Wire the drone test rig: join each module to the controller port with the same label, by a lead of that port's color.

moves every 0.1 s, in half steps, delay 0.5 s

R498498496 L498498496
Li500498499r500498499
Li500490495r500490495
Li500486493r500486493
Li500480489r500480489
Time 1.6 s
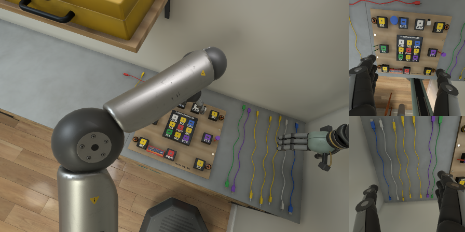C568 R633657283500600499405500531126t500425645i523574647m500574647r477574647e637569209 L518647323500600500595500468126t500576645i523426647m500426647r477426647e472564263

Li500484491r500484491
Li500487491r500487491
Li500491492r500491492
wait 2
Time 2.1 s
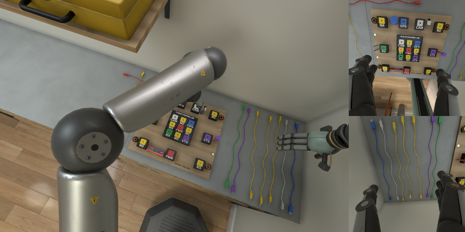C568 R633657283500600499405500531126t500425645i523574647m500574647r477574647e637569209 L518647323500600500595500468126t500576645i523413640m500426647r477413640e472564263

Ri500503499r500503499
Ri500511495r500511495 Li500499500r500499500
Ri500517491r500517491
Ri500519489r500519489
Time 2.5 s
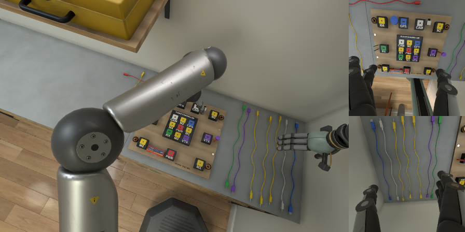C568 R633657283500600499405500531126t500425645i523574647m500574647r477574647e637569209 L518647323500600500595500468126t500576645i523400631m500426647r477400631e472564263

Ri500514491r500514491
Ri500512491r500512491
Ri500509493r500509493
hold
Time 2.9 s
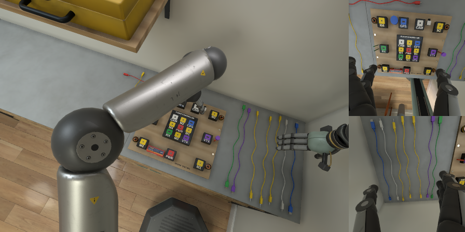C568 R633657283500600499405500531126t500425645i523585641m500574647r477585641e637569209 L518647323500600500595500468126t500576645i523397629m500426647r477397629e472564263

Ri500504497r500504497
Rt500504500m500496500 Lt500496500m500504500
Rt500507500m500493500 Lt500493500m500507500
Rt500510500m500490500 Lt500490500m500510500
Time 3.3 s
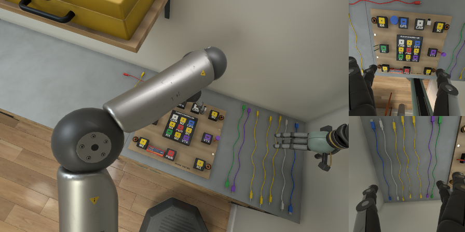C568 R633657283500600499405500531126t500424645i523599632m500574647r477599632e637569209 L518647323500600500595500468126t500576645i523397629m500426647r477397629e472564263

Rt500511500m500490500 Lt500489500m500511500
Rt500510500m500490500 Lt500491500m500511500
Rt500508500m500489500 Lt500492500m500511500
Rt500506499m500489499 Lt500494500m500511500
Rt500506499m500489499 Lt500494500m500511500
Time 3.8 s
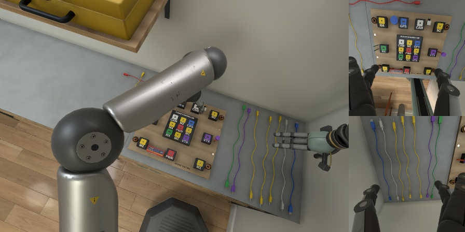C568 R633657283500600499405500531115t500432645i523603629m500565647r477603629e637569209 L518647323500600500595500468115t500567645i523397629m500435647r477397629e472564263

Rt500506500m500489500 Lt500494499m500511500
Rt500507500m500489500 Lt500493499m500511500
Rt500508500m500489500 Lt500492499m500511500
Rt500509500m500488500 Lt500491500m500512500
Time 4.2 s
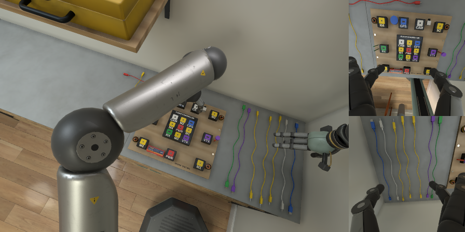C568 R633657283500600499405500531095t500441646i523603629m500554647r477603629e637569209 L518647323500600500595500468095t500559646i523397629m500446647r477397629e472564263

Rt500509499m500488500 Lt500491500m500512500
Rt500509500m500488500 Lt500491500m500512500
Rt500509500m500494500 Lt500491500m500512500
Rt500509500m500495500 Lt500491500m500512500
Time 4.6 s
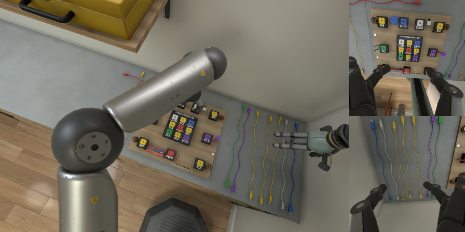C568 R633657283500600499405500531076t500447645i523603629m500541646r477603629e637569209 L518647323500600500595500468076t500552645i523397629m500459647r477397629e472564263

Rt500510500m500496500 Lt500490500m500506500
Rt500511500 Lt500489500m500506500
Rt500512500 Lt500488500
Rt500505499i500499501m500491498r500499501 Lt500488500
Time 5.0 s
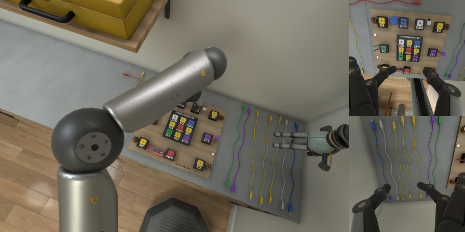C568 R633657283500600499405500531053t500458645i523603629m500528647r477603629e637569209 L518647323500600500595500468050t500542645i523397629m500474647r477397629e472564263

Rt500516495i500496503m500474490r500496503 Lt500487500
Rt500502500i500500499m500501500r500500499 Lt500495498m500509497
Rt500504500i500500499m500501501r500500499 Lt500485495i500503502m500525489r500503502
Rt500497502i500503498m500515505r500503498 Lt500498500i500500499m500499500r500500499
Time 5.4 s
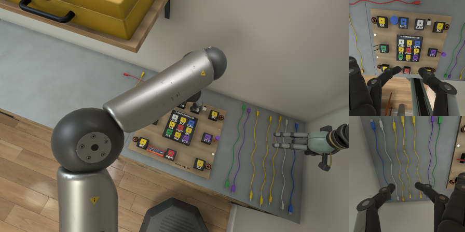C568 R633657283500600499405500531040t500468645i523603629m500525646r477603629e637569209 L518647323500600500595500468034t500532645i523397629m500481647r477397629e472564263

Ri500501499r500501499 Lt500497500i500500499m500500501r500500499
Ri500501500r500501500 Lt500502502i500498498m500486505r500498498
hold
hold
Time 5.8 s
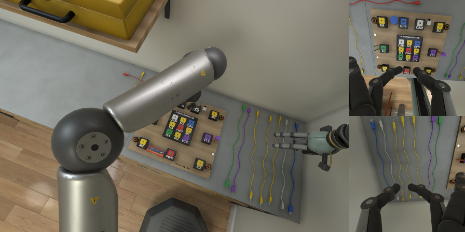C568 R633657283500600499405500531024t500475644i523601630m500516644r477601630e637569209 L518647323500600500595500468013t500521644i523398630m500490644r477398630e472564263

hold
hold
hold
R499498494 L499498494
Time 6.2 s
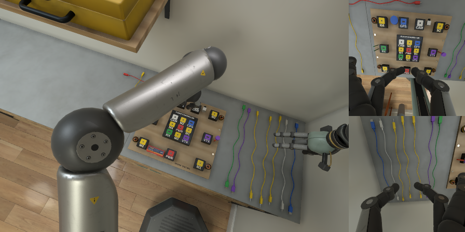C568 R633657283500600499405500531033t500474645i523603629m500524647r477603629e637569209 L518647323500600500595500468016t500519644i523398629m500485646r477398629e472564263

hold
hold
hold
R499498498
L498498496500498500500
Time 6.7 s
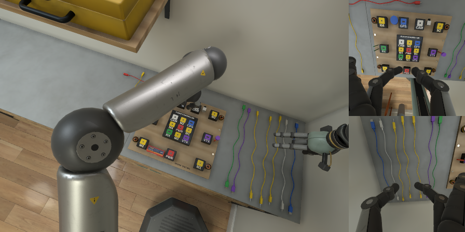C568 R633657283500600499405500531033t500474645i523603629m500524647r477603629e638569209 L518647323500600500595500468019t500519645i523398629m500483646r477398629e472564263

L495500496500494500500
L493500495500490500500
L489502492500484500500
L487504489498478501500
L484506488498474501500e496502500
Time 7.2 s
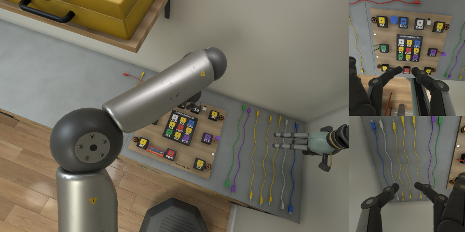C568 R633656283500600499405500531033t500474645i523603629m500524647r477603629e638569209 L518647322500600500595500469019t500519645i523398629m500483646r477398629e472564263

L482506487500468500500e494498501
L481504485499464503500
L477506483499460503500
L476510481499456503500e482506500
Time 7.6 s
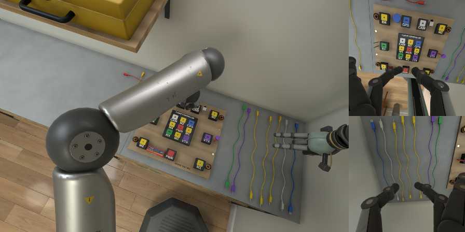C568 R633656283500600499405500531033t500474645i523603629m500524647r477603629e638569209 L516648321500600499598500480019t500519645i523398629m500483646r477398629e469565264

L476510481498452501500e478504498
L475508479498448501500e477506499
L473508476499444503500e474506498
L472510474502442504500e474506498
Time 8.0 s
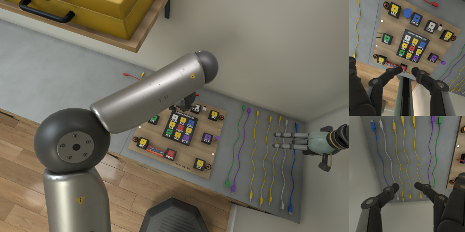C568 R633656283500600499405500531033t500474645i523603629m500524647r477603629e638569209 L511650318498600498599502511019t500519645i523398629m500483646r477398629e465565263

L472510474502440504500e471508497
L472510472499438503500e471510497
L473510471499436503500e471510497
L475510470501436502500e470510495
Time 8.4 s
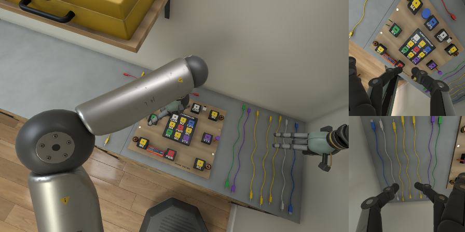C568 R633656283500600499405500531033t500474645i523603629m500524647r477603629e638569209 L506652314498600497587503549019t500519645i523398629m500483646r477398629e458565262

L475510470501436502500e469510494
L474510468501434502500e469510494
L475508470502436504500e472510494
L478508471501438502500e471510493
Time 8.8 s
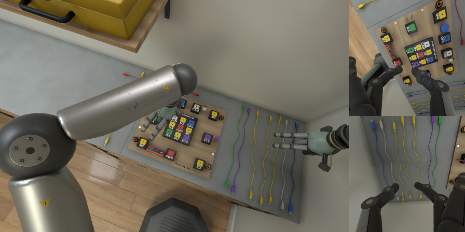C568 R633656283500600499405500531033t500474645i523603629m500524647r477603629e638569209 L501655309498600497561504579019t500519645i523398629m500483646r477398629e450567261

L480508470503438501500e474512494
L481506469503440501500e473512492
L482506471501442502500e476512493
L483506473501446502500e478510493
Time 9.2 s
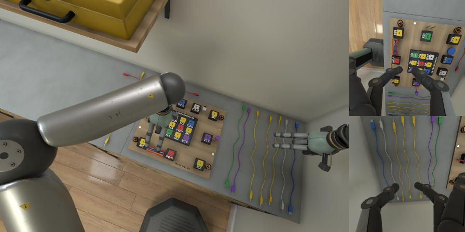C568 R633656283500600499405500531033t500474645i523603629m500524647r477603629e638569209 L496657303498600497517504598019t500519645i523398629m500483646r477398629e442569259

L486506474503448501500e478510493
L487506475502452499500e477510492
L488504477502456499500
L489504479502460499500
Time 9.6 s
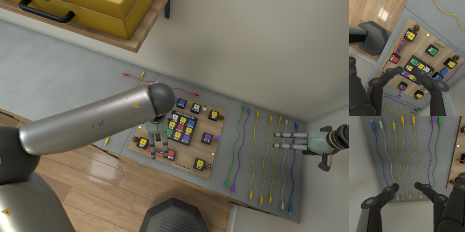C568 R633656283500600499405500531033t500474645i523603629m500524647r477603629e638569209 L491659297498600497473502596019t500519645i523398629m500483646r477398629e435571256

L491502480502464499500
L492502481502468499500
L494502485500474500500
L495502487500480500500
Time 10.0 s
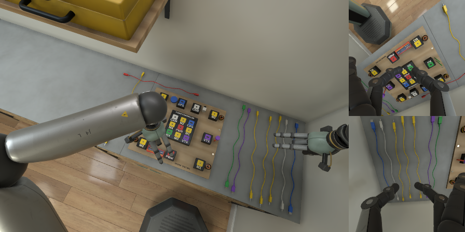C568 R633656283500600499405500531033t500474645i523603629m500524647r477603629e638569209 L488661293499600498440501580019t500519645i523398629m500483646r477398629e429573254

L497500490502484499500
L498500492502488499500
L499498494500494500500
hold
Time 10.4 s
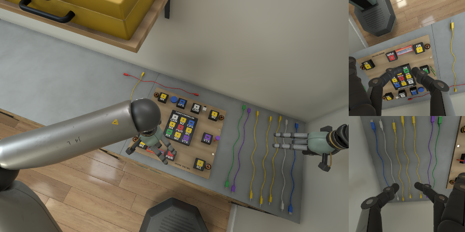C568 R633656283500600499405500531033t500474645i523603629m500524647r477603629e638569209 L487661289500600499422500562019t500519645i523398629m500483646r477398629e425576252

hold
hold
hold
B501501501
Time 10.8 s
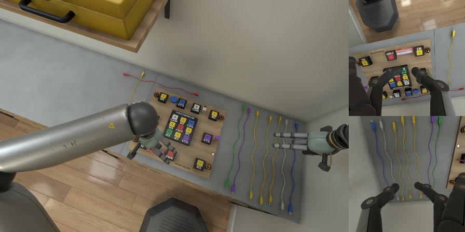C568 R633656283500600499405500531033t500474645i523603629m500524647r477603629e637569209 L486662288500600500417500556019t500519645i523398629m500483646r477398629e424577252

B505509510
B512521525
B520535540
B525544550
B527549556
B526548555
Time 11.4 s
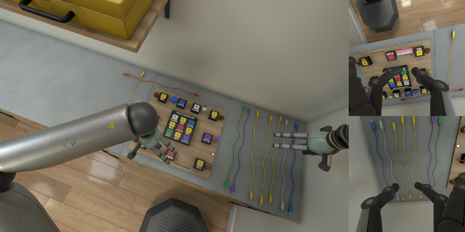C568 R632656283500600499405500531033t500474645i523603629m500524647r477603629e636569211 L486661288500600500417500556019t500519645i523398629m500483646r477398629e422576252

B522541547
B516529533
B508515519
hold
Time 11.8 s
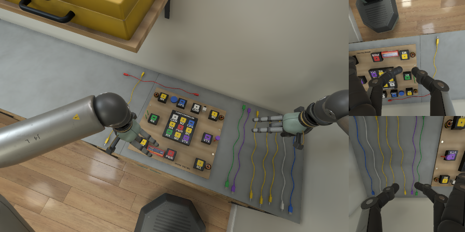C568 R603657309500600499402500519033t500474645i523603629m500524647r477603629e612569241 L457662296500600500411500545019t500519645i523398629m500483646r477398629e395577251

hold
L506498499
hold
hold
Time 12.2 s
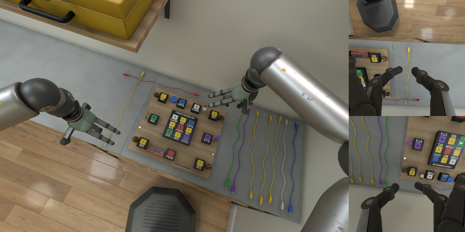C568 R568656331501600499400501506033t500474645i523603629m500524647r477603629e593568260 L425662299501600500406501534019t500519645i523398629m500483646r477398629e375576247

hold
hold
hold
hold
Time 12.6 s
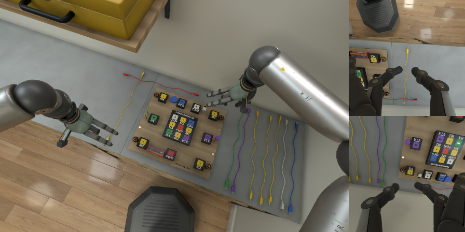C568 R570656330500600499400500506033t500474645i523603629m500524647r477603629e593569260 L427661298500600500406500533019t500519645i523398629m500483646r477398629e376576247

L503502496
L502528499e507502510
L504560498e507514517
L504590498e507530526
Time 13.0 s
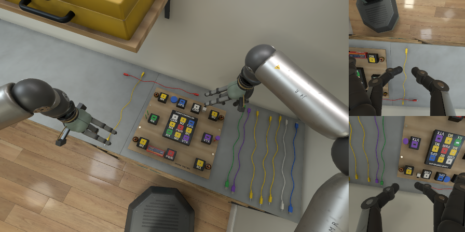C568 R569656331500600499400500506033t500474645i523603629m500524647r477603629e592569261 L426662298500600500406500533019t500519645i523398629m500483646r477398629e375577247

L506608499e508542532
L506616499
L504614498
L503592496e503566523
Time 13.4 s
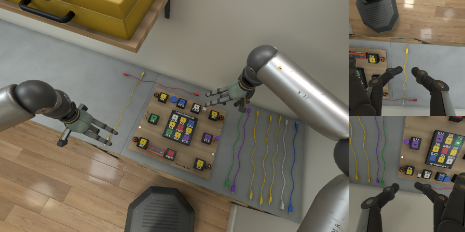C568 R569656331500600499400500506033t500474645i523603629m500524647r477603629e592569260 L426666298500600500406500533019t500519645i523398629m500483646r477398629e376578249

L501566497e501558515
L500534496
L501510497
hold
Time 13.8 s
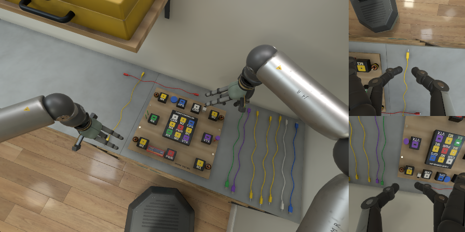C568 R569657331500600499400500506033t500474645i523603629m500524647r477603629e593569260 L427690299500600499406500533019t500519645i523398629m500483646r477398629e378588256

hold
hold
hold
hold
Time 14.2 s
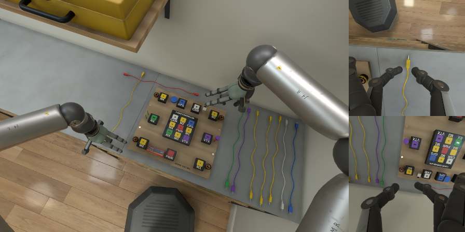C568 R569656331500600499400500506033t500474645i523603629m500524647r477603629e593569260 L427702299500600500406500533019t500519645i523398629m500483646r477398629e377595257

L502496499
hold
hold
hold
L497528499500498500500
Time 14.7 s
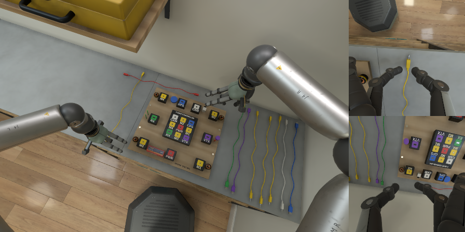C568 R569656331500600499400500506033t500474645i523603629m500524647r477603629e592569260 L427702299500600500406500533019t500519645i523398629m500483646r477398629e377595257

L495554498e503542510
L496556497e506546511
L499538498
L502518499
L501512497
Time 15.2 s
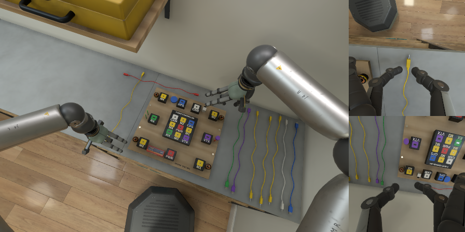C568 R569656331500600499400500506033t500474645i523603629m500524647r477603629e592569260 L427704299500600500406500533019t500519645i523398629m500483646r477398629e377596257

Lt500499500i500500501m500503499r500500501
Lt500495498i500502502m500509497r500502502
R497500499500498500500 Lt500490497i500506505m500516494r500506505
R485500492504484503500 Lt500490497i500506505m500516494r500506505
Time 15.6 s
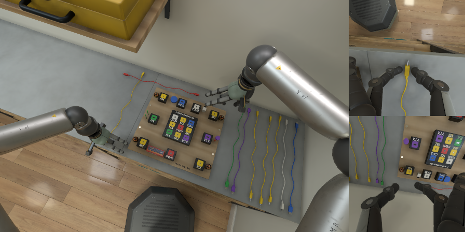C568 R569656331500600499400500506033t500474645i523603629m500524647r477603629e592569260 L426712299500600500405500532018t500519644i523398629m500483646r477398629e378602258

R472500486510470506500 L504506495t500491498i500506505r500506505
R461500478516454509500 Li500506505r500506505
R452500473519442510500 Lt500491498i500507505r500507505
R444502471521438509500 Li500507505m500511495r500507505
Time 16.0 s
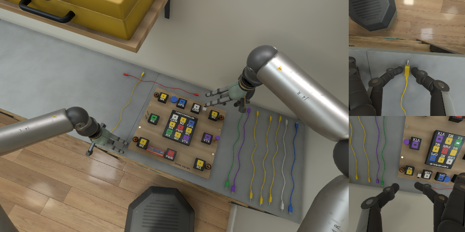C568 R569657330500600499400500505033t500474645i523603629m500524647r477603629e592569261 L426712299499600500405499532009t500516642i523399631m500490644r477399631e378602259

R437504470523438508500e531496477 L502504495i500507504r500507504
R431504469526438506500 L502490495t500491497i500507504m500512495r500507504
R428504468527438504500 L503470494499504498500i500507504r500507504
R425504465528438501500 L504446498502524492500t500491497i500507504r500507504
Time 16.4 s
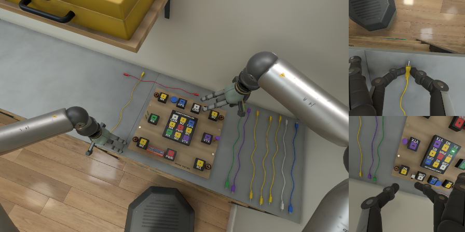C568 R562657328494600507402496479033t500474645i523603629m500524647r477603629e600568255 L426712299499600500405499532006t500515643i523406636m500491644r477406636e378602259

R424502463531440499500 L504432498503546485500
R420504461533442498500e502498499 L505432497505558479500
R419506462534442496500e494496506 L508436498508564477500t500491497i500502501m500514494r500502501
R418506465536444495500e483496511 L508444498511564478500
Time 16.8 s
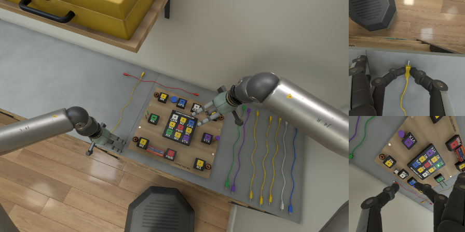C568 R548658322484597519422499437033t500474645i523603629m500524647r477603629e607567251 L426711299500600500406500533006t500514643i523414641m500491644r477414641e377601258

R418508465536444492500e480504518 L509452500514564479500
R417508463538446491500e471502522 L511456499516564480500
R415508464540448490500 L512456498518564479500
R414508462541448487500 L514460497523564479500
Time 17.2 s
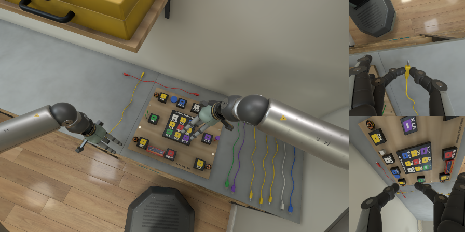C568 R531659315473591532457518411033t500474645i523603629m500524647r477603629e607567250 L428697299512599501423508563006t500514643i523420644m500490644r477420644e370597249

R414508462542450485500 L512464498525562480500
R415508464543452484500e430500535 L514466497527560479500
R413510465545454483500 L515468499530560480500
R414510466547456482500 L515472499533558480500
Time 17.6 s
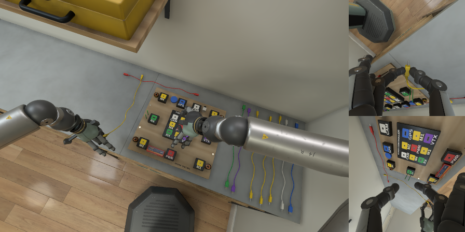C568 R512661308464583543497545411033t500474645i523603629m500524647r477603629e601566254 L430687299528596502462509592006t500514643i523420645m500490644r477420645e365596241

R414510466549458481500 L517474498534556479500
R415510468550460478500e394508527 L518478500537554480500e493502483
R413510469549462476500e383506519 L520480499539554479500
R412512472547468477500e380512512 L520482499542552480500
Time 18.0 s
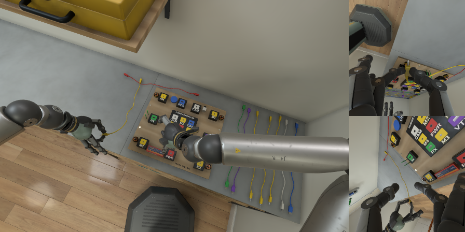C568 R493663300455572552534568435033t500474645i523603629m500524647r477603629e586566262 L433680299544590503507493600006t500514643i523420645m500490644r477420645e362598234

R415514477540474481500e385518505 L521486498541548483500
R424516486524484490500e406524502 L529494498533536485500
R442516497 L533502498520522491500
R469510501 L524506498510510497500
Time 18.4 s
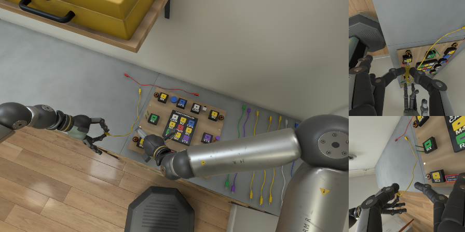C568 R474665294448559561560577477033t500474645i523603629m500524647r477603629e563568268 L437674299558581505543465583006t500514643i523420645m500490644r477420645e360599230

hold
hold
hold
hold
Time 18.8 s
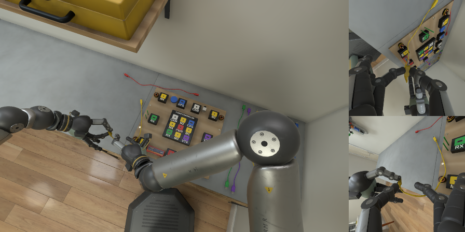C568 R456668291444551565570571505033t500474645i523603629m500524647r477603629e543572269 L441673299569572505558440555006t500514643i523420645m500490644r477420645e359600229

L501498497
hold
R504498500
hold
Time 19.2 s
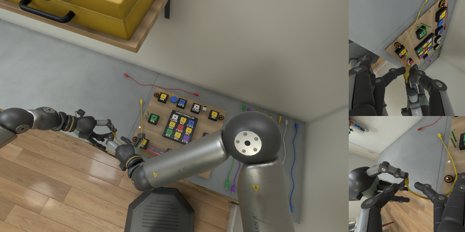C568 R453669291444551565570572505033t500474645i523603629m500524647r477603629e542573269 L444673300570572505560438551006t500514643i523420645m500490644r477420645e359601229

hold
hold
R489510506504496503500t500503500m500496500e505520509
R480520513506494503500t500505500m500495500e509540518
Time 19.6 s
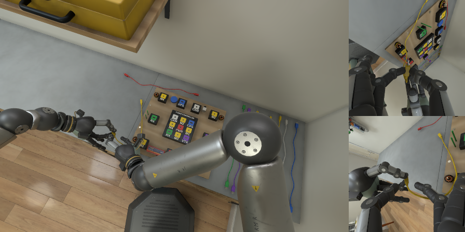C568 R453669291444551565570572504033t500474645i523603629m500524647r477603629e542573269 L443673300570572505560438552006t500514643i523420645m500490644r477420645e359601229

R478522518505496504500m500495500e510550519
R480520518t500505500m500495500e508546516
R489512508t500505500m500495500e506532511
Rt500505500m500495500e502510504
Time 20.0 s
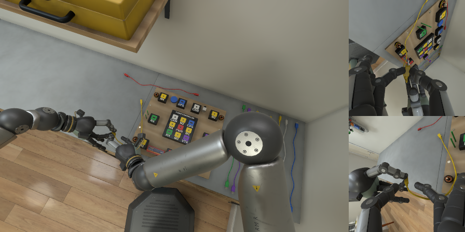C568 R453669291443551565570572505033t500474645i523603629m500524647r477603629e543575270 L444673299570572505560438552006t500514643i523420645m500490644r477420645e359601229

R501496497t500505500m500495500
R501498497t500505500m500495500
Rt500505500m500495500
Rt500505500m500495500
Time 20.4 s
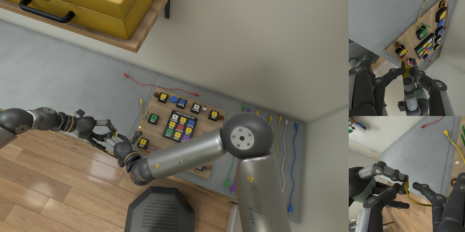C568 R448674296441548565568573508021t500479645i523603629m500518647r477603629e545584273 L444673300570572505560439552006t500514643i523420645m500490644r477420645e359601229

Rt500505500m500495500
Rt500507497m500489495
Rt500522489i500497503m500468481r500497503
Rt500534479i500494505m500454463r500494505
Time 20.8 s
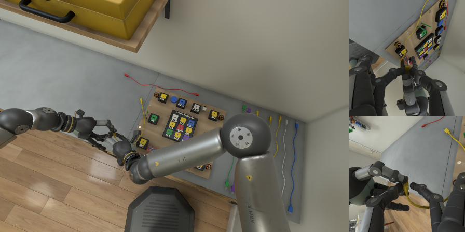C568 R448674296440548565568573509010t500484645i523603629m500512647r477603629e545584273 L444673299570572505560438552006t500514643i523420645m500490644r477420645e359601229

Rt500536476i500492506m500451458r500492506 Lt500493497i500501500m500511495r500501500
Ri500493505m500452459r500493505 Lt500497499m500504499
Ri500494505r500494505 Lt500501500i500499500m500499500r500499500
Ri500493504r500493504 Li500499500r500499500
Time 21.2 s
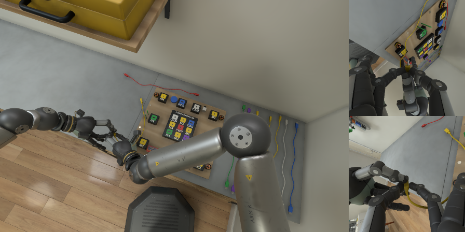C568 R448674296440548565568573509007t500486645i523603629m500510647r477603629e545584273 L444673300570572505560439552006t500514643i523420645m500490645r477420645e359601229

Ri500493504r500493504 Lt500501500m500499500
Ri500493504r500493504 Lt500501500
Ri500493504r500493504
Ri500493504r500493504 Lm500500499
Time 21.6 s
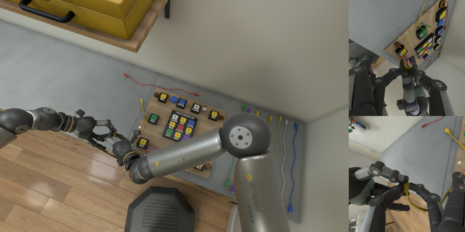C568 R448674296441548565568573509004t500488644i523594636m500509646r477595635e545584273 L444673299570572505560438552007t500514644i523421645m500490645r477421645e359601229

Ri500493504r500493504 L500494500
Ri500495503r500494503 L492482511505500509500
L487470532510500522500
L503476566516502539500
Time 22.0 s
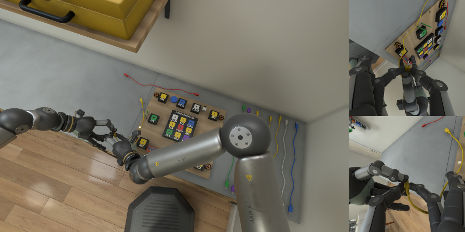C568 R448674296440548565568573509004t500488644i523586641m500510646r477586641e545584273 L444673300570572505560438552011t500516644i523420645m500488645r477420645e359601229

L526492600521502552500i500494496m500499500r500494496
L543512615520502555500t500502500i500488493m500497501r500488493
L552526615518502551500t500502501i500483489m500496502r500483489e620442631
L554536610515502549500t500502501i500486490
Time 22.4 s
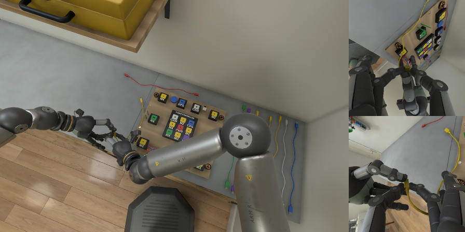C568 R447674296440547565568573509004t500488644i523580645m500510646r477580644e545584273 L442671302566574507562440550013t500516644i523420645m500486645r477420645e360598231

L554542605514502547500t500502501i500489491m500498501r500489491
L555554600513504545500i500493494r500493494
L553564596512504544500i500495496m500499500r500495496
L551578586511502537500
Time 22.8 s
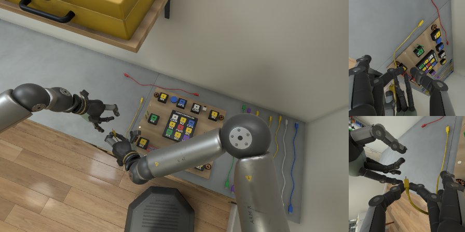C568 R448674296441548565568573508004t500489644i523579645m500510646r477579645e545584273 L447672323537591517581459542014t500517644i523413640m500486645r477413640e379586256

L544586574509502529500r500498499
L529582546e597582530
L514566522503500505500e550570514
L501540506
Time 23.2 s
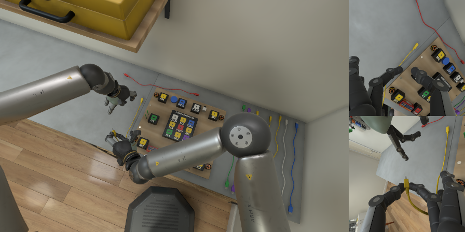C568 R448674296440548565568573509004t500489644i523579645m500510646r477579645e544584273 L457682346505597525592486537018t500519645i523400631m500483646r477400631e413585278

hold
hold
hold
L504474498500512500500
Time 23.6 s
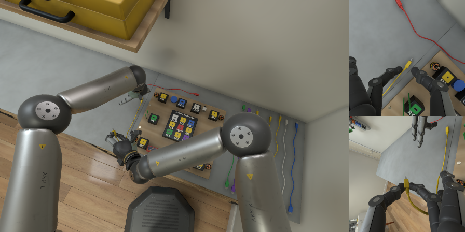C568 R448674296440548565568573508004t500489644i523579645m500510646r477579645e544584273 L465699360489595528593500536018t500519645i523398629m500483646r477398629e434599285

L502454499498528501500
L502470499500550500500
L502502499500566500500e461506496
L502524499500558500500
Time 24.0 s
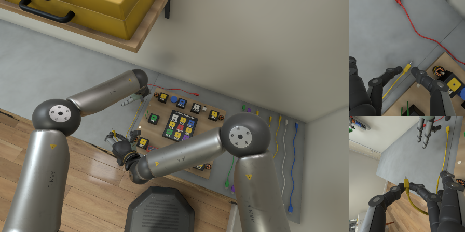C568 R448674296440548565568573509004t500489644i523579645m500510646r477579645e544584273 L464702361489595529593500536018t500519645i523398629m500483646r477399630e434600285

L500532500502542499500
L502522499502522499500
hold
hold
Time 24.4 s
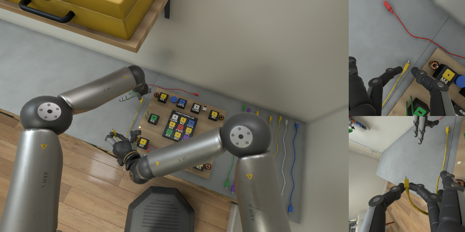C568 R448674296440547565568573509004t500489644i523579645m500510646r477579645e544584273 L465697361497595530600501509018t500519645i523398629m500483646r477399630e428596284

hold
L500524496
L500550496
L500552496
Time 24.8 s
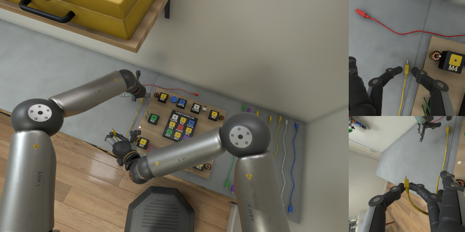C568 R448674296440548565568573509004t500489644i523579645m500510646r477579645e544584273 L465702362505595531599500483018t500519645i523398629m500483646r477399630e425598283

L501534497
L501516497
hold
Lt500502501
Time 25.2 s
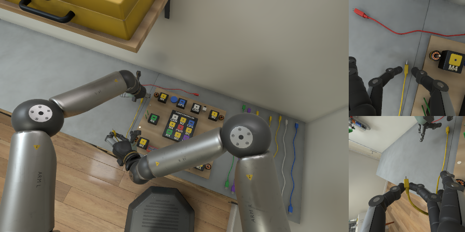C568 R448674296440548565568573509004t500489644i523579645m500510646r477579645e544584273 L465706361505595530599500483018t500519645i523398629m500483646r477399630e426602284

hold
Lt500500501m500501501
Lt500497501m500504501
hold
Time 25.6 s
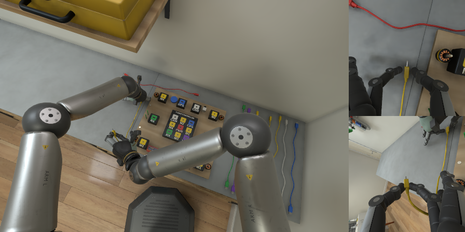C568 R448674295440547565568573509004t500489644i523579645m500510646r477579645e544584273 L465711361505595531599500483017t500518644i523398629m500483646r477399630e426605284

Lt500496500m500505500
Lt500495500m500506500
Lt500495500m500506500
Lm500505500
Lt500498499m500504498
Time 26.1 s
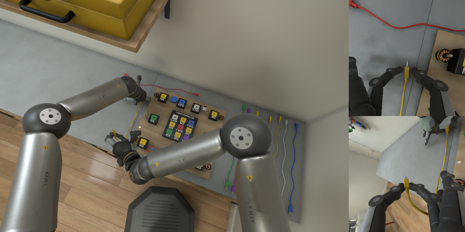C568 R448674295440547565568573509004t500489644i523579645m500510646r477579645e544584273 L465711361506595531599500483014t500517645i523398629m500485647r477399630e426605284

Lt500493497i500504503m500511495r500501501
Lt500489495i500506505m500517491r500505504
L495510496t500488495i500506505m500518491r500508506
Lt500488495i500506505r500507506
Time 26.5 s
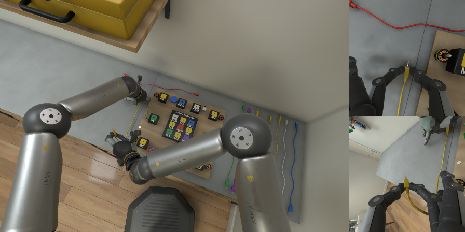C568 R448674295440547565568573509004t500489644i523579645m500510646r477579645e544584273 L465711361506595531599500483008t500515645i523398629m500489647r477399630e426605284

Li500506505r500506505
Li500507505r500507504
L494506497i500507504
L493494495i500507504r500503502
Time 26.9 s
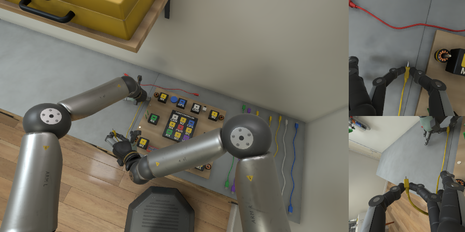C568 R448674296440547565568573509004t500489644i523579645m500510646r477579645e544584273 L466711361506595531599499483006t500514644i523403634m500490646r477404635e426605284

R504498500497502499500 L494478494498498501500i500507504
R521496505483504502500 L494446489498492492500i500507504
R542492514465510507500 L492416481496486480500t500492497i500507504m500512495r500497498
R570490529447518510500e606488503 L488402468494476467500t500493498i500506503m500510496
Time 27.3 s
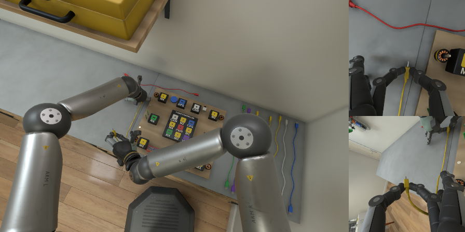C568 R448674296440547565568573509004t500489644i523579645m500510646r477579645e544584273 L466711361506595531599499483006t500514644i523410639m500490646r477412641e426605284

R592490541430524510500e626486494 L482398458489470458500t500495498m500508497
R609492548425530508500e626488485 L478404450485466454500t500493498i500503501m500510496
R616496552428534505500e605492480 L478414446480466454500t500491497m500512495
R619498554429536499500e580496480 L477424444476466454500t500490496m500514494
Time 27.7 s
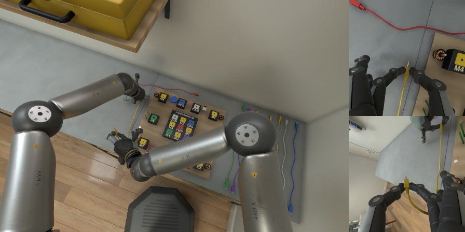C568 R452674298442554560566575496004t500489644i523579645m500510646r477579645e552583274 L464702360510595530599492489006t500514644i523418643m500490646r477414642e419598282

R619502554434536495500e553500485 L477434444473468453500t500489496m500516493
R619508554438538490500 L480448445471470454500t500488495m500518492
R619514554443540487500 L486460448470472457500
R619526554446540483500 L497478456476480468500
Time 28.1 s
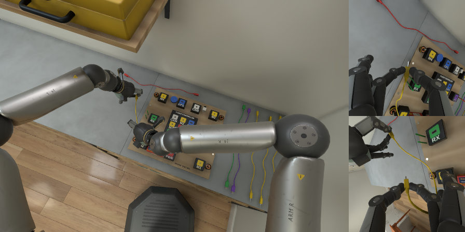C568 R474673307449577538555563445004t500489644i523579645m500510646r477579645e577581271 L460681350534590526591462515006t500514645i523422645m500490646r477414642e395593271

R613536551452536482500 L508494468485490481500
R603552545468524487500 L511502483493496490500t500490496m500515493
R589566534487510493500 Lt500494498m500509496
R561566522 Lt500496498i500499500m500507497
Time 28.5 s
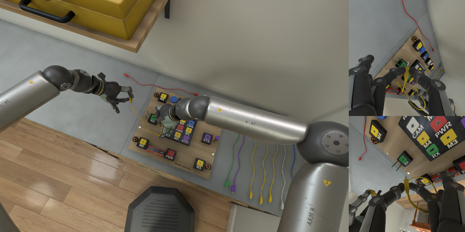C568 R500675319461591511536526410004t500489644i523579645m500510646r477579645e586581269 L456670338557580519568441544006t500513644i523423645m500490646r477414642e378597258

R530554509 L503496496500500500500r500497498
R509530500 Lt500495498i500498499m500508497
hold
hold
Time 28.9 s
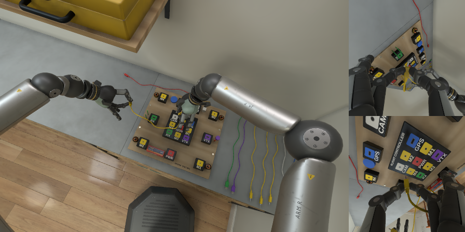C568 R524688329470595494519500402004t500489644i523579645m500510646r477579645e583588271 L457669334564575517559438552006t500514645i523423645m500490646r477414642e375600255

hold
hold
hold
hold
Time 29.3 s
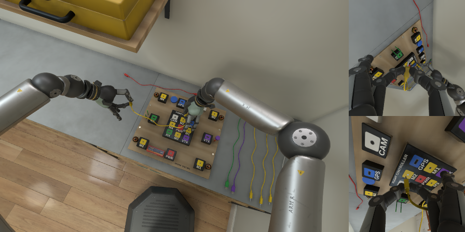C568 R525694330470595494520500402004t500489644i523579645m500510646r477579645e583593272 L457669334564575517559438552007t500514645i523421645m500489646r477413641e375600255

L503500496
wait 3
R496510493492500502500
R492518489486500503500
R494518492489500501500
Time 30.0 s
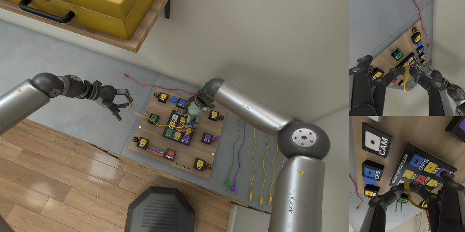C568 R525694330470595494520500402004t500489644i523579645m500510646r477579645e583592272 L457669334564575517559438552007t500514645i523420644m500489646r477413641e375600255

R498512496496500500500
R503510496
R503508496
hold
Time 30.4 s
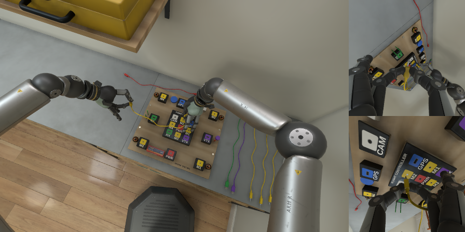C568 R524696329469594489520495402004t500489644i523579645m500510646r477579645e580595273 L458669334564575517559438552007t500514645i523420644m500489646r477413641e375600255

hold
L502498499
hold
R503500496
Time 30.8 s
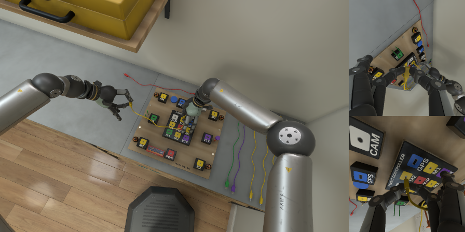C568 R524699329469594487520493402004t500489644i523579645m500510646r477579645e578597274 L458669334564575517559438552007t500514645i523420644m500489646r477413641e375600255

R503506496
R503512496
R503516496
R504520495
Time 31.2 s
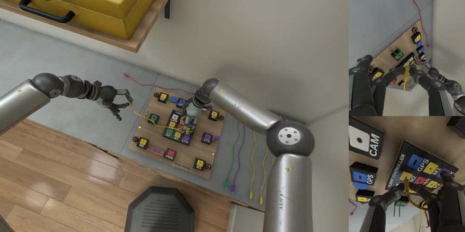C568 R524699329469594487520493402004t500489644i523579645m500510646r477579645e578597274 L458669334564575517559438552007t500514645i523420644m500489646r477413641e375600256

R504522495
R508526494
R508530494
R508532494
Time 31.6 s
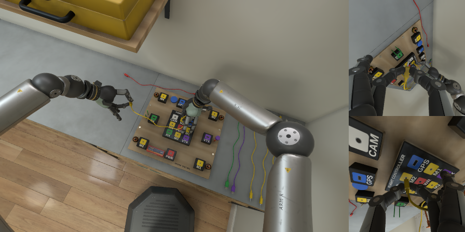C568 R524700329469594487520494402003t500489644i523579645m500510646r477579645e578598274 L458669334564575517559438552007t500514645i523420644m500489646r477413641e375600256

hold
hold
R506514494
R504504495
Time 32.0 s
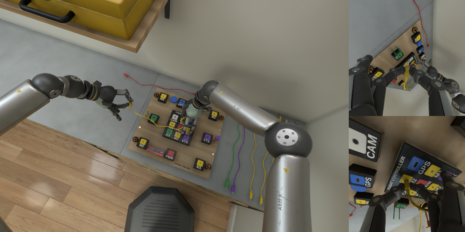C568 R524702329468594488520494402003t500490643i523579645m500510646r477579645e578599274 L457669334564575517559438552007t500514645i523420644m500489646r477413641e375600256

R504504495
R504504495
hold
hold
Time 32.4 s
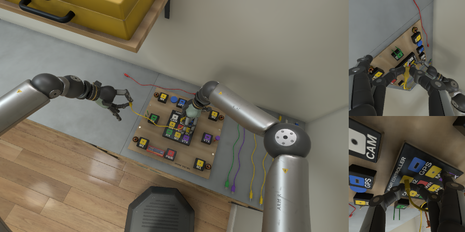C568 R524702329468594488520494402003t500490643i523579645m500510646r477579645e578599275 L457670334564575517559438552007t500514645i523420644m500489646r477413641e376600256

Rt500532479i500501499m500451460 L531504506
Rt500522487i500507496m500462474r500506497 L560510515
Rt500502498i500517490m500489493r500515491 L570518517
R505500497t500487502i500516490m500511500r500518489 L560518515
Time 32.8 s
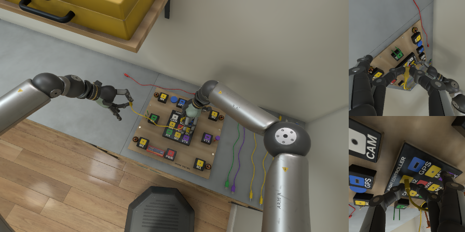C568 R524702329469594487520493402003t500489643i523579645m500510646r477579645e578599274 L458669334564575517559438552007t500514645i523420644m500489646r477413641e375600256

R512478498t500484501i500513491m500515500r500516489 L536512508
R520448499t500484501i500510492m500517501r500513491
R515412499t500491501i500508493m500510501e512446489
R504390495505496502500t500497500m500503500e514432484
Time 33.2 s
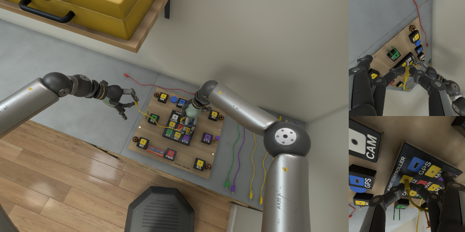C568 R524702329469594487520493402005t500488643i523585642m500510646r477584642e578599274 L467672337564575516560438552007t500514645i523420644m500489646r477413641e381601261

R482392492526482506500m500499500e539428470
R457404487550466512500t500501500
R440424485560458511500
R429440486566458508500
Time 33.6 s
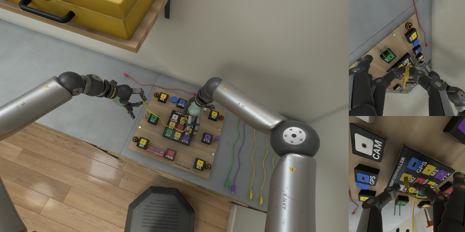C568 R527692329469594488520494402035t500473645i523600632m500525646r477601630e581592273 L472674339564575517560438552007t500514645i523420644m500489646r477413641e384602264

R422460485566460501500
R416472486566462497500
R410482489566462492500
R412488492567466489500e455494517
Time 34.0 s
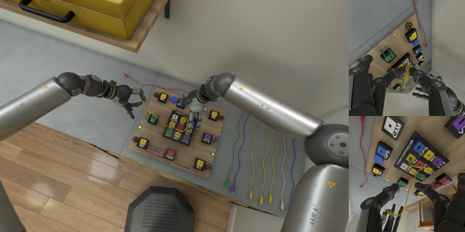C568 R519672328463593509539525411034t500473645i523602629m500525646r477602629e592578265 L471673338564575517559438552007t500514645i523420644m500489646r477413641e383602264

R412498497568470484500e433500527
R415508502563474482500e418512533
R427520512543484486500e422526532
R448522521518496495500e441528525
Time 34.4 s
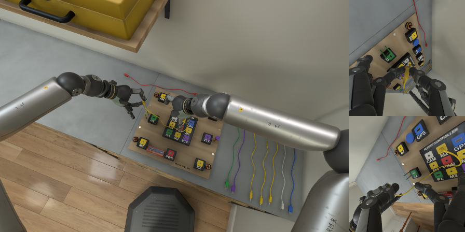C568 R500665326458581541562559448033t500474645i523602629m500525646r477602629e592574263 L471673338564575517559438552007t500514645i523420644m500489646r477413641e384602264

R474514514504500500500
hold
hold
hold
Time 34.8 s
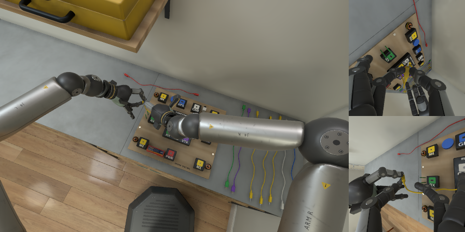C568 R481667329456563564576564489033t500474645i523602629m500525646r477602629e576575269 L471674338564575517559438552007t500514645i523420644m500489646r477413641e384602264

hold
hold
L499500498
L499498498
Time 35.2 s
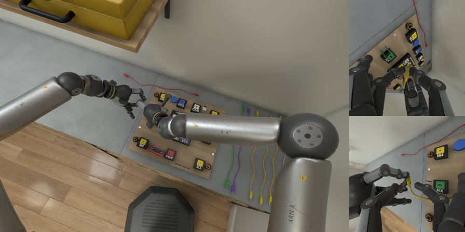C568 R479668330456562565576564490033t500474645i523602629m500525646r477602629e572577271 L471674338564575517560438552007t500514645i523420644m500489646r477413641e384602264

hold
hold
hold
R496512505508500507500t500503500m500497500
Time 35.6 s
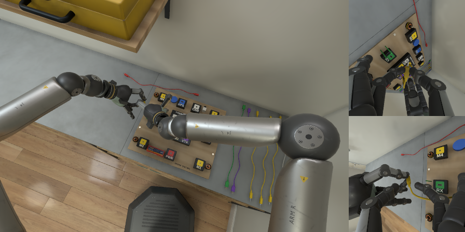C568 R478668330456562565576564490033t500474645i523602629m500525646r477602629e572577271 L471674338564575517559438552007t500514645i523420644m500489646r477413641e384602264

R490526510515502510500t500505500m500496500
R487534514511502508500m500496500
R485528515t500504500m500496500
R490516510t500504500m500496500 L501498497
Rt500504500m500496500
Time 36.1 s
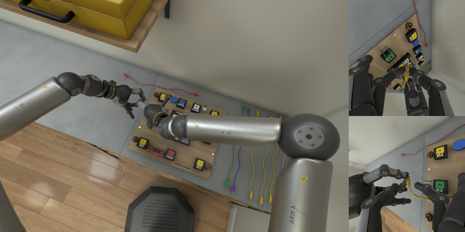C568 R478668330456561565575565490033t500474645i523602629m500525646r477602629e572579271 L471673338564575517559438552007t500514645i523420644m500489646r477413641e383602264

R503498496t500504500m500496500
Rt500504500m500496500
Rt500504500m500496500
Rt500504500m500496500
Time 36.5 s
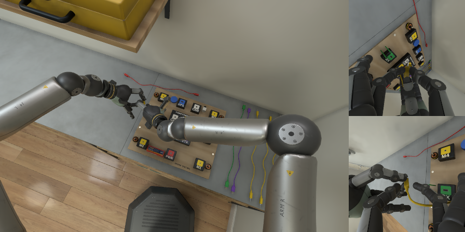C568 R475675334454555569572569494024t500479645i523602629m500520646r477602629e570586274 L471674339564575517559438552007t500514645i523420644m500489646r477413641e383602264

Rt500504500m500496500
R501498497t500505500m500496500
Rt500499500m500496500
Rt500501500m500499500
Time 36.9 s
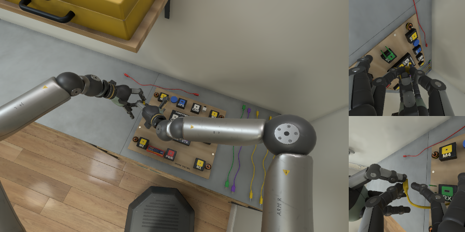C568 R475675334453555569572569494014t500483645i523602629m500515646r477602629e570586274 L471673338564575517559438552007t500514645i523420644m500489646r477413641e383602264

Rt500515494i500499501m500479490r500497502 Lt500496499m500506498
Rt500528485i500497503m500462475r500494505 Lt500499499m500502499r500499499
Rt500536476i500494505m500453460r500494505 Lt500501500m500499500r500499500
Rt500536476i500494505r500494505
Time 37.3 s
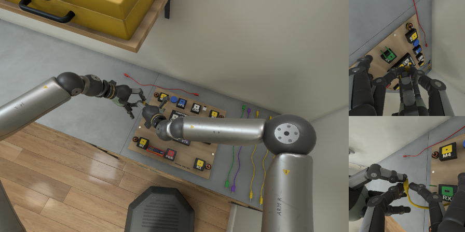C568 R475675334453555569572569494009t500485645i523602629m500512647r477602629e570586274 L471674339564575517559438552007t500514645i523420644m500489647r477413641e383602264

Rt500535477i500494505r500494505 Lt500501500m500499500r500499499
Ri500494505r500493505 Lt500501500
Rt500534478i500493505r500493504 Lt500504500m500497499r500501501
Ri500493504r500493504 Lt500504500m500496499r500502502
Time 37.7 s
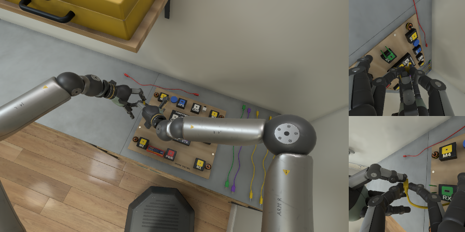C568 R475675334453555569572569494005t500487645i523601630m500509646r477599632e570586274 L471674338564575517559438552008t500514645i523420644m500489647r477414642e383602264

Ri500493504r500493504 Lt500503500m500496499r500502501
Ri500493504r500493504 Lt500501500i500499499r500498499
Ri500493504r500493504 Li500488494m500498500r500490493
Ri500493504r500493503 Li500483490r500489492
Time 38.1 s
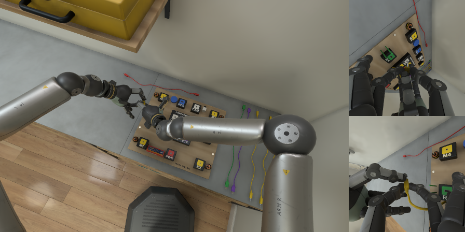C568 R475675334453555569572569494004t500488644i523594636m500509646r477592638e570586274 L471674338564575517559438552011t500516645i523420644m500487647r477413641e383602264

Ri500493503 Li500484490
Li500489492r500491493
R505498497501502502500 Li500492494r500492494
R521500489494506506500 Li500495495
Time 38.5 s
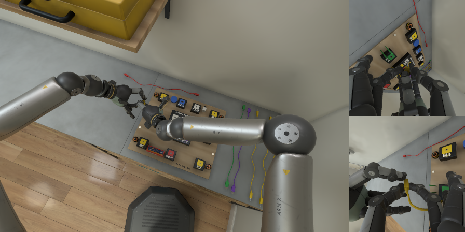C568 R475675334454555569572569494004t500488644i523586641m500509646r477584642e570586274 L471674339564575517559438552018t500519645i523420644m500483646r477413641e383602264

R542502482483512511500 L500496496i500497497
R564500484468524521500e561502488 L487486489
R581500486455536531500e576506482 L472474477i500496496r500498498
R590496491448546534500e578502477 L453470455i500496496
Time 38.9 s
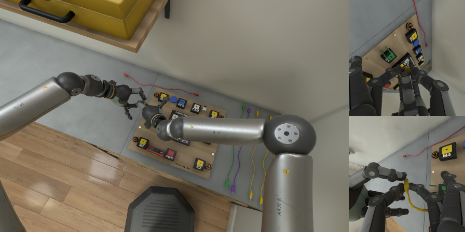C568 R475675334454555570572569493004t500488644i523578645m500509646r477578644e570586274 L471674339564575517559438552019t500519645i523401632m500482646r477400631e383602264

R593494496447550533500 L438474435
R596494501449552532500 L430482424
R598496505452552528500 L436488423
R602498509451556526500 L450496436
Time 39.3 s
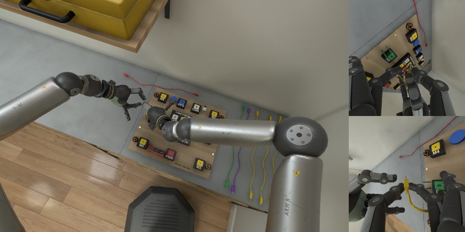C568 R485676331456561566561574472004t500488644i523577645m500509646r477578644e582586271 L469672337564575517559438552019t500519645i523401632m500482646r477399631e380601261

R605500510452558525500e545502474 L467498454
R606502512455560522500e536500479 L484500474e490496478
R607502513456562519500e527504483
R605506514457562516500e518510491
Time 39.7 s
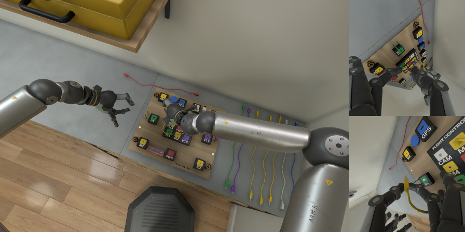C568 R505675331462574555525565428004t500488644i523577645m500509646r477578644e598587265 L455667324564575517559438552019t500519645i523401632m500482646r477399631e367601245

R608512515457564514500e512510493
R606520516460566510500e504512500
R605528514465564507500e498518505
R598546514480542504500e505526502
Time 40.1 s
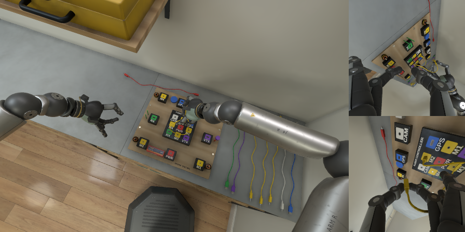C568 R530676333470587540473532409004t500488644i523577645m500509646r477578644e608588259 L449667315564575517559438551019t500519645i523401633m500482646r477399631e363601239

R588560512491516500500
R560562507
R529550503
R509530500502500499500
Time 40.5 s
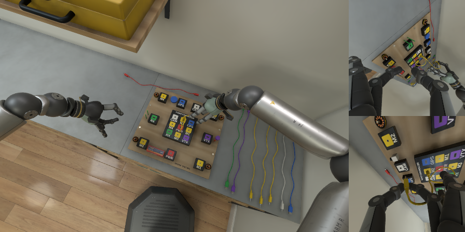C568 R551680336477594527435506425004t500488644i523577645m500509646r477578644e610591258 L449667316564575517559438552019t500519645i523401633m500482646r477399631e364601239

hold
hold
hold
R503506501496500505500
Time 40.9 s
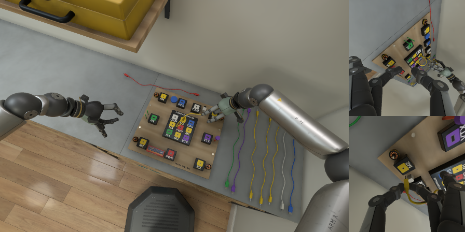C568 R566692339479595523425499433004t500488644i523577645m500509646r477578644e612597258 L449667316564575517559438552019t500519645i523401633m500482646r477399631e364601239

R505512504492500511500
R504514503
R502510499
R501506497500500500500
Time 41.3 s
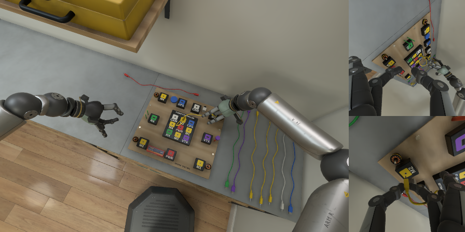C568 R567694339479595523425500434004t500488644i523577645m500509646r477578644e612598258 L449667315564575517559438552019t500519645i523401633m500482646r477399631e364601239

R501506497
hold
hold
R501500497
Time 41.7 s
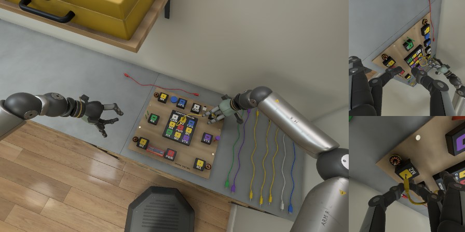C568 R567697340475595520425494434004t500488644i523577645m500509646r477578644e611600259 L449667316564575517559438552019t500519645i523401633m500482646r477399631e364601239

hold
hold
hold
R499498498
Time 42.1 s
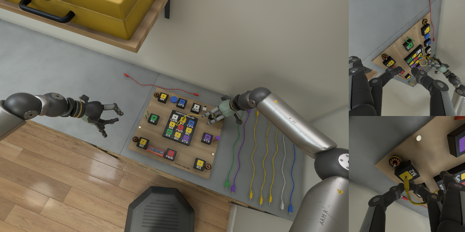C568 R567698340475595520425494434004t500488644i523577645m500509646r477578644e611601259 L449667316564575517559438552019t500519645i523401633m500482646r477399631e364601239

R497500499
hold
R499502498
R501504497
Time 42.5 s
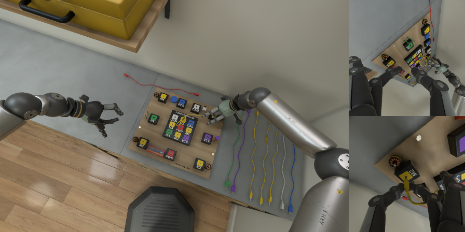C568 R567698340475595520425494434004t500488644i523577645m500509646r477578644e611601259 L449667316564575517559438552019t500519645i523401633m500482646r477399631e364601239

R503508496
R504512495
R506518494
R505520493
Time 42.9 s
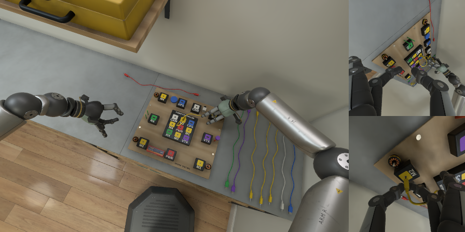C568 R567699340475595520425494434004t500488644i523577645m500509646r477578644e610601260 L449667316564575517559438552019t500519645i523401633m500482646r477399631e364601239

R507520492
R509526491
R509530491
R510534488
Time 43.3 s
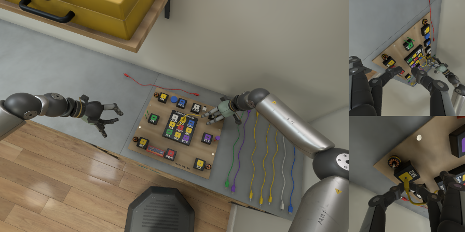C568 R567700340475595520425494434004t500488644i523577645m500509646r477578644e610602260 L449667315564575517559438552019t500519645i523401633m500482646r477399631e364601239

R511532487
R511532487
R511530487
R506516490
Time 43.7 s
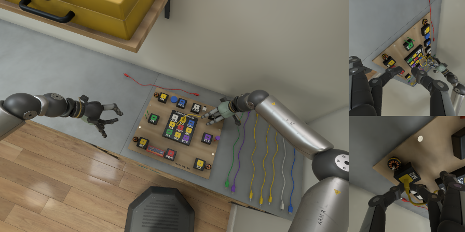C568 R567702340474594521426494433003t500489644i523577645m500510645r477578644e611604259 L449667315564575517559438552019t500519645i523401633m500482646r477399631e364601239

R502502495
R502500495
R502500495
hold
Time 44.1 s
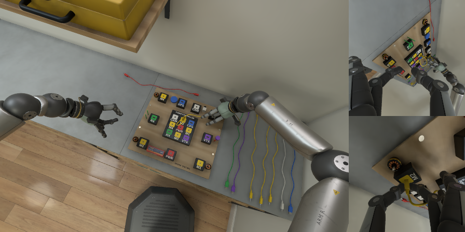C568 R567702340474594521426495433003t500489643i523577645m500510645r477578644e611604259 L448667315564575517559438552019t500519645i523401633m500482646r477399631e364601239

hold
Rt500532479m500454462
Rt500522487i500507497m500465476r500506498
Rt500501498i500514493m500492495r500513493
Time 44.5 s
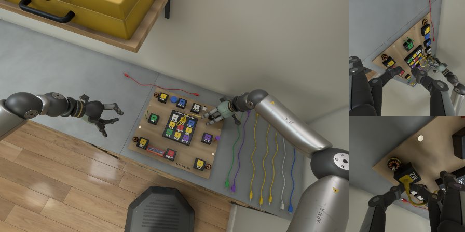C568 R567702340475595520425494434004t500489643i523577645m500510645r477578644e610603260 L449668316564575516559438552019t500519645i523401633m500482646r477399631e364601239

Rt500484501i500519489m500515501r500518489
Rt500482501i500513491m500519501r500517489
Rt500481501i500513490m500521501r500512491
Rt500490501m500511501r500508494
Rt500497500i500506496m500503500 L501498497
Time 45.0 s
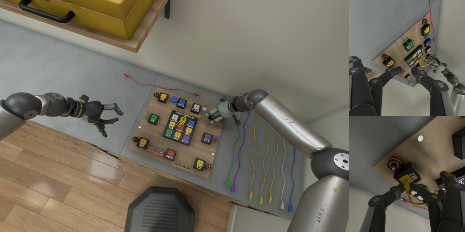C568 R567702340475595520425494434004t500488644i523580644m500510646r477582643e610603260 L449667316564575517559438552019t500519645i523401633m500482646r477399631e364601239

Ri500503498m500499500
Rt500501500m500498500
R503492496
R508470489
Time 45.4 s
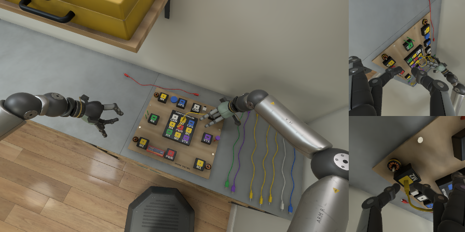C568 R567702339475595520425494434039t500472644i523598632m500528646r477599632e610603260 L449667316564575517559438552019t500519645i523401633m500482646r477399631e364601239

R512442484
R514408488506500494500e518446479
R515384494513500486500e515432476
R523382508529500469500e510432476
R529398521541500453500e501440481
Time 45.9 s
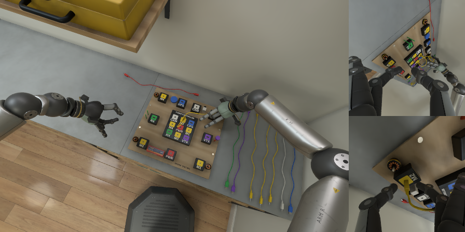C568 R567701339475595520425494434040t500470645i523603629m500528646r477603629e612602259 L449667316564575517559438552019t500519645i523401633m500482646r477399631e364601239

R526432523539500454500e492456493
R518462517530500463500
R511484508518502479500
hold
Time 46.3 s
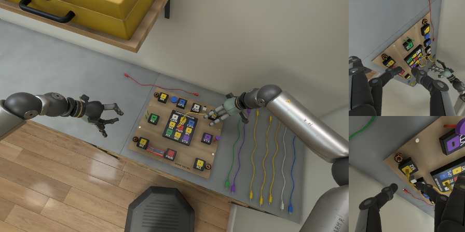C568 R571681338482595527425505434039t500471645i523603629m500528646r477603629e616589253 L449667315564575517559438552019t500519645i523401633m500482646r477399631e364601239

hold
R501498497
R497498495500498500500 L504498498498502501500
R483496489499486494500 L520500503489510497500
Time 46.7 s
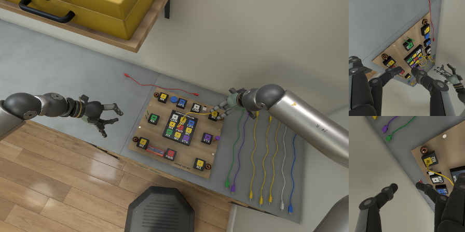C568 R576668343509586551433543440039t500471645i523603629m500527646r477603629e615582252 L449667315564575517559438552019t500519645i523401633m500482646r477399631e364601239

R464494479498470488500 L541502510479522491500
R440492468498456483500 L572506516470534486500
R421490458498446479500 L596508519465540485500
R407488450498442476500e473470510 L611512518463542481500
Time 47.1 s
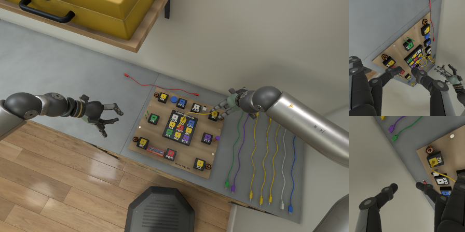C568 R577667343511585552433545441039t500471645i523603629m500527646r477603629e615582251 L449667315564575516560438552019t500519645i523401633m500482646r477399631e364601239

R403488445498442476500 L614514514463538481500
R397486444501442477500 L613516508466536482500
R395488443502444478500 L607516502471532484500
R393488444504446478500e443472526 L589516493481522490500
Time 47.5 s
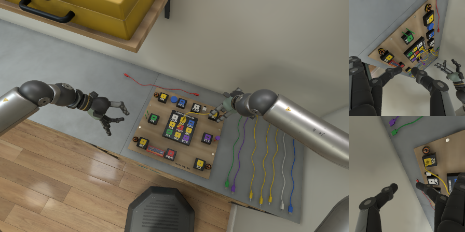C568 R566666338506585553455549426039t500471645i523603629m500527646r477603629e613579252 L460668318570571491565443550019t500519645i523401633m500482646r477399631e379599260

R394490445504446478500e437474527 L562516485
R389492446506446477500e431476528 L527508488
R386494447506444477500e424480527
R388500451507444476500e418484525 L498498496500500500500i500496496
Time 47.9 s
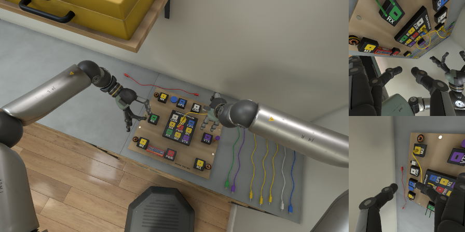C568 R545664327498584554499554416039t500471645i523603629m500527646r477603629e605573255 L484672320570554453571447546019t500519645i523401633m500482646r477399631e414602281

R399508459508448477500e420492524
R419514475506468486500e429502524
R445520491503488496500e446512522
R473516496 Li500496496
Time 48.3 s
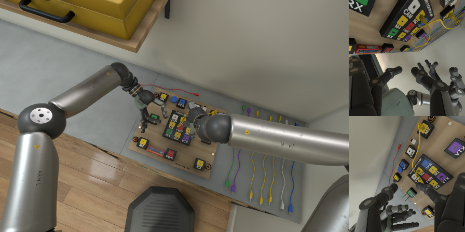C568 R522662316490583555542553426039t500471645i523603629m500527646r477603629e590567261 L496674319568549446573447544019t500519645i523401633m500482646r477399631e422605283

R492504498 L501498497
hold
hold
Li500496496
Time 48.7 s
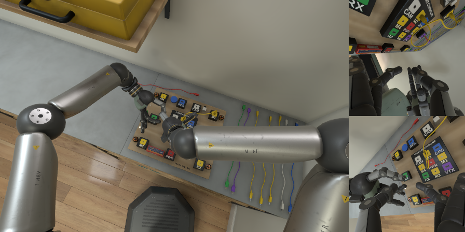C568 R501665309485582555569548446039t500471645i523603629m500527646r477603629e574566266 L495674319568549445573447544019t500519645i523402633m500482646r477399631e422605283

hold
B500500498
B500500492
Li500496496 B500500482
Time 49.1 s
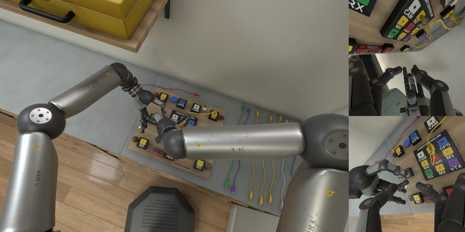C568 R499666309485582555568549446039t500471645i523603629m500527646r477603629e573567266 L495675319568549445573447544019t500519645i523402633m500482646r477399631e422605283

R504498498 B500500472
B500500463
Li500493494 B500499455
B500499447
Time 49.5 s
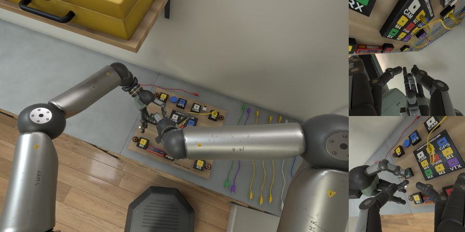C568 R500666309485582555568549445039t500471645i523603629m500527646r477603629e574567265 L496675319568549445573447543019t500519645i523402633m500482646r477399631e423605284

Li500496496 B500499439
B499499434
B499499429
Li500496497 B499499424
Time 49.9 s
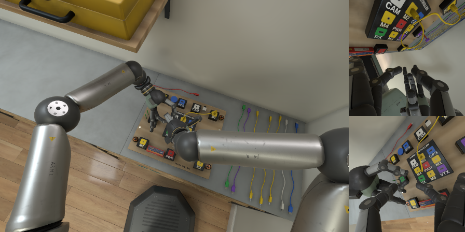C568 R514666308491582556562549438039t500471645i523603629m500527646r477603629e583567257 L511675318561549438577447535019t500519645i523402633m500482646r477399631e435605291

Li500496496 B500499421
B500499419
Li500497497 B500499418
Li500498498 B499499418
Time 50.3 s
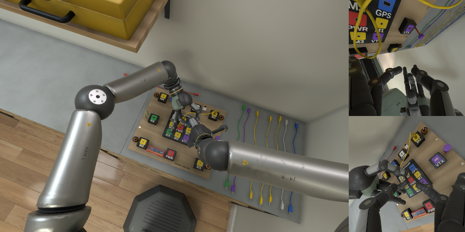C568 R540666302502582557549549427039t500471645i523603629m500527646r477603629e597567238 L539675313548549427583447519019t500519645i523401632m500482646r477399631e459605301

B499499420
B500499423
B500499426
Li500498498 B500499431
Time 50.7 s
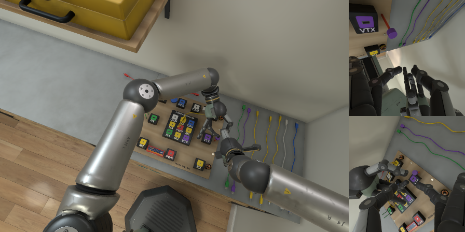C568 R570666288516582555530549418039t500471645i523603629m500527646r477603629e610567213 L571675298529549418585447499019t500519645i523401632m500482646r477399631e491605306

B499500437
B500500445
B500499451
Li500495495 B500499459
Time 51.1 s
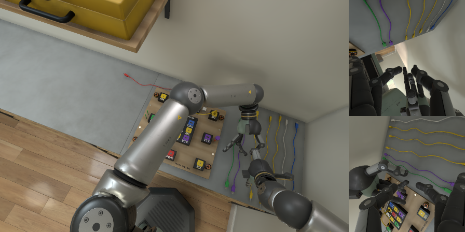C568 R594666268528582550510549413039t500471645i523603629m500527646r477603629e616567185 L598674278509549413582447479019t500519645i523401633m500482646r477399631e522605304

B499500469
B500500478
B500500487
hold
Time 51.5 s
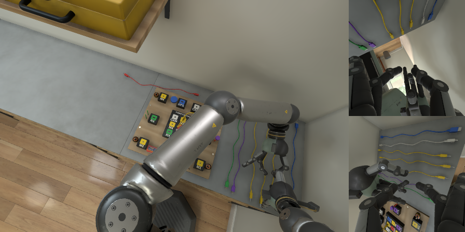C568 R609666250536582544495549413039t500471645i523603629m500527646r477603629e616567165 L614674259494549413578447465019t500519645i523403634m500482646r477399631e544605298

hold
hold
hold
hold
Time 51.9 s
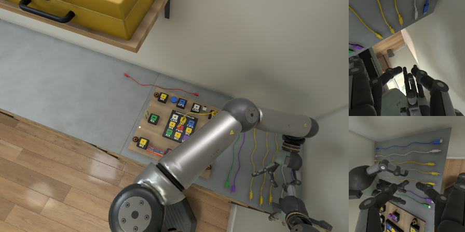C568 R614666241539582541488549414039t500471645i523603629m500527646r477603629e615567156 L620674250488549414575447460019t500519645i523402633m500482646r477399631e552605295

R478488476m500499500 L484494495515496503500t500502500m500499500
R459478454t500504500m500496500 L465490494533492507500t500503500m500498500
R452472448t500504499i500499501m500493498 L437492493550488509500
R456476455t500500501i500499500m500499500 L418500491562484510500
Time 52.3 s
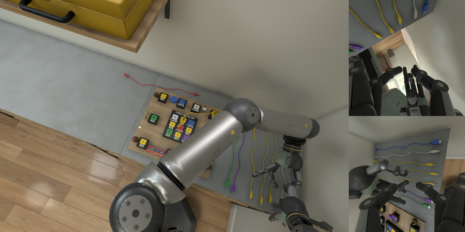C568 R614666242539582541488549414039t500471645i523603629m500527646r477603629e614567156 L620674250488549414575447460019t500519645i523402633m500482646r477399631e552605295

R473486471t500502500m500499500 L408512493570478508500
Rt500511497i500499501m500485495r500498501 L402526491571476505500
R501500497t500501500i500503498m500501501r500499500 L400544490570474504500e478472510
Rt500504499i500503497m500495499 L400558490569474502500e509476491
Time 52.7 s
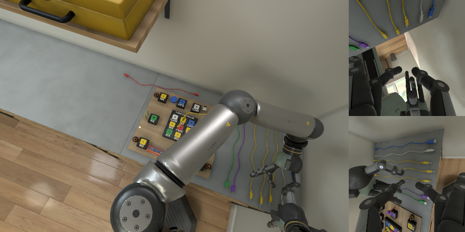C568 R607663234539582542488549414034t500473645i523603629m500524646r477603629e613563153 L613674250490566426580461454022t500521645i523402633m500481646r477399631e544599302

Rt500497502i500503497m500507503r500502499 L408572490561476499500
Rt500498501i500503497 L423584491546480496500
L449580493526488498500
L473566496511496499500
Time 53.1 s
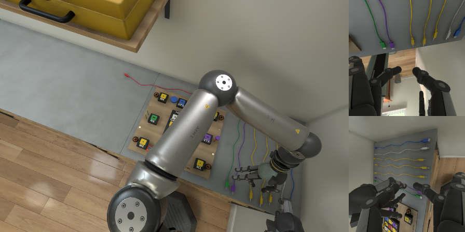C568 R604661231539582541488549414023t500478644i523600632m500518645r477601630e612561152 L590682249497596472590491458024t500522645i523402633m500480646r477399631e533593309

L490540498
Rm500501500
Ri500504496
hold
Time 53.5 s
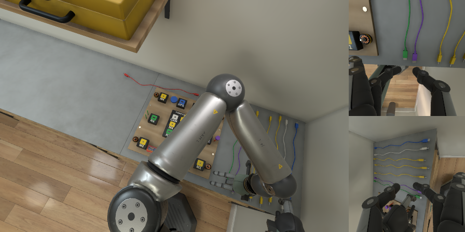C568 R604661231539582541488549414029t500476645i523600632m500522647r477603629e612561152 L577697248500600499595500467024t500522645i523402633m500480646r477399631e540596305

L499498498
hold
hold
L501500497
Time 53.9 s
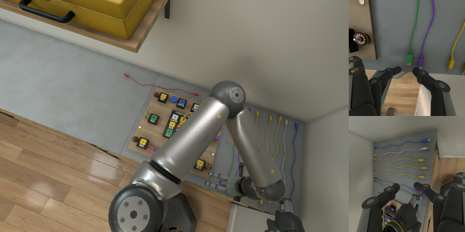C568 R604661231539582541488549414030t500475645i523600632m500523647r477603629e612561152 L576702249500600500595500468024t500522645i523402633m500480646r477399631e541599304

hold
hold
hold
L501524502
L506548506
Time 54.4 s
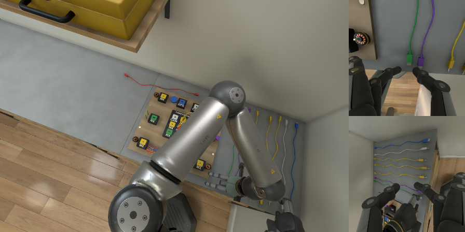C568 R604661231539582541488549414030t500475645i523600631m500523647r477603629e612561152 L576702249500600500595500468024t500522645i523402633m500480646r477399631e542599304

L505550504
L503536501
L499518498
Le502502499
Lm500500501
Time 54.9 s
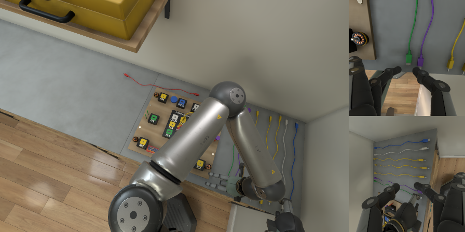C568 R604661231539582541488549414030t500475645i523600631m500523647r477603629e612561152 L576706249500600500595500467024t500522645i523402633m500480646r477399631e542603304

Lt500499500i500496496m500503500r500498498
Lt500495499i500498498m500509498r500501500
Lt500490497i500501501m500515495r500504503
Lt500488496i500504503m500517493r500506505
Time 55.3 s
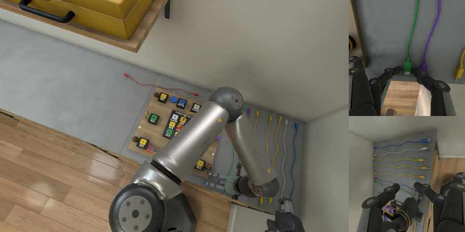C568 R604661231539582541488549414030t500475645i523600631m500523647r477603629e612561152 L577712249501600500595500468023t500521644i523402633m500480646r477399631e543605304

Lt500489497i500505504m500513495r500505504
Li500505504m500511496r500504503
Lt500490497i500506504r500503502
L494502501t500489497m500512496r500503502
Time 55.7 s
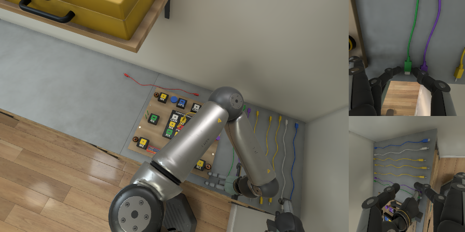C568 R604661231539582541488549414030t500475645i523600631m500523647r477603629e612561152 L578712249501600500595499468017t500519644i523403634m500485645r477401633e543605303

L496488500m500512495
L497470499i500506504m500513495r500502501
L499450498i500506504m500515494r500502501
L497442499
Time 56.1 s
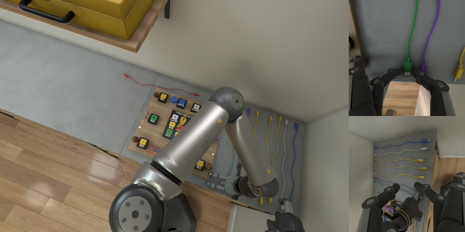C568 R604661231539582541488549414030t500475645i523600631m500523647r477603629e612561152 L578712249501600500595499468011t500517643i523406637m500488644r477408638e543605303

L496460497t500489496r500504502
hold
Li500499499r500504502
Lr500504502
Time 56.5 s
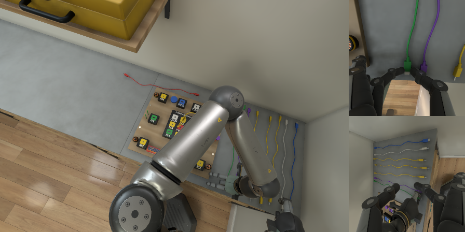C568 R604661231539582541488549414030t500475645i523600631m500523647r477603629e612561152 L577708250500600500595500468010t500516644i523412640m500488645r477412640e542602304

R495496496 L499496498
R476484476e492480493 L503478501496492502500i500502501r500504502
R457474457e484466486 L506460503492480502500
R450474449500500500500e482468487 L511456508486462503500i500504502r500503501
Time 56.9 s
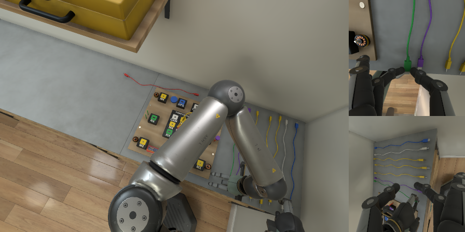C568 R604661231539582541488549414030t500475645i523600631m500523647r477603629e612561152 L577701250500600500595500468010t500516644i523415642m500488645r477416642e541599304

R455482454e485476490 L515462510479446507500
R474490473 L520466512476440510500
L521472514478438514500i500502501r500501500
L524474515479440516500e475504513
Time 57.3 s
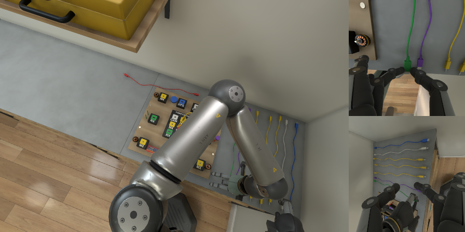C568 R601659228539582541488549414030t500475645i523600631m500523647r477603629e610557150 L578699250499600498596500472010t500516644i523415642m500488645r477419644e539596306

R499500498 L524474512478440518500
L523476513480442522500
L523478513479444525500
L525478514480444526500
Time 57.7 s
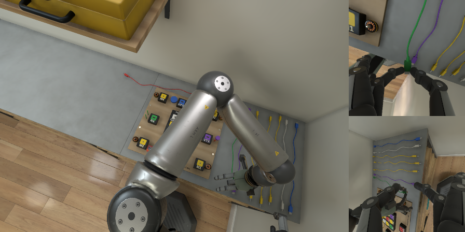C568 R594656220539582541488549414030t500475645i523600631m500523647r477603629e608553149 L582690252497598480598506516010t500516644i523418644m500488645r477422645e531597311

L527480513481444528500
L526482511480446531500
L526482511479446534500
L529484512480448535500
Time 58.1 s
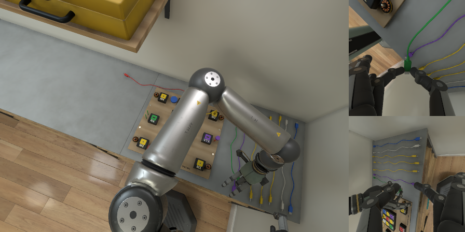C568 R594656221539582541488549414030t500475645i523600631m500523647r477603629e607553149 L587685255494594465583524550010t500516644i523419644m500488645r477423645e527599313

L528484510482452539500e529502487
L528484510483452541500e531494481
L530484509483454541500e532494479
L530488509483456545500e543496475
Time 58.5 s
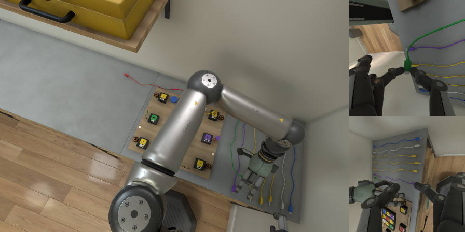C568 R594656221539582541488549413030t500475645i523600631m500523647r477603629e607553149 L592681258492585449548548573010t500516644i523419644m500488645r477422645e527603313

L532488508482458548500e550494467
L532486505483458550500e551494464
L531488504483462550500e558500456
L532490501483464552500e565504447
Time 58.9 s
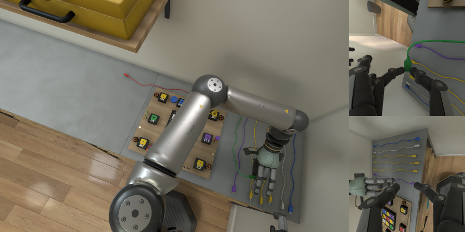C568 R594656221539582541488549413030t500475645i523600631m500523647r477603629e608553150 L599678260491575434503566575010t500516644i523419644m500488645r477422645e533603310

L537490496484468551500e567506439
L549490474489478535500e568516432
L559494448494488519500e563524430
L539500434e539524454
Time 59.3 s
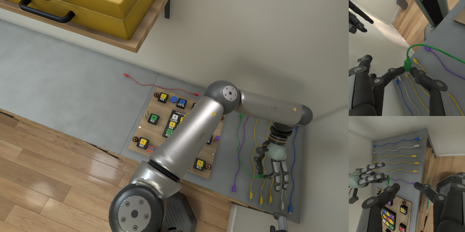C568 R594656221539582541488549413030t500475645i523600631m500523647r477603629e607553149 L606675262489561422456567559010t500516644i523419644m500488645r477422645e543602303

L512506437e510522488
L498504462e496514505
hold
hold
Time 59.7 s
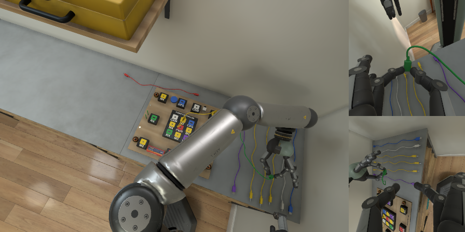C568 R594656221539582541488549413030t500475645i523600631m500523647r477603629e607553149 L616673259488549414426554541010t500516644i523419644m500488645r477422645e556605290

L496500497
hold
hold
hold
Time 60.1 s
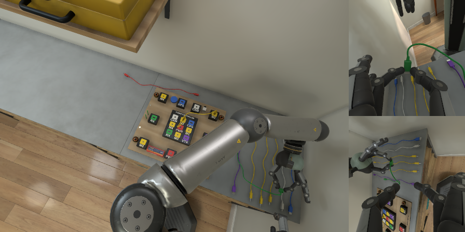C568 R594656220539582541488549414030t500475645i523600631m500523647r477603629e607553149 L620674249488549413425553540010t500516644i523419644m500488645r477422645e557608289

L495496496
R495498498 L493496495
hold
hold
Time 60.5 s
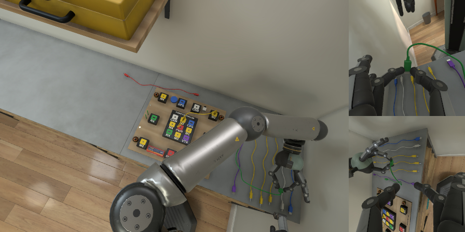C568 R594656220539582541488549413030t500475645i523600631m500523647r477603629e607553149 L620674250488549413425553540010t500516644i523419644m500488645r477422645e557608289

hold
R523506522 L499500498
R548516547
R568528568e531548515 L501498497
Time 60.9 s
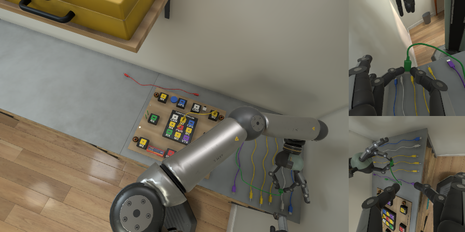C568 R594656220539582541488549414030t500475645i523600631m500523647r477603629e607553149 L619674249488549413425553540010t500516644i523419644m500488645r477422645e556608290

R576534579e527550524
R565534567
R546532548
R521518523
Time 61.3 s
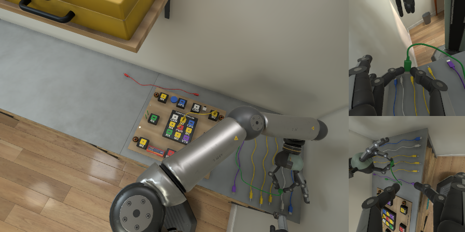C568 R599657225539582541488549413030t500475645i523600631m500523647r477603629e610557150 L619674249488549414425553540010t500516644i523419644m500488645r477422645e556608290

R504506507
R497498499 L495498496
hold
R499500498t500501500i500503498m500498500
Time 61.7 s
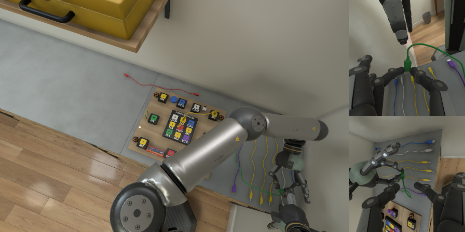C568 R612664239539583540488548413030t500475645i523600631m500523647r477603629e614566155 L620674250488549413425553540010t500516644i523419644m500488645r477422645e557608290

R502508504494492497500t500505500m500495500
R502520508487484493500m500495500
R502528512490488494500t500505500m500495500
R505528513t500505500m500495500
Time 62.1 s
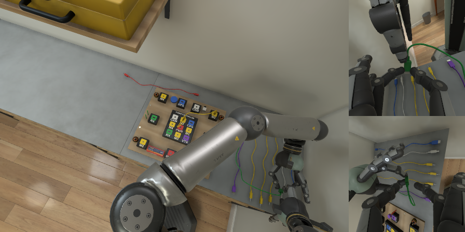C568 R613666241539582541488549413030t500475645i523600631m500523647r477603629e615567156 L620674249488549413425553540010t500516644i523419644m500488645r477422645e556608290

R504518507t500505500m500495500
Rt500505500m500495500
R499498498t500505500m500495500
Rt500505500m500495500
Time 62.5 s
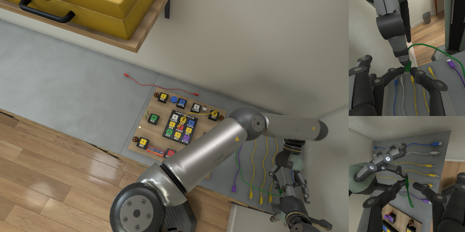C568 R614669242539584539496544410023t500479645i523602630m500519647r477603629e614569159 L620674249488549413425553540010t500516644i523419644m500488645r477422645e557608290

Rt500505500m500495500
Rt500505500m500494500
Rt500503500m500499500
Rt500514493i500497502m500479489r500498502
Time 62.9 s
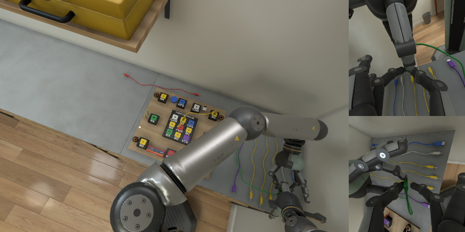C568 R615673244539584539496544410012t500484645i523602629m500513647r477603629e615571161 L620674249488549413425553540010t500516644i523419644m500488645r477422645e557608290

Rt500526485i500494505m500462473r500495504
Rt500535476i500494505m500452458r500494505
Ri500494505r500494505
Ri500494505m500453460r500494505 Lt500492497i500501500m500510496
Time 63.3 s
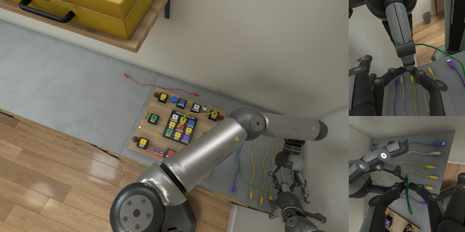C568 R615673244539583539496544410006t500487646i523602629m500510648r477603629e615571161 L620674249488549413425553540010t500516644i523419644m500488645r477422645e557608290

Ri500493505r500494505 Lt500498499i500501500m500502499
Ri500493504r500493505 Lt500501500i500499500m500499500
Ri500493504 Li500499500
Ri500493504 Lt500501500
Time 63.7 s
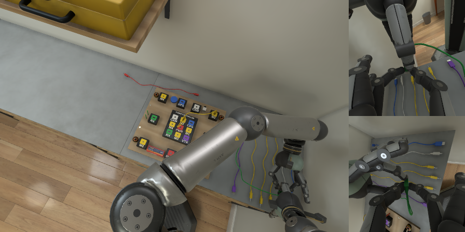C568 R615673244539583539496544410002t500489644i523597633m500509646r477598633e615571161 L620674249488549413425553540010t500516644i523419644m500488645r477422645e556608290

Ri500493504m500452459r500497502 Lt500501500m500499500
Ri500493504r500497502 Lt500503500i500499499m500497500r500498499
Ri500494503
Li500497499r500497499
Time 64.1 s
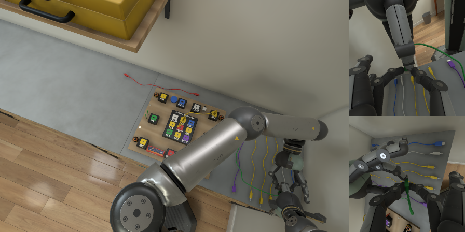C568 R615673244539584539496544410002t500490644i523589639m500509646r477591639e615571161 L620674249488549413425553540013t500517644i523419644m500486645r477422645e556608290

Li500489493m500498501r500487493
Lt500501500i500487492m500497501r500483490
Li500486490r500484490
L497492504i500489492r500487491
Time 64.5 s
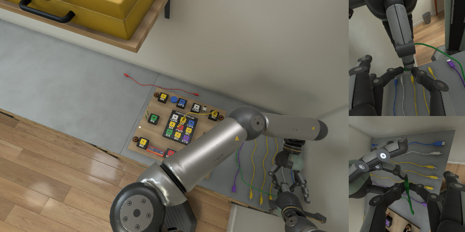C568 R615673244539584539496544410002t500490644i523581644m500509646r477587641e615571161 L620674249488549413425553540018t500520645i523419644m500484645r477421644e557608290

L501476522i500492493r500492494
L503454544r500495496
L504428559i500498498r500498498
L504410563i500496496e499442494
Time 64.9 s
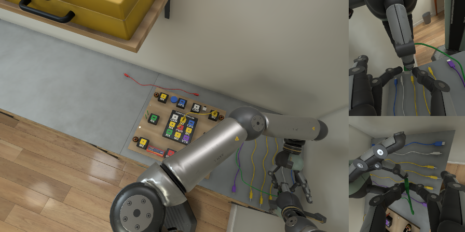C568 R615673244539584539496544410002t500490644i523579645m500509646r477586642e615571161 L620674249488549413425553540021t500521645i523408638m500482646r477409638e557608290

L503416548i500496496e490452503
L502436533r500497498e487468505
L499470514
L498490501r500498498
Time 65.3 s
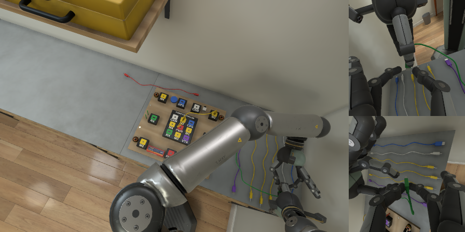C568 R615673244539584539496544410002t500490644i523579645m500509646r477586642e615571161 L621667256488549413425553540023t500521645i523401633m500481646r477398630e557600289

hold
Li500496496
hold
L496498497t500501500
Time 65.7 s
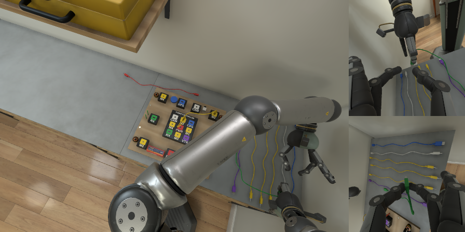C568 R615673244539584539496544410002t500490644i523579645m500509646r477586642e615571161 L622652266488549414425553540023t500521645i523402633m500481646r477399630e554591290

Lt500505502m500495502
Lt500520506i500496496m500480505
Lt500537505i500497498m500461504
Rt500532479i500499501r500501499 Lt500544500m500453499
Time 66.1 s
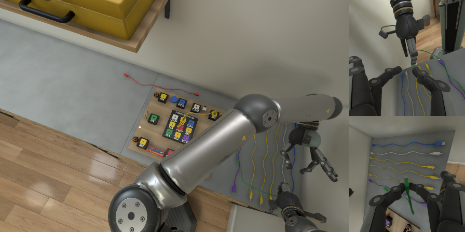C568 R615673244539584539496544410002t500490644i523579645m500509646r477586642e615571161 L622652266488549413425553540023t500521645i523402633m500481646r477397629e554591290

Lt500539496i500496496m500463496
Rr500500499 Li500497497
Rr500498501 Lt500515496m500491497
Ri500500499r500496502 Lt500507497
Ri500501499r500494503 Lt500502498m500499499
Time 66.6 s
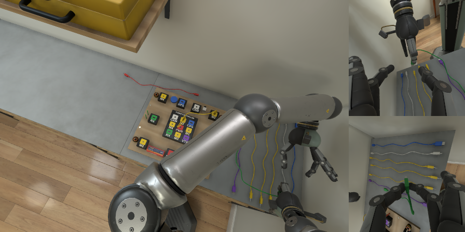C568 R615673244539584539496544410002t500490644i523579645m500509646r477586642e615571161 L622652267488549413425553540085t500550651i523401632m500447651r477397629e554591290

L495502503505500502500t500497499m500504500
Ri500499500 L491506509514498504500t500494499m500507500
Ri500499500m500452458r500497501 L490508512518496504500t500491500m500510500
L489510513520494503500t500490500m500510500
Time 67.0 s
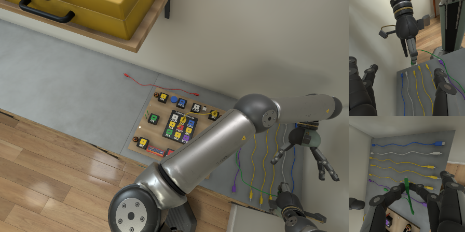C568 R615673244539584539496544410002t500490644i523578645m500509646r477584642e615571161 L622652266488549413425553540126t500574646i523398629m500426647r477397629e554591290

L485516519524494503500t500490500m500511500
L482522530530492505500t500492500m500511500
L479528536535490506500t500494500m500511500
L477528537535490506500t500494500m500511500
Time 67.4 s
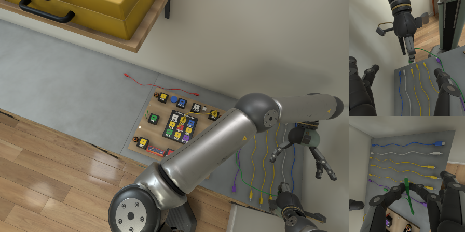C568 R615673244539584539496544410002t500490644i523577645m500509646r477580644e615571161 L621653269488555417424548543118t500569645i523398629m500434647r477397629e554589290

L478530535532490505500t500494499m500511497
L479532536531490504500t500493499m500511493
L479534536530490502500t500492499m500511489
L477534537530490502500t500491499m500510487
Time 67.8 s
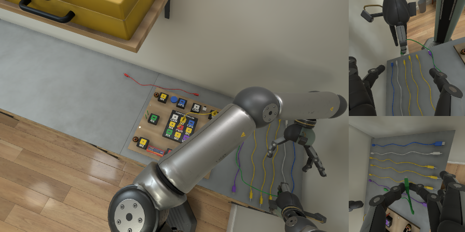C568 R615673244539584539496544410002t500490644i523577645m500509646r477578645e615571161 L618659275491571430419536547095t500559646i523398629m500447647r477397629e551584292

L478534535530490502500t500491496m500510490
L479536534530490500500t500491493m500510494
L481538533527490499500t500491490m500511497
L481540533527490499500t500490487m500506499
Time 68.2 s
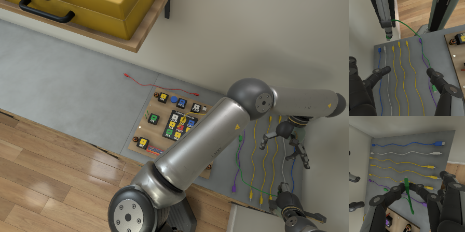C568 R615673244539584539496544410002t500490644i523577645m500509646r477578645e615571161 L614666284493585448415522547073t500552645i523398629m500461641r477397629e546582296

L480540531527490499500t500490490m500505500
L480542531525490500500t500491493m500504500e490522515
L481542528524490498500t500492497
L483544527524490498500t500493500
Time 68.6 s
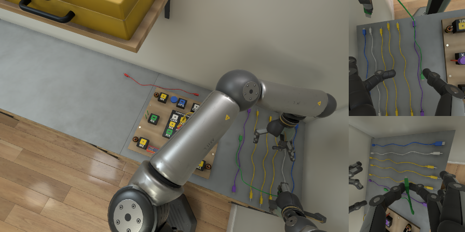C568 R615673244539584539496544410002t500490644i523577645m500509646r477578645e615571161 L610675293496594466411512544050t500541639i523398629m500473631r477397629e540583301

L485546526520492499500t500494501
L486548521515494499500t500498501e500536509
L488548520512494498500t500497499i500502502m500504498r500502502
L488550520512494498500t500499500i500499500m500500501r500500501
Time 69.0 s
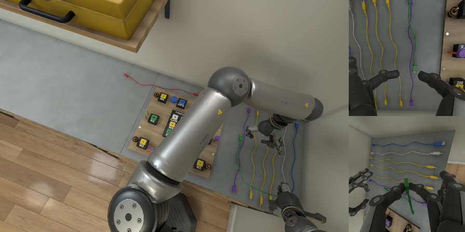C568 R615673244539584539496544410002t500490644i523577645m500509646r477578645e615571161 L606684301498599484408504539033t500529628i523398629m500479630r477397629e537586305

L490544515m500501500
L494534506504500498500t500497499i500502501m500504499r500501501
L496528502502500499500t500498500i500500499m500499500r500500499
L496526502t500498500i500498498
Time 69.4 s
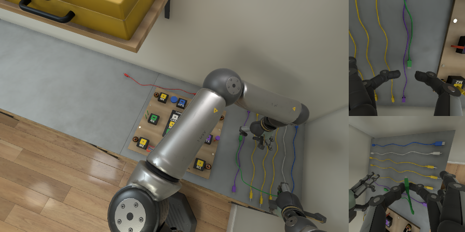C568 R615673244539584539496544410002t500490644i523577645m500509646r477578645e615571161 L603695306499600496406501534027t500525629i523398630m500480630r477398629e535592308

L497518499r500498498
Li500496496r500496496
Li500496496r500496496
hold
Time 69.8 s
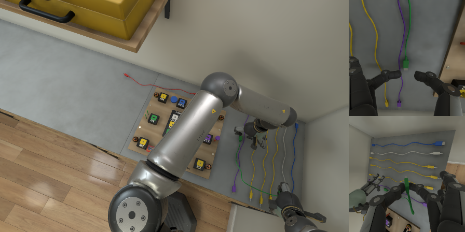C568 R615673244539584539496543410002t500490644i523577645m500509646r477578645e615571161 L602705309500600500405500532023t500523628i523402633m500482630r477399631e535597308

Li500498498r500496496
Lr500496496
L501498497
hold
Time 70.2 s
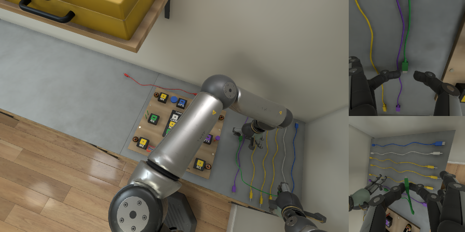C568 R615673244539584539496544410002t500490644i523577645m500509646r477578645e615571161 L602706310500600500405500532024t500522629i523401632m500480630r477401632e536598308

L501498497i500498498
hold
Li500495496
hold
L502504499t500502500m500497500
L510526506500496500500t500503500
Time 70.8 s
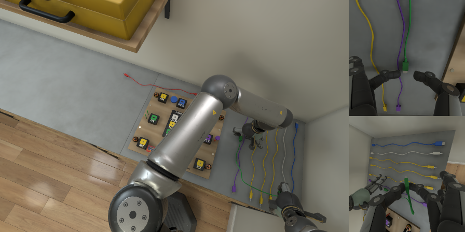C568 R615673244539584539496543410002t500490644i523577645m500509646r477578645e615571161 L602706310500600500405500533024t500522629i523403634m500480630r477401632e536598308

L515546510500492500500i500498498
L513544507
L507530501
R498498496 L499512498i500497498
Li500498498r500498498
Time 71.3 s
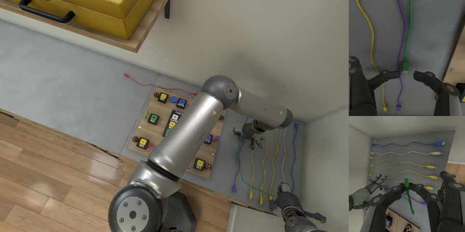C568 R615673244539584539496544410002t500490644i523577645m500509646r477578645e615571161 L603708310500600500405500532026t500523629i523399631m500479630r477401632e538600307

Rt500531480m500452457 L498502496i500498498r500497498
Lt500500501
Lt500497501m500502501r500497497
L498502496t500495501m500504501
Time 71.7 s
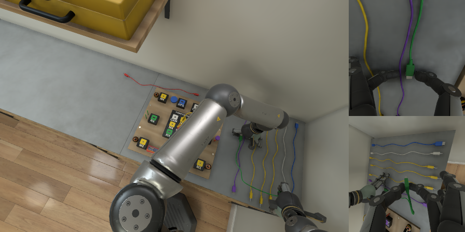C568 R615673244539584539496543410002t500490644i523577645m500509646r477578645e615571161 L605716312500600500404500529029t500525628i523399631m500478630r477400632e540605306

Lr500499499
Lm500504500
Lt500497500m500505500
hold
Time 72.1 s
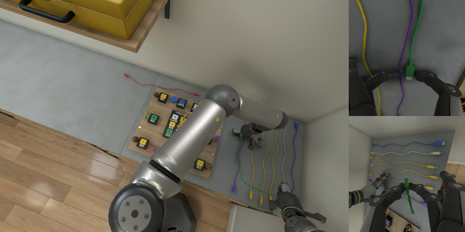C568 R615673244539584539496544410002t500490644i523577645m500509646r477578645e615571161 L605716312500600500404500529029t500525628i523397629m500478630r477398630e540606305

Lt500497501m500504501
Lt500497501m500504501
Lt500500501m500504501
Lt500502500m500505500
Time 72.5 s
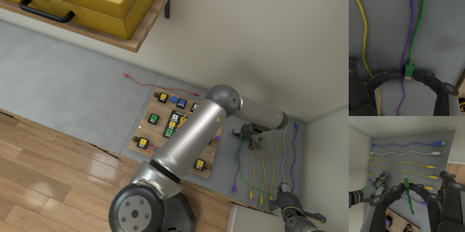C568 R615673244539584539496544410002t500490644i523577645m500509646r477578645e615571161 L605716312500600500404500529021t500521628i523397629m500482630r477397629e540606305

Lm500505500
Lm500505500
Lm500505500
Lm500505500
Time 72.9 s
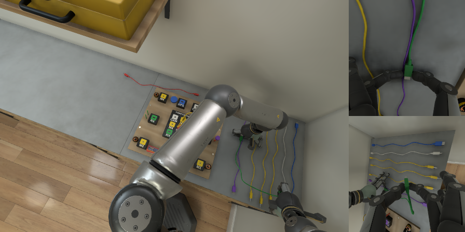C568 R615673244539584539496544410002t500490644i523577645m500509646r477578645e615571161 L605716312500600500404500529015t500518629i523397629m500486631r477397629e541605305

L495504498m500505500
Lm500505500
Lm500506500
Lt500497500m500502499
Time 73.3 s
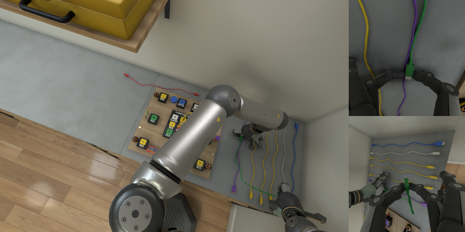C568 R615673244539584539496544410002t500490644i523577645m500509646r477578645e615571161 L605716311500600500404500529015t500521629i523397629m500489631r477397629e541605305

Lt500494498i500503502m500506496r500503503
Lt500491497i500506505m500511494r500506505
Lt500490496i500506505m500514492r500506505
Li500506505r500506505
Li500506505r500506505
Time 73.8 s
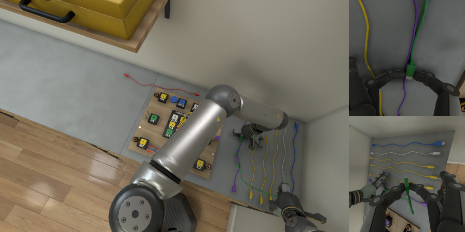C568 R615673244539583539496544410002t500490644i523577645m500509646r477578645e615571161 L605716311501600500404501529014t500522629i523397629m500490631r477397629e540605305

Li500506505r500506505
L493498499i500506505r500506505
L493484499498500501500i500506505r500507505
L487460498494502497500i500506505r500508506
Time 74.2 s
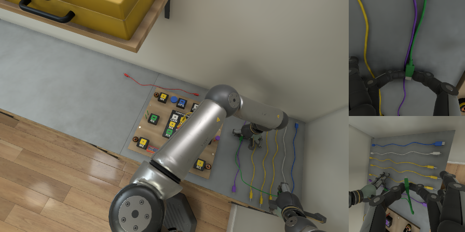C568 R615673244539584539496544410002t500490644i523577645m500509646r477578645e615571161 L605716312501600500404501529011t500518628i523401632m500490631r477401632e540606305

L477424494479506486500i500506504r500506504
L464398492464510474500r500505504
L444390489453514464500
L427392482449514459500i500504502r500503502
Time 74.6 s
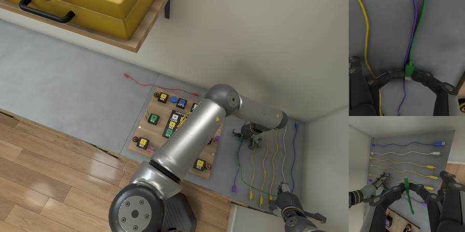C568 R615673244539584539496544410002t500490644i523577645m500509646r477578645e615571161 L605715312501600499404501529011t500518628i523404635m500489631r477403634e539605306

L417398476448514457500
L411406468453512459500i500505503
L408416459466508470500i500505503
L413432451479506482500
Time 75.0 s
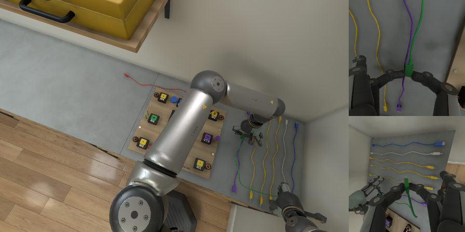C568 R615673244539584539496544410002t500490644i523577645m500509646r477578645e615571161 L600699310514597480407520532011t500517627i523411640m500489632r477411640e516599318

L438462447
L463488452
L485500472
hold
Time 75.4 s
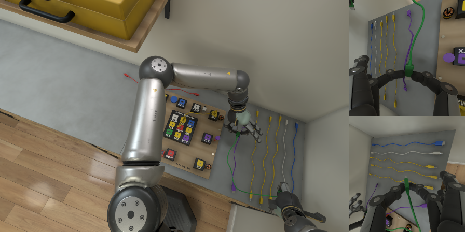C568 R615673244539584539496543410002t500490644i523577645m500509646r477578645e615571160 L582678304537577448422556527011t500517627i523415642m500489632r477413642e480602322

hold
hold
hold
hold
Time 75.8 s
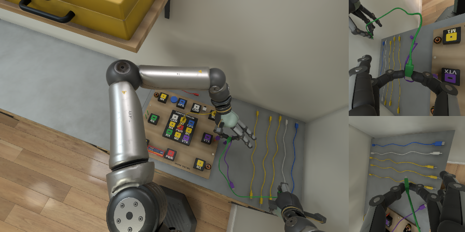C568 R615673244539583539496544410002t500490644i523577645m500509646r477578645e615571160 L571672294540572443425561525011t500517627i523418644m500489632r477413642e468604320

L498498496
hold
B499502502
B495509510
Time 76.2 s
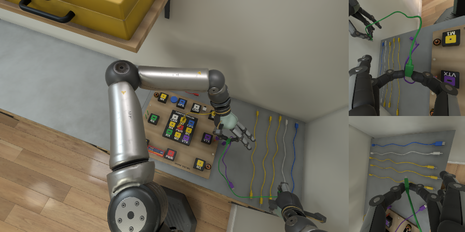C568 R615673244539584539496543410002t500490644i523577645m500509646r477578645e615571160 L571672295540572443425561525011t500517627i523418644m500489632r477413642e468604320

B488519521
B482529533
B477538542
B472545550
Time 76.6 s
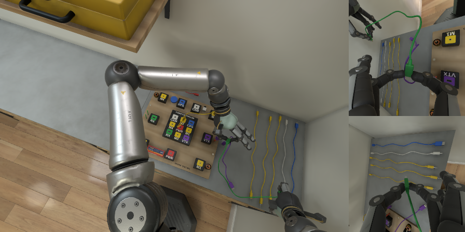C568 R615673244539584539496544410002t500490644i523577645m500509646r477578645e615571161 L571672294540572443425561525011t500517627i523418644m500489632r477413642e467604321

B468550556
B464554562
B463555564
B464555564
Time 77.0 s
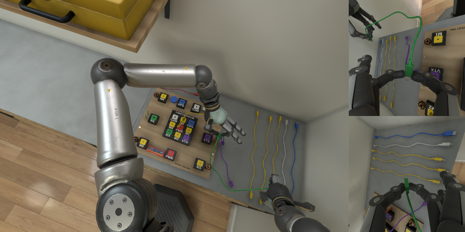C568 R601673258536584542503544410002t500490644i523577645m500509646r477578645e604571178 L553672304543572446423561520011t500517627i523418644m500489632r477413642e443604324

B465553562
L504498495500500500500 B467550558
B471545552
B476538544
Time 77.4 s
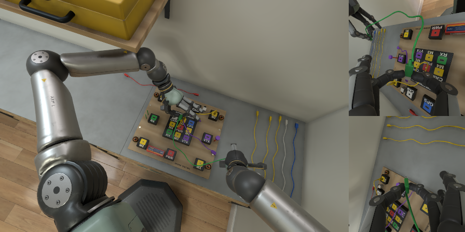C568 R561673287528584547519543412002t500490644i523577645m500509646r477578645e578571210 L506672325552572454421561506011t500517628i523418644m500489632r477413642e393604324

B481530535
Rt500531481m500452456 B487521524
B493511513
hold
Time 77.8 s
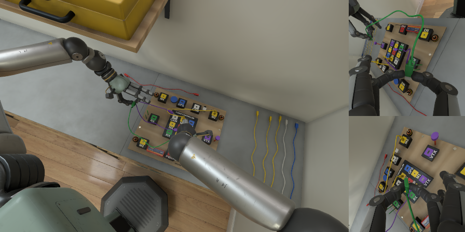C568 R516673309519584551534543417002t500490644i523577645m500509646r477578645e548571235 L455672336560571464422562491011t500517628i523418644m500489632r477413642e346604316

hold
hold
hold
hold
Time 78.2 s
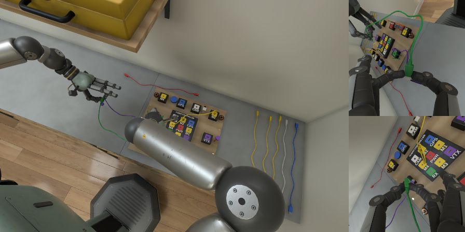C568 R490673317515584553542543420002t500490644i523577645m500509646r477578645e534571245 L427672338564571470423562484011t500517628i523418644m500489632r477413642e326604310

hold
hold
hold
hold
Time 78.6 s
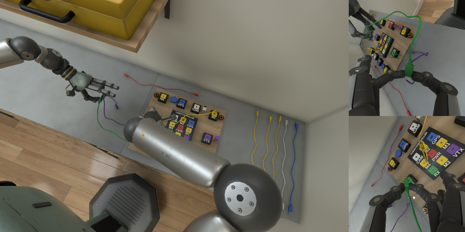C568 R492673317514584553542544420002t500490644i523577645m500509646r477578645e533571245 L429672338563572470423561484011t500517627i523418644m500489632r477413642e326604309

hold
hold
R497498504495508512500 L483510489
R496498509487518527500 L468524478
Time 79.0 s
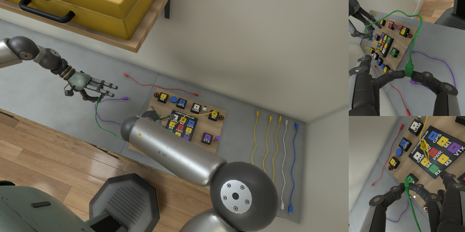C568 R491673317514584553542543420002t500490644i523577645m500509646r477578645e533571245 L427672338563571470423562484010t500517628i523418644m500490631r477413642e326604309

R497502515480528540500 L454536468
R496506522473534548500 L446540463
R494512531468538551500 L451538467
R493518533466540547500 L465526478
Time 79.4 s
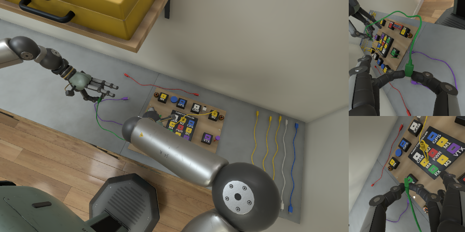C568 R491673317514584553541543420002t500490644i523577645m500509646r477578645e534571245 L427672338563571470423562484010t500517628i523418644m500490631r477413642e325605308

R491530534462542543500 L482514487
R490544532462540539500
R489564531469530528500
R493576524482518517500
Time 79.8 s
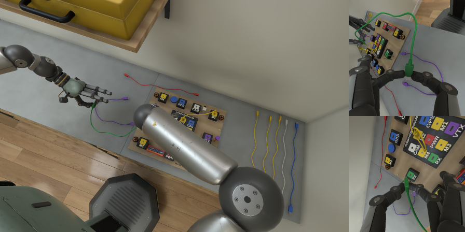C568 R490674322496593537509537407002t500490644i523577645m500509646r477578645e539579244 L417680332563571470423562484010t500517628i523418644m500490631r477414642e318608301

R495568512492508506500
R499548503 L500496496
R499524498
R501508497
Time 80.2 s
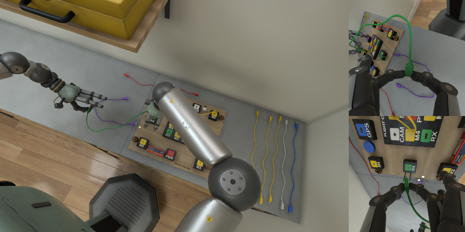C568 R487682329475596514473507404002t500490644i523577645m500509646r477578645e533593253 L414683330563571470423562484010t500517628i523419644m500490631r477414642e316608299

hold
hold
hold
hold
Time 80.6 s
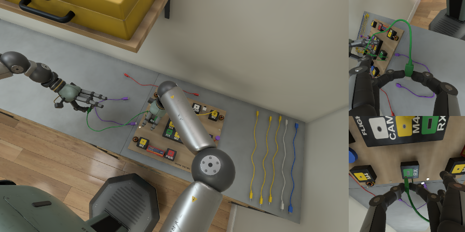C568 R486696332471595510468500405002t500490644i523577645m500509646r477578645e529601256 L414683330563572470423561484010t500517628i523419644m500490631r477414642e316608299

hold
R503496496
hold
hold
hold
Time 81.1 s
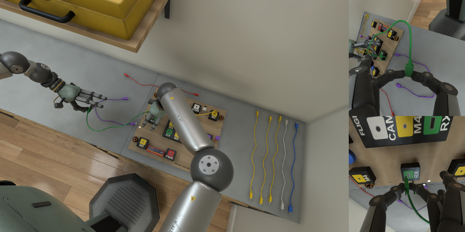C568 R486696332471595510468500405002t500490644i523577645m500509646r477578645e529601256 L414683330563571470423561484010t500517628i523419644m500490631r477414642e316608299

R494506494491496500500
R491512491484492500500
R492512493488494499500
R498510496
R500508496
R502506495500500500500
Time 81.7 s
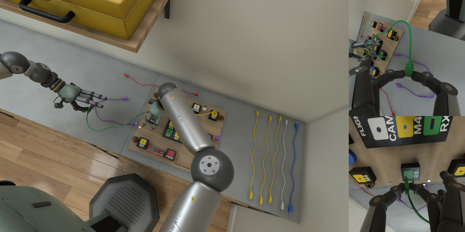C568 R486696332471595509468500405002t500490644i523577645m500509646r477578645e528601257 L414683330563571470423561484010t500517628i523419644m500490631r477414642e316608299

hold
R501502497
hold
hold
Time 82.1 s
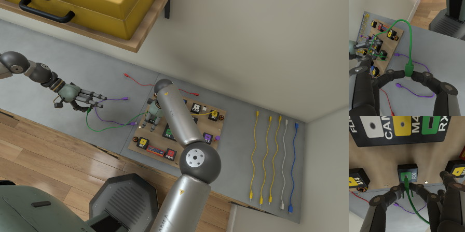C568 R484699331471596501471493404002t500490644i523577645m500509646r477578645e523603260 L413683330563571470423561484010t500517628i523419644m500490631r477414642e316608299

hold
R501500497
R499500498
R499502498
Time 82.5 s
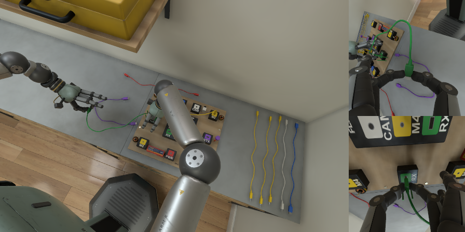C568 R484700331471596501471493404002t500490644i523577645m500509646r477578645e522603260 L413683330563571470423562484010t500517628i523419644m500490631r477414642e316608299

R501504497
R503508496
R503514496
R503518496
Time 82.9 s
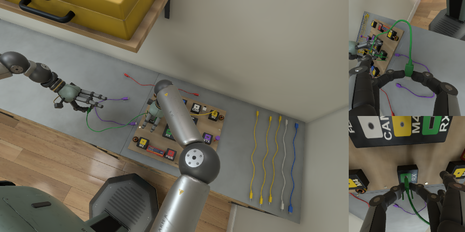C568 R484700331471596501471493404002t500490644i523577645m500509646r477578645e522603260 L414683330563571470423561484010t500517628i523419644m500490631r477414642e316608299

R503524494
R505528493
R506532494t500532478m500453460
hold
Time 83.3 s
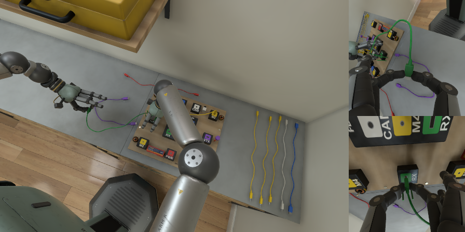C568 R484700331471596501471493404002t500490644i523577645m500509646r477578645e522603260 L413683330563571470423562484010t500517628i523419644m500490631r477414642e316608299

hold
R502512495
R500502496
R500502496
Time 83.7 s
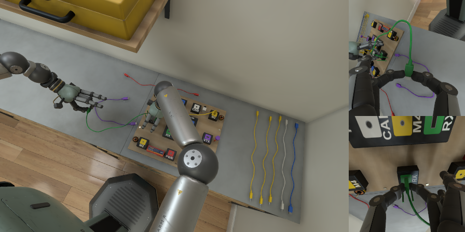C568 R484702331471596502471493404001t500490643i523577645m500509646r477578645e522605260 L413683330563571470423562484010t500517628i523419644m500490631r477414642e317608299

hold
hold
hold
R500502496t500525486m500460473
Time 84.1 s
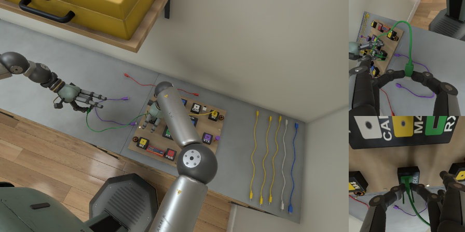C568 R484702331471596501471493404001t500491643i523577645m500510646r477578645e522605261 L413683330563571470423561484010t500517628i523419644m500490631r477414642e317608299

Rt500509496m500484493
Rt500499500m500500501
hold
Rm500500499
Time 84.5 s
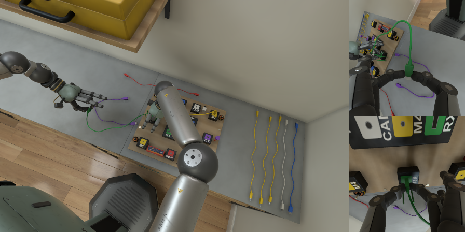C568 R484702331471596501471493404002t500490643i523577645m500510646r477578645e522604261 L414683330563571470423561484010t500517628i523419644m500490631r477414642e316608299

Rt500500499m500500499
Rt500497500i500502499m500502499r500502499
Rt500492500i500509495m500508499r500509495
Rt500485501i500514493m500513500r500514492
Rt500487501i500518490m500510500r500514492
Rt500493501i500513492m500506501r500512492
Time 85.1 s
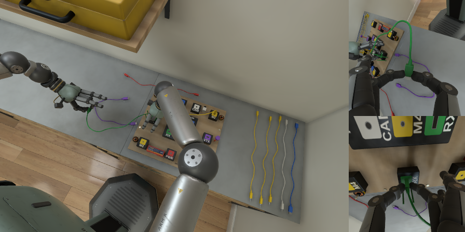C568 R484702331471596501471493404006t500488643i523577645m500512646r477578645e522604260 L414683330563571470423561484010t500517628i523419644m500490631r477414642e316608299

Ri500511492r500510493
Ri500507494r500508494
Rr500506496
R503492496r500504497
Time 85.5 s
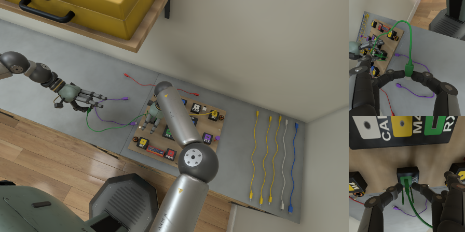C568 R484702331471596501471493404027t500477644i523591638m500522646r477590638e522605260 L414683330563571470423561484010t500517628i523419644m500490631r477414642e316608299

R510470493i500502498
R518442491i500503497r500501499
R514410488504496500500e523438483
R501386488511492499500e528430476
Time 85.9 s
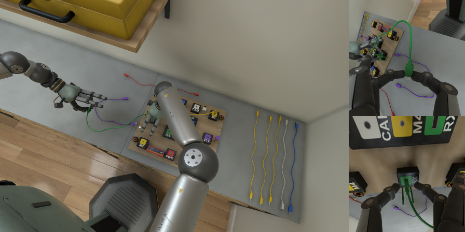C568 R484702331471596501471493404031t500475644i523601631m500524647r477600631e522605260 L414683330563571470423561484010t500517628i523419644m500490631r477414642e316608299

R476394481530478497500e556450457
R455416474551464493500
R441434470562458489500
R430446467565456486500
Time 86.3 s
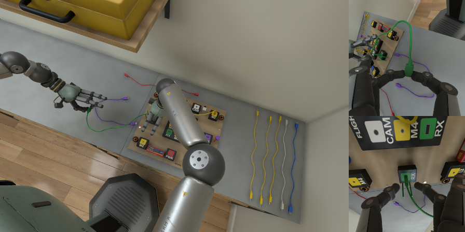C568 R487691330471596502472494404031t500475644i523600631m500524647r477602629e526597258 L414683330563571470423561484010t500517628i523419644m500490631r477414642e316608299

R423464466563458478500
R418476469565460472500 L503496501
R415486473562462467500 L519480510
R416494474562466463500 L544458519
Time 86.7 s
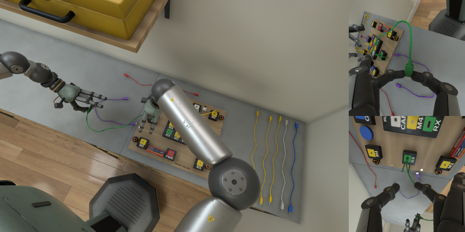C568 R479672327473592528495528404031t500475644i523600631m500524647r477603629e540587246 L414683330563571470423561484010t500517628i523419644m500490631r477414642e316608299

R417500481562472458500e432502555 L581454520
R422508489559476457500e412510565 L610464514
R435516505542484469500e417520558 L604486499
R450520517523494483500e436524541 L580504485
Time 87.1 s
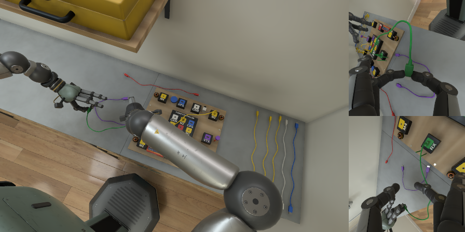C568 R461666321476576560531565430031t500475644i523600631m500524647r477603629e541584244 L415681331563571470423562484010t500517628i523419644m500490631r477414642e317608300

R474512514 L543508484
R489502501
hold
R500498496
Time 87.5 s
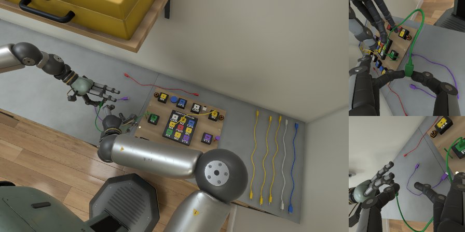C568 R444668321482552583562571468031t500475644i523600631m500524647r477603629e525586256 L437675334563572470422561484010t500517628i523419644m500490631r477414642e329605312

hold
hold
hold
R502500499502498499500 L499500498
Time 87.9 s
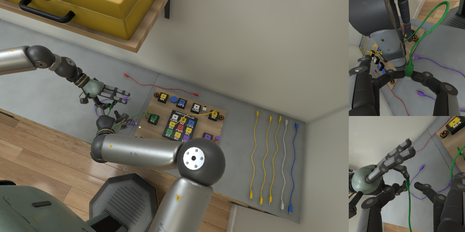C568 R441669322483551584563571470031t500475644i523600631m500524647r477603629e520588259 L440676333563572470423561484010t500517628i523419644m500490631r477414642e332605314

hold
R501498497500500500500
hold
hold
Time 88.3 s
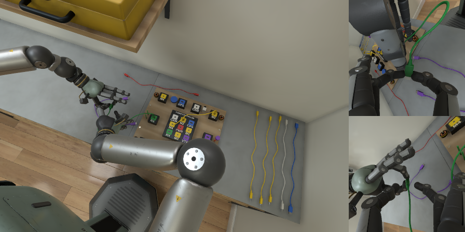C568 R441669322483551584563571469031t500475644i523600631m500524647r477603629e520588259 L440676333563572470423561484010t500517628i523419644m500490631r477414642e332605314

hold
R496508500508506514500t500502501i500502498m500497500
R489518506513512525500t500504501m500495500
R488524516511510521500t500504500m500495500
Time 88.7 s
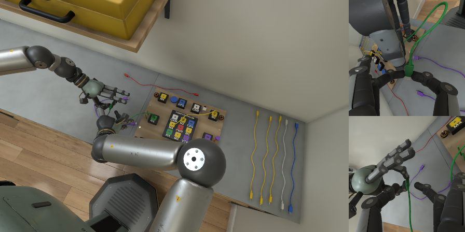C568 R441669323483551584563571470031t500475644i523600631m500524647r477603629e520588259 L440676333563571470423561484010t500517628i523419644m500490631r477414642e332605314

R487524523507506510500t500505500i500503497m500495500
R491514514t500506500m500495500
R496504502500500500500m500495500
R501498497t500505500m500495500
Rt500505500m500495500
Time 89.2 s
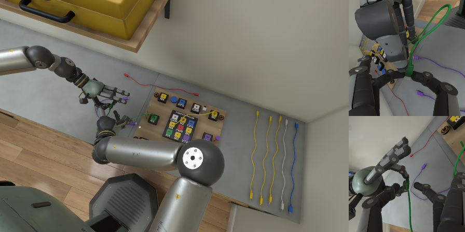C568 R440672324482544588553580471027t500477645i523599632m500521647r477603629e519592261 L440676333563572470423561484010t500517628i523419644m500490631r477414642e332605314

Rt500505500m500495500
Rt500505500m500494500
Rt500500499m500494500
Rm500497500
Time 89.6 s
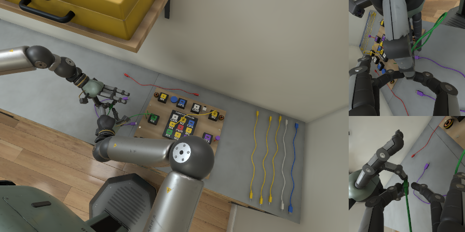C568 R438675327482542589551581472016t500482645i523599632m500515647r477603629e517593262 L440676333563571470423562484010t500517628i523419644m500490631r477414642e332605314

Rt500515493i500502498m500479489r500497502
Rt500529485i500499501m500462473r500494505
Rt500537476i500496503m500453457r500494505
Ri500494504m500453459r500494505
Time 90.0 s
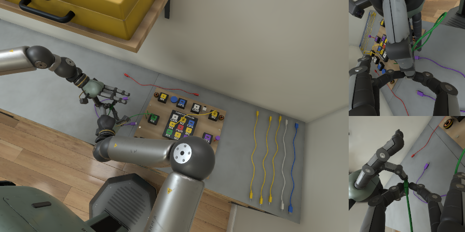C568 R438675327482542589551581472006t500486646i523599632m500510647r477603629e517593262 L440676333563571470423562484010t500518628i523419644m500490631r477414642e332605314

R500498496i500494505r500494505
Rt500534477i500493505r500493505
Ri500493504r500493504
Rr500493504
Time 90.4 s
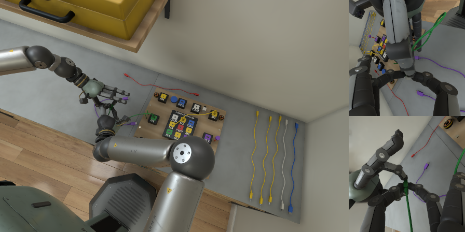C568 R438675327482542589551581472002t500488644i523597634m500508646r477598633e517593262 L440676333563572470423561484010t500517628i523419644m500490631r477414642e332605314

Ri500496503r500493504
Ri500494503r500493504
Rr500493504
Ri500499500r500493503
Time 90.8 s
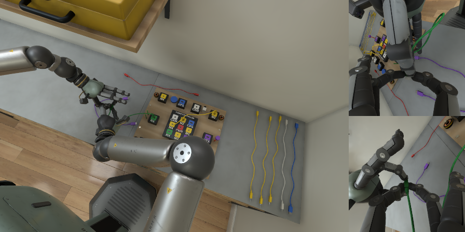C568 R438675327482542589551581472002t500489644i523591639m500508646r477592638e517593262 L440676333563572470423561484010t500518628i523419644m500490631r477414642e332605314

Ri500498501
Ri500497501
hold
hold
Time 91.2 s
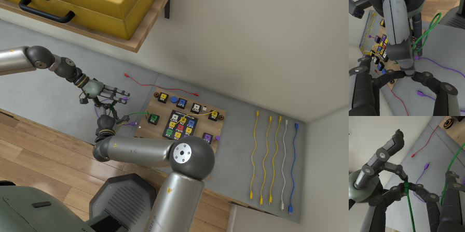C568 R438675327482542589551581472002t500489644i523582644m500508646r477583643e517593262 L440676333563572470423561484010t500518628i523419644m500490631r477414642e332605314

hold
Lt500494498m500512494
Lt500498499m500505498
Lt500501500m500500501
Lm500499500
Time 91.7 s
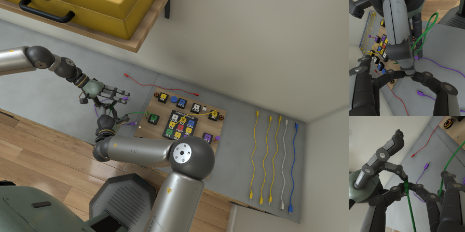C568 R438675327482542589551581472002t500489644i523579645m500508646r477578645e517593262 L440676333563572470423561484010t500518628i523419644m500490632r477414642e332605314

R500496496 Lt500501500
Lt500501500m500499499
Lt500503500m500498499
Lt500507501i500494497m500492499r500495497
Lt500507500i500488493m500491498r500492494
Lt500504501i500489493m500494499
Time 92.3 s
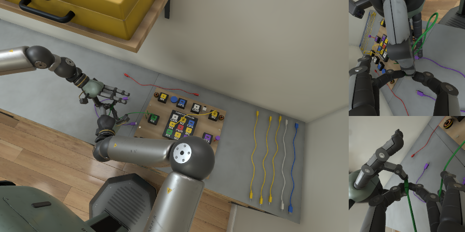C568 R438675327482542589551581471002t500489644i523579645m500508646r477578645e517593262 L440676333563572470423561484013t500519628i523419644m500488633r477414642e331605314

Lt500500501i500487490r500493494
Lt500498500r500490492
Lt500497500i500491493
Lt500497500i500493494r500494495
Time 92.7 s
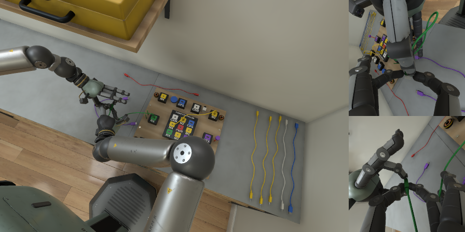C568 R438675327482542589551581472002t500489644i523579645m500508646r477578645e517593262 L440676333563572470423562484021t500523628i523415643m500484632r477412640e332605314

Li500493494
Li500496496
R502498495 Li500496497
R513502482494502506500
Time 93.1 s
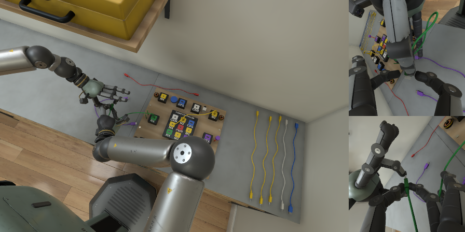C568 R438675327482542589551581472002t500489644i523579645m500508646r477578645e517593262 L440676333563571470423561484026t500524628i523404635m500480631r477400631e332605314

R529506469484502513500e541498483 L499496498i500499499
R553506463468508526500e577500461 L486488499
R573502463453514536500e602502441 L469478501i500499499
R589498466442518540500e605492428 L443474494
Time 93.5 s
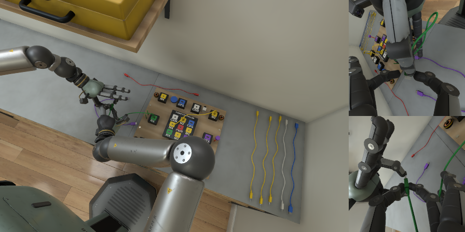C568 R438675327482542589551581472002t500489644i523579645m500508646r477578645e517593262 L440676333563571470423561484024t500522629i523398630m500480631r477398629e332605314

R596496472439522539500e589480425 L423474487
R601496478437526536500 L407482479
R602498484436530529500 L407490475
R607502488436532525500 L423496475
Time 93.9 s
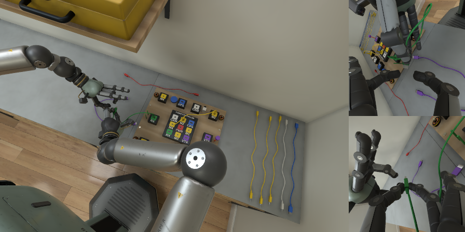C568 R446676321480554582538581456002t500489644i523579645m500508646r477578645e532594254 L438675333563571470423562484024t500522629i523399631m500480631r477398629e329605312

R612508490434536521500 L445500482
R613518492436536516500 L474500489
R614530494438536511500e486498516 L493500495
R599550495457526505500
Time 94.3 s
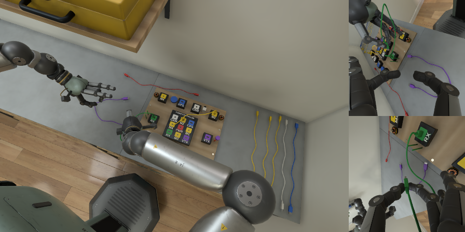C568 R467677315473579556507559420002t500489644i523579645m500508646r477578645e548590239 L421671331564571471423562484024t500522629i523399631m500480631r477398629e317607300

R581562495480512501500
R553564492
R526552493
R507530496
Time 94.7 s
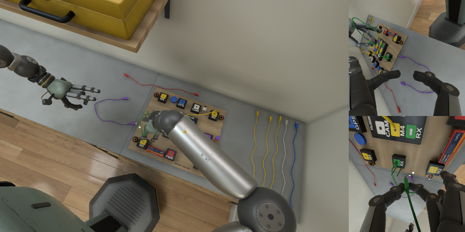C568 R490680312471593521477515404002t500489644i523579645m500508646r477578645e550589237 L411670328564571470423562484024t500522629i523399631m500480631r477398629e313608294

R499510498
hold
hold
R501498497500502500500
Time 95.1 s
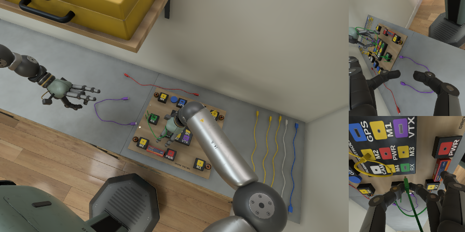C568 R506694311470595510469500405001t500489643i523579645m500508647r477578645e550596238 L411671328563571470423561484024t500522629i523399631m500480631r477398629e313608294

hold
R501498497500500500500 L502496495
hold
hold
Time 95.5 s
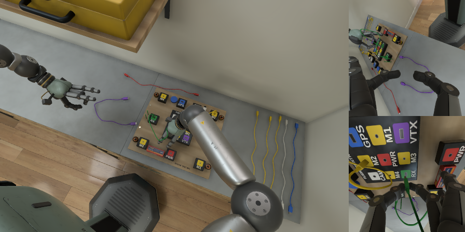C568 R505696312470595510469500405001t500490643i523579645m500508647r477578645e550597238 L411671328563571470423562484024t500522629i523399631m500480631r477398629e313608294

hold
R502502499492498502500
R501506502482494505500
R499510503480494506500 L501498497
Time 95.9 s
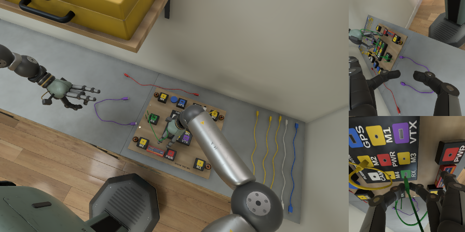C568 R506696312470595510468500405001t500490643i523579645m500508647r477578645e550597238 L411670327563571470423562484024t500522629i523399631m500480631r477398629e313608294

R499510503484494504500
R500510500490496503500
R501508497
R503508496
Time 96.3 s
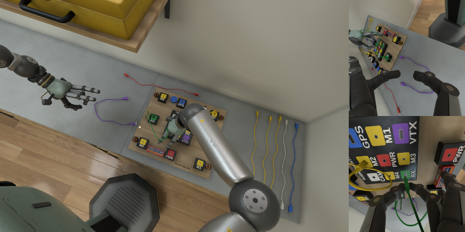C568 R506696312469595503470494405001t500490643i523579645m500508647r477578645e547597242 L411670327563571470423562484024t500522629i523399631m500480631r477398629e313608294

R501508497
hold
hold
hold
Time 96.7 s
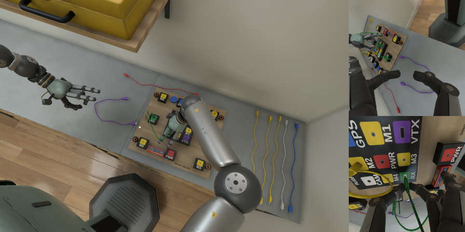C568 R506699313466594495473485405001t500490643i523579645m500508647r477578645e542599247 L411670327563571470423562484024t500522629i523399631m500480631r477398629e313608294

hold
R498500496
R496502497
hold
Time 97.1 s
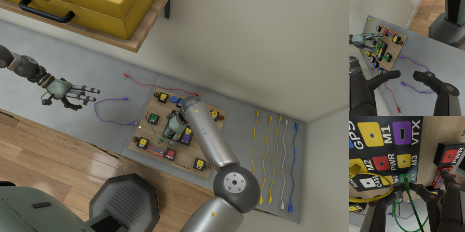C568 R506700312466594495473485405001t500490643i523579645m500509647r477578645e542599247 L411670327563571470423562484024t500522629i523399631m500480631r477398629e313608294

R499504498
R501508497
R502514495
R502518495
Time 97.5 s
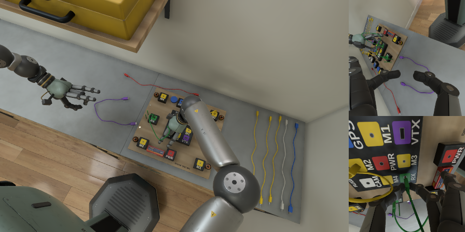C568 R505700312467594495473485405001t500490643i523579645m500509647r477578645e542599247 L411670327563571470423562484024t500522629i523399631m500480631r477398629e313608294

R503522494
R505526493
R506530494t500531480i500499501
R506528494
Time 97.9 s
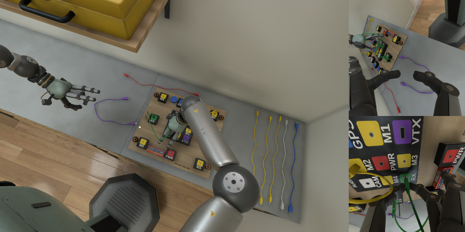C568 R505700313466594495473485405001t500490643i523579645m500509647r477578645e542600247 L411670327563571470423562484024t500522629i523399631m500480631r477398629e313608294

R503522494
R501512493
R499502494
R500502496
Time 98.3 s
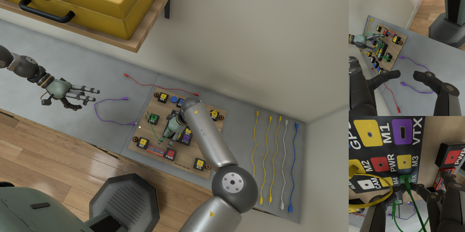C568 R505702313466594495473486405001t500492642i523579645m500510647r477578645e542601247 L411670327563571470423562484024t500522629i523399631m500480631r477398629e313608294

R500502496
hold
hold
Rm500452459
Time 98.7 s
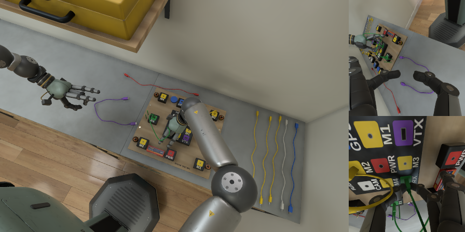C568 R505702313466594495473485405001t500492642i523578645m500510647r477578645e542601247 L411671327563571470423561484024t500522629i523399631m500480631r477398629e313608294

Rt500520488i500507496m500463473r500506497
Rt500499499i500514492m500491493r500513493
Rt500483502i500520488m500513499r500518489
Rt500480503i500517489m500517500r500515491
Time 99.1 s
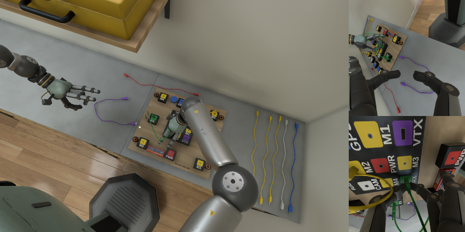C568 R505702312466594495473485405001t500491642i523578645m500510647r477578645e542601247 L411670327563571470423562484024t500522629i523399631m500480631r477398629e313608294

Rt500479503i500512490m500519501r500511493
Rt500489501i500507494m500511501r500507495
Rt500492501m500503500r500505496
Rm500499500r500503497
Rt500495501i500502498
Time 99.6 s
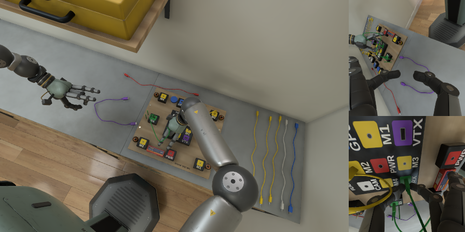C568 R505702312466594495473485405019t500481643i523596635m500518645r477594636e542601247 L411670327563571470423562484024t500522629i523399631m500480631r477398629e313608294

R501496497
R511472494r500503497
R518442491503500501500t500498501i500502498
R517406493509500500500t500502500
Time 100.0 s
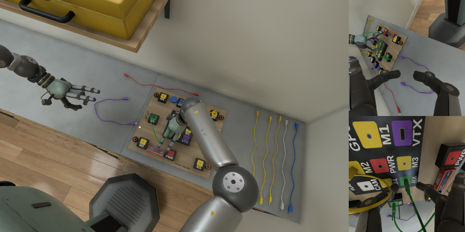C568 R505702312466594495473485405037t500473644i523602630m500527646r477601631e542601247 L411670327563571470423562484024t500522629i523399631m500480631r477398629e313608294

R513384500518500495500
R512384518542500489500r500504496e542436435
R512400535560500484500t500502500e552452418
R510430531560500484500r500503497
R507458521545502487500
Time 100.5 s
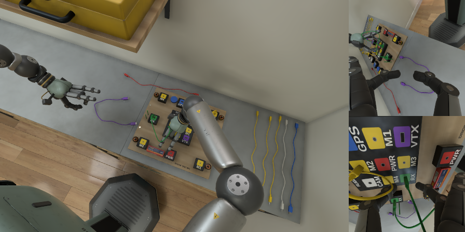C568 R508694312466594497473487405040t500469645i523601631m500527646r477600632e546594243 L411670328563571470423562484024t500522629i523399631m500480631r477398629e313608294

R504482512526502493500
Rr500503498
hold
Rr500503497
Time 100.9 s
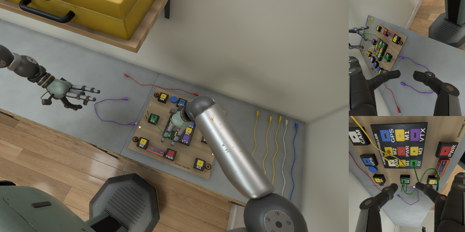C568 R511671318475593528473521406038t500471645i523601631m500527646r477600631e555584227 L411670327563571470423562484024t500522629i523399631m500480631r477398629e313608294

hold
Rr500501499
R502500495
R503502496
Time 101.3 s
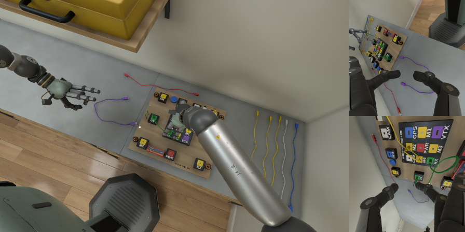C568 R511668321480588543474537411037t500472645i523601631m500527646r477601631e558584224 L411670327563571470423562484024t500522629i523399631m500480631r477398629e313608294

hold
hold
hold
R505498488503486505500
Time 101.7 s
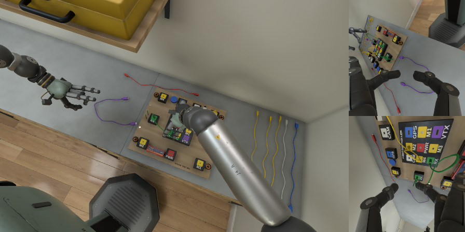C568 R511668320480588543474537411037t500472645i523601631m500527646r477603629e558584223 L411670327563571470423562484024t500522629i523399631m500480631r477398629e313608294

R513498477505472513500
R521500464510462522500
R527502454514454526500
R529502448517450527500
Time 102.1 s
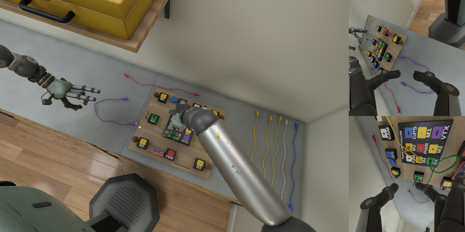C568 R512668320480588543474537411037t500472645i523601631m500527646r477603629e558584224 L411670327563571470423562484024t500522629i523399631m500480631r477398629e313608294

R526502447520452528500
R525504448522454529500
R524506451524458528500
R515506460521468523500
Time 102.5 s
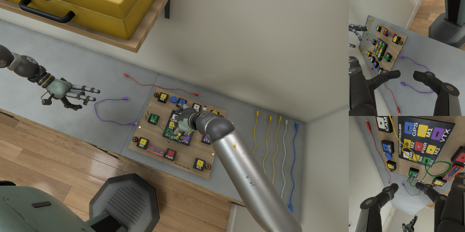C568 R515668314457581540492541409037t500472645i523601631m500527646r477603629e564590213 L411670327563571470423562484024t500522629i523399631m500480631r477398629e313608294

R507506467513478516500
R503504480506488508500
hold
hold
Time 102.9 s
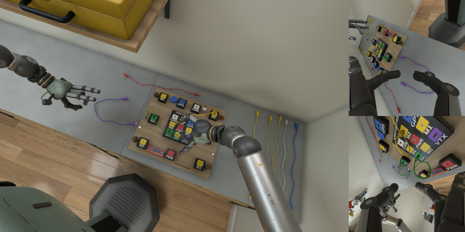C568 R520669303429563532512555418037t500472645i523601631m500527646r477603629e568598203 L411670327563571470423562484024t500522629i523399631m500480631r477398629e313608294

hold
hold
hold
R499498498
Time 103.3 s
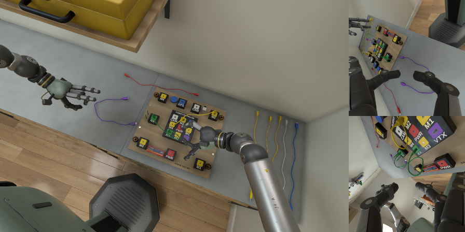C568 R521670299422556528516562423037t500472645i523601631m500527646r477603629e569600202 L411670327563571470423562484024t500522629i523399631m500480631r477398629e313608294

R497496499
hold
R499498498
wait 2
R501498497
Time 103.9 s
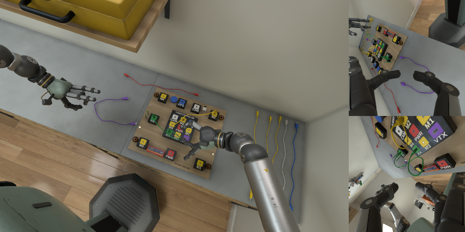C568 R520670299422556528516561423037t500472645i523601631m500527646r477603629e569600202 L411670327563571470423562484024t500522629i523399631m500480631r477398629e313608294

hold
Re498502501 L501496497e504514503
Re499508498 Le503524501
R498496496e500516496 Le503530501
Re500518496 Le504530503
Re501520497 Le504534503
Re498524496 Le502536504
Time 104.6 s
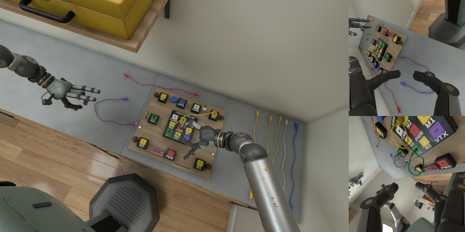C568 R520670299422556528516561423037t500472645i523601631m500527646r477603629e569600202 L411670327563571470423562484024t500522629i523399631m500480631r477398629e313609294

Re498526496 L499498498e503536505
R501498497e498526496 Le504536507
Re498526496 Le506534508
Re499524498 Le504534507
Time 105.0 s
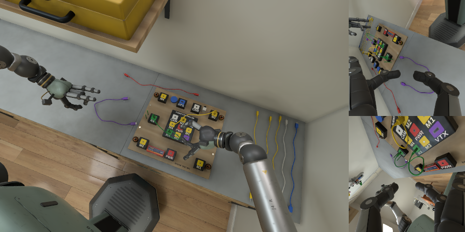C568 R520669299422556528516561423037t500472645i523601631m500527646r477603629e569604200 L411670327563571470423562484024t500522629i523399631m500480631r477398629e313616294

Re499520498 Le504530507
R499500498e500518500 L500500496e504524507
Re498516501 Le504518507
R501500497501500502500
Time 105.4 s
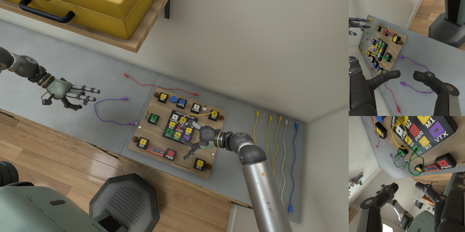C568 R520669299422556528517561423037t500472645i523601631m500527646r477603629e569609199 L411670327563571470423562484024t500522629i523399631m500480631r477398629e313624294

hold
hold
hold
hold
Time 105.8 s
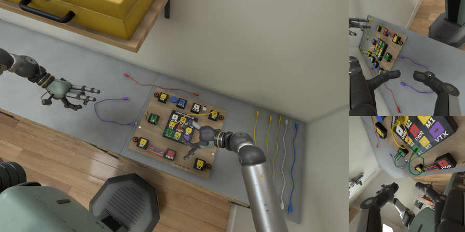C568 R520670299422556528516561423037t500472645i523601631m500527646r477603629e568613198 L411670327563571470423562484024t500522629i523399631m500480631r477398629e314630295

hold
B500506507
B500516519
B500528534
B499539547
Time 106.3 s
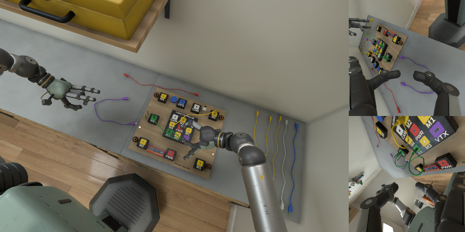C568 R520669299422555528516562423037t500472645i523601631m500527646r477603629e568614198 L411670327563571470423562484024t500522629i523399631m500480631r477398629e314630295

B499548558
B498555567
B498558572
B497559573
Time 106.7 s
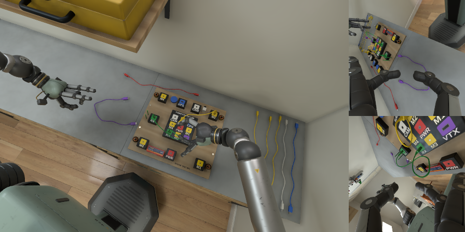C568 R511670307420555524520562424037t500472645i523601631m500527646r477603629e563614209 L401670329564572474423561480024t500522629i523399631m500480631r477398629e304630292

B497558572
B497554566
B498548560
B499540549
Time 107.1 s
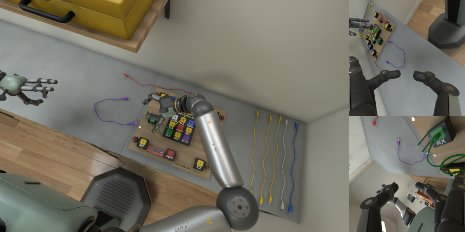C568 R468670333417555508534562429037t500472645i523601631m500527646r477603629e539614246 L355671333569571486429562465024t500522629i523399631m500480631r477398629e268630278

B500529536
B500517522
hold
hold
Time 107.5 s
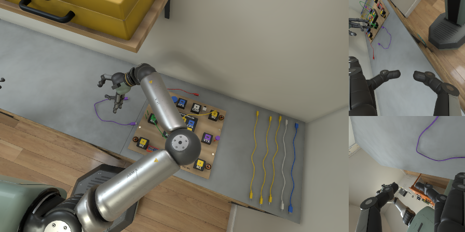C568 R414669351418556490549561438037t500472645i523601631m500527646r477603629e507614279 L304671326570571502439562451024t500522629i523399631m500480631r477398629e235630256

hold
hold
hold
R494498497
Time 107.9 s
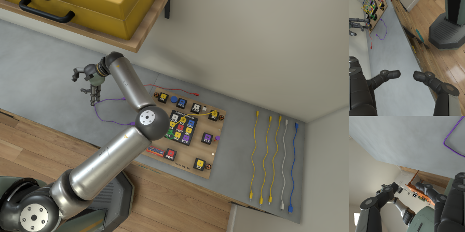C568 R400669353418556485553561441037t500472645i523601631m500527646r477603629e494614289 L292670323570571506442562447024t500522629i523399631m500480631r477398629e224630246

hold
hold
hold
Lt500503504m500497504
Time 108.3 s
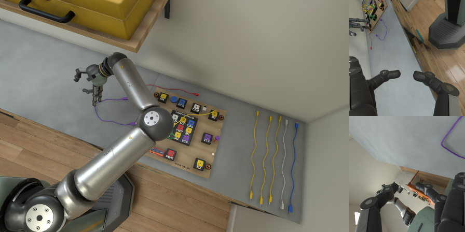C568 R402670353418555485552562441037t500472645i523601631m500527646r477603629e494614289 L293670323570571505441562448024t500522629i523399631m500480631r477398629e224630247

Lt500516513m500483513
Lt500536518m500464517
Lt500548513m500453512
Lt500540505m500466505
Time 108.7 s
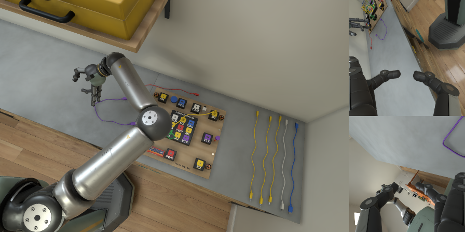C568 R402670353418555485552562441037t500472645i523601631m500527646r477603629e494614289 L293670323570571505441562448024t500522629i523399631m500480631r477398629e224630247

Lm500478498
Lt500511497
hold
hold
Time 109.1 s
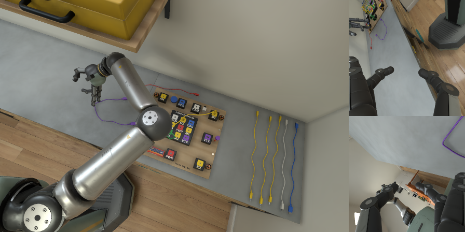C568 R402670353418555485552562441037t500472645i523601631m500527646r477603629e494614289 L293670323570571505441562448085t500550647i523399631m500448648r477398629e224630247

Rt500496501m500504501
Rt500483504m500517504
Rt500468504m500534504
Rt500458499m500541499
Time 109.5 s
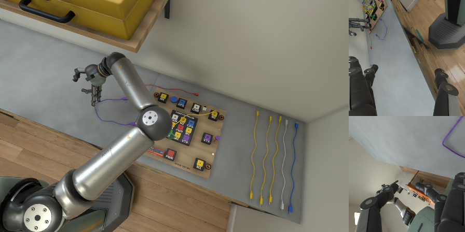C568 R402670353418555485552562441037t500472645i523601631m500527646r477603629e494614289 L293670323570571505441562448126t500574645i523399631m500426647r477398629e224630247

Rt500467497m500532496
hold
Rt500488497
Rt500494498
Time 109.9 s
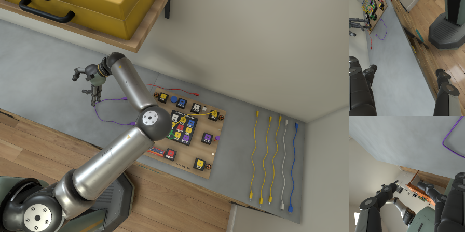C568 R402670353418555485552562441065t500459649i523601631m500542650r477603629e494614289 L293670323570571505441562448126t500576645i523399631m500426646r477398629e224630247

Rt500497499i500502498m500499500 Lt500498500m500501500
R509504500t500503499m500496500 Lt500495500m500505500
R521510500t500507499m500492500 Lt500492500m500508500
R529514503t500510500i500502498m500490500 Lt500490500m500510500
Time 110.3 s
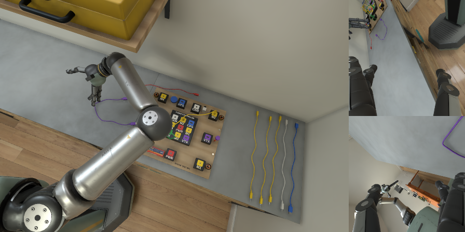C568 R402670353418555485552562441126t500426646i523601631m500573647r477603629e494614289 L293670323570571505441562448126t500576645i523399630m500426646r477398629e224630247

R529516503t500510500m500490500 Lt500489500m500510500
R533520503497502495500t500509500m500489500 Lt500491500m500511500
R539522504494506485500t500508500m500489500 Lt500493500m500511500
R542522507492508481500t500506500m500489500 Lt500494500m500511500
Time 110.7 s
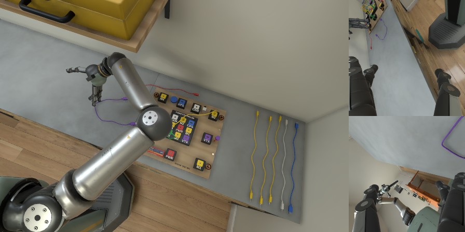C568 R403671354418555486552562441123t500429645i523601631m500569647r477603629e494614289 L293670323570571505441562448123t500571645i523399630m500431647r477398629e224630247

R542524507491510480500t500506499m500489500 Lt500494500m500511500
R540524506490512478500t500506499m500489496 Lt500493500m500512500
R534522505490516473500t500507499m500489492 Lt500492500m500512500
R534522505489518472500t500508500m500489488 Lt500492500m500512500
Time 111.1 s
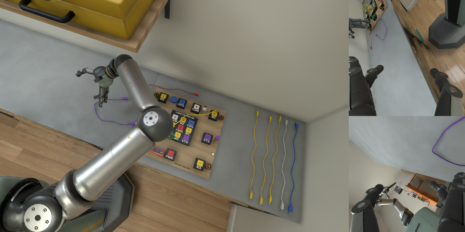C568 R411675355420559486554558439099t500440646i523600631m500556647r477603629e494613288 L293670323570571505441562448099t500560645i523399630m500444647r477398629e224630247

R533522503488518470500t500509499m500490487 Lt500491500m500512500
R531520504488518470500t500510496m500490491 Lt500491500m500512500
R530520505491518471500t500510492m500490495 Lt500491500m500512500
R530522505494518472500t500509490m500490499 Lt500491500m500505500
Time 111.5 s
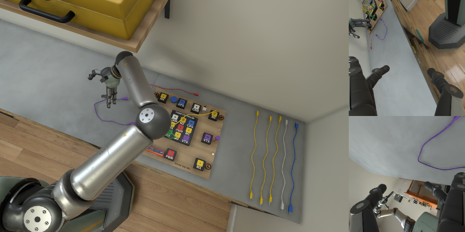C568 R419681357430570488556544430078t500446645i523600631m500542644r477603629e492609289 L293670323570571505441562448079t500554645i523399630m500457647r477398629e224630247

R529522503494520472500t500509487m500494499 Lt500491500m500505500
R527522504494520472500t500509490m500495500e483498516 Lt500490500m500503500
R526524502496522471500t500509494m500496500 Lt500489500m500503500
R524524503497522472500t500508498m500497500 Lt500488500
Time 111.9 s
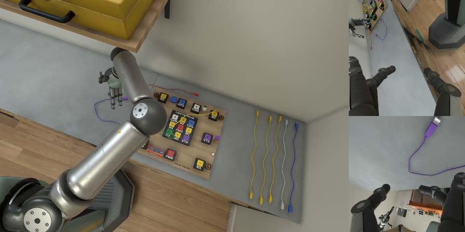C568 R426686358445583491553526419055t500457642i523600631m500529631r477603629e489605291 L293670323570571505441562448056t500545645i523399630m500471647r477398629e224630247

R526524502497522472500t500507500 Lt500497499i500499499m500505499
R524524503499522473500t500506501 Lt500498499m500501500
R522526502501522472500t500502500m500498499 Lt500497499
R519526501501522472500t500505498i500501499m500492496r500497503 Lt500496499m500503499
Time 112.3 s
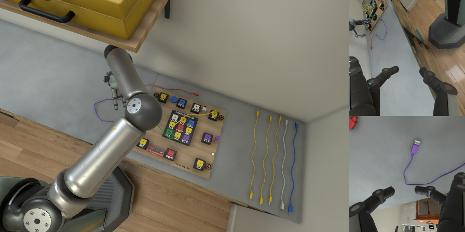C568 R432692359463593494544512411036t500468629i523600631m500522631r477603629e486604294 L293670323570571505441562448041t500535646i523399630m500476647r477398629e224630247

R519526501500522475500t500501500i500502498m500500501r500500501 Lt500499500i500498498m500499500
R514526501501518481500m500500501 Lt500498500
R512526501502512487500t500502501i500504496m500504502 Lt500498501i500497497
R508522498502506492500t500502500r500501499 Lt500498500
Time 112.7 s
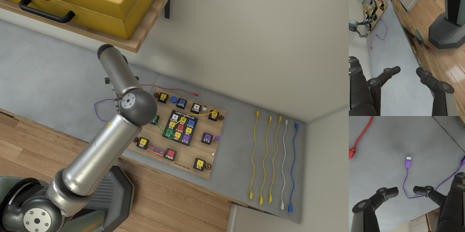C568 R438697360482598497530503405027t500475629i523600631m500520631r477603629e482603297 L293670323570571505441562448034t500529645i523399631m500478646r477398629e224630247

R508520498501506493500
R506514499 Lt500499500
hold
R501500497
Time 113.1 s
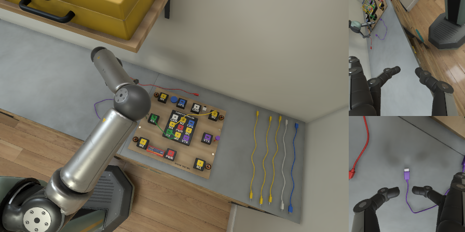C568 R441703361496600500518500402024t500477629i523599632m500518630r477601630e478604300 L293670323570571505441562448032t500527645i523400631m500477646r477398629e224630247

hold
hold
R504518498
R505546497e503536510
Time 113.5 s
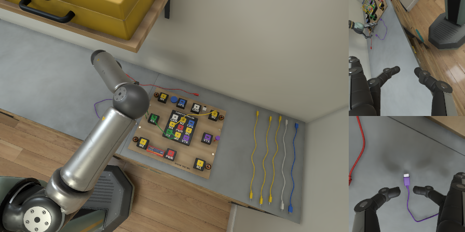C568 R442706361500600500515500401024t500478629i523600632m500520631r477601630e477605301 L293670323570571505441562448031t500525645i523400631m500477646r477398629e224630247

R505554497e504546512
R505544497
R503524496
Ri500502498
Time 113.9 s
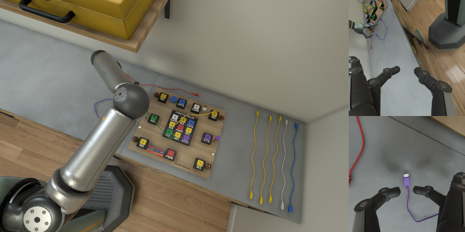C568 R442708361499600500515500401024t500478629i523600632m500520631r477601630e477606302 L293670323570571505441562448030t500525645i523400631m500477646r477398629e224630247

Ri500502498
Rm500501501r500502498
Rt500500501i500503497
Rt500503501i500502498m500497501r500501499 L510498502510508502500
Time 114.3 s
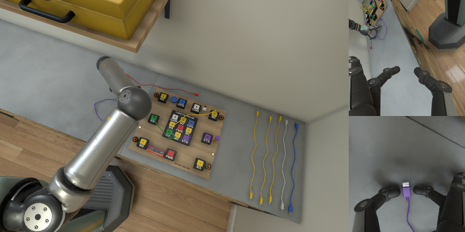C568 R443716361499600500515500401023t500479628i523601631m500519630r477601630e478612303 L293670323570571505441562448030t500525645i523400631m500477646r477398629e224630247

Rt500504501m500496501 L519496506522518504500
Rt500504501 L528494510536526508500
Rt500504501m500496501 L536492513546534510500
R503506496502500499500m500496501 L542492514551540511500
Rt500503501m500496501 L543494518552542513500
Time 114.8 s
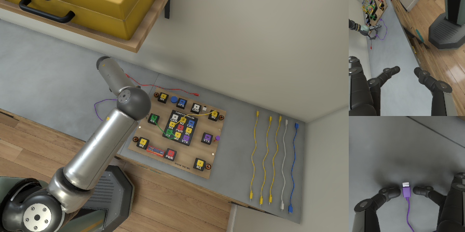C568 R443716361500600499515499401023t500479628i523601631m500519630r477601630e478613303 L293670323570571506440563451030t500525645i523400631m500477646r477398629e224630247

R501498497t500499499m500498499 L546494519552542513500
R501484497501500502500t500502498i500499500m500494497r500499501 L549492519551542516500
R494454501500492509500t500505496i500496503m500490494r500495504 L552490520551542516500
R482426505500482521500t500506496i500494505m500490494r500493506 L552490520550542517500
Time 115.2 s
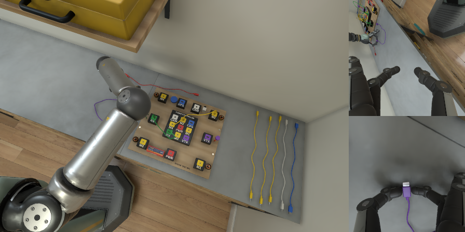C568 R443716361500600499515500401015t500483628i523600631m500515630r477601630e478612303 L299669326567573511429568482030t500525645i523400631m500477646r477398629e224629248

R464412510499472532500t500507497i500495504m500489495r500493506 L553492519549540519500
R449410518497466542500i500497502m500490495r500494505 L554492521549540519500
R437416527500462547500i500497502r500494504 L556492525547542520500
R429426529505460547500 L557494526548544522500e519480558
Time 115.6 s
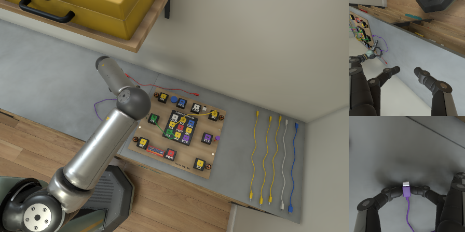C568 R442712362498600500518500402012t500483628i523596634m500513630r477600632e479611302 L310668332564574520425555537030t500525645i523400631m500477646r477398629e225628254

R424438527507462548500t500507497i500497502 L556494525547542525500e521474557
R421444526511464551500r500496502 L556492525547542525500
R417452526514466552500r500495503 L558492524545542526500
R415458527518468551500 L561492524544542527500
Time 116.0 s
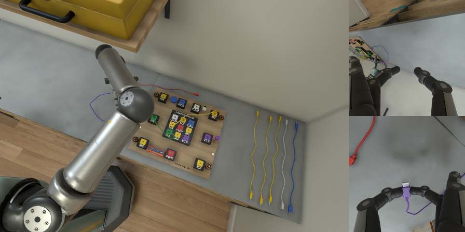C568 R433695365474596496537506407011t500484628i523591639m500512630r477592638e480606300 L320667336560575527434528570030t500525645i523400631m500477646r477398629e228625264

R409468526520470550500m500489494r500495503 L559494525545542528500
R406476523522474550500 L560494527543542529500
R417490515515484537500 L560494527541542530500
R436502507507494517500 L561494524542542532500
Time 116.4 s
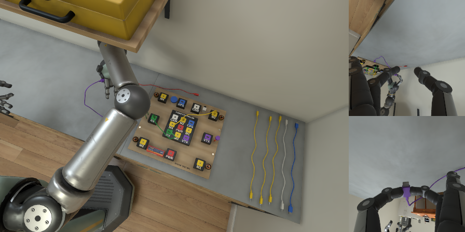C568 R413681372440579489556532424011t500484628i523588641m500513630r477587641e476609303 L334666343556576535463485592030t500525645i523400631m500477646r477398629e233620276

R460504501 L561494524540542533500e557468560
R483500498 L559494525540540533500
L560496527539540536500
L561498529538542537500
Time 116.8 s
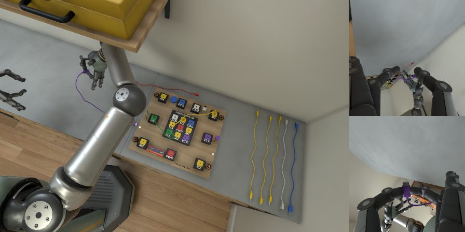C568 R395676377420559485554559440011t500484628i523588641m500513630r477583644e472619308 L345665349552575541495455589030t500525645i523400631m500477646r477398629e242615291

L561498529536542538500
L560498527537542539500
L561500529536538538500e576472537
R500498496 L560504532532536535500
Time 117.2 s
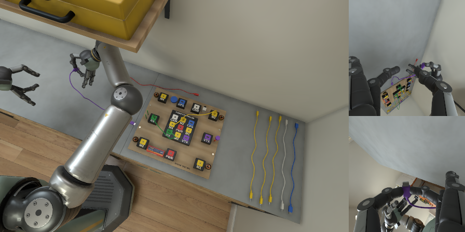C568 R388676377418556485553562441011t500484628i523588641m500513630r477582644e470621310 L360664356546574549540434564030t500525645i523400631m500477646r477398629e255608303

L558508533522524524500
L552514534
L533512523501502502500
L511504508
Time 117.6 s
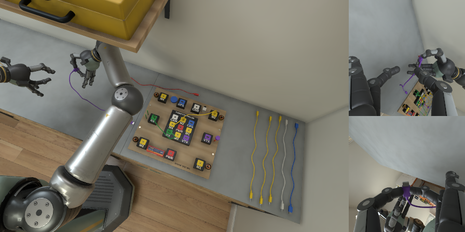C568 R388676378418556485552562441011t500484628i523588641m500513630r477582644e470621309 L371664362541573554570436533030t500525645i523400631m500477646r477398629e271602312

hold
hold
hold
hold
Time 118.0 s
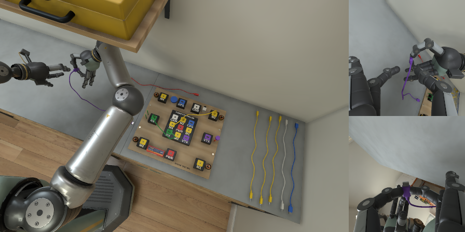C568 R388676377418556485552562441011t500484628i523588641m500513630r477582644e470621309 L383667370538572557582445515030t500525645i523400631m500477646r477398629e283601317

hold
L497500499
hold
hold
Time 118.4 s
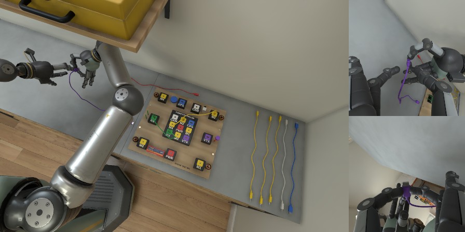C568 R388676377418556485552562441011t500484628i523588641m500513630r477582644e470621309 L383667370539572557582445514030t500525645i523400631m500477646r477398629e284602317

hold
L507510510506504499500t500498500i500498498m500502500
L516524521512506496500t500495500m500504500
L519532524m500505500
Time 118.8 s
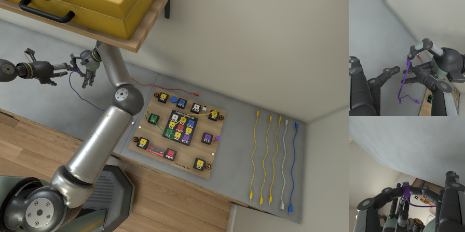C568 R388676377418556485552562441011t500484628i523588641m500513630r477582644e470621309 L383667370539572557582445515030t500525645i523400631m500477646r477398629e283602317

L518526522504502498500t500495500m500505500
L511516512t500495500i500497497m500505500
Lt500495500m500505500
Lt500495500m500505500
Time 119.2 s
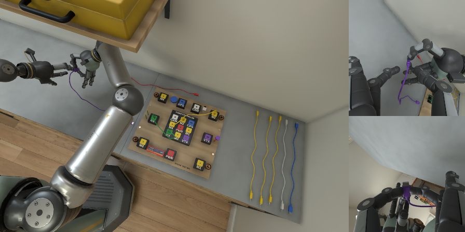C568 R388676377418556485552562441011t500484628i523588641m500513630r477582644e470621309 L385670373541570559582443510028t500524645i523400632m500478646r477398629e283605318

Lt500495500m500505500
Lt500495500m500505500
Lt500497500m500505500
Lt500501500m500505500
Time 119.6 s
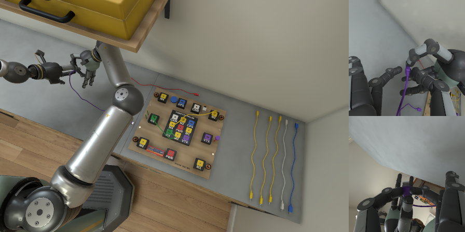C568 R388676378418556485552562441011t500484628i523588641m500513630r477582644e470621309 L388674376542569560581443509018t500519645i523401632m500483646r477398629e285608320

L499498498t500499500m500501500
Lt500485493i500498498m500520489r500502502
Lt500471484i500501501m500537474r500505504
Rt500505498m500491495 Lt500464476i500504503m500546460r500506505
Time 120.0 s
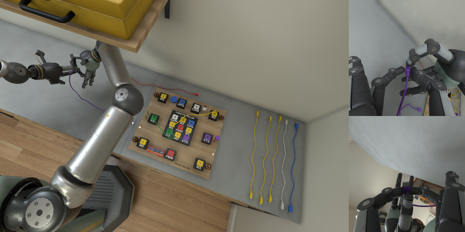C568 R388676377418556485552562441011t500484628i523588641m500513630r477582644e470621309 L388674376542568560581442509008t500515645i523401632m500489647r477398629e285608320

Rt500502500m500497499 Lt500466477i500505504m500545461r500506505
Rt500499500m500500501 Li500506504r500506505
Rm500501500 Lt500467478i500506504r500507505
Rt500499499 Lt500468479m500546461r500507505
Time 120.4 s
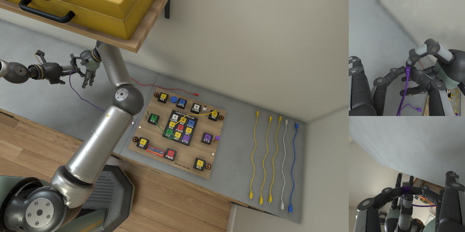C568 R388676377418556485552562441011t500484628i523588641m500513630r477582644e470621309 L388674376542568560581443509004t500513645i523402633m500492646r477398630e285608320

Rt500499499m500501499 Li500506504r500507504
Rt500497499m500503499 Li500506504r500507504
Rt500495500i500505497m500506499r500507496 Lr500507504
Rt500495501i500508494m500505500r500512493 Lr500507504
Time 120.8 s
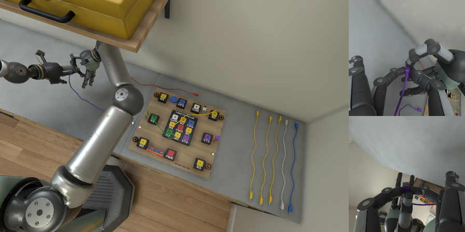C568 R388676377418556485552562441014t500483629i523588641m500514631r477582644e470621309 L388674376542569560581443509002t500511644i523409638m500492645r477407637e286608320

Rt500498501i500511491r500515490
Ri500510492r500513490
Ri500508493r500510492
R503496496i500505496
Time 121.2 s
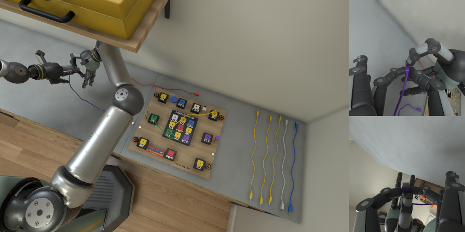C568 R388676377418556485552562441019t500480628i523588641m500517630r477583643e470621309 L388674376542568560581443509002t500511644i523415642m500492645r477415642e285608320

R521490493494504494500r500504497
R544482485491510487500i500502499
R579482469481520474500
R613488453473530462500r500501499
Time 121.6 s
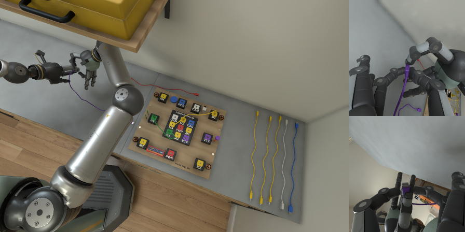C568 R388676377418556485552562441024t500478628i523599633m500520630r477597634e470621309 L388674376542568560581443509002t500511644i523416643m500492645r477419644e285608320

R651496438468538456500 Lt500472483m500541468r500502501
R674504428468542453500i500501499
R682512421471544454500r500502498
R676518418476546454500 Li500499499r500501500
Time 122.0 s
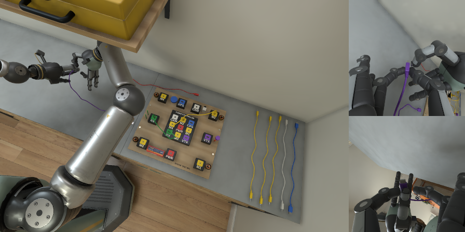C568 R398674375423563487553551433024t500478629i523603629m500520630r477601630e475616305 L388674376542568560581442509002t500511644i523416643m500492645r477420644e285608320

R648526417478548455500i500502498e553484429
R613530419482548458500e543492436
R570536422486548457500 Li500502501r500501500
R530540425489550458500e524500460
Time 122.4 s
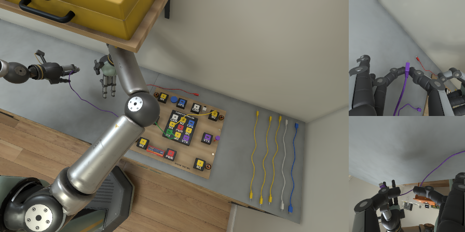C568 R428675363441580491543522412024t500478629i523601631m500520630r477601631e490606290 L388673376542568560581443509002t500511644i523416643m500492646r477421645e285608320

R493548431493548461500e509492479
R468556436497546465500e498496501
R457564441500540470500 Lt500472484i500502501
R458568450501532477500
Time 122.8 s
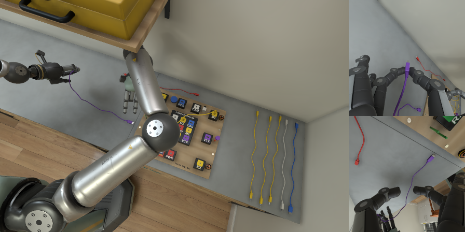C568 R459682344469595496507498400024t500478629i523601631m500520630r477601631e501605275 L388674376542568560581443509002t500511644i523415642m500492646r477422645e285608320

R474568464500518487500
R493558479
R502534490
hold
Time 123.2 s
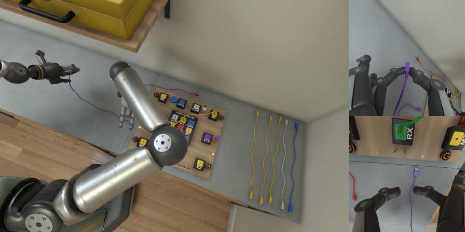C568 R457693332492600500477498403024t500478629i523601631m500520630r477601631e503605272 L388673376542568560581443509002t500511644i523417643m500492646r477423645e285608320

hold
hold
hold
hold
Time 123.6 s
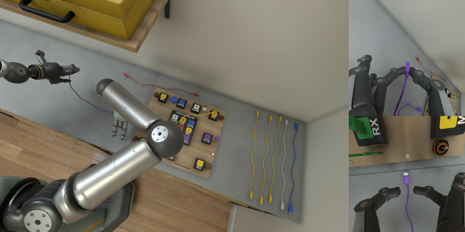C568 R453707325500600500466500406024t500478629i523601631m500520630r477601631e502609276 L388674376542569560581443509002t500511644i523419644m500492646r477423645e286608320

hold
R496498497
hold
hold
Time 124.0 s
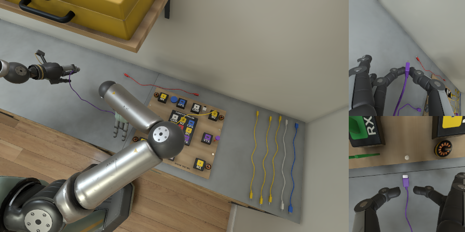C568 R453707325500600500466500406024t500478629i523601631m500520630r477601631e502609276 L388674376542568560581443509002t500511644i523419644m500492646r477423645e285608320

hold
R500524500
R501548502
R500550500e493516517
R497534499
R497518499
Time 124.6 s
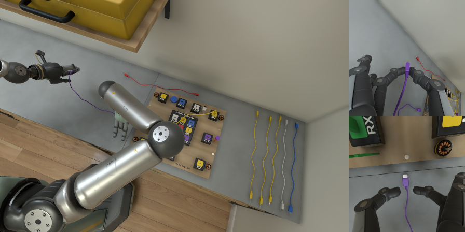C568 R453707325500600500466500406024t500478629i523601631m500520630r477601631e502609276 L388674376542568560581443509002t500511644i523419644m500492646r477423645e286608320

Ri500502499m500500501r500502499
Ri500502498r500502498
Rt500499501
Rt500501501i500501499r500501499
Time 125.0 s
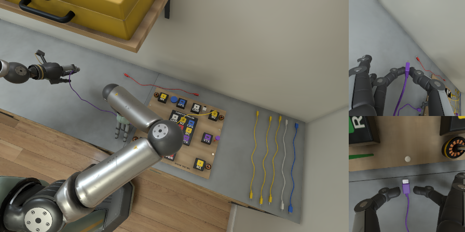C568 R453716326500600500466500406024t500478629i523601631m500520630r477601631e501612279 L388674376542569560581443509002t500511644i523419644m500492646r477423645e286608320

Rt500504501m500496501
hold
Rt500504501
Rt500503501m500496501
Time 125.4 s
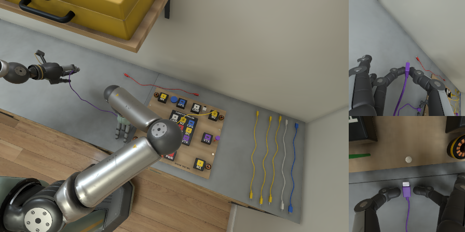C568 R453716326500600500466500406023t500479628i523602629m500520629r477602629e501613279 L388673376542568560581443509002t500511644i523419644m500492646r477423645e286608320

hold
Rt500502501m500496501
Rt500499500i500499501m500499500r500499501
Rt500502499i500495504m500495498r500495504
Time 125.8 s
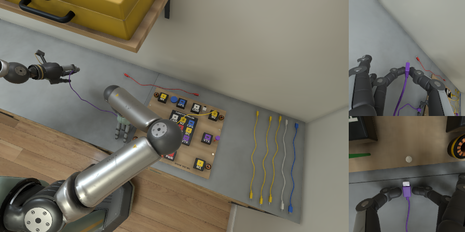C568 R453716326500600500466500406017t500482628i523603629m500516629r477603629e501613279 L388674376542568560581443509002t500511644i523419644m500492646r477423645e286608320

Rt500505497i500494505m500491495r500494505
Ri500494505m500490495r500494505
Rt500507498i500494505m500490496r500494505
Ri500494505r500494505
Ri500494505r500494505
R499500498i500494505r500494505
R499486498i500494505r500494505
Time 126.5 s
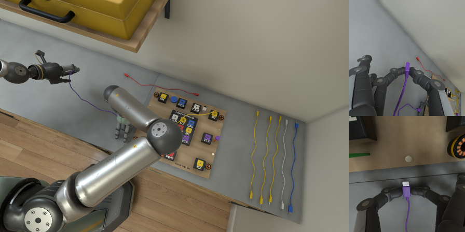C568 R453716326500600500466500406012t500484627i523602630m500513629r477601630e501613279 L388674376542568560581443509002t500511644i523419644m500492646r477423645e286608320

R497466499503498501500 L499496498
R490434503500486509500i500494505m500489494r500494505 L498482496
R481406508499472519500i500493505r500493505 L496464493
R469392514502462529500e507472471 L491438487498500501500
R460392519503454535500e504472478 L486416478496498502500
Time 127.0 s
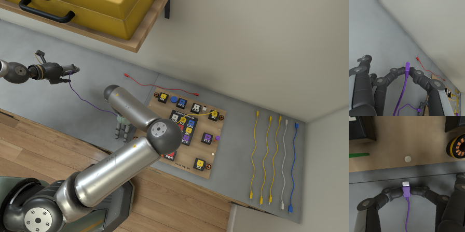C568 R453716325500600499466499406011t500484628i523599632m500513630r477599632e501612279 L388674376542568560581443509002t500511644i523419644m500492646r477423645e286608320

R453396523505448538500t500507496i500495503m500489494r500496502e497476490 L475402461496496502500t500471483i500501500m500543465
R450402525507448539500i500495503r500496502e492482502 L465408446494496501500
R446410526511450542500r500496502e492486506 L461432444494496501500t500470481i500501500m500545462
R444418527515452542500i500496502r500495503e490488510 L467458452t500468479i500502501m500546459
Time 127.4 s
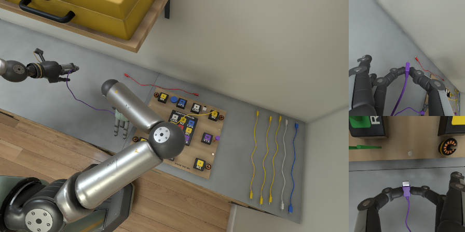C568 R450701327490599498479496402011t500484628i523592638m500513630r477591638e503608273 L388669375542569560581443509002t500511644i523419644m500492646r477423645e285604319

R443422528520454542500 L482480471498498501500t500468480i500503501
R441426529523456542500
R443430528525458543500i500498501 L499500498498500501500
R443434528528460544500
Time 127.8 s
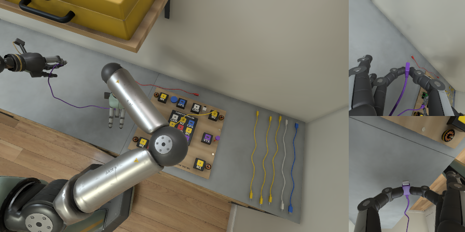C568 R440679332464593494518500402011t500484628i523586642m500513630r477586641e503603271 L382649367540571558582444513002t500511644i523420644m500492645r477423645e280593312

R443438526530462543500
R445444525531466540500i500498501
R450454522523478531500
R459464517513488520500
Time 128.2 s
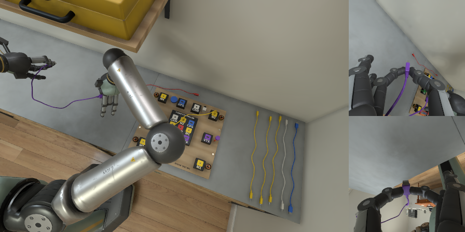C568 R427662339439579490546524415011t500484628i523583643m500513630r477582644e501603274 L379646362539572558582444514002t500511644i523423645m500492645r477423645e279591310

R477478508506496511500
hold
R499498498
hold
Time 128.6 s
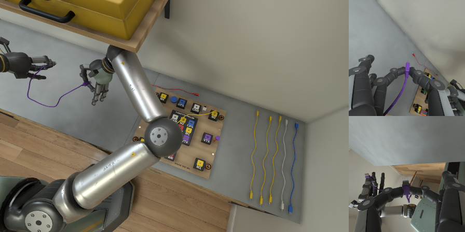C568 R415649345421560486554556437011t500484628i523581644m500513630r477582644e499605278 L379646362539572557582445515002t500511644i523423645m500492645r477423645e279591310

hold
L496498497
hold
R496500497
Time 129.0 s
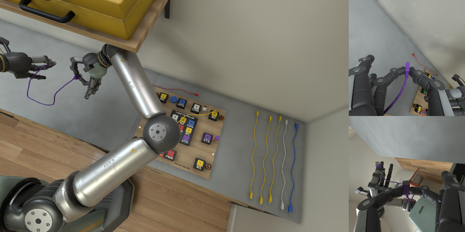C568 R411646347418555485552562441011t500484628i523580644m500513630r477582644e499606279 L379646362539572557582444515002t500511644i523423645m500492645r477423645e279591310

hold
L499498498
hold
hold
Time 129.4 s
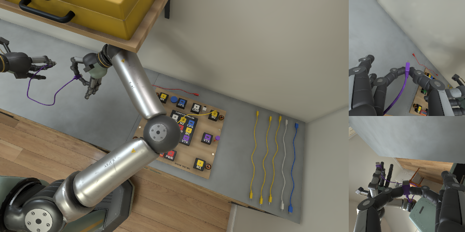C568 R411646347418555485552562441011t500484628i523580644m500513630r477582644e499606279 L379646362539572557582444515002t500511644i523423645m500492645r477423645e279591310

B500498499
B499492495
B497483489
B496474483
B495466477
B493458472
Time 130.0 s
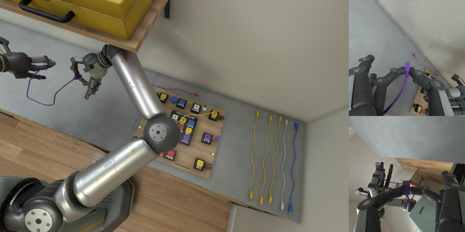C568 R411646347418555486552562441011t500484628i523580644m500513630r477582644e499607279 L379646362539572557582444515002t500511644i523423645m500492645r477423645e279591310

B491452468
B490446464
B490441461
B489438459
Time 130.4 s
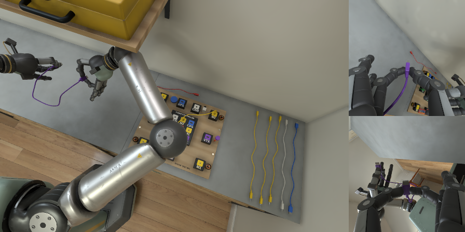C568 R427646343417556489549562439011t500484628i523580644m500513630r477582644e512607270 L395646359542572555582444511002t500511644i523423645m500492645r477423645e294591313

B488435457
B487433455
B487432454
B488433454
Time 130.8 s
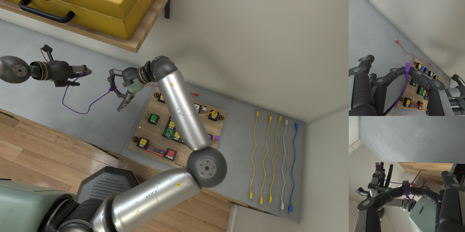C568 R457646332417555497543562434011t500484628i523580644m500513630r477582644e539607249 L427646351547572551583444503002t500511644i523423645m500492645r477423645e326591314

B489435457
B489439459
B489443462
B491449465
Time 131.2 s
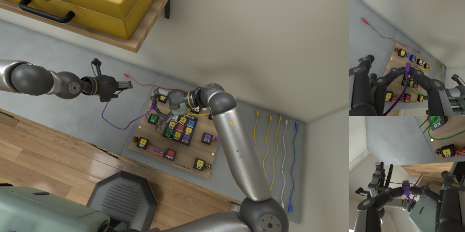C568 R499646312417555508534562429011t500484628i523580644m500513630r477582644e570607219 L472646335553572545583444492002t500511644i523423645m500492645r477423645e367591311

B492454469
B493460473
B495469479
B497477484
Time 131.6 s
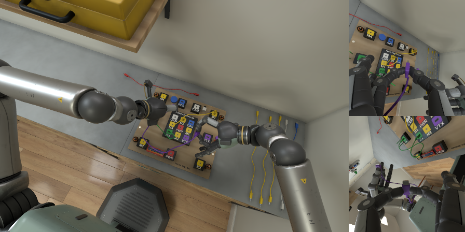C568 R538646287419555519525562425011t500484628i523580644m500513630r477582644e594607187 L514646313558572538581445482002t500511644i523423645m500492645r477423645e405591304

B498485490
hold
hold
hold
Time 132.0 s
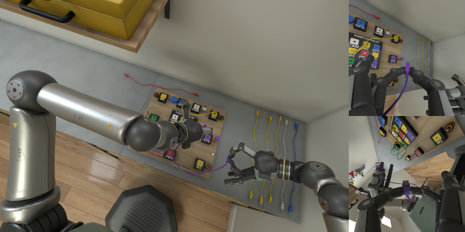C568 R562646267421555526518562424011t500484628i523580644m500513630r477582644e608607164 L540646295561572533579445474002t500511644i523423645m500492645r477423645e429591296

hold
hold
hold
hold
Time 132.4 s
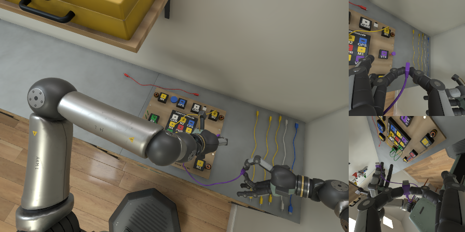C568 R568646261421555528516562423011t500484628i523580644m500513630r477582644e611607159 L547646290562572531579445472002t500511644i523423645m500492645r477423645e434591295

hold
hold
R519514497500502496500 L497504504486490499500
R546532493502506492500 L502510508470478498500
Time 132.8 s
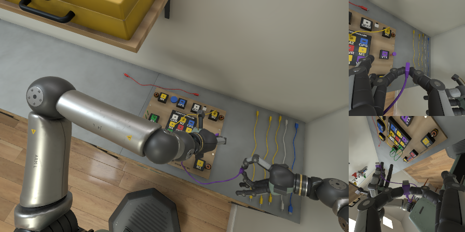C568 R568646262421555528516562423011t500484628i523580644m500513630r477582644e611607159 L547646290562572531578444472002t500511644i523423645m500492645r477423645e434591295

R571548489503508489500 L508518516455464501500
R583560490502510487500 L510526519446456501500
R586570491501510486500 L510532522443450503500
R577574495502510487500 L510536527443448508500
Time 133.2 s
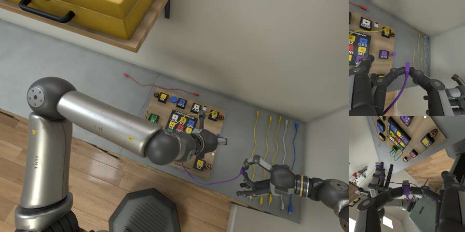C568 R568646261422555528516562423011t500484628i523580644m500513630r477582644e611606159 L547646290562572531579444474002t500511644i523423645m500492645r477423645e435591295

R548566501502506490500 L511542528446446509500
R521552505 L511548528449444511500e544514497
R503526505501502497500 L511554528451442515500e550510492
R498508501 L512558530455442517500t500467478m500546461e560524493
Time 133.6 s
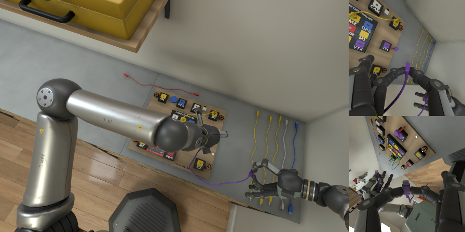C568 R584658260428561534516562423011t500484628i523580644m500513630r477582644e611607157 L549651294554582520580443517002t500511644i523423645m500492645r477423645e439596297

L512576530456442519500e568532491
R497496499499500498500 L512588530460444519500e569536488
L510598527477464512500
L506600520491488505500
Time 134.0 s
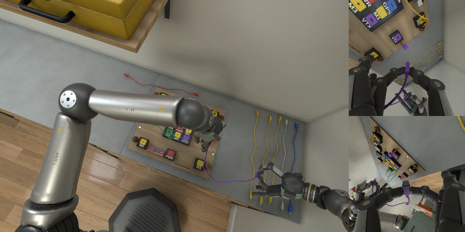C568 R594671260433564536517562423011t500484628i523580644m500513630r477582644e612611158 L552661300542591505566466567002t500511644i523423645m500492645r477423645e449600296

L501584511498498501500
L497556504502500499500
L497526499
hold
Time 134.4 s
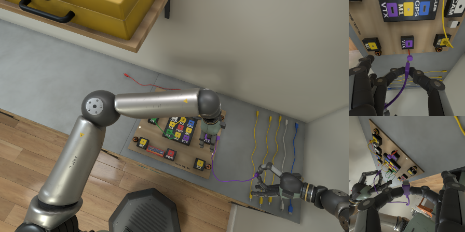C568 R594672260433565537517561423011t500484628i523580644m500513630r477582644e612610158 L555679306530595491534498594002t500511644i523423645m500492645r477423645e461608295

L497498499
hold
hold
hold
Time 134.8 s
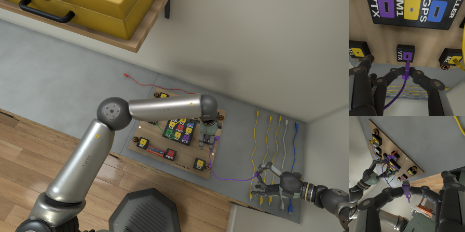C568 R594671261434565537517561423011t500484628i523580644m500513630r477582644e612610158 L555695308529595490532500595002t500511644i523423645m500492645r477423645e463616296

hold
hold
hold
L499508498494504506500
L502516499490506510500
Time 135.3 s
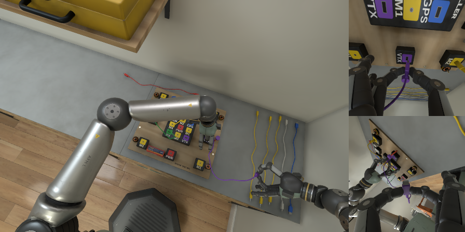C568 R594671260433565537517561423011t500484628i523580644m500513630r477582644e612610158 L555695308529595490532500595002t500511644i523423645m500492645r477423645e462616296

R497498499 L504516498492504506500
L499510498496502502500
L495508498
L495506498
L496504497
hold
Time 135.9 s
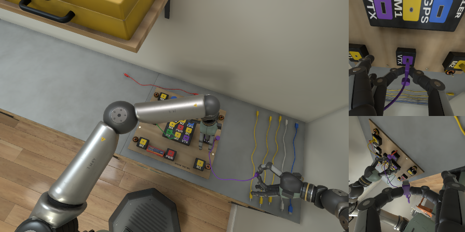C568 R594672260433565537517561423011t500484628i523580644m500513630r477582644e612610158 L556698308525596485535506594002t500511644i523423645m500492645r477423645e469617293

hold
hold
L497500499
hold
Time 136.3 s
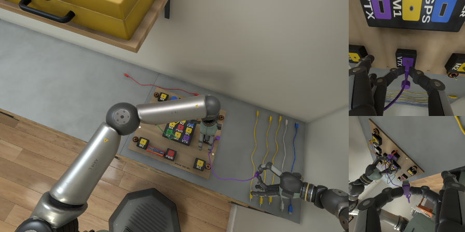C568 R594671260434565537517561423011t500484628i523580644m500513630r477582644e612610158 L556699308525596484535507593002t500511643i523423645m500492645r477423645e469618293

L499502498
L497504499
L496508500
L496512500
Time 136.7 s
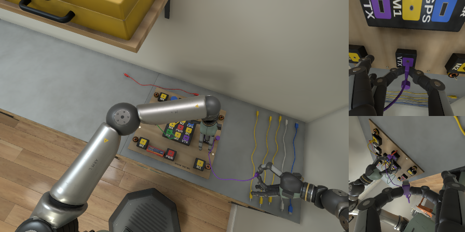C568 R594671260433565537517561423011t500484628i523580644m500513630r477582644e612610158 L556699308524596484535507593002t500511643i523423645m500492645r477423645e469618293

L495516498
L493522499
L492526502
L491530500
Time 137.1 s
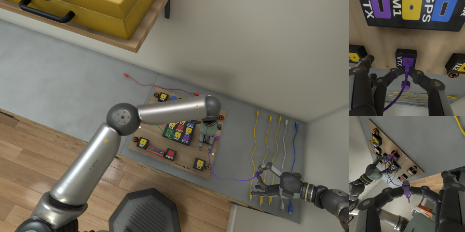C568 R594671260433565537517561423011t500484628i523580644m500513630r477582644e612610158 L556700308525596484535507593002t500511643i523423645m500492645r477423645e469618293

L489534501
L492534502
hold
L491530500
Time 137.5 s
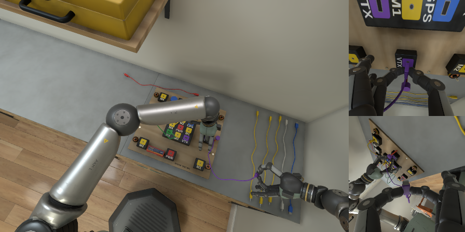C568 R594671260434565537517561423011t500484628i523580644m500513630r477582644e612610159 L556701308525595484535506593001t500510643i523423645m500491645r477423645e469619294

L493516499t500470481
L495502498
L496500497
hold
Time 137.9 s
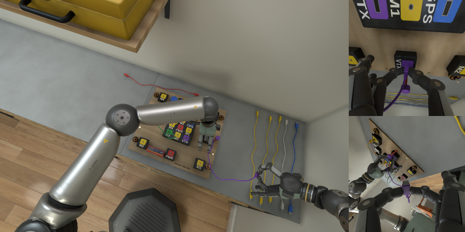C568 R594671260434565537517561423011t500484628i523580644m500513630r477582644e612610159 L556702308526595484535506593001t500509642i523423645m500491645r477423645e468620294

hold
hold
R490500528 L496502500i500499500m500546462r500499500
R478502561 Lt500479487i500493497m500536475r500493497
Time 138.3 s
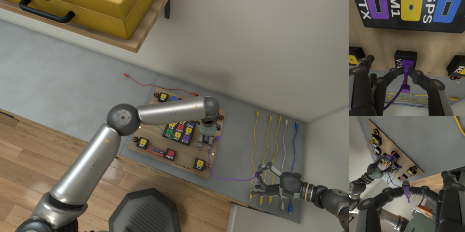C568 R594672261433565537517561423011t500484628i523580644m500513630r477582644e612610159 L556702308525596484535507593001t500510643i523423645m500491645r477423645e469620294

R467508590 Lt500498498i500486492m500510494r500483491
R461514602 L494496501t500513502i500482489m500488501r500485492
R459518590 L488476502t500516502i500483489m500485501r500485490
R466518559 L480448506t500516502i500486490m500483501r500490492
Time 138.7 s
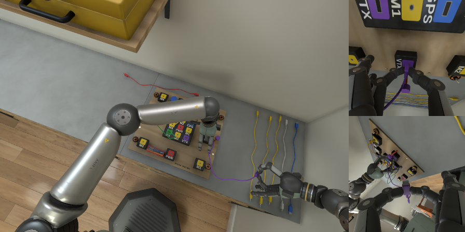C568 R593671264433565537517561423011t500484628i523580644m500513630r477582644e612610160 L556702308525596484535506594002t500510643i523422645m500491646r477422645e469620294

R478508527 L480412501t500509501m500491501r500495496
R491500505 L486392494503506496500t500503500m500498500r500495496e488432490
L498394483517526484500
L506412474531546472500t500499500r500496496
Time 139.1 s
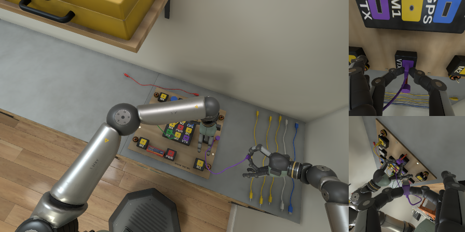C568 R587675282433565536517561423011t500484628i523580644m500513630r477582644e609612179 L555700308524596484535507593016t500518644i523405636m500484646r477406636e468619294

L510434468538554469500r500497497
L513448464542556469500r500497497
L517462459546554471500
L520468457549552474500
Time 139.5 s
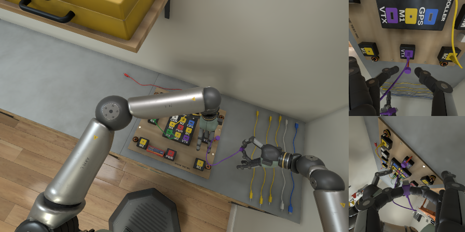C568 R584676286433565537517561423011t500484628i523580644m500513630r477582644e608613182 L554680308528595487543500590033t500526645i523398630m500476647r477401632e461606294

L522476456551550477500
L524484456554550478500r500496496e488484495
L527492456556546482500
L529496457559544482500
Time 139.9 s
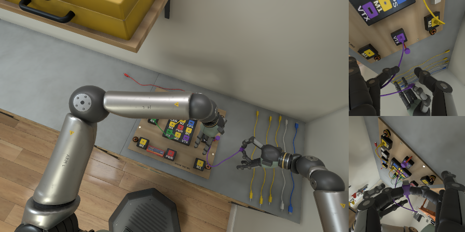C568 R584676286433565537517561423011t500484628i523580644m500513630r477582644e608613182 L558667299549587503572458555031t500525645i523398629m500476646r477401632e449600296

L531502461560542486500
L534508466560536489500
L540516477541522492500
L540522486518510495500
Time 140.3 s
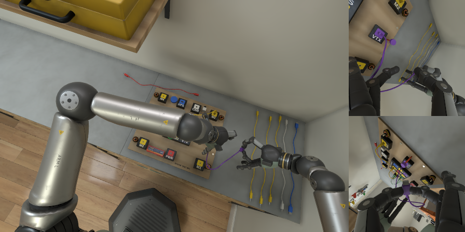C568 R584676286433565537517561423011t500484628i523580644m500513630r477582644e608614182 L564664290564575516575434504031t500525645i523398629m500476646r477400632e446596295

L525516496505504497500
L506506499
hold
hold
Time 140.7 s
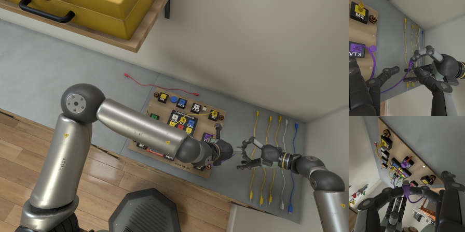C568 R584676286433565537517561423011t500484628i523580644m500513630r477582644e608614182 L572666285573563525568435466031t500525645i523398629m500476646r477400632e453595293

hold
hold
hold
R499498498
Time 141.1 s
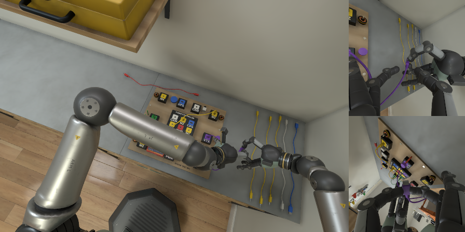C568 R584676286433565537517561423011t500484628i523580644m500513630r477582644e608614182 L575668284574562525567435463031t500525645i523398629m500476646r477400632e456597293

hold
hold
hold
L508508502505510493500t500497500m500503500r500497497
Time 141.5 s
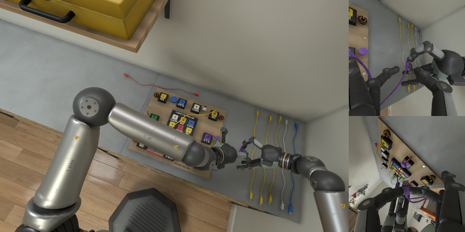C568 R584676286433565537517561423011t500484628i523580644m500513630r477582644e608614182 L575668284574562525567435463031t500525645i523398629m500476646r477400632e456597293

L521520505509516486500t500496500m500505500
L525528509505512488500t500496500e507536512
L527526508t500496500m500505500
L517514502t500496500m500505500
Lt500496500m500505500
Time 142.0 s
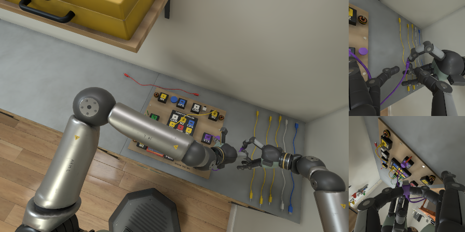C568 R584676286433565537517561423011t500484628i523580644m500513630r477582644e608613182 L576669284576560524564434460031t500525645i523398629m500477646r477400632e455599294

Lt500496500m500505500
L497498499t500496500m500505500
Lt500496500m500505500
Lt500496500m500505500
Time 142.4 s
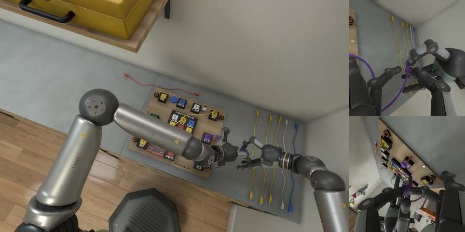C568 R584676286433565537517561423011t500484628i523580644m500513630r477582644e608613182 L582674286580556521559432456022t500521645i523397629m500482646r477401632e458604295

Lt500496500m500505500
Lt500496500m500501500
Lt500495500
Lt500499500m500503499
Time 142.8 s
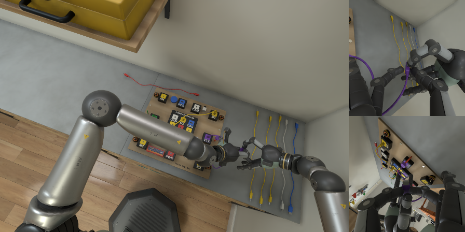C568 R584676286433565537517561423011t500484628i523580644m500513630r477582644e608613182 L582674286580556521559432456012t500517645i523397629m500487647r477401632e458604295

Rt500505498i500499500m500491496 Lt500486494i500502502m500523489r500498498
Rt500502499m500497499 Lt500474484i500505504m500541472r500501501
Rt500499500i500501500m500501500 Lt500465476i500507506m500549457r500504503
Ri500501500 Li500507506m500548458r500506504
Rt500499500 Li500506505r500506505
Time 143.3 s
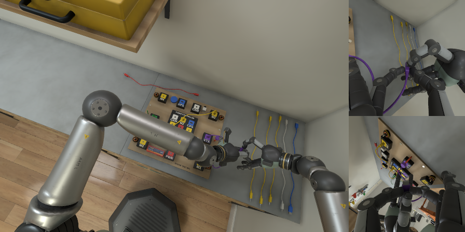C568 R584676286433565537517561423011t500485628i523580644m500513630r477582644e608613182 L582674286580556521559432456007t500513645i523397629m500489647r477401632e458604295

Rt500499500m500500499 Lt500469480i500506505m500546462r500507504
Rt500496500m500502499 Lt500474485i500508506m500541471r500507504
Rt500494500i500507496m500505499r500507496 Lt500479489i500508506m500534478r500507504
Ri500512493m500506500r500512493 Lt500485493i500508505m500527485r500507504
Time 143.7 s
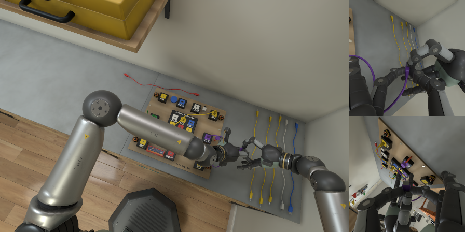C568 R584676286433565537517561423013t500484628i523581644m500514631r477582644e608613182 L582674286580556521559432456002t500511644i523402633m500492646r477405636e458604295

Rt500497501i500513492r500515490 Li500505503r500507504
Ri500511492m500502501r500513490 Li500502501r500507504
Ri500509493r500509493 Li500503502r500505502
Ri500509493r500507494
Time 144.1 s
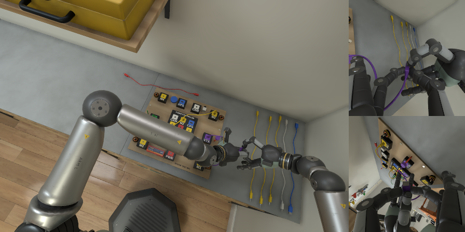C568 R584676286433565537517561423018t500481628i523581644m500516630r477583644e608613182 L582674286580556521559432456002t500511644i523408638m500491647r477413641e458604295

Rt500501500
Ri500504496 Li500502501
Rr500504496
Ri500501499 L493498499
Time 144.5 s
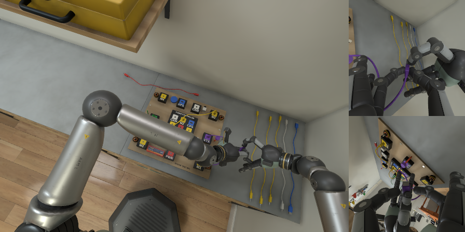C568 R584676286433565537517561423025t500478629i523595635m500521630r477596635e608613182 L582674286580556521559432456003t500512644i523412640m500491647r477421645e458604295

L476500502492496502500
R500496496r500502498 L457502505481492503500i500503501
R512486480 L441500509463480506500
R525474457 L433500515448470512500i500503501
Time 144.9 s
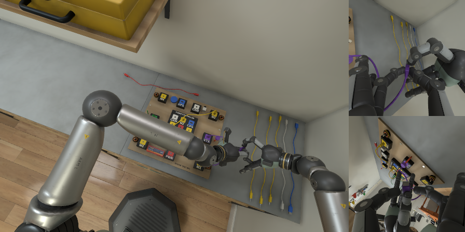C568 R584676286433565537517561423025t500478629i523601630m500520631r477599632e608613182 L582674286580556521559432456003t500512644i523413641m500491647r477422645e458604295

R536474422r500502498 L432496518440464516500t500482492i500504502m500529483
R537482394r500505495 L432496521440458519500t500479489i500505502m500534478e461496507
R526490400 L433498522441454520500t500476486m500538473e468494504
R514498424r500506495 L434498526443454521500t500473483m500542468
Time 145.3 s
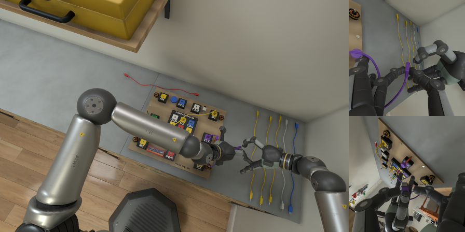C568 R586675284433565537517561423024t500478629i523603629m500520631r477598633e608613180 L575675287577561519563428471003t500512644i523416642m500491647r477422645e451604297

R503500460 L433500531447450524500t500470481m500545463
R496500488r500503498 L435504530450448525500t500467478m500548458
Rr500502498 L436508529453446527500
L435512530456446528500
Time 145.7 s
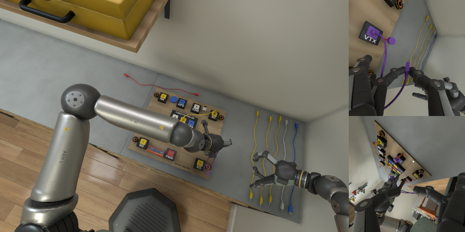C568 R593671266434565538517562423024t500478629i523603629m500520631r477597634e612610163 L560675291564576510573435523002t500511644i523421644m500491647r477422645e442604299

L435518528460444531500t500471482i500501501m500545464r500501500
R499496498 L437530527464446530500
L440552527476460522500t500476487i500502501m500539473r500502501
L444570527489478513500t500477487m500538474e482530509
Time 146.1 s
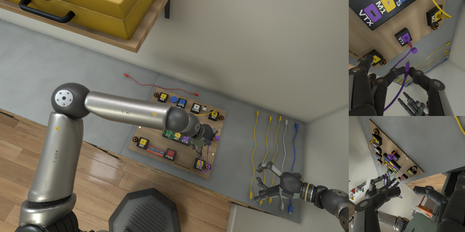C568 R594672261433565537517561423024t500478629i523603629m500520631r477601630e612611158 L544677298545589498560471574001t500510643i523422645m500491646r477422645e437604300

L462568518496492505500t500483492i500503501m500531482r500503501e484528508
L482552505t500485493i500501500m500527485r500501501
L495530498
Li500499499r500498499
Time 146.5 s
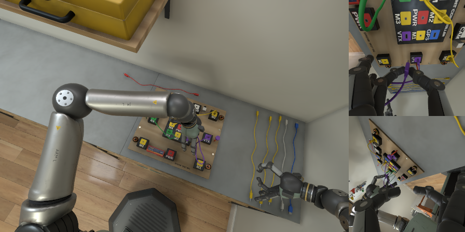C568 R594671260433565537517561423024t500478629i523603629m500520631r477602629e612611158 L532683303531595491536498593002t500511643i523423645m500491647r477423645e436608301

hold
L497498499
hold
hold
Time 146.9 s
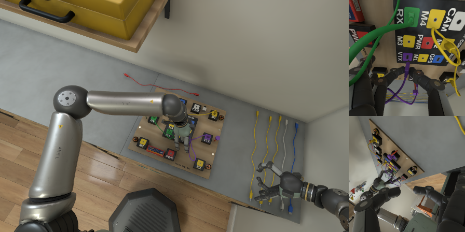C568 R594671261434565537517561423024t500478629i523603629m500520631r477602629e612610158 L527695306530595490532500595003t500511644i523425646m500491647r477425646e434613302

hold
Rt500498502m500502502
Rt500487511m500513511
Rt500467518m500532517 Li500499500r500499500
Rt500454515m500542514
Rt500460507m500537506
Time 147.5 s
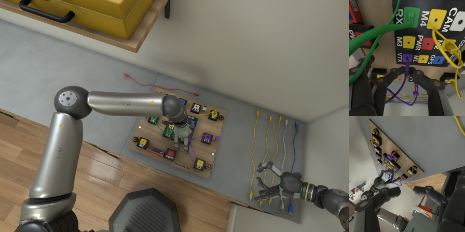C568 R594671261433565537517561423024t500478629i523603629m500520631r477602629e612611158 L528695306530595490533500595003t500511644i523424645m500491647r477423645e434613302

Rt500472499m500526499
Rt500485497
Rt500493498
hold
Rt500503500m500496500 L498502501493500504500
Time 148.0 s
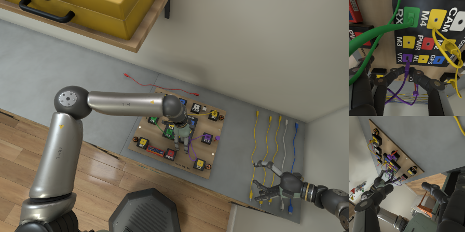C568 R594671261433565537517561423104t500439648i523603629m500561648r477602629e612611158 L528695306530595490533500595003t500511644i523423645m500491647r477422645e434613302

Rt500507500m500492500 L499512503482502509500
Rt500510500m500489500 L501516502480502509500
Rt500511500m500489500 L500514500
Rt500509500m500489500 L497508499
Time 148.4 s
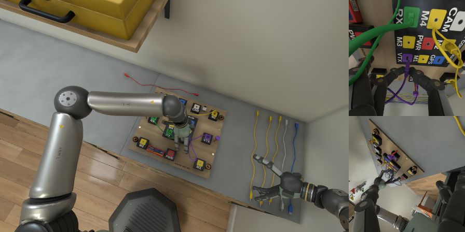C568 R594671261433565537517561423126t500425645i523603629m500573646r477602629e612611158 L528695306530595490533500595003t500511644i523423645m500491647r477422645e434613302

Rt500508500m500489500 L496506500
Rt500506499m500489500 L497506499
Rt500506499m500489500
Rt500506499m500488500 Lt500483492m500530483
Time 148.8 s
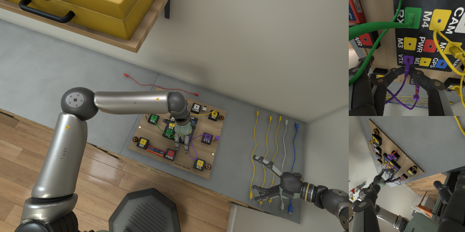C568 R594671261433565537517561423113t500433645i523603629m500564647r477602629e612611158 L528698306525595479533512594003t500511644i523423645m500491647r477422645e439615302

Rt500508500m500488500 Lt500479489m500534478
Rt500509500m500488500 Lt500476486m500539473
Rt500509500m500488500 Lt500473484m500542468
Rt500509500m500488500 Lt500471482m500545464
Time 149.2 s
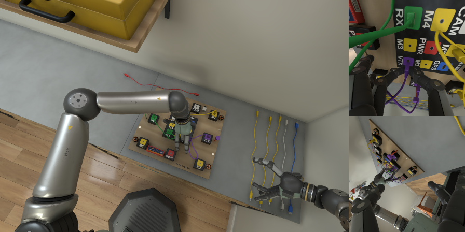C568 R594671260434565537517561423092t500442645i523603629m500551647r477602629e612610158 L528699306525595479533512594003t500511644i523423645m500491647r477422645e439615302

Rt500509500m500488500 Lt500468479m500548458
Rt500509500m500488500
Rt500509500m500489500
Rt500510500m500495500 L499500498m500549458
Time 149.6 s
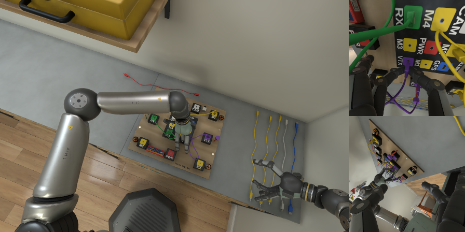C568 R594671260433565537517561423067t500451645i523603629m500536647r477602629e612611159 L528699306525595479533512594002t500511644i523423645m500491647r477422645e439615302

Rt500511500m500495500
Rt500512500 L499502498
Rt500512500 L497506499
Rt500509500 L496510500
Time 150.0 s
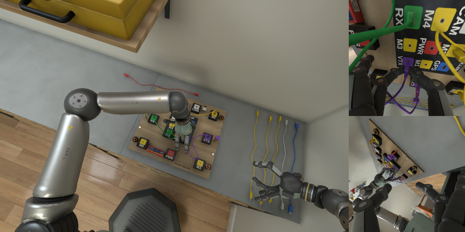C568 R594671260433565537517561423047t500459645i523603629m500524647r477602629e612611159 L528699306525595479533512594001t500510643i523423645m500491647r477422645e439615302

Rt500509497i500498502m500486494r500498502 L495514498
Rt500502500i500500499m500500499r500501500 L493518499
Rt500503500m500502501 L494522501
Rt500506499i500499500m500496499r500499500 L492526502
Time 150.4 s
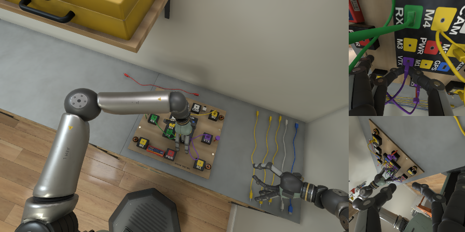C568 R594671260433565537517561423028t500472645i523603629m500518647r477602629e612610159 L528700306525595479533512594001t500510643i523423645m500491647r477422645e439615302

Rt500515495i500498502m500479491r500497503 L489530501
Rt500501501i500503497m500503501r500501499 L489528501
Rt500498501i500503498r500504496 L491530500
Ri500504496r500503497 L491530500
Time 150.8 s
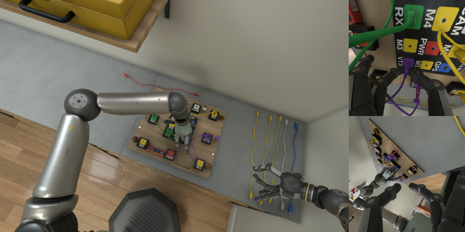C568 R594671260433565537517561423016t500478644i523602630m500512644r477602630e612610159 L528700306525594479533512594001t500509643i523423645m500491647r477422645e439616303

Rt500497501i500504496 L493522499
L496508497
L498502496
L498502496
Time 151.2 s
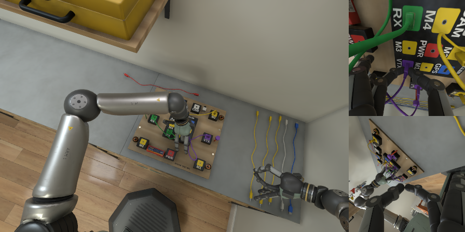C568 R594671260433565537517561423003t500485643i523598633m500506643r477600632e612610159 L528702306526594479534511593001t500509642i523423645m500491647r477422645e438617303

L496502497
hold
hold
Lt500473483i500497499m500545464r500498499
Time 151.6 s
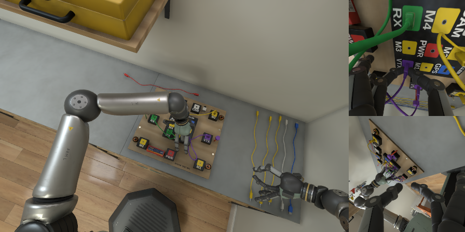C568 R594672261433565537517561423018t500481645i523602629m500517647r477602629e612611159 L528702306525594479533512594001t500509642i523423645m500491647r477422645e439617303

Lt500490494i500489494m500525484r500488494
Lt500511501i500480488m500495498r500481488
Lt500518502m500483500r500482488
Lt500519502i500487491m500480500r500487491
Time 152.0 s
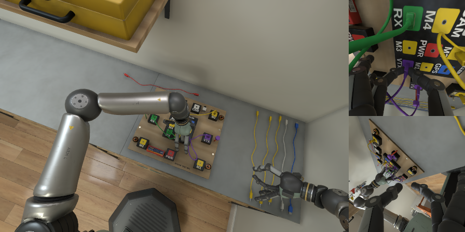C568 R594671260433565537517561423018t500481645i523603629m500517647r477602629e612611159 L528701306525595479533512594001t500510643i523423645m500491647r477422645e439617303

Li500492494m500483501r500492494
Lt500506501i500494495m500493501r500495496
Lt500503501m500499501
Lr500498498
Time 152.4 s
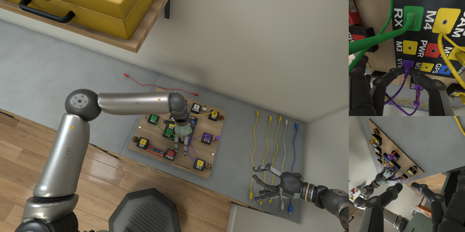C568 R594671260433565537517561423018t500481645i523603629m500517647r477602629e612611158 L528702306525595479533512594011t500516643i523407636m500487645r477407636e439617303

Lm500502500
L494484501
L484458504
L480424506504500498500
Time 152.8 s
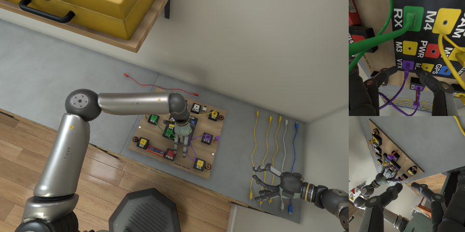C568 R594671260433565537517561423018t500481645i523603629m500517647r477602629e612610158 L528702306525595479533512594039t500528645i523398630m500472647r477399630e439617303

L483392507512500496500t500499500e476440488
L495378516528500489500
L506390528551500482500
L510418536559500480500
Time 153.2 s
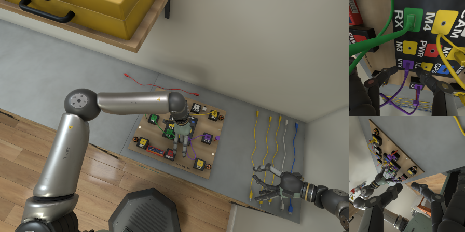C568 R594671261433565537517561423018t500481645i523603629m500517647r477602629e612611158 L527698306525595479533512594038t500529645i523398629m500473647r477398629e437615303

L509448529551500482500
L505474518535500488500
L499492507516500496500
L498498501
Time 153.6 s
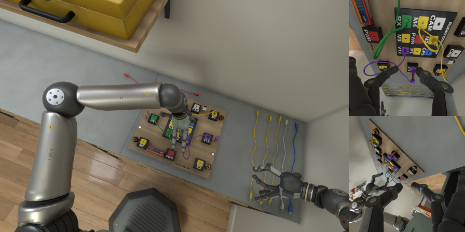C568 R594671260433565537517561423018t500481645i523603629m500517647r477602629e612611158 L526675311532595500533488594037t500528645i523398629m500473647r477397629e429602300

hold
hold
hold
hold
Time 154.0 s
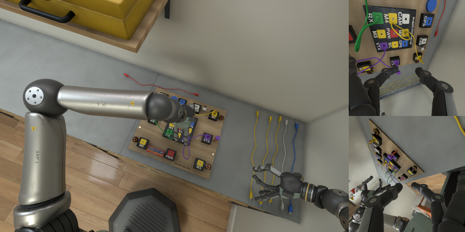C568 R594671261433565537517561423018t500481645i523603629m500517647r477602629e612611159 L527667316541588525531461587037t500528645i523398629m500473647r477397629e425599298

L497500499
hold
L499500498
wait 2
R500498496487512500500 L503496476509512500500t500498500m500502500
R502498490471524502500 L510494451516526500500t500496499i500501501m500506499r500501501
R501498486458538502500 L519488422524540503500t500498500i500499500m500502500r500500501e518478491
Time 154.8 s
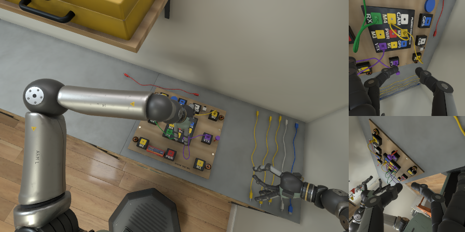C568 R594671261433565537517561423018t500481645i523603629m500517647r477602629e612611159 L528668316540588525531461587037t500528645i523398629m500473647r477397629e425599298

R504502482448548500500e493474513 L529488401530546505500e534468487
R506504477444552498500 L532488390531546504500
R507506476446556497500 L535488386530546505500
R508510477451560497500 L536490388530542505500r500498498
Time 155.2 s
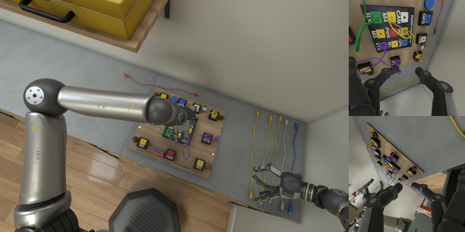C568 R595671260436568536510553416018t500481645i523603629m500517647r477602629e612610159 L529667311543587526539456581034t500527645i523398629m500475647r477398629e425598298

R508512477452562494500 L538492389531542506500r500498498
R509512475455562492500 L538492392531540506500e587458456
R506514474460564492500 L539494391531538506500e593458444
R506516474463566490500 L542500392532540505500r500497497e599464434
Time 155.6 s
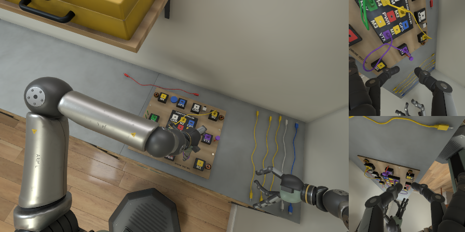C568 R597673255449581529475518405018t500481645i523603629m500517647r477602629e611605160 L536665289549582530563443552032t500526645i523397629m500476647r477399631e434591295

R508520473464568487500e494488514 L545506401532536505500r500497497e595476436
R509524475467568486500e492478515 L540512431520522503500e578494451
R507528476471570484500e492484515 L535518459507510501500e556508470
R507532476474572482500e496496518 L518512483
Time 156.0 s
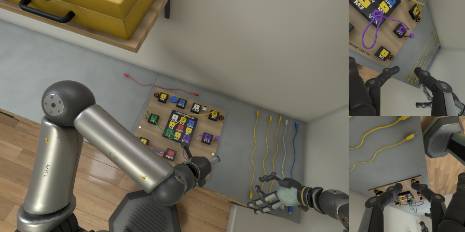C568 R600677249467592519429489431018t500481645i523603629m500517647r477602629e610604161 L547663262556576533578438511032t500526645i523397629m500476647r477399631e453582285

R507540476477572483500e500506521
R506554474482566483500 L496498500500500500500
R506564474486556482500
R506566481493532490500
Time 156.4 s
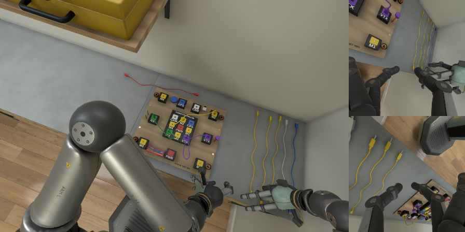C568 R602682244483598510405486471018t500481645i523603629m500517647r477602629e609601163 L555666249559573534580440492032t500526645i523397629m500476647r477399631e470579273

R503560489498510496500
R500536496
R497512499 L497498499
hold
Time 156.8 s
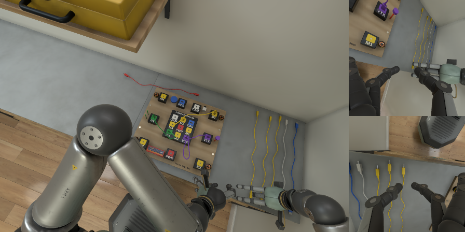C568 R605694238499600501402499520018t500481645i523603629m500517647r477602629e609604166 L556666249559573534580440492032t500526645i523397629m500476647r477399631e472579273

hold
hold
R496524500
R495550503500498500500
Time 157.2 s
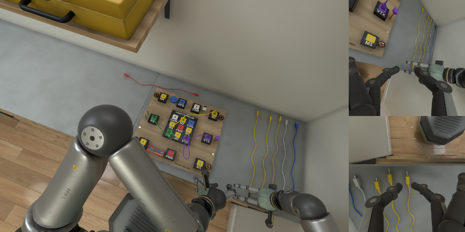C568 R606702237500600500403500525018t500481645i523603629m500517647r477602629e610608167 L556666249559573534580440492032t500526645i523397629m500476647r477399631e472579273

R495552503e500518518
R496536502
R496516500
hold
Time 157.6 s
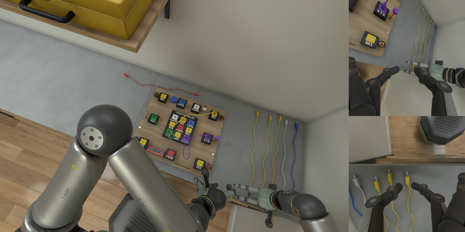C568 R605706237500600500403500525018t500481645i523603629m500517647r477602629e611609168 L556666249559573534580440492032t500526645i523397629m500476647r477399631e472579273

hold
hold
Rt500501500m500499500 L497500499
Rt500504500m500496500 L496500497
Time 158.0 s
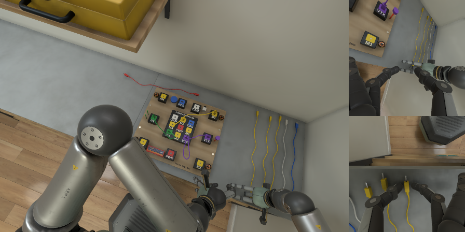C568 R605712238500600500403500524018t500481645i523603629m500516646r477602629e611611170 L556666249559573534580440492032t500526645i523397629m500476647r477399631e471579273

L498498496
hold
R496506497t500504500m500496500 L497498499
R495504498t500504500m500496500
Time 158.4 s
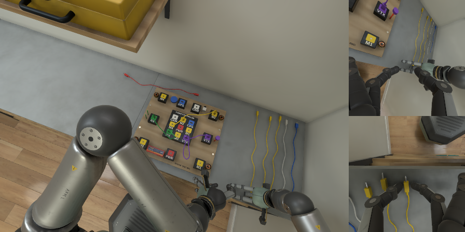C568 R605712238501600500403501524018t500481645i523603629m500516646r477602629e611611170 L556666249559573534580440492032t500526645i523397629m500476647r477399631e472579273

R495488498
R493470499501494502500t500504500m500496500
R490448503503476510500t500502499i500500501m500496498
R484436504503454519500t500506497i500497503m500489495r500496504
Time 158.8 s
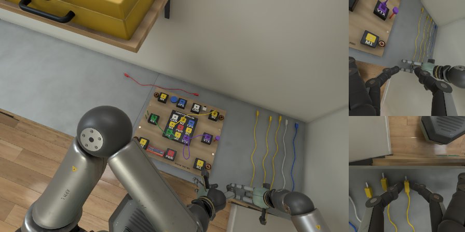C568 R605712238501600500403501524012t500483645i523603629m500513646r477602629e611611170 L556666248559573534580440492032t500526645i523397629m500476647r477399631e472579273

R480434506507442521500t500510495i500494505m500482491r500494505
R477442508510438522500t500511495i500494505m500482491r500494505
R475448509512436523500t500511496i500494505r500494505e495478498
R473452510515436524500i500494505r500494505e493478504
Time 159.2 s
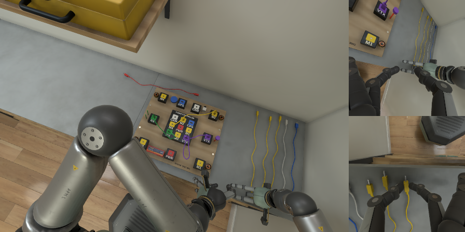C568 R604706238498600500401498516008t500485645i523603629m500511647r477602629e610609168 L556667249559574534580440492032t500526645i523397629m500476647r477399631e472579273

R472456511518436522500i500493505r500493505
R469462510521438523500i500493505
R469464510525440521500i500493504
R469466510527440522500i500493504r500496503
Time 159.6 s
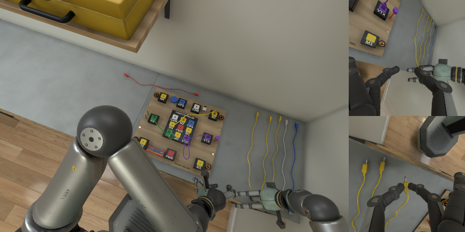C568 R600694240480598502406482471006t500486644i523597634m500509646r477596634e610605166 L556666248559573534580440492032t500526645i523397629m500476647r477399631e472579273

R467468511530440522500t500511495i500494503r500495503
R465470512532442522500i500494503
R464472513535444520500i500494503r500499500e497494506
R464476513538446521500i500494503r500499500e498496505
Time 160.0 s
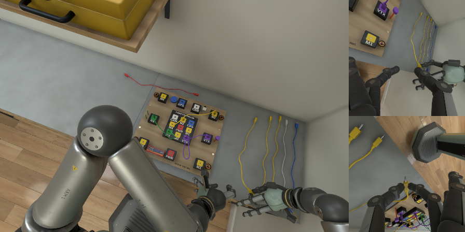C568 R593684243461592504438477425006t500486644i523588640m500509646r477589640e609602166 L556666248559573534580440492032t500526645i523397629m500476647r477399631e472579273

R463478511541448521500r500498501
R463480511543450520500r500496502
R461482512544452519500
R461484512547452520500
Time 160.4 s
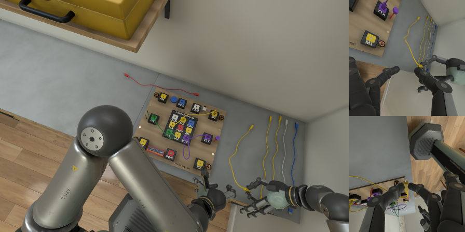C568 R586678245445583506478492403006t500486644i523581644m500509646r477585642e608601166 L556666248559573534580440492032t500526645i523397629m500476647r477399631e472579272

R458488511549456519500r500497501
R456492512549460519500
R449500511534474513500
R448506509517488507500r500498501
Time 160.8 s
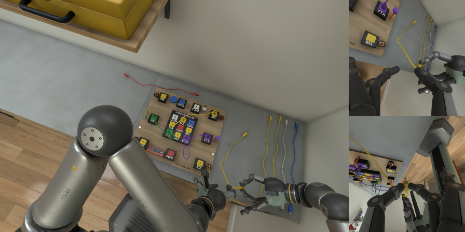C568 R579674248432573507510519402006t500486644i523578645m500509646r477582643e609602167 L556666248559573534580440492032t500526645i523397629m500476647r477399631e472579273

R464504505
hold
hold
hold
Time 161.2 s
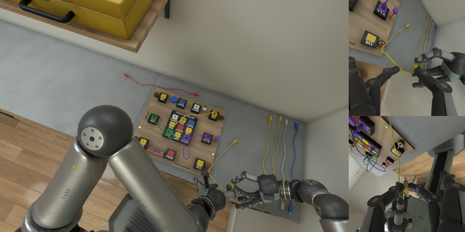C568 R568673251421560507532552421006t500486644i523578645m500509646r477579645e610607166 L556666248559574534580440492033t500526645i523397629m500476647r477399631e472579273

R497500499 L508510502506504499500t500496500m500504500r500498498
L517522507512506496500t500494500m500506500
L523528508
L520526508504502498500t500494500m500506500
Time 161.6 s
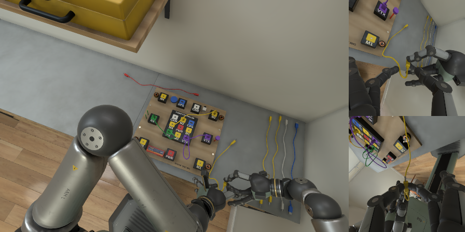C568 R565674251420560508532553421006t500486644i523578645m500509646r477578645e611608166 L556666248559573534580440492033t500526645i523397629m500475647r477399631e472579273

L510516506t500495500m500506500
L501504502500500500500t500495500m500506500
Lt500495500m500506500
Lt500495500m500507500
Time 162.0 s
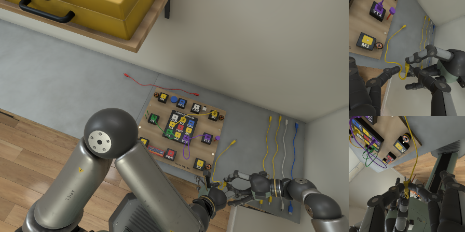C568 R565674251420560508532553421006t500486644i523578645m500509646r477578645e611609166 L559670250560571536579440487025t500522645i523397629m500479647r477400632e476582272

Lt500495500m500507499
Lt500494500m500507499
Lt500492497i500502501m500513495r500498498
Lt500478488i500505504m500533480r500501500
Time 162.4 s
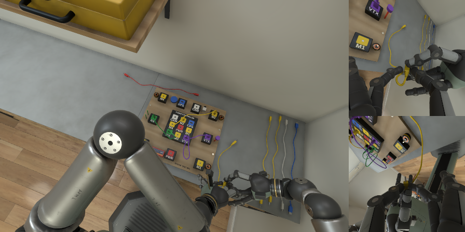C568 R565674251420560508532553421006t500486644i523578645m500509646r477578645e611609166 L561673251561571536579440486014t500516645i523397629m500485647r477400632e477583272

Lt500466478i500506505m500548462r500503503
Lt500464475i500506505m500550456r500505504
Lt500465476i500506505m500550457r500505504
Li500506505r500505504
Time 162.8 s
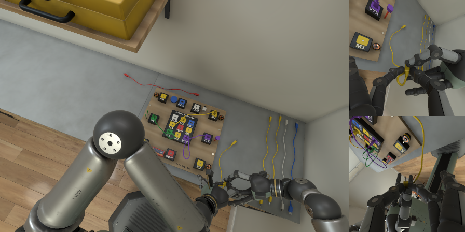C568 R565674251420560508532553421006t500486644i523578645m500509646r477578645e611609166 L561673251561571536579440486007t500513646i523397629m500488648r477400632e477583272

Lt500466477i500507505m500550458r500505503
Ri500501500m500483492r500501499 Li500507504
Rt500506498i500508496m500490496r500509496 Li500507504r500503502
Rt500499500i500515491m500502500r500516491 Li500507504r500505503
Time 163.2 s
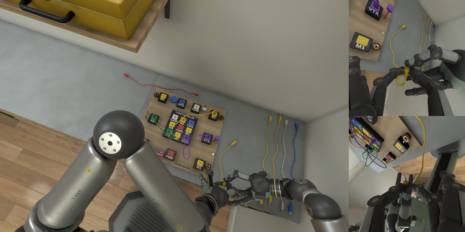C568 R565674251420560508532553421006t500486644i523578645m500509646r477578645e611609166 L561673251561571536579440486004t500511644i523405635m500490647r477406637e477583272

Rt500495501i500522485m500508501r500516490 Li500507504r500506503
Rt500495501i500516489m500509501r500513491 Li500507504r500504502
Rt500495500i500511492m500508500r500512490 Lr500503502
R497498499t500498500i500505496m500503500r500509493 Li500503501r500504502
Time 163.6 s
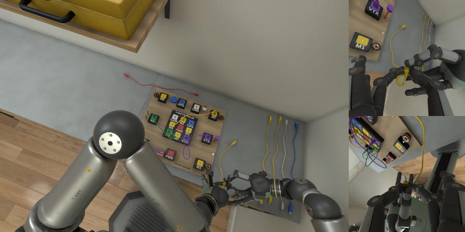C568 R565674251420560508532553421006t500486644i523580645m500509646r477579644e611609166 L561673251561571536579440486004t500511644i523412640m500490647r477411640e477583272

hold
Rm500499500 Li500502500r500501500
Ri500501499 Lr500501500
R503494501501500497500 Lr500502501
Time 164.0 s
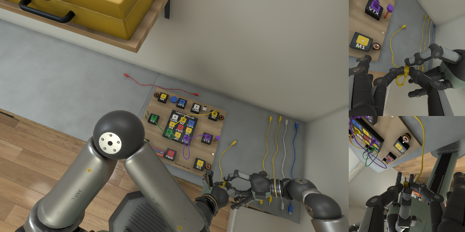C568 R565674251420560508532553421018t500481645i523600631m500517647r477597634e611609166 L561673251561571536579440486003t500511644i523420644m500490647r477416642e477583272

R521484509503500489500
R540476524506500477500
R553480553510502454500
R558492580512502437500
R553504596513502430500
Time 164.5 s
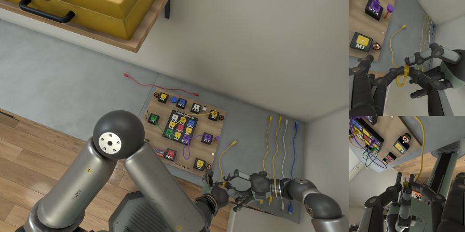C568 R565674251420560508532553421020t500480645i523601630m500518646r477603629e611608166 L561673251561571536579440486003t500511644i523423645m500490647r477420644e477583272

R548518603511502431500e445458593
R542532605509500432500e444484603
R537544603508500434500e442502608
R531554601506500438500e439520612
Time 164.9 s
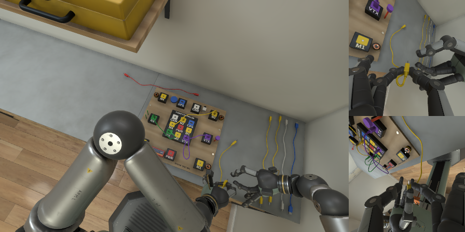C568 R576671260437577512544548424020t500480645i523601630m500518646r477603629e605596174 L561673250561571537579440486003t500511644i523423645m500490647r477422645e477583272

R526564595505500441500e437538611
R520580584503500451500e442562603
R516588568503502462500e451574587
R510578540e473566555
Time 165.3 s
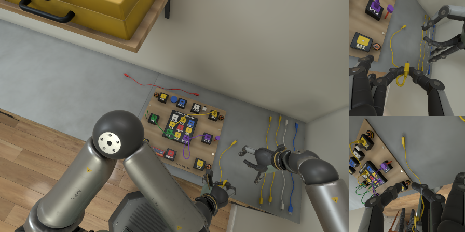C568 R587677281480596518563527427020t500480645i523601630m500518646r477603629e593591195 L561673251561571536579440486003t500511644i523423645m500490647r477422645e477584272

R504560516
R501532502
R497510499
hold
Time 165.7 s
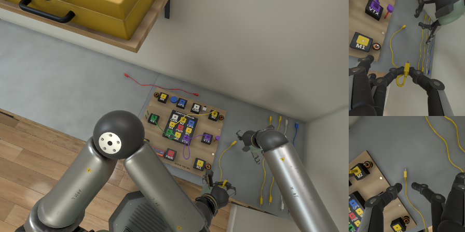C568 R595694302520596520569501427020t500480645i523601630m500518646r477603629e581602216 L561673251561571536579440486003t500511644i523423645m500490647r477422645e477583272

hold
hold
R490526490499506498500
R485550481499512498500
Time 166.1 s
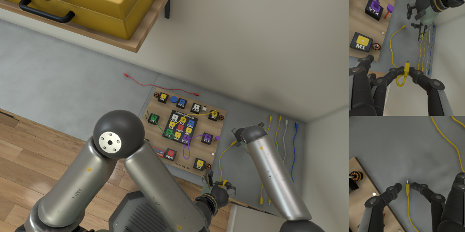C568 R596702305522595521568500427020t500480645i523601630m500518646r477603629e580607219 L561673251561571536579440486003t500511644i523423645m500490647r477422645e477583272

R486554482500510500500
R494536492
R495520496
hold
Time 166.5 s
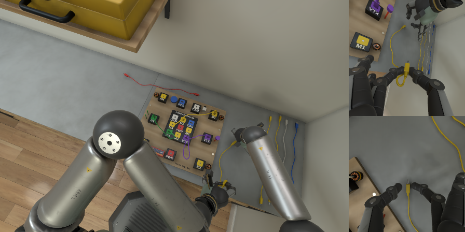C568 R595702305522595521568500427020t500480645i523601630m500518646r477603629e580608219 L561673251561571536579440486003t500511644i523423645m500490647r477422645e477583272

R498508496
hold
Rt500500501m500499501
Rt500504500m500496500
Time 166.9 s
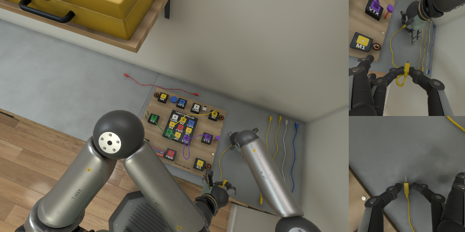C568 R593712302524595520564500423019t500481644i523601630m500518646r477603629e581613220 L561673251561571536579440486003t500511644i523423645m500490647r477422645e477583272

hold
Rm500495500
Rt500504500m500496500
Rt500504500m500496500
Rm500496500
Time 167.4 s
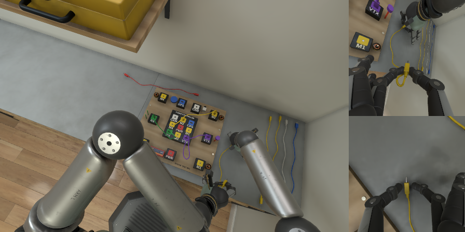C568 R593712302524595520564500423018t500482645i523601630m500517647r477603629e581613220 L561673251561571536579440486003t500511644i523423645m500490647r477422645e477584272

Rt500504500m500495500
Rt500501500i500501499m500499500
Rt500505498i500499500m500492497r500497502
Rt500510496i500497503m500486493r500494505
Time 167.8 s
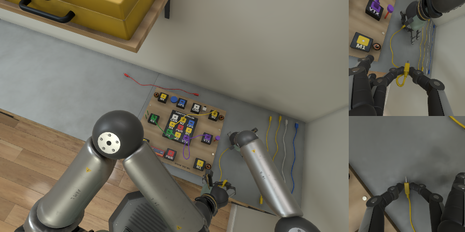C568 R593712303523595520564501423011t500484645i523601630m500512646r477603629e581613220 L561673251561571536579440486003t500511644i523423645m500490647r477422645e477584272

Rt500513495i500494505m500482491r500494505
Ri500494505m500484492r500494505
Ri500493505m500484492r500494505
Ri500494504r500493505
Ri500496503r500493504
R501504493r500493504
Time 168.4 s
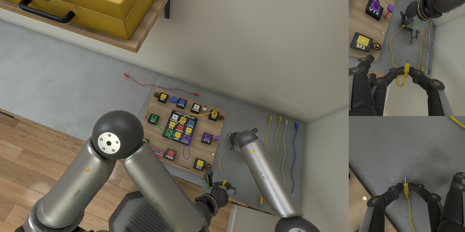C568 R593712303523595521564501423006t500485644i523598633m500509646r477599632e581613220 L561673251561571536579440486003t500511644i523423645m500490647r477422645e477584272

R501492493r500493504
R497472495498500501500t500512495i500501499r500493504 L497498499497498499500
R492434498504500512500t500510496m500486494r500493504 L495496503487488498500
R482406496510502527500t500507498m500492497r500493503 L490496507475478495500
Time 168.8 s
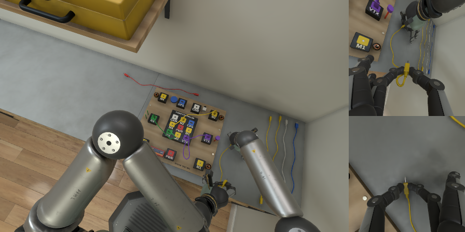C568 R593712303523595521564501423006t500485644i523588641m500509646r477592638e581613220 L561673251561571536579440486003t500511644i523423645m500490647r477422645e477584272

R473390496511504542500t500506498i500498501m500493497 L489494513462464493500
R462386497511506551500i500496502 L485494519452454491500
R452386499510506558500t500507497m500490496 L482496526449448493500
R444390498511506562500t500509497i500496502m500488495 L480498526450446495500
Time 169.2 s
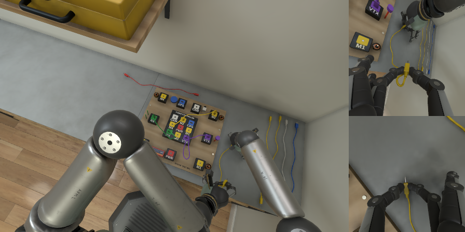C568 R593708302522595520564501423006t500486644i523589640m500509646r477584642e583609217 L561673251560571536579439489003t500511644i523423645m500490647r477422645e476584273

R438396499510504565500t500510496i500496502m500486494 L478500527451446497500
R432406500506504567500t500511496i500496502m500484493 L478500527453444498500e470522529
R425420504504502568500t500512495i500496502m500482491 L478502530454442499500
R422434507503500564500 L478506530455442501500
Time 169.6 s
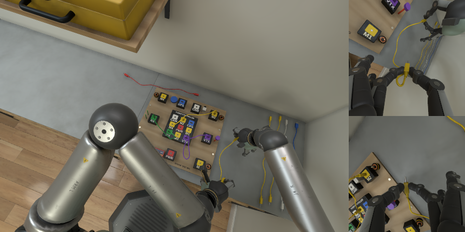C568 R586685302493596528556527422007t500486645i523586641m500510646r477578645e591602206 L558672254555578530573438529003t500511644i523423645m500490647r477422645e470588281

R431462512501500545500i500497501 L478512530459440504500
R441486513499500523500 L477516533460438505500e482526521
R461496507500500509500t500509496i500498501m500485493 L476522531462436505500e480510513
Rt500506497m500491496r500499501 L474532532465440507500e482514514
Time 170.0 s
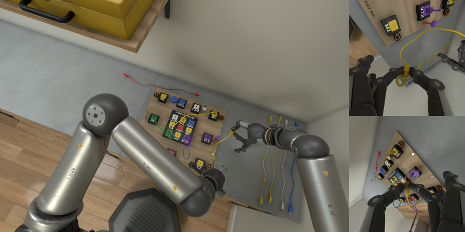C568 R572663303451580535533554423006t500486644i523582644m500510646r477578645e597606200 L554672260546586521548456576003t500511644i523423645m500490647r477422645e463593288

R496498497501500502500t500504498m500493497r500501500 L476554531476458506500e485534519
Ri500501499 L479574529488478504500
Rr500502499 L484574517
Rt500505498i500502499 L490552507500498500500
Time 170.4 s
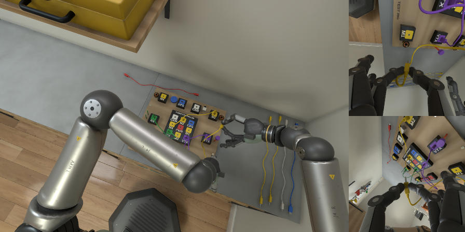C568 R558656305431564535517561423006t500486644i523578645m500510646r477578645e598613201 L549677268535593510502488599003t500511644i523423645m500490647r477422645e459598292

L496526500
hold
L498500496
hold
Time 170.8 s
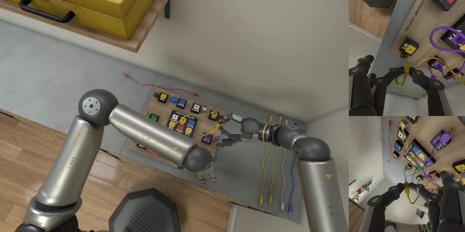C568 R557656305431563535516562423007t500486644i523578645m500510646r477578645e599613201 L545689274530595506482500598003t500511644i523423645m500490647r477422645e456606296

L498500501497500499500
L500506504487500498500
L500512509478500498500
L499514507484500500500
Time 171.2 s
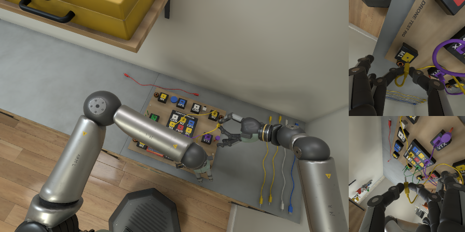C568 R557656305431563535517562423007t500486644i523580644m500510646r477580644e599613201 L544694274530595506481500598003t500511644i523423645m500490647r477422645e457608296

L498512501
L500508496
L498506496
hold
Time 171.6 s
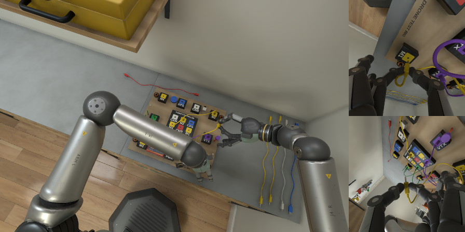C568 R557656305431563535517562423007t500486644i523580644m500510646r477580644e599613201 L544695275531595500481506598003t500511644i523423645m500490647r477422645e454611298

hold
hold
L500500500
L499506498
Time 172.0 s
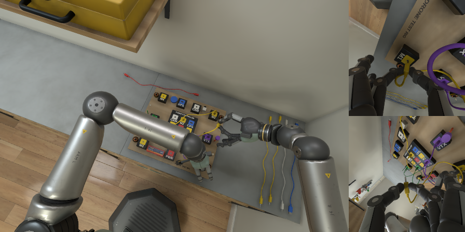C568 R557656305431563535517562423007t500486644i523580644m500510646r477580644e599613201 L545698275531595496481511598003t500511644i523423645m500490647r477422645e454613299

L497512499
L496516500
L493518499
L494518501
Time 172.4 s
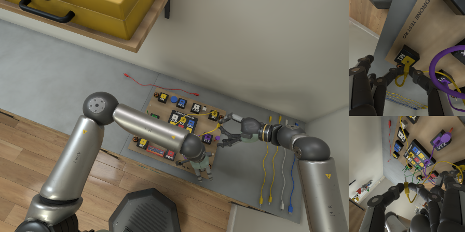C568 R557656305431563535517562423007t500486644i523580644m500510646r477580644e599613201 L545698275531595496481511598003t500511644i523423645m500490647r477422645e454613299

L491522500
L489526501
L489530501
L489530501
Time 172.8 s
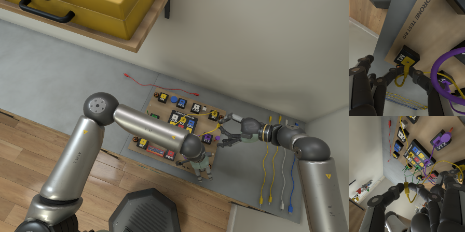C568 R557656305431563535517562423007t500486644i523580644m500510646r477580644e599613201 L545700275531595496481511598003t500510644i523423645m500489647r477422645e453615299

L489520501
L493512499
L496504497
L496502497
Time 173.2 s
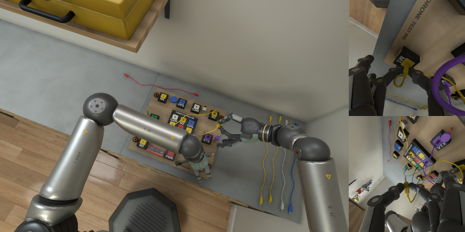C568 R557656305431563535517562423007t500486644i523580644m500510646r477580644e599613201 L544701275532595496482511598003t500510643i523423645m500489647r477422645e453616300

hold
hold
Lt500468479m500550458
Lt500478487i500493497m500539472r500494497
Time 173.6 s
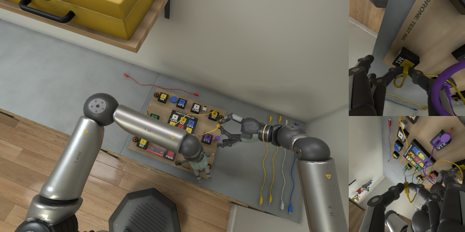C568 R557656305431563535517562423007t500486644i523580644m500510646r477580644e599613201 L545702275532595495481511598003t500509643i523423645m500489647r477422645e453616299

Lt500499498i500484492m500512492r500483490
Lt500514501i500480488m500490499r500483489
Lt500517502i500484490m500486500r500487491
Lt500518502i500488491m500484501r500489491
Lt500510501m500490501r500492493
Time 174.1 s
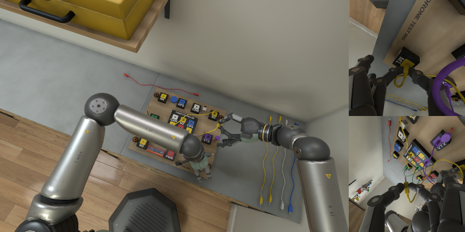C568 R557656305431563535517562423007t500486644i523580644m500510646r477580644e599613201 L545701275531595495481511598003t500510643i523422645m500489647r477422645e453616299

L499498498t500503500m500497500r500494495
Lm500501500
Lt500499500
L497494499
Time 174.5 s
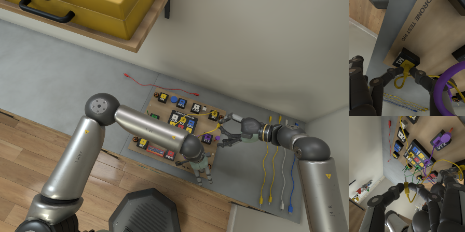C568 R557656305431563535517562423007t500486644i523580644m500510646r477580644e599613201 L544702275531595496481511598023t500521644i523403634m500480646r477405635e454616299

L489474497e495482498
L482448496e483466498
L480418497e477450494
L484396500502504499500e476442490
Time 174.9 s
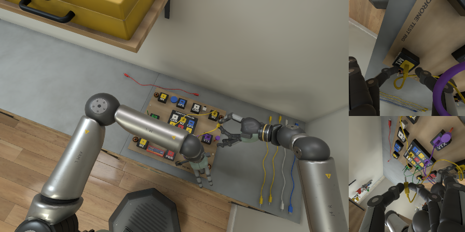C568 R557656305431563535517562423007t500486644i523580644m500510646r477580644e599613201 L544702275531595496481511598035t500527645i523398630m500474646r477398629e454616299

L487392509514526497500
L489404517528550494500
L489418526537560494500
L487428532540562495500
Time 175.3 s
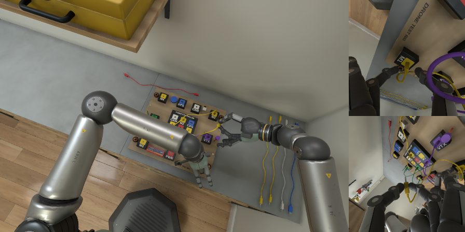C568 R557656305431563535517562423007t500486644i523580644m500510646r477580644e599613201 L542695275531595496481511598034t500527645i523398630m500475646r477397629e450609299

L487438536541562496500
R493500499 L487444539542564498500
R471502513 L487450539543562500500
R446506526 L487456539542560503500e472470486
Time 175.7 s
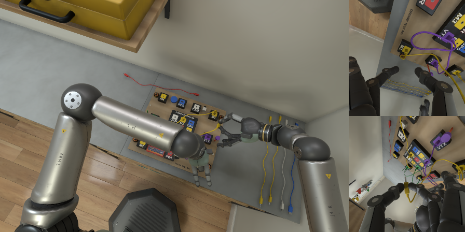C568 R557656305431563535517562423007t500486644i523580644m500510646r477580644e599613201 L540673278534594501506497600034t500526645i523398629m500475646r477397629e444596296

R437512531 L489460542543560504500e474470485
R446514526 L489464544546558505500
R467510515 L489468544548558509500
R488502502 L491474543549558510500
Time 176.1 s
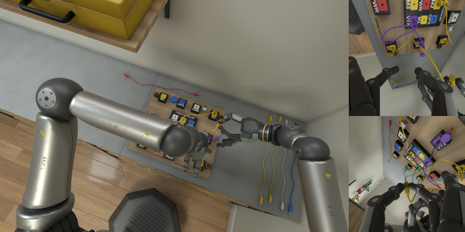C568 R557656306431563535516562423007t500486644i523580644m500510646r477580644e598613202 L537660286539591513549468581034t500526645i523398629m500475646r477397629e437588293

L496480543547556511500
L499488541545552512500
L505504540532534508500
L511514537516516505500
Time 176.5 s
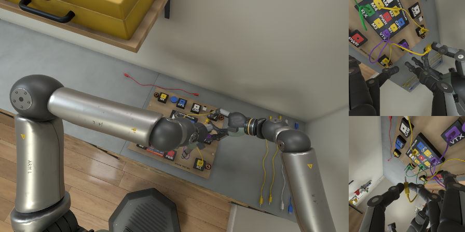C568 R545659312431563535517561423007t500486644i523580644m500510646r477580644e594616208 L535652296544587524578450538034t500526645i523398629m500475646r477397629e430583290

L508514523
hold
R498498496
hold
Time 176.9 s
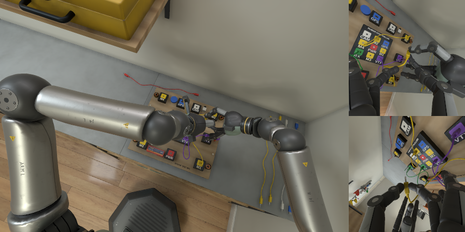C568 R544659312431563535517562423007t500486644i523580644m500510646r477580644e594616208 L535648306548581533587453488034t500526645i523398629m500475646r477397629e427582290

hold
hold
L502498499
hold
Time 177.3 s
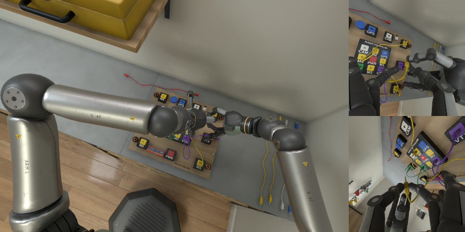C568 R544659312431563535517561423007t500486644i523580644m500510646r477580644e594616208 L536651310548581535588455483034t500526645i523398629m500475646r477397629e428583290

hold
L500498496
hold
hold
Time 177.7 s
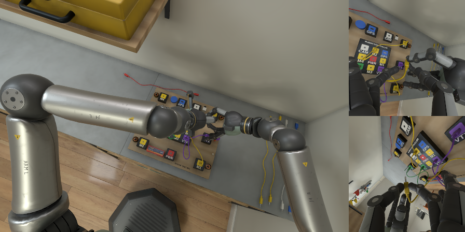C568 R544659312431563535517562423007t500486644i523580644m500510646r477580644e594616208 L536651310548580535588455483034t500526645i523398629m500475646r477397629e429583290

L504512503499504494500t500497500m500503500
L508526507499508489500t500495500m500505500
L509532509498506492500e497526515
L513528507t500496500m500505500e511514508
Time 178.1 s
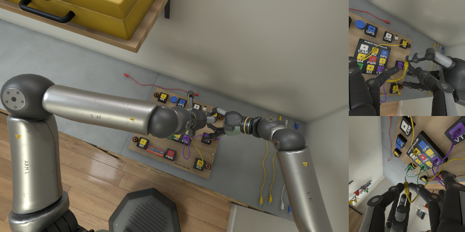C568 R544659312431563535517562423007t500486644i523580644m500510646r477580644e594616208 L537651310548580535588455483034t500526645i523398629m500475646r477397629e429583290

L510518502t500496500m500505500
Lt500496500m500505500
Lt500496500m500505500
Lt500496500m500505500
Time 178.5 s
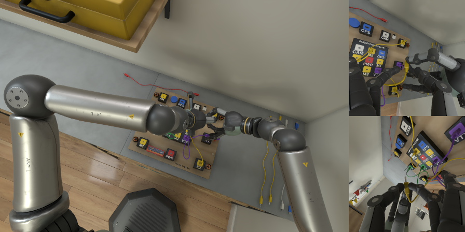C568 R544659312431563535517561423007t500486644i523580644m500510646r477580644e594616208 L538655311553578532585450481027t500523645i523398629m500479646r477397629e427587293

Lt500496500m500505500
Lt500496500m500505500
Lt500496500m500505500
Lt500496500m500505500
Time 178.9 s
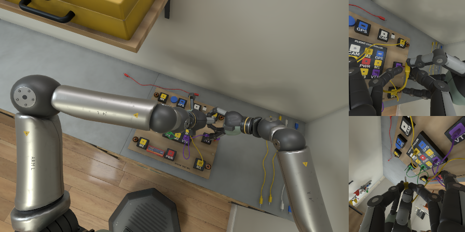C568 R544659312431563535517562423007t500486644i523580644m500510646r477580644e594616208 L540658312553578532585450481017t500519645i523398629m500484646r477397629e428588293

Lt500494497m500511495r500501501
Lt500481490i500503502m500530481r500503503
Rt500504499m500494498 Lt500469481i500506505m500544464r500506505
Rt500501499m500498499 Lt500467478i500508507m500546460r500506505
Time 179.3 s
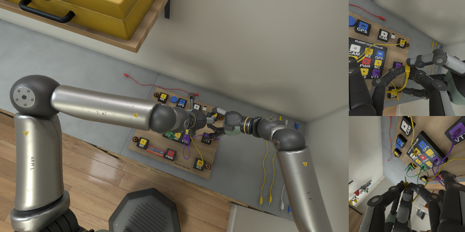C568 R544659312431563535517562423007t500486644i523580644m500510646r477580644e594616208 L540658312553578532585450481009t500515645i523398629m500489647r477397629e428588293

Rt500499500m500501500 Lt500467478i500507505m500546461r500506505
Lt500467479i500505503r500506505
Rt500499500m500501500 Li500504503r500507505
Rt500499500m500501500 Lt500468480i500506504r500507504
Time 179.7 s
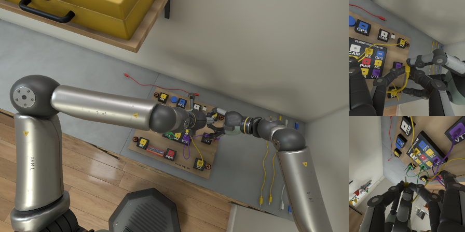C568 R544659312431563535517562423007t500486644i523580644m500510646r477580644e594616208 L540658312553578532585450481004t500513644i523402633m500491646r477400631e428588293

Rt500497500m500503500 Li500506504r500507504
Rt500496500m500503500 Li500503502r500507504
Rt500497500 Li500501500r500507504
Ri500509495m500503500r500509495 Lr500507504
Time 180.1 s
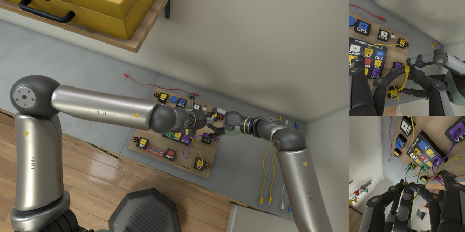C568 R544659312431563535517562423010t500484645i523580644m500512646r477580644e594616208 L540658312553578532585450481004t500512643i523409639m500491646r477407637e428588293

Rt500500501i500514492m500503500r500516491 Li500501500r500506503
Rt500501500i500514492r500516490 Li500503502r500505502
Rt500501500i500513491r500514490 Li500505502
Ri500510492r500509493
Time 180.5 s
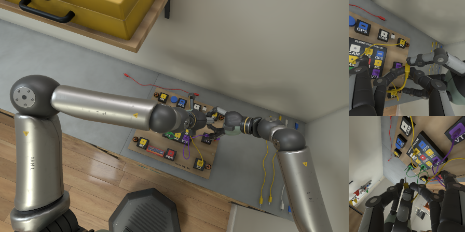C568 R544659312431563535517561423016t500481645i523580644m500514646r477580644e594616208 L540658312553578532585450481004t500512643i523414642m500491646r477415642e428588293

Ri500505496r500506495 L496498497
Ri500504496r500503497 L486498494495492498500i500503501
R502496495t500499500i500504496 L473498492486482496500
R515490485495504498500i500504496r500503497 L468500492473464492500
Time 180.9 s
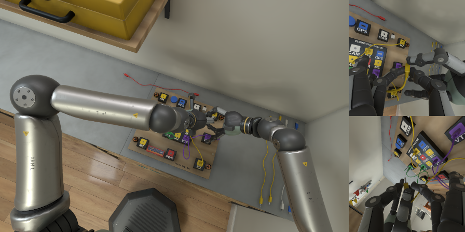C568 R544659312431563535517561423018t500481645i523596635m500517647r477596635e594616208 L540658312553578532585450481004t500512643i523416643m500491646r477422645e428588293

R531484472486510499500i500504496r500504496 L472502494460448489500
R549486456469526501500i500504496r500504496 L478508498456442489500
R561492440453540500500r500504496 L487510500456438489500
R565500431447548499500r500504496 L489512501459436490500e514510506
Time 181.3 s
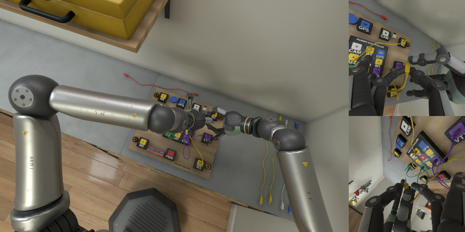C568 R545659312431563535517561423019t500481645i523598633m500517647r477599632e594616207 L537658311552579532585448489004t500512643i523421644m500491646r477423645e426588293

R567508426446552497500t500501500r500504496e513472468 L491514500459436490500e518508504
R569514420446556497500i500506494e514462458 L493516504460434492500
R569518418450558495500e511454456 L496520505460434494500
R569524418453558493500e510458454 L497522506463432495500
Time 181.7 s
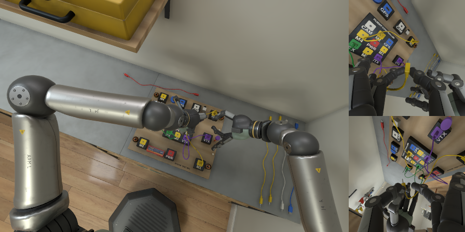C568 R554657304437570533501543410019t500480645i523598633m500517647r477599633e597611202 L532660311547584527574446539004t500512643i523422645m500491646r477423645e425591295

R570528415455560492500i500504496r500504496e507460453 L498526505463430495500
R570530415459564490500e505464454 L501528506466430495500
R570534415460566489500e504472457 L501536506467430497500
R569540416464566487500e506482460 L504542507469430496500
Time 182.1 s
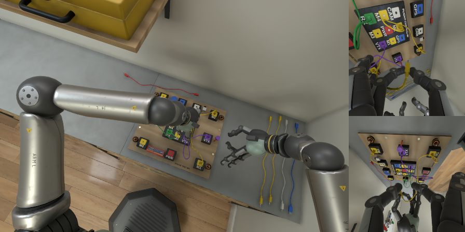C568 R570660287451583526463507407019t500481645i523599633m500517647r477598633e601604192 L531663312540589522541461583004t500512643i523422645m500491646r477423645e428593296

R568542414467568486500r500504496e505486463 L503552510471432497500
R566548415469570485500i500504496e508494464 L503574510479452500500
R563550419473568483500e511506469 L502590508491476500500
R561556420476568481500e514518472 L502580504497492499500
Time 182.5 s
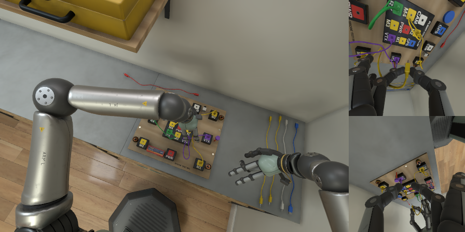C568 R586667269467593518425485436018t500481645i523599633m500517647r477598633e603597180 L531670313533593517491485598004t500512643i523422645m500491646r477423645e434598298

R561564422481568481500r500504496e516526471 L500558500
R556574427486556482500i500504496 L497528499
R549578435491540487500
R533572455495522491500 L499498498
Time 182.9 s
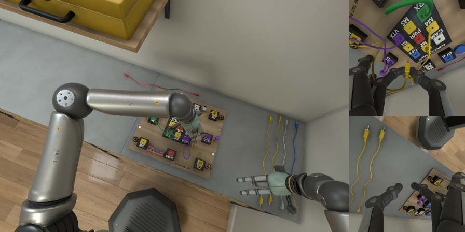C568 R603679249487599507401488491018t500481645i523598633m500517647r477598633e606596171 L532688316527595514456500590004t500512643i523422645m500491646r477423645e439607300

R516560475r500504496
R504532491i500504496
hold
hold
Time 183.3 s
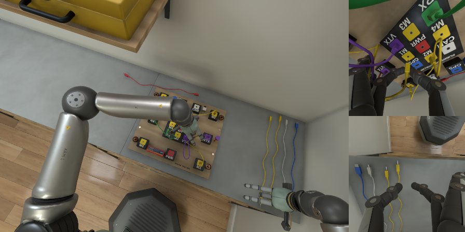C568 R615696234499600500404499529018t500481645i523598633m500517647r477598634e610603163 L532694316528595514456500590004t500512643i523422645m500491646r477423645e440611301

Rr500504497
R497498499i500504496
hold
Rr500504496
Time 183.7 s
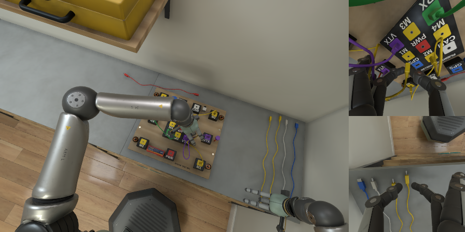C568 R617702232500600500405500530018t500481645i523598633m500517647r477597634e611607162 L532694316528595513456500590004t500512643i523422645m500491646r477423645e440611301

L496498500
Rr500504497
Ri500504496
hold
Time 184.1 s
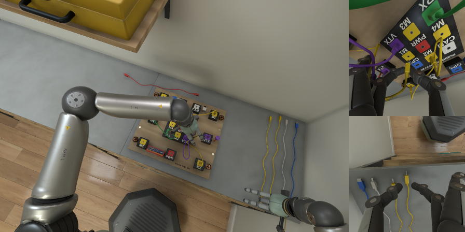C568 R617702232500600500405500530018t500481645i523597634m500517647r477600632e611607162 L532694316528595514456500590004t500512643i523422645m500491646r477423645e440611301

Rr500501499
R497512499 L496502500499500494500
R497538499 L494512501497500486500
R497550499500498500500i500504497 L493518504495500487500
R496542502e501512515 L494516501496500493500
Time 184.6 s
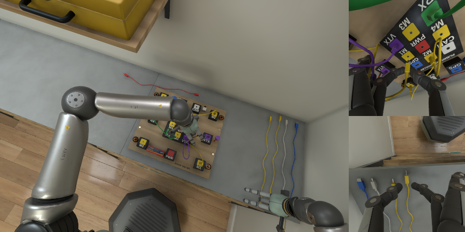C568 R617702232500600500405500530018t500481645i523597634m500517647r477602629e611607162 L532694316528595514456500590004t500512643i523422645m500491646r477423645e440611302

R498526501 L497510499
Ri500504496 L499508498
R498506496t500499500 L499506498
Ri500504497
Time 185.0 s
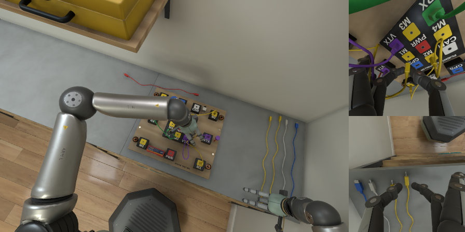C568 R616709232500600500404500529018t500481645i523597634m500517647r477602629e612610163 L531696316534593512457505590004t500512643i523422645m500491646r477423645e434615303

hold
Rt500499501 L498500501
Rm500501501
Rt500499501
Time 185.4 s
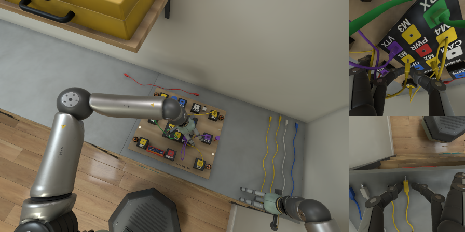C568 R616712233501600500404500529018t500482645i523600632m500517646r477602629e612611164 L531698316535593511456506590004t500512643i523422645m500491646r477423645e434616303

L500500500
Rt500498501 L503500501
hold
L500502500
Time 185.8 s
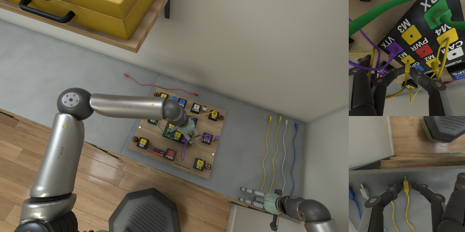C568 R616712233501600500404500529018t500481644i523603629m500517646r477602629e612611164 L531698316535593511456506590004t500512643i523422645m500491646r477423645e434616303

L500504500
L499508498
Rm500502501 L497512499
Rt500497501 L496516500
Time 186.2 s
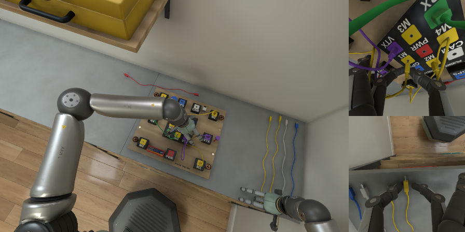C568 R616712233501600500404501529018t500481645i523603629m500517646r477602629e612611164 L532699316535593511456506590004t500512643i523422645m500491646r477423645e434616303

L496518500
L493522499500500500500
L491524500
L491524500
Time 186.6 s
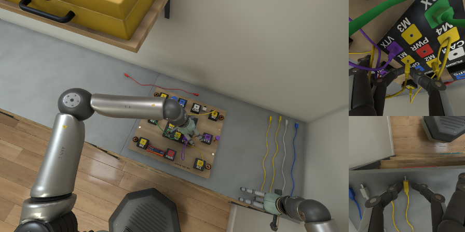C568 R616712233501600500404501529018t500481645i523603629m500517646r477602629e612611164 L532699316535593511456506590004t500512643i523422645m500491646r477423645e434617303

L491528500
Rt500497502 L489534501
Rm500502502 L488536499
hold
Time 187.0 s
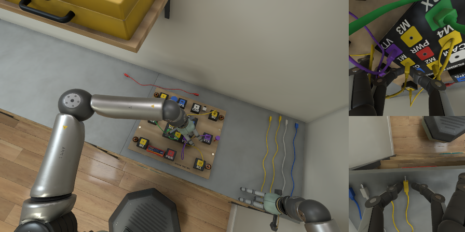C568 R616712233501600500404500529018t500481645i523603629m500517646r477602629e612611164 L531701316536593512456505590004t500512643i523422645m500491645r477423645e433618303

L493524499
Rm500503501 L497508499
Rt500497501 L500502500
hold
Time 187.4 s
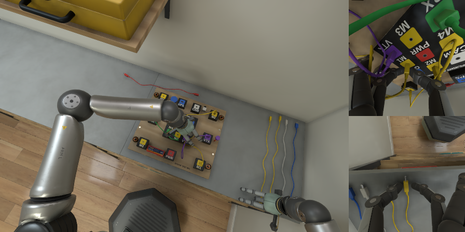C568 R616712232501600501404500529018t500481645i523603629m500517647r477602629e612611164 L531702316537592512457505590003t500511642i523422645m500490645r477423645e433619304

Rt500496501
hold
Rt500498501m500501501
Rt500504500m500496500 Lt500474484i500498499m500542468r500497499
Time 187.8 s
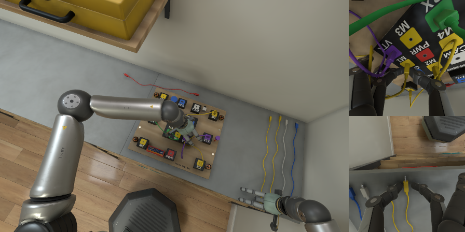C568 R616711232501600500404500529018t500481645i523603629m500517647r477602629e612611164 L531702316536593512457505590003t500511643i523422645m500490646r477423645e434618303

Rt500506500m500495500 Lt500491495i500489494m500520488r500487493
Rm500494500 Lt500511501i500480488m500492499r500484491
Rt500506500m500494500 Lt500517502m500482501r500482489
Rt500506500m500494500 Lt500519502i500488491m500480501r500484489
Rt500504500m500497500 Lt500518502i500492494m500484502
Rt500506497i500498502m500492496r500499501 Lt500513501m500494501
Rt500510495i500494505m500486493r500494505 Lt500509501
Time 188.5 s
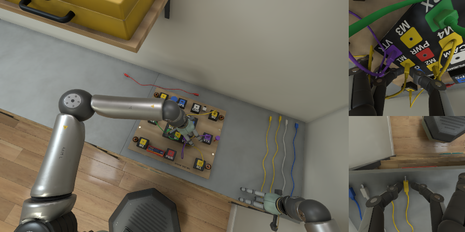C568 R617711232501600500404501529013t500483645i523603629m500514647r477602629e612611164 L531702316536593511457506590005t500513643i523416642m500490645r477416642e434618303

Rt500514494m500481490 Lr500497497
Rt500513494i500494505r500494505 Lt500502500m500501500
Ri500494505r500494505 Lt500499500r500497496
Ri500494505r500494505 Lt500498500
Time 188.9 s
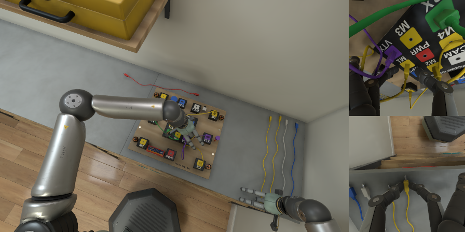C568 R617711232501600500404501529008t500485646i523603629m500511647r477602629e612610164 L531702316535593512456505590041t500531645i523399631m500472646r477399631e434618303

Ri500493505r500493505 Lt500496500r500497497
Ri500493505 Lt500496500r500498497
Lt500495500r500497497
Ri500496503r500497502 Lt500495500r500497496
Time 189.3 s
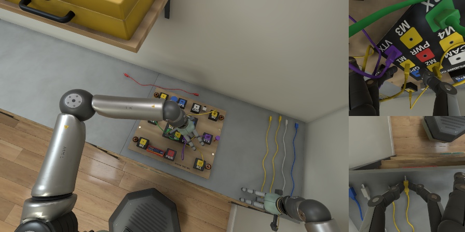C568 R617712232501600500404501529006t500486644i523596634m500509646r477596635e612611164 L531702316535593512456505590046t500536645i523397629m500472647r477398630e434618303

Ri500499501r500496502 Lm500501499r500496495
Lt500497499r500496495
L494486497t500497499r500495494
Ri500501499r500497502 L487466493r500495494
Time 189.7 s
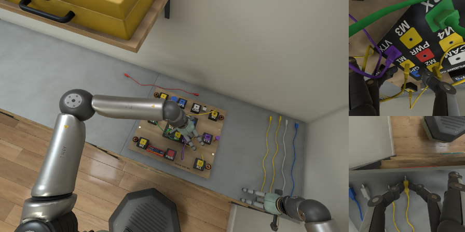C568 R617712232501600500404501529005t500486644i523590640m500509646r477589640e612611164 L531702316535593512456505590043t500533645i523397629m500472647r477399631e434618303

R496498497r500496502 L485438492t500499500r500496495
R496486497 L485412492t500501500m500499500r500498498e486454491
R496464497r500499500 L482400509512500505500m500498501e497438486
R496440497r500498500 L477402528529500512500r500499499e513432482
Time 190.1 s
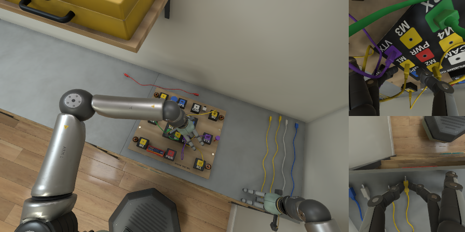C568 R617712232501600500404501529005t500486644i523587641m500509646r477585642e612611164 L531702316535593512456505590038t500529645i523397629m500474646r477399631e433618303

R496432497 L470416550540500520500r500498498e523422474
R497438499r500496501 L466432568545500521500e527424470
R499460498 L468452567543500520500e528438472
R498482501 L474470550534498518500e532452474
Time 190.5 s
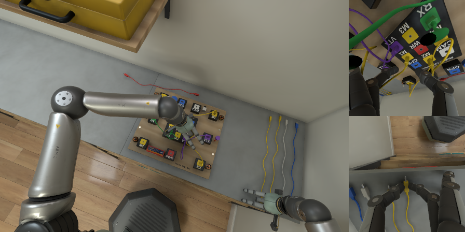C568 R617710233500600500404500529005t500486644i523584643m500509646r477581644e611609163 L528687316535593512456505590036t500528645i523397629m500474646r477399631e430609302

L485486526523498513500e528468480
L493494508510500506500
hold
hold
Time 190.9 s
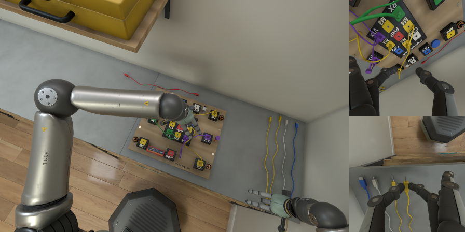C568 R616697232500600500404500529005t500486644i523584643m500509646r477578644e610604161 L522670328523589539458472587039t500529645i523397629m500472647r477400632e434593296

R497498499
L497500499
hold
L497502499
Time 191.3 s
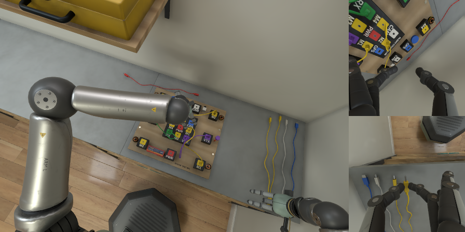C568 R616696232500600500404500529005t500486644i523584643m500509646r477577645e610604161 L519668334516584551461458582039t500529645i523397629m500472647r477400632e437589293

hold
hold
R497496499500498500500 L497498495500502500500m500501500
R494480501500490504500 L501496481502514504500
R488462502502476508500 L510494463505530509500t500497499m500507498r500498498
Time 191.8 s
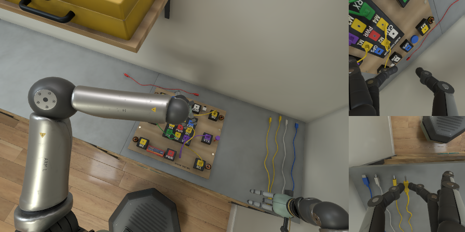C568 R616696232500600500404500529005t500486644i523584643m500509646r477577645e610604161 L519668334516584551460458582039t500529645i523398629m500472647r477400632e437589293

R480456506504458516500 L517492439507546512500t500499500m500502500r500497497
R475458509506444520500 L521492421510556515500t500499500m500503499
R472464511510438522500 L527492411513560516500t500494499i500502501m500508498r500499499e505478488
R468470512512436523500 L531490404513560516500t500499500i500500499m500500501r500497497
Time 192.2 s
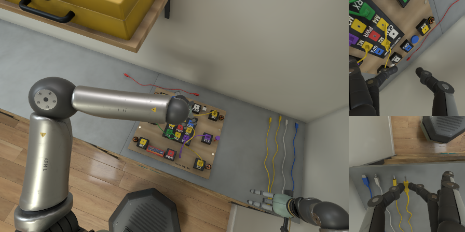C568 R616695233499600500403499526005t500486644i523584643m500509646r477577645e610604161 L520668332517584551464457583039t500529645i523398629m500472647r477400632e436589293

R466472513516438521500 L534490398516560517500t500496499i500501500m500506499r500497498
R465474514518438520500e492488515 L537492394517560516500t500501501i500498498m500496501r500496496
R465476514520440521500e492488515 L536492393518560513500i500499500
R460476514523440522500 L536492393520558512500
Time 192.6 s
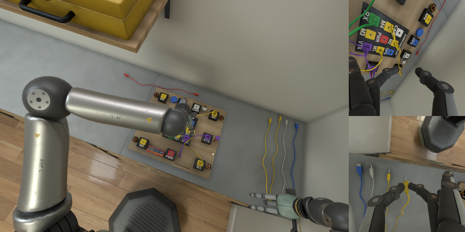C568 R611686234485599502402485489005t500486644i523584643m500509646r477577645e609601161 L525666317528583548503449586032t500527644i523398630m500477646r477401632e436585291

R458478515526442520500 L538492392522558511500e548474470
R458480515529442521500 L541494390524558512500e554474465
R458482515531442520500 L542494392526558511500e558478460
R458484515533444519500 L541500394526556511500e560484459
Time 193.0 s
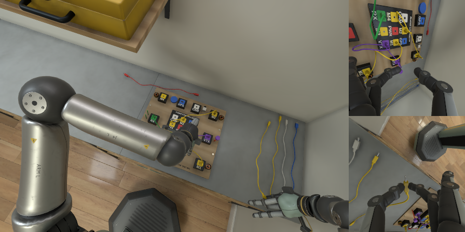C568 R604681238468595503421475444005t500486644i523584643m500509646r477577645e608599163 L533665294539581544545441567030t500525644i523398629m500478646r477399630e442580287

R455484517535446520500 L542502401527554508500i500500499e562488458
R455486517538448521500 L544506409526550506500e562494458
R452488516540450520500e506522508 L542512430518532504500i500499499e561502465
R452488516543452520500 L535518454i500496496e554510474
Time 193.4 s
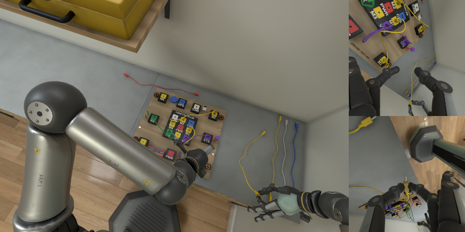C568 R596677241454588505452479415005t500486644i523584643m500509646r477577645e607598165 L542663273549578540570438536032t500526645i523398630m500476646r477398629e453574279

R452490516544454519500 L520512478i500496496e532510488
R452492516548456518500 L504504495e509506500
R448494517551456518500 Li500496497
R446498517548460518500
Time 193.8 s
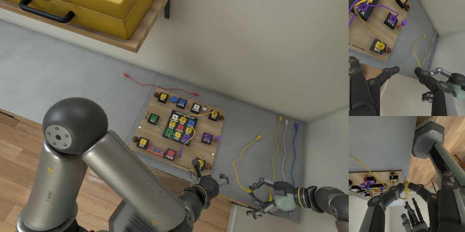C568 R587674245439579506491500400005t500486644i523584643m500509646r477577645e608600167 L552664253558574535580440495033t500526645i523401632m500476646r477398629e466572269

R447506515529478512500 Li500497497
R446510513512492505500 Li500499499
R463508506
hold
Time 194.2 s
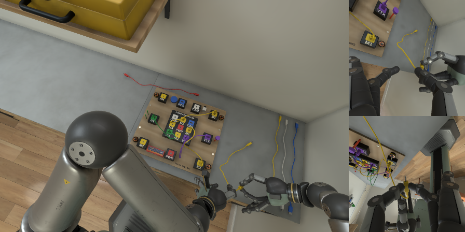C568 R577672249426567507523535409005t500486644i523584643m500509646r477577645e610605166 L556667249558573535580440492033t500526645i523400632m500476646r477398629e471573267

hold
hold
Lm500500501
hold
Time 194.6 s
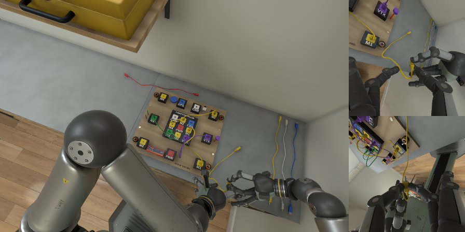C568 R566674252421560507533553421005t500486644i523584643m500509646r477577645e611609167 L556667249558573535580440493033t500526645i523397629m500475646r477398629e471573267

L497496499
Lm500501500
hold
hold
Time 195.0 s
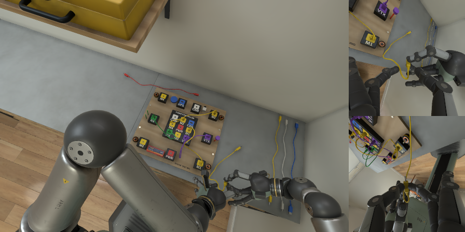C568 R565674252421560508532553421005t500486644i523584643m500509646r477577645e611609167 L556667249558573535580440493033t500526645i523397629m500475646r477398629e471573267

L508508502503502505500t500496500m500505499
L520520508504504512500t500495500m500507499
L525528509t500495500
L521528509502502504500t500495500m500505500
L510516506t500495500m500505500
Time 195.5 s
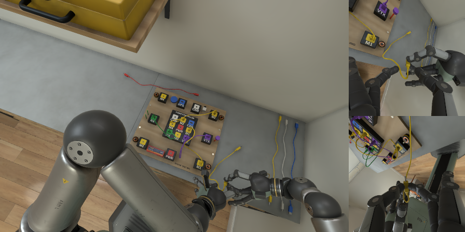C568 R565674252421560508532552421005t500486644i523584643m500509646r477577645e611609167 L556667249558573535580440493034t500526645i523397629m500475647r477398629e470573267

Lt500495500m500505500
Lt500495500m500505500
L496498497t500495500m500505500
Lt500495500m500505500
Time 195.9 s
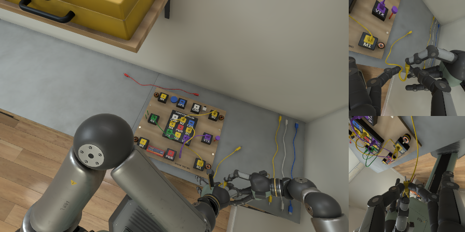C568 R566674252421560508532552421005t500486644i523584643m500509646r477577645e611609167 L561672251555576535583445490023t500521645i523397629m500481646r477398629e476577267

Lt500497500m500506500
Lt500501500m500506500
Lm500507499
Lm500509499
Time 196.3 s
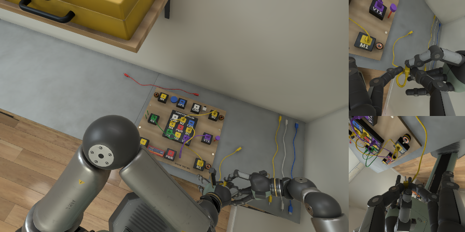C568 R565674252421560508532552421005t500486644i523584643m500509646r477577645e611609167 L561673251555576535583445489014t500517645i523397629m500485647r477398629e476577266

Lm500509498
Lt500493498i500501501m500511495r500501501
Lt500480492i500505504m500528484r500503503
Rr500501500 Lt500468483i500506505m500543467r500505504
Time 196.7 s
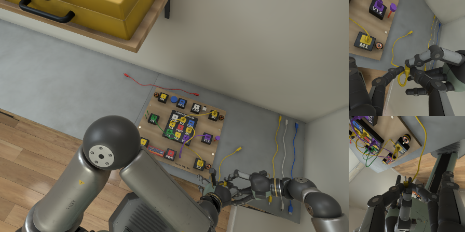C568 R565674252421560508532552421005t500486644i523584643m500509646r477577645e611609167 L562673251555576535583445489011t500516645i523397629m500487648r477398629e476577266

Rt500508497i500508495m500488494r500506498 Lt500463476i500506505m500550455r500506505
Rt500501499i500514490m500499498r500518491 Li500506505m500549457r500506505
Rt500495500i500512491m500507500r500518489 Lt500466477i500506505r500506505
Rt500495501i500514489m500508501r500519487 Li500507505r500507505
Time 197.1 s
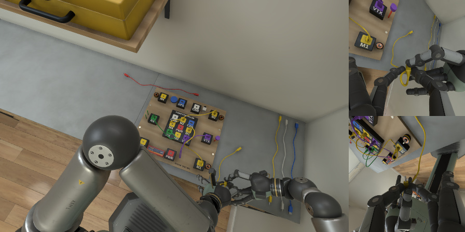C568 R565674252421560508532553421005t500486644i523584643m500509646r477577645e611609167 L561673251555576535583445489009t500516645i523397629m500490648r477398629e476577266

Rt500495501i500511491m500509502r500510492 Li500507505r500507504
Rm500509502r500507494 Lt500467478r500507504
Rt500499500i500504496m500508502 Li500505503r500507504
Ri500501499m500506501 Lr500507504
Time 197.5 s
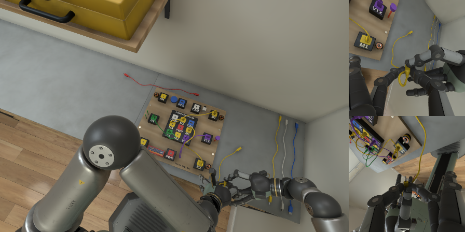C568 R565674252421560508532553421007t500485644i523591638m500510646r477588640e611609167 L562673251555576535583445489004t500512644i523404635m500491647r477404635e476577266

Rm500501500 Lr500507504
R500496500502500499500m500498500 Li500503501r500507504
R516486505501500493500m500496499
R536476513502502483500 Li500504502
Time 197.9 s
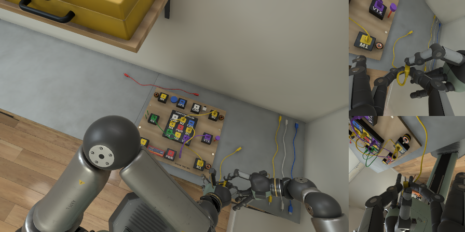C568 R565674252421560508532552421020t500481645i523602629m500518647r477601630e611609167 L562673251555576535583445489004t500512644i523411640m500491647r477412640e476577266

R552478534504504461500 Li500505502
R560488554506506443500
R559500573505508432500
R556514584505508429500
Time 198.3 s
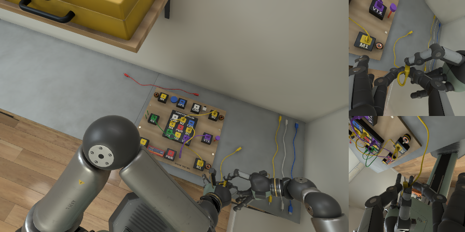C568 R566674252421561508533553421022t500481645i523603629m500520647r477602629e610608167 L562673251555576535583445489004t500512644i523416642m500491647r477420644e476577266

R553528587505508429500e450470590
R549542587503508428500e448486598
R541556585503506433500e448508602
R534568581503506437500e447528605
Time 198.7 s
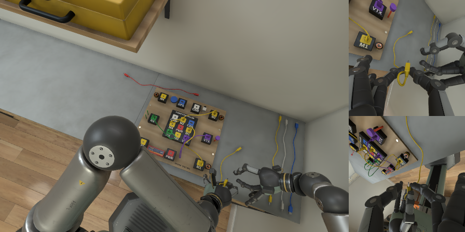C568 R580672263449585513547540421019t500481645i523603629m500518646r477603629e604595176 L562673251555576535583445489004t500512644i523421645m500491647r477422645e476577266

R529580571504506448500e458552595
R521586557503504462500e468566580
R513580534502502478500e482562555
R505562513
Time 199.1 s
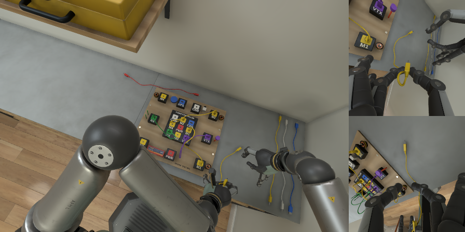C568 R591679279491598516557518420019t500481645i523603629m500518646r477603629e593591195 L562673251555576535583445489004t500512644i523422645m500491647r477422645e476577266

R501534502
R497510499
hold
hold
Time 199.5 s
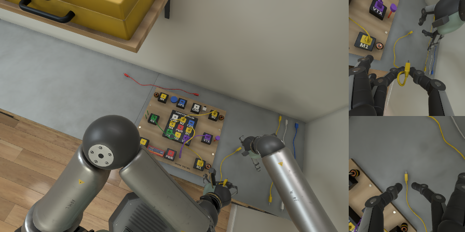C568 R598696293523596517558501418019t500481645i523603629m500518646r477603629e586602211 L561673251555576535583445489004t500512644i523422645m500491647r477422645e476577266

hold
hold
R495526496500506500500
R496550493500510500500
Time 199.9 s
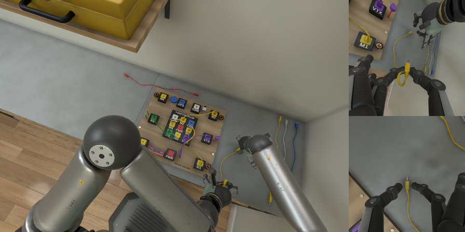C568 R599702294525595518557500418019t500481645i523603629m500518646r477603629e586605212 L562673251555576535583445489004t500512644i523422645m500491647r477422645e476577266

R497552495
R497536499
R497518499
hold
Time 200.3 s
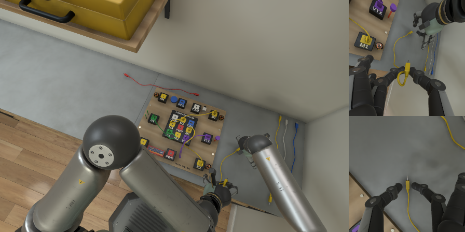C568 R599703294525595518557500418019t500481645i523603629m500518646r477603629e586606213 L562673251555576535583445489004t500512644i523422645m500491647r477422645e476577266

hold
Rt500498501m500500501
Rt500500501
Rt500503501m500496501
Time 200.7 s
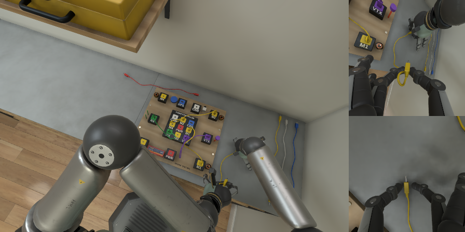C568 R599712294526595517554501416018t500482644i523603629m500517646r477603629e587611214 L562673251555576535583445489004t500512644i523422645m500491647r477422645e476577266

Rt500504500
Rt500505500m500495500
Rt500505500m500494500
Rt500505500
Rt500505500m500495500
Rt500503499m500496498
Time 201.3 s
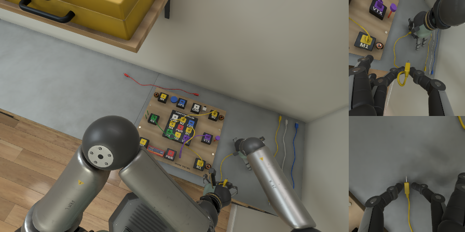C568 R598712294526595518554501416015t500483645i523603629m500516647r477603629e587611214 L561673251555576535583445489004t500512644i523422645m500491647r477422645e476577266

Rt500507497i500497503m500489495r500496503
Rt500511494i500494505m500482491r500494505
Rt500512494i500494505m500481491r500494505
Rt500512495i500494505r500494505
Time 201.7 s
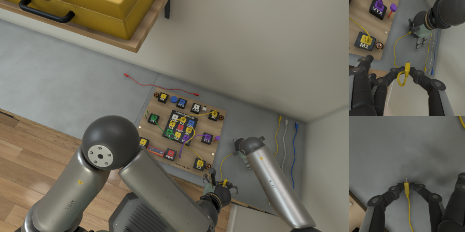C568 R598712294526595518554501416009t500486645i523603629m500512647r477603629e587611214 L561673251555576535583445489004t500512644i523422645m500491647r477422645e476577266

Ri500494505r500494505
Ri500494505r500493505
R499504494i500493505r500493504
R499492494r500493504
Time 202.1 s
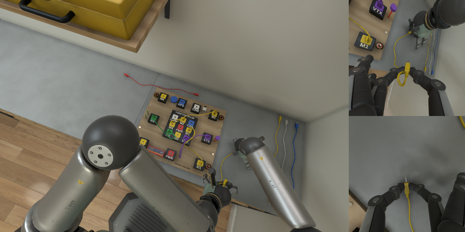C568 R598712294526595518554501416006t500487644i523599632m500510646r477599632e587611214 L561673251555576535583445489004t500512644i523422645m500491647r477422645e476577266

R499474494r500493504 L495498503497498499500
R495442496503502510500t500510496i500498501m500485493r500493504 L482496521483492502500
R490414494509502520500t500506498i500497501m500491496r500493504 L464494547466486504500
R483396489514502531500i500498501m500492497r500493503 L443492576451478510500e393530598
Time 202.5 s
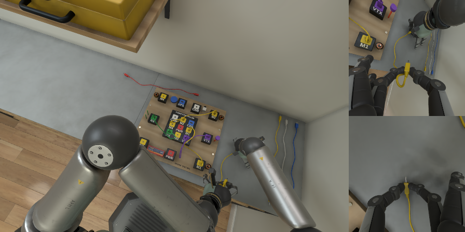C568 R598712294526595518554501416006t500487644i523593637m500510646r477592638e587611214 L561673251555576535583445489003t500512643i523422645m500491647r477422645e476577266

R479386486516502539500i500496502r500496502 L426494599444472514500e375540596
R475384484517502545500t500507497i500495503m500489495 L420498609443468517500e379546580
R470388482517502550500t500509497m500487495 L420504606449470518500e399546558
R465390480518502556500t500510496i500496502m500485493 L421510608452470521500e422542541
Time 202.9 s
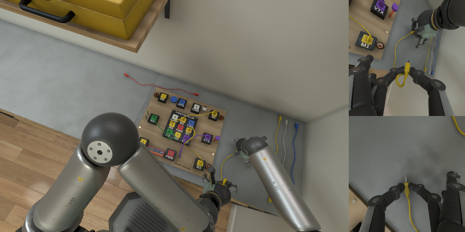C568 R598704293521596519553505415006t500487644i523588640m500510646r477583642e590605209 L559673254553579531584445497003t500512643i523422645m500491647r477422645e469579274

R460398480516502560500t500511495m500483492r500499500 L424516604456472523500e449536527
R458408484515502562500t500512495m500482491 L425528601461472525500
R454424490514500560500i500499500 L427538600466474525500
R453454498509500543500i500498500 L433556588477484517500
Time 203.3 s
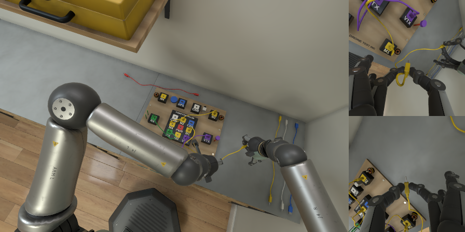C568 R592677291489594532545533417006t500487644i523583643m500510646r477579645e599599192 L541673278538592503585464539003t500512643i523422645m500491647r477422646e443587291

R455482506503498523500i500498501 L445570572490492507500
R467494506501498511500t500510496i500498501m500484493 L461570546
Rt500506498m500490496 L479554520
Rt500505498m500492497 L493530504
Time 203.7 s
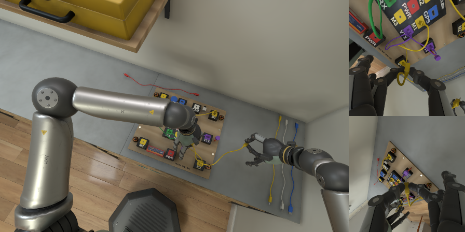C568 R584659288456580542526556421006t500487644i523580644m500510646r477577645e606604179 L527678297525595483579490561003t500512643i523422645m500491647r477422646e435595297

Ri500501499r500501500
Rr500502499
R499500498i500502499
hold
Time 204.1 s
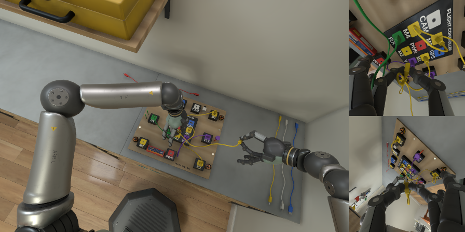C568 R576655289444571543517561423006t500487644i523578645m500510646r477577645e608608179 L517692310521595476576500565003t500512643i523422645m500491647r477422646e433603300

hold
L498500496499500503500
L502506495492500511500
L505514493484500517500
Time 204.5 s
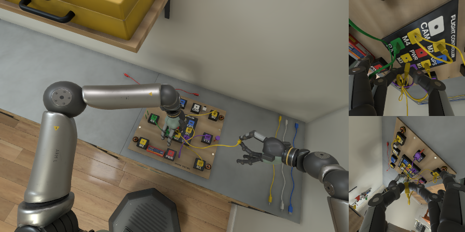C568 R577655289444570544517561423007t500487645i523579644m500511646r477579644e608608179 L517694310521595477576500565003t500512643i523421644m500491647r477422646e433603300

L505516493489500513500
L502512495496500505500
L496508497
L496506500
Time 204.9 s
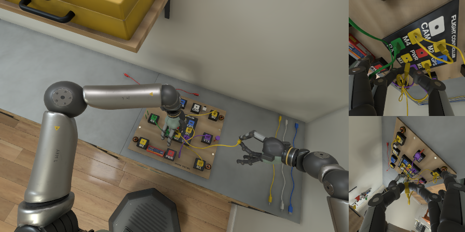C568 R576655289444570544517561423007t500487645i523580644m500511646r477579644e608608179 L517695310517595474576504565003t500512643i523421644m500491647r477422646e436603300

L497504499
hold
hold
hold
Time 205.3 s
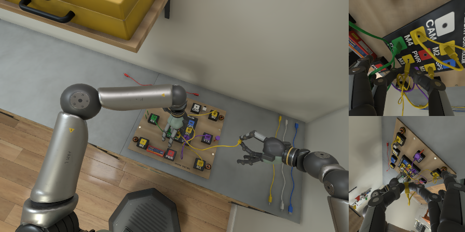C568 R577655289444570544517561423007t500487645i523580644m500511646r477579644e608608179 L517698309512594469575512565003t500512643i523421644m500491647r477422646e443605299

hold
L499504498
L499510498
L497514499
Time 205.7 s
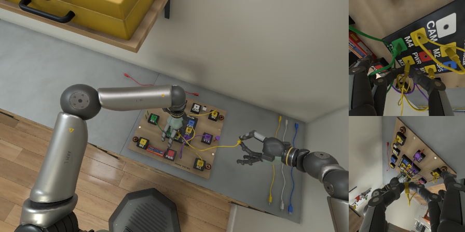C568 R577655289444570544517561423007t500487645i523580644m500511646r477579644e608608179 L517698309512594469575512565003t500512643i523421644m500491647r477422646e443605299

L496516500
L496518500
L496520500
L496522502
L496522502
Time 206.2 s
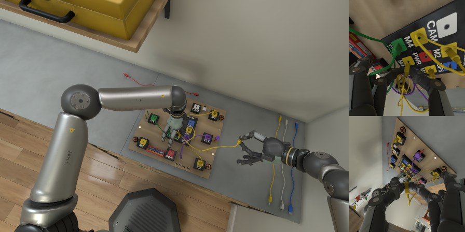C568 R577655289444570544517561423007t500487645i523580644m500511646r477579644e608608179 L517700309512594469575512565003t500512643i523421644m500491647r477422646e443606300

L494522501
L494520501
L496512500
L496502497
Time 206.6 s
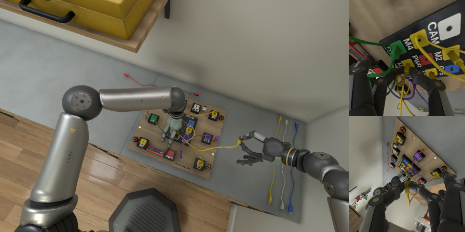C568 R577655289444570544517561423007t500487645i523580644m500511646r477579644e608608179 L517702309512594469575511565003t500511643i523421644m500490647r477422646e443607300

L496502497
hold
hold
hold
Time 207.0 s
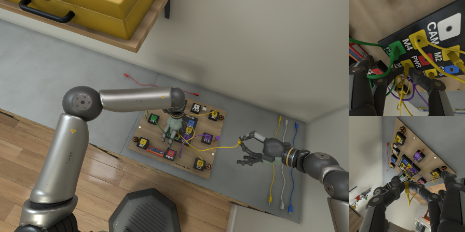C568 R577655289444570544517561423007t500487645i523580644m500511646r477579644e608608179 L517702309512594469575512565003t500510642i523421644m500490647r477422646e443607300

R474502519 Lt500470481i500501501m500550458r500499499
R450510538 Lt500479488i500495498m500539472r500493496
R442516544 Lt500499498i500484491m500511492r500486492
R452518537 L496498500t500513502i500480487m500488499r500482490
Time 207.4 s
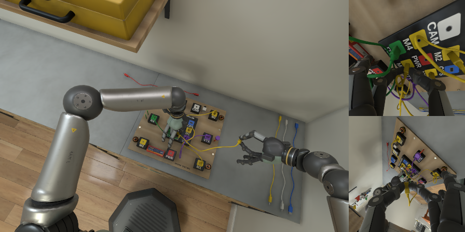C568 R577655289444570544517561423007t500487645i523580644m500511646r477579644e608608179 L517701309512594469575512565003t500511642i523421644m500490647r477422646e443607300

R470510520 L492476506t500516502i500481486m500484500r500484489e502482495
L486444512502500499500t500516503i500485488m500483501r500487490
L489406508505506493500t500509501i500493494m500490501
L495386498513514486500t500503500i500498499m500498500
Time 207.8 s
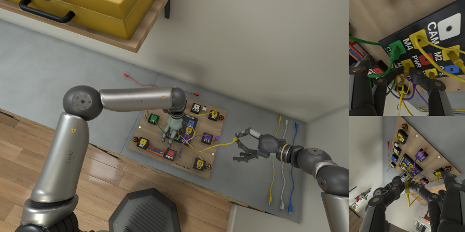C568 R570657294444570543517561423007t500487645i523580644m500511646r477579644e606609185 L517701309512594469575512565004t500511643i523419644m500490647r477419644e443607300

L508390489528526472500
L520406482542538460500t500499500
L528422476551544459500m500501500
L538430473556544461500e442470481
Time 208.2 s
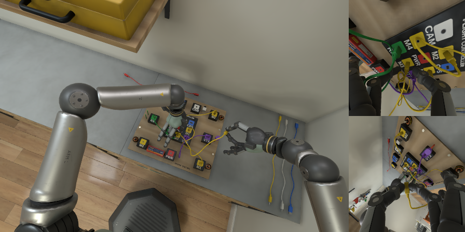C568 R565659298444570543517561423007t500487645i523580644m500511646r477579644e605610188 L516691312513595471576509564035t500527645i523396628m500474646r477399631e440600298

R500500500 L545438469559542466500
L551444468561540470500
L559448466566538474500
L567450464566532479500
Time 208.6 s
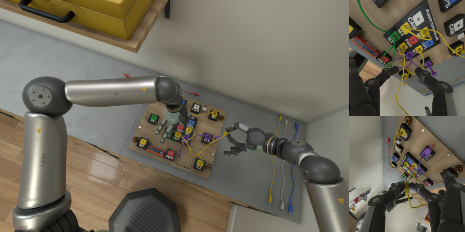C568 R565659298444570544517561423007t500487645i523580644m500511646r477579644e605610188 L519672310530595488587478545034t500527645i523397629m500475646r477398629e423590295

L586454461545522487500e571464480
L600464463521510493500e597466478
L594486477
L572506491
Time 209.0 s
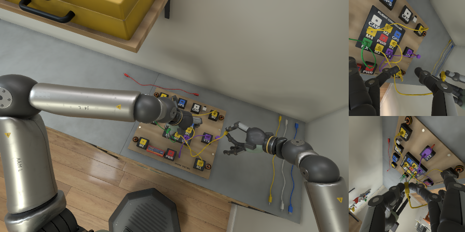C568 R565659298444570544517561423007t500487645i523580644m500511646r477579644e605610188 L530659304552584517585447499033t500526645i523397629m500475646r477398629e418585291

L536510499
hold
hold
hold
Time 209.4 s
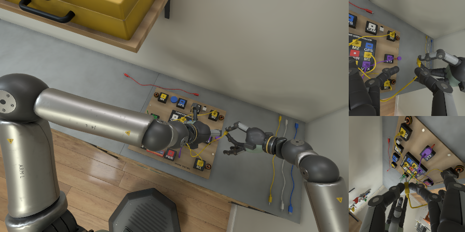C568 R565659298444570544517561423007t500487645i523580644m500511646r477579644e605610188 L549650297562572531578444472033t500526645i523397629m500475646r477398629e435578286

hold
hold
R499500498 L500500500
hold
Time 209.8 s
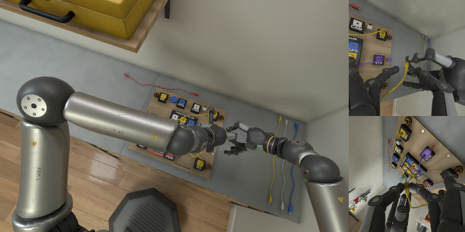C568 R565659298444570544517561423007t500487645i523580644m500511646r477579644e605610188 L556652297562572531578444473033t500526645i523397629m500475646r477398629e440579286

hold
hold
L507512501t500497500m500503500
L515526503499502498500t500495500m500505500
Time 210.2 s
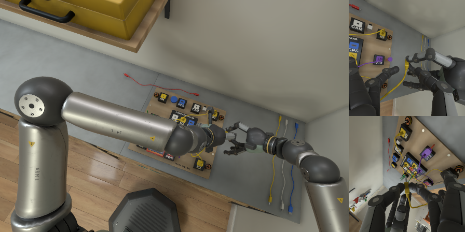C568 R565659298444570544517561423007t500487645i523580644m500511646r477579644e605610188 L556652297562572531578444473033t500526645i523397629m500475646r477398629e440579286

L521532505
L519528506t500495500m500505500
L510516502t500495500m500505500
Lt500495500
Lt500495500m500505500
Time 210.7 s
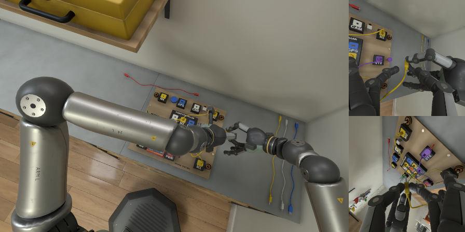C568 R565659298444570544517561423007t500487645i523580644m500511646r477579644e605610188 L558654297562572531578444473031t500525645i523397629m500476646r477398629e442581287

L497498499t500495500m500505500
Lt500495500
Lt500501500m500505500
Lt500501500m500505500
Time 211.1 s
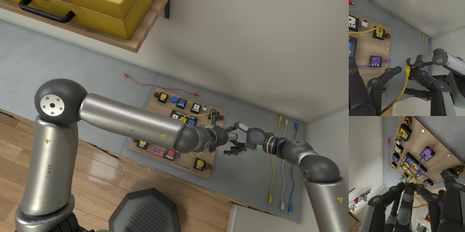C568 R566659298444570544517561423007t500487645i523580644m500511646r477579644e605610188 L561659298563572530578443472020t500520645i523397629m500482646r477398629e445583288

Lm500505500
Lt500492497i500501501m500509496r500501501
Lt500478490i500504503m500528484r500505504
Lt500468482i500506505m500540470r500506505
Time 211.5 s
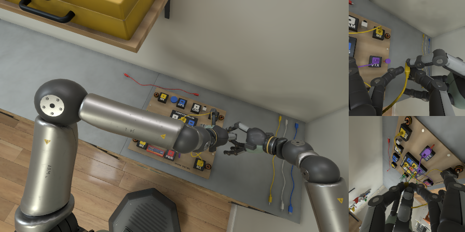C568 R565659298444570544517561423007t500487645i523580644m500511646r477579644e605610188 L561658298563572530578443472011t500515645i523397629m500487646r477398629e445583288

Lt500468481i500506505m500540468r500506505
Li500506505m500541468r500506505
L496496497t500470482i500506505r500506505
Li500507505r500507505
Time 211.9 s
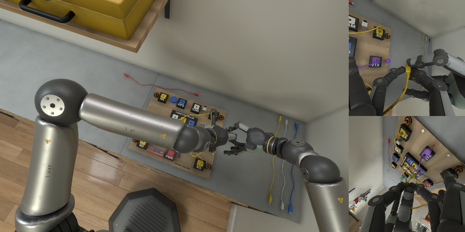C568 R565659298444570544517561423007t500487645i523580644m500511646r477579644e605610188 L561659298563572530578443472006t500515644i523398630m500491646r477399630e445583288

Li500507505r500507504
Rt500506498m500489496 Lt500469481m500543466r500505503
Rt500508497i500499501m500487495r500499501 Li500505503r500506503
Rt500504499i500499500m500494498 Lt500467479i500503502m500545463r500507504
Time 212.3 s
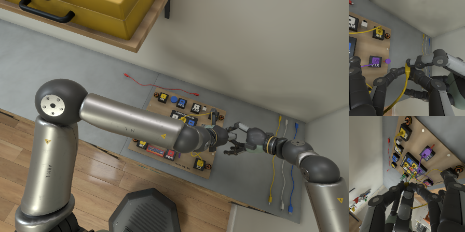C568 R565659298444570544517561423007t500487645i523580644m500511646r477579644e605610188 L561659298563572530578443472004t500513644i523404635m500491646r477405635e445583288

Rt500499500i500500499m500501500r500500499 Lm500545462
Ri500501500r500500499 Li500502501r500505503
Rt500499500i500501500m500501500 Li500501500
Rt500499500r500501500
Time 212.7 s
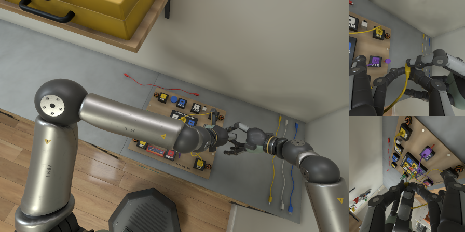C568 R565659298444570544517561423007t500487645i523580644m500511646r477579644e605610188 L561658298563572530578443472004t500513644i523411640m500491646r477412640e445583288

Rt500499500i500501499m500501500r500502500 Li500501501
Rt500495499i500501499m500505499 Li500504502
Li500503501
Ri500502499r500502499 Li500499499m500546461
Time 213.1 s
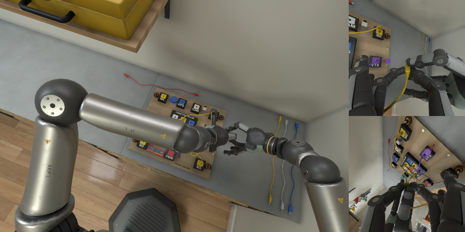C568 R566659298444570544517561423010t500485645i523580644m500513647r477579644e605610188 L561658298563572530578443472004t500513644i523415642m500491646r477419644e445583288

Rt500499500i500511494m500502500r500511494 Li500501500
Rt500500501i500513492r500514492 Li500503501
Ri500513491r500513491
Ri500511492r500512491 Li500504501
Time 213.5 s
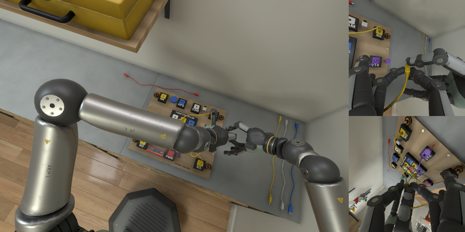C568 R566659298444570544517561423014t500483645i523581644m500515646r477581643e605610188 L561658298563572530578443472004t500513644i523417643m500491646r477420645e445583288

Ri500510493r500509493
L485498497497500499500
L460500494492498502500
R505492493498504501500i500501499r500501499 L429502495480494506500
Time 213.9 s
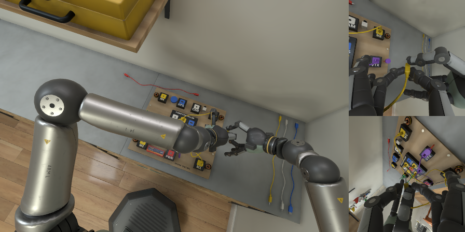C568 R566659298444570544517561423019t500481645i523591638m500517646r477591638e605610188 L561658298563572530578443472004t500513644i523419644m500491646r477420645e445583288

R516484480494508501500 L403504497466488513500e426502510
R531482465481520503500 L385508498458484518500e418506507
R544486454464536508500 L379512499457482521500e421512508
R551496446455546508500 L381516502458482523500e429518506
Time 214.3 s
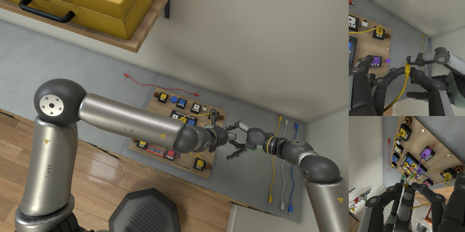C568 R566659298444570544517561423019t500481645i523602630m500517646r477602630e605610188 L559658298563572529578443474004t500513644i523422645m500491646r477420645e442583289

R555504441452552507500 L385522505459482524500e437518504
R557512438454556507500 L385526505460482528500
R561518436453560505500e496472484 L383528506463480529500
R560524434456560503500e493464479 L386532504466480529500
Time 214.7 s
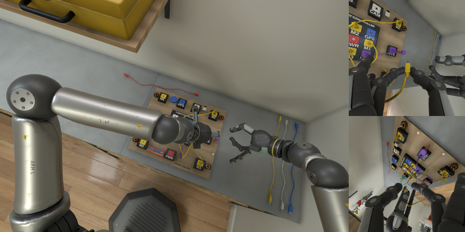C568 R571657293447574542506553416019t500481645i523602629m500517646r477602629e606607184 L538660297553583515585447495004t500513644i523422645m500491646r477420645e424584291

R559524432460560501500e492462477 L387538506468480529500
R561530431462562500500e496474480 L390546506470482529500
R560534434462564497500e496480484 L395556506474484528500
R561540431464566496500e499488485 L405566505482488521500
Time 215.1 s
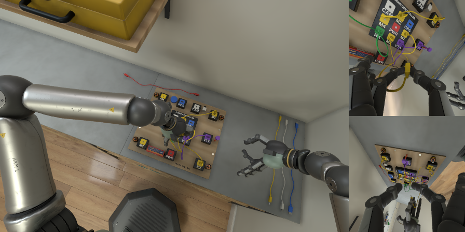C568 R584658280458584534467521408019t500481645i523603629m500517646r477602629e606603179 L513666298536593495592465521004t500513644i523422645m500491646r477420645e410589292

R559542432468568495500e501496486 L420576504492494511500
R557544433470568491500e501496486 L445572500e469550510
R557550433474568489500e503502489 L470562498e484548513
R558556435476568488500e508514489 L487540498
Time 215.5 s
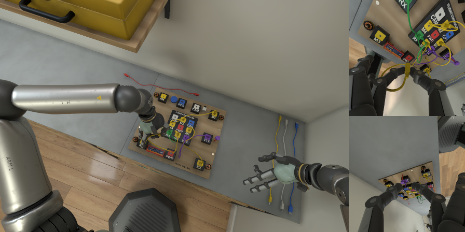C568 R597665266470593524429495430019t500481645i523603629m500517646r477602629e605597173 L489675299519595477592491539004t500513644i523422645m500491646r477420645e403593292

R558564435477570487500e511524492
R554570440482562487500e512530493
R549580442487548489500e515536490
R537580455493532490500 L499498498
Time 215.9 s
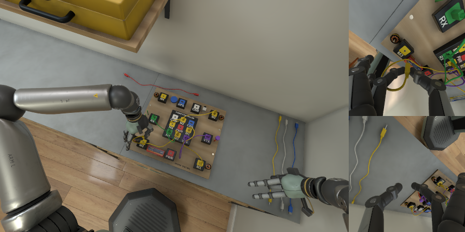C568 R612676250486598512402488482019t500481645i523603629m500517646r477602629e606596168 L473692299514595472590500543004t500513644i523422645m500491646r477420645e396603293

R522568473
R508546489
R502520495
hold
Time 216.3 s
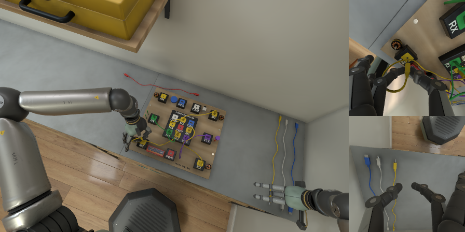C568 R623689238497600502403497524019t500481645i523603629m500517646r477602629e609603165 L473694299513595472590500543004t500513644i523422645m500491646r477420645e396604294

hold
hold
hold
hold
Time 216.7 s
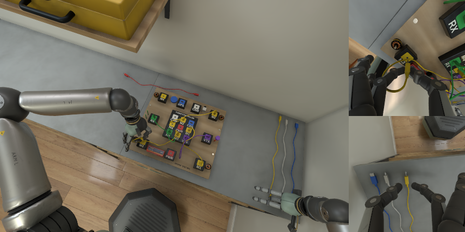C568 R628702233500600500406500534019t500481645i523603629m500517646r477602629e611608164 L473694299513595472590500543004t500513644i523422645m500491646r477420645e396604294

R497496499
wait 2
R497498499
hold
R498504501 L499500498500498500500
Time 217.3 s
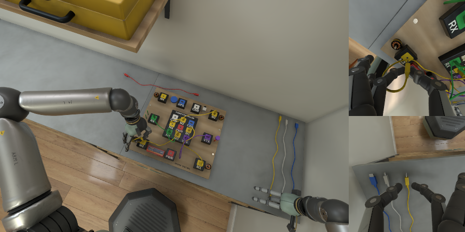C568 R628702233500600500406500533019t500481645i523603629m500517646r477602629e611608164 L473694299513595472590500543004t500513644i523422645m500491646r477420645e396604294

R502526504500498500500 L499500498501484502500
R503548505 L498498496501466502500
R502550504500498500500 L498498496501452502500
R499536503 L497500495501444502500
R497518499 L497500495500440500500
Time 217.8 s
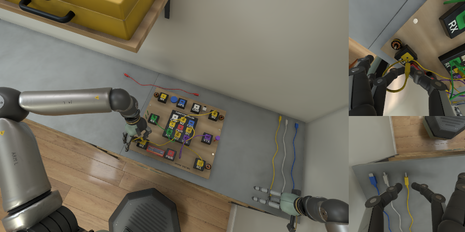C568 R627702233500600500406500533019t500481645i523603629m500517646r477602629e611608164 L473694299514595472590500543004t500513644i523422645m500491646r477420645e396604294

L497498495499438498500
L500500496496438497500
L502500495495440496500e471516484
L500500496495452496500
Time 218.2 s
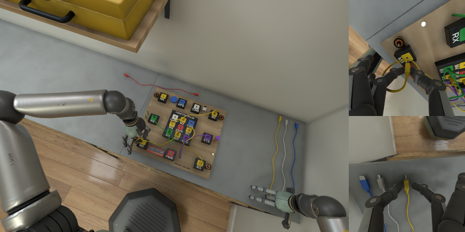C568 R628712235500600500405500532019t500481645i523603629m500517646r477602629e611612167 L473694299521596479567501574004t500513644i523422645m500491646r477420645e390608292

L500498496495464496500
Rm500500501 L501500497496480497500
R499506498
hold
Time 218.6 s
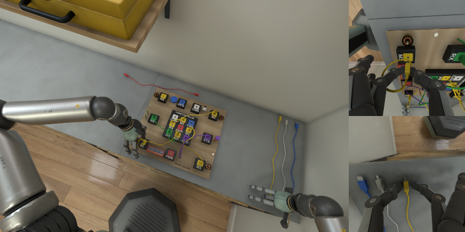C568 R628712235501600500405501532019t500481645i523603629m500517646r477602629e611612167 L473695298530595488533502594004t500513644i523422645m500491646r477420645e381612289

L499498498
L497498499
L487498509
Rm500501501 L476500519499500498500
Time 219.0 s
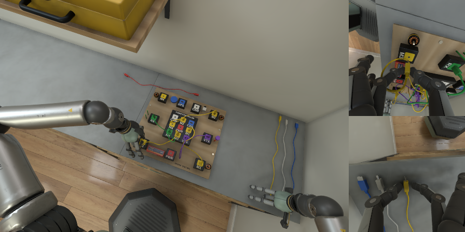C568 R628712235501600500405501532019t500481645i523603629m500517646r477602629e611612167 L474695298534594491516504599004t500513644i523422645m500491646r477420645e378614287

L475512518
L483522511
L502516499
L520504487
Rm500502501 L528500480
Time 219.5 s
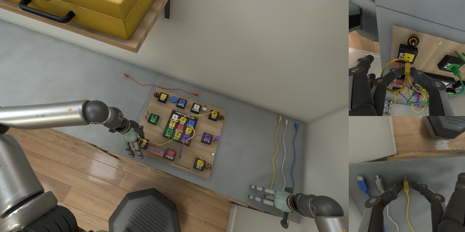C568 R628712235500600500405500532019t500481645i523603629m500517646r477602629e611612167 L472695299534594491517504599004t500513644i523422645m500491646r477420645e376616286

L528498480
L525498480
Rm500502501 L525498480
L527498479e523484513
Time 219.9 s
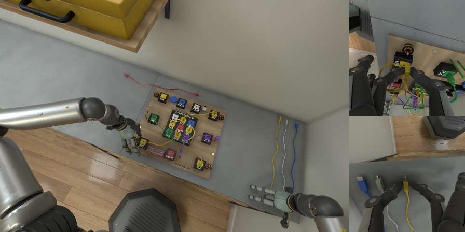C568 R628712235501600500405501532019t500481645i523603629m500517647r477602629e611612167 L471698301534593490517504598004t500513644i523422645m500491646r477420645e376617286

Rm500503501 L523498483
L503496496
L483496511
L474496519
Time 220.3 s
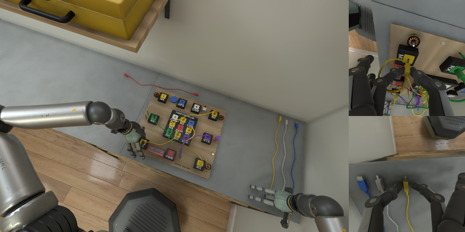C568 R628712235500600500405500532019t500481645i523603629m500517647r477602629e611612167 L476698297534594490517504599004t500513644i523422645m500491646r477420645e381615289

L473498517
L482498509
L493500504
Rm500503501 L500502500
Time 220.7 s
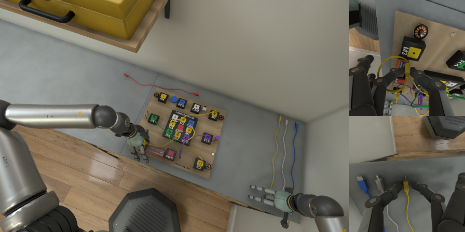C568 R628712235500600500405500532019t500481645i523603629m500517647r477602629e611612167 L478698295534594491517504599004t500513644i523422645m500491646r477420645e382614289

L502506499
hold
hold
hold
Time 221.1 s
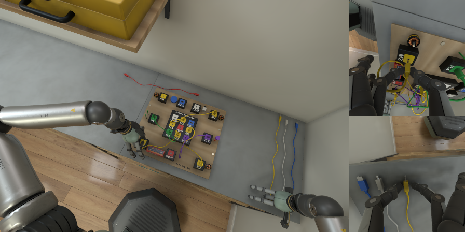C568 R628712235501600500405500532019t500481645i523603629m500517646r477602629e611612167 L474697298535593490517504599004t500513644i523422645m500491646r477420645e378616287

hold
hold
hold
hold
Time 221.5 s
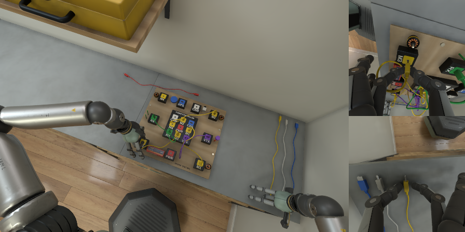C568 R628712235501600500405500532019t500481645i523603629m500517646r477602629e611612167 L474698298534593490517504599004t500513644i523422645m500491646r477420645e379616287

Rt500499501 L501506497
Rm500504501 L501512497
L499516498
L495518498
Rm500503501 L493520499
L493522499
L493518499
hold
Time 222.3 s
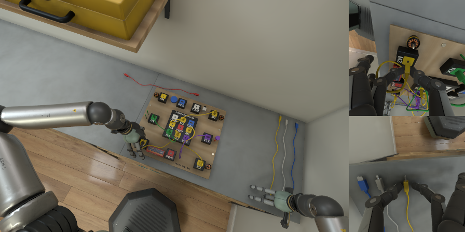C568 R628712235501600500405501532019t500481645i523603629m500518646r477602629e611612167 L474700298534593490517504599004t500512643i523422645m500491646r477420645e379617288

L496508497
Rt500498501 L499502498e507506505
Rm500502501 L499502498
L499502498
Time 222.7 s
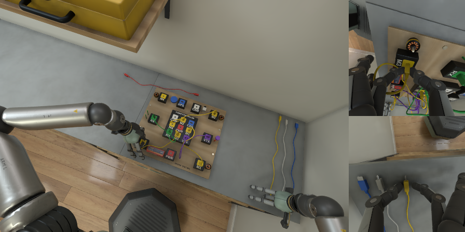C568 R628712235501600500405500532019t500482645i523603629m500518646r477602629e611612167 L474702298535593491517503598003t500512643i523422645m500491645r477420645e378618288

Rt500498501
hold
Rt500501501m500500501 Lm500545462r500499499
Rt500505500m500496500 Lt500478488i500494498m500534476r500494496
Rm500495500 Lt500499498i500483491m500507494r500487493
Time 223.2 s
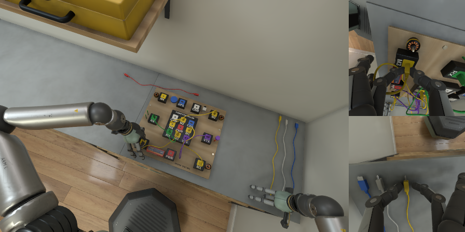C568 R628712235501600500405501532019t500481645i523603629m500518646r477602629e611612167 L474702298534593490517504599004t500512643i523422645m500491646r477420645e379618288

Rt500506500m500494500 Lt500515502i500483490m500485501r500486492
Rt500506500m500495500 Lt500518502i500484489m500481501r500487491
Rm500495500 Lt500519502i500488491m500479502r500492494
Rt500506500m500495500 Lt500510501m500489501
Rt500504498m500495498 Lt500503500m500497500r500495495
Rt500508496i500496504m500488494r500496504 Lm500501500r500496496
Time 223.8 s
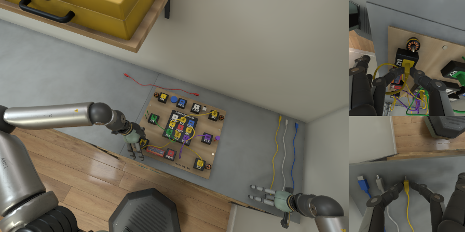C568 R628712235501600500405501532013t500484645i523603629m500514647r477602629e611612167 L474702298534593490517504599008t500515643i523410638m500489645r477409638e379618288

Rt500513494i500494505m500482491r500494505 Lr500496496
Rt500513494i500494505m500482491r500494505 Lr500493494
Ri500494505r500494505
Ri500494505r500494505 L497494499r500496496
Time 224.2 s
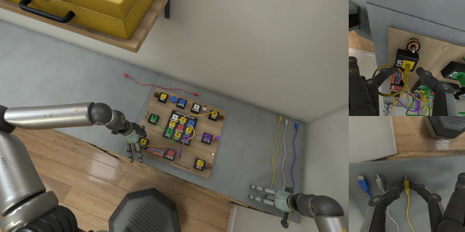C568 R628711235501600500405501532008t500486646i523603629m500511647r477602629e611612167 L474702298534593490517504599042t500530645i523398629m500471646r477402633e379618288

Ri500494505r500493505 L491478500r500498498
R495504496i500494504 L485456501
R495494496 L483428502
R498478496i500497502r500496503 L487406505504500500500
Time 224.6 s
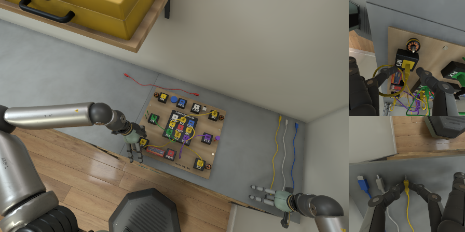C568 R628712235501600500405501532006t500487644i523597634m500510646r477596634e611612167 L474702298534593490517504599040t500530645i523398629m500472646r477399631e379618288

R499454498i500496503r500495503 L495402525520500496500
R498436496 L504410546536500492500
R498434496i500498501r500499500 L510422565545500492500
R499446498i500501499r500499500 L513438575548500493500e500482496
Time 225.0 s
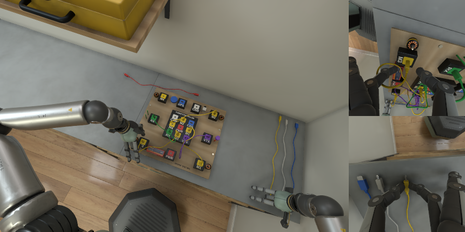C568 R628712235500600500405501532006t500487644i523590639m500510646r477589639e611612167 L471693299534593490517504599040t500530645i523398629m500472646r477397629e376617285

R500470500r500498501 L511460564545498494500
Rr500496502 L507476544537498496500
L504488520
L500496504506500499500
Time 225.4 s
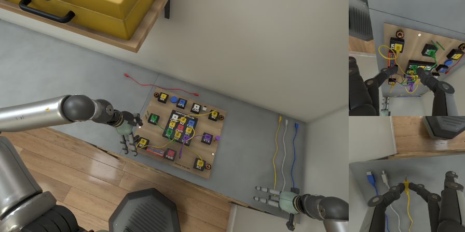C568 R628699234500600500405500532006t500487644i523585642m500510646r477585642e611608165 L472672311539591516516476596040t500530645i523398629m500472646r477397629e373614283

Rr500497501
L498500496
hold
Rm500482491r500498501
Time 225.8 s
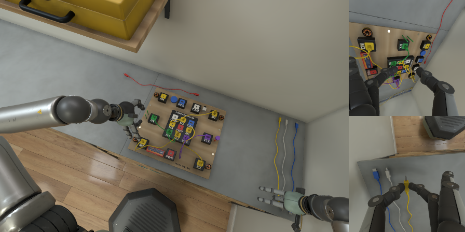C568 R628696235500600500405500532006t500487644i523584643m500510646r477582643e610606165 L474668320541585534515457589040t500530645i523398629m500472646r477397629e373613282

hold
L496500497
hold
L499500498
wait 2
R493480499500488504500 L519496476508514502500t500496500m500503500
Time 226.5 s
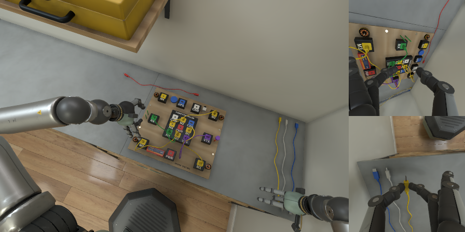C568 R628696235500600500405500532006t500487644i523584643m500510646r477578645e610606165 L474668320541584534515456589040t500530645i523398629m500472646r477397629e372613282

R485460501502474508500 L543494452514528506500t500496499m500505499r500501501
R478456505506458515500 L565490431520536508500t500499500m500501500r500501500
R472462506507444521500 L583488417523542508500t500499500m500501500e568442530
R468466508510436522500 L591490411524542510500t500494499i500502502m500508498r500502502e587428531
R463468511511436521500 L589492412523540508500t500499500i500500499m500500501r500499499e600430526
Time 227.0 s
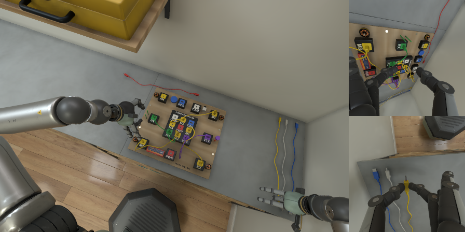C568 R627695235499600500404499529006t500487644i523584643m500510646r477578645e610606165 L475668318542584535518455587039t500529645i523398629m500473646r477397629e373613282

R458472511514436522500 L589492412520538508500t500496499i500501501m500505499r500500501
R454472511518436522500e492486515 L589490412520536508500t500502500i500499499m500497501r500499499
R454476511522440520500e494486510 L587492413522534507500i500497497
R452476512525440521500 L589492412522534507500t500502501i500498498m500497501
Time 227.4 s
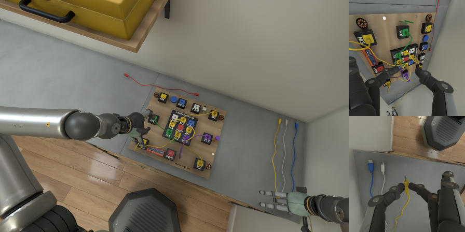C568 R621687236485599502402485490006t500487644i523584643m500510646r477578645e609602165 L492666302546581535545444570033t500526645i523398629m500476646r477398630e387601288

R449478511526440523500 L592494413522534507500i500498498
R448482514529440521500 L591496415522534507500i500497497e639458467
R447482515531442520500 L592496417523534508500i500497497e634462454
R444482514534444521500 L592498417524534507500e628474448
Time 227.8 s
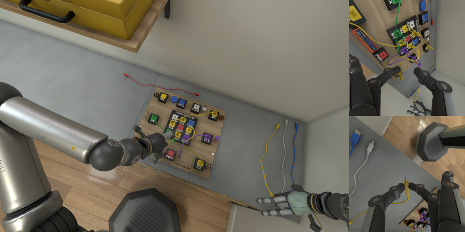C568 R613682239470595503417476450006t500487644i523584643m500510646r477578645e608599167 L509664286550579535562439549029t500525644i523399631m500478646r477398630e413586291

R444484514536446521500 L593502419523532506500e622488444
R442486515540446520500 L592506426521528505500e610498444
R442488515542448519500 L577512448513518502500e586508457
R442488515543452520500 L555516471
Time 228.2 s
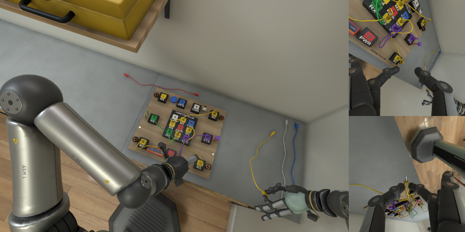C568 R601677242452588505456481412006t500487644i523584643m500510646r477578645e607598169 L532663265555576535576437517033t500526645i523399631m500476647r477397629e443576283

R439488517544454519500 L526512489
R439492517549454519500 L505504497
R438496515551456518500 L497498499
R439498512548462518500
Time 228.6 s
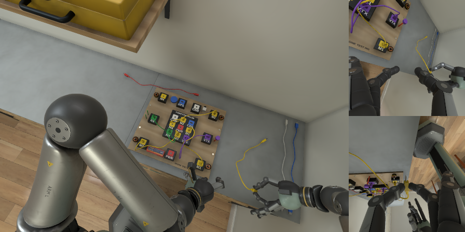C568 R590674245439579506492501400006t500487644i523584643m500510646r477578645e607600169 L550664251558574535580440494033t500526645i523400631m500476647r477397629e467574271

R439504512531478511500
R442510510
R460508505
hold
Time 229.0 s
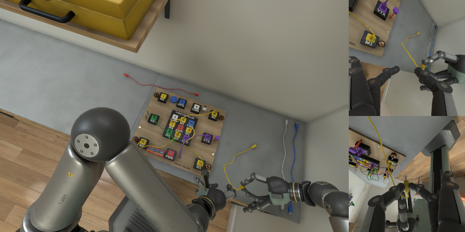C568 R578672249426567507524536410006t500487644i523584643m500510646r477578645e609604167 L556667249559573534580440493033t500526645i523400631m500476647r477397629e471576270

R496498500
hold
hold
hold
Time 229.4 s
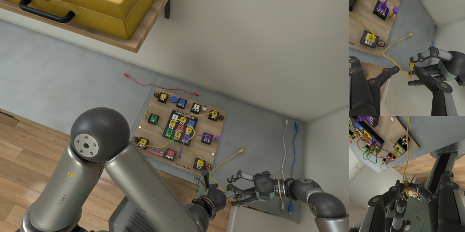C568 R566674252421560507533553422006t500487644i523584643m500510646r477578645e611609167 L556667249559573534579440493033t500526645i523400631m500475647r477397629e471576270

L496498500
R496498500 L494496501
hold
hold
hold
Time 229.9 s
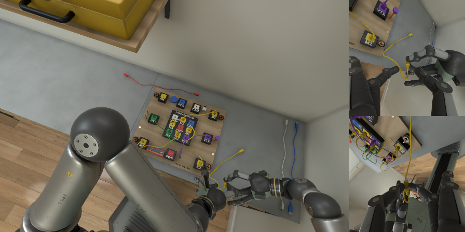C568 R565674252421560508532553421006t500487644i523584643m500510646r477578645e611609167 L556667249559573534579440493033t500526645i523400631m500475647r477397629e471576270

hold
L508512502504502507500t500497500i500498498m500503500
L522524507507504512500t500495500m500505500
L527530508505502509500t500495500m500506500
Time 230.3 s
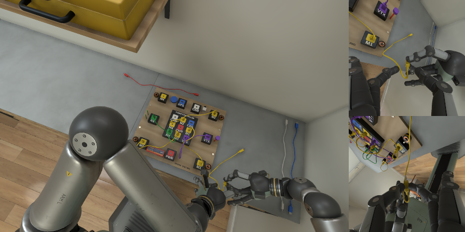C568 R565674252421560508532553421006t500487644i523584643m500510646r477578645e611610167 L556666249559573534579440493033t500526645i523400631m500475647r477397629e470576270

L523528508t500495500m500506500
L510516506t500495500m500506500
L499504503t500495500m500506500
Lt500495500m500506500
Lt500495500m500506500
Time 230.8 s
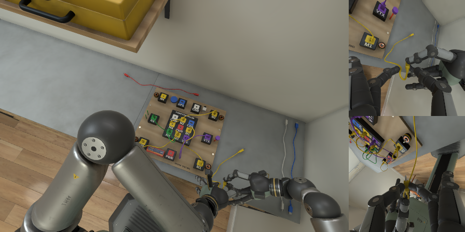C568 R565674252421560508532553421006t500487644i523584643m500510646r477578645e611610167 L560671250555576536583445490026t500523645i523400632m500479647r477397629e475578268

Lt500499500m500506500
Lm500507499
Lm500507499
Lm500508499
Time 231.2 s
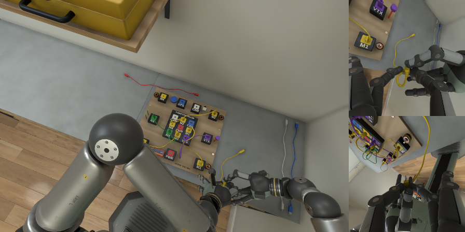C568 R565674252421560508532553421006t500487644i523584643m500510646r477578645e611610167 L561673251555576536583445490015t500518645i523400632m500485647r477397629e477580269

hold
Lm500508499
Lt500493498m500511495r500501501
Ri500503498m500483492r500501500 Lt500490497i500499499m500514493r500504503
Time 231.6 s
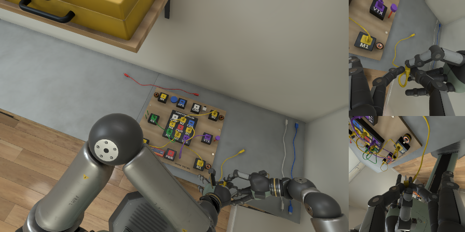C568 R565674252421560508532553421006t500487644i523584643m500510646r477578645e611610167 L561673251555576536583445490012t500518646i523400632m500489648r477397629e477580269

Rt500507497i500505497m500489495r500508496 Lt500489496i500501500m500515492r500505504
Rt500499500i500511493m500500499r500518489 L499498498m500516492r500505504
Rt500494501i500517488m500507501r500518489 Lt500490496i500501500m500518492r500504503
Rt500494501i500512491m500508501r500515490 Lt500490496i500500499m500519491r500504503
Rt500494501m500508501r500511492 Lt500489495i500499500m500520490r500505504
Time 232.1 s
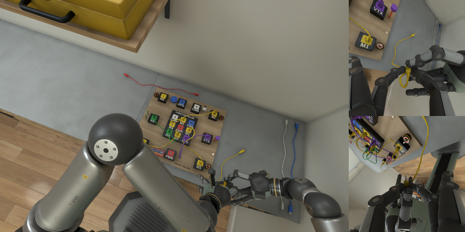C568 R565674252421560508532553421005t500487644i523584643m500510646r477578645e611609167 L561673251555576536583445490008t500517645i523400632m500491648r477398629e477580269

Rt500497500 Lt500488495i500499499m500521489r500505504
Ri500504497m500501500 Lt500487495i500499500m500522489r500506504
Rr500502498 Li500502501m500523488r500507504
Ri500504497 Lt500486494i500504503m500524487r500507504
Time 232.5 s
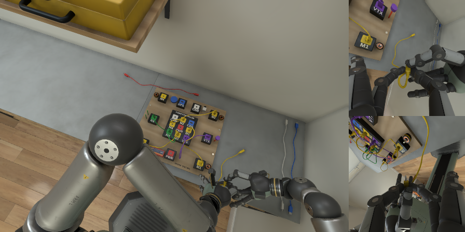C568 R565674252421560508532553421011t500484645i523594637m500513646r477595636e611609167 L561673251555576536583445490006t500515645i523406636m500491648r477403634e477580269

R503496501i500504496m500499500 Lt500485493i500503502m500525486r500506503
R518486504501500493500 Lt500484493m500526485r500505503
R538478512501502481500i500503497 Li500499499m500527485r500505503
R555478532501506459500 Lt500483493i500499499m500528484
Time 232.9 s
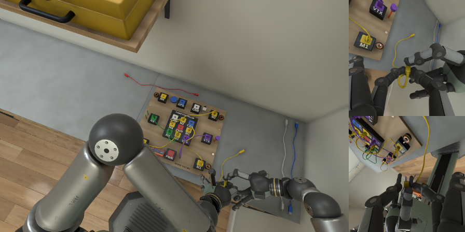C568 R565674252421560508532553421021t500481645i523598633m500519647r477601631e611610167 L561673251555576536583445490005t500515645i523406636m500492647r477409638e477580269

R568488552500510441500 Lr500504502
R571502569502512431500
R566516578503512428500i500504496 Li500497498r500503501
R561530581501510429500e449468588
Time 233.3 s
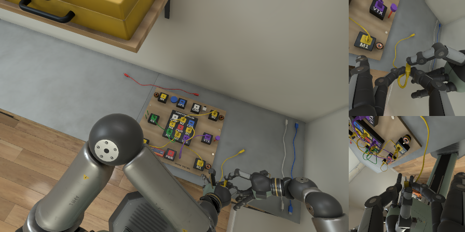C568 R568673253423563508534552422021t500481645i523599632m500519647r477601631e610606168 L562673251555576536583445490005t500515644i523412640m500492647r477416642e477580269

R558542583501510429500e451494596
R551556579502510431500e453514600
R544566574503510437500e459536597
R537580564502508449500e463554592
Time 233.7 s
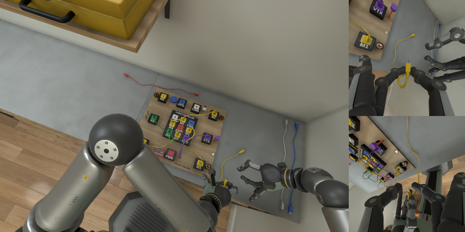C568 R585673267462592514548532419020t500481645i523600631m500518647r477601631e601592180 L561673251555576536583445490005t500514645i523415642m500492647r477421644e477580269

R529588550502506465500
R516580530501504481500
R505560513
R499532503
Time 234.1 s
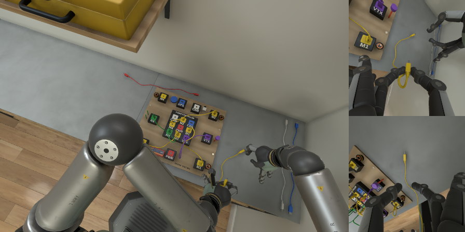C568 R597683282505599515553511416020t500480645i523600631m500518647r477601631e592594200 L561673251555576536583445490005t500514645i523414642m500492647r477422645e477580269

hold
R496500497501500497500
R497498499
hold
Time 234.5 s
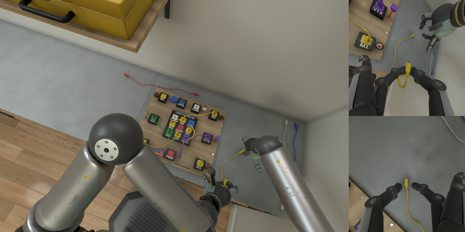C568 R603701291526595515551500414020t500480645i523600631m500518647r477601631e587604211 L561673251555576536583445490005t500514645i523414642m500492647r477422645e477580268

R497504499
R494528497500504500500
R491548496500506500500
R494548497
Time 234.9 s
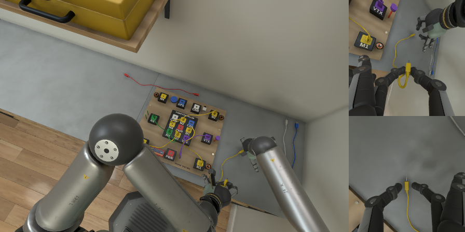C568 R603702291527595516551500414020t500480645i523600631m500518647r477601631e587605211 L561673251555576536583445490005t500514645i523414642m500492647r477422645e477580268

R495534498
R496516497
hold
hold
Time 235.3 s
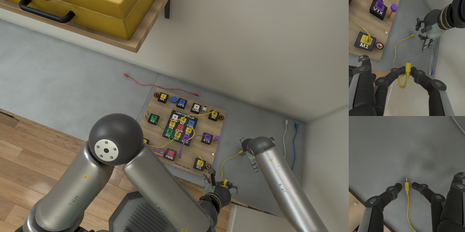C568 R603706291527595515549500413020t500480645i523600631m500518647r477601631e587608213 L561673251555576536583445490005t500514645i523414642m500492647r477422645e477580268

R496506497
Rt500501500i500502498m500498500
Rt500504500m500495500
hold
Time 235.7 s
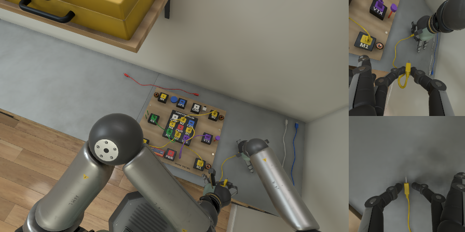C568 R603712291528595515548500413019t500481644i523600631m500518646r477601631e588610213 L561673251555576536583445490005t500514645i523414642m500492647r477422645e477580269

Rm500495500
Rt500504500m500495500
Rm500495500
Rt500504500m500495500
Rt500499500m500499500
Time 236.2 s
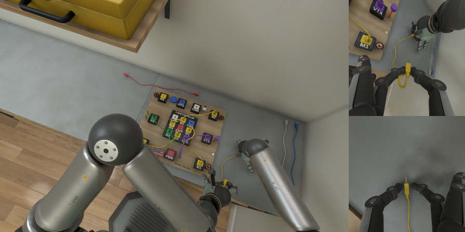C568 R602712291527595515548500413015t500482644i523599632m500515646r477601631e588610213 L561673251555576536583445490005t500514645i523414642m500492647r477422645e477580269

Rt500505498i500502498m500493497r500501499
Rt500509496i500499501m500486493r500498502
Rt500513495i500496504m500482491r500494505
Ri500494505m500484492r500493506
Ri500494505r500492506
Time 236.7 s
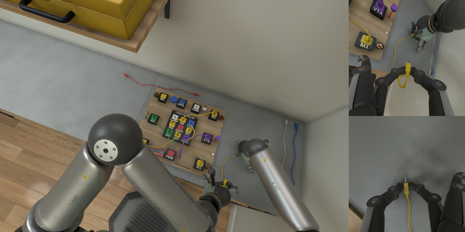C568 R602712291527595516549500413009t500484645i523599632m500510647r477601631e588610213 L561673251555576536583445490005t500514645i523414642m500492647r477422645e477580269

Ri500494504
R499502494t500511496r500496502
R499486494
R495464496499500503500 L494498506496498502500
R488426502505500513500t500510496i500503498m500487494r500502498 L477494526483494502500
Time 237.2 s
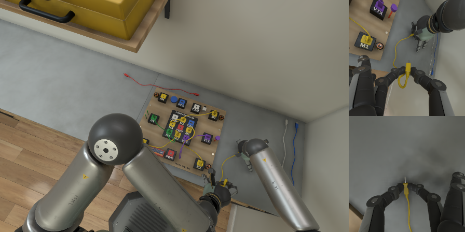C568 R602712292527595516549501413006t500485644i523594636m500508646r477595636e588610213 L561673251555576536583445490005t500514645i523414642m500492647r477422645e477580269

R477398503508498528500t500506498m500493497 L460492553468486504500
R466380509511498537500t500505498 L439494582456480507500t500481491m500531481
R458378511511498542500r500505497 L427496602449476511500e373538590
R454378511513498545500t500506498m500490496 L424498608451474515500t500479490m500533479
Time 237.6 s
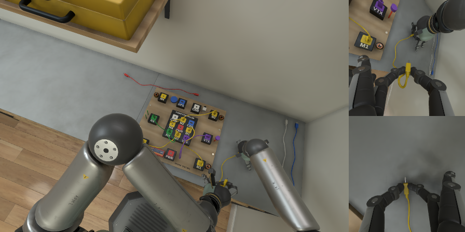C568 R602710291527595515549500413006t500485644i523585642m500509646r477586642e588608212 L561673251555576536583445490005t500514645i523414642m500492647r477422645e477580269

R448380512514496547500t500508497m500488495 L424498608456474515500t500478489m500535477
R445384511512496548500t500509497m500487494 L424502604460476514500
R441386513510496549500t500510496m500485493 L425508606462476518500
R436392516509496552500t500511495m500483492 L426514607463476520500e460524514
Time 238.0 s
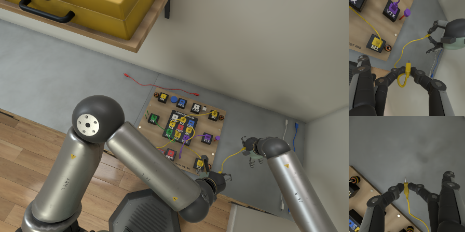C568 R596686293503597522547519414007t500485644i523585642m500509646r477584643e593600203 L550673267546587518585451518005t500514644i523413642m500492647r477422645e455586287

R431396519510496553500 L428518607466476521500t500476488m500537475
R424402523509494556500 L427526605468478521500
R422416523509494552500t500511496 L429538597475480520500t500475486m500539472
R430446521507496535500 L439554585486488512500t500473485m500541469
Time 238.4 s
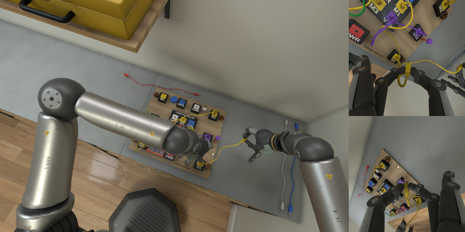C568 R585663296473591530540539417006t500486644i523585642m500509646r477588640e594596197 L535673287536593499584468543004t500514644i523413642m500492647r477422645e435594296

R441472518503498519500 L447566571t500470482m500545464
R464490508t500509497m500486494 L466562543
Rt500505498m500491497 L483550518501500502500t500471483
Rt500504499m500493498 L494526501t500470481m500547461
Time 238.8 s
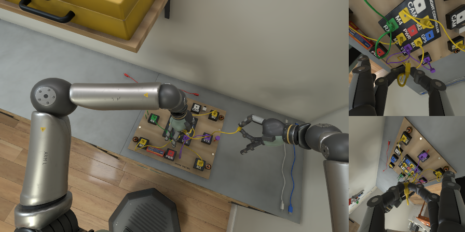C568 R569641301439572534523557421006t500486644i523585642m500509646r477589640e594598199 L519679310523595480578494562004t500514644i523413642m500492647r477422645e432598298

Ri500504497m500493497r500501499 L501508497
hold
hold
hold
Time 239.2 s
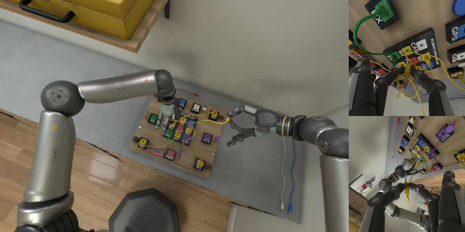C568 R559636304431563535517561423006t500486644i523585642m500509646r477589640e594601201 L510692323521595476576500565004t500513644i523413642m500492647r477422645e432605301

hold
hold
R500498496 L502498495
hold
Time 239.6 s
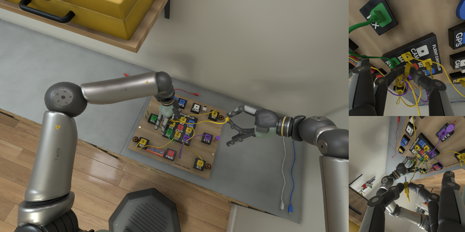C568 R559636304431563535517561423007t500485645i523585643m500510646r477586642e594601201 L510694324520595476576500565003t500513643i523413641m500492647r477422645e432606301

hold
R498500496 L499500498
L499502498494500506500
L500506500488500511500
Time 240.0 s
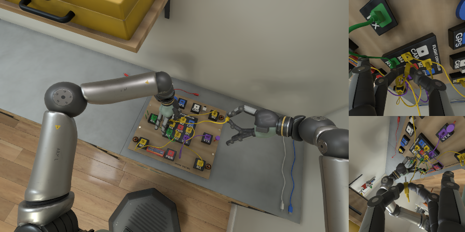C568 R559636304431563535517561423007t500485645i523585643m500510646r477586642e594601201 L510694323520595476576500565003t500513643i523413641m500492647r477422645e432606301

L502510499487500514500
L501510497489500513500
L501508497
L498510496499500503500
L496510497
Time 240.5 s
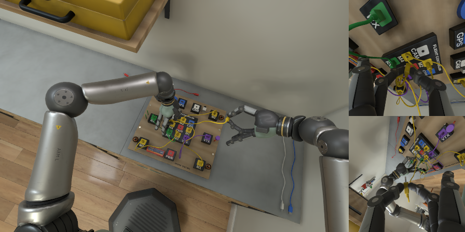C568 R559636304431563535517561423007t500485645i523585643m500510646r477586642e595601201 L510695323518595473576504565003t500513643i523413641m500492647r477422645e437606300

L496508497500500500500
hold
hold
L499500498t500469481m500549459
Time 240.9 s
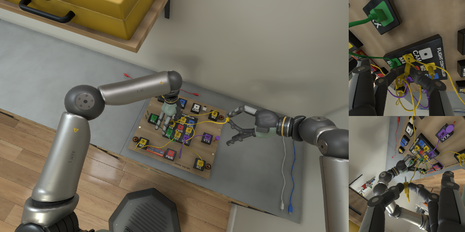C568 R560636304431563535517561423007t500485645i523585643m500510646r477586642e595601201 L510697323511594467575514565003t500513643i523413641m500492647r477422645e445607300

Lt500468480m500550456
hold
L499506498t500468479
L499512498
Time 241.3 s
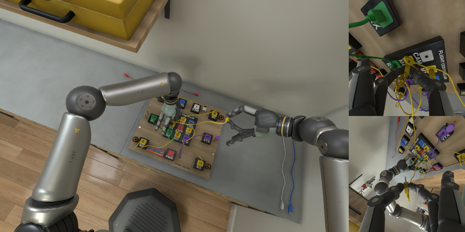C568 R559636304431563535517561423007t500485645i523585643m500510646r477586642e595601201 L510698323511594467575514565003t500513643i523413641m500492647r477422645e445608300

L499516498
L497520499
L497520499
L496522500
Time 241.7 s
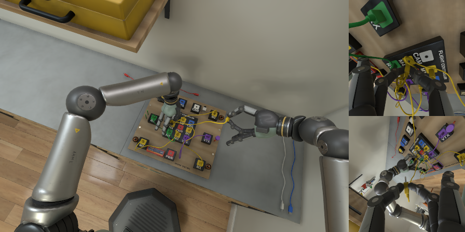C568 R559636304431563535517561423007t500485645i523585643m500510646r477586642e595601201 L510699323511594467575514565003t500512643i523413641m500492647r477422645e445608300

L496526500
L496528500
L496524500
hold
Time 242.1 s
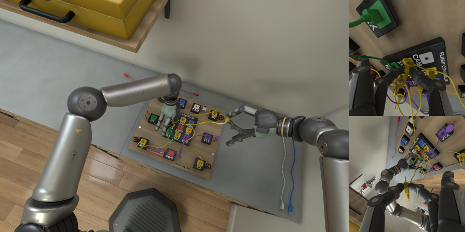C568 R559636304431563535517561423007t500485645i523585643m500510646r477586642e594601201 L510701323511594467575514565003t500512643i523413641m500491647r477422645e445609300

L495512498
L496502497
Rt500506498i500506496m500494498 L496502497
L496502497
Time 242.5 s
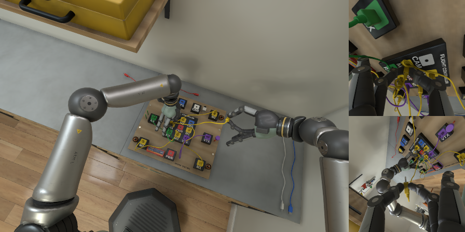C568 R559636303431563535517561423007t500485645i523585643m500510646r477586642e594601201 L510702324511594467575513564003t500511642i523413641m500490647r477422645e445610300

hold
L496502497
R497502499 Lt500470482i500497498m500551456
R483526507 Lt500479489i500496497m500540471r500494497
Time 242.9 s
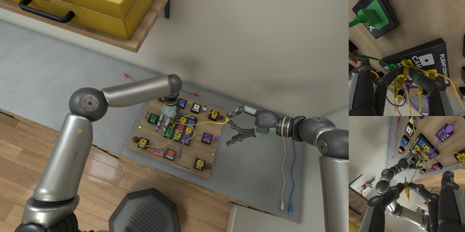C568 R560636304431563535517561423007t500485645i523585643m500510646r477586642e594601201 L510702324511594467575514564003t500511642i523413641m500490647r477422645e446610300

R466554516 Lt500499499i500492494m500511492r500487493
R450580525 Lt500513502i500487490m500488498r500482489
R441592529 L497498499t500515502i500486490m500484499r500485491
R444578527 L491478505t500516503i500490492m500483500r500490493
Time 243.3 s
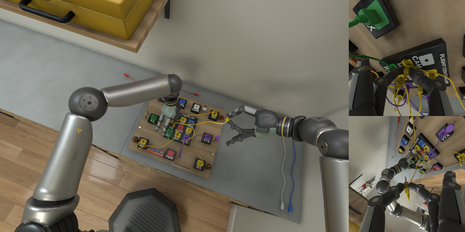C568 R559636304431563535517561423007t500486645i523587641m500510647r477586642e595601201 L510702323511594467575514565003t500511642i523413641m500490647r477422645e445610300

R456554519i500503498m500492497 L487450509t500514502i500493494m500490501r500493495
R474528507t500505498m500493497 L486416508503502496500t500510501i500496496m500497500r500494495
L491394500508508494500t500503500m500501500
L502392490525520482500t500497500e447432481
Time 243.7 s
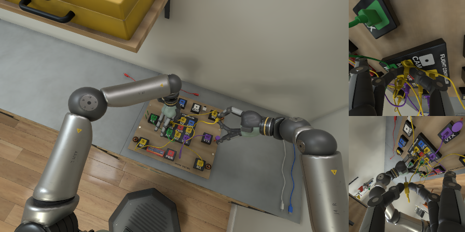C568 R548654310430563534517561423007t500486645i523587641m500510647r477586642e595611205 L510701324511594467575514565023t500521644i523403634m500480646r477404634e445610300

L512402480540532469500
L518412474550540467500
L523424472554542469500
L530432468557542474500
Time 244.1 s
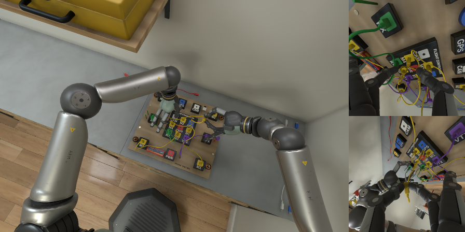C568 R544659312431563535517561423007t500486645i523587641m500510647r477586642e594616208 L508686326513594470577510563039t500531645i523398630m500474646r477398630e441601298

L537438467558538478500t500499500
L542442464561538483500
L546446459559536487500e499466478
L562450455544524493500
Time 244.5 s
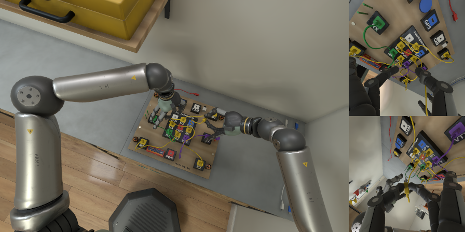C568 R544659312431563535517561423007t500486645i523588641m500510647r477586642e594616208 L512667322529596497589474537034t500527645i523398629m500475646r477397629e421590294

L577456457527512495500
L574482472511506499500
L555506489
L529512498500500500500
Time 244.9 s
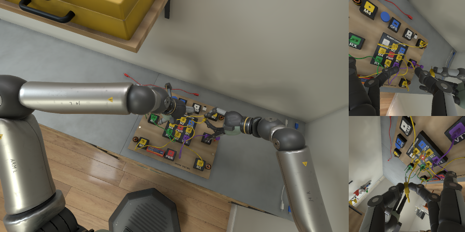C568 R544659312431563535517561423007t500486645i523588641m500510647r477586642e594616208 L521654315545585527589455494034t500526645i523398629m500475646r477397629e415583289

hold
L496498497
hold
hold
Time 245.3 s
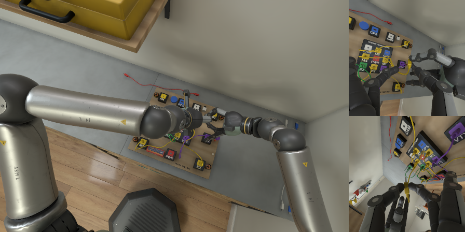C568 R545659312431563535517561423007t500486645i523588641m500510647r477586642e594616208 L536650310548581534588455483034t500526645i523398629m500475646r477397629e428579287

hold
hold
R499500498 L499500498
R499498498 L499500498
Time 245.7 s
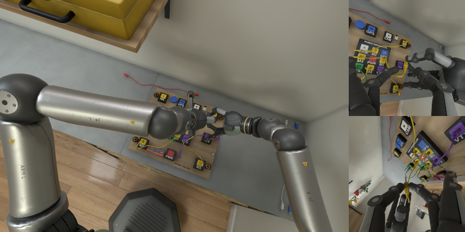C568 R544659312431563535517561423007t500486645i523588641m500510647r477586642e594616208 L537650310548580535588455483033t500526645i523398629m500475646r477397629e429579287

hold
hold
hold
L504512503499502494500t500496500m500503501
L507526505499506489500t500495500m500504501
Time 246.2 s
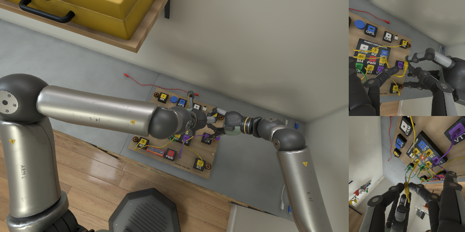C568 R544659312431563535517561423007t500486645i523588641m500510647r477586642e594616208 L537651310548580535588455483033t500526645i523398629m500475646r477397629e429579287

L509532509498504492500t500495500m500504500
L511528508t500495500m500506500
L510516502t500495500m500506500
Lt500495500m500505500
R500498496 L501498497t500495500m500506500
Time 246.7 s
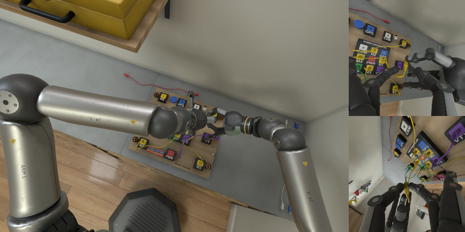C568 R545659312431563535517561423007t500486645i523588641m500510647r477586642e594616208 L538653310551579534586452482031t500525645i523398629m500476647r477397629e427582289

Lt500495500m500506500
Lt500495500m500506500
Lt500495500m500506500
Lt500500499m500506500
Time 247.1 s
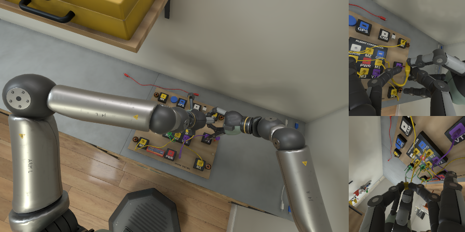C568 R544659312431563535517561423007t500486645i523588641m500510647r477586642e594616208 L540658312553578532585450482019t500519645i523398629m500482647r477397629e429584291

Lt500492497i500501501m500512495r500501501
Lt500477489i500503503m500532481r500505504
Lt500465479i500505504m500546463r500506505
Lt500463476i500506505m500548458r500506505
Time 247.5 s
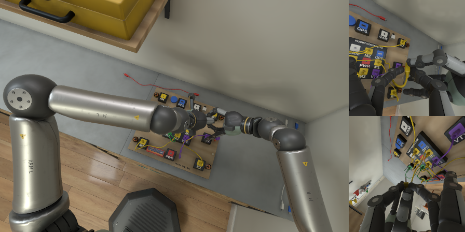C568 R544659312431563535517561423007t500486645i523588641m500510647r477586642e594616208 L540658312553578532585450482009t500515645i523398629m500488647r477397629e429584291

Li500506505r500506505
Li500506505r500506505
L496498497i500507505r500507505
Li500507504r500507504e501494497
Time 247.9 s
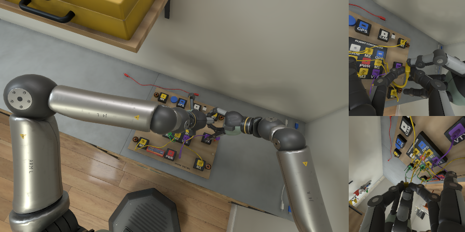C568 R545659312431563535517561423007t500486645i523588641m500510647r477586642e594616208 L540658312553578532585450482005t500513645i523399630m500491647r477400631e429584291

Rm500492497 Li500507504r500507504
Rt500507497m500490496 Li500507504r500507504
Rt500508496i500501499m500488495 L498498496i500507504r500507504
Rt500504498m500494497r500502499 Li500507504r500507504
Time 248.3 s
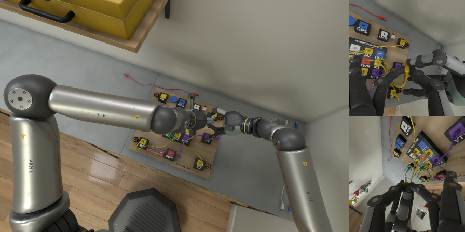C568 R544659312431563535517561423007t500486645i523588641m500510647r477586642e594616208 L540658312553578532585450482004t500512644i523407637m500491647r477407637e429584291

Rt500499500i500501500m500500501r500501500 Li500507503
Ri500502499m500501500
Rt500499500m500501500
Rt500499500m500501499r500499500
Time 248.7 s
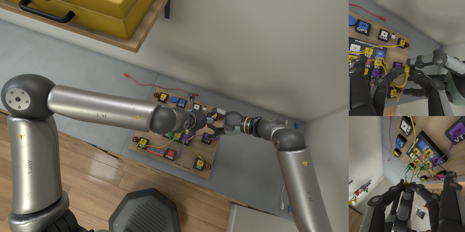C568 R544659312431563535517561423007t500486645i523588641m500510647r477586642e594616208 L540658312553578532585450482004t500512644i523414641m500491647r477415642e429583291

Rt500498500i500501499m500502499r500500501
Rt500495500i500502499m500505500
Rt500496500
Ri500505496m500504500r500506496
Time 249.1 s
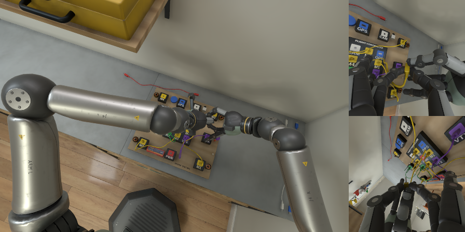C568 R545659312431563535517561423009t500485645i523587641m500512647r477586642e594616208 L540658312553578532585450482004t500512644i523422644m500491647r477420645e429583290

Rt500499500i500509494r500510493
Ri500509493r500509494
Rt500501500i500509493r500511492
R509494491497502499500i500506495r500508493
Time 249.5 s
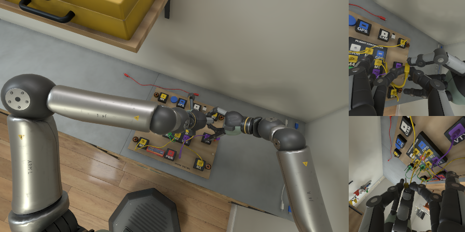C568 R545659312431563535517561423015t500482645i523589640m500515646r477586642e594616208 L540658312553578532585450482004t500512644i523422645m500490647r477421645e429583290

R526486477491508500500i500504496r500505496
R549484460478518501500r500504496 L486500503
R569488443459534499500i500502498 L461504512
R579494431449544498500r500504496 L437514536499500498500
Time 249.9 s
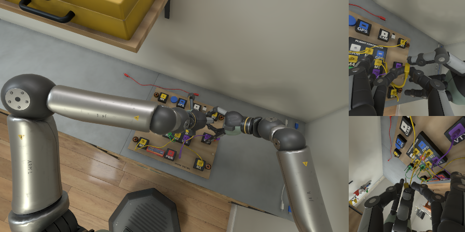C568 R545659312431563535517561423019t500480645i523597634m500517646r477594636e594616208 L540658312553578532585450482004t500512644i523422645m500490647r477421645e429583290

R582504425446550497500 L422528562495496498500
R587512420448552496500r500504496e513464461 L419538582480482497500
R588518419451552497500e511454456 L426540587460464497500
R590520418454554495500e507452453 L436538584444450498500
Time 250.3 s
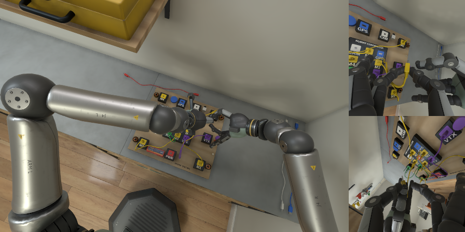C568 R555657305436569533505547412019t500481645i523602630m500517646r477598633e597612203 L536659313553578533585450482004t500512644i523422645m500490647r477421645e425584291

R587522417458554493500e503454455 L444536577443444499500
R586524418462554493500e503462460 L448538573445442502500
R584528419464554492500r500504496e503470462 L452540571445440507500
R584532419466554491500e504482469 L455542569448440509500
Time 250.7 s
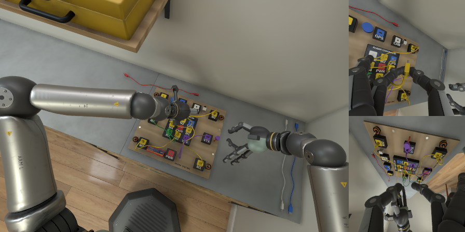C568 R571659290447580528474516405019t500481645i523603629m500517646r477598633e601604193 L522665327552581529585447495003t500512644i523422645m500490647r477421645e411594294

R585532421469556489500e507494471 L457544568450440513500
R583536422470556486500e506494472 L458548565454440515500
R579538424475554486500e506498477 L464552560461446516500
R578538425476556485500r500504497e509508475 L470552550471458513500e609546505
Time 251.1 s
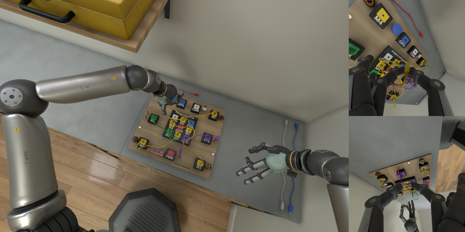C568 R591664273461590521438491422019t500481645i523603629m500517646r477598634e603596181 L509674344543590512575457551003t500512644i523422645m500490647r477421645e415600298

R577542423478558484500e514516475 L479548534488478507500
R577548423480558484500e514520475 L487536518
R573552425484558483500r500504496 L491518505
R571560428486554482500
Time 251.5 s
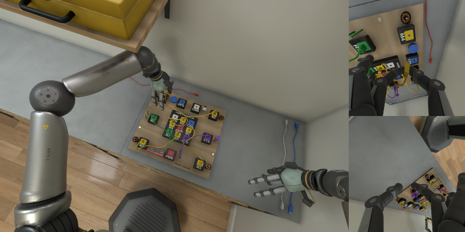C568 R609672256476596513411483457019t500481645i523603629m500517646r477597634e605595173 L500685358533594494545490588003t500512644i523422645m500490647r477421645e434607301

R566570433491540487500r500504497
R555574446494526492500
R534566466497512495500
R516546483r500501499
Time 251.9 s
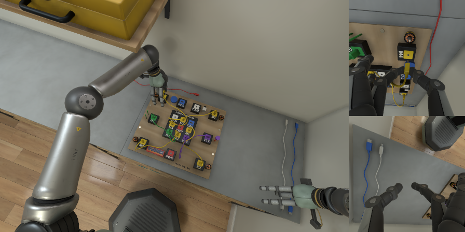C568 R627683240491599505400491501019t500481645i523603629m500517646r477600632e608600165 L496694365530595489533500595003t500512644i523422645m500490647r477421645e441613302

R503520494
hold
hold
hold
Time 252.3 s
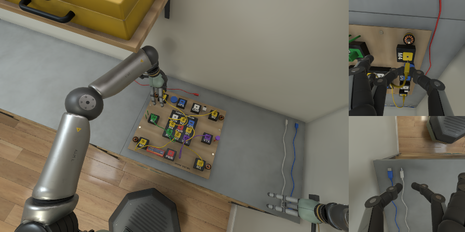C568 R640698227499600500404499528019t500481645i523603629m500517646r477602630e611608161 L496694365529595490533500595003t500512644i523422645m500490647r477421645e441613302

hold
hold
R494496501
hold
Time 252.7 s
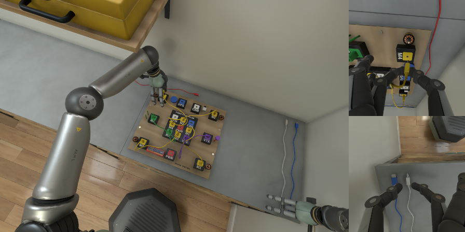C568 R642702226500600500404500528019t500481645i523603629m500517646r477602629e611609161 L496694365530595490533500594003t500512644i523422645m500490647r477421645e441613302

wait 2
R498524501 L496510500488500499500
R497550504500498500500 L496516502481500499500
R500552504 L503514501487500498500
R499536503 L499510498
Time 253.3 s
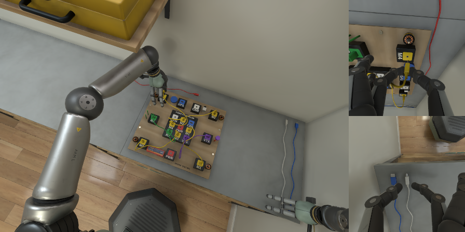C568 R641702226500600500404500528019t500481645i523603629m500517646r477602629e611609161 L496694365529595490533500594003t500512644i523422645m500490647r477421645e441613302

R496516497 L494508497
L493504495
R496504497t500499501 L495506496
Rm500501501
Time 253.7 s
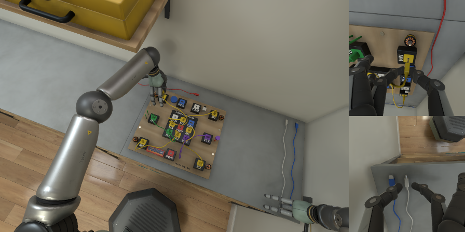C568 R641709227500600500404500527019t500481645i523603629m500517646r477602629e612612163 L496696365530594482533507594003t500512644i523422645m500490647r477421645e451619301

hold
hold
L495500496
L494494497
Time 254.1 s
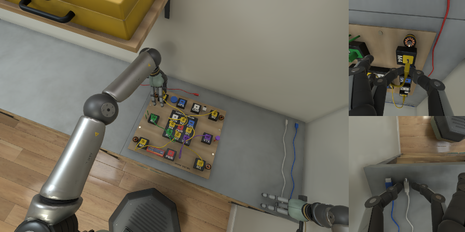C568 R641712227501600500404501527018t500481644i523603629m500517646r477602629e612613163 L496698365531593482533508594003t500511644i523422645m500490647r477421645e451620301

Rm500502501 L494496497
L495498496
L497502495
L498504496
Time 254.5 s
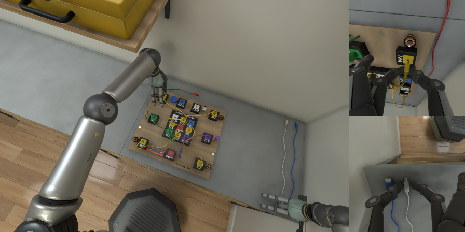C568 R641712227501600500404501527018t500481645i523603629m500517646r477602629e612613163 L496698365531593482533508594003t500511644i523422645m500490647r477421645e451620301

hold
Rt500498501m500503501
hold
hold
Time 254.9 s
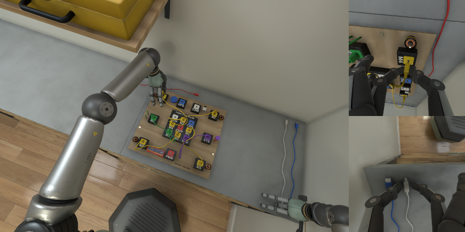C568 R641712227501600500404501527018t500481645i523603629m500517646r477602629e612613163 L495697365531593482533508594003t500511644i523422645m500490647r477421645e450619301

L501502497
L503502496
hold
Rm500504501 L498502496
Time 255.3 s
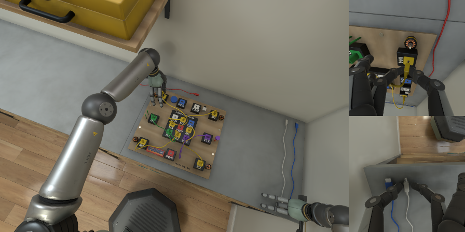C568 R641712227501600500404501527018t500481645i523603629m500517646r477602629e612613163 L495698365531593482533508594003t500511644i523422645m500490647r477421645e450619301

L497506499t500467478
Rm500504502 L497512499
L497516499
L497520499
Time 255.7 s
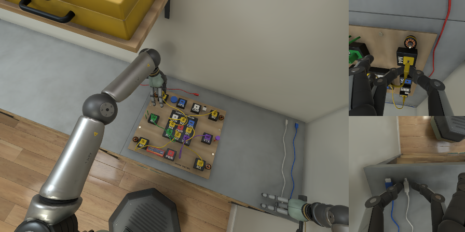C568 R641712227501600500404501527018t500481645i523603629m500517646r477602629e612613163 L496698365531593482533508594003t500511644i523422645m500490647r477421645e450620301

Rt500498501 L496520497
L495524498
L493528499
L493532499
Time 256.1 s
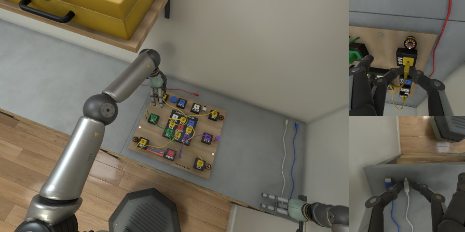C568 R641712227500600500404500527019t500481645i523603629m500517647r477602629e612613163 L496700365531593481533508594003t500511644i523422645m500490647r477421645e451621301

Rm500504501 L493536499
L492536498
Rt500497501
L491532496
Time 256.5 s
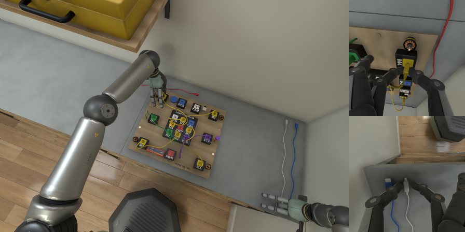C568 R641712227500600500404500527019t500481645i523603629m500517647r477602629e612613164 L496701365531593482533507594003t500510643i523422645m500490647r477421645e450622301

L494516497
L495502496
L496500497
hold
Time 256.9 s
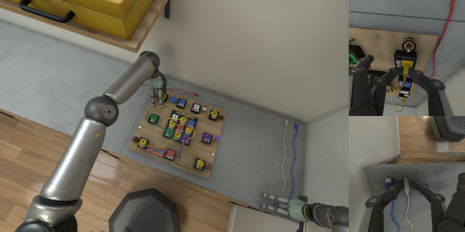C568 R641712227500600500404500527019t500481645i523603629m500518647r477602629e612613164 L496702365532593482533507594003t500509642i523422645m500489647r477421645e451623301

hold
Rt500500501m500500501 Lt500475485m500541471
Rt500505500m500496500 Lt500491496m500516493
Rm500495500 Lt500501500m500500501
Rt500506500m500494500 Lm500499500
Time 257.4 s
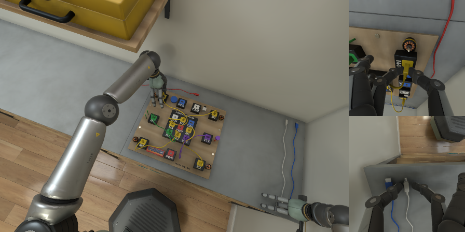C568 R641712227500600500404500527019t500481645i523603629m500518647r477602629e612613164 L496701365531593481533508594003t500510643i523422645m500489647r477421645e451622301

Rt500506500m500495500
Rm500495500 Lt500500499m500500499
Rt500506500m500495500 Lt500503500i500497499m500498499r500497499
Rt500505498i500499501m500493497r500499501 Lt500509501i500490495m500493499r500490495
Rt500509495i500496504m500486493r500495504 Lt500515502i500486493m500488499r500485490
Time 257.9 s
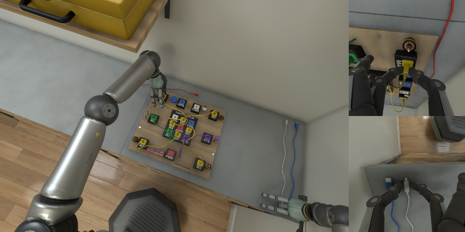C568 R641712227501600500404501527012t500484645i523603629m500514647r477602629e612613163 L496701365531593481533508594007t500512643i523422645m500487648r477421645e451622301

Rt500513494i500494505m500480490r500494505 Lt500516501i500486492m500488499r500486490
Rt500513494i500494505m500482491r500494505 Lt500512501i500487492m500491500r500492494
Ri500494505r500494505 Lt500506500i500489492r500493495
Ri500494505m500482491r500494505 Lt500502500i500492493
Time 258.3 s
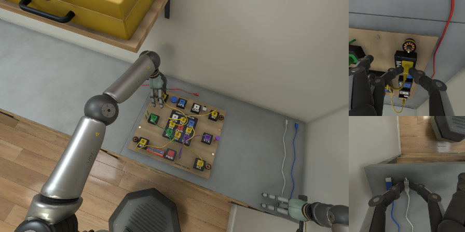C568 R641711227501600500404501527008t500486646i523603629m500511647r477602629e612613163 L496702365530593481533508594012t500515643i523419643m500485647r477417643e450622301

Ri500493505r500493505
Li500498498r500495496
Ri500495503 Li500496496r500495495
Ri500494504r500496502 L495494496i500496496
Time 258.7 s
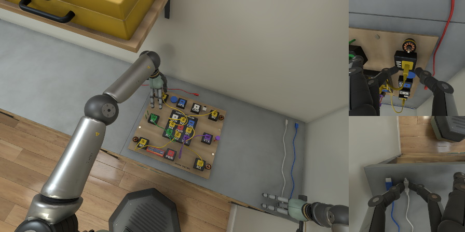C568 R641712227501600500404501527006t500487644i523596635m500510646r477595636e612613163 L496702365530593481533508594039t500529645i523401632m500473647r477405636e450622301

Ri500494504r500496502 L488470499r500497497
R496502497r500495503 L481442503502500499500
R495492496i500498501r500495503 L482408505507500496500e486452496
R495480496 L488390507515500494500e465432494
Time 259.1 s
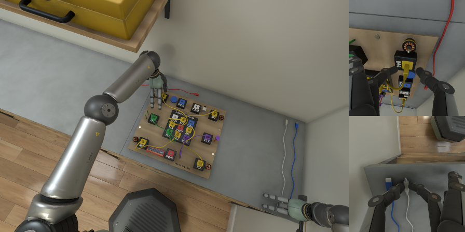C568 R641712227501600500404501527006t500487644i523589640m500510646r477589640e612613163 L496702365530593481533508594039t500529645i523401632m500473647r477400632e450622301

R496464497 L497402511528500489500i500496496e421432497
R497454499 L503422519540500486500r500496496e386454499
R496450500i500499500 L504436525545500483500e383478497
R496450500 L505448527543500484500
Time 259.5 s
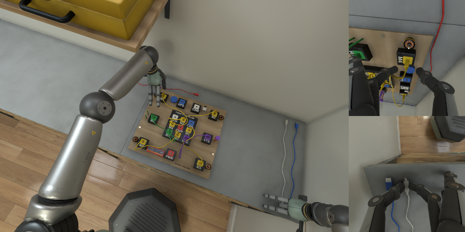C568 R641711227500600500404500527006t500487644i523584643m500510646r477584643e612613163 L493690367532593484533505594039t500529645i523402633m500472647r477401632e447614301

R497452499i500498501 L507466521541500487500i500496496
R501468497i500497501 L507480512529500491500
R501486497 Li500494494
hold
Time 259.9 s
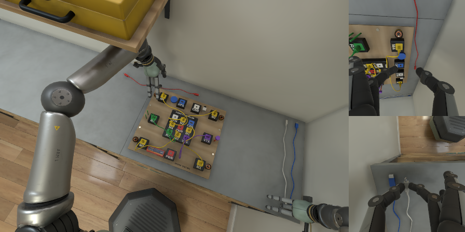C568 R641703227500600500404500527006t500487644i523584643m500510646r477582644e612610162 L494672372540591508532477592039t500529645i523402633m500472647r477401632e424603300

Ri500497501
Li500496496
hold
hold
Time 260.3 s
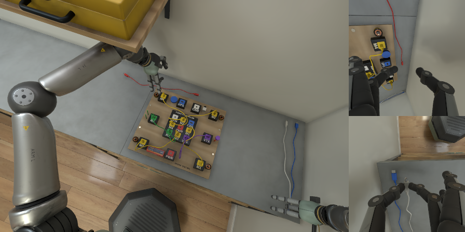C568 R641696227500600500404500527006t500487644i523580644m500510646r477582644e611607161 L495667375546585527530457585039t500529645i523402633m500472647r477401632e412604299

L498500496
L498500496
Li500496496
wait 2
R491480500500488504500 L510496468507508501500t500498500m500503500r500497497
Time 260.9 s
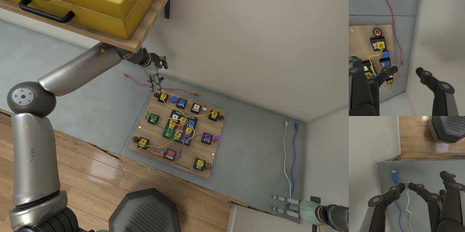C568 R641696227500600500404500527006t500487644i523578645m500510646r477582644e611607161 L495668375546585526530457585039t500529645i523402633m500472647r477401632e412604299

R481462503503474510500 L524494435513518502500i500496496m500504499
R470454507506458515500 L535490404518526504500t500494499i500498498m500510498r500499499
R462460509506444520500 L542490387521530505500t500498500i500495496m500501500r500496496
R456466515510438522500e488478529 L549492379521530505500t500497499i500496496m500504499r500496497e484486491
R452470516512438523500 L551492382518526504500t500500501i500495495m500497501r500497498e496484493
R449472518516438521500 L548494382516526505500r500496496e506482494
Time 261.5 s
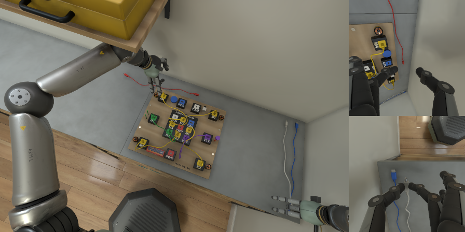C568 R639691228495600501401495515006t500487644i523578645m500510646r477582644e610605161 L499667366547584528538453580035t500528645i523402633m500475646r477401633e408603298

R444474518518438520500 L547494380516526505500m500497501e517480498
R441476518520440521500 L549492379516524505500r500497497e527476499
R440476519523440522500e487480523 L551494378516524505500i500496496r500498498e541472501
R440480519526440523500e488482520 L550496381516522505500e554468499
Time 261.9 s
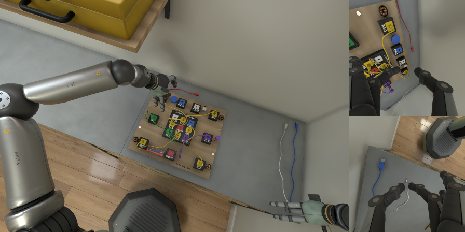C568 R630685231480598502405482474006t500487644i523578645m500510646r477582644e609601164 L508665344550581530553444564029t500525644i523401633m500478646r477400631e403601295

R436480520529442521500e492490515 L551494382518522504500e564464497
R434482521532444522500 L551496382518522504500e578460493
R433482520534446521500 L551496382516522505500i500496496r500497498e588458487
R433484520535446520500 L552496381516522505500e600456479
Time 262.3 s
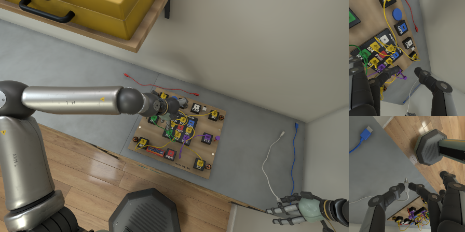C568 R618680235464593504430475433006t500487644i523578645m500510646r477582644e607597167 L519664318552579531565439545033t500526645i523402633m500476646r477401632e408596294

R432486521540448520500 L552496381519524506500r500496496e609456467
R430488521543450520500e510524502 L552500384519522506500i500494494r500497497e614458455
R430488521543452520500e513530502 L553500383518522504500e618460444
R430492521544454519500 L556504384518522504500
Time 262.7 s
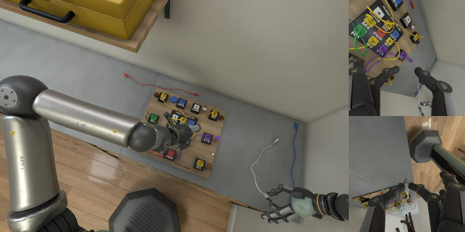C568 R604676240448585505468486406006t500487644i523578645m500510646r477582644e606596168 L531664293555577533573437526033t500526645i523402633m500476647r477402633e424587292

R428494522547456520500 L557508390516520505500i500496496
R427496521548460518500 L552514418509512504500
R425498522545464517500 L542516446503504501500
R427504521529478512500 L521510475
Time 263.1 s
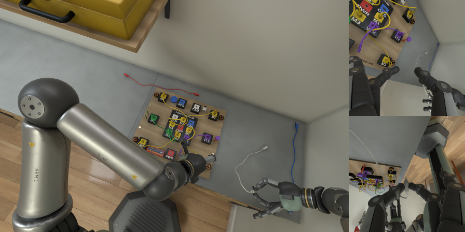C568 R589673245433574506506514401006t500487644i523578645m500510646r477582644e608600168 L543663268557575534578438504033t500526645i523401633m500476647r477398629e448577283

R436510516 L505502493
R459508508 Li500496496
hold
L496498497
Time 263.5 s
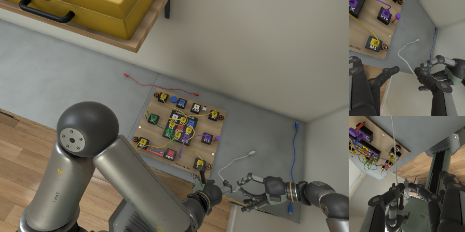C568 R574672250422562507531549418006t500487644i523578645m500510646r477582644e610606167 L555666250558574534580440492033t500526645i523402633m500476647r477398629e469574270

hold
Li500496496m500501500
hold
R496498500 L496498502
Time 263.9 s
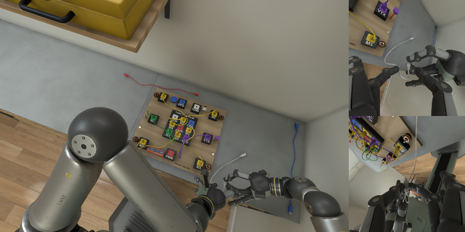C568 R565674252420560507533553422006t500487644i523578645m500510646r477582644e611610167 L556667249559573534580440492033t500526645i523402633m500475647r477398629e471575269

R496498502 L496496502
Li500494494
hold
hold
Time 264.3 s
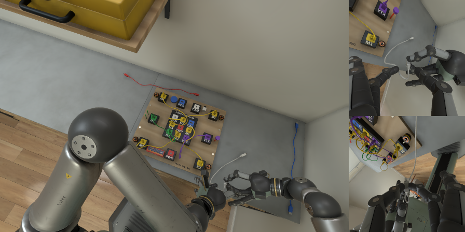C568 R565674252420560508532553421006t500487644i523578645m500510646r477582644e611610167 L556667249559573534580440492033t500526645i523402633m500475647r477398629e471575269

L509510504501500506500t500496500i500496496m500504500
L522522507504500512500t500494500m500505500
R497500499 L527528508503498510500m500505500e532516488
L523526508t500494500m500506500e525518496
L510516506500500500500t500494500m500506500e513514502
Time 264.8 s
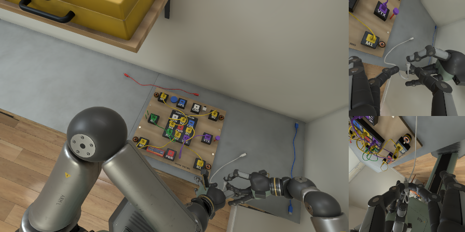C568 R565674252420560508532553421006t500487644i523578645m500510646r477582644e611610167 L556666249559573534580440492033t500526645i523401632m500475647r477398629e470575269

Lt500494500i500496496m500505500e504506503
L496498500t500494500m500506500
Lt500494500m500506500
L499498498t500494500m500506500
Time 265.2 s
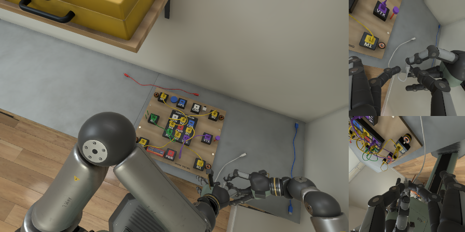C568 R565674252420560508532553421006t500487644i523578645m500510646r477582644e611610167 L560671251554576536583445492024t500521645i523402633m500479647r477398629e476578267

Lt500499500m500506500
Lt500491497i500496497m500512495r500501501
Lt500477488i500499499m500533481r500505504
Lt500465478i500502502m500547463r500506505
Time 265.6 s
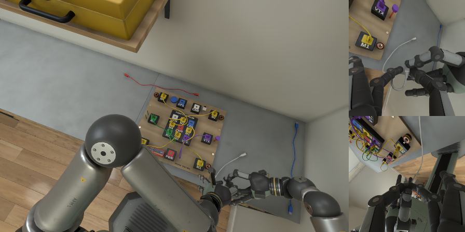C568 R565674252420560508532553421006t500487644i523578645m500510646r477582644e611610167 L561673252554576536583445492012t500515645i523402633m500486647r477398629e476578267

Lt500463475i500506505m500549458r500506505
R497498499 Li500506505r500506505
Li500506505r500506505
L496498497i500506504r500507505
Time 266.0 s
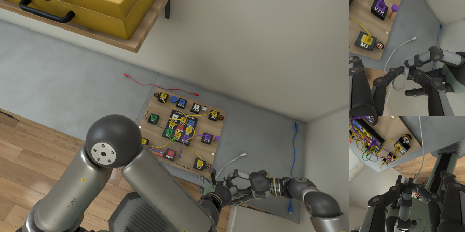C568 R565674252420560508532553421006t500487644i523578645m500510646r477582644e611610167 L562673251554576536583445492006t500513646i523400632m500490647r477399630e477578267

Lr500507504
Li500503502r500506504
Li500505503r500507504
Lr500507504
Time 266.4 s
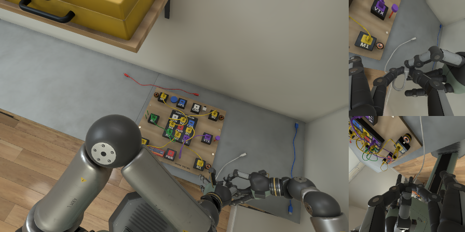C568 R565674252420560508532553421006t500487644i523578645m500510646r477582644e611610167 L562673251554576536583445492004t500511645i523405636m500490647r477405635e477578267

Lr500504502
Rt500506498m500490496 Li500503501r500503502
Rt500499500m500499500 Li500502501r500503501
Rm500501500 Li500503501
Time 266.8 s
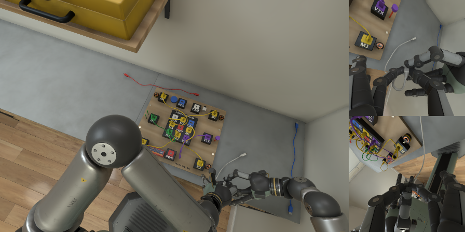C568 R565674252420560508532553421006t500487644i523578645m500510646r477582644e611610167 L562673251554576536583445492004t500511645i523411640m500490647r477412640e477578267

Li500504502r500501500
Rt500499500m500500499 Lr500502501
Rm500500499 Li500504502
Rt500495499m500503499
Rt500496500m500504500
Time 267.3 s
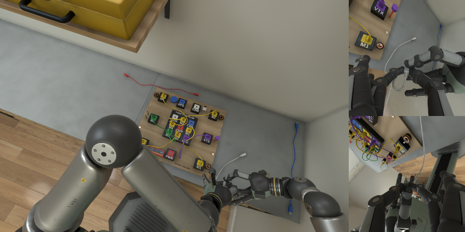C568 R565674252420560508532553421008t500486645i523578645m500511647r477582644e611610167 L562673251554576536583445492004t500511644i523416643m500490647r477419644e477578267

Rt500497500m500504500
Rt500499500m500501500
Ri500511494m500501500r500509494
Ri500517491r500512493
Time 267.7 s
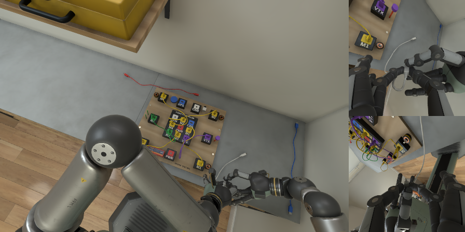C568 R565674252420560508532553421012t500484645i523578645m500513646r477582644e611610167 L562673251554576536583445492004t500511644i523421645m500490647r477422645e477578267

R507492501500500496500i500515492r500513492
R527480504499502489500i500513492r500512491
R548476518495508473500i500510492r500509493
R563482537493512452500r500507494
R569494554489516438500r500507494
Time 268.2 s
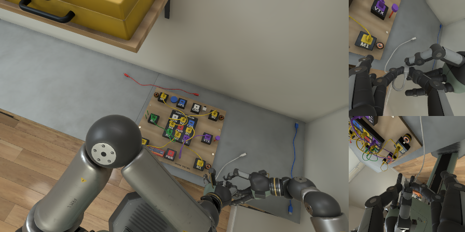C568 R565674252420560508532553421017t500482644i523586641m500517646r477588640e611610167 L561673251554576536583445492004t500511644i523422645m500490647r477422645e477578267

R569506565490520430500t500499500i500503498r500504496
R567520571491522428500e449458584
R565534574494522429500e449478591
R560548575496522429500
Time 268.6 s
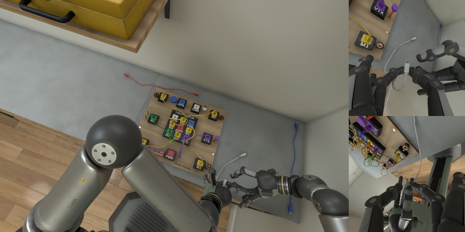C568 R575671256434575509537543418018t500482644i523600632m500517646r477598633e607600172 L562673251554576536583445492004t500511644i523422645m500490647r477422645e477578267

R555560573498522433500i500502498e449520600
R546572566500520441500i500502498e454542597
R537588557501516452500
R526586540501510468500
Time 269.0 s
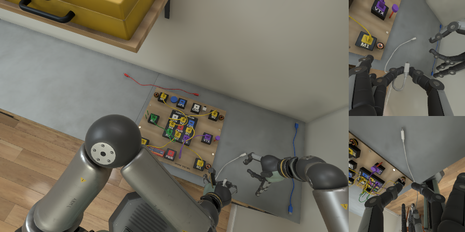C568 R592676271480597510540518410019t500481644i523602630m500517646r477602629e597590188 L561673251554576536583445492004t500511644i523422645m500490647r477422645e477578267

R512574523e493568542
R504550507502500495500
R502524499
Ri500503497
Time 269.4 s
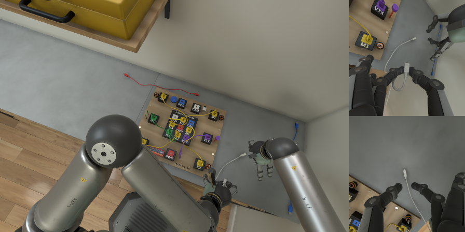C568 R604691285523597509531501405019t500481644i523601631m500517646r477602629e587597208 L561673251554576536583445492004t500511644i523422645m500490647r477422645e477578267

hold
hold
R488524490500488500500
R480546484500478500500
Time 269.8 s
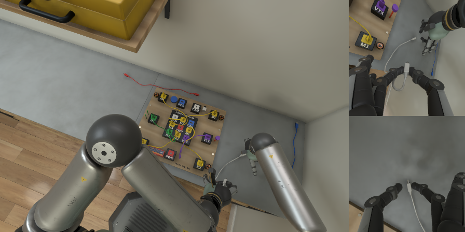C568 R606702289530595509529500404019t500481644i523601631m500517646r477602629e586606213 L562673251554576536583445492004t500511644i523422645m500490647r477422645e477578267

R483550484500482500500
R492536493
R494522497
hold
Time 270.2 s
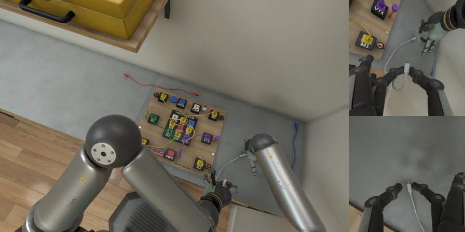C568 R605704288530595510533500405019t500481644i523601631m500517646r477602629e587606212 L561673251554576536583445492004t500511644i523422645m500490647r477422645e477578267

R496506497i500502498 L497500499
Rt500503499i500501499m500494498r500498502
Rt500507498i500498502m500488496r500495504
Rt500511496i500495504m500482493r500494505
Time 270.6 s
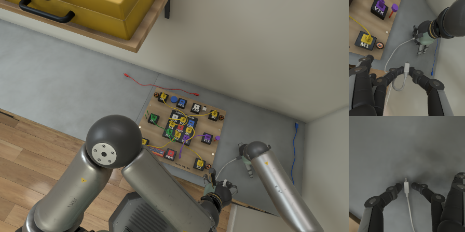C568 R603712286529595513540500408018t500481644i523601631m500517646r477602629e589610211 L561673251554576536583445492004t500511644i523422645m500490647r477422645e477578267

Ri500493505r500494505
Rt500510497i500493505r500494505
Ri500493505r500493505
Ri500493504m500489496r500493505
R500500496i500493504r500493504
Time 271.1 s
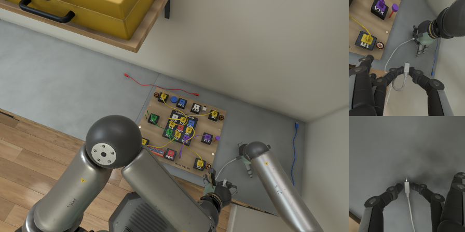C568 R603712287528595513540501408009t500484643i523599633m500510644r477600631e589610211 L561673251554576536583445492004t500511644i523422645m500490647r477422645e477578267

R500488496i500494503m500488495r500493504
R498468496499500503500i500494503m500487494r500493504 L496498502497498499500
R489432501505498513500t500508498i500494503m500489496r500493504 L493496522487488498500
R483404502510496527500t500504499i500494503m500495498r500493504 L489494547474476494500
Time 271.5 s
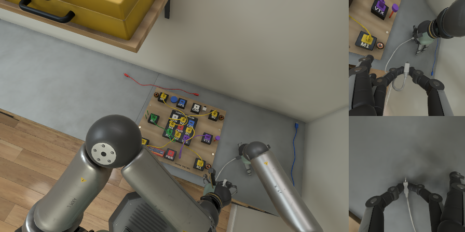C568 R603712287528595513540501408006t500485643i523591639m500509644r477592637e589610211 L561673251554576536583445492004t500511644i523422645m500490647r477422645e477578267

R474386507513494541500t500503499m500496499 L482494582460462492500
R465382512513494550500m500495498 L477496610449450493500
R458382515516492555500t500505498m500493497 L474498625448448496500
R452384516518492559500t500506498m500491496 L472500630451448497500e425546563
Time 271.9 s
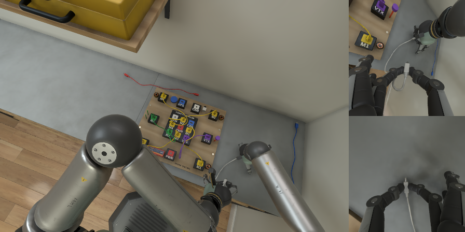C568 R603708286526596513540501408006t500486643i523583643m500509644r477585642e591606208 L561673252554577535583445494004t500511644i523422645m500490647r477422645e475579269

R445392516517490561500t500508497m500489495 L473502628456448498500e440540545
R438398519517490566500t500509497m500487495 L475504627457448500500e457540534
R434412524517490566500t500510496m500486494 L475506627461450503500
R433430527515490562500 L475510627463452504500
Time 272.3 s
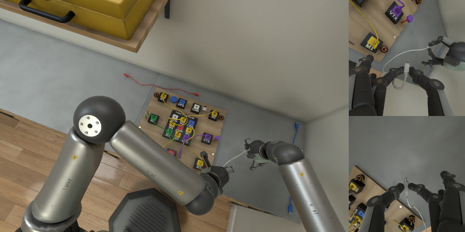C568 R596684288496597523540522411007t500485644i523578645m500510645r477579645e597600196 L558672271548584525576446537004t500511644i523422645m500490647r477422645e459587286

R434456526510492544500t500511496m500485493 L475514627464452505500
R443482521505496522500r500499500 L475520627467452506500
R463494511503500510500t500509497i500499500m500488495 L475528624471454509500
Rt500505499m500493498 L475538620473458510500e582536484
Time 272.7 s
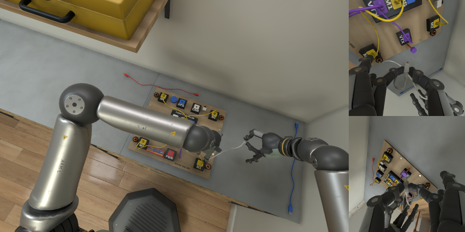C568 R582659294447578533527553419006t500486644i523578645m500510645r477579645e600603193 L552674302540591512549468581004t500511644i523422645m500490647r477422645e449595294

Rt500503499m500495499 L479548606485474506500
Ri500502499m500494498r500502499 L484558593
L486560559
Rt500505498m500492497r500502499 L490550528
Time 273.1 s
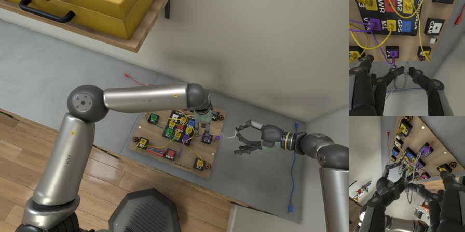C568 R571653299431564535518561423006t500486644i523578645m500510645r477578645e601609195 L547678326534594502522490597003t500511644i523422645m500490647r477422645e454603296

L493528508
hold
hold
hold
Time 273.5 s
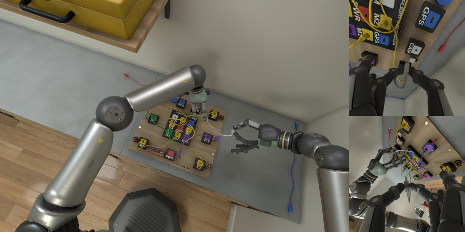C568 R571653299431563535516562423007t500486644i523578645m500510646r477578645e601609194 L543691349530595497507501600003t500511644i523422645m500490647r477422645e468614293

hold
hold
L497498495
hold
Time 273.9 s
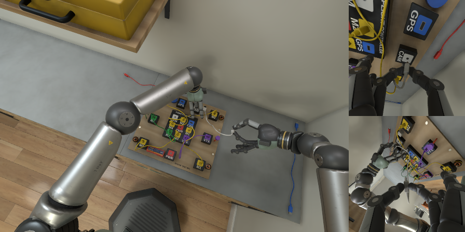C568 R570653299431563535516562423007t500486644i523579644m500510645r477579644e601609194 L542695350531595497507500600003t500511644i523422645m500490647r477422645e469616293

hold
L495500496
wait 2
L496502497
L498510501492498502500
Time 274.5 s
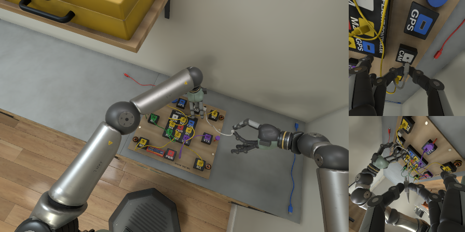C568 R570653299431563535516562423007t500486644i523579644m500510645r477579644e601609195 L542695350531595498507500600003t500511644i523422645m500490647r477422645e469616293

L500516504485500506500
L504510500488502507500
L502504495e518524488
L494506494
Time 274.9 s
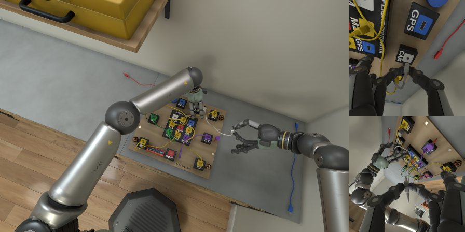C568 R570653299431563535516562423007t500486644i523579644m500510645r477579644e601609195 L542695350531595498507500600003t500511644i523422645m500490647r477422645e469616293

L491506496
L494504497
hold
hold
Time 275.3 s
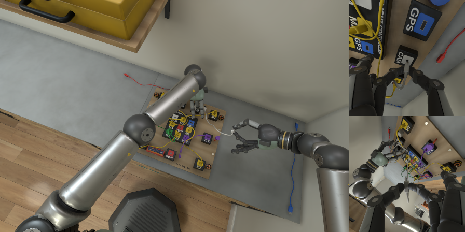C568 R571653299431563535516562423007t500486644i523579644m500510645r477579644e601609195 L544698351527596490507509599003t500511644i523422645m500490647r477422645e480625287

hold
hold
hold
hold
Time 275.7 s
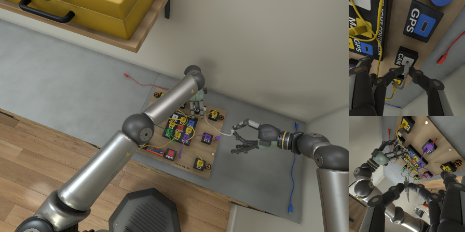C568 R570653299431563535516562423007t500486644i523579644m500510645r477579644e601609195 L543699351527596490507508599003t500510644i523422645m500489647r477422645e479625288

hold
hold
hold
L497500495
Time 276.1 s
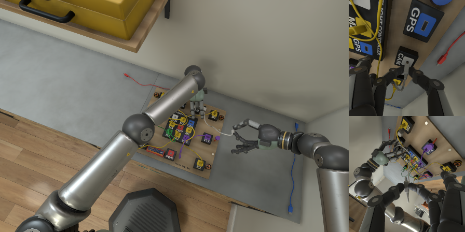C568 R570653299431563535516562423007t500486644i523579644m500510645r477579644e601609195 L543699351527596490507508599003t500510644i523422645m500489647r477422645e479625288

hold
L495502496
L495506496
L494510494
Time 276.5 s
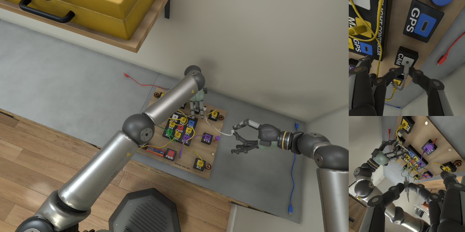C568 R571653299431563535516562423007t500486644i523579644m500510645r477579644e601609195 L543699351527596490507509599003t500510644i523422645m500489647r477422645e479625288

L494514494
L493518495
L493520495
L494526494
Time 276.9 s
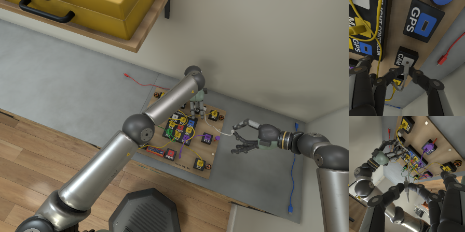C568 R570653299431563535516562423007t500486644i523579644m500510645r477579644e601609195 L543700351527596490507508599003t500510644i523422645m500489647r477422645e479626288

L494532494
L494538494
L492542493t500468479
L494546492
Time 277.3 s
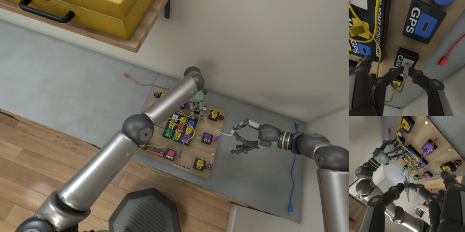C568 R570653298431563536516562423007t500486644i523579644m500510645r477579644e601609195 L543701351528596490507508599003t500510644i523422645m500489647r477422645e479626288

hold
L495536491
L496518493
R497500504 L498498492
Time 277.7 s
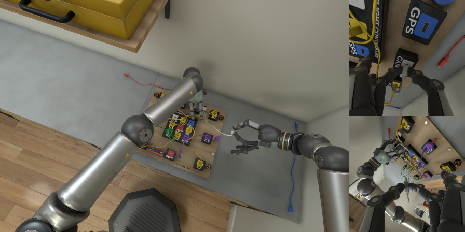C568 R570653298431563535516562423007t500486644i523579644m500510645r477579644e601609195 L543703351528595491507507599003t500508642i523422645m500487647r477422645e479627288

L499494494
hold
hold
hold
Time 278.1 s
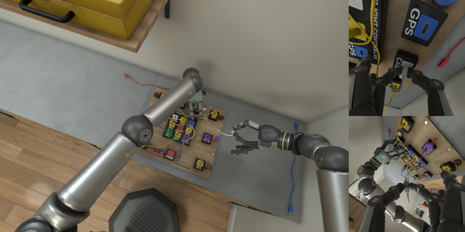C568 R570653298431563535516562423007t500486644i523579644m500510645r477579644e601609195 L543703351528596490507508599003t500508642i523422645m500488647r477422645e479628288

hold
Lt500469479m500550459
Lt500480489i500493496m500537475r500493496
Lt500502499i500486492m500510494r500486492
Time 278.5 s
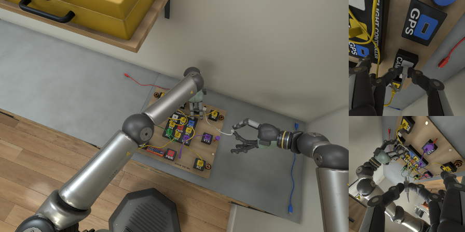C568 R570653299431563535516562423007t500486644i523579644m500510645r477579644e601609195 L543702351527596490507509599003t500509643i523422645m500488647r477422645e479627288

Lt500516502i500478485m500490499r500478486
Lt500518502i500481487m500487500r500482487
Lt500518502i500488491m500485500r500488491
Lt500509501m500491501r500494495
Lt500503500m500498500
Lt500499500i500499499
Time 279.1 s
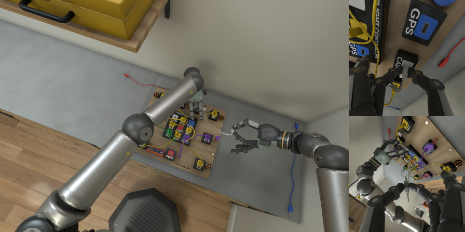C568 R570653299431563535516562423007t500486644i523579644m500510645r477579644e601609195 L543702351527596490507509599006t500511643i523413641m500488647r477414641e479626288

hold
L493494495
L486472494
L478446493502500499500
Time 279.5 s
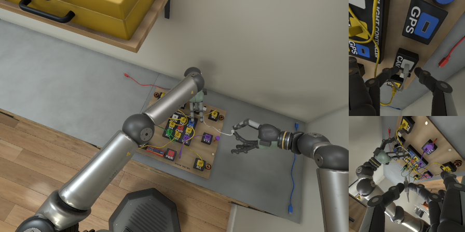C568 R570653299431563535516562423007t500486644i523579644m500510645r477579644e601609195 L543702351527596490507508599035t500527645i523398630m500474647r477397629e479626288

L479418482504502498500e476440506
L487404466505510497500e466428509
L494416451515526494500e437426518
L498436440523540492500e415448527
L497444436531548490500e410464527
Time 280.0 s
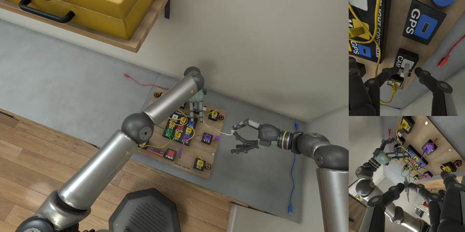C568 R571653299431563535516562423007t500486644i523579644m500510645r477579644e601609195 L542698351527596490507508599034t500526645i523397629m500475647r477397629e476621289

L499442430537556489500e413466519
L498444428541560492500
L496448432542560494500
L496454441544558497500
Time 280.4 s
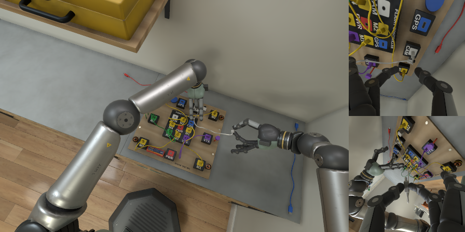C568 R570653299431563535516562423007t500486644i523579644m500510645r477579644e601609195 L541681344530595495520499598033t500526645i523397629m500475646r477397629e461605294

L493458452543556500500
L488460461544556502500
L485462467546558505500
L482462475547554507500
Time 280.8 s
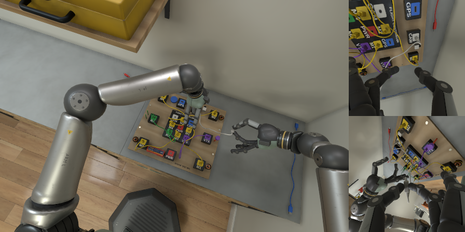C568 R570653299431563535516562423007t500486644i523579644m500510645r477579644e601609195 L541669330536593509557471577033t500526645i523397629m500475646r477397629e443597296

L482462483549552508500
L480462479540544508500e470468482
L480462467526528506500
R483500507 L488472461513512502500
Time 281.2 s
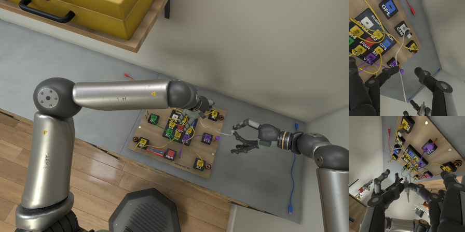C568 R570653299431563535516562423007t500486644i523579644m500510645r477579644e601609195 L539660321543588522581452534033t500526645i523397629m500475646r477397629e434589294

R455504522 L503498460505504502500
R423510539 L512512471
R403518552
R400520551
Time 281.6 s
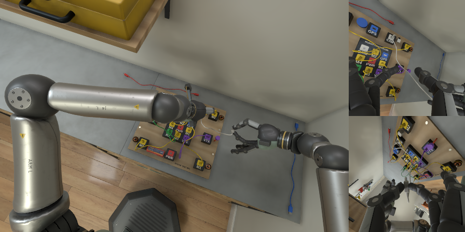C568 R570653299431563535516562423007t500486644i523579644m500510645r477579644e601609195 L536651317548581533588453488033t500526645i523397629m500475646r477397629e427582290

R415522541
R449516523t500506498m500491497
R479506507t500505498m500493497r500499500
R496498497r500500501
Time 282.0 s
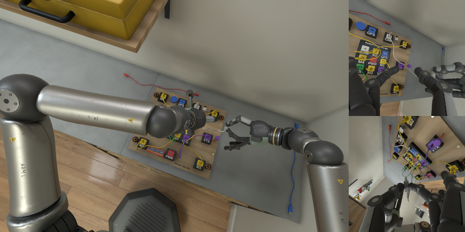C568 R556656306431563535517561423007t500486644i523579644m500510645r477579644e598612202 L537651310548580535588455483033t500526645i523397629m500475646r477397629e429581289

Ri500501500r500501500
hold
hold
hold
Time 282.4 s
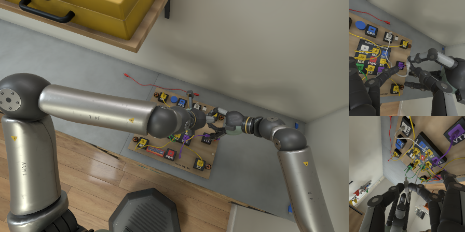C568 R544659313431563535517561423007t500486645i523579644m500510646r477579644e594615208 L536651310548580535588455483033t500526645i523397629m500475646r477397629e428581289

R500498496
L501498497
hold
hold
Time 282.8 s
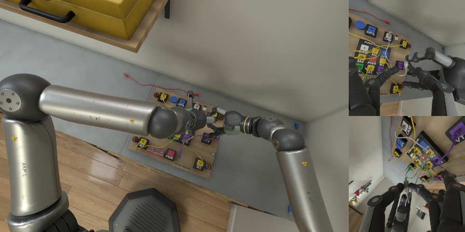C568 R544659313431563535516562423007t500486645i523580644m500510645r477580644e594615208 L536651310548580535588455483033t500526645i523397629m500475646r477397629e428581289

hold
L502512504493498490500t500496500m500503500
L507526510486498482500t500495500m500505500
L513536511490498485500t500495500
L515534510t500495500m500505500
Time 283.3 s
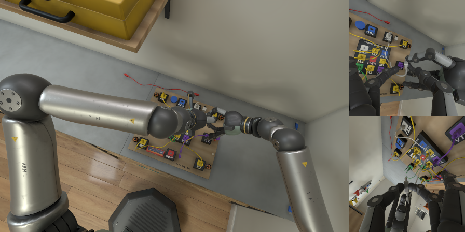C568 R544659312431563535516562423007t500486644i523580644m500510645r477580644e594615207 L537651310548580535588455483033t500526645i523397629m500475646r477397629e429581289

L513520502t500495500m500505500
R502498495 L505504497t500495500m500505500
Lt500495500m500505500
Lt500498500m500505500
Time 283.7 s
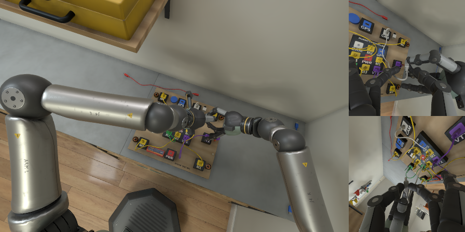C568 R544659313431563535516561423007t500486644i523580644m500510645r477580644e594615207 L538656312554578531584447487026t500522645i523397629m500479646r477397629e426587293

Lt500501500m500505500
Lt500501500m500505500
L499500498m500505500
Lm500505500
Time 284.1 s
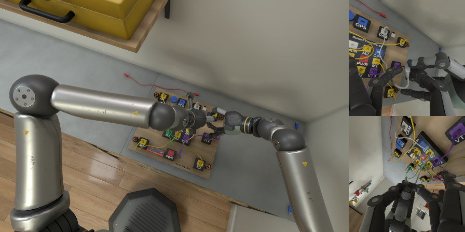C568 R544659312431563535516562423007t500486645i523580644m500510645r477580644e594615207 L540658312555578531583446487016t500518645i523397629m500484647r477397629e427588294

Lt500498499m500501499
Lt500489496i500503502m500513493r500502502
Lt500477489i500506505m500530481r500505504
Lt500467481i500506505m500543466r500506505
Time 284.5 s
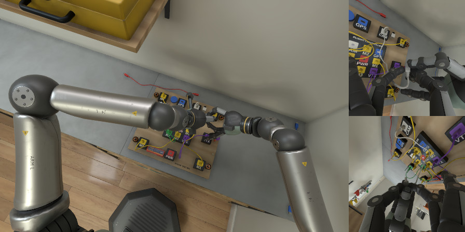C568 R544659313431563535516562423007t500486644i523580644m500510645r477580644e594615207 L540659313555578531583446487012t500519645i523397629m500490647r477397629e427588294

Lt500466479i500506505m500545463r500506505
L501496497i500506505m500544463r500506505
Li500507505r500506505
Lt500468480i500507504r500507505
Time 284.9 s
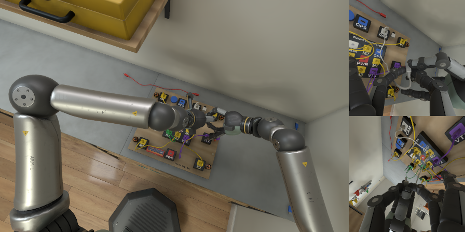C568 R544659312431563535516562423007t500486645i523580644m500510645r477580644e594615207 L540659313555578531583446487006t500516644i523400631m500492645r477399630e427588294

Li500507504
Li500507504
Rt500503499m500497499 Li500507504r500503502
Rt500501500m500500501 Li500507504r500504502
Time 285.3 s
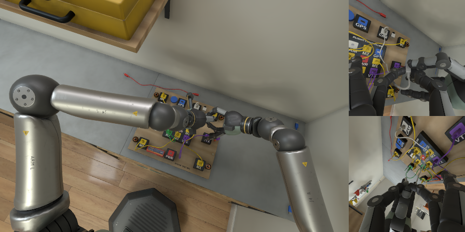C568 R544659312431563535516562423007t500485645i523580644m500510645r477580644e594615207 L540659313555578531583446487004t500514643i523407637m500493645r477406636e428588294

Rt500499500m500501500 Li500507503
hold
Rt500499500m500501499 Lr500504502
Rt500499500
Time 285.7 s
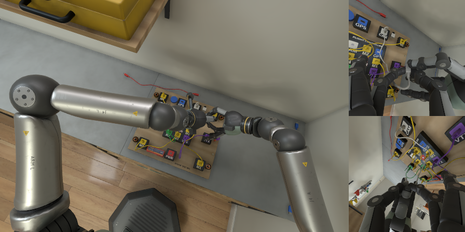C568 R544659312431563535516562423007t500485645i523580644m500510645r477580644e594615207 L540659313555578531583446487004t500514643i523415642m500493645r477411640e428588294

Rt500497500m500503500 Lr500504502
hold
Lr500503501
Ri500508495m500502501r500508495
Ri500514492m500502501r500514492 Lr500503501
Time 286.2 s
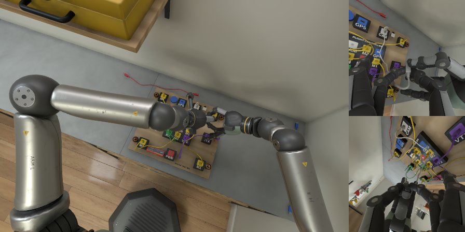C568 R544659312431563535516562423011t500484645i523580644m500512645r477580644e594615207 L540658313555578531583446487004t500514643i523422645m500493645r477416642e428588294

Ri500516490m500503501r500516490
Ri500515490r500513491
Ri500510492r500510492
L487498498496498500500
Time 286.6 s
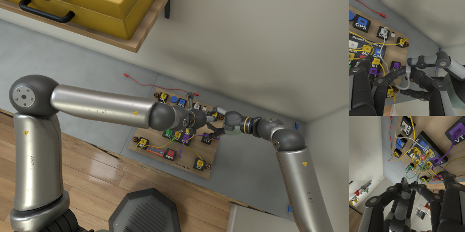C568 R544659312431563535516562423016t500481645i523581644m500514646r477581644e594615207 L540658313555578531583446487004t500514643i523422645m500493645r477421644e428588294

Ri500502498 L469498496489496501500
R507492487i500504496r500502498 L451502501475488504500
R522480470i500504496 L442510515457478509500
R536474440 L443518528447468515500e494512506
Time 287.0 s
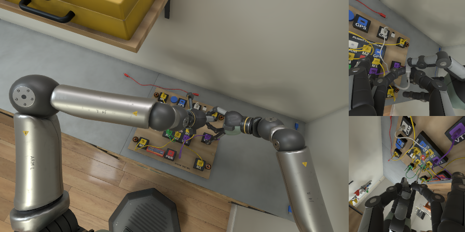C568 R544659312431563535516562423018t500481645i523600632m500517647r477598633e594615207 L540658313555578531583446487004t500514643i523422645m500493645r477422645e428588294

R541478408 L448524539442464519500
R536486397 L455534544444464523500
R525494410 L458546549446462526500
R512500442 L460560553452462528500
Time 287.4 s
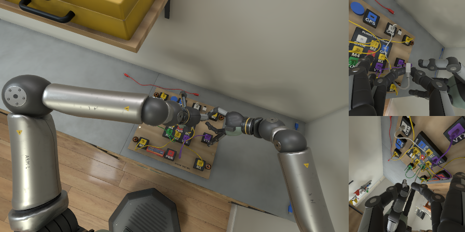C568 R548657308431563535516562423019t500481645i523599632m500517647r477602630e596614205 L529660315548586517586450511004t500514643i523422645m500493645r477422645e421590294

R502500474i500504496 L462576556457464530500
L468588551468472524500
R497500499 L479590536486486512500
L485580519
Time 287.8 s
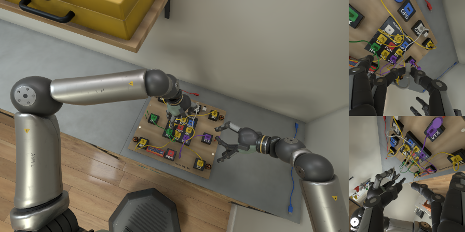C568 R554654291431563536516562423019t500481645i523598633m500517647r477602629e607615186 L520668323533594494584474546004t500514643i523422645m500493645r477422645e427594296

Ri500504496 L490562507
L494538501
L497514499500500500500
hold
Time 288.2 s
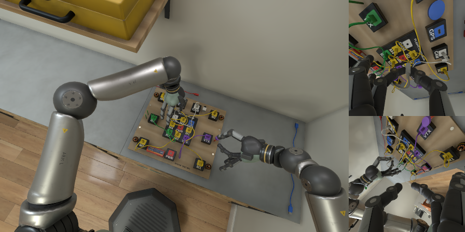C568 R555655288431563535516562423019t500481645i523598633m500517647r477602629e608616183 L514686333521595476576500565004t500514643i523422645m500493645r477422645e443603299

Ri500506494
hold
Rt500497501i500504496m500503501
Rt500484505i500504496m500517504
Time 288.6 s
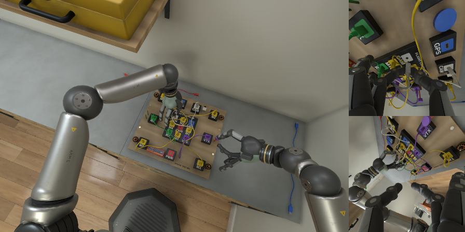C568 R554655288431563535517562423019t500481645i523598633m500517647r477602629e608616183 L513695334520595476576500565004t500514643i523422645m500493645r477422645e443609300

Rt500465505m500537504
Rt500451500i500502498m500549500 L499500498
Rt500459497m500542496
hold
Rt500484496i500505495
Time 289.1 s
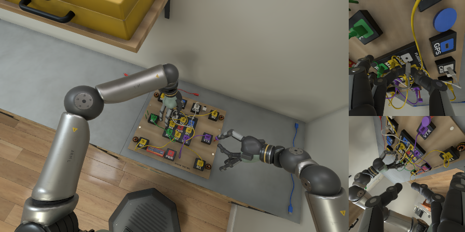C568 R555655288431563535517562423021t500480645i523599633m500518647r477602629e608616183 L513695334520595476576500565004t500514643i523422645m500493645r477422645e443609300

Rt500491497
hold
Rt500498499m500500499
Rt500502499m500496500 L499504494
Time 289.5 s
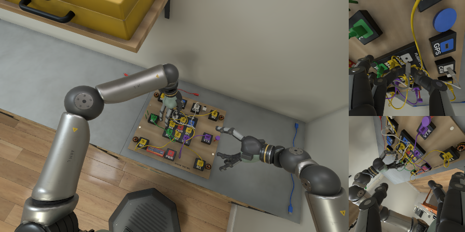C568 R555655288431563535516562423114t500436648i523597634m500567649r477602629e608616183 L513695335520595476576500565004t500514643i523422645m500493645r477422645e443609300

Rt500506500m500493500 L499514489498500501500
Rt500509500m500490500 L497518490
Rt500511500m500489500 L497514495
Rt500510500m500489500 L498508496
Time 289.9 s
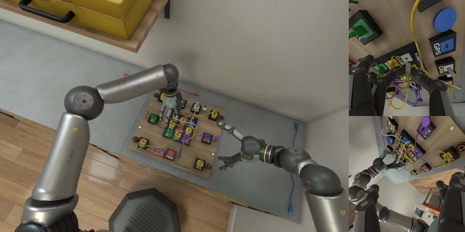C568 R555655288431563535517562423126t500426645i523598633m500573647r477602629e608616183 L513695335520595476576500565004t500514643i523422645m500493645r477422645e443609300

Rt500508500m500489500 L498506496
Rt500506499m500489500 L498504496
Rt500506499m500489500
Rt500506499m500489496
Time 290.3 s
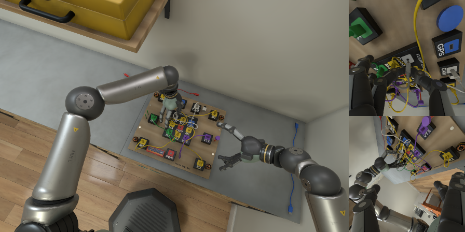C568 R555655288431563535516562423114t500433646i523598633m500564647r477602629e608616183 L513698333520595476576501565004t500514643i523422645m500493645r477422645e443611301

Rt500508500m500488492
Rt500508500m500488488
Rt500509499m500489487
Rt500509496m500490491
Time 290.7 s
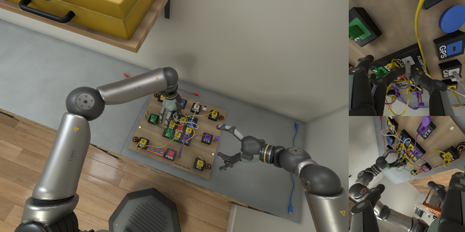C568 R555655287431563535517562423092t500442645i523598633m500551647r477602629e608616183 L513699333520595476576501565004t500514643i523422645m500493645r477422645e443611301

Rt500509492m500490495
Rt500509490m500490499
Rt500510487m500495499
Rt500510490m500495500 L500500496
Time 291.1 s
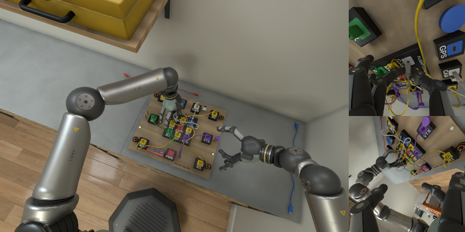C568 R555655288431563535516562423069t500449645i523598633m500536637r477602629e608616184 L513699333520595476576501565004t500514643i523422645m500493645r477422645e443611301

Rt500509494m500497500 L502502495
Rt500508498 L501502497
Rt500507500 L499504498
Rt500506501 L496510497
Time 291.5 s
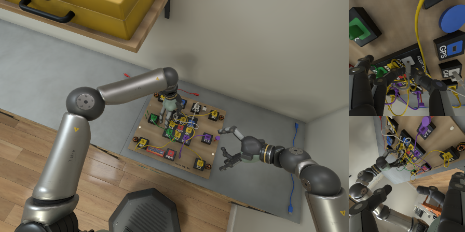C568 R555655288431563535516562423045t500461637i523598633m500524631r477602629e608616184 L513699333520595476576501565004t500514643i523422645m500493645r477422645e443611301

Rt500503500m500498499 L496514497
Rt500506497i500503498m500490495r500497503 L496518497
Rt500502500i500505496m500499500r500501500 L495522498501500502500
Rt500502499m500498499r500500501 L495526498
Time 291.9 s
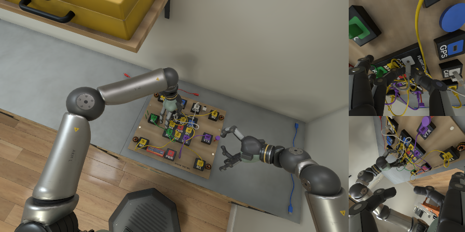C568 R555655288431563535517562423032t500472628i523598633m500521631r477602629e608616184 L513700333520595476576501565004t500514643i523422645m500493645r477422645e443611301

Rt500501501m500505502r500501499 L493530499
L495530498
L494532497
L494532497
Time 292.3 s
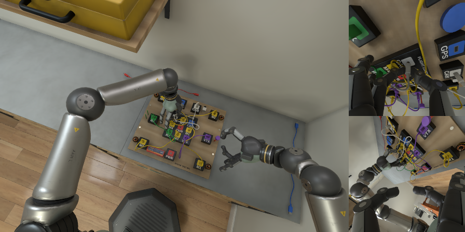C568 R555655287431563535517562423021t500477628i523599633m500516628r477602630e608616184 L513701333520595476576500565004t500514643i523422645m500492645r477422645e443612301

Rm500501501 L494524497
L496508497
L498502496
L498502496
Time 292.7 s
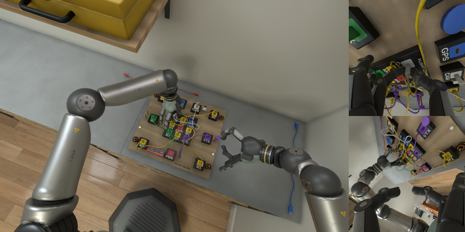C568 R554654287431563536517562423023t500478629i523601630m500519630r477602629e608616184 L513702333520595477576500565003t500513642i523422645m500492644r477422645e443613301

hold
hold
hold
Lt500472484i500498499m500541469r500498499
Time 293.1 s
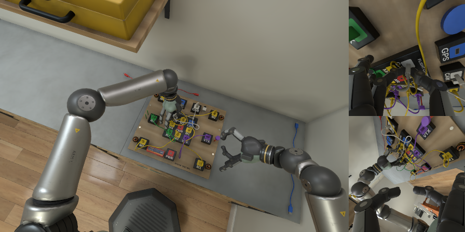C568 R555655288431563535516562423024t500478629i523601630m500520631r477602629e608616184 L513702333520595476576501565003t500513643i523422645m500492644r477422645e443612301

Lt500488494i500488494m500520487r500489494
Lt500508501i500484491m500492500r500482490
Lt500515502i500481488m500480502r500482489
Lt500517502i500485489m500478502r500487491
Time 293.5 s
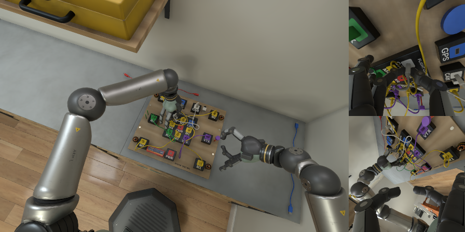C568 R555655288431563535517562423024t500479629i523601630m500520631r477602629e608616184 L513702333519595476576501565004t500514643i523421644m500492645r477421645e443612301

Li500489492m500478503r500491492
Lt500506501m500491501r500494495
Lt500501500m500499500
Lm500503500
Lt500499500
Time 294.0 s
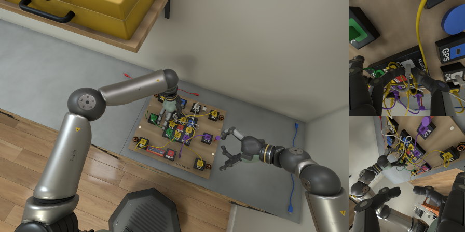C568 R555655288431563535516562423024t500479629i523601630m500520631r477602629e608616184 L513702333519595476576501565028t500524644i523403634m500479646r477403634e443613301

L496484502
L489458508
L486424512503500496500
L490392512506500490500
L505382513519500476500e438446490
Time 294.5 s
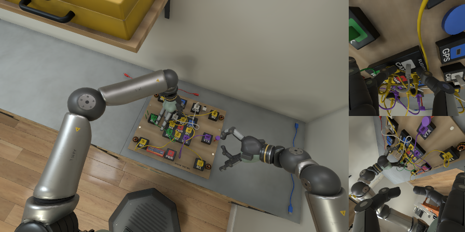C568 R555655288431563535516562423024t500479629i523601630m500520631r477602629e608616183 L513702333519595476576501565041t500530645i523397629m500471647r477397629e443613301

L521392523537500458500
L527414524542500451500
L522446520537500458500
L516472512525498471500
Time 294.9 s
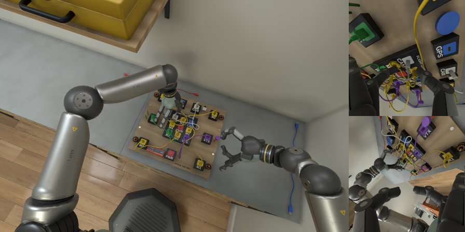C568 R555655288431563535516562423024t500479629i523601630m500520631r477602629e608616183 L511687336523595478576497565039t500529645i523397629m500472647r477397629e439605300

hold
L504496498503500496500
hold
hold
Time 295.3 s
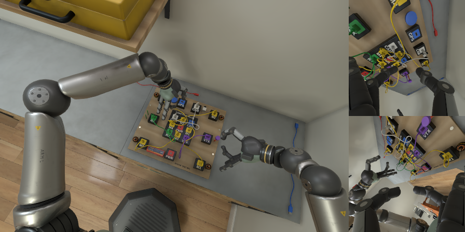C568 R554654287431563535517562423024t500479629i523601630m500520631r477602629e608616183 L516669341550586503569458559039t500529645i523397629m500472647r477397629e416602299

R507500492490508498500t500496500m500503500e496486502 L503490467t500497500m500504500
R518504483479516500500t500493500m500507500 L513482434t500496499i500501501m500507498
R530506475470524500500t500489501m500510500 L521472403503500501500t500484496i500503503m500524492r500503502
R536508470464530501500t500488503m500511502 L525468385504502503500t500498500i500501500m500501500r500500499
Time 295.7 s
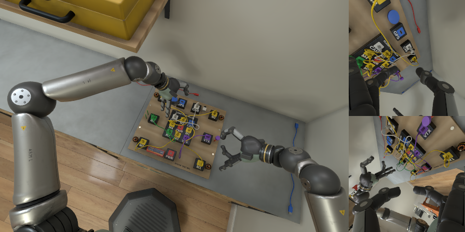C568 R555655288431563535516561423024t500479629i523601630m500520631r477602629e608616184 L518668342555583507566451557039t500529645i523397629m500472647r477397629e412604299

R545510465459536499500t500488507m500512507 L527464377511506508500t500493498i500501500m500509498r500501501
R550514462458540497500t500487511m500512511 L527466377517510511500t500505502i500498498m500490504r500498498e538448487
R552516461460542497500t500489513m500510512 L530466378521514514500m500493502e556436482
R555518459460544497500t500489510m500511509e496478493 L529468376523514517500
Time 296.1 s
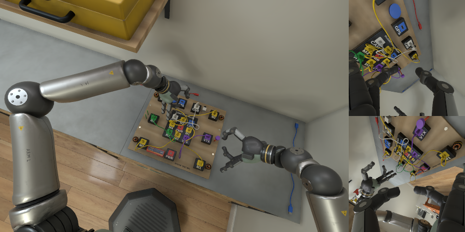C568 R557656286434567534510553416032t500475629i523601630m500524631r477602629e608613182 L520665333556583507566451557032t500527644i523397629m500477646r477397629e410603298

R557518458460544497500t500489506m500511505e493464488 L528470378524514519500
R560520455461546496500t500489502m500511502e491454482 L530470378525516521500
R563522453465548494500t500489500m500511501e491456480 L531472375526520523500
R565522452467548493500t500489499m500510500e493466483 L529476380527520524500
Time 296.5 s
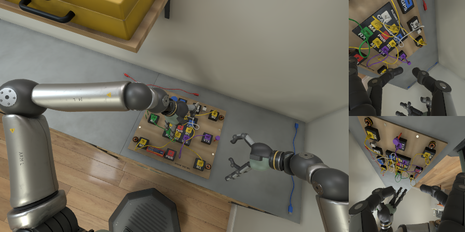C568 R568659278443577530485526405061t500461637i523602630m500539639r477602629e608610180 L526658307551585513571450549022t500522644i523398629m500483645r477398630e416592295

R565524452468550492500t500492500m500507500e492472486 L527488402522516524500e603440420
R565528452470550491500e493478488 L522498431517512518500e576450421
R566528454472550490500t500498500e497486490 L511502465508508511500e539470450
R564528455472552490500e496486493
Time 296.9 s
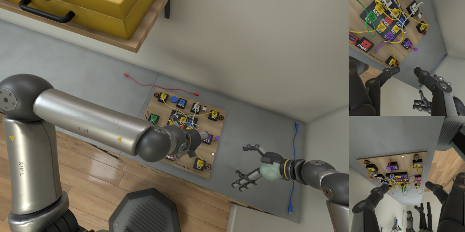C568 R583664268456587523449497414091t500445645i523602630m500554646r477602629e607602175 L533651278539588525585454528031t500525645i523397629m500477646r477398629e436576284

R564530455474554489500e498492492
R568532453477552487500e502502495 L495500503499500498500
R570536449479554486500
R569536450481554485500
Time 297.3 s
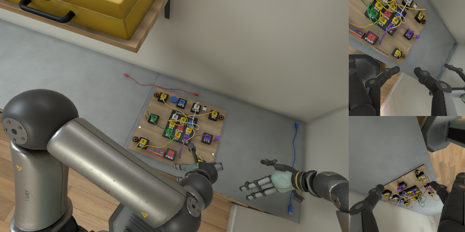C568 R596670259467593518424485437104t500438645i523602630m500560647r477602629e606598171 L538650263530589534592464514031t500525645i523397629m500477646r477398629e452565269

R568540453483552484500
R566542454485550485500
R563546457488544486500
R562550458491536487500
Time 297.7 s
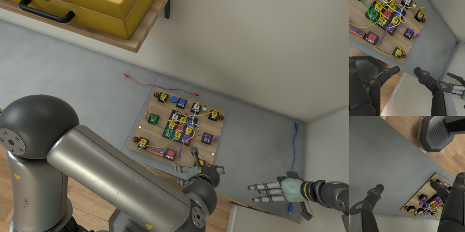C568 R612677249480598510405484475104t500438645i523602630m500560647r477602629e607598168 L538650263530590533592464514031t500525645i523397629m500477646r477398629e452565269

R557552463495526491500e508522498
R550552467497518495500 L497498499
R537546476498508496500
R524538485
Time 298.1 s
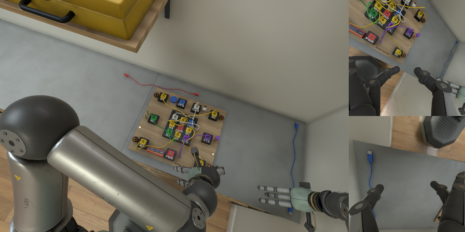C568 R627686238494600503401493515104t500438645i523602630m500560647r477602629e609602166 L538650262530590533592464514031t500525645i523397629m500477646r477398629e452565269

R511522494
hold
R497496499
hold
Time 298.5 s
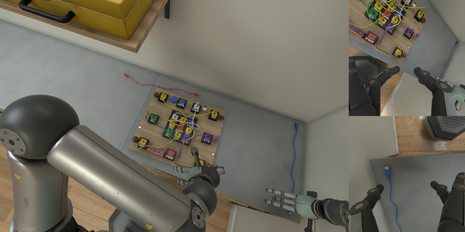C568 R641699230499600500405499533104t500438645i523602630m500560647r477602629e610607165 L538650262530590533592464514031t500525645i523397629m500477646r477398629e452565269

hold
hold
R496498500
L496498500
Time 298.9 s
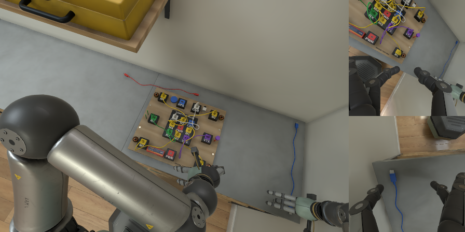C568 R642702229500600500405500532104t500438645i523602630m500560647r477602629e611609165 L538650263530590533592464514031t500525645i523397629m500477646r477398629e452565269

hold
L496498500
hold
hold
R498518501
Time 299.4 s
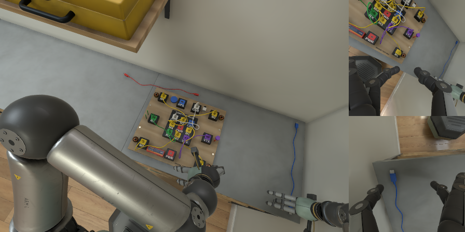C568 R642702229500600500405500532104t500438645i523602630m500560647r477602629e611609165 L538650263530590533592464514031t500525645i523397629m500477646r477398629e452565269

R498536501
R498540501
R496532502
R490522503
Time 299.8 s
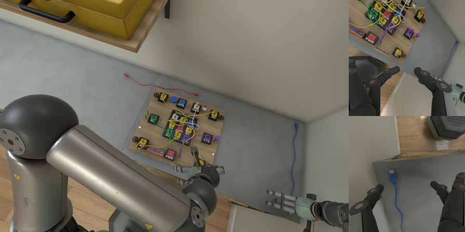C568 R642702229500600500405500532104t500438645i523602630m500560647r477602629e611609165 L538650263530590533592464514031t500525645i523397629m500477646r477398629e452565269

R486516503
R480508504
R473502505
R472502508
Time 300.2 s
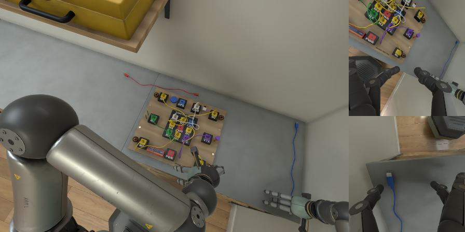C568 R642710230500600500405500532104t500438645i523602630m500560647r477602629e612612167 L538650263530590533592464514031t500525645i523397629m500477646r477398629e452565269

R472502508
R470502507
R470502507m500502500
R472502506
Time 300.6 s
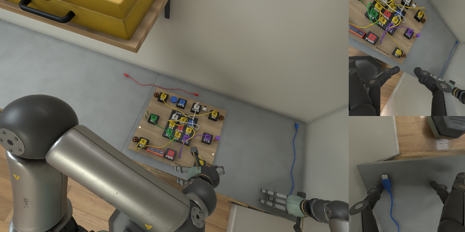C568 R639712231499600500405499532104t500438645i523602630m500560646r477602629e612613167 L538650263530589533592464514031t500525645i523397629m500477646r477398629e452565269

R473502505
R483502502
hold
hold
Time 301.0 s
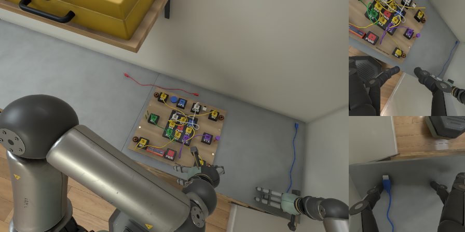C568 R633712233499600500405499532104t500438645i523602630m500560646r477602629e612613167 L538650263530590533592464514031t500525645i523397629m500477646r477398629e452565269

R497494499499502498500t500503500m500498500 L498500496
R499484498t500506500m500494500
R499476498t500509500m500490500 L498498496
R500476496500502500500t500511500m500489500
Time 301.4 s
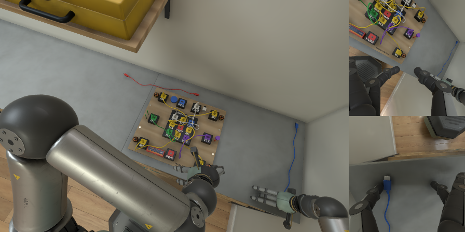C568 R630712234499600500405499532105t500438645i523602630m500560646r477602629e612613167 L538650263530590533592464514031t500525645i523397629m500477646r477398629e452565269

R501476497m500488500
R502476499500502500500t500507500m500488495
R508478494500506500500t500505500m500488491
R515480490500510500500t500506499m500489487
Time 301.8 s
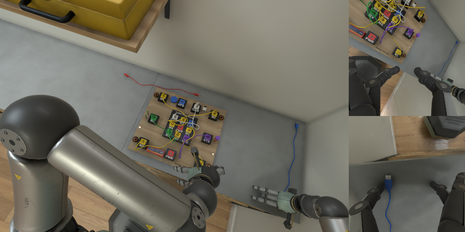C568 R631710234500600500406500533096t500442645i523602630m500555646r477602629e612612166 L538650262530590533592464514031t500525645i523397629m500477646r477398629e452565269

R520482487500512500500t500508495m500490488
R520482487499512498500t500509492m500490492
R520482487499512498500t500509490m500490497
R518484488500512500500t500509487m500493499
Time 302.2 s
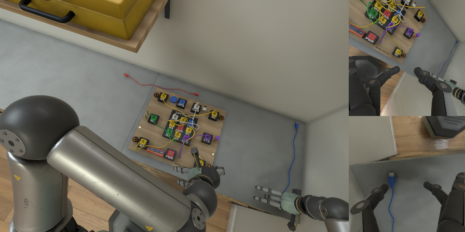C568 R632705233500600500407500536072t500450645i523602630m500540642r477602629e611611165 L538650262530590533592464514031t500525645i523397629m500477646r477398629e452565269

R511496492500508500500t500510491m500495500
R506508494t500508494m500495500
R503514496500502500500t500507498
R503516496t500506500
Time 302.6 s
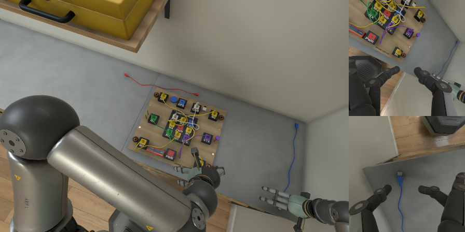C568 R637702230500600500410500544050t500460638i523602630m500528631r477602629e611610164 L538650262530590533592464514031t500525645i523397629m500477646r477398629e452565269

R503514496t500506501
R503512496501502497500t500505500m500495498
R501508497t500512496i500498501m500483491r500496504
Rt500501500i500501499m500501500r500500499
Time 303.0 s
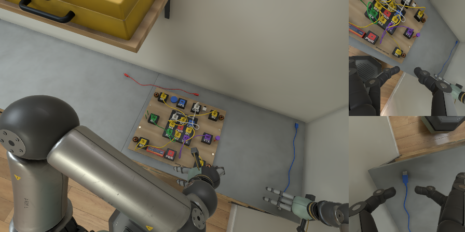C568 R639703229499600500412500548032t500471628i523602630m500521631r477602629e612611164 L538650262530590533592464514031t500525645i523397629m500477646r477398629e452565269

Rt500501500m500500501r500500499
Rt500498502m500509505r500502498
R496502500i500504496m500505502
R493524499i500503497
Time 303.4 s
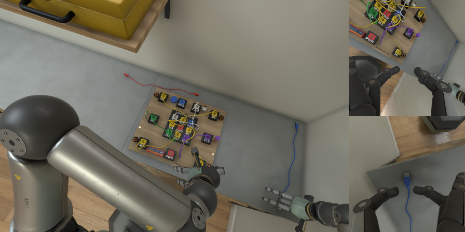C568 R640706229500600500413500549021t500477628i523601631m500515628r477602630e612613163 L538650262530590533592464514031t500525645i523397629m500477646r477398629e452565269

R493544499e502516512
R495546498i500502498e501516515
R496532500
R496516500
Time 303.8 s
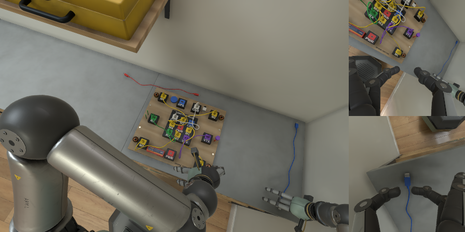C568 R640707229500600500413500548022t500478629i523600631m500518630r477603629e612613163 L538650262530590533592464514031t500525645i523397629m500477646r477398629e452565269

hold
R496500497500500500500i500503497
hold
Rt500502500m500499500
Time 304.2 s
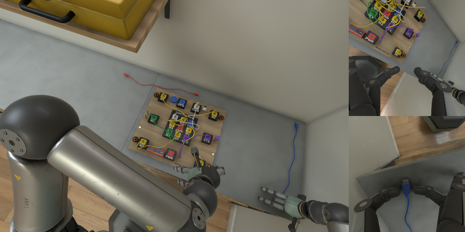C568 R639716229500600500413500548024t500478629i523600632m500520631r477603629e613616165 L538650262530590533592464514031t500525645i523397629m500477646r477398629e452565269

R497502499t500505500m500495500
hold
hold
Rt500503500m500496500
Rm500496500
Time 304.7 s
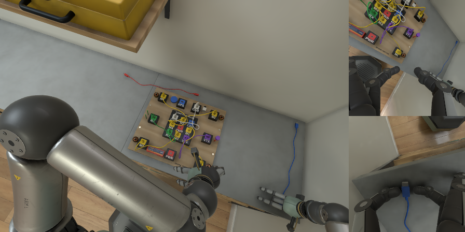C568 R639716229500600500412500548023t500479629i523600631m500519630r477603629e613616165 L538650262530590533592464514031t500525645i523397629m500477646r477398629e452565269

R497500499t500498500m500500501
R497486499t500501499i500502499m500497498r500498502
R499468498t500504498i500499501m500492496r500495504
R497448499t500507496i500495504m500489493r500494505
R496440497i500494505m500491495r500494505
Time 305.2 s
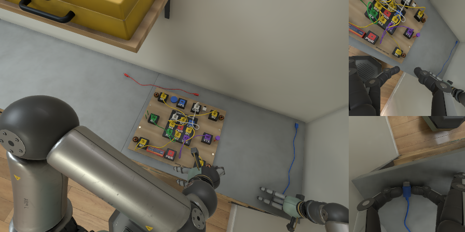C568 R639716229500600500412500548014t500483629i523600631m500514630r477603629e613616165 L538650262530590533592464514031t500525645i523397629m500477646r477398629e452565269

R495458498t500507497i500494505m500490495r500494505
Ri500494505r500494505
Ri500494504r500493505
Rt500507497m500489495r500493504
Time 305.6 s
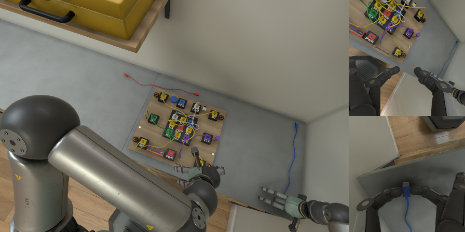C568 R639710229500600500412500548012t500483628i523599632m500512629r477599632e612614164 L538650262530590533592464514031t500525645i523397629m500477646r477398629e452565269

Ri500496502r500494504
Ri500495503r500494504
R497492499i500494503r500493504
R494478501i500494503r500497502
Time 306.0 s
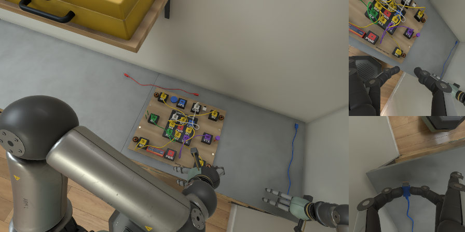C568 R639705229500600500413500548011t500484628i523592638m500513630r477592638e612612163 L538650262530590533592464514031t500525645i523397629m500477646r477398629e452565269

R488462504499494503500
R477450508499472512500i500495502m500488494r500499500
R466446513500452521500r500500499
R456446519502440526500e483464545
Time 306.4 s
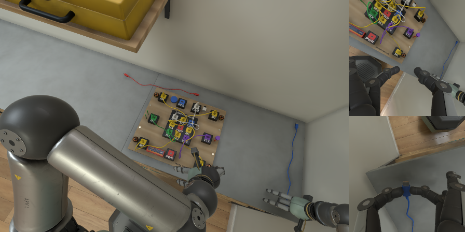C568 R639705229500600500413500548011t500484628i523586641m500513630r477585642e612612163 L538650262530590533592464514031t500525645i523397629m500477646r477398629e452565269

R450450522503438528500i500498501r500498501e476456549
R444452523508436528500r500495502e475460552
R440456523511438528500e473464548
R436458525513438529500e472468549
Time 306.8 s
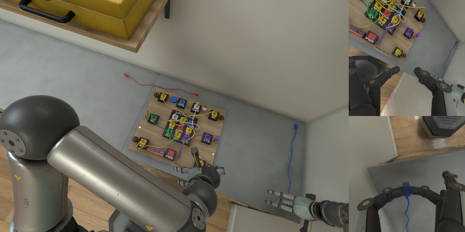C568 R635696231492600499405493531011t500484628i523580644m500512630r477582643e611608165 L538650262530590533592464514031t500525645i523397629m500477646r477398629e452565269

R434462526518440529500e473474551
R431464528520440530500
R428466527523442531500
R426468528526444532500
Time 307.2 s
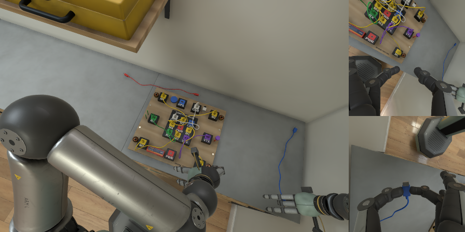C568 R623686236472596496405472484011t500484628i523578645m500512630r477579645e606599175 L538650262530590533592464514031t500525645i523397629m500477646r477398629e452565269

R425468529529446532500
R423470530533446532500
R423472530535448531500
R422474528536452533500
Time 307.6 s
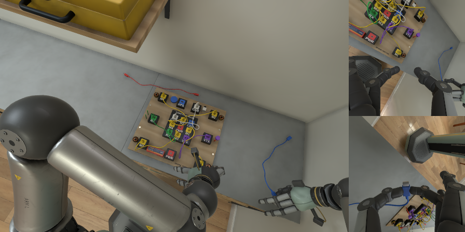C568 R609678242454589493430459441011t500484628i523578645m500512630r477578645e600594183 L538650262530590533592464514031t500525645i523397629m500477646r477398629e452565269

R422474528538454534500
R420476529543456534500
R420478529546458535500e513528507
R419480527546462535500e515538508
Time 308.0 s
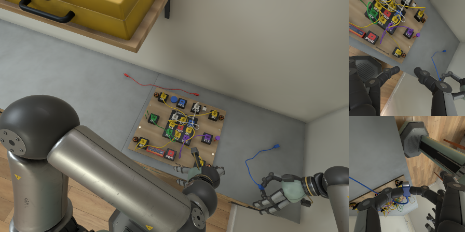C568 R593672248437577491470465412011t500484628i523578645m500512630r477578645e596591189 L538650262530590533592464514031t500525645i523397629m500477646r477398629e452565269

R418480530547464534500
R419482527550468535500
R418484525550470535500
R416486525549474533500
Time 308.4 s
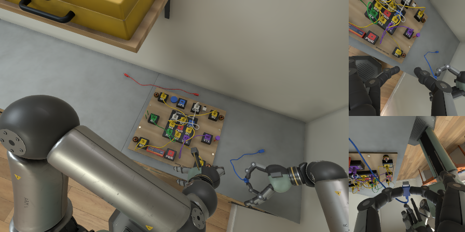C568 R576667255423563488508491401011t500484628i523578645m500512630r477578645e597594190 L538650262530590533592464514031t500525645i523397629m500477646r477398629e452565269

R416488525542480528500
R420494520523490517500
R431498512508498507500
R459500504
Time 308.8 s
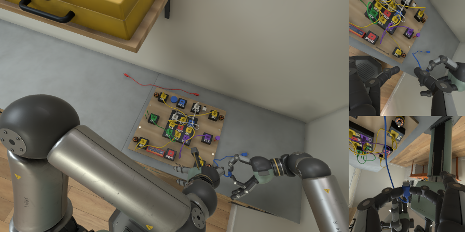C568 R558663261412546486530532410011t500484628i523578645m500512630r477578645e602604190 L538650262530590533592464514031t500525645i523397629m500477646r477398629e452565269

R487500500
hold
hold
hold
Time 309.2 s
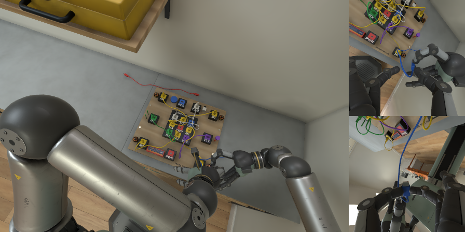C568 R542661265408536485533553422011t500484628i523578645m500512630r477578645e604615191 L538650262530590533592464514031t500525645i523397629m500477646r477398629e452565269

hold
L499514503505504493500t500499500
L503528505509510486500t500496500m500504500
L506534506505508488500t500495500
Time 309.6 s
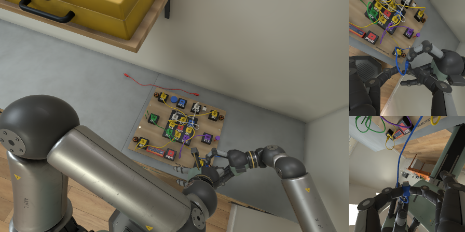C568 R540661265408536486532553422011t500484628i523578645m500512630r477578645e605616191 L538650262530590533592464514031t500525645i523397629m500477646r477398629e452565269

L506532508t500495500m500504500
L505520504t500495500m500504500
Lt500495500m500504500
Lt500495500m500504500
Lt500495500m500504500
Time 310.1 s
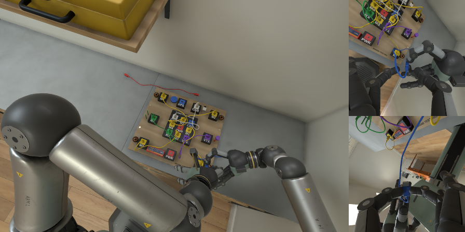C568 R540661265408536486532553422011t500484628i523578645m500512630r477578645e605616191 L539654263536586535591458509028t500523645i523397629m500478646r477398629e452567272

Rt500506497m500488492 Lt500495500m500504500
L498500501t500495500m500504500
Lt500497500m500504500
Lt500501500m500504500
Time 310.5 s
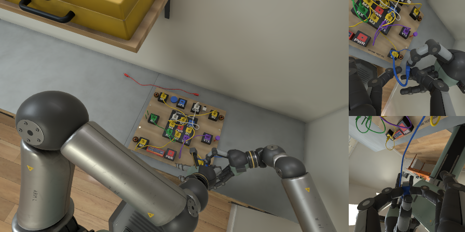C568 R541661265408536486532553422011t500484628i523578645m500512630r477578645e605616191 L540658264537586535590457508018t500518645i523397629m500483646r477398629e454568273

Lm500505500
Lt500499500m500501500
Lt500484493i500503503m500519490r500501501
Lt500471484i500506505m500536475r500503503
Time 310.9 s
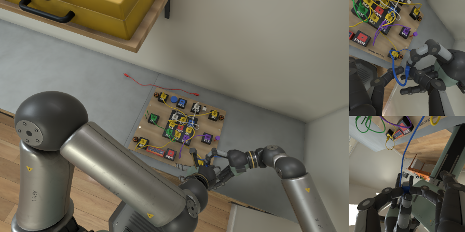C568 R540661265408536486532553422011t500484628i523578645m500512630r477578645e605616191 L540658264538586535590457508009t500513645i523397629m500487646r477398629e454568273

Lt500464475i500506505m500546461r500506505
Rt500504498m500492495 Lt500466476i500506505m500545462r500506505
Rt500501500m500498499 Lt500466477i500506505r500506505
Rt500499500m500501500 Lt500467478i500506505r500506505
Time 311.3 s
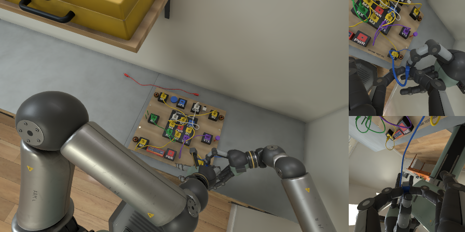C568 R540661265408536486532553422011t500484628i523578645m500512630r477578645e605616191 L540658264537586535590457508007t500514645i523397629m500490647r477398629e454568273

Li500507505r500507505
Rt500499499 Lr500507504
Rt500499499m500501499 Lr500507504
Rt500496499m500503499 Li500503502r500507504
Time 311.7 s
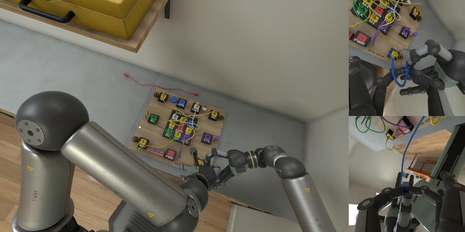C568 R540661265408536486532553422011t500484629i523578645m500513630r477578645e605616191 L540658264538586535590457508002t500510644i523404635m500491645r477404634e454568273

Rt500494500i500510495m500507499r500510495 Li500503502r500507504
Rt500495500i500514492m500506500r500514492 Lr500507504
Rt500498501i500514492m500504501r500518490 Lr500507503
Rt500500501i500513491m500501501r500516490
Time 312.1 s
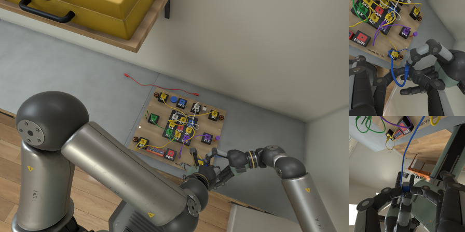C568 R540661265408536486532553422014t500482629i523578645m500514631r477578645e605616191 L540658264537586535590457508002t500510644i523411640m500491645r477411639e454568273

Ri500511492r500511492
R504496500499502498500i500509493r500506495
R525492505497502490500i500506495r500504496
R550494512492506477500
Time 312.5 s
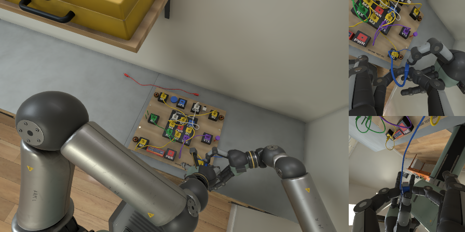C568 R540661265408536486532553422025t500478628i523587640m500520630r477587640e605616191 L540658264537586535590457508002t500510644i523414642m500491645r477418643e454568273

R567504523485512456500
R580518530481518438500i500501499
R582528535482522428500r500502498
R579542537484526427500
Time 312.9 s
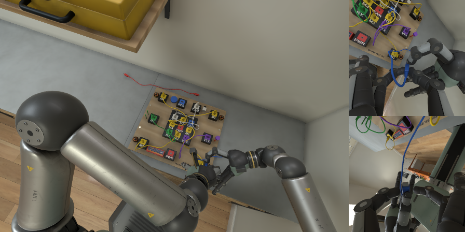C568 R542661266408537487532552421025t500478629i523600631m500520631r477600632e604614192 L540658264537586535590457508002t500510644i523414642m500491645r477423645e454568273

R574558537488532427500
R572570537491534428500e463496540
R566582535496536429500r500503498e477522542
R558596533499534435500e490546541
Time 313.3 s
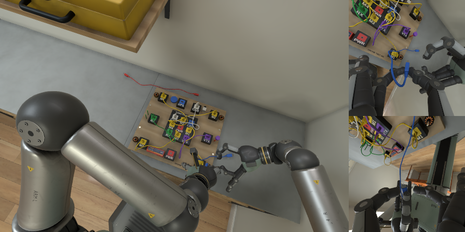C568 R558664271425565489538530413025t500478629i523602629m500520631r477599632e593594199 L540658264537586535590457508002t500510644i523414642m500491645r477423645e454568273

R549606528500530445500r500504496e493556542
R536604521503522460500r500503497e494558540
R520592512e503564528
R507568505502502492500e508556516
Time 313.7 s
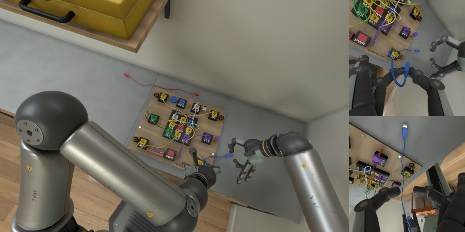C568 R575678279465594495526505403025t500478629i523602629m500520631r477598633e585592207 L540658264537586535590457508002t500510644i523414642m500491645r477423645e454568273

R503534501
hold
hold
hold
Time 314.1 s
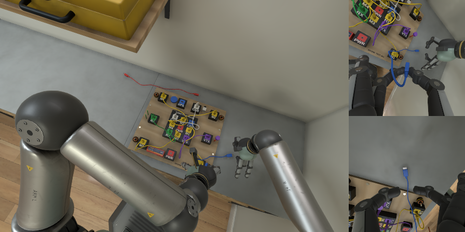C568 R586700285499600499508499400025t500478629i523602629m500520631r477602630e585604214 L540658264537586535590457508002t500510644i523414642m500491645r477423645e454569273

R491524496500492500500
R487548493500484500500
R490550494500488500500
R494536497
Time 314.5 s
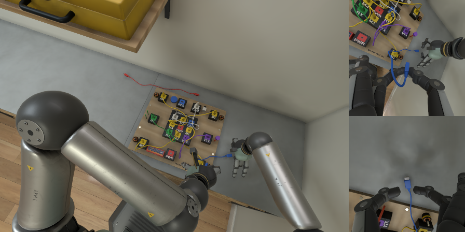C568 R587706286500600500508500400025t500478629i523602629m500520631r477602629e585607214 L540658264538586535590457508002t500510644i523414642m500491645r477423645e454568273

R496520497 Lt500468479i500499499m500546461
hold
Li500500499
Li500502501
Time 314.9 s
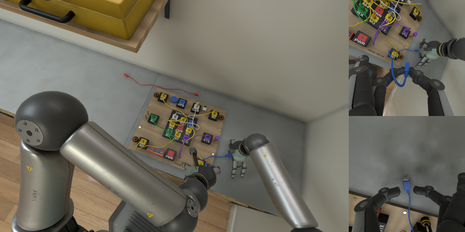C568 R585713285500600500515500401025t500478629i523602629m500520631r477602629e586611215 L540658264538586535590457508002t500510644i523414642m500491645r477423645e454568273

Rt500501500m500499500 Li500504502
R499502498t500505500m500496500 Li500506503
R499504498
R498504496m500496501
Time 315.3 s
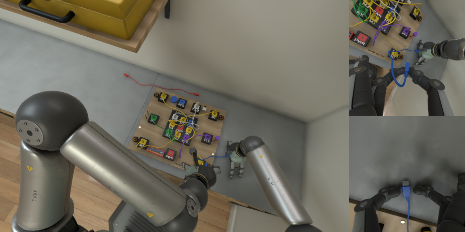C568 R585716285500600500515500401024t500478629i523602629m500520630r477602629e586613216 L540658264538586535590457508002t500510644i523414641m500491645r477423645e454568273

Rt500503501m500496501 Li500503501
Rm500496501
Rt500503501m500496501
Rt500500499m500498499
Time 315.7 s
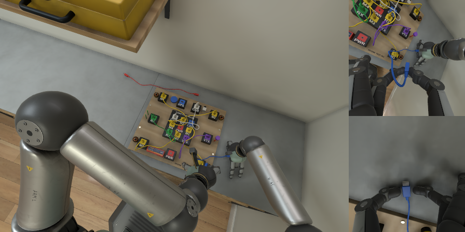C568 R585716285500600500515500401019t500481628i523602629m500517630r477603629e586613216 L540658264538586535590457508002t500510644i523419644m500491645r477423645e454568273

R498502496t500502498i500497503m500494497r500496504
R498488496t500505496i500495504m500490494r500494505
R499464498499498503500i500494505
R504426500507494517500t500507497i500494505m500490495r500494505
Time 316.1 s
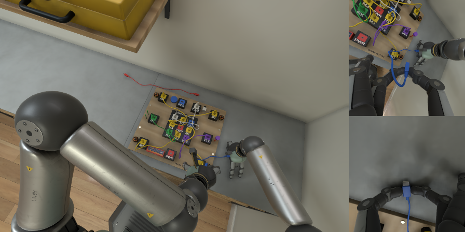C568 R585716285500600500515500401014t500483629i523602629m500514630r477603629e586613216 L540658264538586535590457508002t500510644i523422645m500491645r477423645e454568273

R511398499512488532500i500494505r500494505
R521384498520482546500t500508497i500493505r500493505
R525384500525480555500i500493504m500490496r500493505
R529396503529480559500i500493504
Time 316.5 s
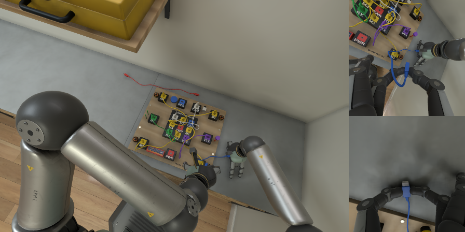C568 R585712285498600500516501401011t500483628i523598633m500512629r477597634e586611215 L540658265537586535590457508002t500510644i523422645m500491645r477423645e454569273

R524410507532478560500t500508496i500493504m500489495r500495503
R520426508534480559500i500493504m500488494
R512440510534482555500i500493504
R498462510530488543500i500494503r500496502
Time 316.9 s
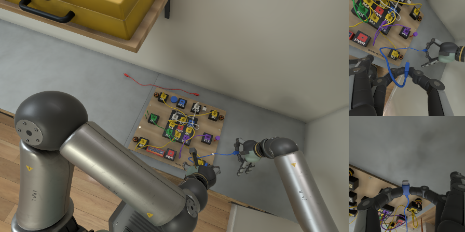C568 R588691285469594511524519405010t500484629i523591638m500512629r477591639e594604203 L540658264538586535590457508002t500510644i523422645m500491645r477423645e454568273

R483484511520494528500i500495503
R483494507509498513500
R490498503503498505500r500497502
hold
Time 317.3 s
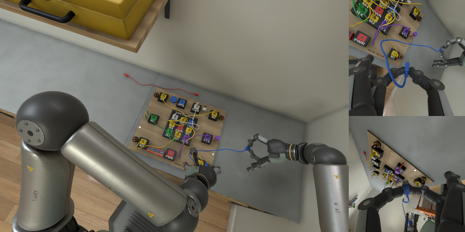C568 R592673288431568524522552417010t500484629i523583642m500512630r477586641e598609200 L540658264537586535590457508002t500510644i523422645m500491645r477423645e454568273

hold
hold
Rr500501499
hold
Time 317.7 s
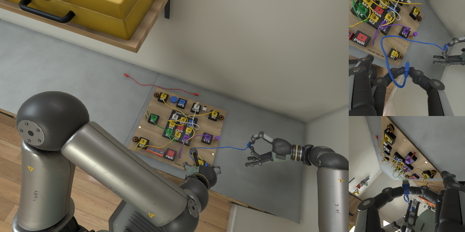C568 R591671290421556527517562423010t500484629i523578645m500512630r477583643e600614200 L540658264537586535590457508002t500510644i523422645m500491645r477423645e454568273

R494500497
Rr500499500
hold
Rr500497501
Rr500497501
B502497503
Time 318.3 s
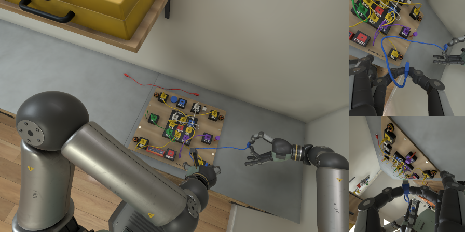C568 R590671290421555527517562423010t500484629i523578645m500512630r477582643e600615200 L540658264537586535590457508002t500510644i523422645m500491645r477423645e454568273

B507487512
B515474526
R504502500500500500500 B523462538
R509504500 B528454545
B530451548
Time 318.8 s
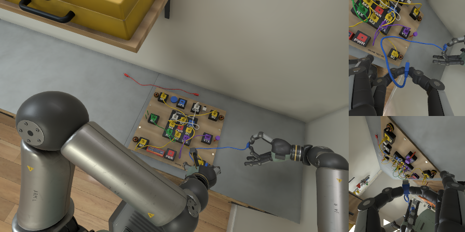C568 R590671290421556527517562423010t500484629i523578645m500512630r477578645e600615200 L540657265537586535590457509002t500510644i523422645m500491645r477423645e454568273

B529453546
B525459541
B519468533
B512481521
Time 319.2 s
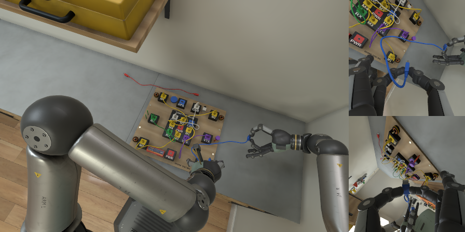C568 R595672304419556518526561426010t500484629i523578645m500512630r477578645e613615214 L549658273533586539588457519002t500510644i523422645m500491645r477423645e461569271

L491496496
hold
hold
hold
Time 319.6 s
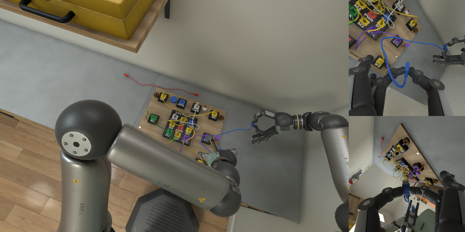C568 R599672316417555509534562429010t500484629i523578645m500512630r477578645e628615231 L556658280528586542586458528002t500510644i523422645m500491645r477423645e469568269

hold
Lt500468480m500546460
hold
hold
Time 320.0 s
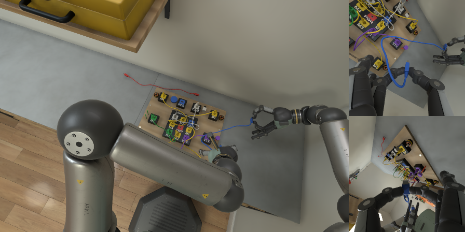C568 R598671318417556508535562429010t500484629i523578645m500512630r477578645e629614233 L555657281528586543585457530002t500510644i523422645m500491645r477423645e469568269

hold
hold
hold
hold
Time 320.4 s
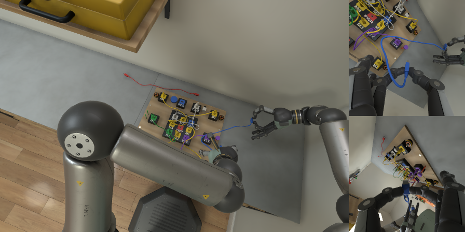C568 R599672318417556508535562429010t500484629i523578645m500512630r477578645e629615233 L556658281528586543586458530002t500510644i523422645m500491645r477423645e470568269

R481492485496494502500 L492502511491492496500
R463478472495488503500 L485504526479482491500
R445452464492486502500 L474508545468474487500
R435426458490484503500 L467506558461468487500
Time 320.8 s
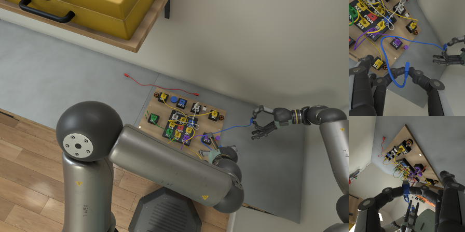C568 R599671318417556508535562429010t500484629i523578645m500512630r477578645e629615233 L556658281528586543586457530002t500510644i523422645m500491645r477423645e470568269

R428414450488484504500 L462490570457462487500
R424418447488484504500 L460472578458460489500
R423448446491484505500 L459470581457460491500
R425486449491484505500 L461484580459462495500
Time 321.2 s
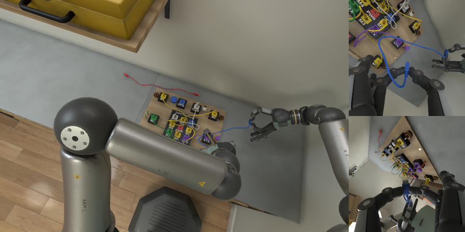C568 R591664312416554499539559430010t500484629i523578645m500512630r477578645e629611232 L553659288528591532577459549002t500510644i523422645m500491645r477423645e463573274

R430536453491486505500 L464516578461464498500
R433566459493488504500 L467554574463466499500
R444554467495492503500 L469596566470472500500e509560534
R456522476 L470624559480480501500
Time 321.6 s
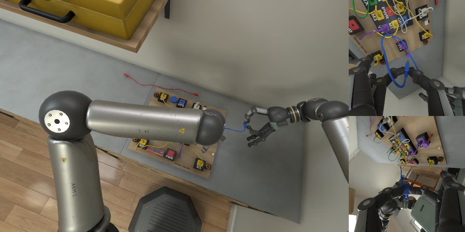C568 R576651302416552486545556430010t500484629i523578645m500512630r477578645e630603228 L545655303529595512558472577002t500510644i523422645m500491645r477423645e451581280

R475504486 L475632543489490501500
L481626528
L491590516
L497552506t500467478m500546462
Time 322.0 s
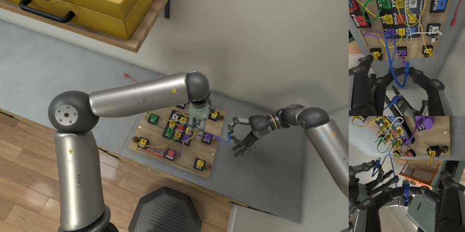C568 R563661294416549476550553431010t500484629i523578645m500512630r477578645e632612229 L538667319530595493536496593002t500510644i523422645m500491645r477423645e451592286

R500498496 L500522500
hold
hold
hold
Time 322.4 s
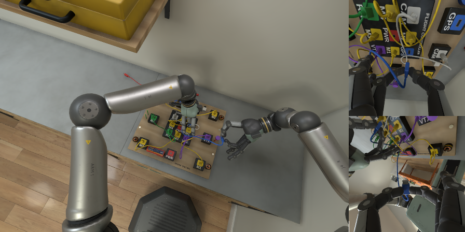C568 R559661293416549476550553431010t500484629i523578645m500512630r477578645e633614228 L534692326529595489532501595002t500510644i523422645m500491645r477422645e452606292

hold
hold
hold
hold
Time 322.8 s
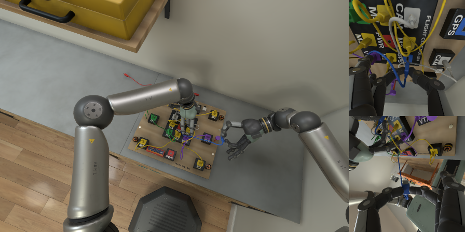C568 R560661292416549476550553431010t500484629i523578645m500512630r477578645e634614228 L534695326529595490532500595002t500510644i523422645m500491645r477422645e452607292

hold
L494500501493502504500
L489504506487504509500
L492514506490504507500
L496522502
L506516494
L517506489
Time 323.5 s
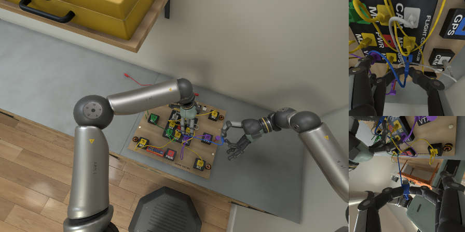C568 R559661292416549476550553431010t500484629i523578645m500512630r477578645e633614228 L534695327528595488533503594002t500510644i523422645m500491645r477422645e453607293

L525500487
L523498488
L511496494
L497496499
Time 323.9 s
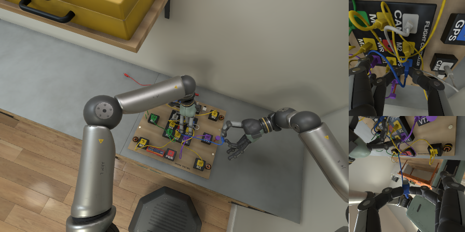C568 R560662292416549476550553431010t500484629i523578645m500512631r477578645e634614228 L533699328525595483534508594002t500510644i523422645m500491645r477422645e458609293

L488496502
L485496501
L489498501
hold
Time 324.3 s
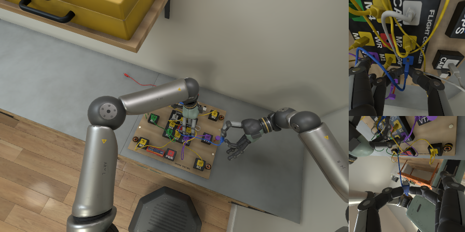C568 R559661292416549476550553431010t500484629i523578645m500512631r477578645e633614228 L537699326524595483535508594002t500510644i523422645m500491645r477422645e461609293

L499502498
L499504498
L499504498
hold
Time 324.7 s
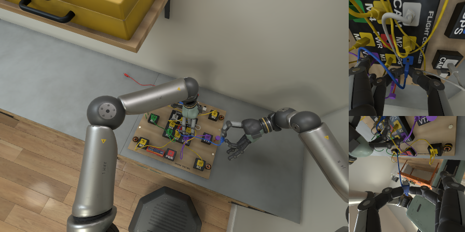C568 R560661292416549476550553431010t500484629i523578645m500512631r477578645e633614228 L535699326525595483535508594002t500510644i523422645m500491645r477422645e459609293

hold
L501500497
hold
L501502497
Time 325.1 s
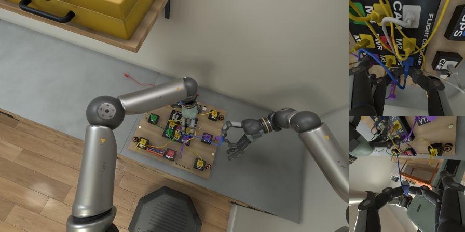C568 R560661292416549476550553431010t500484629i523578645m500512631r477578645e633614228 L535699327525595483534508594002t500510644i523422645m500491645r477422645e459609293

L499504498
L499506498
L496510497
L496516497
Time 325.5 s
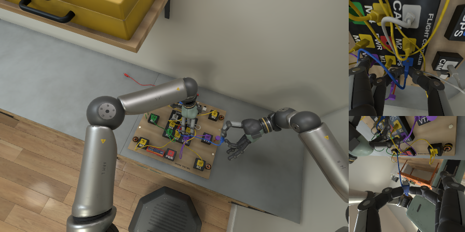C568 R560661292416549476550553431010t500484629i523578645m500512631r477578645e633614228 L535699327525595483534508594002t500510644i523422645m500491645r477422645e459609293

L495520498
L495522498
L495522498
L494528497
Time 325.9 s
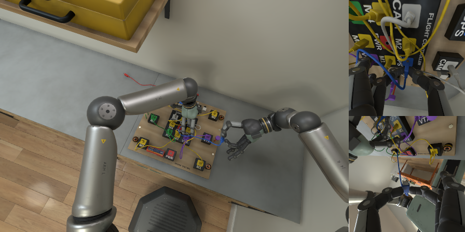C568 R560661292416549476550553432010t500484629i523578645m500512631r477578645e633613228 L535700326525595483534508594002t500510644i523422645m500491645r477422645e459610293

R500500500 L494532497
L494532497
L494528497
L495516496
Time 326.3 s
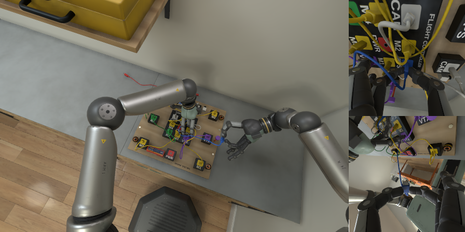C568 R560661292416549476550553432010t500484629i523578645m500512631r477578645e633613228 L535701327525595483535507594001t500509643i523422645m500490645r477422645e459611294

L500504496e511496499
L500502496e511494499
hold
hold
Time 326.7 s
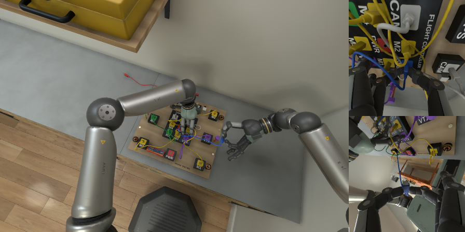C568 R560661292416549476550553432010t500484629i523578645m500512631r477578645e633613228 L535702327526595483535507594001t500509643i523422645m500490645r477422645e459611294

hold
Lt500469480m500546463
Lt500479487i500494497m500535476r500493497
Lt500501498i500483491m500508495r500484491
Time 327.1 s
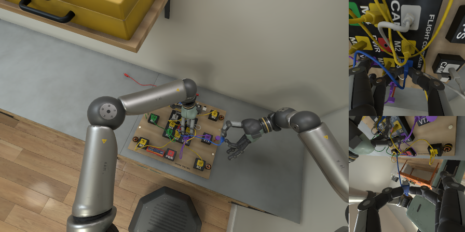C568 R560661292416549476550553431010t500484629i523578645m500512631r477578645e633613228 L535701327525595483534508594001t500509643i523422645m500490645r477422645e459610293

Lt500517502i500482489m500486501r500480488
Lt500519502i500484490m500482502r500484489
Lt500520502m500480502r500488491
Lt500513501m500483501
Lt500509500m500483501
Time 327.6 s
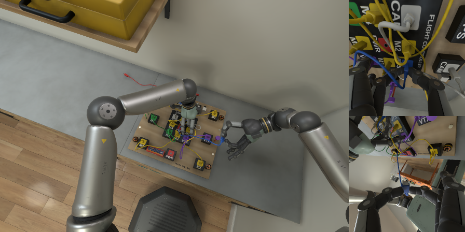C568 R560661292416549476550553431010t500484629i523578645m500512631r477578645e633613228 L535701327525595483534508594003t500511643i523416642m500490645r477416642e459610293

Li500496496m500484502
Lt500503500m500484502
Lt500497500m500500501
Lt500487497i500498498m500514496r500504504
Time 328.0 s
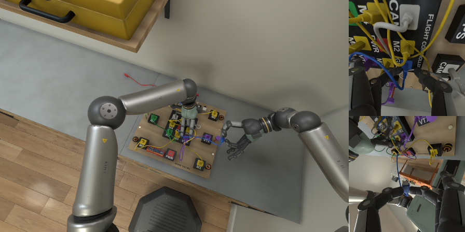C568 R560662293416549476550553431010t500484629i523578645m500512631r477578645e634613228 L535702327525595483534508594031t500528645i523402634m500480645r477399630e459610293

Lt500479494i500501500m500527490r500506505
Lt500478493i500503503m500527488
Lt500487497i500505504m500514496r500506505
Lt500509505i500490492m500483507r500494495
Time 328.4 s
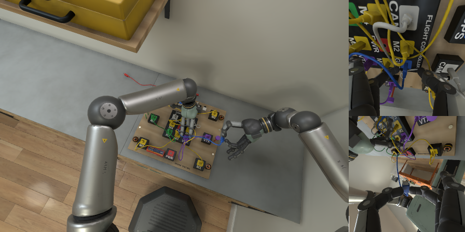C568 R560661292416549476550553431010t500484629i523578645m500512631r477578645e634613228 L535702327525595483534508594038t500532645i523403634m500476645r477398629e460610293

L503494501t500516505i500491492m500475507
L513482495t500518505m500473506
L525464487t500509501i500496496m500481502
L532436483t500503500m500486501
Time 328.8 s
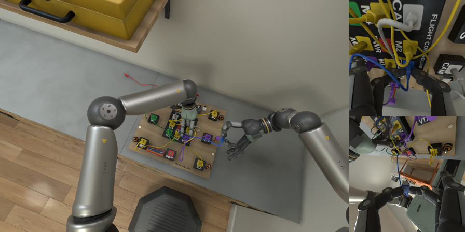C568 R560661292416549476550553431010t500484629i523578645m500512631r477578645e633613228 L535702326525595483535508593004t500515640i523407637m500493641r477404635e459610293

L533410485502500499500t500499499
L521398498517500493500i500493494m500498500
L513400511533500485500t500499500m500506499
L507414526546500480500i500496496m500508499r500497497
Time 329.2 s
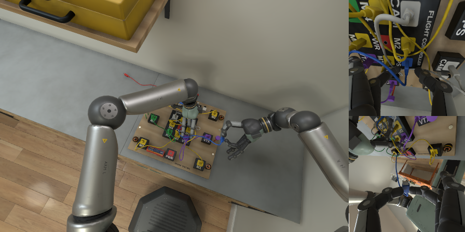C568 R560662293416549476550553431010t500484629i523578645m500512631r477578645e633613228 L538699326525595483534508594039t500529646i523402633m500473647r477399631e461608293

L506430533553500481500
L508452528548498484500e454480486
L508474514535498488500
L503490505519500492500
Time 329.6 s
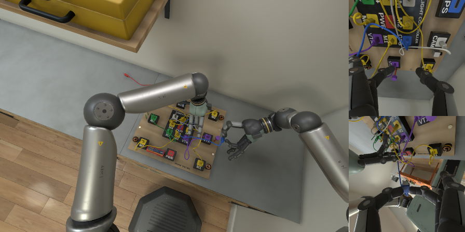C568 R560661292416549476550553431010t500484629i523578645m500512631r477578645e634613228 L544676327532595499534489593043t500529645i523398629m500468647r477399631e457598290

L500498500
L499500498500500500500
hold
R498498496499498503500 L499496494501502502500t500498500m500502500r500498498
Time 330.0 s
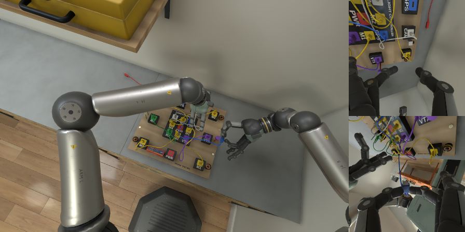C568 R560661292416549476550553431010t500484629i523578645m500512631r477578645e633613228 L545668333541587528531458585038t500528645i523398629m500473647r477399631e447594287

R502498499491490514500 L497488477509512504500t500497499m500504499r500499499
R504498503482480526500 L495478453519522510500t500487496i500503502m500519494r500501500
R504498503479478529500 L495464426527534517500t500498500i500499500m500502500r500498498
R503496501482480526500e437506556 L494454404532540522500t500492498i500501501m500510497r500498498
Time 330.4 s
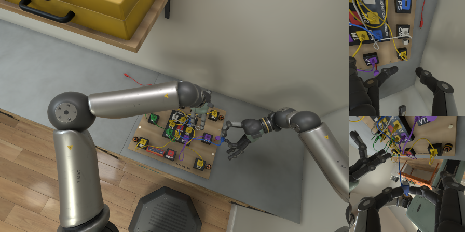C568 R560661292416548476550553432010t500484629i523578645m500512631r477578645e633613228 L545668333542586528531457585038t500528645i523398629m500473647r477399631e446594287

R504496498489486517500 L498450390532542522500t500504502i500498499m500493503
L502450388530542522500r500496496
L504452389529540525500e528434455
R500500496 L512454391528538526500e541432449
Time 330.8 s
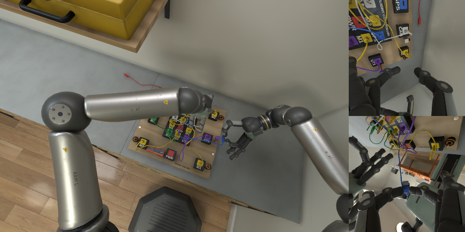C568 R561661293413529460550553431010t500484629i523578645m500512631r477578645e625613236 L545662322540585534551449569022t500522643i523398630m500483644r477402633e444589284

L530466403519528519500e556444457
L545482422511518512500m500499500
L546502467506508506500
L539518509r500496496
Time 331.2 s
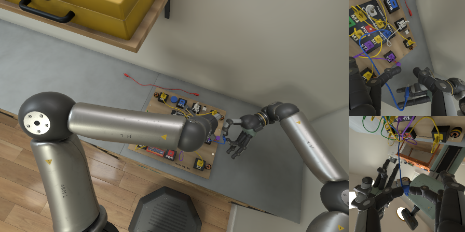C568 R561660293414524455550553432010t500484629i523578645m500512631r477578645e620613240 L545653301537583541574447541028t500524645i523397629m500478646r477401633e447575275

L521516518
hold
hold
Lr500496496
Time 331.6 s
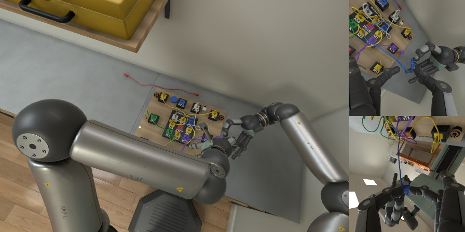C568 R561661293414523455550554432010t500484629i523578645m500512631r477578645e620614241 L554649286535582545584451524031t500525645i523397629m500477647r477402633e459566268

hold
hold
L500500500
Lr500496496
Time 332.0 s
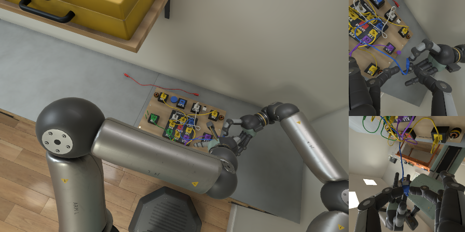C568 R561661293414523455550554432010t500484629i523578645m500512631r477578645e620614240 L556651288535582545584451524031t500525645i523397629m500476647r477402633e462568269

hold
hold
L506512503499500498500t500496500m500504500r500495496
L513526511498498496500t500495500m500505500
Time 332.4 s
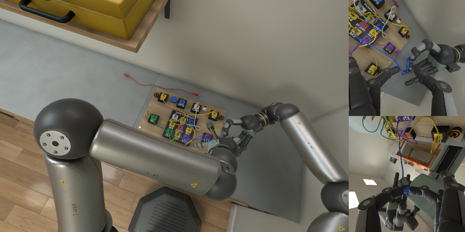C568 R561661293414523455550554432010t500484629i523578645m500512631r477578645e620614240 L556651288535582544584451524031t500525645i523397629m500476647r477402633e462568269

L515534515t500495500m500505500
L513530511t500495500m500505500
L507516505t500495500m500505500
Lt500495500m500505500
L498498496t500495500m500505500
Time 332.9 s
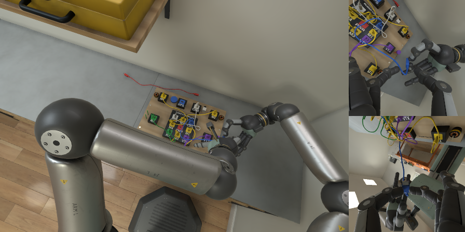C568 R561660293414524455550554432010t500484629i523578645m500512631r477578645e620614240 L557652289536582544584451524029t500524645i523397629m500478647r477401633e464570271

Lt500495500m500505500
Lt500495500m500505500
Lt500494500m500505500
Rt500507496m500487492 L497500499t500499500m500503500
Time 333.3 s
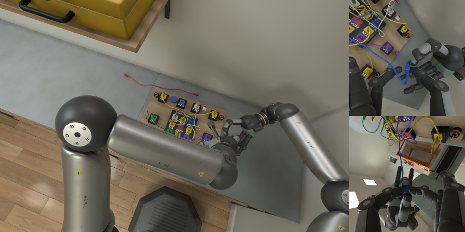C568 R561661293414523455550554432010t500484629i523578645m500512631r477578645e620614240 L560658291536582544583450525017t500518645i523397629m500483647r477398630e466572273

Lt500489496i500501501m500515494r500501500
Lt500476487i500504503m500534479r500503502
Lt500465477i500507506m500547462r500505504
Lt500463475i500507505m500547459r500505504
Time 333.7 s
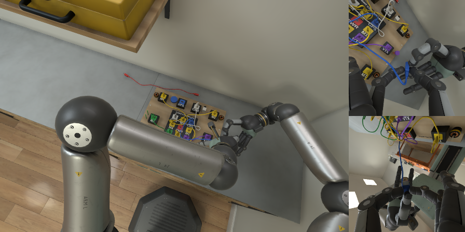C568 R561661293414523455550554432010t500485629i523578645m500512631r477578645e620614240 L560658291536582544583450525008t500514646i523397629m500488647r477398630e466572273

Li500506505r500504503
Rt500506497m500488493 Li500506505r500503502
Rt500503499m500494497 Lt500465476i500507504r500502502
Rt500499500m500499500 Li500506504
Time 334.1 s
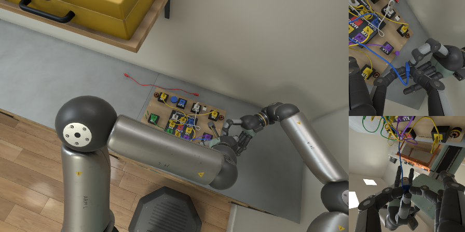C568 R561661293414523455550554432010t500485629i523578645m500512631r477578645e620614240 L560658291536582544583450525003t500513645i523400631m500492646r477403634e466572273

Rm500501500
Rt500499500 Lr500501500
Rt500498500m500501499 Lr500502501
Rt500497500m500502499 Lt500466477m500546461r500504502
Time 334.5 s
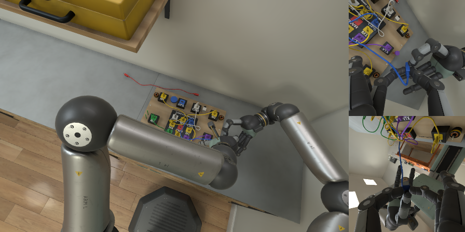C568 R561661293414523455550554432010t500485629i523578645m500512631r477578645e620614240 L560658291536582544583450525002t500512645i523406637m500492646r477411640e466572273

Rt500494500i500504498m500506499r500505498 Lt500471482i500497498m500541469r500506503
Rt500495500i500514492m500507498r500513493 Lt500476487i500499499m500535477r500507504
Ri500517490r500514492 Lt500481491m500528484r500507504
Ri500517489m500502500r500513492 Lt500483492i500497498m500525486r500506503
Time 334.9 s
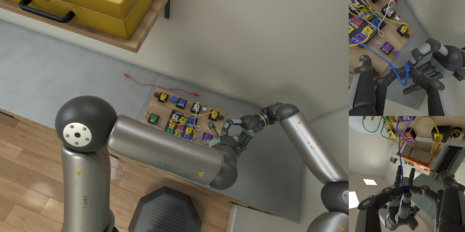C568 R561661293414523455550554432013t500484629i523578645m500514632r477578645e620614240 L560658291536582544583450525002t500511644i523416643m500492646r477412640e466572273

Ri500512491r500512492 Li500494496r500502501
Ri500508493r500510493
Rm500499500r500507494
R499498498i500503497
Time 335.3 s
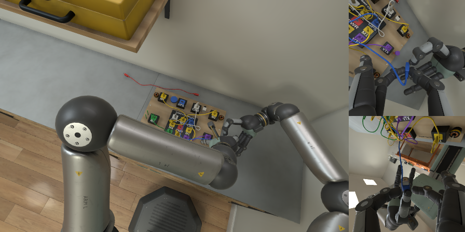C568 R561661293414523455550554432024t500479629i523589640m500520630r477588640e620614240 L560658291536582544583450525002t500511644i523418644m500491646r477419644e466572273

R510496502r500502498
R527492504r500504496e503500501
R544490493r500504496e519496485 L484498500494496497500
R558492476i500501500e532492474 L462498502486490494500
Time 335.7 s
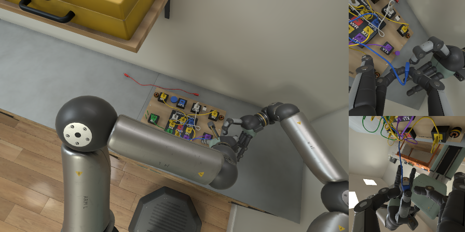C568 R561661293414523455550554432025t500478629i523600631m500521631r477600632e620614240 L560658291536582544583450525003t500511644i523418644m500491646r477421645e466572273

R550494467r500504496e534490471 L444502530470478491500
R535498463r500504496e529492473 L432510568455466488500
R516500475e513494486 L428520599449460489500t500481491i500494496m500528484r500499499
R503500489e501498497 L432528611451460492500t500483492m500526486
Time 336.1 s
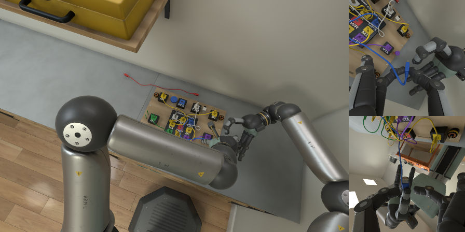C568 R567660293414523455550554432025t500478629i523602629m500520631r477599632e622613239 L559658291536583543582450527003t500511644i523418644m500491646r477421645e465572273

Rr500504496e497502504 L443532610457464496500
L449534609461466498500r500502500
L454538609462466502500
Rr500504496 L454544609463466504500
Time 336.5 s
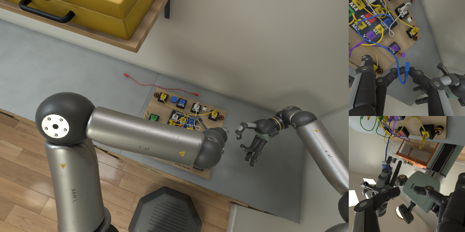C568 R575659287414524456550554432025t500478629i523603629m500520631r477599633e628610232 L547660301535589529572455553003t500511644i523418644m500491646r477421645e447582280

L458552604468470504500
L461558598472472506500e589542523
L466566589480480504500t500481490m500529483e592546519
Rr500504496 L472572576
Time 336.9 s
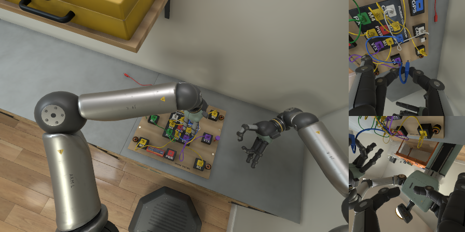C568 R575659287414524455550553432025t500478629i523603629m500520631r477598633e629610232 L535667325533594507552475582003t500511644i523417644m500491647r477422645e445592286

L477574555t500477488m500533479
L486562530t500474485m500537474
L494540510t500475486m500537475r500500501
Rr500506494 L498518501503498501500t500480490i500496497m500530482r500502501
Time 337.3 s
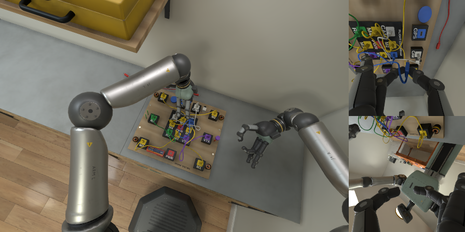C568 R575659287414524455550553432025t500478629i523603629m500520631r477598633e629610232 L526680346530595490533499594003t500511644i523417644m500491647r477423645e462601291

Lt500483492i500495497m500526486r500502501
Lr500501500
Rr500504496 Lr500499500
hold
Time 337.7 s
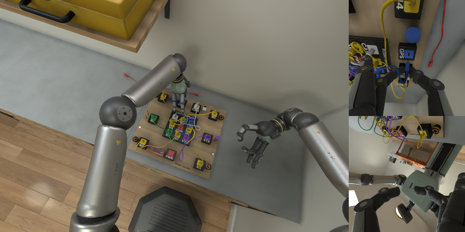C568 R575659287414524455550554432025t500478629i523603629m500520631r477598633e629610232 L522694357530595489532501595002t500511644i523417644m500491646r477423645e468611293

hold
L497498495
hold
Rr500504496 L497498495
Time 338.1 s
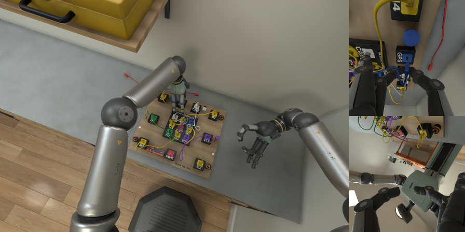C568 R575659286414524455550554432025t500478629i523603629m500520631r477599632e629610232 L523695357529595490531500595003t500511644i523415643m500491647r477424646e468611293

hold
hold
L497508499493500504500
Rr500504496 L500512500488500507500
L506512499492500506500t500481491i500497498m500529483
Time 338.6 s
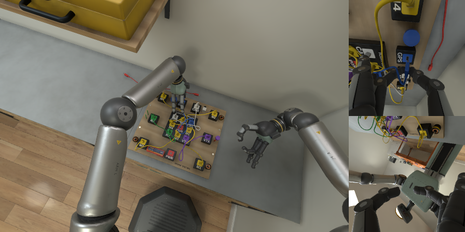C568 R575659287414524455550554432025t500478629i523603629m500520631r477598633e629610232 L522695357529595490531500595003t500511644i523414642m500491647r477423646e467611293

L504508498t500483492m500526485
L497508495500500500500
Rr500506494 L495506496
hold
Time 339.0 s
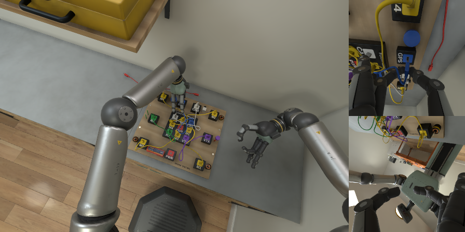C568 R575659286414524455550554432025t500478629i523603629m500520631r477598633e629610232 L522697357528595487531504595003t500511644i523414642m500491647r477423646e474614293

Rr500504496 Lt500481490m500529483
Rr500504496 Lt500478488m500533479r500499499
Lt500474485m500538474
Rr500504496 Lt500470481m500543466
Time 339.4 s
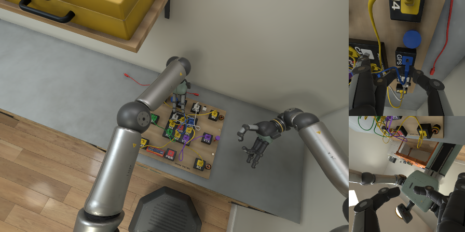C568 R575659286414524455550554432025t500478629i523603629m500520631r477598633e629610232 L523699357526595485531507595003t500511644i523414642m500491647r477423646e477616293

L495498496t500467478m500546461
L495492496t500466477m500548459
L495494496t500468479i500498499m500546462r500501501
Rr500504496 L495498496t500471483m500543468
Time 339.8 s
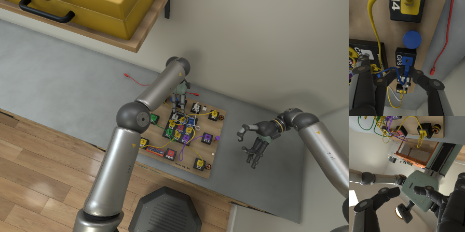C568 R575659286414524455550554432025t500478629i523603629m500520631r477598633e629610232 L523699358526595485531506595002t500511644i523413642m500491647r477423645e477616293

L495504496t500476487i500501500m500536476r500504502
L495504496t500482491m500529483r500505502
L497502495t500484492m500526485r500502501
Rr500506494 Li500503502
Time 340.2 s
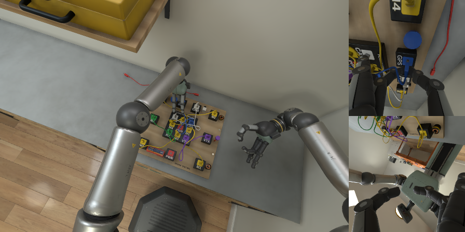C568 R575659287414523455550554432025t500478629i523603629m500520631r477598633e629610232 L523698358526595485531507595002t500510644i523413642m500491646r477422645e477615293

Li500504502r500498499
Rr500504496 Lr500498499
Rr500504496 Li500501500
L500500496i500501500
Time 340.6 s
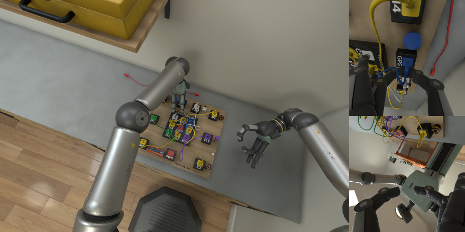C568 R575659286414524455550554432025t500478629i523603629m500520631r477598633e629610232 L522699357526595485531507595002t500510644i523414642m500490647r477425647e476616293

Rr500504496 L502500495i500502501r500499499
L500502496
L498504496i500503501
L498508496
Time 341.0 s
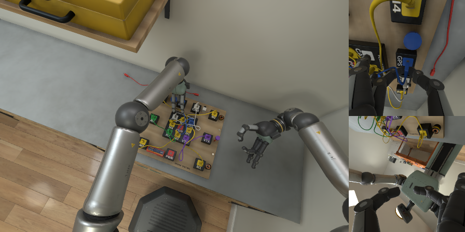C568 R575659286414524455550554432025t500478629i523603629m500520631r477599633e629610232 L522699357526595485531507595003t500510644i523418644m500490647r477424646e476616293

Rr500504496 L498512496t500480490m500532481r500499500
L496516497t500477487i500501500m500536476
L495520496t500474485m500540472
L495524496t500471482m500544467
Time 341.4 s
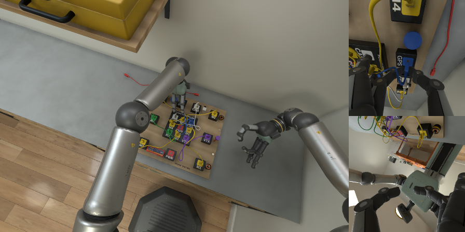C568 R575659286414524455550554432025t500478629i523603629m500520631r477598633e629610232 L523699357526595485531507595003t500510644i523420644m500490647r477423645e477616293

Rr500506494 L495526496t500468479m500547462
L495532496t500467478m500548459
L494536494
Rr500504496 L494536494
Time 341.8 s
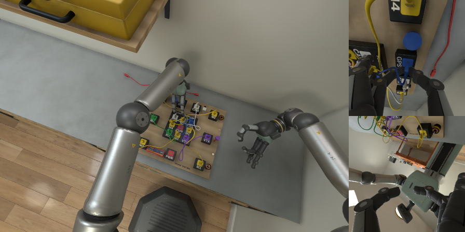C568 R575659286414524455550554432025t500478629i523603629m500520631r477598633e629610232 L523701357526595485531506595002t500510644i523422645m500490646r477422645e477617293

L494532494
R497500504 L495516496
L497502495
L497498495
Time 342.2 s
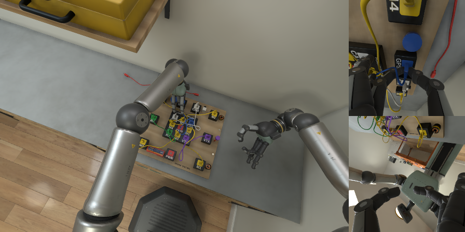C568 R575659286414524455550554432025t500478629i523603629m500520631r477599632e628610232 L523702357527595486531505595001t500509643i523423645m500490646r477422645e477618293

Rr500504496
hold
hold
Lt500468479m500548461
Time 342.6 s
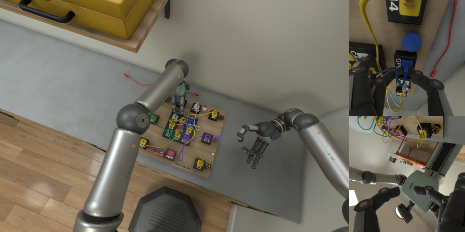C568 R576659287414523455550554432025t500478629i523603629m500520631r477598633e628610232 L523701358526595485531506595001t500509643i523423645m500490646r477422645e477618293

Rr500504496 Lt500478487i500493497m500537475r500494497
Lt500500498i500486493m500509494r500486492
Lt500517501i500482489m500486500r500481489
Lt500519502m500482501r500483489
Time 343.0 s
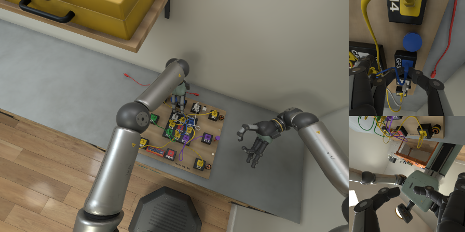C568 R575659287414523455550554432025t500478629i523603629m500520631r477598633e629610232 L523701357526595485531507595001t500509643i523423645m500490646r477422645e477617293

Rr500504496 Lt500520501i500487490m500480501r500487490
Rr500506494 Lt500510501i500492494m500484501
Lt500504500m500489500r500496496
L498498496t500499500i500497498
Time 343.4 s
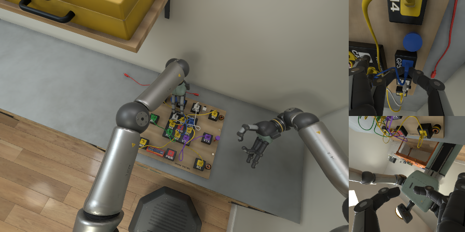C568 R575659287414524455550554432025t500478629i523603629m500520631r477598633e629610232 L522701357526595485531507595006t500513643i523411639m500489645r477411639e476617293

Rr500504496 Lt500499500
L500496496m500499500
L511482492m500501500r500494494
L525464487m500503501
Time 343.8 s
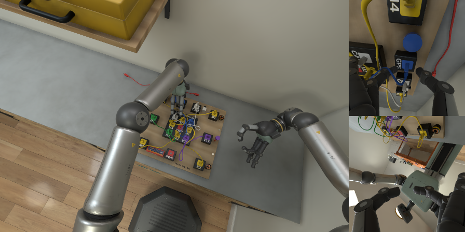C568 R575659287414524455550554432025t500478629i523603629m500520631r477599632e629610232 L522701357526595485531507595043t500529645i523399630m500468646r477402633e476617293

L532438483m500505500
Rr500504496 L531414486502500499500m500506500r500496496
L520402499517500493500
L508400511534500487500
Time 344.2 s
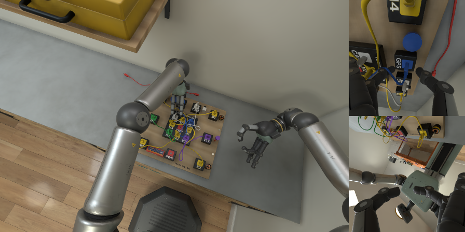C568 R575659287414524455550553432025t500478629i523603629m500520631r477599633e629610232 L524700357526595485531507595044t500529645i523397629m500467646r477402633e477616293

L502410526550500483500
Rr500504496 L505428531556500482500
L507452526548500484500r500496496
L508472516535500488500
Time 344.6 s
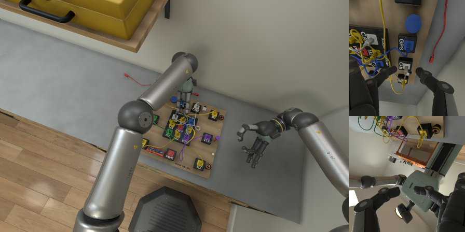C568 R576659287414523455550554432025t500478629i523603629m500520631r477598633e629610232 L530684356528596490531501595039t500529645i523398630m500472646r477401633e477606290

L506488508520500494500
Rr500504496
Lr500496496
hold
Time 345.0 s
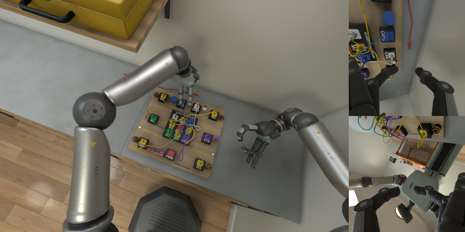C568 R575659287414524455550554432025t500478629i523603629m500520631r477598633e629610232 L532668363540588526529461587038t500529645i523398630m500473646r477402633e452598289

R495496498 L495498496502500499500
R472490511r500504496 L483488489519500492500
R448486521503502496500 L465474478538500487500r500496496
R439482521512514480500 L436452464551500482500
R443480517525526462500 L419436455551500482500
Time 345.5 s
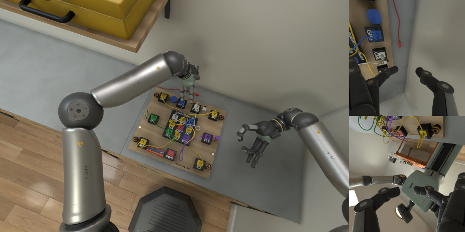C568 R575659287414523455550553432025t500478629i523603629m500520631r477598633e629610232 L533667364541586531528456585038t500529645i523398630m500473646r477402633e448598289

R456478510532532454500 L426436455535500488500
R462482509534534453500r500504496 L447450465r500496496
R466486513534536453500 L474474482
R467486515534536453500
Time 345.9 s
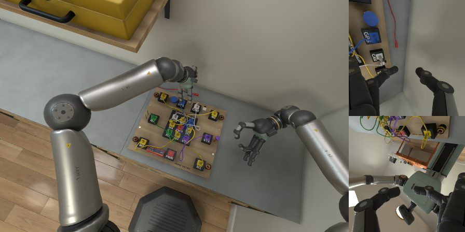C568 R567657291414530460550553432025t500478629i523603629m500520631r477597634e628609233 L525662361548572550524434572038t500529645i523398630m500473646r477402633e427600284

R464486513534534453500
R462486509534534453500r500504497 L499498498
R461486507534534453500 Lr500496496
R464488508534534453500
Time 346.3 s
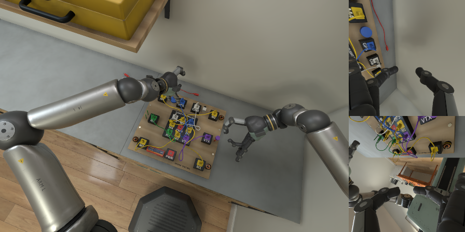C568 R558655293422561487552551432025t500478629i523603629m500520631r477597634e635605222 L513651354551561561520423560038t500529645i523398630m500473646r477402634e410602275

R467490506534534453500r500504496
R470492507533534455500
R474494507528528463500r500504497
R480496504521520471500 Lr500496497
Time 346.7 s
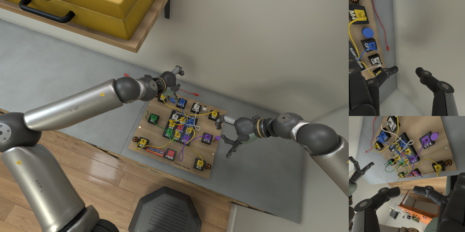C568 R551653297449583521553550431025t500478629i523603629m500520631r477598634e632594220 L513651355551561560520423561038t500529645i523398630m500473646r477403634e410602275

R491496500512512484500
hold
Lr500496496
hold
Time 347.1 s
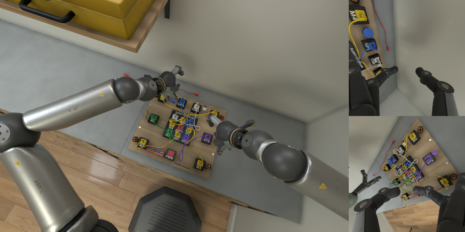C568 R545651300487586550552549430025t500478629i523603629m500520631r477599632e615580226 L513651354551561560520423561038t500529645i523398630m500473646r477403634e410602275

Lr500496497
hold
B500502499
B499508497
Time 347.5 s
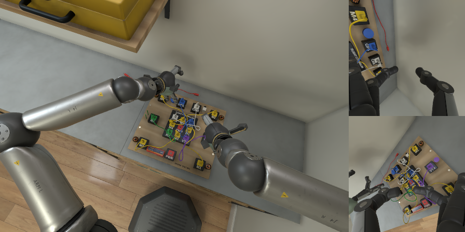C568 R543650301499582557552549430025t500478629i523603629m500520631r477603629e608576227 L513651354551561560520423561038t500529645i523398630m500473646r477401632e410602276

B498516494
B497525492
B496534489
B495542486
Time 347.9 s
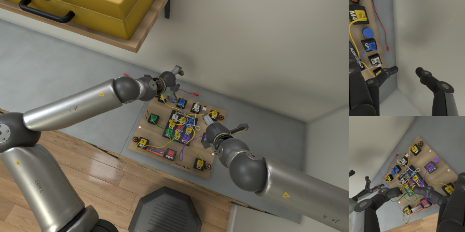C568 R543650301499582557552549430025t500478629i523603629m500520631r477603629e608576227 L513651354551561560520423561038t500529645i523398630m500473646r477398630e410602276

B494548484
B493553482
B493558480
B493562479
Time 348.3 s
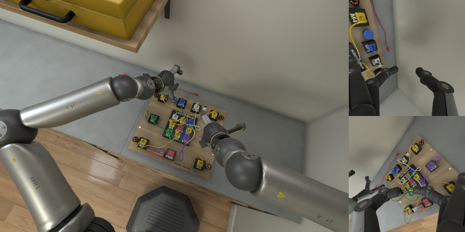C568 R539650301500582557551549429025t500478629i523603629m500520631r477603629e600576227 L510651356552561559522423560038t500529645i523398630m500473646r477397629e403602280

B493565478
B493567477
B493566477
B492566478
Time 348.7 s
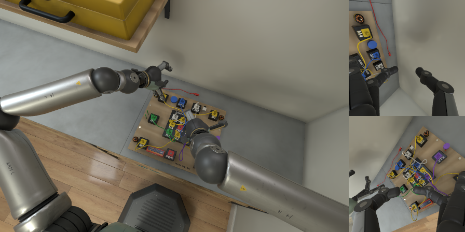C568 R524650304503582557547549426025t500478629i523603629m500520631r477603629e580576227 L497651360555561557524423559038t500529645i523398630m500473646r477397629e387602290

B492564479
B493560480
B494556481
B494551482
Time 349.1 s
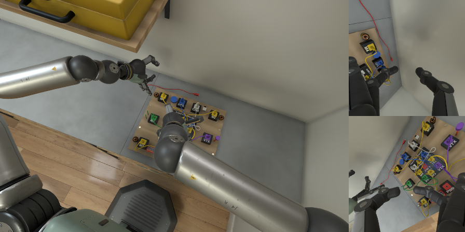C568 R504650310507582556542549423025t500478629i523603629m500520631r477603629e556576229 L482651367559561553528423558038t500529645i523398630m500473646r477397629e367602305

B495546484
B495538487
B496531490
B497523492
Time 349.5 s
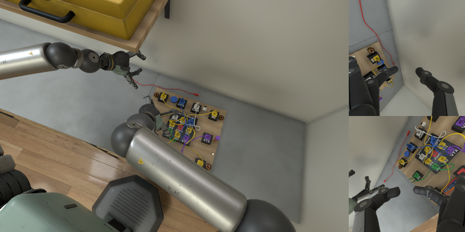C568 R486650316511582556537549421025t500478629i523603629m500520631r477603629e533576232 L467651375562561549532423556038t500529645i523398630m500473646r477397629e350602319

B498514495
B499506498
hold
hold
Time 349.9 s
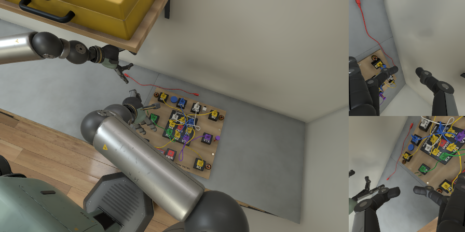C568 R474651321513582555534549419025t500478629i523603629m500520631r477603629e519577234 L458651381564561546534423554038t500529645i523398630m500473646r477397629e339602330

hold
hold
hold
hold
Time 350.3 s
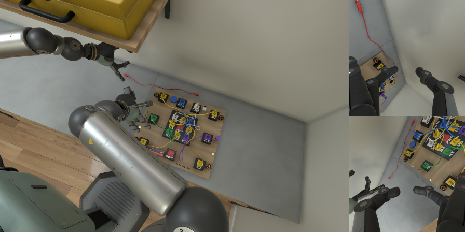C568 R471650322514582555533549419025t500478629i523603629m500520631r477603629e516577235 L455651382565561545535423554038t500529645i523398630m500473646r477397629e336602332

hold
hold
Rt500499502m500502502
Rt500488512m500513511
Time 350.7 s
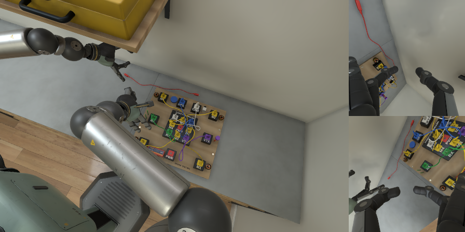C568 R471651322514582555533549419025t500478629i523603629m500520631r477603629e515576235 L456651382565561545535423554038t500529645i523398630m500473646r477397629e336602332

Rt500470518m500533517
Rt500456515m500542514
Rt500457506m500537506
Rm500526499
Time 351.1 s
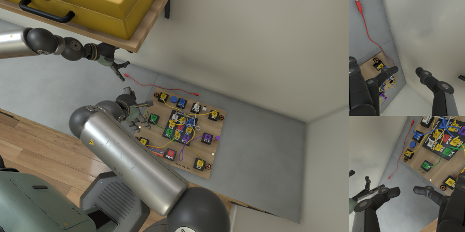C568 R471650322514582555533549419025t500478629i523603629m500520631r477603629e515576235 L456651382565561545535423554038t500529645i523398630m500473646r477397629e336602332

Rt500485497
hold
hold
R501530493t500502500m500496500 L485526510t500497500m500503500
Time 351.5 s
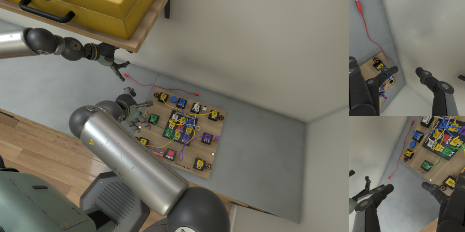C568 R471650322514582555533549419091t500447647i523603629m500555648r477603629e515576235 L456651382565561545535423554038t500529645i523398630m500473646r477397629e336602332

R501560488t500506500m500492500 L472556524497500504500t500495500m500505500
R502572495t500509500m500490500 L460584539485498519500
R503562501t500511500m500490500 L457598548470496537500t500495500m500505500
R502538499t500509499m500489499 L460602548461494550500t500495500m500505500e605476523
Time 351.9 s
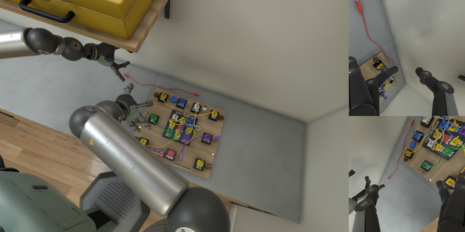C568 R471650322514582555533549419126t500426645i523603629m500574647r477603629e515576235 L456651382565561545535423554038t500529645i523398630m500473646r477397629e336602332

R503510496t500508500m500489500 L463596542457494555500t500495500
Rt500506499m500489500 L470582532462492552500t500494498m500510497r500502502
Rt500506499m500489500 L476572524469492544500t500499500m500500501r500501500
Rt500506499m500489500 L480566522471494540500t500498499m500503499r500501501e664524497
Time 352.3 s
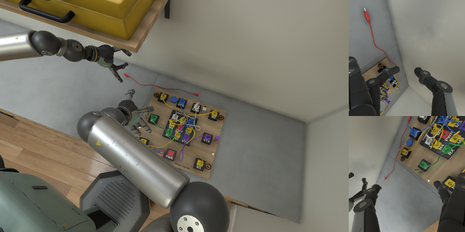C568 R471662322514582555533549419115t500433646i523603629m500565647r477603629e517583239 L449665389558571541541431560030t500525645i523398630m500477646r477397629e339606334

Rt500508500m500488500 L481564519476494536500t500489496i500502502m500515494r500504503e670544487
Rt500508500m500488500 L488560516483496527500t500500501i500500499m500501500r500499499e652576480
Rt500509500m500488500 L495550507489498517500m500496502r500499499
Rt500509500m500488500 L498524501
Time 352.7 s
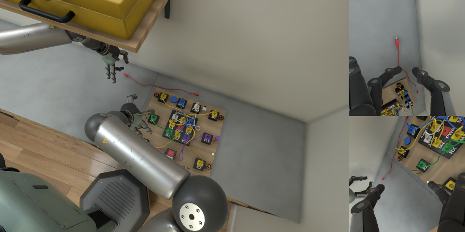C568 R472666322514582555532549419093t500442645i523603629m500552647r477603629e518584240 L441686397525595517557471577017t500519644i523398630m500484645r477397629e369604338

Rt500509500m500488500 L497502499i500496496
Rt500509500m500495500 Li500496496
Rt500509500m500495500 Li500496496
Rt500510500m500497500
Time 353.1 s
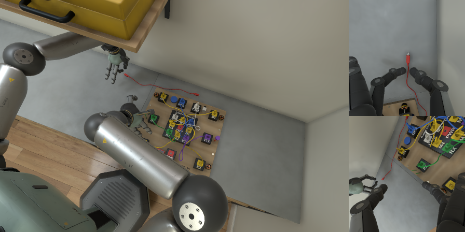C568 R472666322514582555532549419072t500449645i523603629m500538647r477603629e517583240 L437700401502600501558498581007t500515643i523399631m500491644r477399631e398616335

Rt500511500
R504500498t500512500 L499500494
Rt500503499i500499501m500494498r500498501 Li500496496
Rt500501500i500499500m500499500r500499500
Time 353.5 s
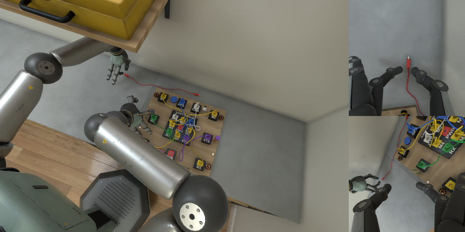C568 R471665322514582555533549419050t500460645i523603629m500527647r477603629e517583240 L437702402500600500558500582018t500519645i523401632m500483647r477398629e400617334

Rt500502500i500499500m500501500
Rt500503500m500499500r500501500
Rt500501500i500502499m500502500r500501500 L498500496i500496496
Rt500503500 L499522498500496500500
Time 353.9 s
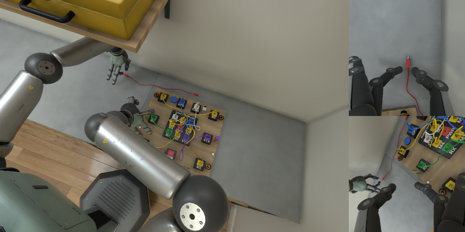C568 R472666322514582555533549419037t500470645i523603629m500525647r477603629e518583240 L437702401500600500558500582018t500519645i523402633m500483647r477398629e400617334

L500546500500492500500
L500548500
Rr500501499 L501536497500498500500i500494494
L499518494
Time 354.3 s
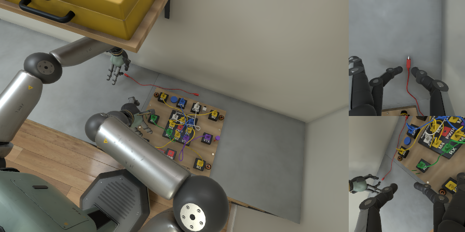C568 R472666322514582555533549419034t500471645i523601630m500523646r477603628e518583240 L437702401500600500558500582018t500519645i523402633m500483647r477398629e400617334

Rr500502498
Li500496496m500499500
hold
Lt500500501m500501500
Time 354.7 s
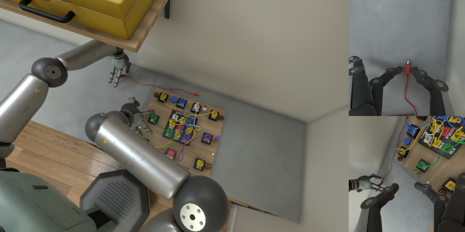C568 R472666322514582555532549419034t500473645i523603629m500525646r477601631e518583240 L437711403500600500555500584018t500519645i523402633m500483647r477398629e402624334

Lt500496500m500504500
hold
L496508493t500496500m500504500
Lt500496500i500496496m500504500
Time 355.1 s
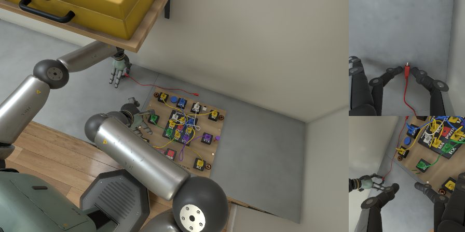C568 R472666322514582555533549419033t500474645i523603629m500525646r477601631e518584240 L437711403500600501554499584018t500518645i523401632m500483646r477398629e402624334

Lm500504500
Lt500496500m500504500
Lt500501500m500501500
Lt500496498i500497497m500506497r500502502
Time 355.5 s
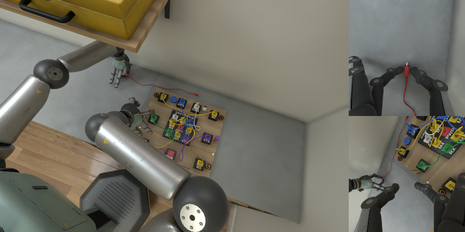C568 R472666322514582555532549419033t500474645i523603629m500525646r477601631e518584240 L438711403500600501554499584013t500517644i523402633m500486646r477398629e402624334

Lt500491496i500499500m500513494r500505504
Lt500487495i500503502m500517492r500506505
Lt500488496i500505504r500506505
Lt500489496i500506505r500506505
Li500507505r500507505
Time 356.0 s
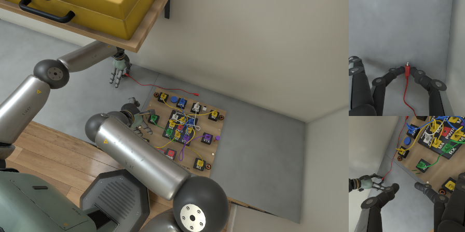C568 R472666322514582555532549419033t500474645i523603629m500525646r477601631e518584240 L438711403501600501555499584009t500515645i523402633m500489646r477398629e402624334

L495504491r500507505
L495492491r500507504
L495474491i500504502r500507504
L497450495i500504502r500507504
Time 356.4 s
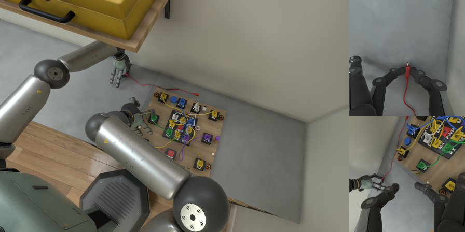C568 R472666322514582555532549419033t500474645i523603629m500525646r477601631e518583240 L438711403501600501555499584006t500514644i523405636m500491645r477404634e402624334

L497440495i500504502r500507504
L498456492i500505502r500507504
hold
Li500505502
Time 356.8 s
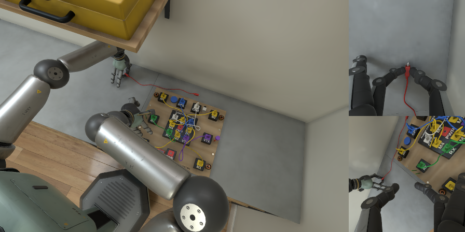C568 R472666322514582555533549419033t500474645i523603629m500525646r477601631e518584240 L437710403500600500555500584006t500514644i523412640m500491645r477413640e402623334

Li500504502
L498498496
L491494496503500501500
R501498497 L470484498508500498500
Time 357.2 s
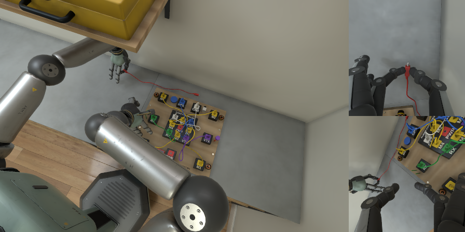C568 R472665322514582555533549419033t500474645i523603629m500525646r477601631e518583240 L437701402500600500555500584006t500514644i523417643m500491645r477420644e402618334

R501498497 L445472502512500496500
L421464508515500494500
L410464509517500493500
L406466511517500493500
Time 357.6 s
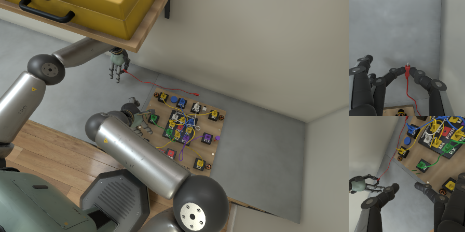C568 R472666322514582555532549419033t500474645i523603629m500525646r477601631e518583240 L437701402500600500555500584006t500514644i523421645m500491645r477421645e401617334

L410470509515500494500e388492498
L411470511513500495500e396500492
L407470513513500495500e402502486
L405470512514500497500
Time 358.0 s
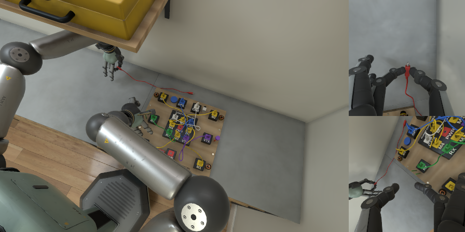C568 R472666322514582555533549419033t500474645i523603629m500525646r477601631e518583240 L424696404503600509554491583006t500514644i523422645m500491645r477422645e374607339

L405470512512500498500
L406470514512500496500
L407472513512500496500
L405472512510500497500
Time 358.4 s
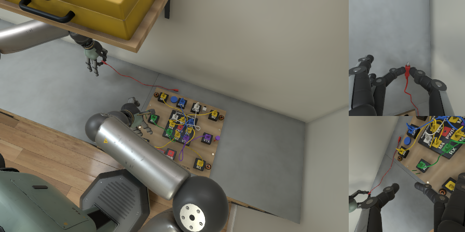C568 R472666322514582555533549419033t500474645i523603629m500525646r477601631e518584240 L402689408508597522554478581006t500514644i523422645m500491645r477422645e349605337

L407470513510500497500
L406470514
L412470513504500500500
L424474511
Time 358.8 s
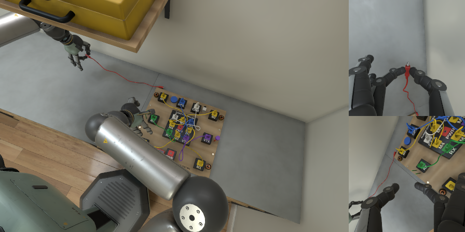C568 R472666322514582555533549419033t500474645i523603629m500525646r477601631e518584240 L381683412510595531553469579006t500514644i523422645m500491645r477422645e330607331

L449482502
L498494483
L546506462
L581508443
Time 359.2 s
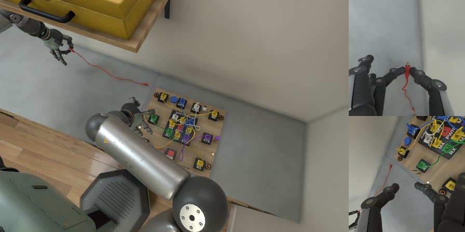C568 R472666322514582555533549419033t500474645i523603629m500525646r477601631e518584240 L363678415512593535553464577006t500514644i523422645m500491645r477422645e318610325

L598508429
L603508425498502501500
L601508426493506499500
L603504429486516499500e545470521
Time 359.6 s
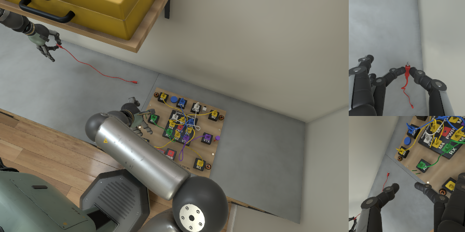C568 R472666322514582555533549419033t500474645i523603629m500525646r477601631e518584239 L357676414512593535553464577006t500514644i523422645m500491645r477422645e315611323

L603504429477528499500e558460524
L601498430471534497500
L600498429469536496500
L601496430469538494500
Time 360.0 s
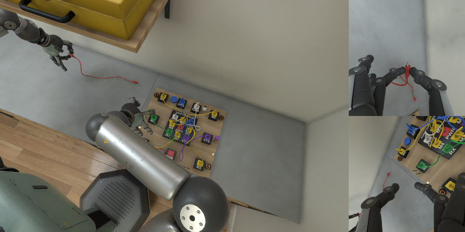C568 R472666322514582555532549419033t500474645i523603629m500525646r477601631e518584240 L378678400511593535554465577006t500514644i523422645m500491645r477422645e318610325

L601494430469540489500
L601492430468542487500
L601490430469542485500e581492520
L603488429467542481500e582494518
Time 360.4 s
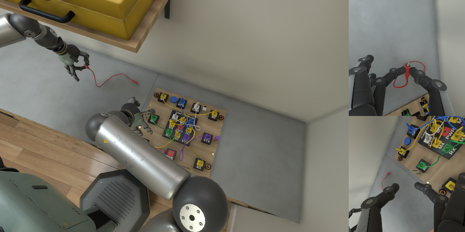C568 R472666322514582555532549419033t500474645i523603629m500525646r477601631e518584240 L400679385518597515568477569006t500514644i523422645m500491645r477422645e331603330

L602486428468542478500
L602486428469542476500
L600488429467542472500
L600486429467542468500
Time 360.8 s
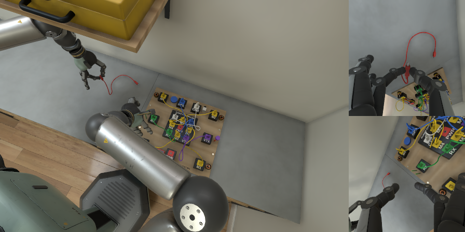C568 R472666322514582555533549419033t500474645i523603629m500525646r477601631e518584240 L422678370525596487585485551006t500514644i523422645m500491645r477422645e346601335

L598488429465540464500
L592496431465538460500
L583504435467534459500
L564506446474524468500
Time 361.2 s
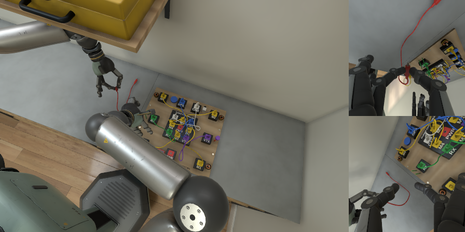C568 R472666322514582555533549419033t500474645i523603629m500525646r477601631e518584240 L444676354530585456594480526006t500514644i523422645m500491645r477422645e365603338

L545506458482514480500
L522502477493506490500
hold
L498498496
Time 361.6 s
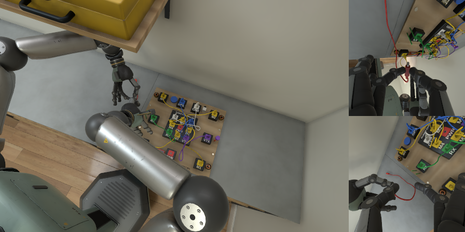C568 R472666322514582555532549419033t500474645i523603629m500525646r477601631e518583240 L465674339533561428591458506006t500514644i523422645m500491645r477422645e383611338

hold
hold
hold
hold
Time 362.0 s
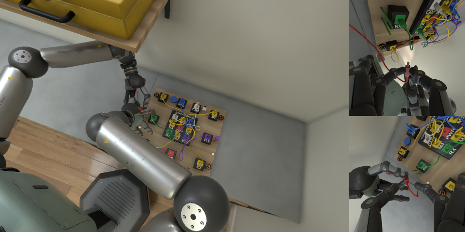C568 R472666322514582555532549419033t500474645i523603629m500525646r477601631e518583240 L473675332532549419585447502006t500514644i523422645m500491645r477422645e388616338

R498498496
L499496498
hold
hold
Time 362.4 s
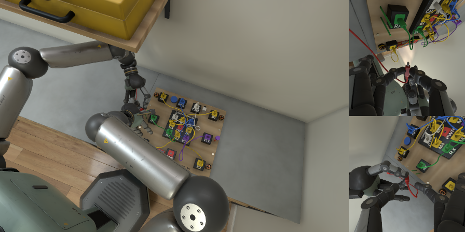C568 R472666322514582555532549419033t500474645i523603629m500525646r477601631e518583240 L473675332532549419585448502006t500514644i523422645m500491645r477422645e388616338

R501500497r500502498 L500500496
R503512505501498497500t500504500m500497500
R503528514503496496500t500505500m500496500
R503534519503496496500
R503530519t500505500m500496500
R501518511t500505500m500496500
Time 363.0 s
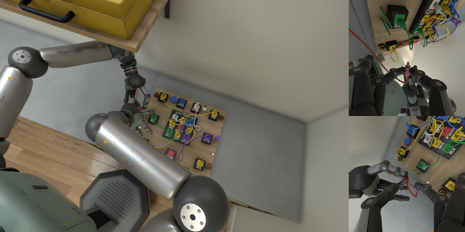C568 R472666322514582555533549419033t500474645i523603629m500525646r477601631e518583240 L473675332532549419585448502006t500514644i523422645m500491645r477422645e388616338

Rt500505500m500496500
Rt500505500m500496500
Rt500505500m500496500
Rt500505500m500496500
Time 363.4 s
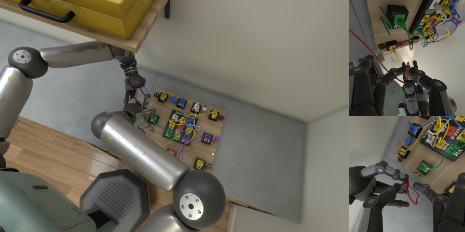C568 R473672326514581556536549420025t500478645i523603629m500521646r477600631e518588244 L473675332532549419585448502006t500514644i523422645m500491645r477422645e388616338

Rt500505500m500496500
Rt500505500m500496500
Rt500499500m500496500
Rt500501500m500499500
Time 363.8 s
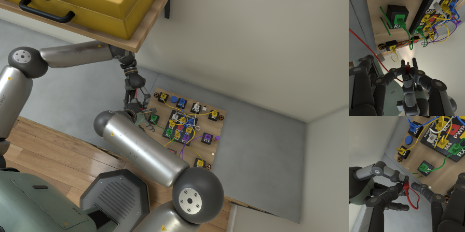C568 R473673326514581556536549420015t500484645i523603629m500516646r477600631e518588244 L473675332532549419585448502006t500514644i523422645m500491645r477422645e388616338

Rt500514493i500498502m500480490r500501499
Rt500528484i500495504m500463476r500498502
Rt500536475i500494505m500454462r500495504 Lt500492497m500511495
Rt500534477i500494505m500455464r500493505 Lt500498499m500503499
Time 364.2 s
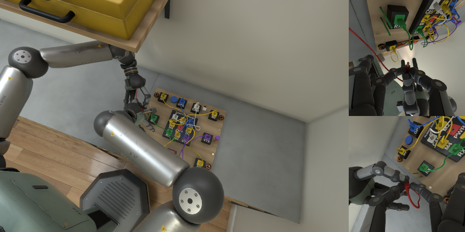C568 R473673326514581556536549420009t500486645i523603629m500513647r477600631e518588244 L473675332532549419585448502006t500514644i523422645m500491645r477422645e388616338

Ri500494505m500455463r500493505 Lt500501500m500499500
Ri500494505r500493505
Ri500493505r500493504 Lt500501500m500499500
Rm500454463r500493504
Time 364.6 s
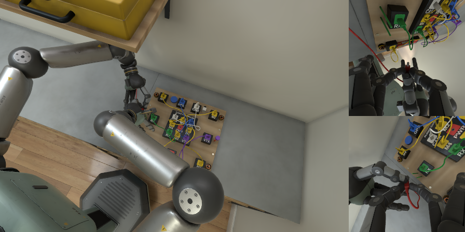C568 R473673326514581556536549420004t500489644i523598633m500511645r477597634e518588244 L473675332532549419585448502006t500514644i523422645m500490645r477422645e388616338

Lt500502500m500498500
Rt500532479i500497502r500494503 Lt500503500
Ri500496502r500494503
Lt500501500i500493497m500497500r500493496
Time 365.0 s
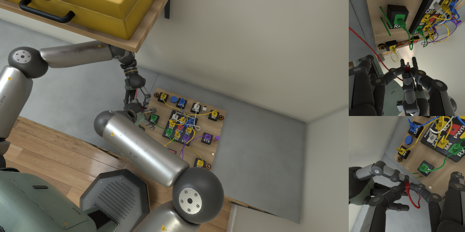C568 R473673326514581556536549420004t500490643i523591639m500511645r477588640e518588244 L473675332532549419585448502010t500516644i523422645m500488646r477422645e388616338

Rr500495502 Li500486492m500497500r500486492
Ri500496502 Li500486492m500497500r500486492
L496496502502500499500t500500501i500487491m500497501r500487491
Ri500496502 L491488521505500502500i500488491r500489491
L482482543514498509500i500490492r500490492
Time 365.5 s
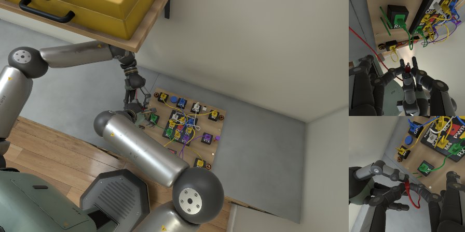C568 R473673326514581556536549420004t500490643i523586641m500511645r477581643e518588244 L473675332532549419585448502014t500518644i523422645m500487646r477421645e388616338

Ri500497501 L474484570528496519500t500501500
L469490591544492527500i500496497
Ri500497501 L467500599553490531500
L466512602555490532500
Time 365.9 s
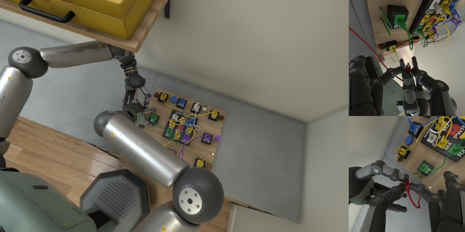C568 R473673326514581556536549420004t500490643i523583643m500511645r477578645e518588244 L473674333532550419585447502017t500519645i523406636m500484646r477406636e388614338

L469526600554488530500e569500468
Re499498498 L471538599556486529500e572530478
L472552592555486527500e560548486
L471564586553488526500e538550498
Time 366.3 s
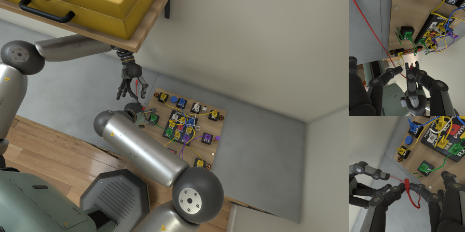C568 R473673326514581556535549420004t500490643i523579644m500511645r477578645e518588244 L467672351526571435592461495019t500519645i523398629m500483647r477398629e395601332

L472580571544490522500
L478586557533492514500
L486582533520494508500
L493564513508498502500
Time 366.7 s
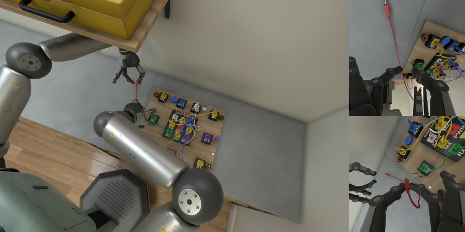C568 R473673326514581556535549420004t500490643i523578645m500511645r477578645e517587244 L460679374513595471599485493019t500519645i523397629m500483647r477398629e407603327

L496534502
L498510496
hold
hold
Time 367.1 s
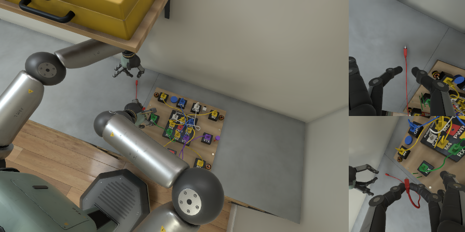C568 R473673326514581556536549420004t500490643i523578645m500511645r477578645e517587244 L455696389500600498600500498019t500519645i523397629m500483647r477398629e408613329

hold
hold
hold
L497498495
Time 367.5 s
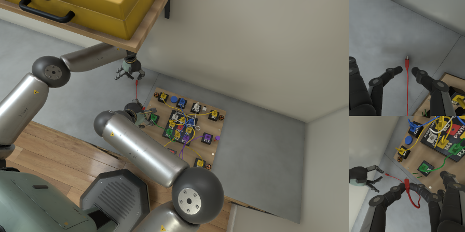C568 R473673326514581556535549420004t500490643i523578645m500511645r477578645e517587244 L455702390500600500600500498019t500519645i523397629m500483647r477398629e408615330

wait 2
L497502495500498500500
L496524497500492500500
L496546500500488500500
L497548499500490500500
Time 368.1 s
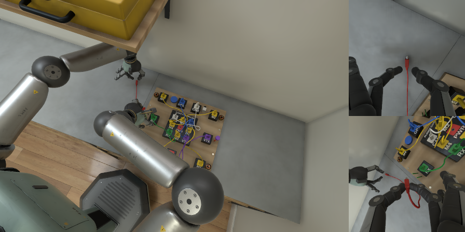C568 R473673326514581556535549420004t500490643i523578645m500511645r477578645e517587244 L455702390500600500600500498019t500519645i523397629m500483647r477398629e408615330

L498534496
L497516495
L497508495
hold
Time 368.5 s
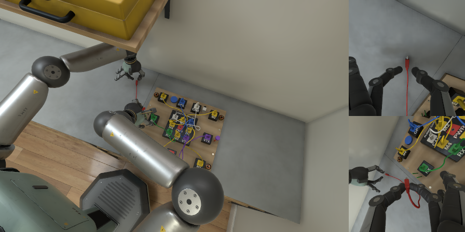C568 R473673326514581556536549420004t500490643i523578645m500511645r477578645e517587244 L455706390500600500600500501019t500519645i523397629m500483647r477398629e408619330

hold
Lt500499500m500501500
Lt500496500m500505500
hold
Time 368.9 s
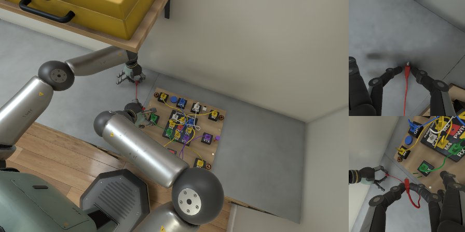C568 R473673326514581556536549420004t500490643i523578645m500511645r477578645e517587244 L455711391500600500600500505019t500519645i523397629m500483646r477398629e409621330

hold
Lt500496500m500504500
Rt500532480m500454462 Lt500496500m500504500
Lm500504500
Lt500496500m500504500
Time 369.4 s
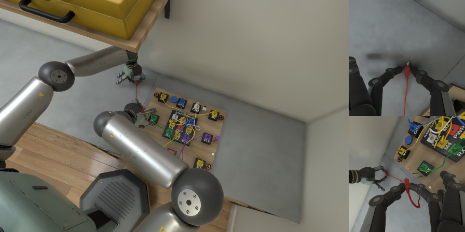C568 R473673326514581556535549420004t500490643i523578645m500511645r477578645e517587244 L455711391500600500600500505016t500518645i523397629m500484646r477398629e409622330

Lt500498499i500501501m500504498
Lt500493497i500503503m500511495r500505504
Lt500489495i500506505m500517491r500506505
Lt500488495i500507506m500517492r500506505
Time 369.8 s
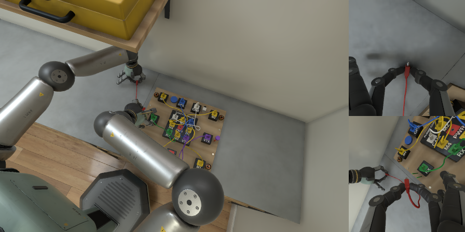C568 R473673326514581556535549420004t500490643i523578645m500511645r477578645e517587244 L455711391501600500600499505010t500516645i523397629m500488646r477398629e409622330

Li500507505r500506505
Li500506505r500506505
Li500507505r500507505
Li500507504r500507505
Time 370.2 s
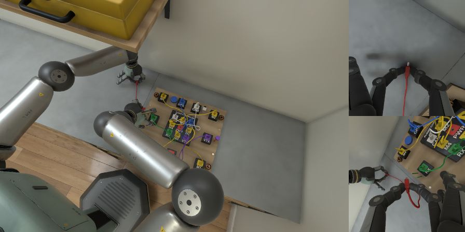C568 R473673326514581556535549420004t500490644i523578645m500511645r477578645e517587244 L455711391501600500600499505007t500515644i523399630m500490646r477400631e409622330

L493502495
L492488493i500505503r500504503
L493468490498500501500i500507504r500502501
L495434478490502490500
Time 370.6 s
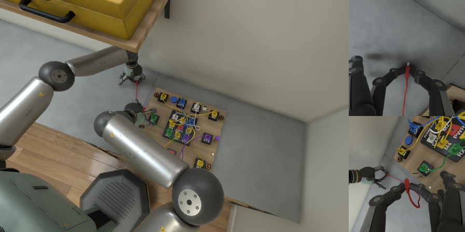C568 R473673326514581556535549420004t500490644i523578645m500511645r477578645e517587244 L455711391501600500600499505006t500514644i523407637m500491645r477406637e409622330

L495408460478504480500r500499499
L491398441469506471500
L493404422463506465500
L494412408461506462500
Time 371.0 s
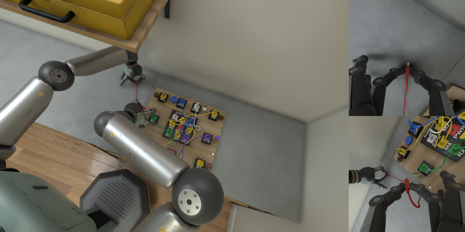C568 R473673326514581556536549420004t500490644i523578645m500511645r477578645e517587244 L455710391500600500600500505006t500514644i523414641m500491645r477412641e408619331

L497422400461506460500
L501430391460508458500
R503498496499502503500 L504440384459508456500
R515498494498512513500 L508452383459506456500
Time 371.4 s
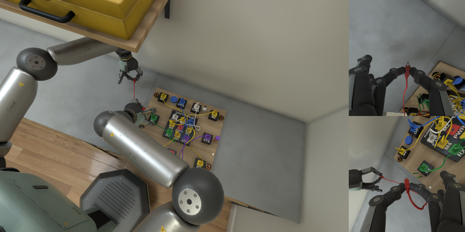C568 R473673326514581556536549420004t500490644i523578645m500511645r477578645e517587244 L454691381516597483599484503006t500514644i523419644m500491645r477416643e390607335

R530498493495524525500 L510464383462506459500
R550498492489536540500 L516480403474504473500
R569498488486546550500 L522496427
R583500485484552551500 L519502458495500496500
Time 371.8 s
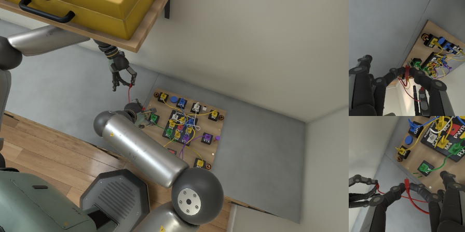C568 R473673326514581556535549420004t500490644i523578645m500511645r477578645e517587244 L455675359541580457590457506006t500514644i523419644m500491645r477416643e364610340

R588504483481554549500 L507500483
R589510484477556546500t500533478m500454463
R589516484473558544500
R594528484471558540500e518532491
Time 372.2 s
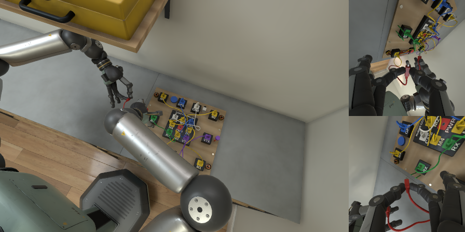C568 R482673325504588548500548412004t500490644i523578645m500511645r477578645e528593236 L458669336556557440578439515006t500514644i523419644m500491646r477416643e349623340

R594542484471554536500e512534501
R585564484479538525500e513542502
R568578487490518512500
R540572490
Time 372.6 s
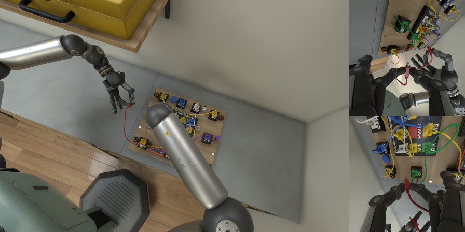C568 R499675322491593536455528415004t500490643i523578645m500511645r477578645e537602228 L459669334557556439577439516006t500514644i523419644m500491646r477416643e348625340

R515554494
R503528496
hold
hold
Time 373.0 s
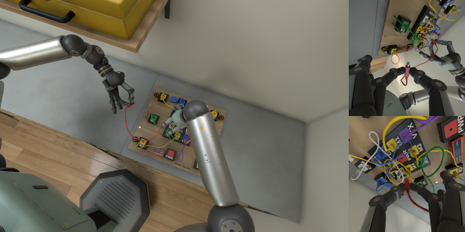C568 R518686319479595524426501433004t500490643i523578645m500511645r477578645e540610227 L459670334557556439577439516006t500514644i523419644m500491646r477416643e348625340

R499498498
hold
hold
L501500497
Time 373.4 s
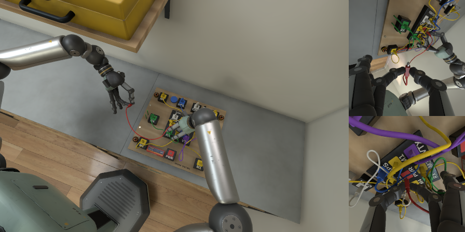C568 R521696318479595523425500433004t500490643i523578645m500511645r477578645e541614227 L459669334557556439577439516006t500514644i523419644m500491646r477416643e348625340

L502500499
hold
L499498498
hold
hold
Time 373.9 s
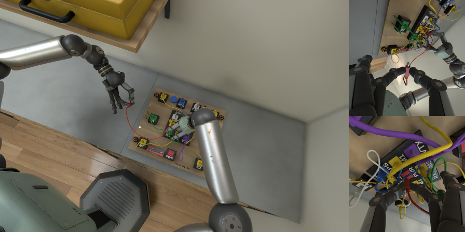C568 R521696318479595524425500433004t500490643i523578645m500511645r477578645e541614227 L459670334557556439577439516006t500514644i523419644m500491646r477416643e349625340

R496498493490500503500
R494498489484500504500
R494502492488500502500
R497506495
R500508496
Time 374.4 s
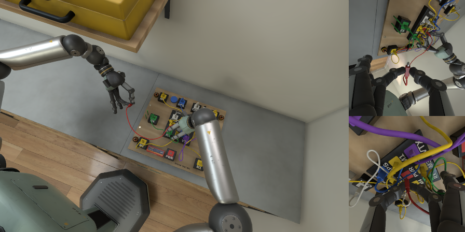C568 R521696318479595524425500433004t500490643i523578645m500511645r477578645e541614227 L460670334557556439577439516006t500514644i523419644m500491646r477416643e349625340

R502510499
R499508503
R498504505
R498500508
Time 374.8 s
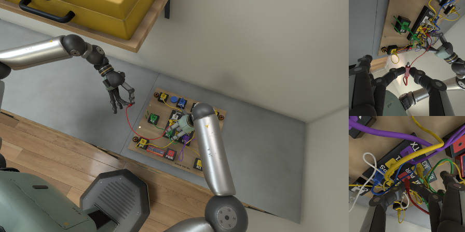C568 R520696317477596515425493434004t500490643i523578645m500511645r477578645e539613231 L460670335557556439577439516006t500514644i523419644m500491646r477416643e349625340

R498498510
hold
R500502500
R501504497
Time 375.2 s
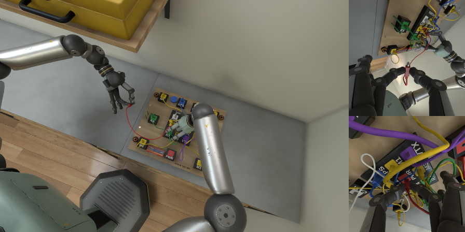C568 R520698318477596516425493434004t500490643i523578645m500511645r477578645e538614232 L460670334557556439577439516006t500514644i523419644m500491646r477416643e349625340

R501506497
hold
hold
R499502498
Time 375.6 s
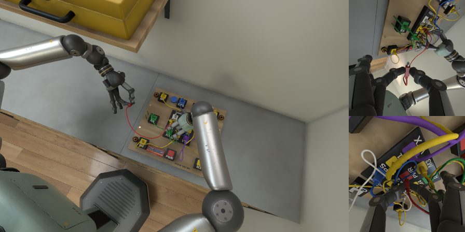C568 R520699319477596516425493434004t500490643i523578645m500511645r477578645e537614234 L460670334557556439577439516006t500514644i523419644m500491646r477416643e349625340

hold
hold
R501508497
R500514496
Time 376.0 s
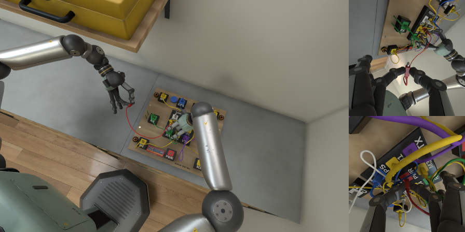C568 R520699319477596516425493434004t500490643i523578645m500511645r477578645e538615234 L460670334557556439577439516006t500514644i523419644m500491646r477416643e349625340

R502518495
R502522495
R502528495
R503532494
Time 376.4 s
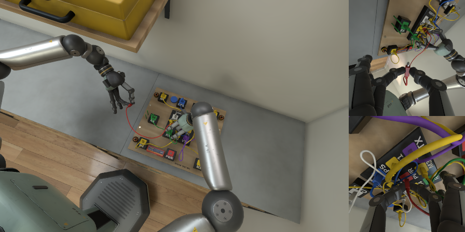C568 R520699319477596516425493434004t500490643i523578645m500511645r477578645e538615234 L460670334557556439577439516006t500514644i523419644m500491646r477416643e349625340

R503530494
R502534492
R502536492
R502532492
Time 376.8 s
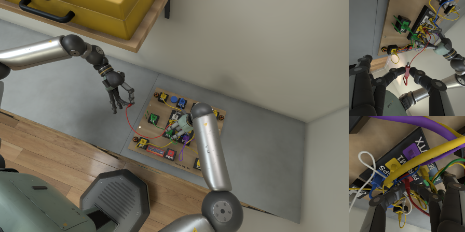C568 R520701319477596516425494434003t500490643i523578645m500511645r477578645e538616234 L459670334557556439577438516006t500514644i523419644m500491646r477416643e349625340

R499518494
R498506496
R496504497
R496504497
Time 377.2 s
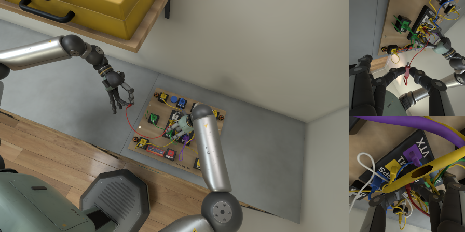C568 R521702319477596517425494434003t500491642i523578645m500512645r477578644e538617234 L459670334557556439577438516006t500514644i523419644m500491646r477416643e349625340

R498504496
hold
Rt500530480m500454464
Rt500521488i500506497m500464477r500506497
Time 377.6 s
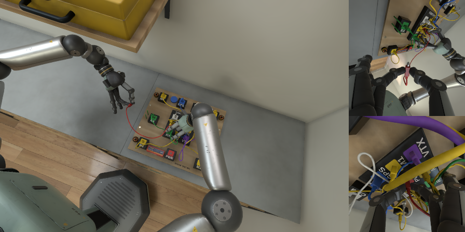C568 R521702319477596516425493434003t500491642i523578645m500512645r477578645e538616234 L460670334557556439577439516006t500514644i523419644m500491646r477416643e349625340

Rt500500498i500516491m500489494r500517491
Rt500485502i500518489m500510501r500520488
Rt500483502i500517489m500513501r500519487
Rt500482503i500512491m500515502r500514488
Rt500485502m500511501r500511490
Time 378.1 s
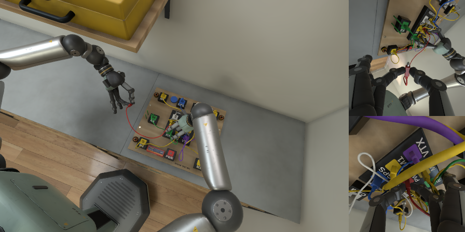C568 R521701319478596516425493434004t500491643i523579645m500512645r477578644e538616234 L460670334557556439577439516006t500514644i523419644m500491646r477415643e349625340

Rt500488501m500508501r500505496
Ri500503497r500500501
Rm500503500
R501494497t500497500m500501500
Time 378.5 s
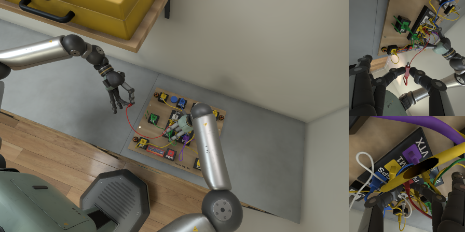C568 R520702319477596516425493434027t500478644i523600632m500522646r477600631e538616234 L460670334557556439577439516006t500514644i523419644m500491646r477415643e349625340

R506472490m500499500r500499501
R512442484t500500501
R513406486506500494500t500501500m500498500e499448478
R512380493513500486500t500503500m500498500e498434467
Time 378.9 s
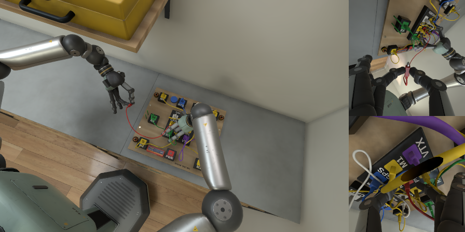C568 R520702319477596516426493434042t500469645i523600631m500529647r477604628e538616234 L460670334557556439577439516006t500514644i523419644m500491646r477415643e349625340

R520382508529500469500t500504500m500497500
R527398522542500455500t500505500
R525432521539500454500i500504496
R517460516530500463500
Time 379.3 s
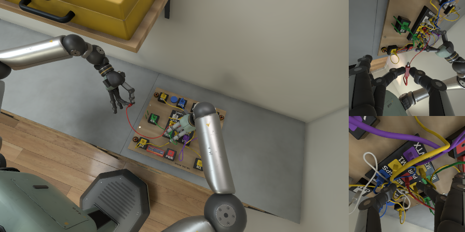C568 R523691317479596517425496434042t500468645i523600631m500528647r477603629e539610230 L460670334557556439577439516006t500514644i523419644m500491646r477415643e349625340

R509484509518500479500
hold
Ri500503497
hold
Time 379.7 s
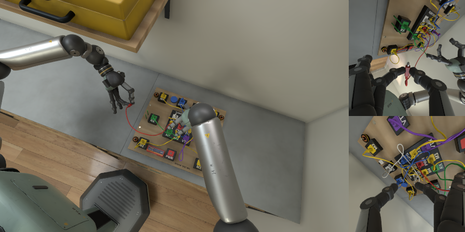C568 R529669322509590543431537438034t500473645i523601631m500525647r477603629e540600219 L460670334557556439577439516006t500514644i523419644m500491646r477415643e349625340

hold
hold
hold
hold
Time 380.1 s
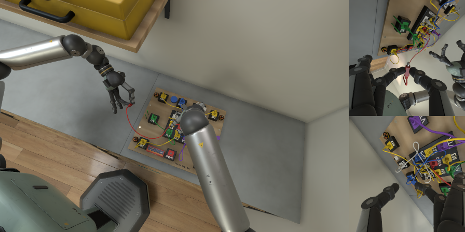C568 R530668323514587548433544440034t500474645i523601631m500525647r477603629e541600217 L460670334557556439577439516006t500514644i523419644m500491646r477415643e349625340

R488496499501486493500 L525500516
R472494503501470486500 L552504538
R458494506504458478500 L579510555
R446494509506448472500e493486504 L594514561
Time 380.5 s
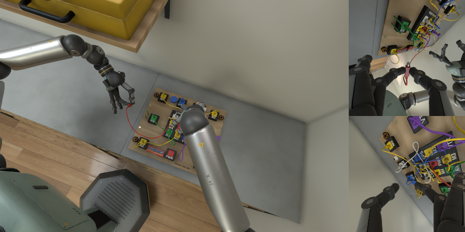C568 R530668323514587548433544440033t500474645i523601631m500525647r477603629e541600217 L460670334557556439577439516006t500514644i523419644m500491646r477415643e349625340

R437490509505444470500 L584516543
R430488510506446469500 L563516521
R422490512505448468500 L532510505
R423490516507448467500
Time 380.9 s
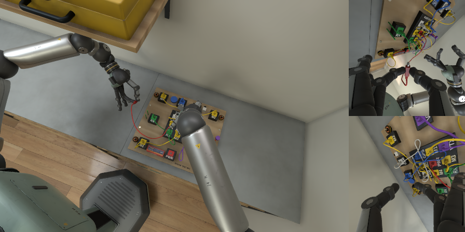C568 R525667324513585552450550430033t500474645i523601631m500525647r477603629e541599217 L469671342556556439577439516006t500514644i523419644m500491646r477415643e362623342

R422492519507448467500
R424494520508448464500
R428498522508450464500e476486536
R434504524509454466500e473490539
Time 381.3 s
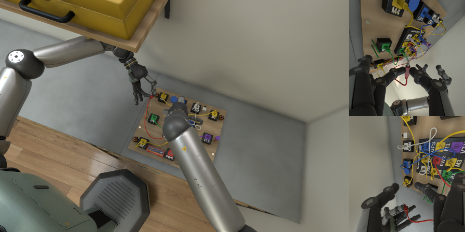C568 R508665327509579560500560420033t500474645i523601631m500525647r477603629e538596219 L484674348556556439578439515006t500514644i523419644m500491646r477415643e381622340

R444512527506470477500
R461516525503486489500
R479510516
R493502504
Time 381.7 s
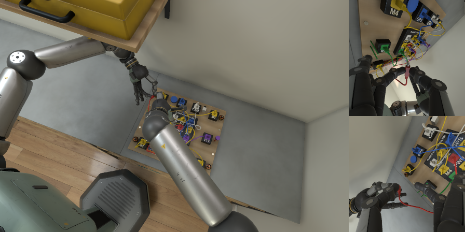C568 R492664333505574567545558433033t500474645i523601631m500525647r477603629e534593226 L484674349557556439577439516006t500514644i523419644m500491646r477415643e381622341

hold
hold
hold
hold
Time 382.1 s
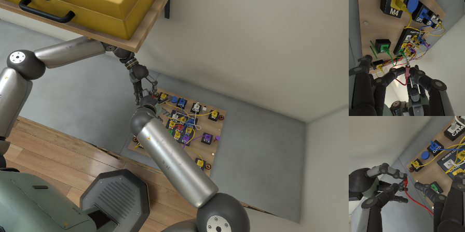C568 R485667337504572569557555439033t500474645i523601631m500525647r477603629e530593233 L483674349557556439577439516006t500514644i523419644m500491646r477415643e381622341

R498512508502496495500t500504500i500502498m500496500
R496526518502494492500t500506500m500495500
R496532522502496495500m500495500
R497528520t500506500m500494500
R497516511t500506500m500495500
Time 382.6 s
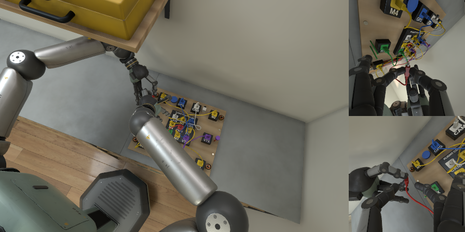C568 R485667337503572569556556439033t500474645i523601631m500525647r477603629e530593233 L484674349557556439577439516006t500514644i523419644m500491646r477415643e381622341

Rt500506500m500494500
Rt500506500m500494500
R501496497t500506500m500494500
Rt500506500m500494500
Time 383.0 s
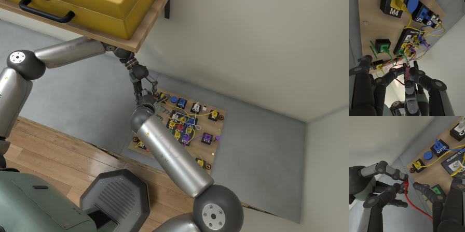C568 R485672342504571570560554441024t500478645i523600632m500520647r477603629e528596238 L483674349557556439577439516006t500514644i523419644m500491646r477415643e381622341

Rt500501500m500494500
Rt500508496i500502498m500489495r500499501
Rt500521489i500499500m500470482r500496503
Rt500534479i500497503m500456465r500494505
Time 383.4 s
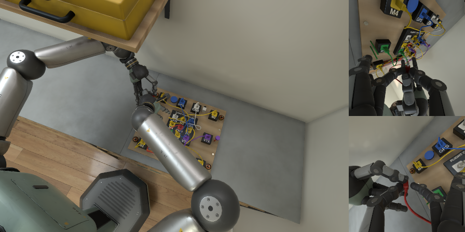C568 R484674343504571570560554441012t500484645i523600632m500514647r477603629e528597238 L483674349557556439577439516006t500514644i523419644m500491646r477415643e381622341

Rt500536476i500495504m500454460r500494505
Ri500495504m500454460r500494505 Lt500492497i500501500m500513494r500497498
Ri500495504r500494505 Lt500497499m500505498r500499499
Ri500495503r500493505 Lt500501500i500499500m500499500r500499500
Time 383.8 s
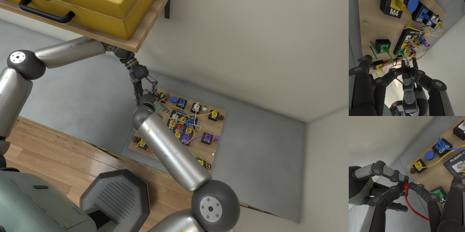C568 R484674343504571570560554441006t500486645i523599633m500510647r477602630e528597238 L484674349557556439577439516006t500514644i523419644m500491646r477415643e381622341

Rm500453460r500493505 Li500499500
Ri500497502 Lt500501500m500499500r500498499
Rt500534478i500495503r500496503
Ri500494504 Lt500503500i500498499m500496500r500498499
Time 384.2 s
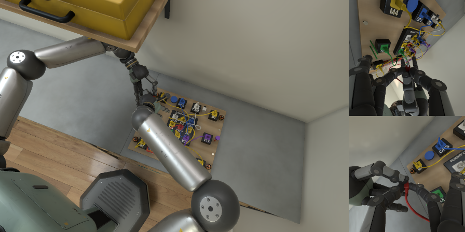C568 R484674343504571570560554441004t500488644i523594637m500509646r477596635e528597238 L484674348557556439577439516006t500514644i523420644m500491646r477415643e381622341

Ri500496502r500499500 Lr500498499
Ri500498501r500501499 Lm500497500
Li500494496m500498500r500495497
Ri500498501 Li500489493m500498500r500493495
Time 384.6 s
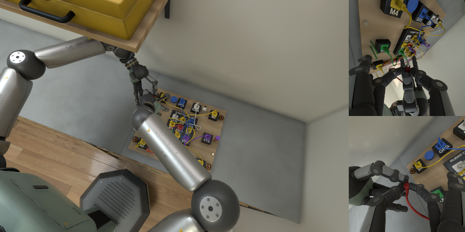C568 R484674343504571570560554441004t500488644i523589640m500509646r477589640e528597238 L484674349557556439577439516010t500516644i523419644m500489646r477415642e381622341

Li500488492r500489492
Li500487491m500498500r500493495
Li500490492r500493494
R499498494 Li500492494r500495495
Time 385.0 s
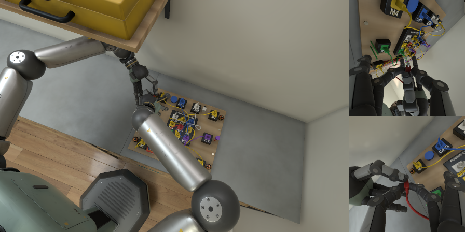C568 R484674343504571570560554441004t500488644i523584643m500509646r477585643e528597238 L483674349557556439577439516016t500519644i523417643m500485646r477413642e381622341

R506498477498504505500
R512496455494510514500 L496496500r500494495
R522496431485522531500 L482486517t500500501i500499499
R531496418476532544500e538502439 L466478534
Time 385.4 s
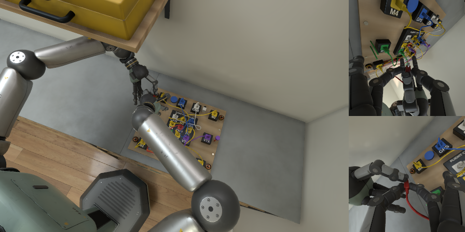C568 R484674343504571570560554441004t500488644i523582643m500509646r477584643e528597238 L483674349557556439577439516018t500519644i523404634m500483646r477404635e381622341

R535496413470540550500 L454484545r500497497
R536496415467544549500 L453496543
R538502414464546547500 L469500528r500499499
R538504414463548545500 Lr500497497
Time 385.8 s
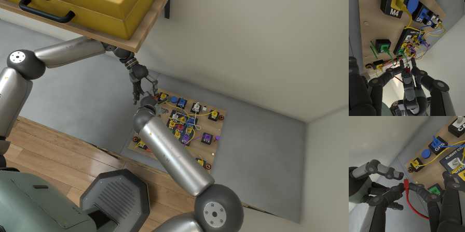C568 R487674334501575566548557434004t500488644i523582644m500509646r477584643e533597232 L482673350557556439577439516018t500519644i523398630m500483646r477401632e380621340

R540510413459550542500 L499500498
R540516413457550539500e516514462
R541528415456550532500e514516467
R540542418458550527500e514524472
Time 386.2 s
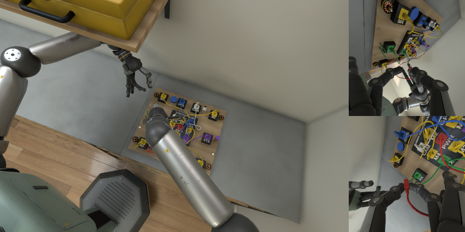C568 R494673318492586551509552415004t500488644i523582644m500509646r477584643e540599218 L474672359557556440577438516019t500519645i523398629m500483646r477400631e379617340

R534562428469534519500e518534470
R527574440484514508500
R516568462t500534477i500499500 L500498496
R506552481
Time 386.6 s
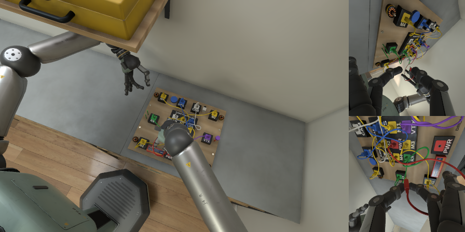C568 R502676299480593530465521409004t500488644i523582644m500509646r477584643e545602208 L474672359557556439577439516018t500519645i523398629m500483646r477400631e380617340

R499528494i500499500
Ri500498501
hold
hold
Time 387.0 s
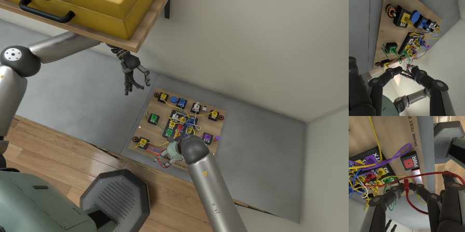C568 R509690285474595517445500416004t500488644i523581644m500509646r477584643e548610201 L474672360557556439577439516018t500519645i523398629m500483646r477400631e380617340

hold
hold
R497498499
R496496500
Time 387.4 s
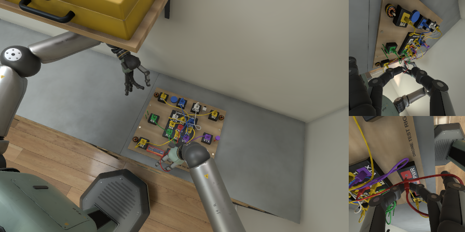C568 R509696284474595517446500416004t500488644i523578645m500510646r477584643e548612201 L474672359557556439577439516018t500519645i523398629m500483646r477400631e380617340

hold
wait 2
R498508501492500502500
R497514504486500503500
R497514504490500503500
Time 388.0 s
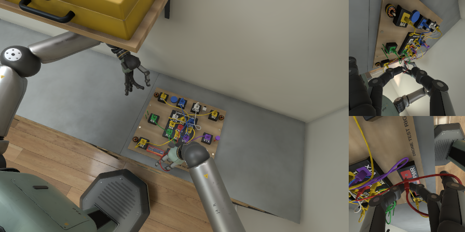C568 R509695284474595517446500416004t500488644i523577646m500510646r477584643e548612201 L474672359557556439577439516018t500519645i523398629m500483646r477400631e380617340

R497510499
R498508496
R500508496500500500500
hold
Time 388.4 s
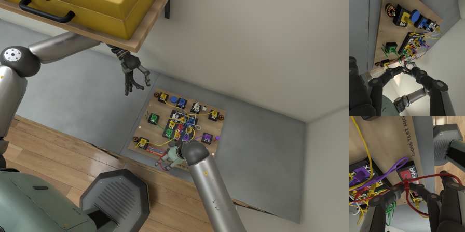C568 R509697285472596511446494416004t500488644i523577646m500510646r477584643e548612205 L474672359557556439577439516018t500519645i523398629m500483646r477400631e380617340

hold
hold
hold
R499506498
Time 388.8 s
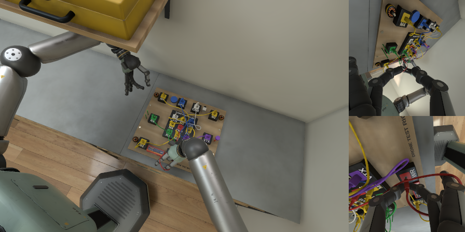C568 R509699285472595510446493416004t500488644i523577646m500510646r477584643e548613207 L474672359557556439577439516018t500519645i523398629m500483646r477400631e380617340

R499512498
R500516496
R502520495
R503524494
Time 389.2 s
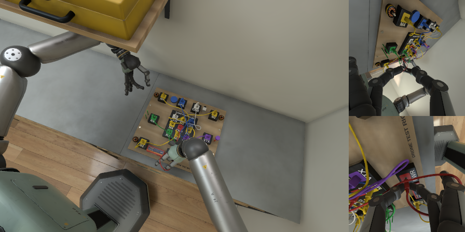C568 R509699285472595510446493416004t500489644i523577646m500510646r477584643e548613207 L474672359557556439577439516018t500519645i523398629m500483646r477400631e380617340

R503524494
hold
hold
R502510495
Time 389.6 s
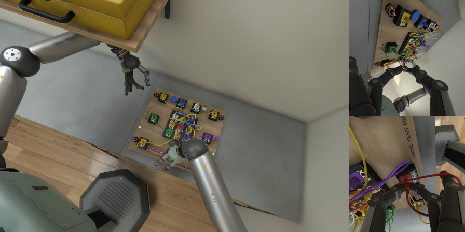C568 R509702285472595511446493416003t500489643i523577646m500510646r477584643e548614207 L473672359557556439577438516018t500519645i523398629m500483646r477400631e380617340

R500504496
R498502496
hold
hold
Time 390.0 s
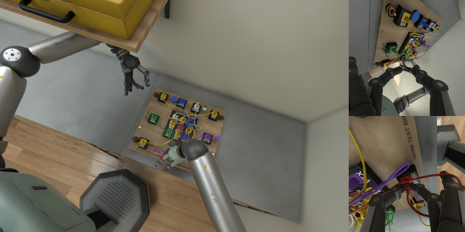C568 R509702285472595511446493416003t500490643i523577646m500510646r477584643e548614207 L473672359557556439577438516018t500519645i523398629m500483646r477400631e380617340

hold
Rt500532479m500453461
Rt500522487i500507496m500464475
Rt500500498i500514492m500492494r500510493
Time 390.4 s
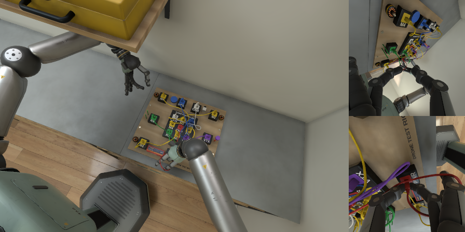C568 R509702285472595510446493416003t500489643i523577646m500510646r477584643e548614207 L474672359557556439577439516018t500519645i523398629m500483646r477400631e380617340

Rt500484501i500520488m500514500r500515489
Rt500481502i500518488m500518501r500515489
Rt500480502i500517487m500520502
Rt500483501i500512490m500511501r500508493
Rt500488500i500510490m500503500r500506494
Rt500491500i500510490m500499500r500507493
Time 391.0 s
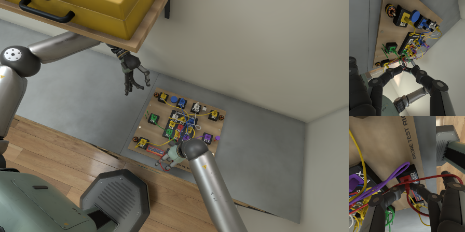C568 R509702285472595510446493416006t500487643i523585642m500511645r477587642e548614207 L474672359557556439577439516018t500519645i523398629m500483646r477400631e380617340

Rt500495500i500509490r500508492
R501496497t500498500r500509491
R507478501t500500501i500507492r500510490
R514456504t500502501i500505494r500510489e494474501
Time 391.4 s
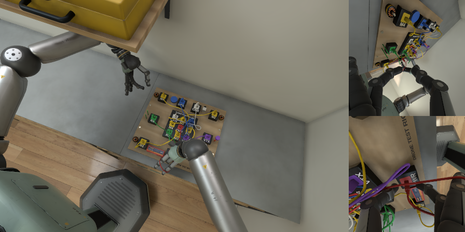C568 R509702285472595510446493416043t500469645i523601631m500529647r477597634e548614207 L474672359557556439577439516018t500519645i523398629m500483646r477400631e380617340

R514440504t500503501r500509489
R509432504502500499500t500504500i500504495
R506430508511500494500t500504500i500503495r500507491
R507428512518500488500i500501499m500496499r500505495
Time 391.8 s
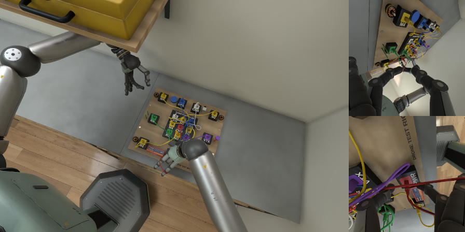C568 R509702285472595510446493416046t500464645i523605627m500528647r477600631e548613207 L474672359557556439577439516018t500519645i523398629m500483646r477400631e380617340

R509430518527500483500t500510498i500496503m500485496r500501499
R514434526533500480500t500502500i500498502m500500501r500503497
R521440534533500480500t500501500i500500499m500504501
R525452539533500480500r500503497
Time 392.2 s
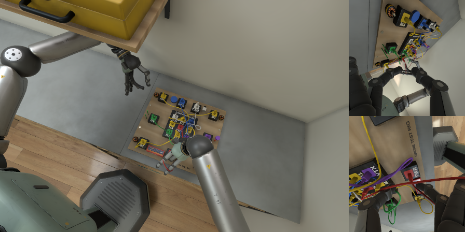C568 R513690287473596511446495416043t500467645i523605626m500528647r477601631e547607204 L474672360557556439577439516018t500519645i523398629m500483646r477400631e380617340

R526464540527500483500i500503497r500503498e497492490
R521468536519500485500i500502498
R511478521511500492500r500504496
R501490506
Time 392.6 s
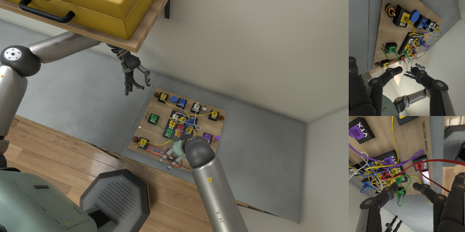C568 R516676292486594532447520418031t500473645i523600631m500522646r477599633e547604197 L473671359557556439577438515018t500519645i523398629m500483646r477400631e380617340

R499496498
hold
Ri500503498
hold
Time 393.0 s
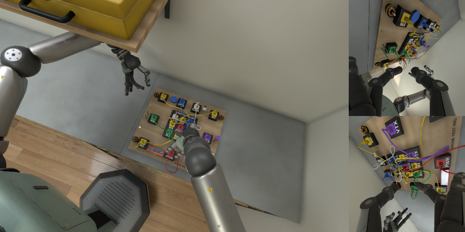C568 R522669300496588547450540423038t500472645i523600632m500528647r477600631e546603195 L474672359557556439577439516018t500519645i523398629m500483646r477400631e380617340

R501498497500498500500t500498500i500504496m500501500 L496496497500498500500t500502500m500498501
R522490490497486499500t500495500i500502498m500505500 L493486490501484502500t500505500m500495501
R545484483496472497500t500491500m500508500 L488474482503466505500t500509500m500491501
R562482476497466499500t500489500m500510500 L478470476505452504500t500511500m500489500
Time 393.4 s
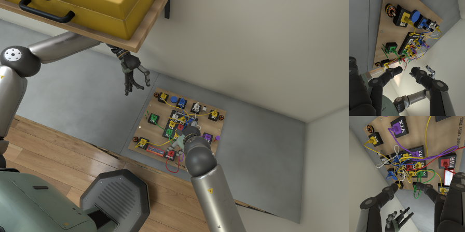C568 R522668301497587548450540423039t500472645i523599632m500528647r477602629e547603195 L474672359557556439577439516018t500519645i523398629m500483646r477400631e380617340

R570486474497464499500t500488500m500511500 L473472471504446503500t500512500m500488500
R582490472497462499500t500487500m500512500 L472478469502440499500t500513500m500488500
R587492472499460498500t500489500m500511500 L475482466501438497500t500513500m500488500
R590494470500460500500e495486516 L477486465499444494500t500513500m500488500
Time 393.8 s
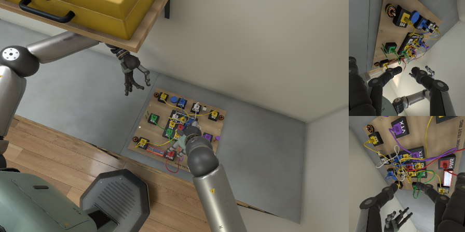C568 R527667299492588546459539418046t500468645i523602629m500531647r477602629e547604192 L473669358562558447576440525026t500523645i523398629m500479647r477400631e369620342

R590494470500462500500 L478488467498456492500t500513499m500488499
R589492471502462499500 L484494479497472495500t500510499m500490499
R589496471503460501500 L493498490m500494500
R582496475503468501500 Lt500504500m500497500
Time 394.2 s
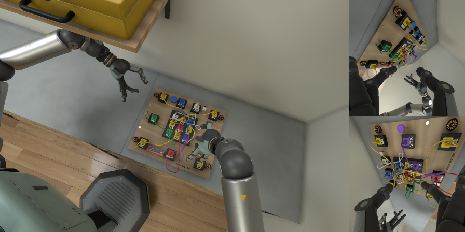C568 R542665294481589542480538410068t500457645i523602629m500543647r477602629e547605189 L468665353577559475562440550050t500534645i523398629m500467647r477400631e341631339

R567496478503478501500 L500500500
R539494484502488499500
R514494492
hold
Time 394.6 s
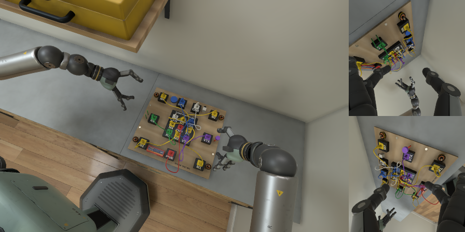C568 R561664288469588535506539408079t500451645i523602629m500548647r477602629e545600198 L465663348583556497543438566075t500547645i523398629m500454646r477400631e332633335

Rt500499500
hold
hold
hold
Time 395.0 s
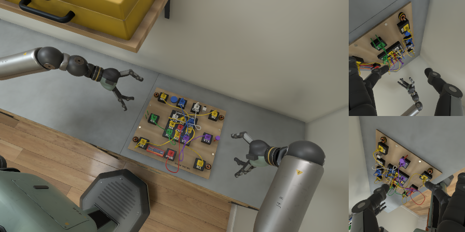C568 R573663284463587532519541411079t500451645i523602629m500548647r477602629e542597209 L465663349583556497544439566080t500549645i523398629m500452647r477400631e332633335

R495500498 L498500501
hold
R496500497
hold
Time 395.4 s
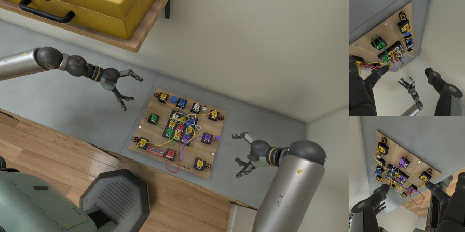C568 R573663284463587532519541411080t500451645i523602629m500548647r477602629e542597209 L465663348583556497544438566080t500550645i523398629m500452647r477400631e332633335

hold
hold
hold
hold
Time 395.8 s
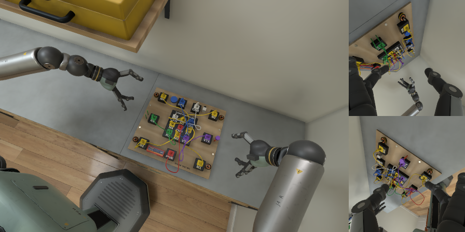C568 R573663284463587532519541411080t500451645i523602629m500548647r477602629e542597208 L465663349583556497544438566080t500550645i523398629m500452647r477400631e332633335

hold
hold
hold
hold
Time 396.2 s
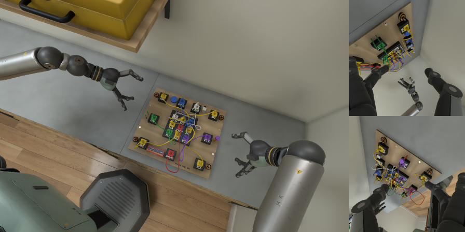C568 R573663284463587532519540411080t500451645i523602629m500548647r477602629e542597208 L465664349583556497544439566080t500550645i523398629m500452647r477400631e332633335

hold
hold
hold
hold
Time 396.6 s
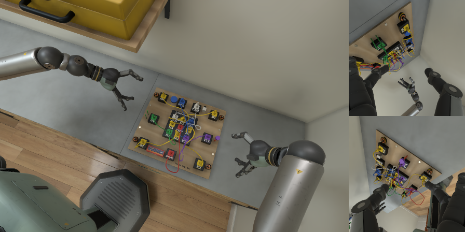C568 R573663284463587532519540411080t500451645i523602629m500548647r477602629e542597208 L465664349583556497544439566080t500550645i523398629m500452647r477400631e332633335

done
